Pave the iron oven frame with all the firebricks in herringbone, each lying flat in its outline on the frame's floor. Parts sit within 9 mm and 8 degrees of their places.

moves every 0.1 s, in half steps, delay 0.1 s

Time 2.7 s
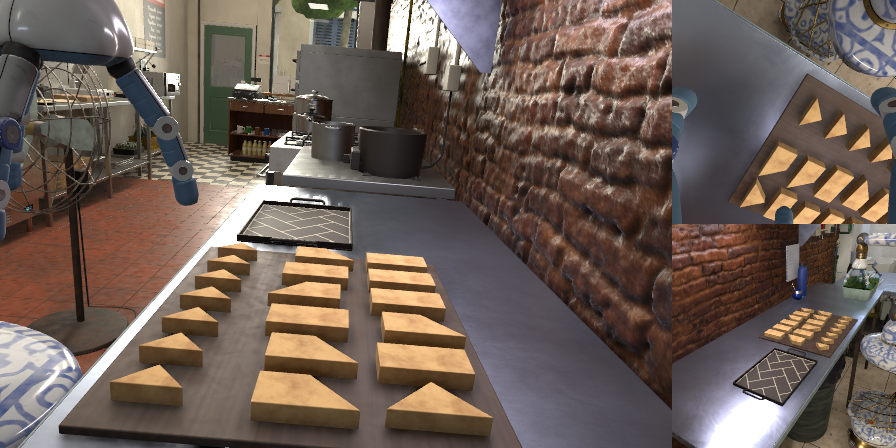C516 R452522333500600500502500600142t500418647i571541647m429541647e376466359

hold
B500502500
B500507500
B500514500
B500522500
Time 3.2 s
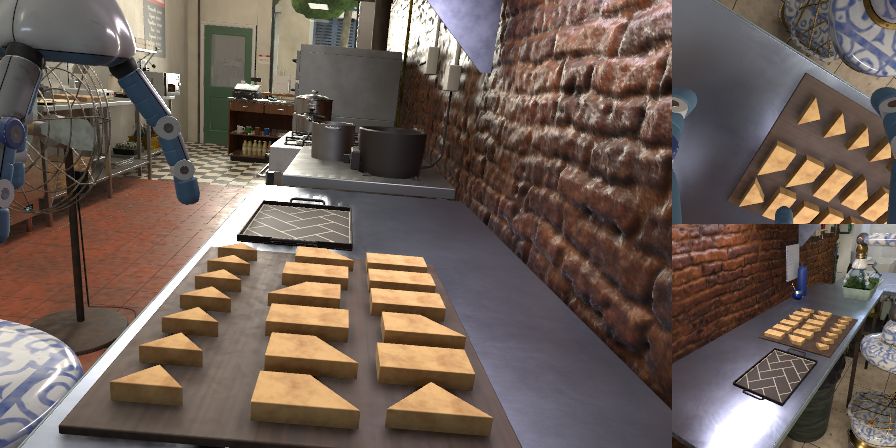C516 R452522335500600500502500600142t500418647i571541647m429541647e376466360

B500528500
B500534500
B501540501
B501545501
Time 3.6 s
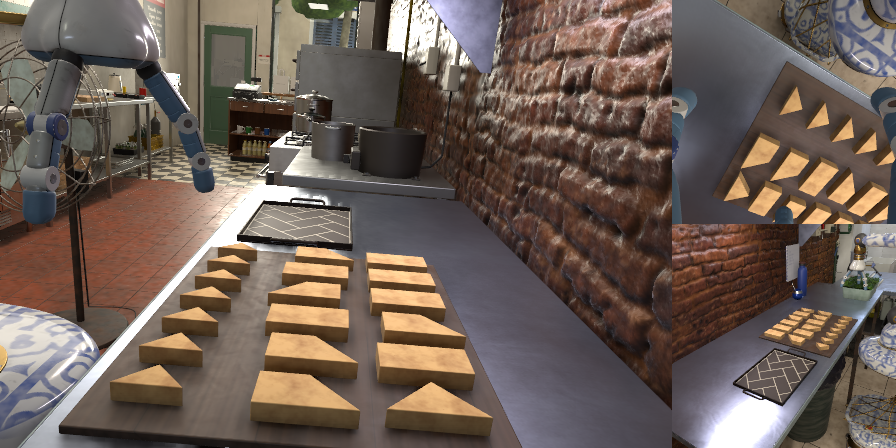C516 R453522348500600500502500600142t500418647i571541647m429541647e376466371

B500549500
B500552500
B500554501
B501555501
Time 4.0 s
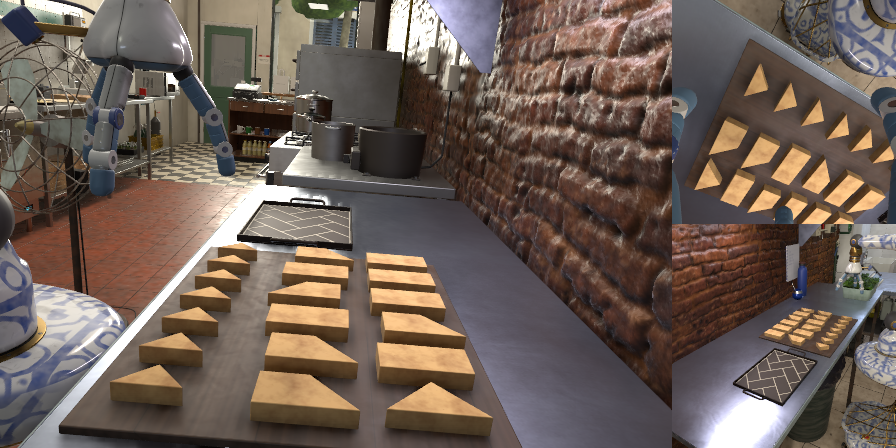C516 R453522369500600500502500600142t500418647i571541647m429541647e377466391

B501555500
B501554500
B500552500
B500549501
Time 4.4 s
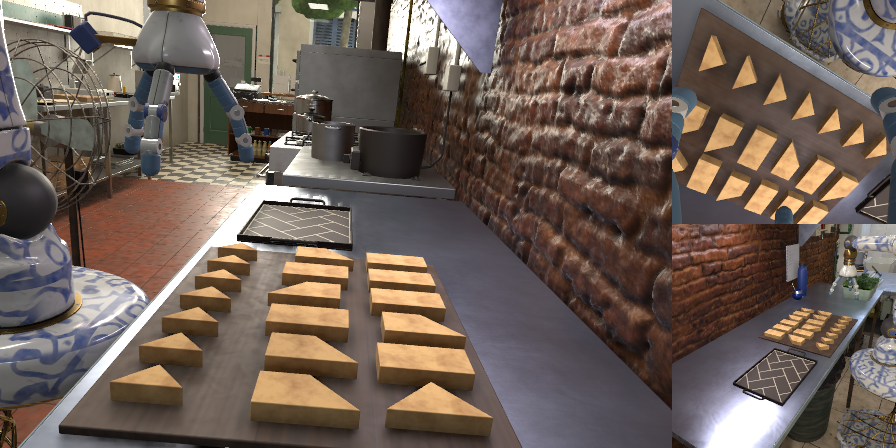C516 R455522392500600500502500600142t500418647i571541647m429541647e378466415

B500546501
B500541500
B500536500
B500530500
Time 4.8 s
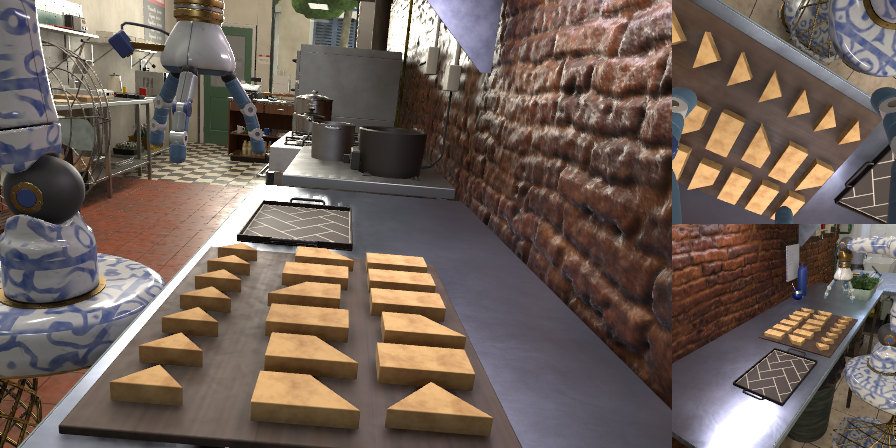C516 R455522411500600500502500600142t500418647i571541647m429541647e378466434

B501524500
B501517500
B500509500
hold
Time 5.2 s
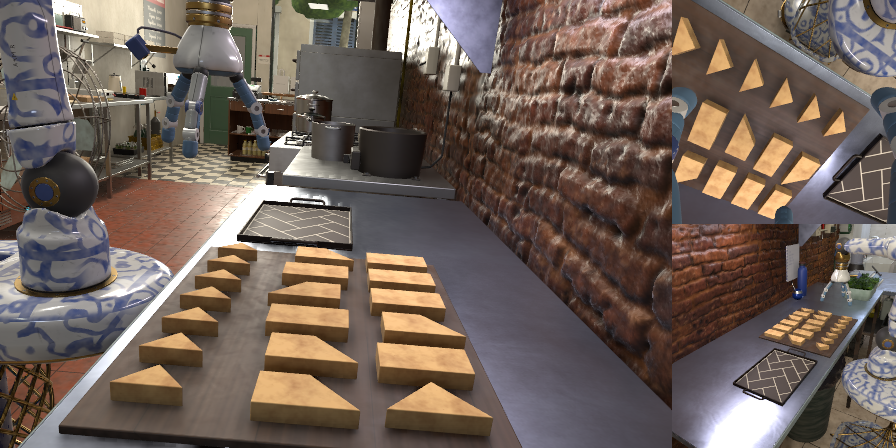C516 R456522421500600500502500600142t500418647i571541647m429541647e379466445

hold
hold
hold
hold
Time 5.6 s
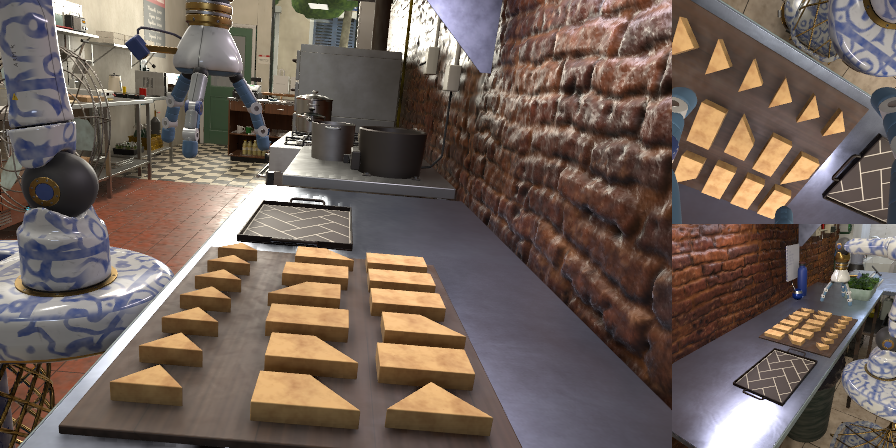C516 R455522420500600500502500600142t500418647i571541647m429541647e379466445

hold
R507508493500502500500t500505500i496498500m504498500
R516516482500504500500t500510500i491495500m509495500
R528530469500508500500t500511500i490494500m510494500
R537540458500512500500t500510500i491495500m509495500
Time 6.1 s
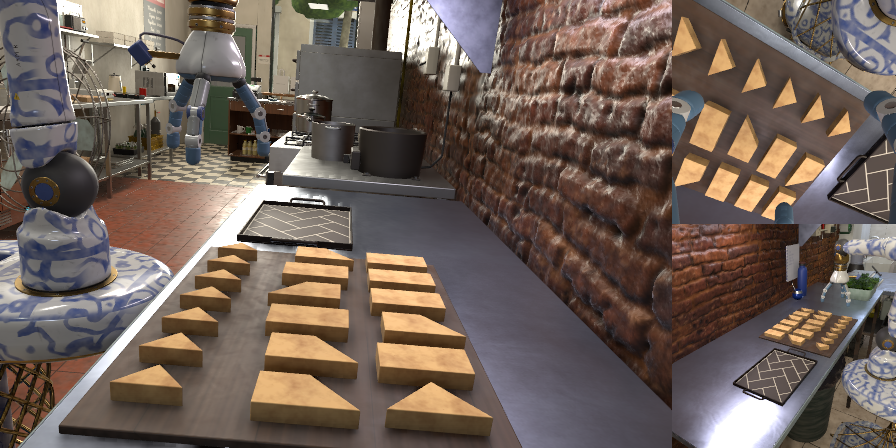C516 R458524418500600500504500600133t500426647i564537647m436537647e381466445

R547550448500514500500t500507500i491495500m509495500
R552556439499516499500t500506500i491495500m509495500
R554558438499516499500t500505500i491495500m509495500
R554558438499516499500t500506500i491495500m509495500
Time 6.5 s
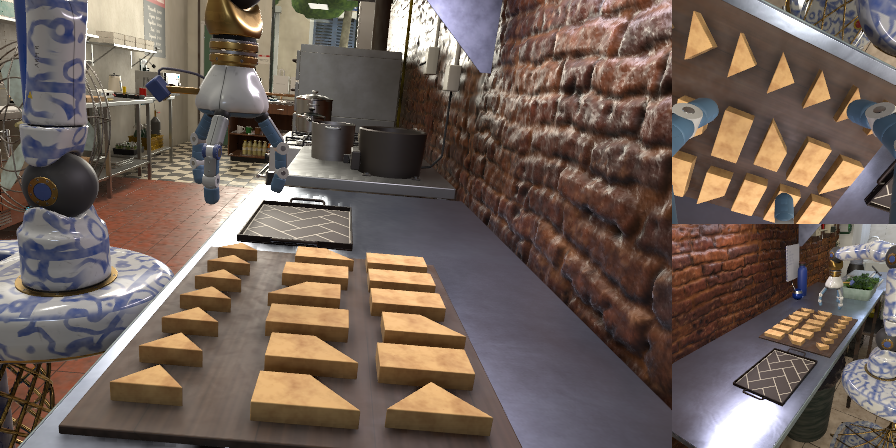C516 R468535407499600500515500599109t500436647i553531647m447531647e395466445

R555558436499518499500t500507500i491495500m509494500
R555560436499518499500t500508500i492495500m508495500
R555560436499516499500t500508500i496498500m504498500
R555560436499516499500t500508500i497498500m503499500
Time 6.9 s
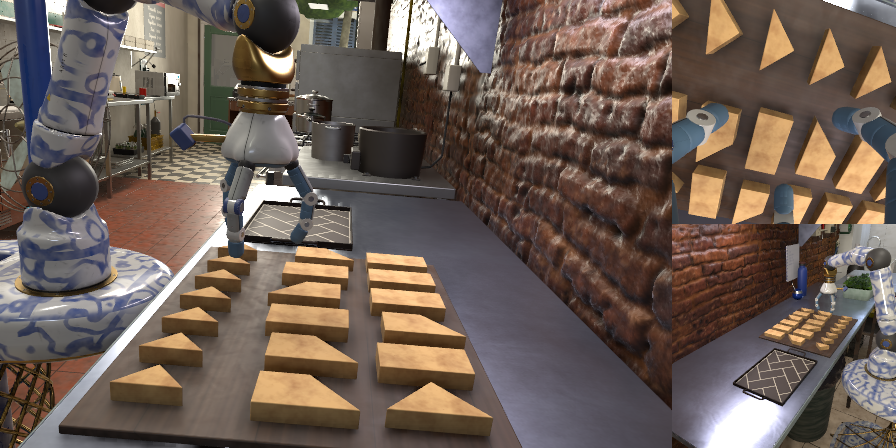C516 R479547394499600501526500596088t500444647i543525647m457525647e414470442

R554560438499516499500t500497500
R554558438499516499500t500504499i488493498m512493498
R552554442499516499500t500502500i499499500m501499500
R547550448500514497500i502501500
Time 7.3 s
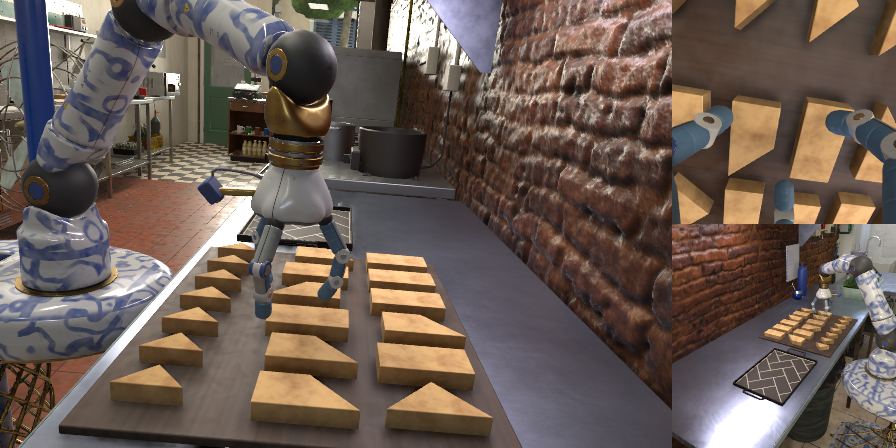C516 R491559381498600501537500593076t500448647i537521646m463522646e431479434

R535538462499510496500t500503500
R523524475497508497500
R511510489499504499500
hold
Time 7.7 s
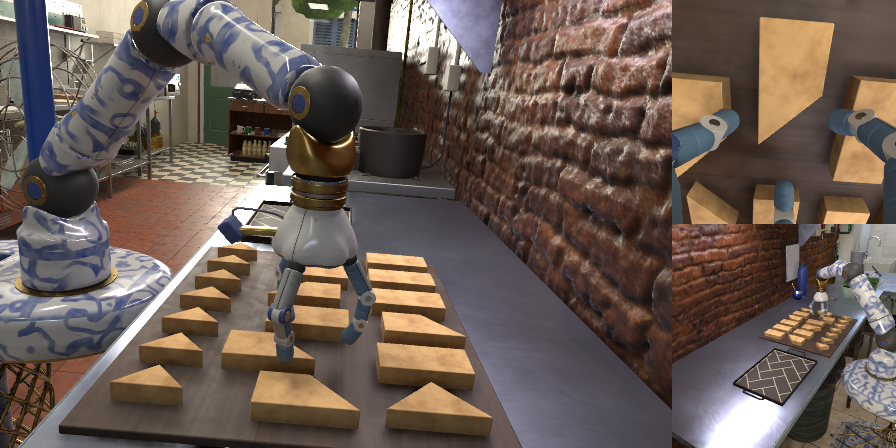C516 R497567373499600500544500590079t500452647i541524647m460523647e440487428

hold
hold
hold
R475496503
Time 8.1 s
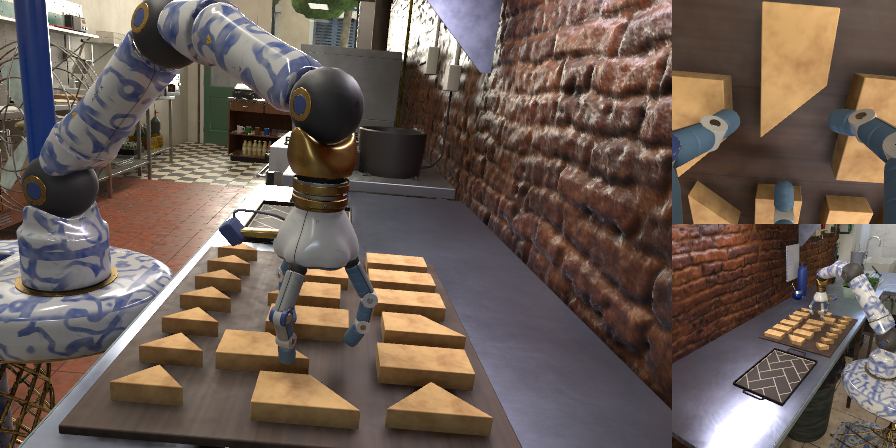C516 R497567373500600500544500590079t500452647i541524647m459523647e441487428

R446490506500498500500
R431486507
R435488509500498500500
R459494504
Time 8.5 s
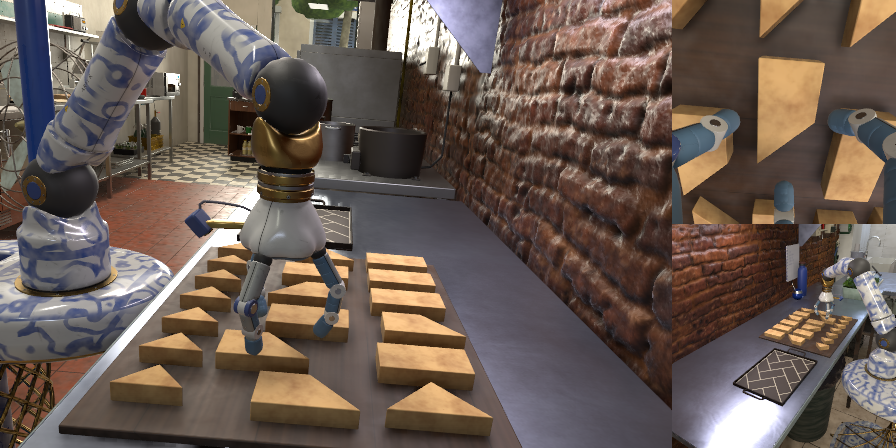C516 R487565374500600500543500590079t500452647i541524647m459523647e434482430

R484496501
hold
hold
R500518500t500503500i498499500m503499500
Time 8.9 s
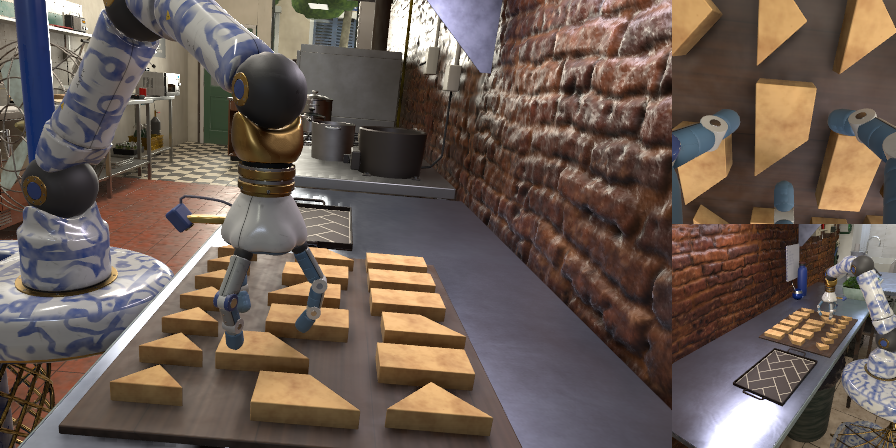C516 R483564375500600500542500591079t500452647i541524647m459523647e430479431

R500536500t500505500i496498500m504497500
R500536500t500505500m504497500e517510500
R500524500t500505500i496497500m505497500
R500512500t500505500i496497500m505497500
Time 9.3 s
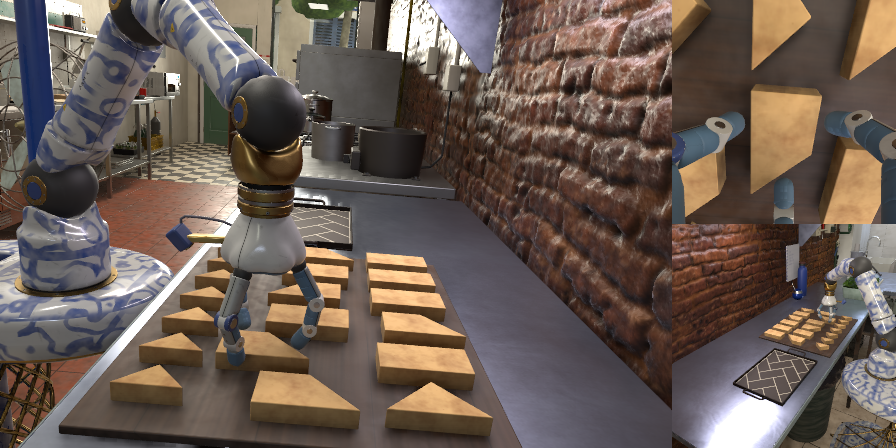C516 R483570375500600500543500591071t500457647i538522647m463521647e432480431

R500506500500498500500t500505500i496497500m505497500
Rt500505500i495498500m505497500
Rt500505500i495498500m505497500
Rt500501500i499499500m502499500
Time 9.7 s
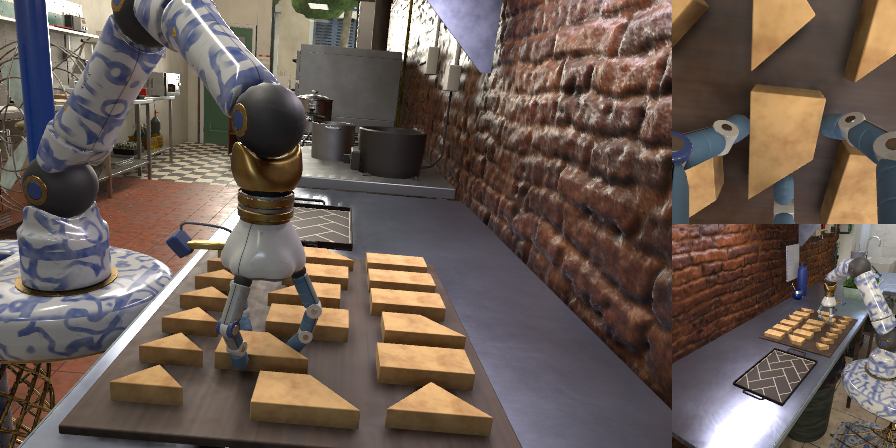C516 R483572375500600500542500591060t500462647i534520647m468518647e433481431

Rt500506498i493495498m508496497
Rt500511497i487491496m514492495
Rt500514496i483489494m517489493
Rt500514496m515490495
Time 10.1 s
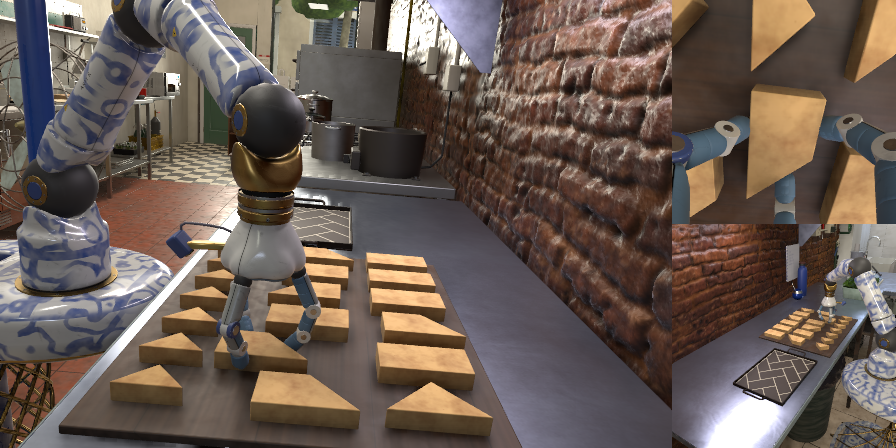C516 R483572375500600500542500591056t500463647i532519646m471518646e433481431

Rm513491495
R500498500i486489495
R500486500m512490496
R500472503
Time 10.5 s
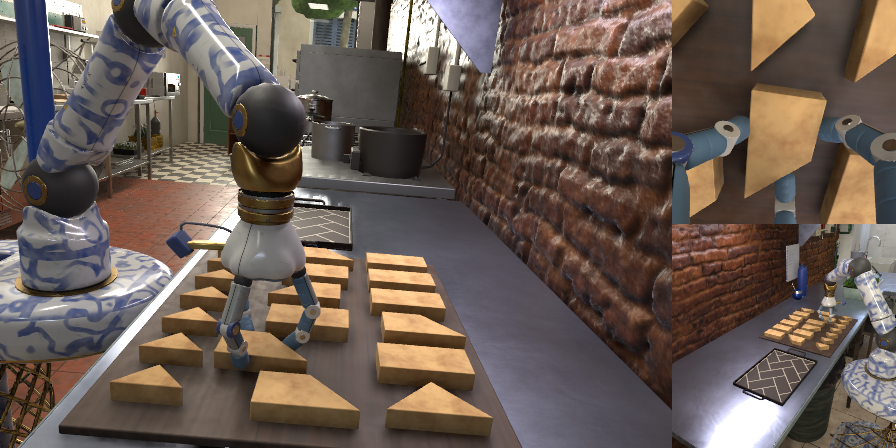C516 R483572375500600500542500591055t500463646i531519646m472517646e433481431

R503460514500502500500
R504452530500504500500i487488495
R509454554500508500500
R511464576500510500500
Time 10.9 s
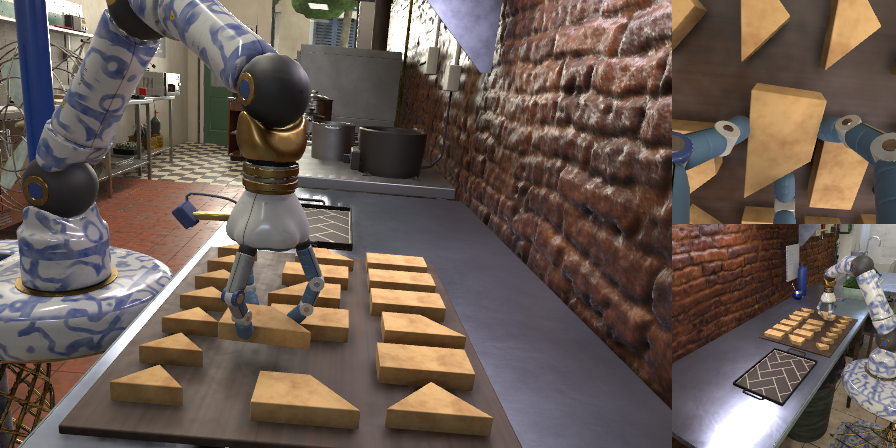C516 R484563379500600500544500590055t500463647i531519646m472517646e430478433

R514474593501512501500
R516480606503512500500i488487495m511490495
R516488612503514500500
R516494612503514500500
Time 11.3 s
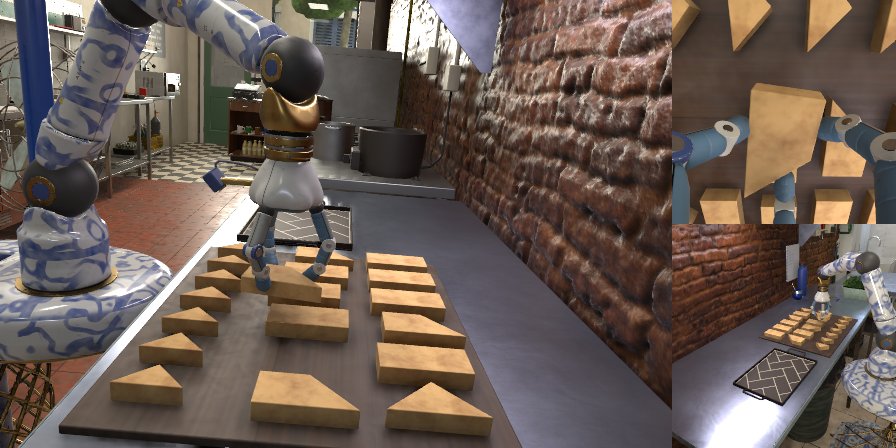C516 R487558399500600500552499586055t500463647i531518646m472517646e423474442

R516498612503514500500
R516498612503514500500m510489496
R516498612503514500500
R517498610503514500500
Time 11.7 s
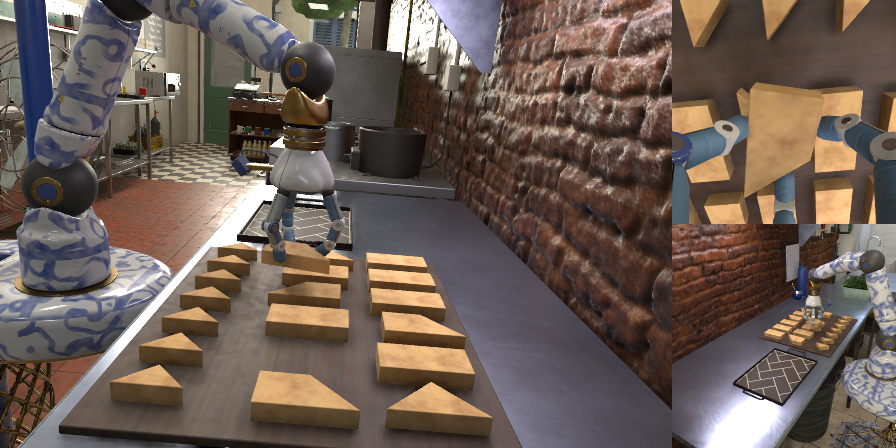C516 R490558423501600501560498580055t500462647i531518646m472516646e418471448

R514498610503514500500
R516498612503514500500
R516498612503514500500i489487495m509490496
R517500610503514500500e507506535
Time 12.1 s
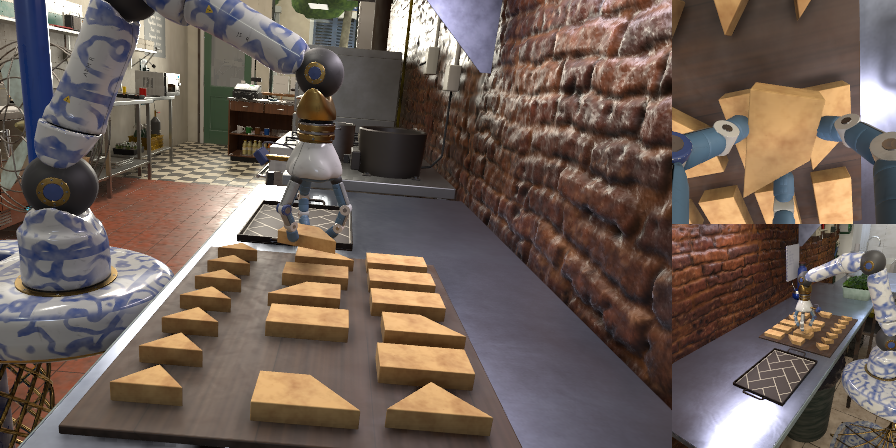C516 R494558447501600502568498573055t500462647i531517646m472516646e417470454

R514500610503514500500
R516498612501514499500
R516498609501514499500
R517500610503514500500
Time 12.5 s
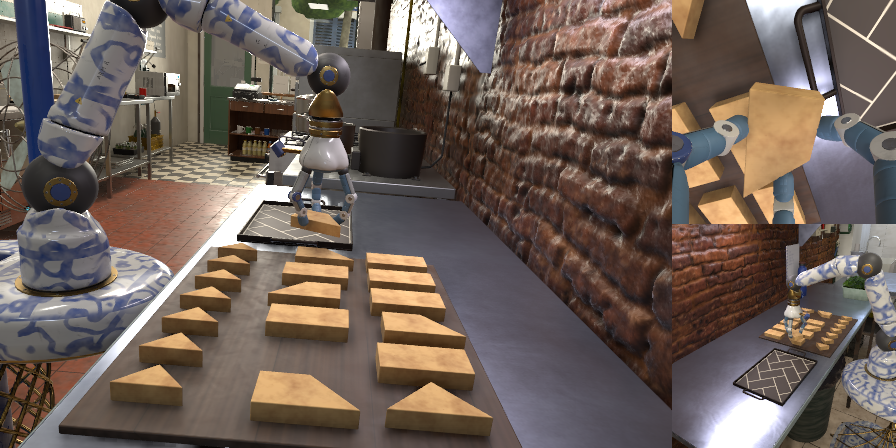C516 R497558470502600503576497565055t500462647i531517646m472516646e419472461

R516500612503514500500
R514498610501514499500m508490497
R514498610501514499500
R516500609504514499500
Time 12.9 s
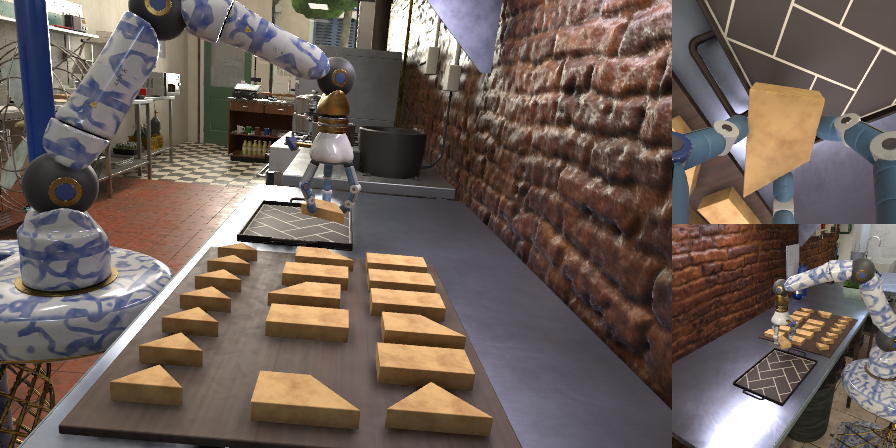C516 R501558497502600503583496556055t500462647i531517646m472516646e424477472

R517502610504512499500
R517502610501512499500i490487496m508490497
R514504610501514499500
R516508609501514499500e524550561
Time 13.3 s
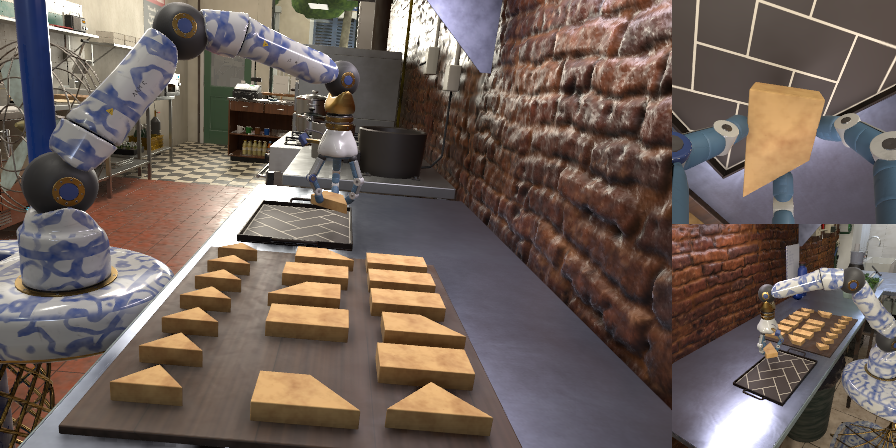C516 R504558517503600504587496548055t500462647i531517646m472515646e429483480

R514514602503512497500e527554561
R513520592504512499500
R510522566503510500500
R507522544501506499500m507490496
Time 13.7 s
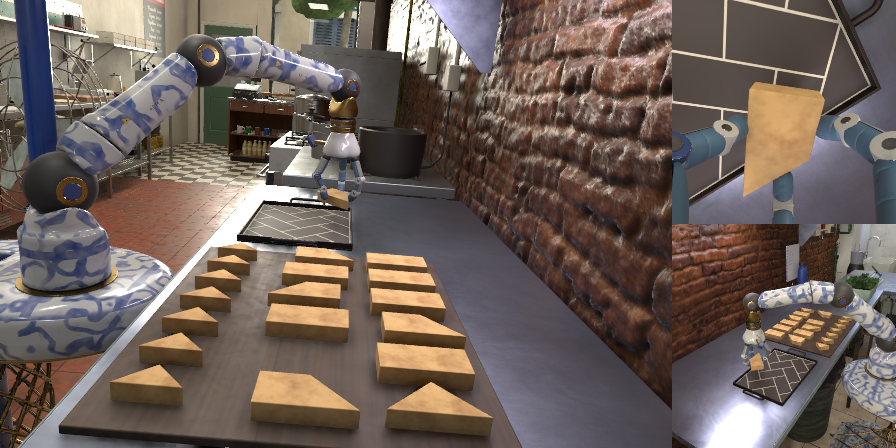C516 R507562539504600504592495539055t500462647i531517646m472515646e436497494

R503514523
hold
hold
hold
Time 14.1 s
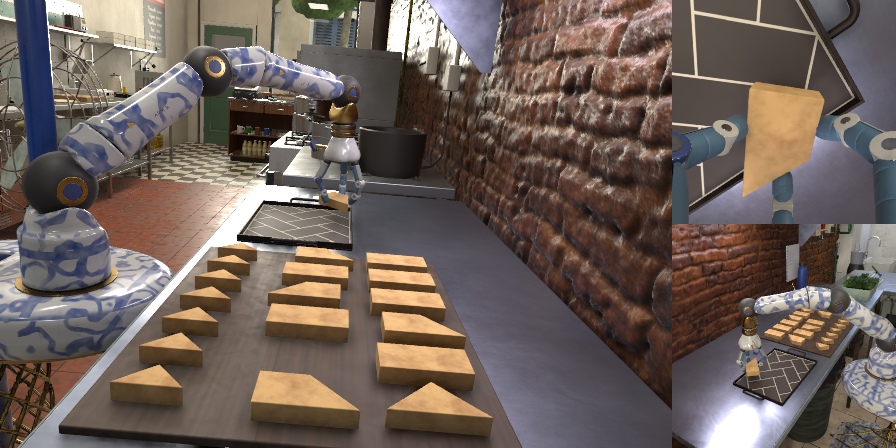C516 R507564542505600505592494538055t500462647i531517646m471515646e436499496

hold
hold
Rt500516495m506490497
R500496497
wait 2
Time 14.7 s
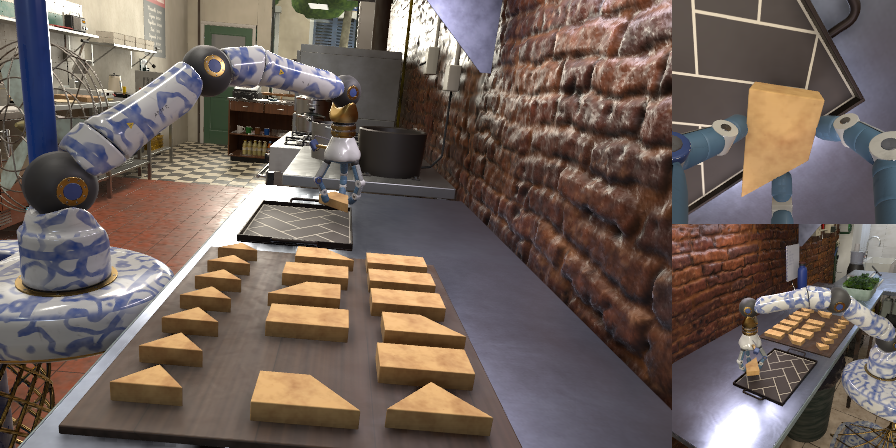C516 R507564542505600505592494538055t500461647i531517646m471514646e436498495

hold
R504496490503500497500
R507494482503498494500
R504494484503498494500
hold
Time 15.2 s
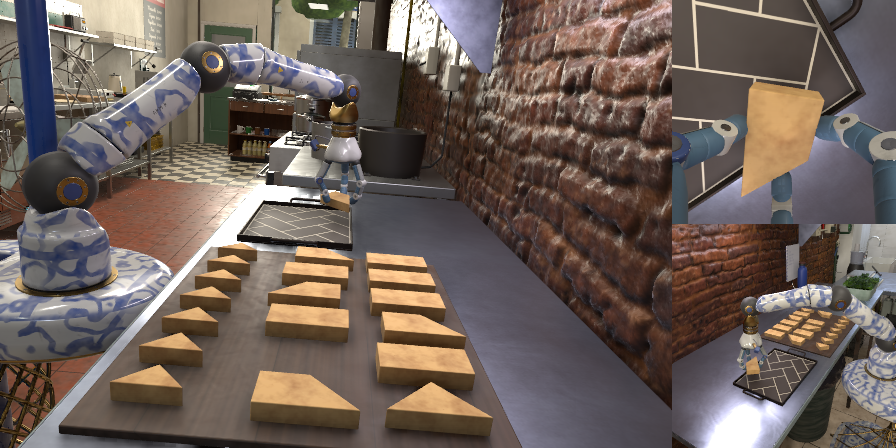C516 R508564540507600506592492539055t500461646i531517646m471514646e435496494

hold
hold
R500506500
R499514499
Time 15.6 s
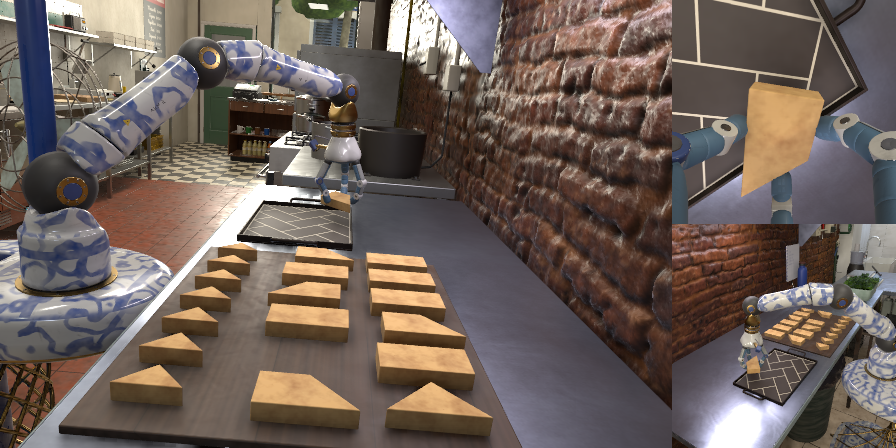C516 R508564539508599507592490539055t500461646i531517646m471514646e435495493

R499518499501502499500
R499520499
R500520500500500500500
R500520500
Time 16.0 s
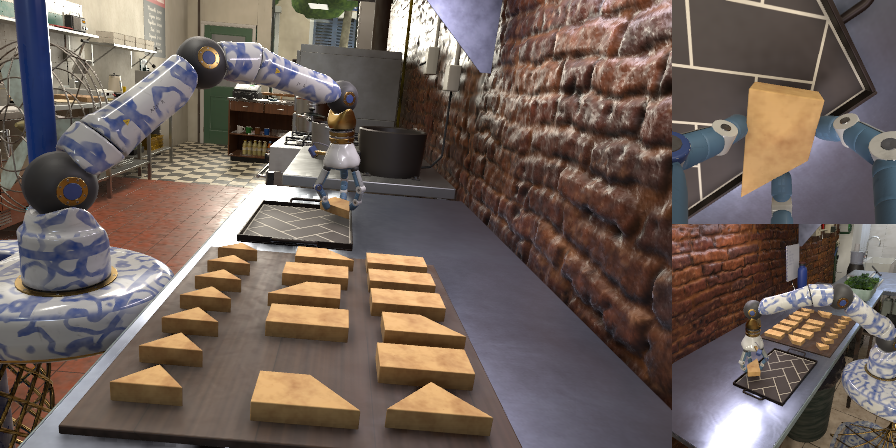C516 R508568539508599507592490538055t500461646i531517646m471514646e434495493

R500516500
R500510500
R500506500
R500504497
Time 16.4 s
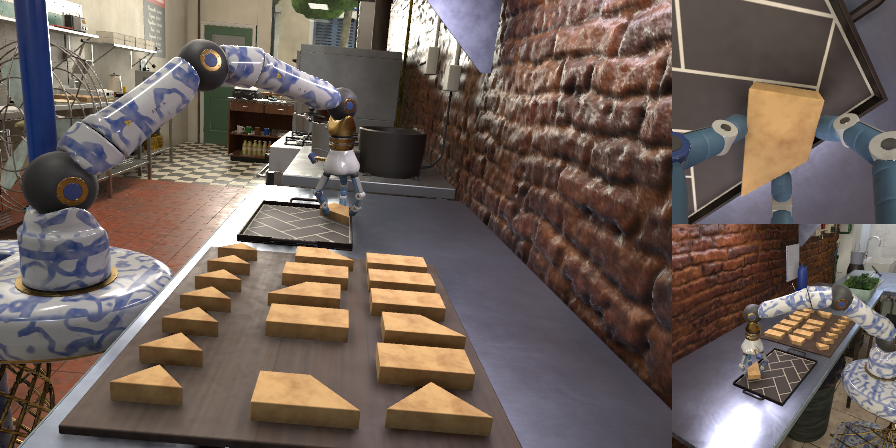C516 R508571540508599507592490539055t500461646i531517646m471514646e435496494

hold
R500498500
hold
hold
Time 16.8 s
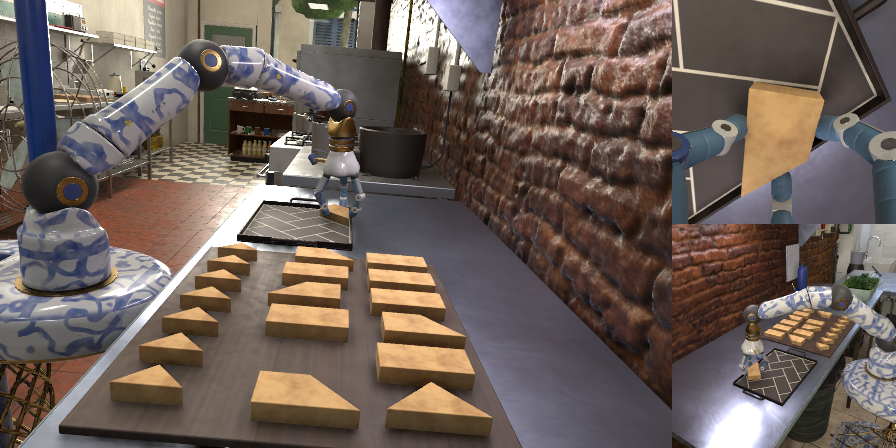C516 R508572539508599507592490539055t500461646i531517646m471514646e435496494

Rt500513497i492492497m505494498
Rt500504499i498497499m502498499
R500500500t500499500i501500500m499500500
Rt500499500i501500500m499500500
Rt500499500i502500500m498501500
Rt500498500i502501500m498501500
Rt500494500i506503500m494504500
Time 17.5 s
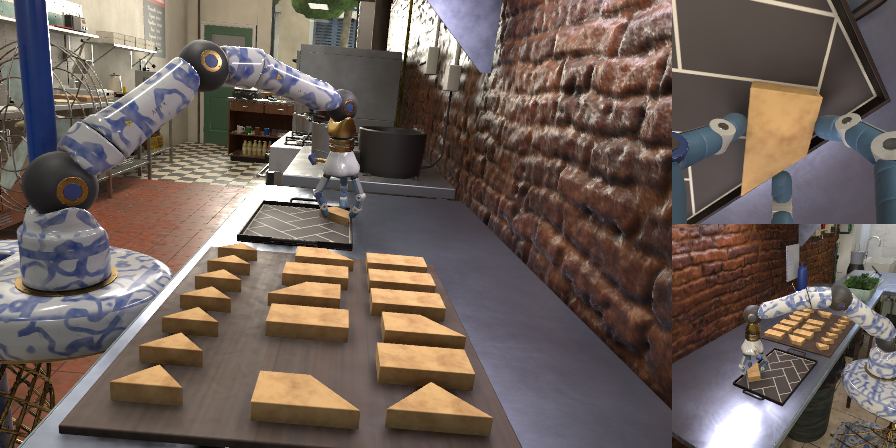C516 R509572540508599507592490539059t500459647i532518646m469515646e435496494

Rt500492500i508505500m490507500
Rt500495500i507505500
Rt500499500m494505500
hold
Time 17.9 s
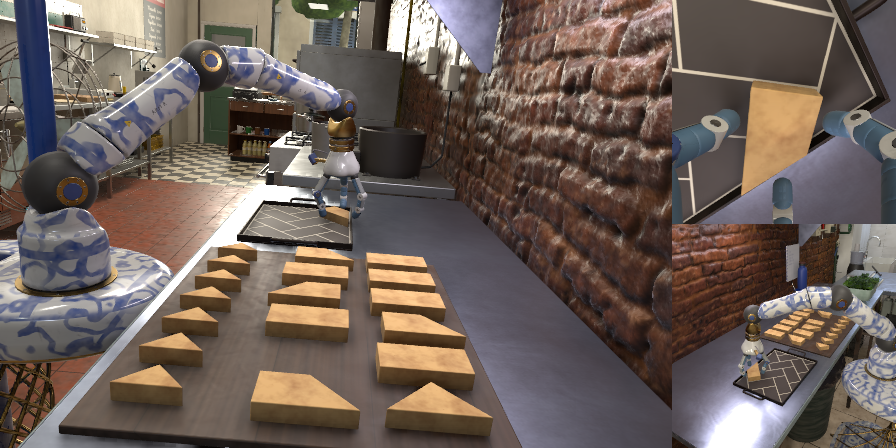C516 R508572540508599507592490539075t500452647i539522646m461521646e435496494

hold
hold
R501498501
hold
R503500503
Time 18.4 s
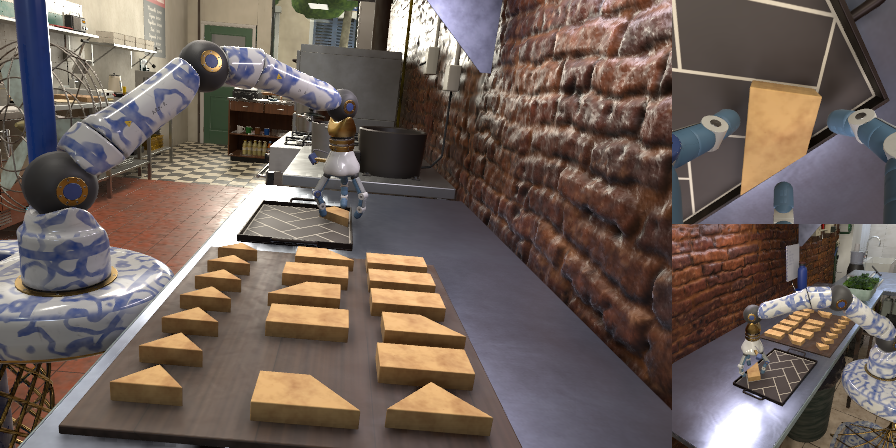C516 R509572540508599507592490539079t500453647i540523646m459523646e435497494

hold
R501500501
R501498501
R500490500
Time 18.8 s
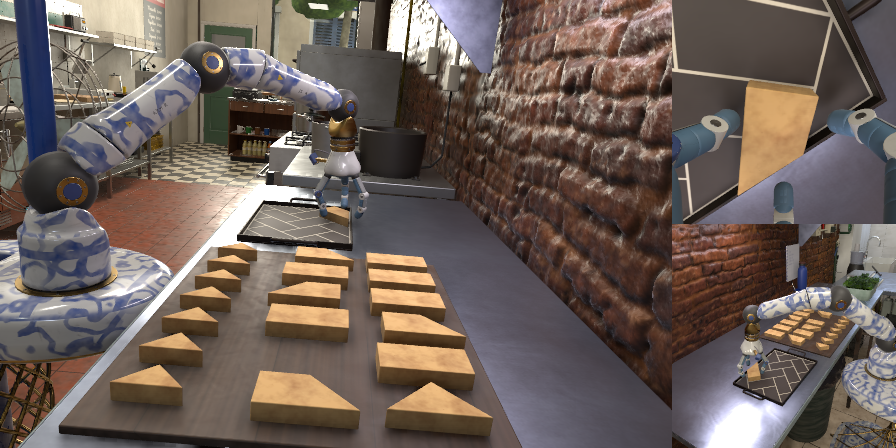C516 R509572540508599507592490539079t500453647i540523646m459523646e436497495

R499482496
R499468484500496500500
R497458469500492500500
R493462448499488501500
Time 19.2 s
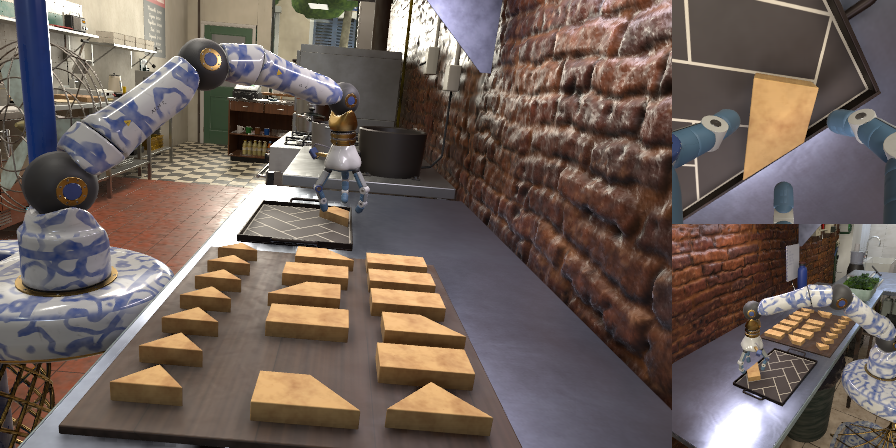C516 R509566537508599507591490541079t500453647i541523646m459523646e434494492

R490474428497482503500
R489482409497476503500
R489486398497474503500
R487490394496474501500
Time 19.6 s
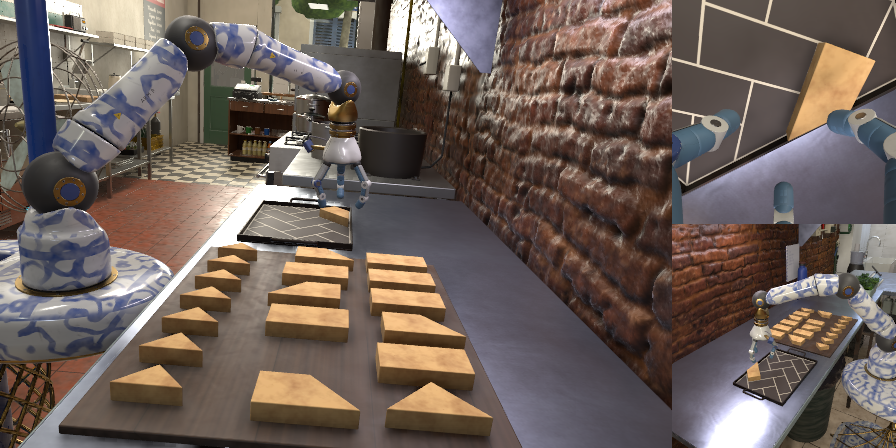C516 R506561519505600507583492555079t500453647i541523646m459523646e431485482

R487496394494474503500
R487498394494474503500e482474459
R487498394494474503500e483476460
R486498393494474503500e484478459
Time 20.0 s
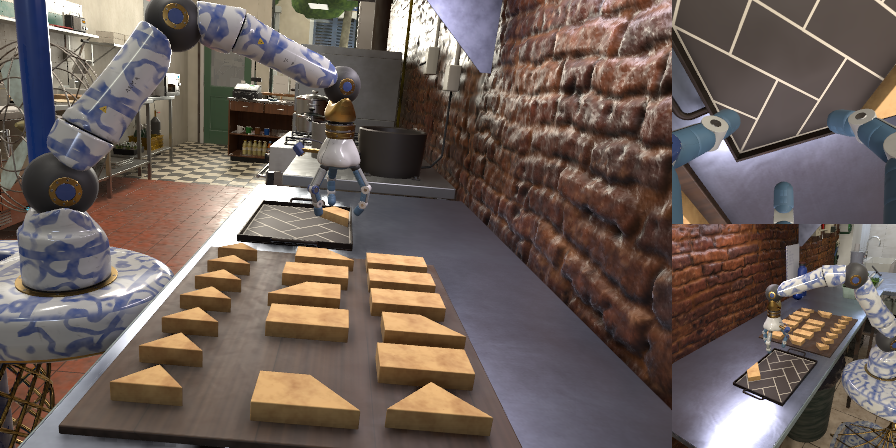C516 R504561499503600505573494568079t500453647i541523646m459523646e428480474

R489500393496472501500e487482459
R489502393496472501500e489486463
R487504394494474503500
R486508401494476503500
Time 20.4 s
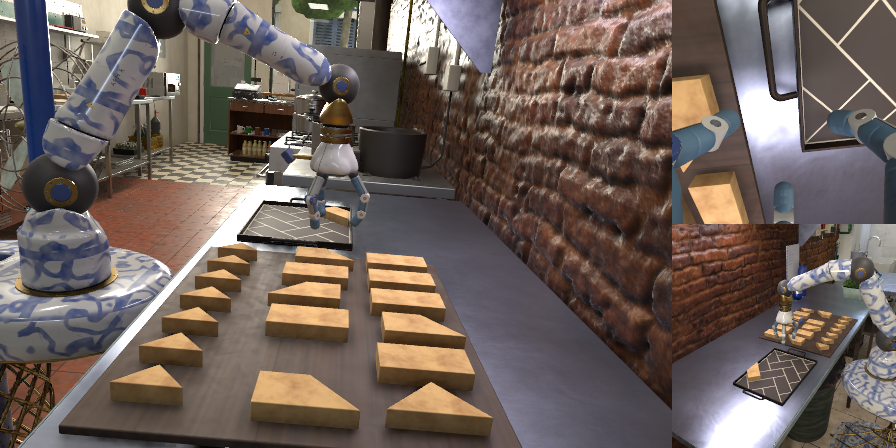C516 R501561476501600503558497582079t500453647i541523646m459523646e424475465

R489512412496478501500
R493514434496484501500
R496512456497490500500
R497508477
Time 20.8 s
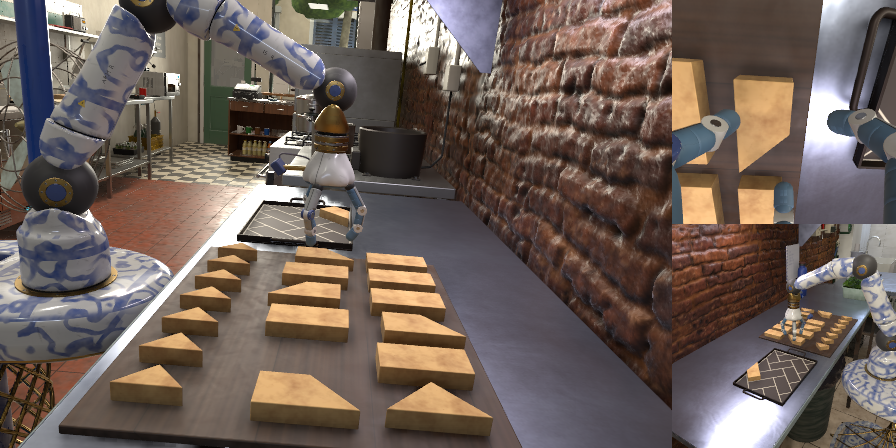C516 R499564460500600501545499589079t500453647i541523646m459523646e423474459

R499502493
hold
hold
hold
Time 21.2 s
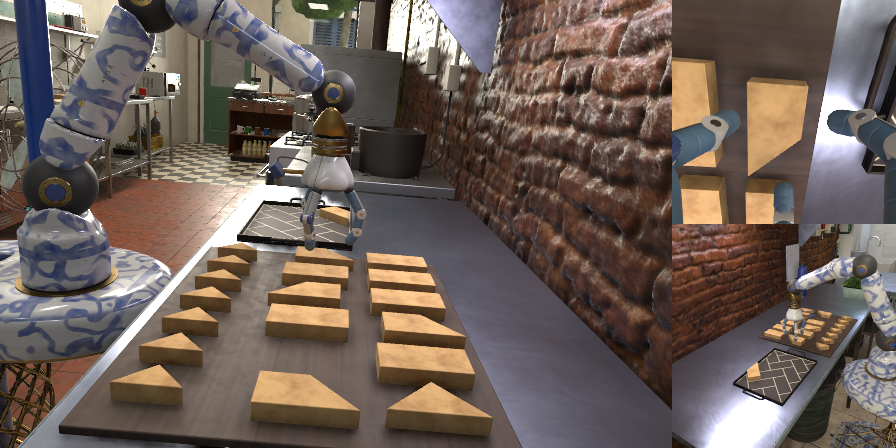C516 R499565458500600500545500589079t500453647i541523646m459523646e423474458

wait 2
R500500503500498500500
hold
R500500500
hold
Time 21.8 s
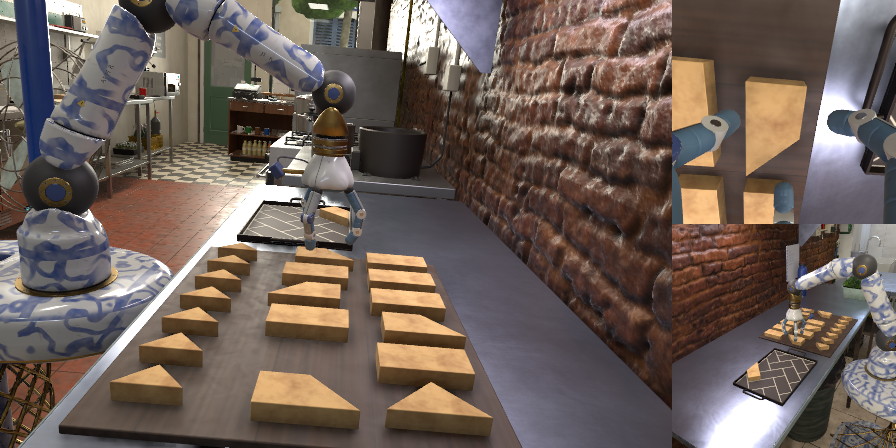C516 R499565458500600500544500590079t500453647i541523646m459523646e423474459

hold
R499498493
R499498484
hold
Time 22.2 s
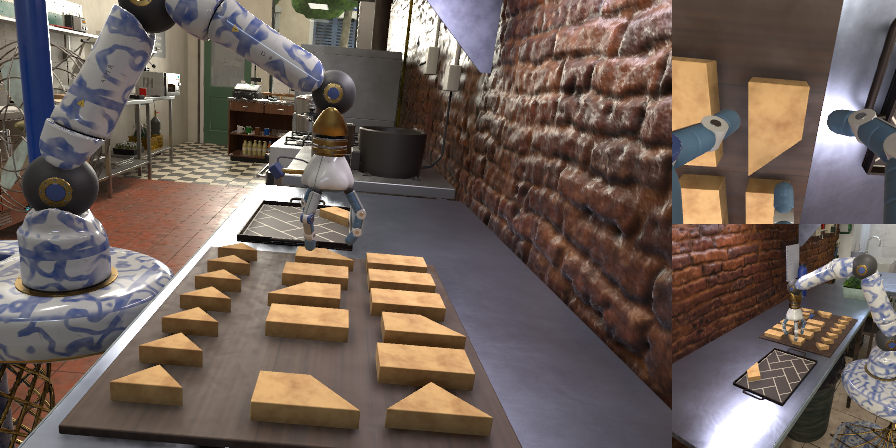C516 R499565457500600500544500590079t500453647i541523646m459523646e423474458

R500500494
hold
hold
R500518500t500505500i496498500m504498500
R499534501
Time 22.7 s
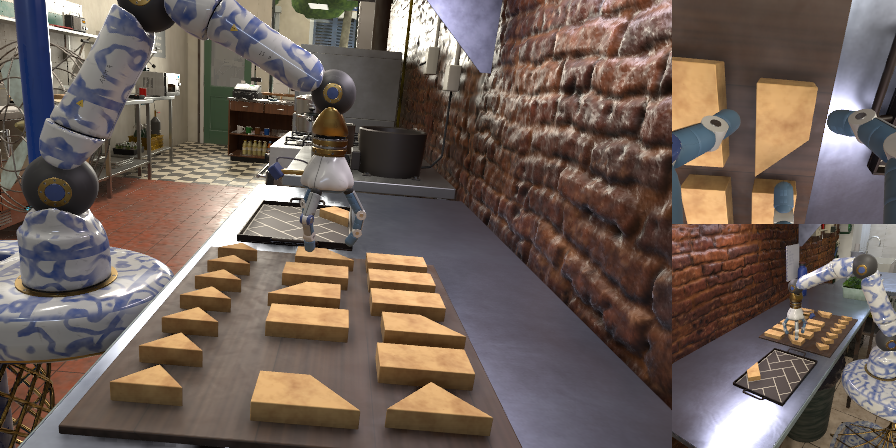C516 R499565456500600500544500590079t500453647i541523646m459523646e423474458

R499534499t500505500i496498500m504498500
R499524499t500505500i496498500m504498500
Rt500505500i496498500m504498500
R500504500t500505500i496498500m504498500
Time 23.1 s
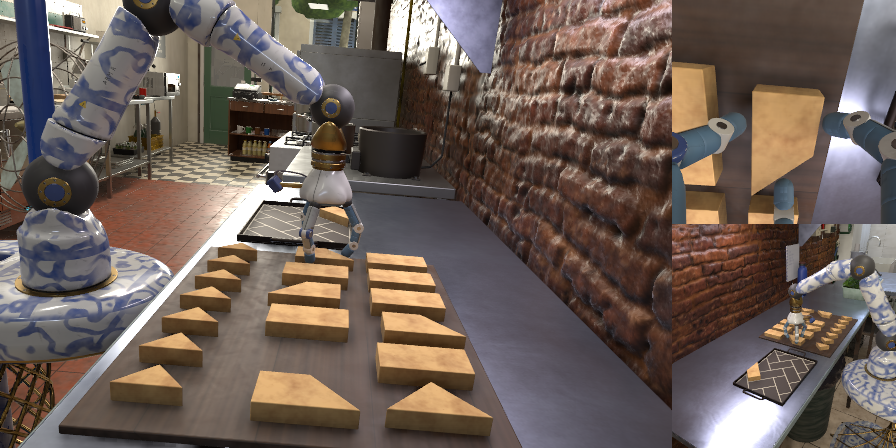C516 R499571456500600500544500590069t500459647i536521646m463521646e425475458

Rt500505500i496498500m504498500
Rt500506500i496497500m504498500
Rt500503499i498498500m503498500
Rt500507498i491494498m509494498
Rt500512496i485490495m515491495
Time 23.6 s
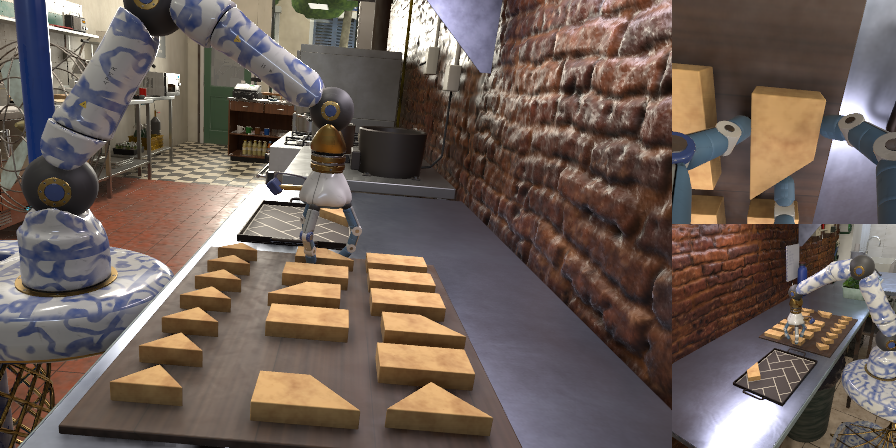C516 R499572456500600500544500590060t500464647i533520647m467519647e425475458

Rt500514495i483489494m516490494
Rt500514496i485490495m514491496
Ri486489495m512491496
R500496500
R500486500i487488495
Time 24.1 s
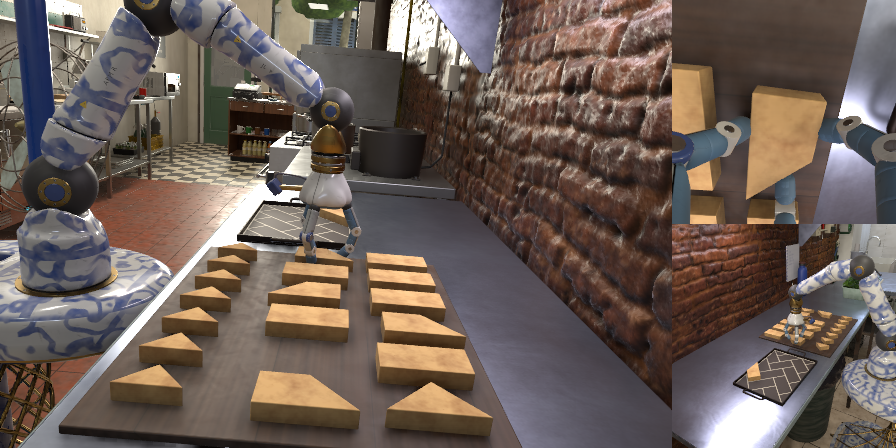C516 R499572456500600500544500590056t500464646i530520646m470518646e425475458

R500474503
R501460513500504500500
R504452527501508501500
R507456547506516500500
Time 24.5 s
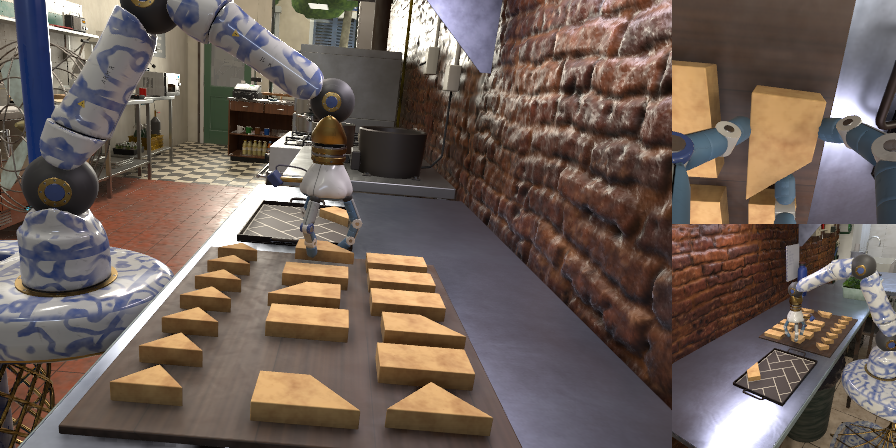C516 R499567457500600500545500589056t500464646i531519646m470518646e424474458

R509466565507522499500
R510474581507526499500i488487495m511490496
R511480591510530499500
R511488596511532497500
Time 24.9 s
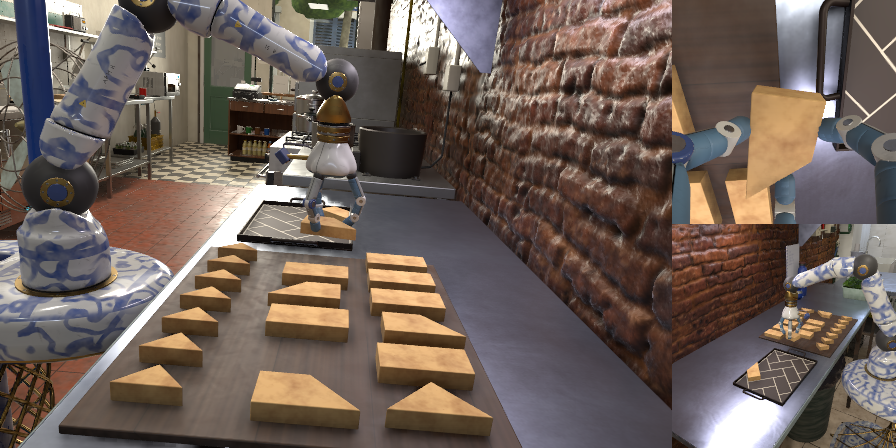C516 R500559470501600504557496582056t500464646i531519646m470518646e423474461

R511496596510532496500
R513500598510530496500
R511500596508530494500
R510502595508532494500e503512542
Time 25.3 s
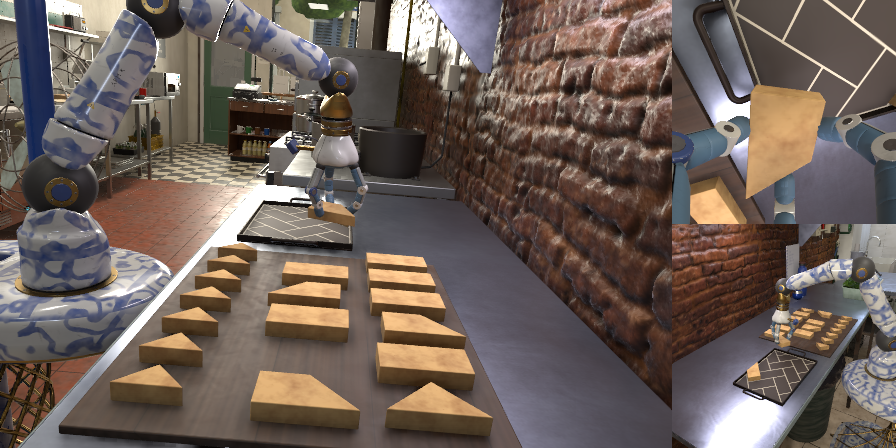C516 R503558491505599510574489566056t500463647i531519646m470518646e424475467

R510506595508532494500i488487495m510490496
R510512589508528494500
R510514581508526494500
R506514559504520496500
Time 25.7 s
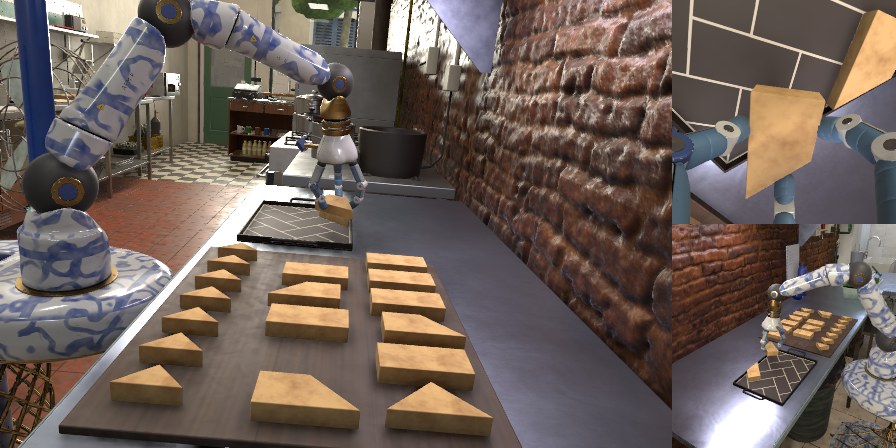C516 R506560511512598514587483547056t500463647i531518646m470517646e425479475

R504516538503512497500
R503510517m509490497
R500502506501502499500
hold
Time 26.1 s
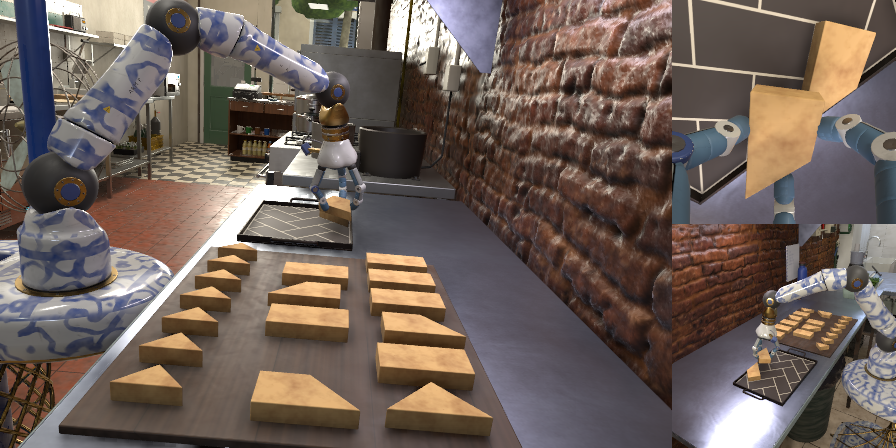C516 R507563520515598514591480537056t500463647i531518646m470517646e426481480

Ri489487496m509491497
hold
hold
R497502497500502500500
R494508494
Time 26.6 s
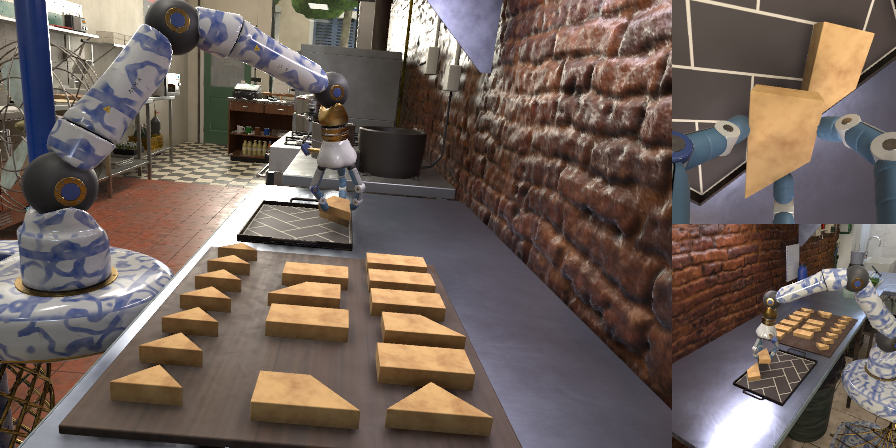C516 R507563520516598515591480537056t500463647i531518646m470517646e425481480

R494510494501502499500i490486495m508491497
R497510497
R500512500
R500518500
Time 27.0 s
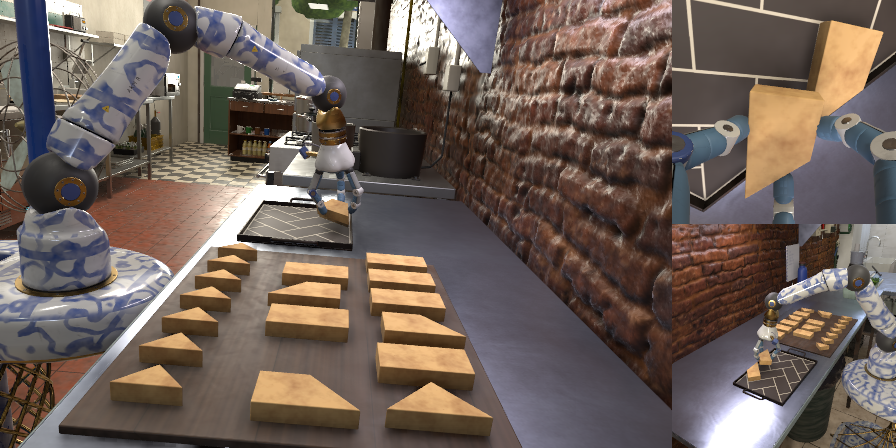C516 R506565519517597515591479535056t500463647i531517646m470517646e425481480

R500520500
R501518499
R501516499
R500512500
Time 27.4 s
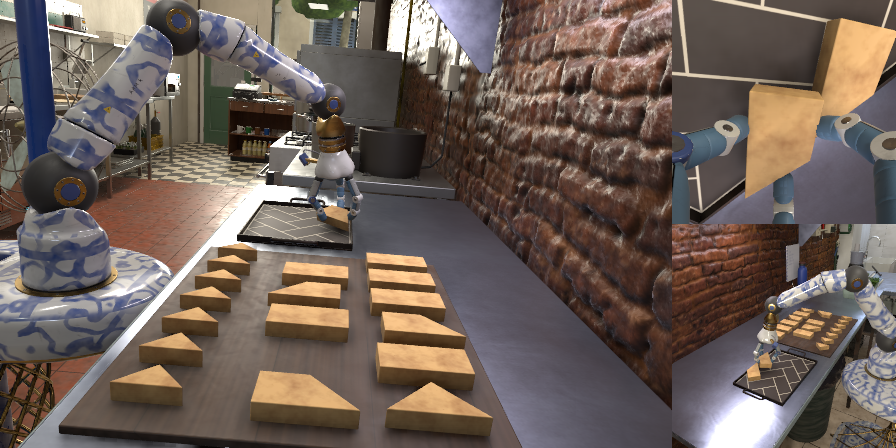C516 R506569519517597515591479535056t500463647i531517646m470517646e426481480

R501508501m507491497
R501504501
hold
hold
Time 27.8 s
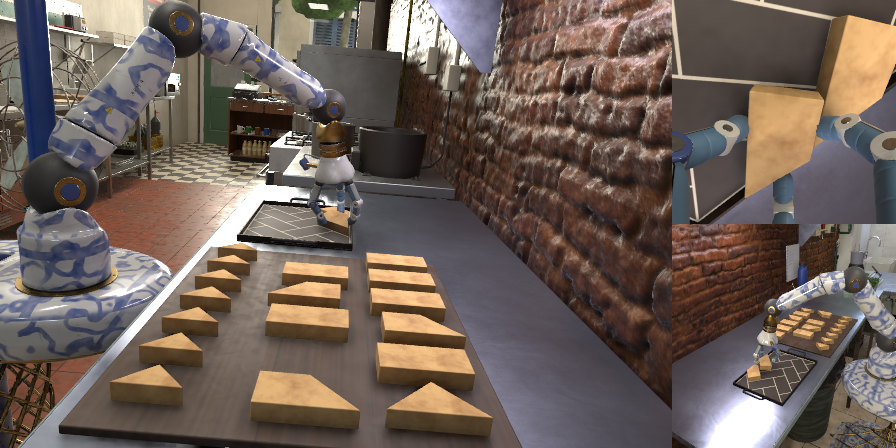C516 R507571520516597515591479536056t500462647i531517646m470517646e427482481

R500500500t500512497i491491497m505493498
R501500501t500504499i497496499m502498499
R503498503t500499500i501500500m499500500
R504498504t500499500i502500500m499501500
R506500506t500499500i502501500m498501500
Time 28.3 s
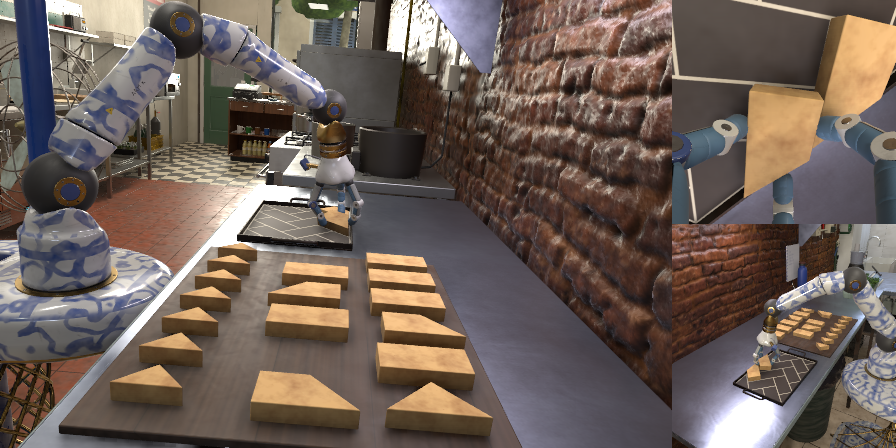C516 R507571520516597515591479536058t500461647i531518646m469517646e427482481

R506500506t500499500i502501500m498501500
R504500504t500495500i505503500m494503500
R503498503t500491499i508505500m492505500
R501490501t500491499m493505500
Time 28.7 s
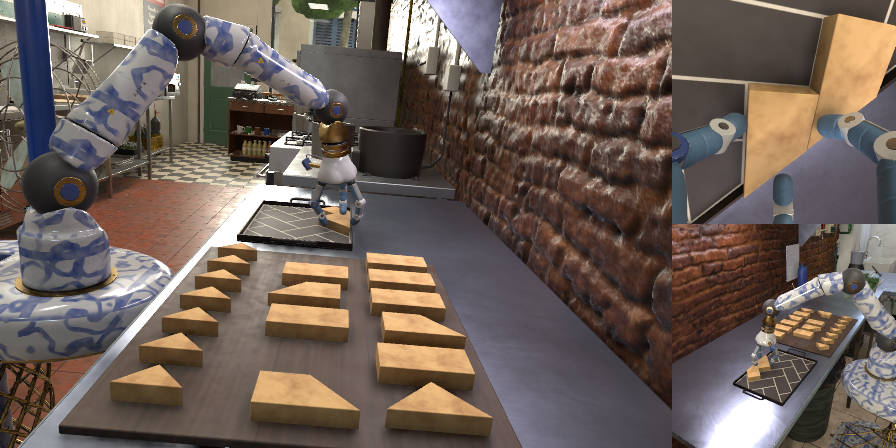C516 R508571521516598515591479536064t500458647i534519646m466518646e428483482

R499480496t500496500
R501468484499498501500t500501500
R507458470499494501500
R513458450499490501500m499501501
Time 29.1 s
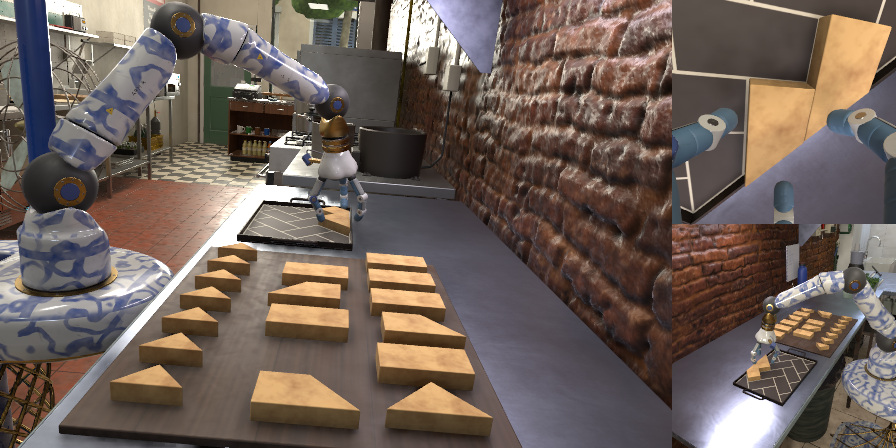C516 R508568520516598515591480536079t500451647i541523646m460523646e427482481

R517462429497488503500
R521470411496484504500
R524476400496482504500
R524486397496480504500
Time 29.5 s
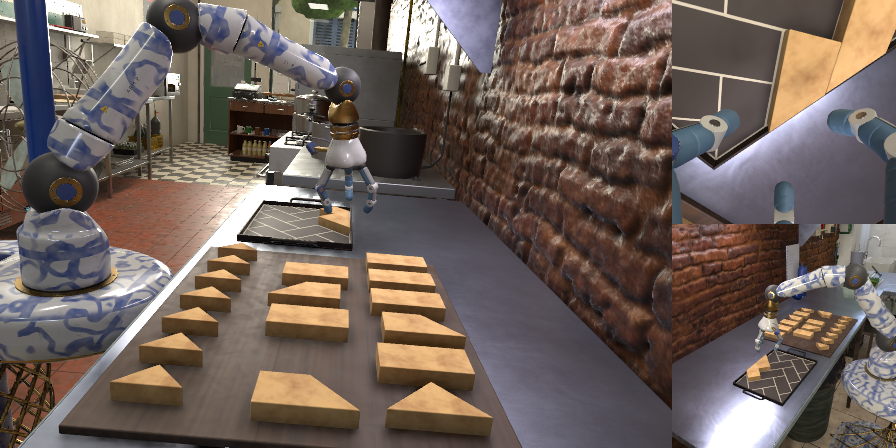C516 R512560506513598514588482545079t500452646i541523646m459524647e428480474

R524494397496480504500
R524498397494480503500
R524500394494480503500e525510475
R524500397493482504500
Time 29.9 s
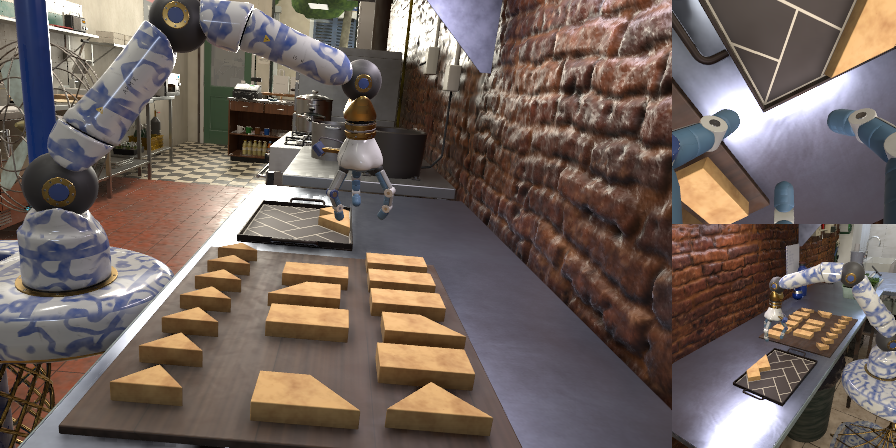C516 R516558484508599513581486557079t500452646i541523646m459524647e433480466

R525500398494482503500
R525500395494480503500
R524500394494480503500
R524500397493482501500
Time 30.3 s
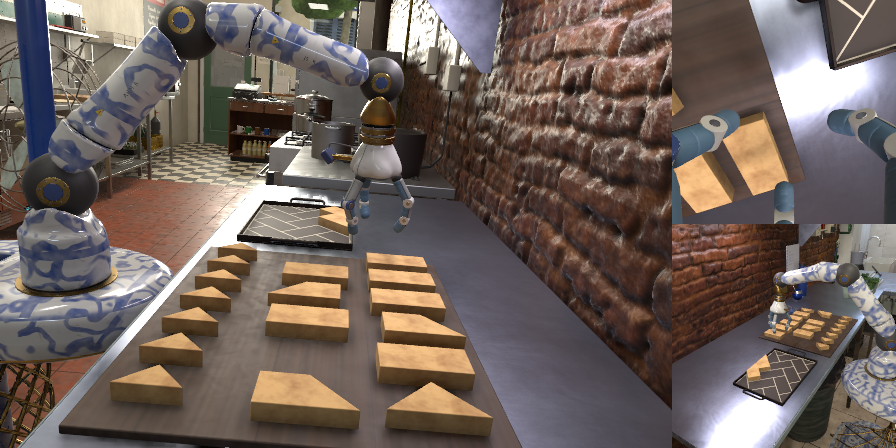C516 R521558462504599510572490569079t500452646i541523646m459524647e439483459

R523500398493482501500
R524500397493480501500
R524502397494480500500
R524504397494480500500
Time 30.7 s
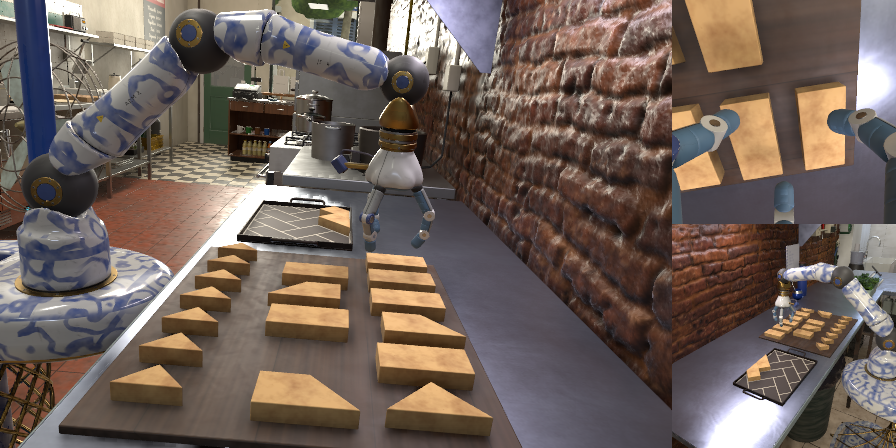C516 R526558440501600506561495579079t500452646i541523646m459524647e446489450

R523506398494482500500
R521510402494482500500
R520512412494484500500
R514514435494488500500
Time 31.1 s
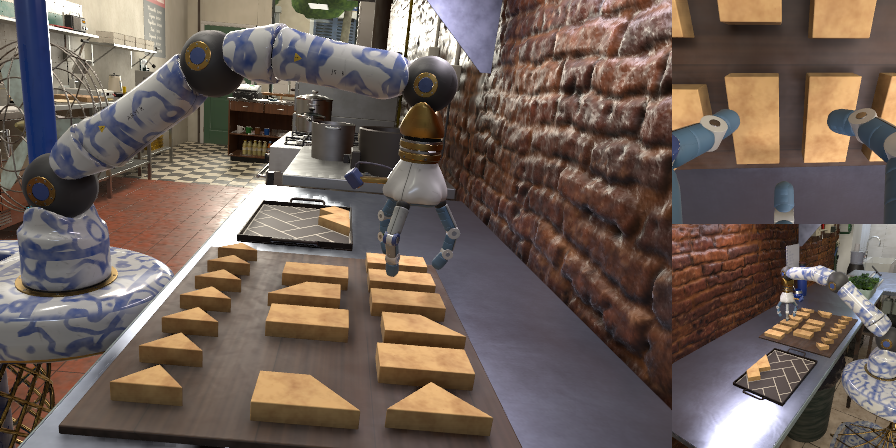C516 R531559418500600503550498587079t500452646i541523646m459524647e453497440

R510514459497492500500
R504508482
R501502493499500499500
hold
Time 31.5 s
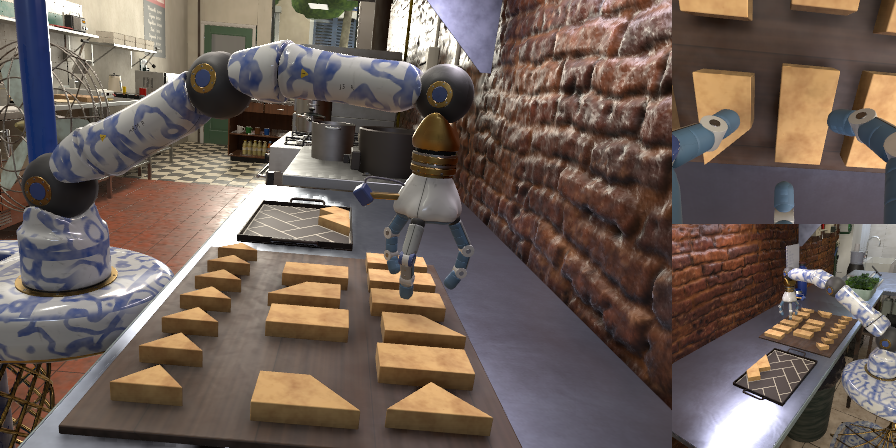C516 R533561408499600501544500590079t500452646i541523646m459524647e457504434

hold
B500499500
R500500500 B500491500
B500479500
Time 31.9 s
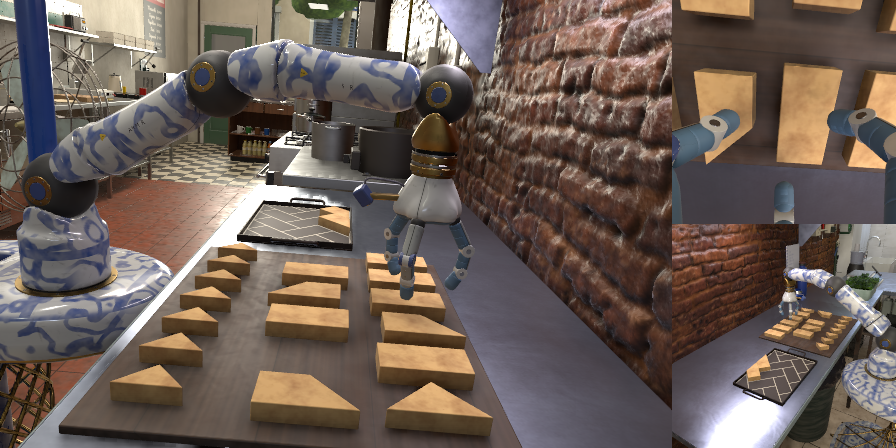C516 R533562408500600500544500590079t500452646i541523646m459524647e457503434

B500468500
B500465499
B500472499
B500486500
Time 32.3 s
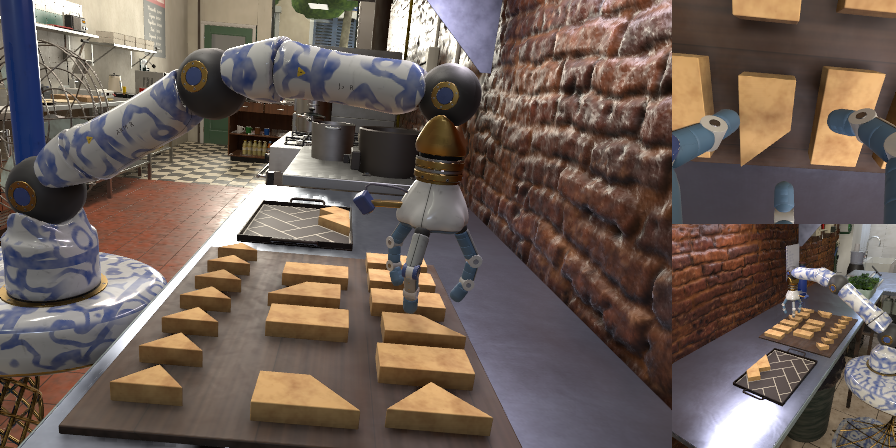C516 R533562397500600500544500590079t500452646i541523646m459524647e456503423

hold
hold
hold
hold
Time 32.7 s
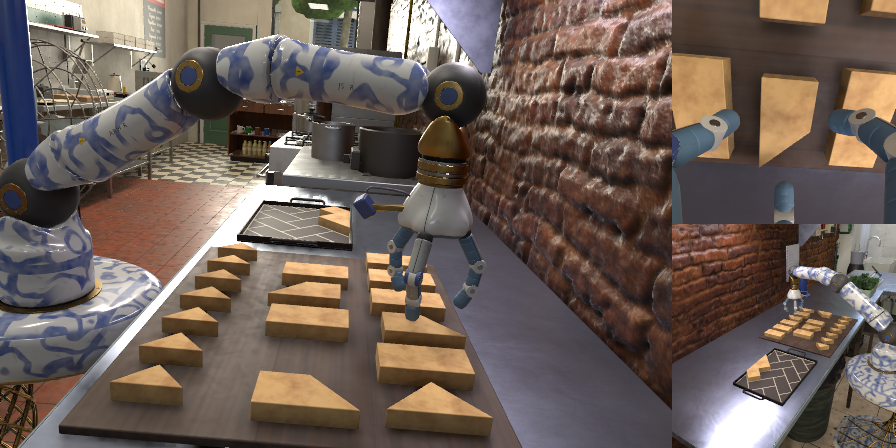C516 R533562394500600500544500590079t500452646i541523646m459524647e456503419

hold
R497510503
R494518506
R494514506
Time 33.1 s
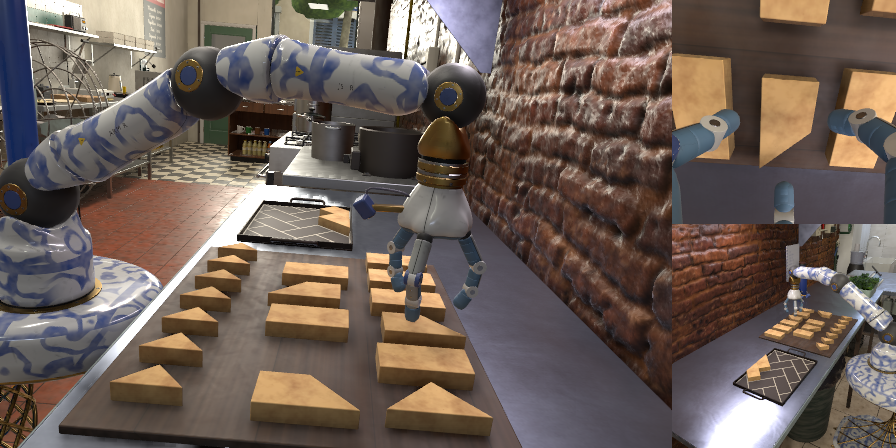C516 R533562393500600500544500590079t500452646i541523646m459524647e456503420

hold
hold
hold
R500518500t500505500i496498500m504497499
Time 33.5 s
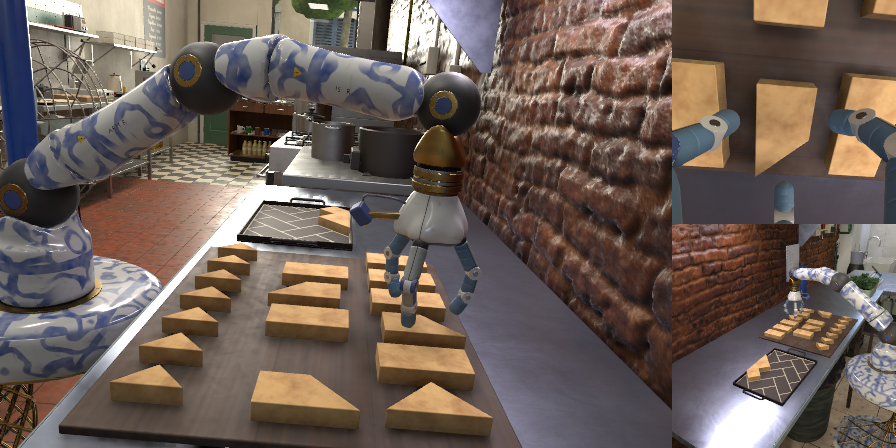C516 R532564394500600500544500590079t500452646i541523646m459524647e455502420

R500536500
R500536500t500505500i496498501m504497500
R497524500t500505500i496498500m504498500
Rt500505500i496498500m504498500
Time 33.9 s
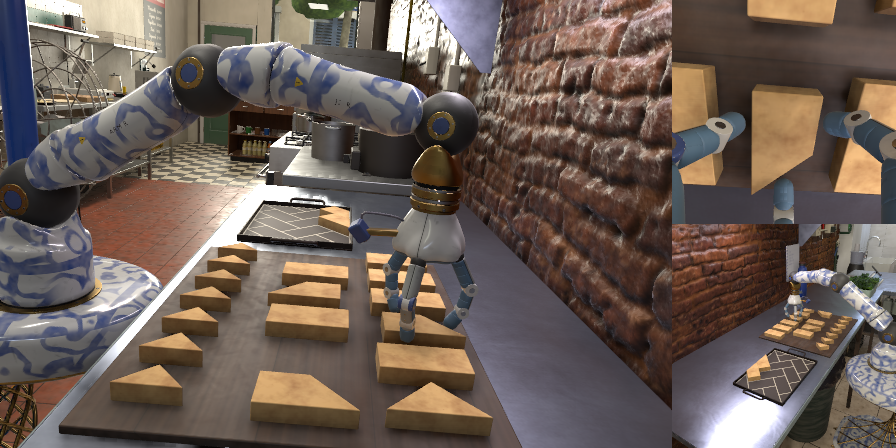C516 R532570394500600500544500590070t500458646i537521646m463521646e456502421

R500504500t500505500i496498500m504498500
Rt500505500i496498500m504498500
Rt500505500i496498500m504498500
Rt500502500
Rt500507498i491494498m509495498
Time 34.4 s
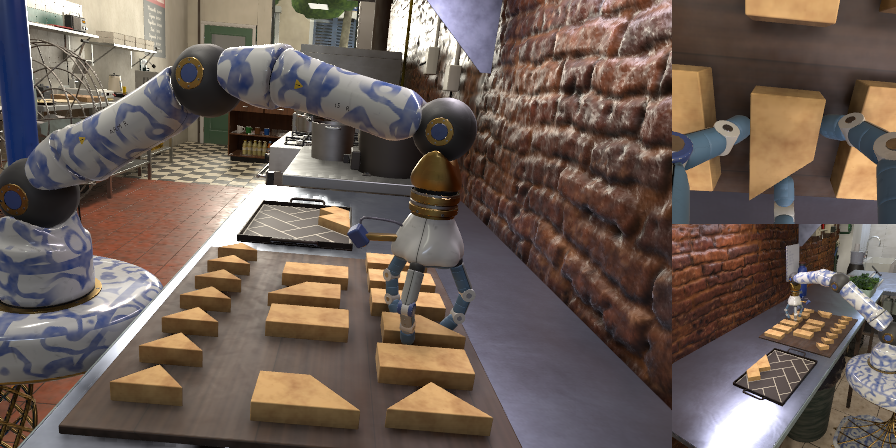C516 R532571394500600500544500590061t500463647i534520647m467519647e456502421

Rt500512496i485490495m515491495
Rt500513496i483489495m516490495
Rt500513496m513491495
Ri486489495m512491496
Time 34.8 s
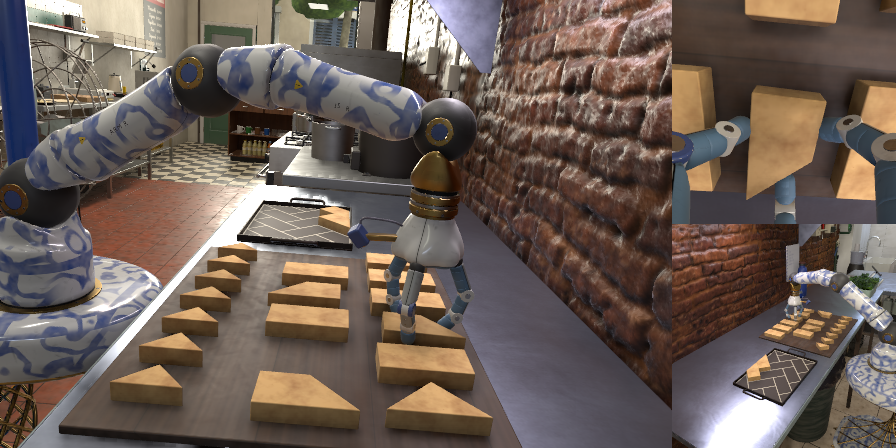C516 R532571394500600500544500590056t500464646i531519646m470518646e456502421

R500496500
R500486500i488488495m511491496
R499472501
R496460513501502501500
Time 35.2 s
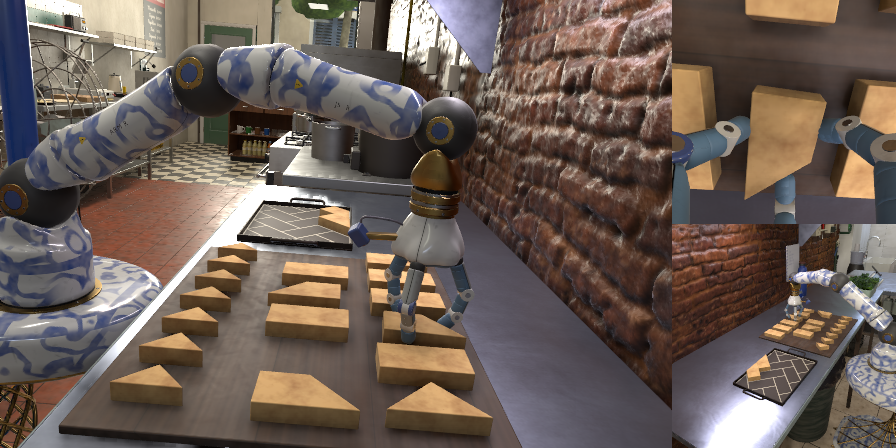C516 R532571394500600500544500590055t500464646i530519646m471518646e456502421

R493452530503506500500
R487456555503510500500
R480464576504514499500t500514496i489487495m511491496
R477472593506518500500
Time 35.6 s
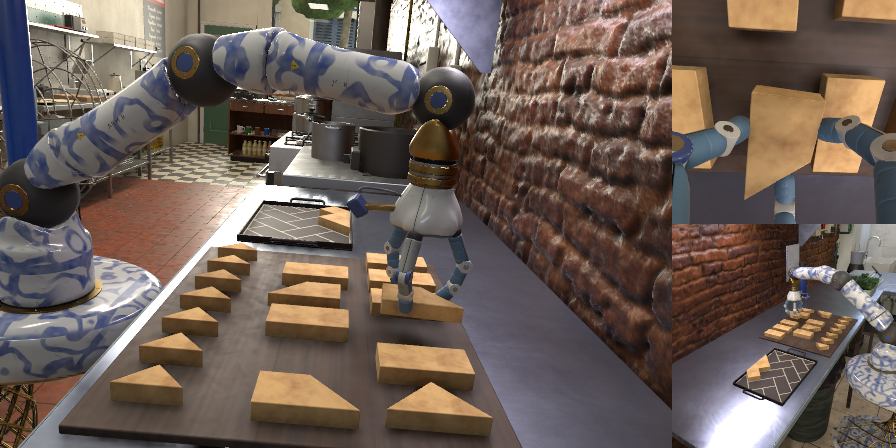C516 R531562400500600501548499588055t500463646i530519646m471518646e453498423

R476478603506520500500
R473486609507520499500
R472492610507520499500t500514496i489487495m509490496
R472496608507522499500
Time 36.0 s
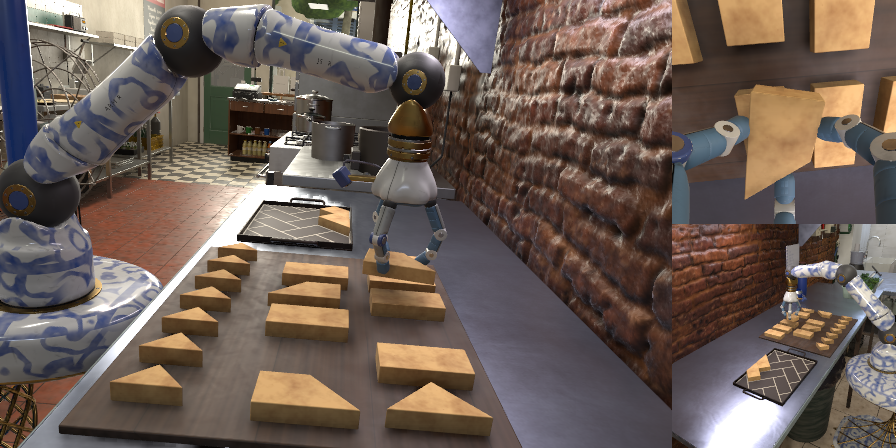C516 R526558421502600505559495580055t500463646i531518646m471518646e445488433

R473498609507522499500
R472498610507520499500
R473498609507520499500e466482542
R473498609507522499500
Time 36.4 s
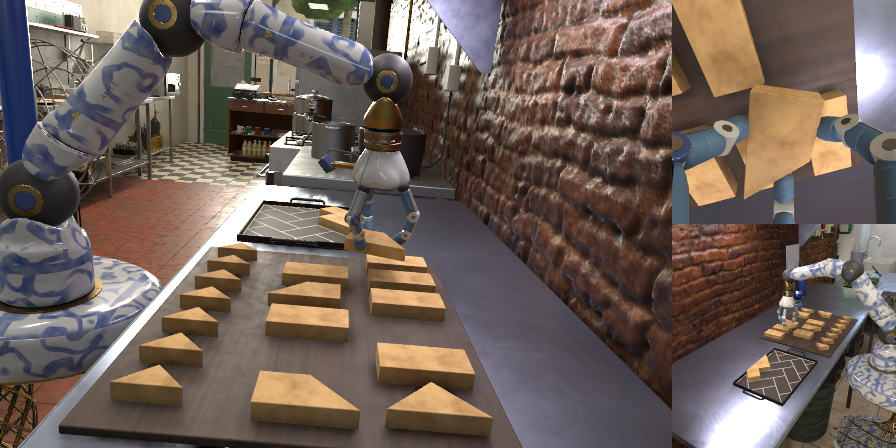C516 R520558445505599509571490570055t500463646i531518646m471517645e437482442

R473498609507522499500
R472498608506520497500
R472500608506520497500i490487495m508491497
R472502610507520496500
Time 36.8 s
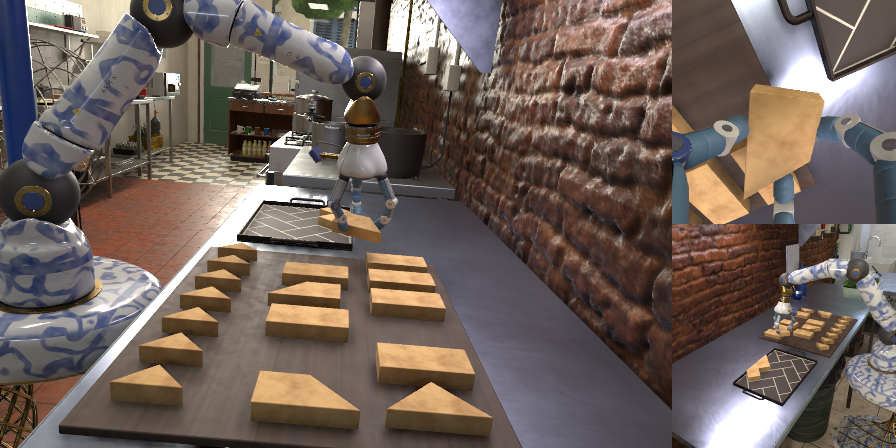C516 R514558468508599513581486557055t500462646i531518646m471517645e431479450

R473506609507520496500
R475512602504520496500
R477516591503518497500
R482518566504514499500
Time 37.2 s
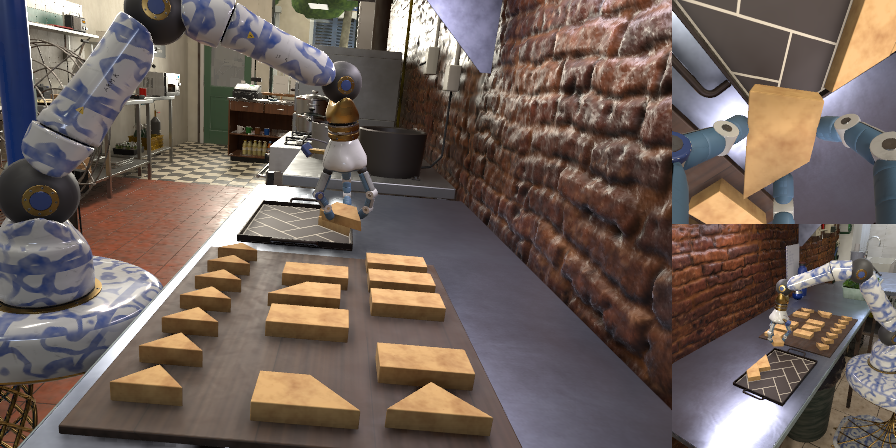C516 R509560493514598515589481542056t500462646i531517646m471516645e426479459

R487518544504508499500
R494510520i491486496m507492498
R497504506
hold
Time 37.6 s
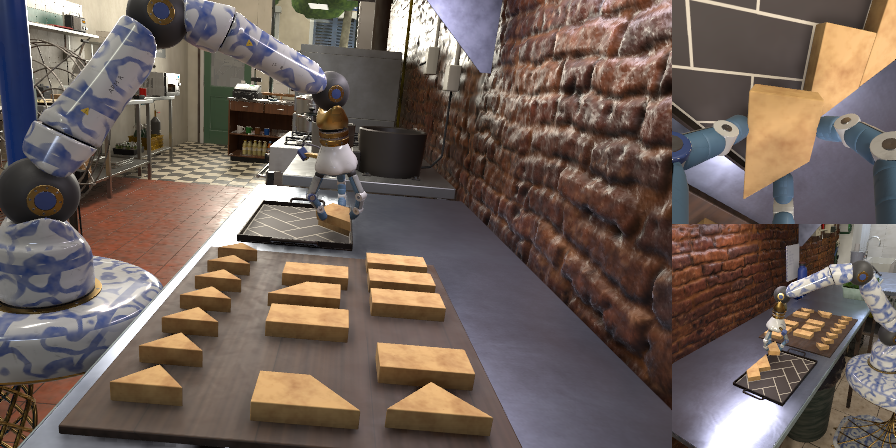C516 R506563501516598516591479537056t500462646i531517646m471516646e425479461

hold
R500504500500502500500
R500510500500506500500
R501518499m506491497
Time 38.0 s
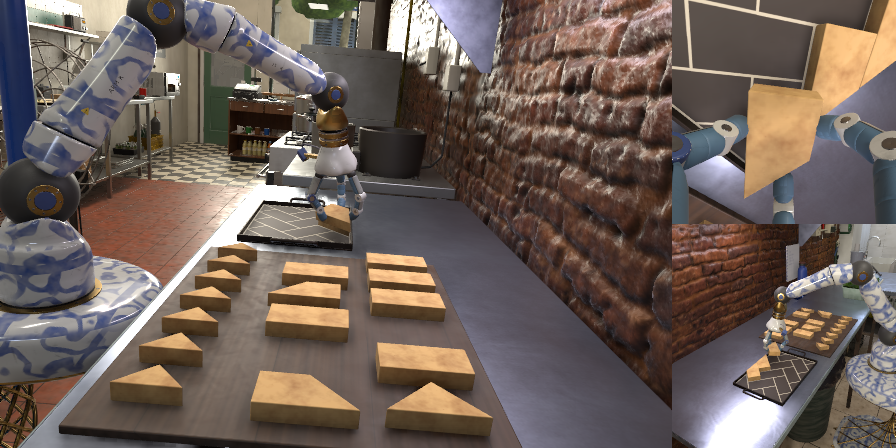C516 R506564501516597516591479537056t500462646i531517646m471516646e425479461

R500520497
R499520499
R500518500
R500516500
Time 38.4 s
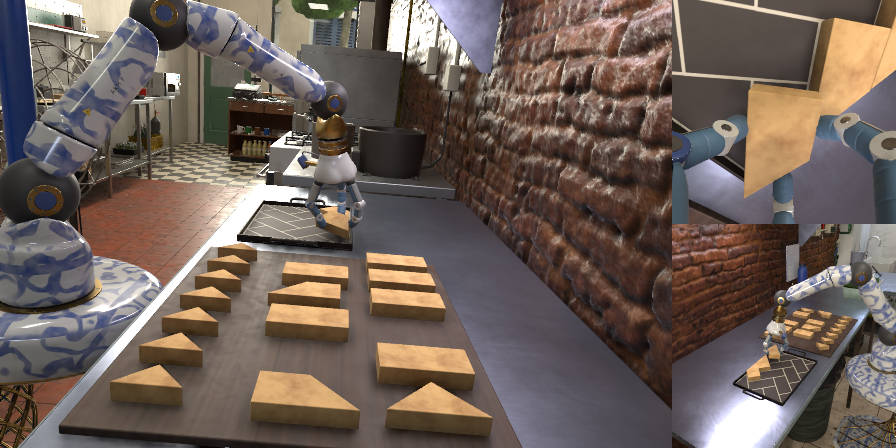C516 R506568501516597515591479535056t500462646i531517646m471516646e426480462

R500512500
R500508500i490487496m505491498
R501504501
hold
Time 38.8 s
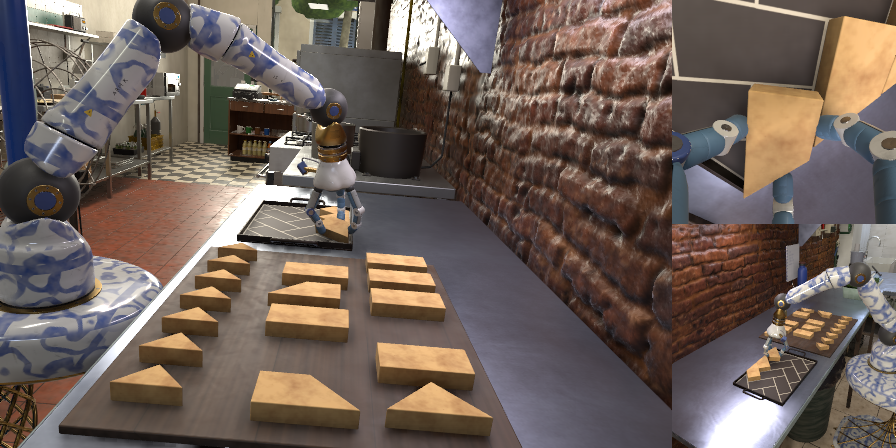C516 R507571501516597515591479535056t500462647i531516646m470516646e427481462

hold
hold
R500500500t500508498i495494498m503495499
Rt500501500i500500501m501500500
Rt500499500i501500500m499501500
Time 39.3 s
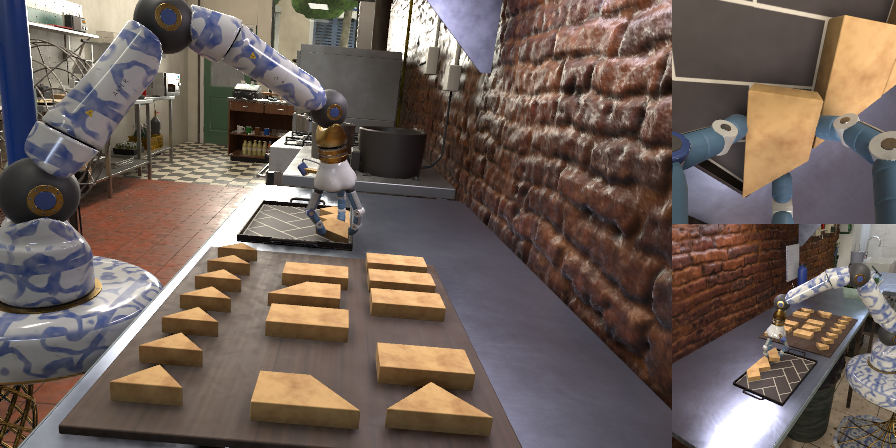C516 R507572501516597515591479535057t500460647i531517646m470516646e427481463

R500498500t500499500i502500500m498501500
Rt500499500i502501500
Rt500497500i503502500m496502500
Rt500492500i508506500m491506500
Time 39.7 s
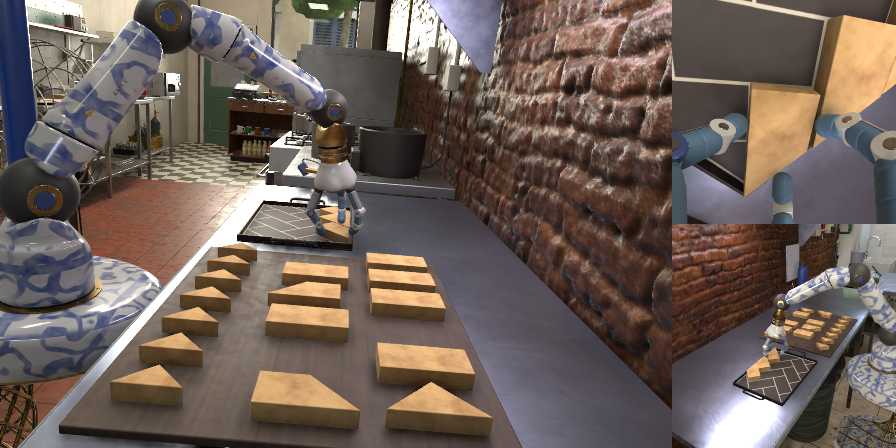C516 R507571501516597515591479535061t500459647i533518647m468517646e427481463

Rt500494500m491506500
Ri506504500
Rm497503500
hold
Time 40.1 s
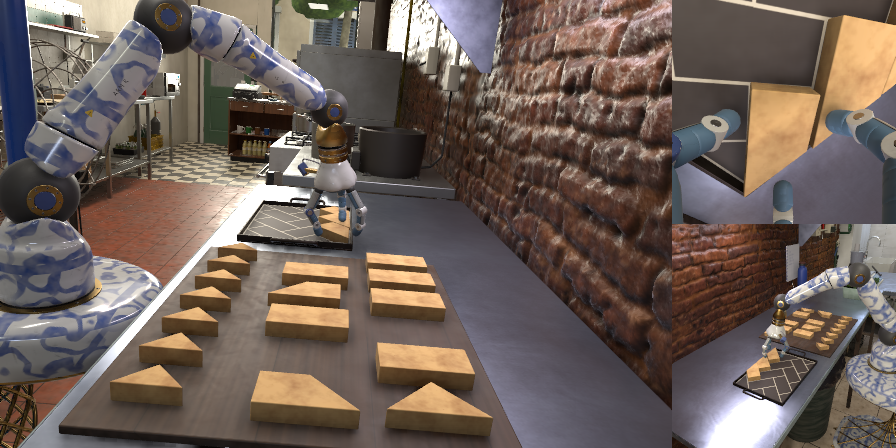C516 R507571501516597515591479535078t500453647i540523647m459523646e427481463

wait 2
R501500501
R503500503
R504500504
R504498504
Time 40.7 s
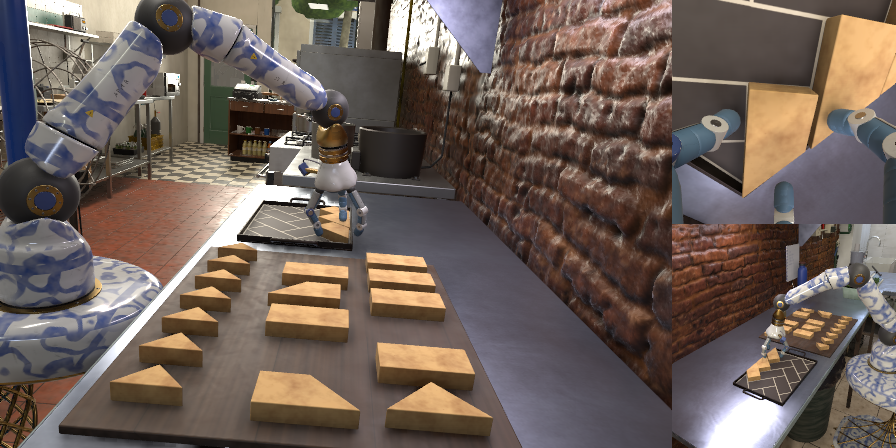C516 R507571502516597515591479535079t500453647i541523647m459524646e428481463

R503498503
R501494501
R499486499
R499474490
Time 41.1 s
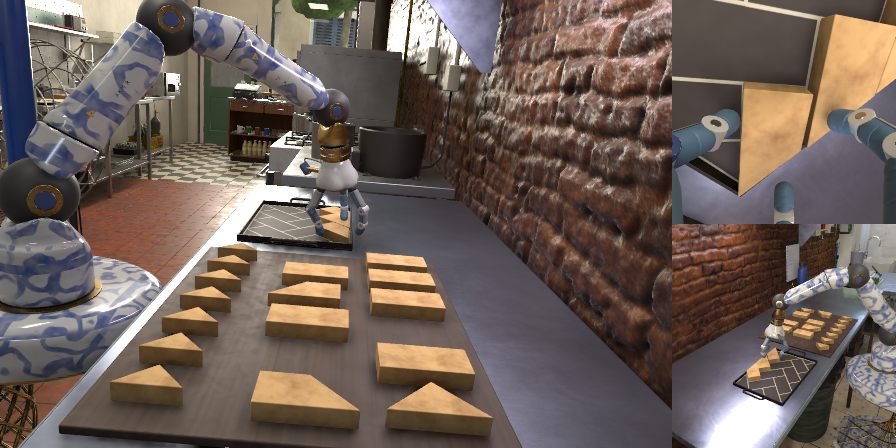C516 R508571502516598515591480535079t500453647i541523647m459524646e428482463

R499462479500498500500
R497462460499494501500
R497468438499490501500
R494478415497488503500
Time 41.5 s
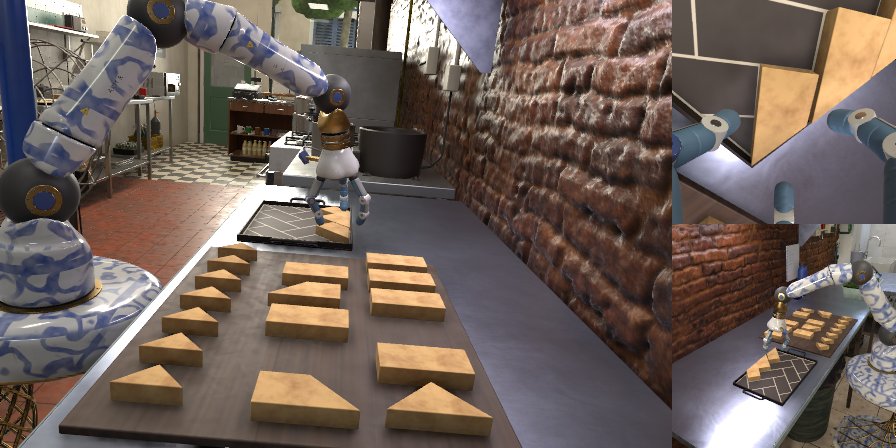C516 R507564496515598515590480538079t500453647i541523647m459524646e426479460

R493482402496486504500e486482463
R491488395496484504500e487484465
R493494394497486503500
R491498393494486503500
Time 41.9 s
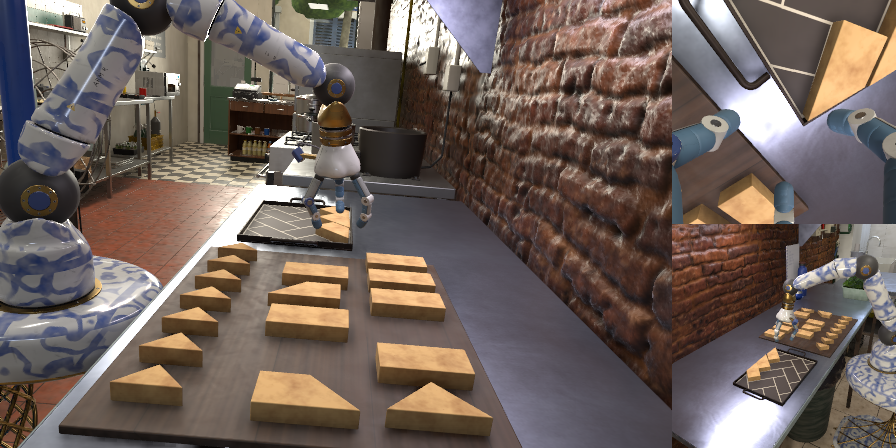C516 R505560473511598515586483548079t500453647i541523647m459524646e423475450

R491498393494484503500
R493500394494484503500
R493500394496486504500
R493500394494486503500
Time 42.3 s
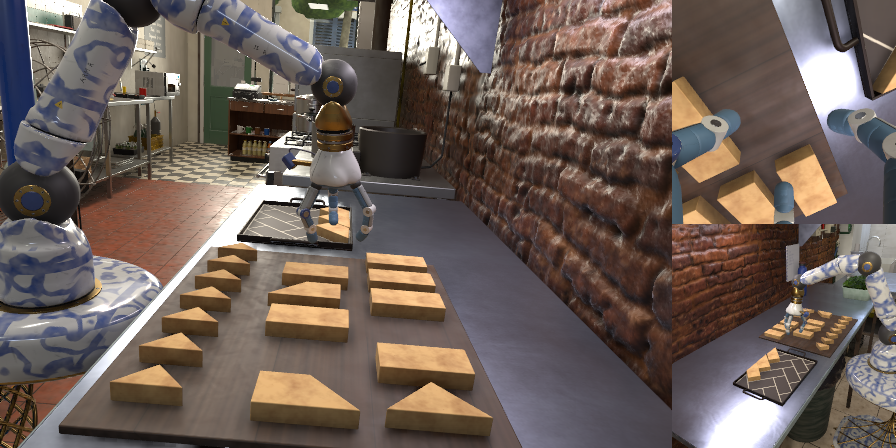C516 R504560453509599513581485557079t500453647i541523647m459524646e422473444

R493500394494486503500
R493500394494484503500
R493500394494484503500
R491500393496486501500
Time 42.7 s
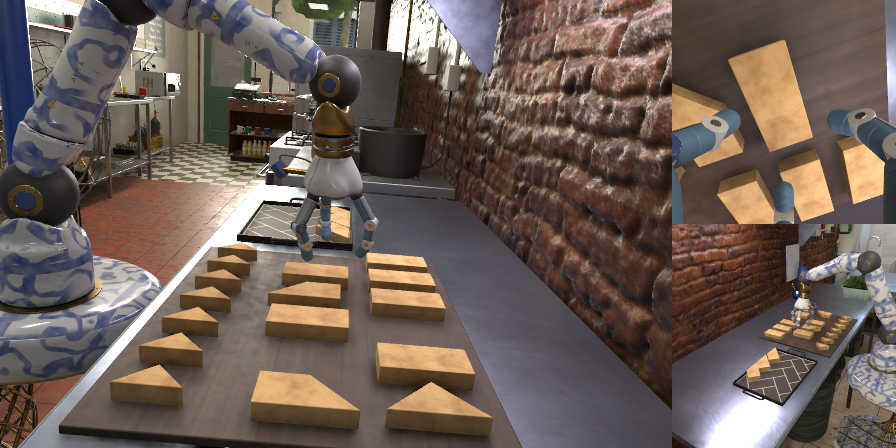C516 R502560431505599511574489566079t500453647i541523647m459524646e423473438

R491498393496486501500
R493500394494486503500e520510477
R494500395494484503500e523512477
R491500395494484500500
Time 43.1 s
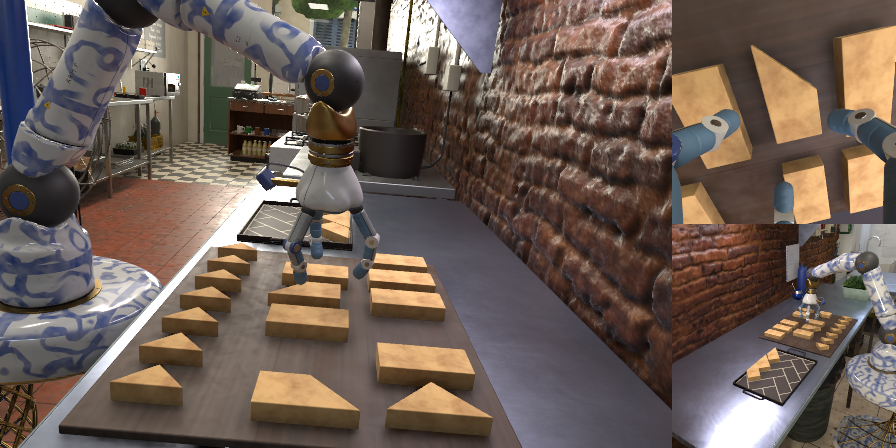C516 R500560408503600508567492574079t500453647i541523647m459524646e426475432

R491500393494486500500
R491500393494486500500
R493502394494486503500
R491502395494484500500
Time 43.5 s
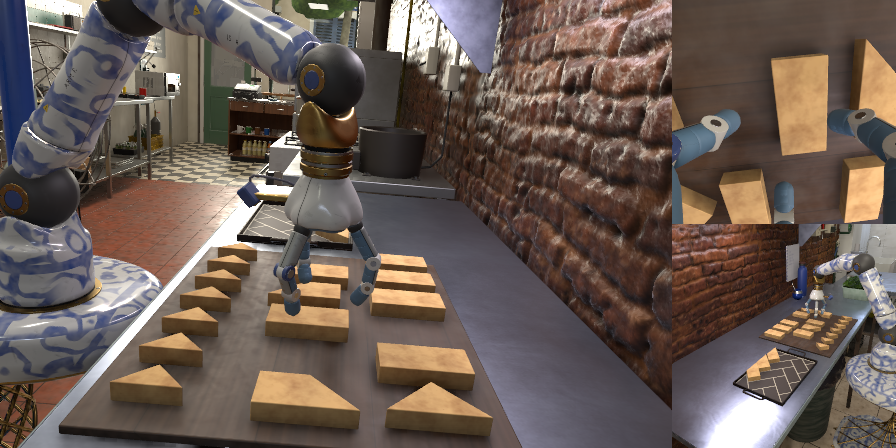C516 R499560385501600506558495581079t500453647i541523647m459524646e431478424

R491504395494484500500
R491508398494486500500
R491512404494488500500
R494512421494490500500
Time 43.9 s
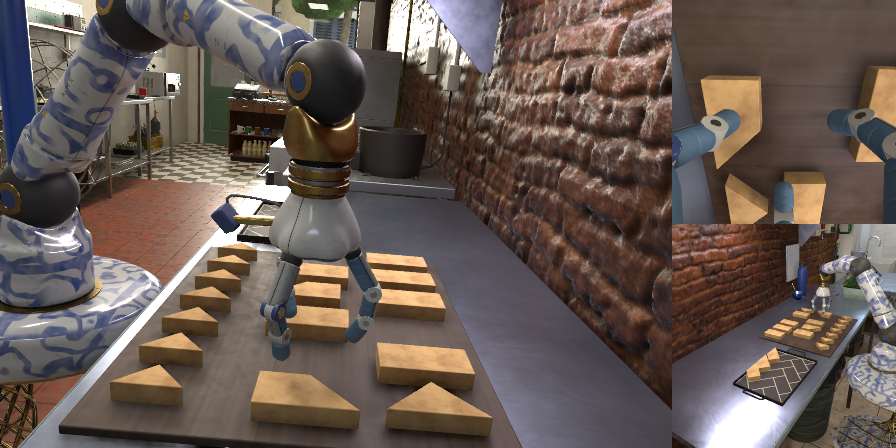C516 R497562363500600503549498587079t500453647i541523647m459524646e436483414

R496514445497492500500
R497512469497496500500
R499506487
hold
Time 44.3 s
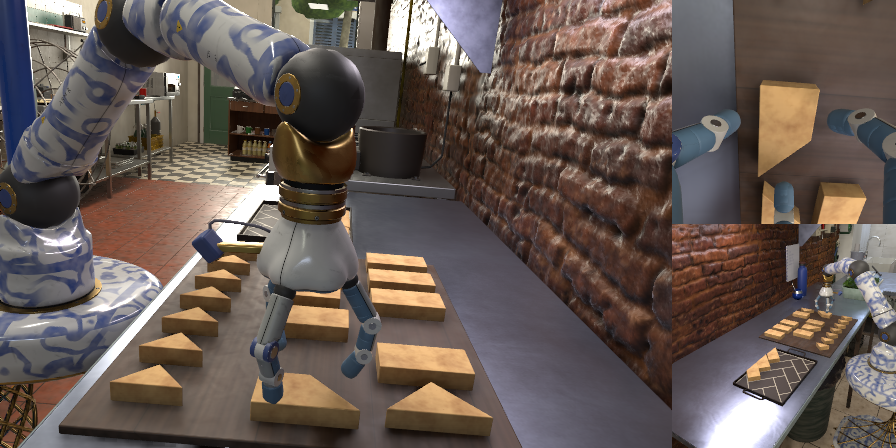C516 R496564353500600501544500590079t500453647i541523647m459524646e438488407

hold
hold
R500518506500498500500t500505500i495498500m504498500
R503534508e510506507
R503536506t500505500m504498500
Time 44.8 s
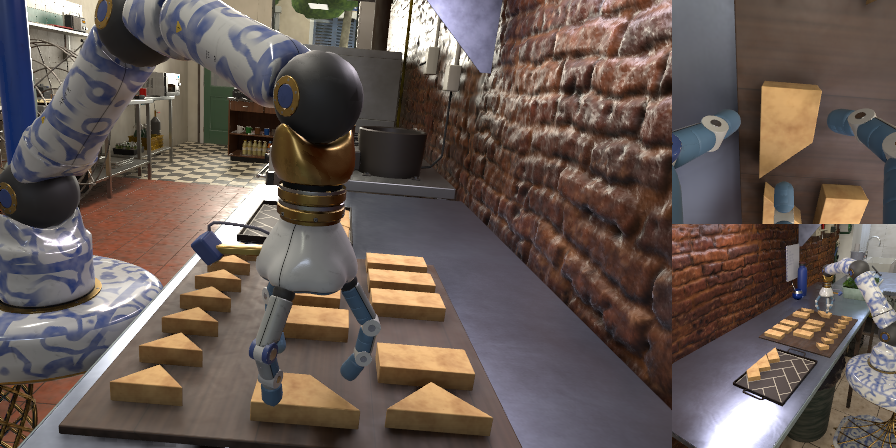C516 R496565353500600500544500590077t500454647i540523647m459523646e438488408

R500524503t500505500i496497500m504497500
R499512501t500505500i496497500m504498500
Rt500505500i496497500m504498500
Rt500506500i495498500m504498500
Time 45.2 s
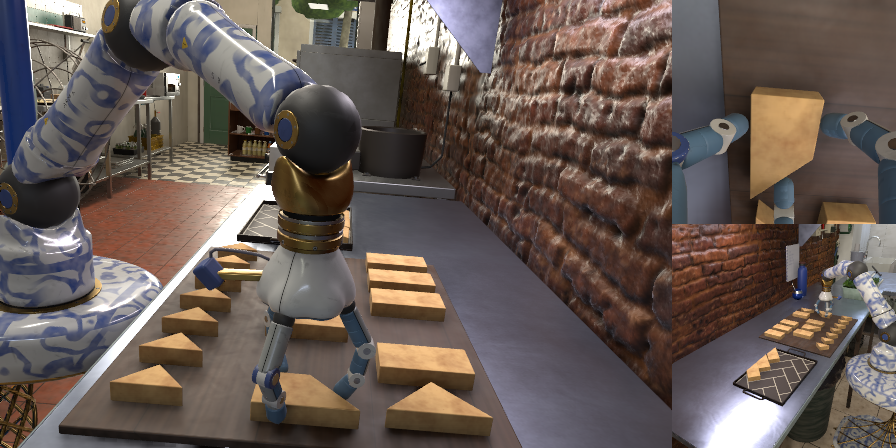C516 R496571354500600500544500590065t500460647i535520647m464520646e440489408

Rt500501500i499500500m504497500
Rt500503499i496498499m503498499
Rt500508498i490493497m510494498
Rt500514496i484489494m515491495
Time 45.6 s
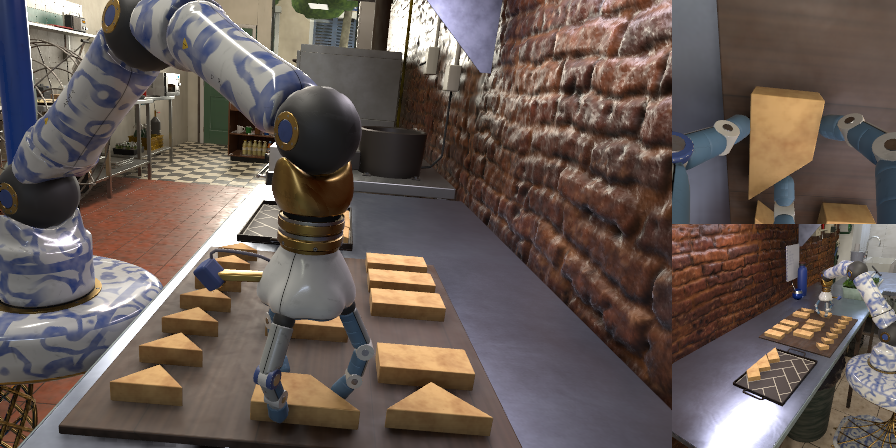C516 R496571354500600500544500590061t500462647i533520647m467519647e440489408

Rt500515496i483489494m516491495
Ri485489495m513491496
Ri487488495
R500498500m511491496
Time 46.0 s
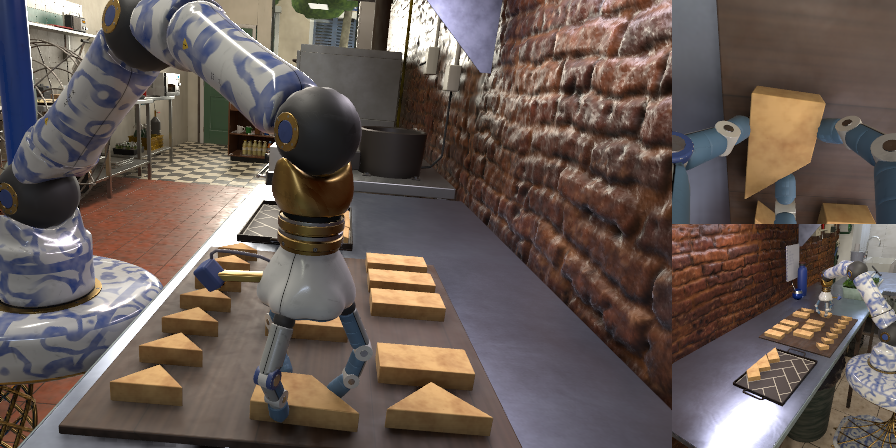C516 R496571354500600500544500590055t500463647i530519646m471518646e440489408

R500486500
R500474500
R500460508500506500500
R499450521500512500500i488487495
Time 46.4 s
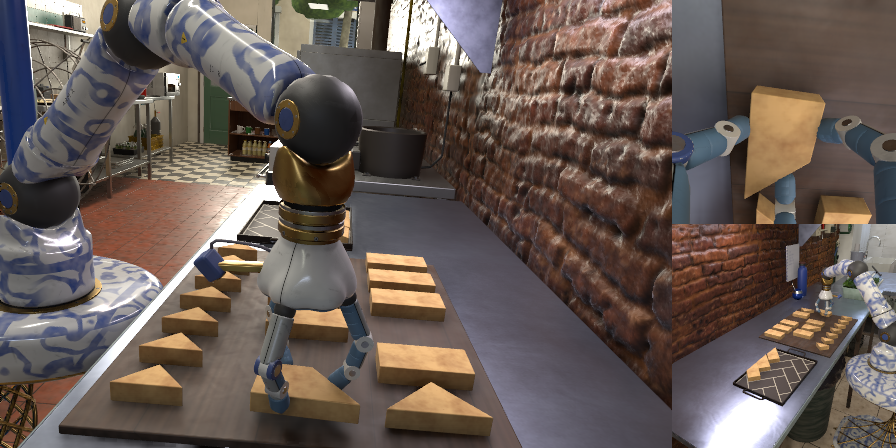C516 R496568354500600500544500590055t500463647i530519646m471518646e439488408

R499454541500518500500
R499466555501526499500
R497474568503532500500
R497480576501536501500i488486495m510490496
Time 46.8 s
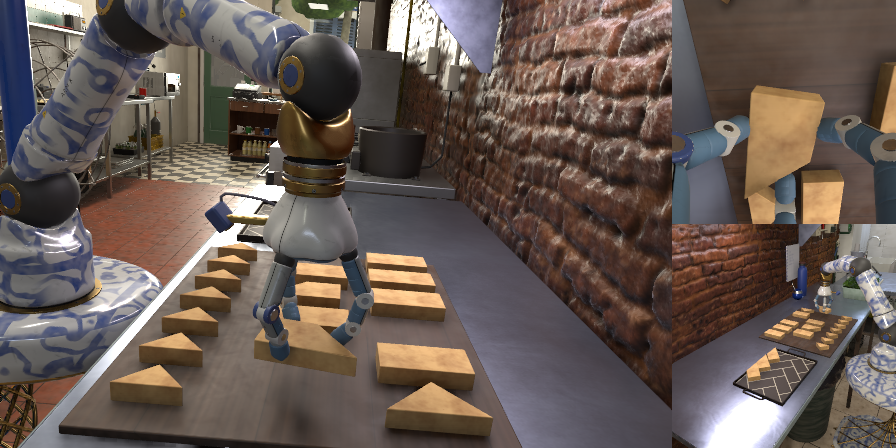C516 R496559366501600501560499580055t500463647i530518646m471518646e434482416

R496486581501538501500
R496492581503538500500
R496496581503538500500
R497498579500538500500
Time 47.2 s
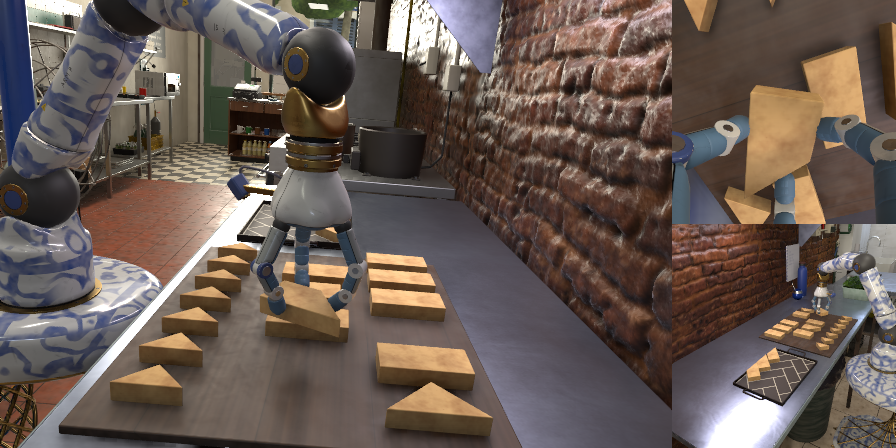C516 R495557380501600501578498563056t500463647i530518646m471518646e430478423

R497498582500538500500
R496498581501538499500i489486495m509491496
R494498579503538500500
R497498579503538500500
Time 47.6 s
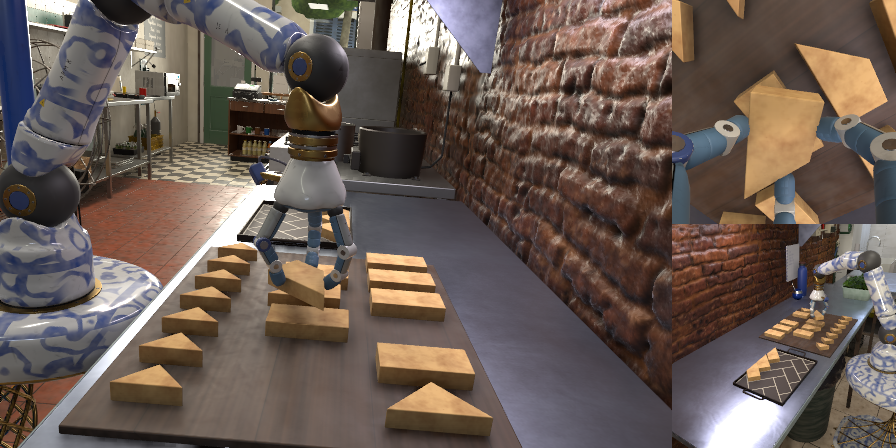C516 R494558397502600501592498539056t500463647i531518646m471518645e424474431

R496498581503538500500
R496498581501538499500i489486495m508491497
R496498581501538499500
R496498581501538499500
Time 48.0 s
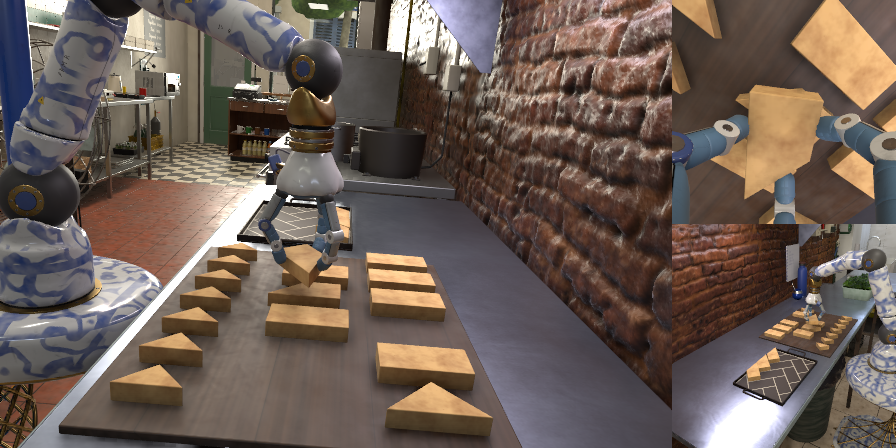C516 R494558414503600501599496512056t500462647i531517646m471517645e418471436

R497498579501538499500
R497498579501538499500t500516495m507491497e486496525
R496498581503538500500
R496498581503538500500
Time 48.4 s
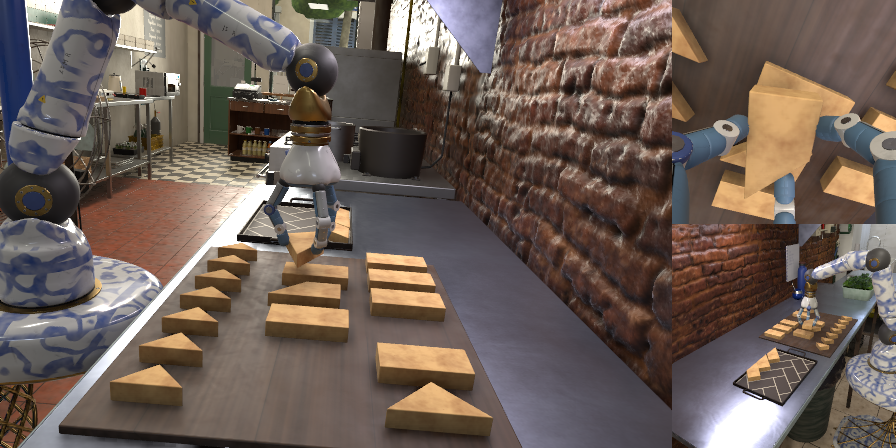C516 R493558431505600500599495484056t500462647i531517646m471517645e414470440

R497498579501540499500m506491498
R496498581500538500500
R496498581500538500500
R496500581501538499500
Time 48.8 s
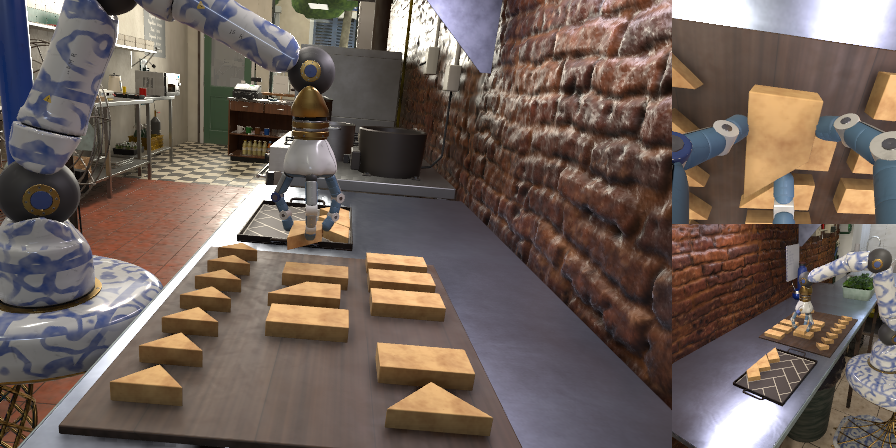C516 R492557448505600499590495457056t500462647i531517646m470517646e412470445

R496500581501538499500
R496498581501538499500
R497498579499538499500
R496500578499538499500
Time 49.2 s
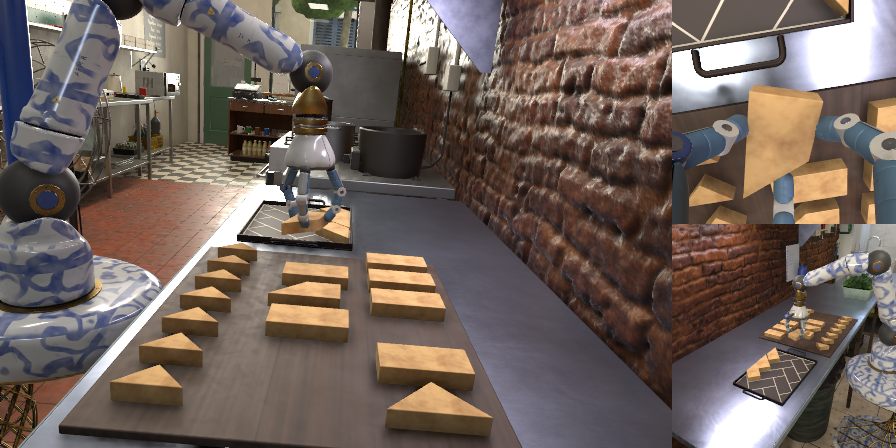C516 R492557465506600498574494433056t500462647i531517646m470517646e412471450

R496506581501540499500
R496510581501538499500
R497514574501536499500
R497518565500532500500m505491497
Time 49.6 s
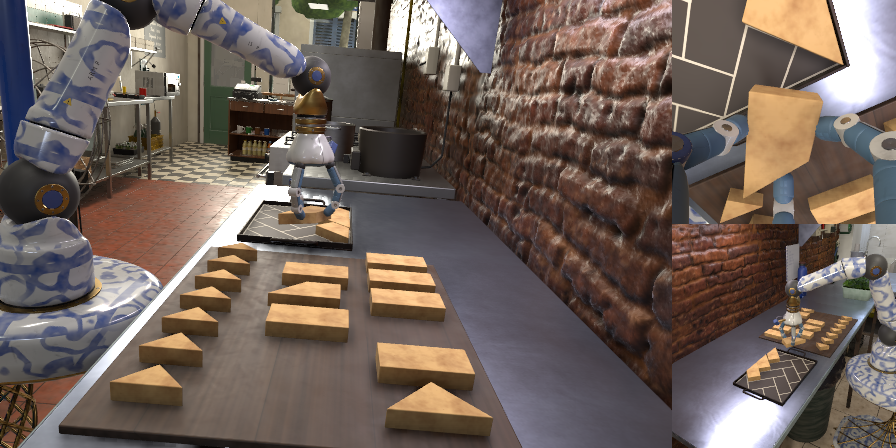C516 R491559482506600495553493416056t500462647i531517646m470517646e414473458

R497522548500524500500
R497522534500516500500
R499512516501508499500
hold
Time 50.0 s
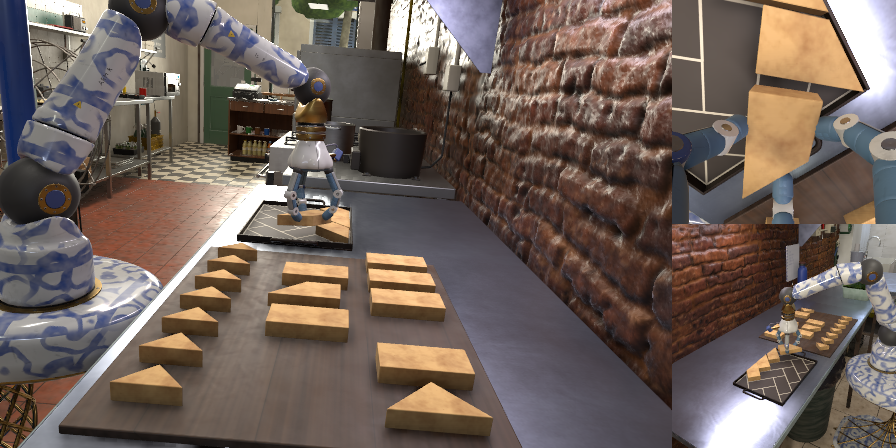C516 R490564492505600494538493408056t500462647i530517646m470516646e416477466

hold
hold
hold
R497506500
R496514501499502499500
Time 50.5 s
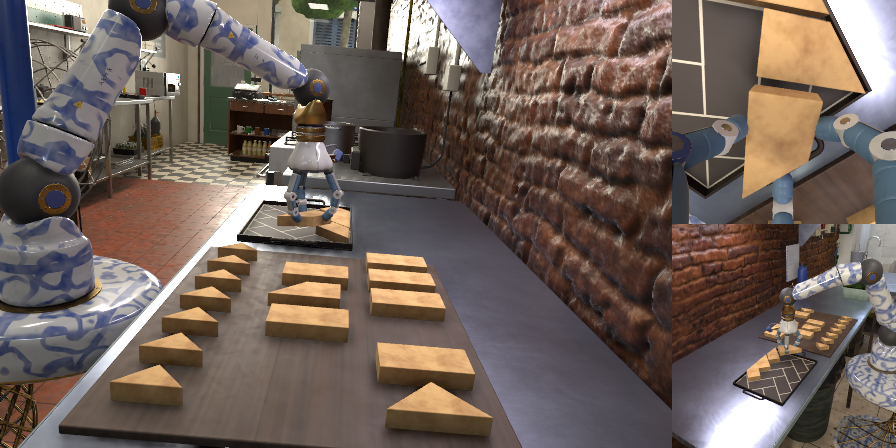C516 R491564492505600495538493408056t500462647i530517646m470516646e416477465

R496520501
R497520500
R500520500
R501518499i490487496m505491498
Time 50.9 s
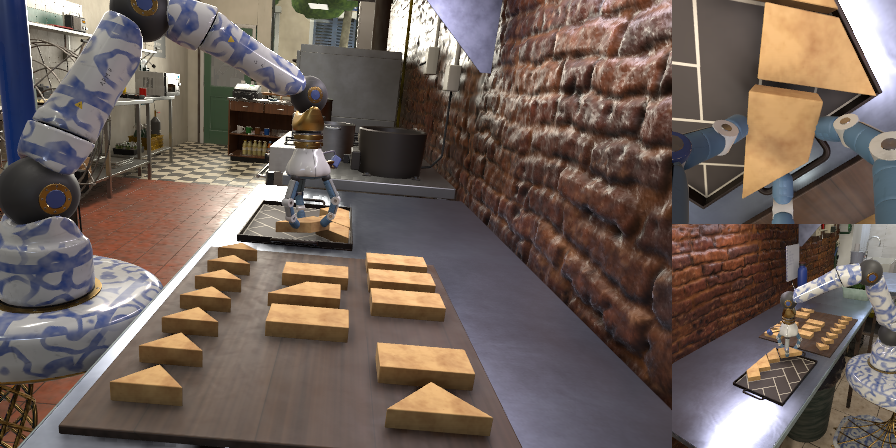C516 R490568492506600494538492408056t500462647i530517646m470516646e417478467

R503516497
R504514499
R503508500
R503504500
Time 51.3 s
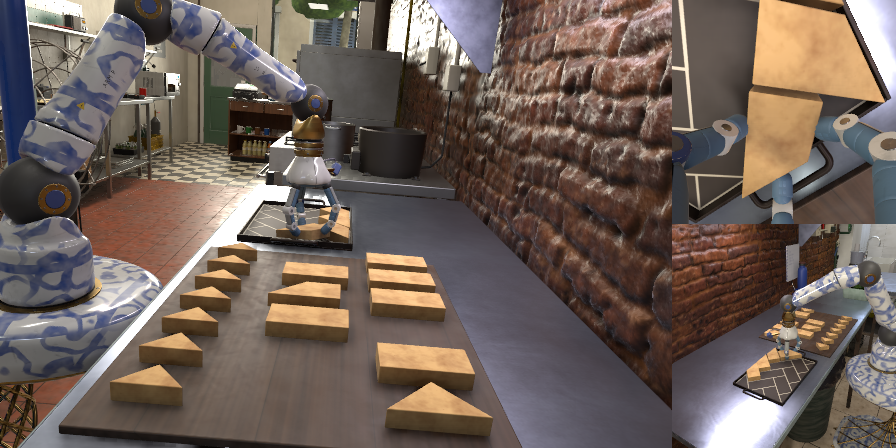C516 R491572492506600494538492408056t500461647i530517646m470516646e418478467

hold
hold
hold
Rt500513496i492492497m504494498
Rt500504499i498497499m501498499
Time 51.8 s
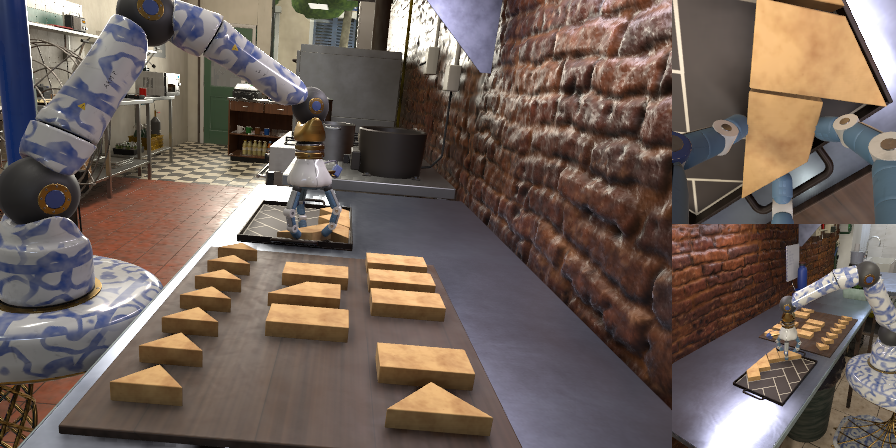C516 R491572492506600494538492408056t500461647i530517646m470516646e418479468

R501500499t500499500i501500500m499500500
Rt500499500i502500500m499501500
Rt500499500i502500500m498501500
Rt500498500i502500500m498501500
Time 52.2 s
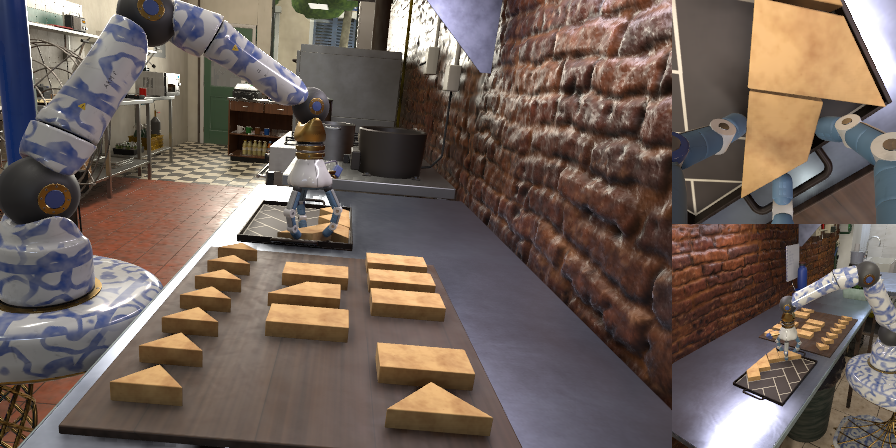C516 R491572492506600494538492408060t500459647i531518646m468517646e418479468

Rt500495500i506503500m494503500
Rt500492500i509505501m492505501
Rt500495500m493505501
Ri505503500
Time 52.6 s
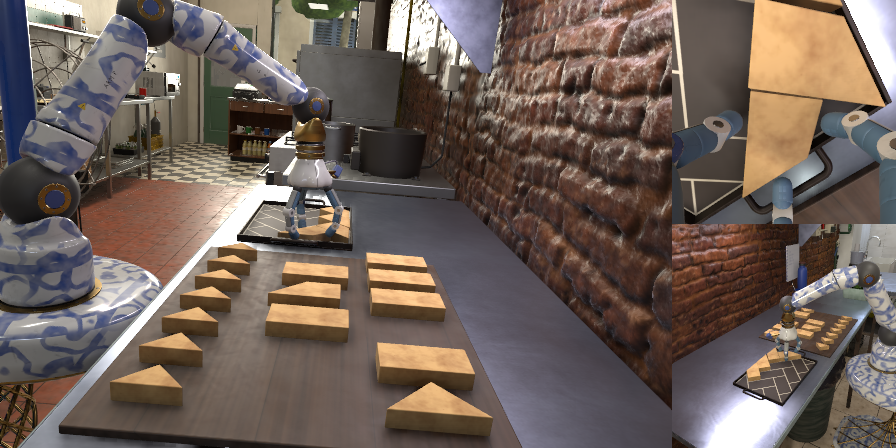C516 R491572492506600494538492408074t500453647i538522647m462521646e418479468

Rm498502500
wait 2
R501498499
hold
R503500497
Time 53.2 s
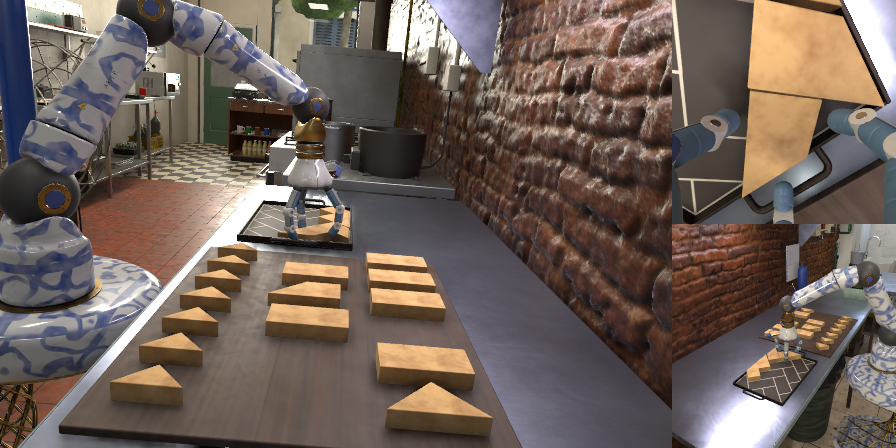C516 R491572492506600494538492408079t500452647i541523646m459523647e418479468

R501500496
R501500496
R501498499
R500490500
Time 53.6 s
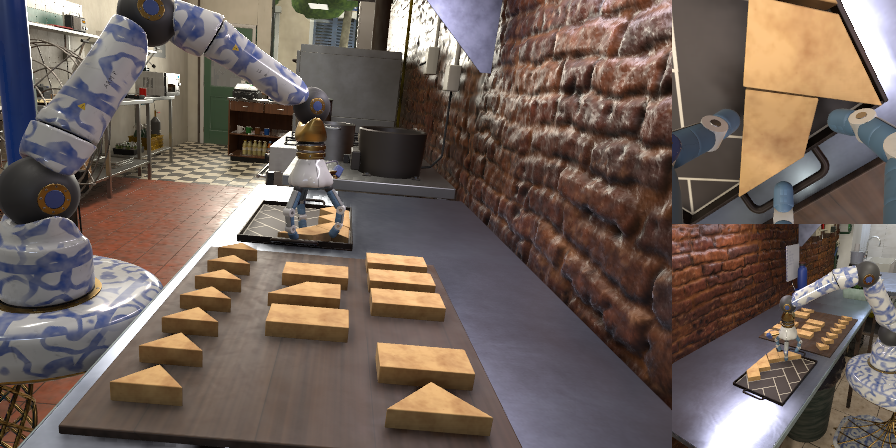C516 R492572491506600494538492408079t500452647i541523646m459523647e419479468

R499480499
R499468487500494500500
R500460472500488500500
R500462446501482501500
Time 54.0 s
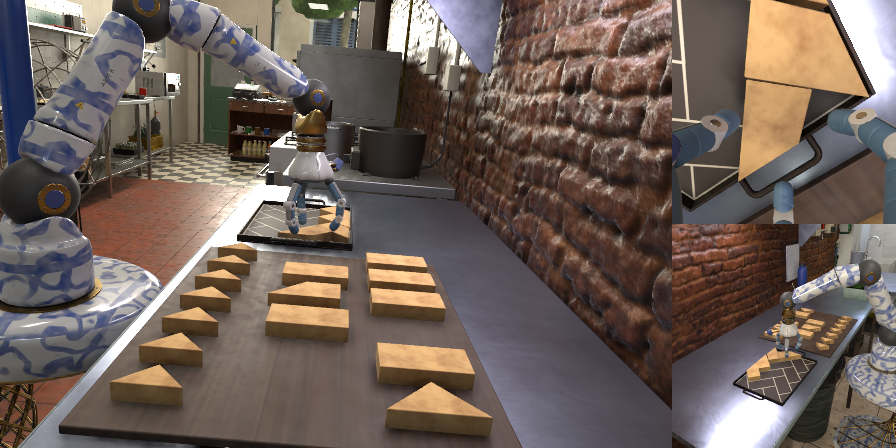C516 R492567489506600494540492409079t500452647i541523646m459523647e418477466

R499470422501476501500
R500478404501468501500
R498482394501464501500
R498490388500462503500
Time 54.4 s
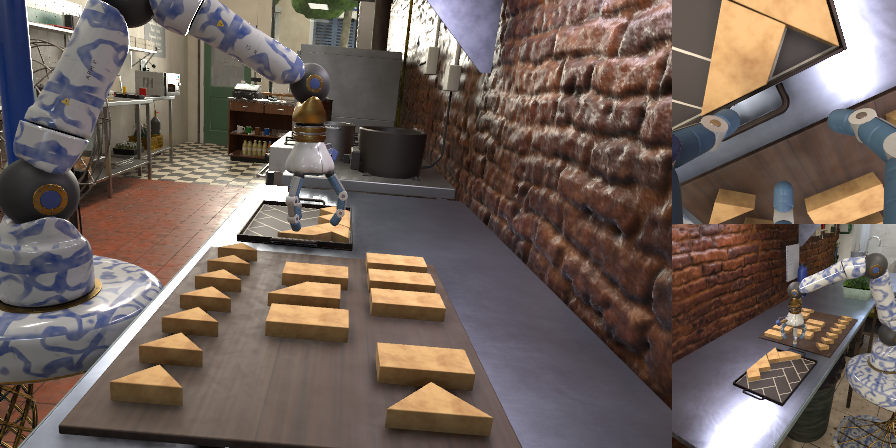C516 R491562472506600497557494418079t500452647i541523646m459523647e414473456

R498496388500462503500
R498498388500462503500
R498498388499462504500
R498498388499460504500
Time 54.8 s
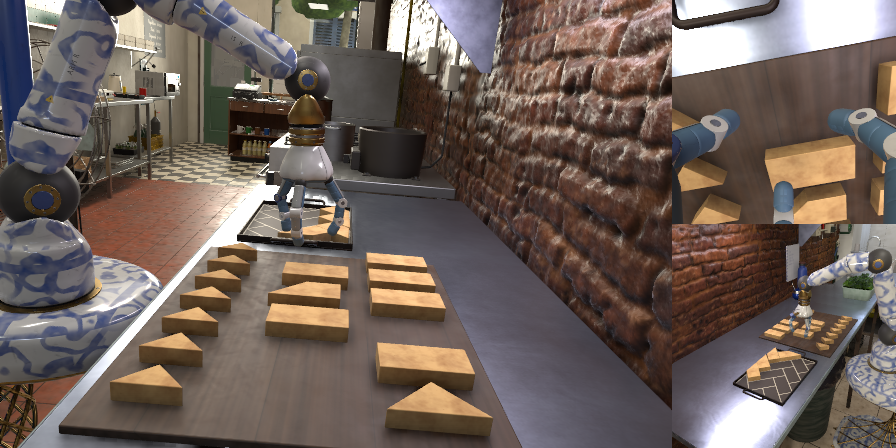C516 R491561449505600499578496437079t500452647i541523646m459523647e412470446

R500500390500460503500e510502482
R498500388500462503500
R498502388497462503500
R498504388497462503500
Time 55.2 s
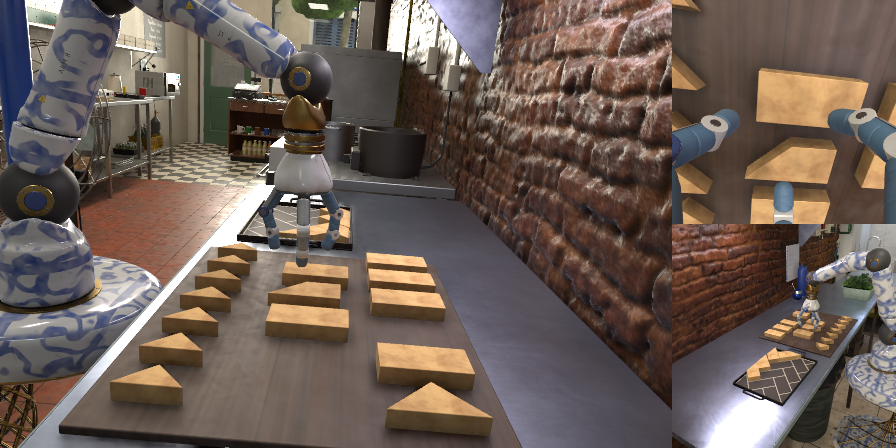C516 R490561425503600501592498462079t500452647i541523646m459523647e414470441

R500506390497462503500
R498508397499464501500
R499510408499468501500
R499514431499476501500
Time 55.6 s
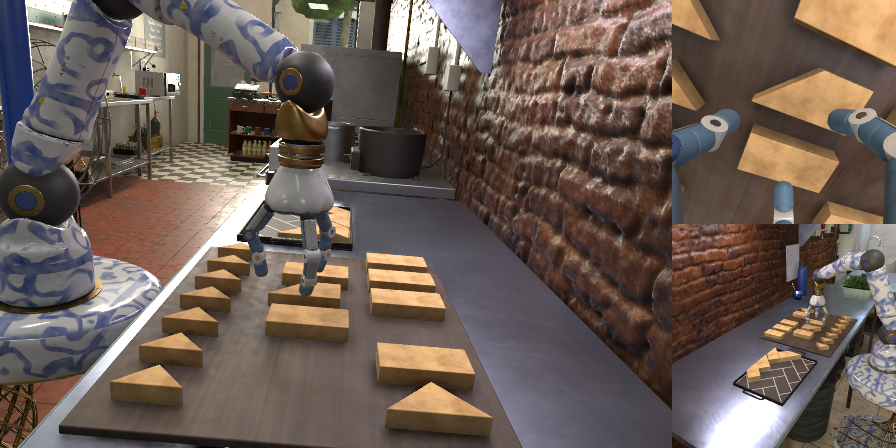C516 R490562403501600501599499488079t500452647i541523646m459523647e420472435

R500514455499484501500
R500508477499492501500
hold
hold
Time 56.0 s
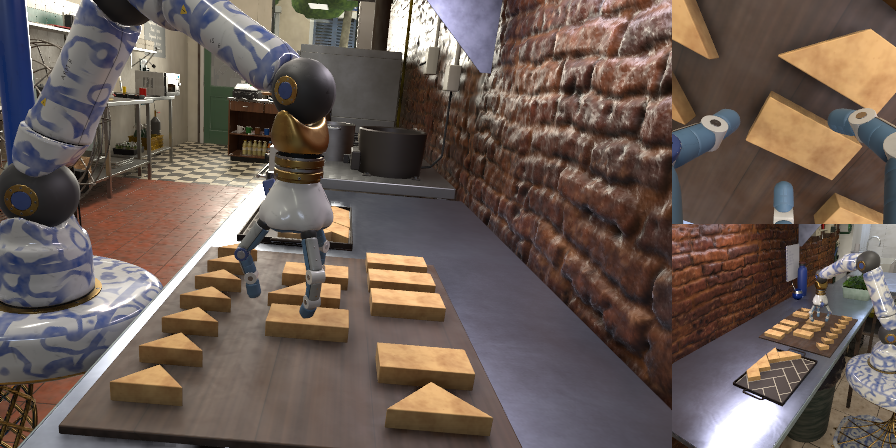C516 R490564394500600501600500498079t500452647i541523646m459523647e424474432

R501500501499500499500
hold
R500500500
R500504500t500503500i497499500m503499500
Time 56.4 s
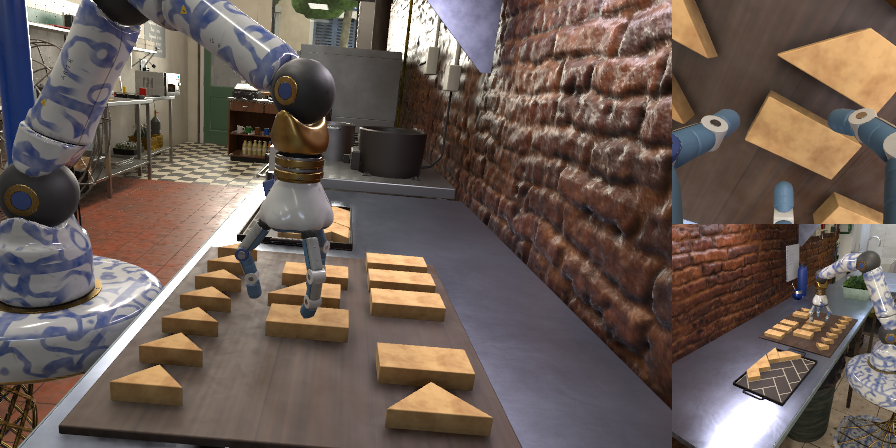C516 R490564394500600500600500498079t500452647i541523646m459523647e424474432

R501520499t500505500i496498500m505498500
R503534497t500505500i496498500
R503534497t500505500i496498500m504497500
R500524500t500505500i496498500m504497500
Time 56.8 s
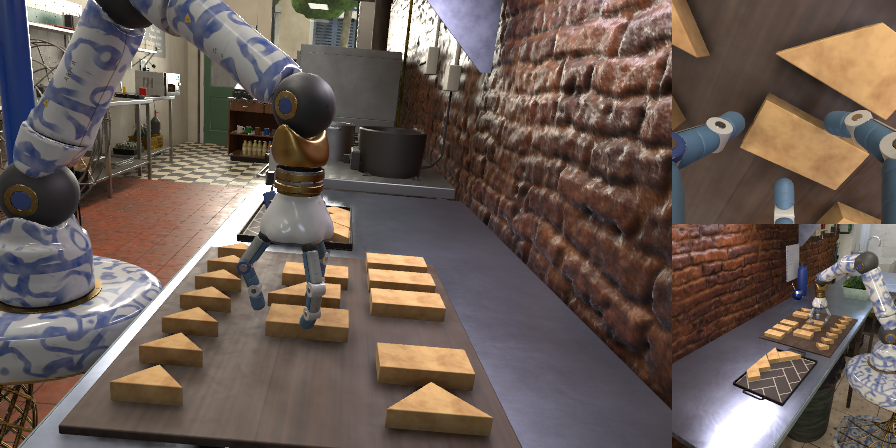C516 R491569394500600500600500498071t500457647i538522647m463522647e426475432

R499514501t500505500i496498500m504497500
Rt500505500i496497500m505498500
Rt500506500i496497500m505498500
Rt500503500i496497500m501500500
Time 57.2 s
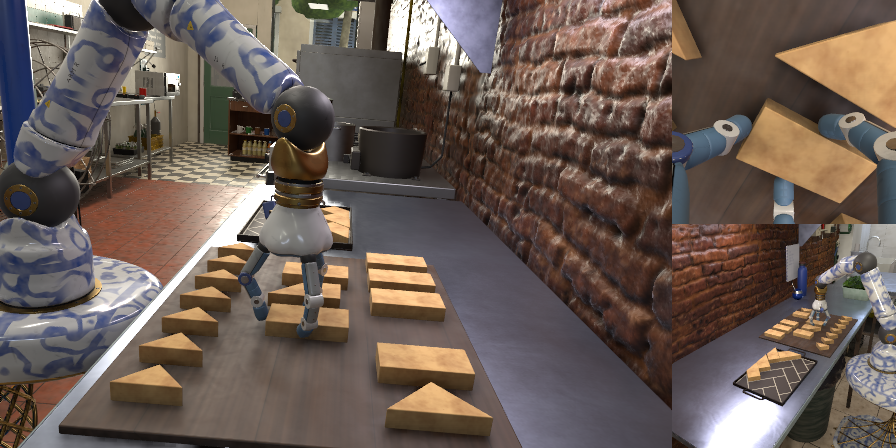C516 R491572394500600500600500498060t500463647i533519647m467519647e427475432

Rt500503499i497499499m504498499
Rt500508498i490495498m510494497
Rt500513496i484492495m517490494
Rt500514495i483491494m518489493
Rt500513496i483491494m518490494
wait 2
R500486500
R500472500500498500500
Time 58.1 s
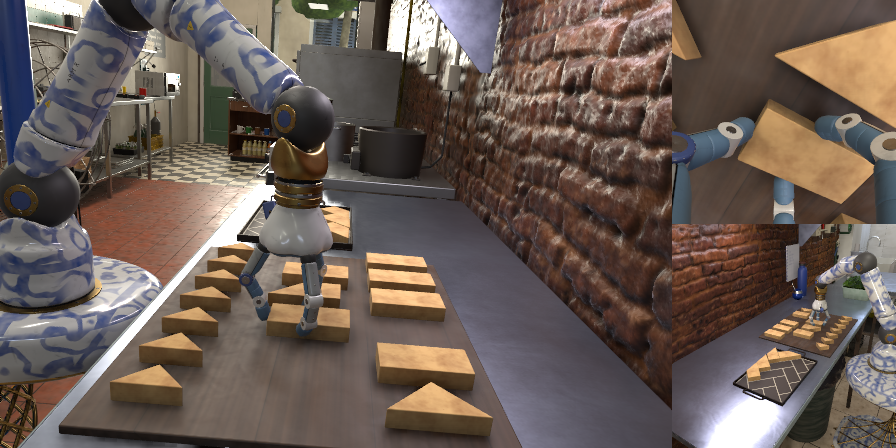C516 R491572394500600500600500498055t500466646i531518646m469518646e427475432

R499458513500496500500
R499452530497494500500
R496454552497490500500
R494464571496486499500
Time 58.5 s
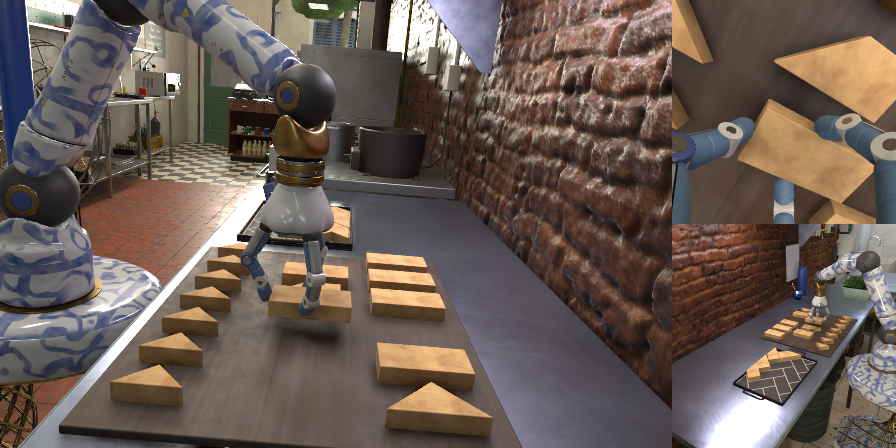C516 R490564397500600499600500501055t500466646i531518646m469518646e423473433

R493474589496482499500
R493480600496480499500
R492488605496480499500
R492494605496480499500
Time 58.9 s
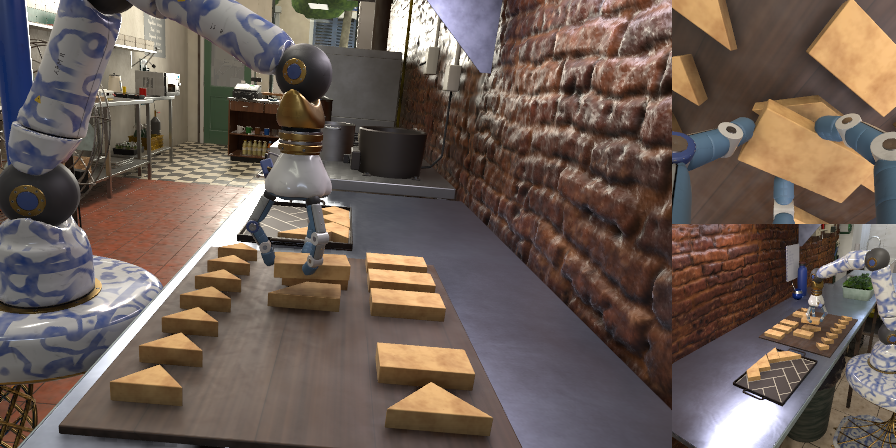C516 R489559414502600496599499513055t500466646i531518646m469518646e414470437

R493496606496478499500
R493498606496478499500
R492498605494478497500
R492498605496480496500
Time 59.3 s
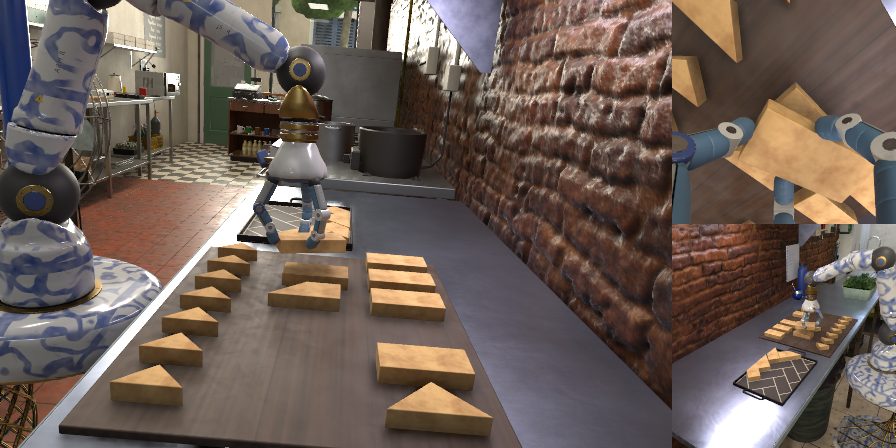C516 R488558436504600492596499528055t500466646i531518646m469518646e409468440

R492498605497480497500
R490500603497478497500
R490500603496478496500
R492498605496480496500i483492494m518491494
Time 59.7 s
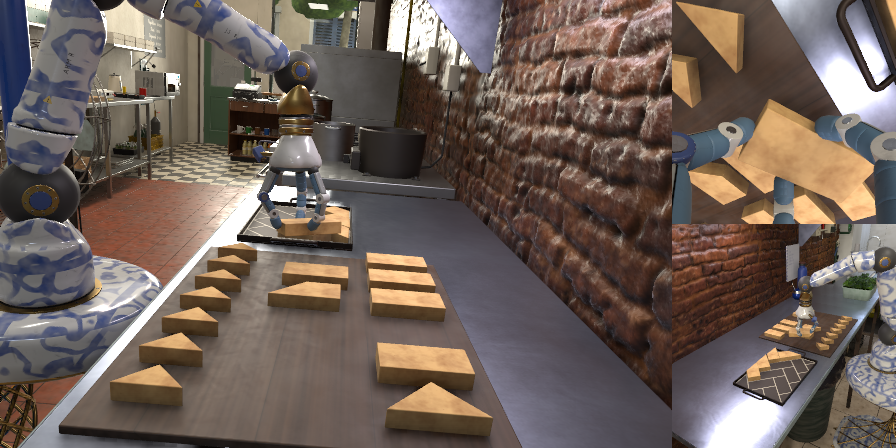C516 R486558458507599489591498542055t500466646i532518646m469518646e408469445

R492498605497480497500
R492500605497478497500e507510541
R490504603497478494500
R490508603497480494500
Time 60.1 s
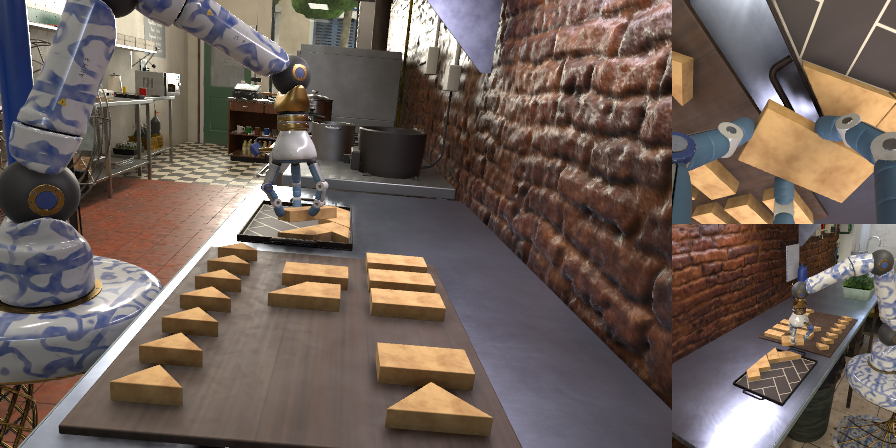C516 R485558480512598487583498556055t500466646i532518646m469518646e410470452

R493512595499482496500
R493516586499482496500
R493518564499486496500
R494518542500490497500
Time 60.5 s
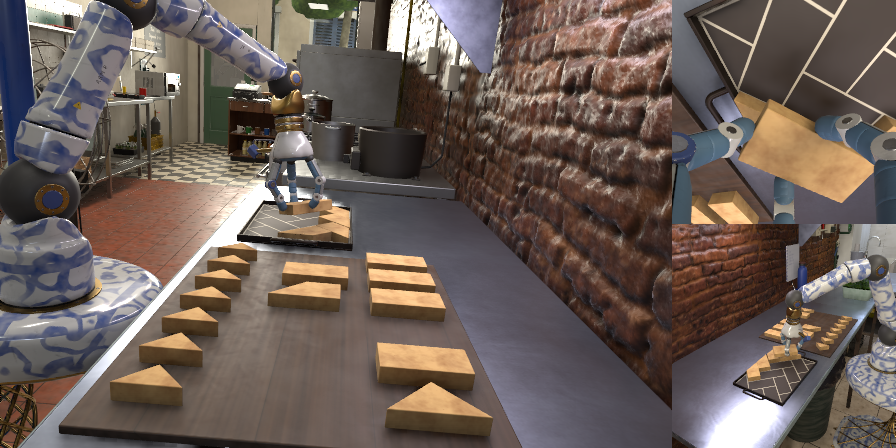C516 R483561501517598486574497567055t500466646i532518646m469518646e413474461

R499510518
R500502506
Ri482493494m518491494
hold
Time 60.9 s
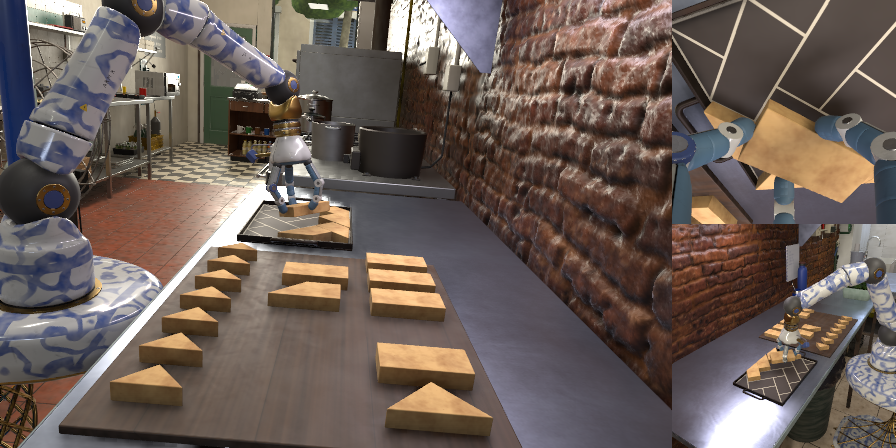C516 R483563507518597486571496570055t500466646i531518646m469518646e414476464

R500500500
R501502501496502499500
R506504503493504499500
R506506503494502500500
R503506500
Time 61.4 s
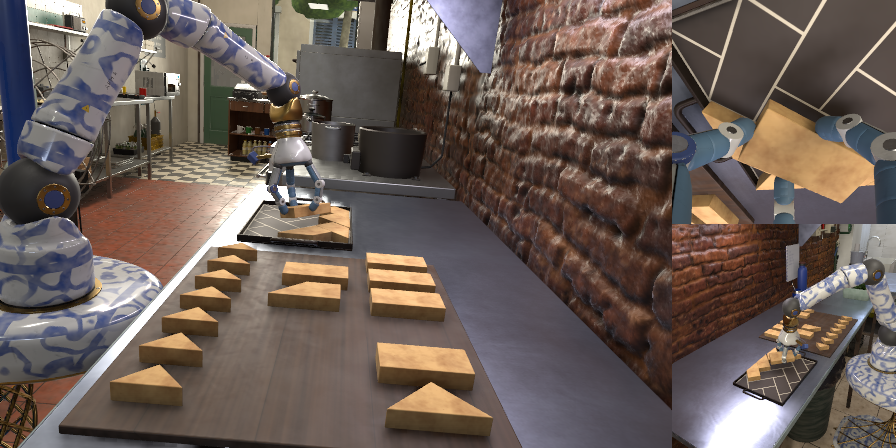C516 R483564507519597483572498569055t500466646i531519646m469518646e415477466

R499512499
R499518499
R500520500
R501518499
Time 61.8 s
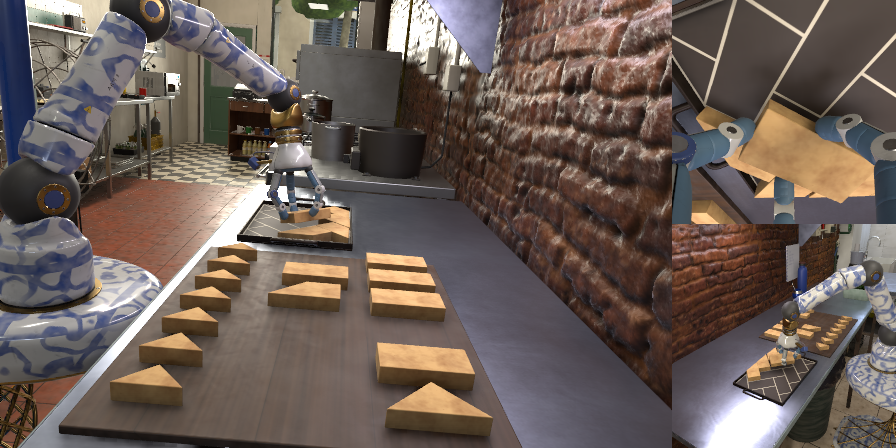C516 R483568507518597483572499569055t500466646i531519646m469518646e416478467

R501516499
R504512499
R503508500
R501502499
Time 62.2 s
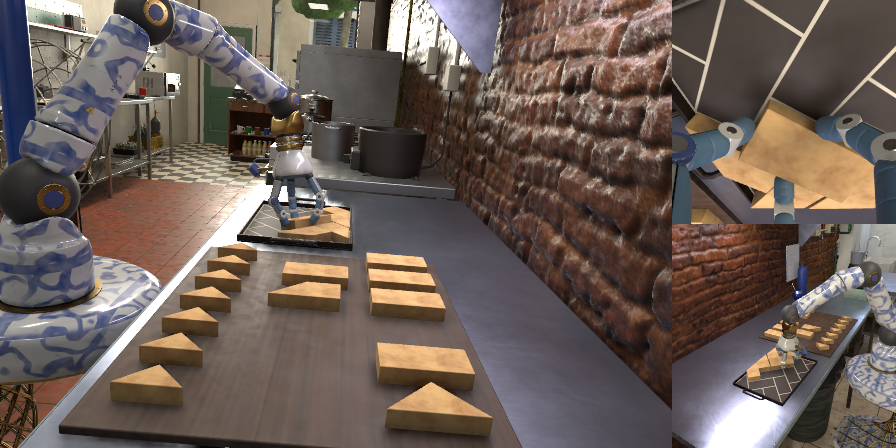C516 R484571507518597483572499569055t500466646i531519646m469518646e417478468

R500500500
R500498500
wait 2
R501500499t500508498i486494496m514494496
R503500497t500503499i495498499m505498499
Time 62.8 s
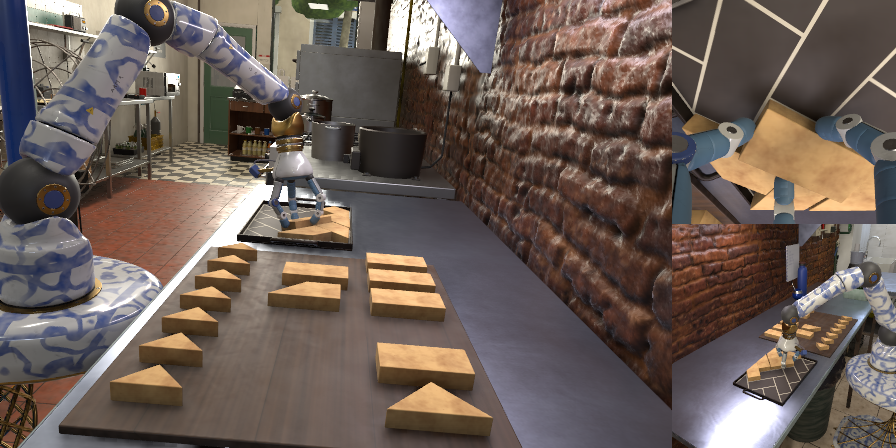C516 R484572507518597483572499569055t500466646i531519646m469518646e417479469

R504498496t500499500i501500500m499500500
R503496494t500499500i501501500m499500500
R506498494t500498500i501501500m499501500
R506500494t500497500i501501500m498502500
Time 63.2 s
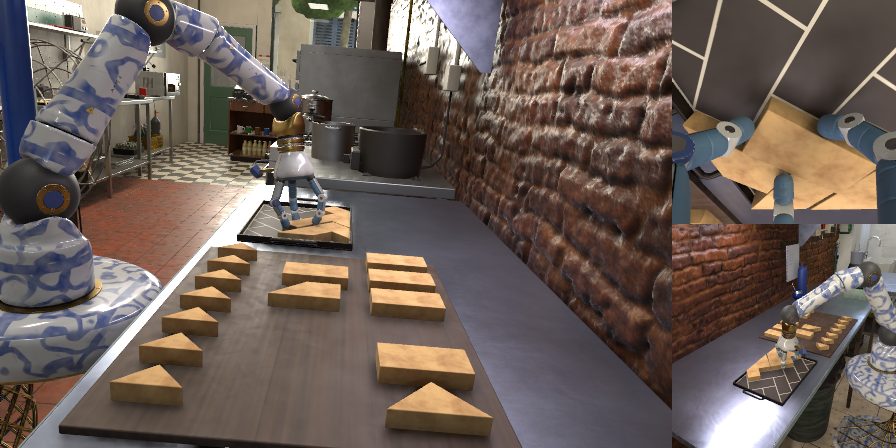C516 R485571506518597483572499569059t500465646i533519646m467519647e417479468

R506500494t500493500i505503500m495503500
Rt500489500i509506500m492505500
R501492499i510506500m493504500
R500480500i505503500
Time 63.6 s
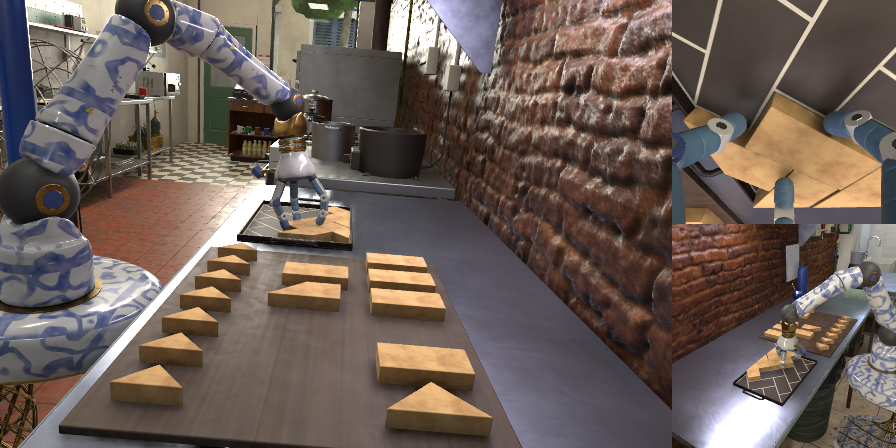C516 R486571505518597483572499569074t500456646i540523647m462522647e418479468

R504466487500504500500i501500500
R513460470501508501500i498499500
R524466448503512503500
R534474429504516504500
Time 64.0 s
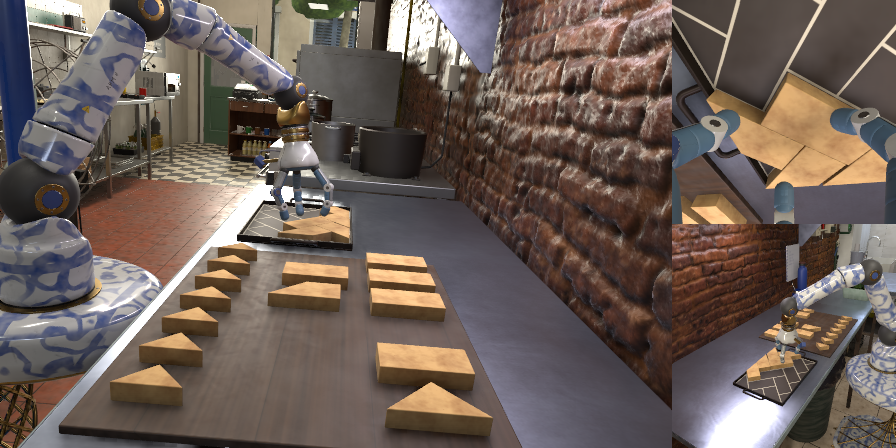C516 R488564501517597483575498566080t500453646i542525647m459524646e417477465

R541482411506522506500
R547486400506526506500
R548492395506526506500
R548496395507526504500
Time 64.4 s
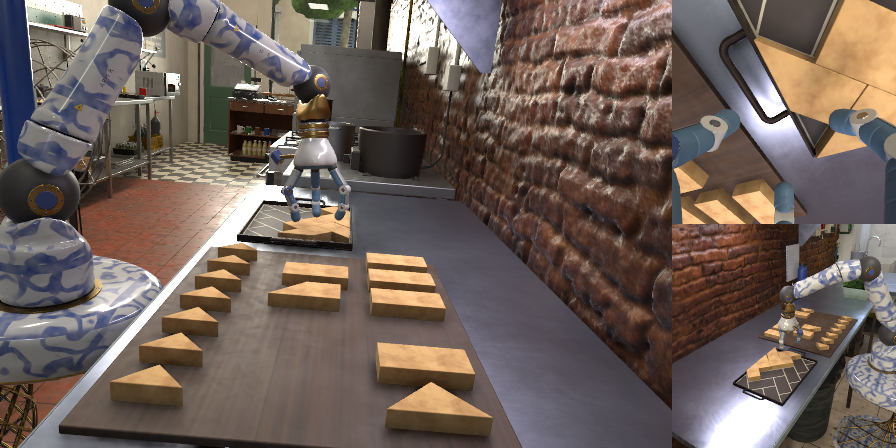C516 R496561482511598485585499553080t500453646i542524647m459524646e419476459

R547500394506526503500
R548500392506526503500
R548500395507524504500e535514479
R549500394508526503500
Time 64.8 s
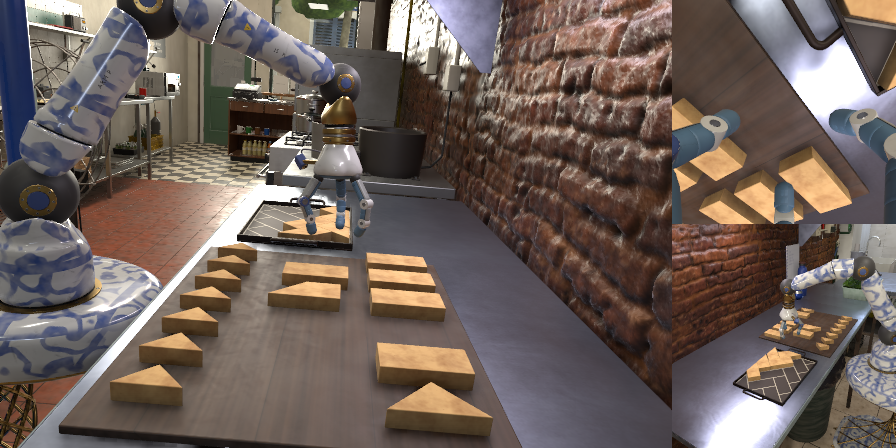C516 R506561460505599488593499536080t500453646i542524647m459524646e425477452

R547500394507526501500
R547500394507526501500
R547504394507524501500
R548506395507524501500
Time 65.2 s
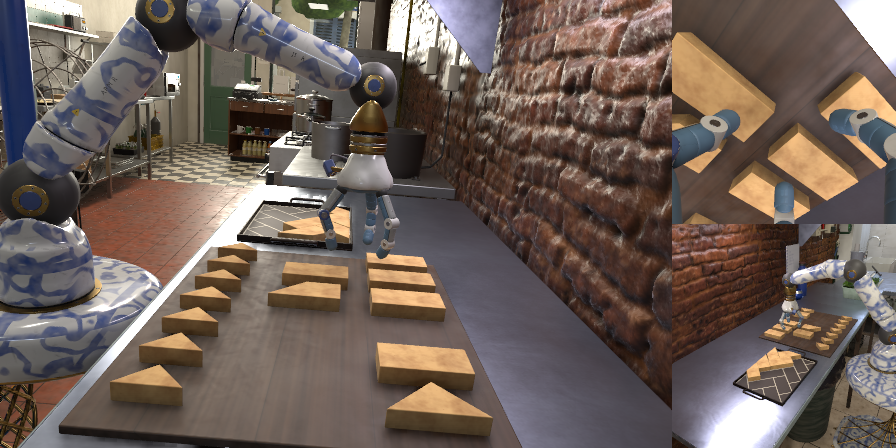C516 R517561435501600495599500516080t500453646i542524647m459524646e438483444

R544510400507524501500
R538512411507522499500
R528514435504516499500
R518512456501510499500
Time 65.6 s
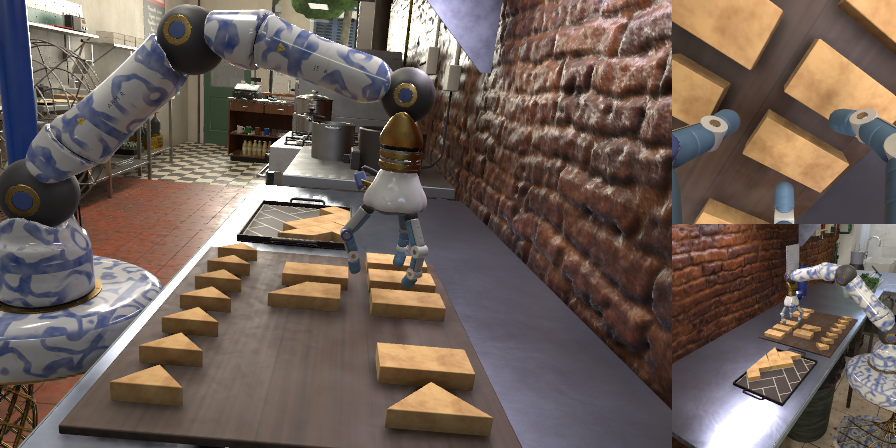C516 R524563418500600499600500502080t500453646i542524647m459524646e446489437

R510508479501506499500
hold
R500500500
hold
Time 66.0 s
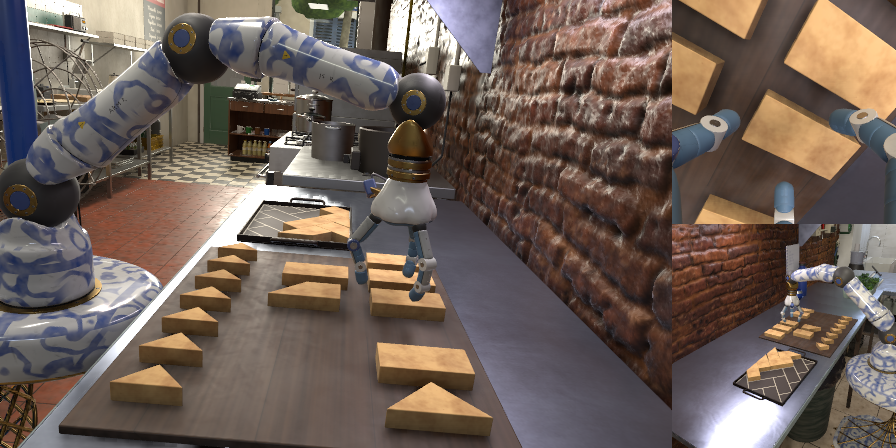C516 R526565414500600500600500498080t500453646i542524647m459524646e449492434

R500502500t500503500i498498500m502498500
R499516499t500505500i496497500m504497500
R496532499i496497500
R496532499t500505500i496498500m504498500
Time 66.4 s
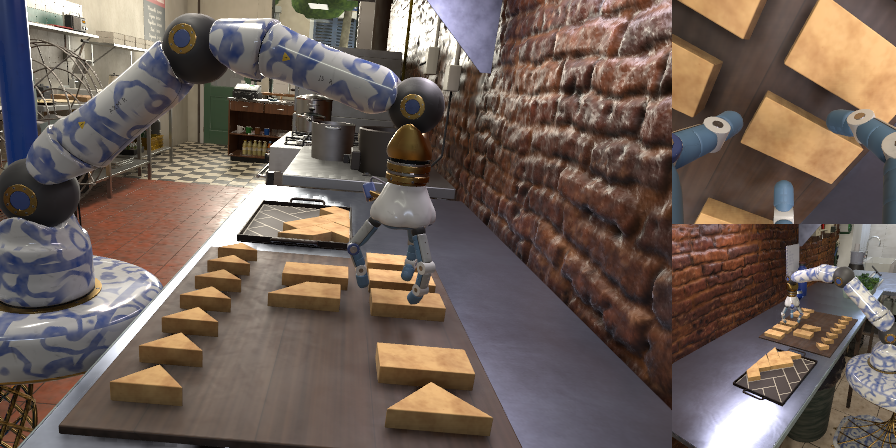C516 R526567414500600500600500498074t500456646i539522647m461522647e449492434

R499522499t500505500i496498500m504498500
R500512500t500505500i496498500m504498500
Rt500505500i496498500m504498500
R500500500t500505500i496498500m504498500
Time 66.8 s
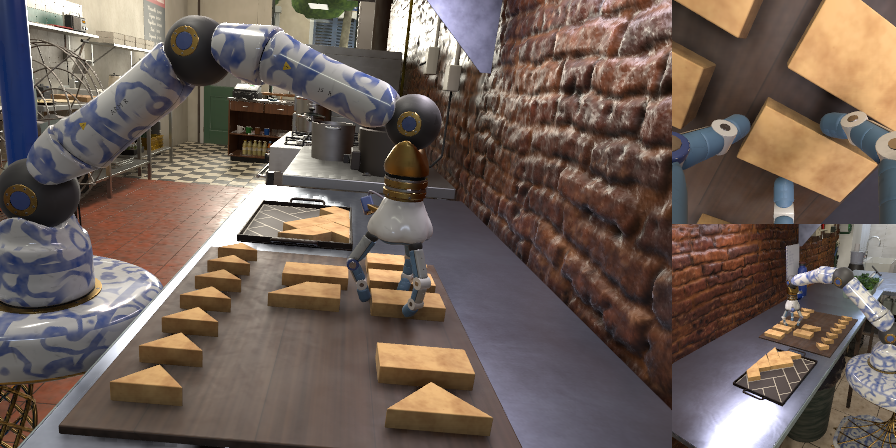C516 R526571414500600500600500498063t500462646i535520647m465520647e449492434

Rt500505500i496497500m504498500
Rt500499500i499499500m501500500
Rt500504499i493496499m506496499
Rt500510497i487493496m513493496
Rt500514496i482490494m518490494
Ri483491494
hold
R500496500
R500486500
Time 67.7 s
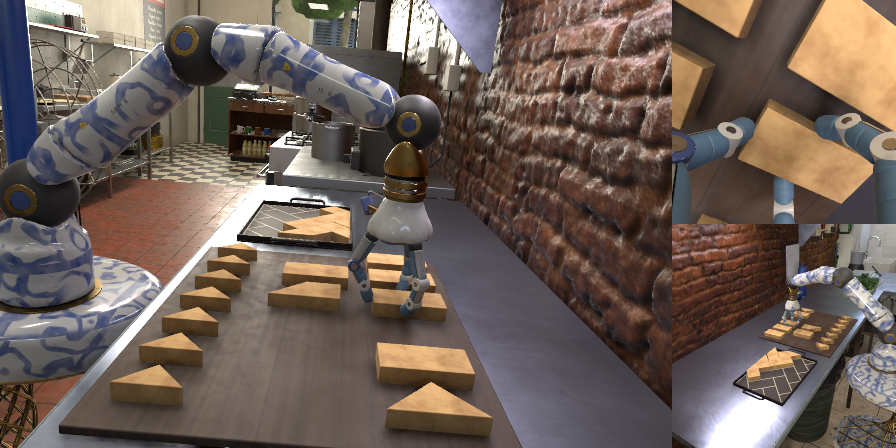C516 R526571414500600500600500498055t500466646i532518646m469518646e449492434

R499472501500498500500
R493458513500496500500
R489452528497494500500
R480456551497490500500
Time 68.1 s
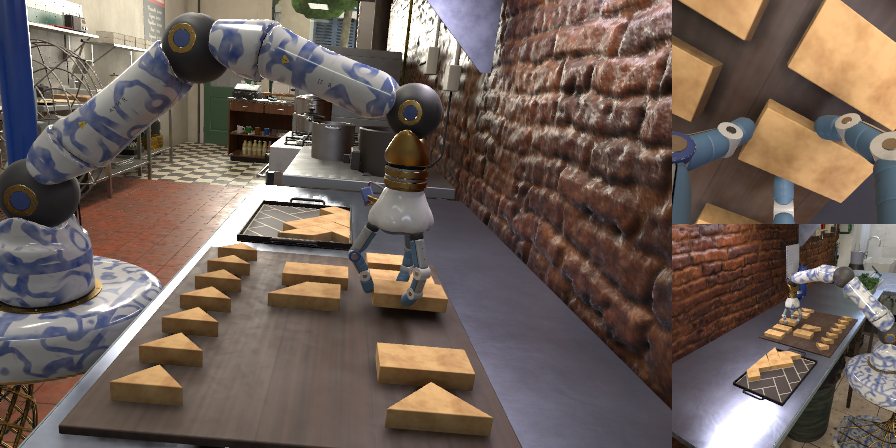C516 R525567415500600500600500500055t500466646i532518646m469518646e448491434

R473464572496486499500
R466472588496482499500
R462478600494480497500
R460486605493480499500
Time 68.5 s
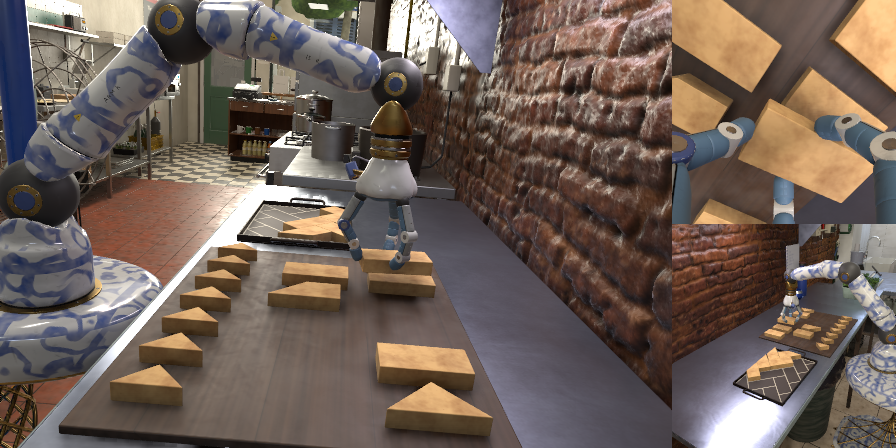C516 R520559428501600497600499509055t500466646i532518646m469518646e440484441

R460492605494480500500
R460496602496480499500
R459498603496480499500e462484538
R458498605494478497500
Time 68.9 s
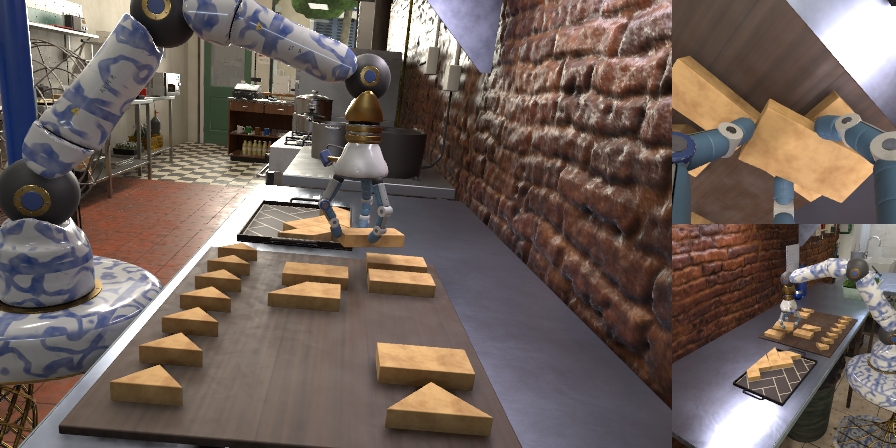C516 R512558450503600493597499524055t500466646i532518646m469518646e431479448

R460498605494478497500
R460498602496480499500
R459498603497480497500
R459498603497480497500i483492494
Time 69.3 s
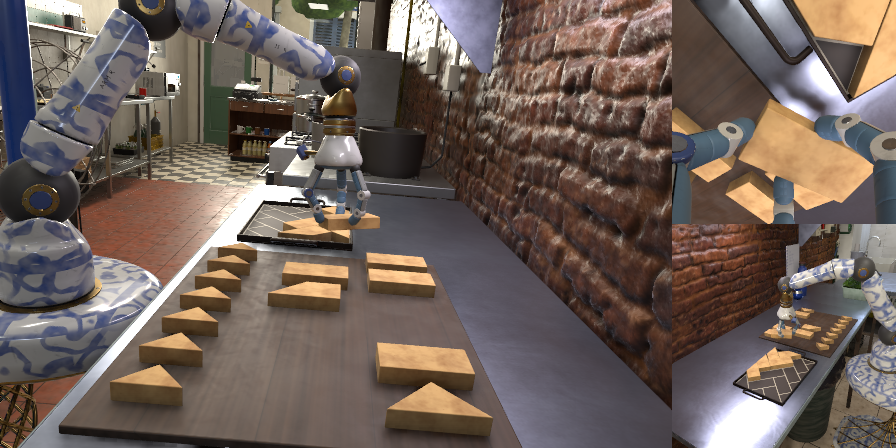C516 R504558472506599489592498539055t500466646i532518646m469518646e424477455

R458498602496478496500
R460500602496478496500
R459502603496480496500
R459504603497480497500
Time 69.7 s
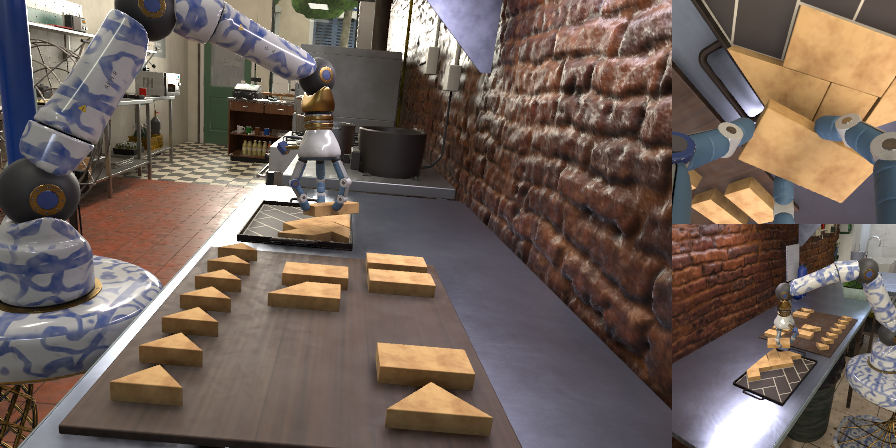C516 R495558494511599487585497553055t500466646i531518646m469518646e420477462

R460506602499480496500
R463512593497480494500
R466516585499482496500
R473518564500486497500
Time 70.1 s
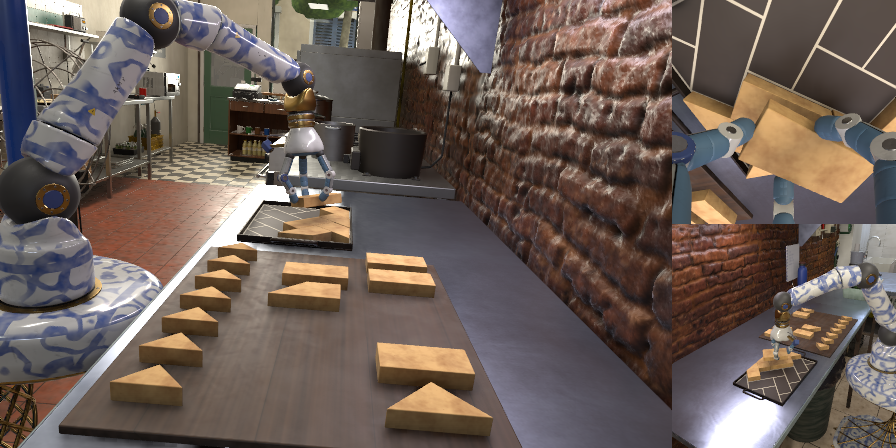C516 R487559515516598486576497564055t500466646i531518646m469518646e419480470

R482520541499492499500
R492512520
hold
hold
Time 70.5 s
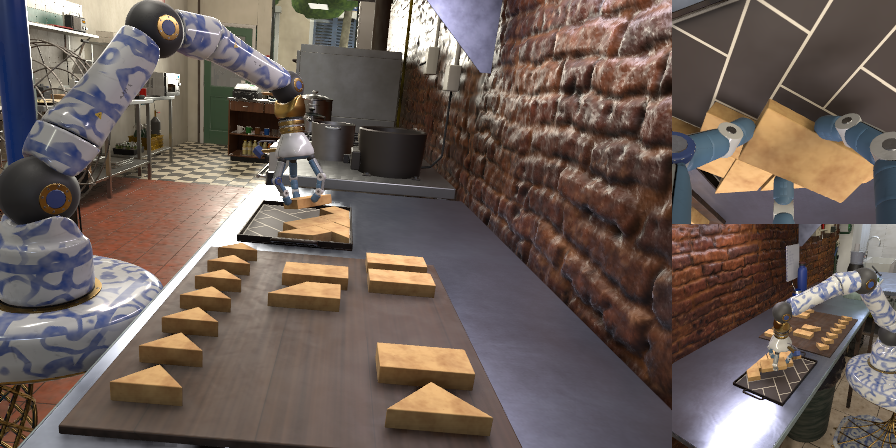C516 R483563525518597486572497569055t500466646i531518646m469518646e419483476

R499496499501500499500
hold
hold
R503504500497500500500
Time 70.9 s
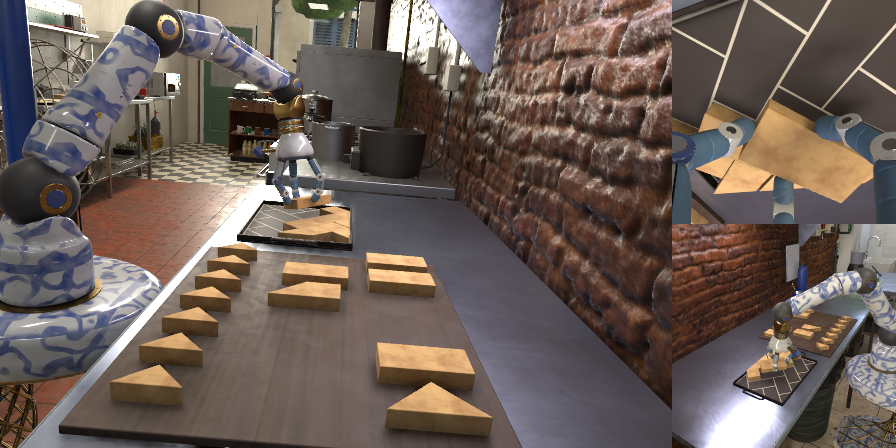C516 R483563525519597486572496569055t500466646i531518646m469518646e418483476

R504510504494500503500
R504516504
R501520501
R501520499
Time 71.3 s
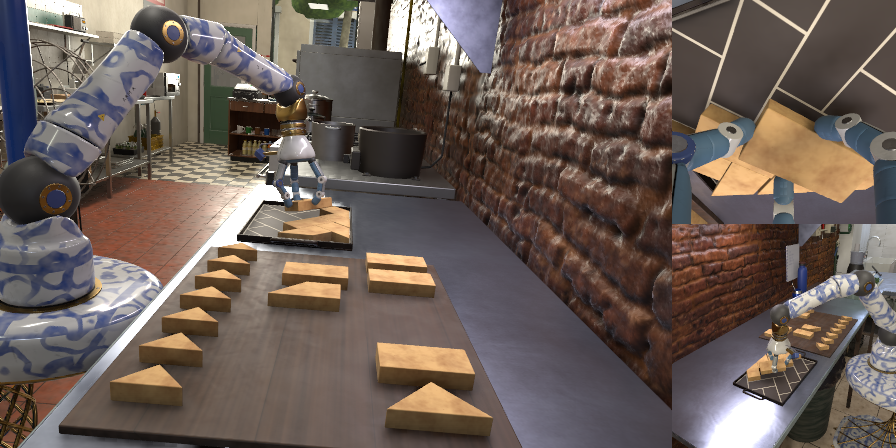C516 R484566526517597484572499570055t500466646i531518646m469518646e420485478

R500518500
R501516499i483493494m517492494
R503512500
R504508499
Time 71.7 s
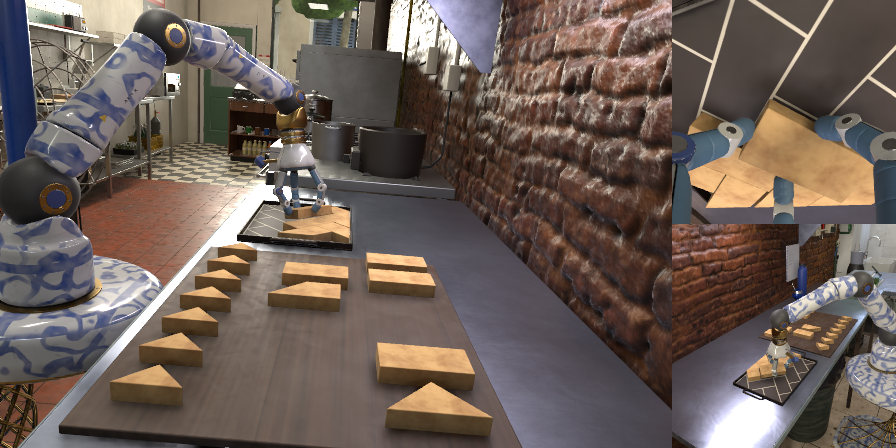C516 R484570525517597484572499570055t500466646i531518646m469518646e421486479

R503504500
hold
hold
hold
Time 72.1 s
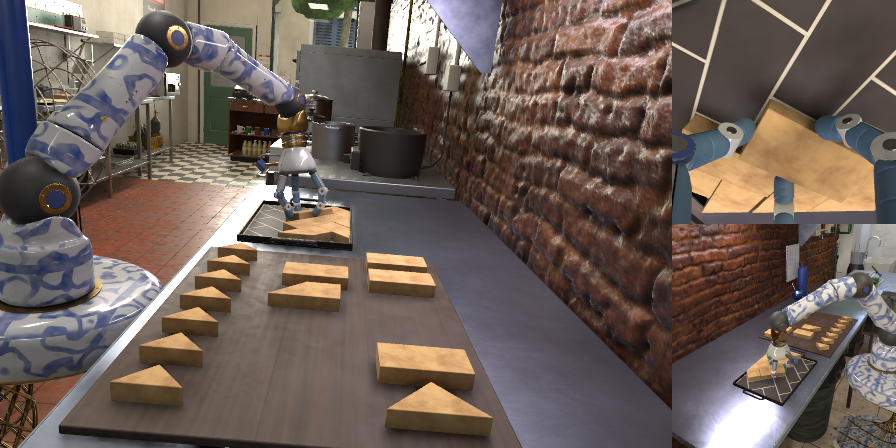C516 R485571525517597484572499570055t500466646i531518646m469518646e421487479

R501498499t500506499i491496498m509496498
R503498497t500499500i499500500m501500500
R504498496i501500500m499500500
R503498494t500498500i501501500m499501500
R503498494t500498500i501501500m499501500
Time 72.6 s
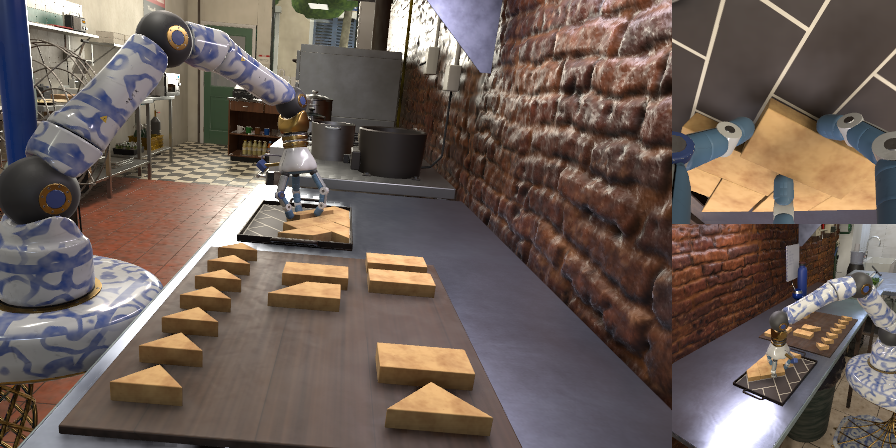C516 R485571525517597484572499570058t500465646i533519647m468518647e422487479

R506500494t500496500i503502500m497502500
R506500494t500490500i508505500m492504500
R504498496t500490501i510506500m492504500
R501490499
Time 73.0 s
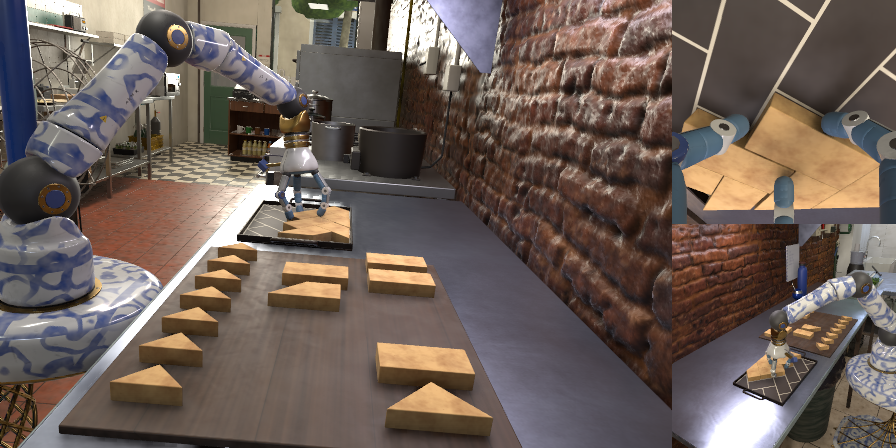C516 R486571524517597484572499570070t500458646i538522647m463521647e422487478

R499482499t500497500i502501500
R503468489500504500500i499499500m499501500
R513460473501508501500i498499500
R524464450503514503500t500499500
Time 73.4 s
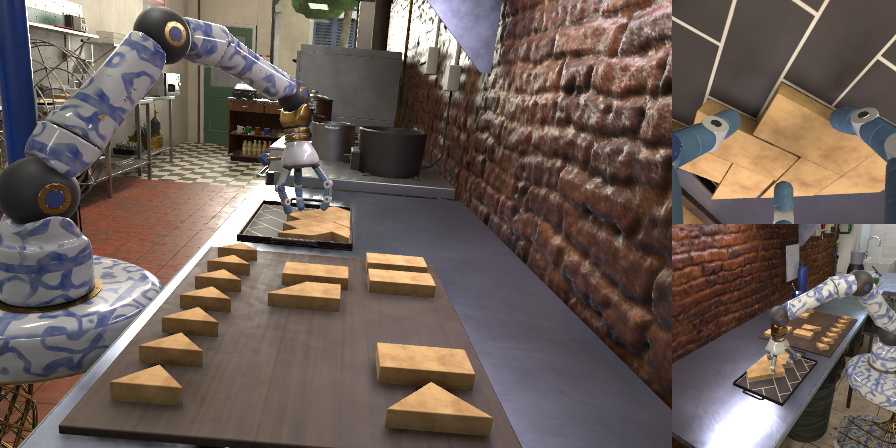C516 R487566522517597484573499568080t500453647i542524647m459523647e421485477

R532474431504518504500
R541482411504522504500
R547486400504524504500
R547492397506526506500
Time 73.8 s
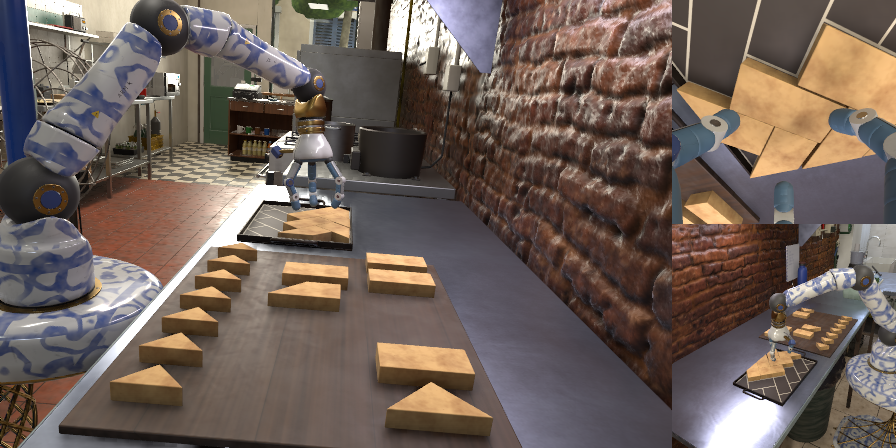C516 R494561506512598485582499557080t500452647i542524647m459523647e423482470

R547496397506526506500
R547500397507526504500e520498469
R548500395506526503500
R548498395506526503500
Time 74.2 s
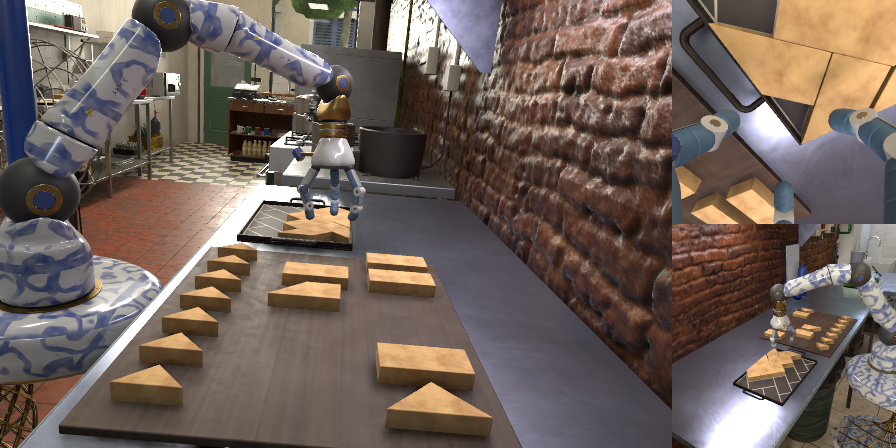C516 R504561485506599488591499541080t500452647i542524647m459523647e427480462

R547498397506526503500
R548500395507526501500
R547502397507524501500
R547504397507524501500
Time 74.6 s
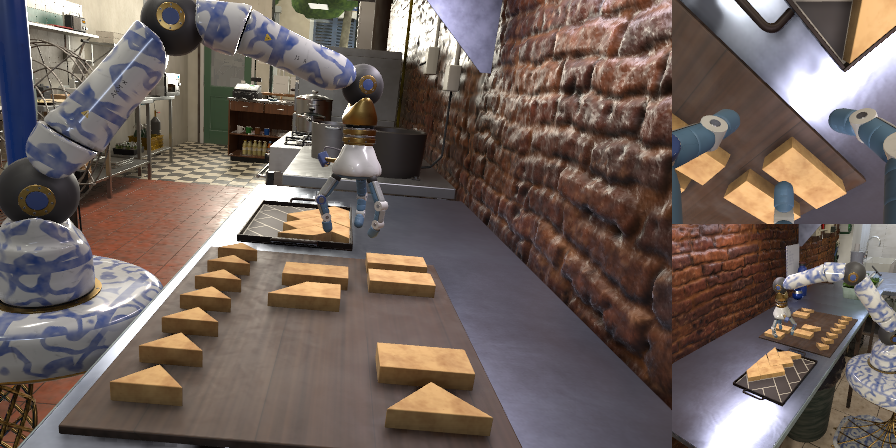C516 R514561463502600493597500523080t500452647i542524647m459523647e433482455

R547506397507526501500
R544508402508524500500
R540512412507522499500
R528514435504516499500
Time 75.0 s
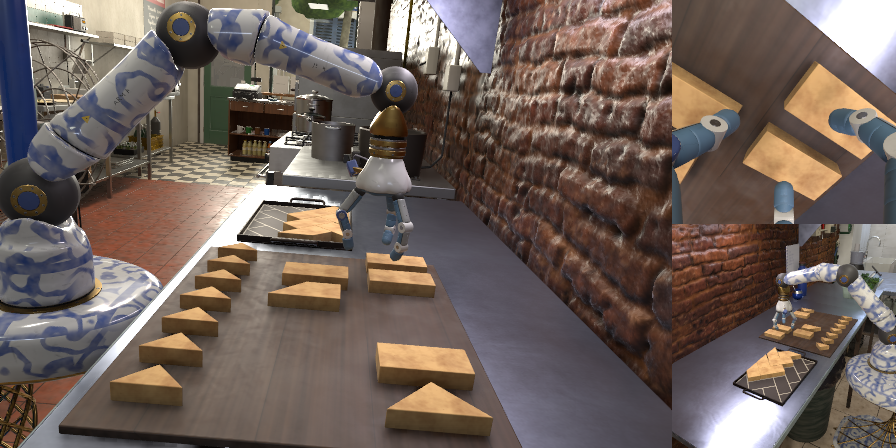C516 R523562442500600498600500505080t500452647i542524647m459523647e442487446

R518514456503510500500
R508508480
R503502494500502500500
R500498500
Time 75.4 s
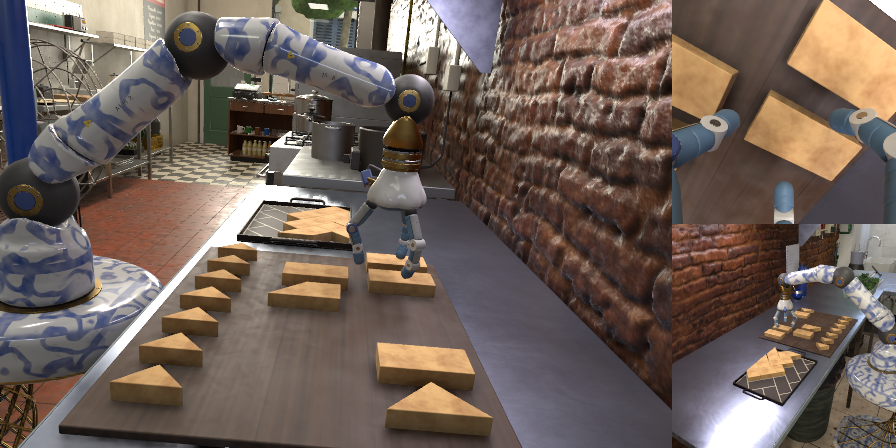C516 R526564434500600500600500499080t500452647i542524647m459523647e447490441

hold
R500502500t500503500i498499500m502499500
R500518500t500505500i496498500m504498500
R500532500t500505500i496498500
R499532499t500505500i496498500m504498500
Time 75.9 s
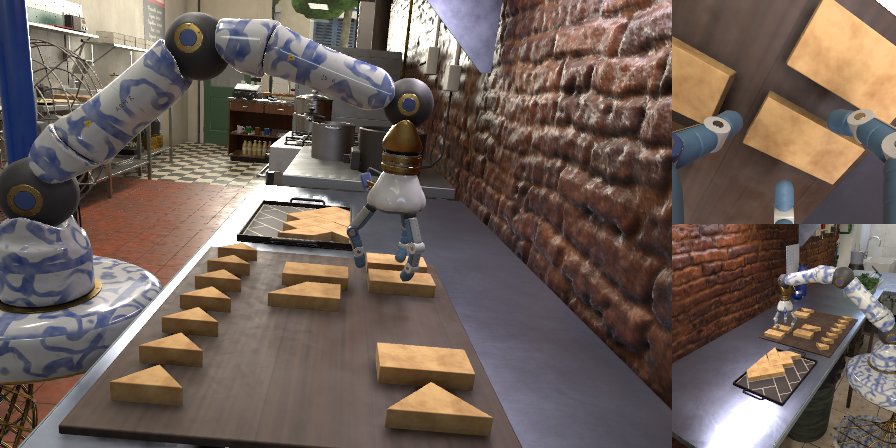C516 R526567434500600500600500499074t500456647i540523647m461522647e447490442

R499524499t500505500i496497500m504497500
R500512500t500505500i496497500m504497500
R500506500t500505500i495497500m504497500
Rt500505500i495498500m505498500
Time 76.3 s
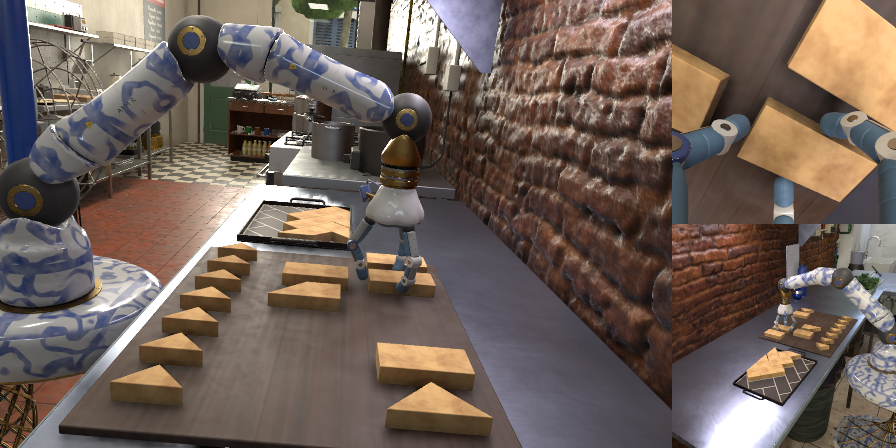C516 R526571434500600500600500499063t500462647i535520647m466519647e448491442

Rt500505500i495498500m505498500
Rt500501500i498499500m502499500
Rt500506498i492495497m508495497
Rt500511496i485491495m514491495
Rt500514496i482489494m518490494
R500498500t500513496i483490494
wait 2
Ri483491494
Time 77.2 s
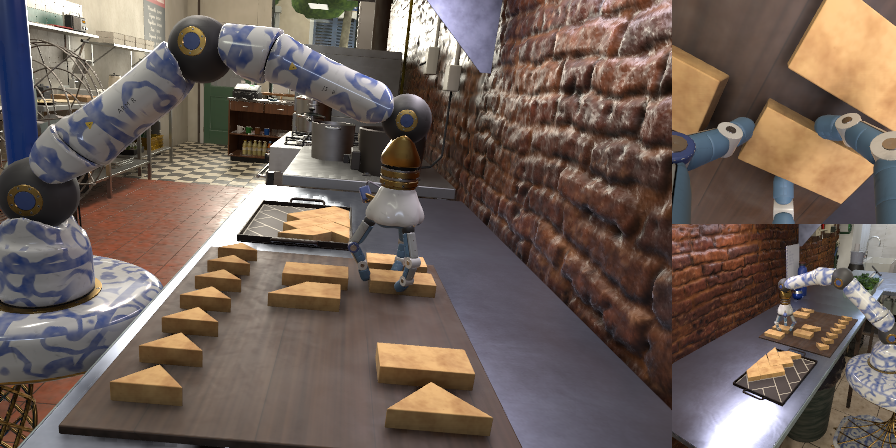C516 R526571434500600500600500499055t500466646i532518646m469517646e448491442

R500492500
R500480500
R497464506
R493452518499496499500
R486450540496492499500
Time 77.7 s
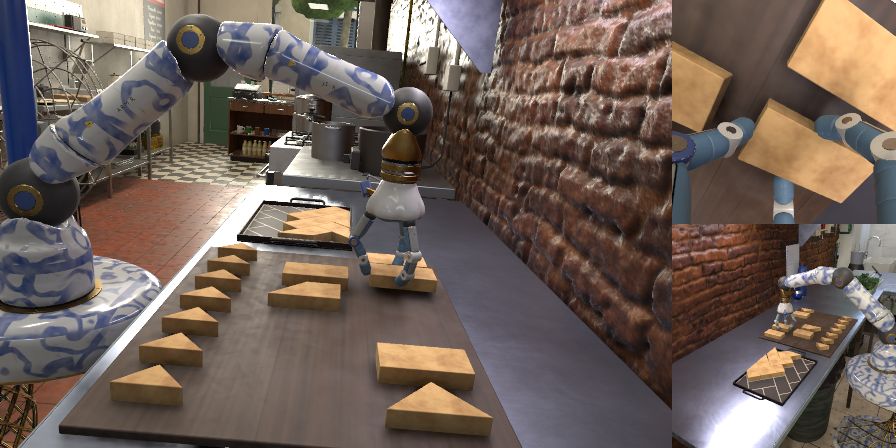C516 R526568434500600500600500499055t500466646i532518646m469517646e447491442

R476460561496488499500
R468470581496484499500
R463476593496480499500
R462482600494480500500
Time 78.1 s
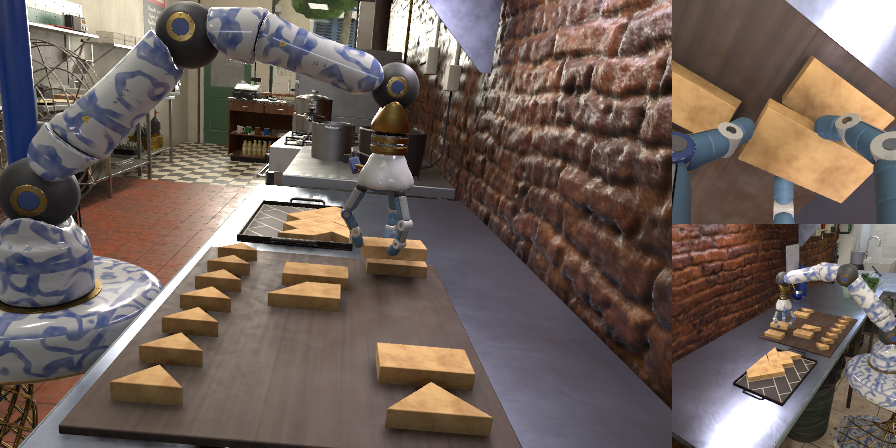C516 R522560446501600497600499507055t500466646i532518646m469517646e441486447

R459490603493480499500e465486544
R459496603494478497500e465488544
R458496602496478499500
R459498600496480499500
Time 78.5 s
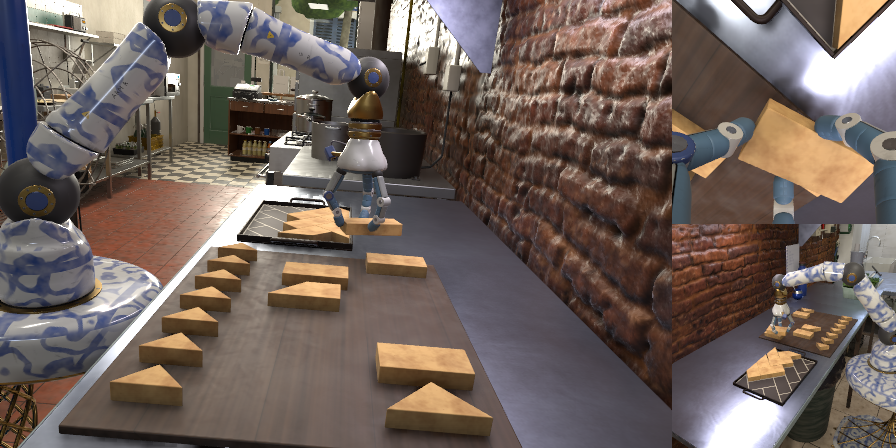C516 R512558470503600493597499524055t500466646i532518646m469517646e432482457

R460498602494480497500
R459498603494478497500
R459498600496478496500
R459498600496478496500
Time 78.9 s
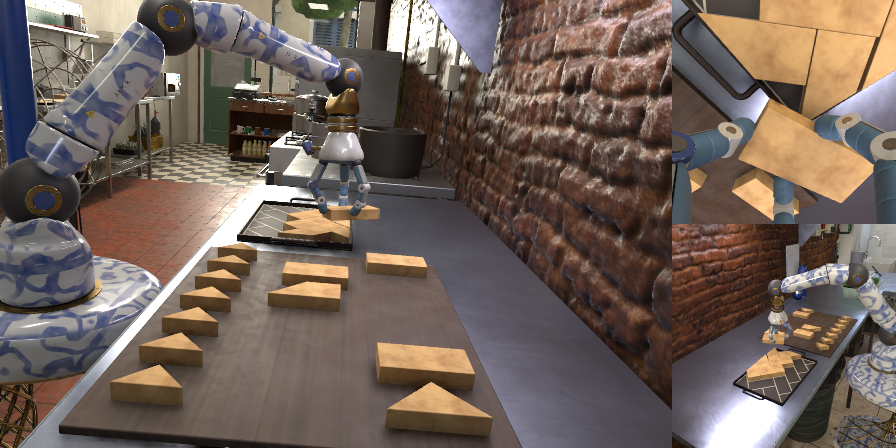C516 R505557489506599489593498537055t500466646i532518646m469517646e429482463

R459498600496480496500
R459500603497480497500i482492494
R458500602497480497500
R459502600496478496500
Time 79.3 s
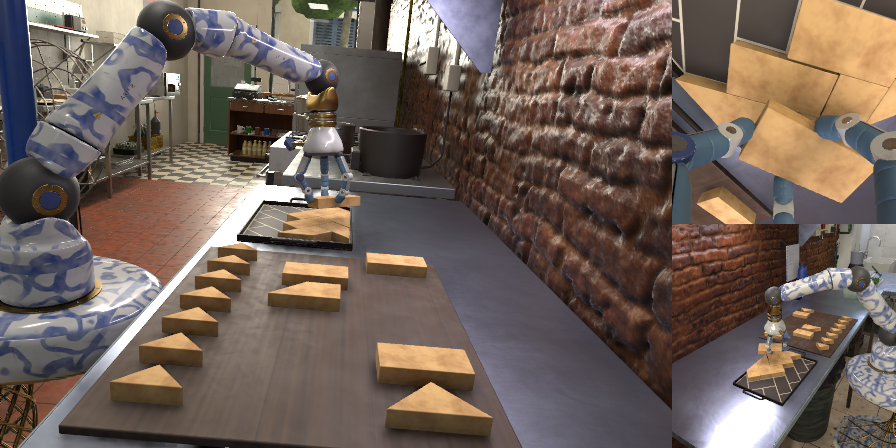C516 R497557510511599487586497551055t500466646i532518646m469517646e425484471

R459506600496478496500
R462510598497480494500
R463514591497482494500
R469518574499484496500
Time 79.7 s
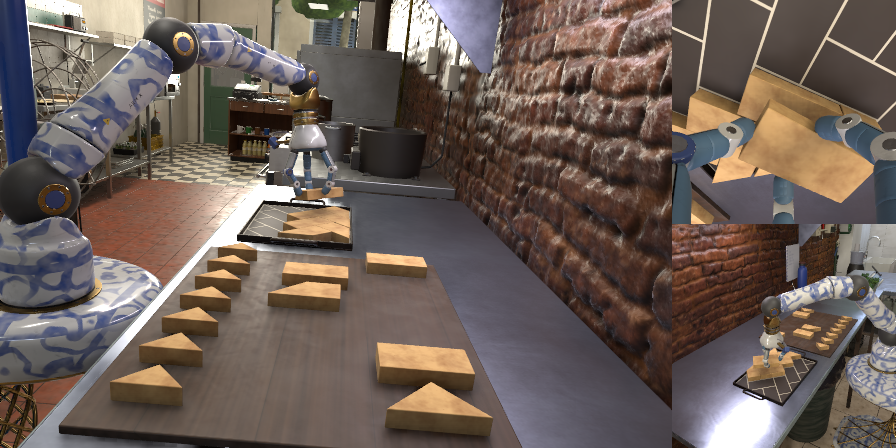C516 R488559531516598485577497563055t500466646i532518646m469517646e424490481

R479520552500488497500
R489516528
R494506511
hold
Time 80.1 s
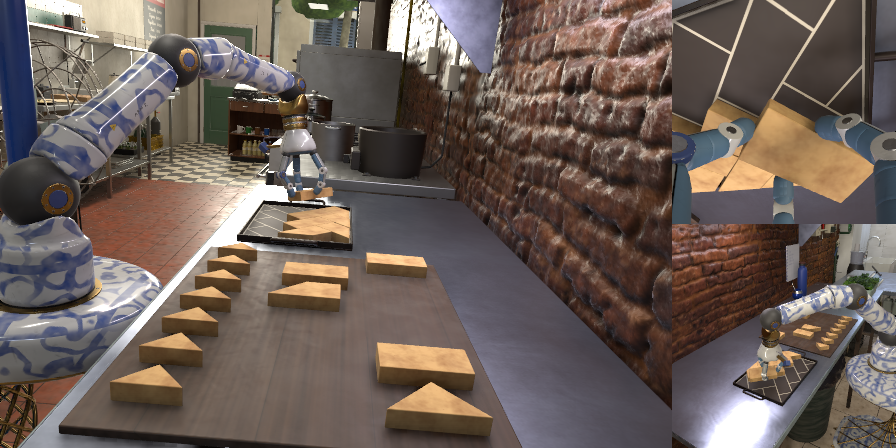C516 R484563543519597486572496570055t500466646i532518646m469517646e423496488

R500498500500498500500
hold
Rm518492494
R500500500
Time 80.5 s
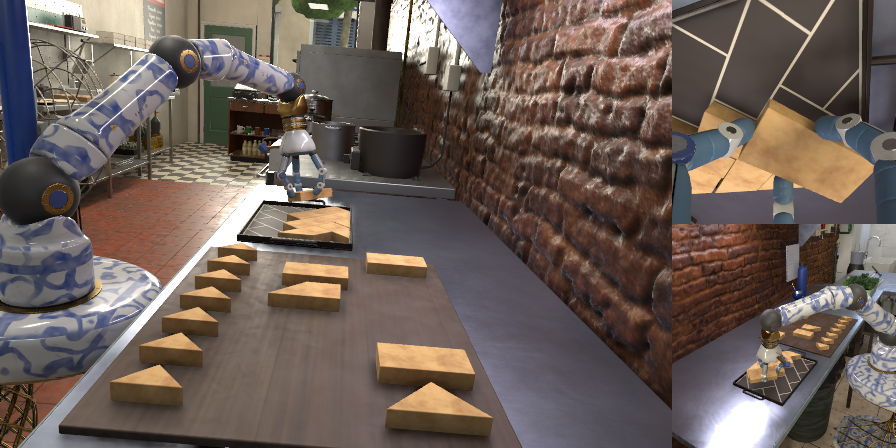C516 R484563544519597486571497570055t500466646i532518646m469517646e423496488

R503502503496500501500
R504506504
R503506503497502500500
R501508499
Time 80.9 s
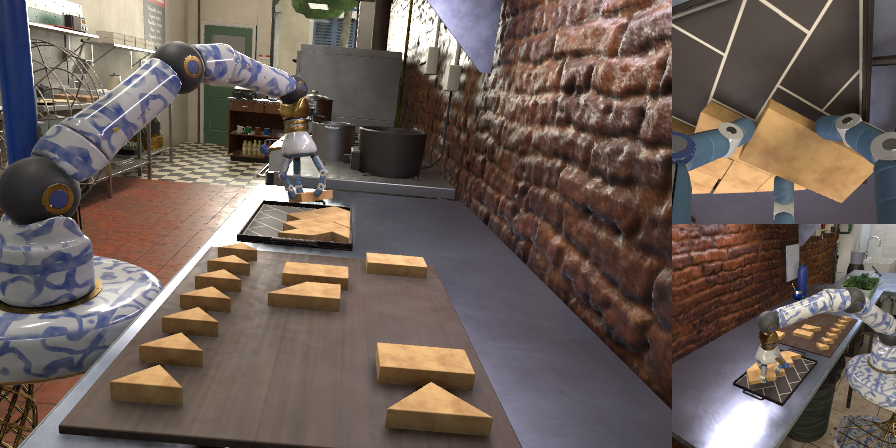C516 R484564544518597484571499570055t500466646i532518646m469518646e424498490

R500514500
R500518500
R500518500
R501516499
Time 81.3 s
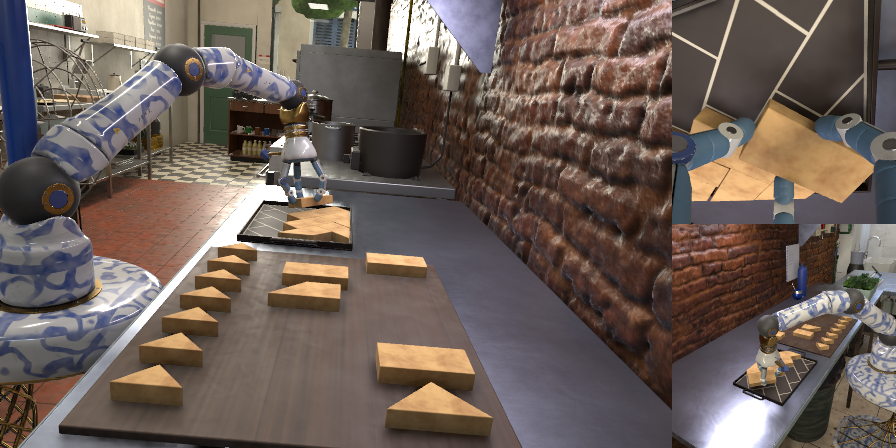C516 R484568544518597483572499570055t500466646i532518646m469518646e424499491

R504514499
R504510499
R503506500
hold
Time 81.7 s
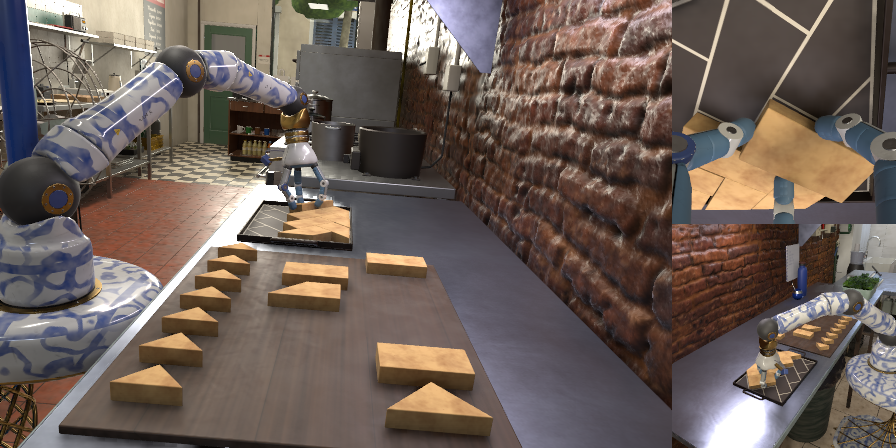C516 R485571544518597483572499570055t500466646i532518646m469518646e425500491

hold
R500498500
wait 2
R500498497t500506499i491496498m509496498
R501498496t500499500i499500500m501500500
R504498496i501500500m499500500
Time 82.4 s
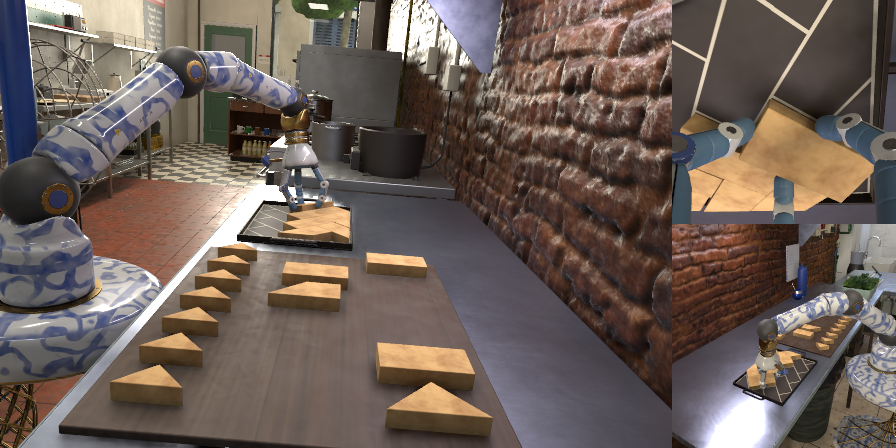C516 R485571544518597483572499570056t500466646i532518647m469518647e425500491

R504498496t500498500i501501500m499501500
R504500496t500498500i501501500m499501500
R506500494t500495500i503502500m497502500
R506500494t500490500i508505500m492505500
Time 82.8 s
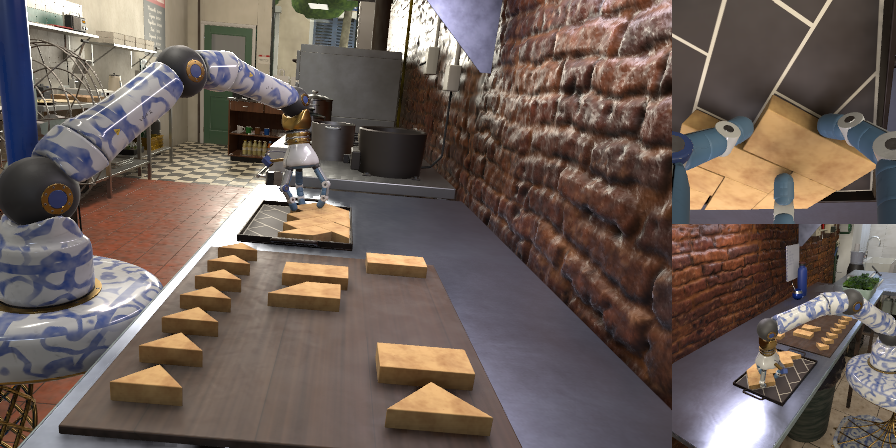C516 R486571543518597483572499570060t500463646i534519647m467519647e425500491

R504498496t500490500i509506500m492505500
R501492499i508505500
R499482499500498500500i502501500
R499468487500496500500
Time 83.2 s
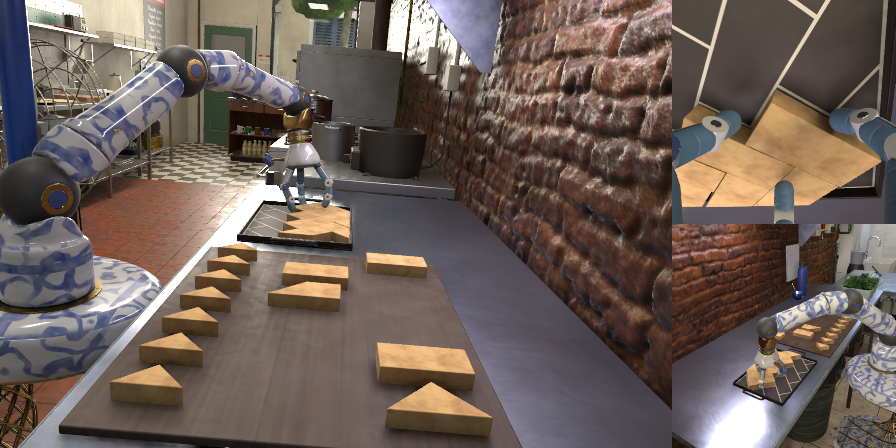C516 R487570543518597483571499570080t500453646i543525647m460523647e426500490

R500458472500492503500i498499500
R503462446501486504500
R504474425503480503500
R506482407503476503500
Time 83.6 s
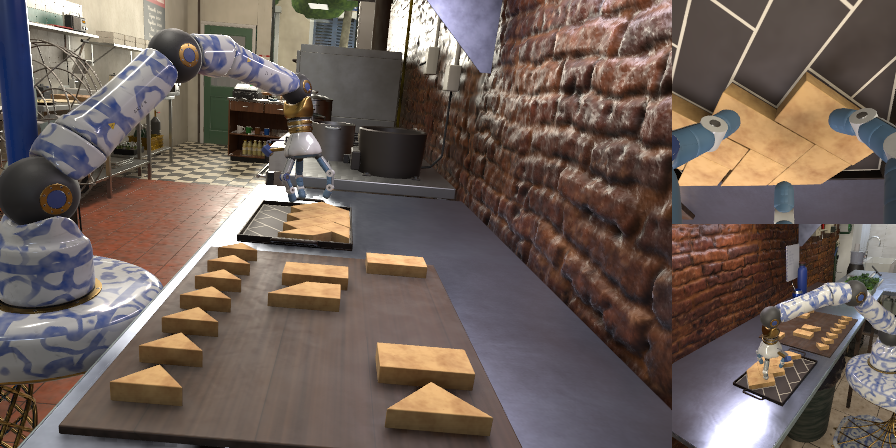C516 R487563535518597486566499575079t500453646i542524647m459524647e424493485

R507484397503472506500
R508490393503470506500
R507494391503470506500e477456429
R507496391501472504500e477464438
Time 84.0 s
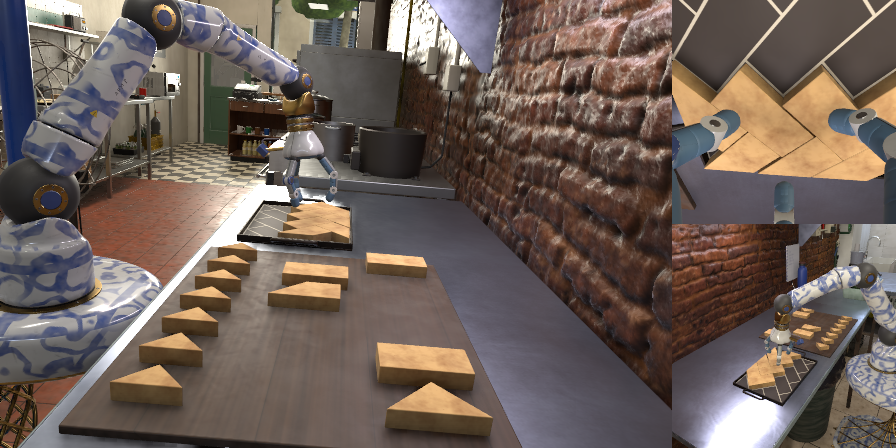C516 R489561513517598492549499587079t500453646i542524647m459524647e420480468

R508498393500472506500
R510498391501472507500
R510498391501470507500
R507498391500470506500
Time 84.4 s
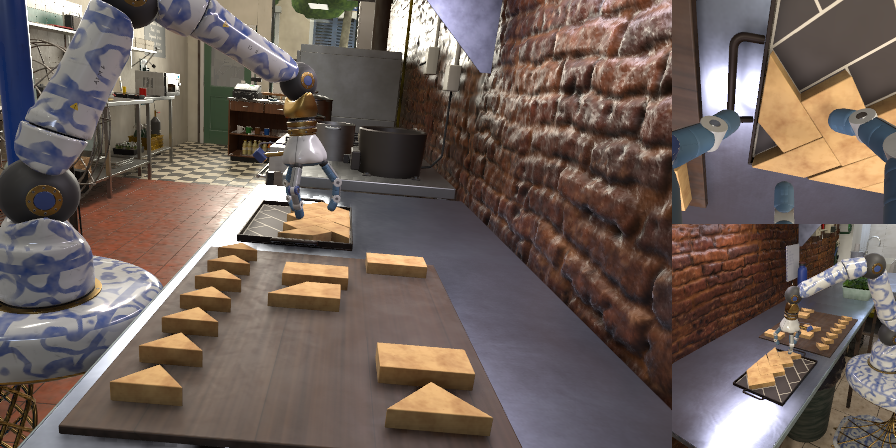C516 R490561488514599498526499596079t500453646i542524647m459524647e415472452

R507500391500470506500
R508500393500472506500
R510498391499472507500
R508498393497470506500
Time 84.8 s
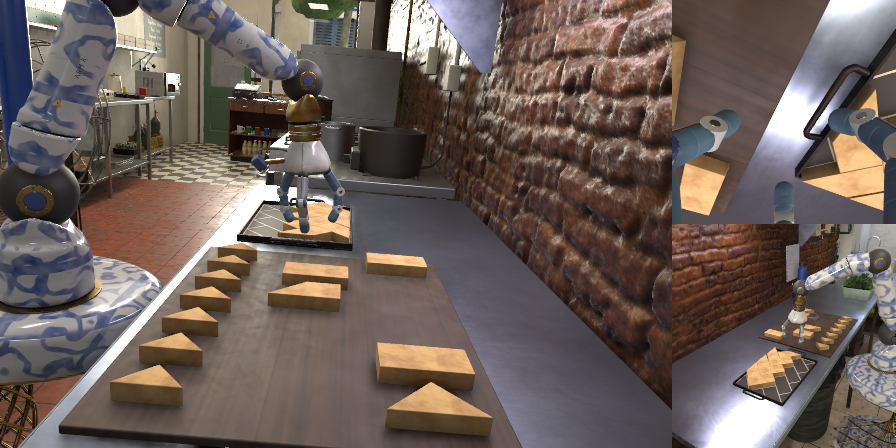C516 R492561468511599500508499600079t500453646i542524647m459524647e413470445

R508500393497470506500
R508500393497470506500
R508500393499470507500
R508502393499470507500
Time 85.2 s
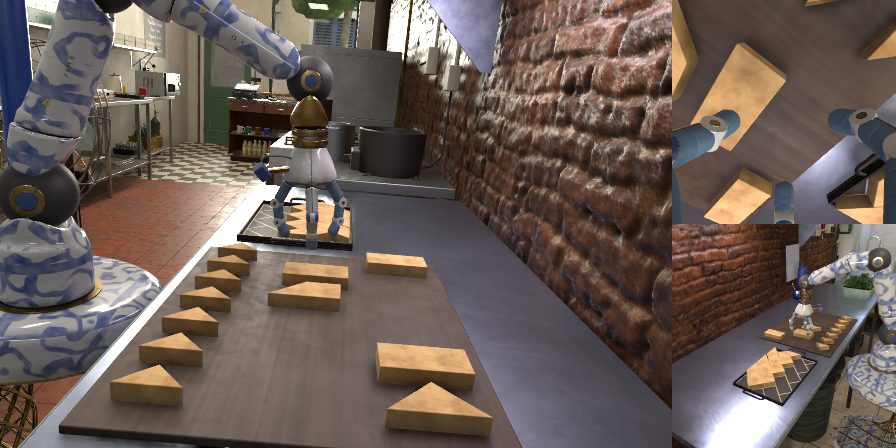C516 R493561445506600501486500599079t500453646i542524647m459524647e414470439

R508506393497472506500
R508510398496474504500
R506512409497476503500
R504514434497480503500
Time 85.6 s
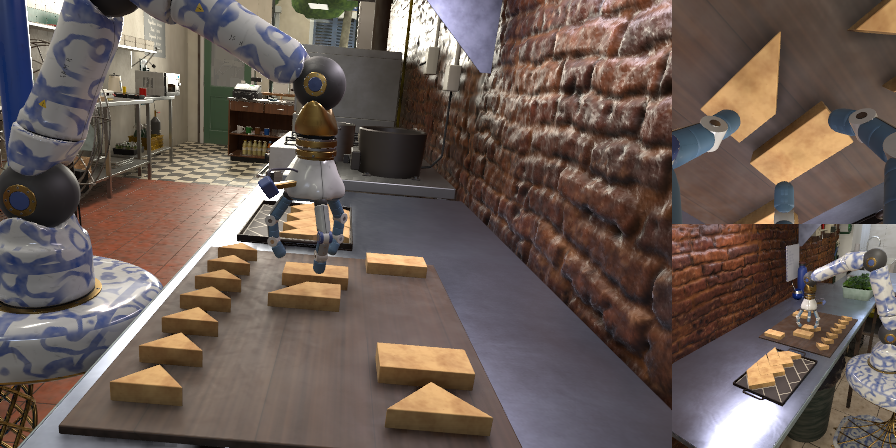C516 R495562423501600501467500594079t500453646i542524647m459524647e418471434

R504512456499486501500
R501508479499494501500
hold
hold
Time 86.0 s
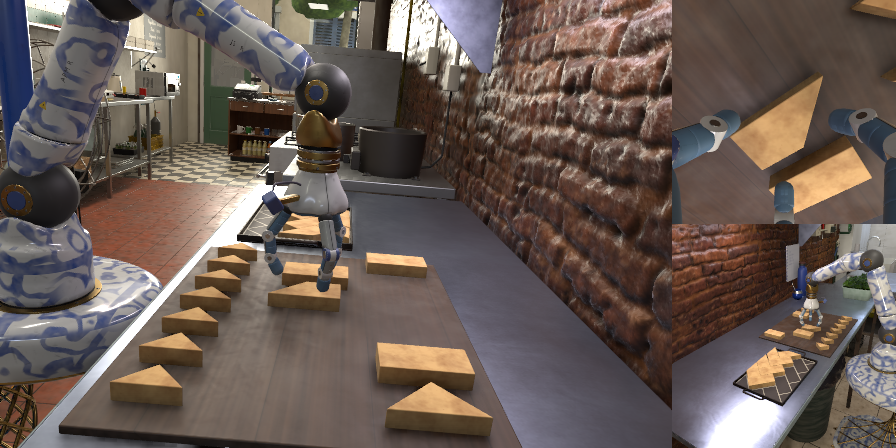C516 R495564415500600500459499591079t500453646i542524647m459524647e422473431

hold
R501518501t500503501i497499500m502498500e508502508
R503536503t500505501i496498500m504497500
R501536504t500505500i496497500
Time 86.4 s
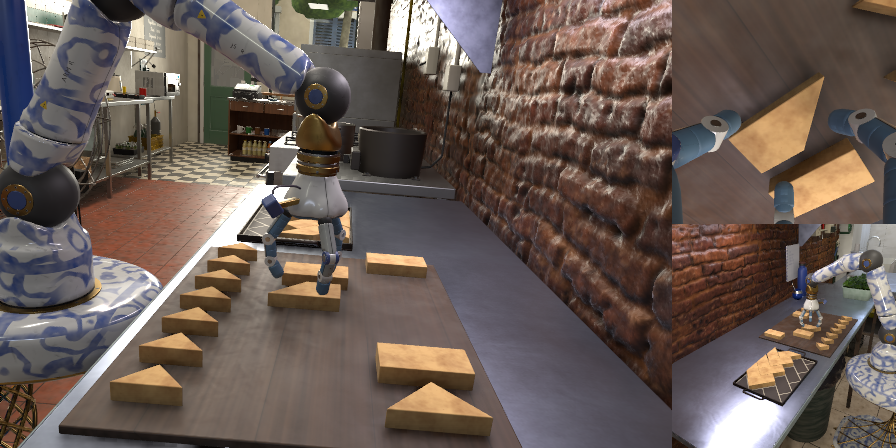C516 R495567415500600500459500591077t500454647i540523647m460523647e422473431

R500526500t500505500i496497500m505498500
R500512500t500505500i496497500m505498500
R500506500t500505500i495498500m505498500
Rt500505500i495498500m504497500
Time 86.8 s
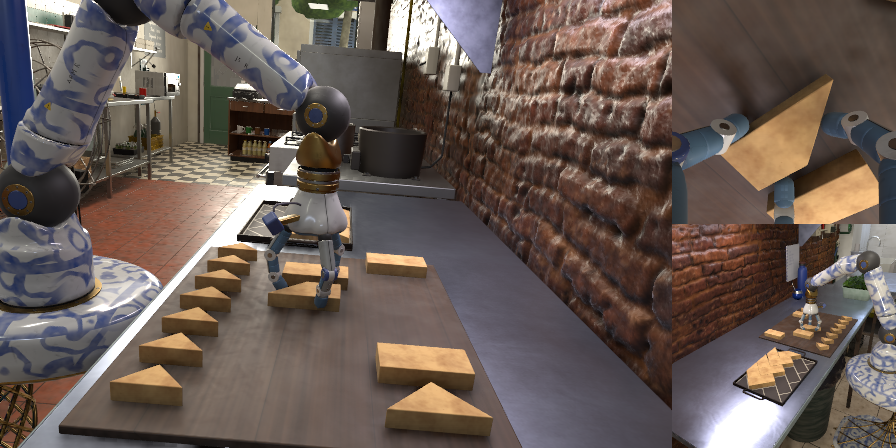C516 R496572415500600500459500591065t500461647i536520647m465520647e425474432

Rt500501500i495497500m504497500
Rt500501500i499499500m501499500
Rt500506498i494496498m507496498
Rt500512497i488492496m513492496
Rt500516496i483490494m517489494
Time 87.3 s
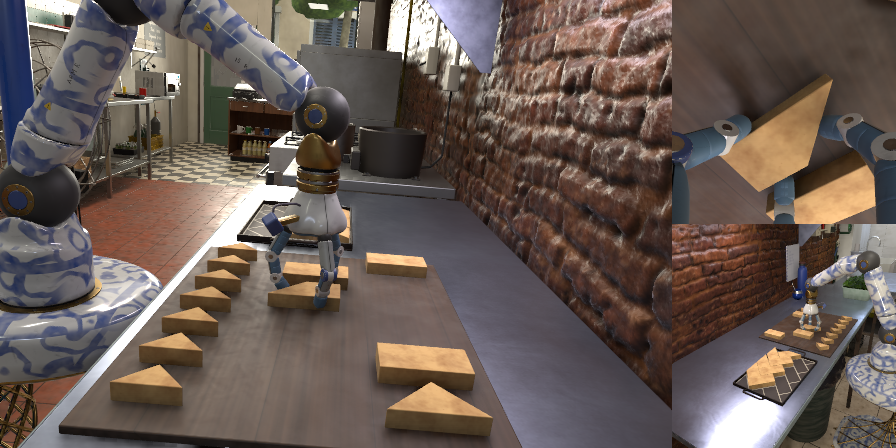C516 R496572415500600500459500591060t500462647i532519647m467519647e425474432

Rt500515496
Ri487491496
R500496500m514488495
R500486500
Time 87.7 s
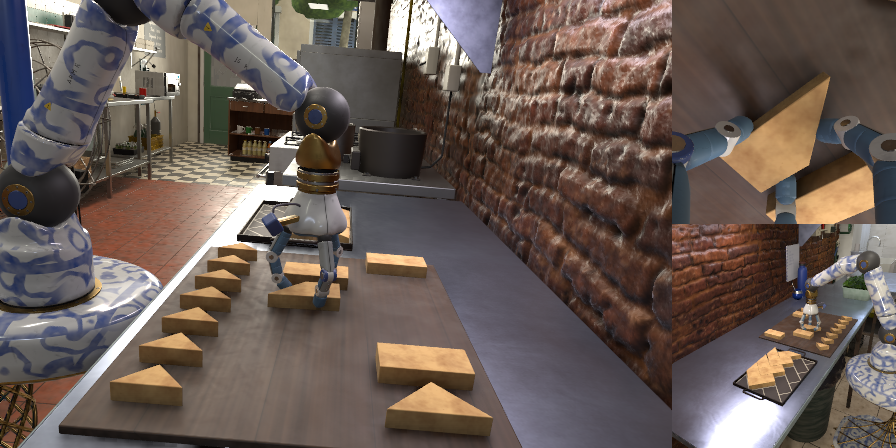C516 R496572415500600500459500591055t500464647i529518646m470519646e425474432

R499472501
R499460513500502500500
R496452530500506500500i488490496m513487495
R493456555500510500500
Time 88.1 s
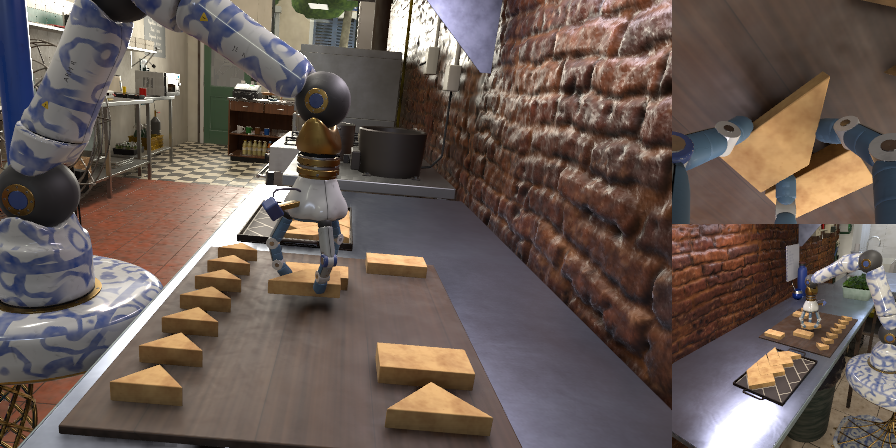C516 R495566417500600500460500592055t500464647i529518646m470519646e423473432

R489464576501512499500
R486474593503516500500
R483480605501518501500t500514496i489490496m512486495
R482488609501518501500
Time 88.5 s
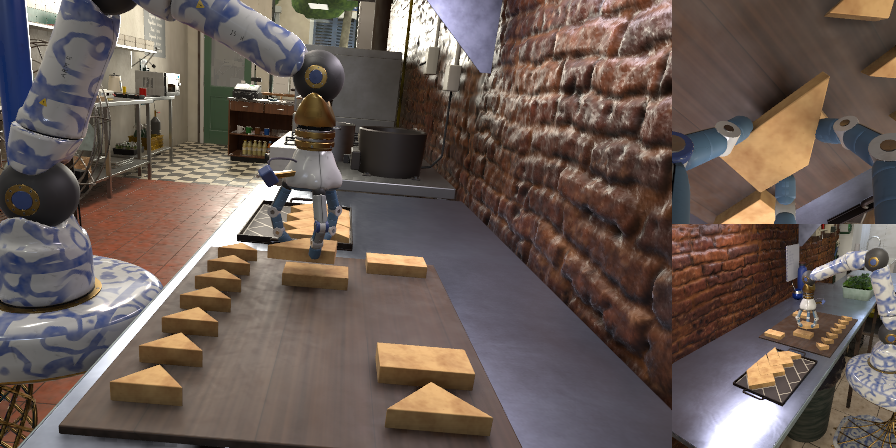C516 R493559434500600501470499595055t500463647i529518646m470519646e417470436

R483494610503518500500
R483498607503518500500
R482498609503518500500
R482498609503520500500i490490496
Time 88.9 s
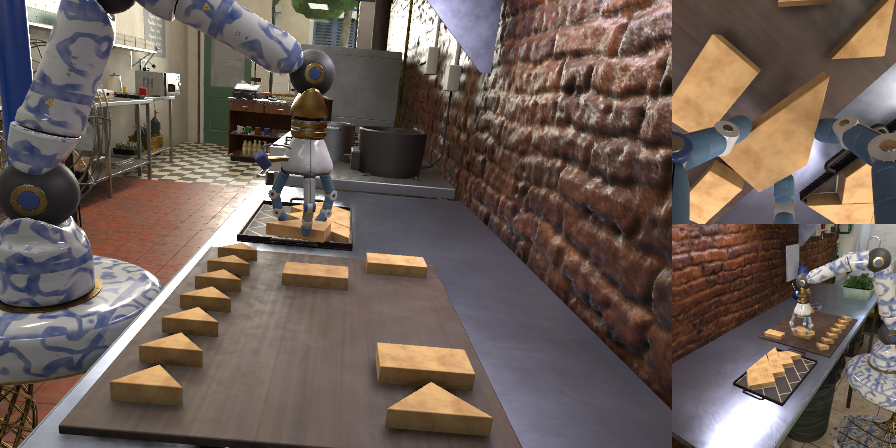C516 R489558457501600501483499598055t500463647i529518646m469518646e414470440

R483498610503520500500
R483500610503518500500
R482500609503518500500
R482498609501518499500
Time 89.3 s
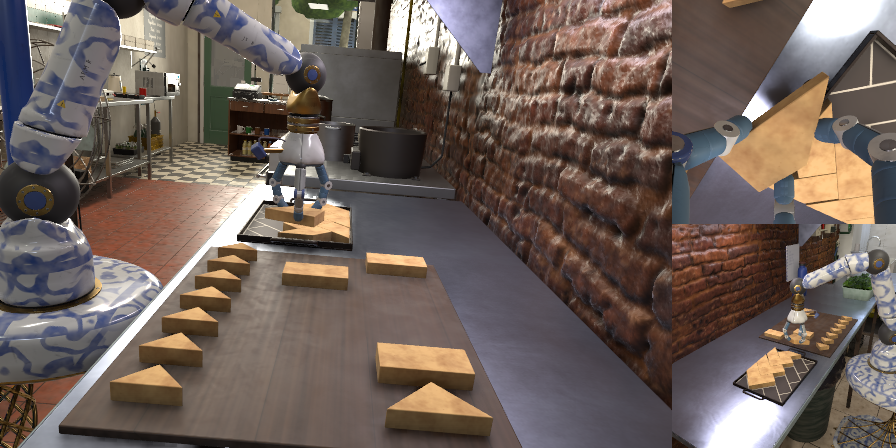C516 R485558480501600502497498600055t500463647i529517646m470518646e414471446

R483498607501518499500i491490496m512486495
R483498607503518500500
R482500609503520500500
R482500609503520500500
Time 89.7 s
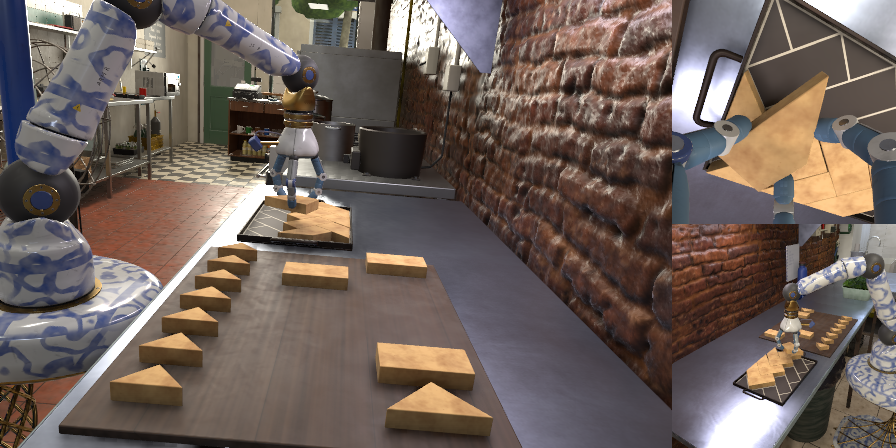C516 R482558503502600503510497599055t500462647i529517646m469517646e417473454

R482500609501518499500e511526559
R483500607501518499500
R483502610501518499500i492490497m511486495
R485504609504518499500
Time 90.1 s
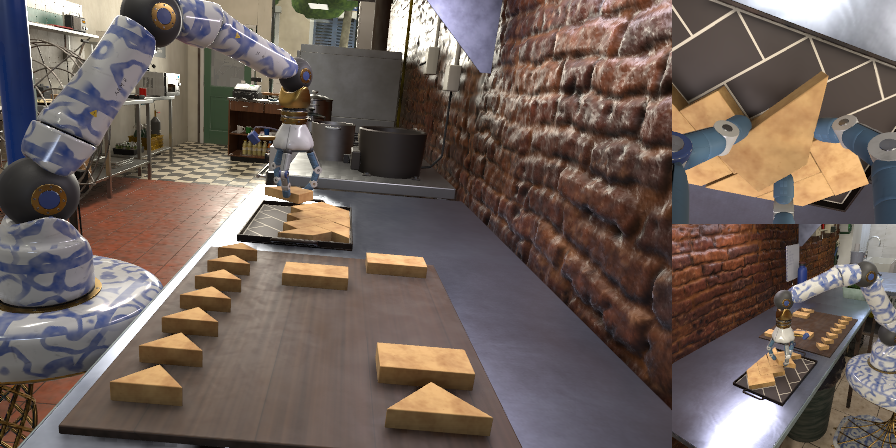C516 R478558527503600502524497597055t500462647i529517646m469517646e421479466

R483508607504518499500
R482514600501518499500
R486518591501516499500
R490522566501512499500
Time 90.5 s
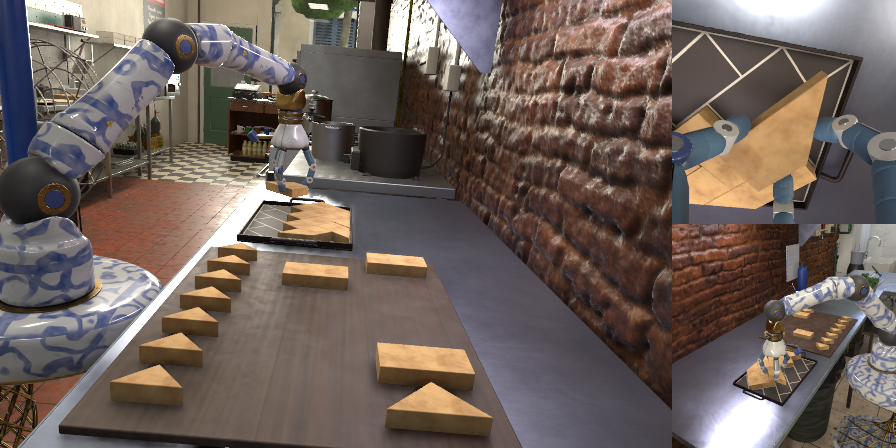C516 R475560549504600503537496593055t500462647i529516646m469517646e424489481

R494522542503508500500
R496514521i493491497
hold
hold
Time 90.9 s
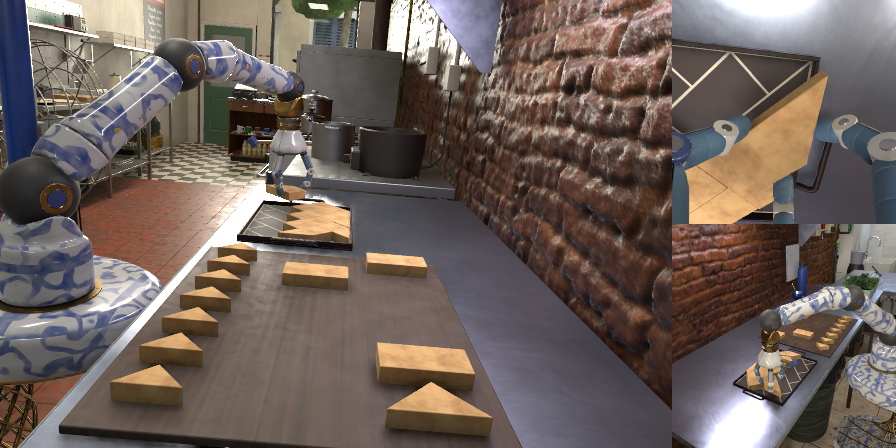C516 R473564557504600503542495591055t500462647i529516646m469517646e425497488

hold
hold
R499502496504498493500
R497508492508496489500
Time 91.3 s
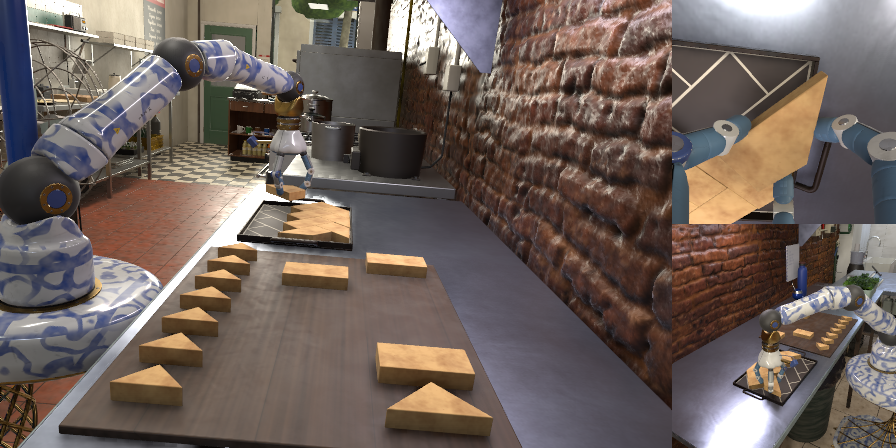C516 R473564557505600504541494591055t500462647i529516646m469517646e425497488

R496514493507496490500t500516495i494490497
R500520497
R500522500
R500518497
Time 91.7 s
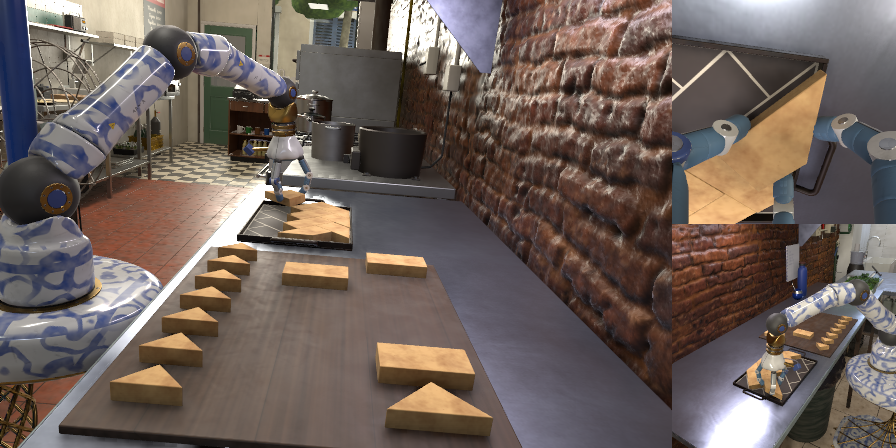C516 R473568556510599508539489591055t500461647i530515646m470517646e422492485

R499514499
R501512499
R501508499
R501504499
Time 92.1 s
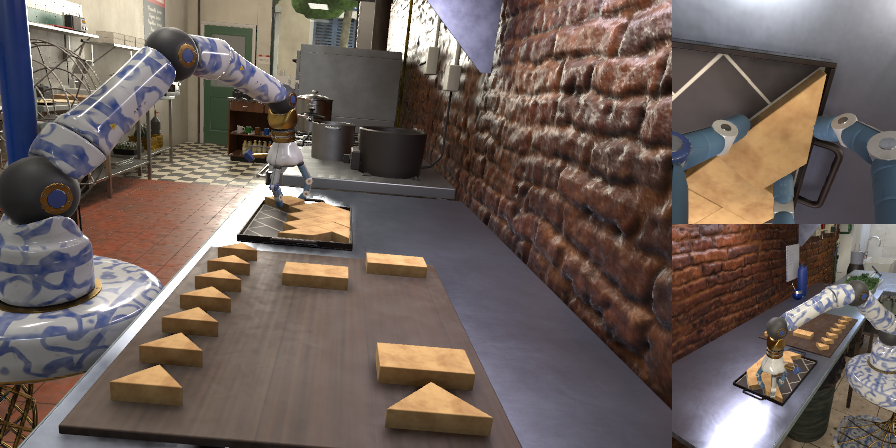C516 R474571556510599508539489591055t500461647i530515646m470517646e422493486

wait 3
R500498500t500509498i497496499m505493498
Rt500501500i499500500m501500500
Rt500499500i501500500m499500500
Rt500499500i502501500m498501500
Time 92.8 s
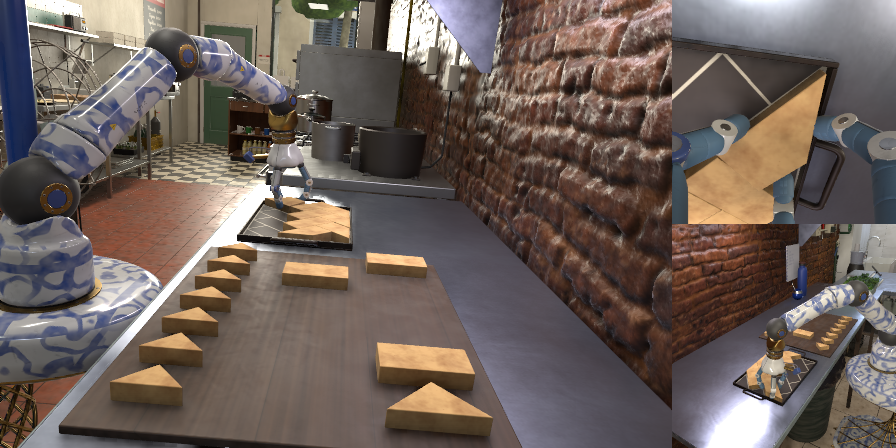C516 R474572556510599508539489591057t500460647i530516646m470517646e423493486

R500500500t500498500i502501500
Rt500498500i503501500m498501500
Rt500492500i509505500m492505500
Rt500494500i509506500m491505500
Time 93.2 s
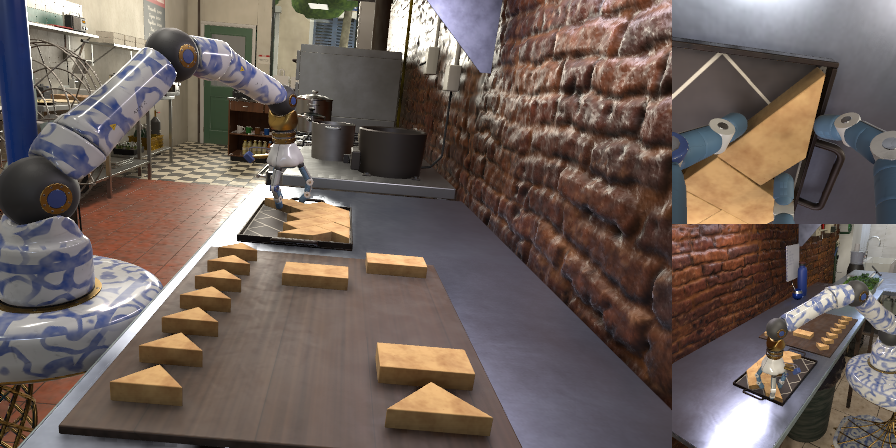C516 R474572556510599508539489591063t500458647i533517646m467519646e423493486

hold
Ri503503500
hold
Rm499501500
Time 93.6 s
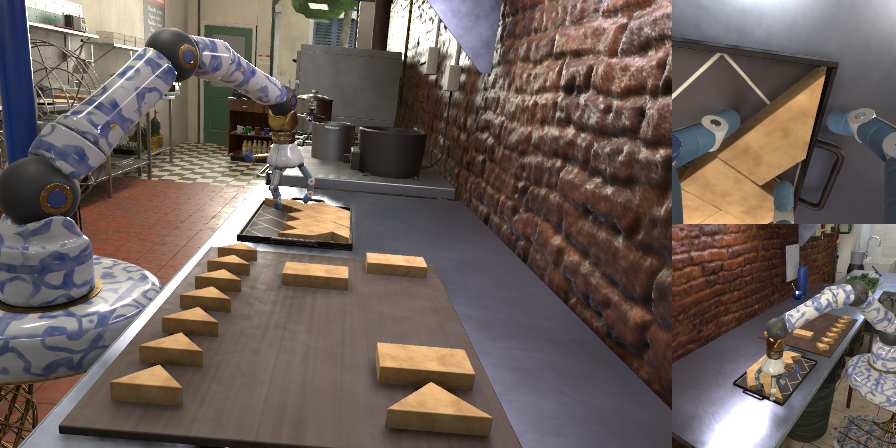C516 R474572556510599508539489591079t500452647i541523646m459523646e423493486

R501498501
hold
R503500503
R503500503
R504500501
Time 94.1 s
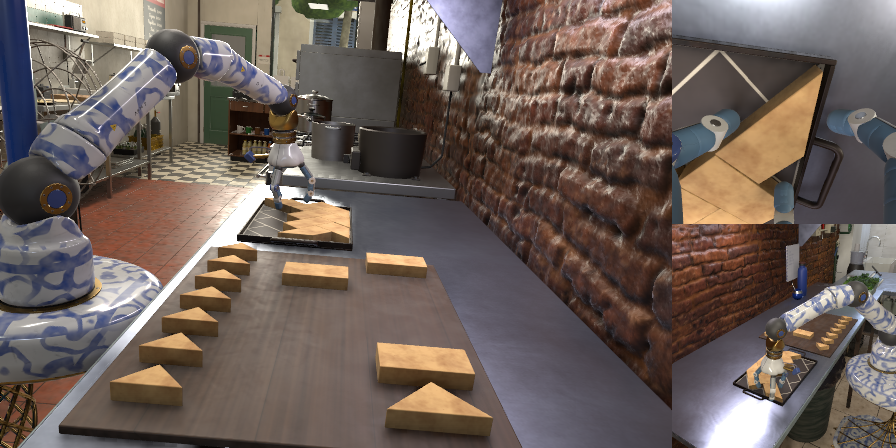C516 R474572557510599508539489591079t500452647i541523646m459524646e423493486

R504500501
R501496501
R499486499
R500472492500498500500
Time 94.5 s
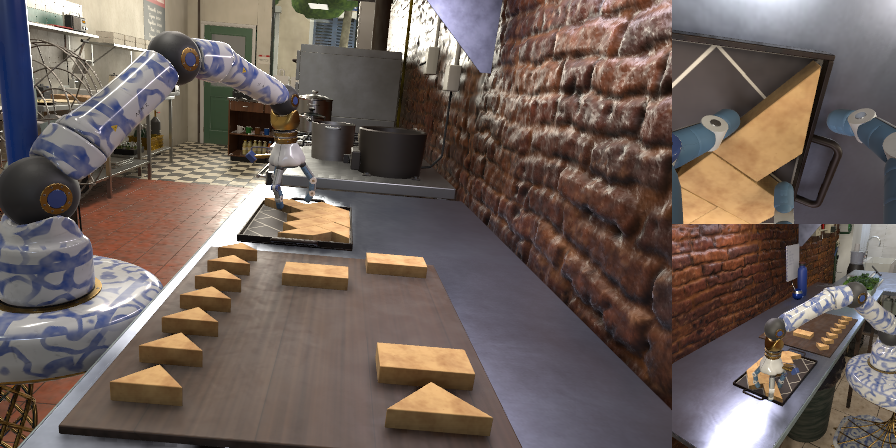C516 R475571557510599508539489591079t500452647i541523646m459524646e423494486

R508462480500496500500
R518462465499492501500
R530468445499486501500
R538478428499480501500
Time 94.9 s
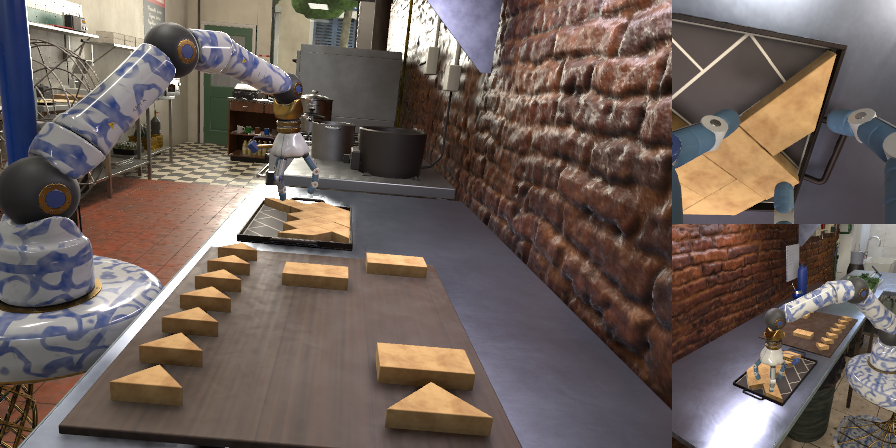C516 R477564551509599508535489593079t500452647i541523646m459524646e423491483

R545484415497478503500
R549488408497478503500
R549494405497476503500
R548496404497476503500
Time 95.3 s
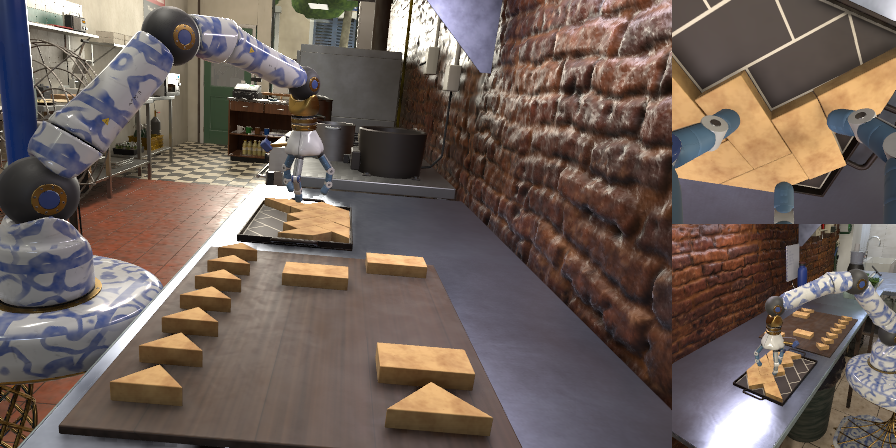C516 R487561534507599508519491598079t500452647i541523646m459524646e427486473

R549498405496476501500e514490463
R551500407496476501500
R548500407496476501500
R549500405496476501500
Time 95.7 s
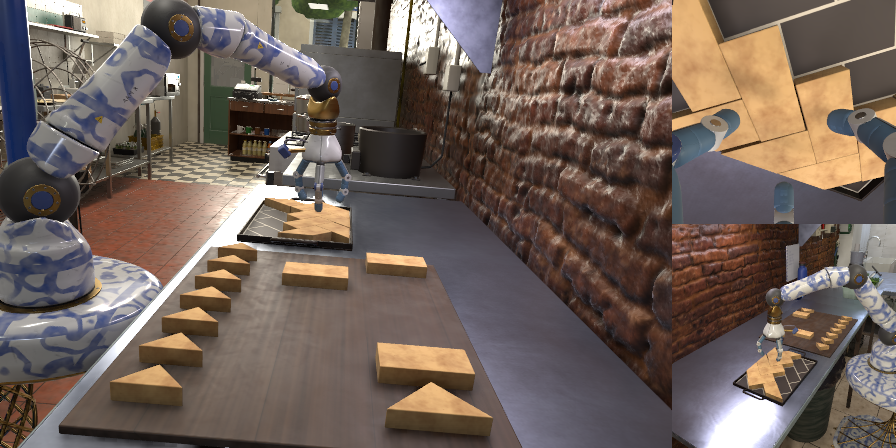C516 R498561511503600507500493600079t500452647i541523646m459524646e431483461

R549500405496476501500
R549500405496476501500
R551500407497476500500
R549500408497476500500
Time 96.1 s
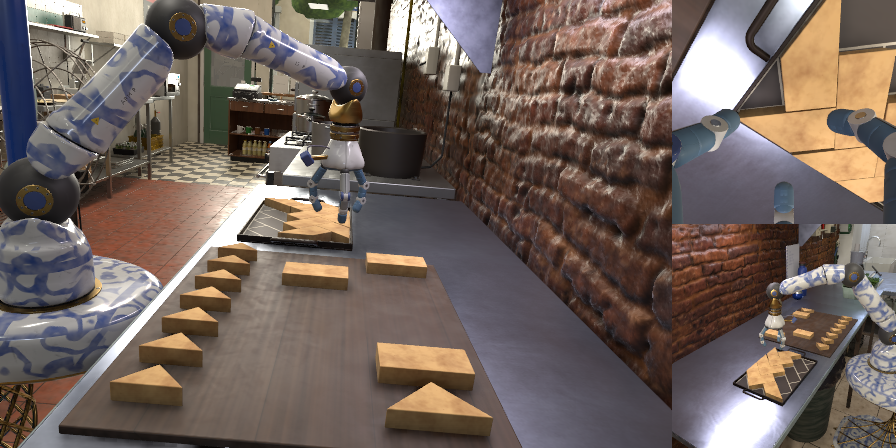C516 R507561493501600505484495599079t500452647i541523646m459524646e435483456

R548500407496476501500
R549500405494476500500
R549504405496476499500
R547508411496478499500
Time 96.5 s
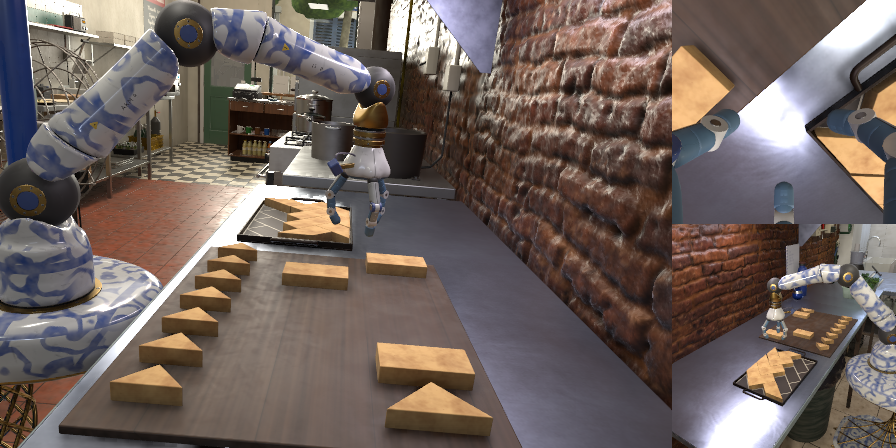C516 R518561474500600502467498594079t500452647i541523646m459524646e441486448

R544512417497480500500
R535512431497482500500
R525514449499488499500
R514510472499494499500
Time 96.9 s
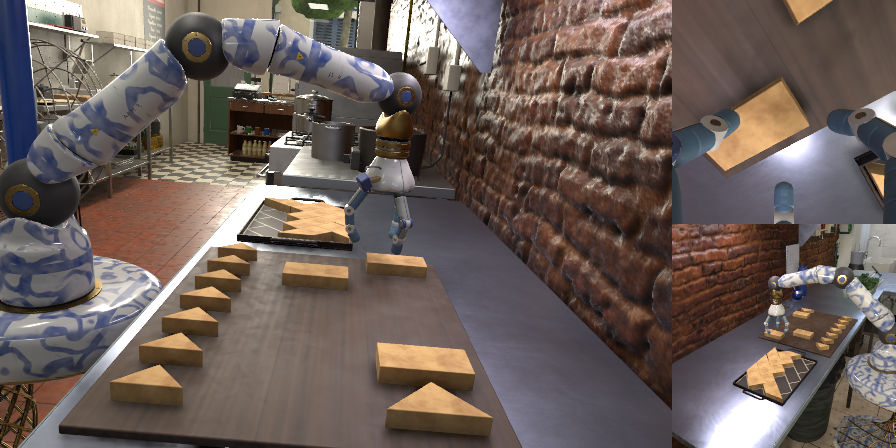C516 R526564457499600501453499589079t500452647i541523646m459524646e447490442

hold
R501502499
hold
hold
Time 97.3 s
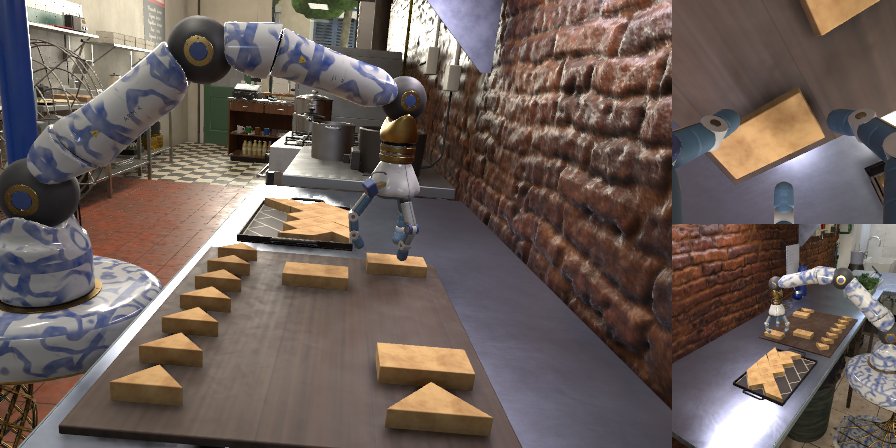C516 R527565455500600500452500588079t500452647i541523646m459524646e448492440

R497516497t500505500i495498500m504498500
R497530494500498500500
R499532496t500505500m504498500
R499522499t500505500i496498500m504497500
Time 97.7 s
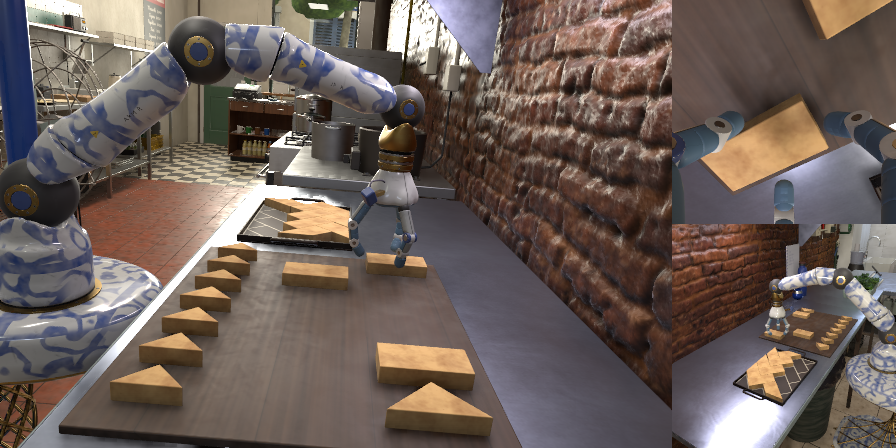C516 R527569454500600500451500587072t500456647i537522646m462522646e449492440

R500512500t500505500i496497500m504497500
R500504500t500506499i496497500m504498500
Rt500506500i496497500m504498500
Rt500505500i496498500m504498500
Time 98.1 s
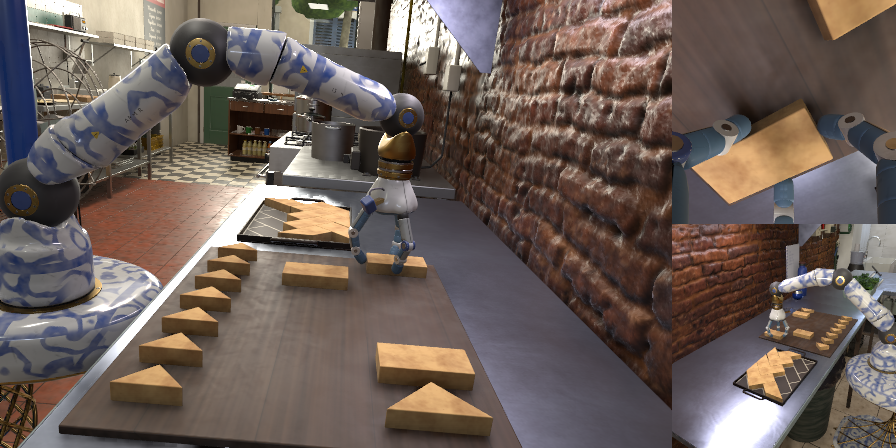C516 R527572454500600500451500587061t500462647i533519646m466520647e449493440

Rt500502500i497499500m503498500
Rt500506498i491495498m509495498
Rt500511496i485491495m516491495
Rt500513496i483490494m517490494
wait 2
R500486500m516490495
R499472501
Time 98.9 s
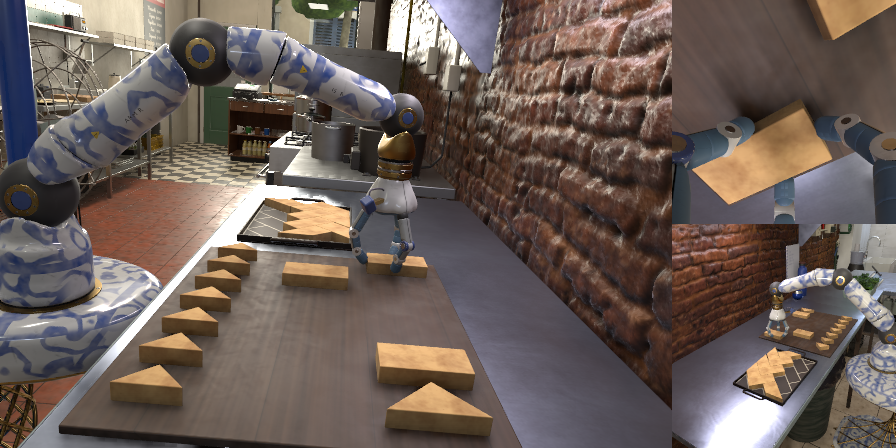C516 R527572454500600500451500587056t500465646i531518646m468519646e449492440

R492456511501504499500
R482450524501506499500
R469454542503510500500
R456464561504516499500e460468525
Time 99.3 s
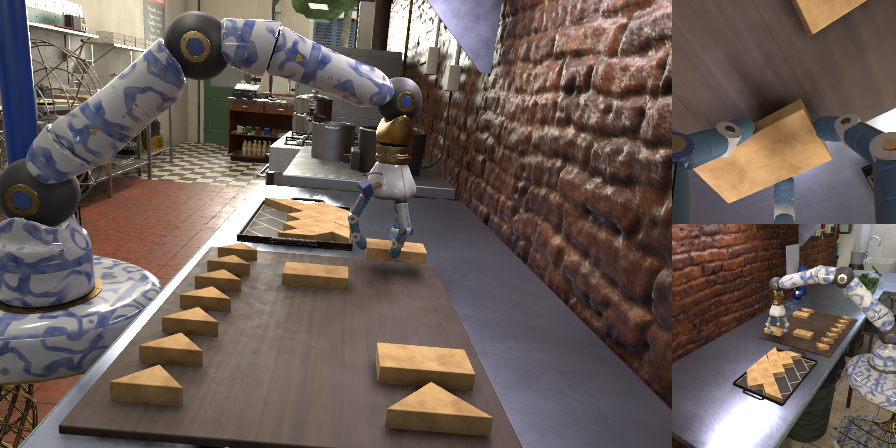C516 R525564457500600501453499588056t500465646i531517646m468519646e446490440

R446474576506520497500
R439478586507522499500
R436486589507524499500
R436492589507524499500
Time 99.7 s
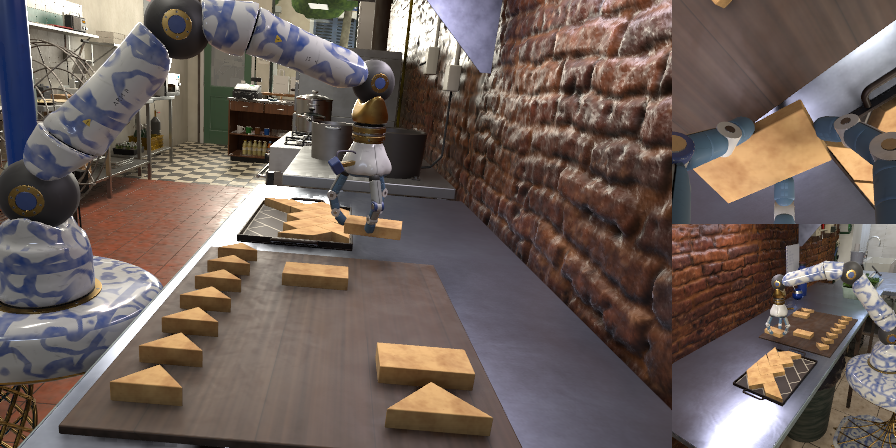C516 R515558472502600505466497594056t500465646i530517646m468519646e437483446

R436496589507522499500
R436498589507522499500
R436498589507522496500
R435496591507522496500i485492495m515489495
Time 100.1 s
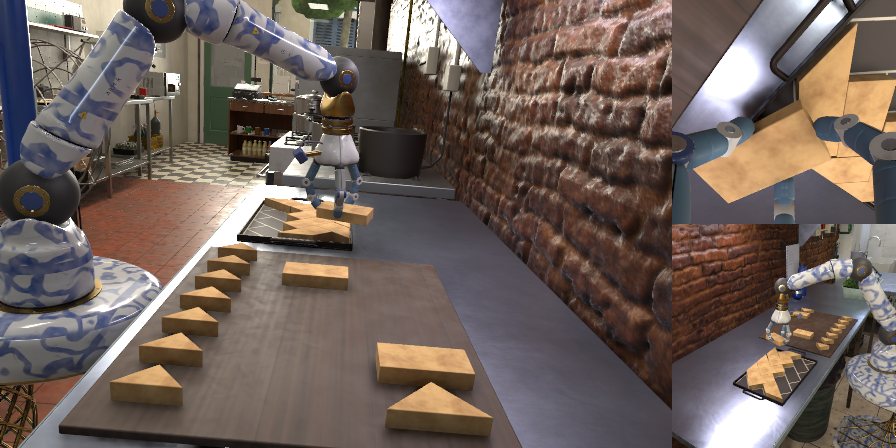C516 R501558491505599509482492598056t500465646i530517646m468519646e428478450

R434496589507524496500
R436498589506524497500
R436498589506522497500
R436500589507522496500
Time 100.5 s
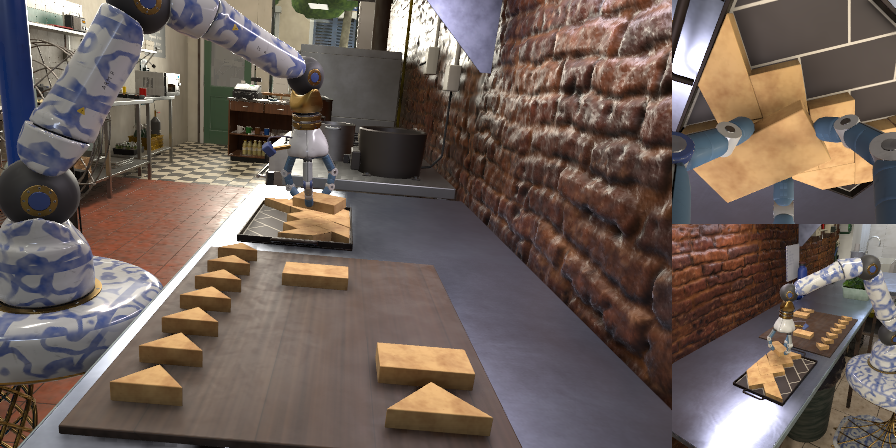C516 R488558510510599512499488599056t500465646i530517646m467518646e420475455

R435504588506522494500
R435508588506522494500
R439512583504522496500
R445514575504520496500
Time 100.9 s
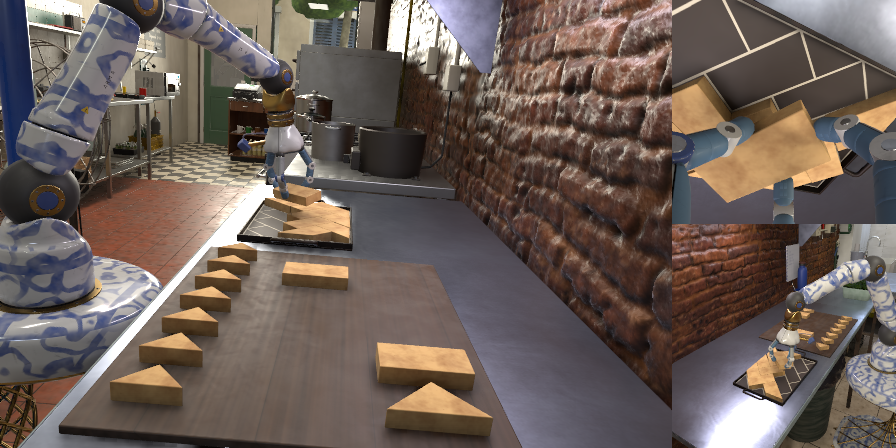C516 R475559529516598514515484598056t500465646i530517646m467518646e415475461

R459516555504514496500
R473518535503510497500
R489510517
R497502506
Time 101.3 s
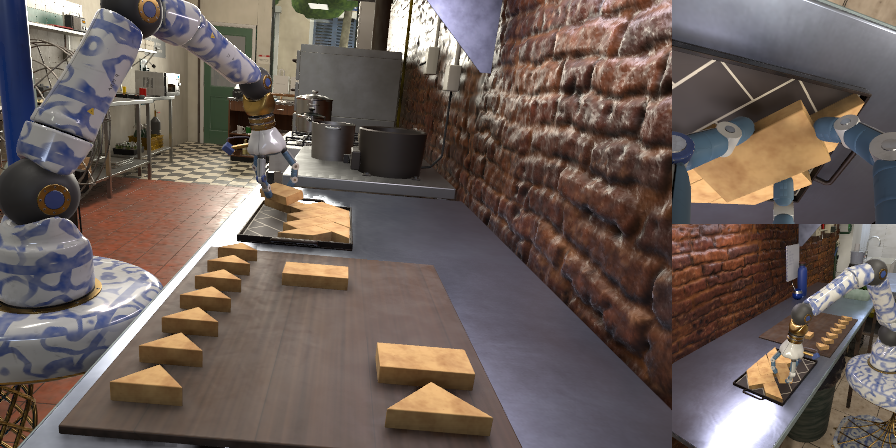C516 R466562541520597514525481595056t500465646i530517646m467518646e412477468

hold
Rt500513496i487491496
R500500497
R501502493503498500500
R503506492503496500500
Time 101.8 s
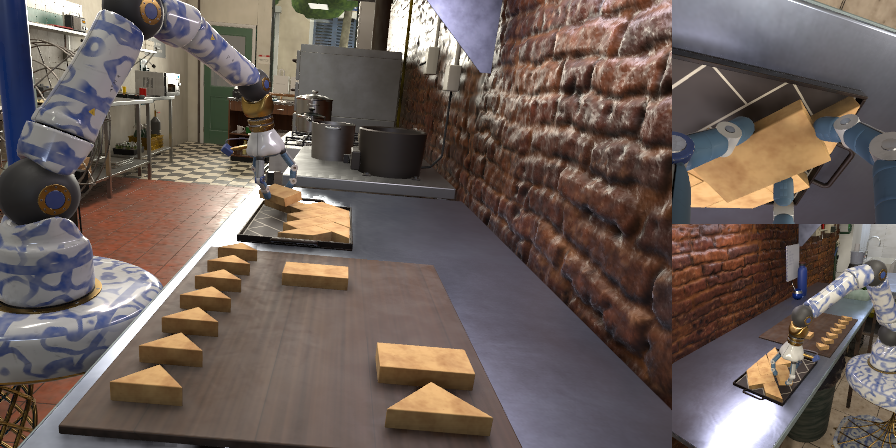C516 R466563542520597514526481595056t500465646i530517646m467518646e412477468

R501508493
R501508496
R501512499
R501518499
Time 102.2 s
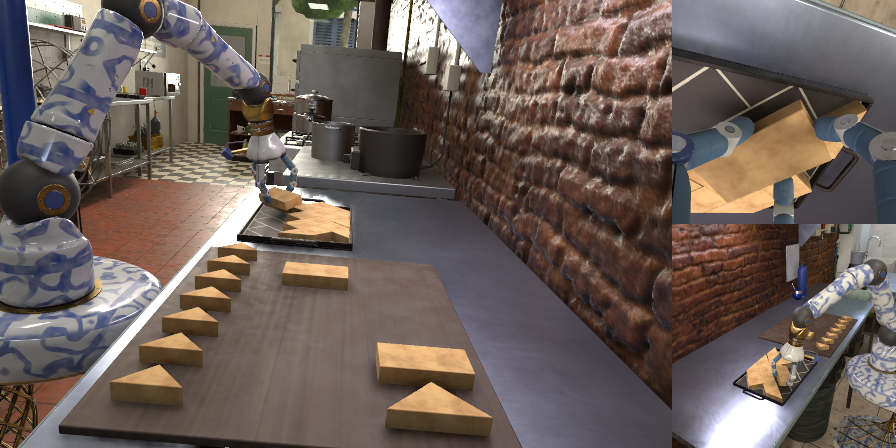C516 R466565541520597516524480595056t500465646i530517646m467518646e413476467

R500520500
R499518499
R500516500
R500512500
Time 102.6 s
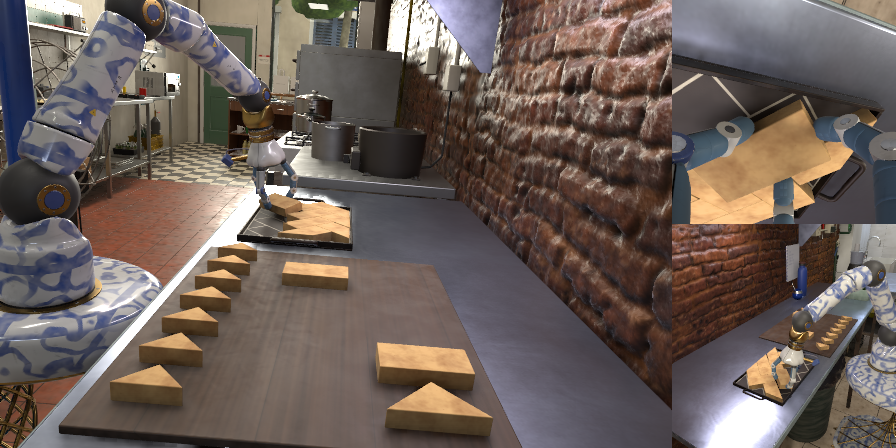C516 R466569541520597516524480595056t500465646i530517646m467518646e414477468

R500508500
hold
R500500500
hold
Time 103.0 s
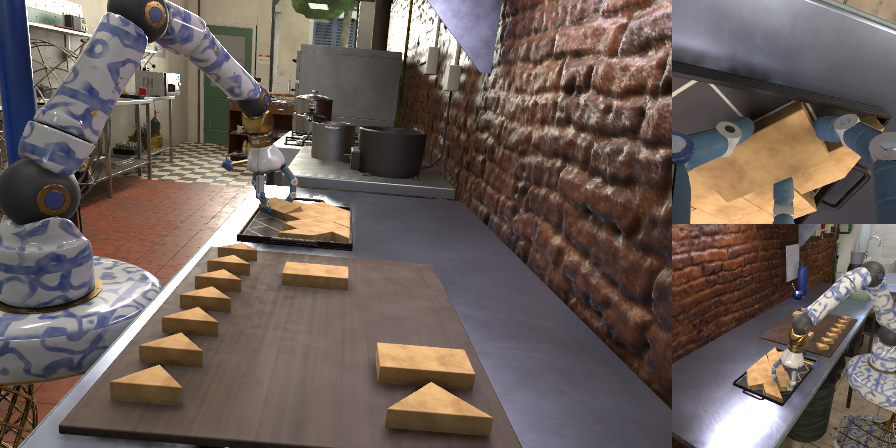C516 R466572541520597516524480595056t500465646i530517646m467518646e414478469

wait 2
R500500500t500507498i493496498m508494498
R501500501t500501500i499500500m501500500
R503498503t500499500i501500500m499500500
R506498503t500499500i501501500m499501500
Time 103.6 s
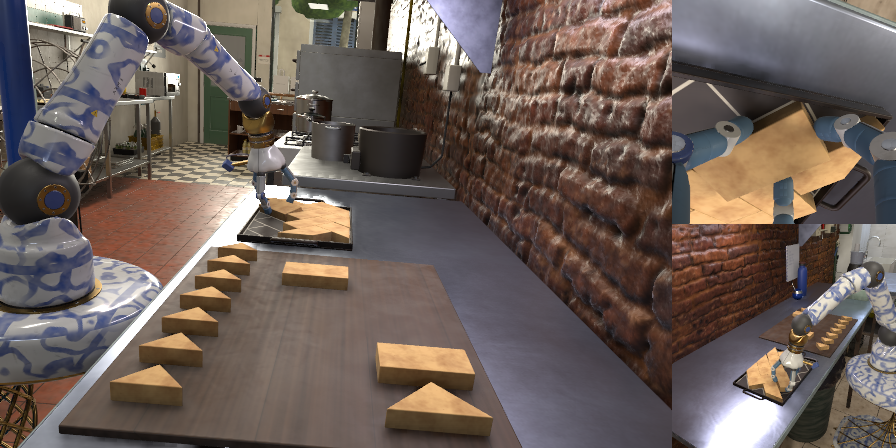C516 R467572542520597516524480595058t500463647i531518646m467519647e414478469

R506498503t500498500i502501500m498501500
R506500506t500496500i504502500m497502500
R506500506t500490500i508505500m492505500
R504498504t500489500i508505500m494504500
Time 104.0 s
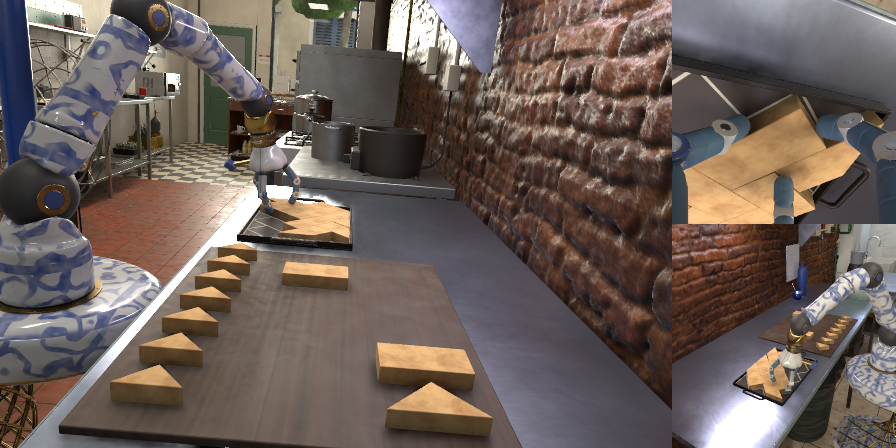C516 R468572543520597516524480595064t500460647i534519646m464520647e415479470

R500490500
R499480496t500498500
R504468484500498500500t500501500
R514458472499496501500
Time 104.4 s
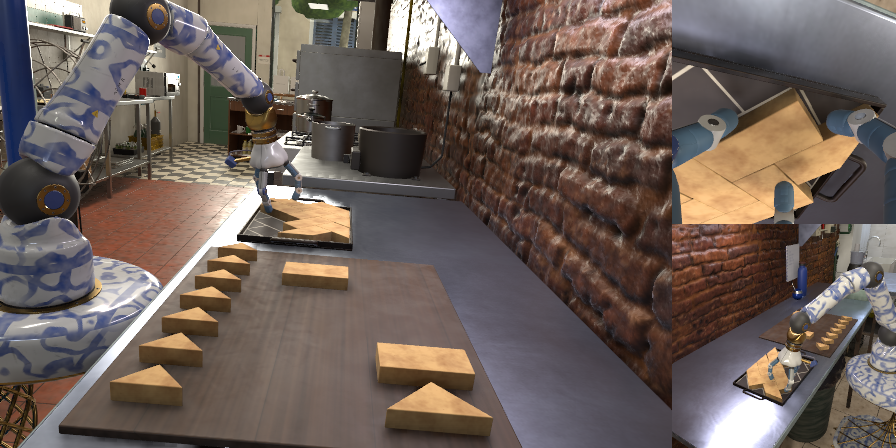C516 R468569542520597516524480595079t500451647i540523646m459524647e415478470

R523454452499492504500
R531458432497488503500
R541464414497484503500
R545472404496484504500
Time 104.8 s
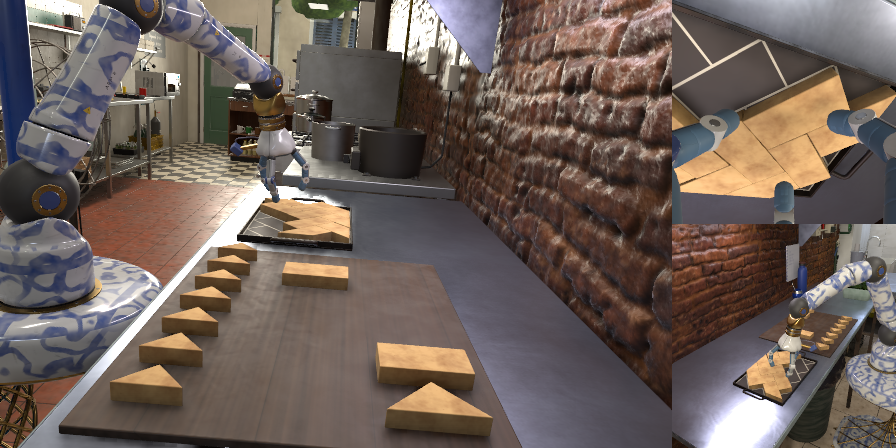C516 R473560531517597516518481597079t500452647i541523646m459524647e414475462

R548482398496484504500
R547492397496482504500
R547496400494482503500
R547500400494484503500e508496477
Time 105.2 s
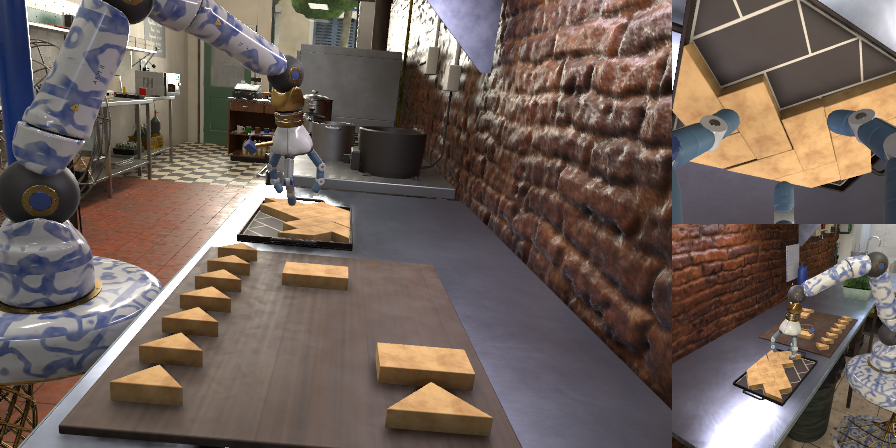C516 R483557509512598515506484599079t500452647i541523646m459524647e415472452

R547500400494484503500e511498480
R547500400494482503500e516502479
R548500398494482503500
R548500398494482503500
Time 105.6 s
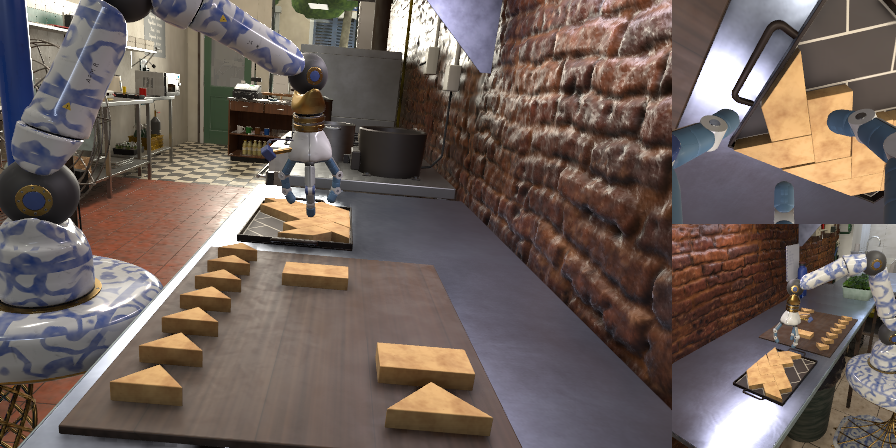C516 R492557488508599513493487599079t500452647i541523646m459524647e417472447

R545500398494484503500
R545500398493484501500
R547500400493484501500
R547500400494482503500
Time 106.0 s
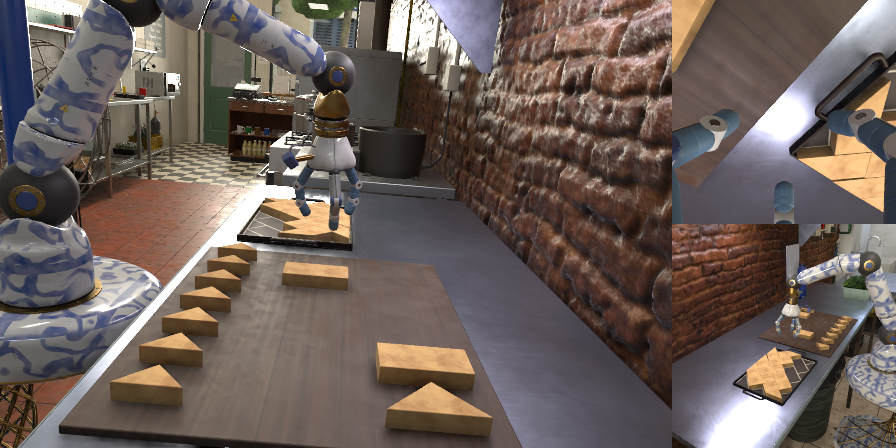C516 R502557466505599510481491598079t500452647i541523646m459524647e422473442

R547500400494482503500
R545500398493484501500
R547502400494484500500
R547502400494482500500
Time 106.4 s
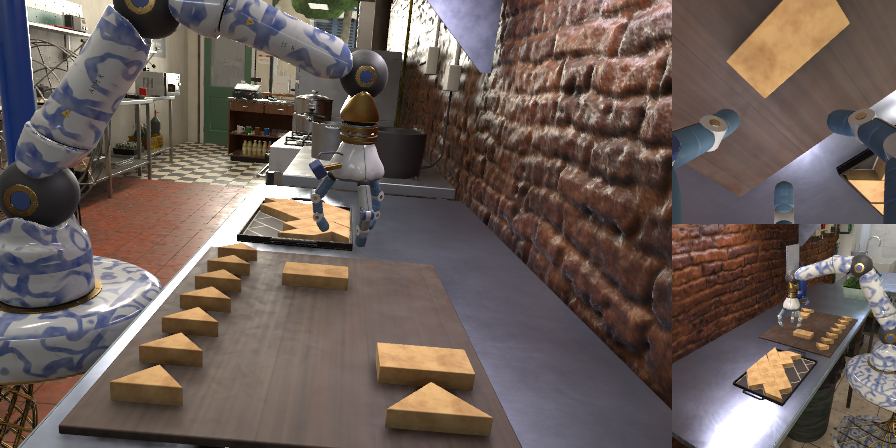C516 R512557445502600506469494595079t500452647i541523646m459524647e431477437

R547504400494482500500
R545506401494484500500
R541510405494486500500
R537512415493486499500
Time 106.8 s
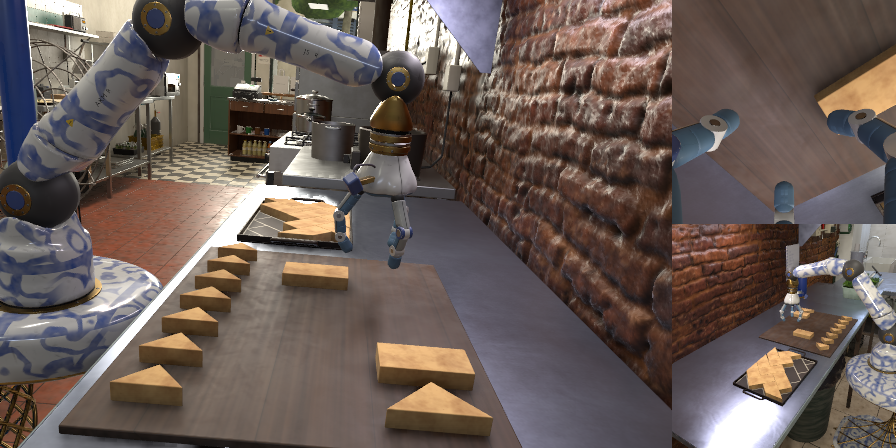C516 R521558424500600503458497590079t500452647i541523646m459524647e440484430

R528514438494488500500
R518514459
R511508480499498499500
hold
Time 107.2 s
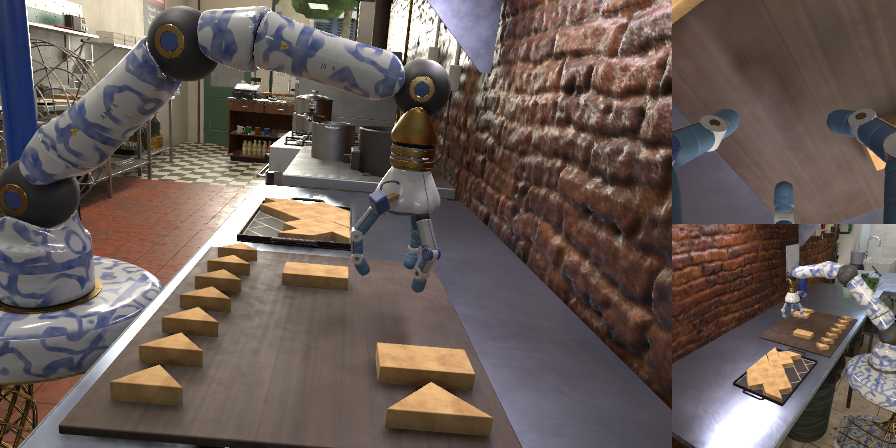C516 R527561412499600501451499587079t500452647i541523646m459524647e447491424

hold
R499500501
hold
hold
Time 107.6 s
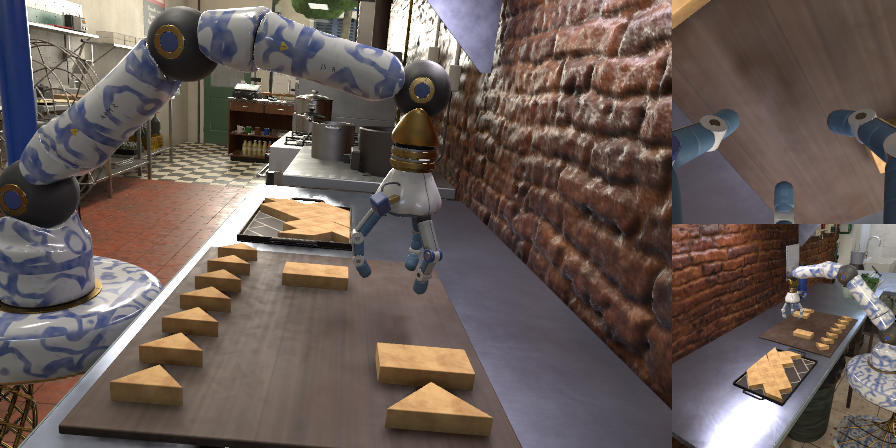C516 R527561411500600500451500587079t500452647i541523646m459524647e447491424

B500493500
B500481500
B500468501
B500458501
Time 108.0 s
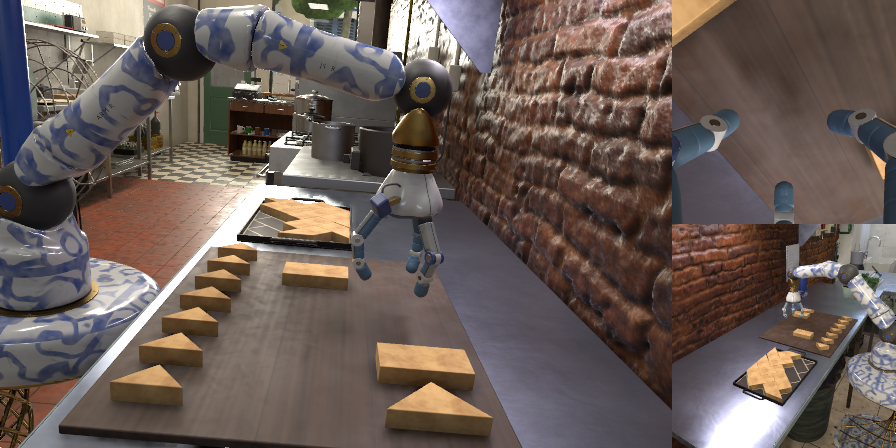C516 R527561407500600500451500587079t500452647i541523646m459524647e447491421

B500451501
B500448500
B500449500
B500454500
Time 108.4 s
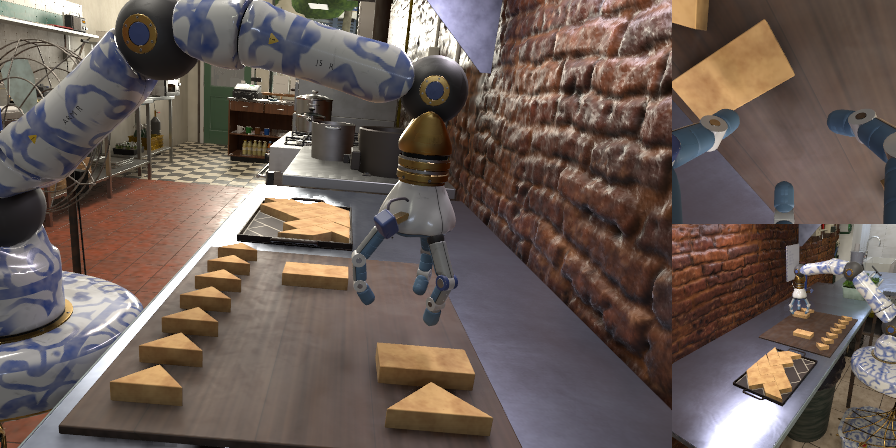C516 R526561386500600500451500587079t500452647i541523646m459524647e447491401

B500463501
B500474501
B500488500
hold
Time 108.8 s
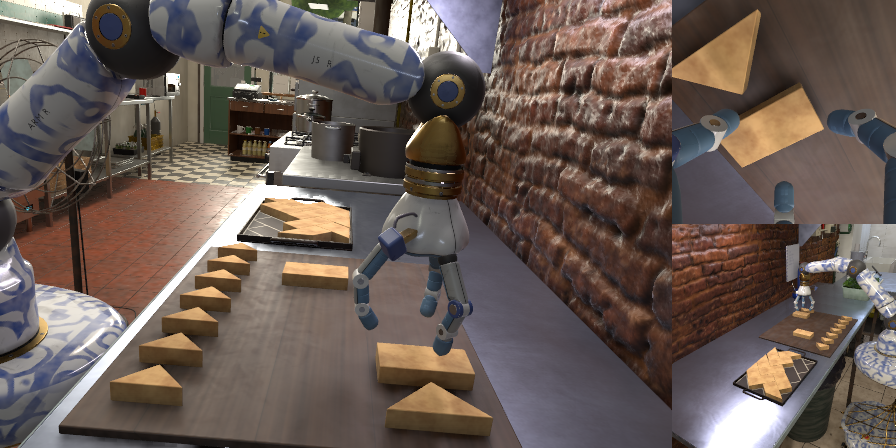C516 R526561372500600500451500587079t500452647i541523646m459524647e446491385

hold
hold
hold
hold
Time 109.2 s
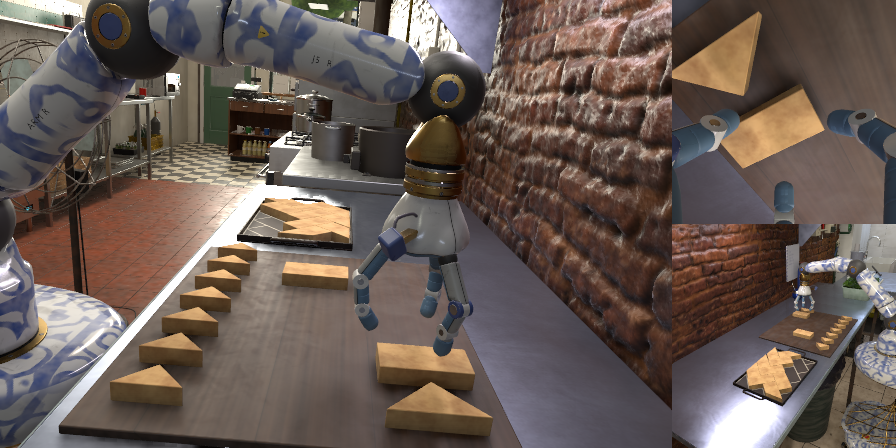C516 R526561372500600500451500587079t500452647i541523646m459524647e446491384

R496514501
R493524501500502500500
R494520500
R497506500
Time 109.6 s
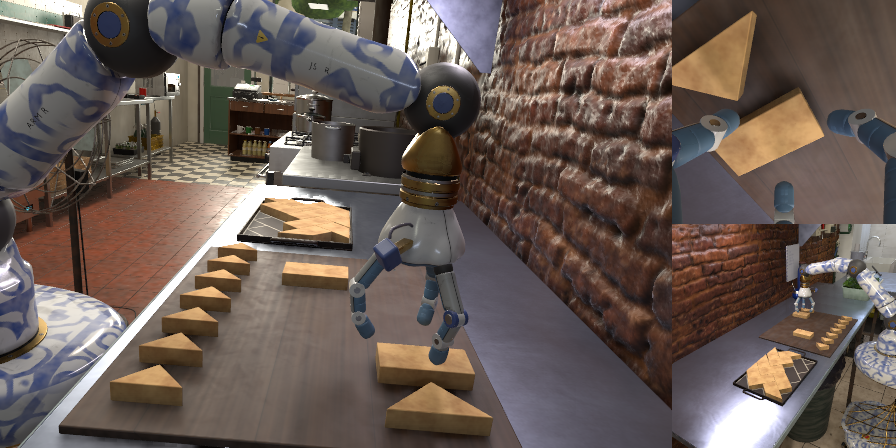C516 R525564372500600500452500588079t500452647i541523646m459524647e446491384

hold
hold
R501518501t500503500i498499500m502498500
R501534501t500505500i496498500m504497500
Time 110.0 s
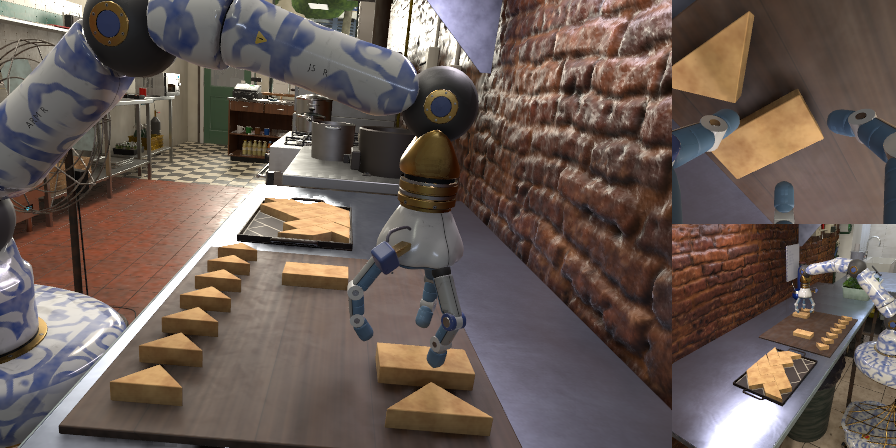C516 R525564372500600500452500588079t500452647i541523646m459524647e446490384

R500536500t500505500
R499524499t500505500i496498500m504498500
R500512500t500505500i496498500m504498500
Rt500505500i496498500m504498500
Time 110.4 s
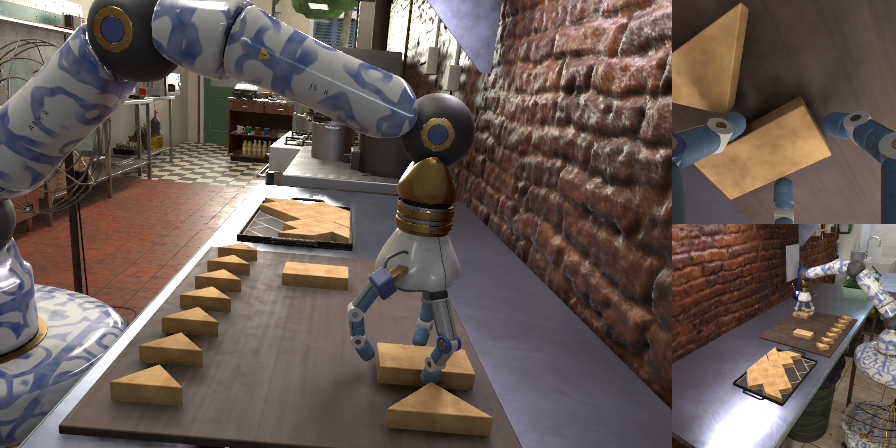C516 R525571372500600500452500588067t500459647i536521646m464521647e447492384

Rt500505500i496498500m504498500
Rt500505500i496498500m504498500
Rt500501500i496498500m504498500
Rt500503499m504497499
Rt500509498i491494498m510494497
Rt500514496i485491495m516490494
Rt500514496i484490494m517490494
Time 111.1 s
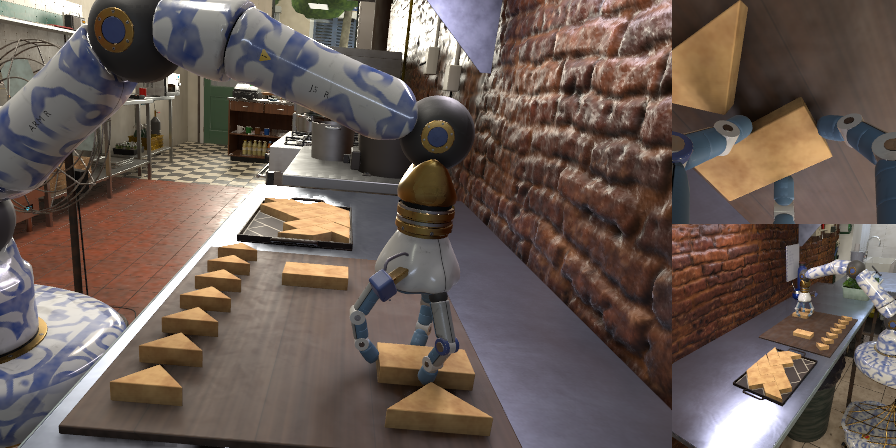C516 R525571373500600500452500588058t500464647i532519646m468519646e447492384

R500500500
R500498500i485491495
R499486499
R499472501
R496458513500502500500
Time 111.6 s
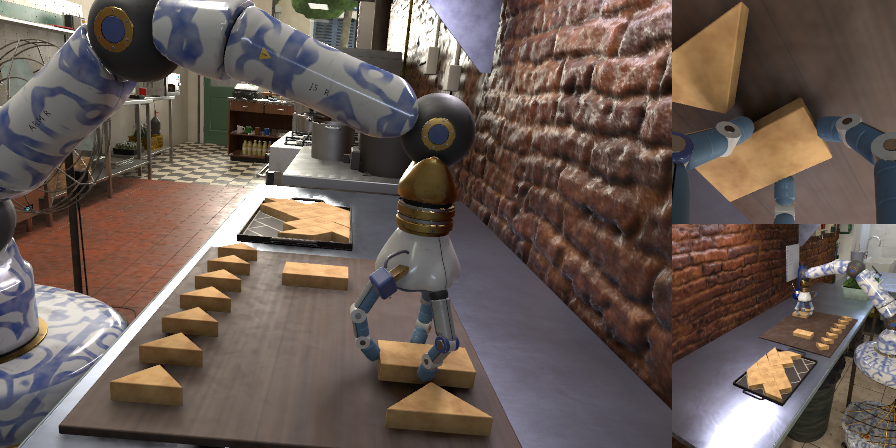C516 R525570372500600500452500588057t500464646i531518646m468519646e447492384

R490450527500504500500
R480454548503508500500
R472464568503510500500
R465474586504512499500
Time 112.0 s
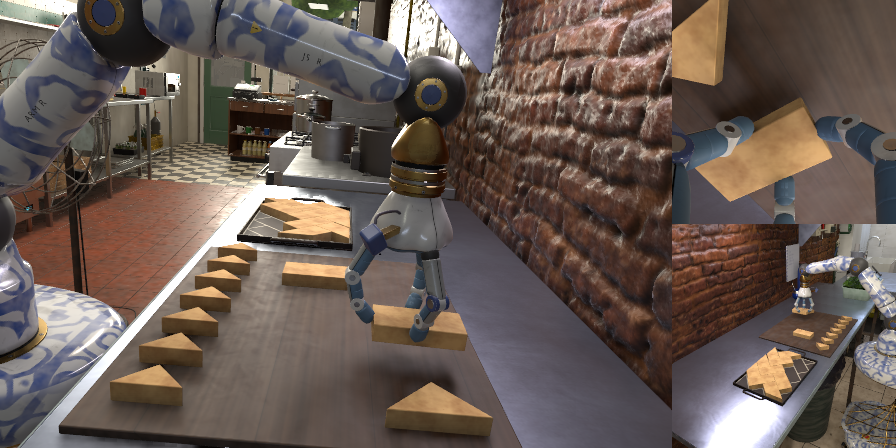C516 R522561380500600501456499590057t500464646i531518646m468519646e443488387

R462480598504514499500
R460486599504514499500
R460492599503514500500m516489495
R459496600503516500500
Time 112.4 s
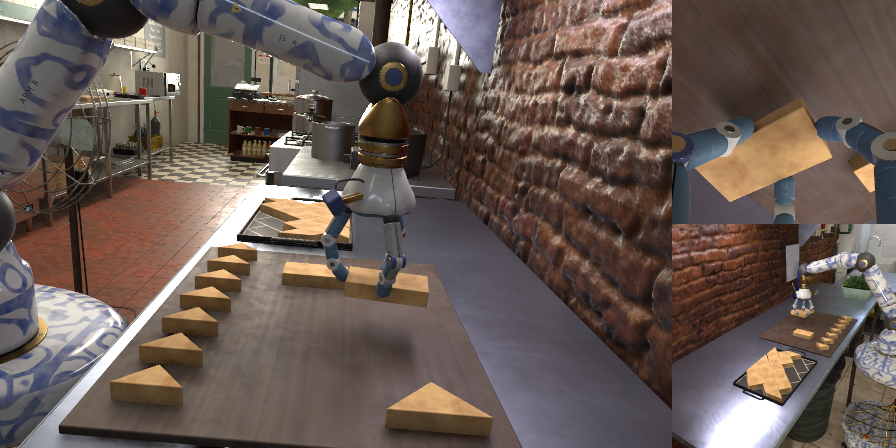C516 R514558400502600503465497593057t500464646i531518646m468519646e435481394

R459496600504516499500
R459496600506514500500
R460498599506514500500
R460498599504514499500
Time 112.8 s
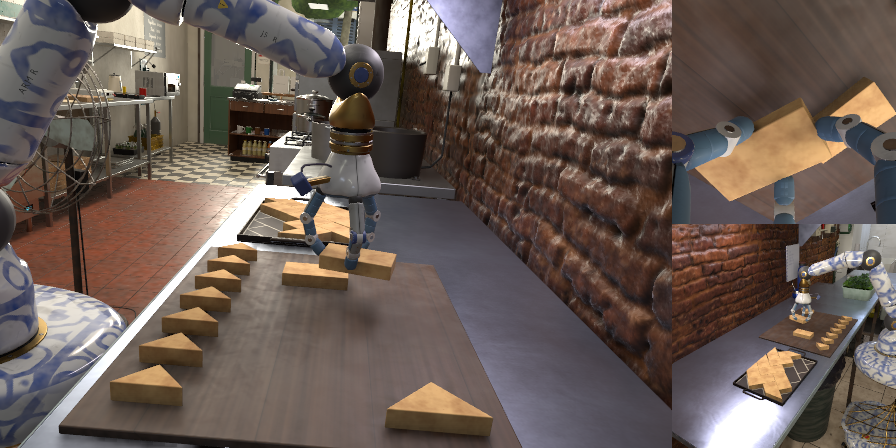C516 R506557421503600506475495597057t500464646i531518646m468519646e428476400

R459498600503514497500
R459498600504516499500
R460498599504516499500
R460496599504514499500
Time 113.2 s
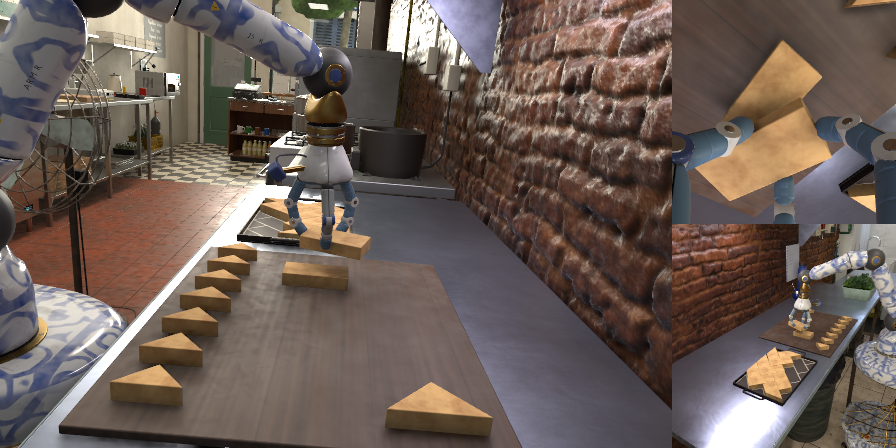C516 R498558443505600508487493599057t500464646i531518646m468519646e423475406

R459498600503514497500
R459498600503514497500
R460498599506514497500
R460498599506514497500
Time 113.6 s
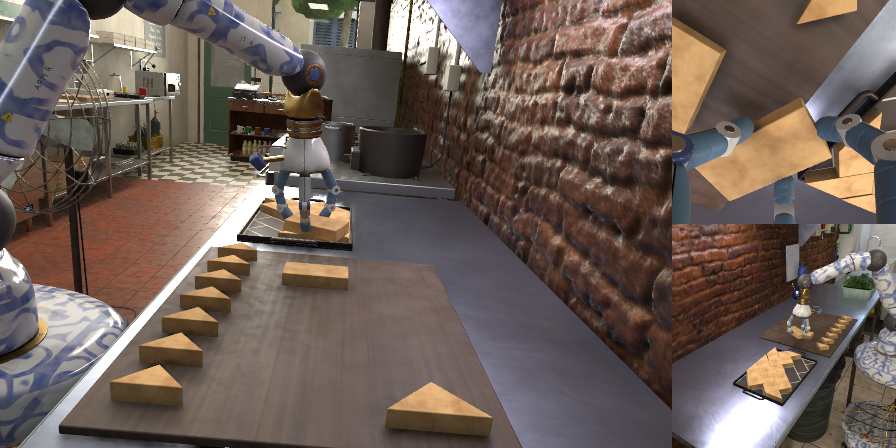C516 R489557464508599509497491600057t500464646i531518646m468519646e421475412

R459498598503514497500m515488494
R458498599503516497500
R459498600503516497500e492514551
R459498600504514496500e492518554
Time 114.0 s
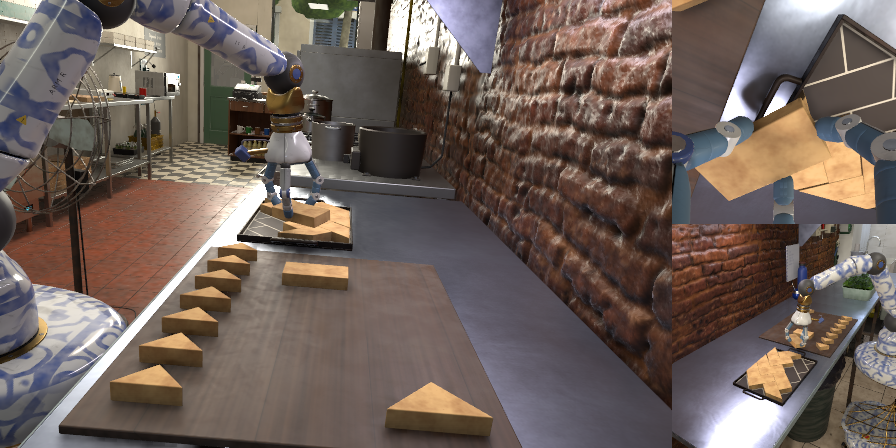C516 R481557485511599510508489599057t500464646i531518646m468518646e420477420

R459502600504514496500e493522552
R459504598503514497500e496526555
R460508599503514497500e494530559
R463512593503514497500
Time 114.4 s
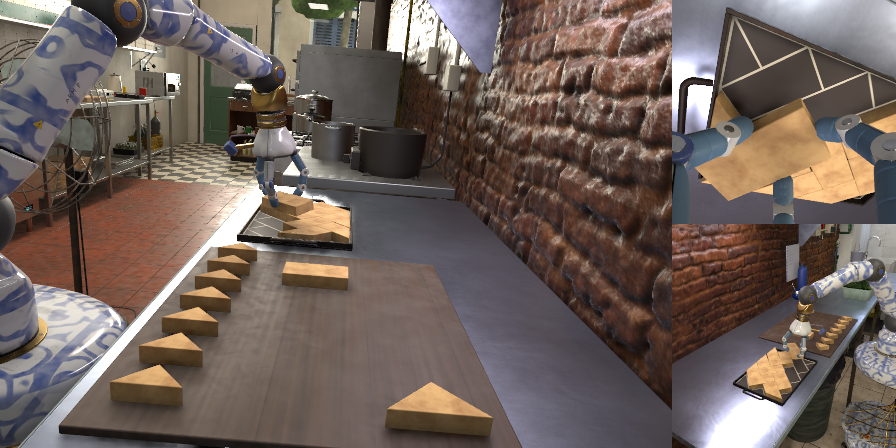C516 R472558506514598510518487597057t500464646i531518646m468518646e418481432

R466516582503512497500
R473520561503508497500
R483520540503506497500
R493510518
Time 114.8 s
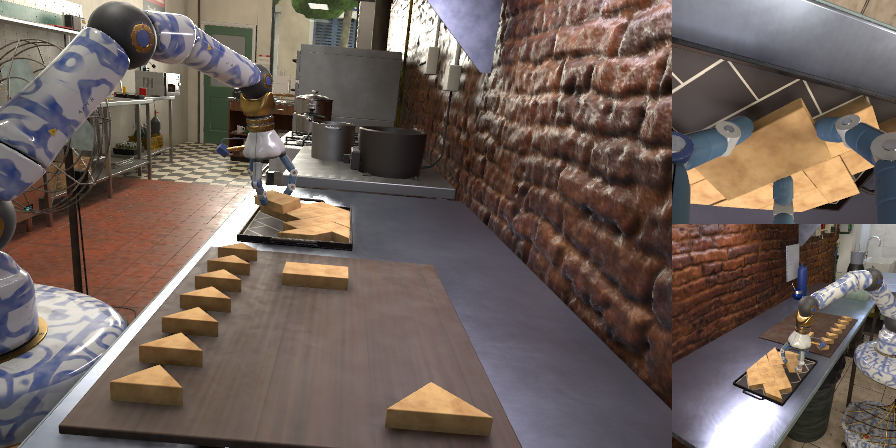C516 R466562522517598510526485596057t500464646i531518646m468518646e417489444

R497502506
hold
hold
R501502493504500501500
R501504487507498501500
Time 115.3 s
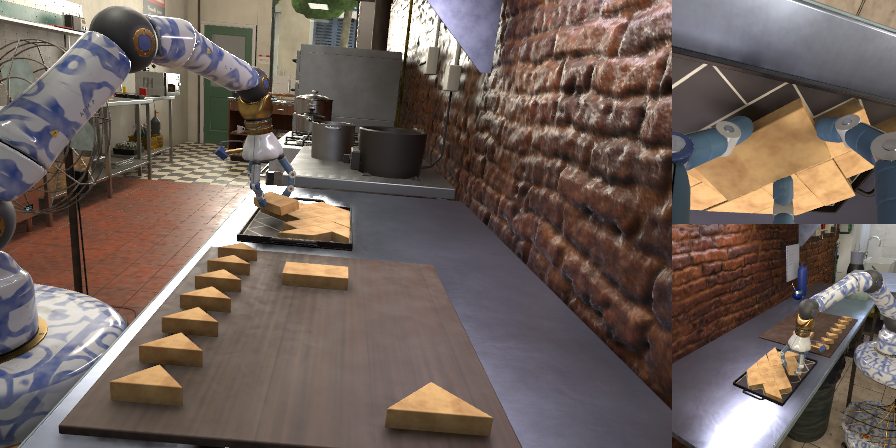C516 R466563524518598511526484595057t500464646i531518646m468518646e417490446

R501504490506498500500
R500504497
R500512500
R500518497
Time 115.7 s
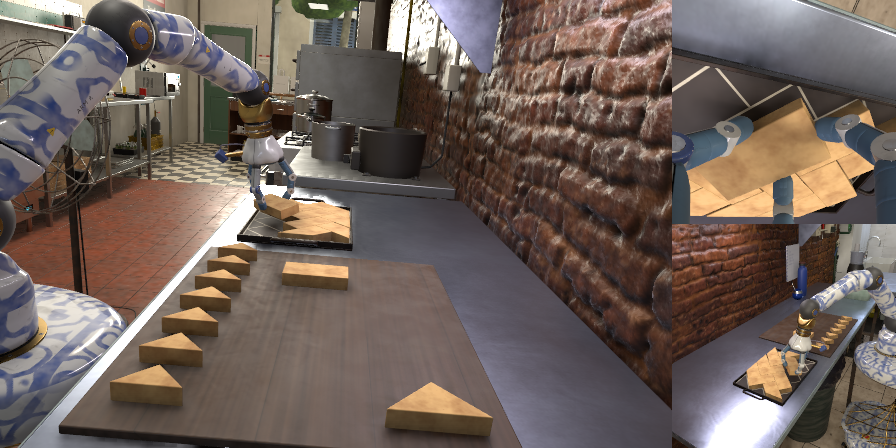C516 R466565522517597515526481595057t500464646i531518646m468518646e417488443

R500518497
R500518500
R500516500
R500512500i486490495m516490494
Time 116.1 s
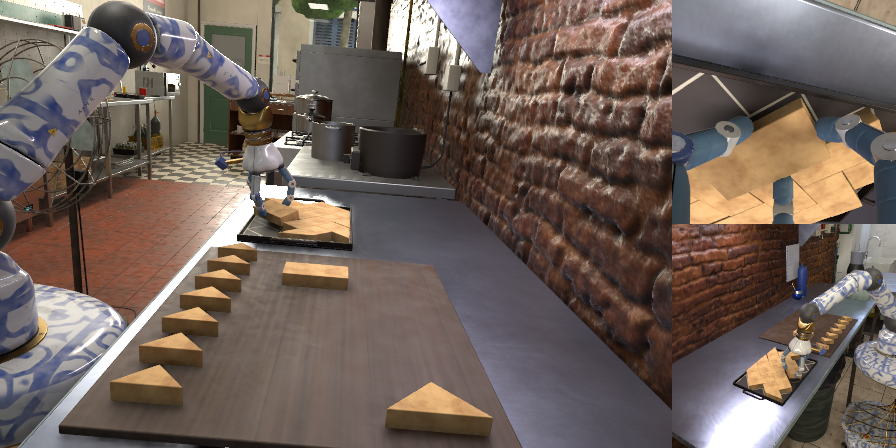C516 R466569522517597515526481595057t500464646i531518646m468518646e418489444

R500506500
R500502500
R500500500
hold
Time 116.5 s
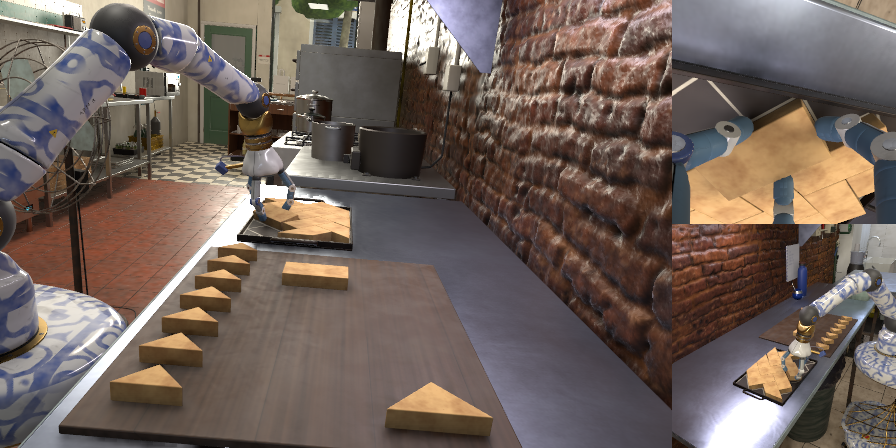C516 R466571522517597515526481595057t500464646i531518646m468518646e418489444

hold
R500500500t500510497i489493497m512492496
R501500501t500503499i496498499m504497499
R503498503t500499500i501500500m499500500
R504498504t500499500i501501500m499501500
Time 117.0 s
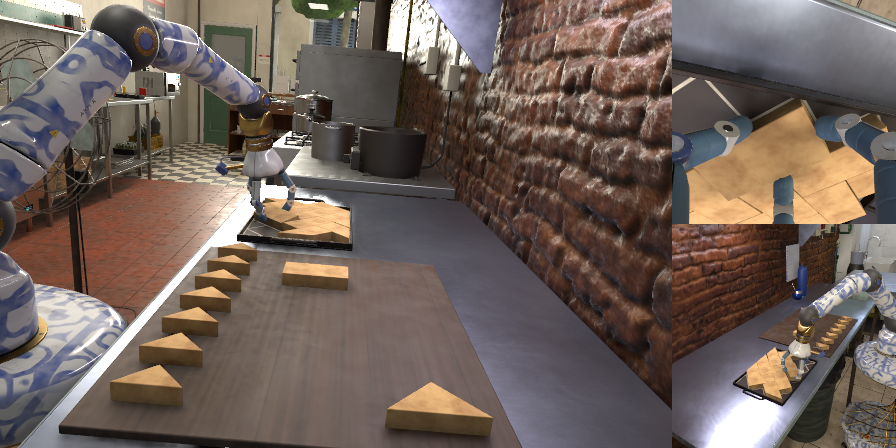C516 R466571523517597515526481595058t500463646i531518646m468518646e418490445

R506498503t500499500i502501500m499501500
R506500503t500497500i503502500m497502500
R504500504t500493500i506504500m494503500
R504498504t500490500i508505500m493504500
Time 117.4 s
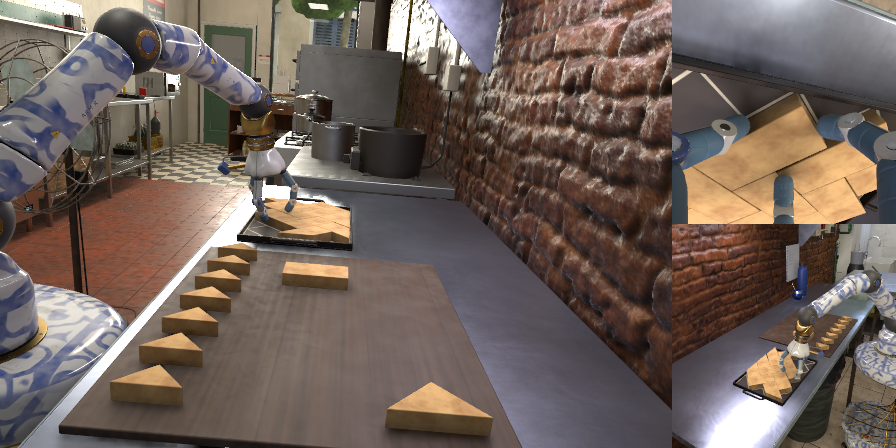C516 R467571524517597515526481595063t500460647i534519646m466520646e419491445

R501490501
R499480496t500497500
R501468484500498503500
R506460472500494503500m499501500
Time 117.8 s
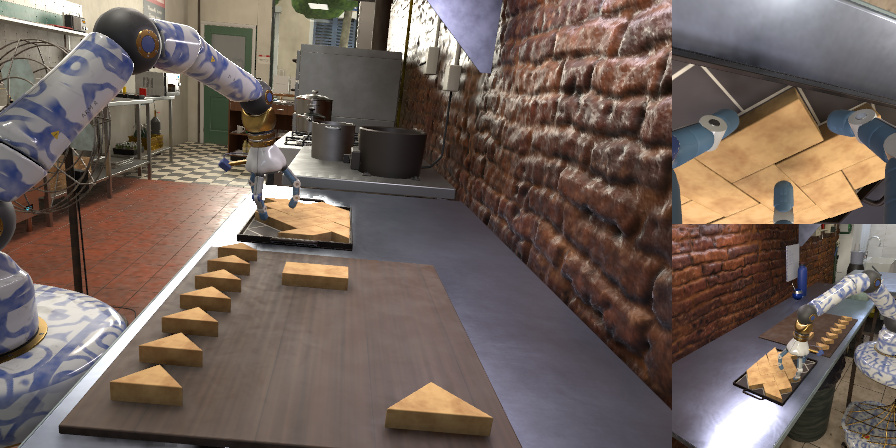C516 R468568523517597515525481595079t500452647i541523646m460523646e419491445

R513466450497488503500
R520476432497482503500
R524484414496478504500
R527488402493476504500
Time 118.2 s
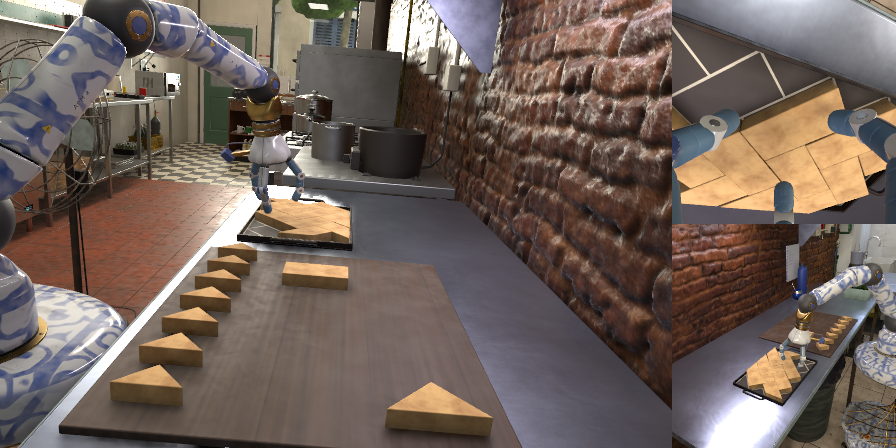C516 R471562512513598515516483597079t500452647i541524646m459523646e419485437

R528492398493474504500
R528496398493474504500
R528498398493474504500
R527498400493474504500
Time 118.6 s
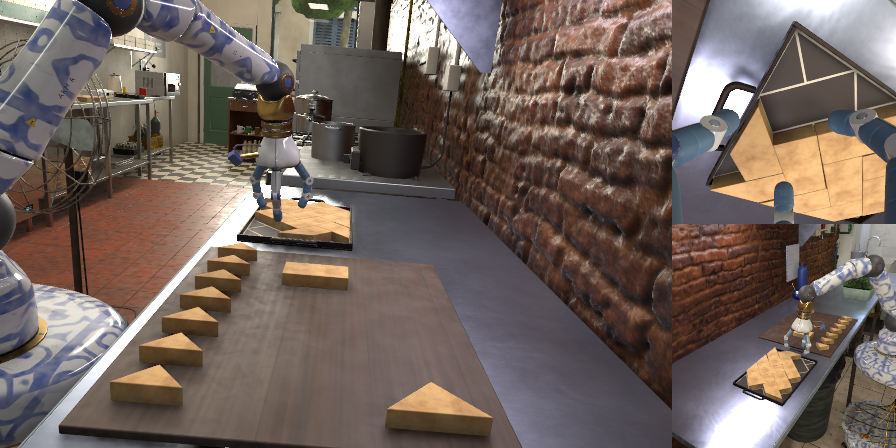C516 R476561490508599513498488599079t500452647i541524646m459523646e420478425

R528498398493474504500
R527498400493476504500
R528500401492476503500
R527502400490474501500
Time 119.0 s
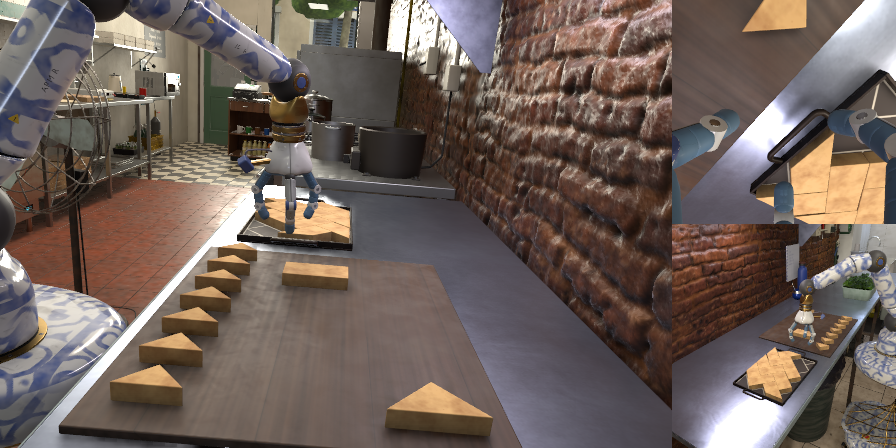C516 R482561469503600509480492598079t500452647i541524646m459523646e421475415

R528502398490474501500
R527504400492474503500
R525508407493476501500e500498480
R523512415494480500500
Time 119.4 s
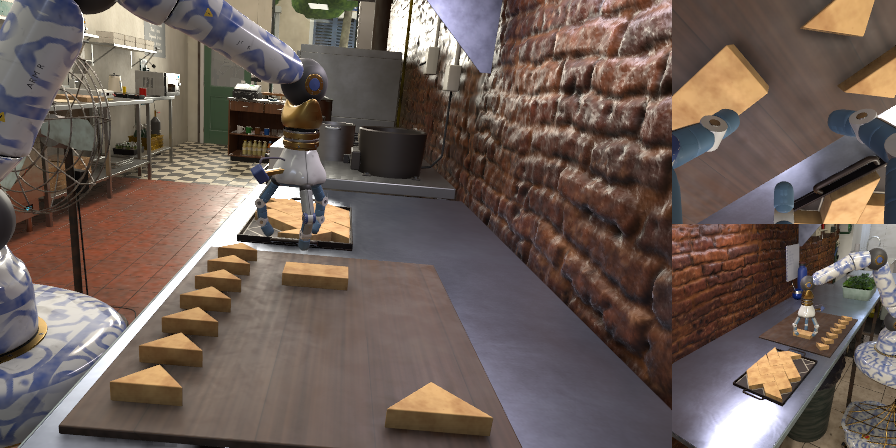C516 R487562447500600504462497592079t500452647i541524646m459523646e421474408

R517512438494484500500
R511514458494490500500
R506510480497494500500
hold
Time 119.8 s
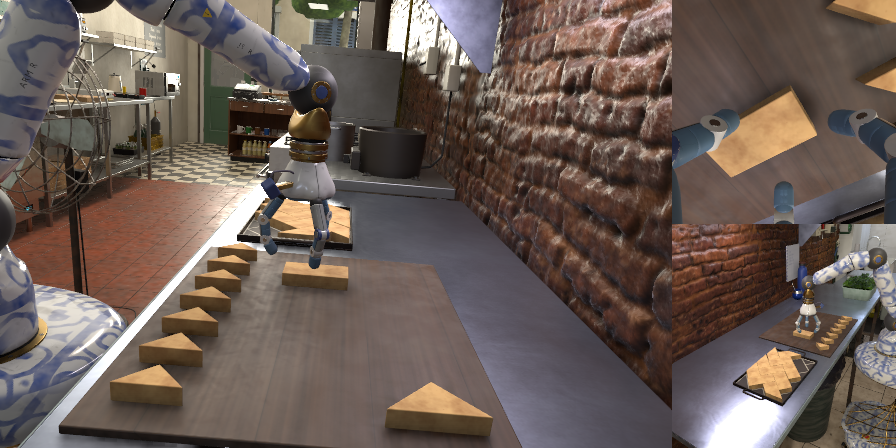C516 R491565435500600500452500588079t500452647i541524646m459523646e421474405

hold
hold
R503516497t500505500i496498500m504498500
R507532493
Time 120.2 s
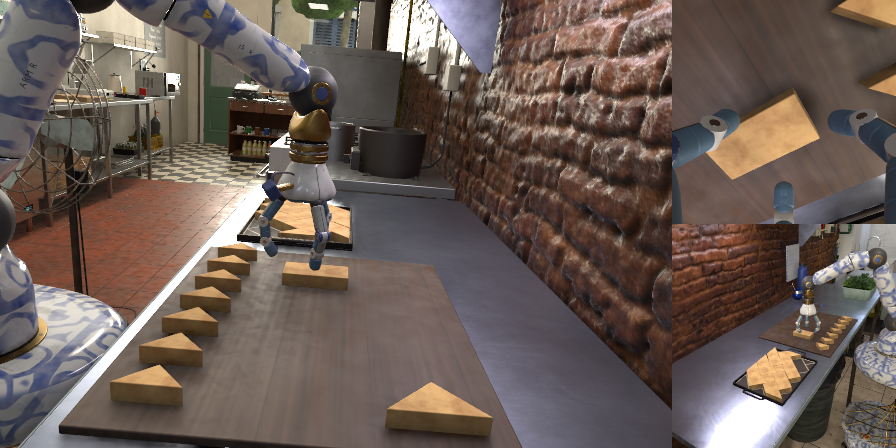C516 R491565435500600500452500588079t500452647i541524646m459523646e422474405

R506534494t500505500m504498500
R501524499t500505500i496498500m504498500
R500512500t500505500i496498500m504498500
R500504500t500505500m504498500
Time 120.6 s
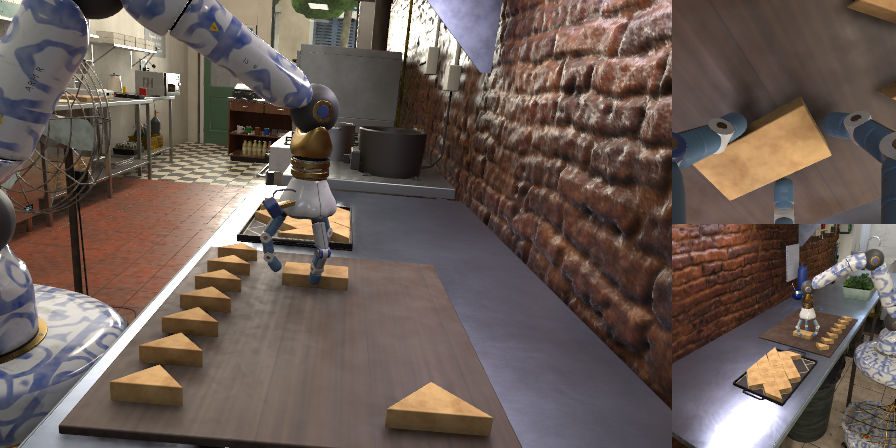C516 R492571434500600500452500588068t500459647i536521646m464521646e424475405

Rt500505500i496498500m504498500
Rt500505500i497498500m504497500
Rt500500499i497498500m499500500
Rt500503499m503498499
Rt500508498i492495498m510494497
Rt500514497i486492496m516490495
Rt500514496i484491495m517489495
hold
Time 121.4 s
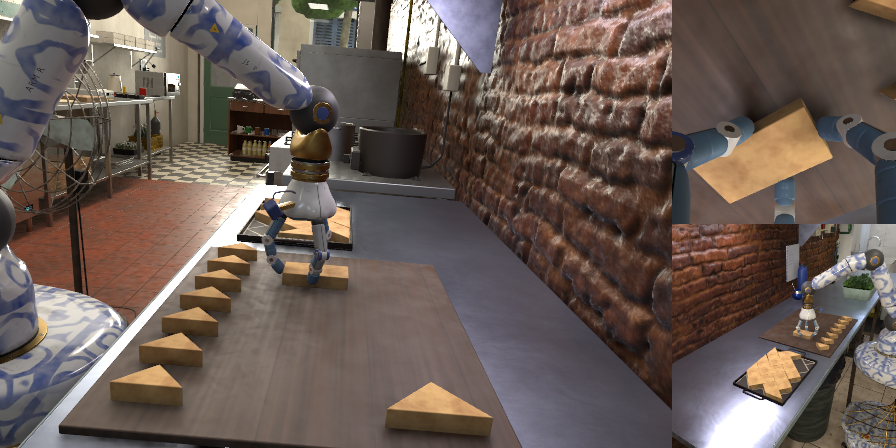C516 R492572435500600500452500588057t500465646i531518646m468519646e424475405

R500496500i485491495
R500486500
R499474501
R496460510500504500500
R490450524501508499500
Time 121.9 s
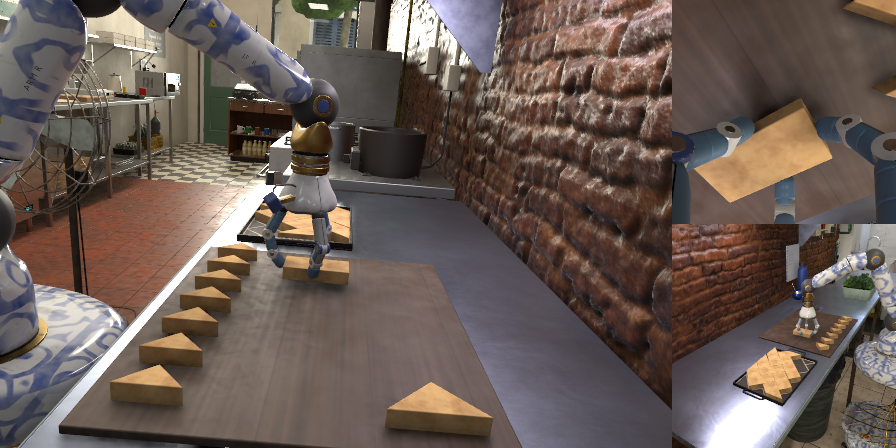C516 R491568435500600500452500588056t500465646i531518646m468519646e424475405

R483454545504514499500
R475464562506520500500
R470476578507526499500
R466480588507528496500
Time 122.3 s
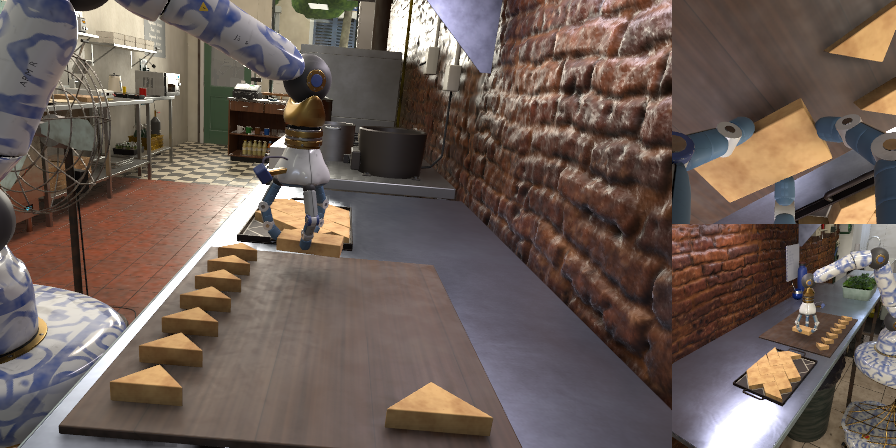C516 R487560445501600503463497593056t500465646i531518646m468519646e420473406

R462486592507528496500
R462492592508530497500
R463498591508530497500
R463500591507530496500
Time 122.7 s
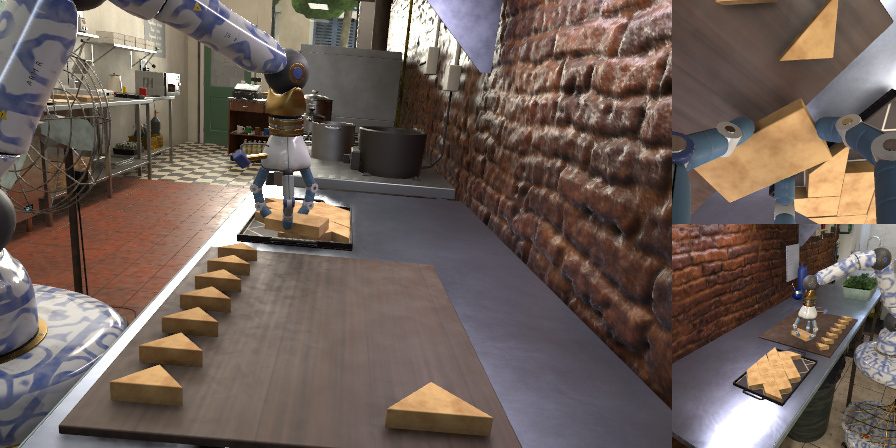C516 R479558467505600508486492599056t500465646i531518646m468519646e416473412

R463500591507528496500
R465500592508528494500
R465502592507530493500
R462506592506530494500
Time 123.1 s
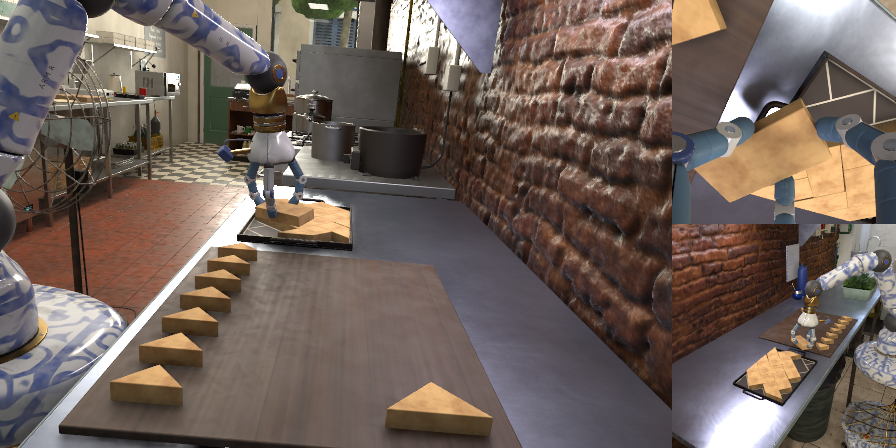C516 R473558484511599511504488599056t500465646i531518646m468519646e415474418

R463512585506528494500i485492495m516488494
R469514576506524494500
R476516555504518496500
R486518537503512497500
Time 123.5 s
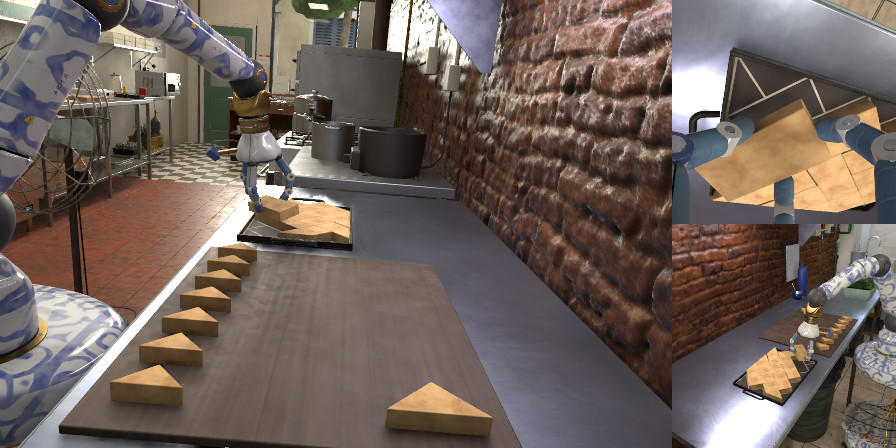C516 R465561503517598512524485596056t500465646i530519646m468519646e414478429

R493510518
R497504506501502499500
R499498499
hold
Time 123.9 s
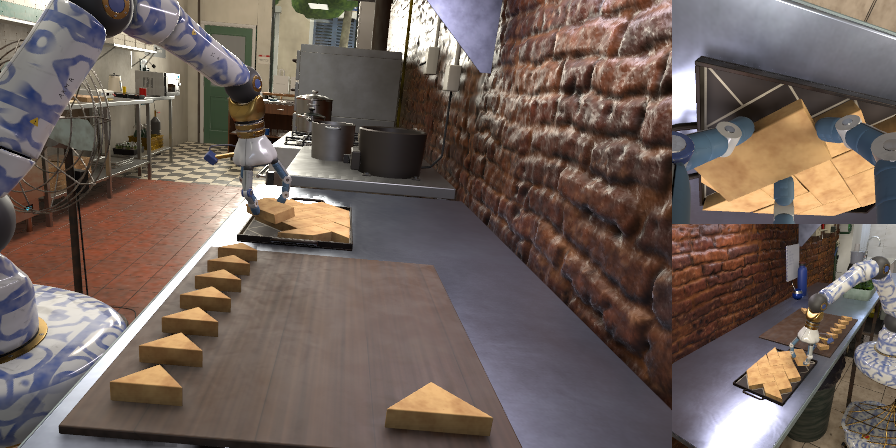C516 R465563505518598512527483595056t500465646i530519646m468518646e414479431

hold
hold
R503502494504498499500
R504506490507496499500
R504508490
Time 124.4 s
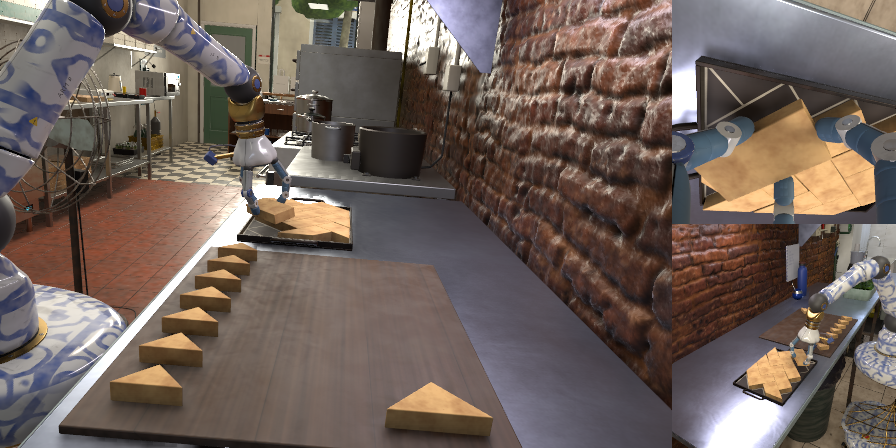C516 R465563505519597513526482595056t500465646i530519646m468518646e414478430

R501508496i487491495
R500512500
R500516500
R501520499
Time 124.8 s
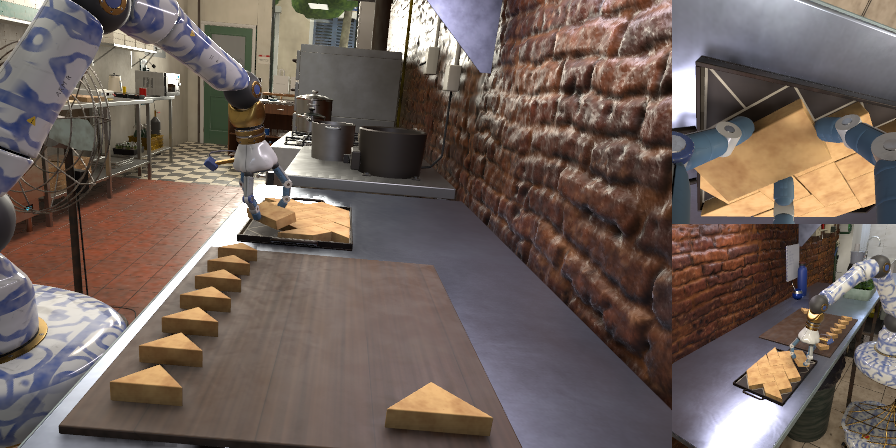C516 R465566504519597516525480595056t500464646i530518645m468518646e414478429

R499520499
R499516499
R501512499
R501506499
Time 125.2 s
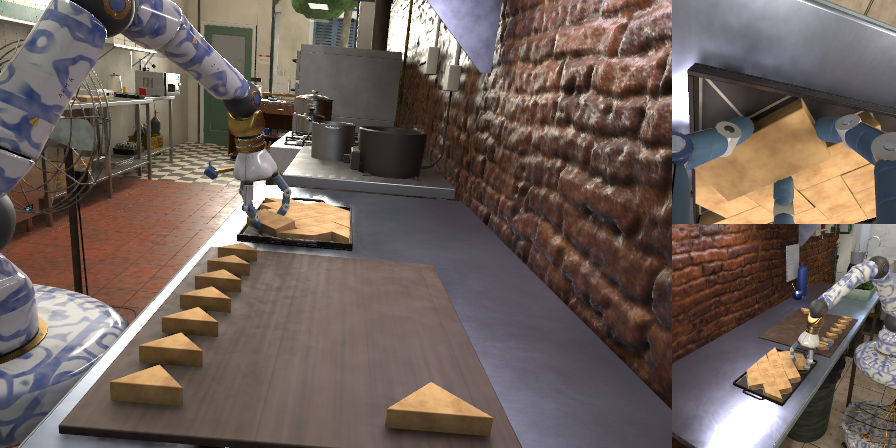C516 R465570504518597516525480595056t500464646i530518645m468518646e415479430

R501502499
hold
hold
R500500500t500507499i493496499m508494498
R501500501t500499500i499500500m501500500
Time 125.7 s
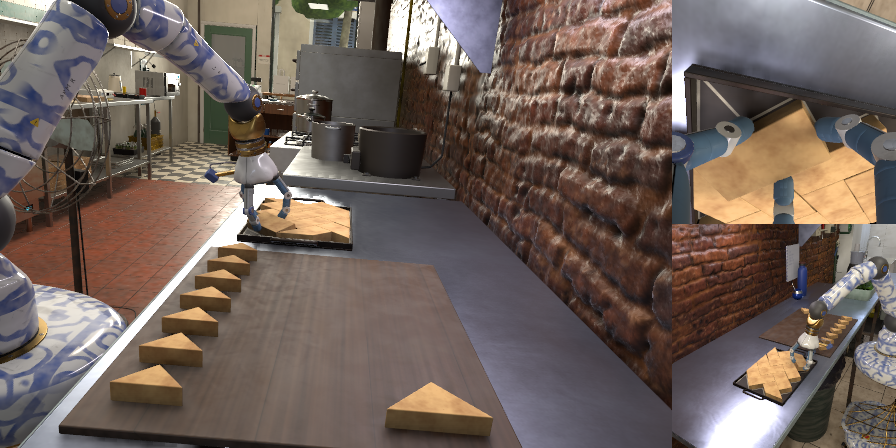C516 R466572504519597516525480595056t500464646i530518645m468518646e416479430

R503498503i501500500m499501500
R504498504t500499500i501501500m499501500
R504500504t500499500i502501500m498501500
R504500504t500494500i506503500m495503500
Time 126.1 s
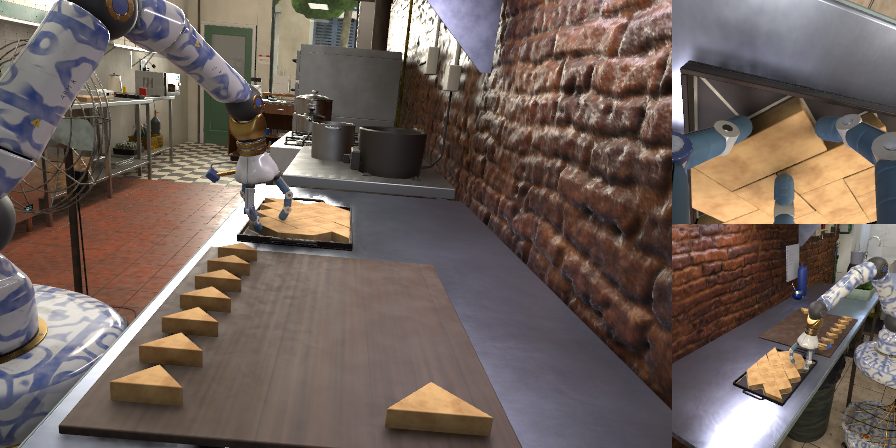C516 R466571505519597516525480595059t500463646i531518646m467519647e416480431

R504500504t500489500i509505501m492504500
R503498503t500489500
R500492500t500495500m496502500
R499482499
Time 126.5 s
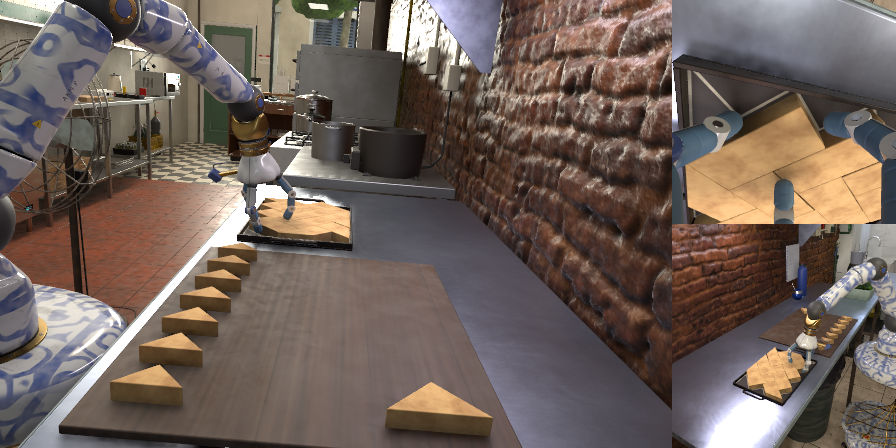C516 R467571505519597515525480595076t500453647i539523647m460523647e417480432

R499472499t500501500
R500464500t500501500
R500462500
R500464500
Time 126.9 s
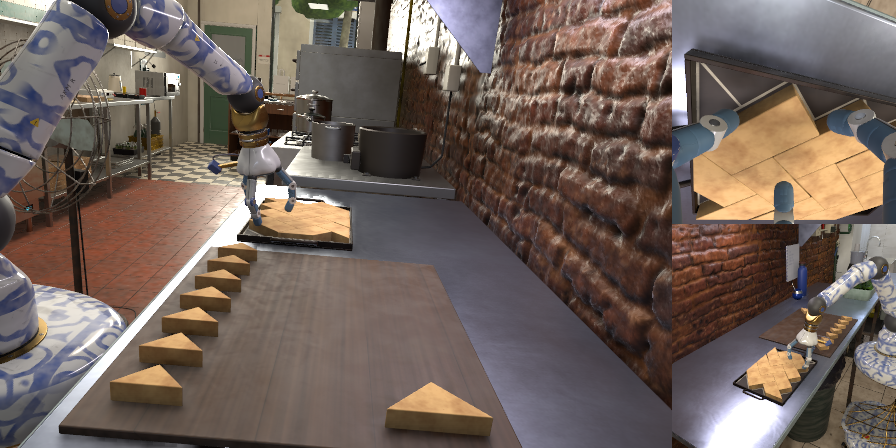C516 R467566505519597516525480595079t500452647i541524647m459523647e416479430

R500478500
R500492500
hold
hold
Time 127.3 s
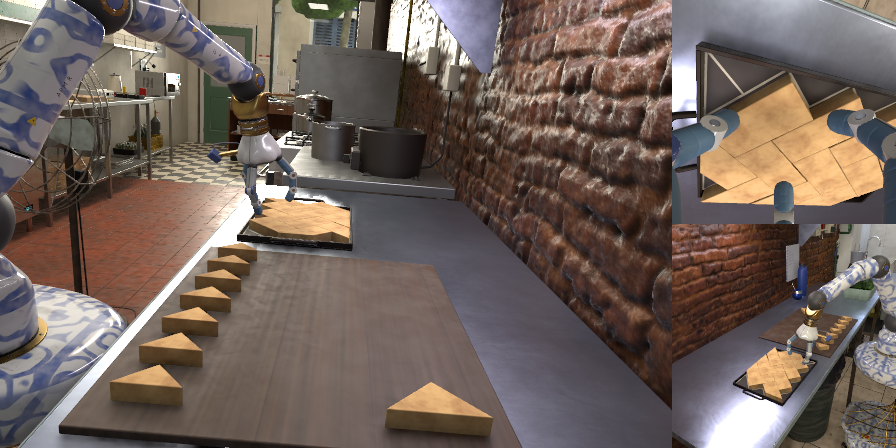C516 R467561505519597516525480595079t500452647i541524647m459523647e415478429

Rt500499500i502501500m498501500
Rt500490502i509505502m491505502
Rt500479502i520511502m480511502
Rt500474501i524514500m475515500
Rt500479499i521512498m479513498
Rt500488498
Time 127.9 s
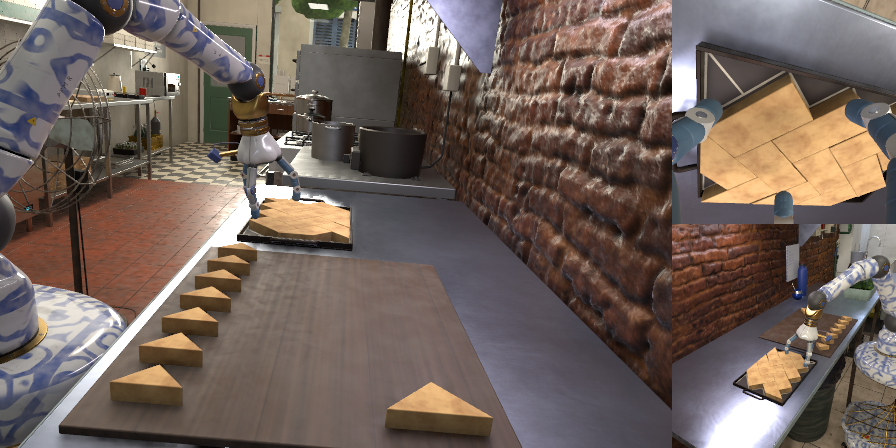C516 R467561505519597515525480595119t500433649i558534649m441534649e415478429

Rt500491498
hold
Rt500498500m499500500
Rt500503500m500499500
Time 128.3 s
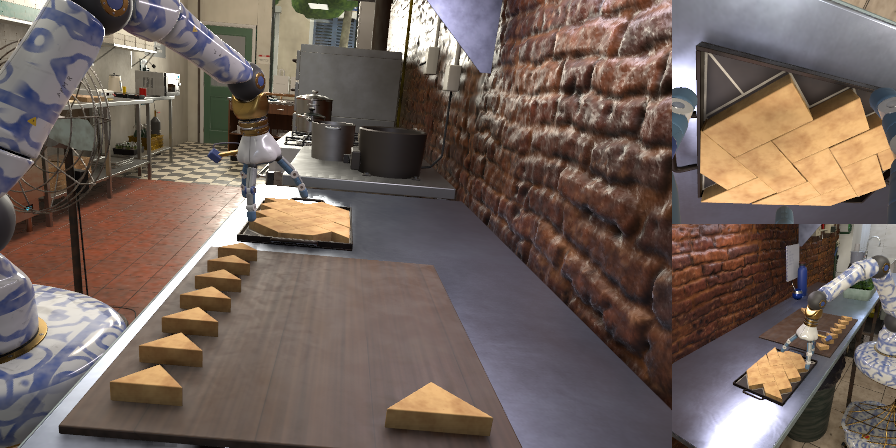C516 R467561505519597515525480595142t500417647i570540647m430541647e415478429

R504500490t500509500i495497500m506496500
R510500476t500512500i490495500m510494500
R518500456499498501500t500511500i491495500m510495500
R527500436497496503500t500508499i492495499m509495499
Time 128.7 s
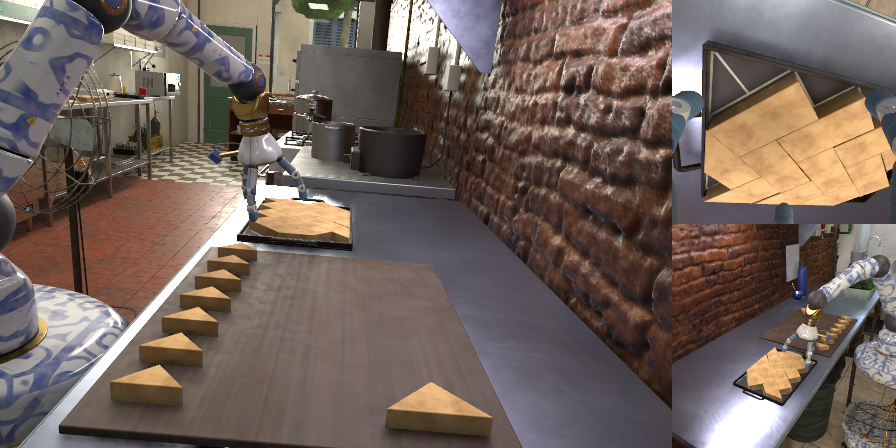C516 R468561503519597515525480595134t500426647i565538647m435537647e415478428

R537502418499496504500t500506499i492495499m509495499
R541502405497496503500t500505500i491495500m509494500
R542502398496496504500t500506500i490494500m510494500
R542502398496496504500t500507500i490494500m511494500
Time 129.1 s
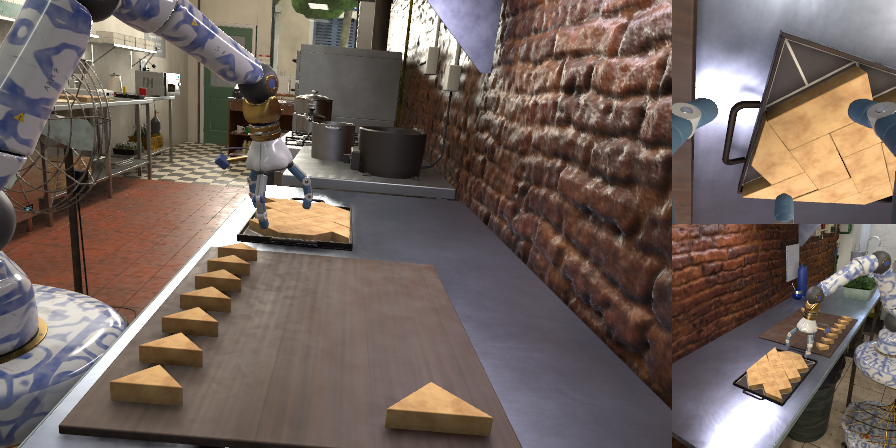C516 R476562484516598514522482596108t500436647i553531647m448530647e415474417

R545504398497494503500t500508500i490494500m510494500
R545504398497494503500t500508500i490494499m510494498
R544502400496496504500t500508500i490494495m510494494
R542502398494496503500t500508500i493496496m504498499e506498480
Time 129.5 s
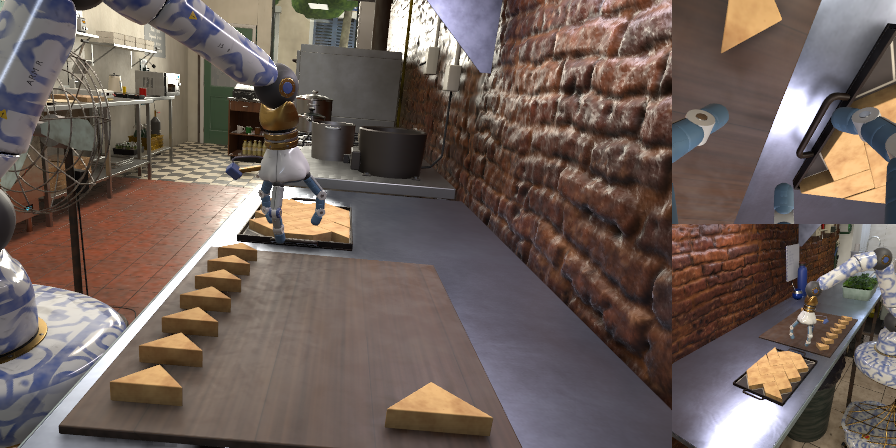C516 R485563463513598513518485597082t500446647i541523646m461523645e416472409

R542504398494496503500t500508500i495497496m504498497
R542504398494496503500t500511496m502499498
R547504397496496504500t500502500i497498499m504498498
R545504398497496503500t500501500i500500499m500500499
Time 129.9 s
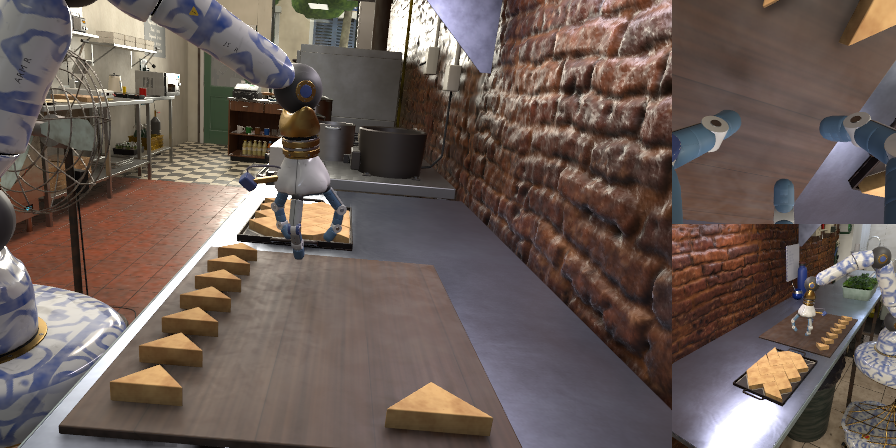C516 R493564444510599511516488598066t500455646i534519642m466520642e418472406

R544504400496496501500t500502499m501500500
R542504398494496503500t500508498i494497499m506497499
R542504398494496503500t500512497i488494497m512493496
R542504398496494501500t500501497i501501500m498501500
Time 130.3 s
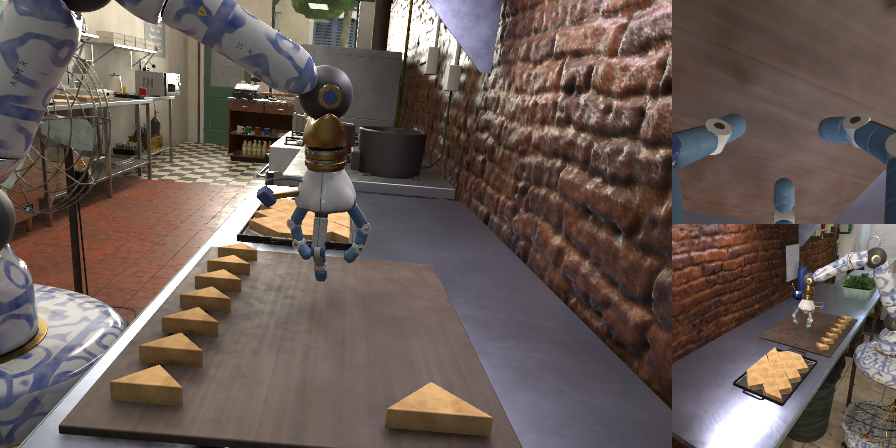C516 R502564422507599509513490599061t500460644i533519641m468519641e423474401

R542504398496494501500t500499500i501500500m499501500
R544504400496496501500t500494500i508504502m492504502
R544504400496496501500t500498499i504502501
R544504400496496501500
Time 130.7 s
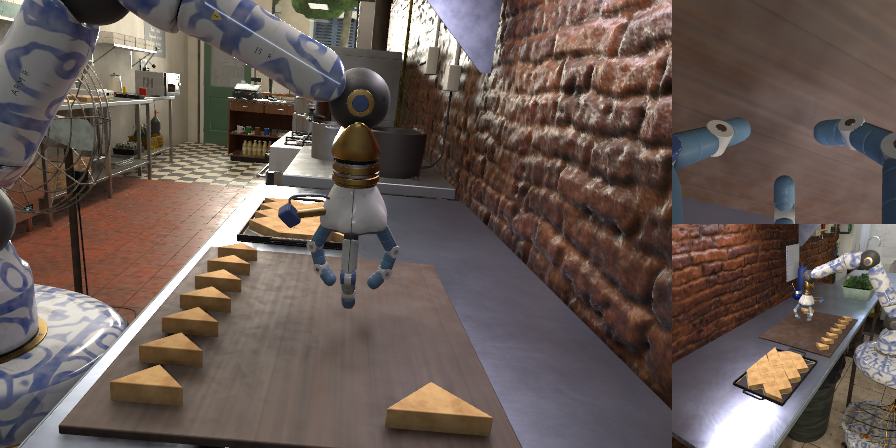C516 R511565401505600506509493599057t500462643i530517640m470518641e431478395

R542504398494496503500
R542504398494496503500
R544504400496496501500
R544504400496494501500
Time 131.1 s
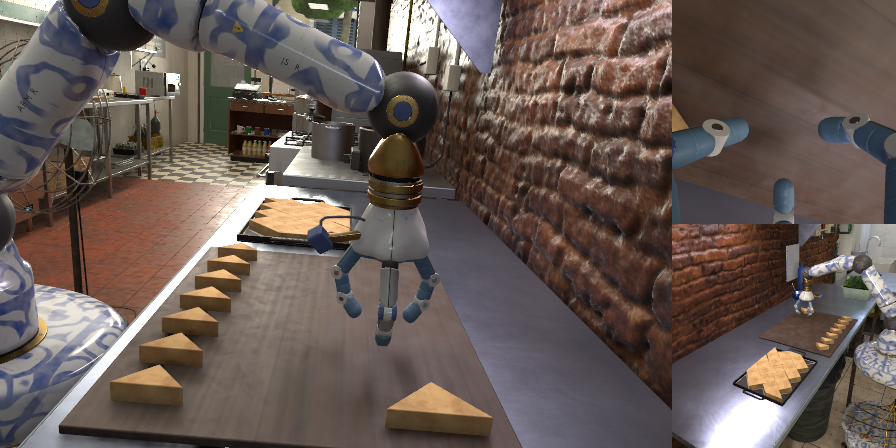C516 R520566379502600503506497600062t500461641i533519641m466519641e440485387

R541504402496494501500
R538504411496496501500
R530504431
R520502452497498500500
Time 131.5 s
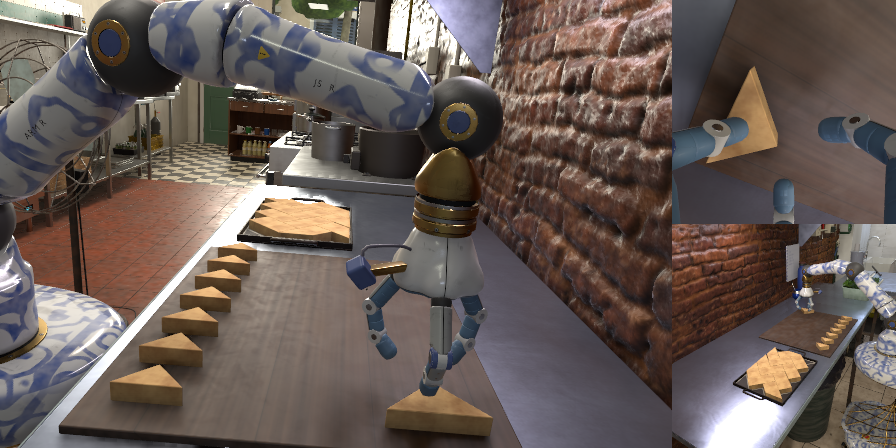C516 R528567358500600501502499600062t500461641i533519641m466519641e450497378

R511500475
R506500492
R501500499500500500500
hold
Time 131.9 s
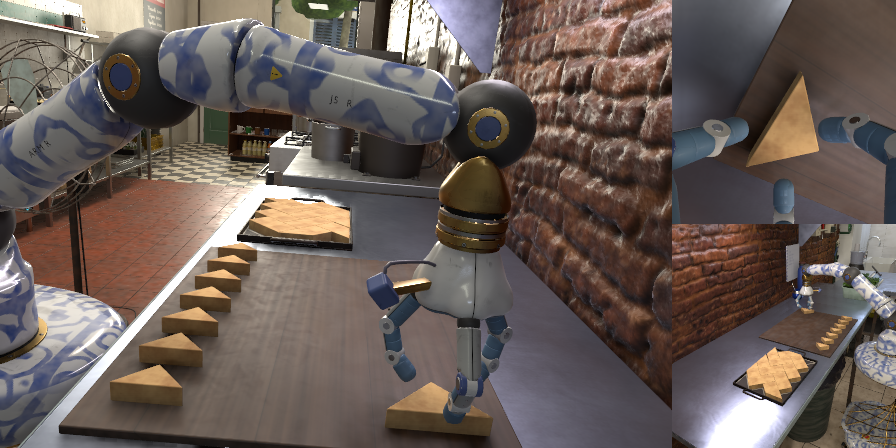C516 R531567352500600500501500600062t500461641i533519641m466519641e454503375

hold
R494516506t500501499i500500499m501500499
R489532511t500505494i497498494m504498494
R492532508
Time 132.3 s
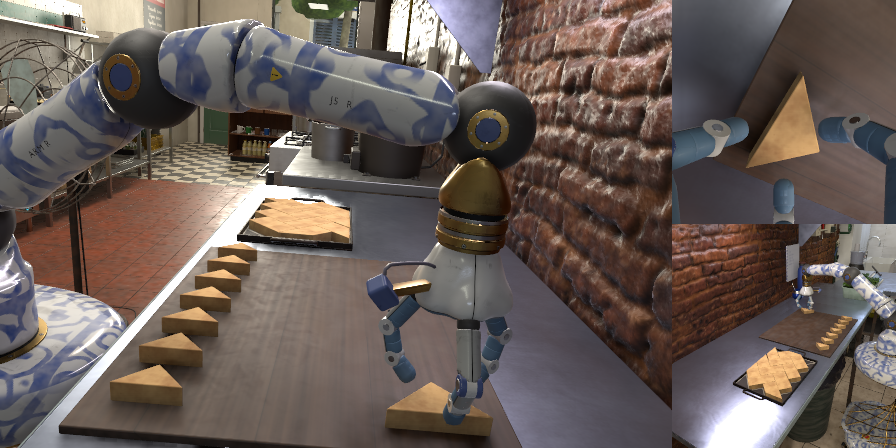C516 R531568352500600500502500600062t500461641i533519641m466519641e453502375

R497522503i496498494m504498494
R500512500t500501498i496498496m504498496
Rt500501499i496498498m504498498
Rt500502498i496498499m504498499
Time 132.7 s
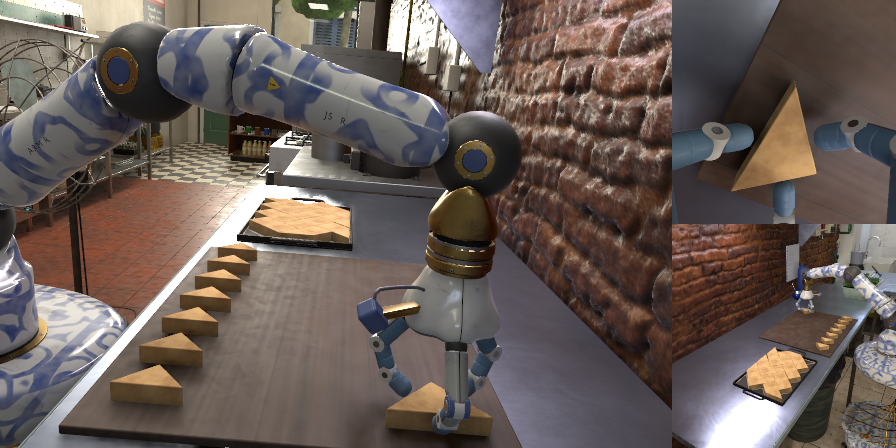C516 R530574353500600500501500600050t500466635i528516634m472516634e453501375

Rt500503498i496498499m503498499
Rt500503498i495497499m505497499
Rt500504500i495497500
Rt500503500i501500500m500500499
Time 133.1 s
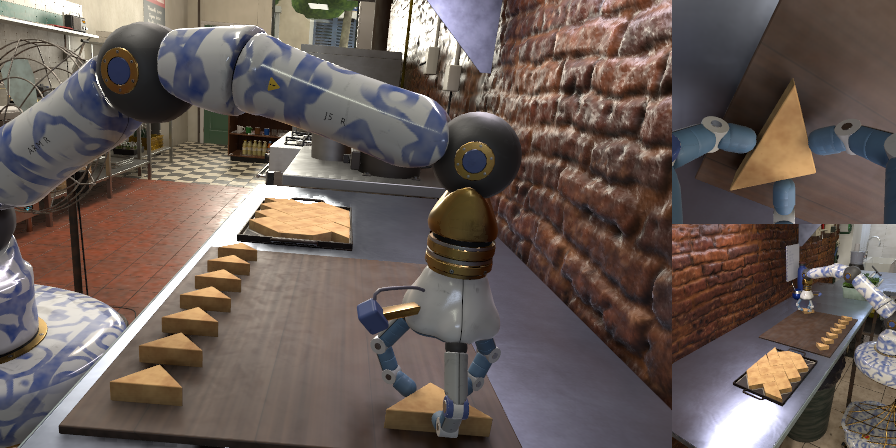C516 R530574353500600500501500600043t500469633i524514633m475514633e453501375

Rt500499500i499500499m501499499
Rt500501499i495497497m505497498
Rt500504498i491495495m509495496
Rt500505498i491495496m509495496
hold
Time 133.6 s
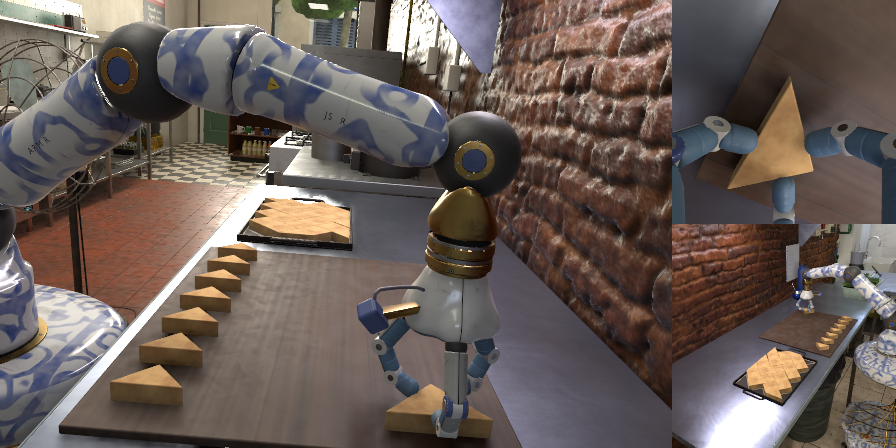C516 R530573353500600500501500600039t500470633i522512632m477513632e453501375

Rt500506498i491495496
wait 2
R500488500
R500474503
R497458514500504500500
R493452530500506500500
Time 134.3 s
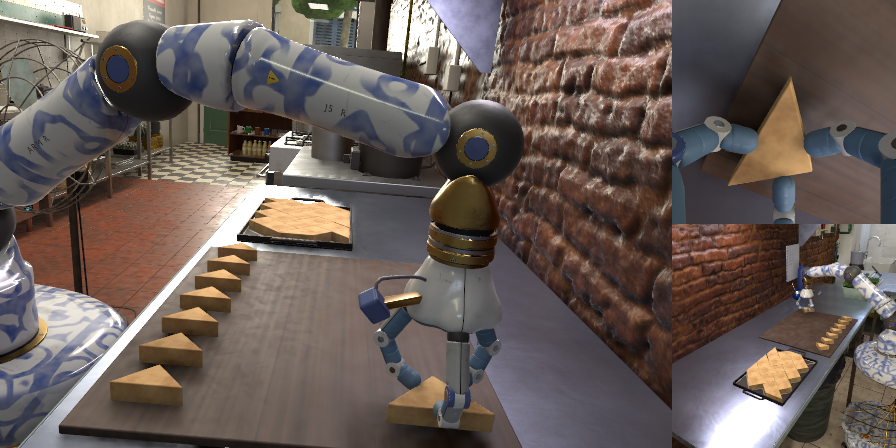C516 R530570354500600500502500600038t500470633i522512633m478513632e453501375

R490456552500510500500
R487466572500512500500e482466544
R486474591500516500500
R483480602501518501500
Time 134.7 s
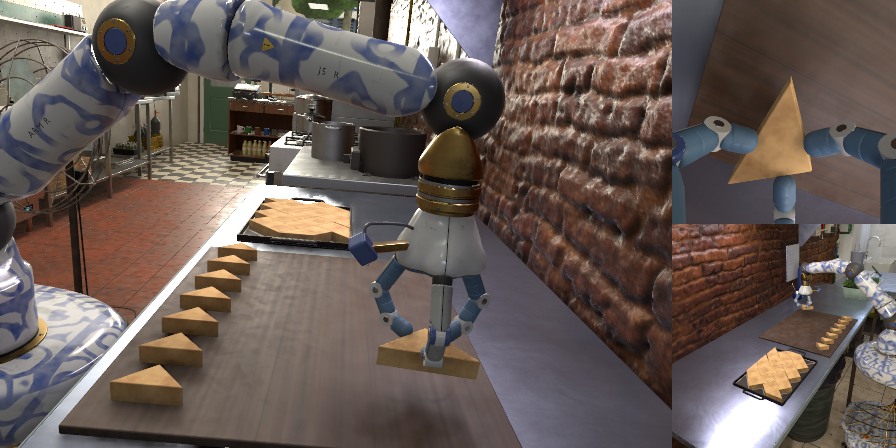C516 R528562366500600500510500600038t500470633i522512632m478513632e449495381

R480486605501518501500
R480494607500518500500
R480498607500518500500
R482498606501520501500
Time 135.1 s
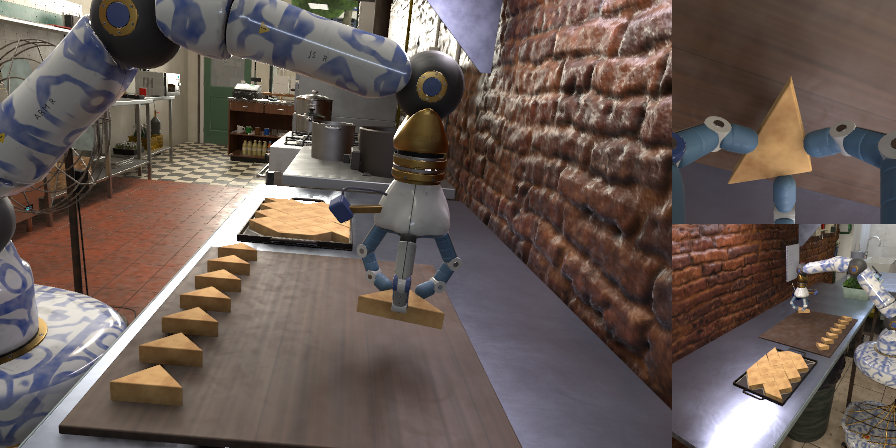C516 R524560388501600500523500597038t500470633i522512632m478513632e444488392

R480498605501520501500
R482498606501518501500
R480498607501518499500
R482498606501518499500
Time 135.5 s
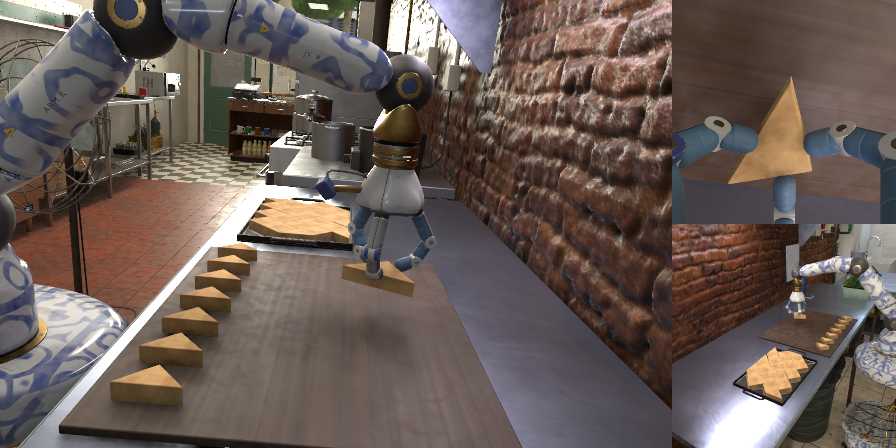C516 R520560411500600500537500593038t500470633i522512632m478513632e441485401

R479498606501518501500t500506496i492495495m507494496
R482500606501518501500
R482500606500518500500
R482498606500518500500
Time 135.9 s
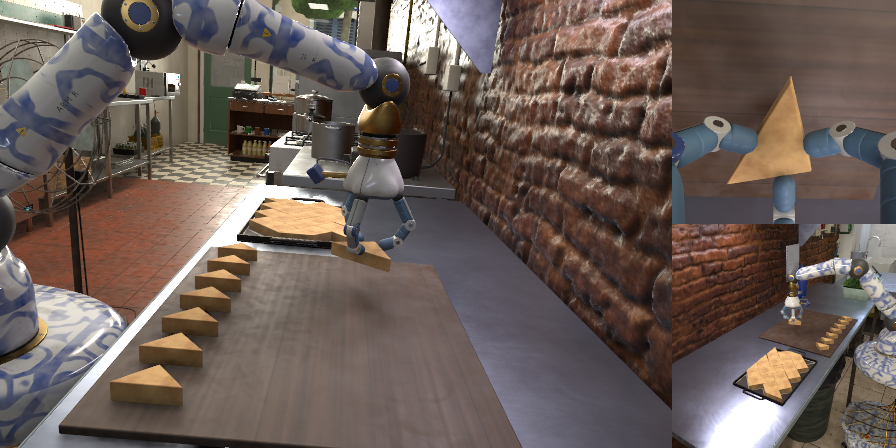C516 R516560433501600501549499587038t500470633i522512632m478513632e439485410

R480500605503520500500
R480502605503520500500
R480502605500518500500
R482506606500518500500
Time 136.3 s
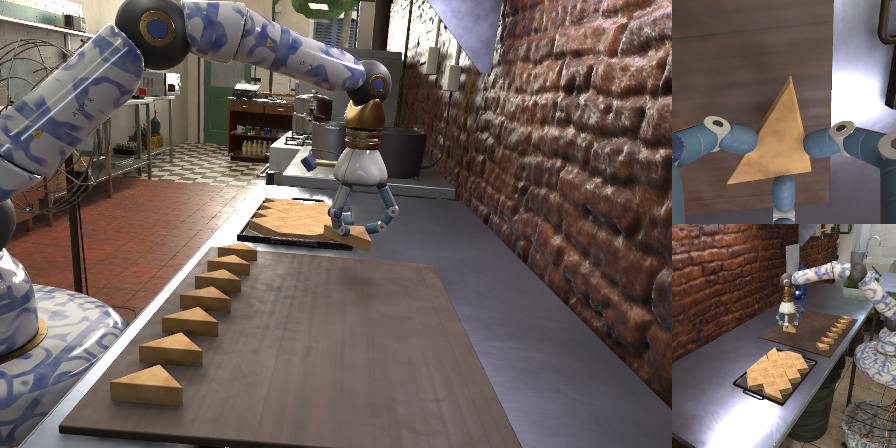C516 R512560456501600501561499579038t500469633i521512632m478513632e438488420

R483510599501516499500
R485510586501514499500
R489512565501512499500i493495496m507494496
R493514544501508501500
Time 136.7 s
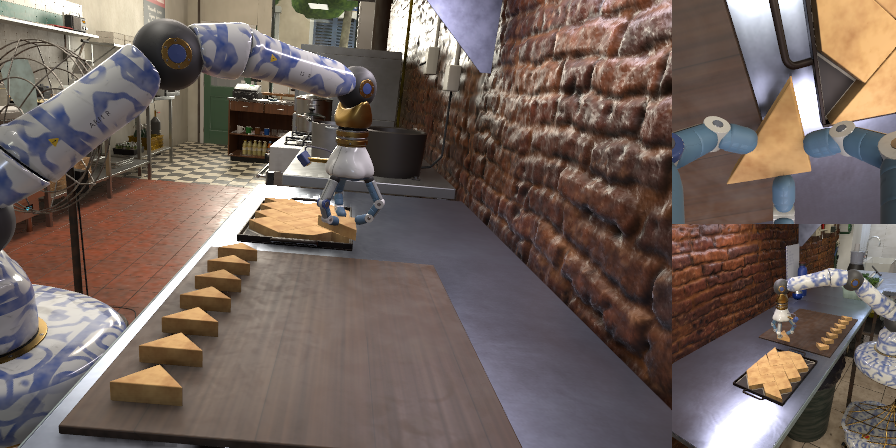C516 R509562475502600500570499572038t500469633i521512632m478513632e439495430

R496508521501504501500
hold
hold
hold
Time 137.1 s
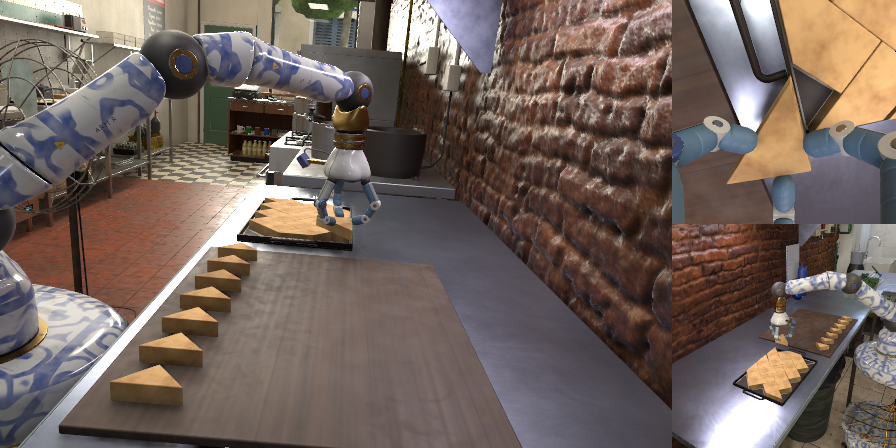C516 R508564480501600501572498570038t500469633i522512632m478512632e440498434

hold
B500504500
B500510500
B500517500
B500523500
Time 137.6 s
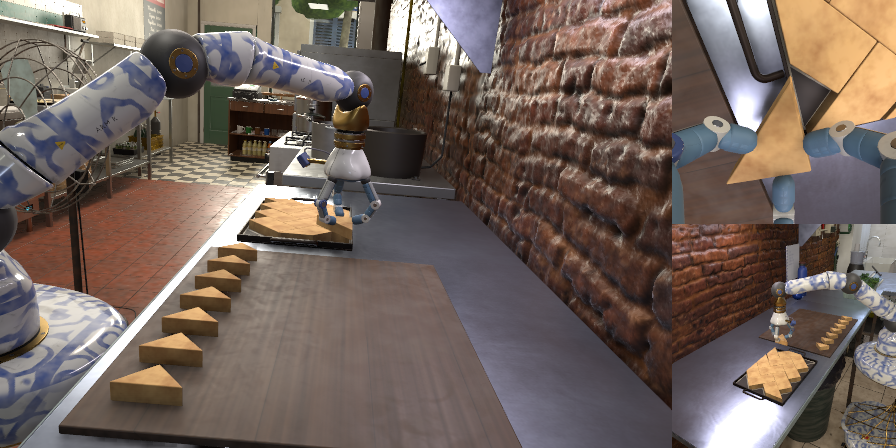C516 R508564481501600501572498570038t500469633i522512632m478512632e440498435

R500500500 B500530500
B500536501
B500541501
Rt500507496i494494496m506494496 B500544500
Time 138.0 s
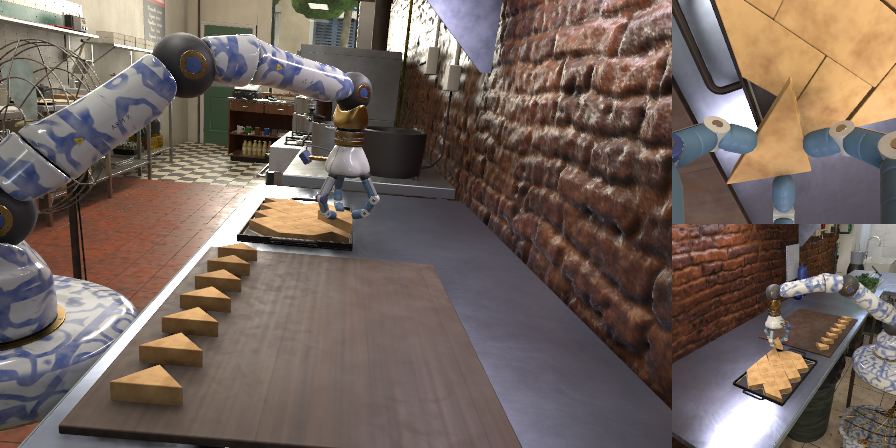C516 R508564493501600501572498570038t500469633i522512632m478512632e440498447

B500547500
B501550501
B501552501
B500552500
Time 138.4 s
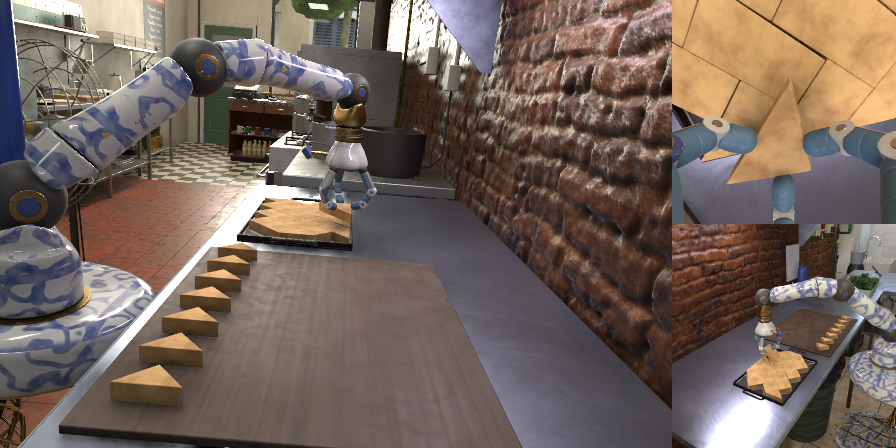C516 R508564513501600501571498570038t500469633i522512632m478512632e441498467

B500551500
B500550501
B500547501
B500543500
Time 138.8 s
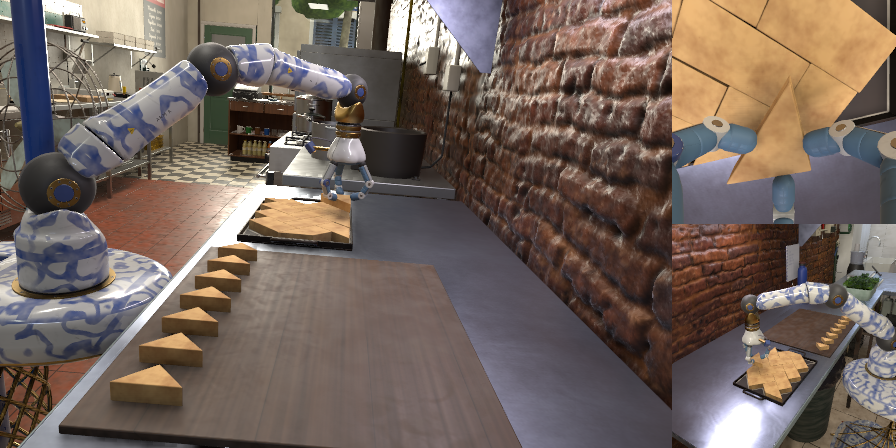C516 R509564535501600501571498570038t500469632i522512632m478512632e441498489

B500539500
B500534500
B500528500
B500521500
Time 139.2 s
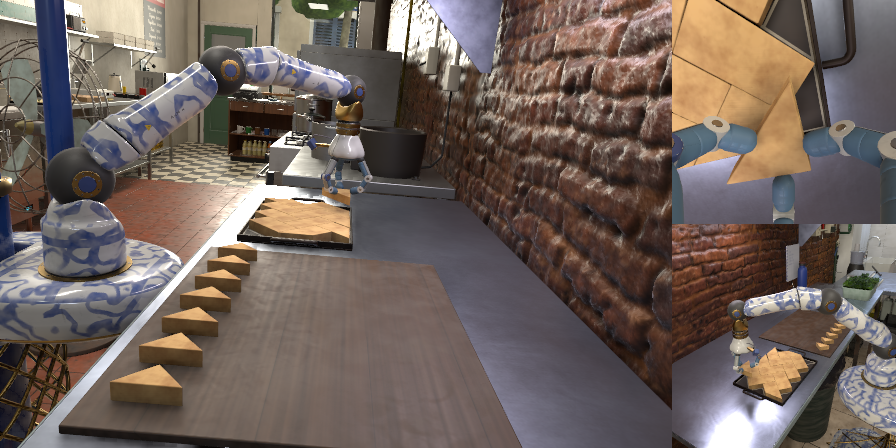C516 R509564552501600501571498570038t500469632i522512632m478512632e442498506

B500515500
B500508500
Rt500508496m505493496
hold
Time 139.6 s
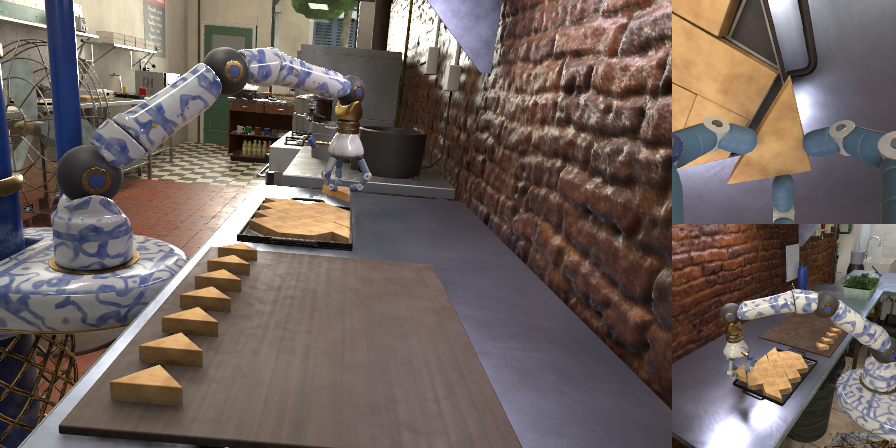C516 R509564559501600501571498570038t500469632i522512632m478512632e442498513

hold
hold
R503508494494500500500
R504518490487498501500
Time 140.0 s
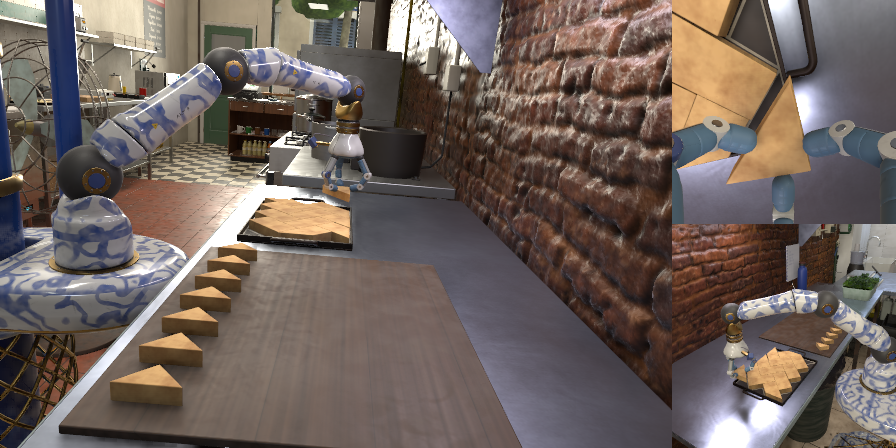C516 R509564559501600501571498570038t500469633i522512632m478512632e442498513

R504522493
R500518497
R500516497
R499514499
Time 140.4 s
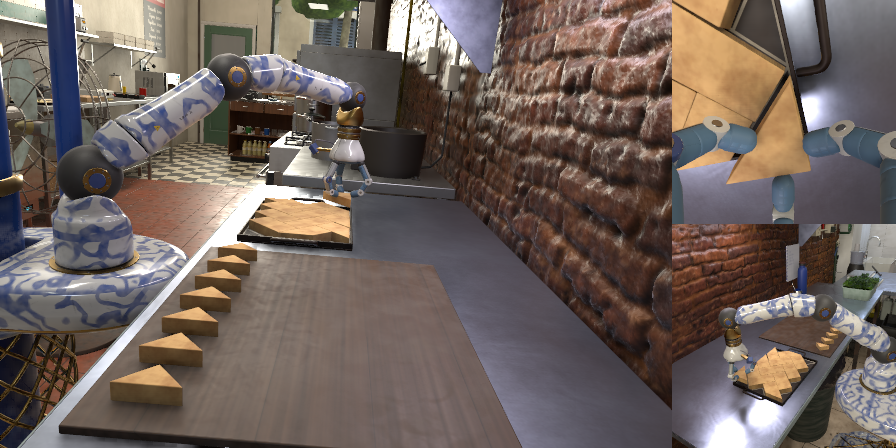C516 R510568558501600495571503571038t500469633i522512632m478512632e443501515

R499512499
R496508496i495495497m505493497
R496508496
R497506497
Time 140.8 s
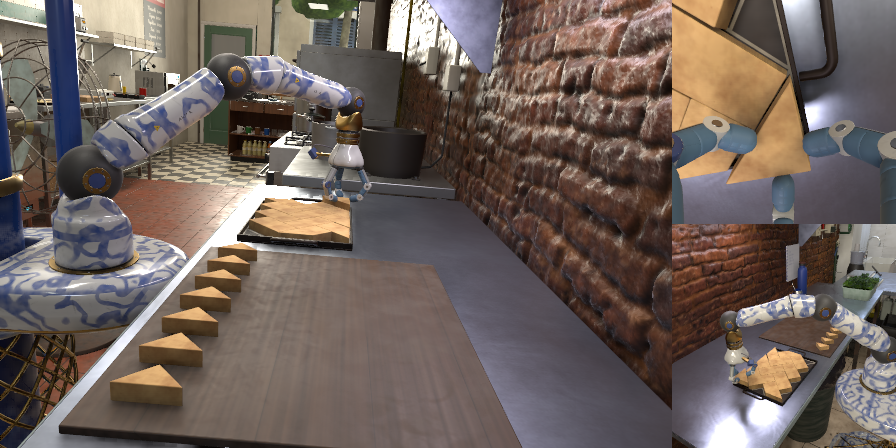C516 R509571557501600495571503571038t500469633i522512632m478512632e443500514

R499506499
R499506499
R500508500
R500508500
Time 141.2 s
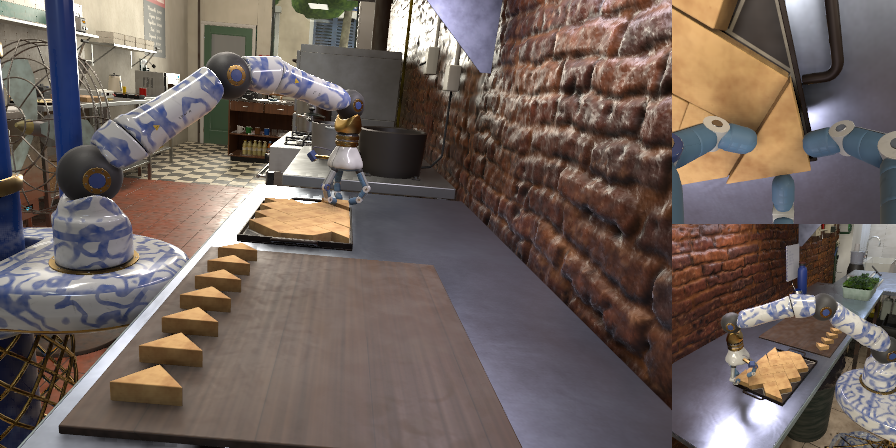C516 R509572557501600496571503571038t500469633i522512632m478512633e442500514

hold
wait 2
Rt500504498i498497498m502496498
Rt500501500i499500500m501500500
Rt500499501i501501500m499501500
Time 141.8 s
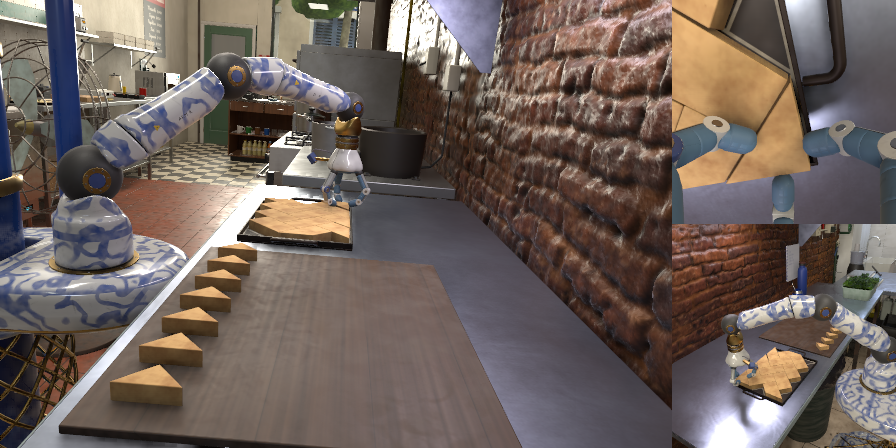C516 R509574557501600495571503571038t500469633i522512632m478512633e443500514

Rt500498503i502501500m498501500
Rt500496504i505503500m495503500
Ri506504501m494504501
Rt500496503i505503501m495503501
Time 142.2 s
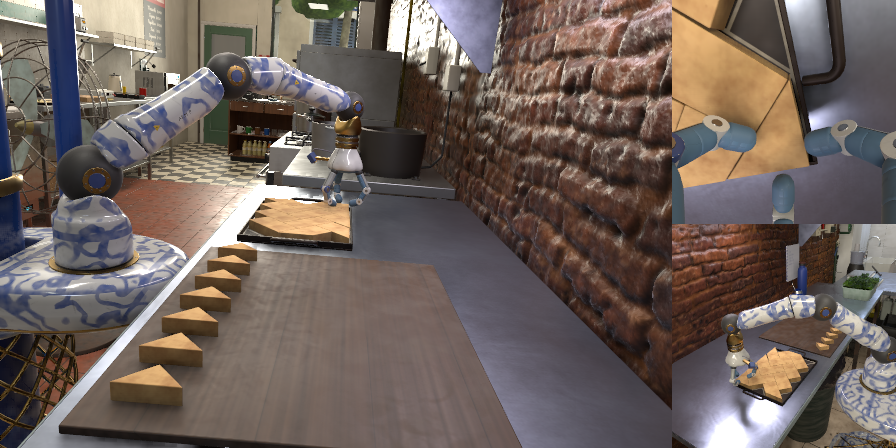C516 R509573557501600496571503571043t500468635i524514632m475514633e443500514

Rt500495503
Rt500495501
Rt500494501
R499502499t500496499
R499498499t500497499
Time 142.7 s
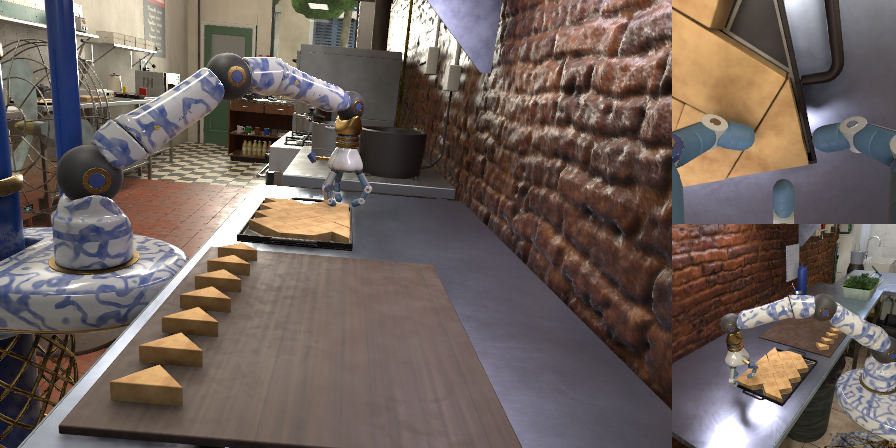C516 R509573557501600495571503571050t500467635i528516633m471516634e443500514

R499490499t500498498
R500478500t500501499
R497470492500502500500t500502501
R496464479500504500500t500504500
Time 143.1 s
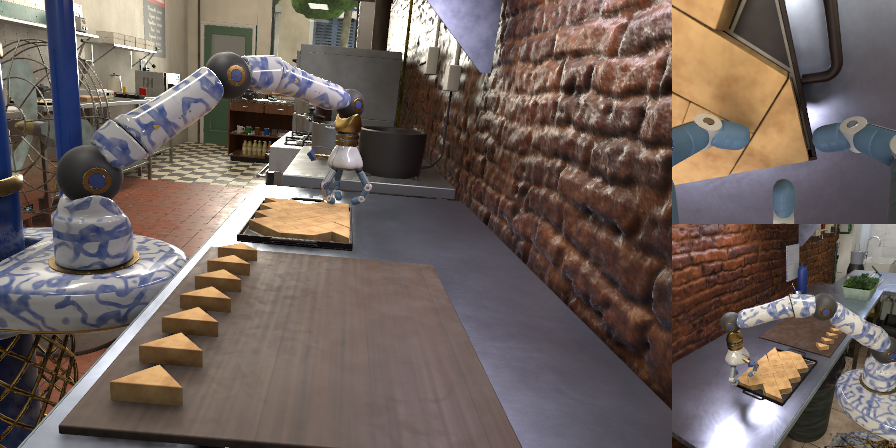C516 R509571557501600495571503571052t500464633i528516633m471516634e442500514

R490466456500508500500t500503500
R483478435500512500500
R479488414500516500500
R474492398500520500500
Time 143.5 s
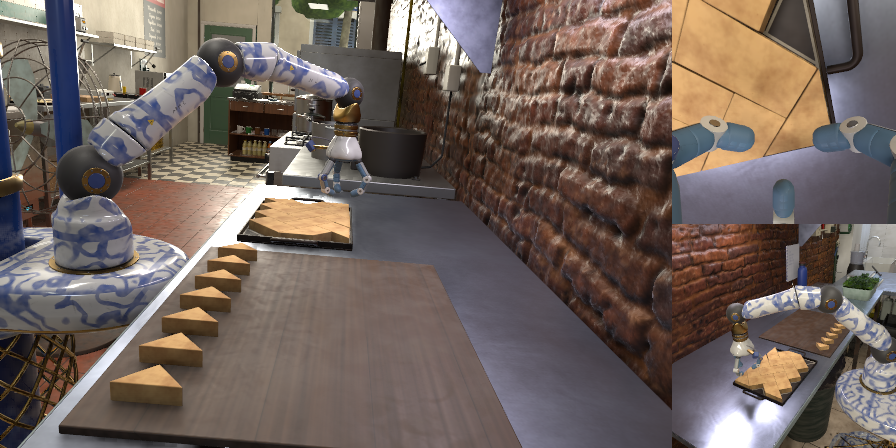C516 R507565548501600496575502567050t500467633i528516633m471516634e438492509

R472496390500522500500
R472496387499522501500
R472498387500520503500
R473498388500520503500
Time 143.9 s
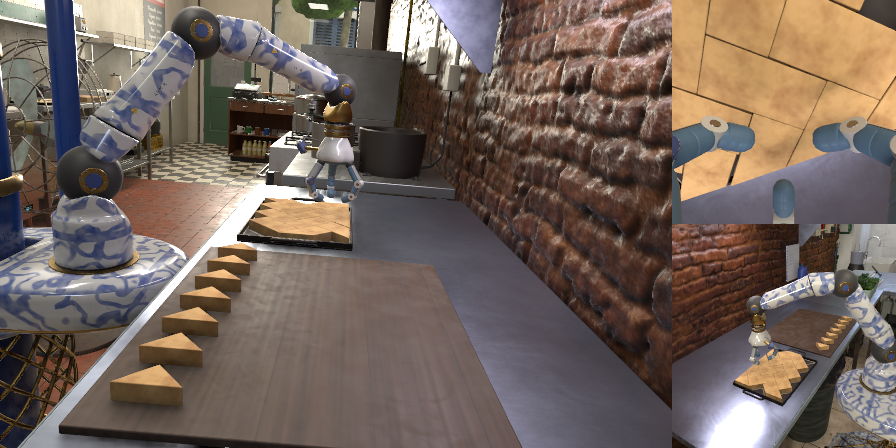C516 R501564526500600496584502555050t500467633i528516633m471516634e430480497

R473498388500520500500
R473498388499522499500
R472498387499522501500
R473498388499520501500
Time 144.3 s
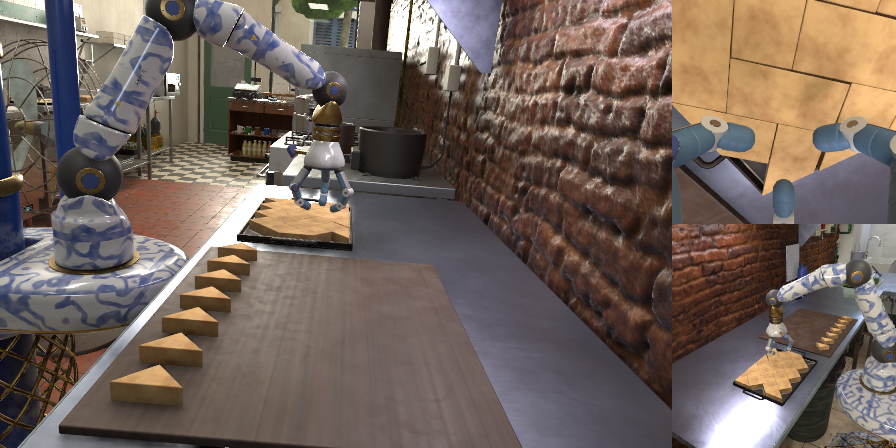C516 R496564502500600497591501541050t500467633i528516633m471516634e422474487

R473500388499520501500
R472500387500522500500
R472498387500522500500
R473498388499520501500
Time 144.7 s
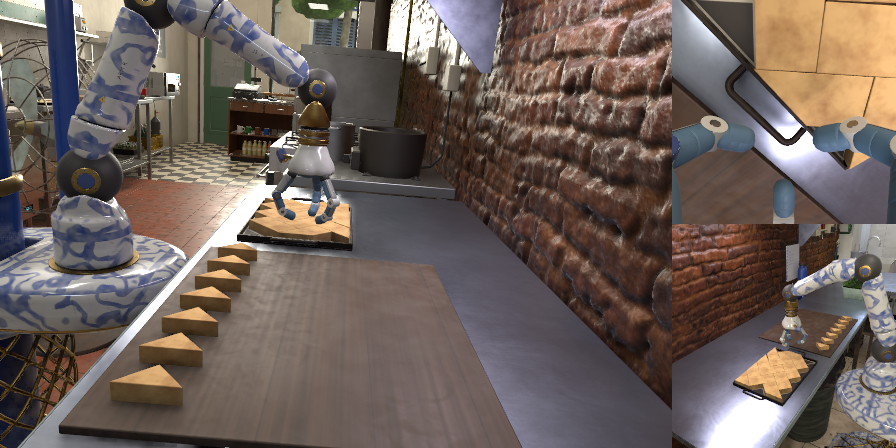C516 R490564479499600498596501527050t500467633i528516633m471516634e416470479

R473500388499520501500
R473500388500522500500
R473498388500522500500
R473498388499520501500
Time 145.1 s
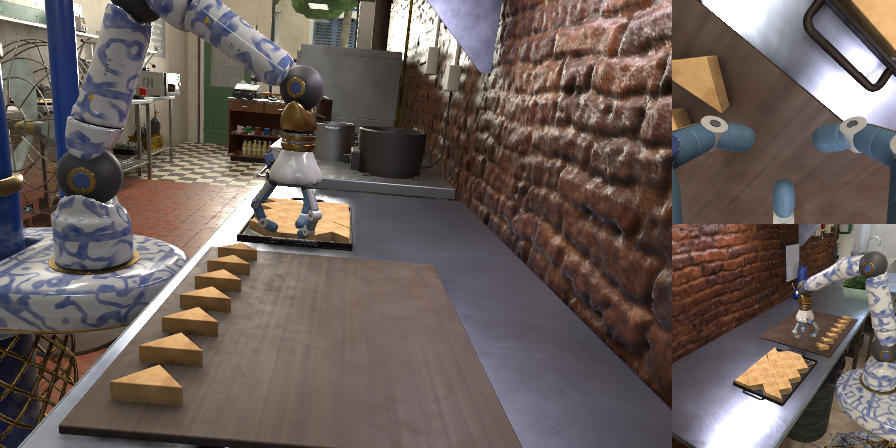C516 R484564455499600499599501512050t500467633i528516633m471516634e412469474

R473500388497520500500
R472500387499522499500
R472500387500522500500e523508480
R473500388500522500500
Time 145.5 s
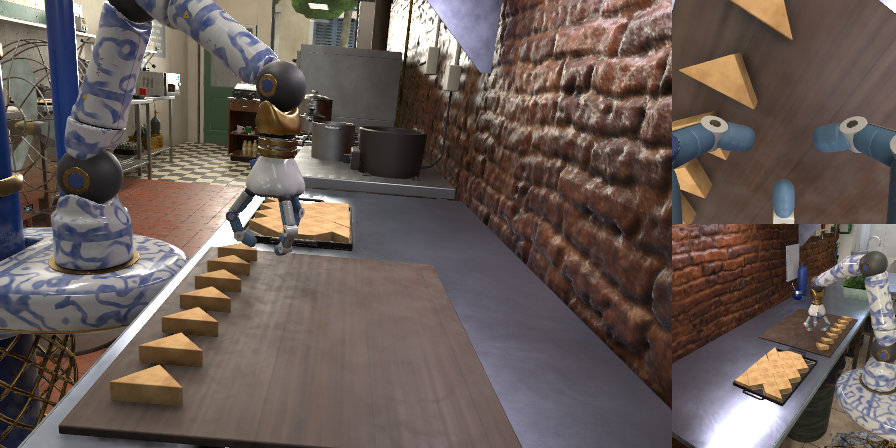C516 R478564431499600499600501496050t500467633i528516633m471516634e414469469

R474500390497520500500
R472500387497520500500
R472500387499520499500
R472502387500522500500
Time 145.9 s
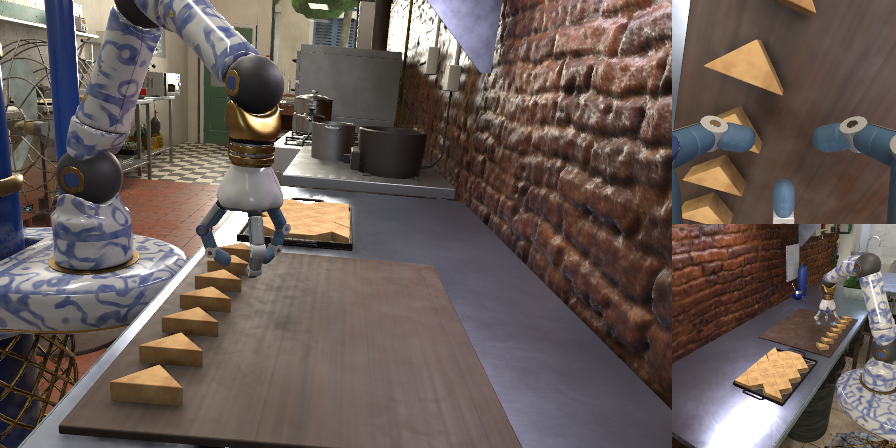C516 R472564408499600499598501481050t500467633i528516633m471516634e420472462

R472502390500522500500
R473502388499520499500
R472502387499520499500
R470504388499522499500
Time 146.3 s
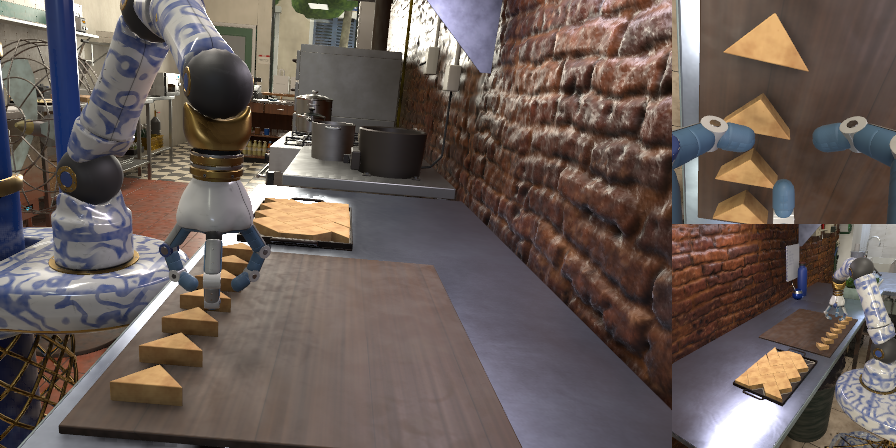C516 R466564384499600500594501466050t500467633i528516633m471516634e428479451

R473508394499520499500
R474512401499518499500
R480514418499516499500
R486514441499512499500e510536459
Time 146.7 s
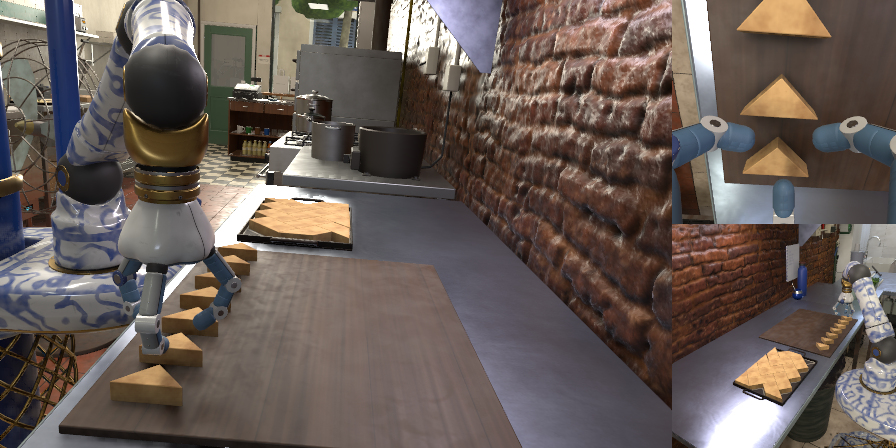C516 R460565362500600501588501453050t500467633i528516633m471516634e432488435

R491510466
R497506489
hold
hold
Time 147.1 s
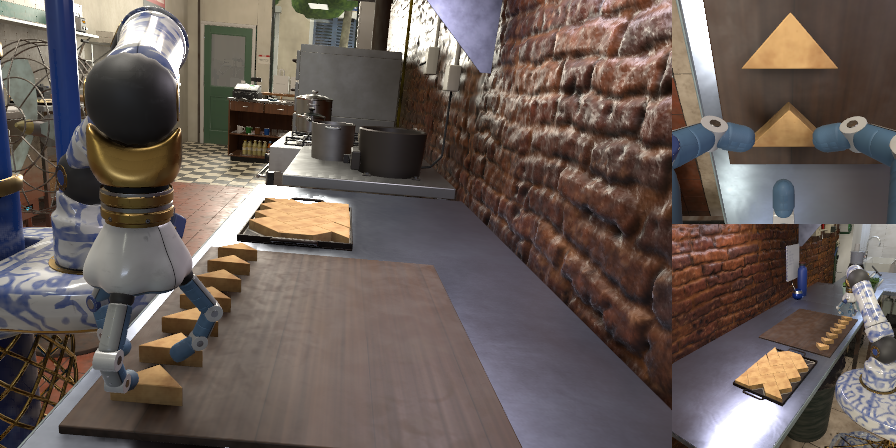C516 R458568353500600501586500448050t500467633i528516633m471516634e433494429

hold
R504500507
R507500516
R506498514
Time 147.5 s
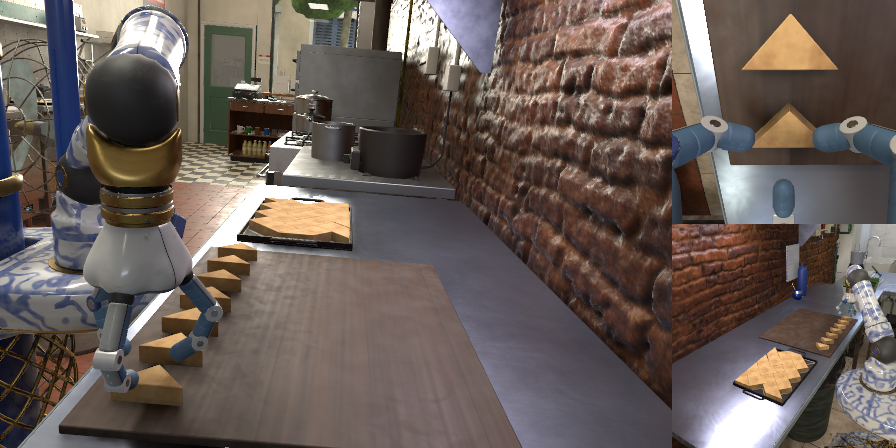C516 R458568354500600500586500448050t500467633i528516633m471516634e433493429

hold
hold
hold
R500516500t500504499i496498499m505498499
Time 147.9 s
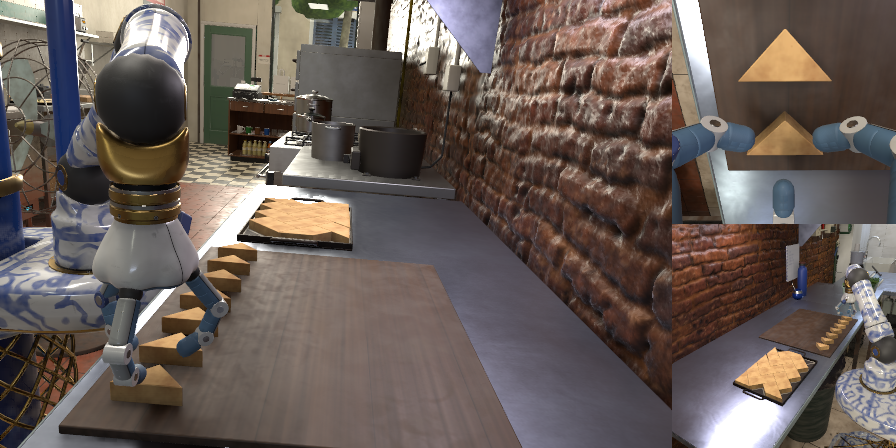C516 R459568355500600500586500448050t500467633i528516633m471516634e433492431

R500530500
R500530500m504498499
R500520500i495498500m504497500
R500510500t500501500i496498500m505497500
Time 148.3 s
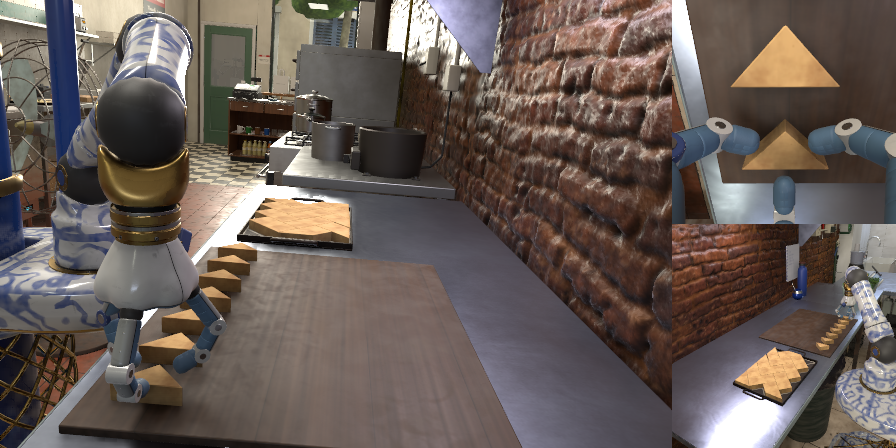C516 R459573355500600500586500448041t500471633i525514633m476514633e434493430

R500504500t500503500i496498500
Rt500506500i496497500m505497500
Rt500505500i496497500m505497500
Rt500504500i496497500m505497499
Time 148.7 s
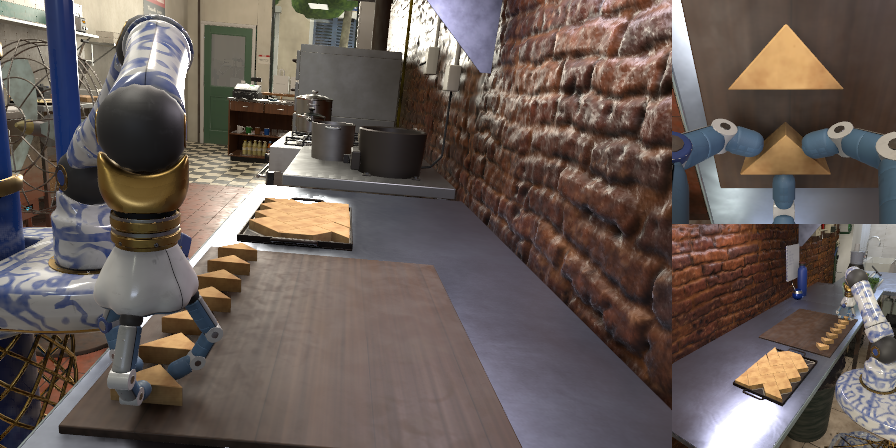C516 R459574355500600500586500448031t500476633i520511633m481511633e434494430

Rt500503500i500501500m500500499
Rt500499500i498500499m502500499
Rt500501499i495498497m506497497
Rt500504497i491495495m510495495
Rt500506496i490494494m511494493
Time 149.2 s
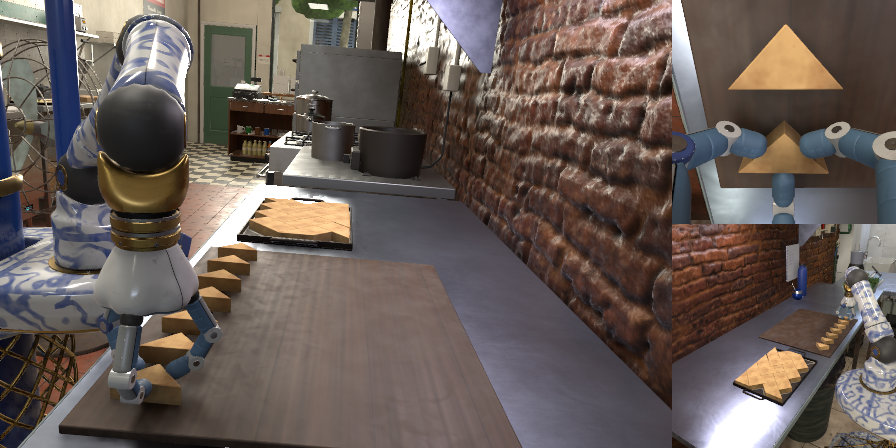C516 R459574355500600500586500448027t500477632i519510633m482510633e434494430

R500498500i490495494m510495494
R500488500
R501474501
R501460510500494500500
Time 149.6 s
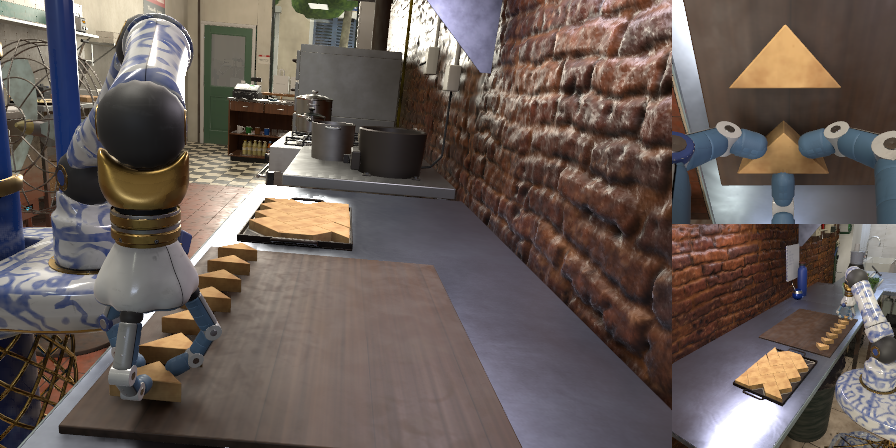C516 R459572355500600500586500448027t500477632i519510633m483509632e434493430

R503452523500488500500
R506456542500482500500
R509466559500474500500
R510474575500466503500
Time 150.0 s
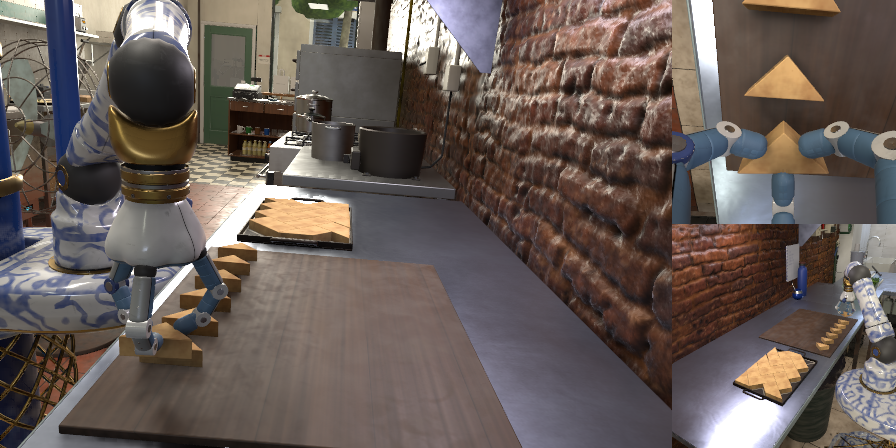C516 R460563362501600500590499457027t500477632i519510633m483509632e432488435

R511480582501464501500
R511488588501462501500
R511494588500462500500
R511496588501462501500
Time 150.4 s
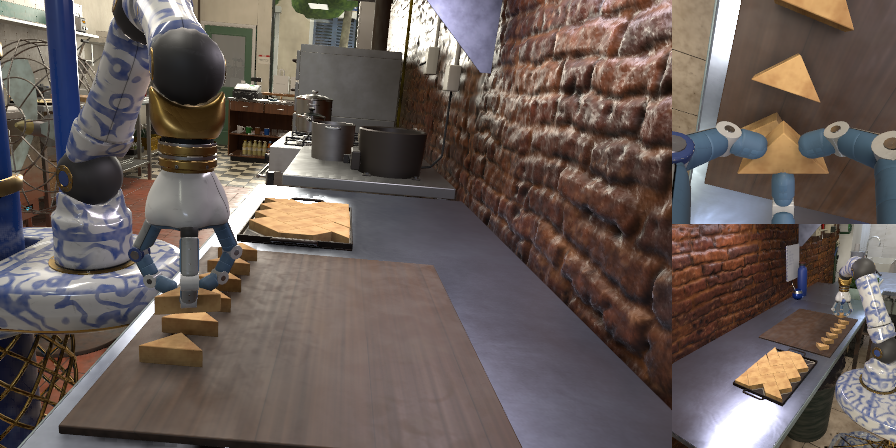C516 R462560379500600499599500483027t500477632i519510633m483509632e426479447

R511498588501462501500
R511498585501462501500
R513498586501462501500
R511498585501462501500
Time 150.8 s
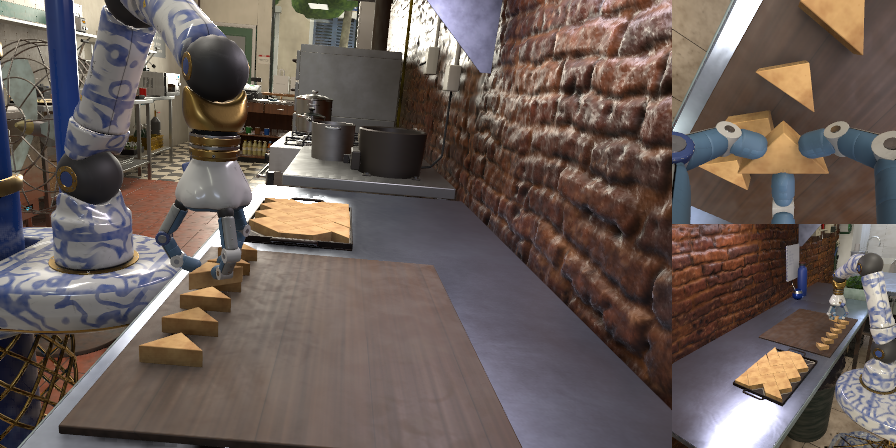C516 R465560397500600499599500511027t500477632i519510633m483509632e418473457

R511498588503462500500
R511498588503462500500
R510500586500462500500
R511500585500462500500
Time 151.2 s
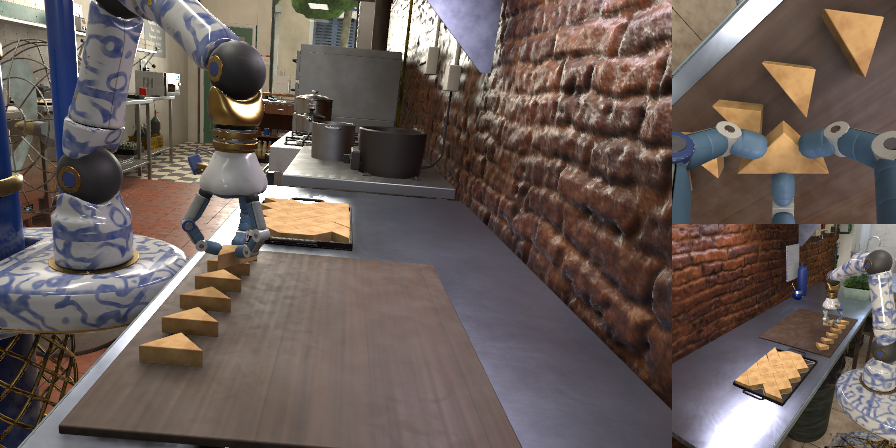C516 R467560416500600500592500538027t500477632i519510633m483509632e410469463

R511498585501462501500
R511498585501462501500
R511498588503462500500
R510500589503462500500
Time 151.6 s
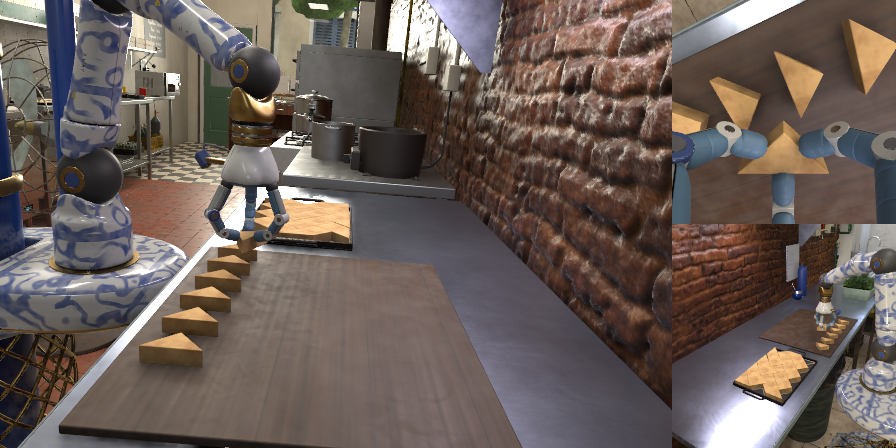C516 R469560434499600499578501563027t500477632i519510633m483509632e404467468

R510500586501462501500
R511500585500460500500
R511498585501462499500
R511498588503462500500
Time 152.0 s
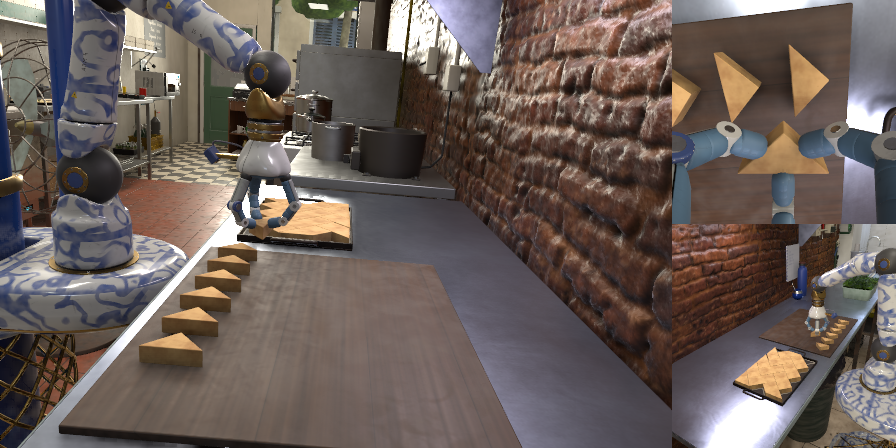C516 R472560452500600499557501582027t500477632i519510633m483509632e400466471

R511500588501462501500
R513500586500462500500
R511500585501462499500
R510498586503462500500
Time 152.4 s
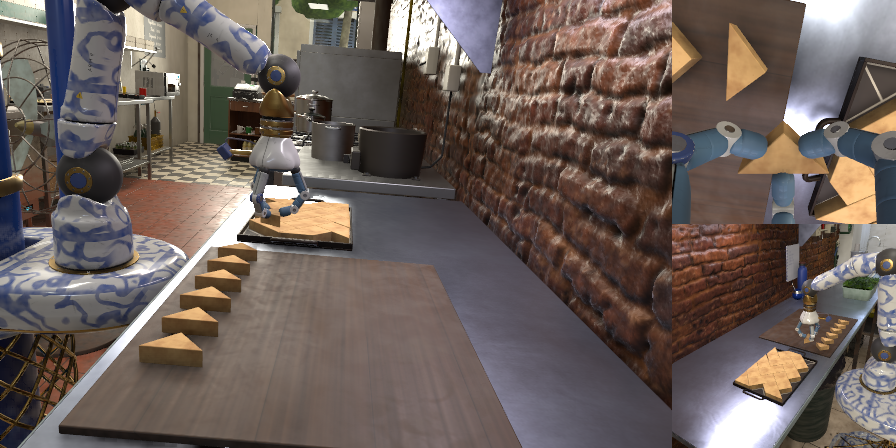C516 R474560470500600498532502595027t500477632i519510633m483509632e400466473

R510500586501462501500
R510500586500462500500
R511500585501462499500
R510500586503462500500
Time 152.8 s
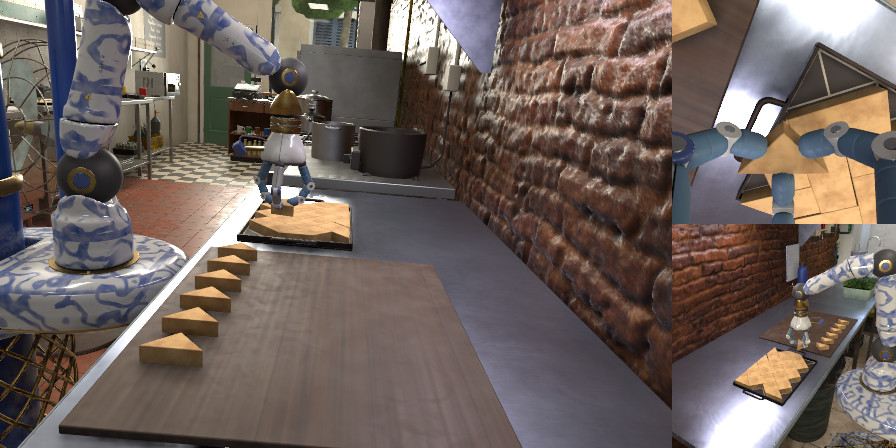C516 R477560489500600498505502600027t500477632i519510633m483509632e403467476

R511500585501462501500
R511500585500462500500
R510500586501462499500
R510500586501462499500
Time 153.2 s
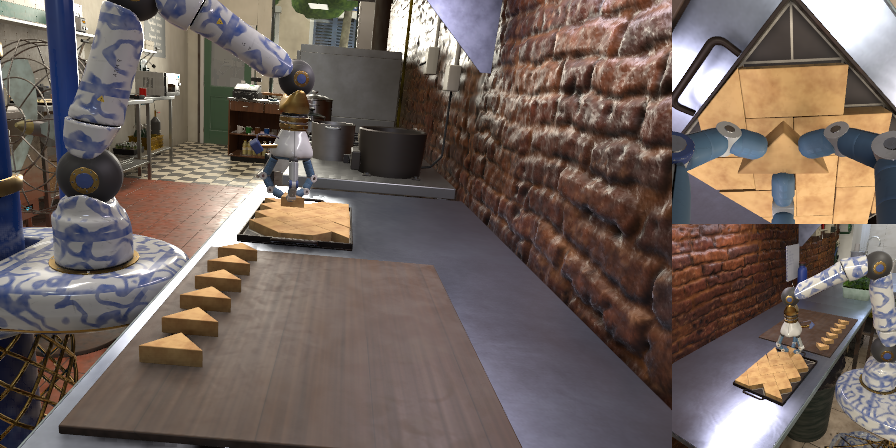C516 R479560507500600498477502597027t500477632i519510633m483509632e408468480

R510498586503462500500
R511498585501462501500i489495493m509496495e531516534
R511500585500462500500
R510502586501462499500
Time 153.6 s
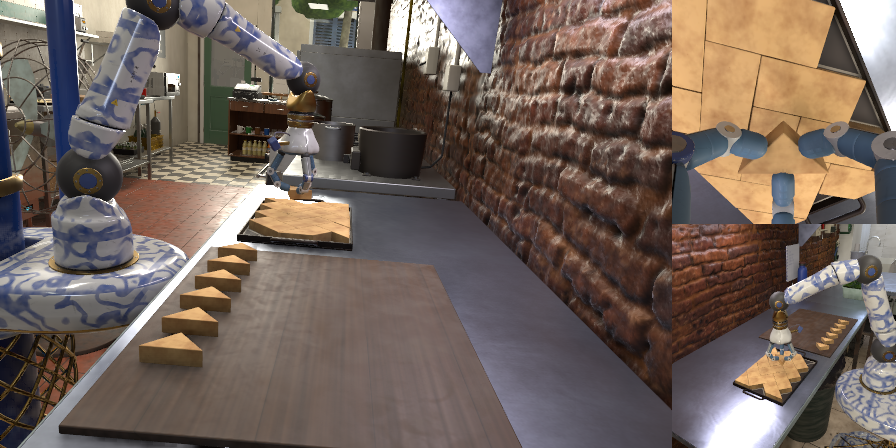C516 R481560525500600498451501587027t500477632i519510632m483509632e415471485

R511502585501462499500
R511506585501462499500
R510512586501462499500
R509516579503464500500
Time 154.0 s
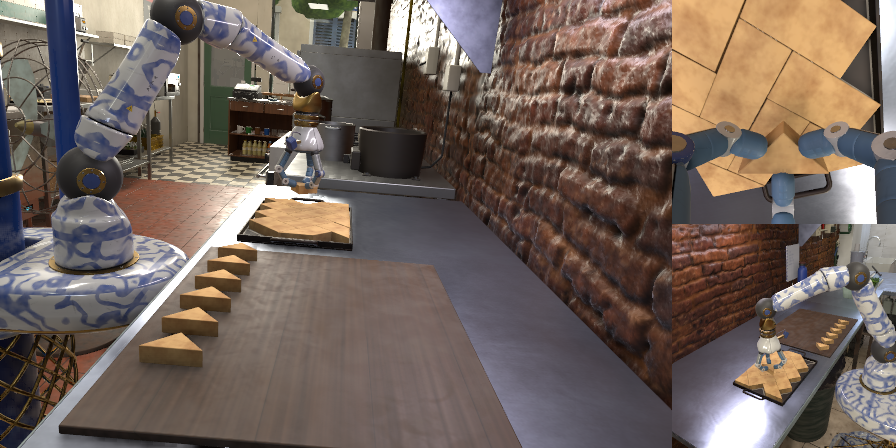C516 R484561543500600498428502570027t500477632i519510632m483509632e423476493

R509520571503468500500
R507524552501476499500
R504526535501484499500
R503516517
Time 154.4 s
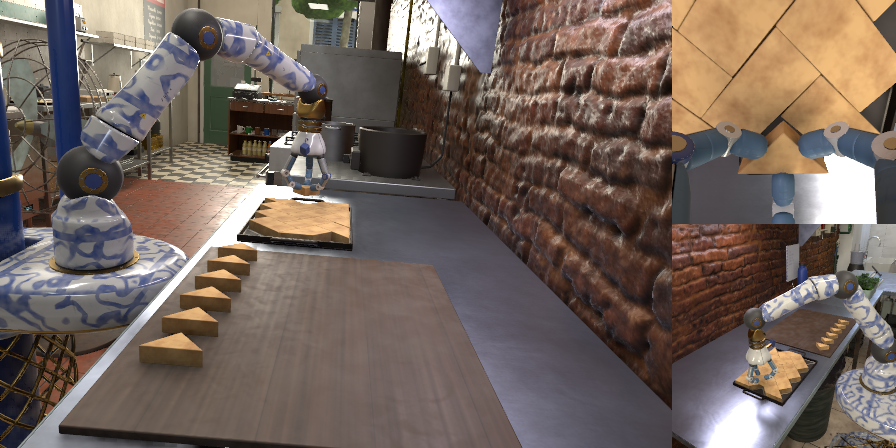C516 R485566557501600499415501553027t500477632i519510632m483509632e430482501

hold
hold
hold
hold
hold
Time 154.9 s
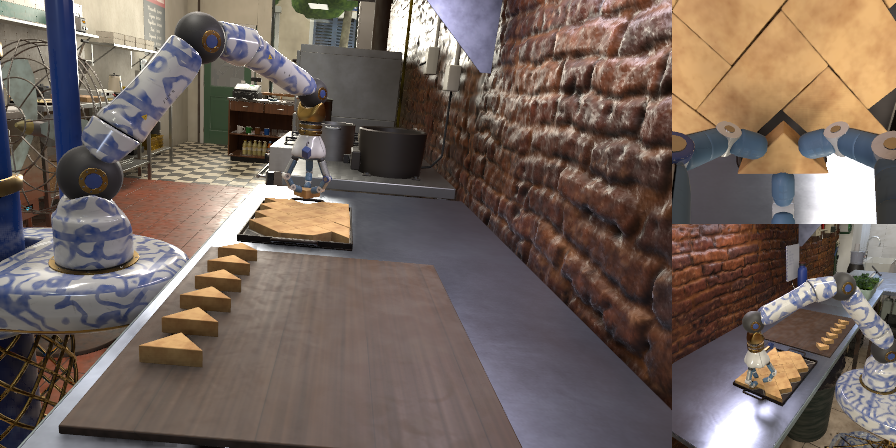C516 R486567558501600499414501552027t500477632i519510632m483509632e431483502

R501508501496500501500
R503516503494500503500
R503518503
R501514499
R501512496
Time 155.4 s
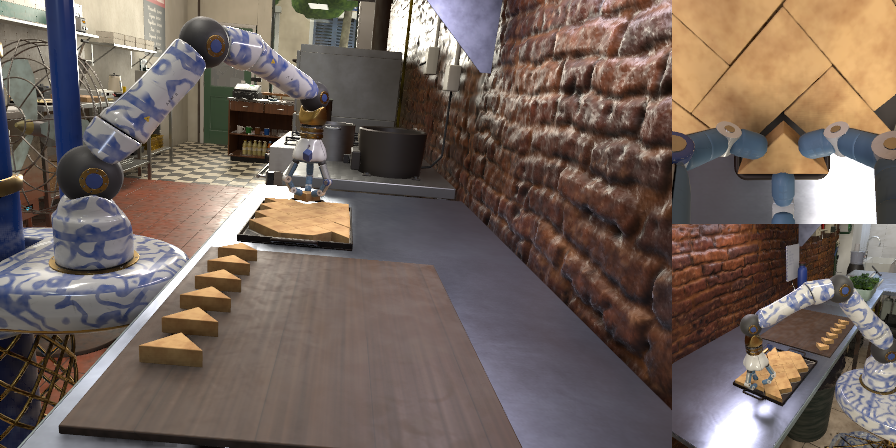C516 R486570559500600497414501551027t500477632i519510632m483509632e433485504

R501510496
R500508497
R500506497
R500506497
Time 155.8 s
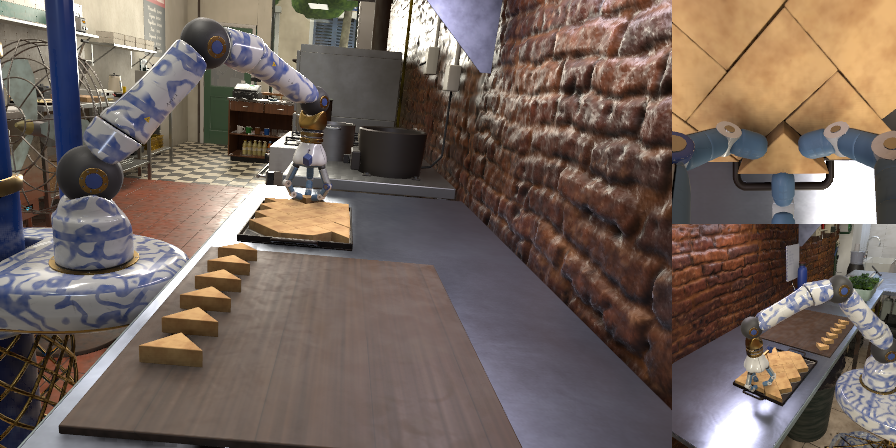C516 R486572558500600497414501552027t500477632i519510632m483509632e433486504

R499506499
hold
hold
hold
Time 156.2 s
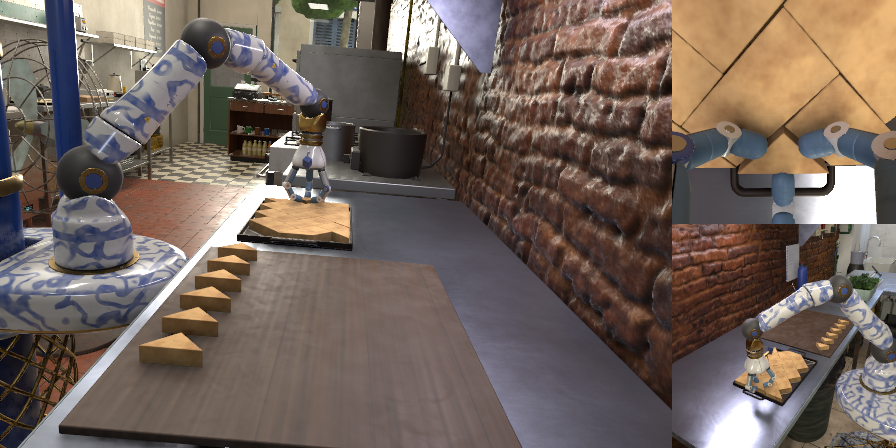C516 R486573558500600497414501552027t500477632i519510632m483509632e434486504

Rt500503499i494497497m504498498
Rt500501500i499500500m501500500
Rt500499500i501501500m499500500
Rt500498500i502501500m499501500
Rt500497500i502501500m498501500
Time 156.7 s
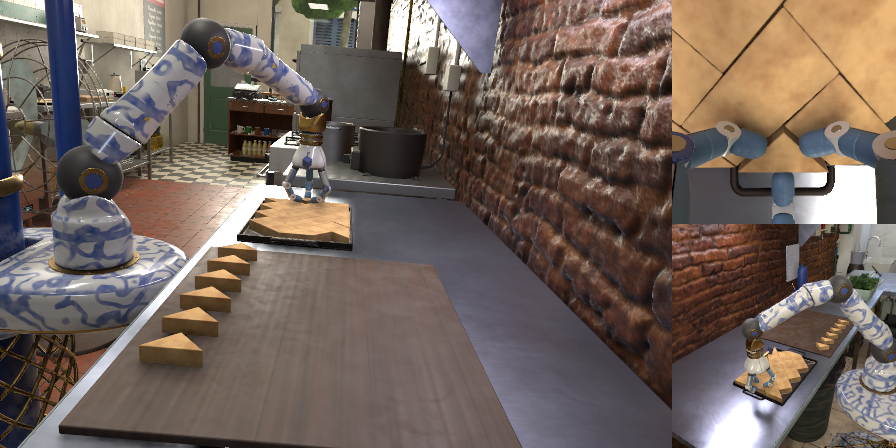C516 R486573558500600497414501552029t500476632i520510633m482510633e434486504

Rt500493500i506504500m493505500
Rt500491502i508506501m490506501
hold
Rt500497501
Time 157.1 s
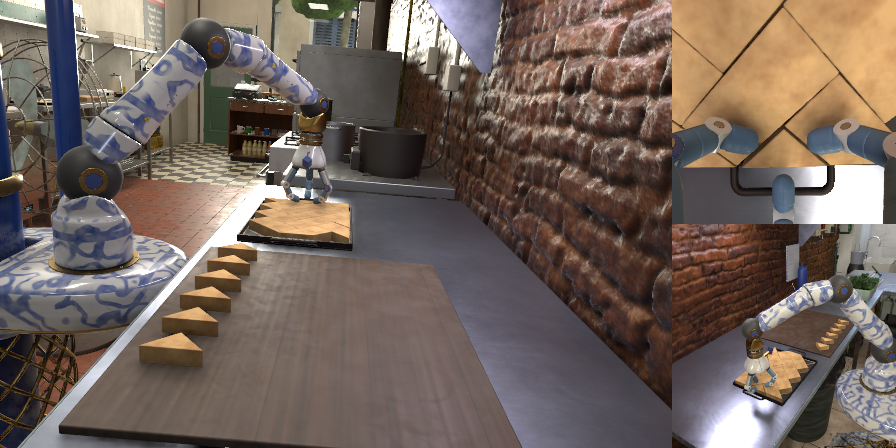C516 R486573558500600497414501552044t500469633i526515633m475514633e433486504

hold
R500498500m499501500
R500494500
R500488500
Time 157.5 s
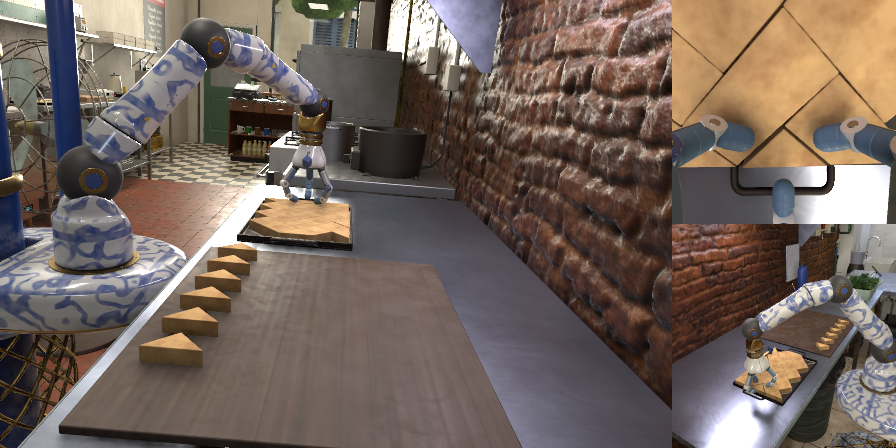C516 R486573558500600497414501552050t500467634i528516634m471516634e433486504

R500480500
R499470493500502500500
R497462480500506500500
R491466460500512500500
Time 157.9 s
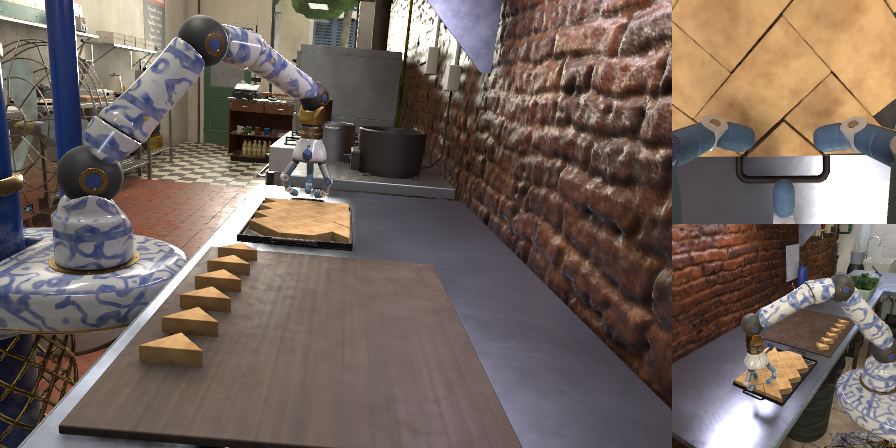C516 R486568557500600497415502552050t500467634i528516634m471516634e432484503

R484482439500518500500
R479494419500524500500
R476498405500528500500
R474498398501530501500
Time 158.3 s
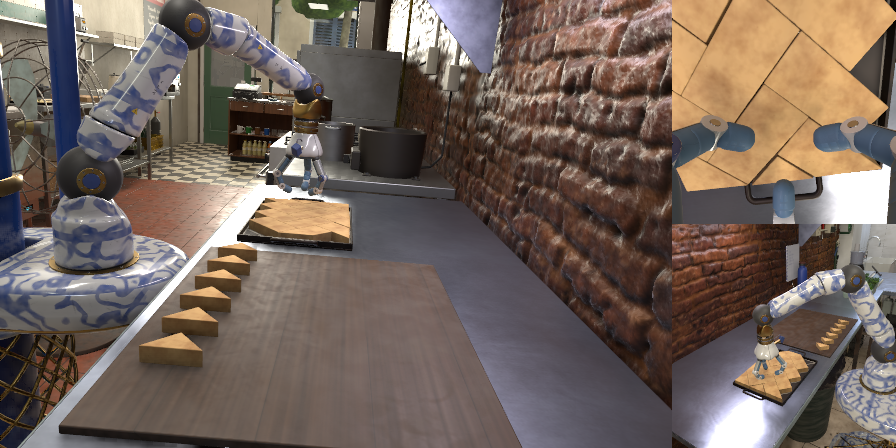C516 R482565543500600497423502564050t500467634i528516634m471516634e426478495

R474498398500530500500
R474498398499530501500
R474498398499532501500
R474498395499532501500
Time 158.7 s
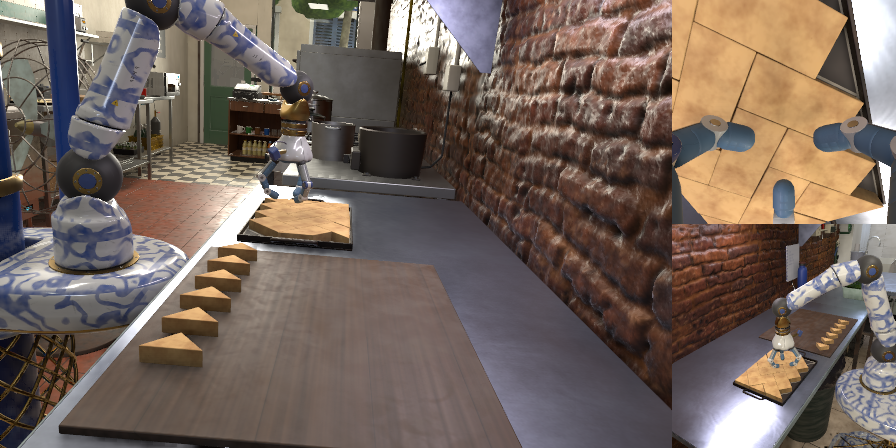C516 R477565521499600499440501580050t500467634i528516634m471516634e415471485

R474498395500530500500
R473498397500530500500
R474500398499530501500
R474500398499530501500
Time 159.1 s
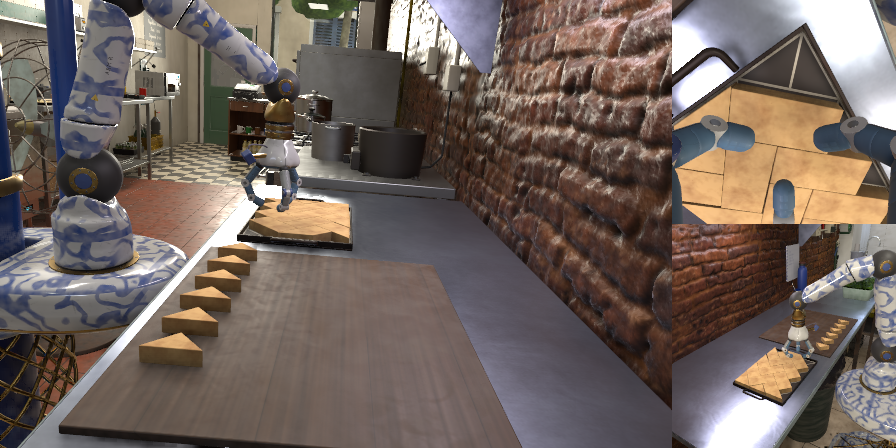C516 R471565499500600500459500591050t500467634i528516634m471516634e404467478

R476500397500532500500
R474500395499532499500
R476502397497530500500
R476506402497528500500
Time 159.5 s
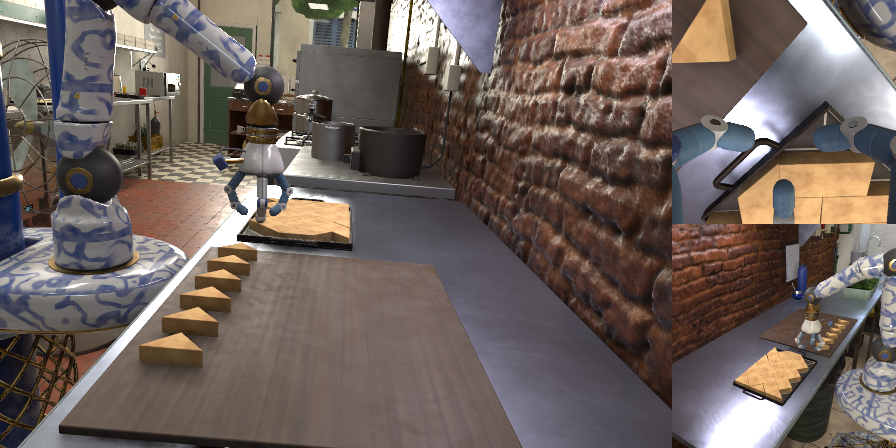C516 R466565478500600501481499598050t500467634i528516634m471516634e395466474

R477510407499528501500
R480512424499522501500
R487514448497516500500
R493510470499510499500
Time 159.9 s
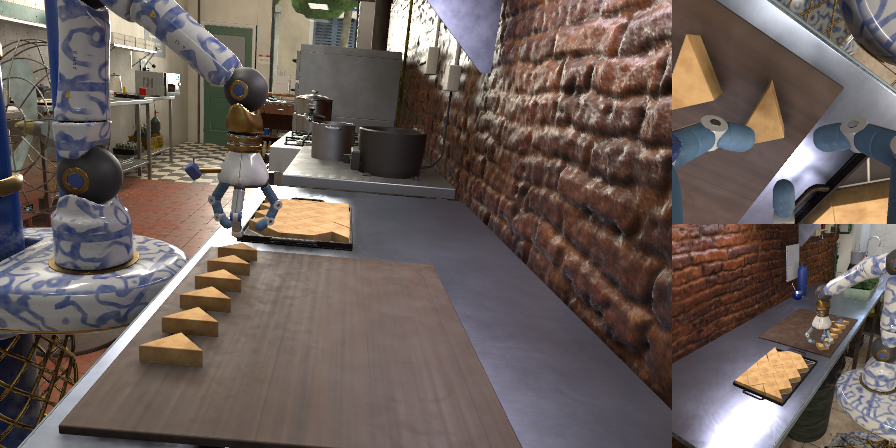C516 R461567460500600501499499600050t500467634i528516634m471516634e392465472

R497506486
hold
hold
hold
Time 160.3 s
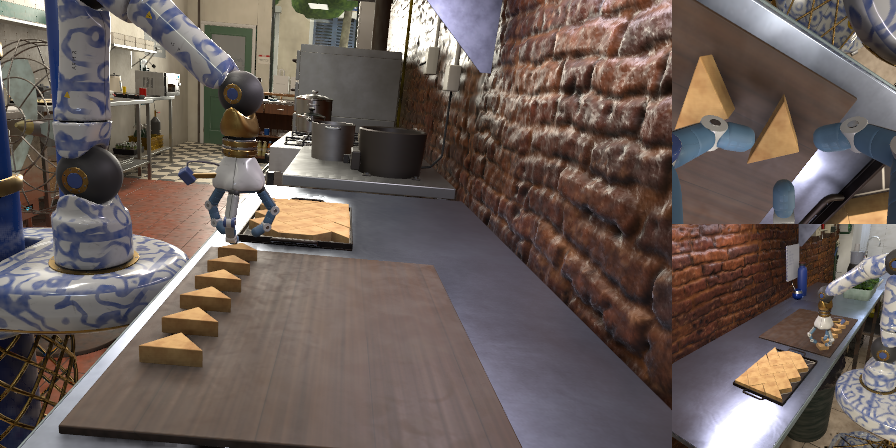C516 R460569457500600500502500600050t500467634i528516634m471516634e392465471

R504514499t500505499i496497499m505498499
R506528494499498501500
R506530494i496498499m504498499
R503520497i495498499m505497499
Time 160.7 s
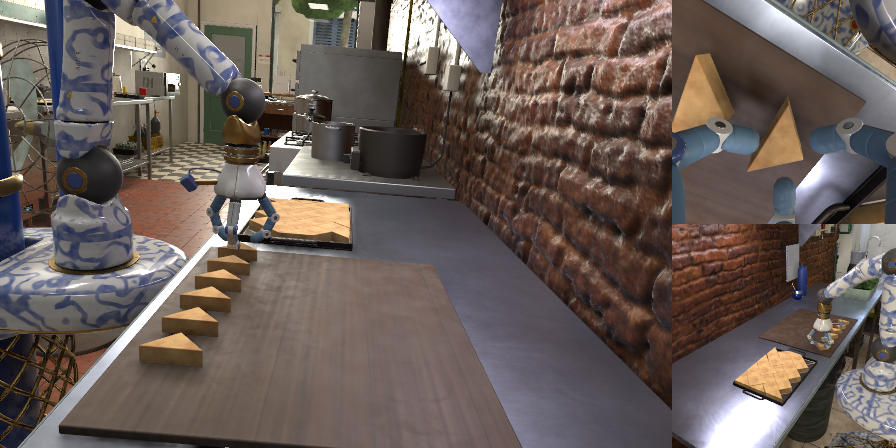C516 R461573456499600500501500600041t500472633i525514633m475515633e396466471

R500512500t500501500i495498500
Rt500507500i496497500m504497500
Rt500505500i496497500m504497500
R500502500501500499500t500505500i496497500m504497500
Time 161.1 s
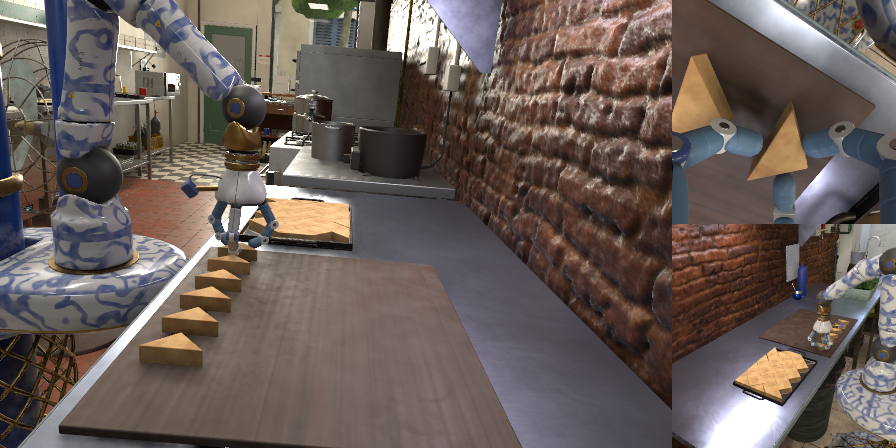C516 R462574456500600499501501600032t500475633i521512633m479512633e397466471

Rt500503500i496498500m504498500
Rt500503500i499500500m502499500
Rt500500499i498499498m502499498
Rt500501498i495497496m505497496
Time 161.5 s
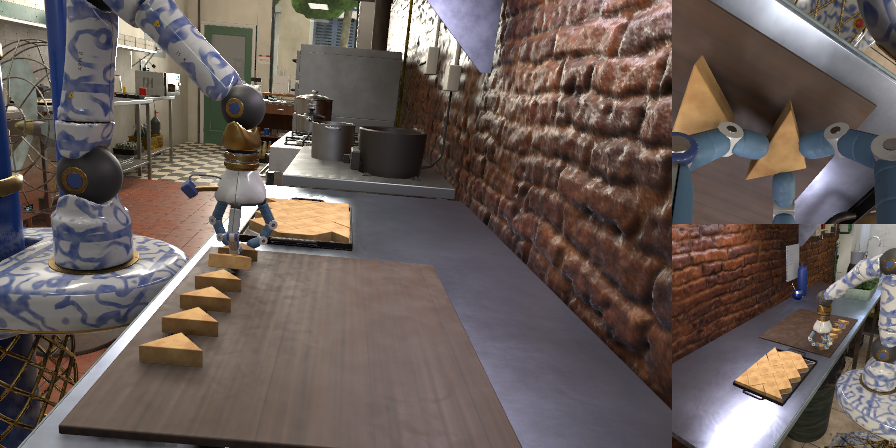C516 R462574456500600499501501600027t500479632i519511633m482511633e396466471

Ri495497497m505497497
R499502501
Rt500502499
R499498501t500503499i494497497m506497497
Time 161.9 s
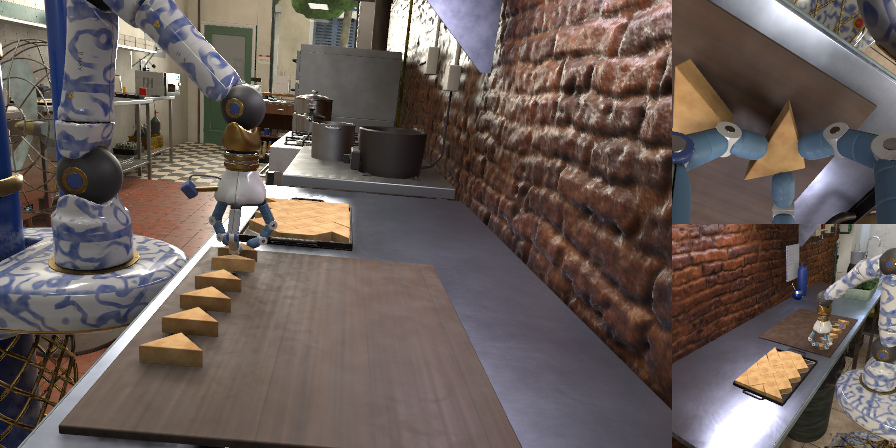C516 R462574456500600500501500600027t500478632i518510632m482510632e396466471

R500486500
R500472503t500504498i493496496m507497496
R500458511500506500500t500505498i493496496m507496496
R500454525500512500500t500506497i493495496
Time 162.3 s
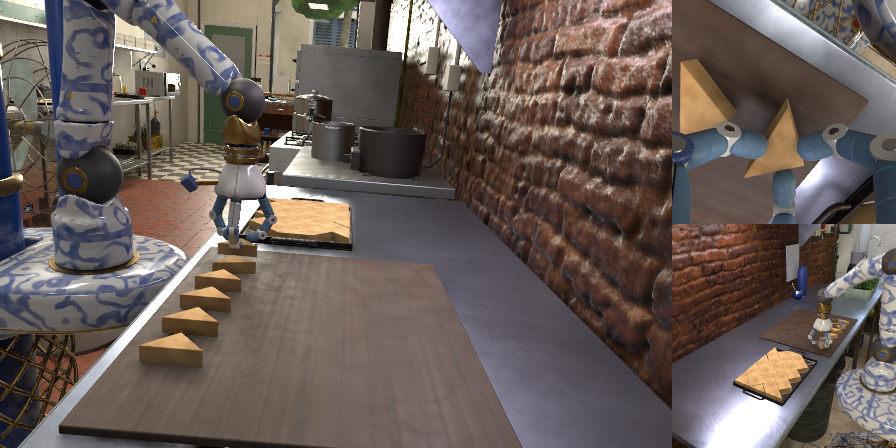C516 R461570457500600500502500600026t500477632i517510632m483510632e395466471

R500460542500520500500
R501468558501526501500m507495495
R500476571501532501500
R499484578500536500500
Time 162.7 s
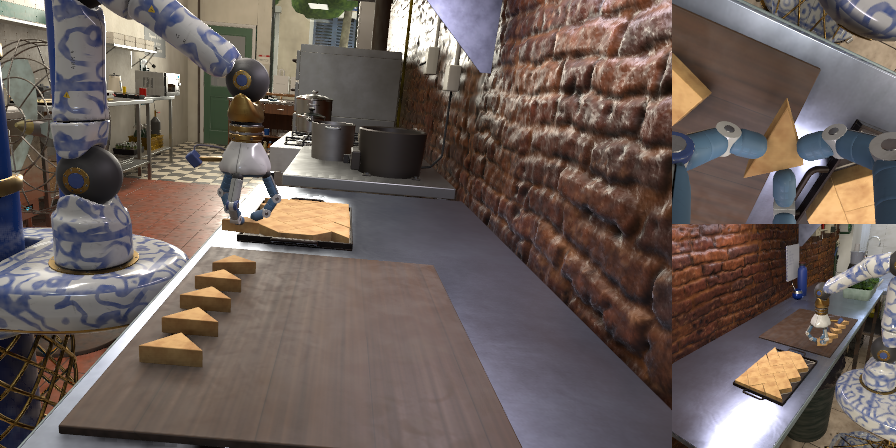C516 R462562467500600500518500598026t500477632i517510632m483510632e389465472

R499490581500538500500
R499496581503540500500
R499498581503540500500
R499500581503538500500
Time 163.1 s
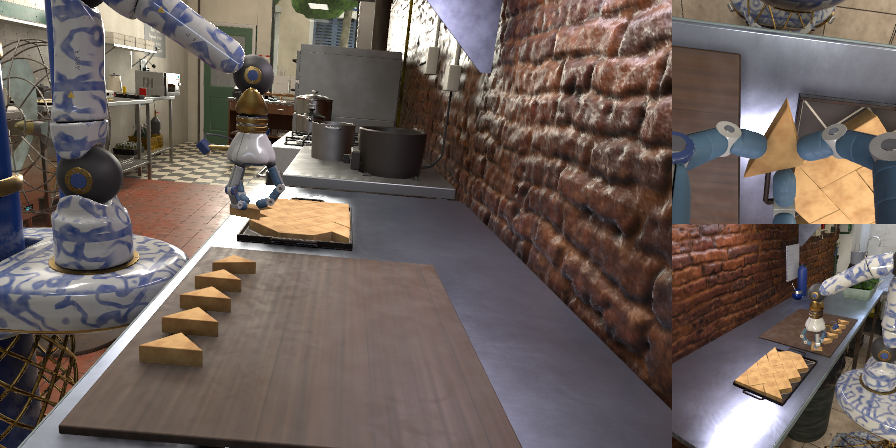C516 R461561484500600499545500589026t500477632i517510632m483510632e388465474

R500500579501538501500t500507496i493494495m506494496
R500500579501538501500
R499500581501538499500
R499500581501538499500
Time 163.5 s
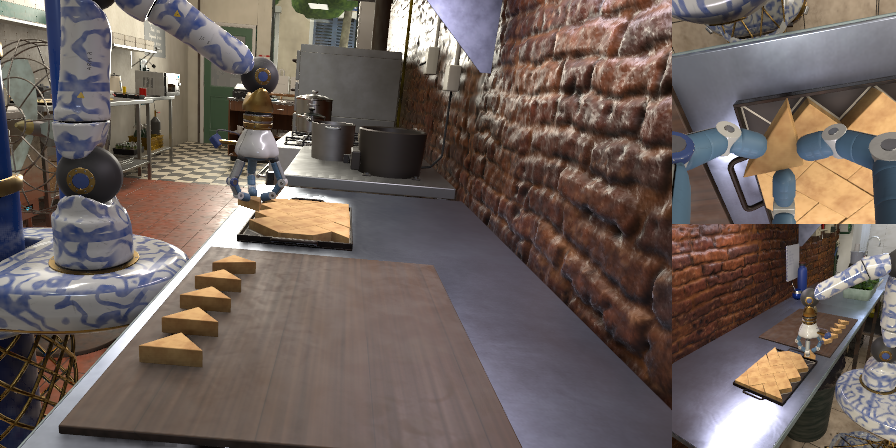C516 R461561503500600499570500571026t500477632i517510632m483510632e392466476

R499500581503538500500
R500500579501538501500
R499500581500538500500
R499500581501538499500
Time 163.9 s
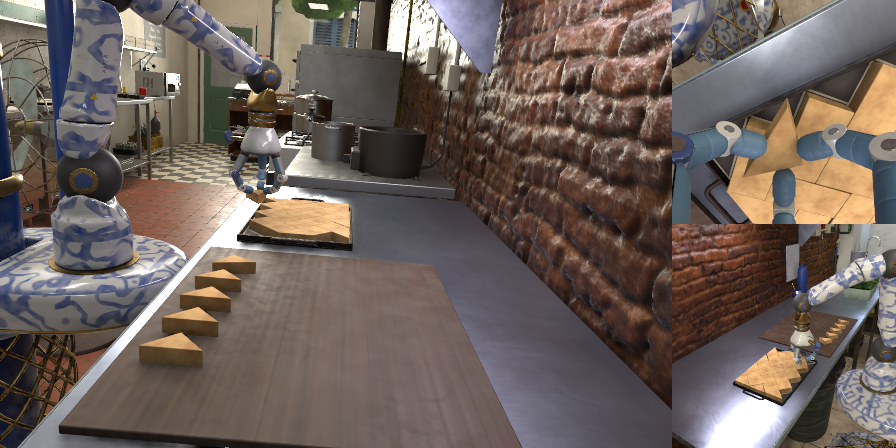C516 R461561518500600499585501552026t500477632i517510632m483510632e397466478

R500500579503538500500
R500502579501538501500
R500506579500538500500i494494496m505493496
R499510578501538499500
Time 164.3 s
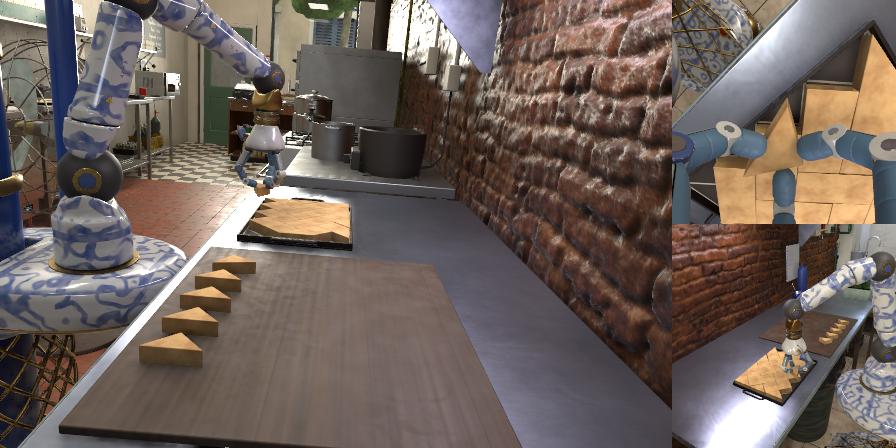C516 R461561537500600498597500523026t500477632i517510632m483510632e408469485

R499514572501536499500
R499518564500530500500
R500522548500522500500
R499522530503514500500
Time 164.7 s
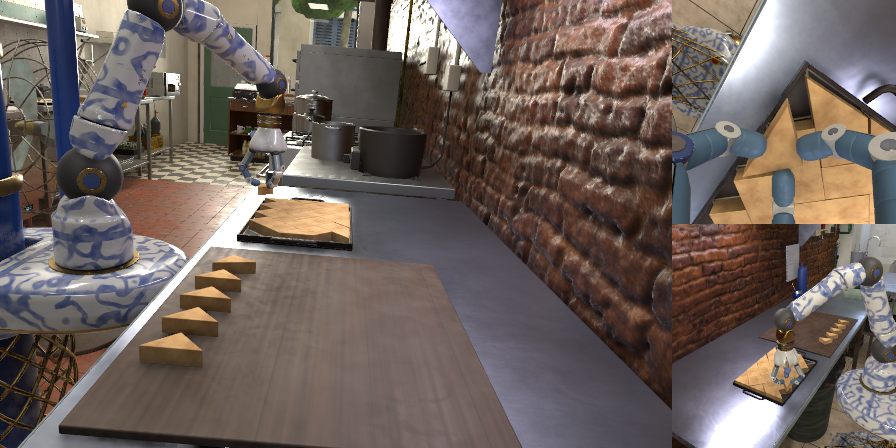C516 R461565549500600498600500503026t500477633i517509632m483509632e414471491

R499512513
hold
Ri495493496m505494496
hold
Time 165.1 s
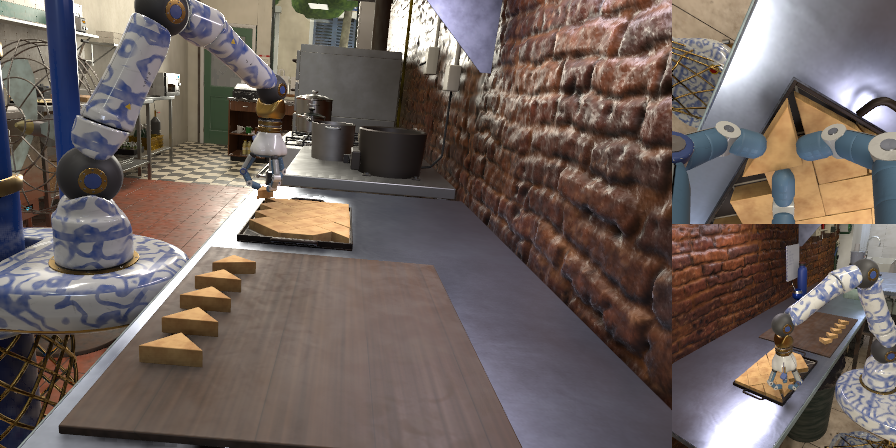C516 R461567552500600499600500499026t500477633i517509632m483509632e416473493

R501500499
R504504499501498499500
R506506500503496497500
R504506501501496499500
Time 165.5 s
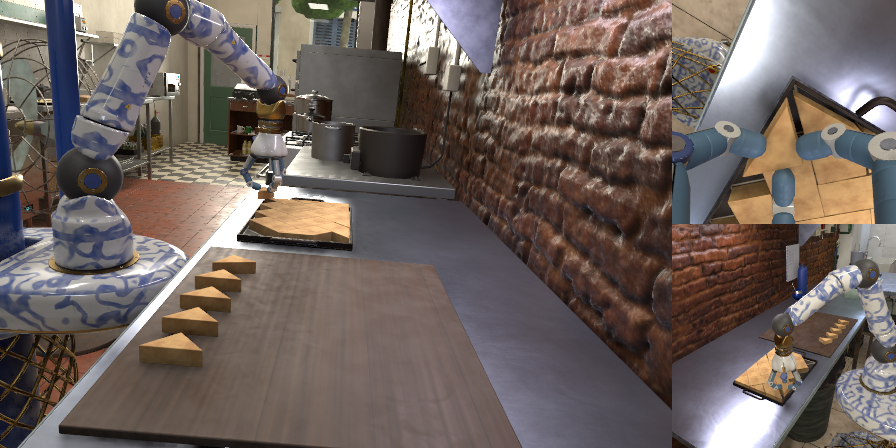C516 R461568552501600500600499500026t500477633i517509632m483509632e416473493

R501508501
R500512500
R501512499
R504512499
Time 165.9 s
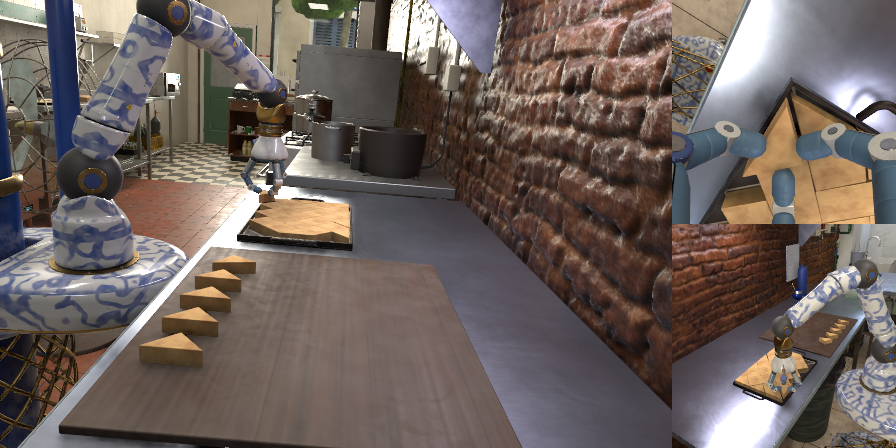C516 R462570552501600500600499501026t500477633i517509632m483509632e417473493

R506510500
R504508499t500508495i496494496m504494497
R503506500
R500506500
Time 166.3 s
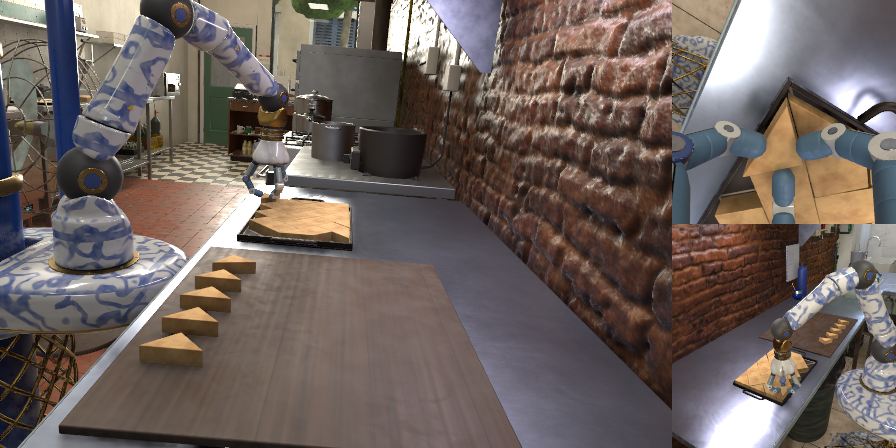C516 R463572552501600500600499501026t500477633i517509632m483509632e418474494

R500506500
R500506500
R500506500
hold
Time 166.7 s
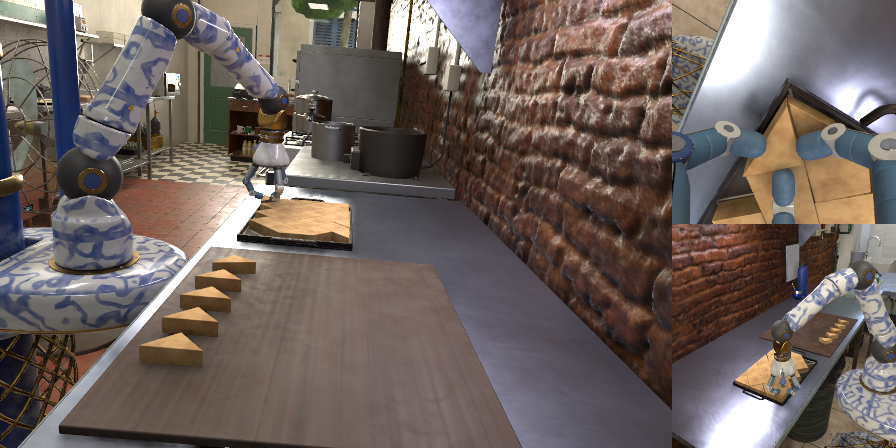C516 R463573552501600500600499501026t500477633i517509632m483509632e419474494

hold
Rt500507495i496495497m503495497
Rt500503498i498497499m501497499
Rt500499500i501500500m499500500
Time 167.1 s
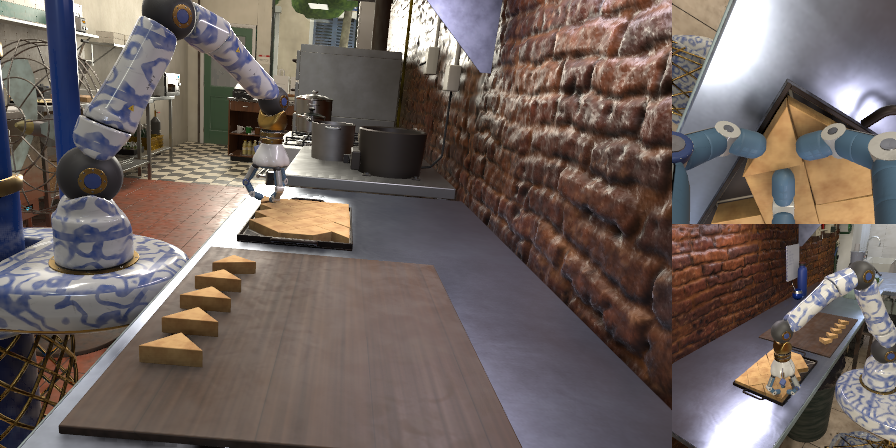C516 R463574552501600500600499501026t500477632i517509632m483509632e419474495

Ri501501500m499501500
Rt500498500i502501500m498501500
Rt500495500i506504500m495504500
Rt500491501i510506500m490506500
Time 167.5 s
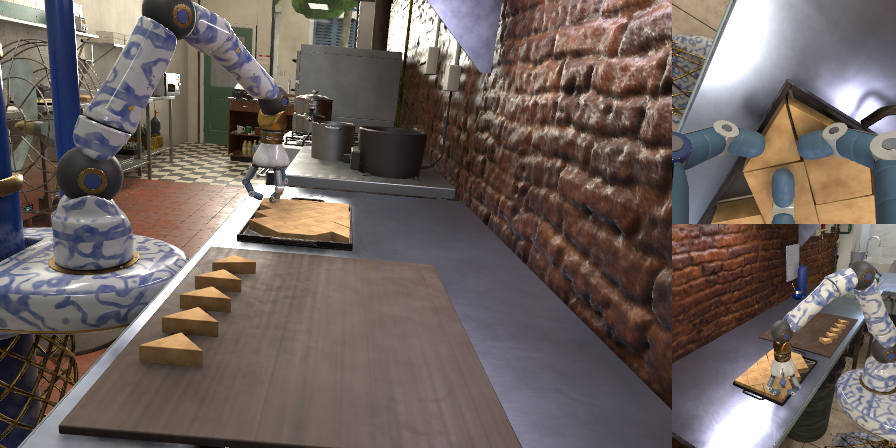C516 R463574552501600500600499501029t500475632i518510632m482510632e419474495

Ri509506501m491506501
Rt500496501
Ri503502501m497502501
hold
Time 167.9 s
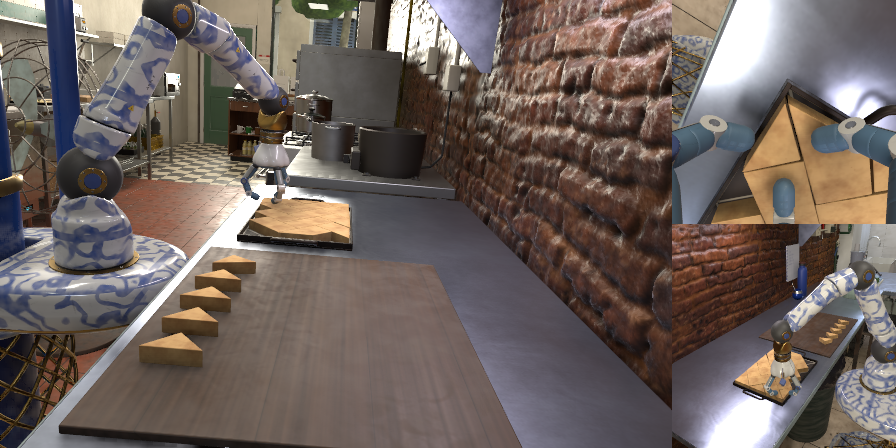C516 R463574552501600500600499501049t500467634i528516633m472516633e419474495

R500496500
R500494500
R500486500
R500478497
R500468492500496500500
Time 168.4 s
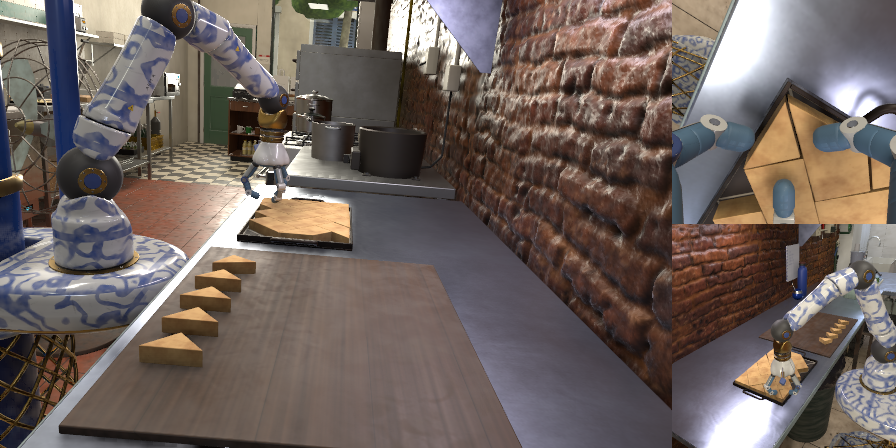C516 R463572552501600500600499501050t500467634i528516634m472516633e418474494

R500460480500492500500
R500470460500484500500
R500484441500478500500
R501496422500470500500
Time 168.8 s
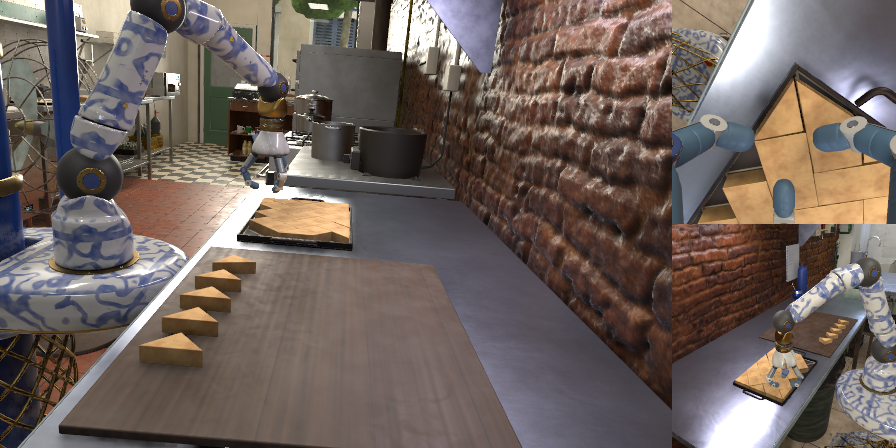C516 R463565548501600500600499507050t500467634i528516634m472516633e414471490

R500498409500466500500
R499498405500464500500
R499498405499462501500
R499498405497462500500
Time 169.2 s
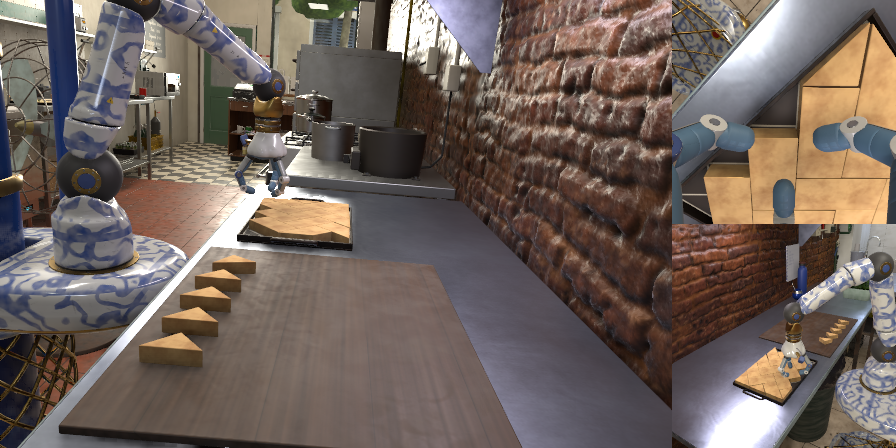C516 R462565530501600501595498530050t500467634i528516634m472516633e406468482

R500500404497462500500
R500500404497462500500
R500500407499462501500
R499500405499462501500
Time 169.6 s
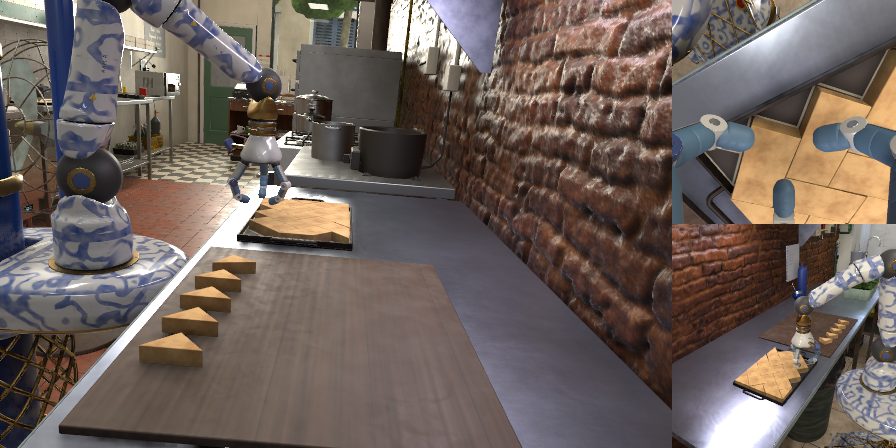C516 R462565510501600501583499555050t500467634i528516634m472516633e397466477

R500498404497462500500
R500498404499464499500
R499500405497464500500
R499500405497462500500
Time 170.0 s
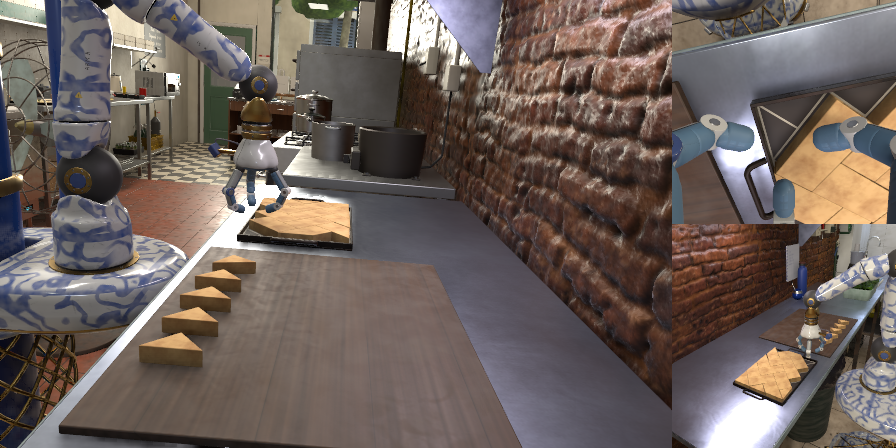C516 R462565490500600501565499576050t500467634i528516634m472516633e391465475

R501500405497462500500
R501500405497462500500
R500500404497462500500
R500502404497462500500
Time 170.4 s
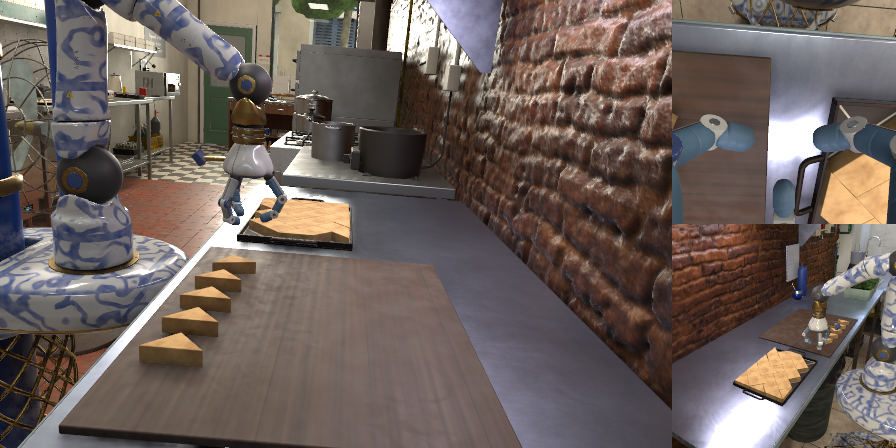C516 R462565470500600501542499591050t500467634i528516634m472516633e390465473

R500504404497462500500
R500508409497464500500
R500510415499468499500
R501512434499474499500
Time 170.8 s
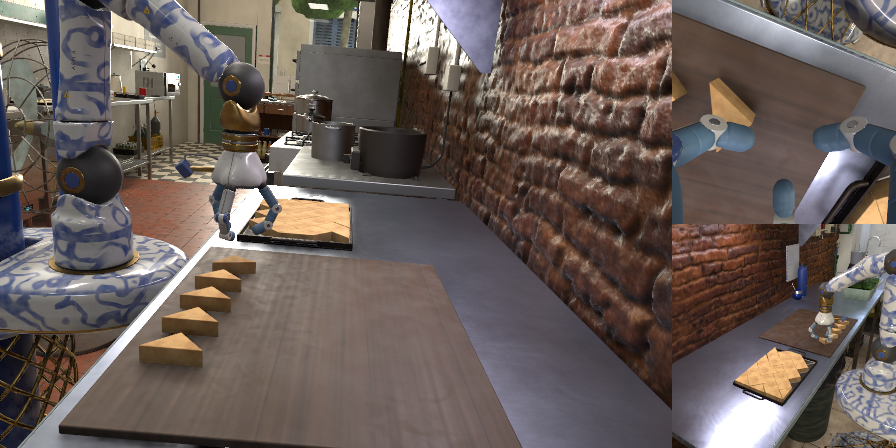C516 R461566450500600501516499599050t500467634i528516634m472516633e393466471

R501514453497482500500
R500512475497490500500
hold
hold
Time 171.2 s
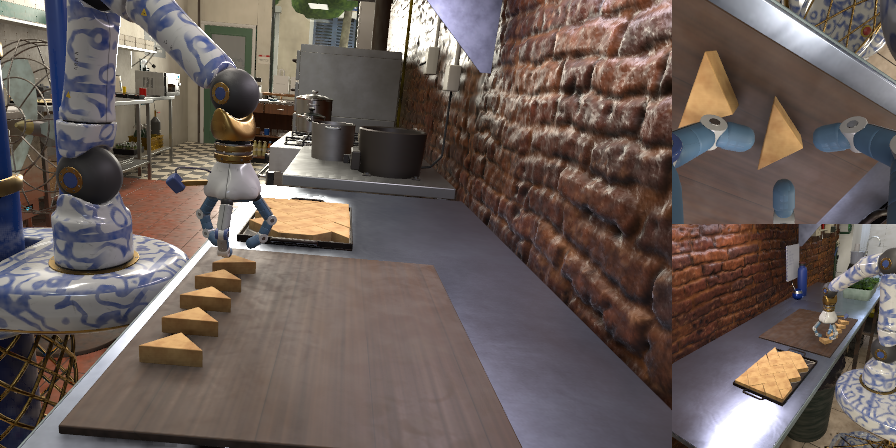C516 R461568439500600501502499600050t500467634i528516634m472516633e397466469

hold
R504498501500486500500
R506498503500470500500
R506500503500464500500
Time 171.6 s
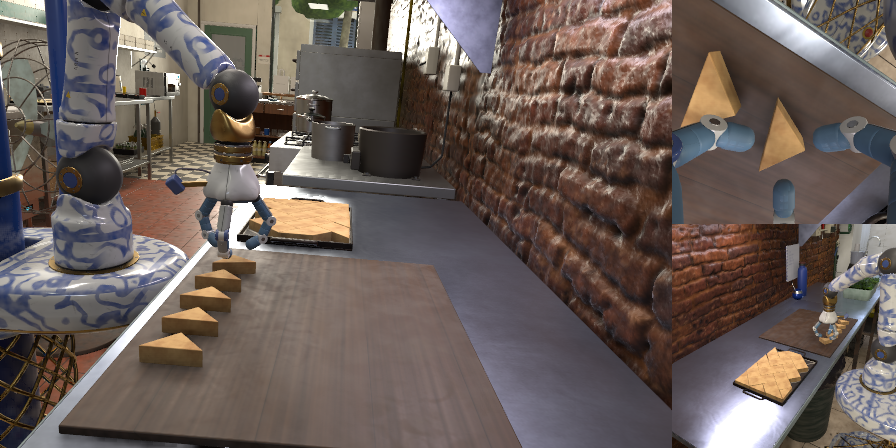C516 R462568439500600500495500600050t500467634i528516634m472516633e398466469

R504500501500466500500
R503500500500478500500
hold
hold
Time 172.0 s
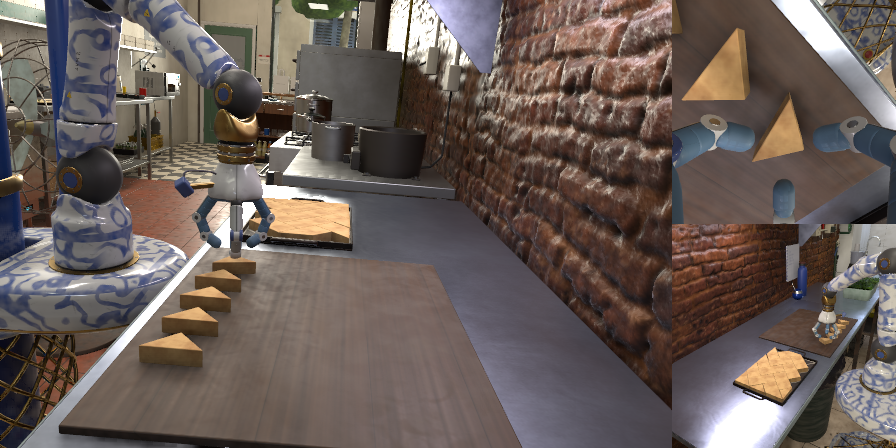C516 R462568440500600500476500597050t500467634i528516634m472516633e398466469

R500514500t500503499i498499499m502499499
R500528500t500505499i496498499m504498499
R500530500
R500520500i495497500m505497500
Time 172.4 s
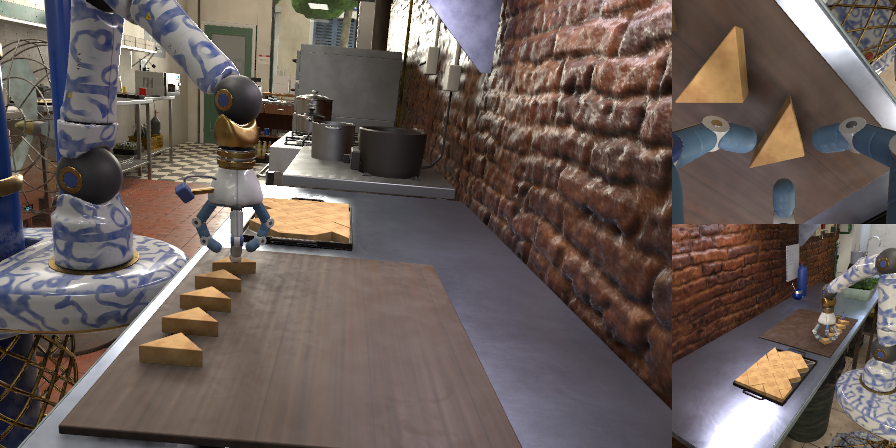C516 R462571440500600500475500597046t500470633i527515633m473515633e400466469

R500510500i495497500m504497500
R500504500t500504500m504498500
Rt500506500i495497500m504498500
Rt500505500i495497500m504498500
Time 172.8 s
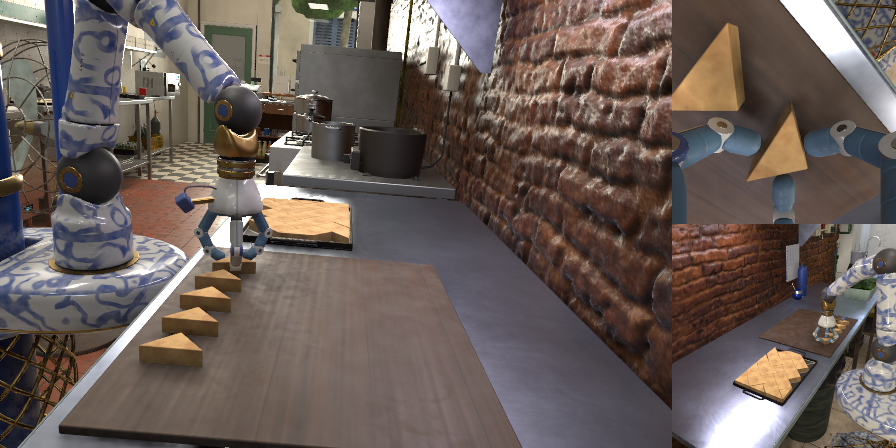C516 R462574440500600500475500597036t500473633i521512633m478512633e402467468

Rt500503500i495497500m504497500
Rt500503500i499500500m502499500
Rt500500499i497499498m502499498
Rt500502498i494497496m506497496
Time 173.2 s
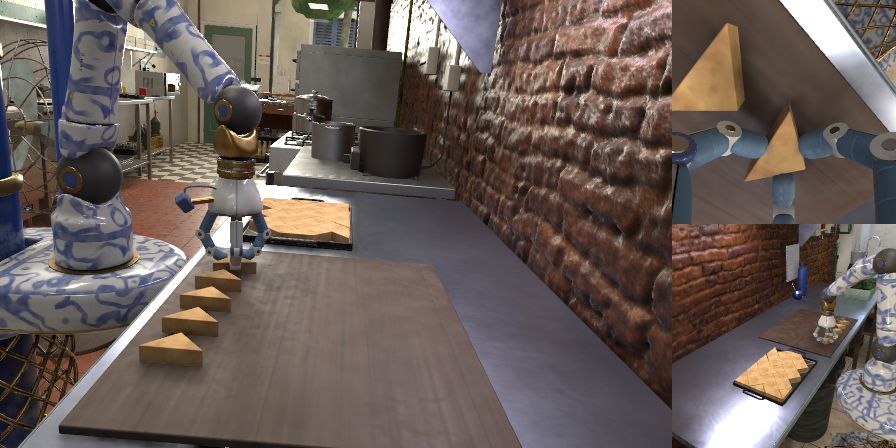C516 R462574440500600500475500597028t500478633i518511633m481511633e402467468

Rt500505496i490494493m509495494
Ri491495494
R500498500i492495495
R500488500
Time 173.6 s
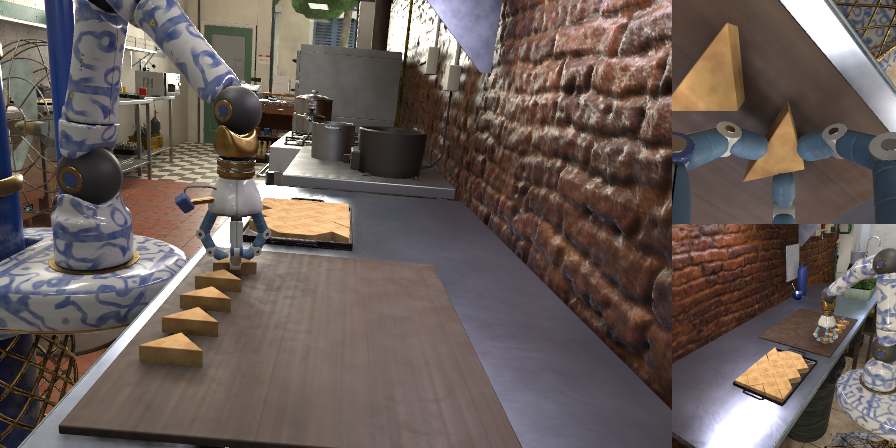C516 R462574440500600500475500597026t500478632i517510632m482510632e402467468

R500474503
R500460508500504500500
R500452517500510500500
R500458531500518500500
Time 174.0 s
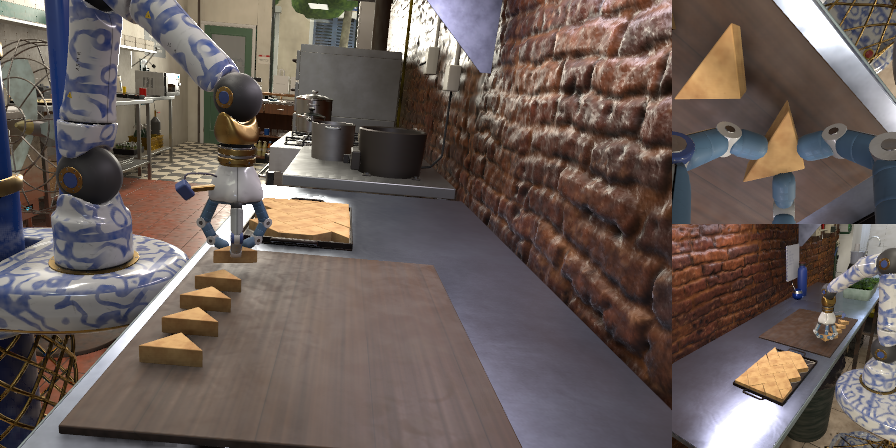C516 R462568441500600500478500597026t500478632i517510632m482510632e399466469

R499468547500526500500
R499476558501532501500
R500480565501536501500
R501488566501536501500
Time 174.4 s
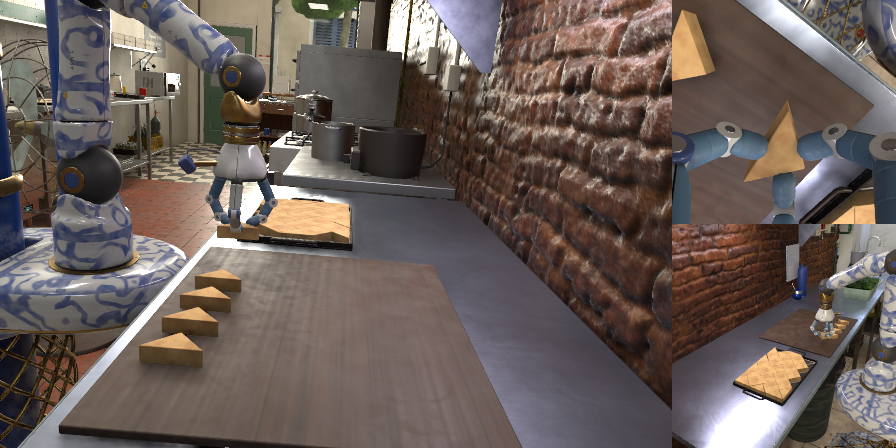C516 R462562451500600500497500600026t500478632i517510632m482510632e392466471

R499494566500538500500
R499498566501538499500
R499500566503538500500
R499500566503538500500
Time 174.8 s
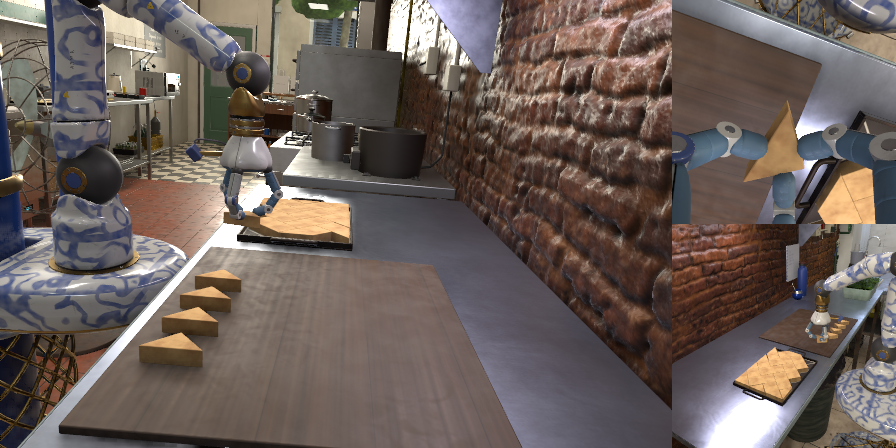C516 R462560465501600500525500597026t500478632i517510632m482510632e388465473

R499500566501538501500
R497500568501538501500
R500500568503538500500
R500498568501538499500
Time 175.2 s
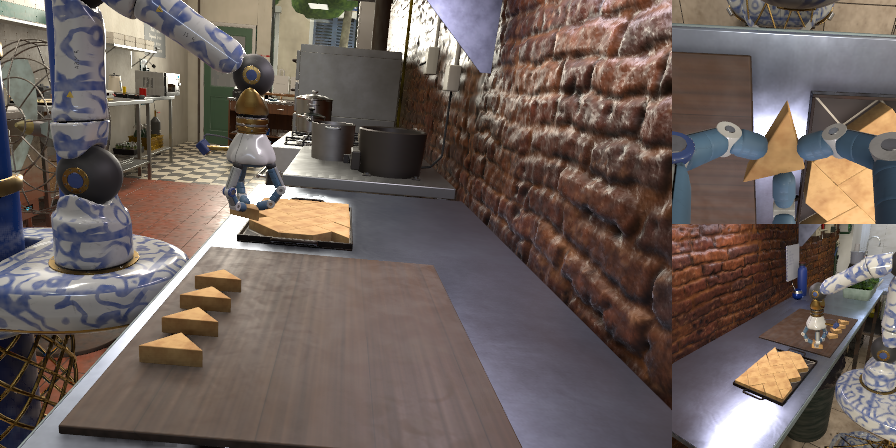C516 R462561480500600500551500586026t500478632i517510632m482510632e388465474

R499498566500538500500
R499500566501538501500
R500500565503538500500
R499500566501538499500
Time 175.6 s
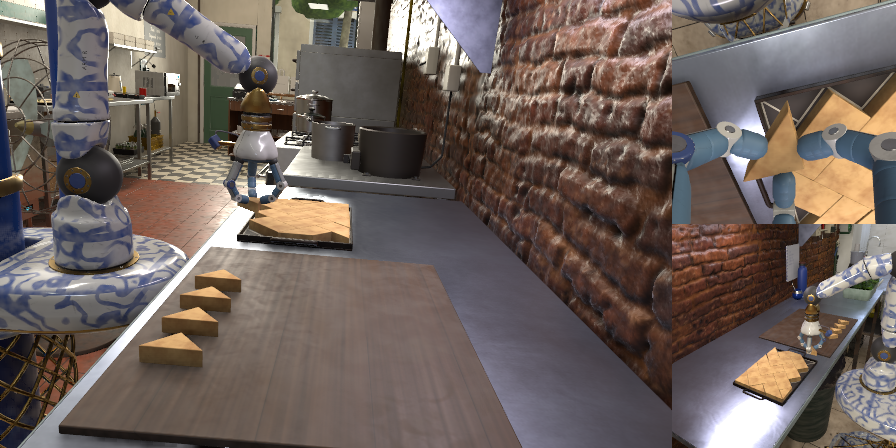C516 R462561494500600500572500569026t500478632i517510632m482510632e390465475

R499500566501536499500
R499500566503536500500
R499498566503538500500
R499500566501538501500
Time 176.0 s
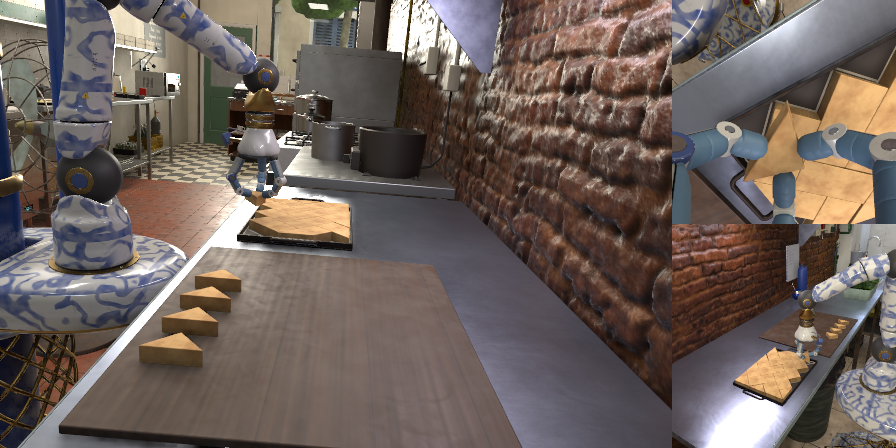C516 R462561508501600500588499547026t500478632i517510632m482510632e393466477

R499502566500538500500i492494495m507494495
R499506566500538500500
R497510565501538499500
R499514561503536500500
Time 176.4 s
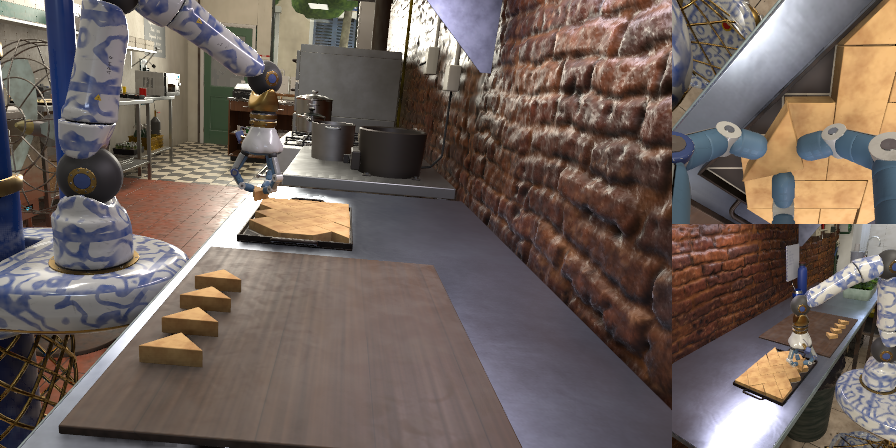C516 R461562524501600499598499518026t500477632i517509632m482510632e401467480

R499518555503532500500
R500522542500524500500
R500524528500516500500
R500516511
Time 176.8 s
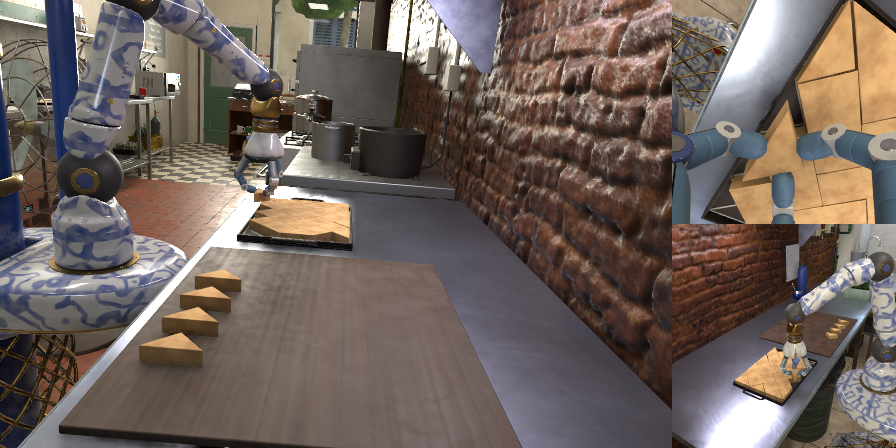C516 R461567533501600499600499499026t500477632i517509632m482510632e408468483

hold
R500500500
hold
R500500500
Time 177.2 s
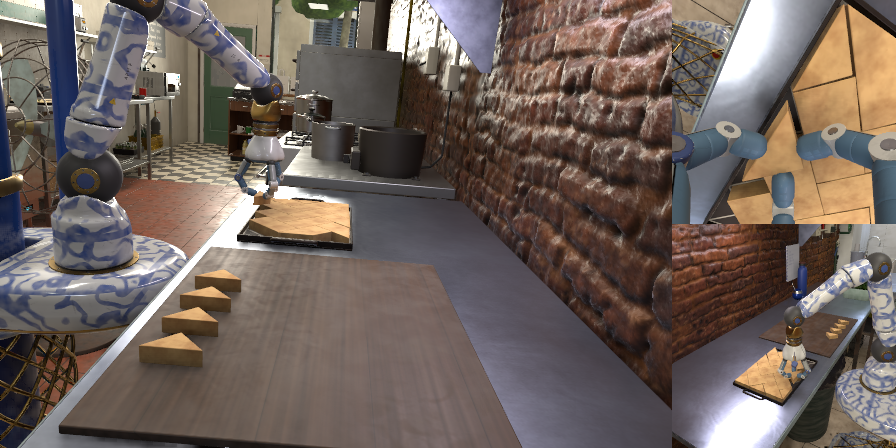C516 R461567533501600499600499498026t500477632i517509632m482510632e408469484

R499506501503498497500
R500514503501498496500
R499516501500498497500
R500516500
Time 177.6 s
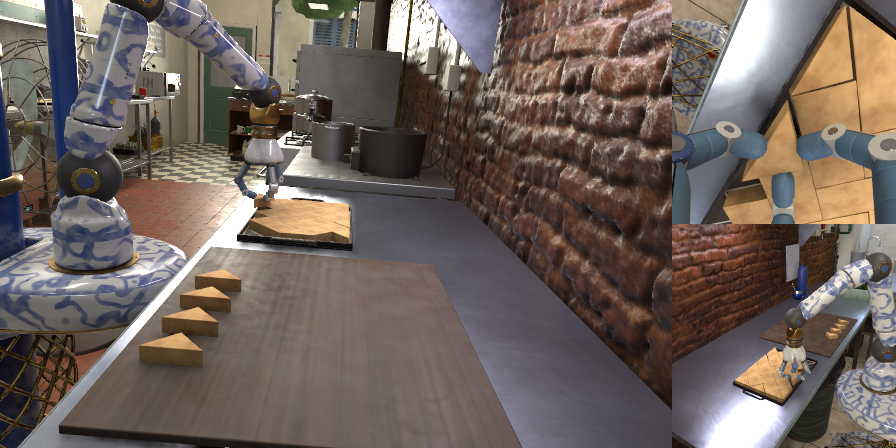C516 R461569534503600500600497499026t500477632i517509632m482510632e408469484

R504512499
R506510500
R504508499i493493495
R501506499
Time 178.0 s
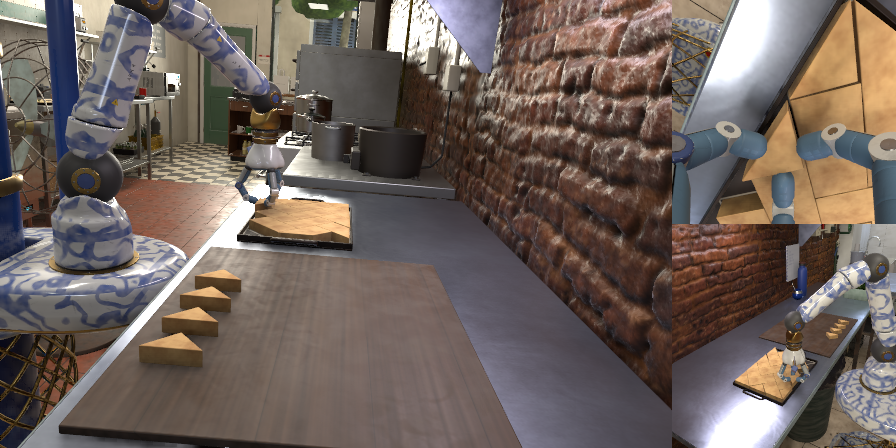C516 R462572534503600500600497500026t500477632i517509632m482510632e410469484

R500504500
R500504500
R500506500
R500506500
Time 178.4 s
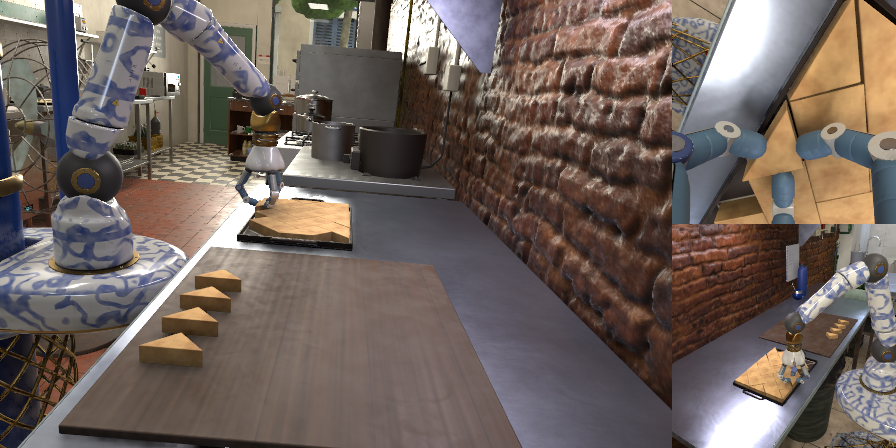C516 R462573534503600500600497500026t500477632i517509632m482509632e411469485

hold
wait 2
Rt500503499i496497498m504497498
R500498500t500501500i499500500m501500500
Rt500499500i501500500m499500500
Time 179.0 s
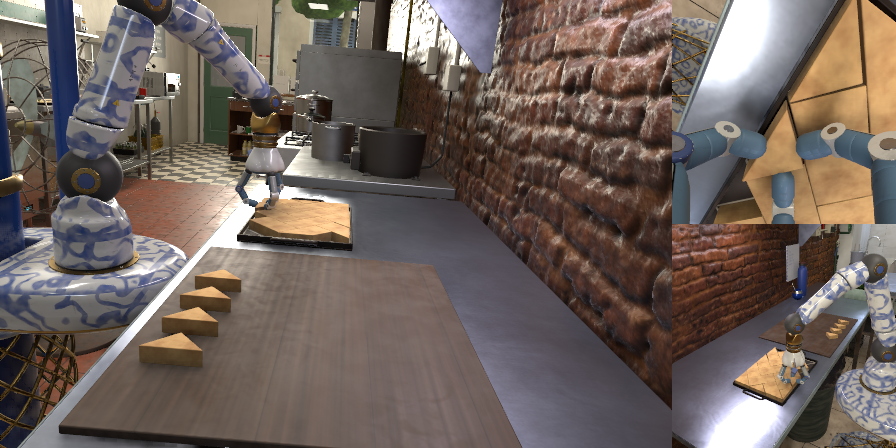C516 R462574534503600500600497500026t500477632i517509632m482510632e411469485

Rt500498500i502501500m498501500
Rt500496500i505503500m496502500
Rt500491501i510506500m492505500
Rt500492502i510506501m491506502
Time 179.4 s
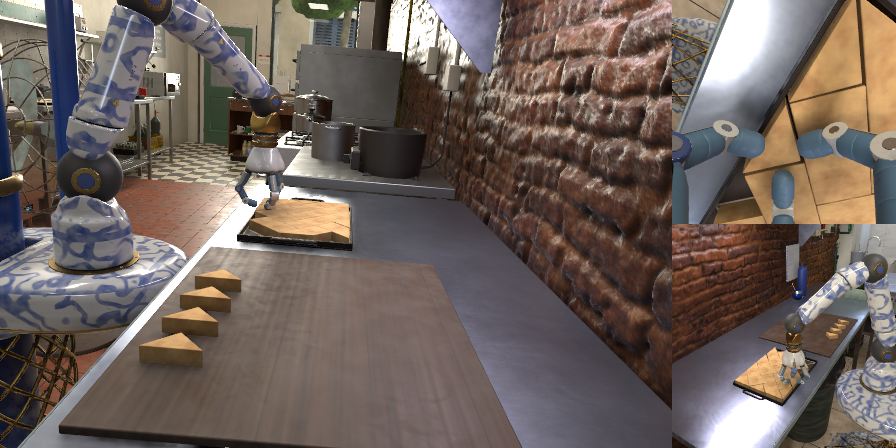C516 R462574534503600500600497500030t500475632i519510633m480510632e411469485

Ri507505501
hold
hold
R500498500
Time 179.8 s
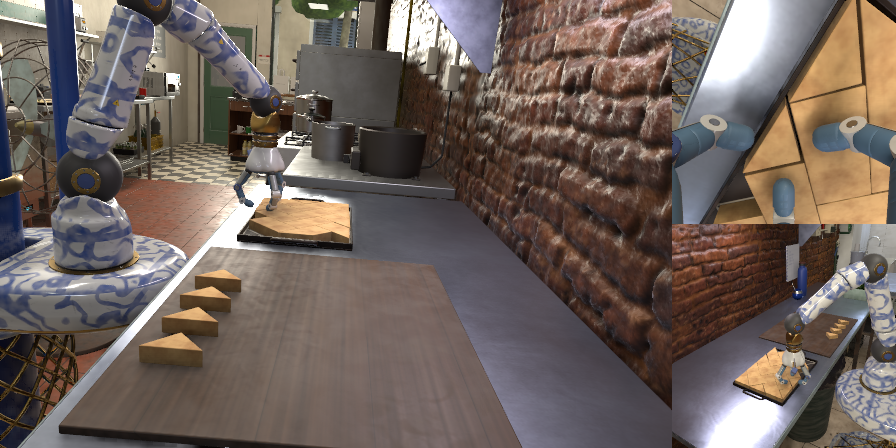C516 R462574534503600500600497500049t500467634i528516634m472516634e411469485

R500496500
R500488500m499501500
R500478500
R501470493500498500500
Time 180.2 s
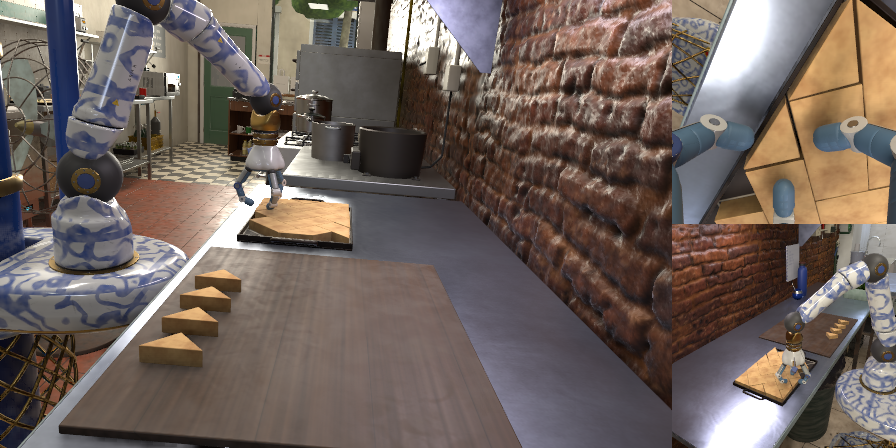C516 R462572534503600500600497500050t500467634i528516634m471516634e411469485

R501462482500492500500
R500466463500486500500
R499480445500478500500
R500492426500470500500
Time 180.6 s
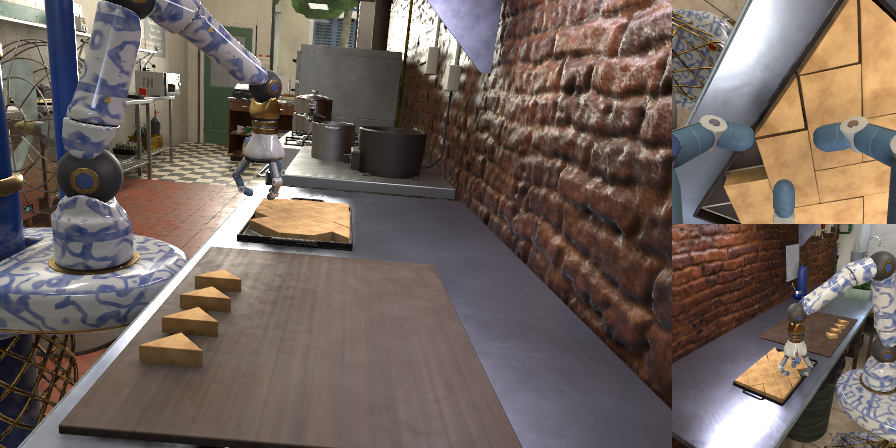C516 R462565529503600501600496507051t500467634i528516634m471517634e405468482

R500496415500466500500
R499498408499464501500
R499500405497462500500
R501500405497462500500
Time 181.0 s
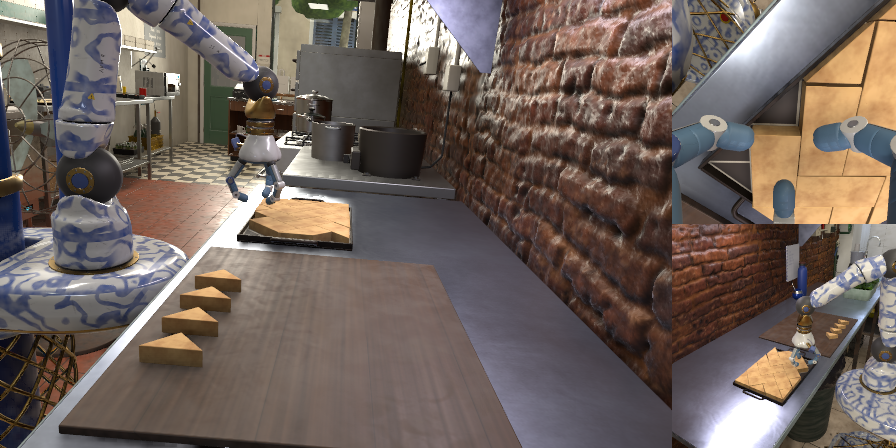C516 R462565511503600502595497532051t500467634i528516634m471517634e396466478

R500498407499462501500
R500500407499462501500
R499500405497462500500
R499500405497462500500
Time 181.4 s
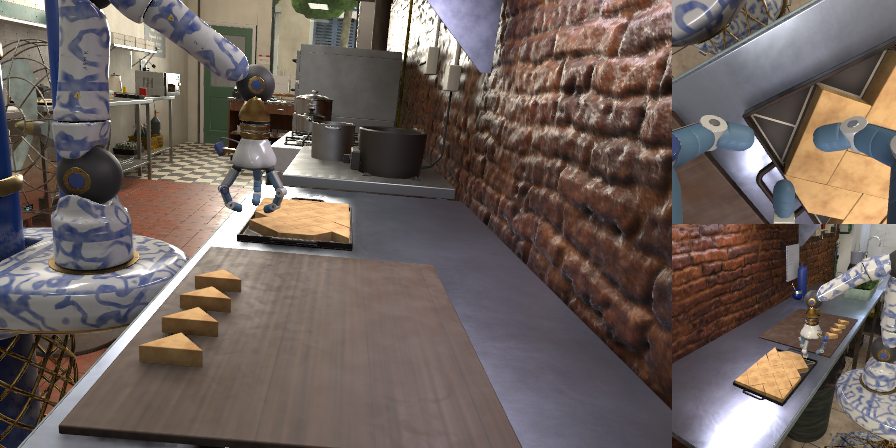C516 R462565491502600503582497557051t500467634i528516634m471517634e390465475

R500500404497462500500
R501500405497462500500
R500500407496462501500
R499500405496462501500
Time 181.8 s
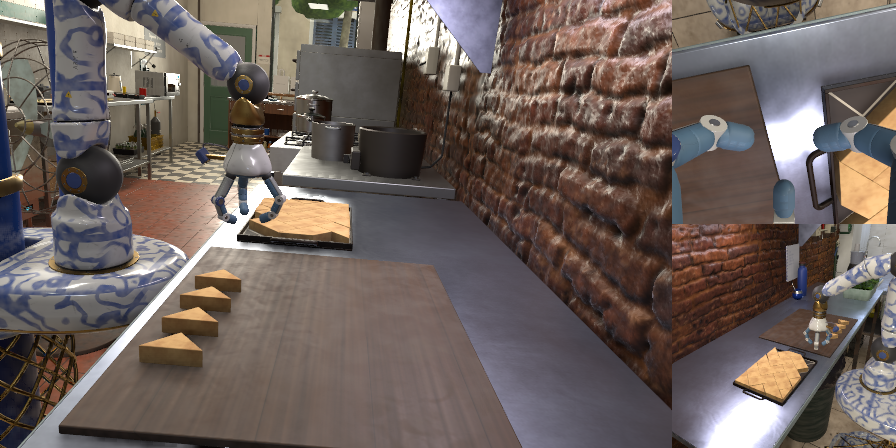C516 R461565471501600503564497577051t500467634i528516634m471517634e389465474

R500498404497462500500
R500498404497462500500
R501502405497462500500
R501504405497462500500
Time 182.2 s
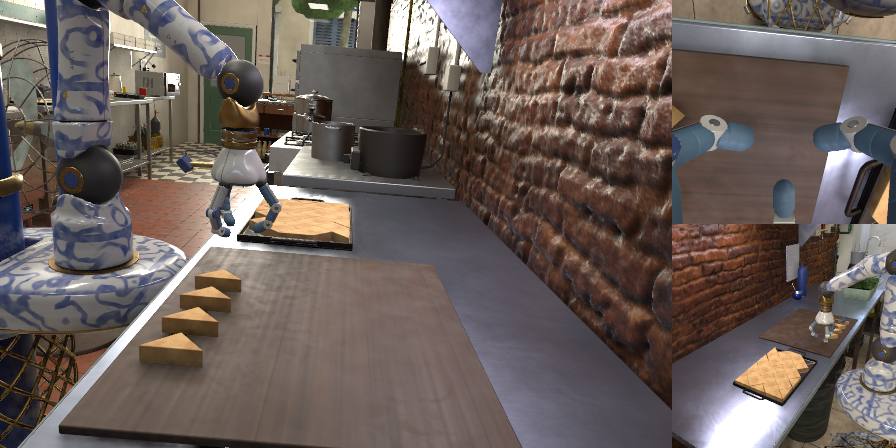C516 R461564451500600502540498592051t500467634i528516634m471517634e391465472

R499504405497462500500
R500506409496464499500
R500510415496466499500
R500514429497472500500
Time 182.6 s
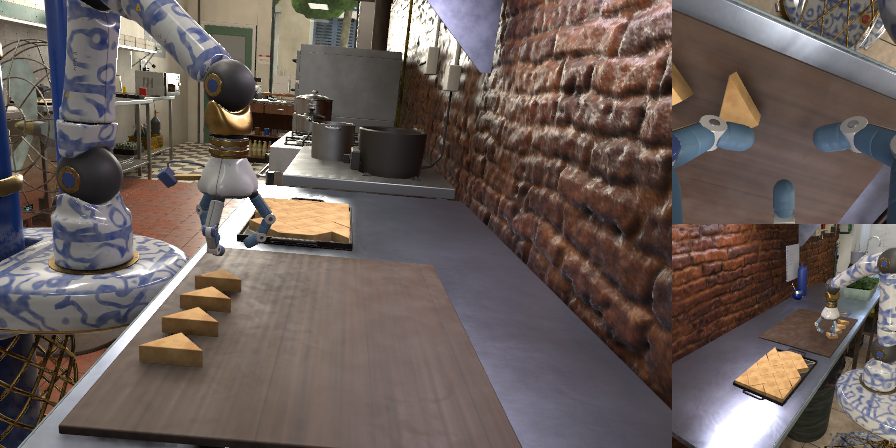C516 R461566432500600501515499599051t500467634i528516634m471517634e398466468

R501514451497480500500
R501512473497488500500
R500506489
hold
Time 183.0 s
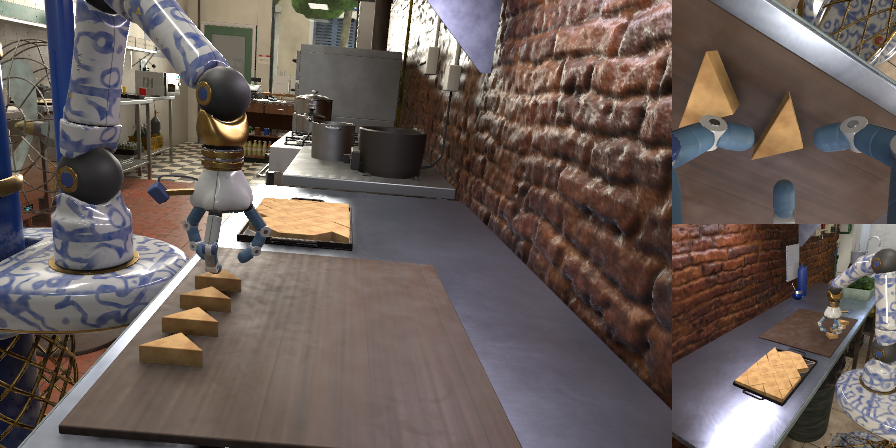C516 R461568423500600500501500600051t500467634i528516634m471517634e404467465

hold
hold
R499514501t500505498i496498499m505497499
R499528501
R499530501t500504499i496498499
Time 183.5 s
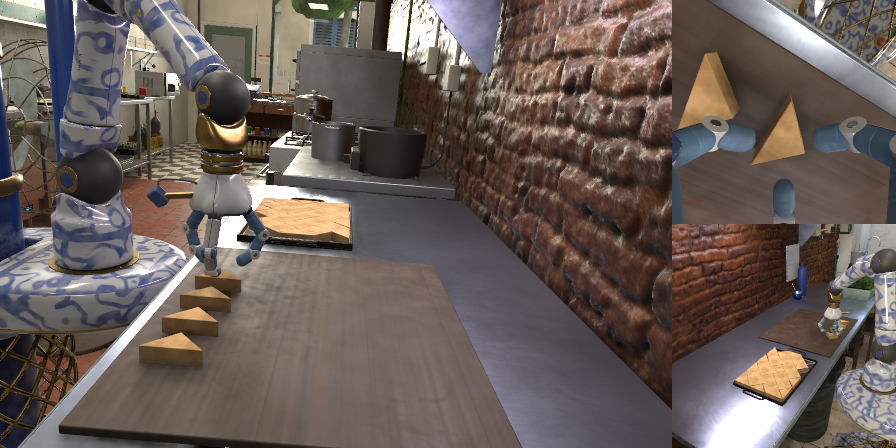C516 R461570423500600500502500600046t500469633i527515633m473516633e404467465

R499520501i495497500m504498500
R499510501m505497500
R500504500t500502500i496497500m505497500
Rt500506500i495497500m505497500
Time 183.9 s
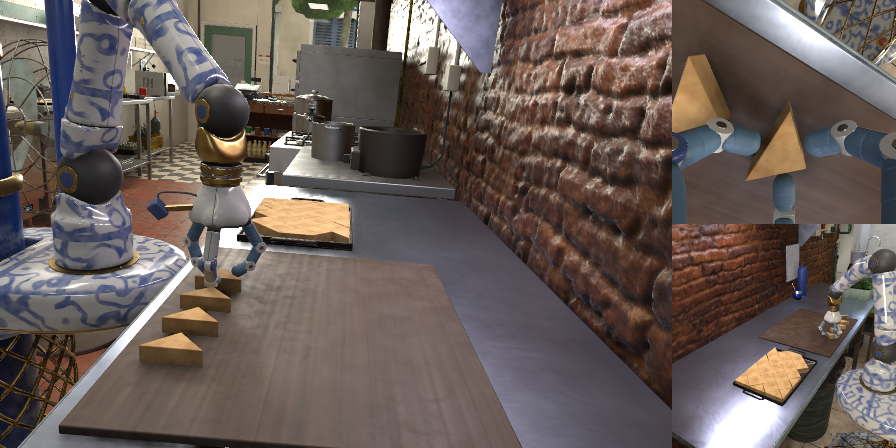C516 R460574423500600500502500600037t500472633i522513633m478513633e406468464

Ri495497500m505497500
Ri495498500m505497500
Rt500504500i498499499m501499499
Rt500500499i498499498m503499498
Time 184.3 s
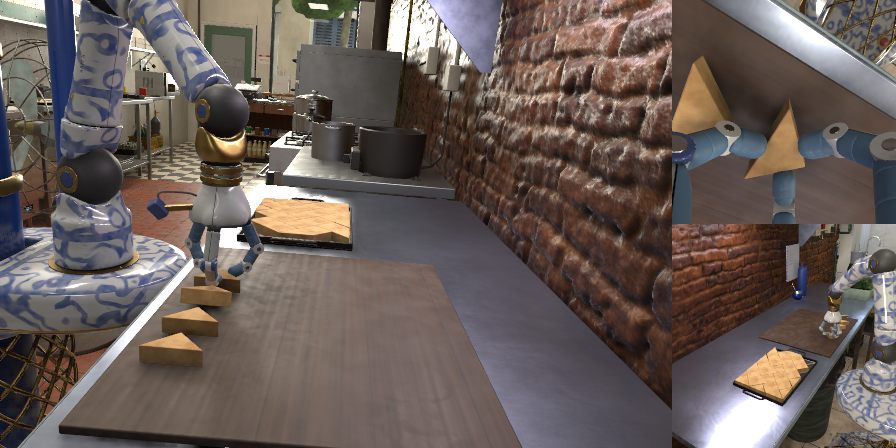C516 R460574423500600499502501600027t500477633i518510633m483510634e406468464

Rt500502498i494497496m506497496
hold
Ri495497497m505497497
Ri494497497m506497497
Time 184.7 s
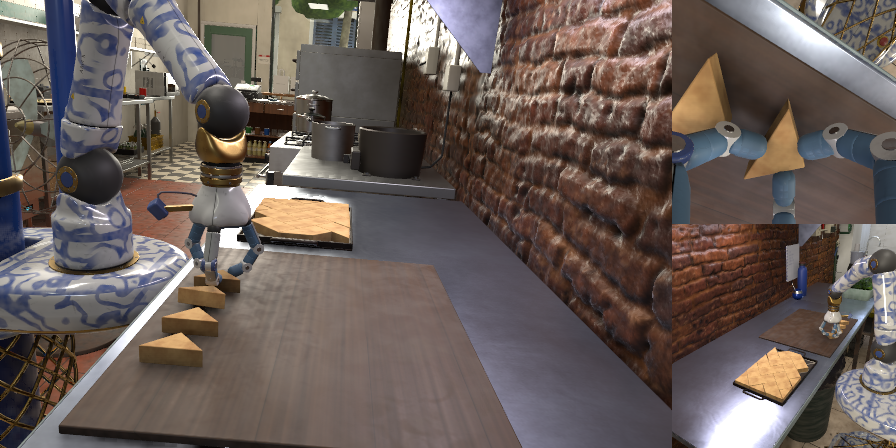C516 R460574423500600500502500600026t500477632i518510632m483510633e406468464

R501496499t500503499m507496496
R501484499t500504498i493496496
R500470503500502500500i492496495m508496495
R500458514500506500500t500505497m508495495
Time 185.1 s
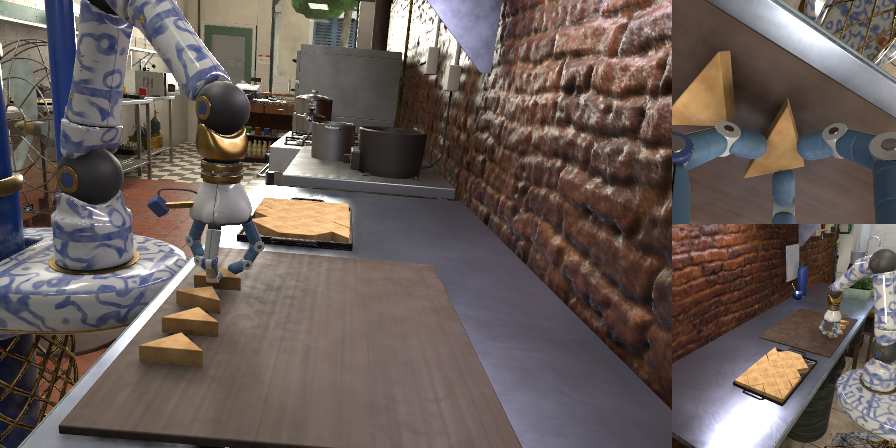C516 R461572423500600500502500600026t500477632i517510632m483509633e406468464

R501454527500512500500t500506497i491495495m509495494
R501460544500520500500
R500470557500528500500
R500478568501534501500
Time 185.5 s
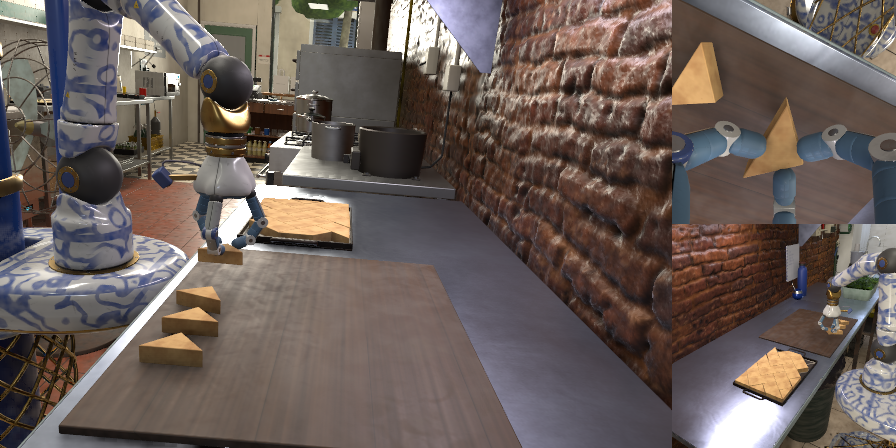C516 R461563430500600499513501599025t500477632i516510632m484510633e399466467

R500484576501536501500i493493495
R501490578503538500500
R500494579503538500500
R501498578501538501500
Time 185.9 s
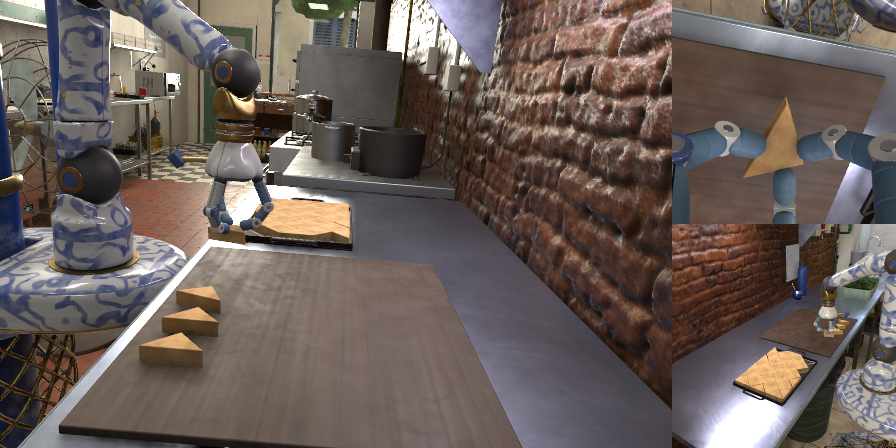C516 R461561445500600500539500592025t500476633i516510632m484510632e392466471

R500500576500538500500
R500500576501538499500t500507496i493493495m507494495
R499498578503538500500
R500500576503538500500
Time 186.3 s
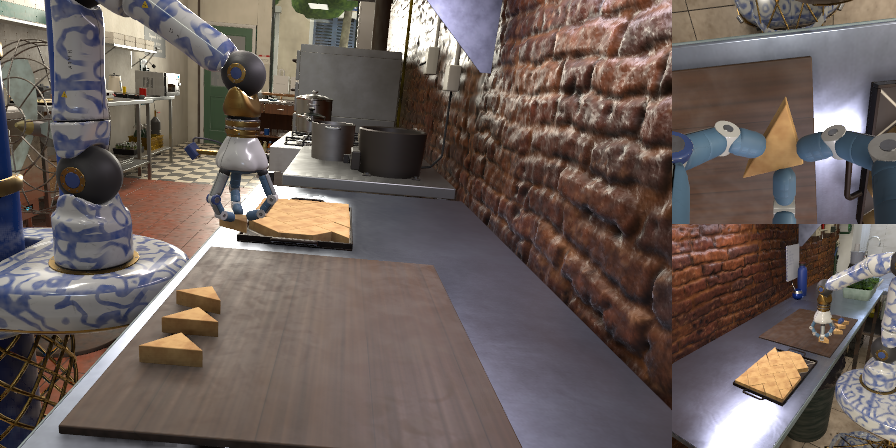C516 R461561462501600499563500578025t500476633i516510632m484509632e388465473

R501500578503538500500
R501498578503538500500
R501498578501538501500
R500500576500538500500i494492495
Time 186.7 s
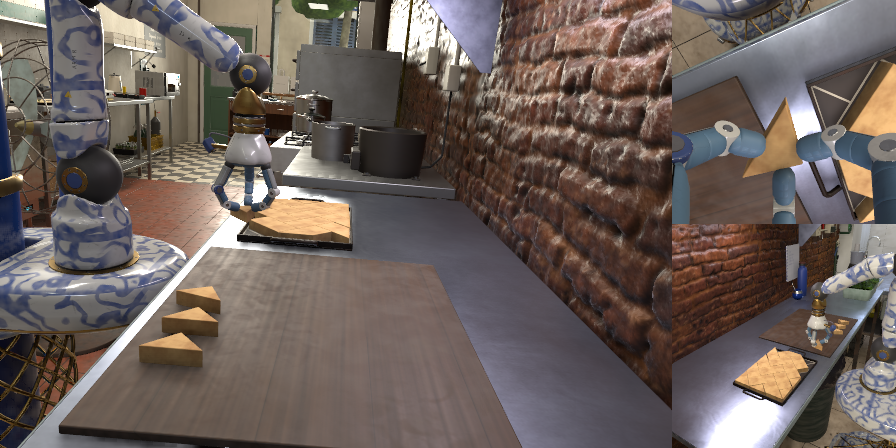C516 R461560478500600500582500557025t500476633i516510632m484509632e387465474

R500500576501538499500
R500500576503538500500
R500502576503538500500
R501508578501538501500
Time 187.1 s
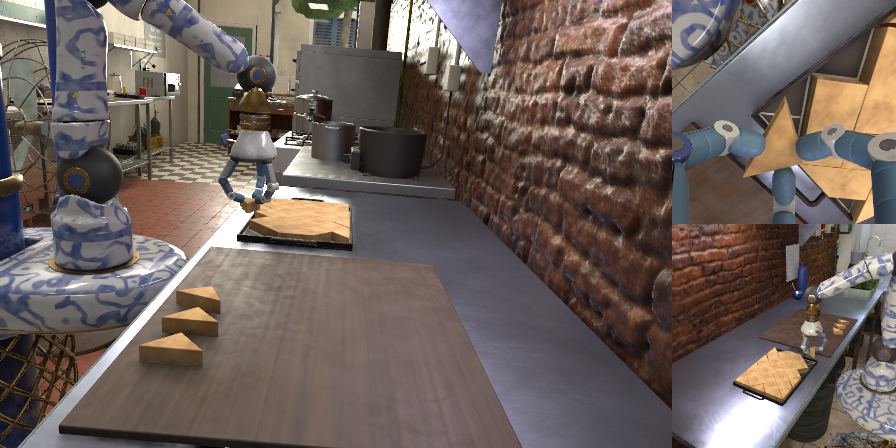C516 R461561494501600500594500533025t500476633i516509632m484509632e389465475

R500512576501538501500
R500516571501536499500i494492495m506494496
R500520559501530499500
R500524542503522500500
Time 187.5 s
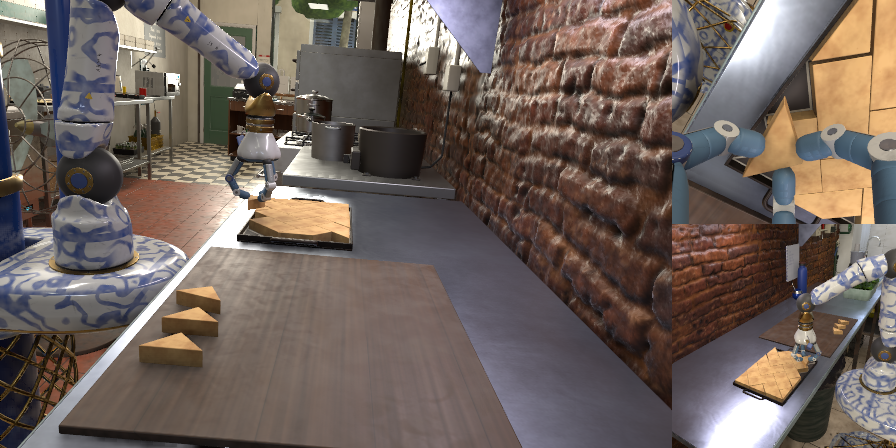C516 R461563510501600499600499507025t500476633i516509632m484509632e395466477

R500522525503512500500
R500512511500506500500
R499502504500502500500
Rt500508495i495492496m505495496
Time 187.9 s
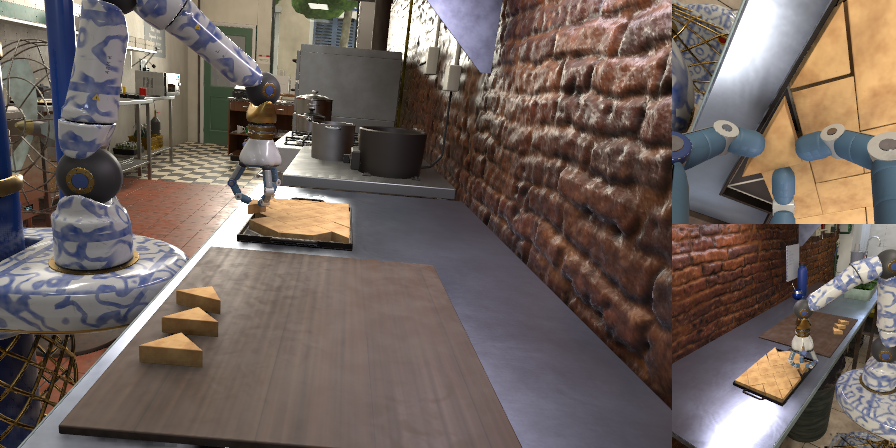C516 R461567515501600499600499498025t500475633i516509632m484509633e400466478

hold
hold
R503506497501502501500
R503512497503506503500
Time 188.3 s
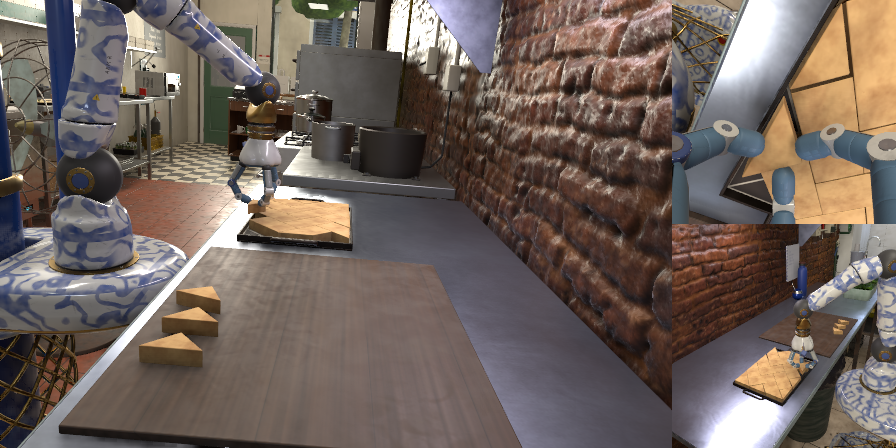C516 R461567515501600500600499498025t500475633i516509633m484509633e400466478

R503516497
R501514499
R503512500
R504510501
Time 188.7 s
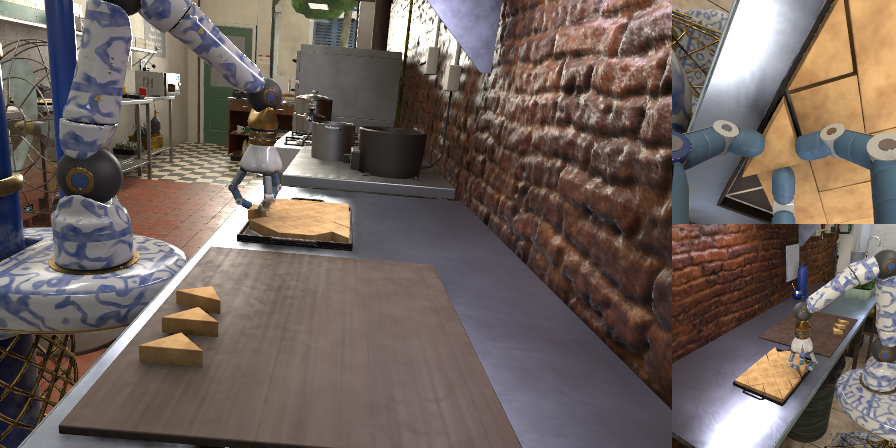C516 R462570515499600501600501495025t500475633i516509633m484509633e402467478

R503508500m504494497
R501506499
R500506500
R501506501t500509494
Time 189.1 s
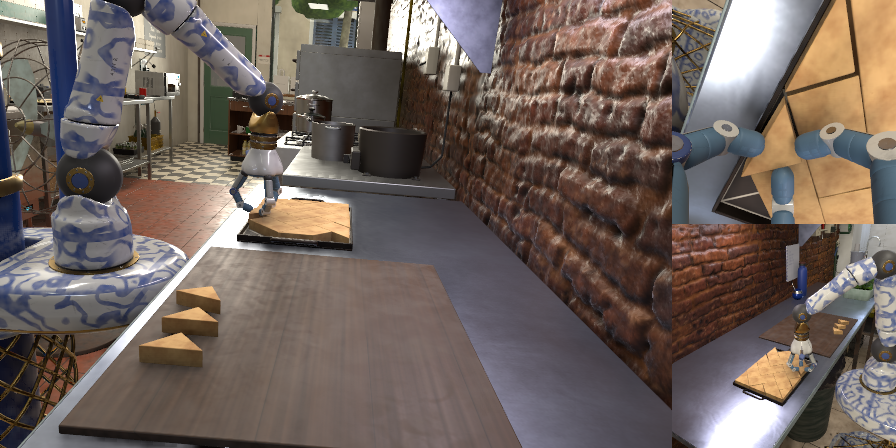C516 R462572515499600501600501496025t500475633i517508633m484508633e404467479

R500506500
R500504500
R500502500
hold
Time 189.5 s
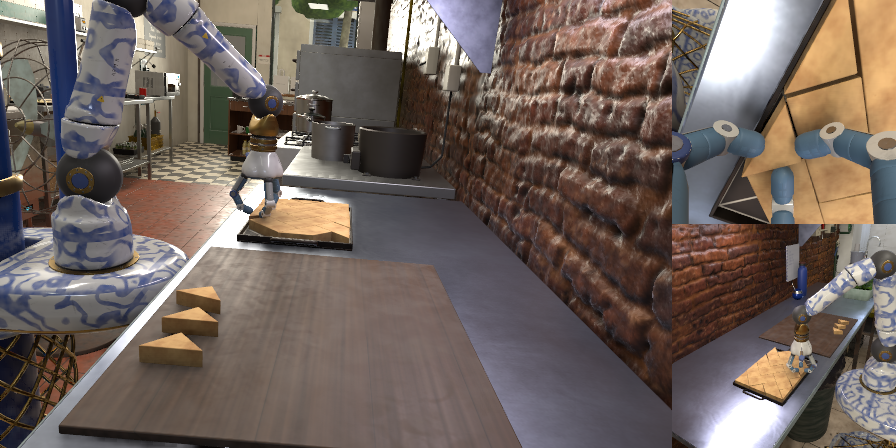C516 R462574515500600501600501496025t500475632i517508633m484508633e404467479

hold
Rt500507496i496495496m503496497
Rt500502499i499498499m501499499
Rt500499500i501500500m499500500
Rt500498500i501501500m499501500
Rt500497500i502501500m498501500
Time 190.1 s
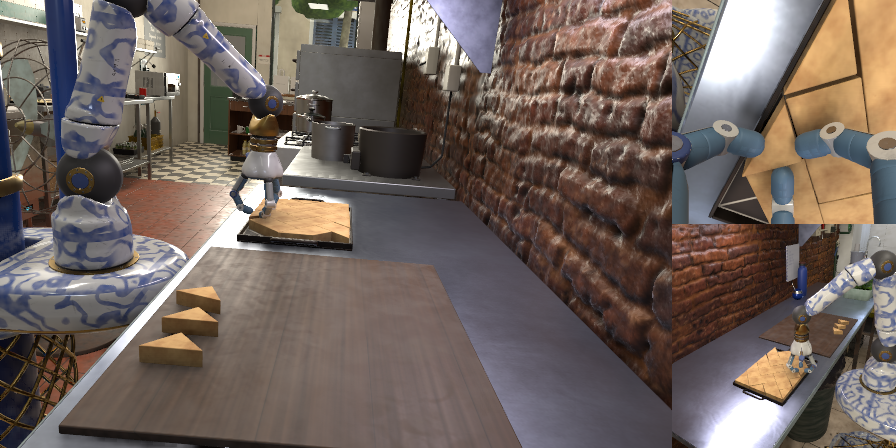C516 R462574515499600501600501496026t500475632i517508633m483508633e405467479

Rt500495500i506505500m493505500
Rt500492502i511507500m489507500
Rt500493503i509507501m490507501
Rt500497501
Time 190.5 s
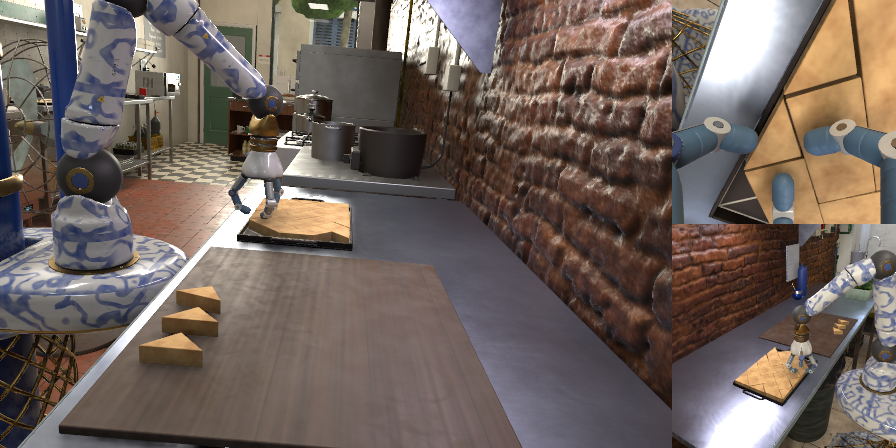C516 R462574515499600501600501496043t500468634i525513633m476513633e405467479

hold
R500498500t500501499
R500496500
R500492500
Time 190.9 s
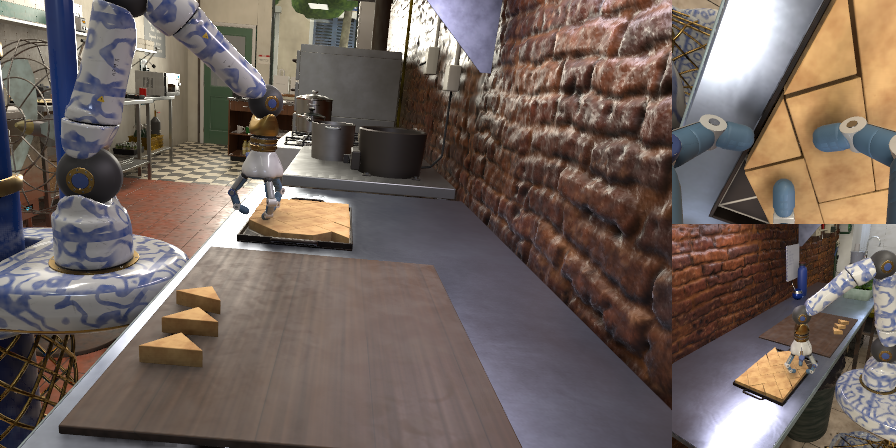C516 R462573515499600501600501496050t500467634i528516634m472516634e404467479

R500484500
R500474497
R501466487500494500500
R500464475500488500500
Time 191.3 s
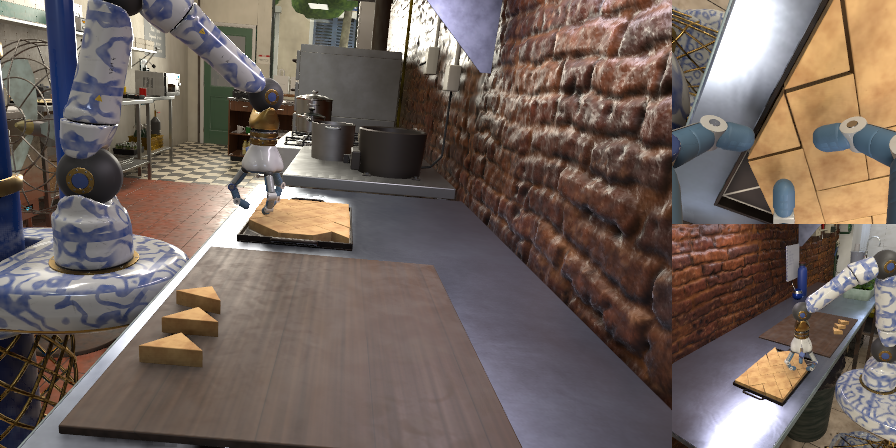C516 R462569514500600501600500496050t500467634i528516634m472516634e402467479

R500474455500482500500
R499488436500474500500
R500496421500468500500
R500496412499464499500
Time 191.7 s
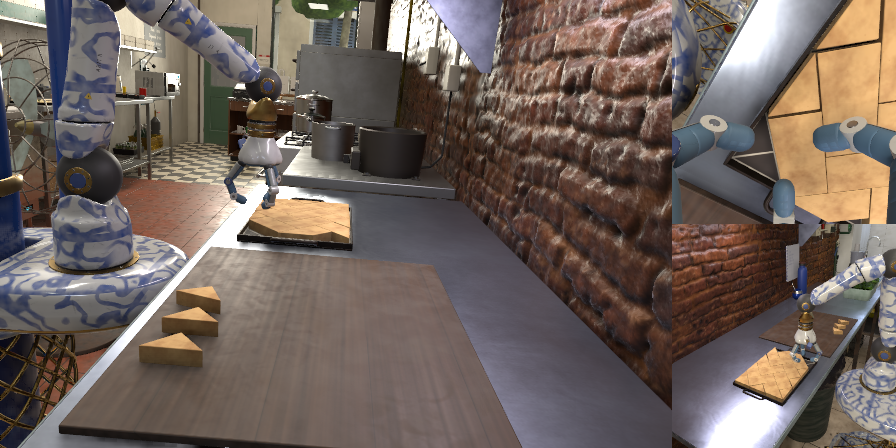C516 R462565504499600502599500512050t500467634i528516634m471516634e396466477

R499498408499462499500
R499500408497460500500
R499500408497460500500
R499500408497462500500
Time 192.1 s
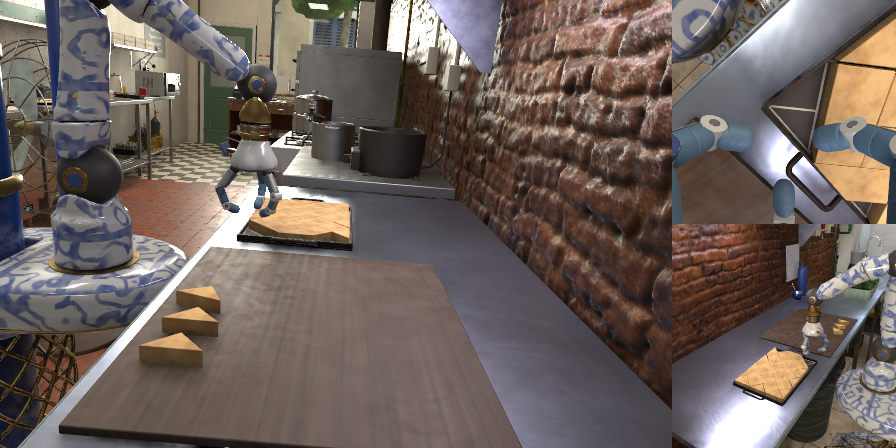C516 R462565485499600501592500539050t500467634i528516634m471516634e391465475

R499500408499462499500
R499500408499460499500
R500500407497460500500
R500500407497462500500
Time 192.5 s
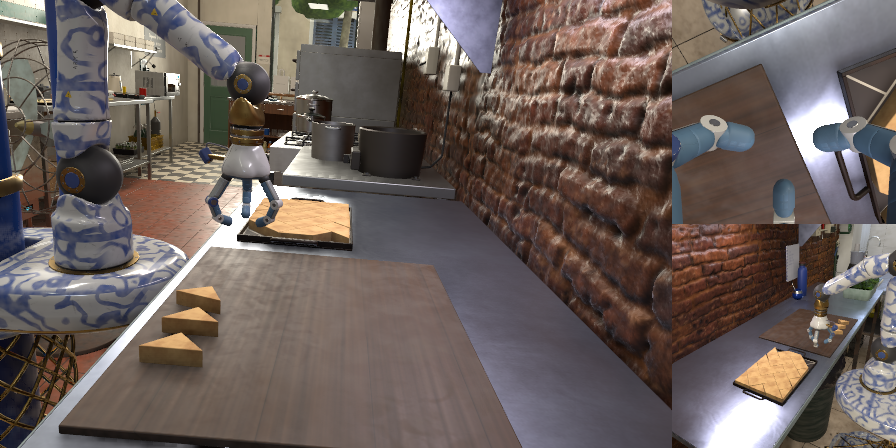C516 R461565465500600501577499563050t500467634i528516634m471516634e390465473

R500500407497462500500
R499500408497462500500
R499500408497460500500
R499500408499460499500
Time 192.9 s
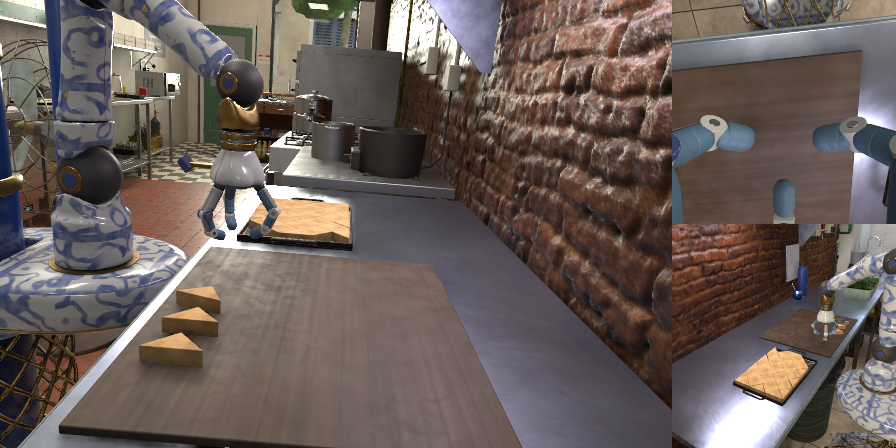C516 R461565446499600501557500582050t500467634i528516634m471516634e393466471

R500500407499462499500
R500500407497462500500
R499504408497460500500
R497506409499462499500
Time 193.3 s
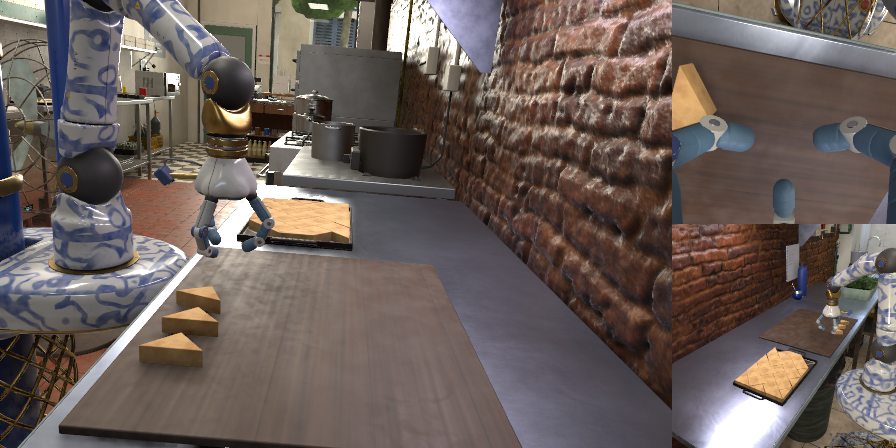C516 R461565426499600501531499595050t500467634i528516634m471516634e400466467

R499510414499464499500
R499512422497468500500
R500514443497474500500
R500514463499484499500
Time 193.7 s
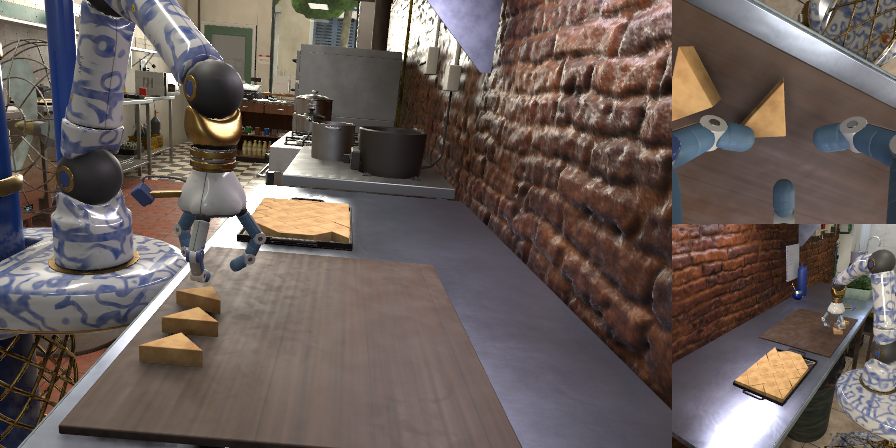C516 R460567409500600501507499600050t500467634i528516634m471516634e408469460

R500508480499492499500
R500502494
hold
hold
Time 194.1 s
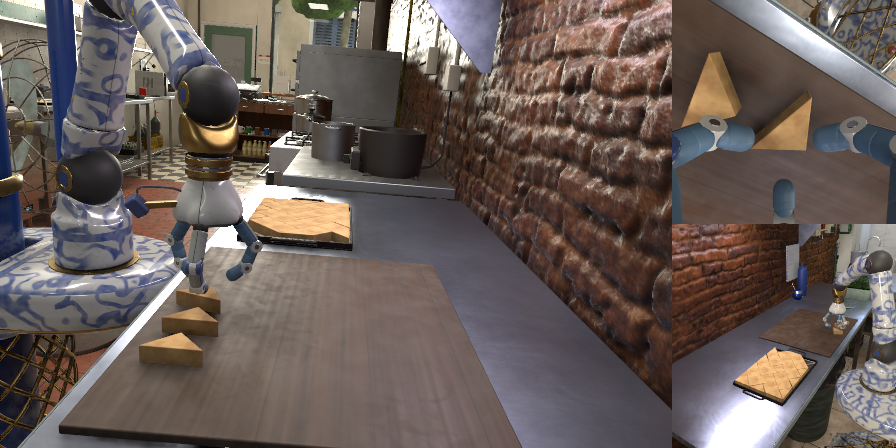C516 R460568405500600500501500600050t500467634i528516634m471516634e410470458

R500500500500506500500
R499500501500510500500
R496500501500518500500
R496500501500524500500
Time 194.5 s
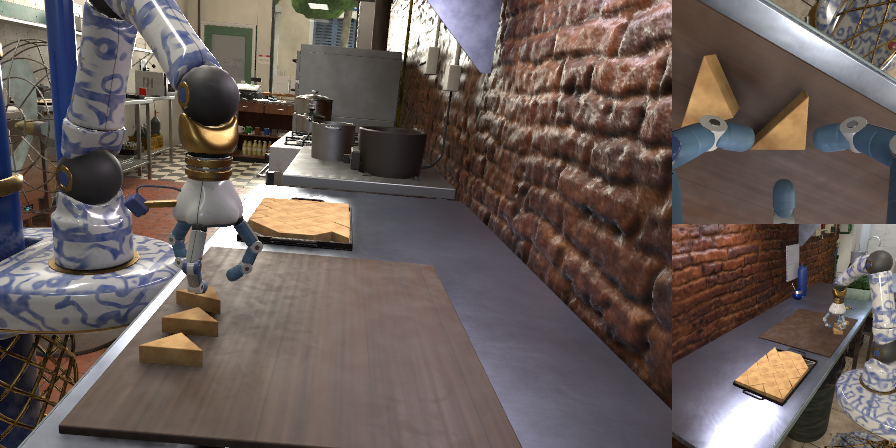C516 R460568406500600500506500600050t500467634i528516634m471516634e410470458

R494500503500528500500
R494500503500528500500
R496498501500522500500
R499500501500516500500
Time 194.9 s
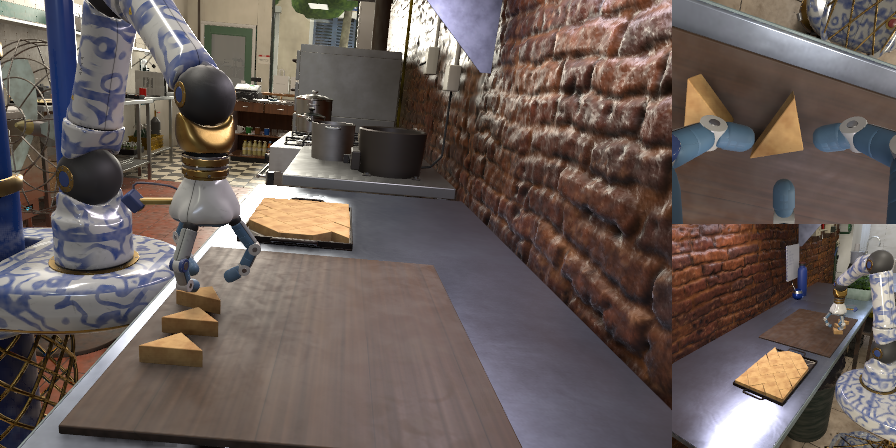C516 R459568406500600500526500597050t500467634i528516634m471516634e410469459

R499500501
hold
hold
hold
R499514499t500503499i498499499m502499499
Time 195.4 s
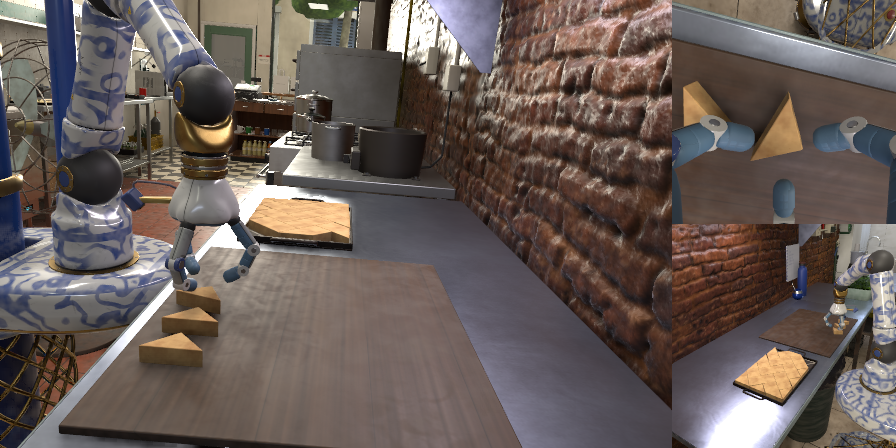C516 R459568406500600500531500595050t500467634i528516634m471516634e409469459

R496526499t500505499i496498499m504498499
R497528500501502501500
R499518501i496498499m503498499
R500510500500500500500i495497500m505497500
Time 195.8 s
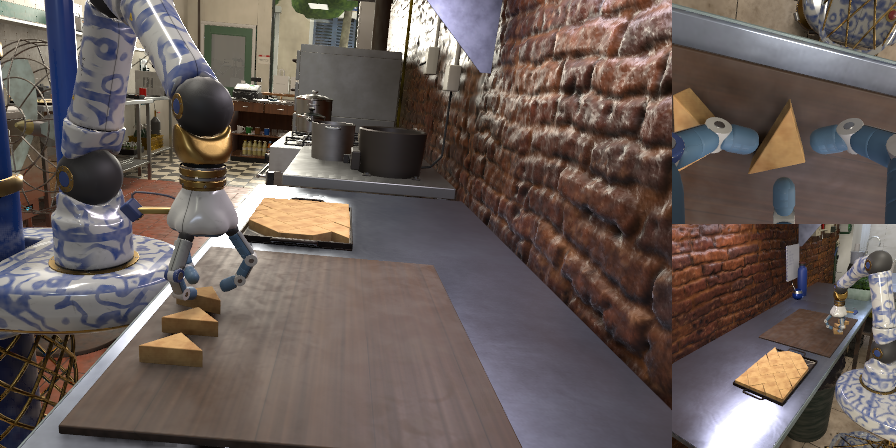C516 R458572406500600500531500595043t500471633i525515633m474515633e411470458

R500504500t500501500m505497500
Rt500506500i496497500m505497500
Rt500505500i495497500m505497500
Rt500504500i495497500m505497500
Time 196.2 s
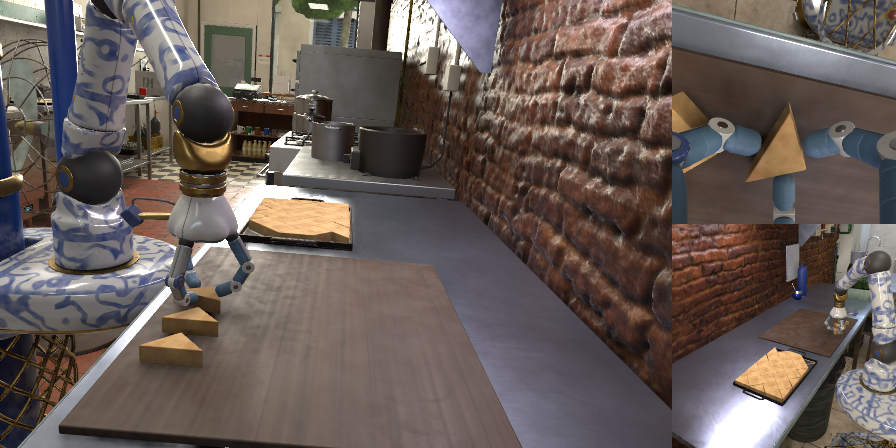C516 R458574406500600500531500595032t500475633i520511633m480512633e412470458

Rt500503500i495497500m505497500
Rt500501500i500500499m500500499
Rt500501498i496498497m504498497
Rt500504497i493496495m508496495
Rt500503498i494497497m506497497
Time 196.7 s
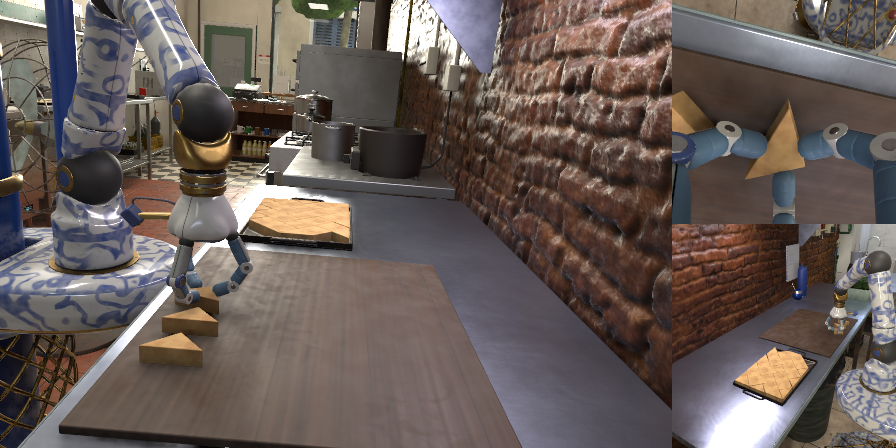C516 R458574406500600500531500595026t500477632i517510633m482510633e411470458

R500498500i494497497m506497497
R500488500t500503498i493496496m507496496
R501474501t500504498
R500460511500504500500t500505497i492496495m508495495
R500452525500510500500i491495494m509495494
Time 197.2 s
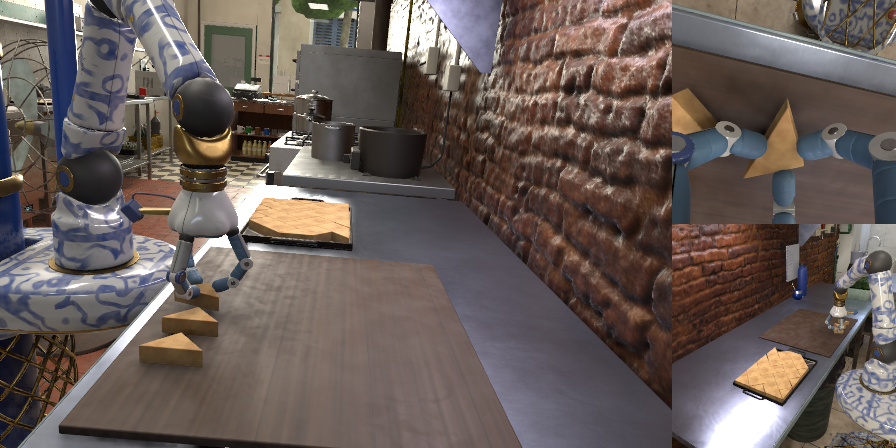C516 R458571406500600500531500595026t500477632i517509633m483510633e410470458

R500458545500518500500t500506497
R503466562501526501500
R503474579501532501500
R503480588501536501500
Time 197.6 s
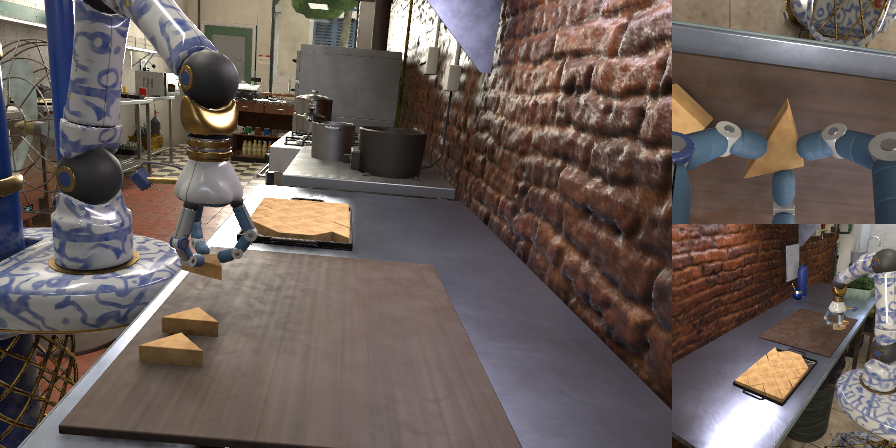C516 R459562417500600500546500589026t500477632i517510633m483510633e401467465

R501488592500538500500
R503496593501538499500
R503498593503536500500
R503498593503536500500
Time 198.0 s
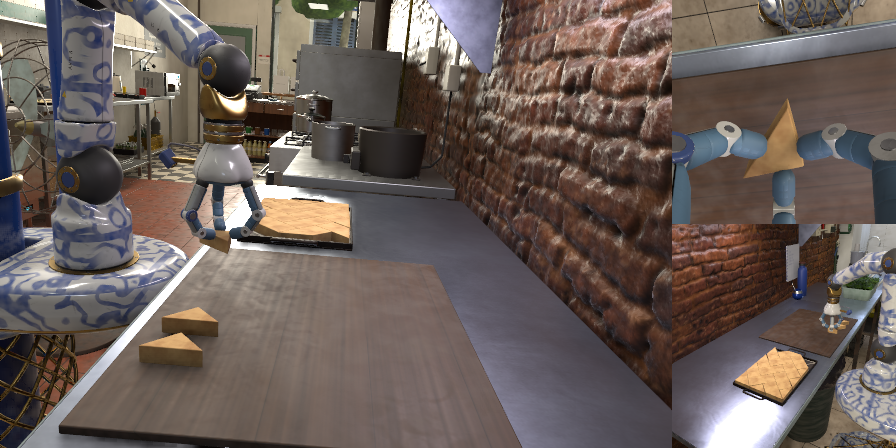C516 R459560434500600499565500576026t500477632i517510633m483510633e393466470

R503500593503538500500
R501500592503538500500
R503500591503538500500
R503500593503538500500
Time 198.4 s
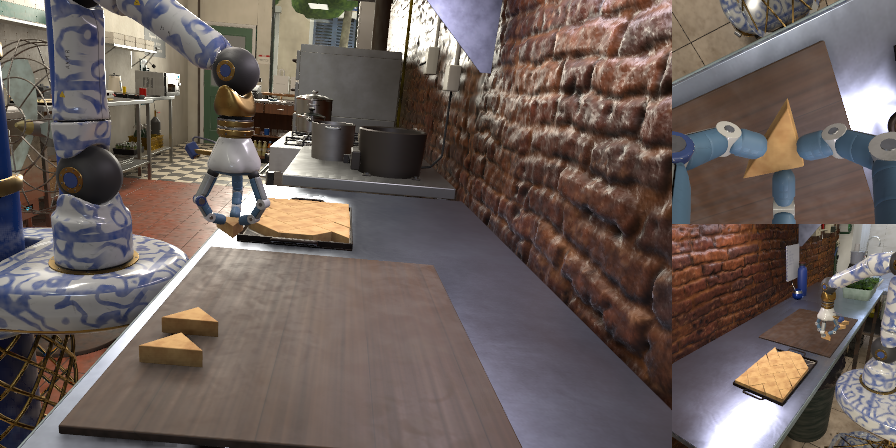C516 R460560453501600500583500555026t500477632i517510633m483510633e387465473

R503500593503538500500
R503502593503536500500
R503506593501536501500
R501512592501538501500
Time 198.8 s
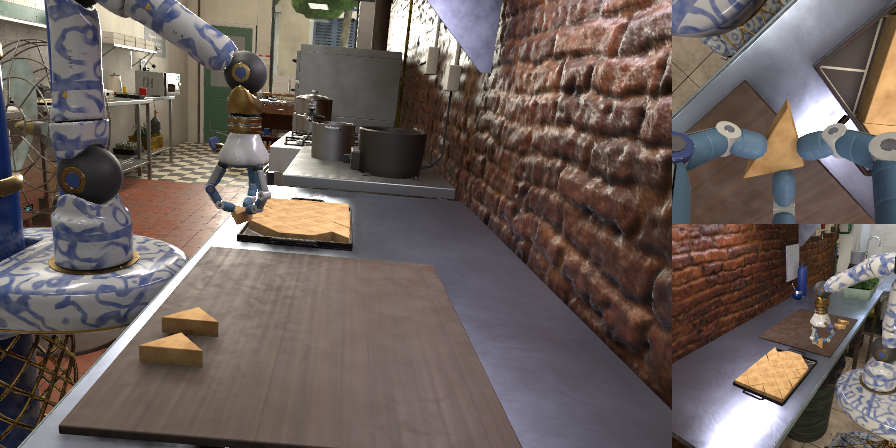C516 R460560473501600500595499531026t500477632i517510633m483510633e385465474

R503518588503536500500
R501522578503532500500
R503526559503524500500
R503526540503516500500
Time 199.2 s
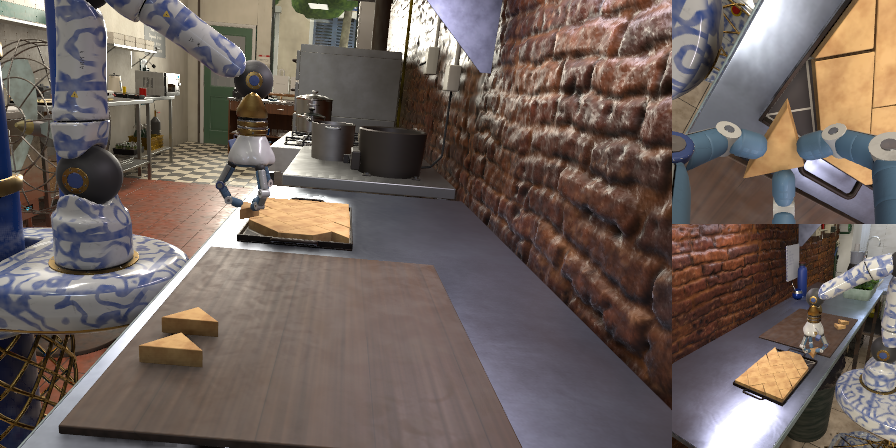C516 R461564491501600499600499505026t500477632i517510633m483510633e389465475

R501518518
R500506506
hold
hold
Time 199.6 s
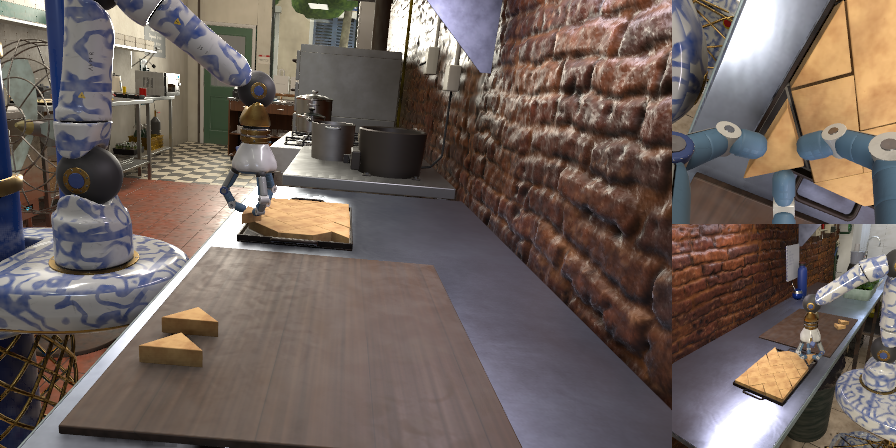C516 R461567496501600500600499498026t500477632i517510633m483510633e393466476

R501506499499500501500
R501512499496500504500
R501516501
R501514501
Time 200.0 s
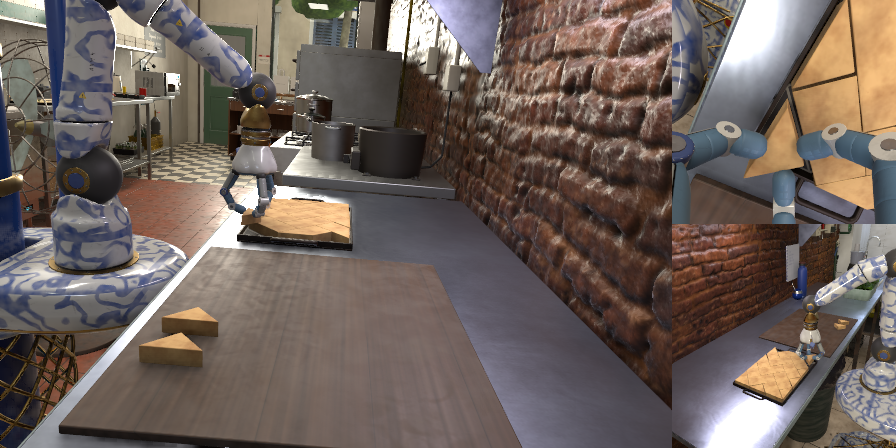C516 R461569496499600499600500498026t500477632i517510633m483510633e394466476

R500512500
R501510501
R501508501
R500506500
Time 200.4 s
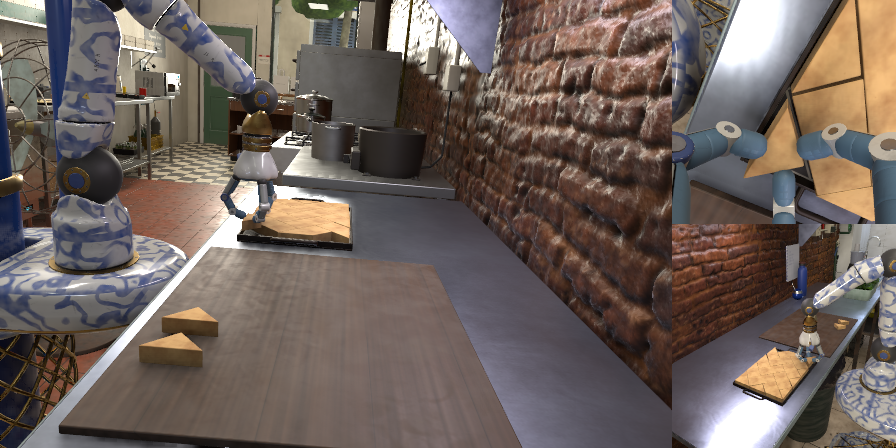C516 R461572496499600499600501498026t500477632i517510633m483510633e397466476

R500506500
R500506500
R500504500
R500504500
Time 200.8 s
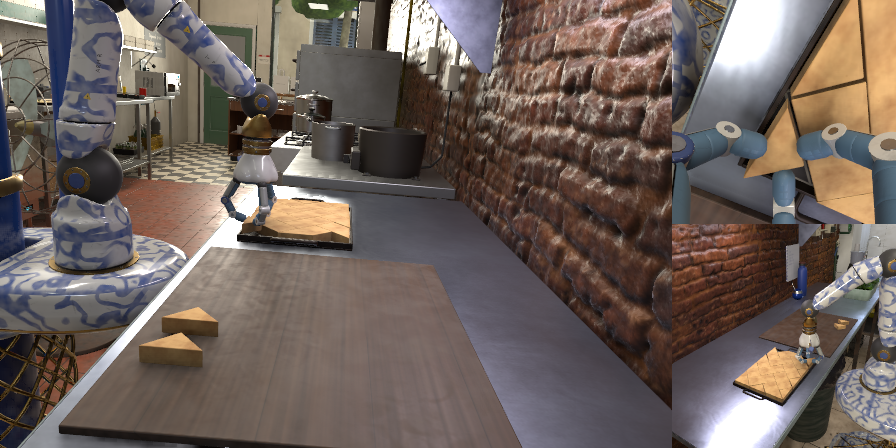C516 R461573496499600499600501498026t500477632i517510633m483510633e398466476

hold
Ri491494494m508494494
hold
hold
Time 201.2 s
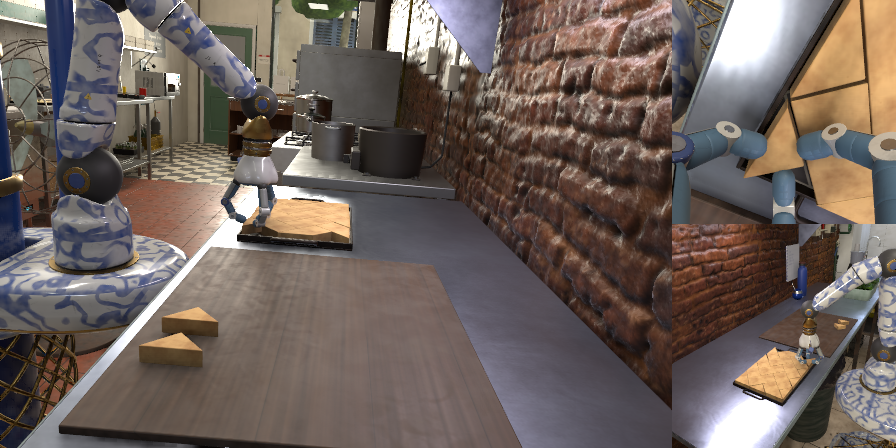C516 R461574496499600499600501498026t500477632i517510633m483510633e398466476

Rt500503498i496497497m505497497
Rt500500499i500500501m501500500
Rt500499500i501501500m499501500
Rt500498500i502501500m498501500
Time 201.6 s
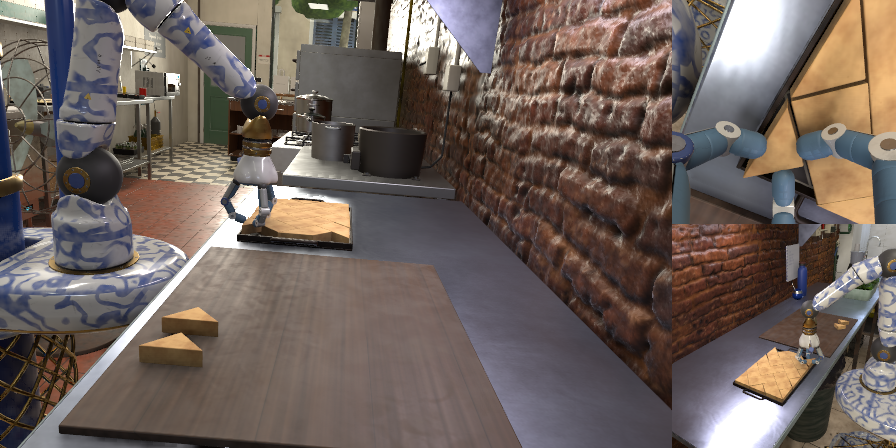C516 R461574496499600499600501498026t500477632i517509633m483509633e398466476

Rt500496500i505503499m495503500
Rt500491501i509505500m491505500
Rt500492502i510506501m490506501
hold
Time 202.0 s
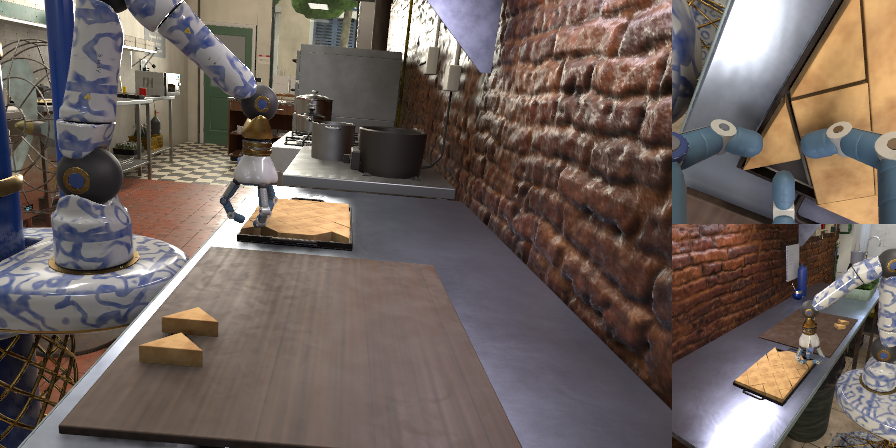C516 R461574496499600499600501498040t500470633i523513633m477513633e398466476

hold
hold
R500498500
R500494500
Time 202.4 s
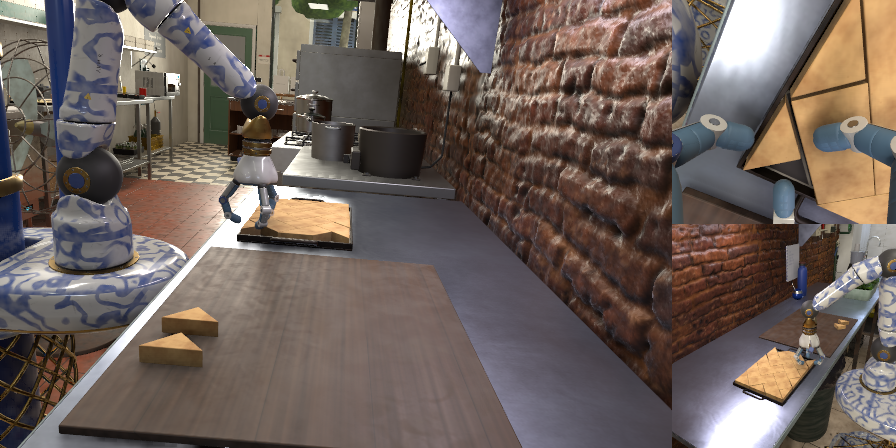C516 R461574496499600499600501498050t500467634i529516633m471516634e398466476

R500488500
R500478500
R500470492500502500500
R501462479
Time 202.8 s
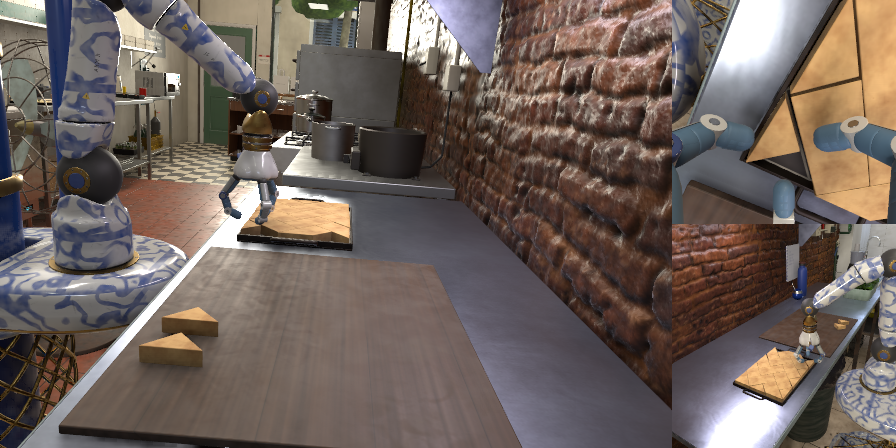C516 R461570496499600499600501498051t500467634i529516633m471516634e396466476

R500468458500506500500
R500480435500510500500
R499490414500512500500
R499494400500514500500
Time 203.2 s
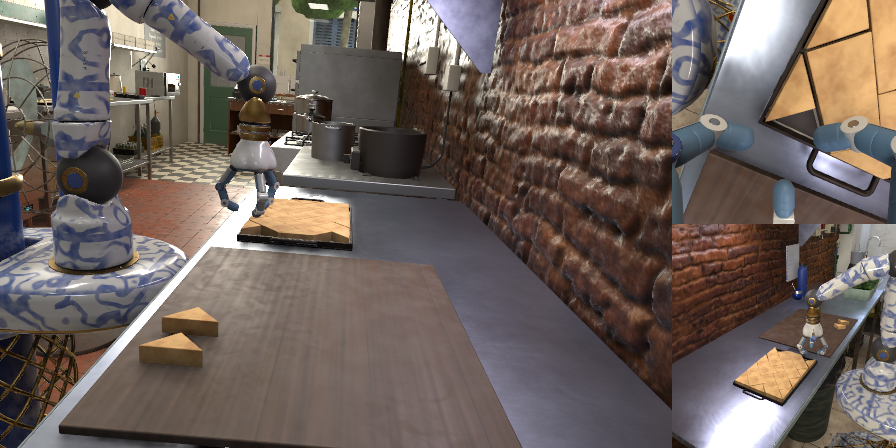C516 R461565486499600499600501493051t500467634i529516633m471516634e391465475

R498496391499514501500
R500498390497514500500
R500500390499516499500
R498500388499516499500
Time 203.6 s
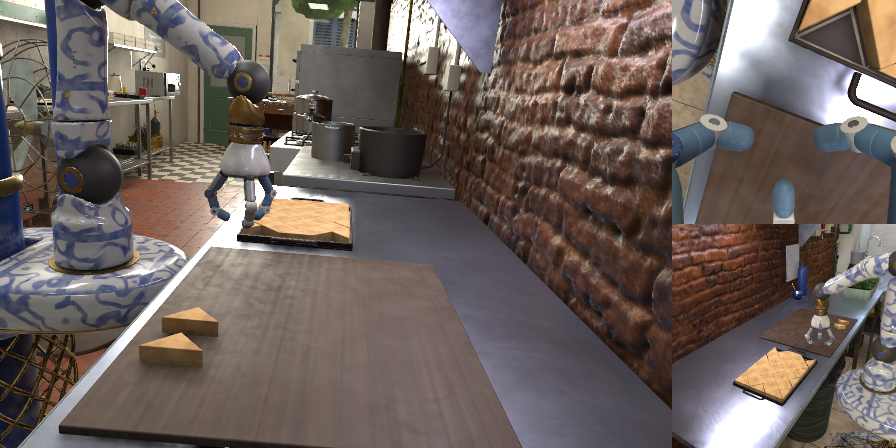C516 R461564463499600500598501483051t500467634i529516633m471516634e390465474

R498500388497516500500
R498500388497516500500
R498500388499516501500
R498500388500516500500
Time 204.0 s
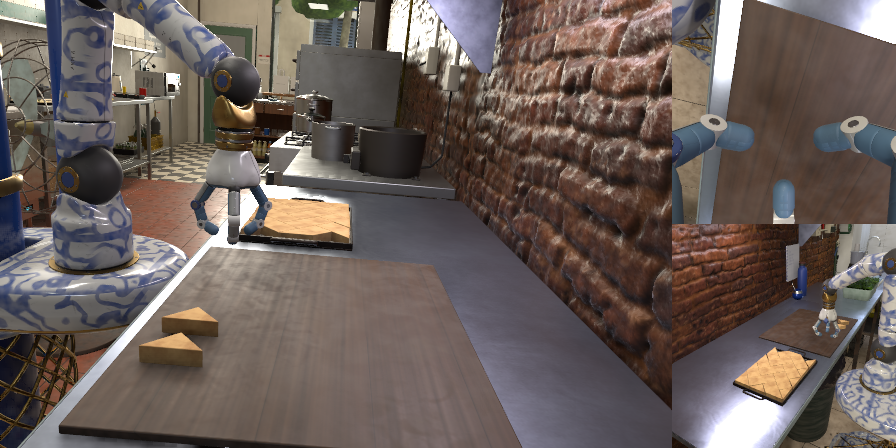C516 R460564440500600500596501471051t500467634i529516633m471516634e394466471

R501502388499516499500
R498502388497516500500
R498504388497514500500
R500506387499514499500
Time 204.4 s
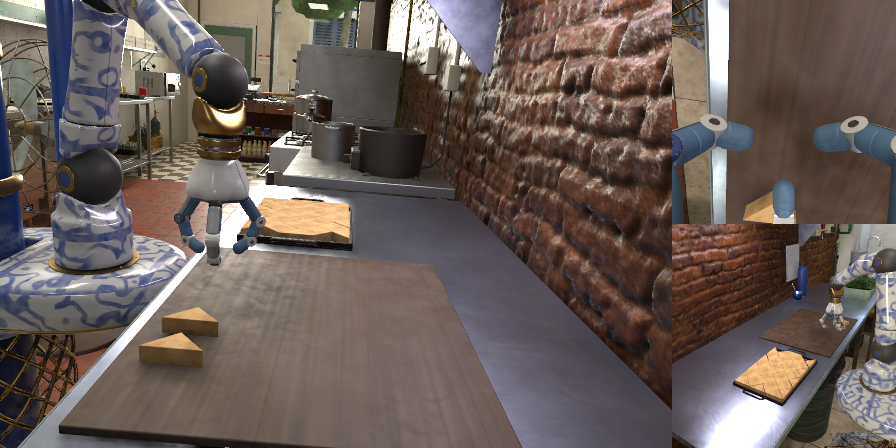C516 R460564417499600501592501461051t500467634i529516633m471516634e403467464

R500508393499514499500
R500512401497514500500
R500514418497512500500
R500514441499508499500
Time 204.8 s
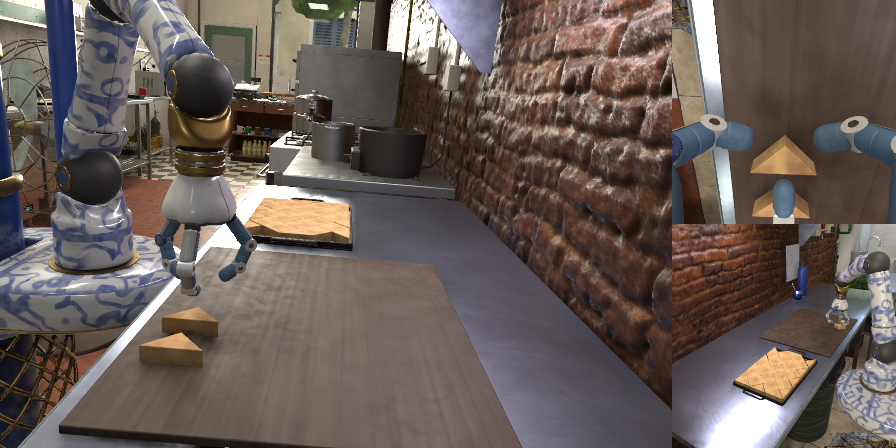C516 R460566393500600501587501451051t500467634i529516633m471516634e415473452

R500512466499506499500
hold
hold
hold
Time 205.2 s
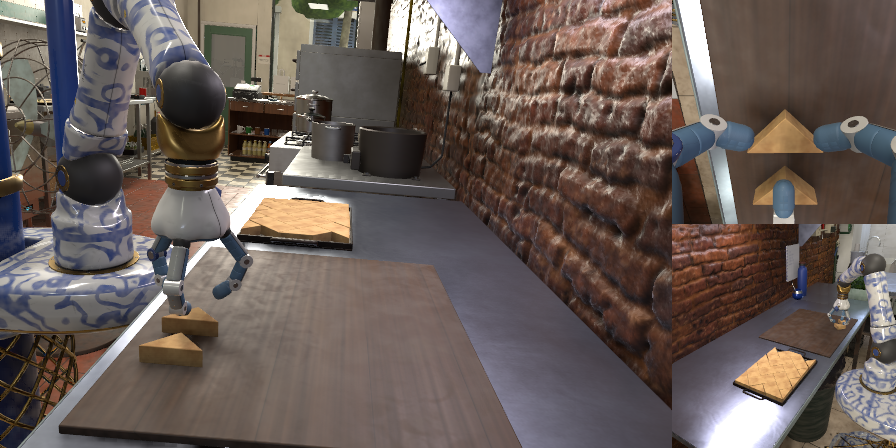C516 R460568389500600501586500448051t500467634i529516633m471516634e417474449

R500500500
R500508500t500506498i495497499m505497499
R500524500
R500532500500498500500t500504499i496498499m504498499
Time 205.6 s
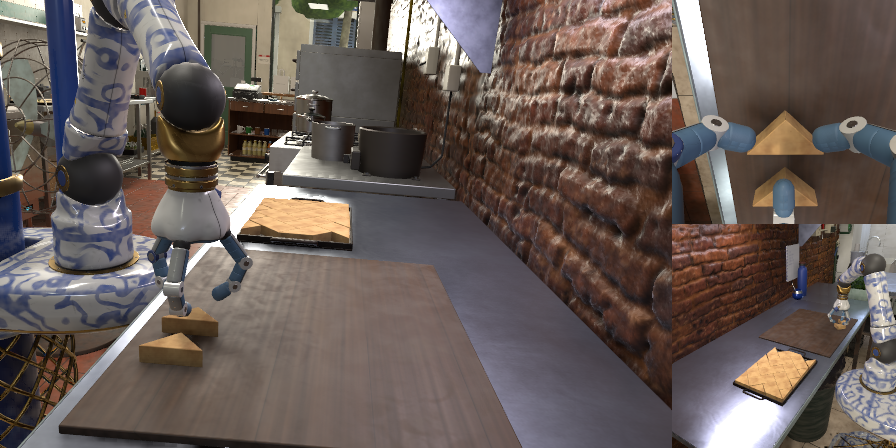C516 R460569389500600500586500448046t500470633i527515633m473515633e417474449

R500528500i495497500m505498500
R500516500m505498500
Rt500506500i496498500m504497500
R500502500i495497500m505497500
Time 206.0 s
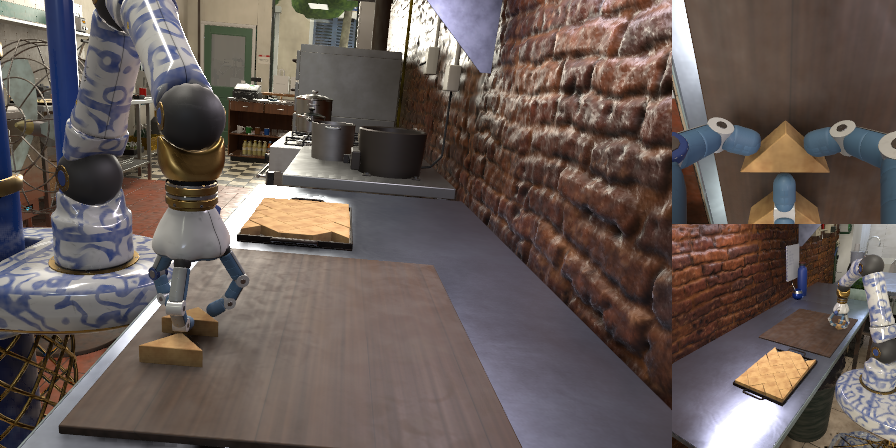C516 R460574389500600500586500449036t500472633i521512633m479513633e418475448

Rm504497500
Rt500503500i495497500m505497500
Rt500503500i500501500m500500499
Rt500500499i497499498m503499498
Rt500502498i494497496m507497496
Rt500504497i490494494m510494494
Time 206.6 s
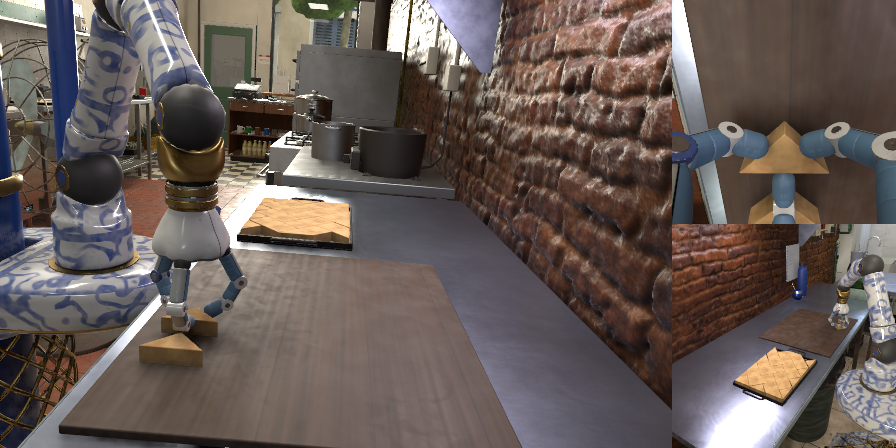C516 R460574389500600500586500449028t500478633i519511633m481511633e418475448

Rt500505497i490494494m510494494
hold
R500492500i490495494
R500480500m509496495
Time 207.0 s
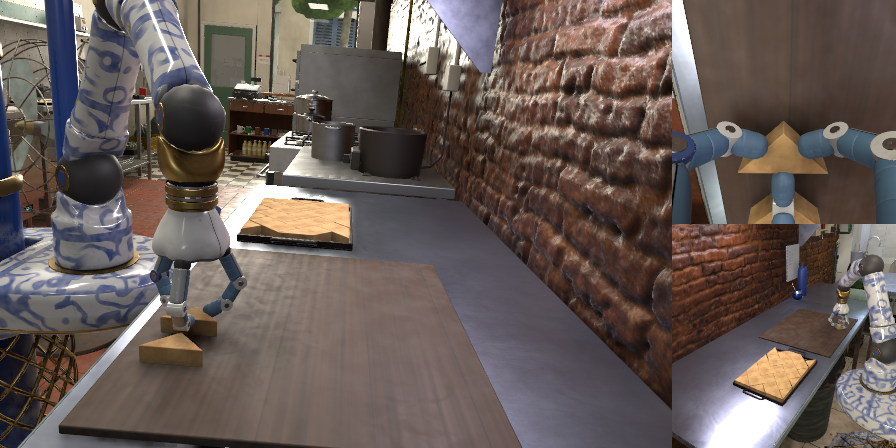C516 R460574389500600500586500449026t500478632i518510633m482509632e418475448

R501466507
R503456520
R503454540
R504462561
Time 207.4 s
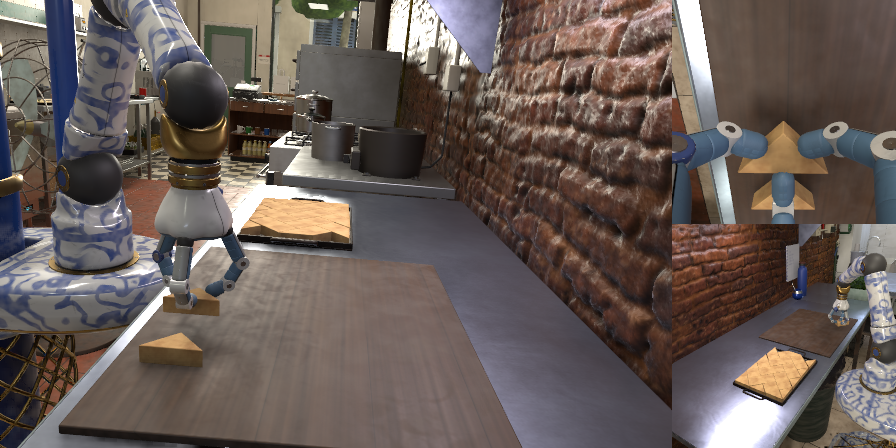C516 R460567392500600500586500449026t500478632i518510633m482509632e416473450

R504470581
R507476595
R506484602
R506492605501500501500
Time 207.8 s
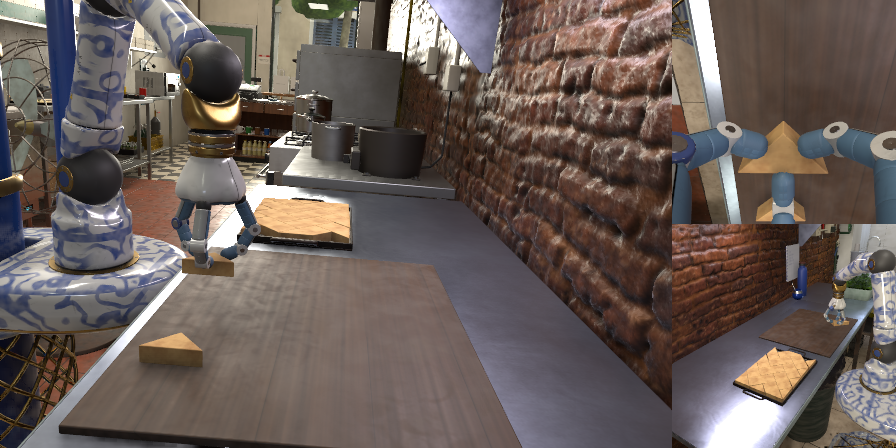C516 R461561409501600500586499449026t500478632i518510633m482509632e408469460

R506496605
R507498603
R507500603
R507500603
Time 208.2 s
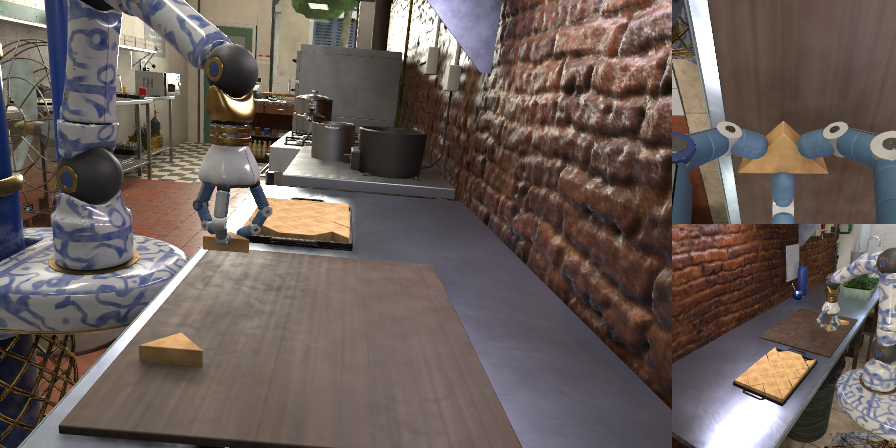C516 R462560431500600499586500449026t500478632i518510633m482509632e399466467

R506498605
R506498605
R507500603503500500500
R507502603
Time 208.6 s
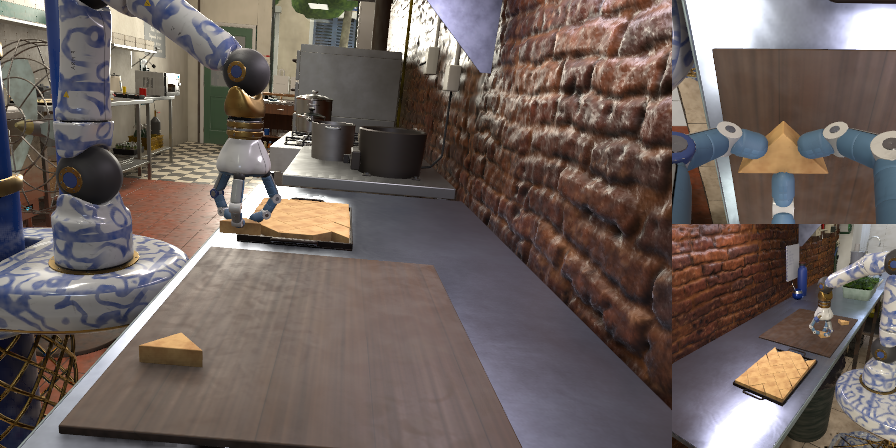C516 R464560453500600499586500449026t500478632i518510633m482509632e392466472

R507504603
R506508605
R507514600
R507518592
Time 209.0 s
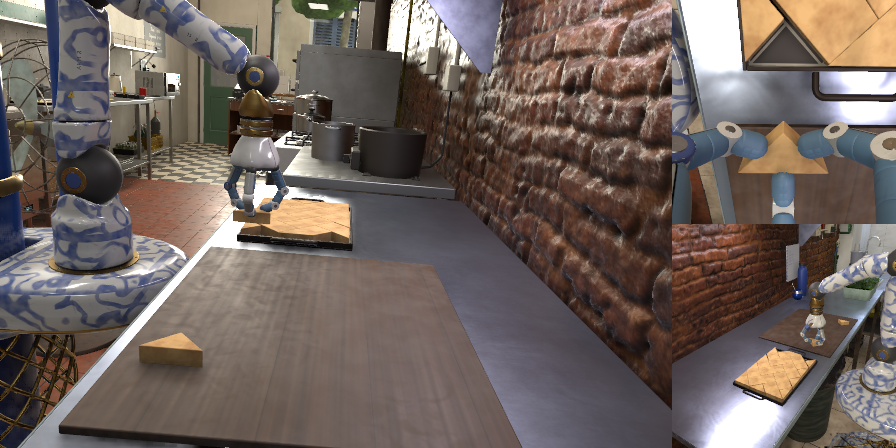C516 R465562475500600499586500449026t500478632i518510633m482509632e391465474

R506522576
R504526555
R501522533503500500500
R501512513
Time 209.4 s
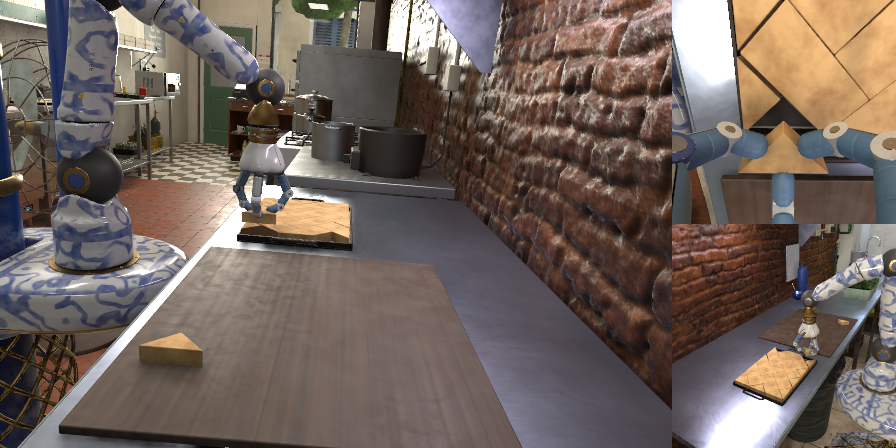C516 R466567489500600500586500449026t500478632i518510633m482509632e396466475

hold
hold
hold
hold
R499506501503500500500t500506496
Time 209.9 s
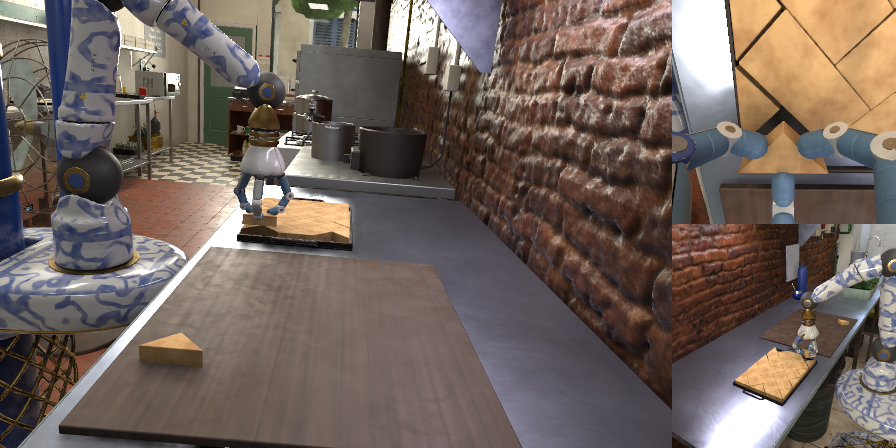C516 R466567490500600501586500449026t500478632i518510633m482509632e397466475

R499512504504502501500
R499516504
R500516503
R500512500
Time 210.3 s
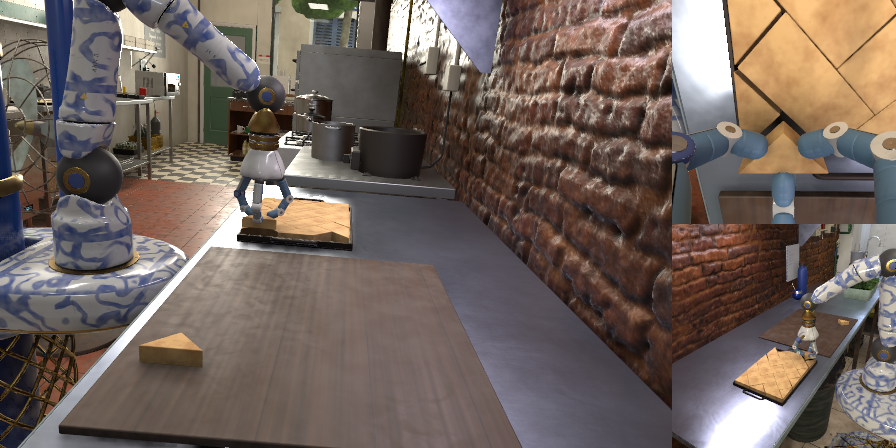C516 R466570491499600502586502448026t500478632i518510633m482510632e398466475

R500510500
R500508500
R500506500
R500506500
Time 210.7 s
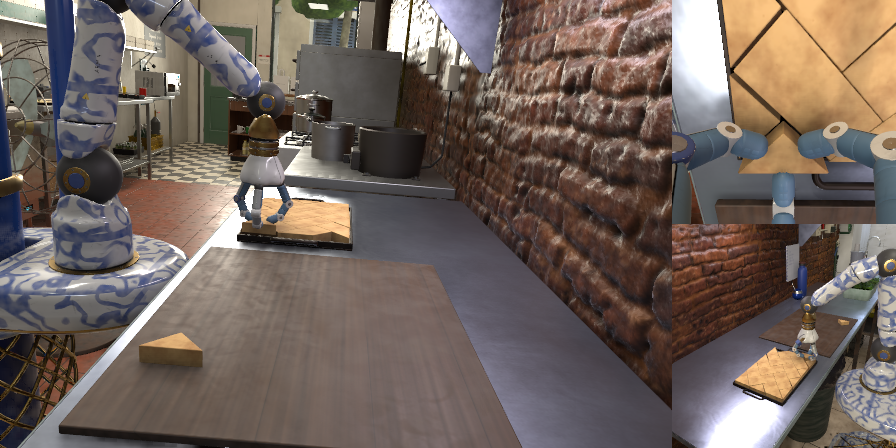C516 R466572491499600502586502448026t500478632i518510633m482510632e400466475

R500508500
hold
hold
hold
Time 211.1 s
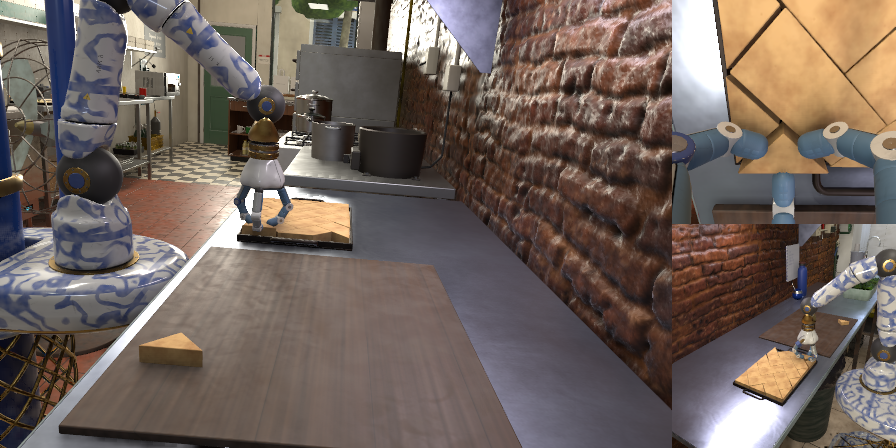C516 R466574491499600502586502448026t500478632i518510633m482510632e400466475

Rt500503498i495497497m504498498
Rt500501500i499500500m501500500
Rt500499500i501501500m499500500
Rt500498500i502501500m499501500
Rt500495500i504503500m496503500
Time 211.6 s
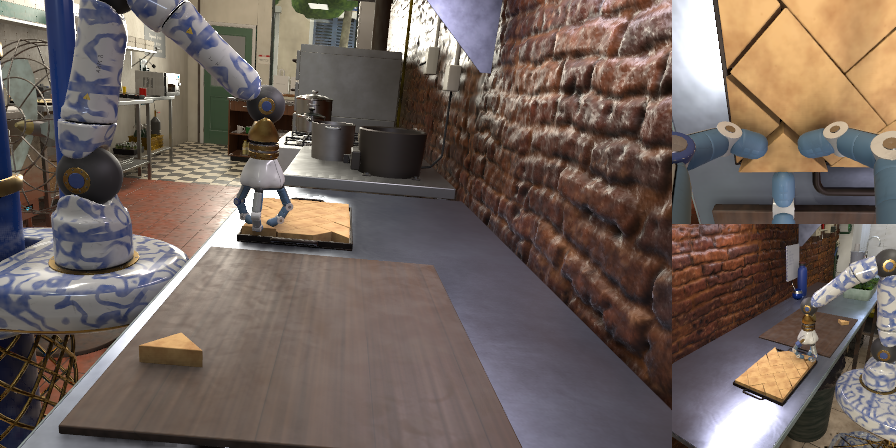C516 R466574491499600502586502448027t500478632i519510633m482510633e400466475

Rt500491501i508505500m491506500
Rt500492501i508506501m491506501
Rt500494501m493504501
hold
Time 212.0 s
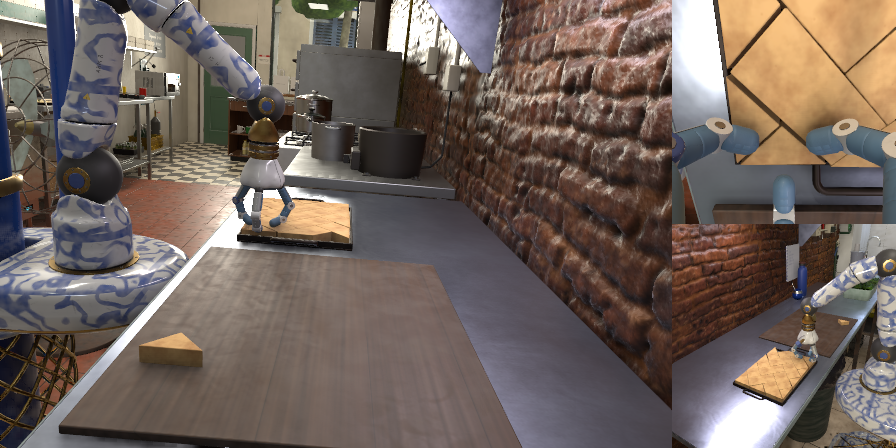C516 R466574491499600502586502448043t500470633i525514633m475515633e400466475

hold
R500498500
R500494500
R500488500
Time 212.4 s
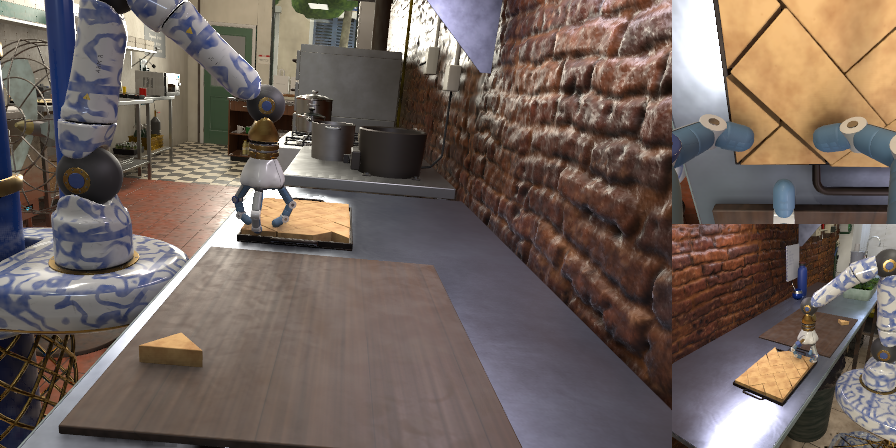C516 R466573491499600502586502448050t500467633i528516634m472516634e400466475

R500480500
R500470492
R499462479
R499466459
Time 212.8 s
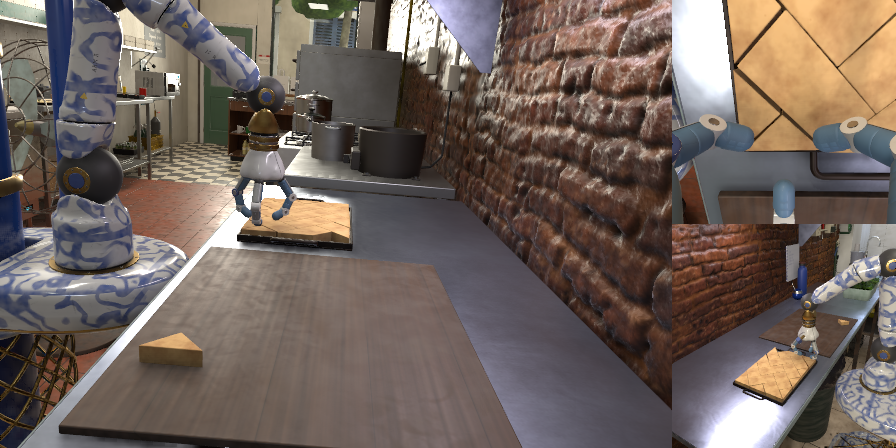C516 R466568490500600502586502449050t500467633i528516634m472516634e398466475

R497480435
R496492414
R496494400
R494496393497498500500
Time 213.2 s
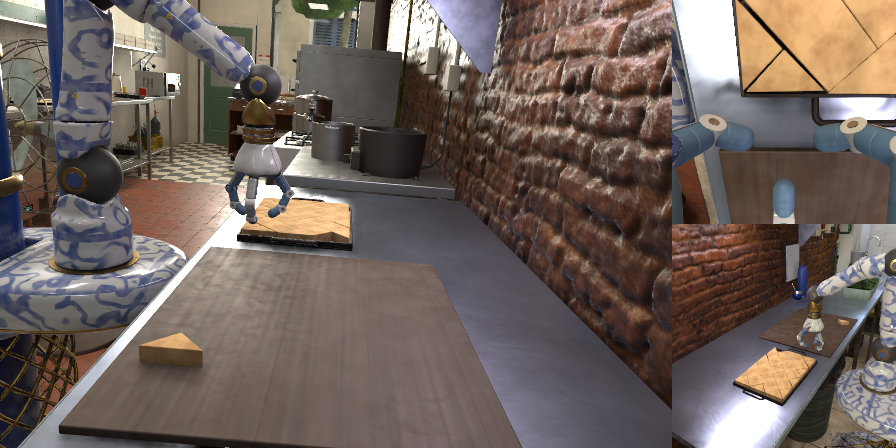C516 R465564475499600503586502448050t500467633i528516634m472516634e393466474

R494498390
R494500390497500500500
R494500390
R494500390
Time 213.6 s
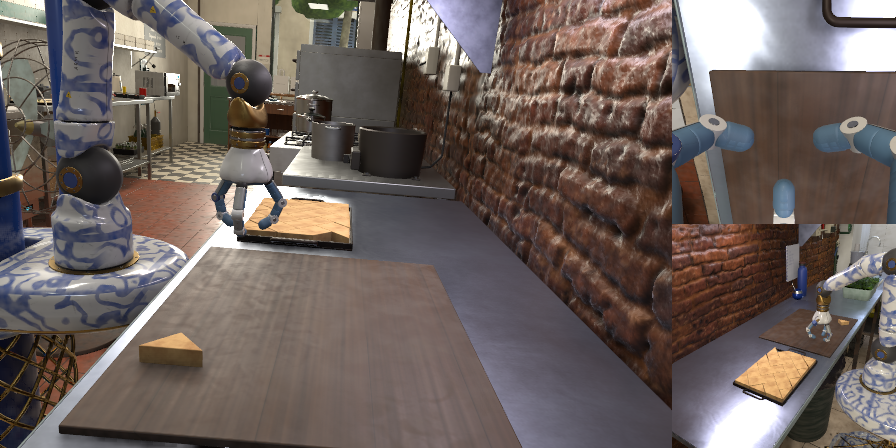C516 R464564449500600503586502449050t500467633i528516634m472516634e395466471

R494502390497500500500
R496502388
R496500388
R496500388497500500500
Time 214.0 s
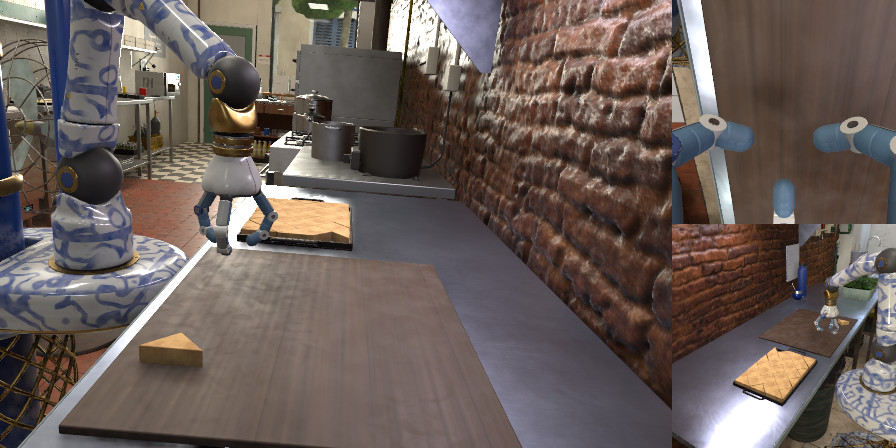C516 R462564429500600502586502449050t500467633i528516634m472516634e400466467

R496502388
R494502390
R494502390496500499500
R494502390
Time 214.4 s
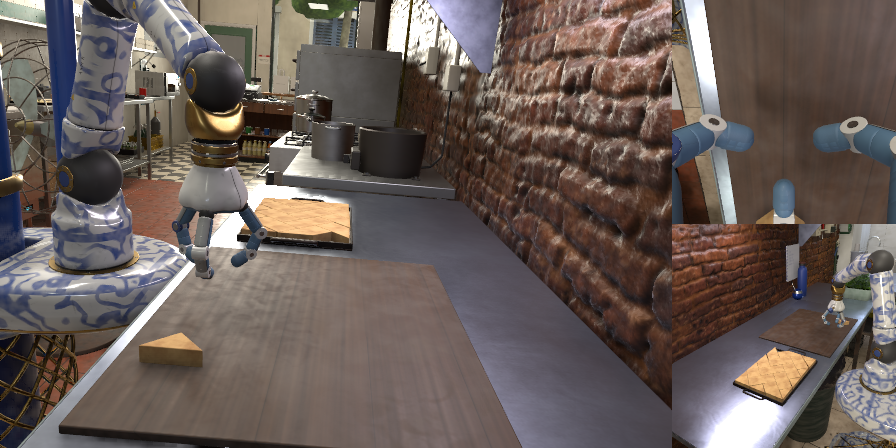C516 R461564405499600502586501449050t500467633i528516634m472516634e409469459

R497506390
R497510393
R494512401
R496512419
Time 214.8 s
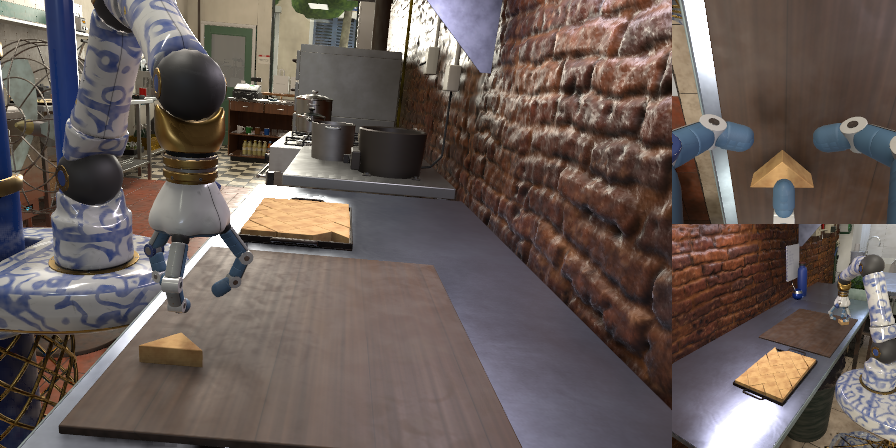C516 R460565383500600501586501449050t500467633i528516634m472516634e418475448

R497514443
R499512467
R501508487
hold
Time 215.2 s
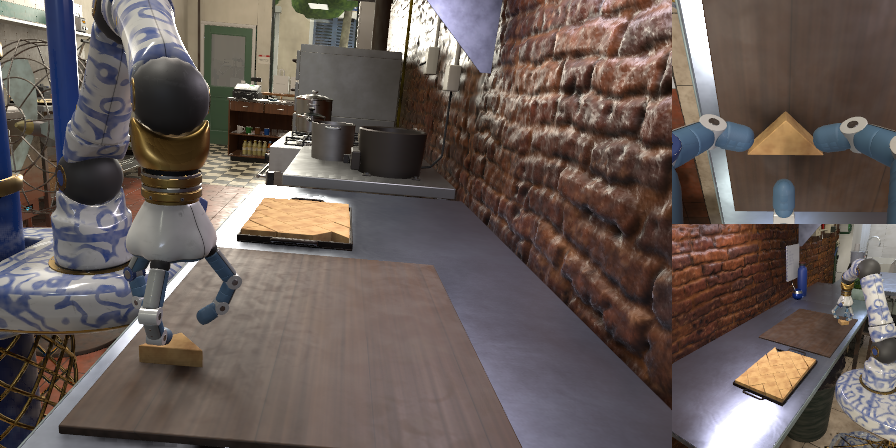C516 R459568372500600501586501449050t500467633i528516634m472516634e422481439

hold
hold
R500514500t500506499i496497499m504498499
R500528500
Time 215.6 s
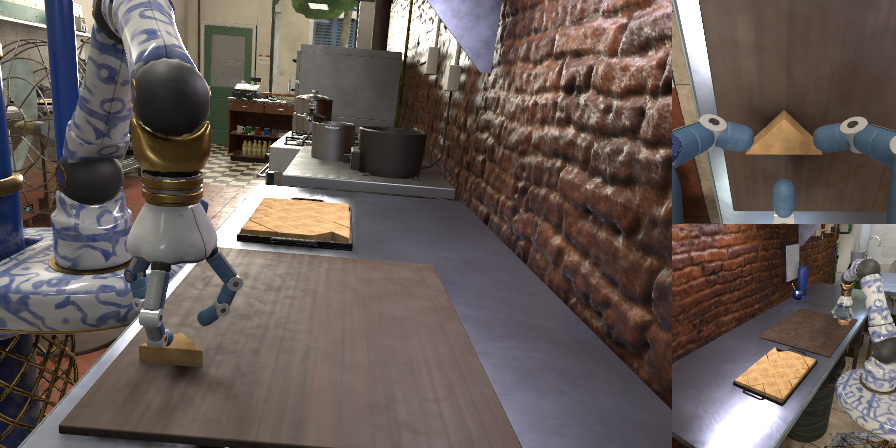C516 R460568372500600500586500449050t500467633i528516634m472516634e422481439

R500530500m504498499
R499520501t500501500i495497500m505497500
R499510501t500504500i495498500
R500504500t500506500i495498500m504497500
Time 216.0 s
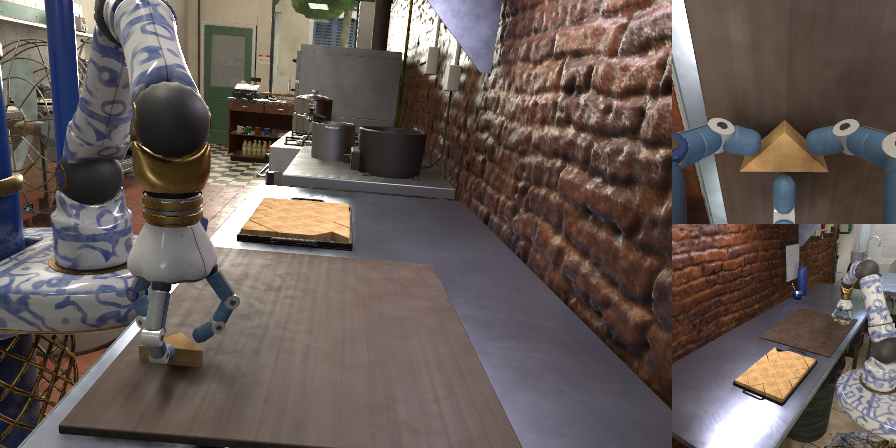C516 R459574372500600500586500449038t500472633i523513633m477513633e423482438

Rt500505500i495497500m505497500
Rt500503500i495497500m505497500
Rt500503500i495497500m505497500
Rt500499499i498499498m502499498
Rt500502498i495497496m505497496
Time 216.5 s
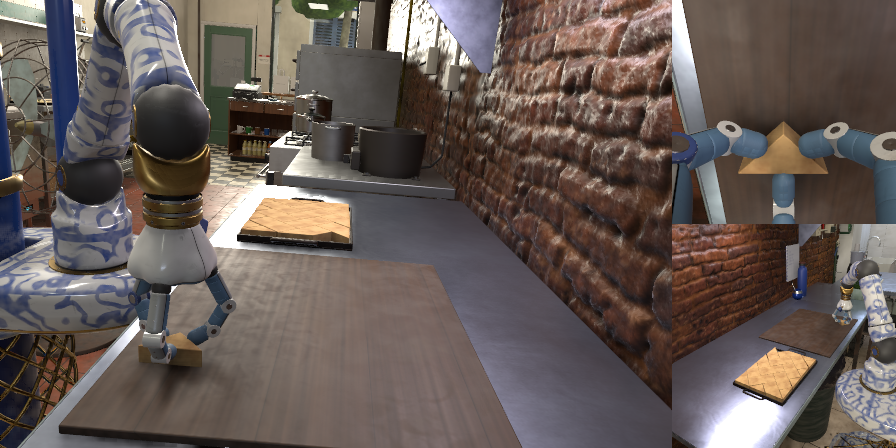C516 R460574372500600500586500449028t500478633i518510634m481510634e424482438

Rt500504497i491495494m509496494
Rt500506497i491495494m510495494
Rm509496495
R500496500
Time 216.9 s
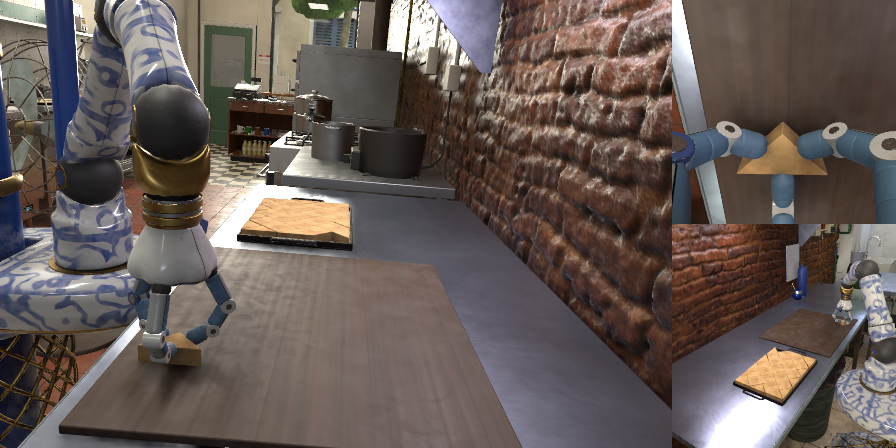C516 R460574372500600500586500449026t500477632i518509633m482509632e424482438

R500486500
R500474503
R504460513
R510454527
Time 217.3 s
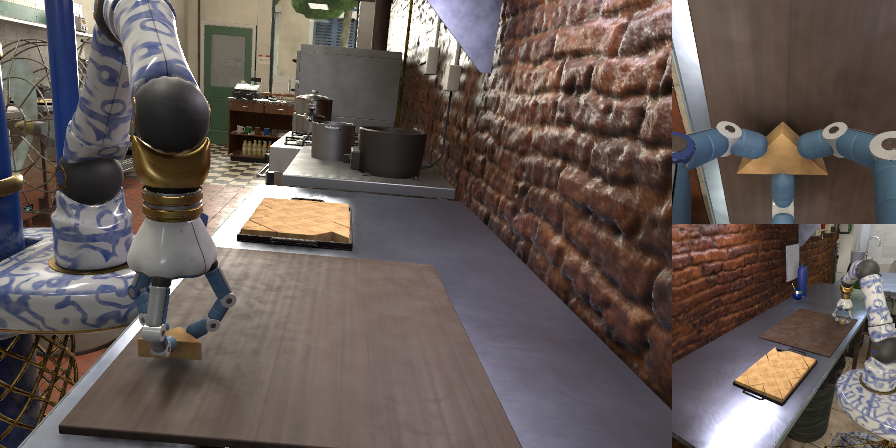C516 R460571372500600500586500449026t500477632i518509633m482509632e423481438

R520458548
R526468568
R533474583
R535480595
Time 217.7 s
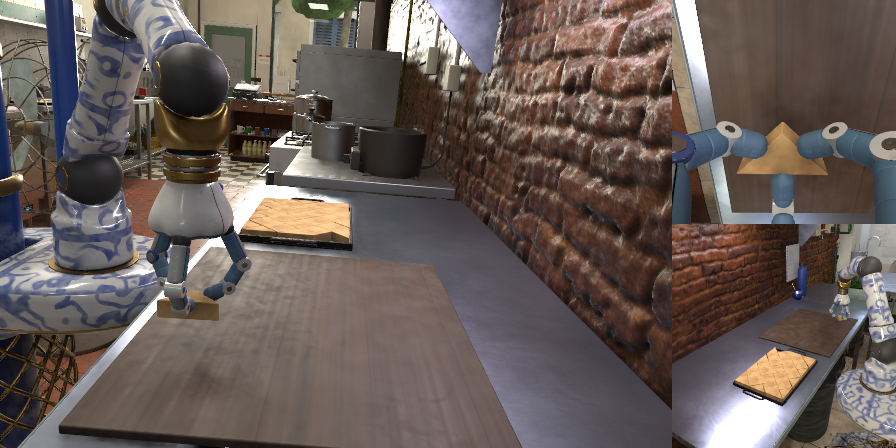C516 R463563381500600500586500449026t500477632i518509633m482509632e420477446

R538488598
R538494598
R538496598
R537498599
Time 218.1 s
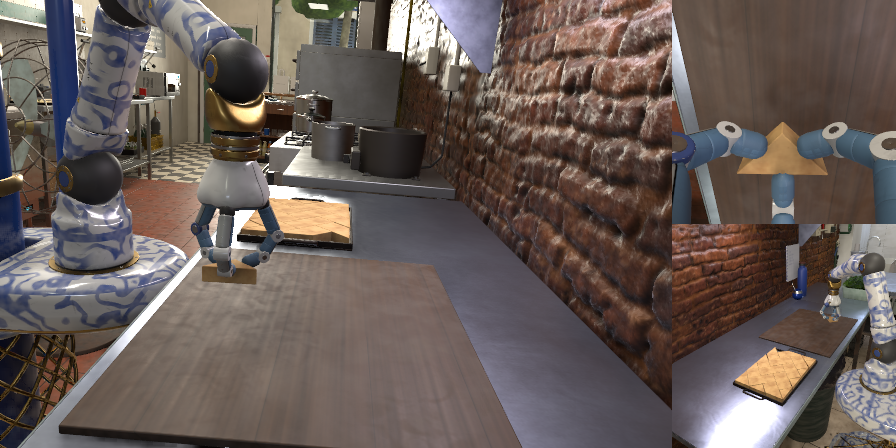C516 R471560401500600500586500449026t500477632i518509633m482509632e416472456

R537500599
R537500599
R535498598
R537498599
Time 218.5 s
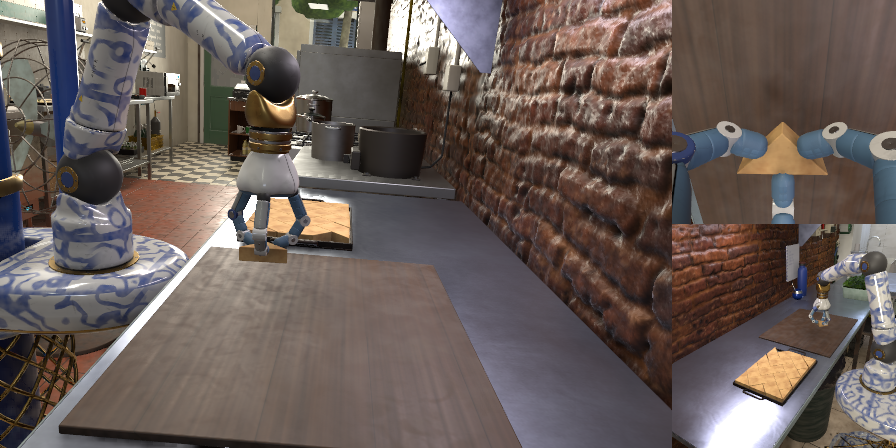C516 R479560422500600500586500449026t500478632i518509633m482509632e414470463

R538500598
R538500598501500501500
R535500598
R535500598
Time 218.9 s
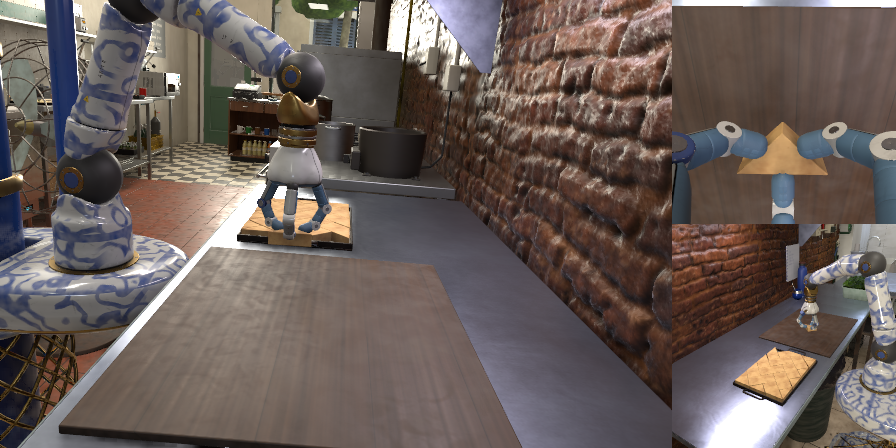C516 R487560443499600500586500449026t500478632i518509633m482509632e415470468

R537500599
R538502598
R538506598
R535512598503500500500t500506496m508496496
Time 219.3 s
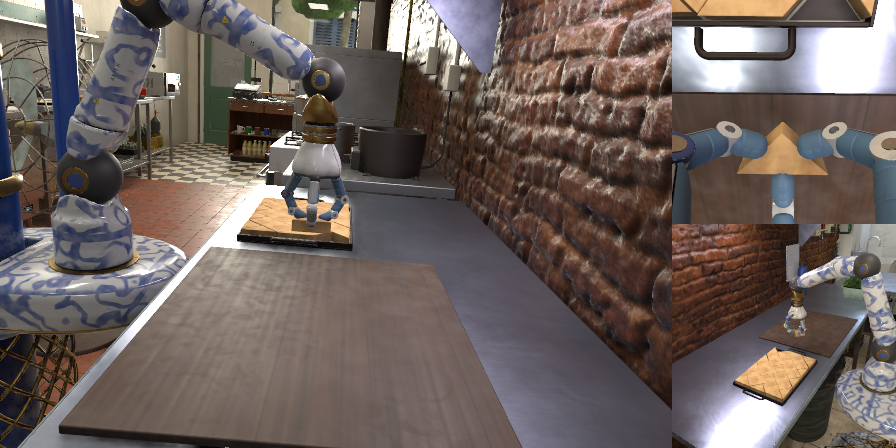C516 R495560464499600500586500449026t500478632i518509633m482510632e419471472

R533516592
R530522581
R523526562
R514526540
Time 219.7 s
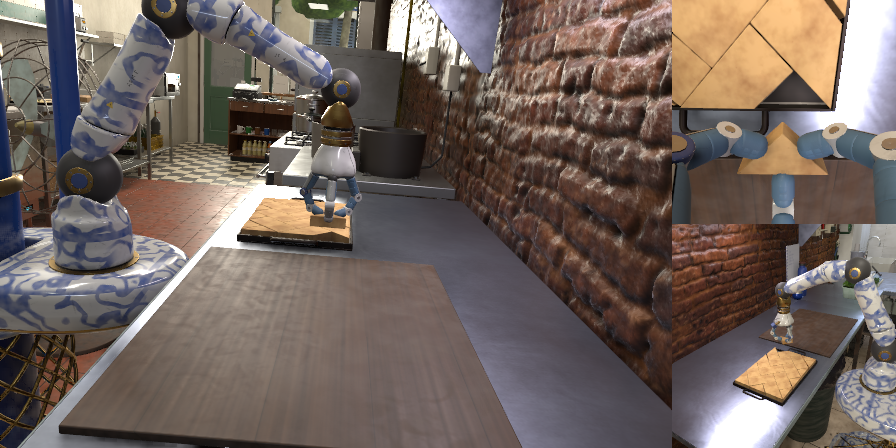C516 R502564483499600500586501449026t500478632i518509633m482510632e426475477

R507516518
hold
R500500500
hold
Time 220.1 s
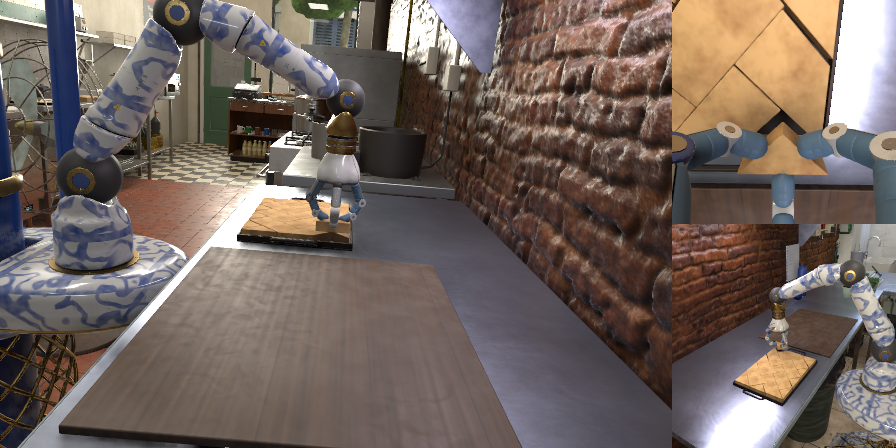C516 R504568489499600501586501449026t500478632i518509633m482510632e429476479

hold
hold
R499506499503500500500
R497512500504502501500
R499514501504502501500
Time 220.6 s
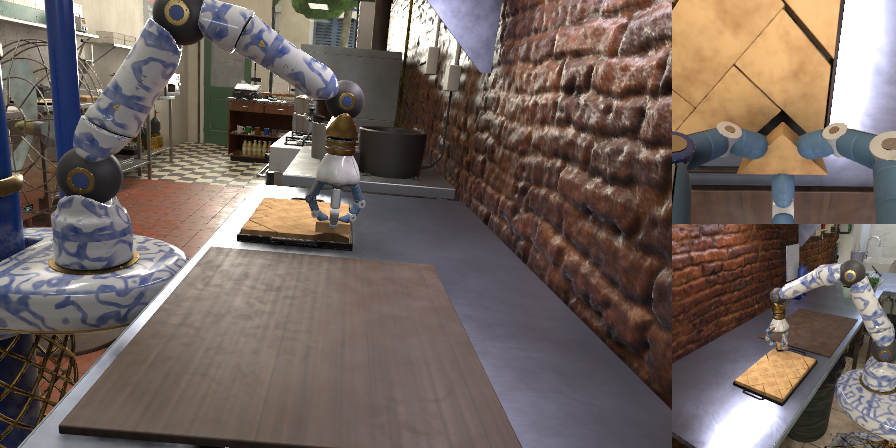C516 R504569488499600502586502449026t500478632i518509633m482510632e429476479

R500514503
R500512503
R499510504
R499508504
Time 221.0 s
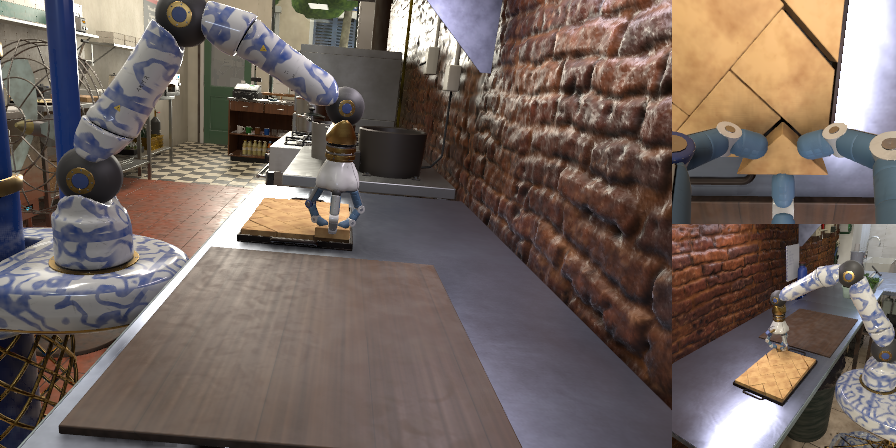C516 R504571489499600503585503448026t500478632i518509633m482510632e430477479

R500508503
R500508503
R500508500
R500504500
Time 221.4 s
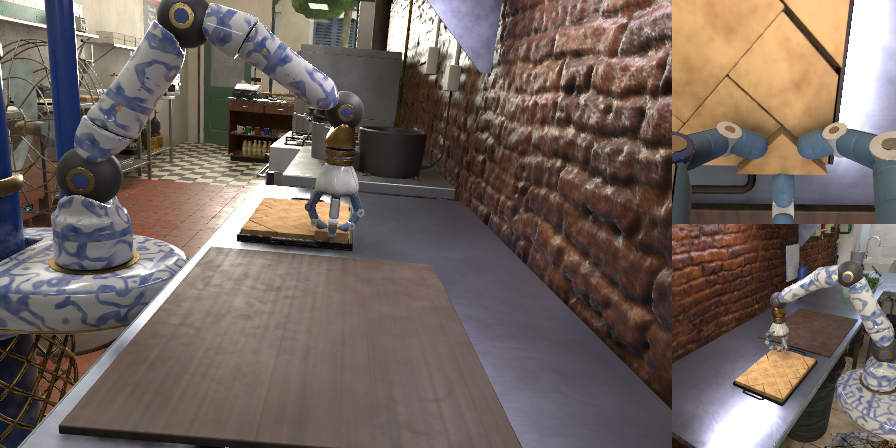C516 R504573490499600503586503448026t500478632i518509633m482510632e431478479

hold
hold
Rt500503498i495497497m504498498
R500498500t500501500i499500500m501500500
Rt500499500i501501500m499500500
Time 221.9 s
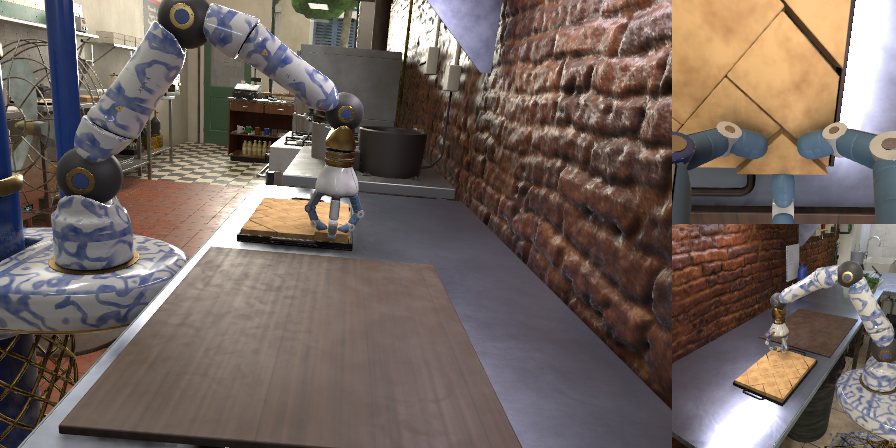C516 R504574490499600503586503448027t500477632i518509633m482510632e431478479

Rt500498500i502501500m499501500
Rt500496500i504502500m497502500
Rt500492500i508505500m492505500
Ri508505500m492505500
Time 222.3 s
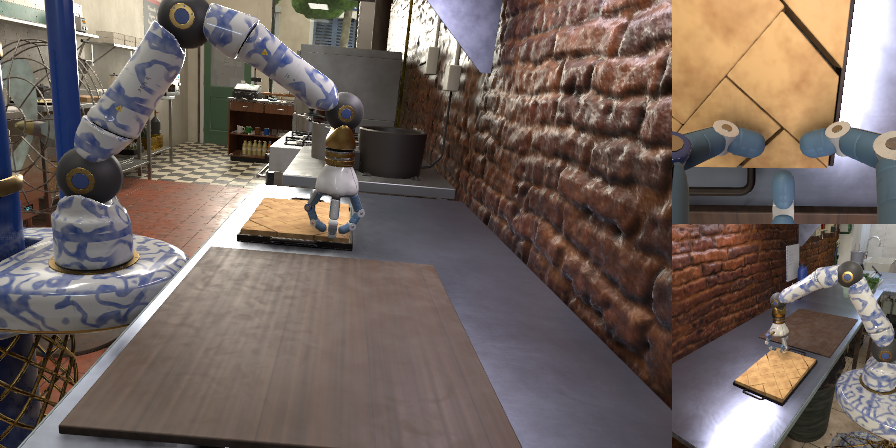C516 R504574490499600503586503448035t500473632i522512633m478512633e431478479

hold
hold
Ri501501500
R500498500
R500494500
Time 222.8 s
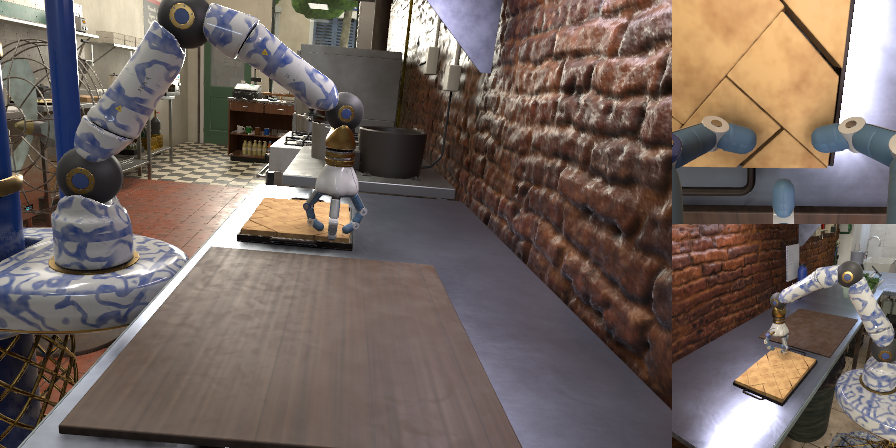C516 R504574490499600503586503448047t500469632i528515633m473515633e431478479

R500484500
R500472500
R500466500
R500464500
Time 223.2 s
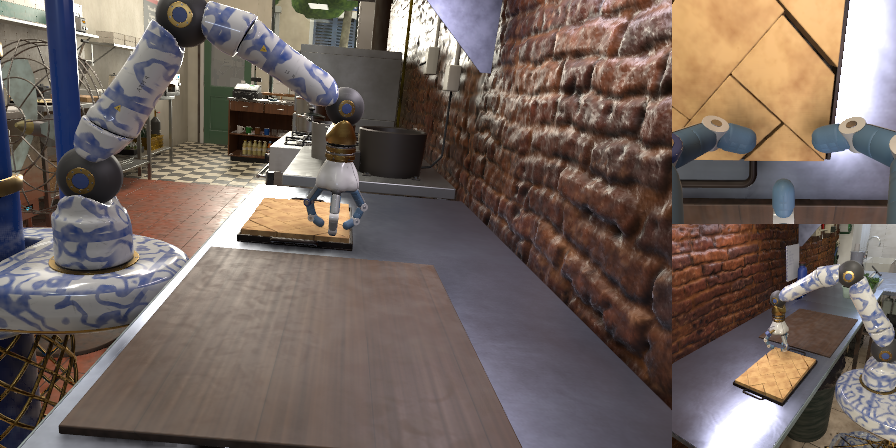C516 R504570490499600503586503448047t500469632i528516633m473515633e430477479

R500470500
hold
hold
hold
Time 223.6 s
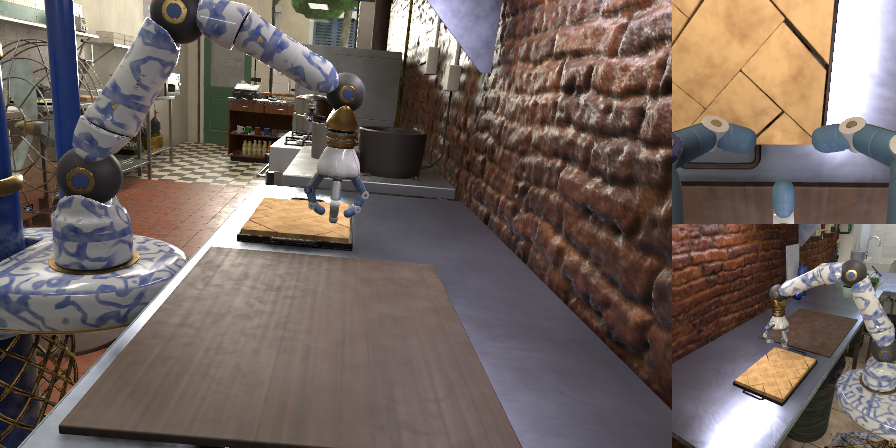C516 R503565490499600503586503448047t500469632i528516633m473515633e428476479

hold
R499474504500504500500t500498503i503502503m497502503
R497448511500508500500t500494508i507505510m493505510
R494424523500516500500t500488513i511506512m488507513
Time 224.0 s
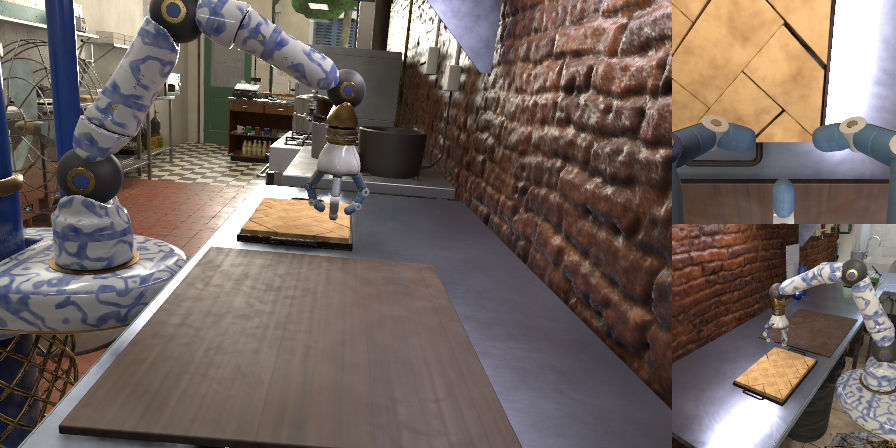C516 R503561490499600503584503447051t500467634i529517635m471516634e428476479

R492414531499524501500t500484510i512507509m486508510
R489414540499530501500t500482506i515508505m485508505
R487418544497532500500t500482502i516509502m485509502
R487428547497534500500t500483500i515509501m487508500
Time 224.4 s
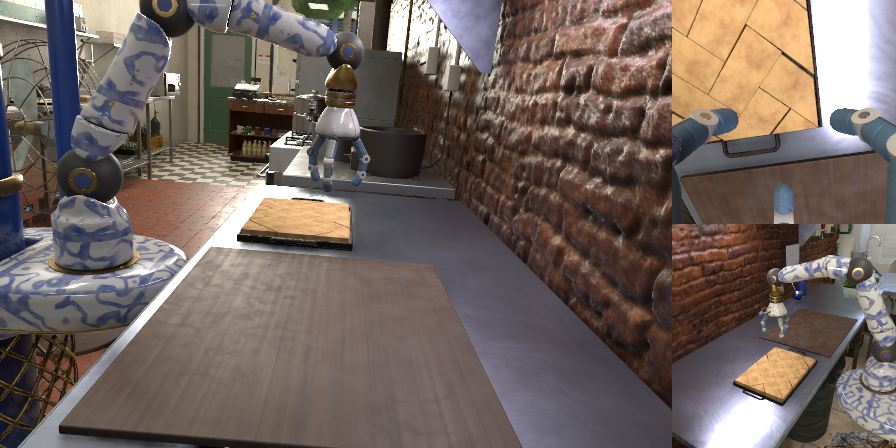C516 R501544498499600503573502432089t500448647i545526646m454526647e423473480

R486440548500534500500
R486456548500534500500
R486470545499534501500m498501500
R486486545499534501500
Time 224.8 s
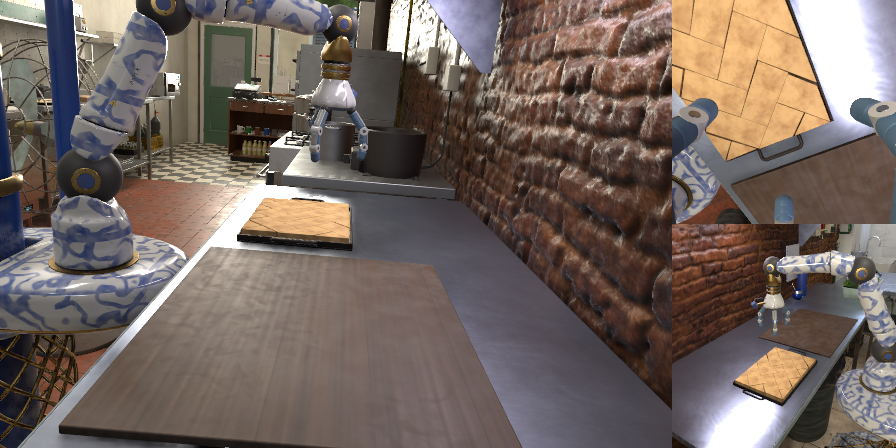C516 R498532507501600501554501416115t500434647i557533647m444533647e420473483

R486496545499532501500
R487498544500530500500
R489500540500528500500
R492500528499522501500
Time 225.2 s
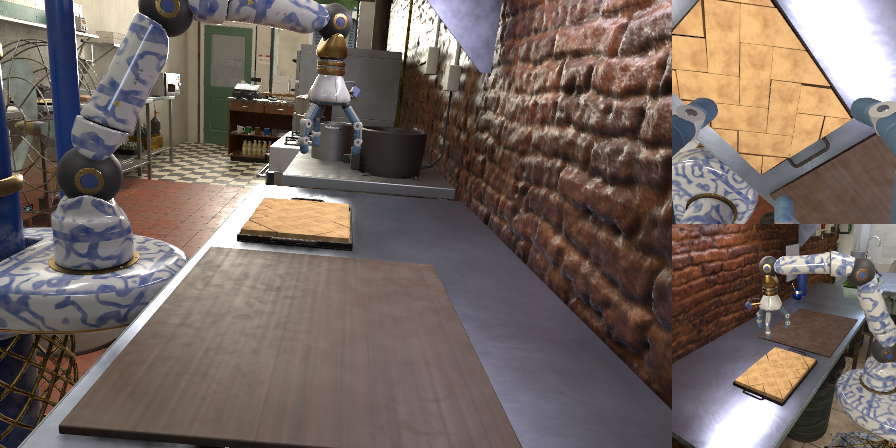C516 R495531517500600500533500406116t500434646i557533647m443533647e420473487

R493500518499514501500
R497500508
hold
hold
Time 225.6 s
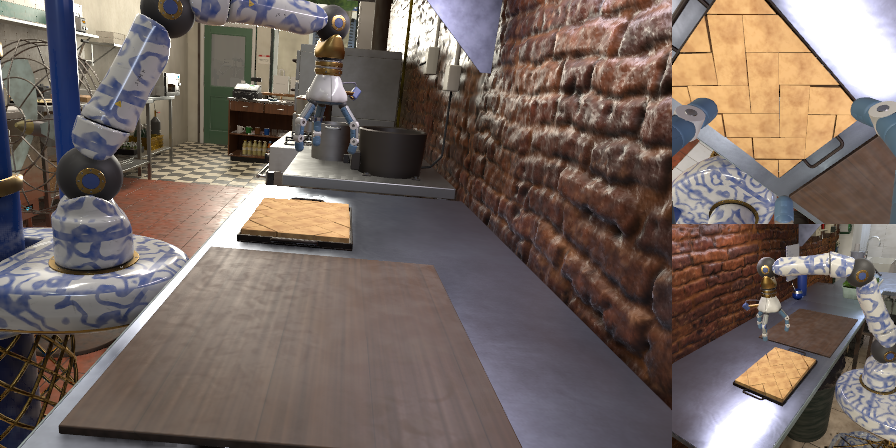C516 R494531520500600500525500403116t500434646i557533647m443533647e420473489

hold
hold
R500500500500502500500
hold
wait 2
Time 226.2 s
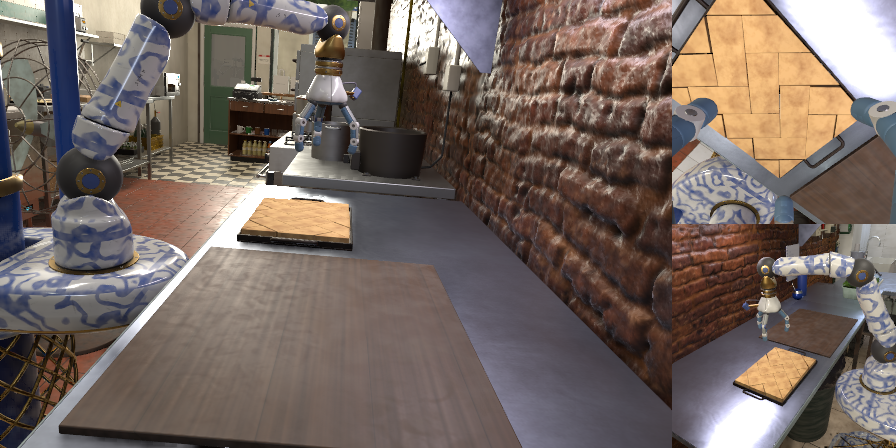C516 R494531520500600500524500403116t500434646i557533647m443533647e420473489

hold
hold
hold
hold
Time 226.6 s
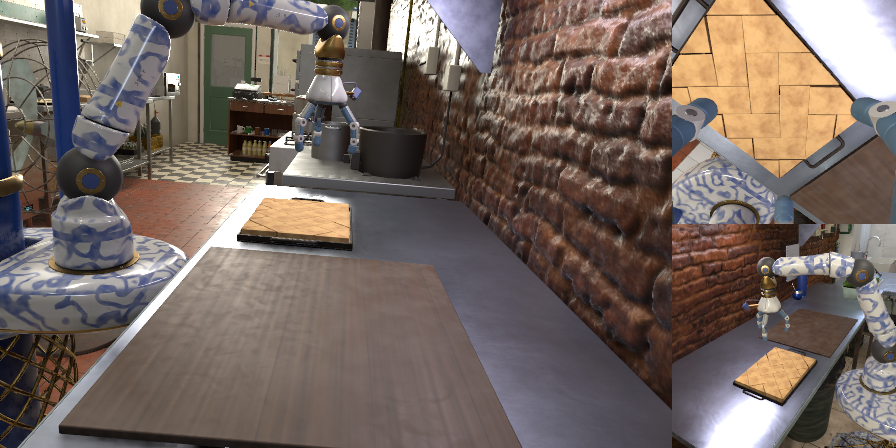C516 R494531520500600500524500403116t500434646i557533647m443533647e420473489

hold
hold
hold
hold
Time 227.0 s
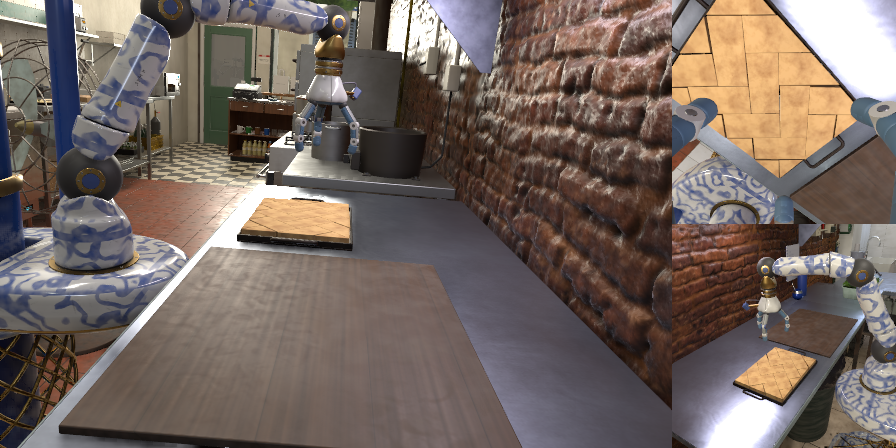C516 R494531520500600500524500403116t500434646i557533647m443533647e420473489

done
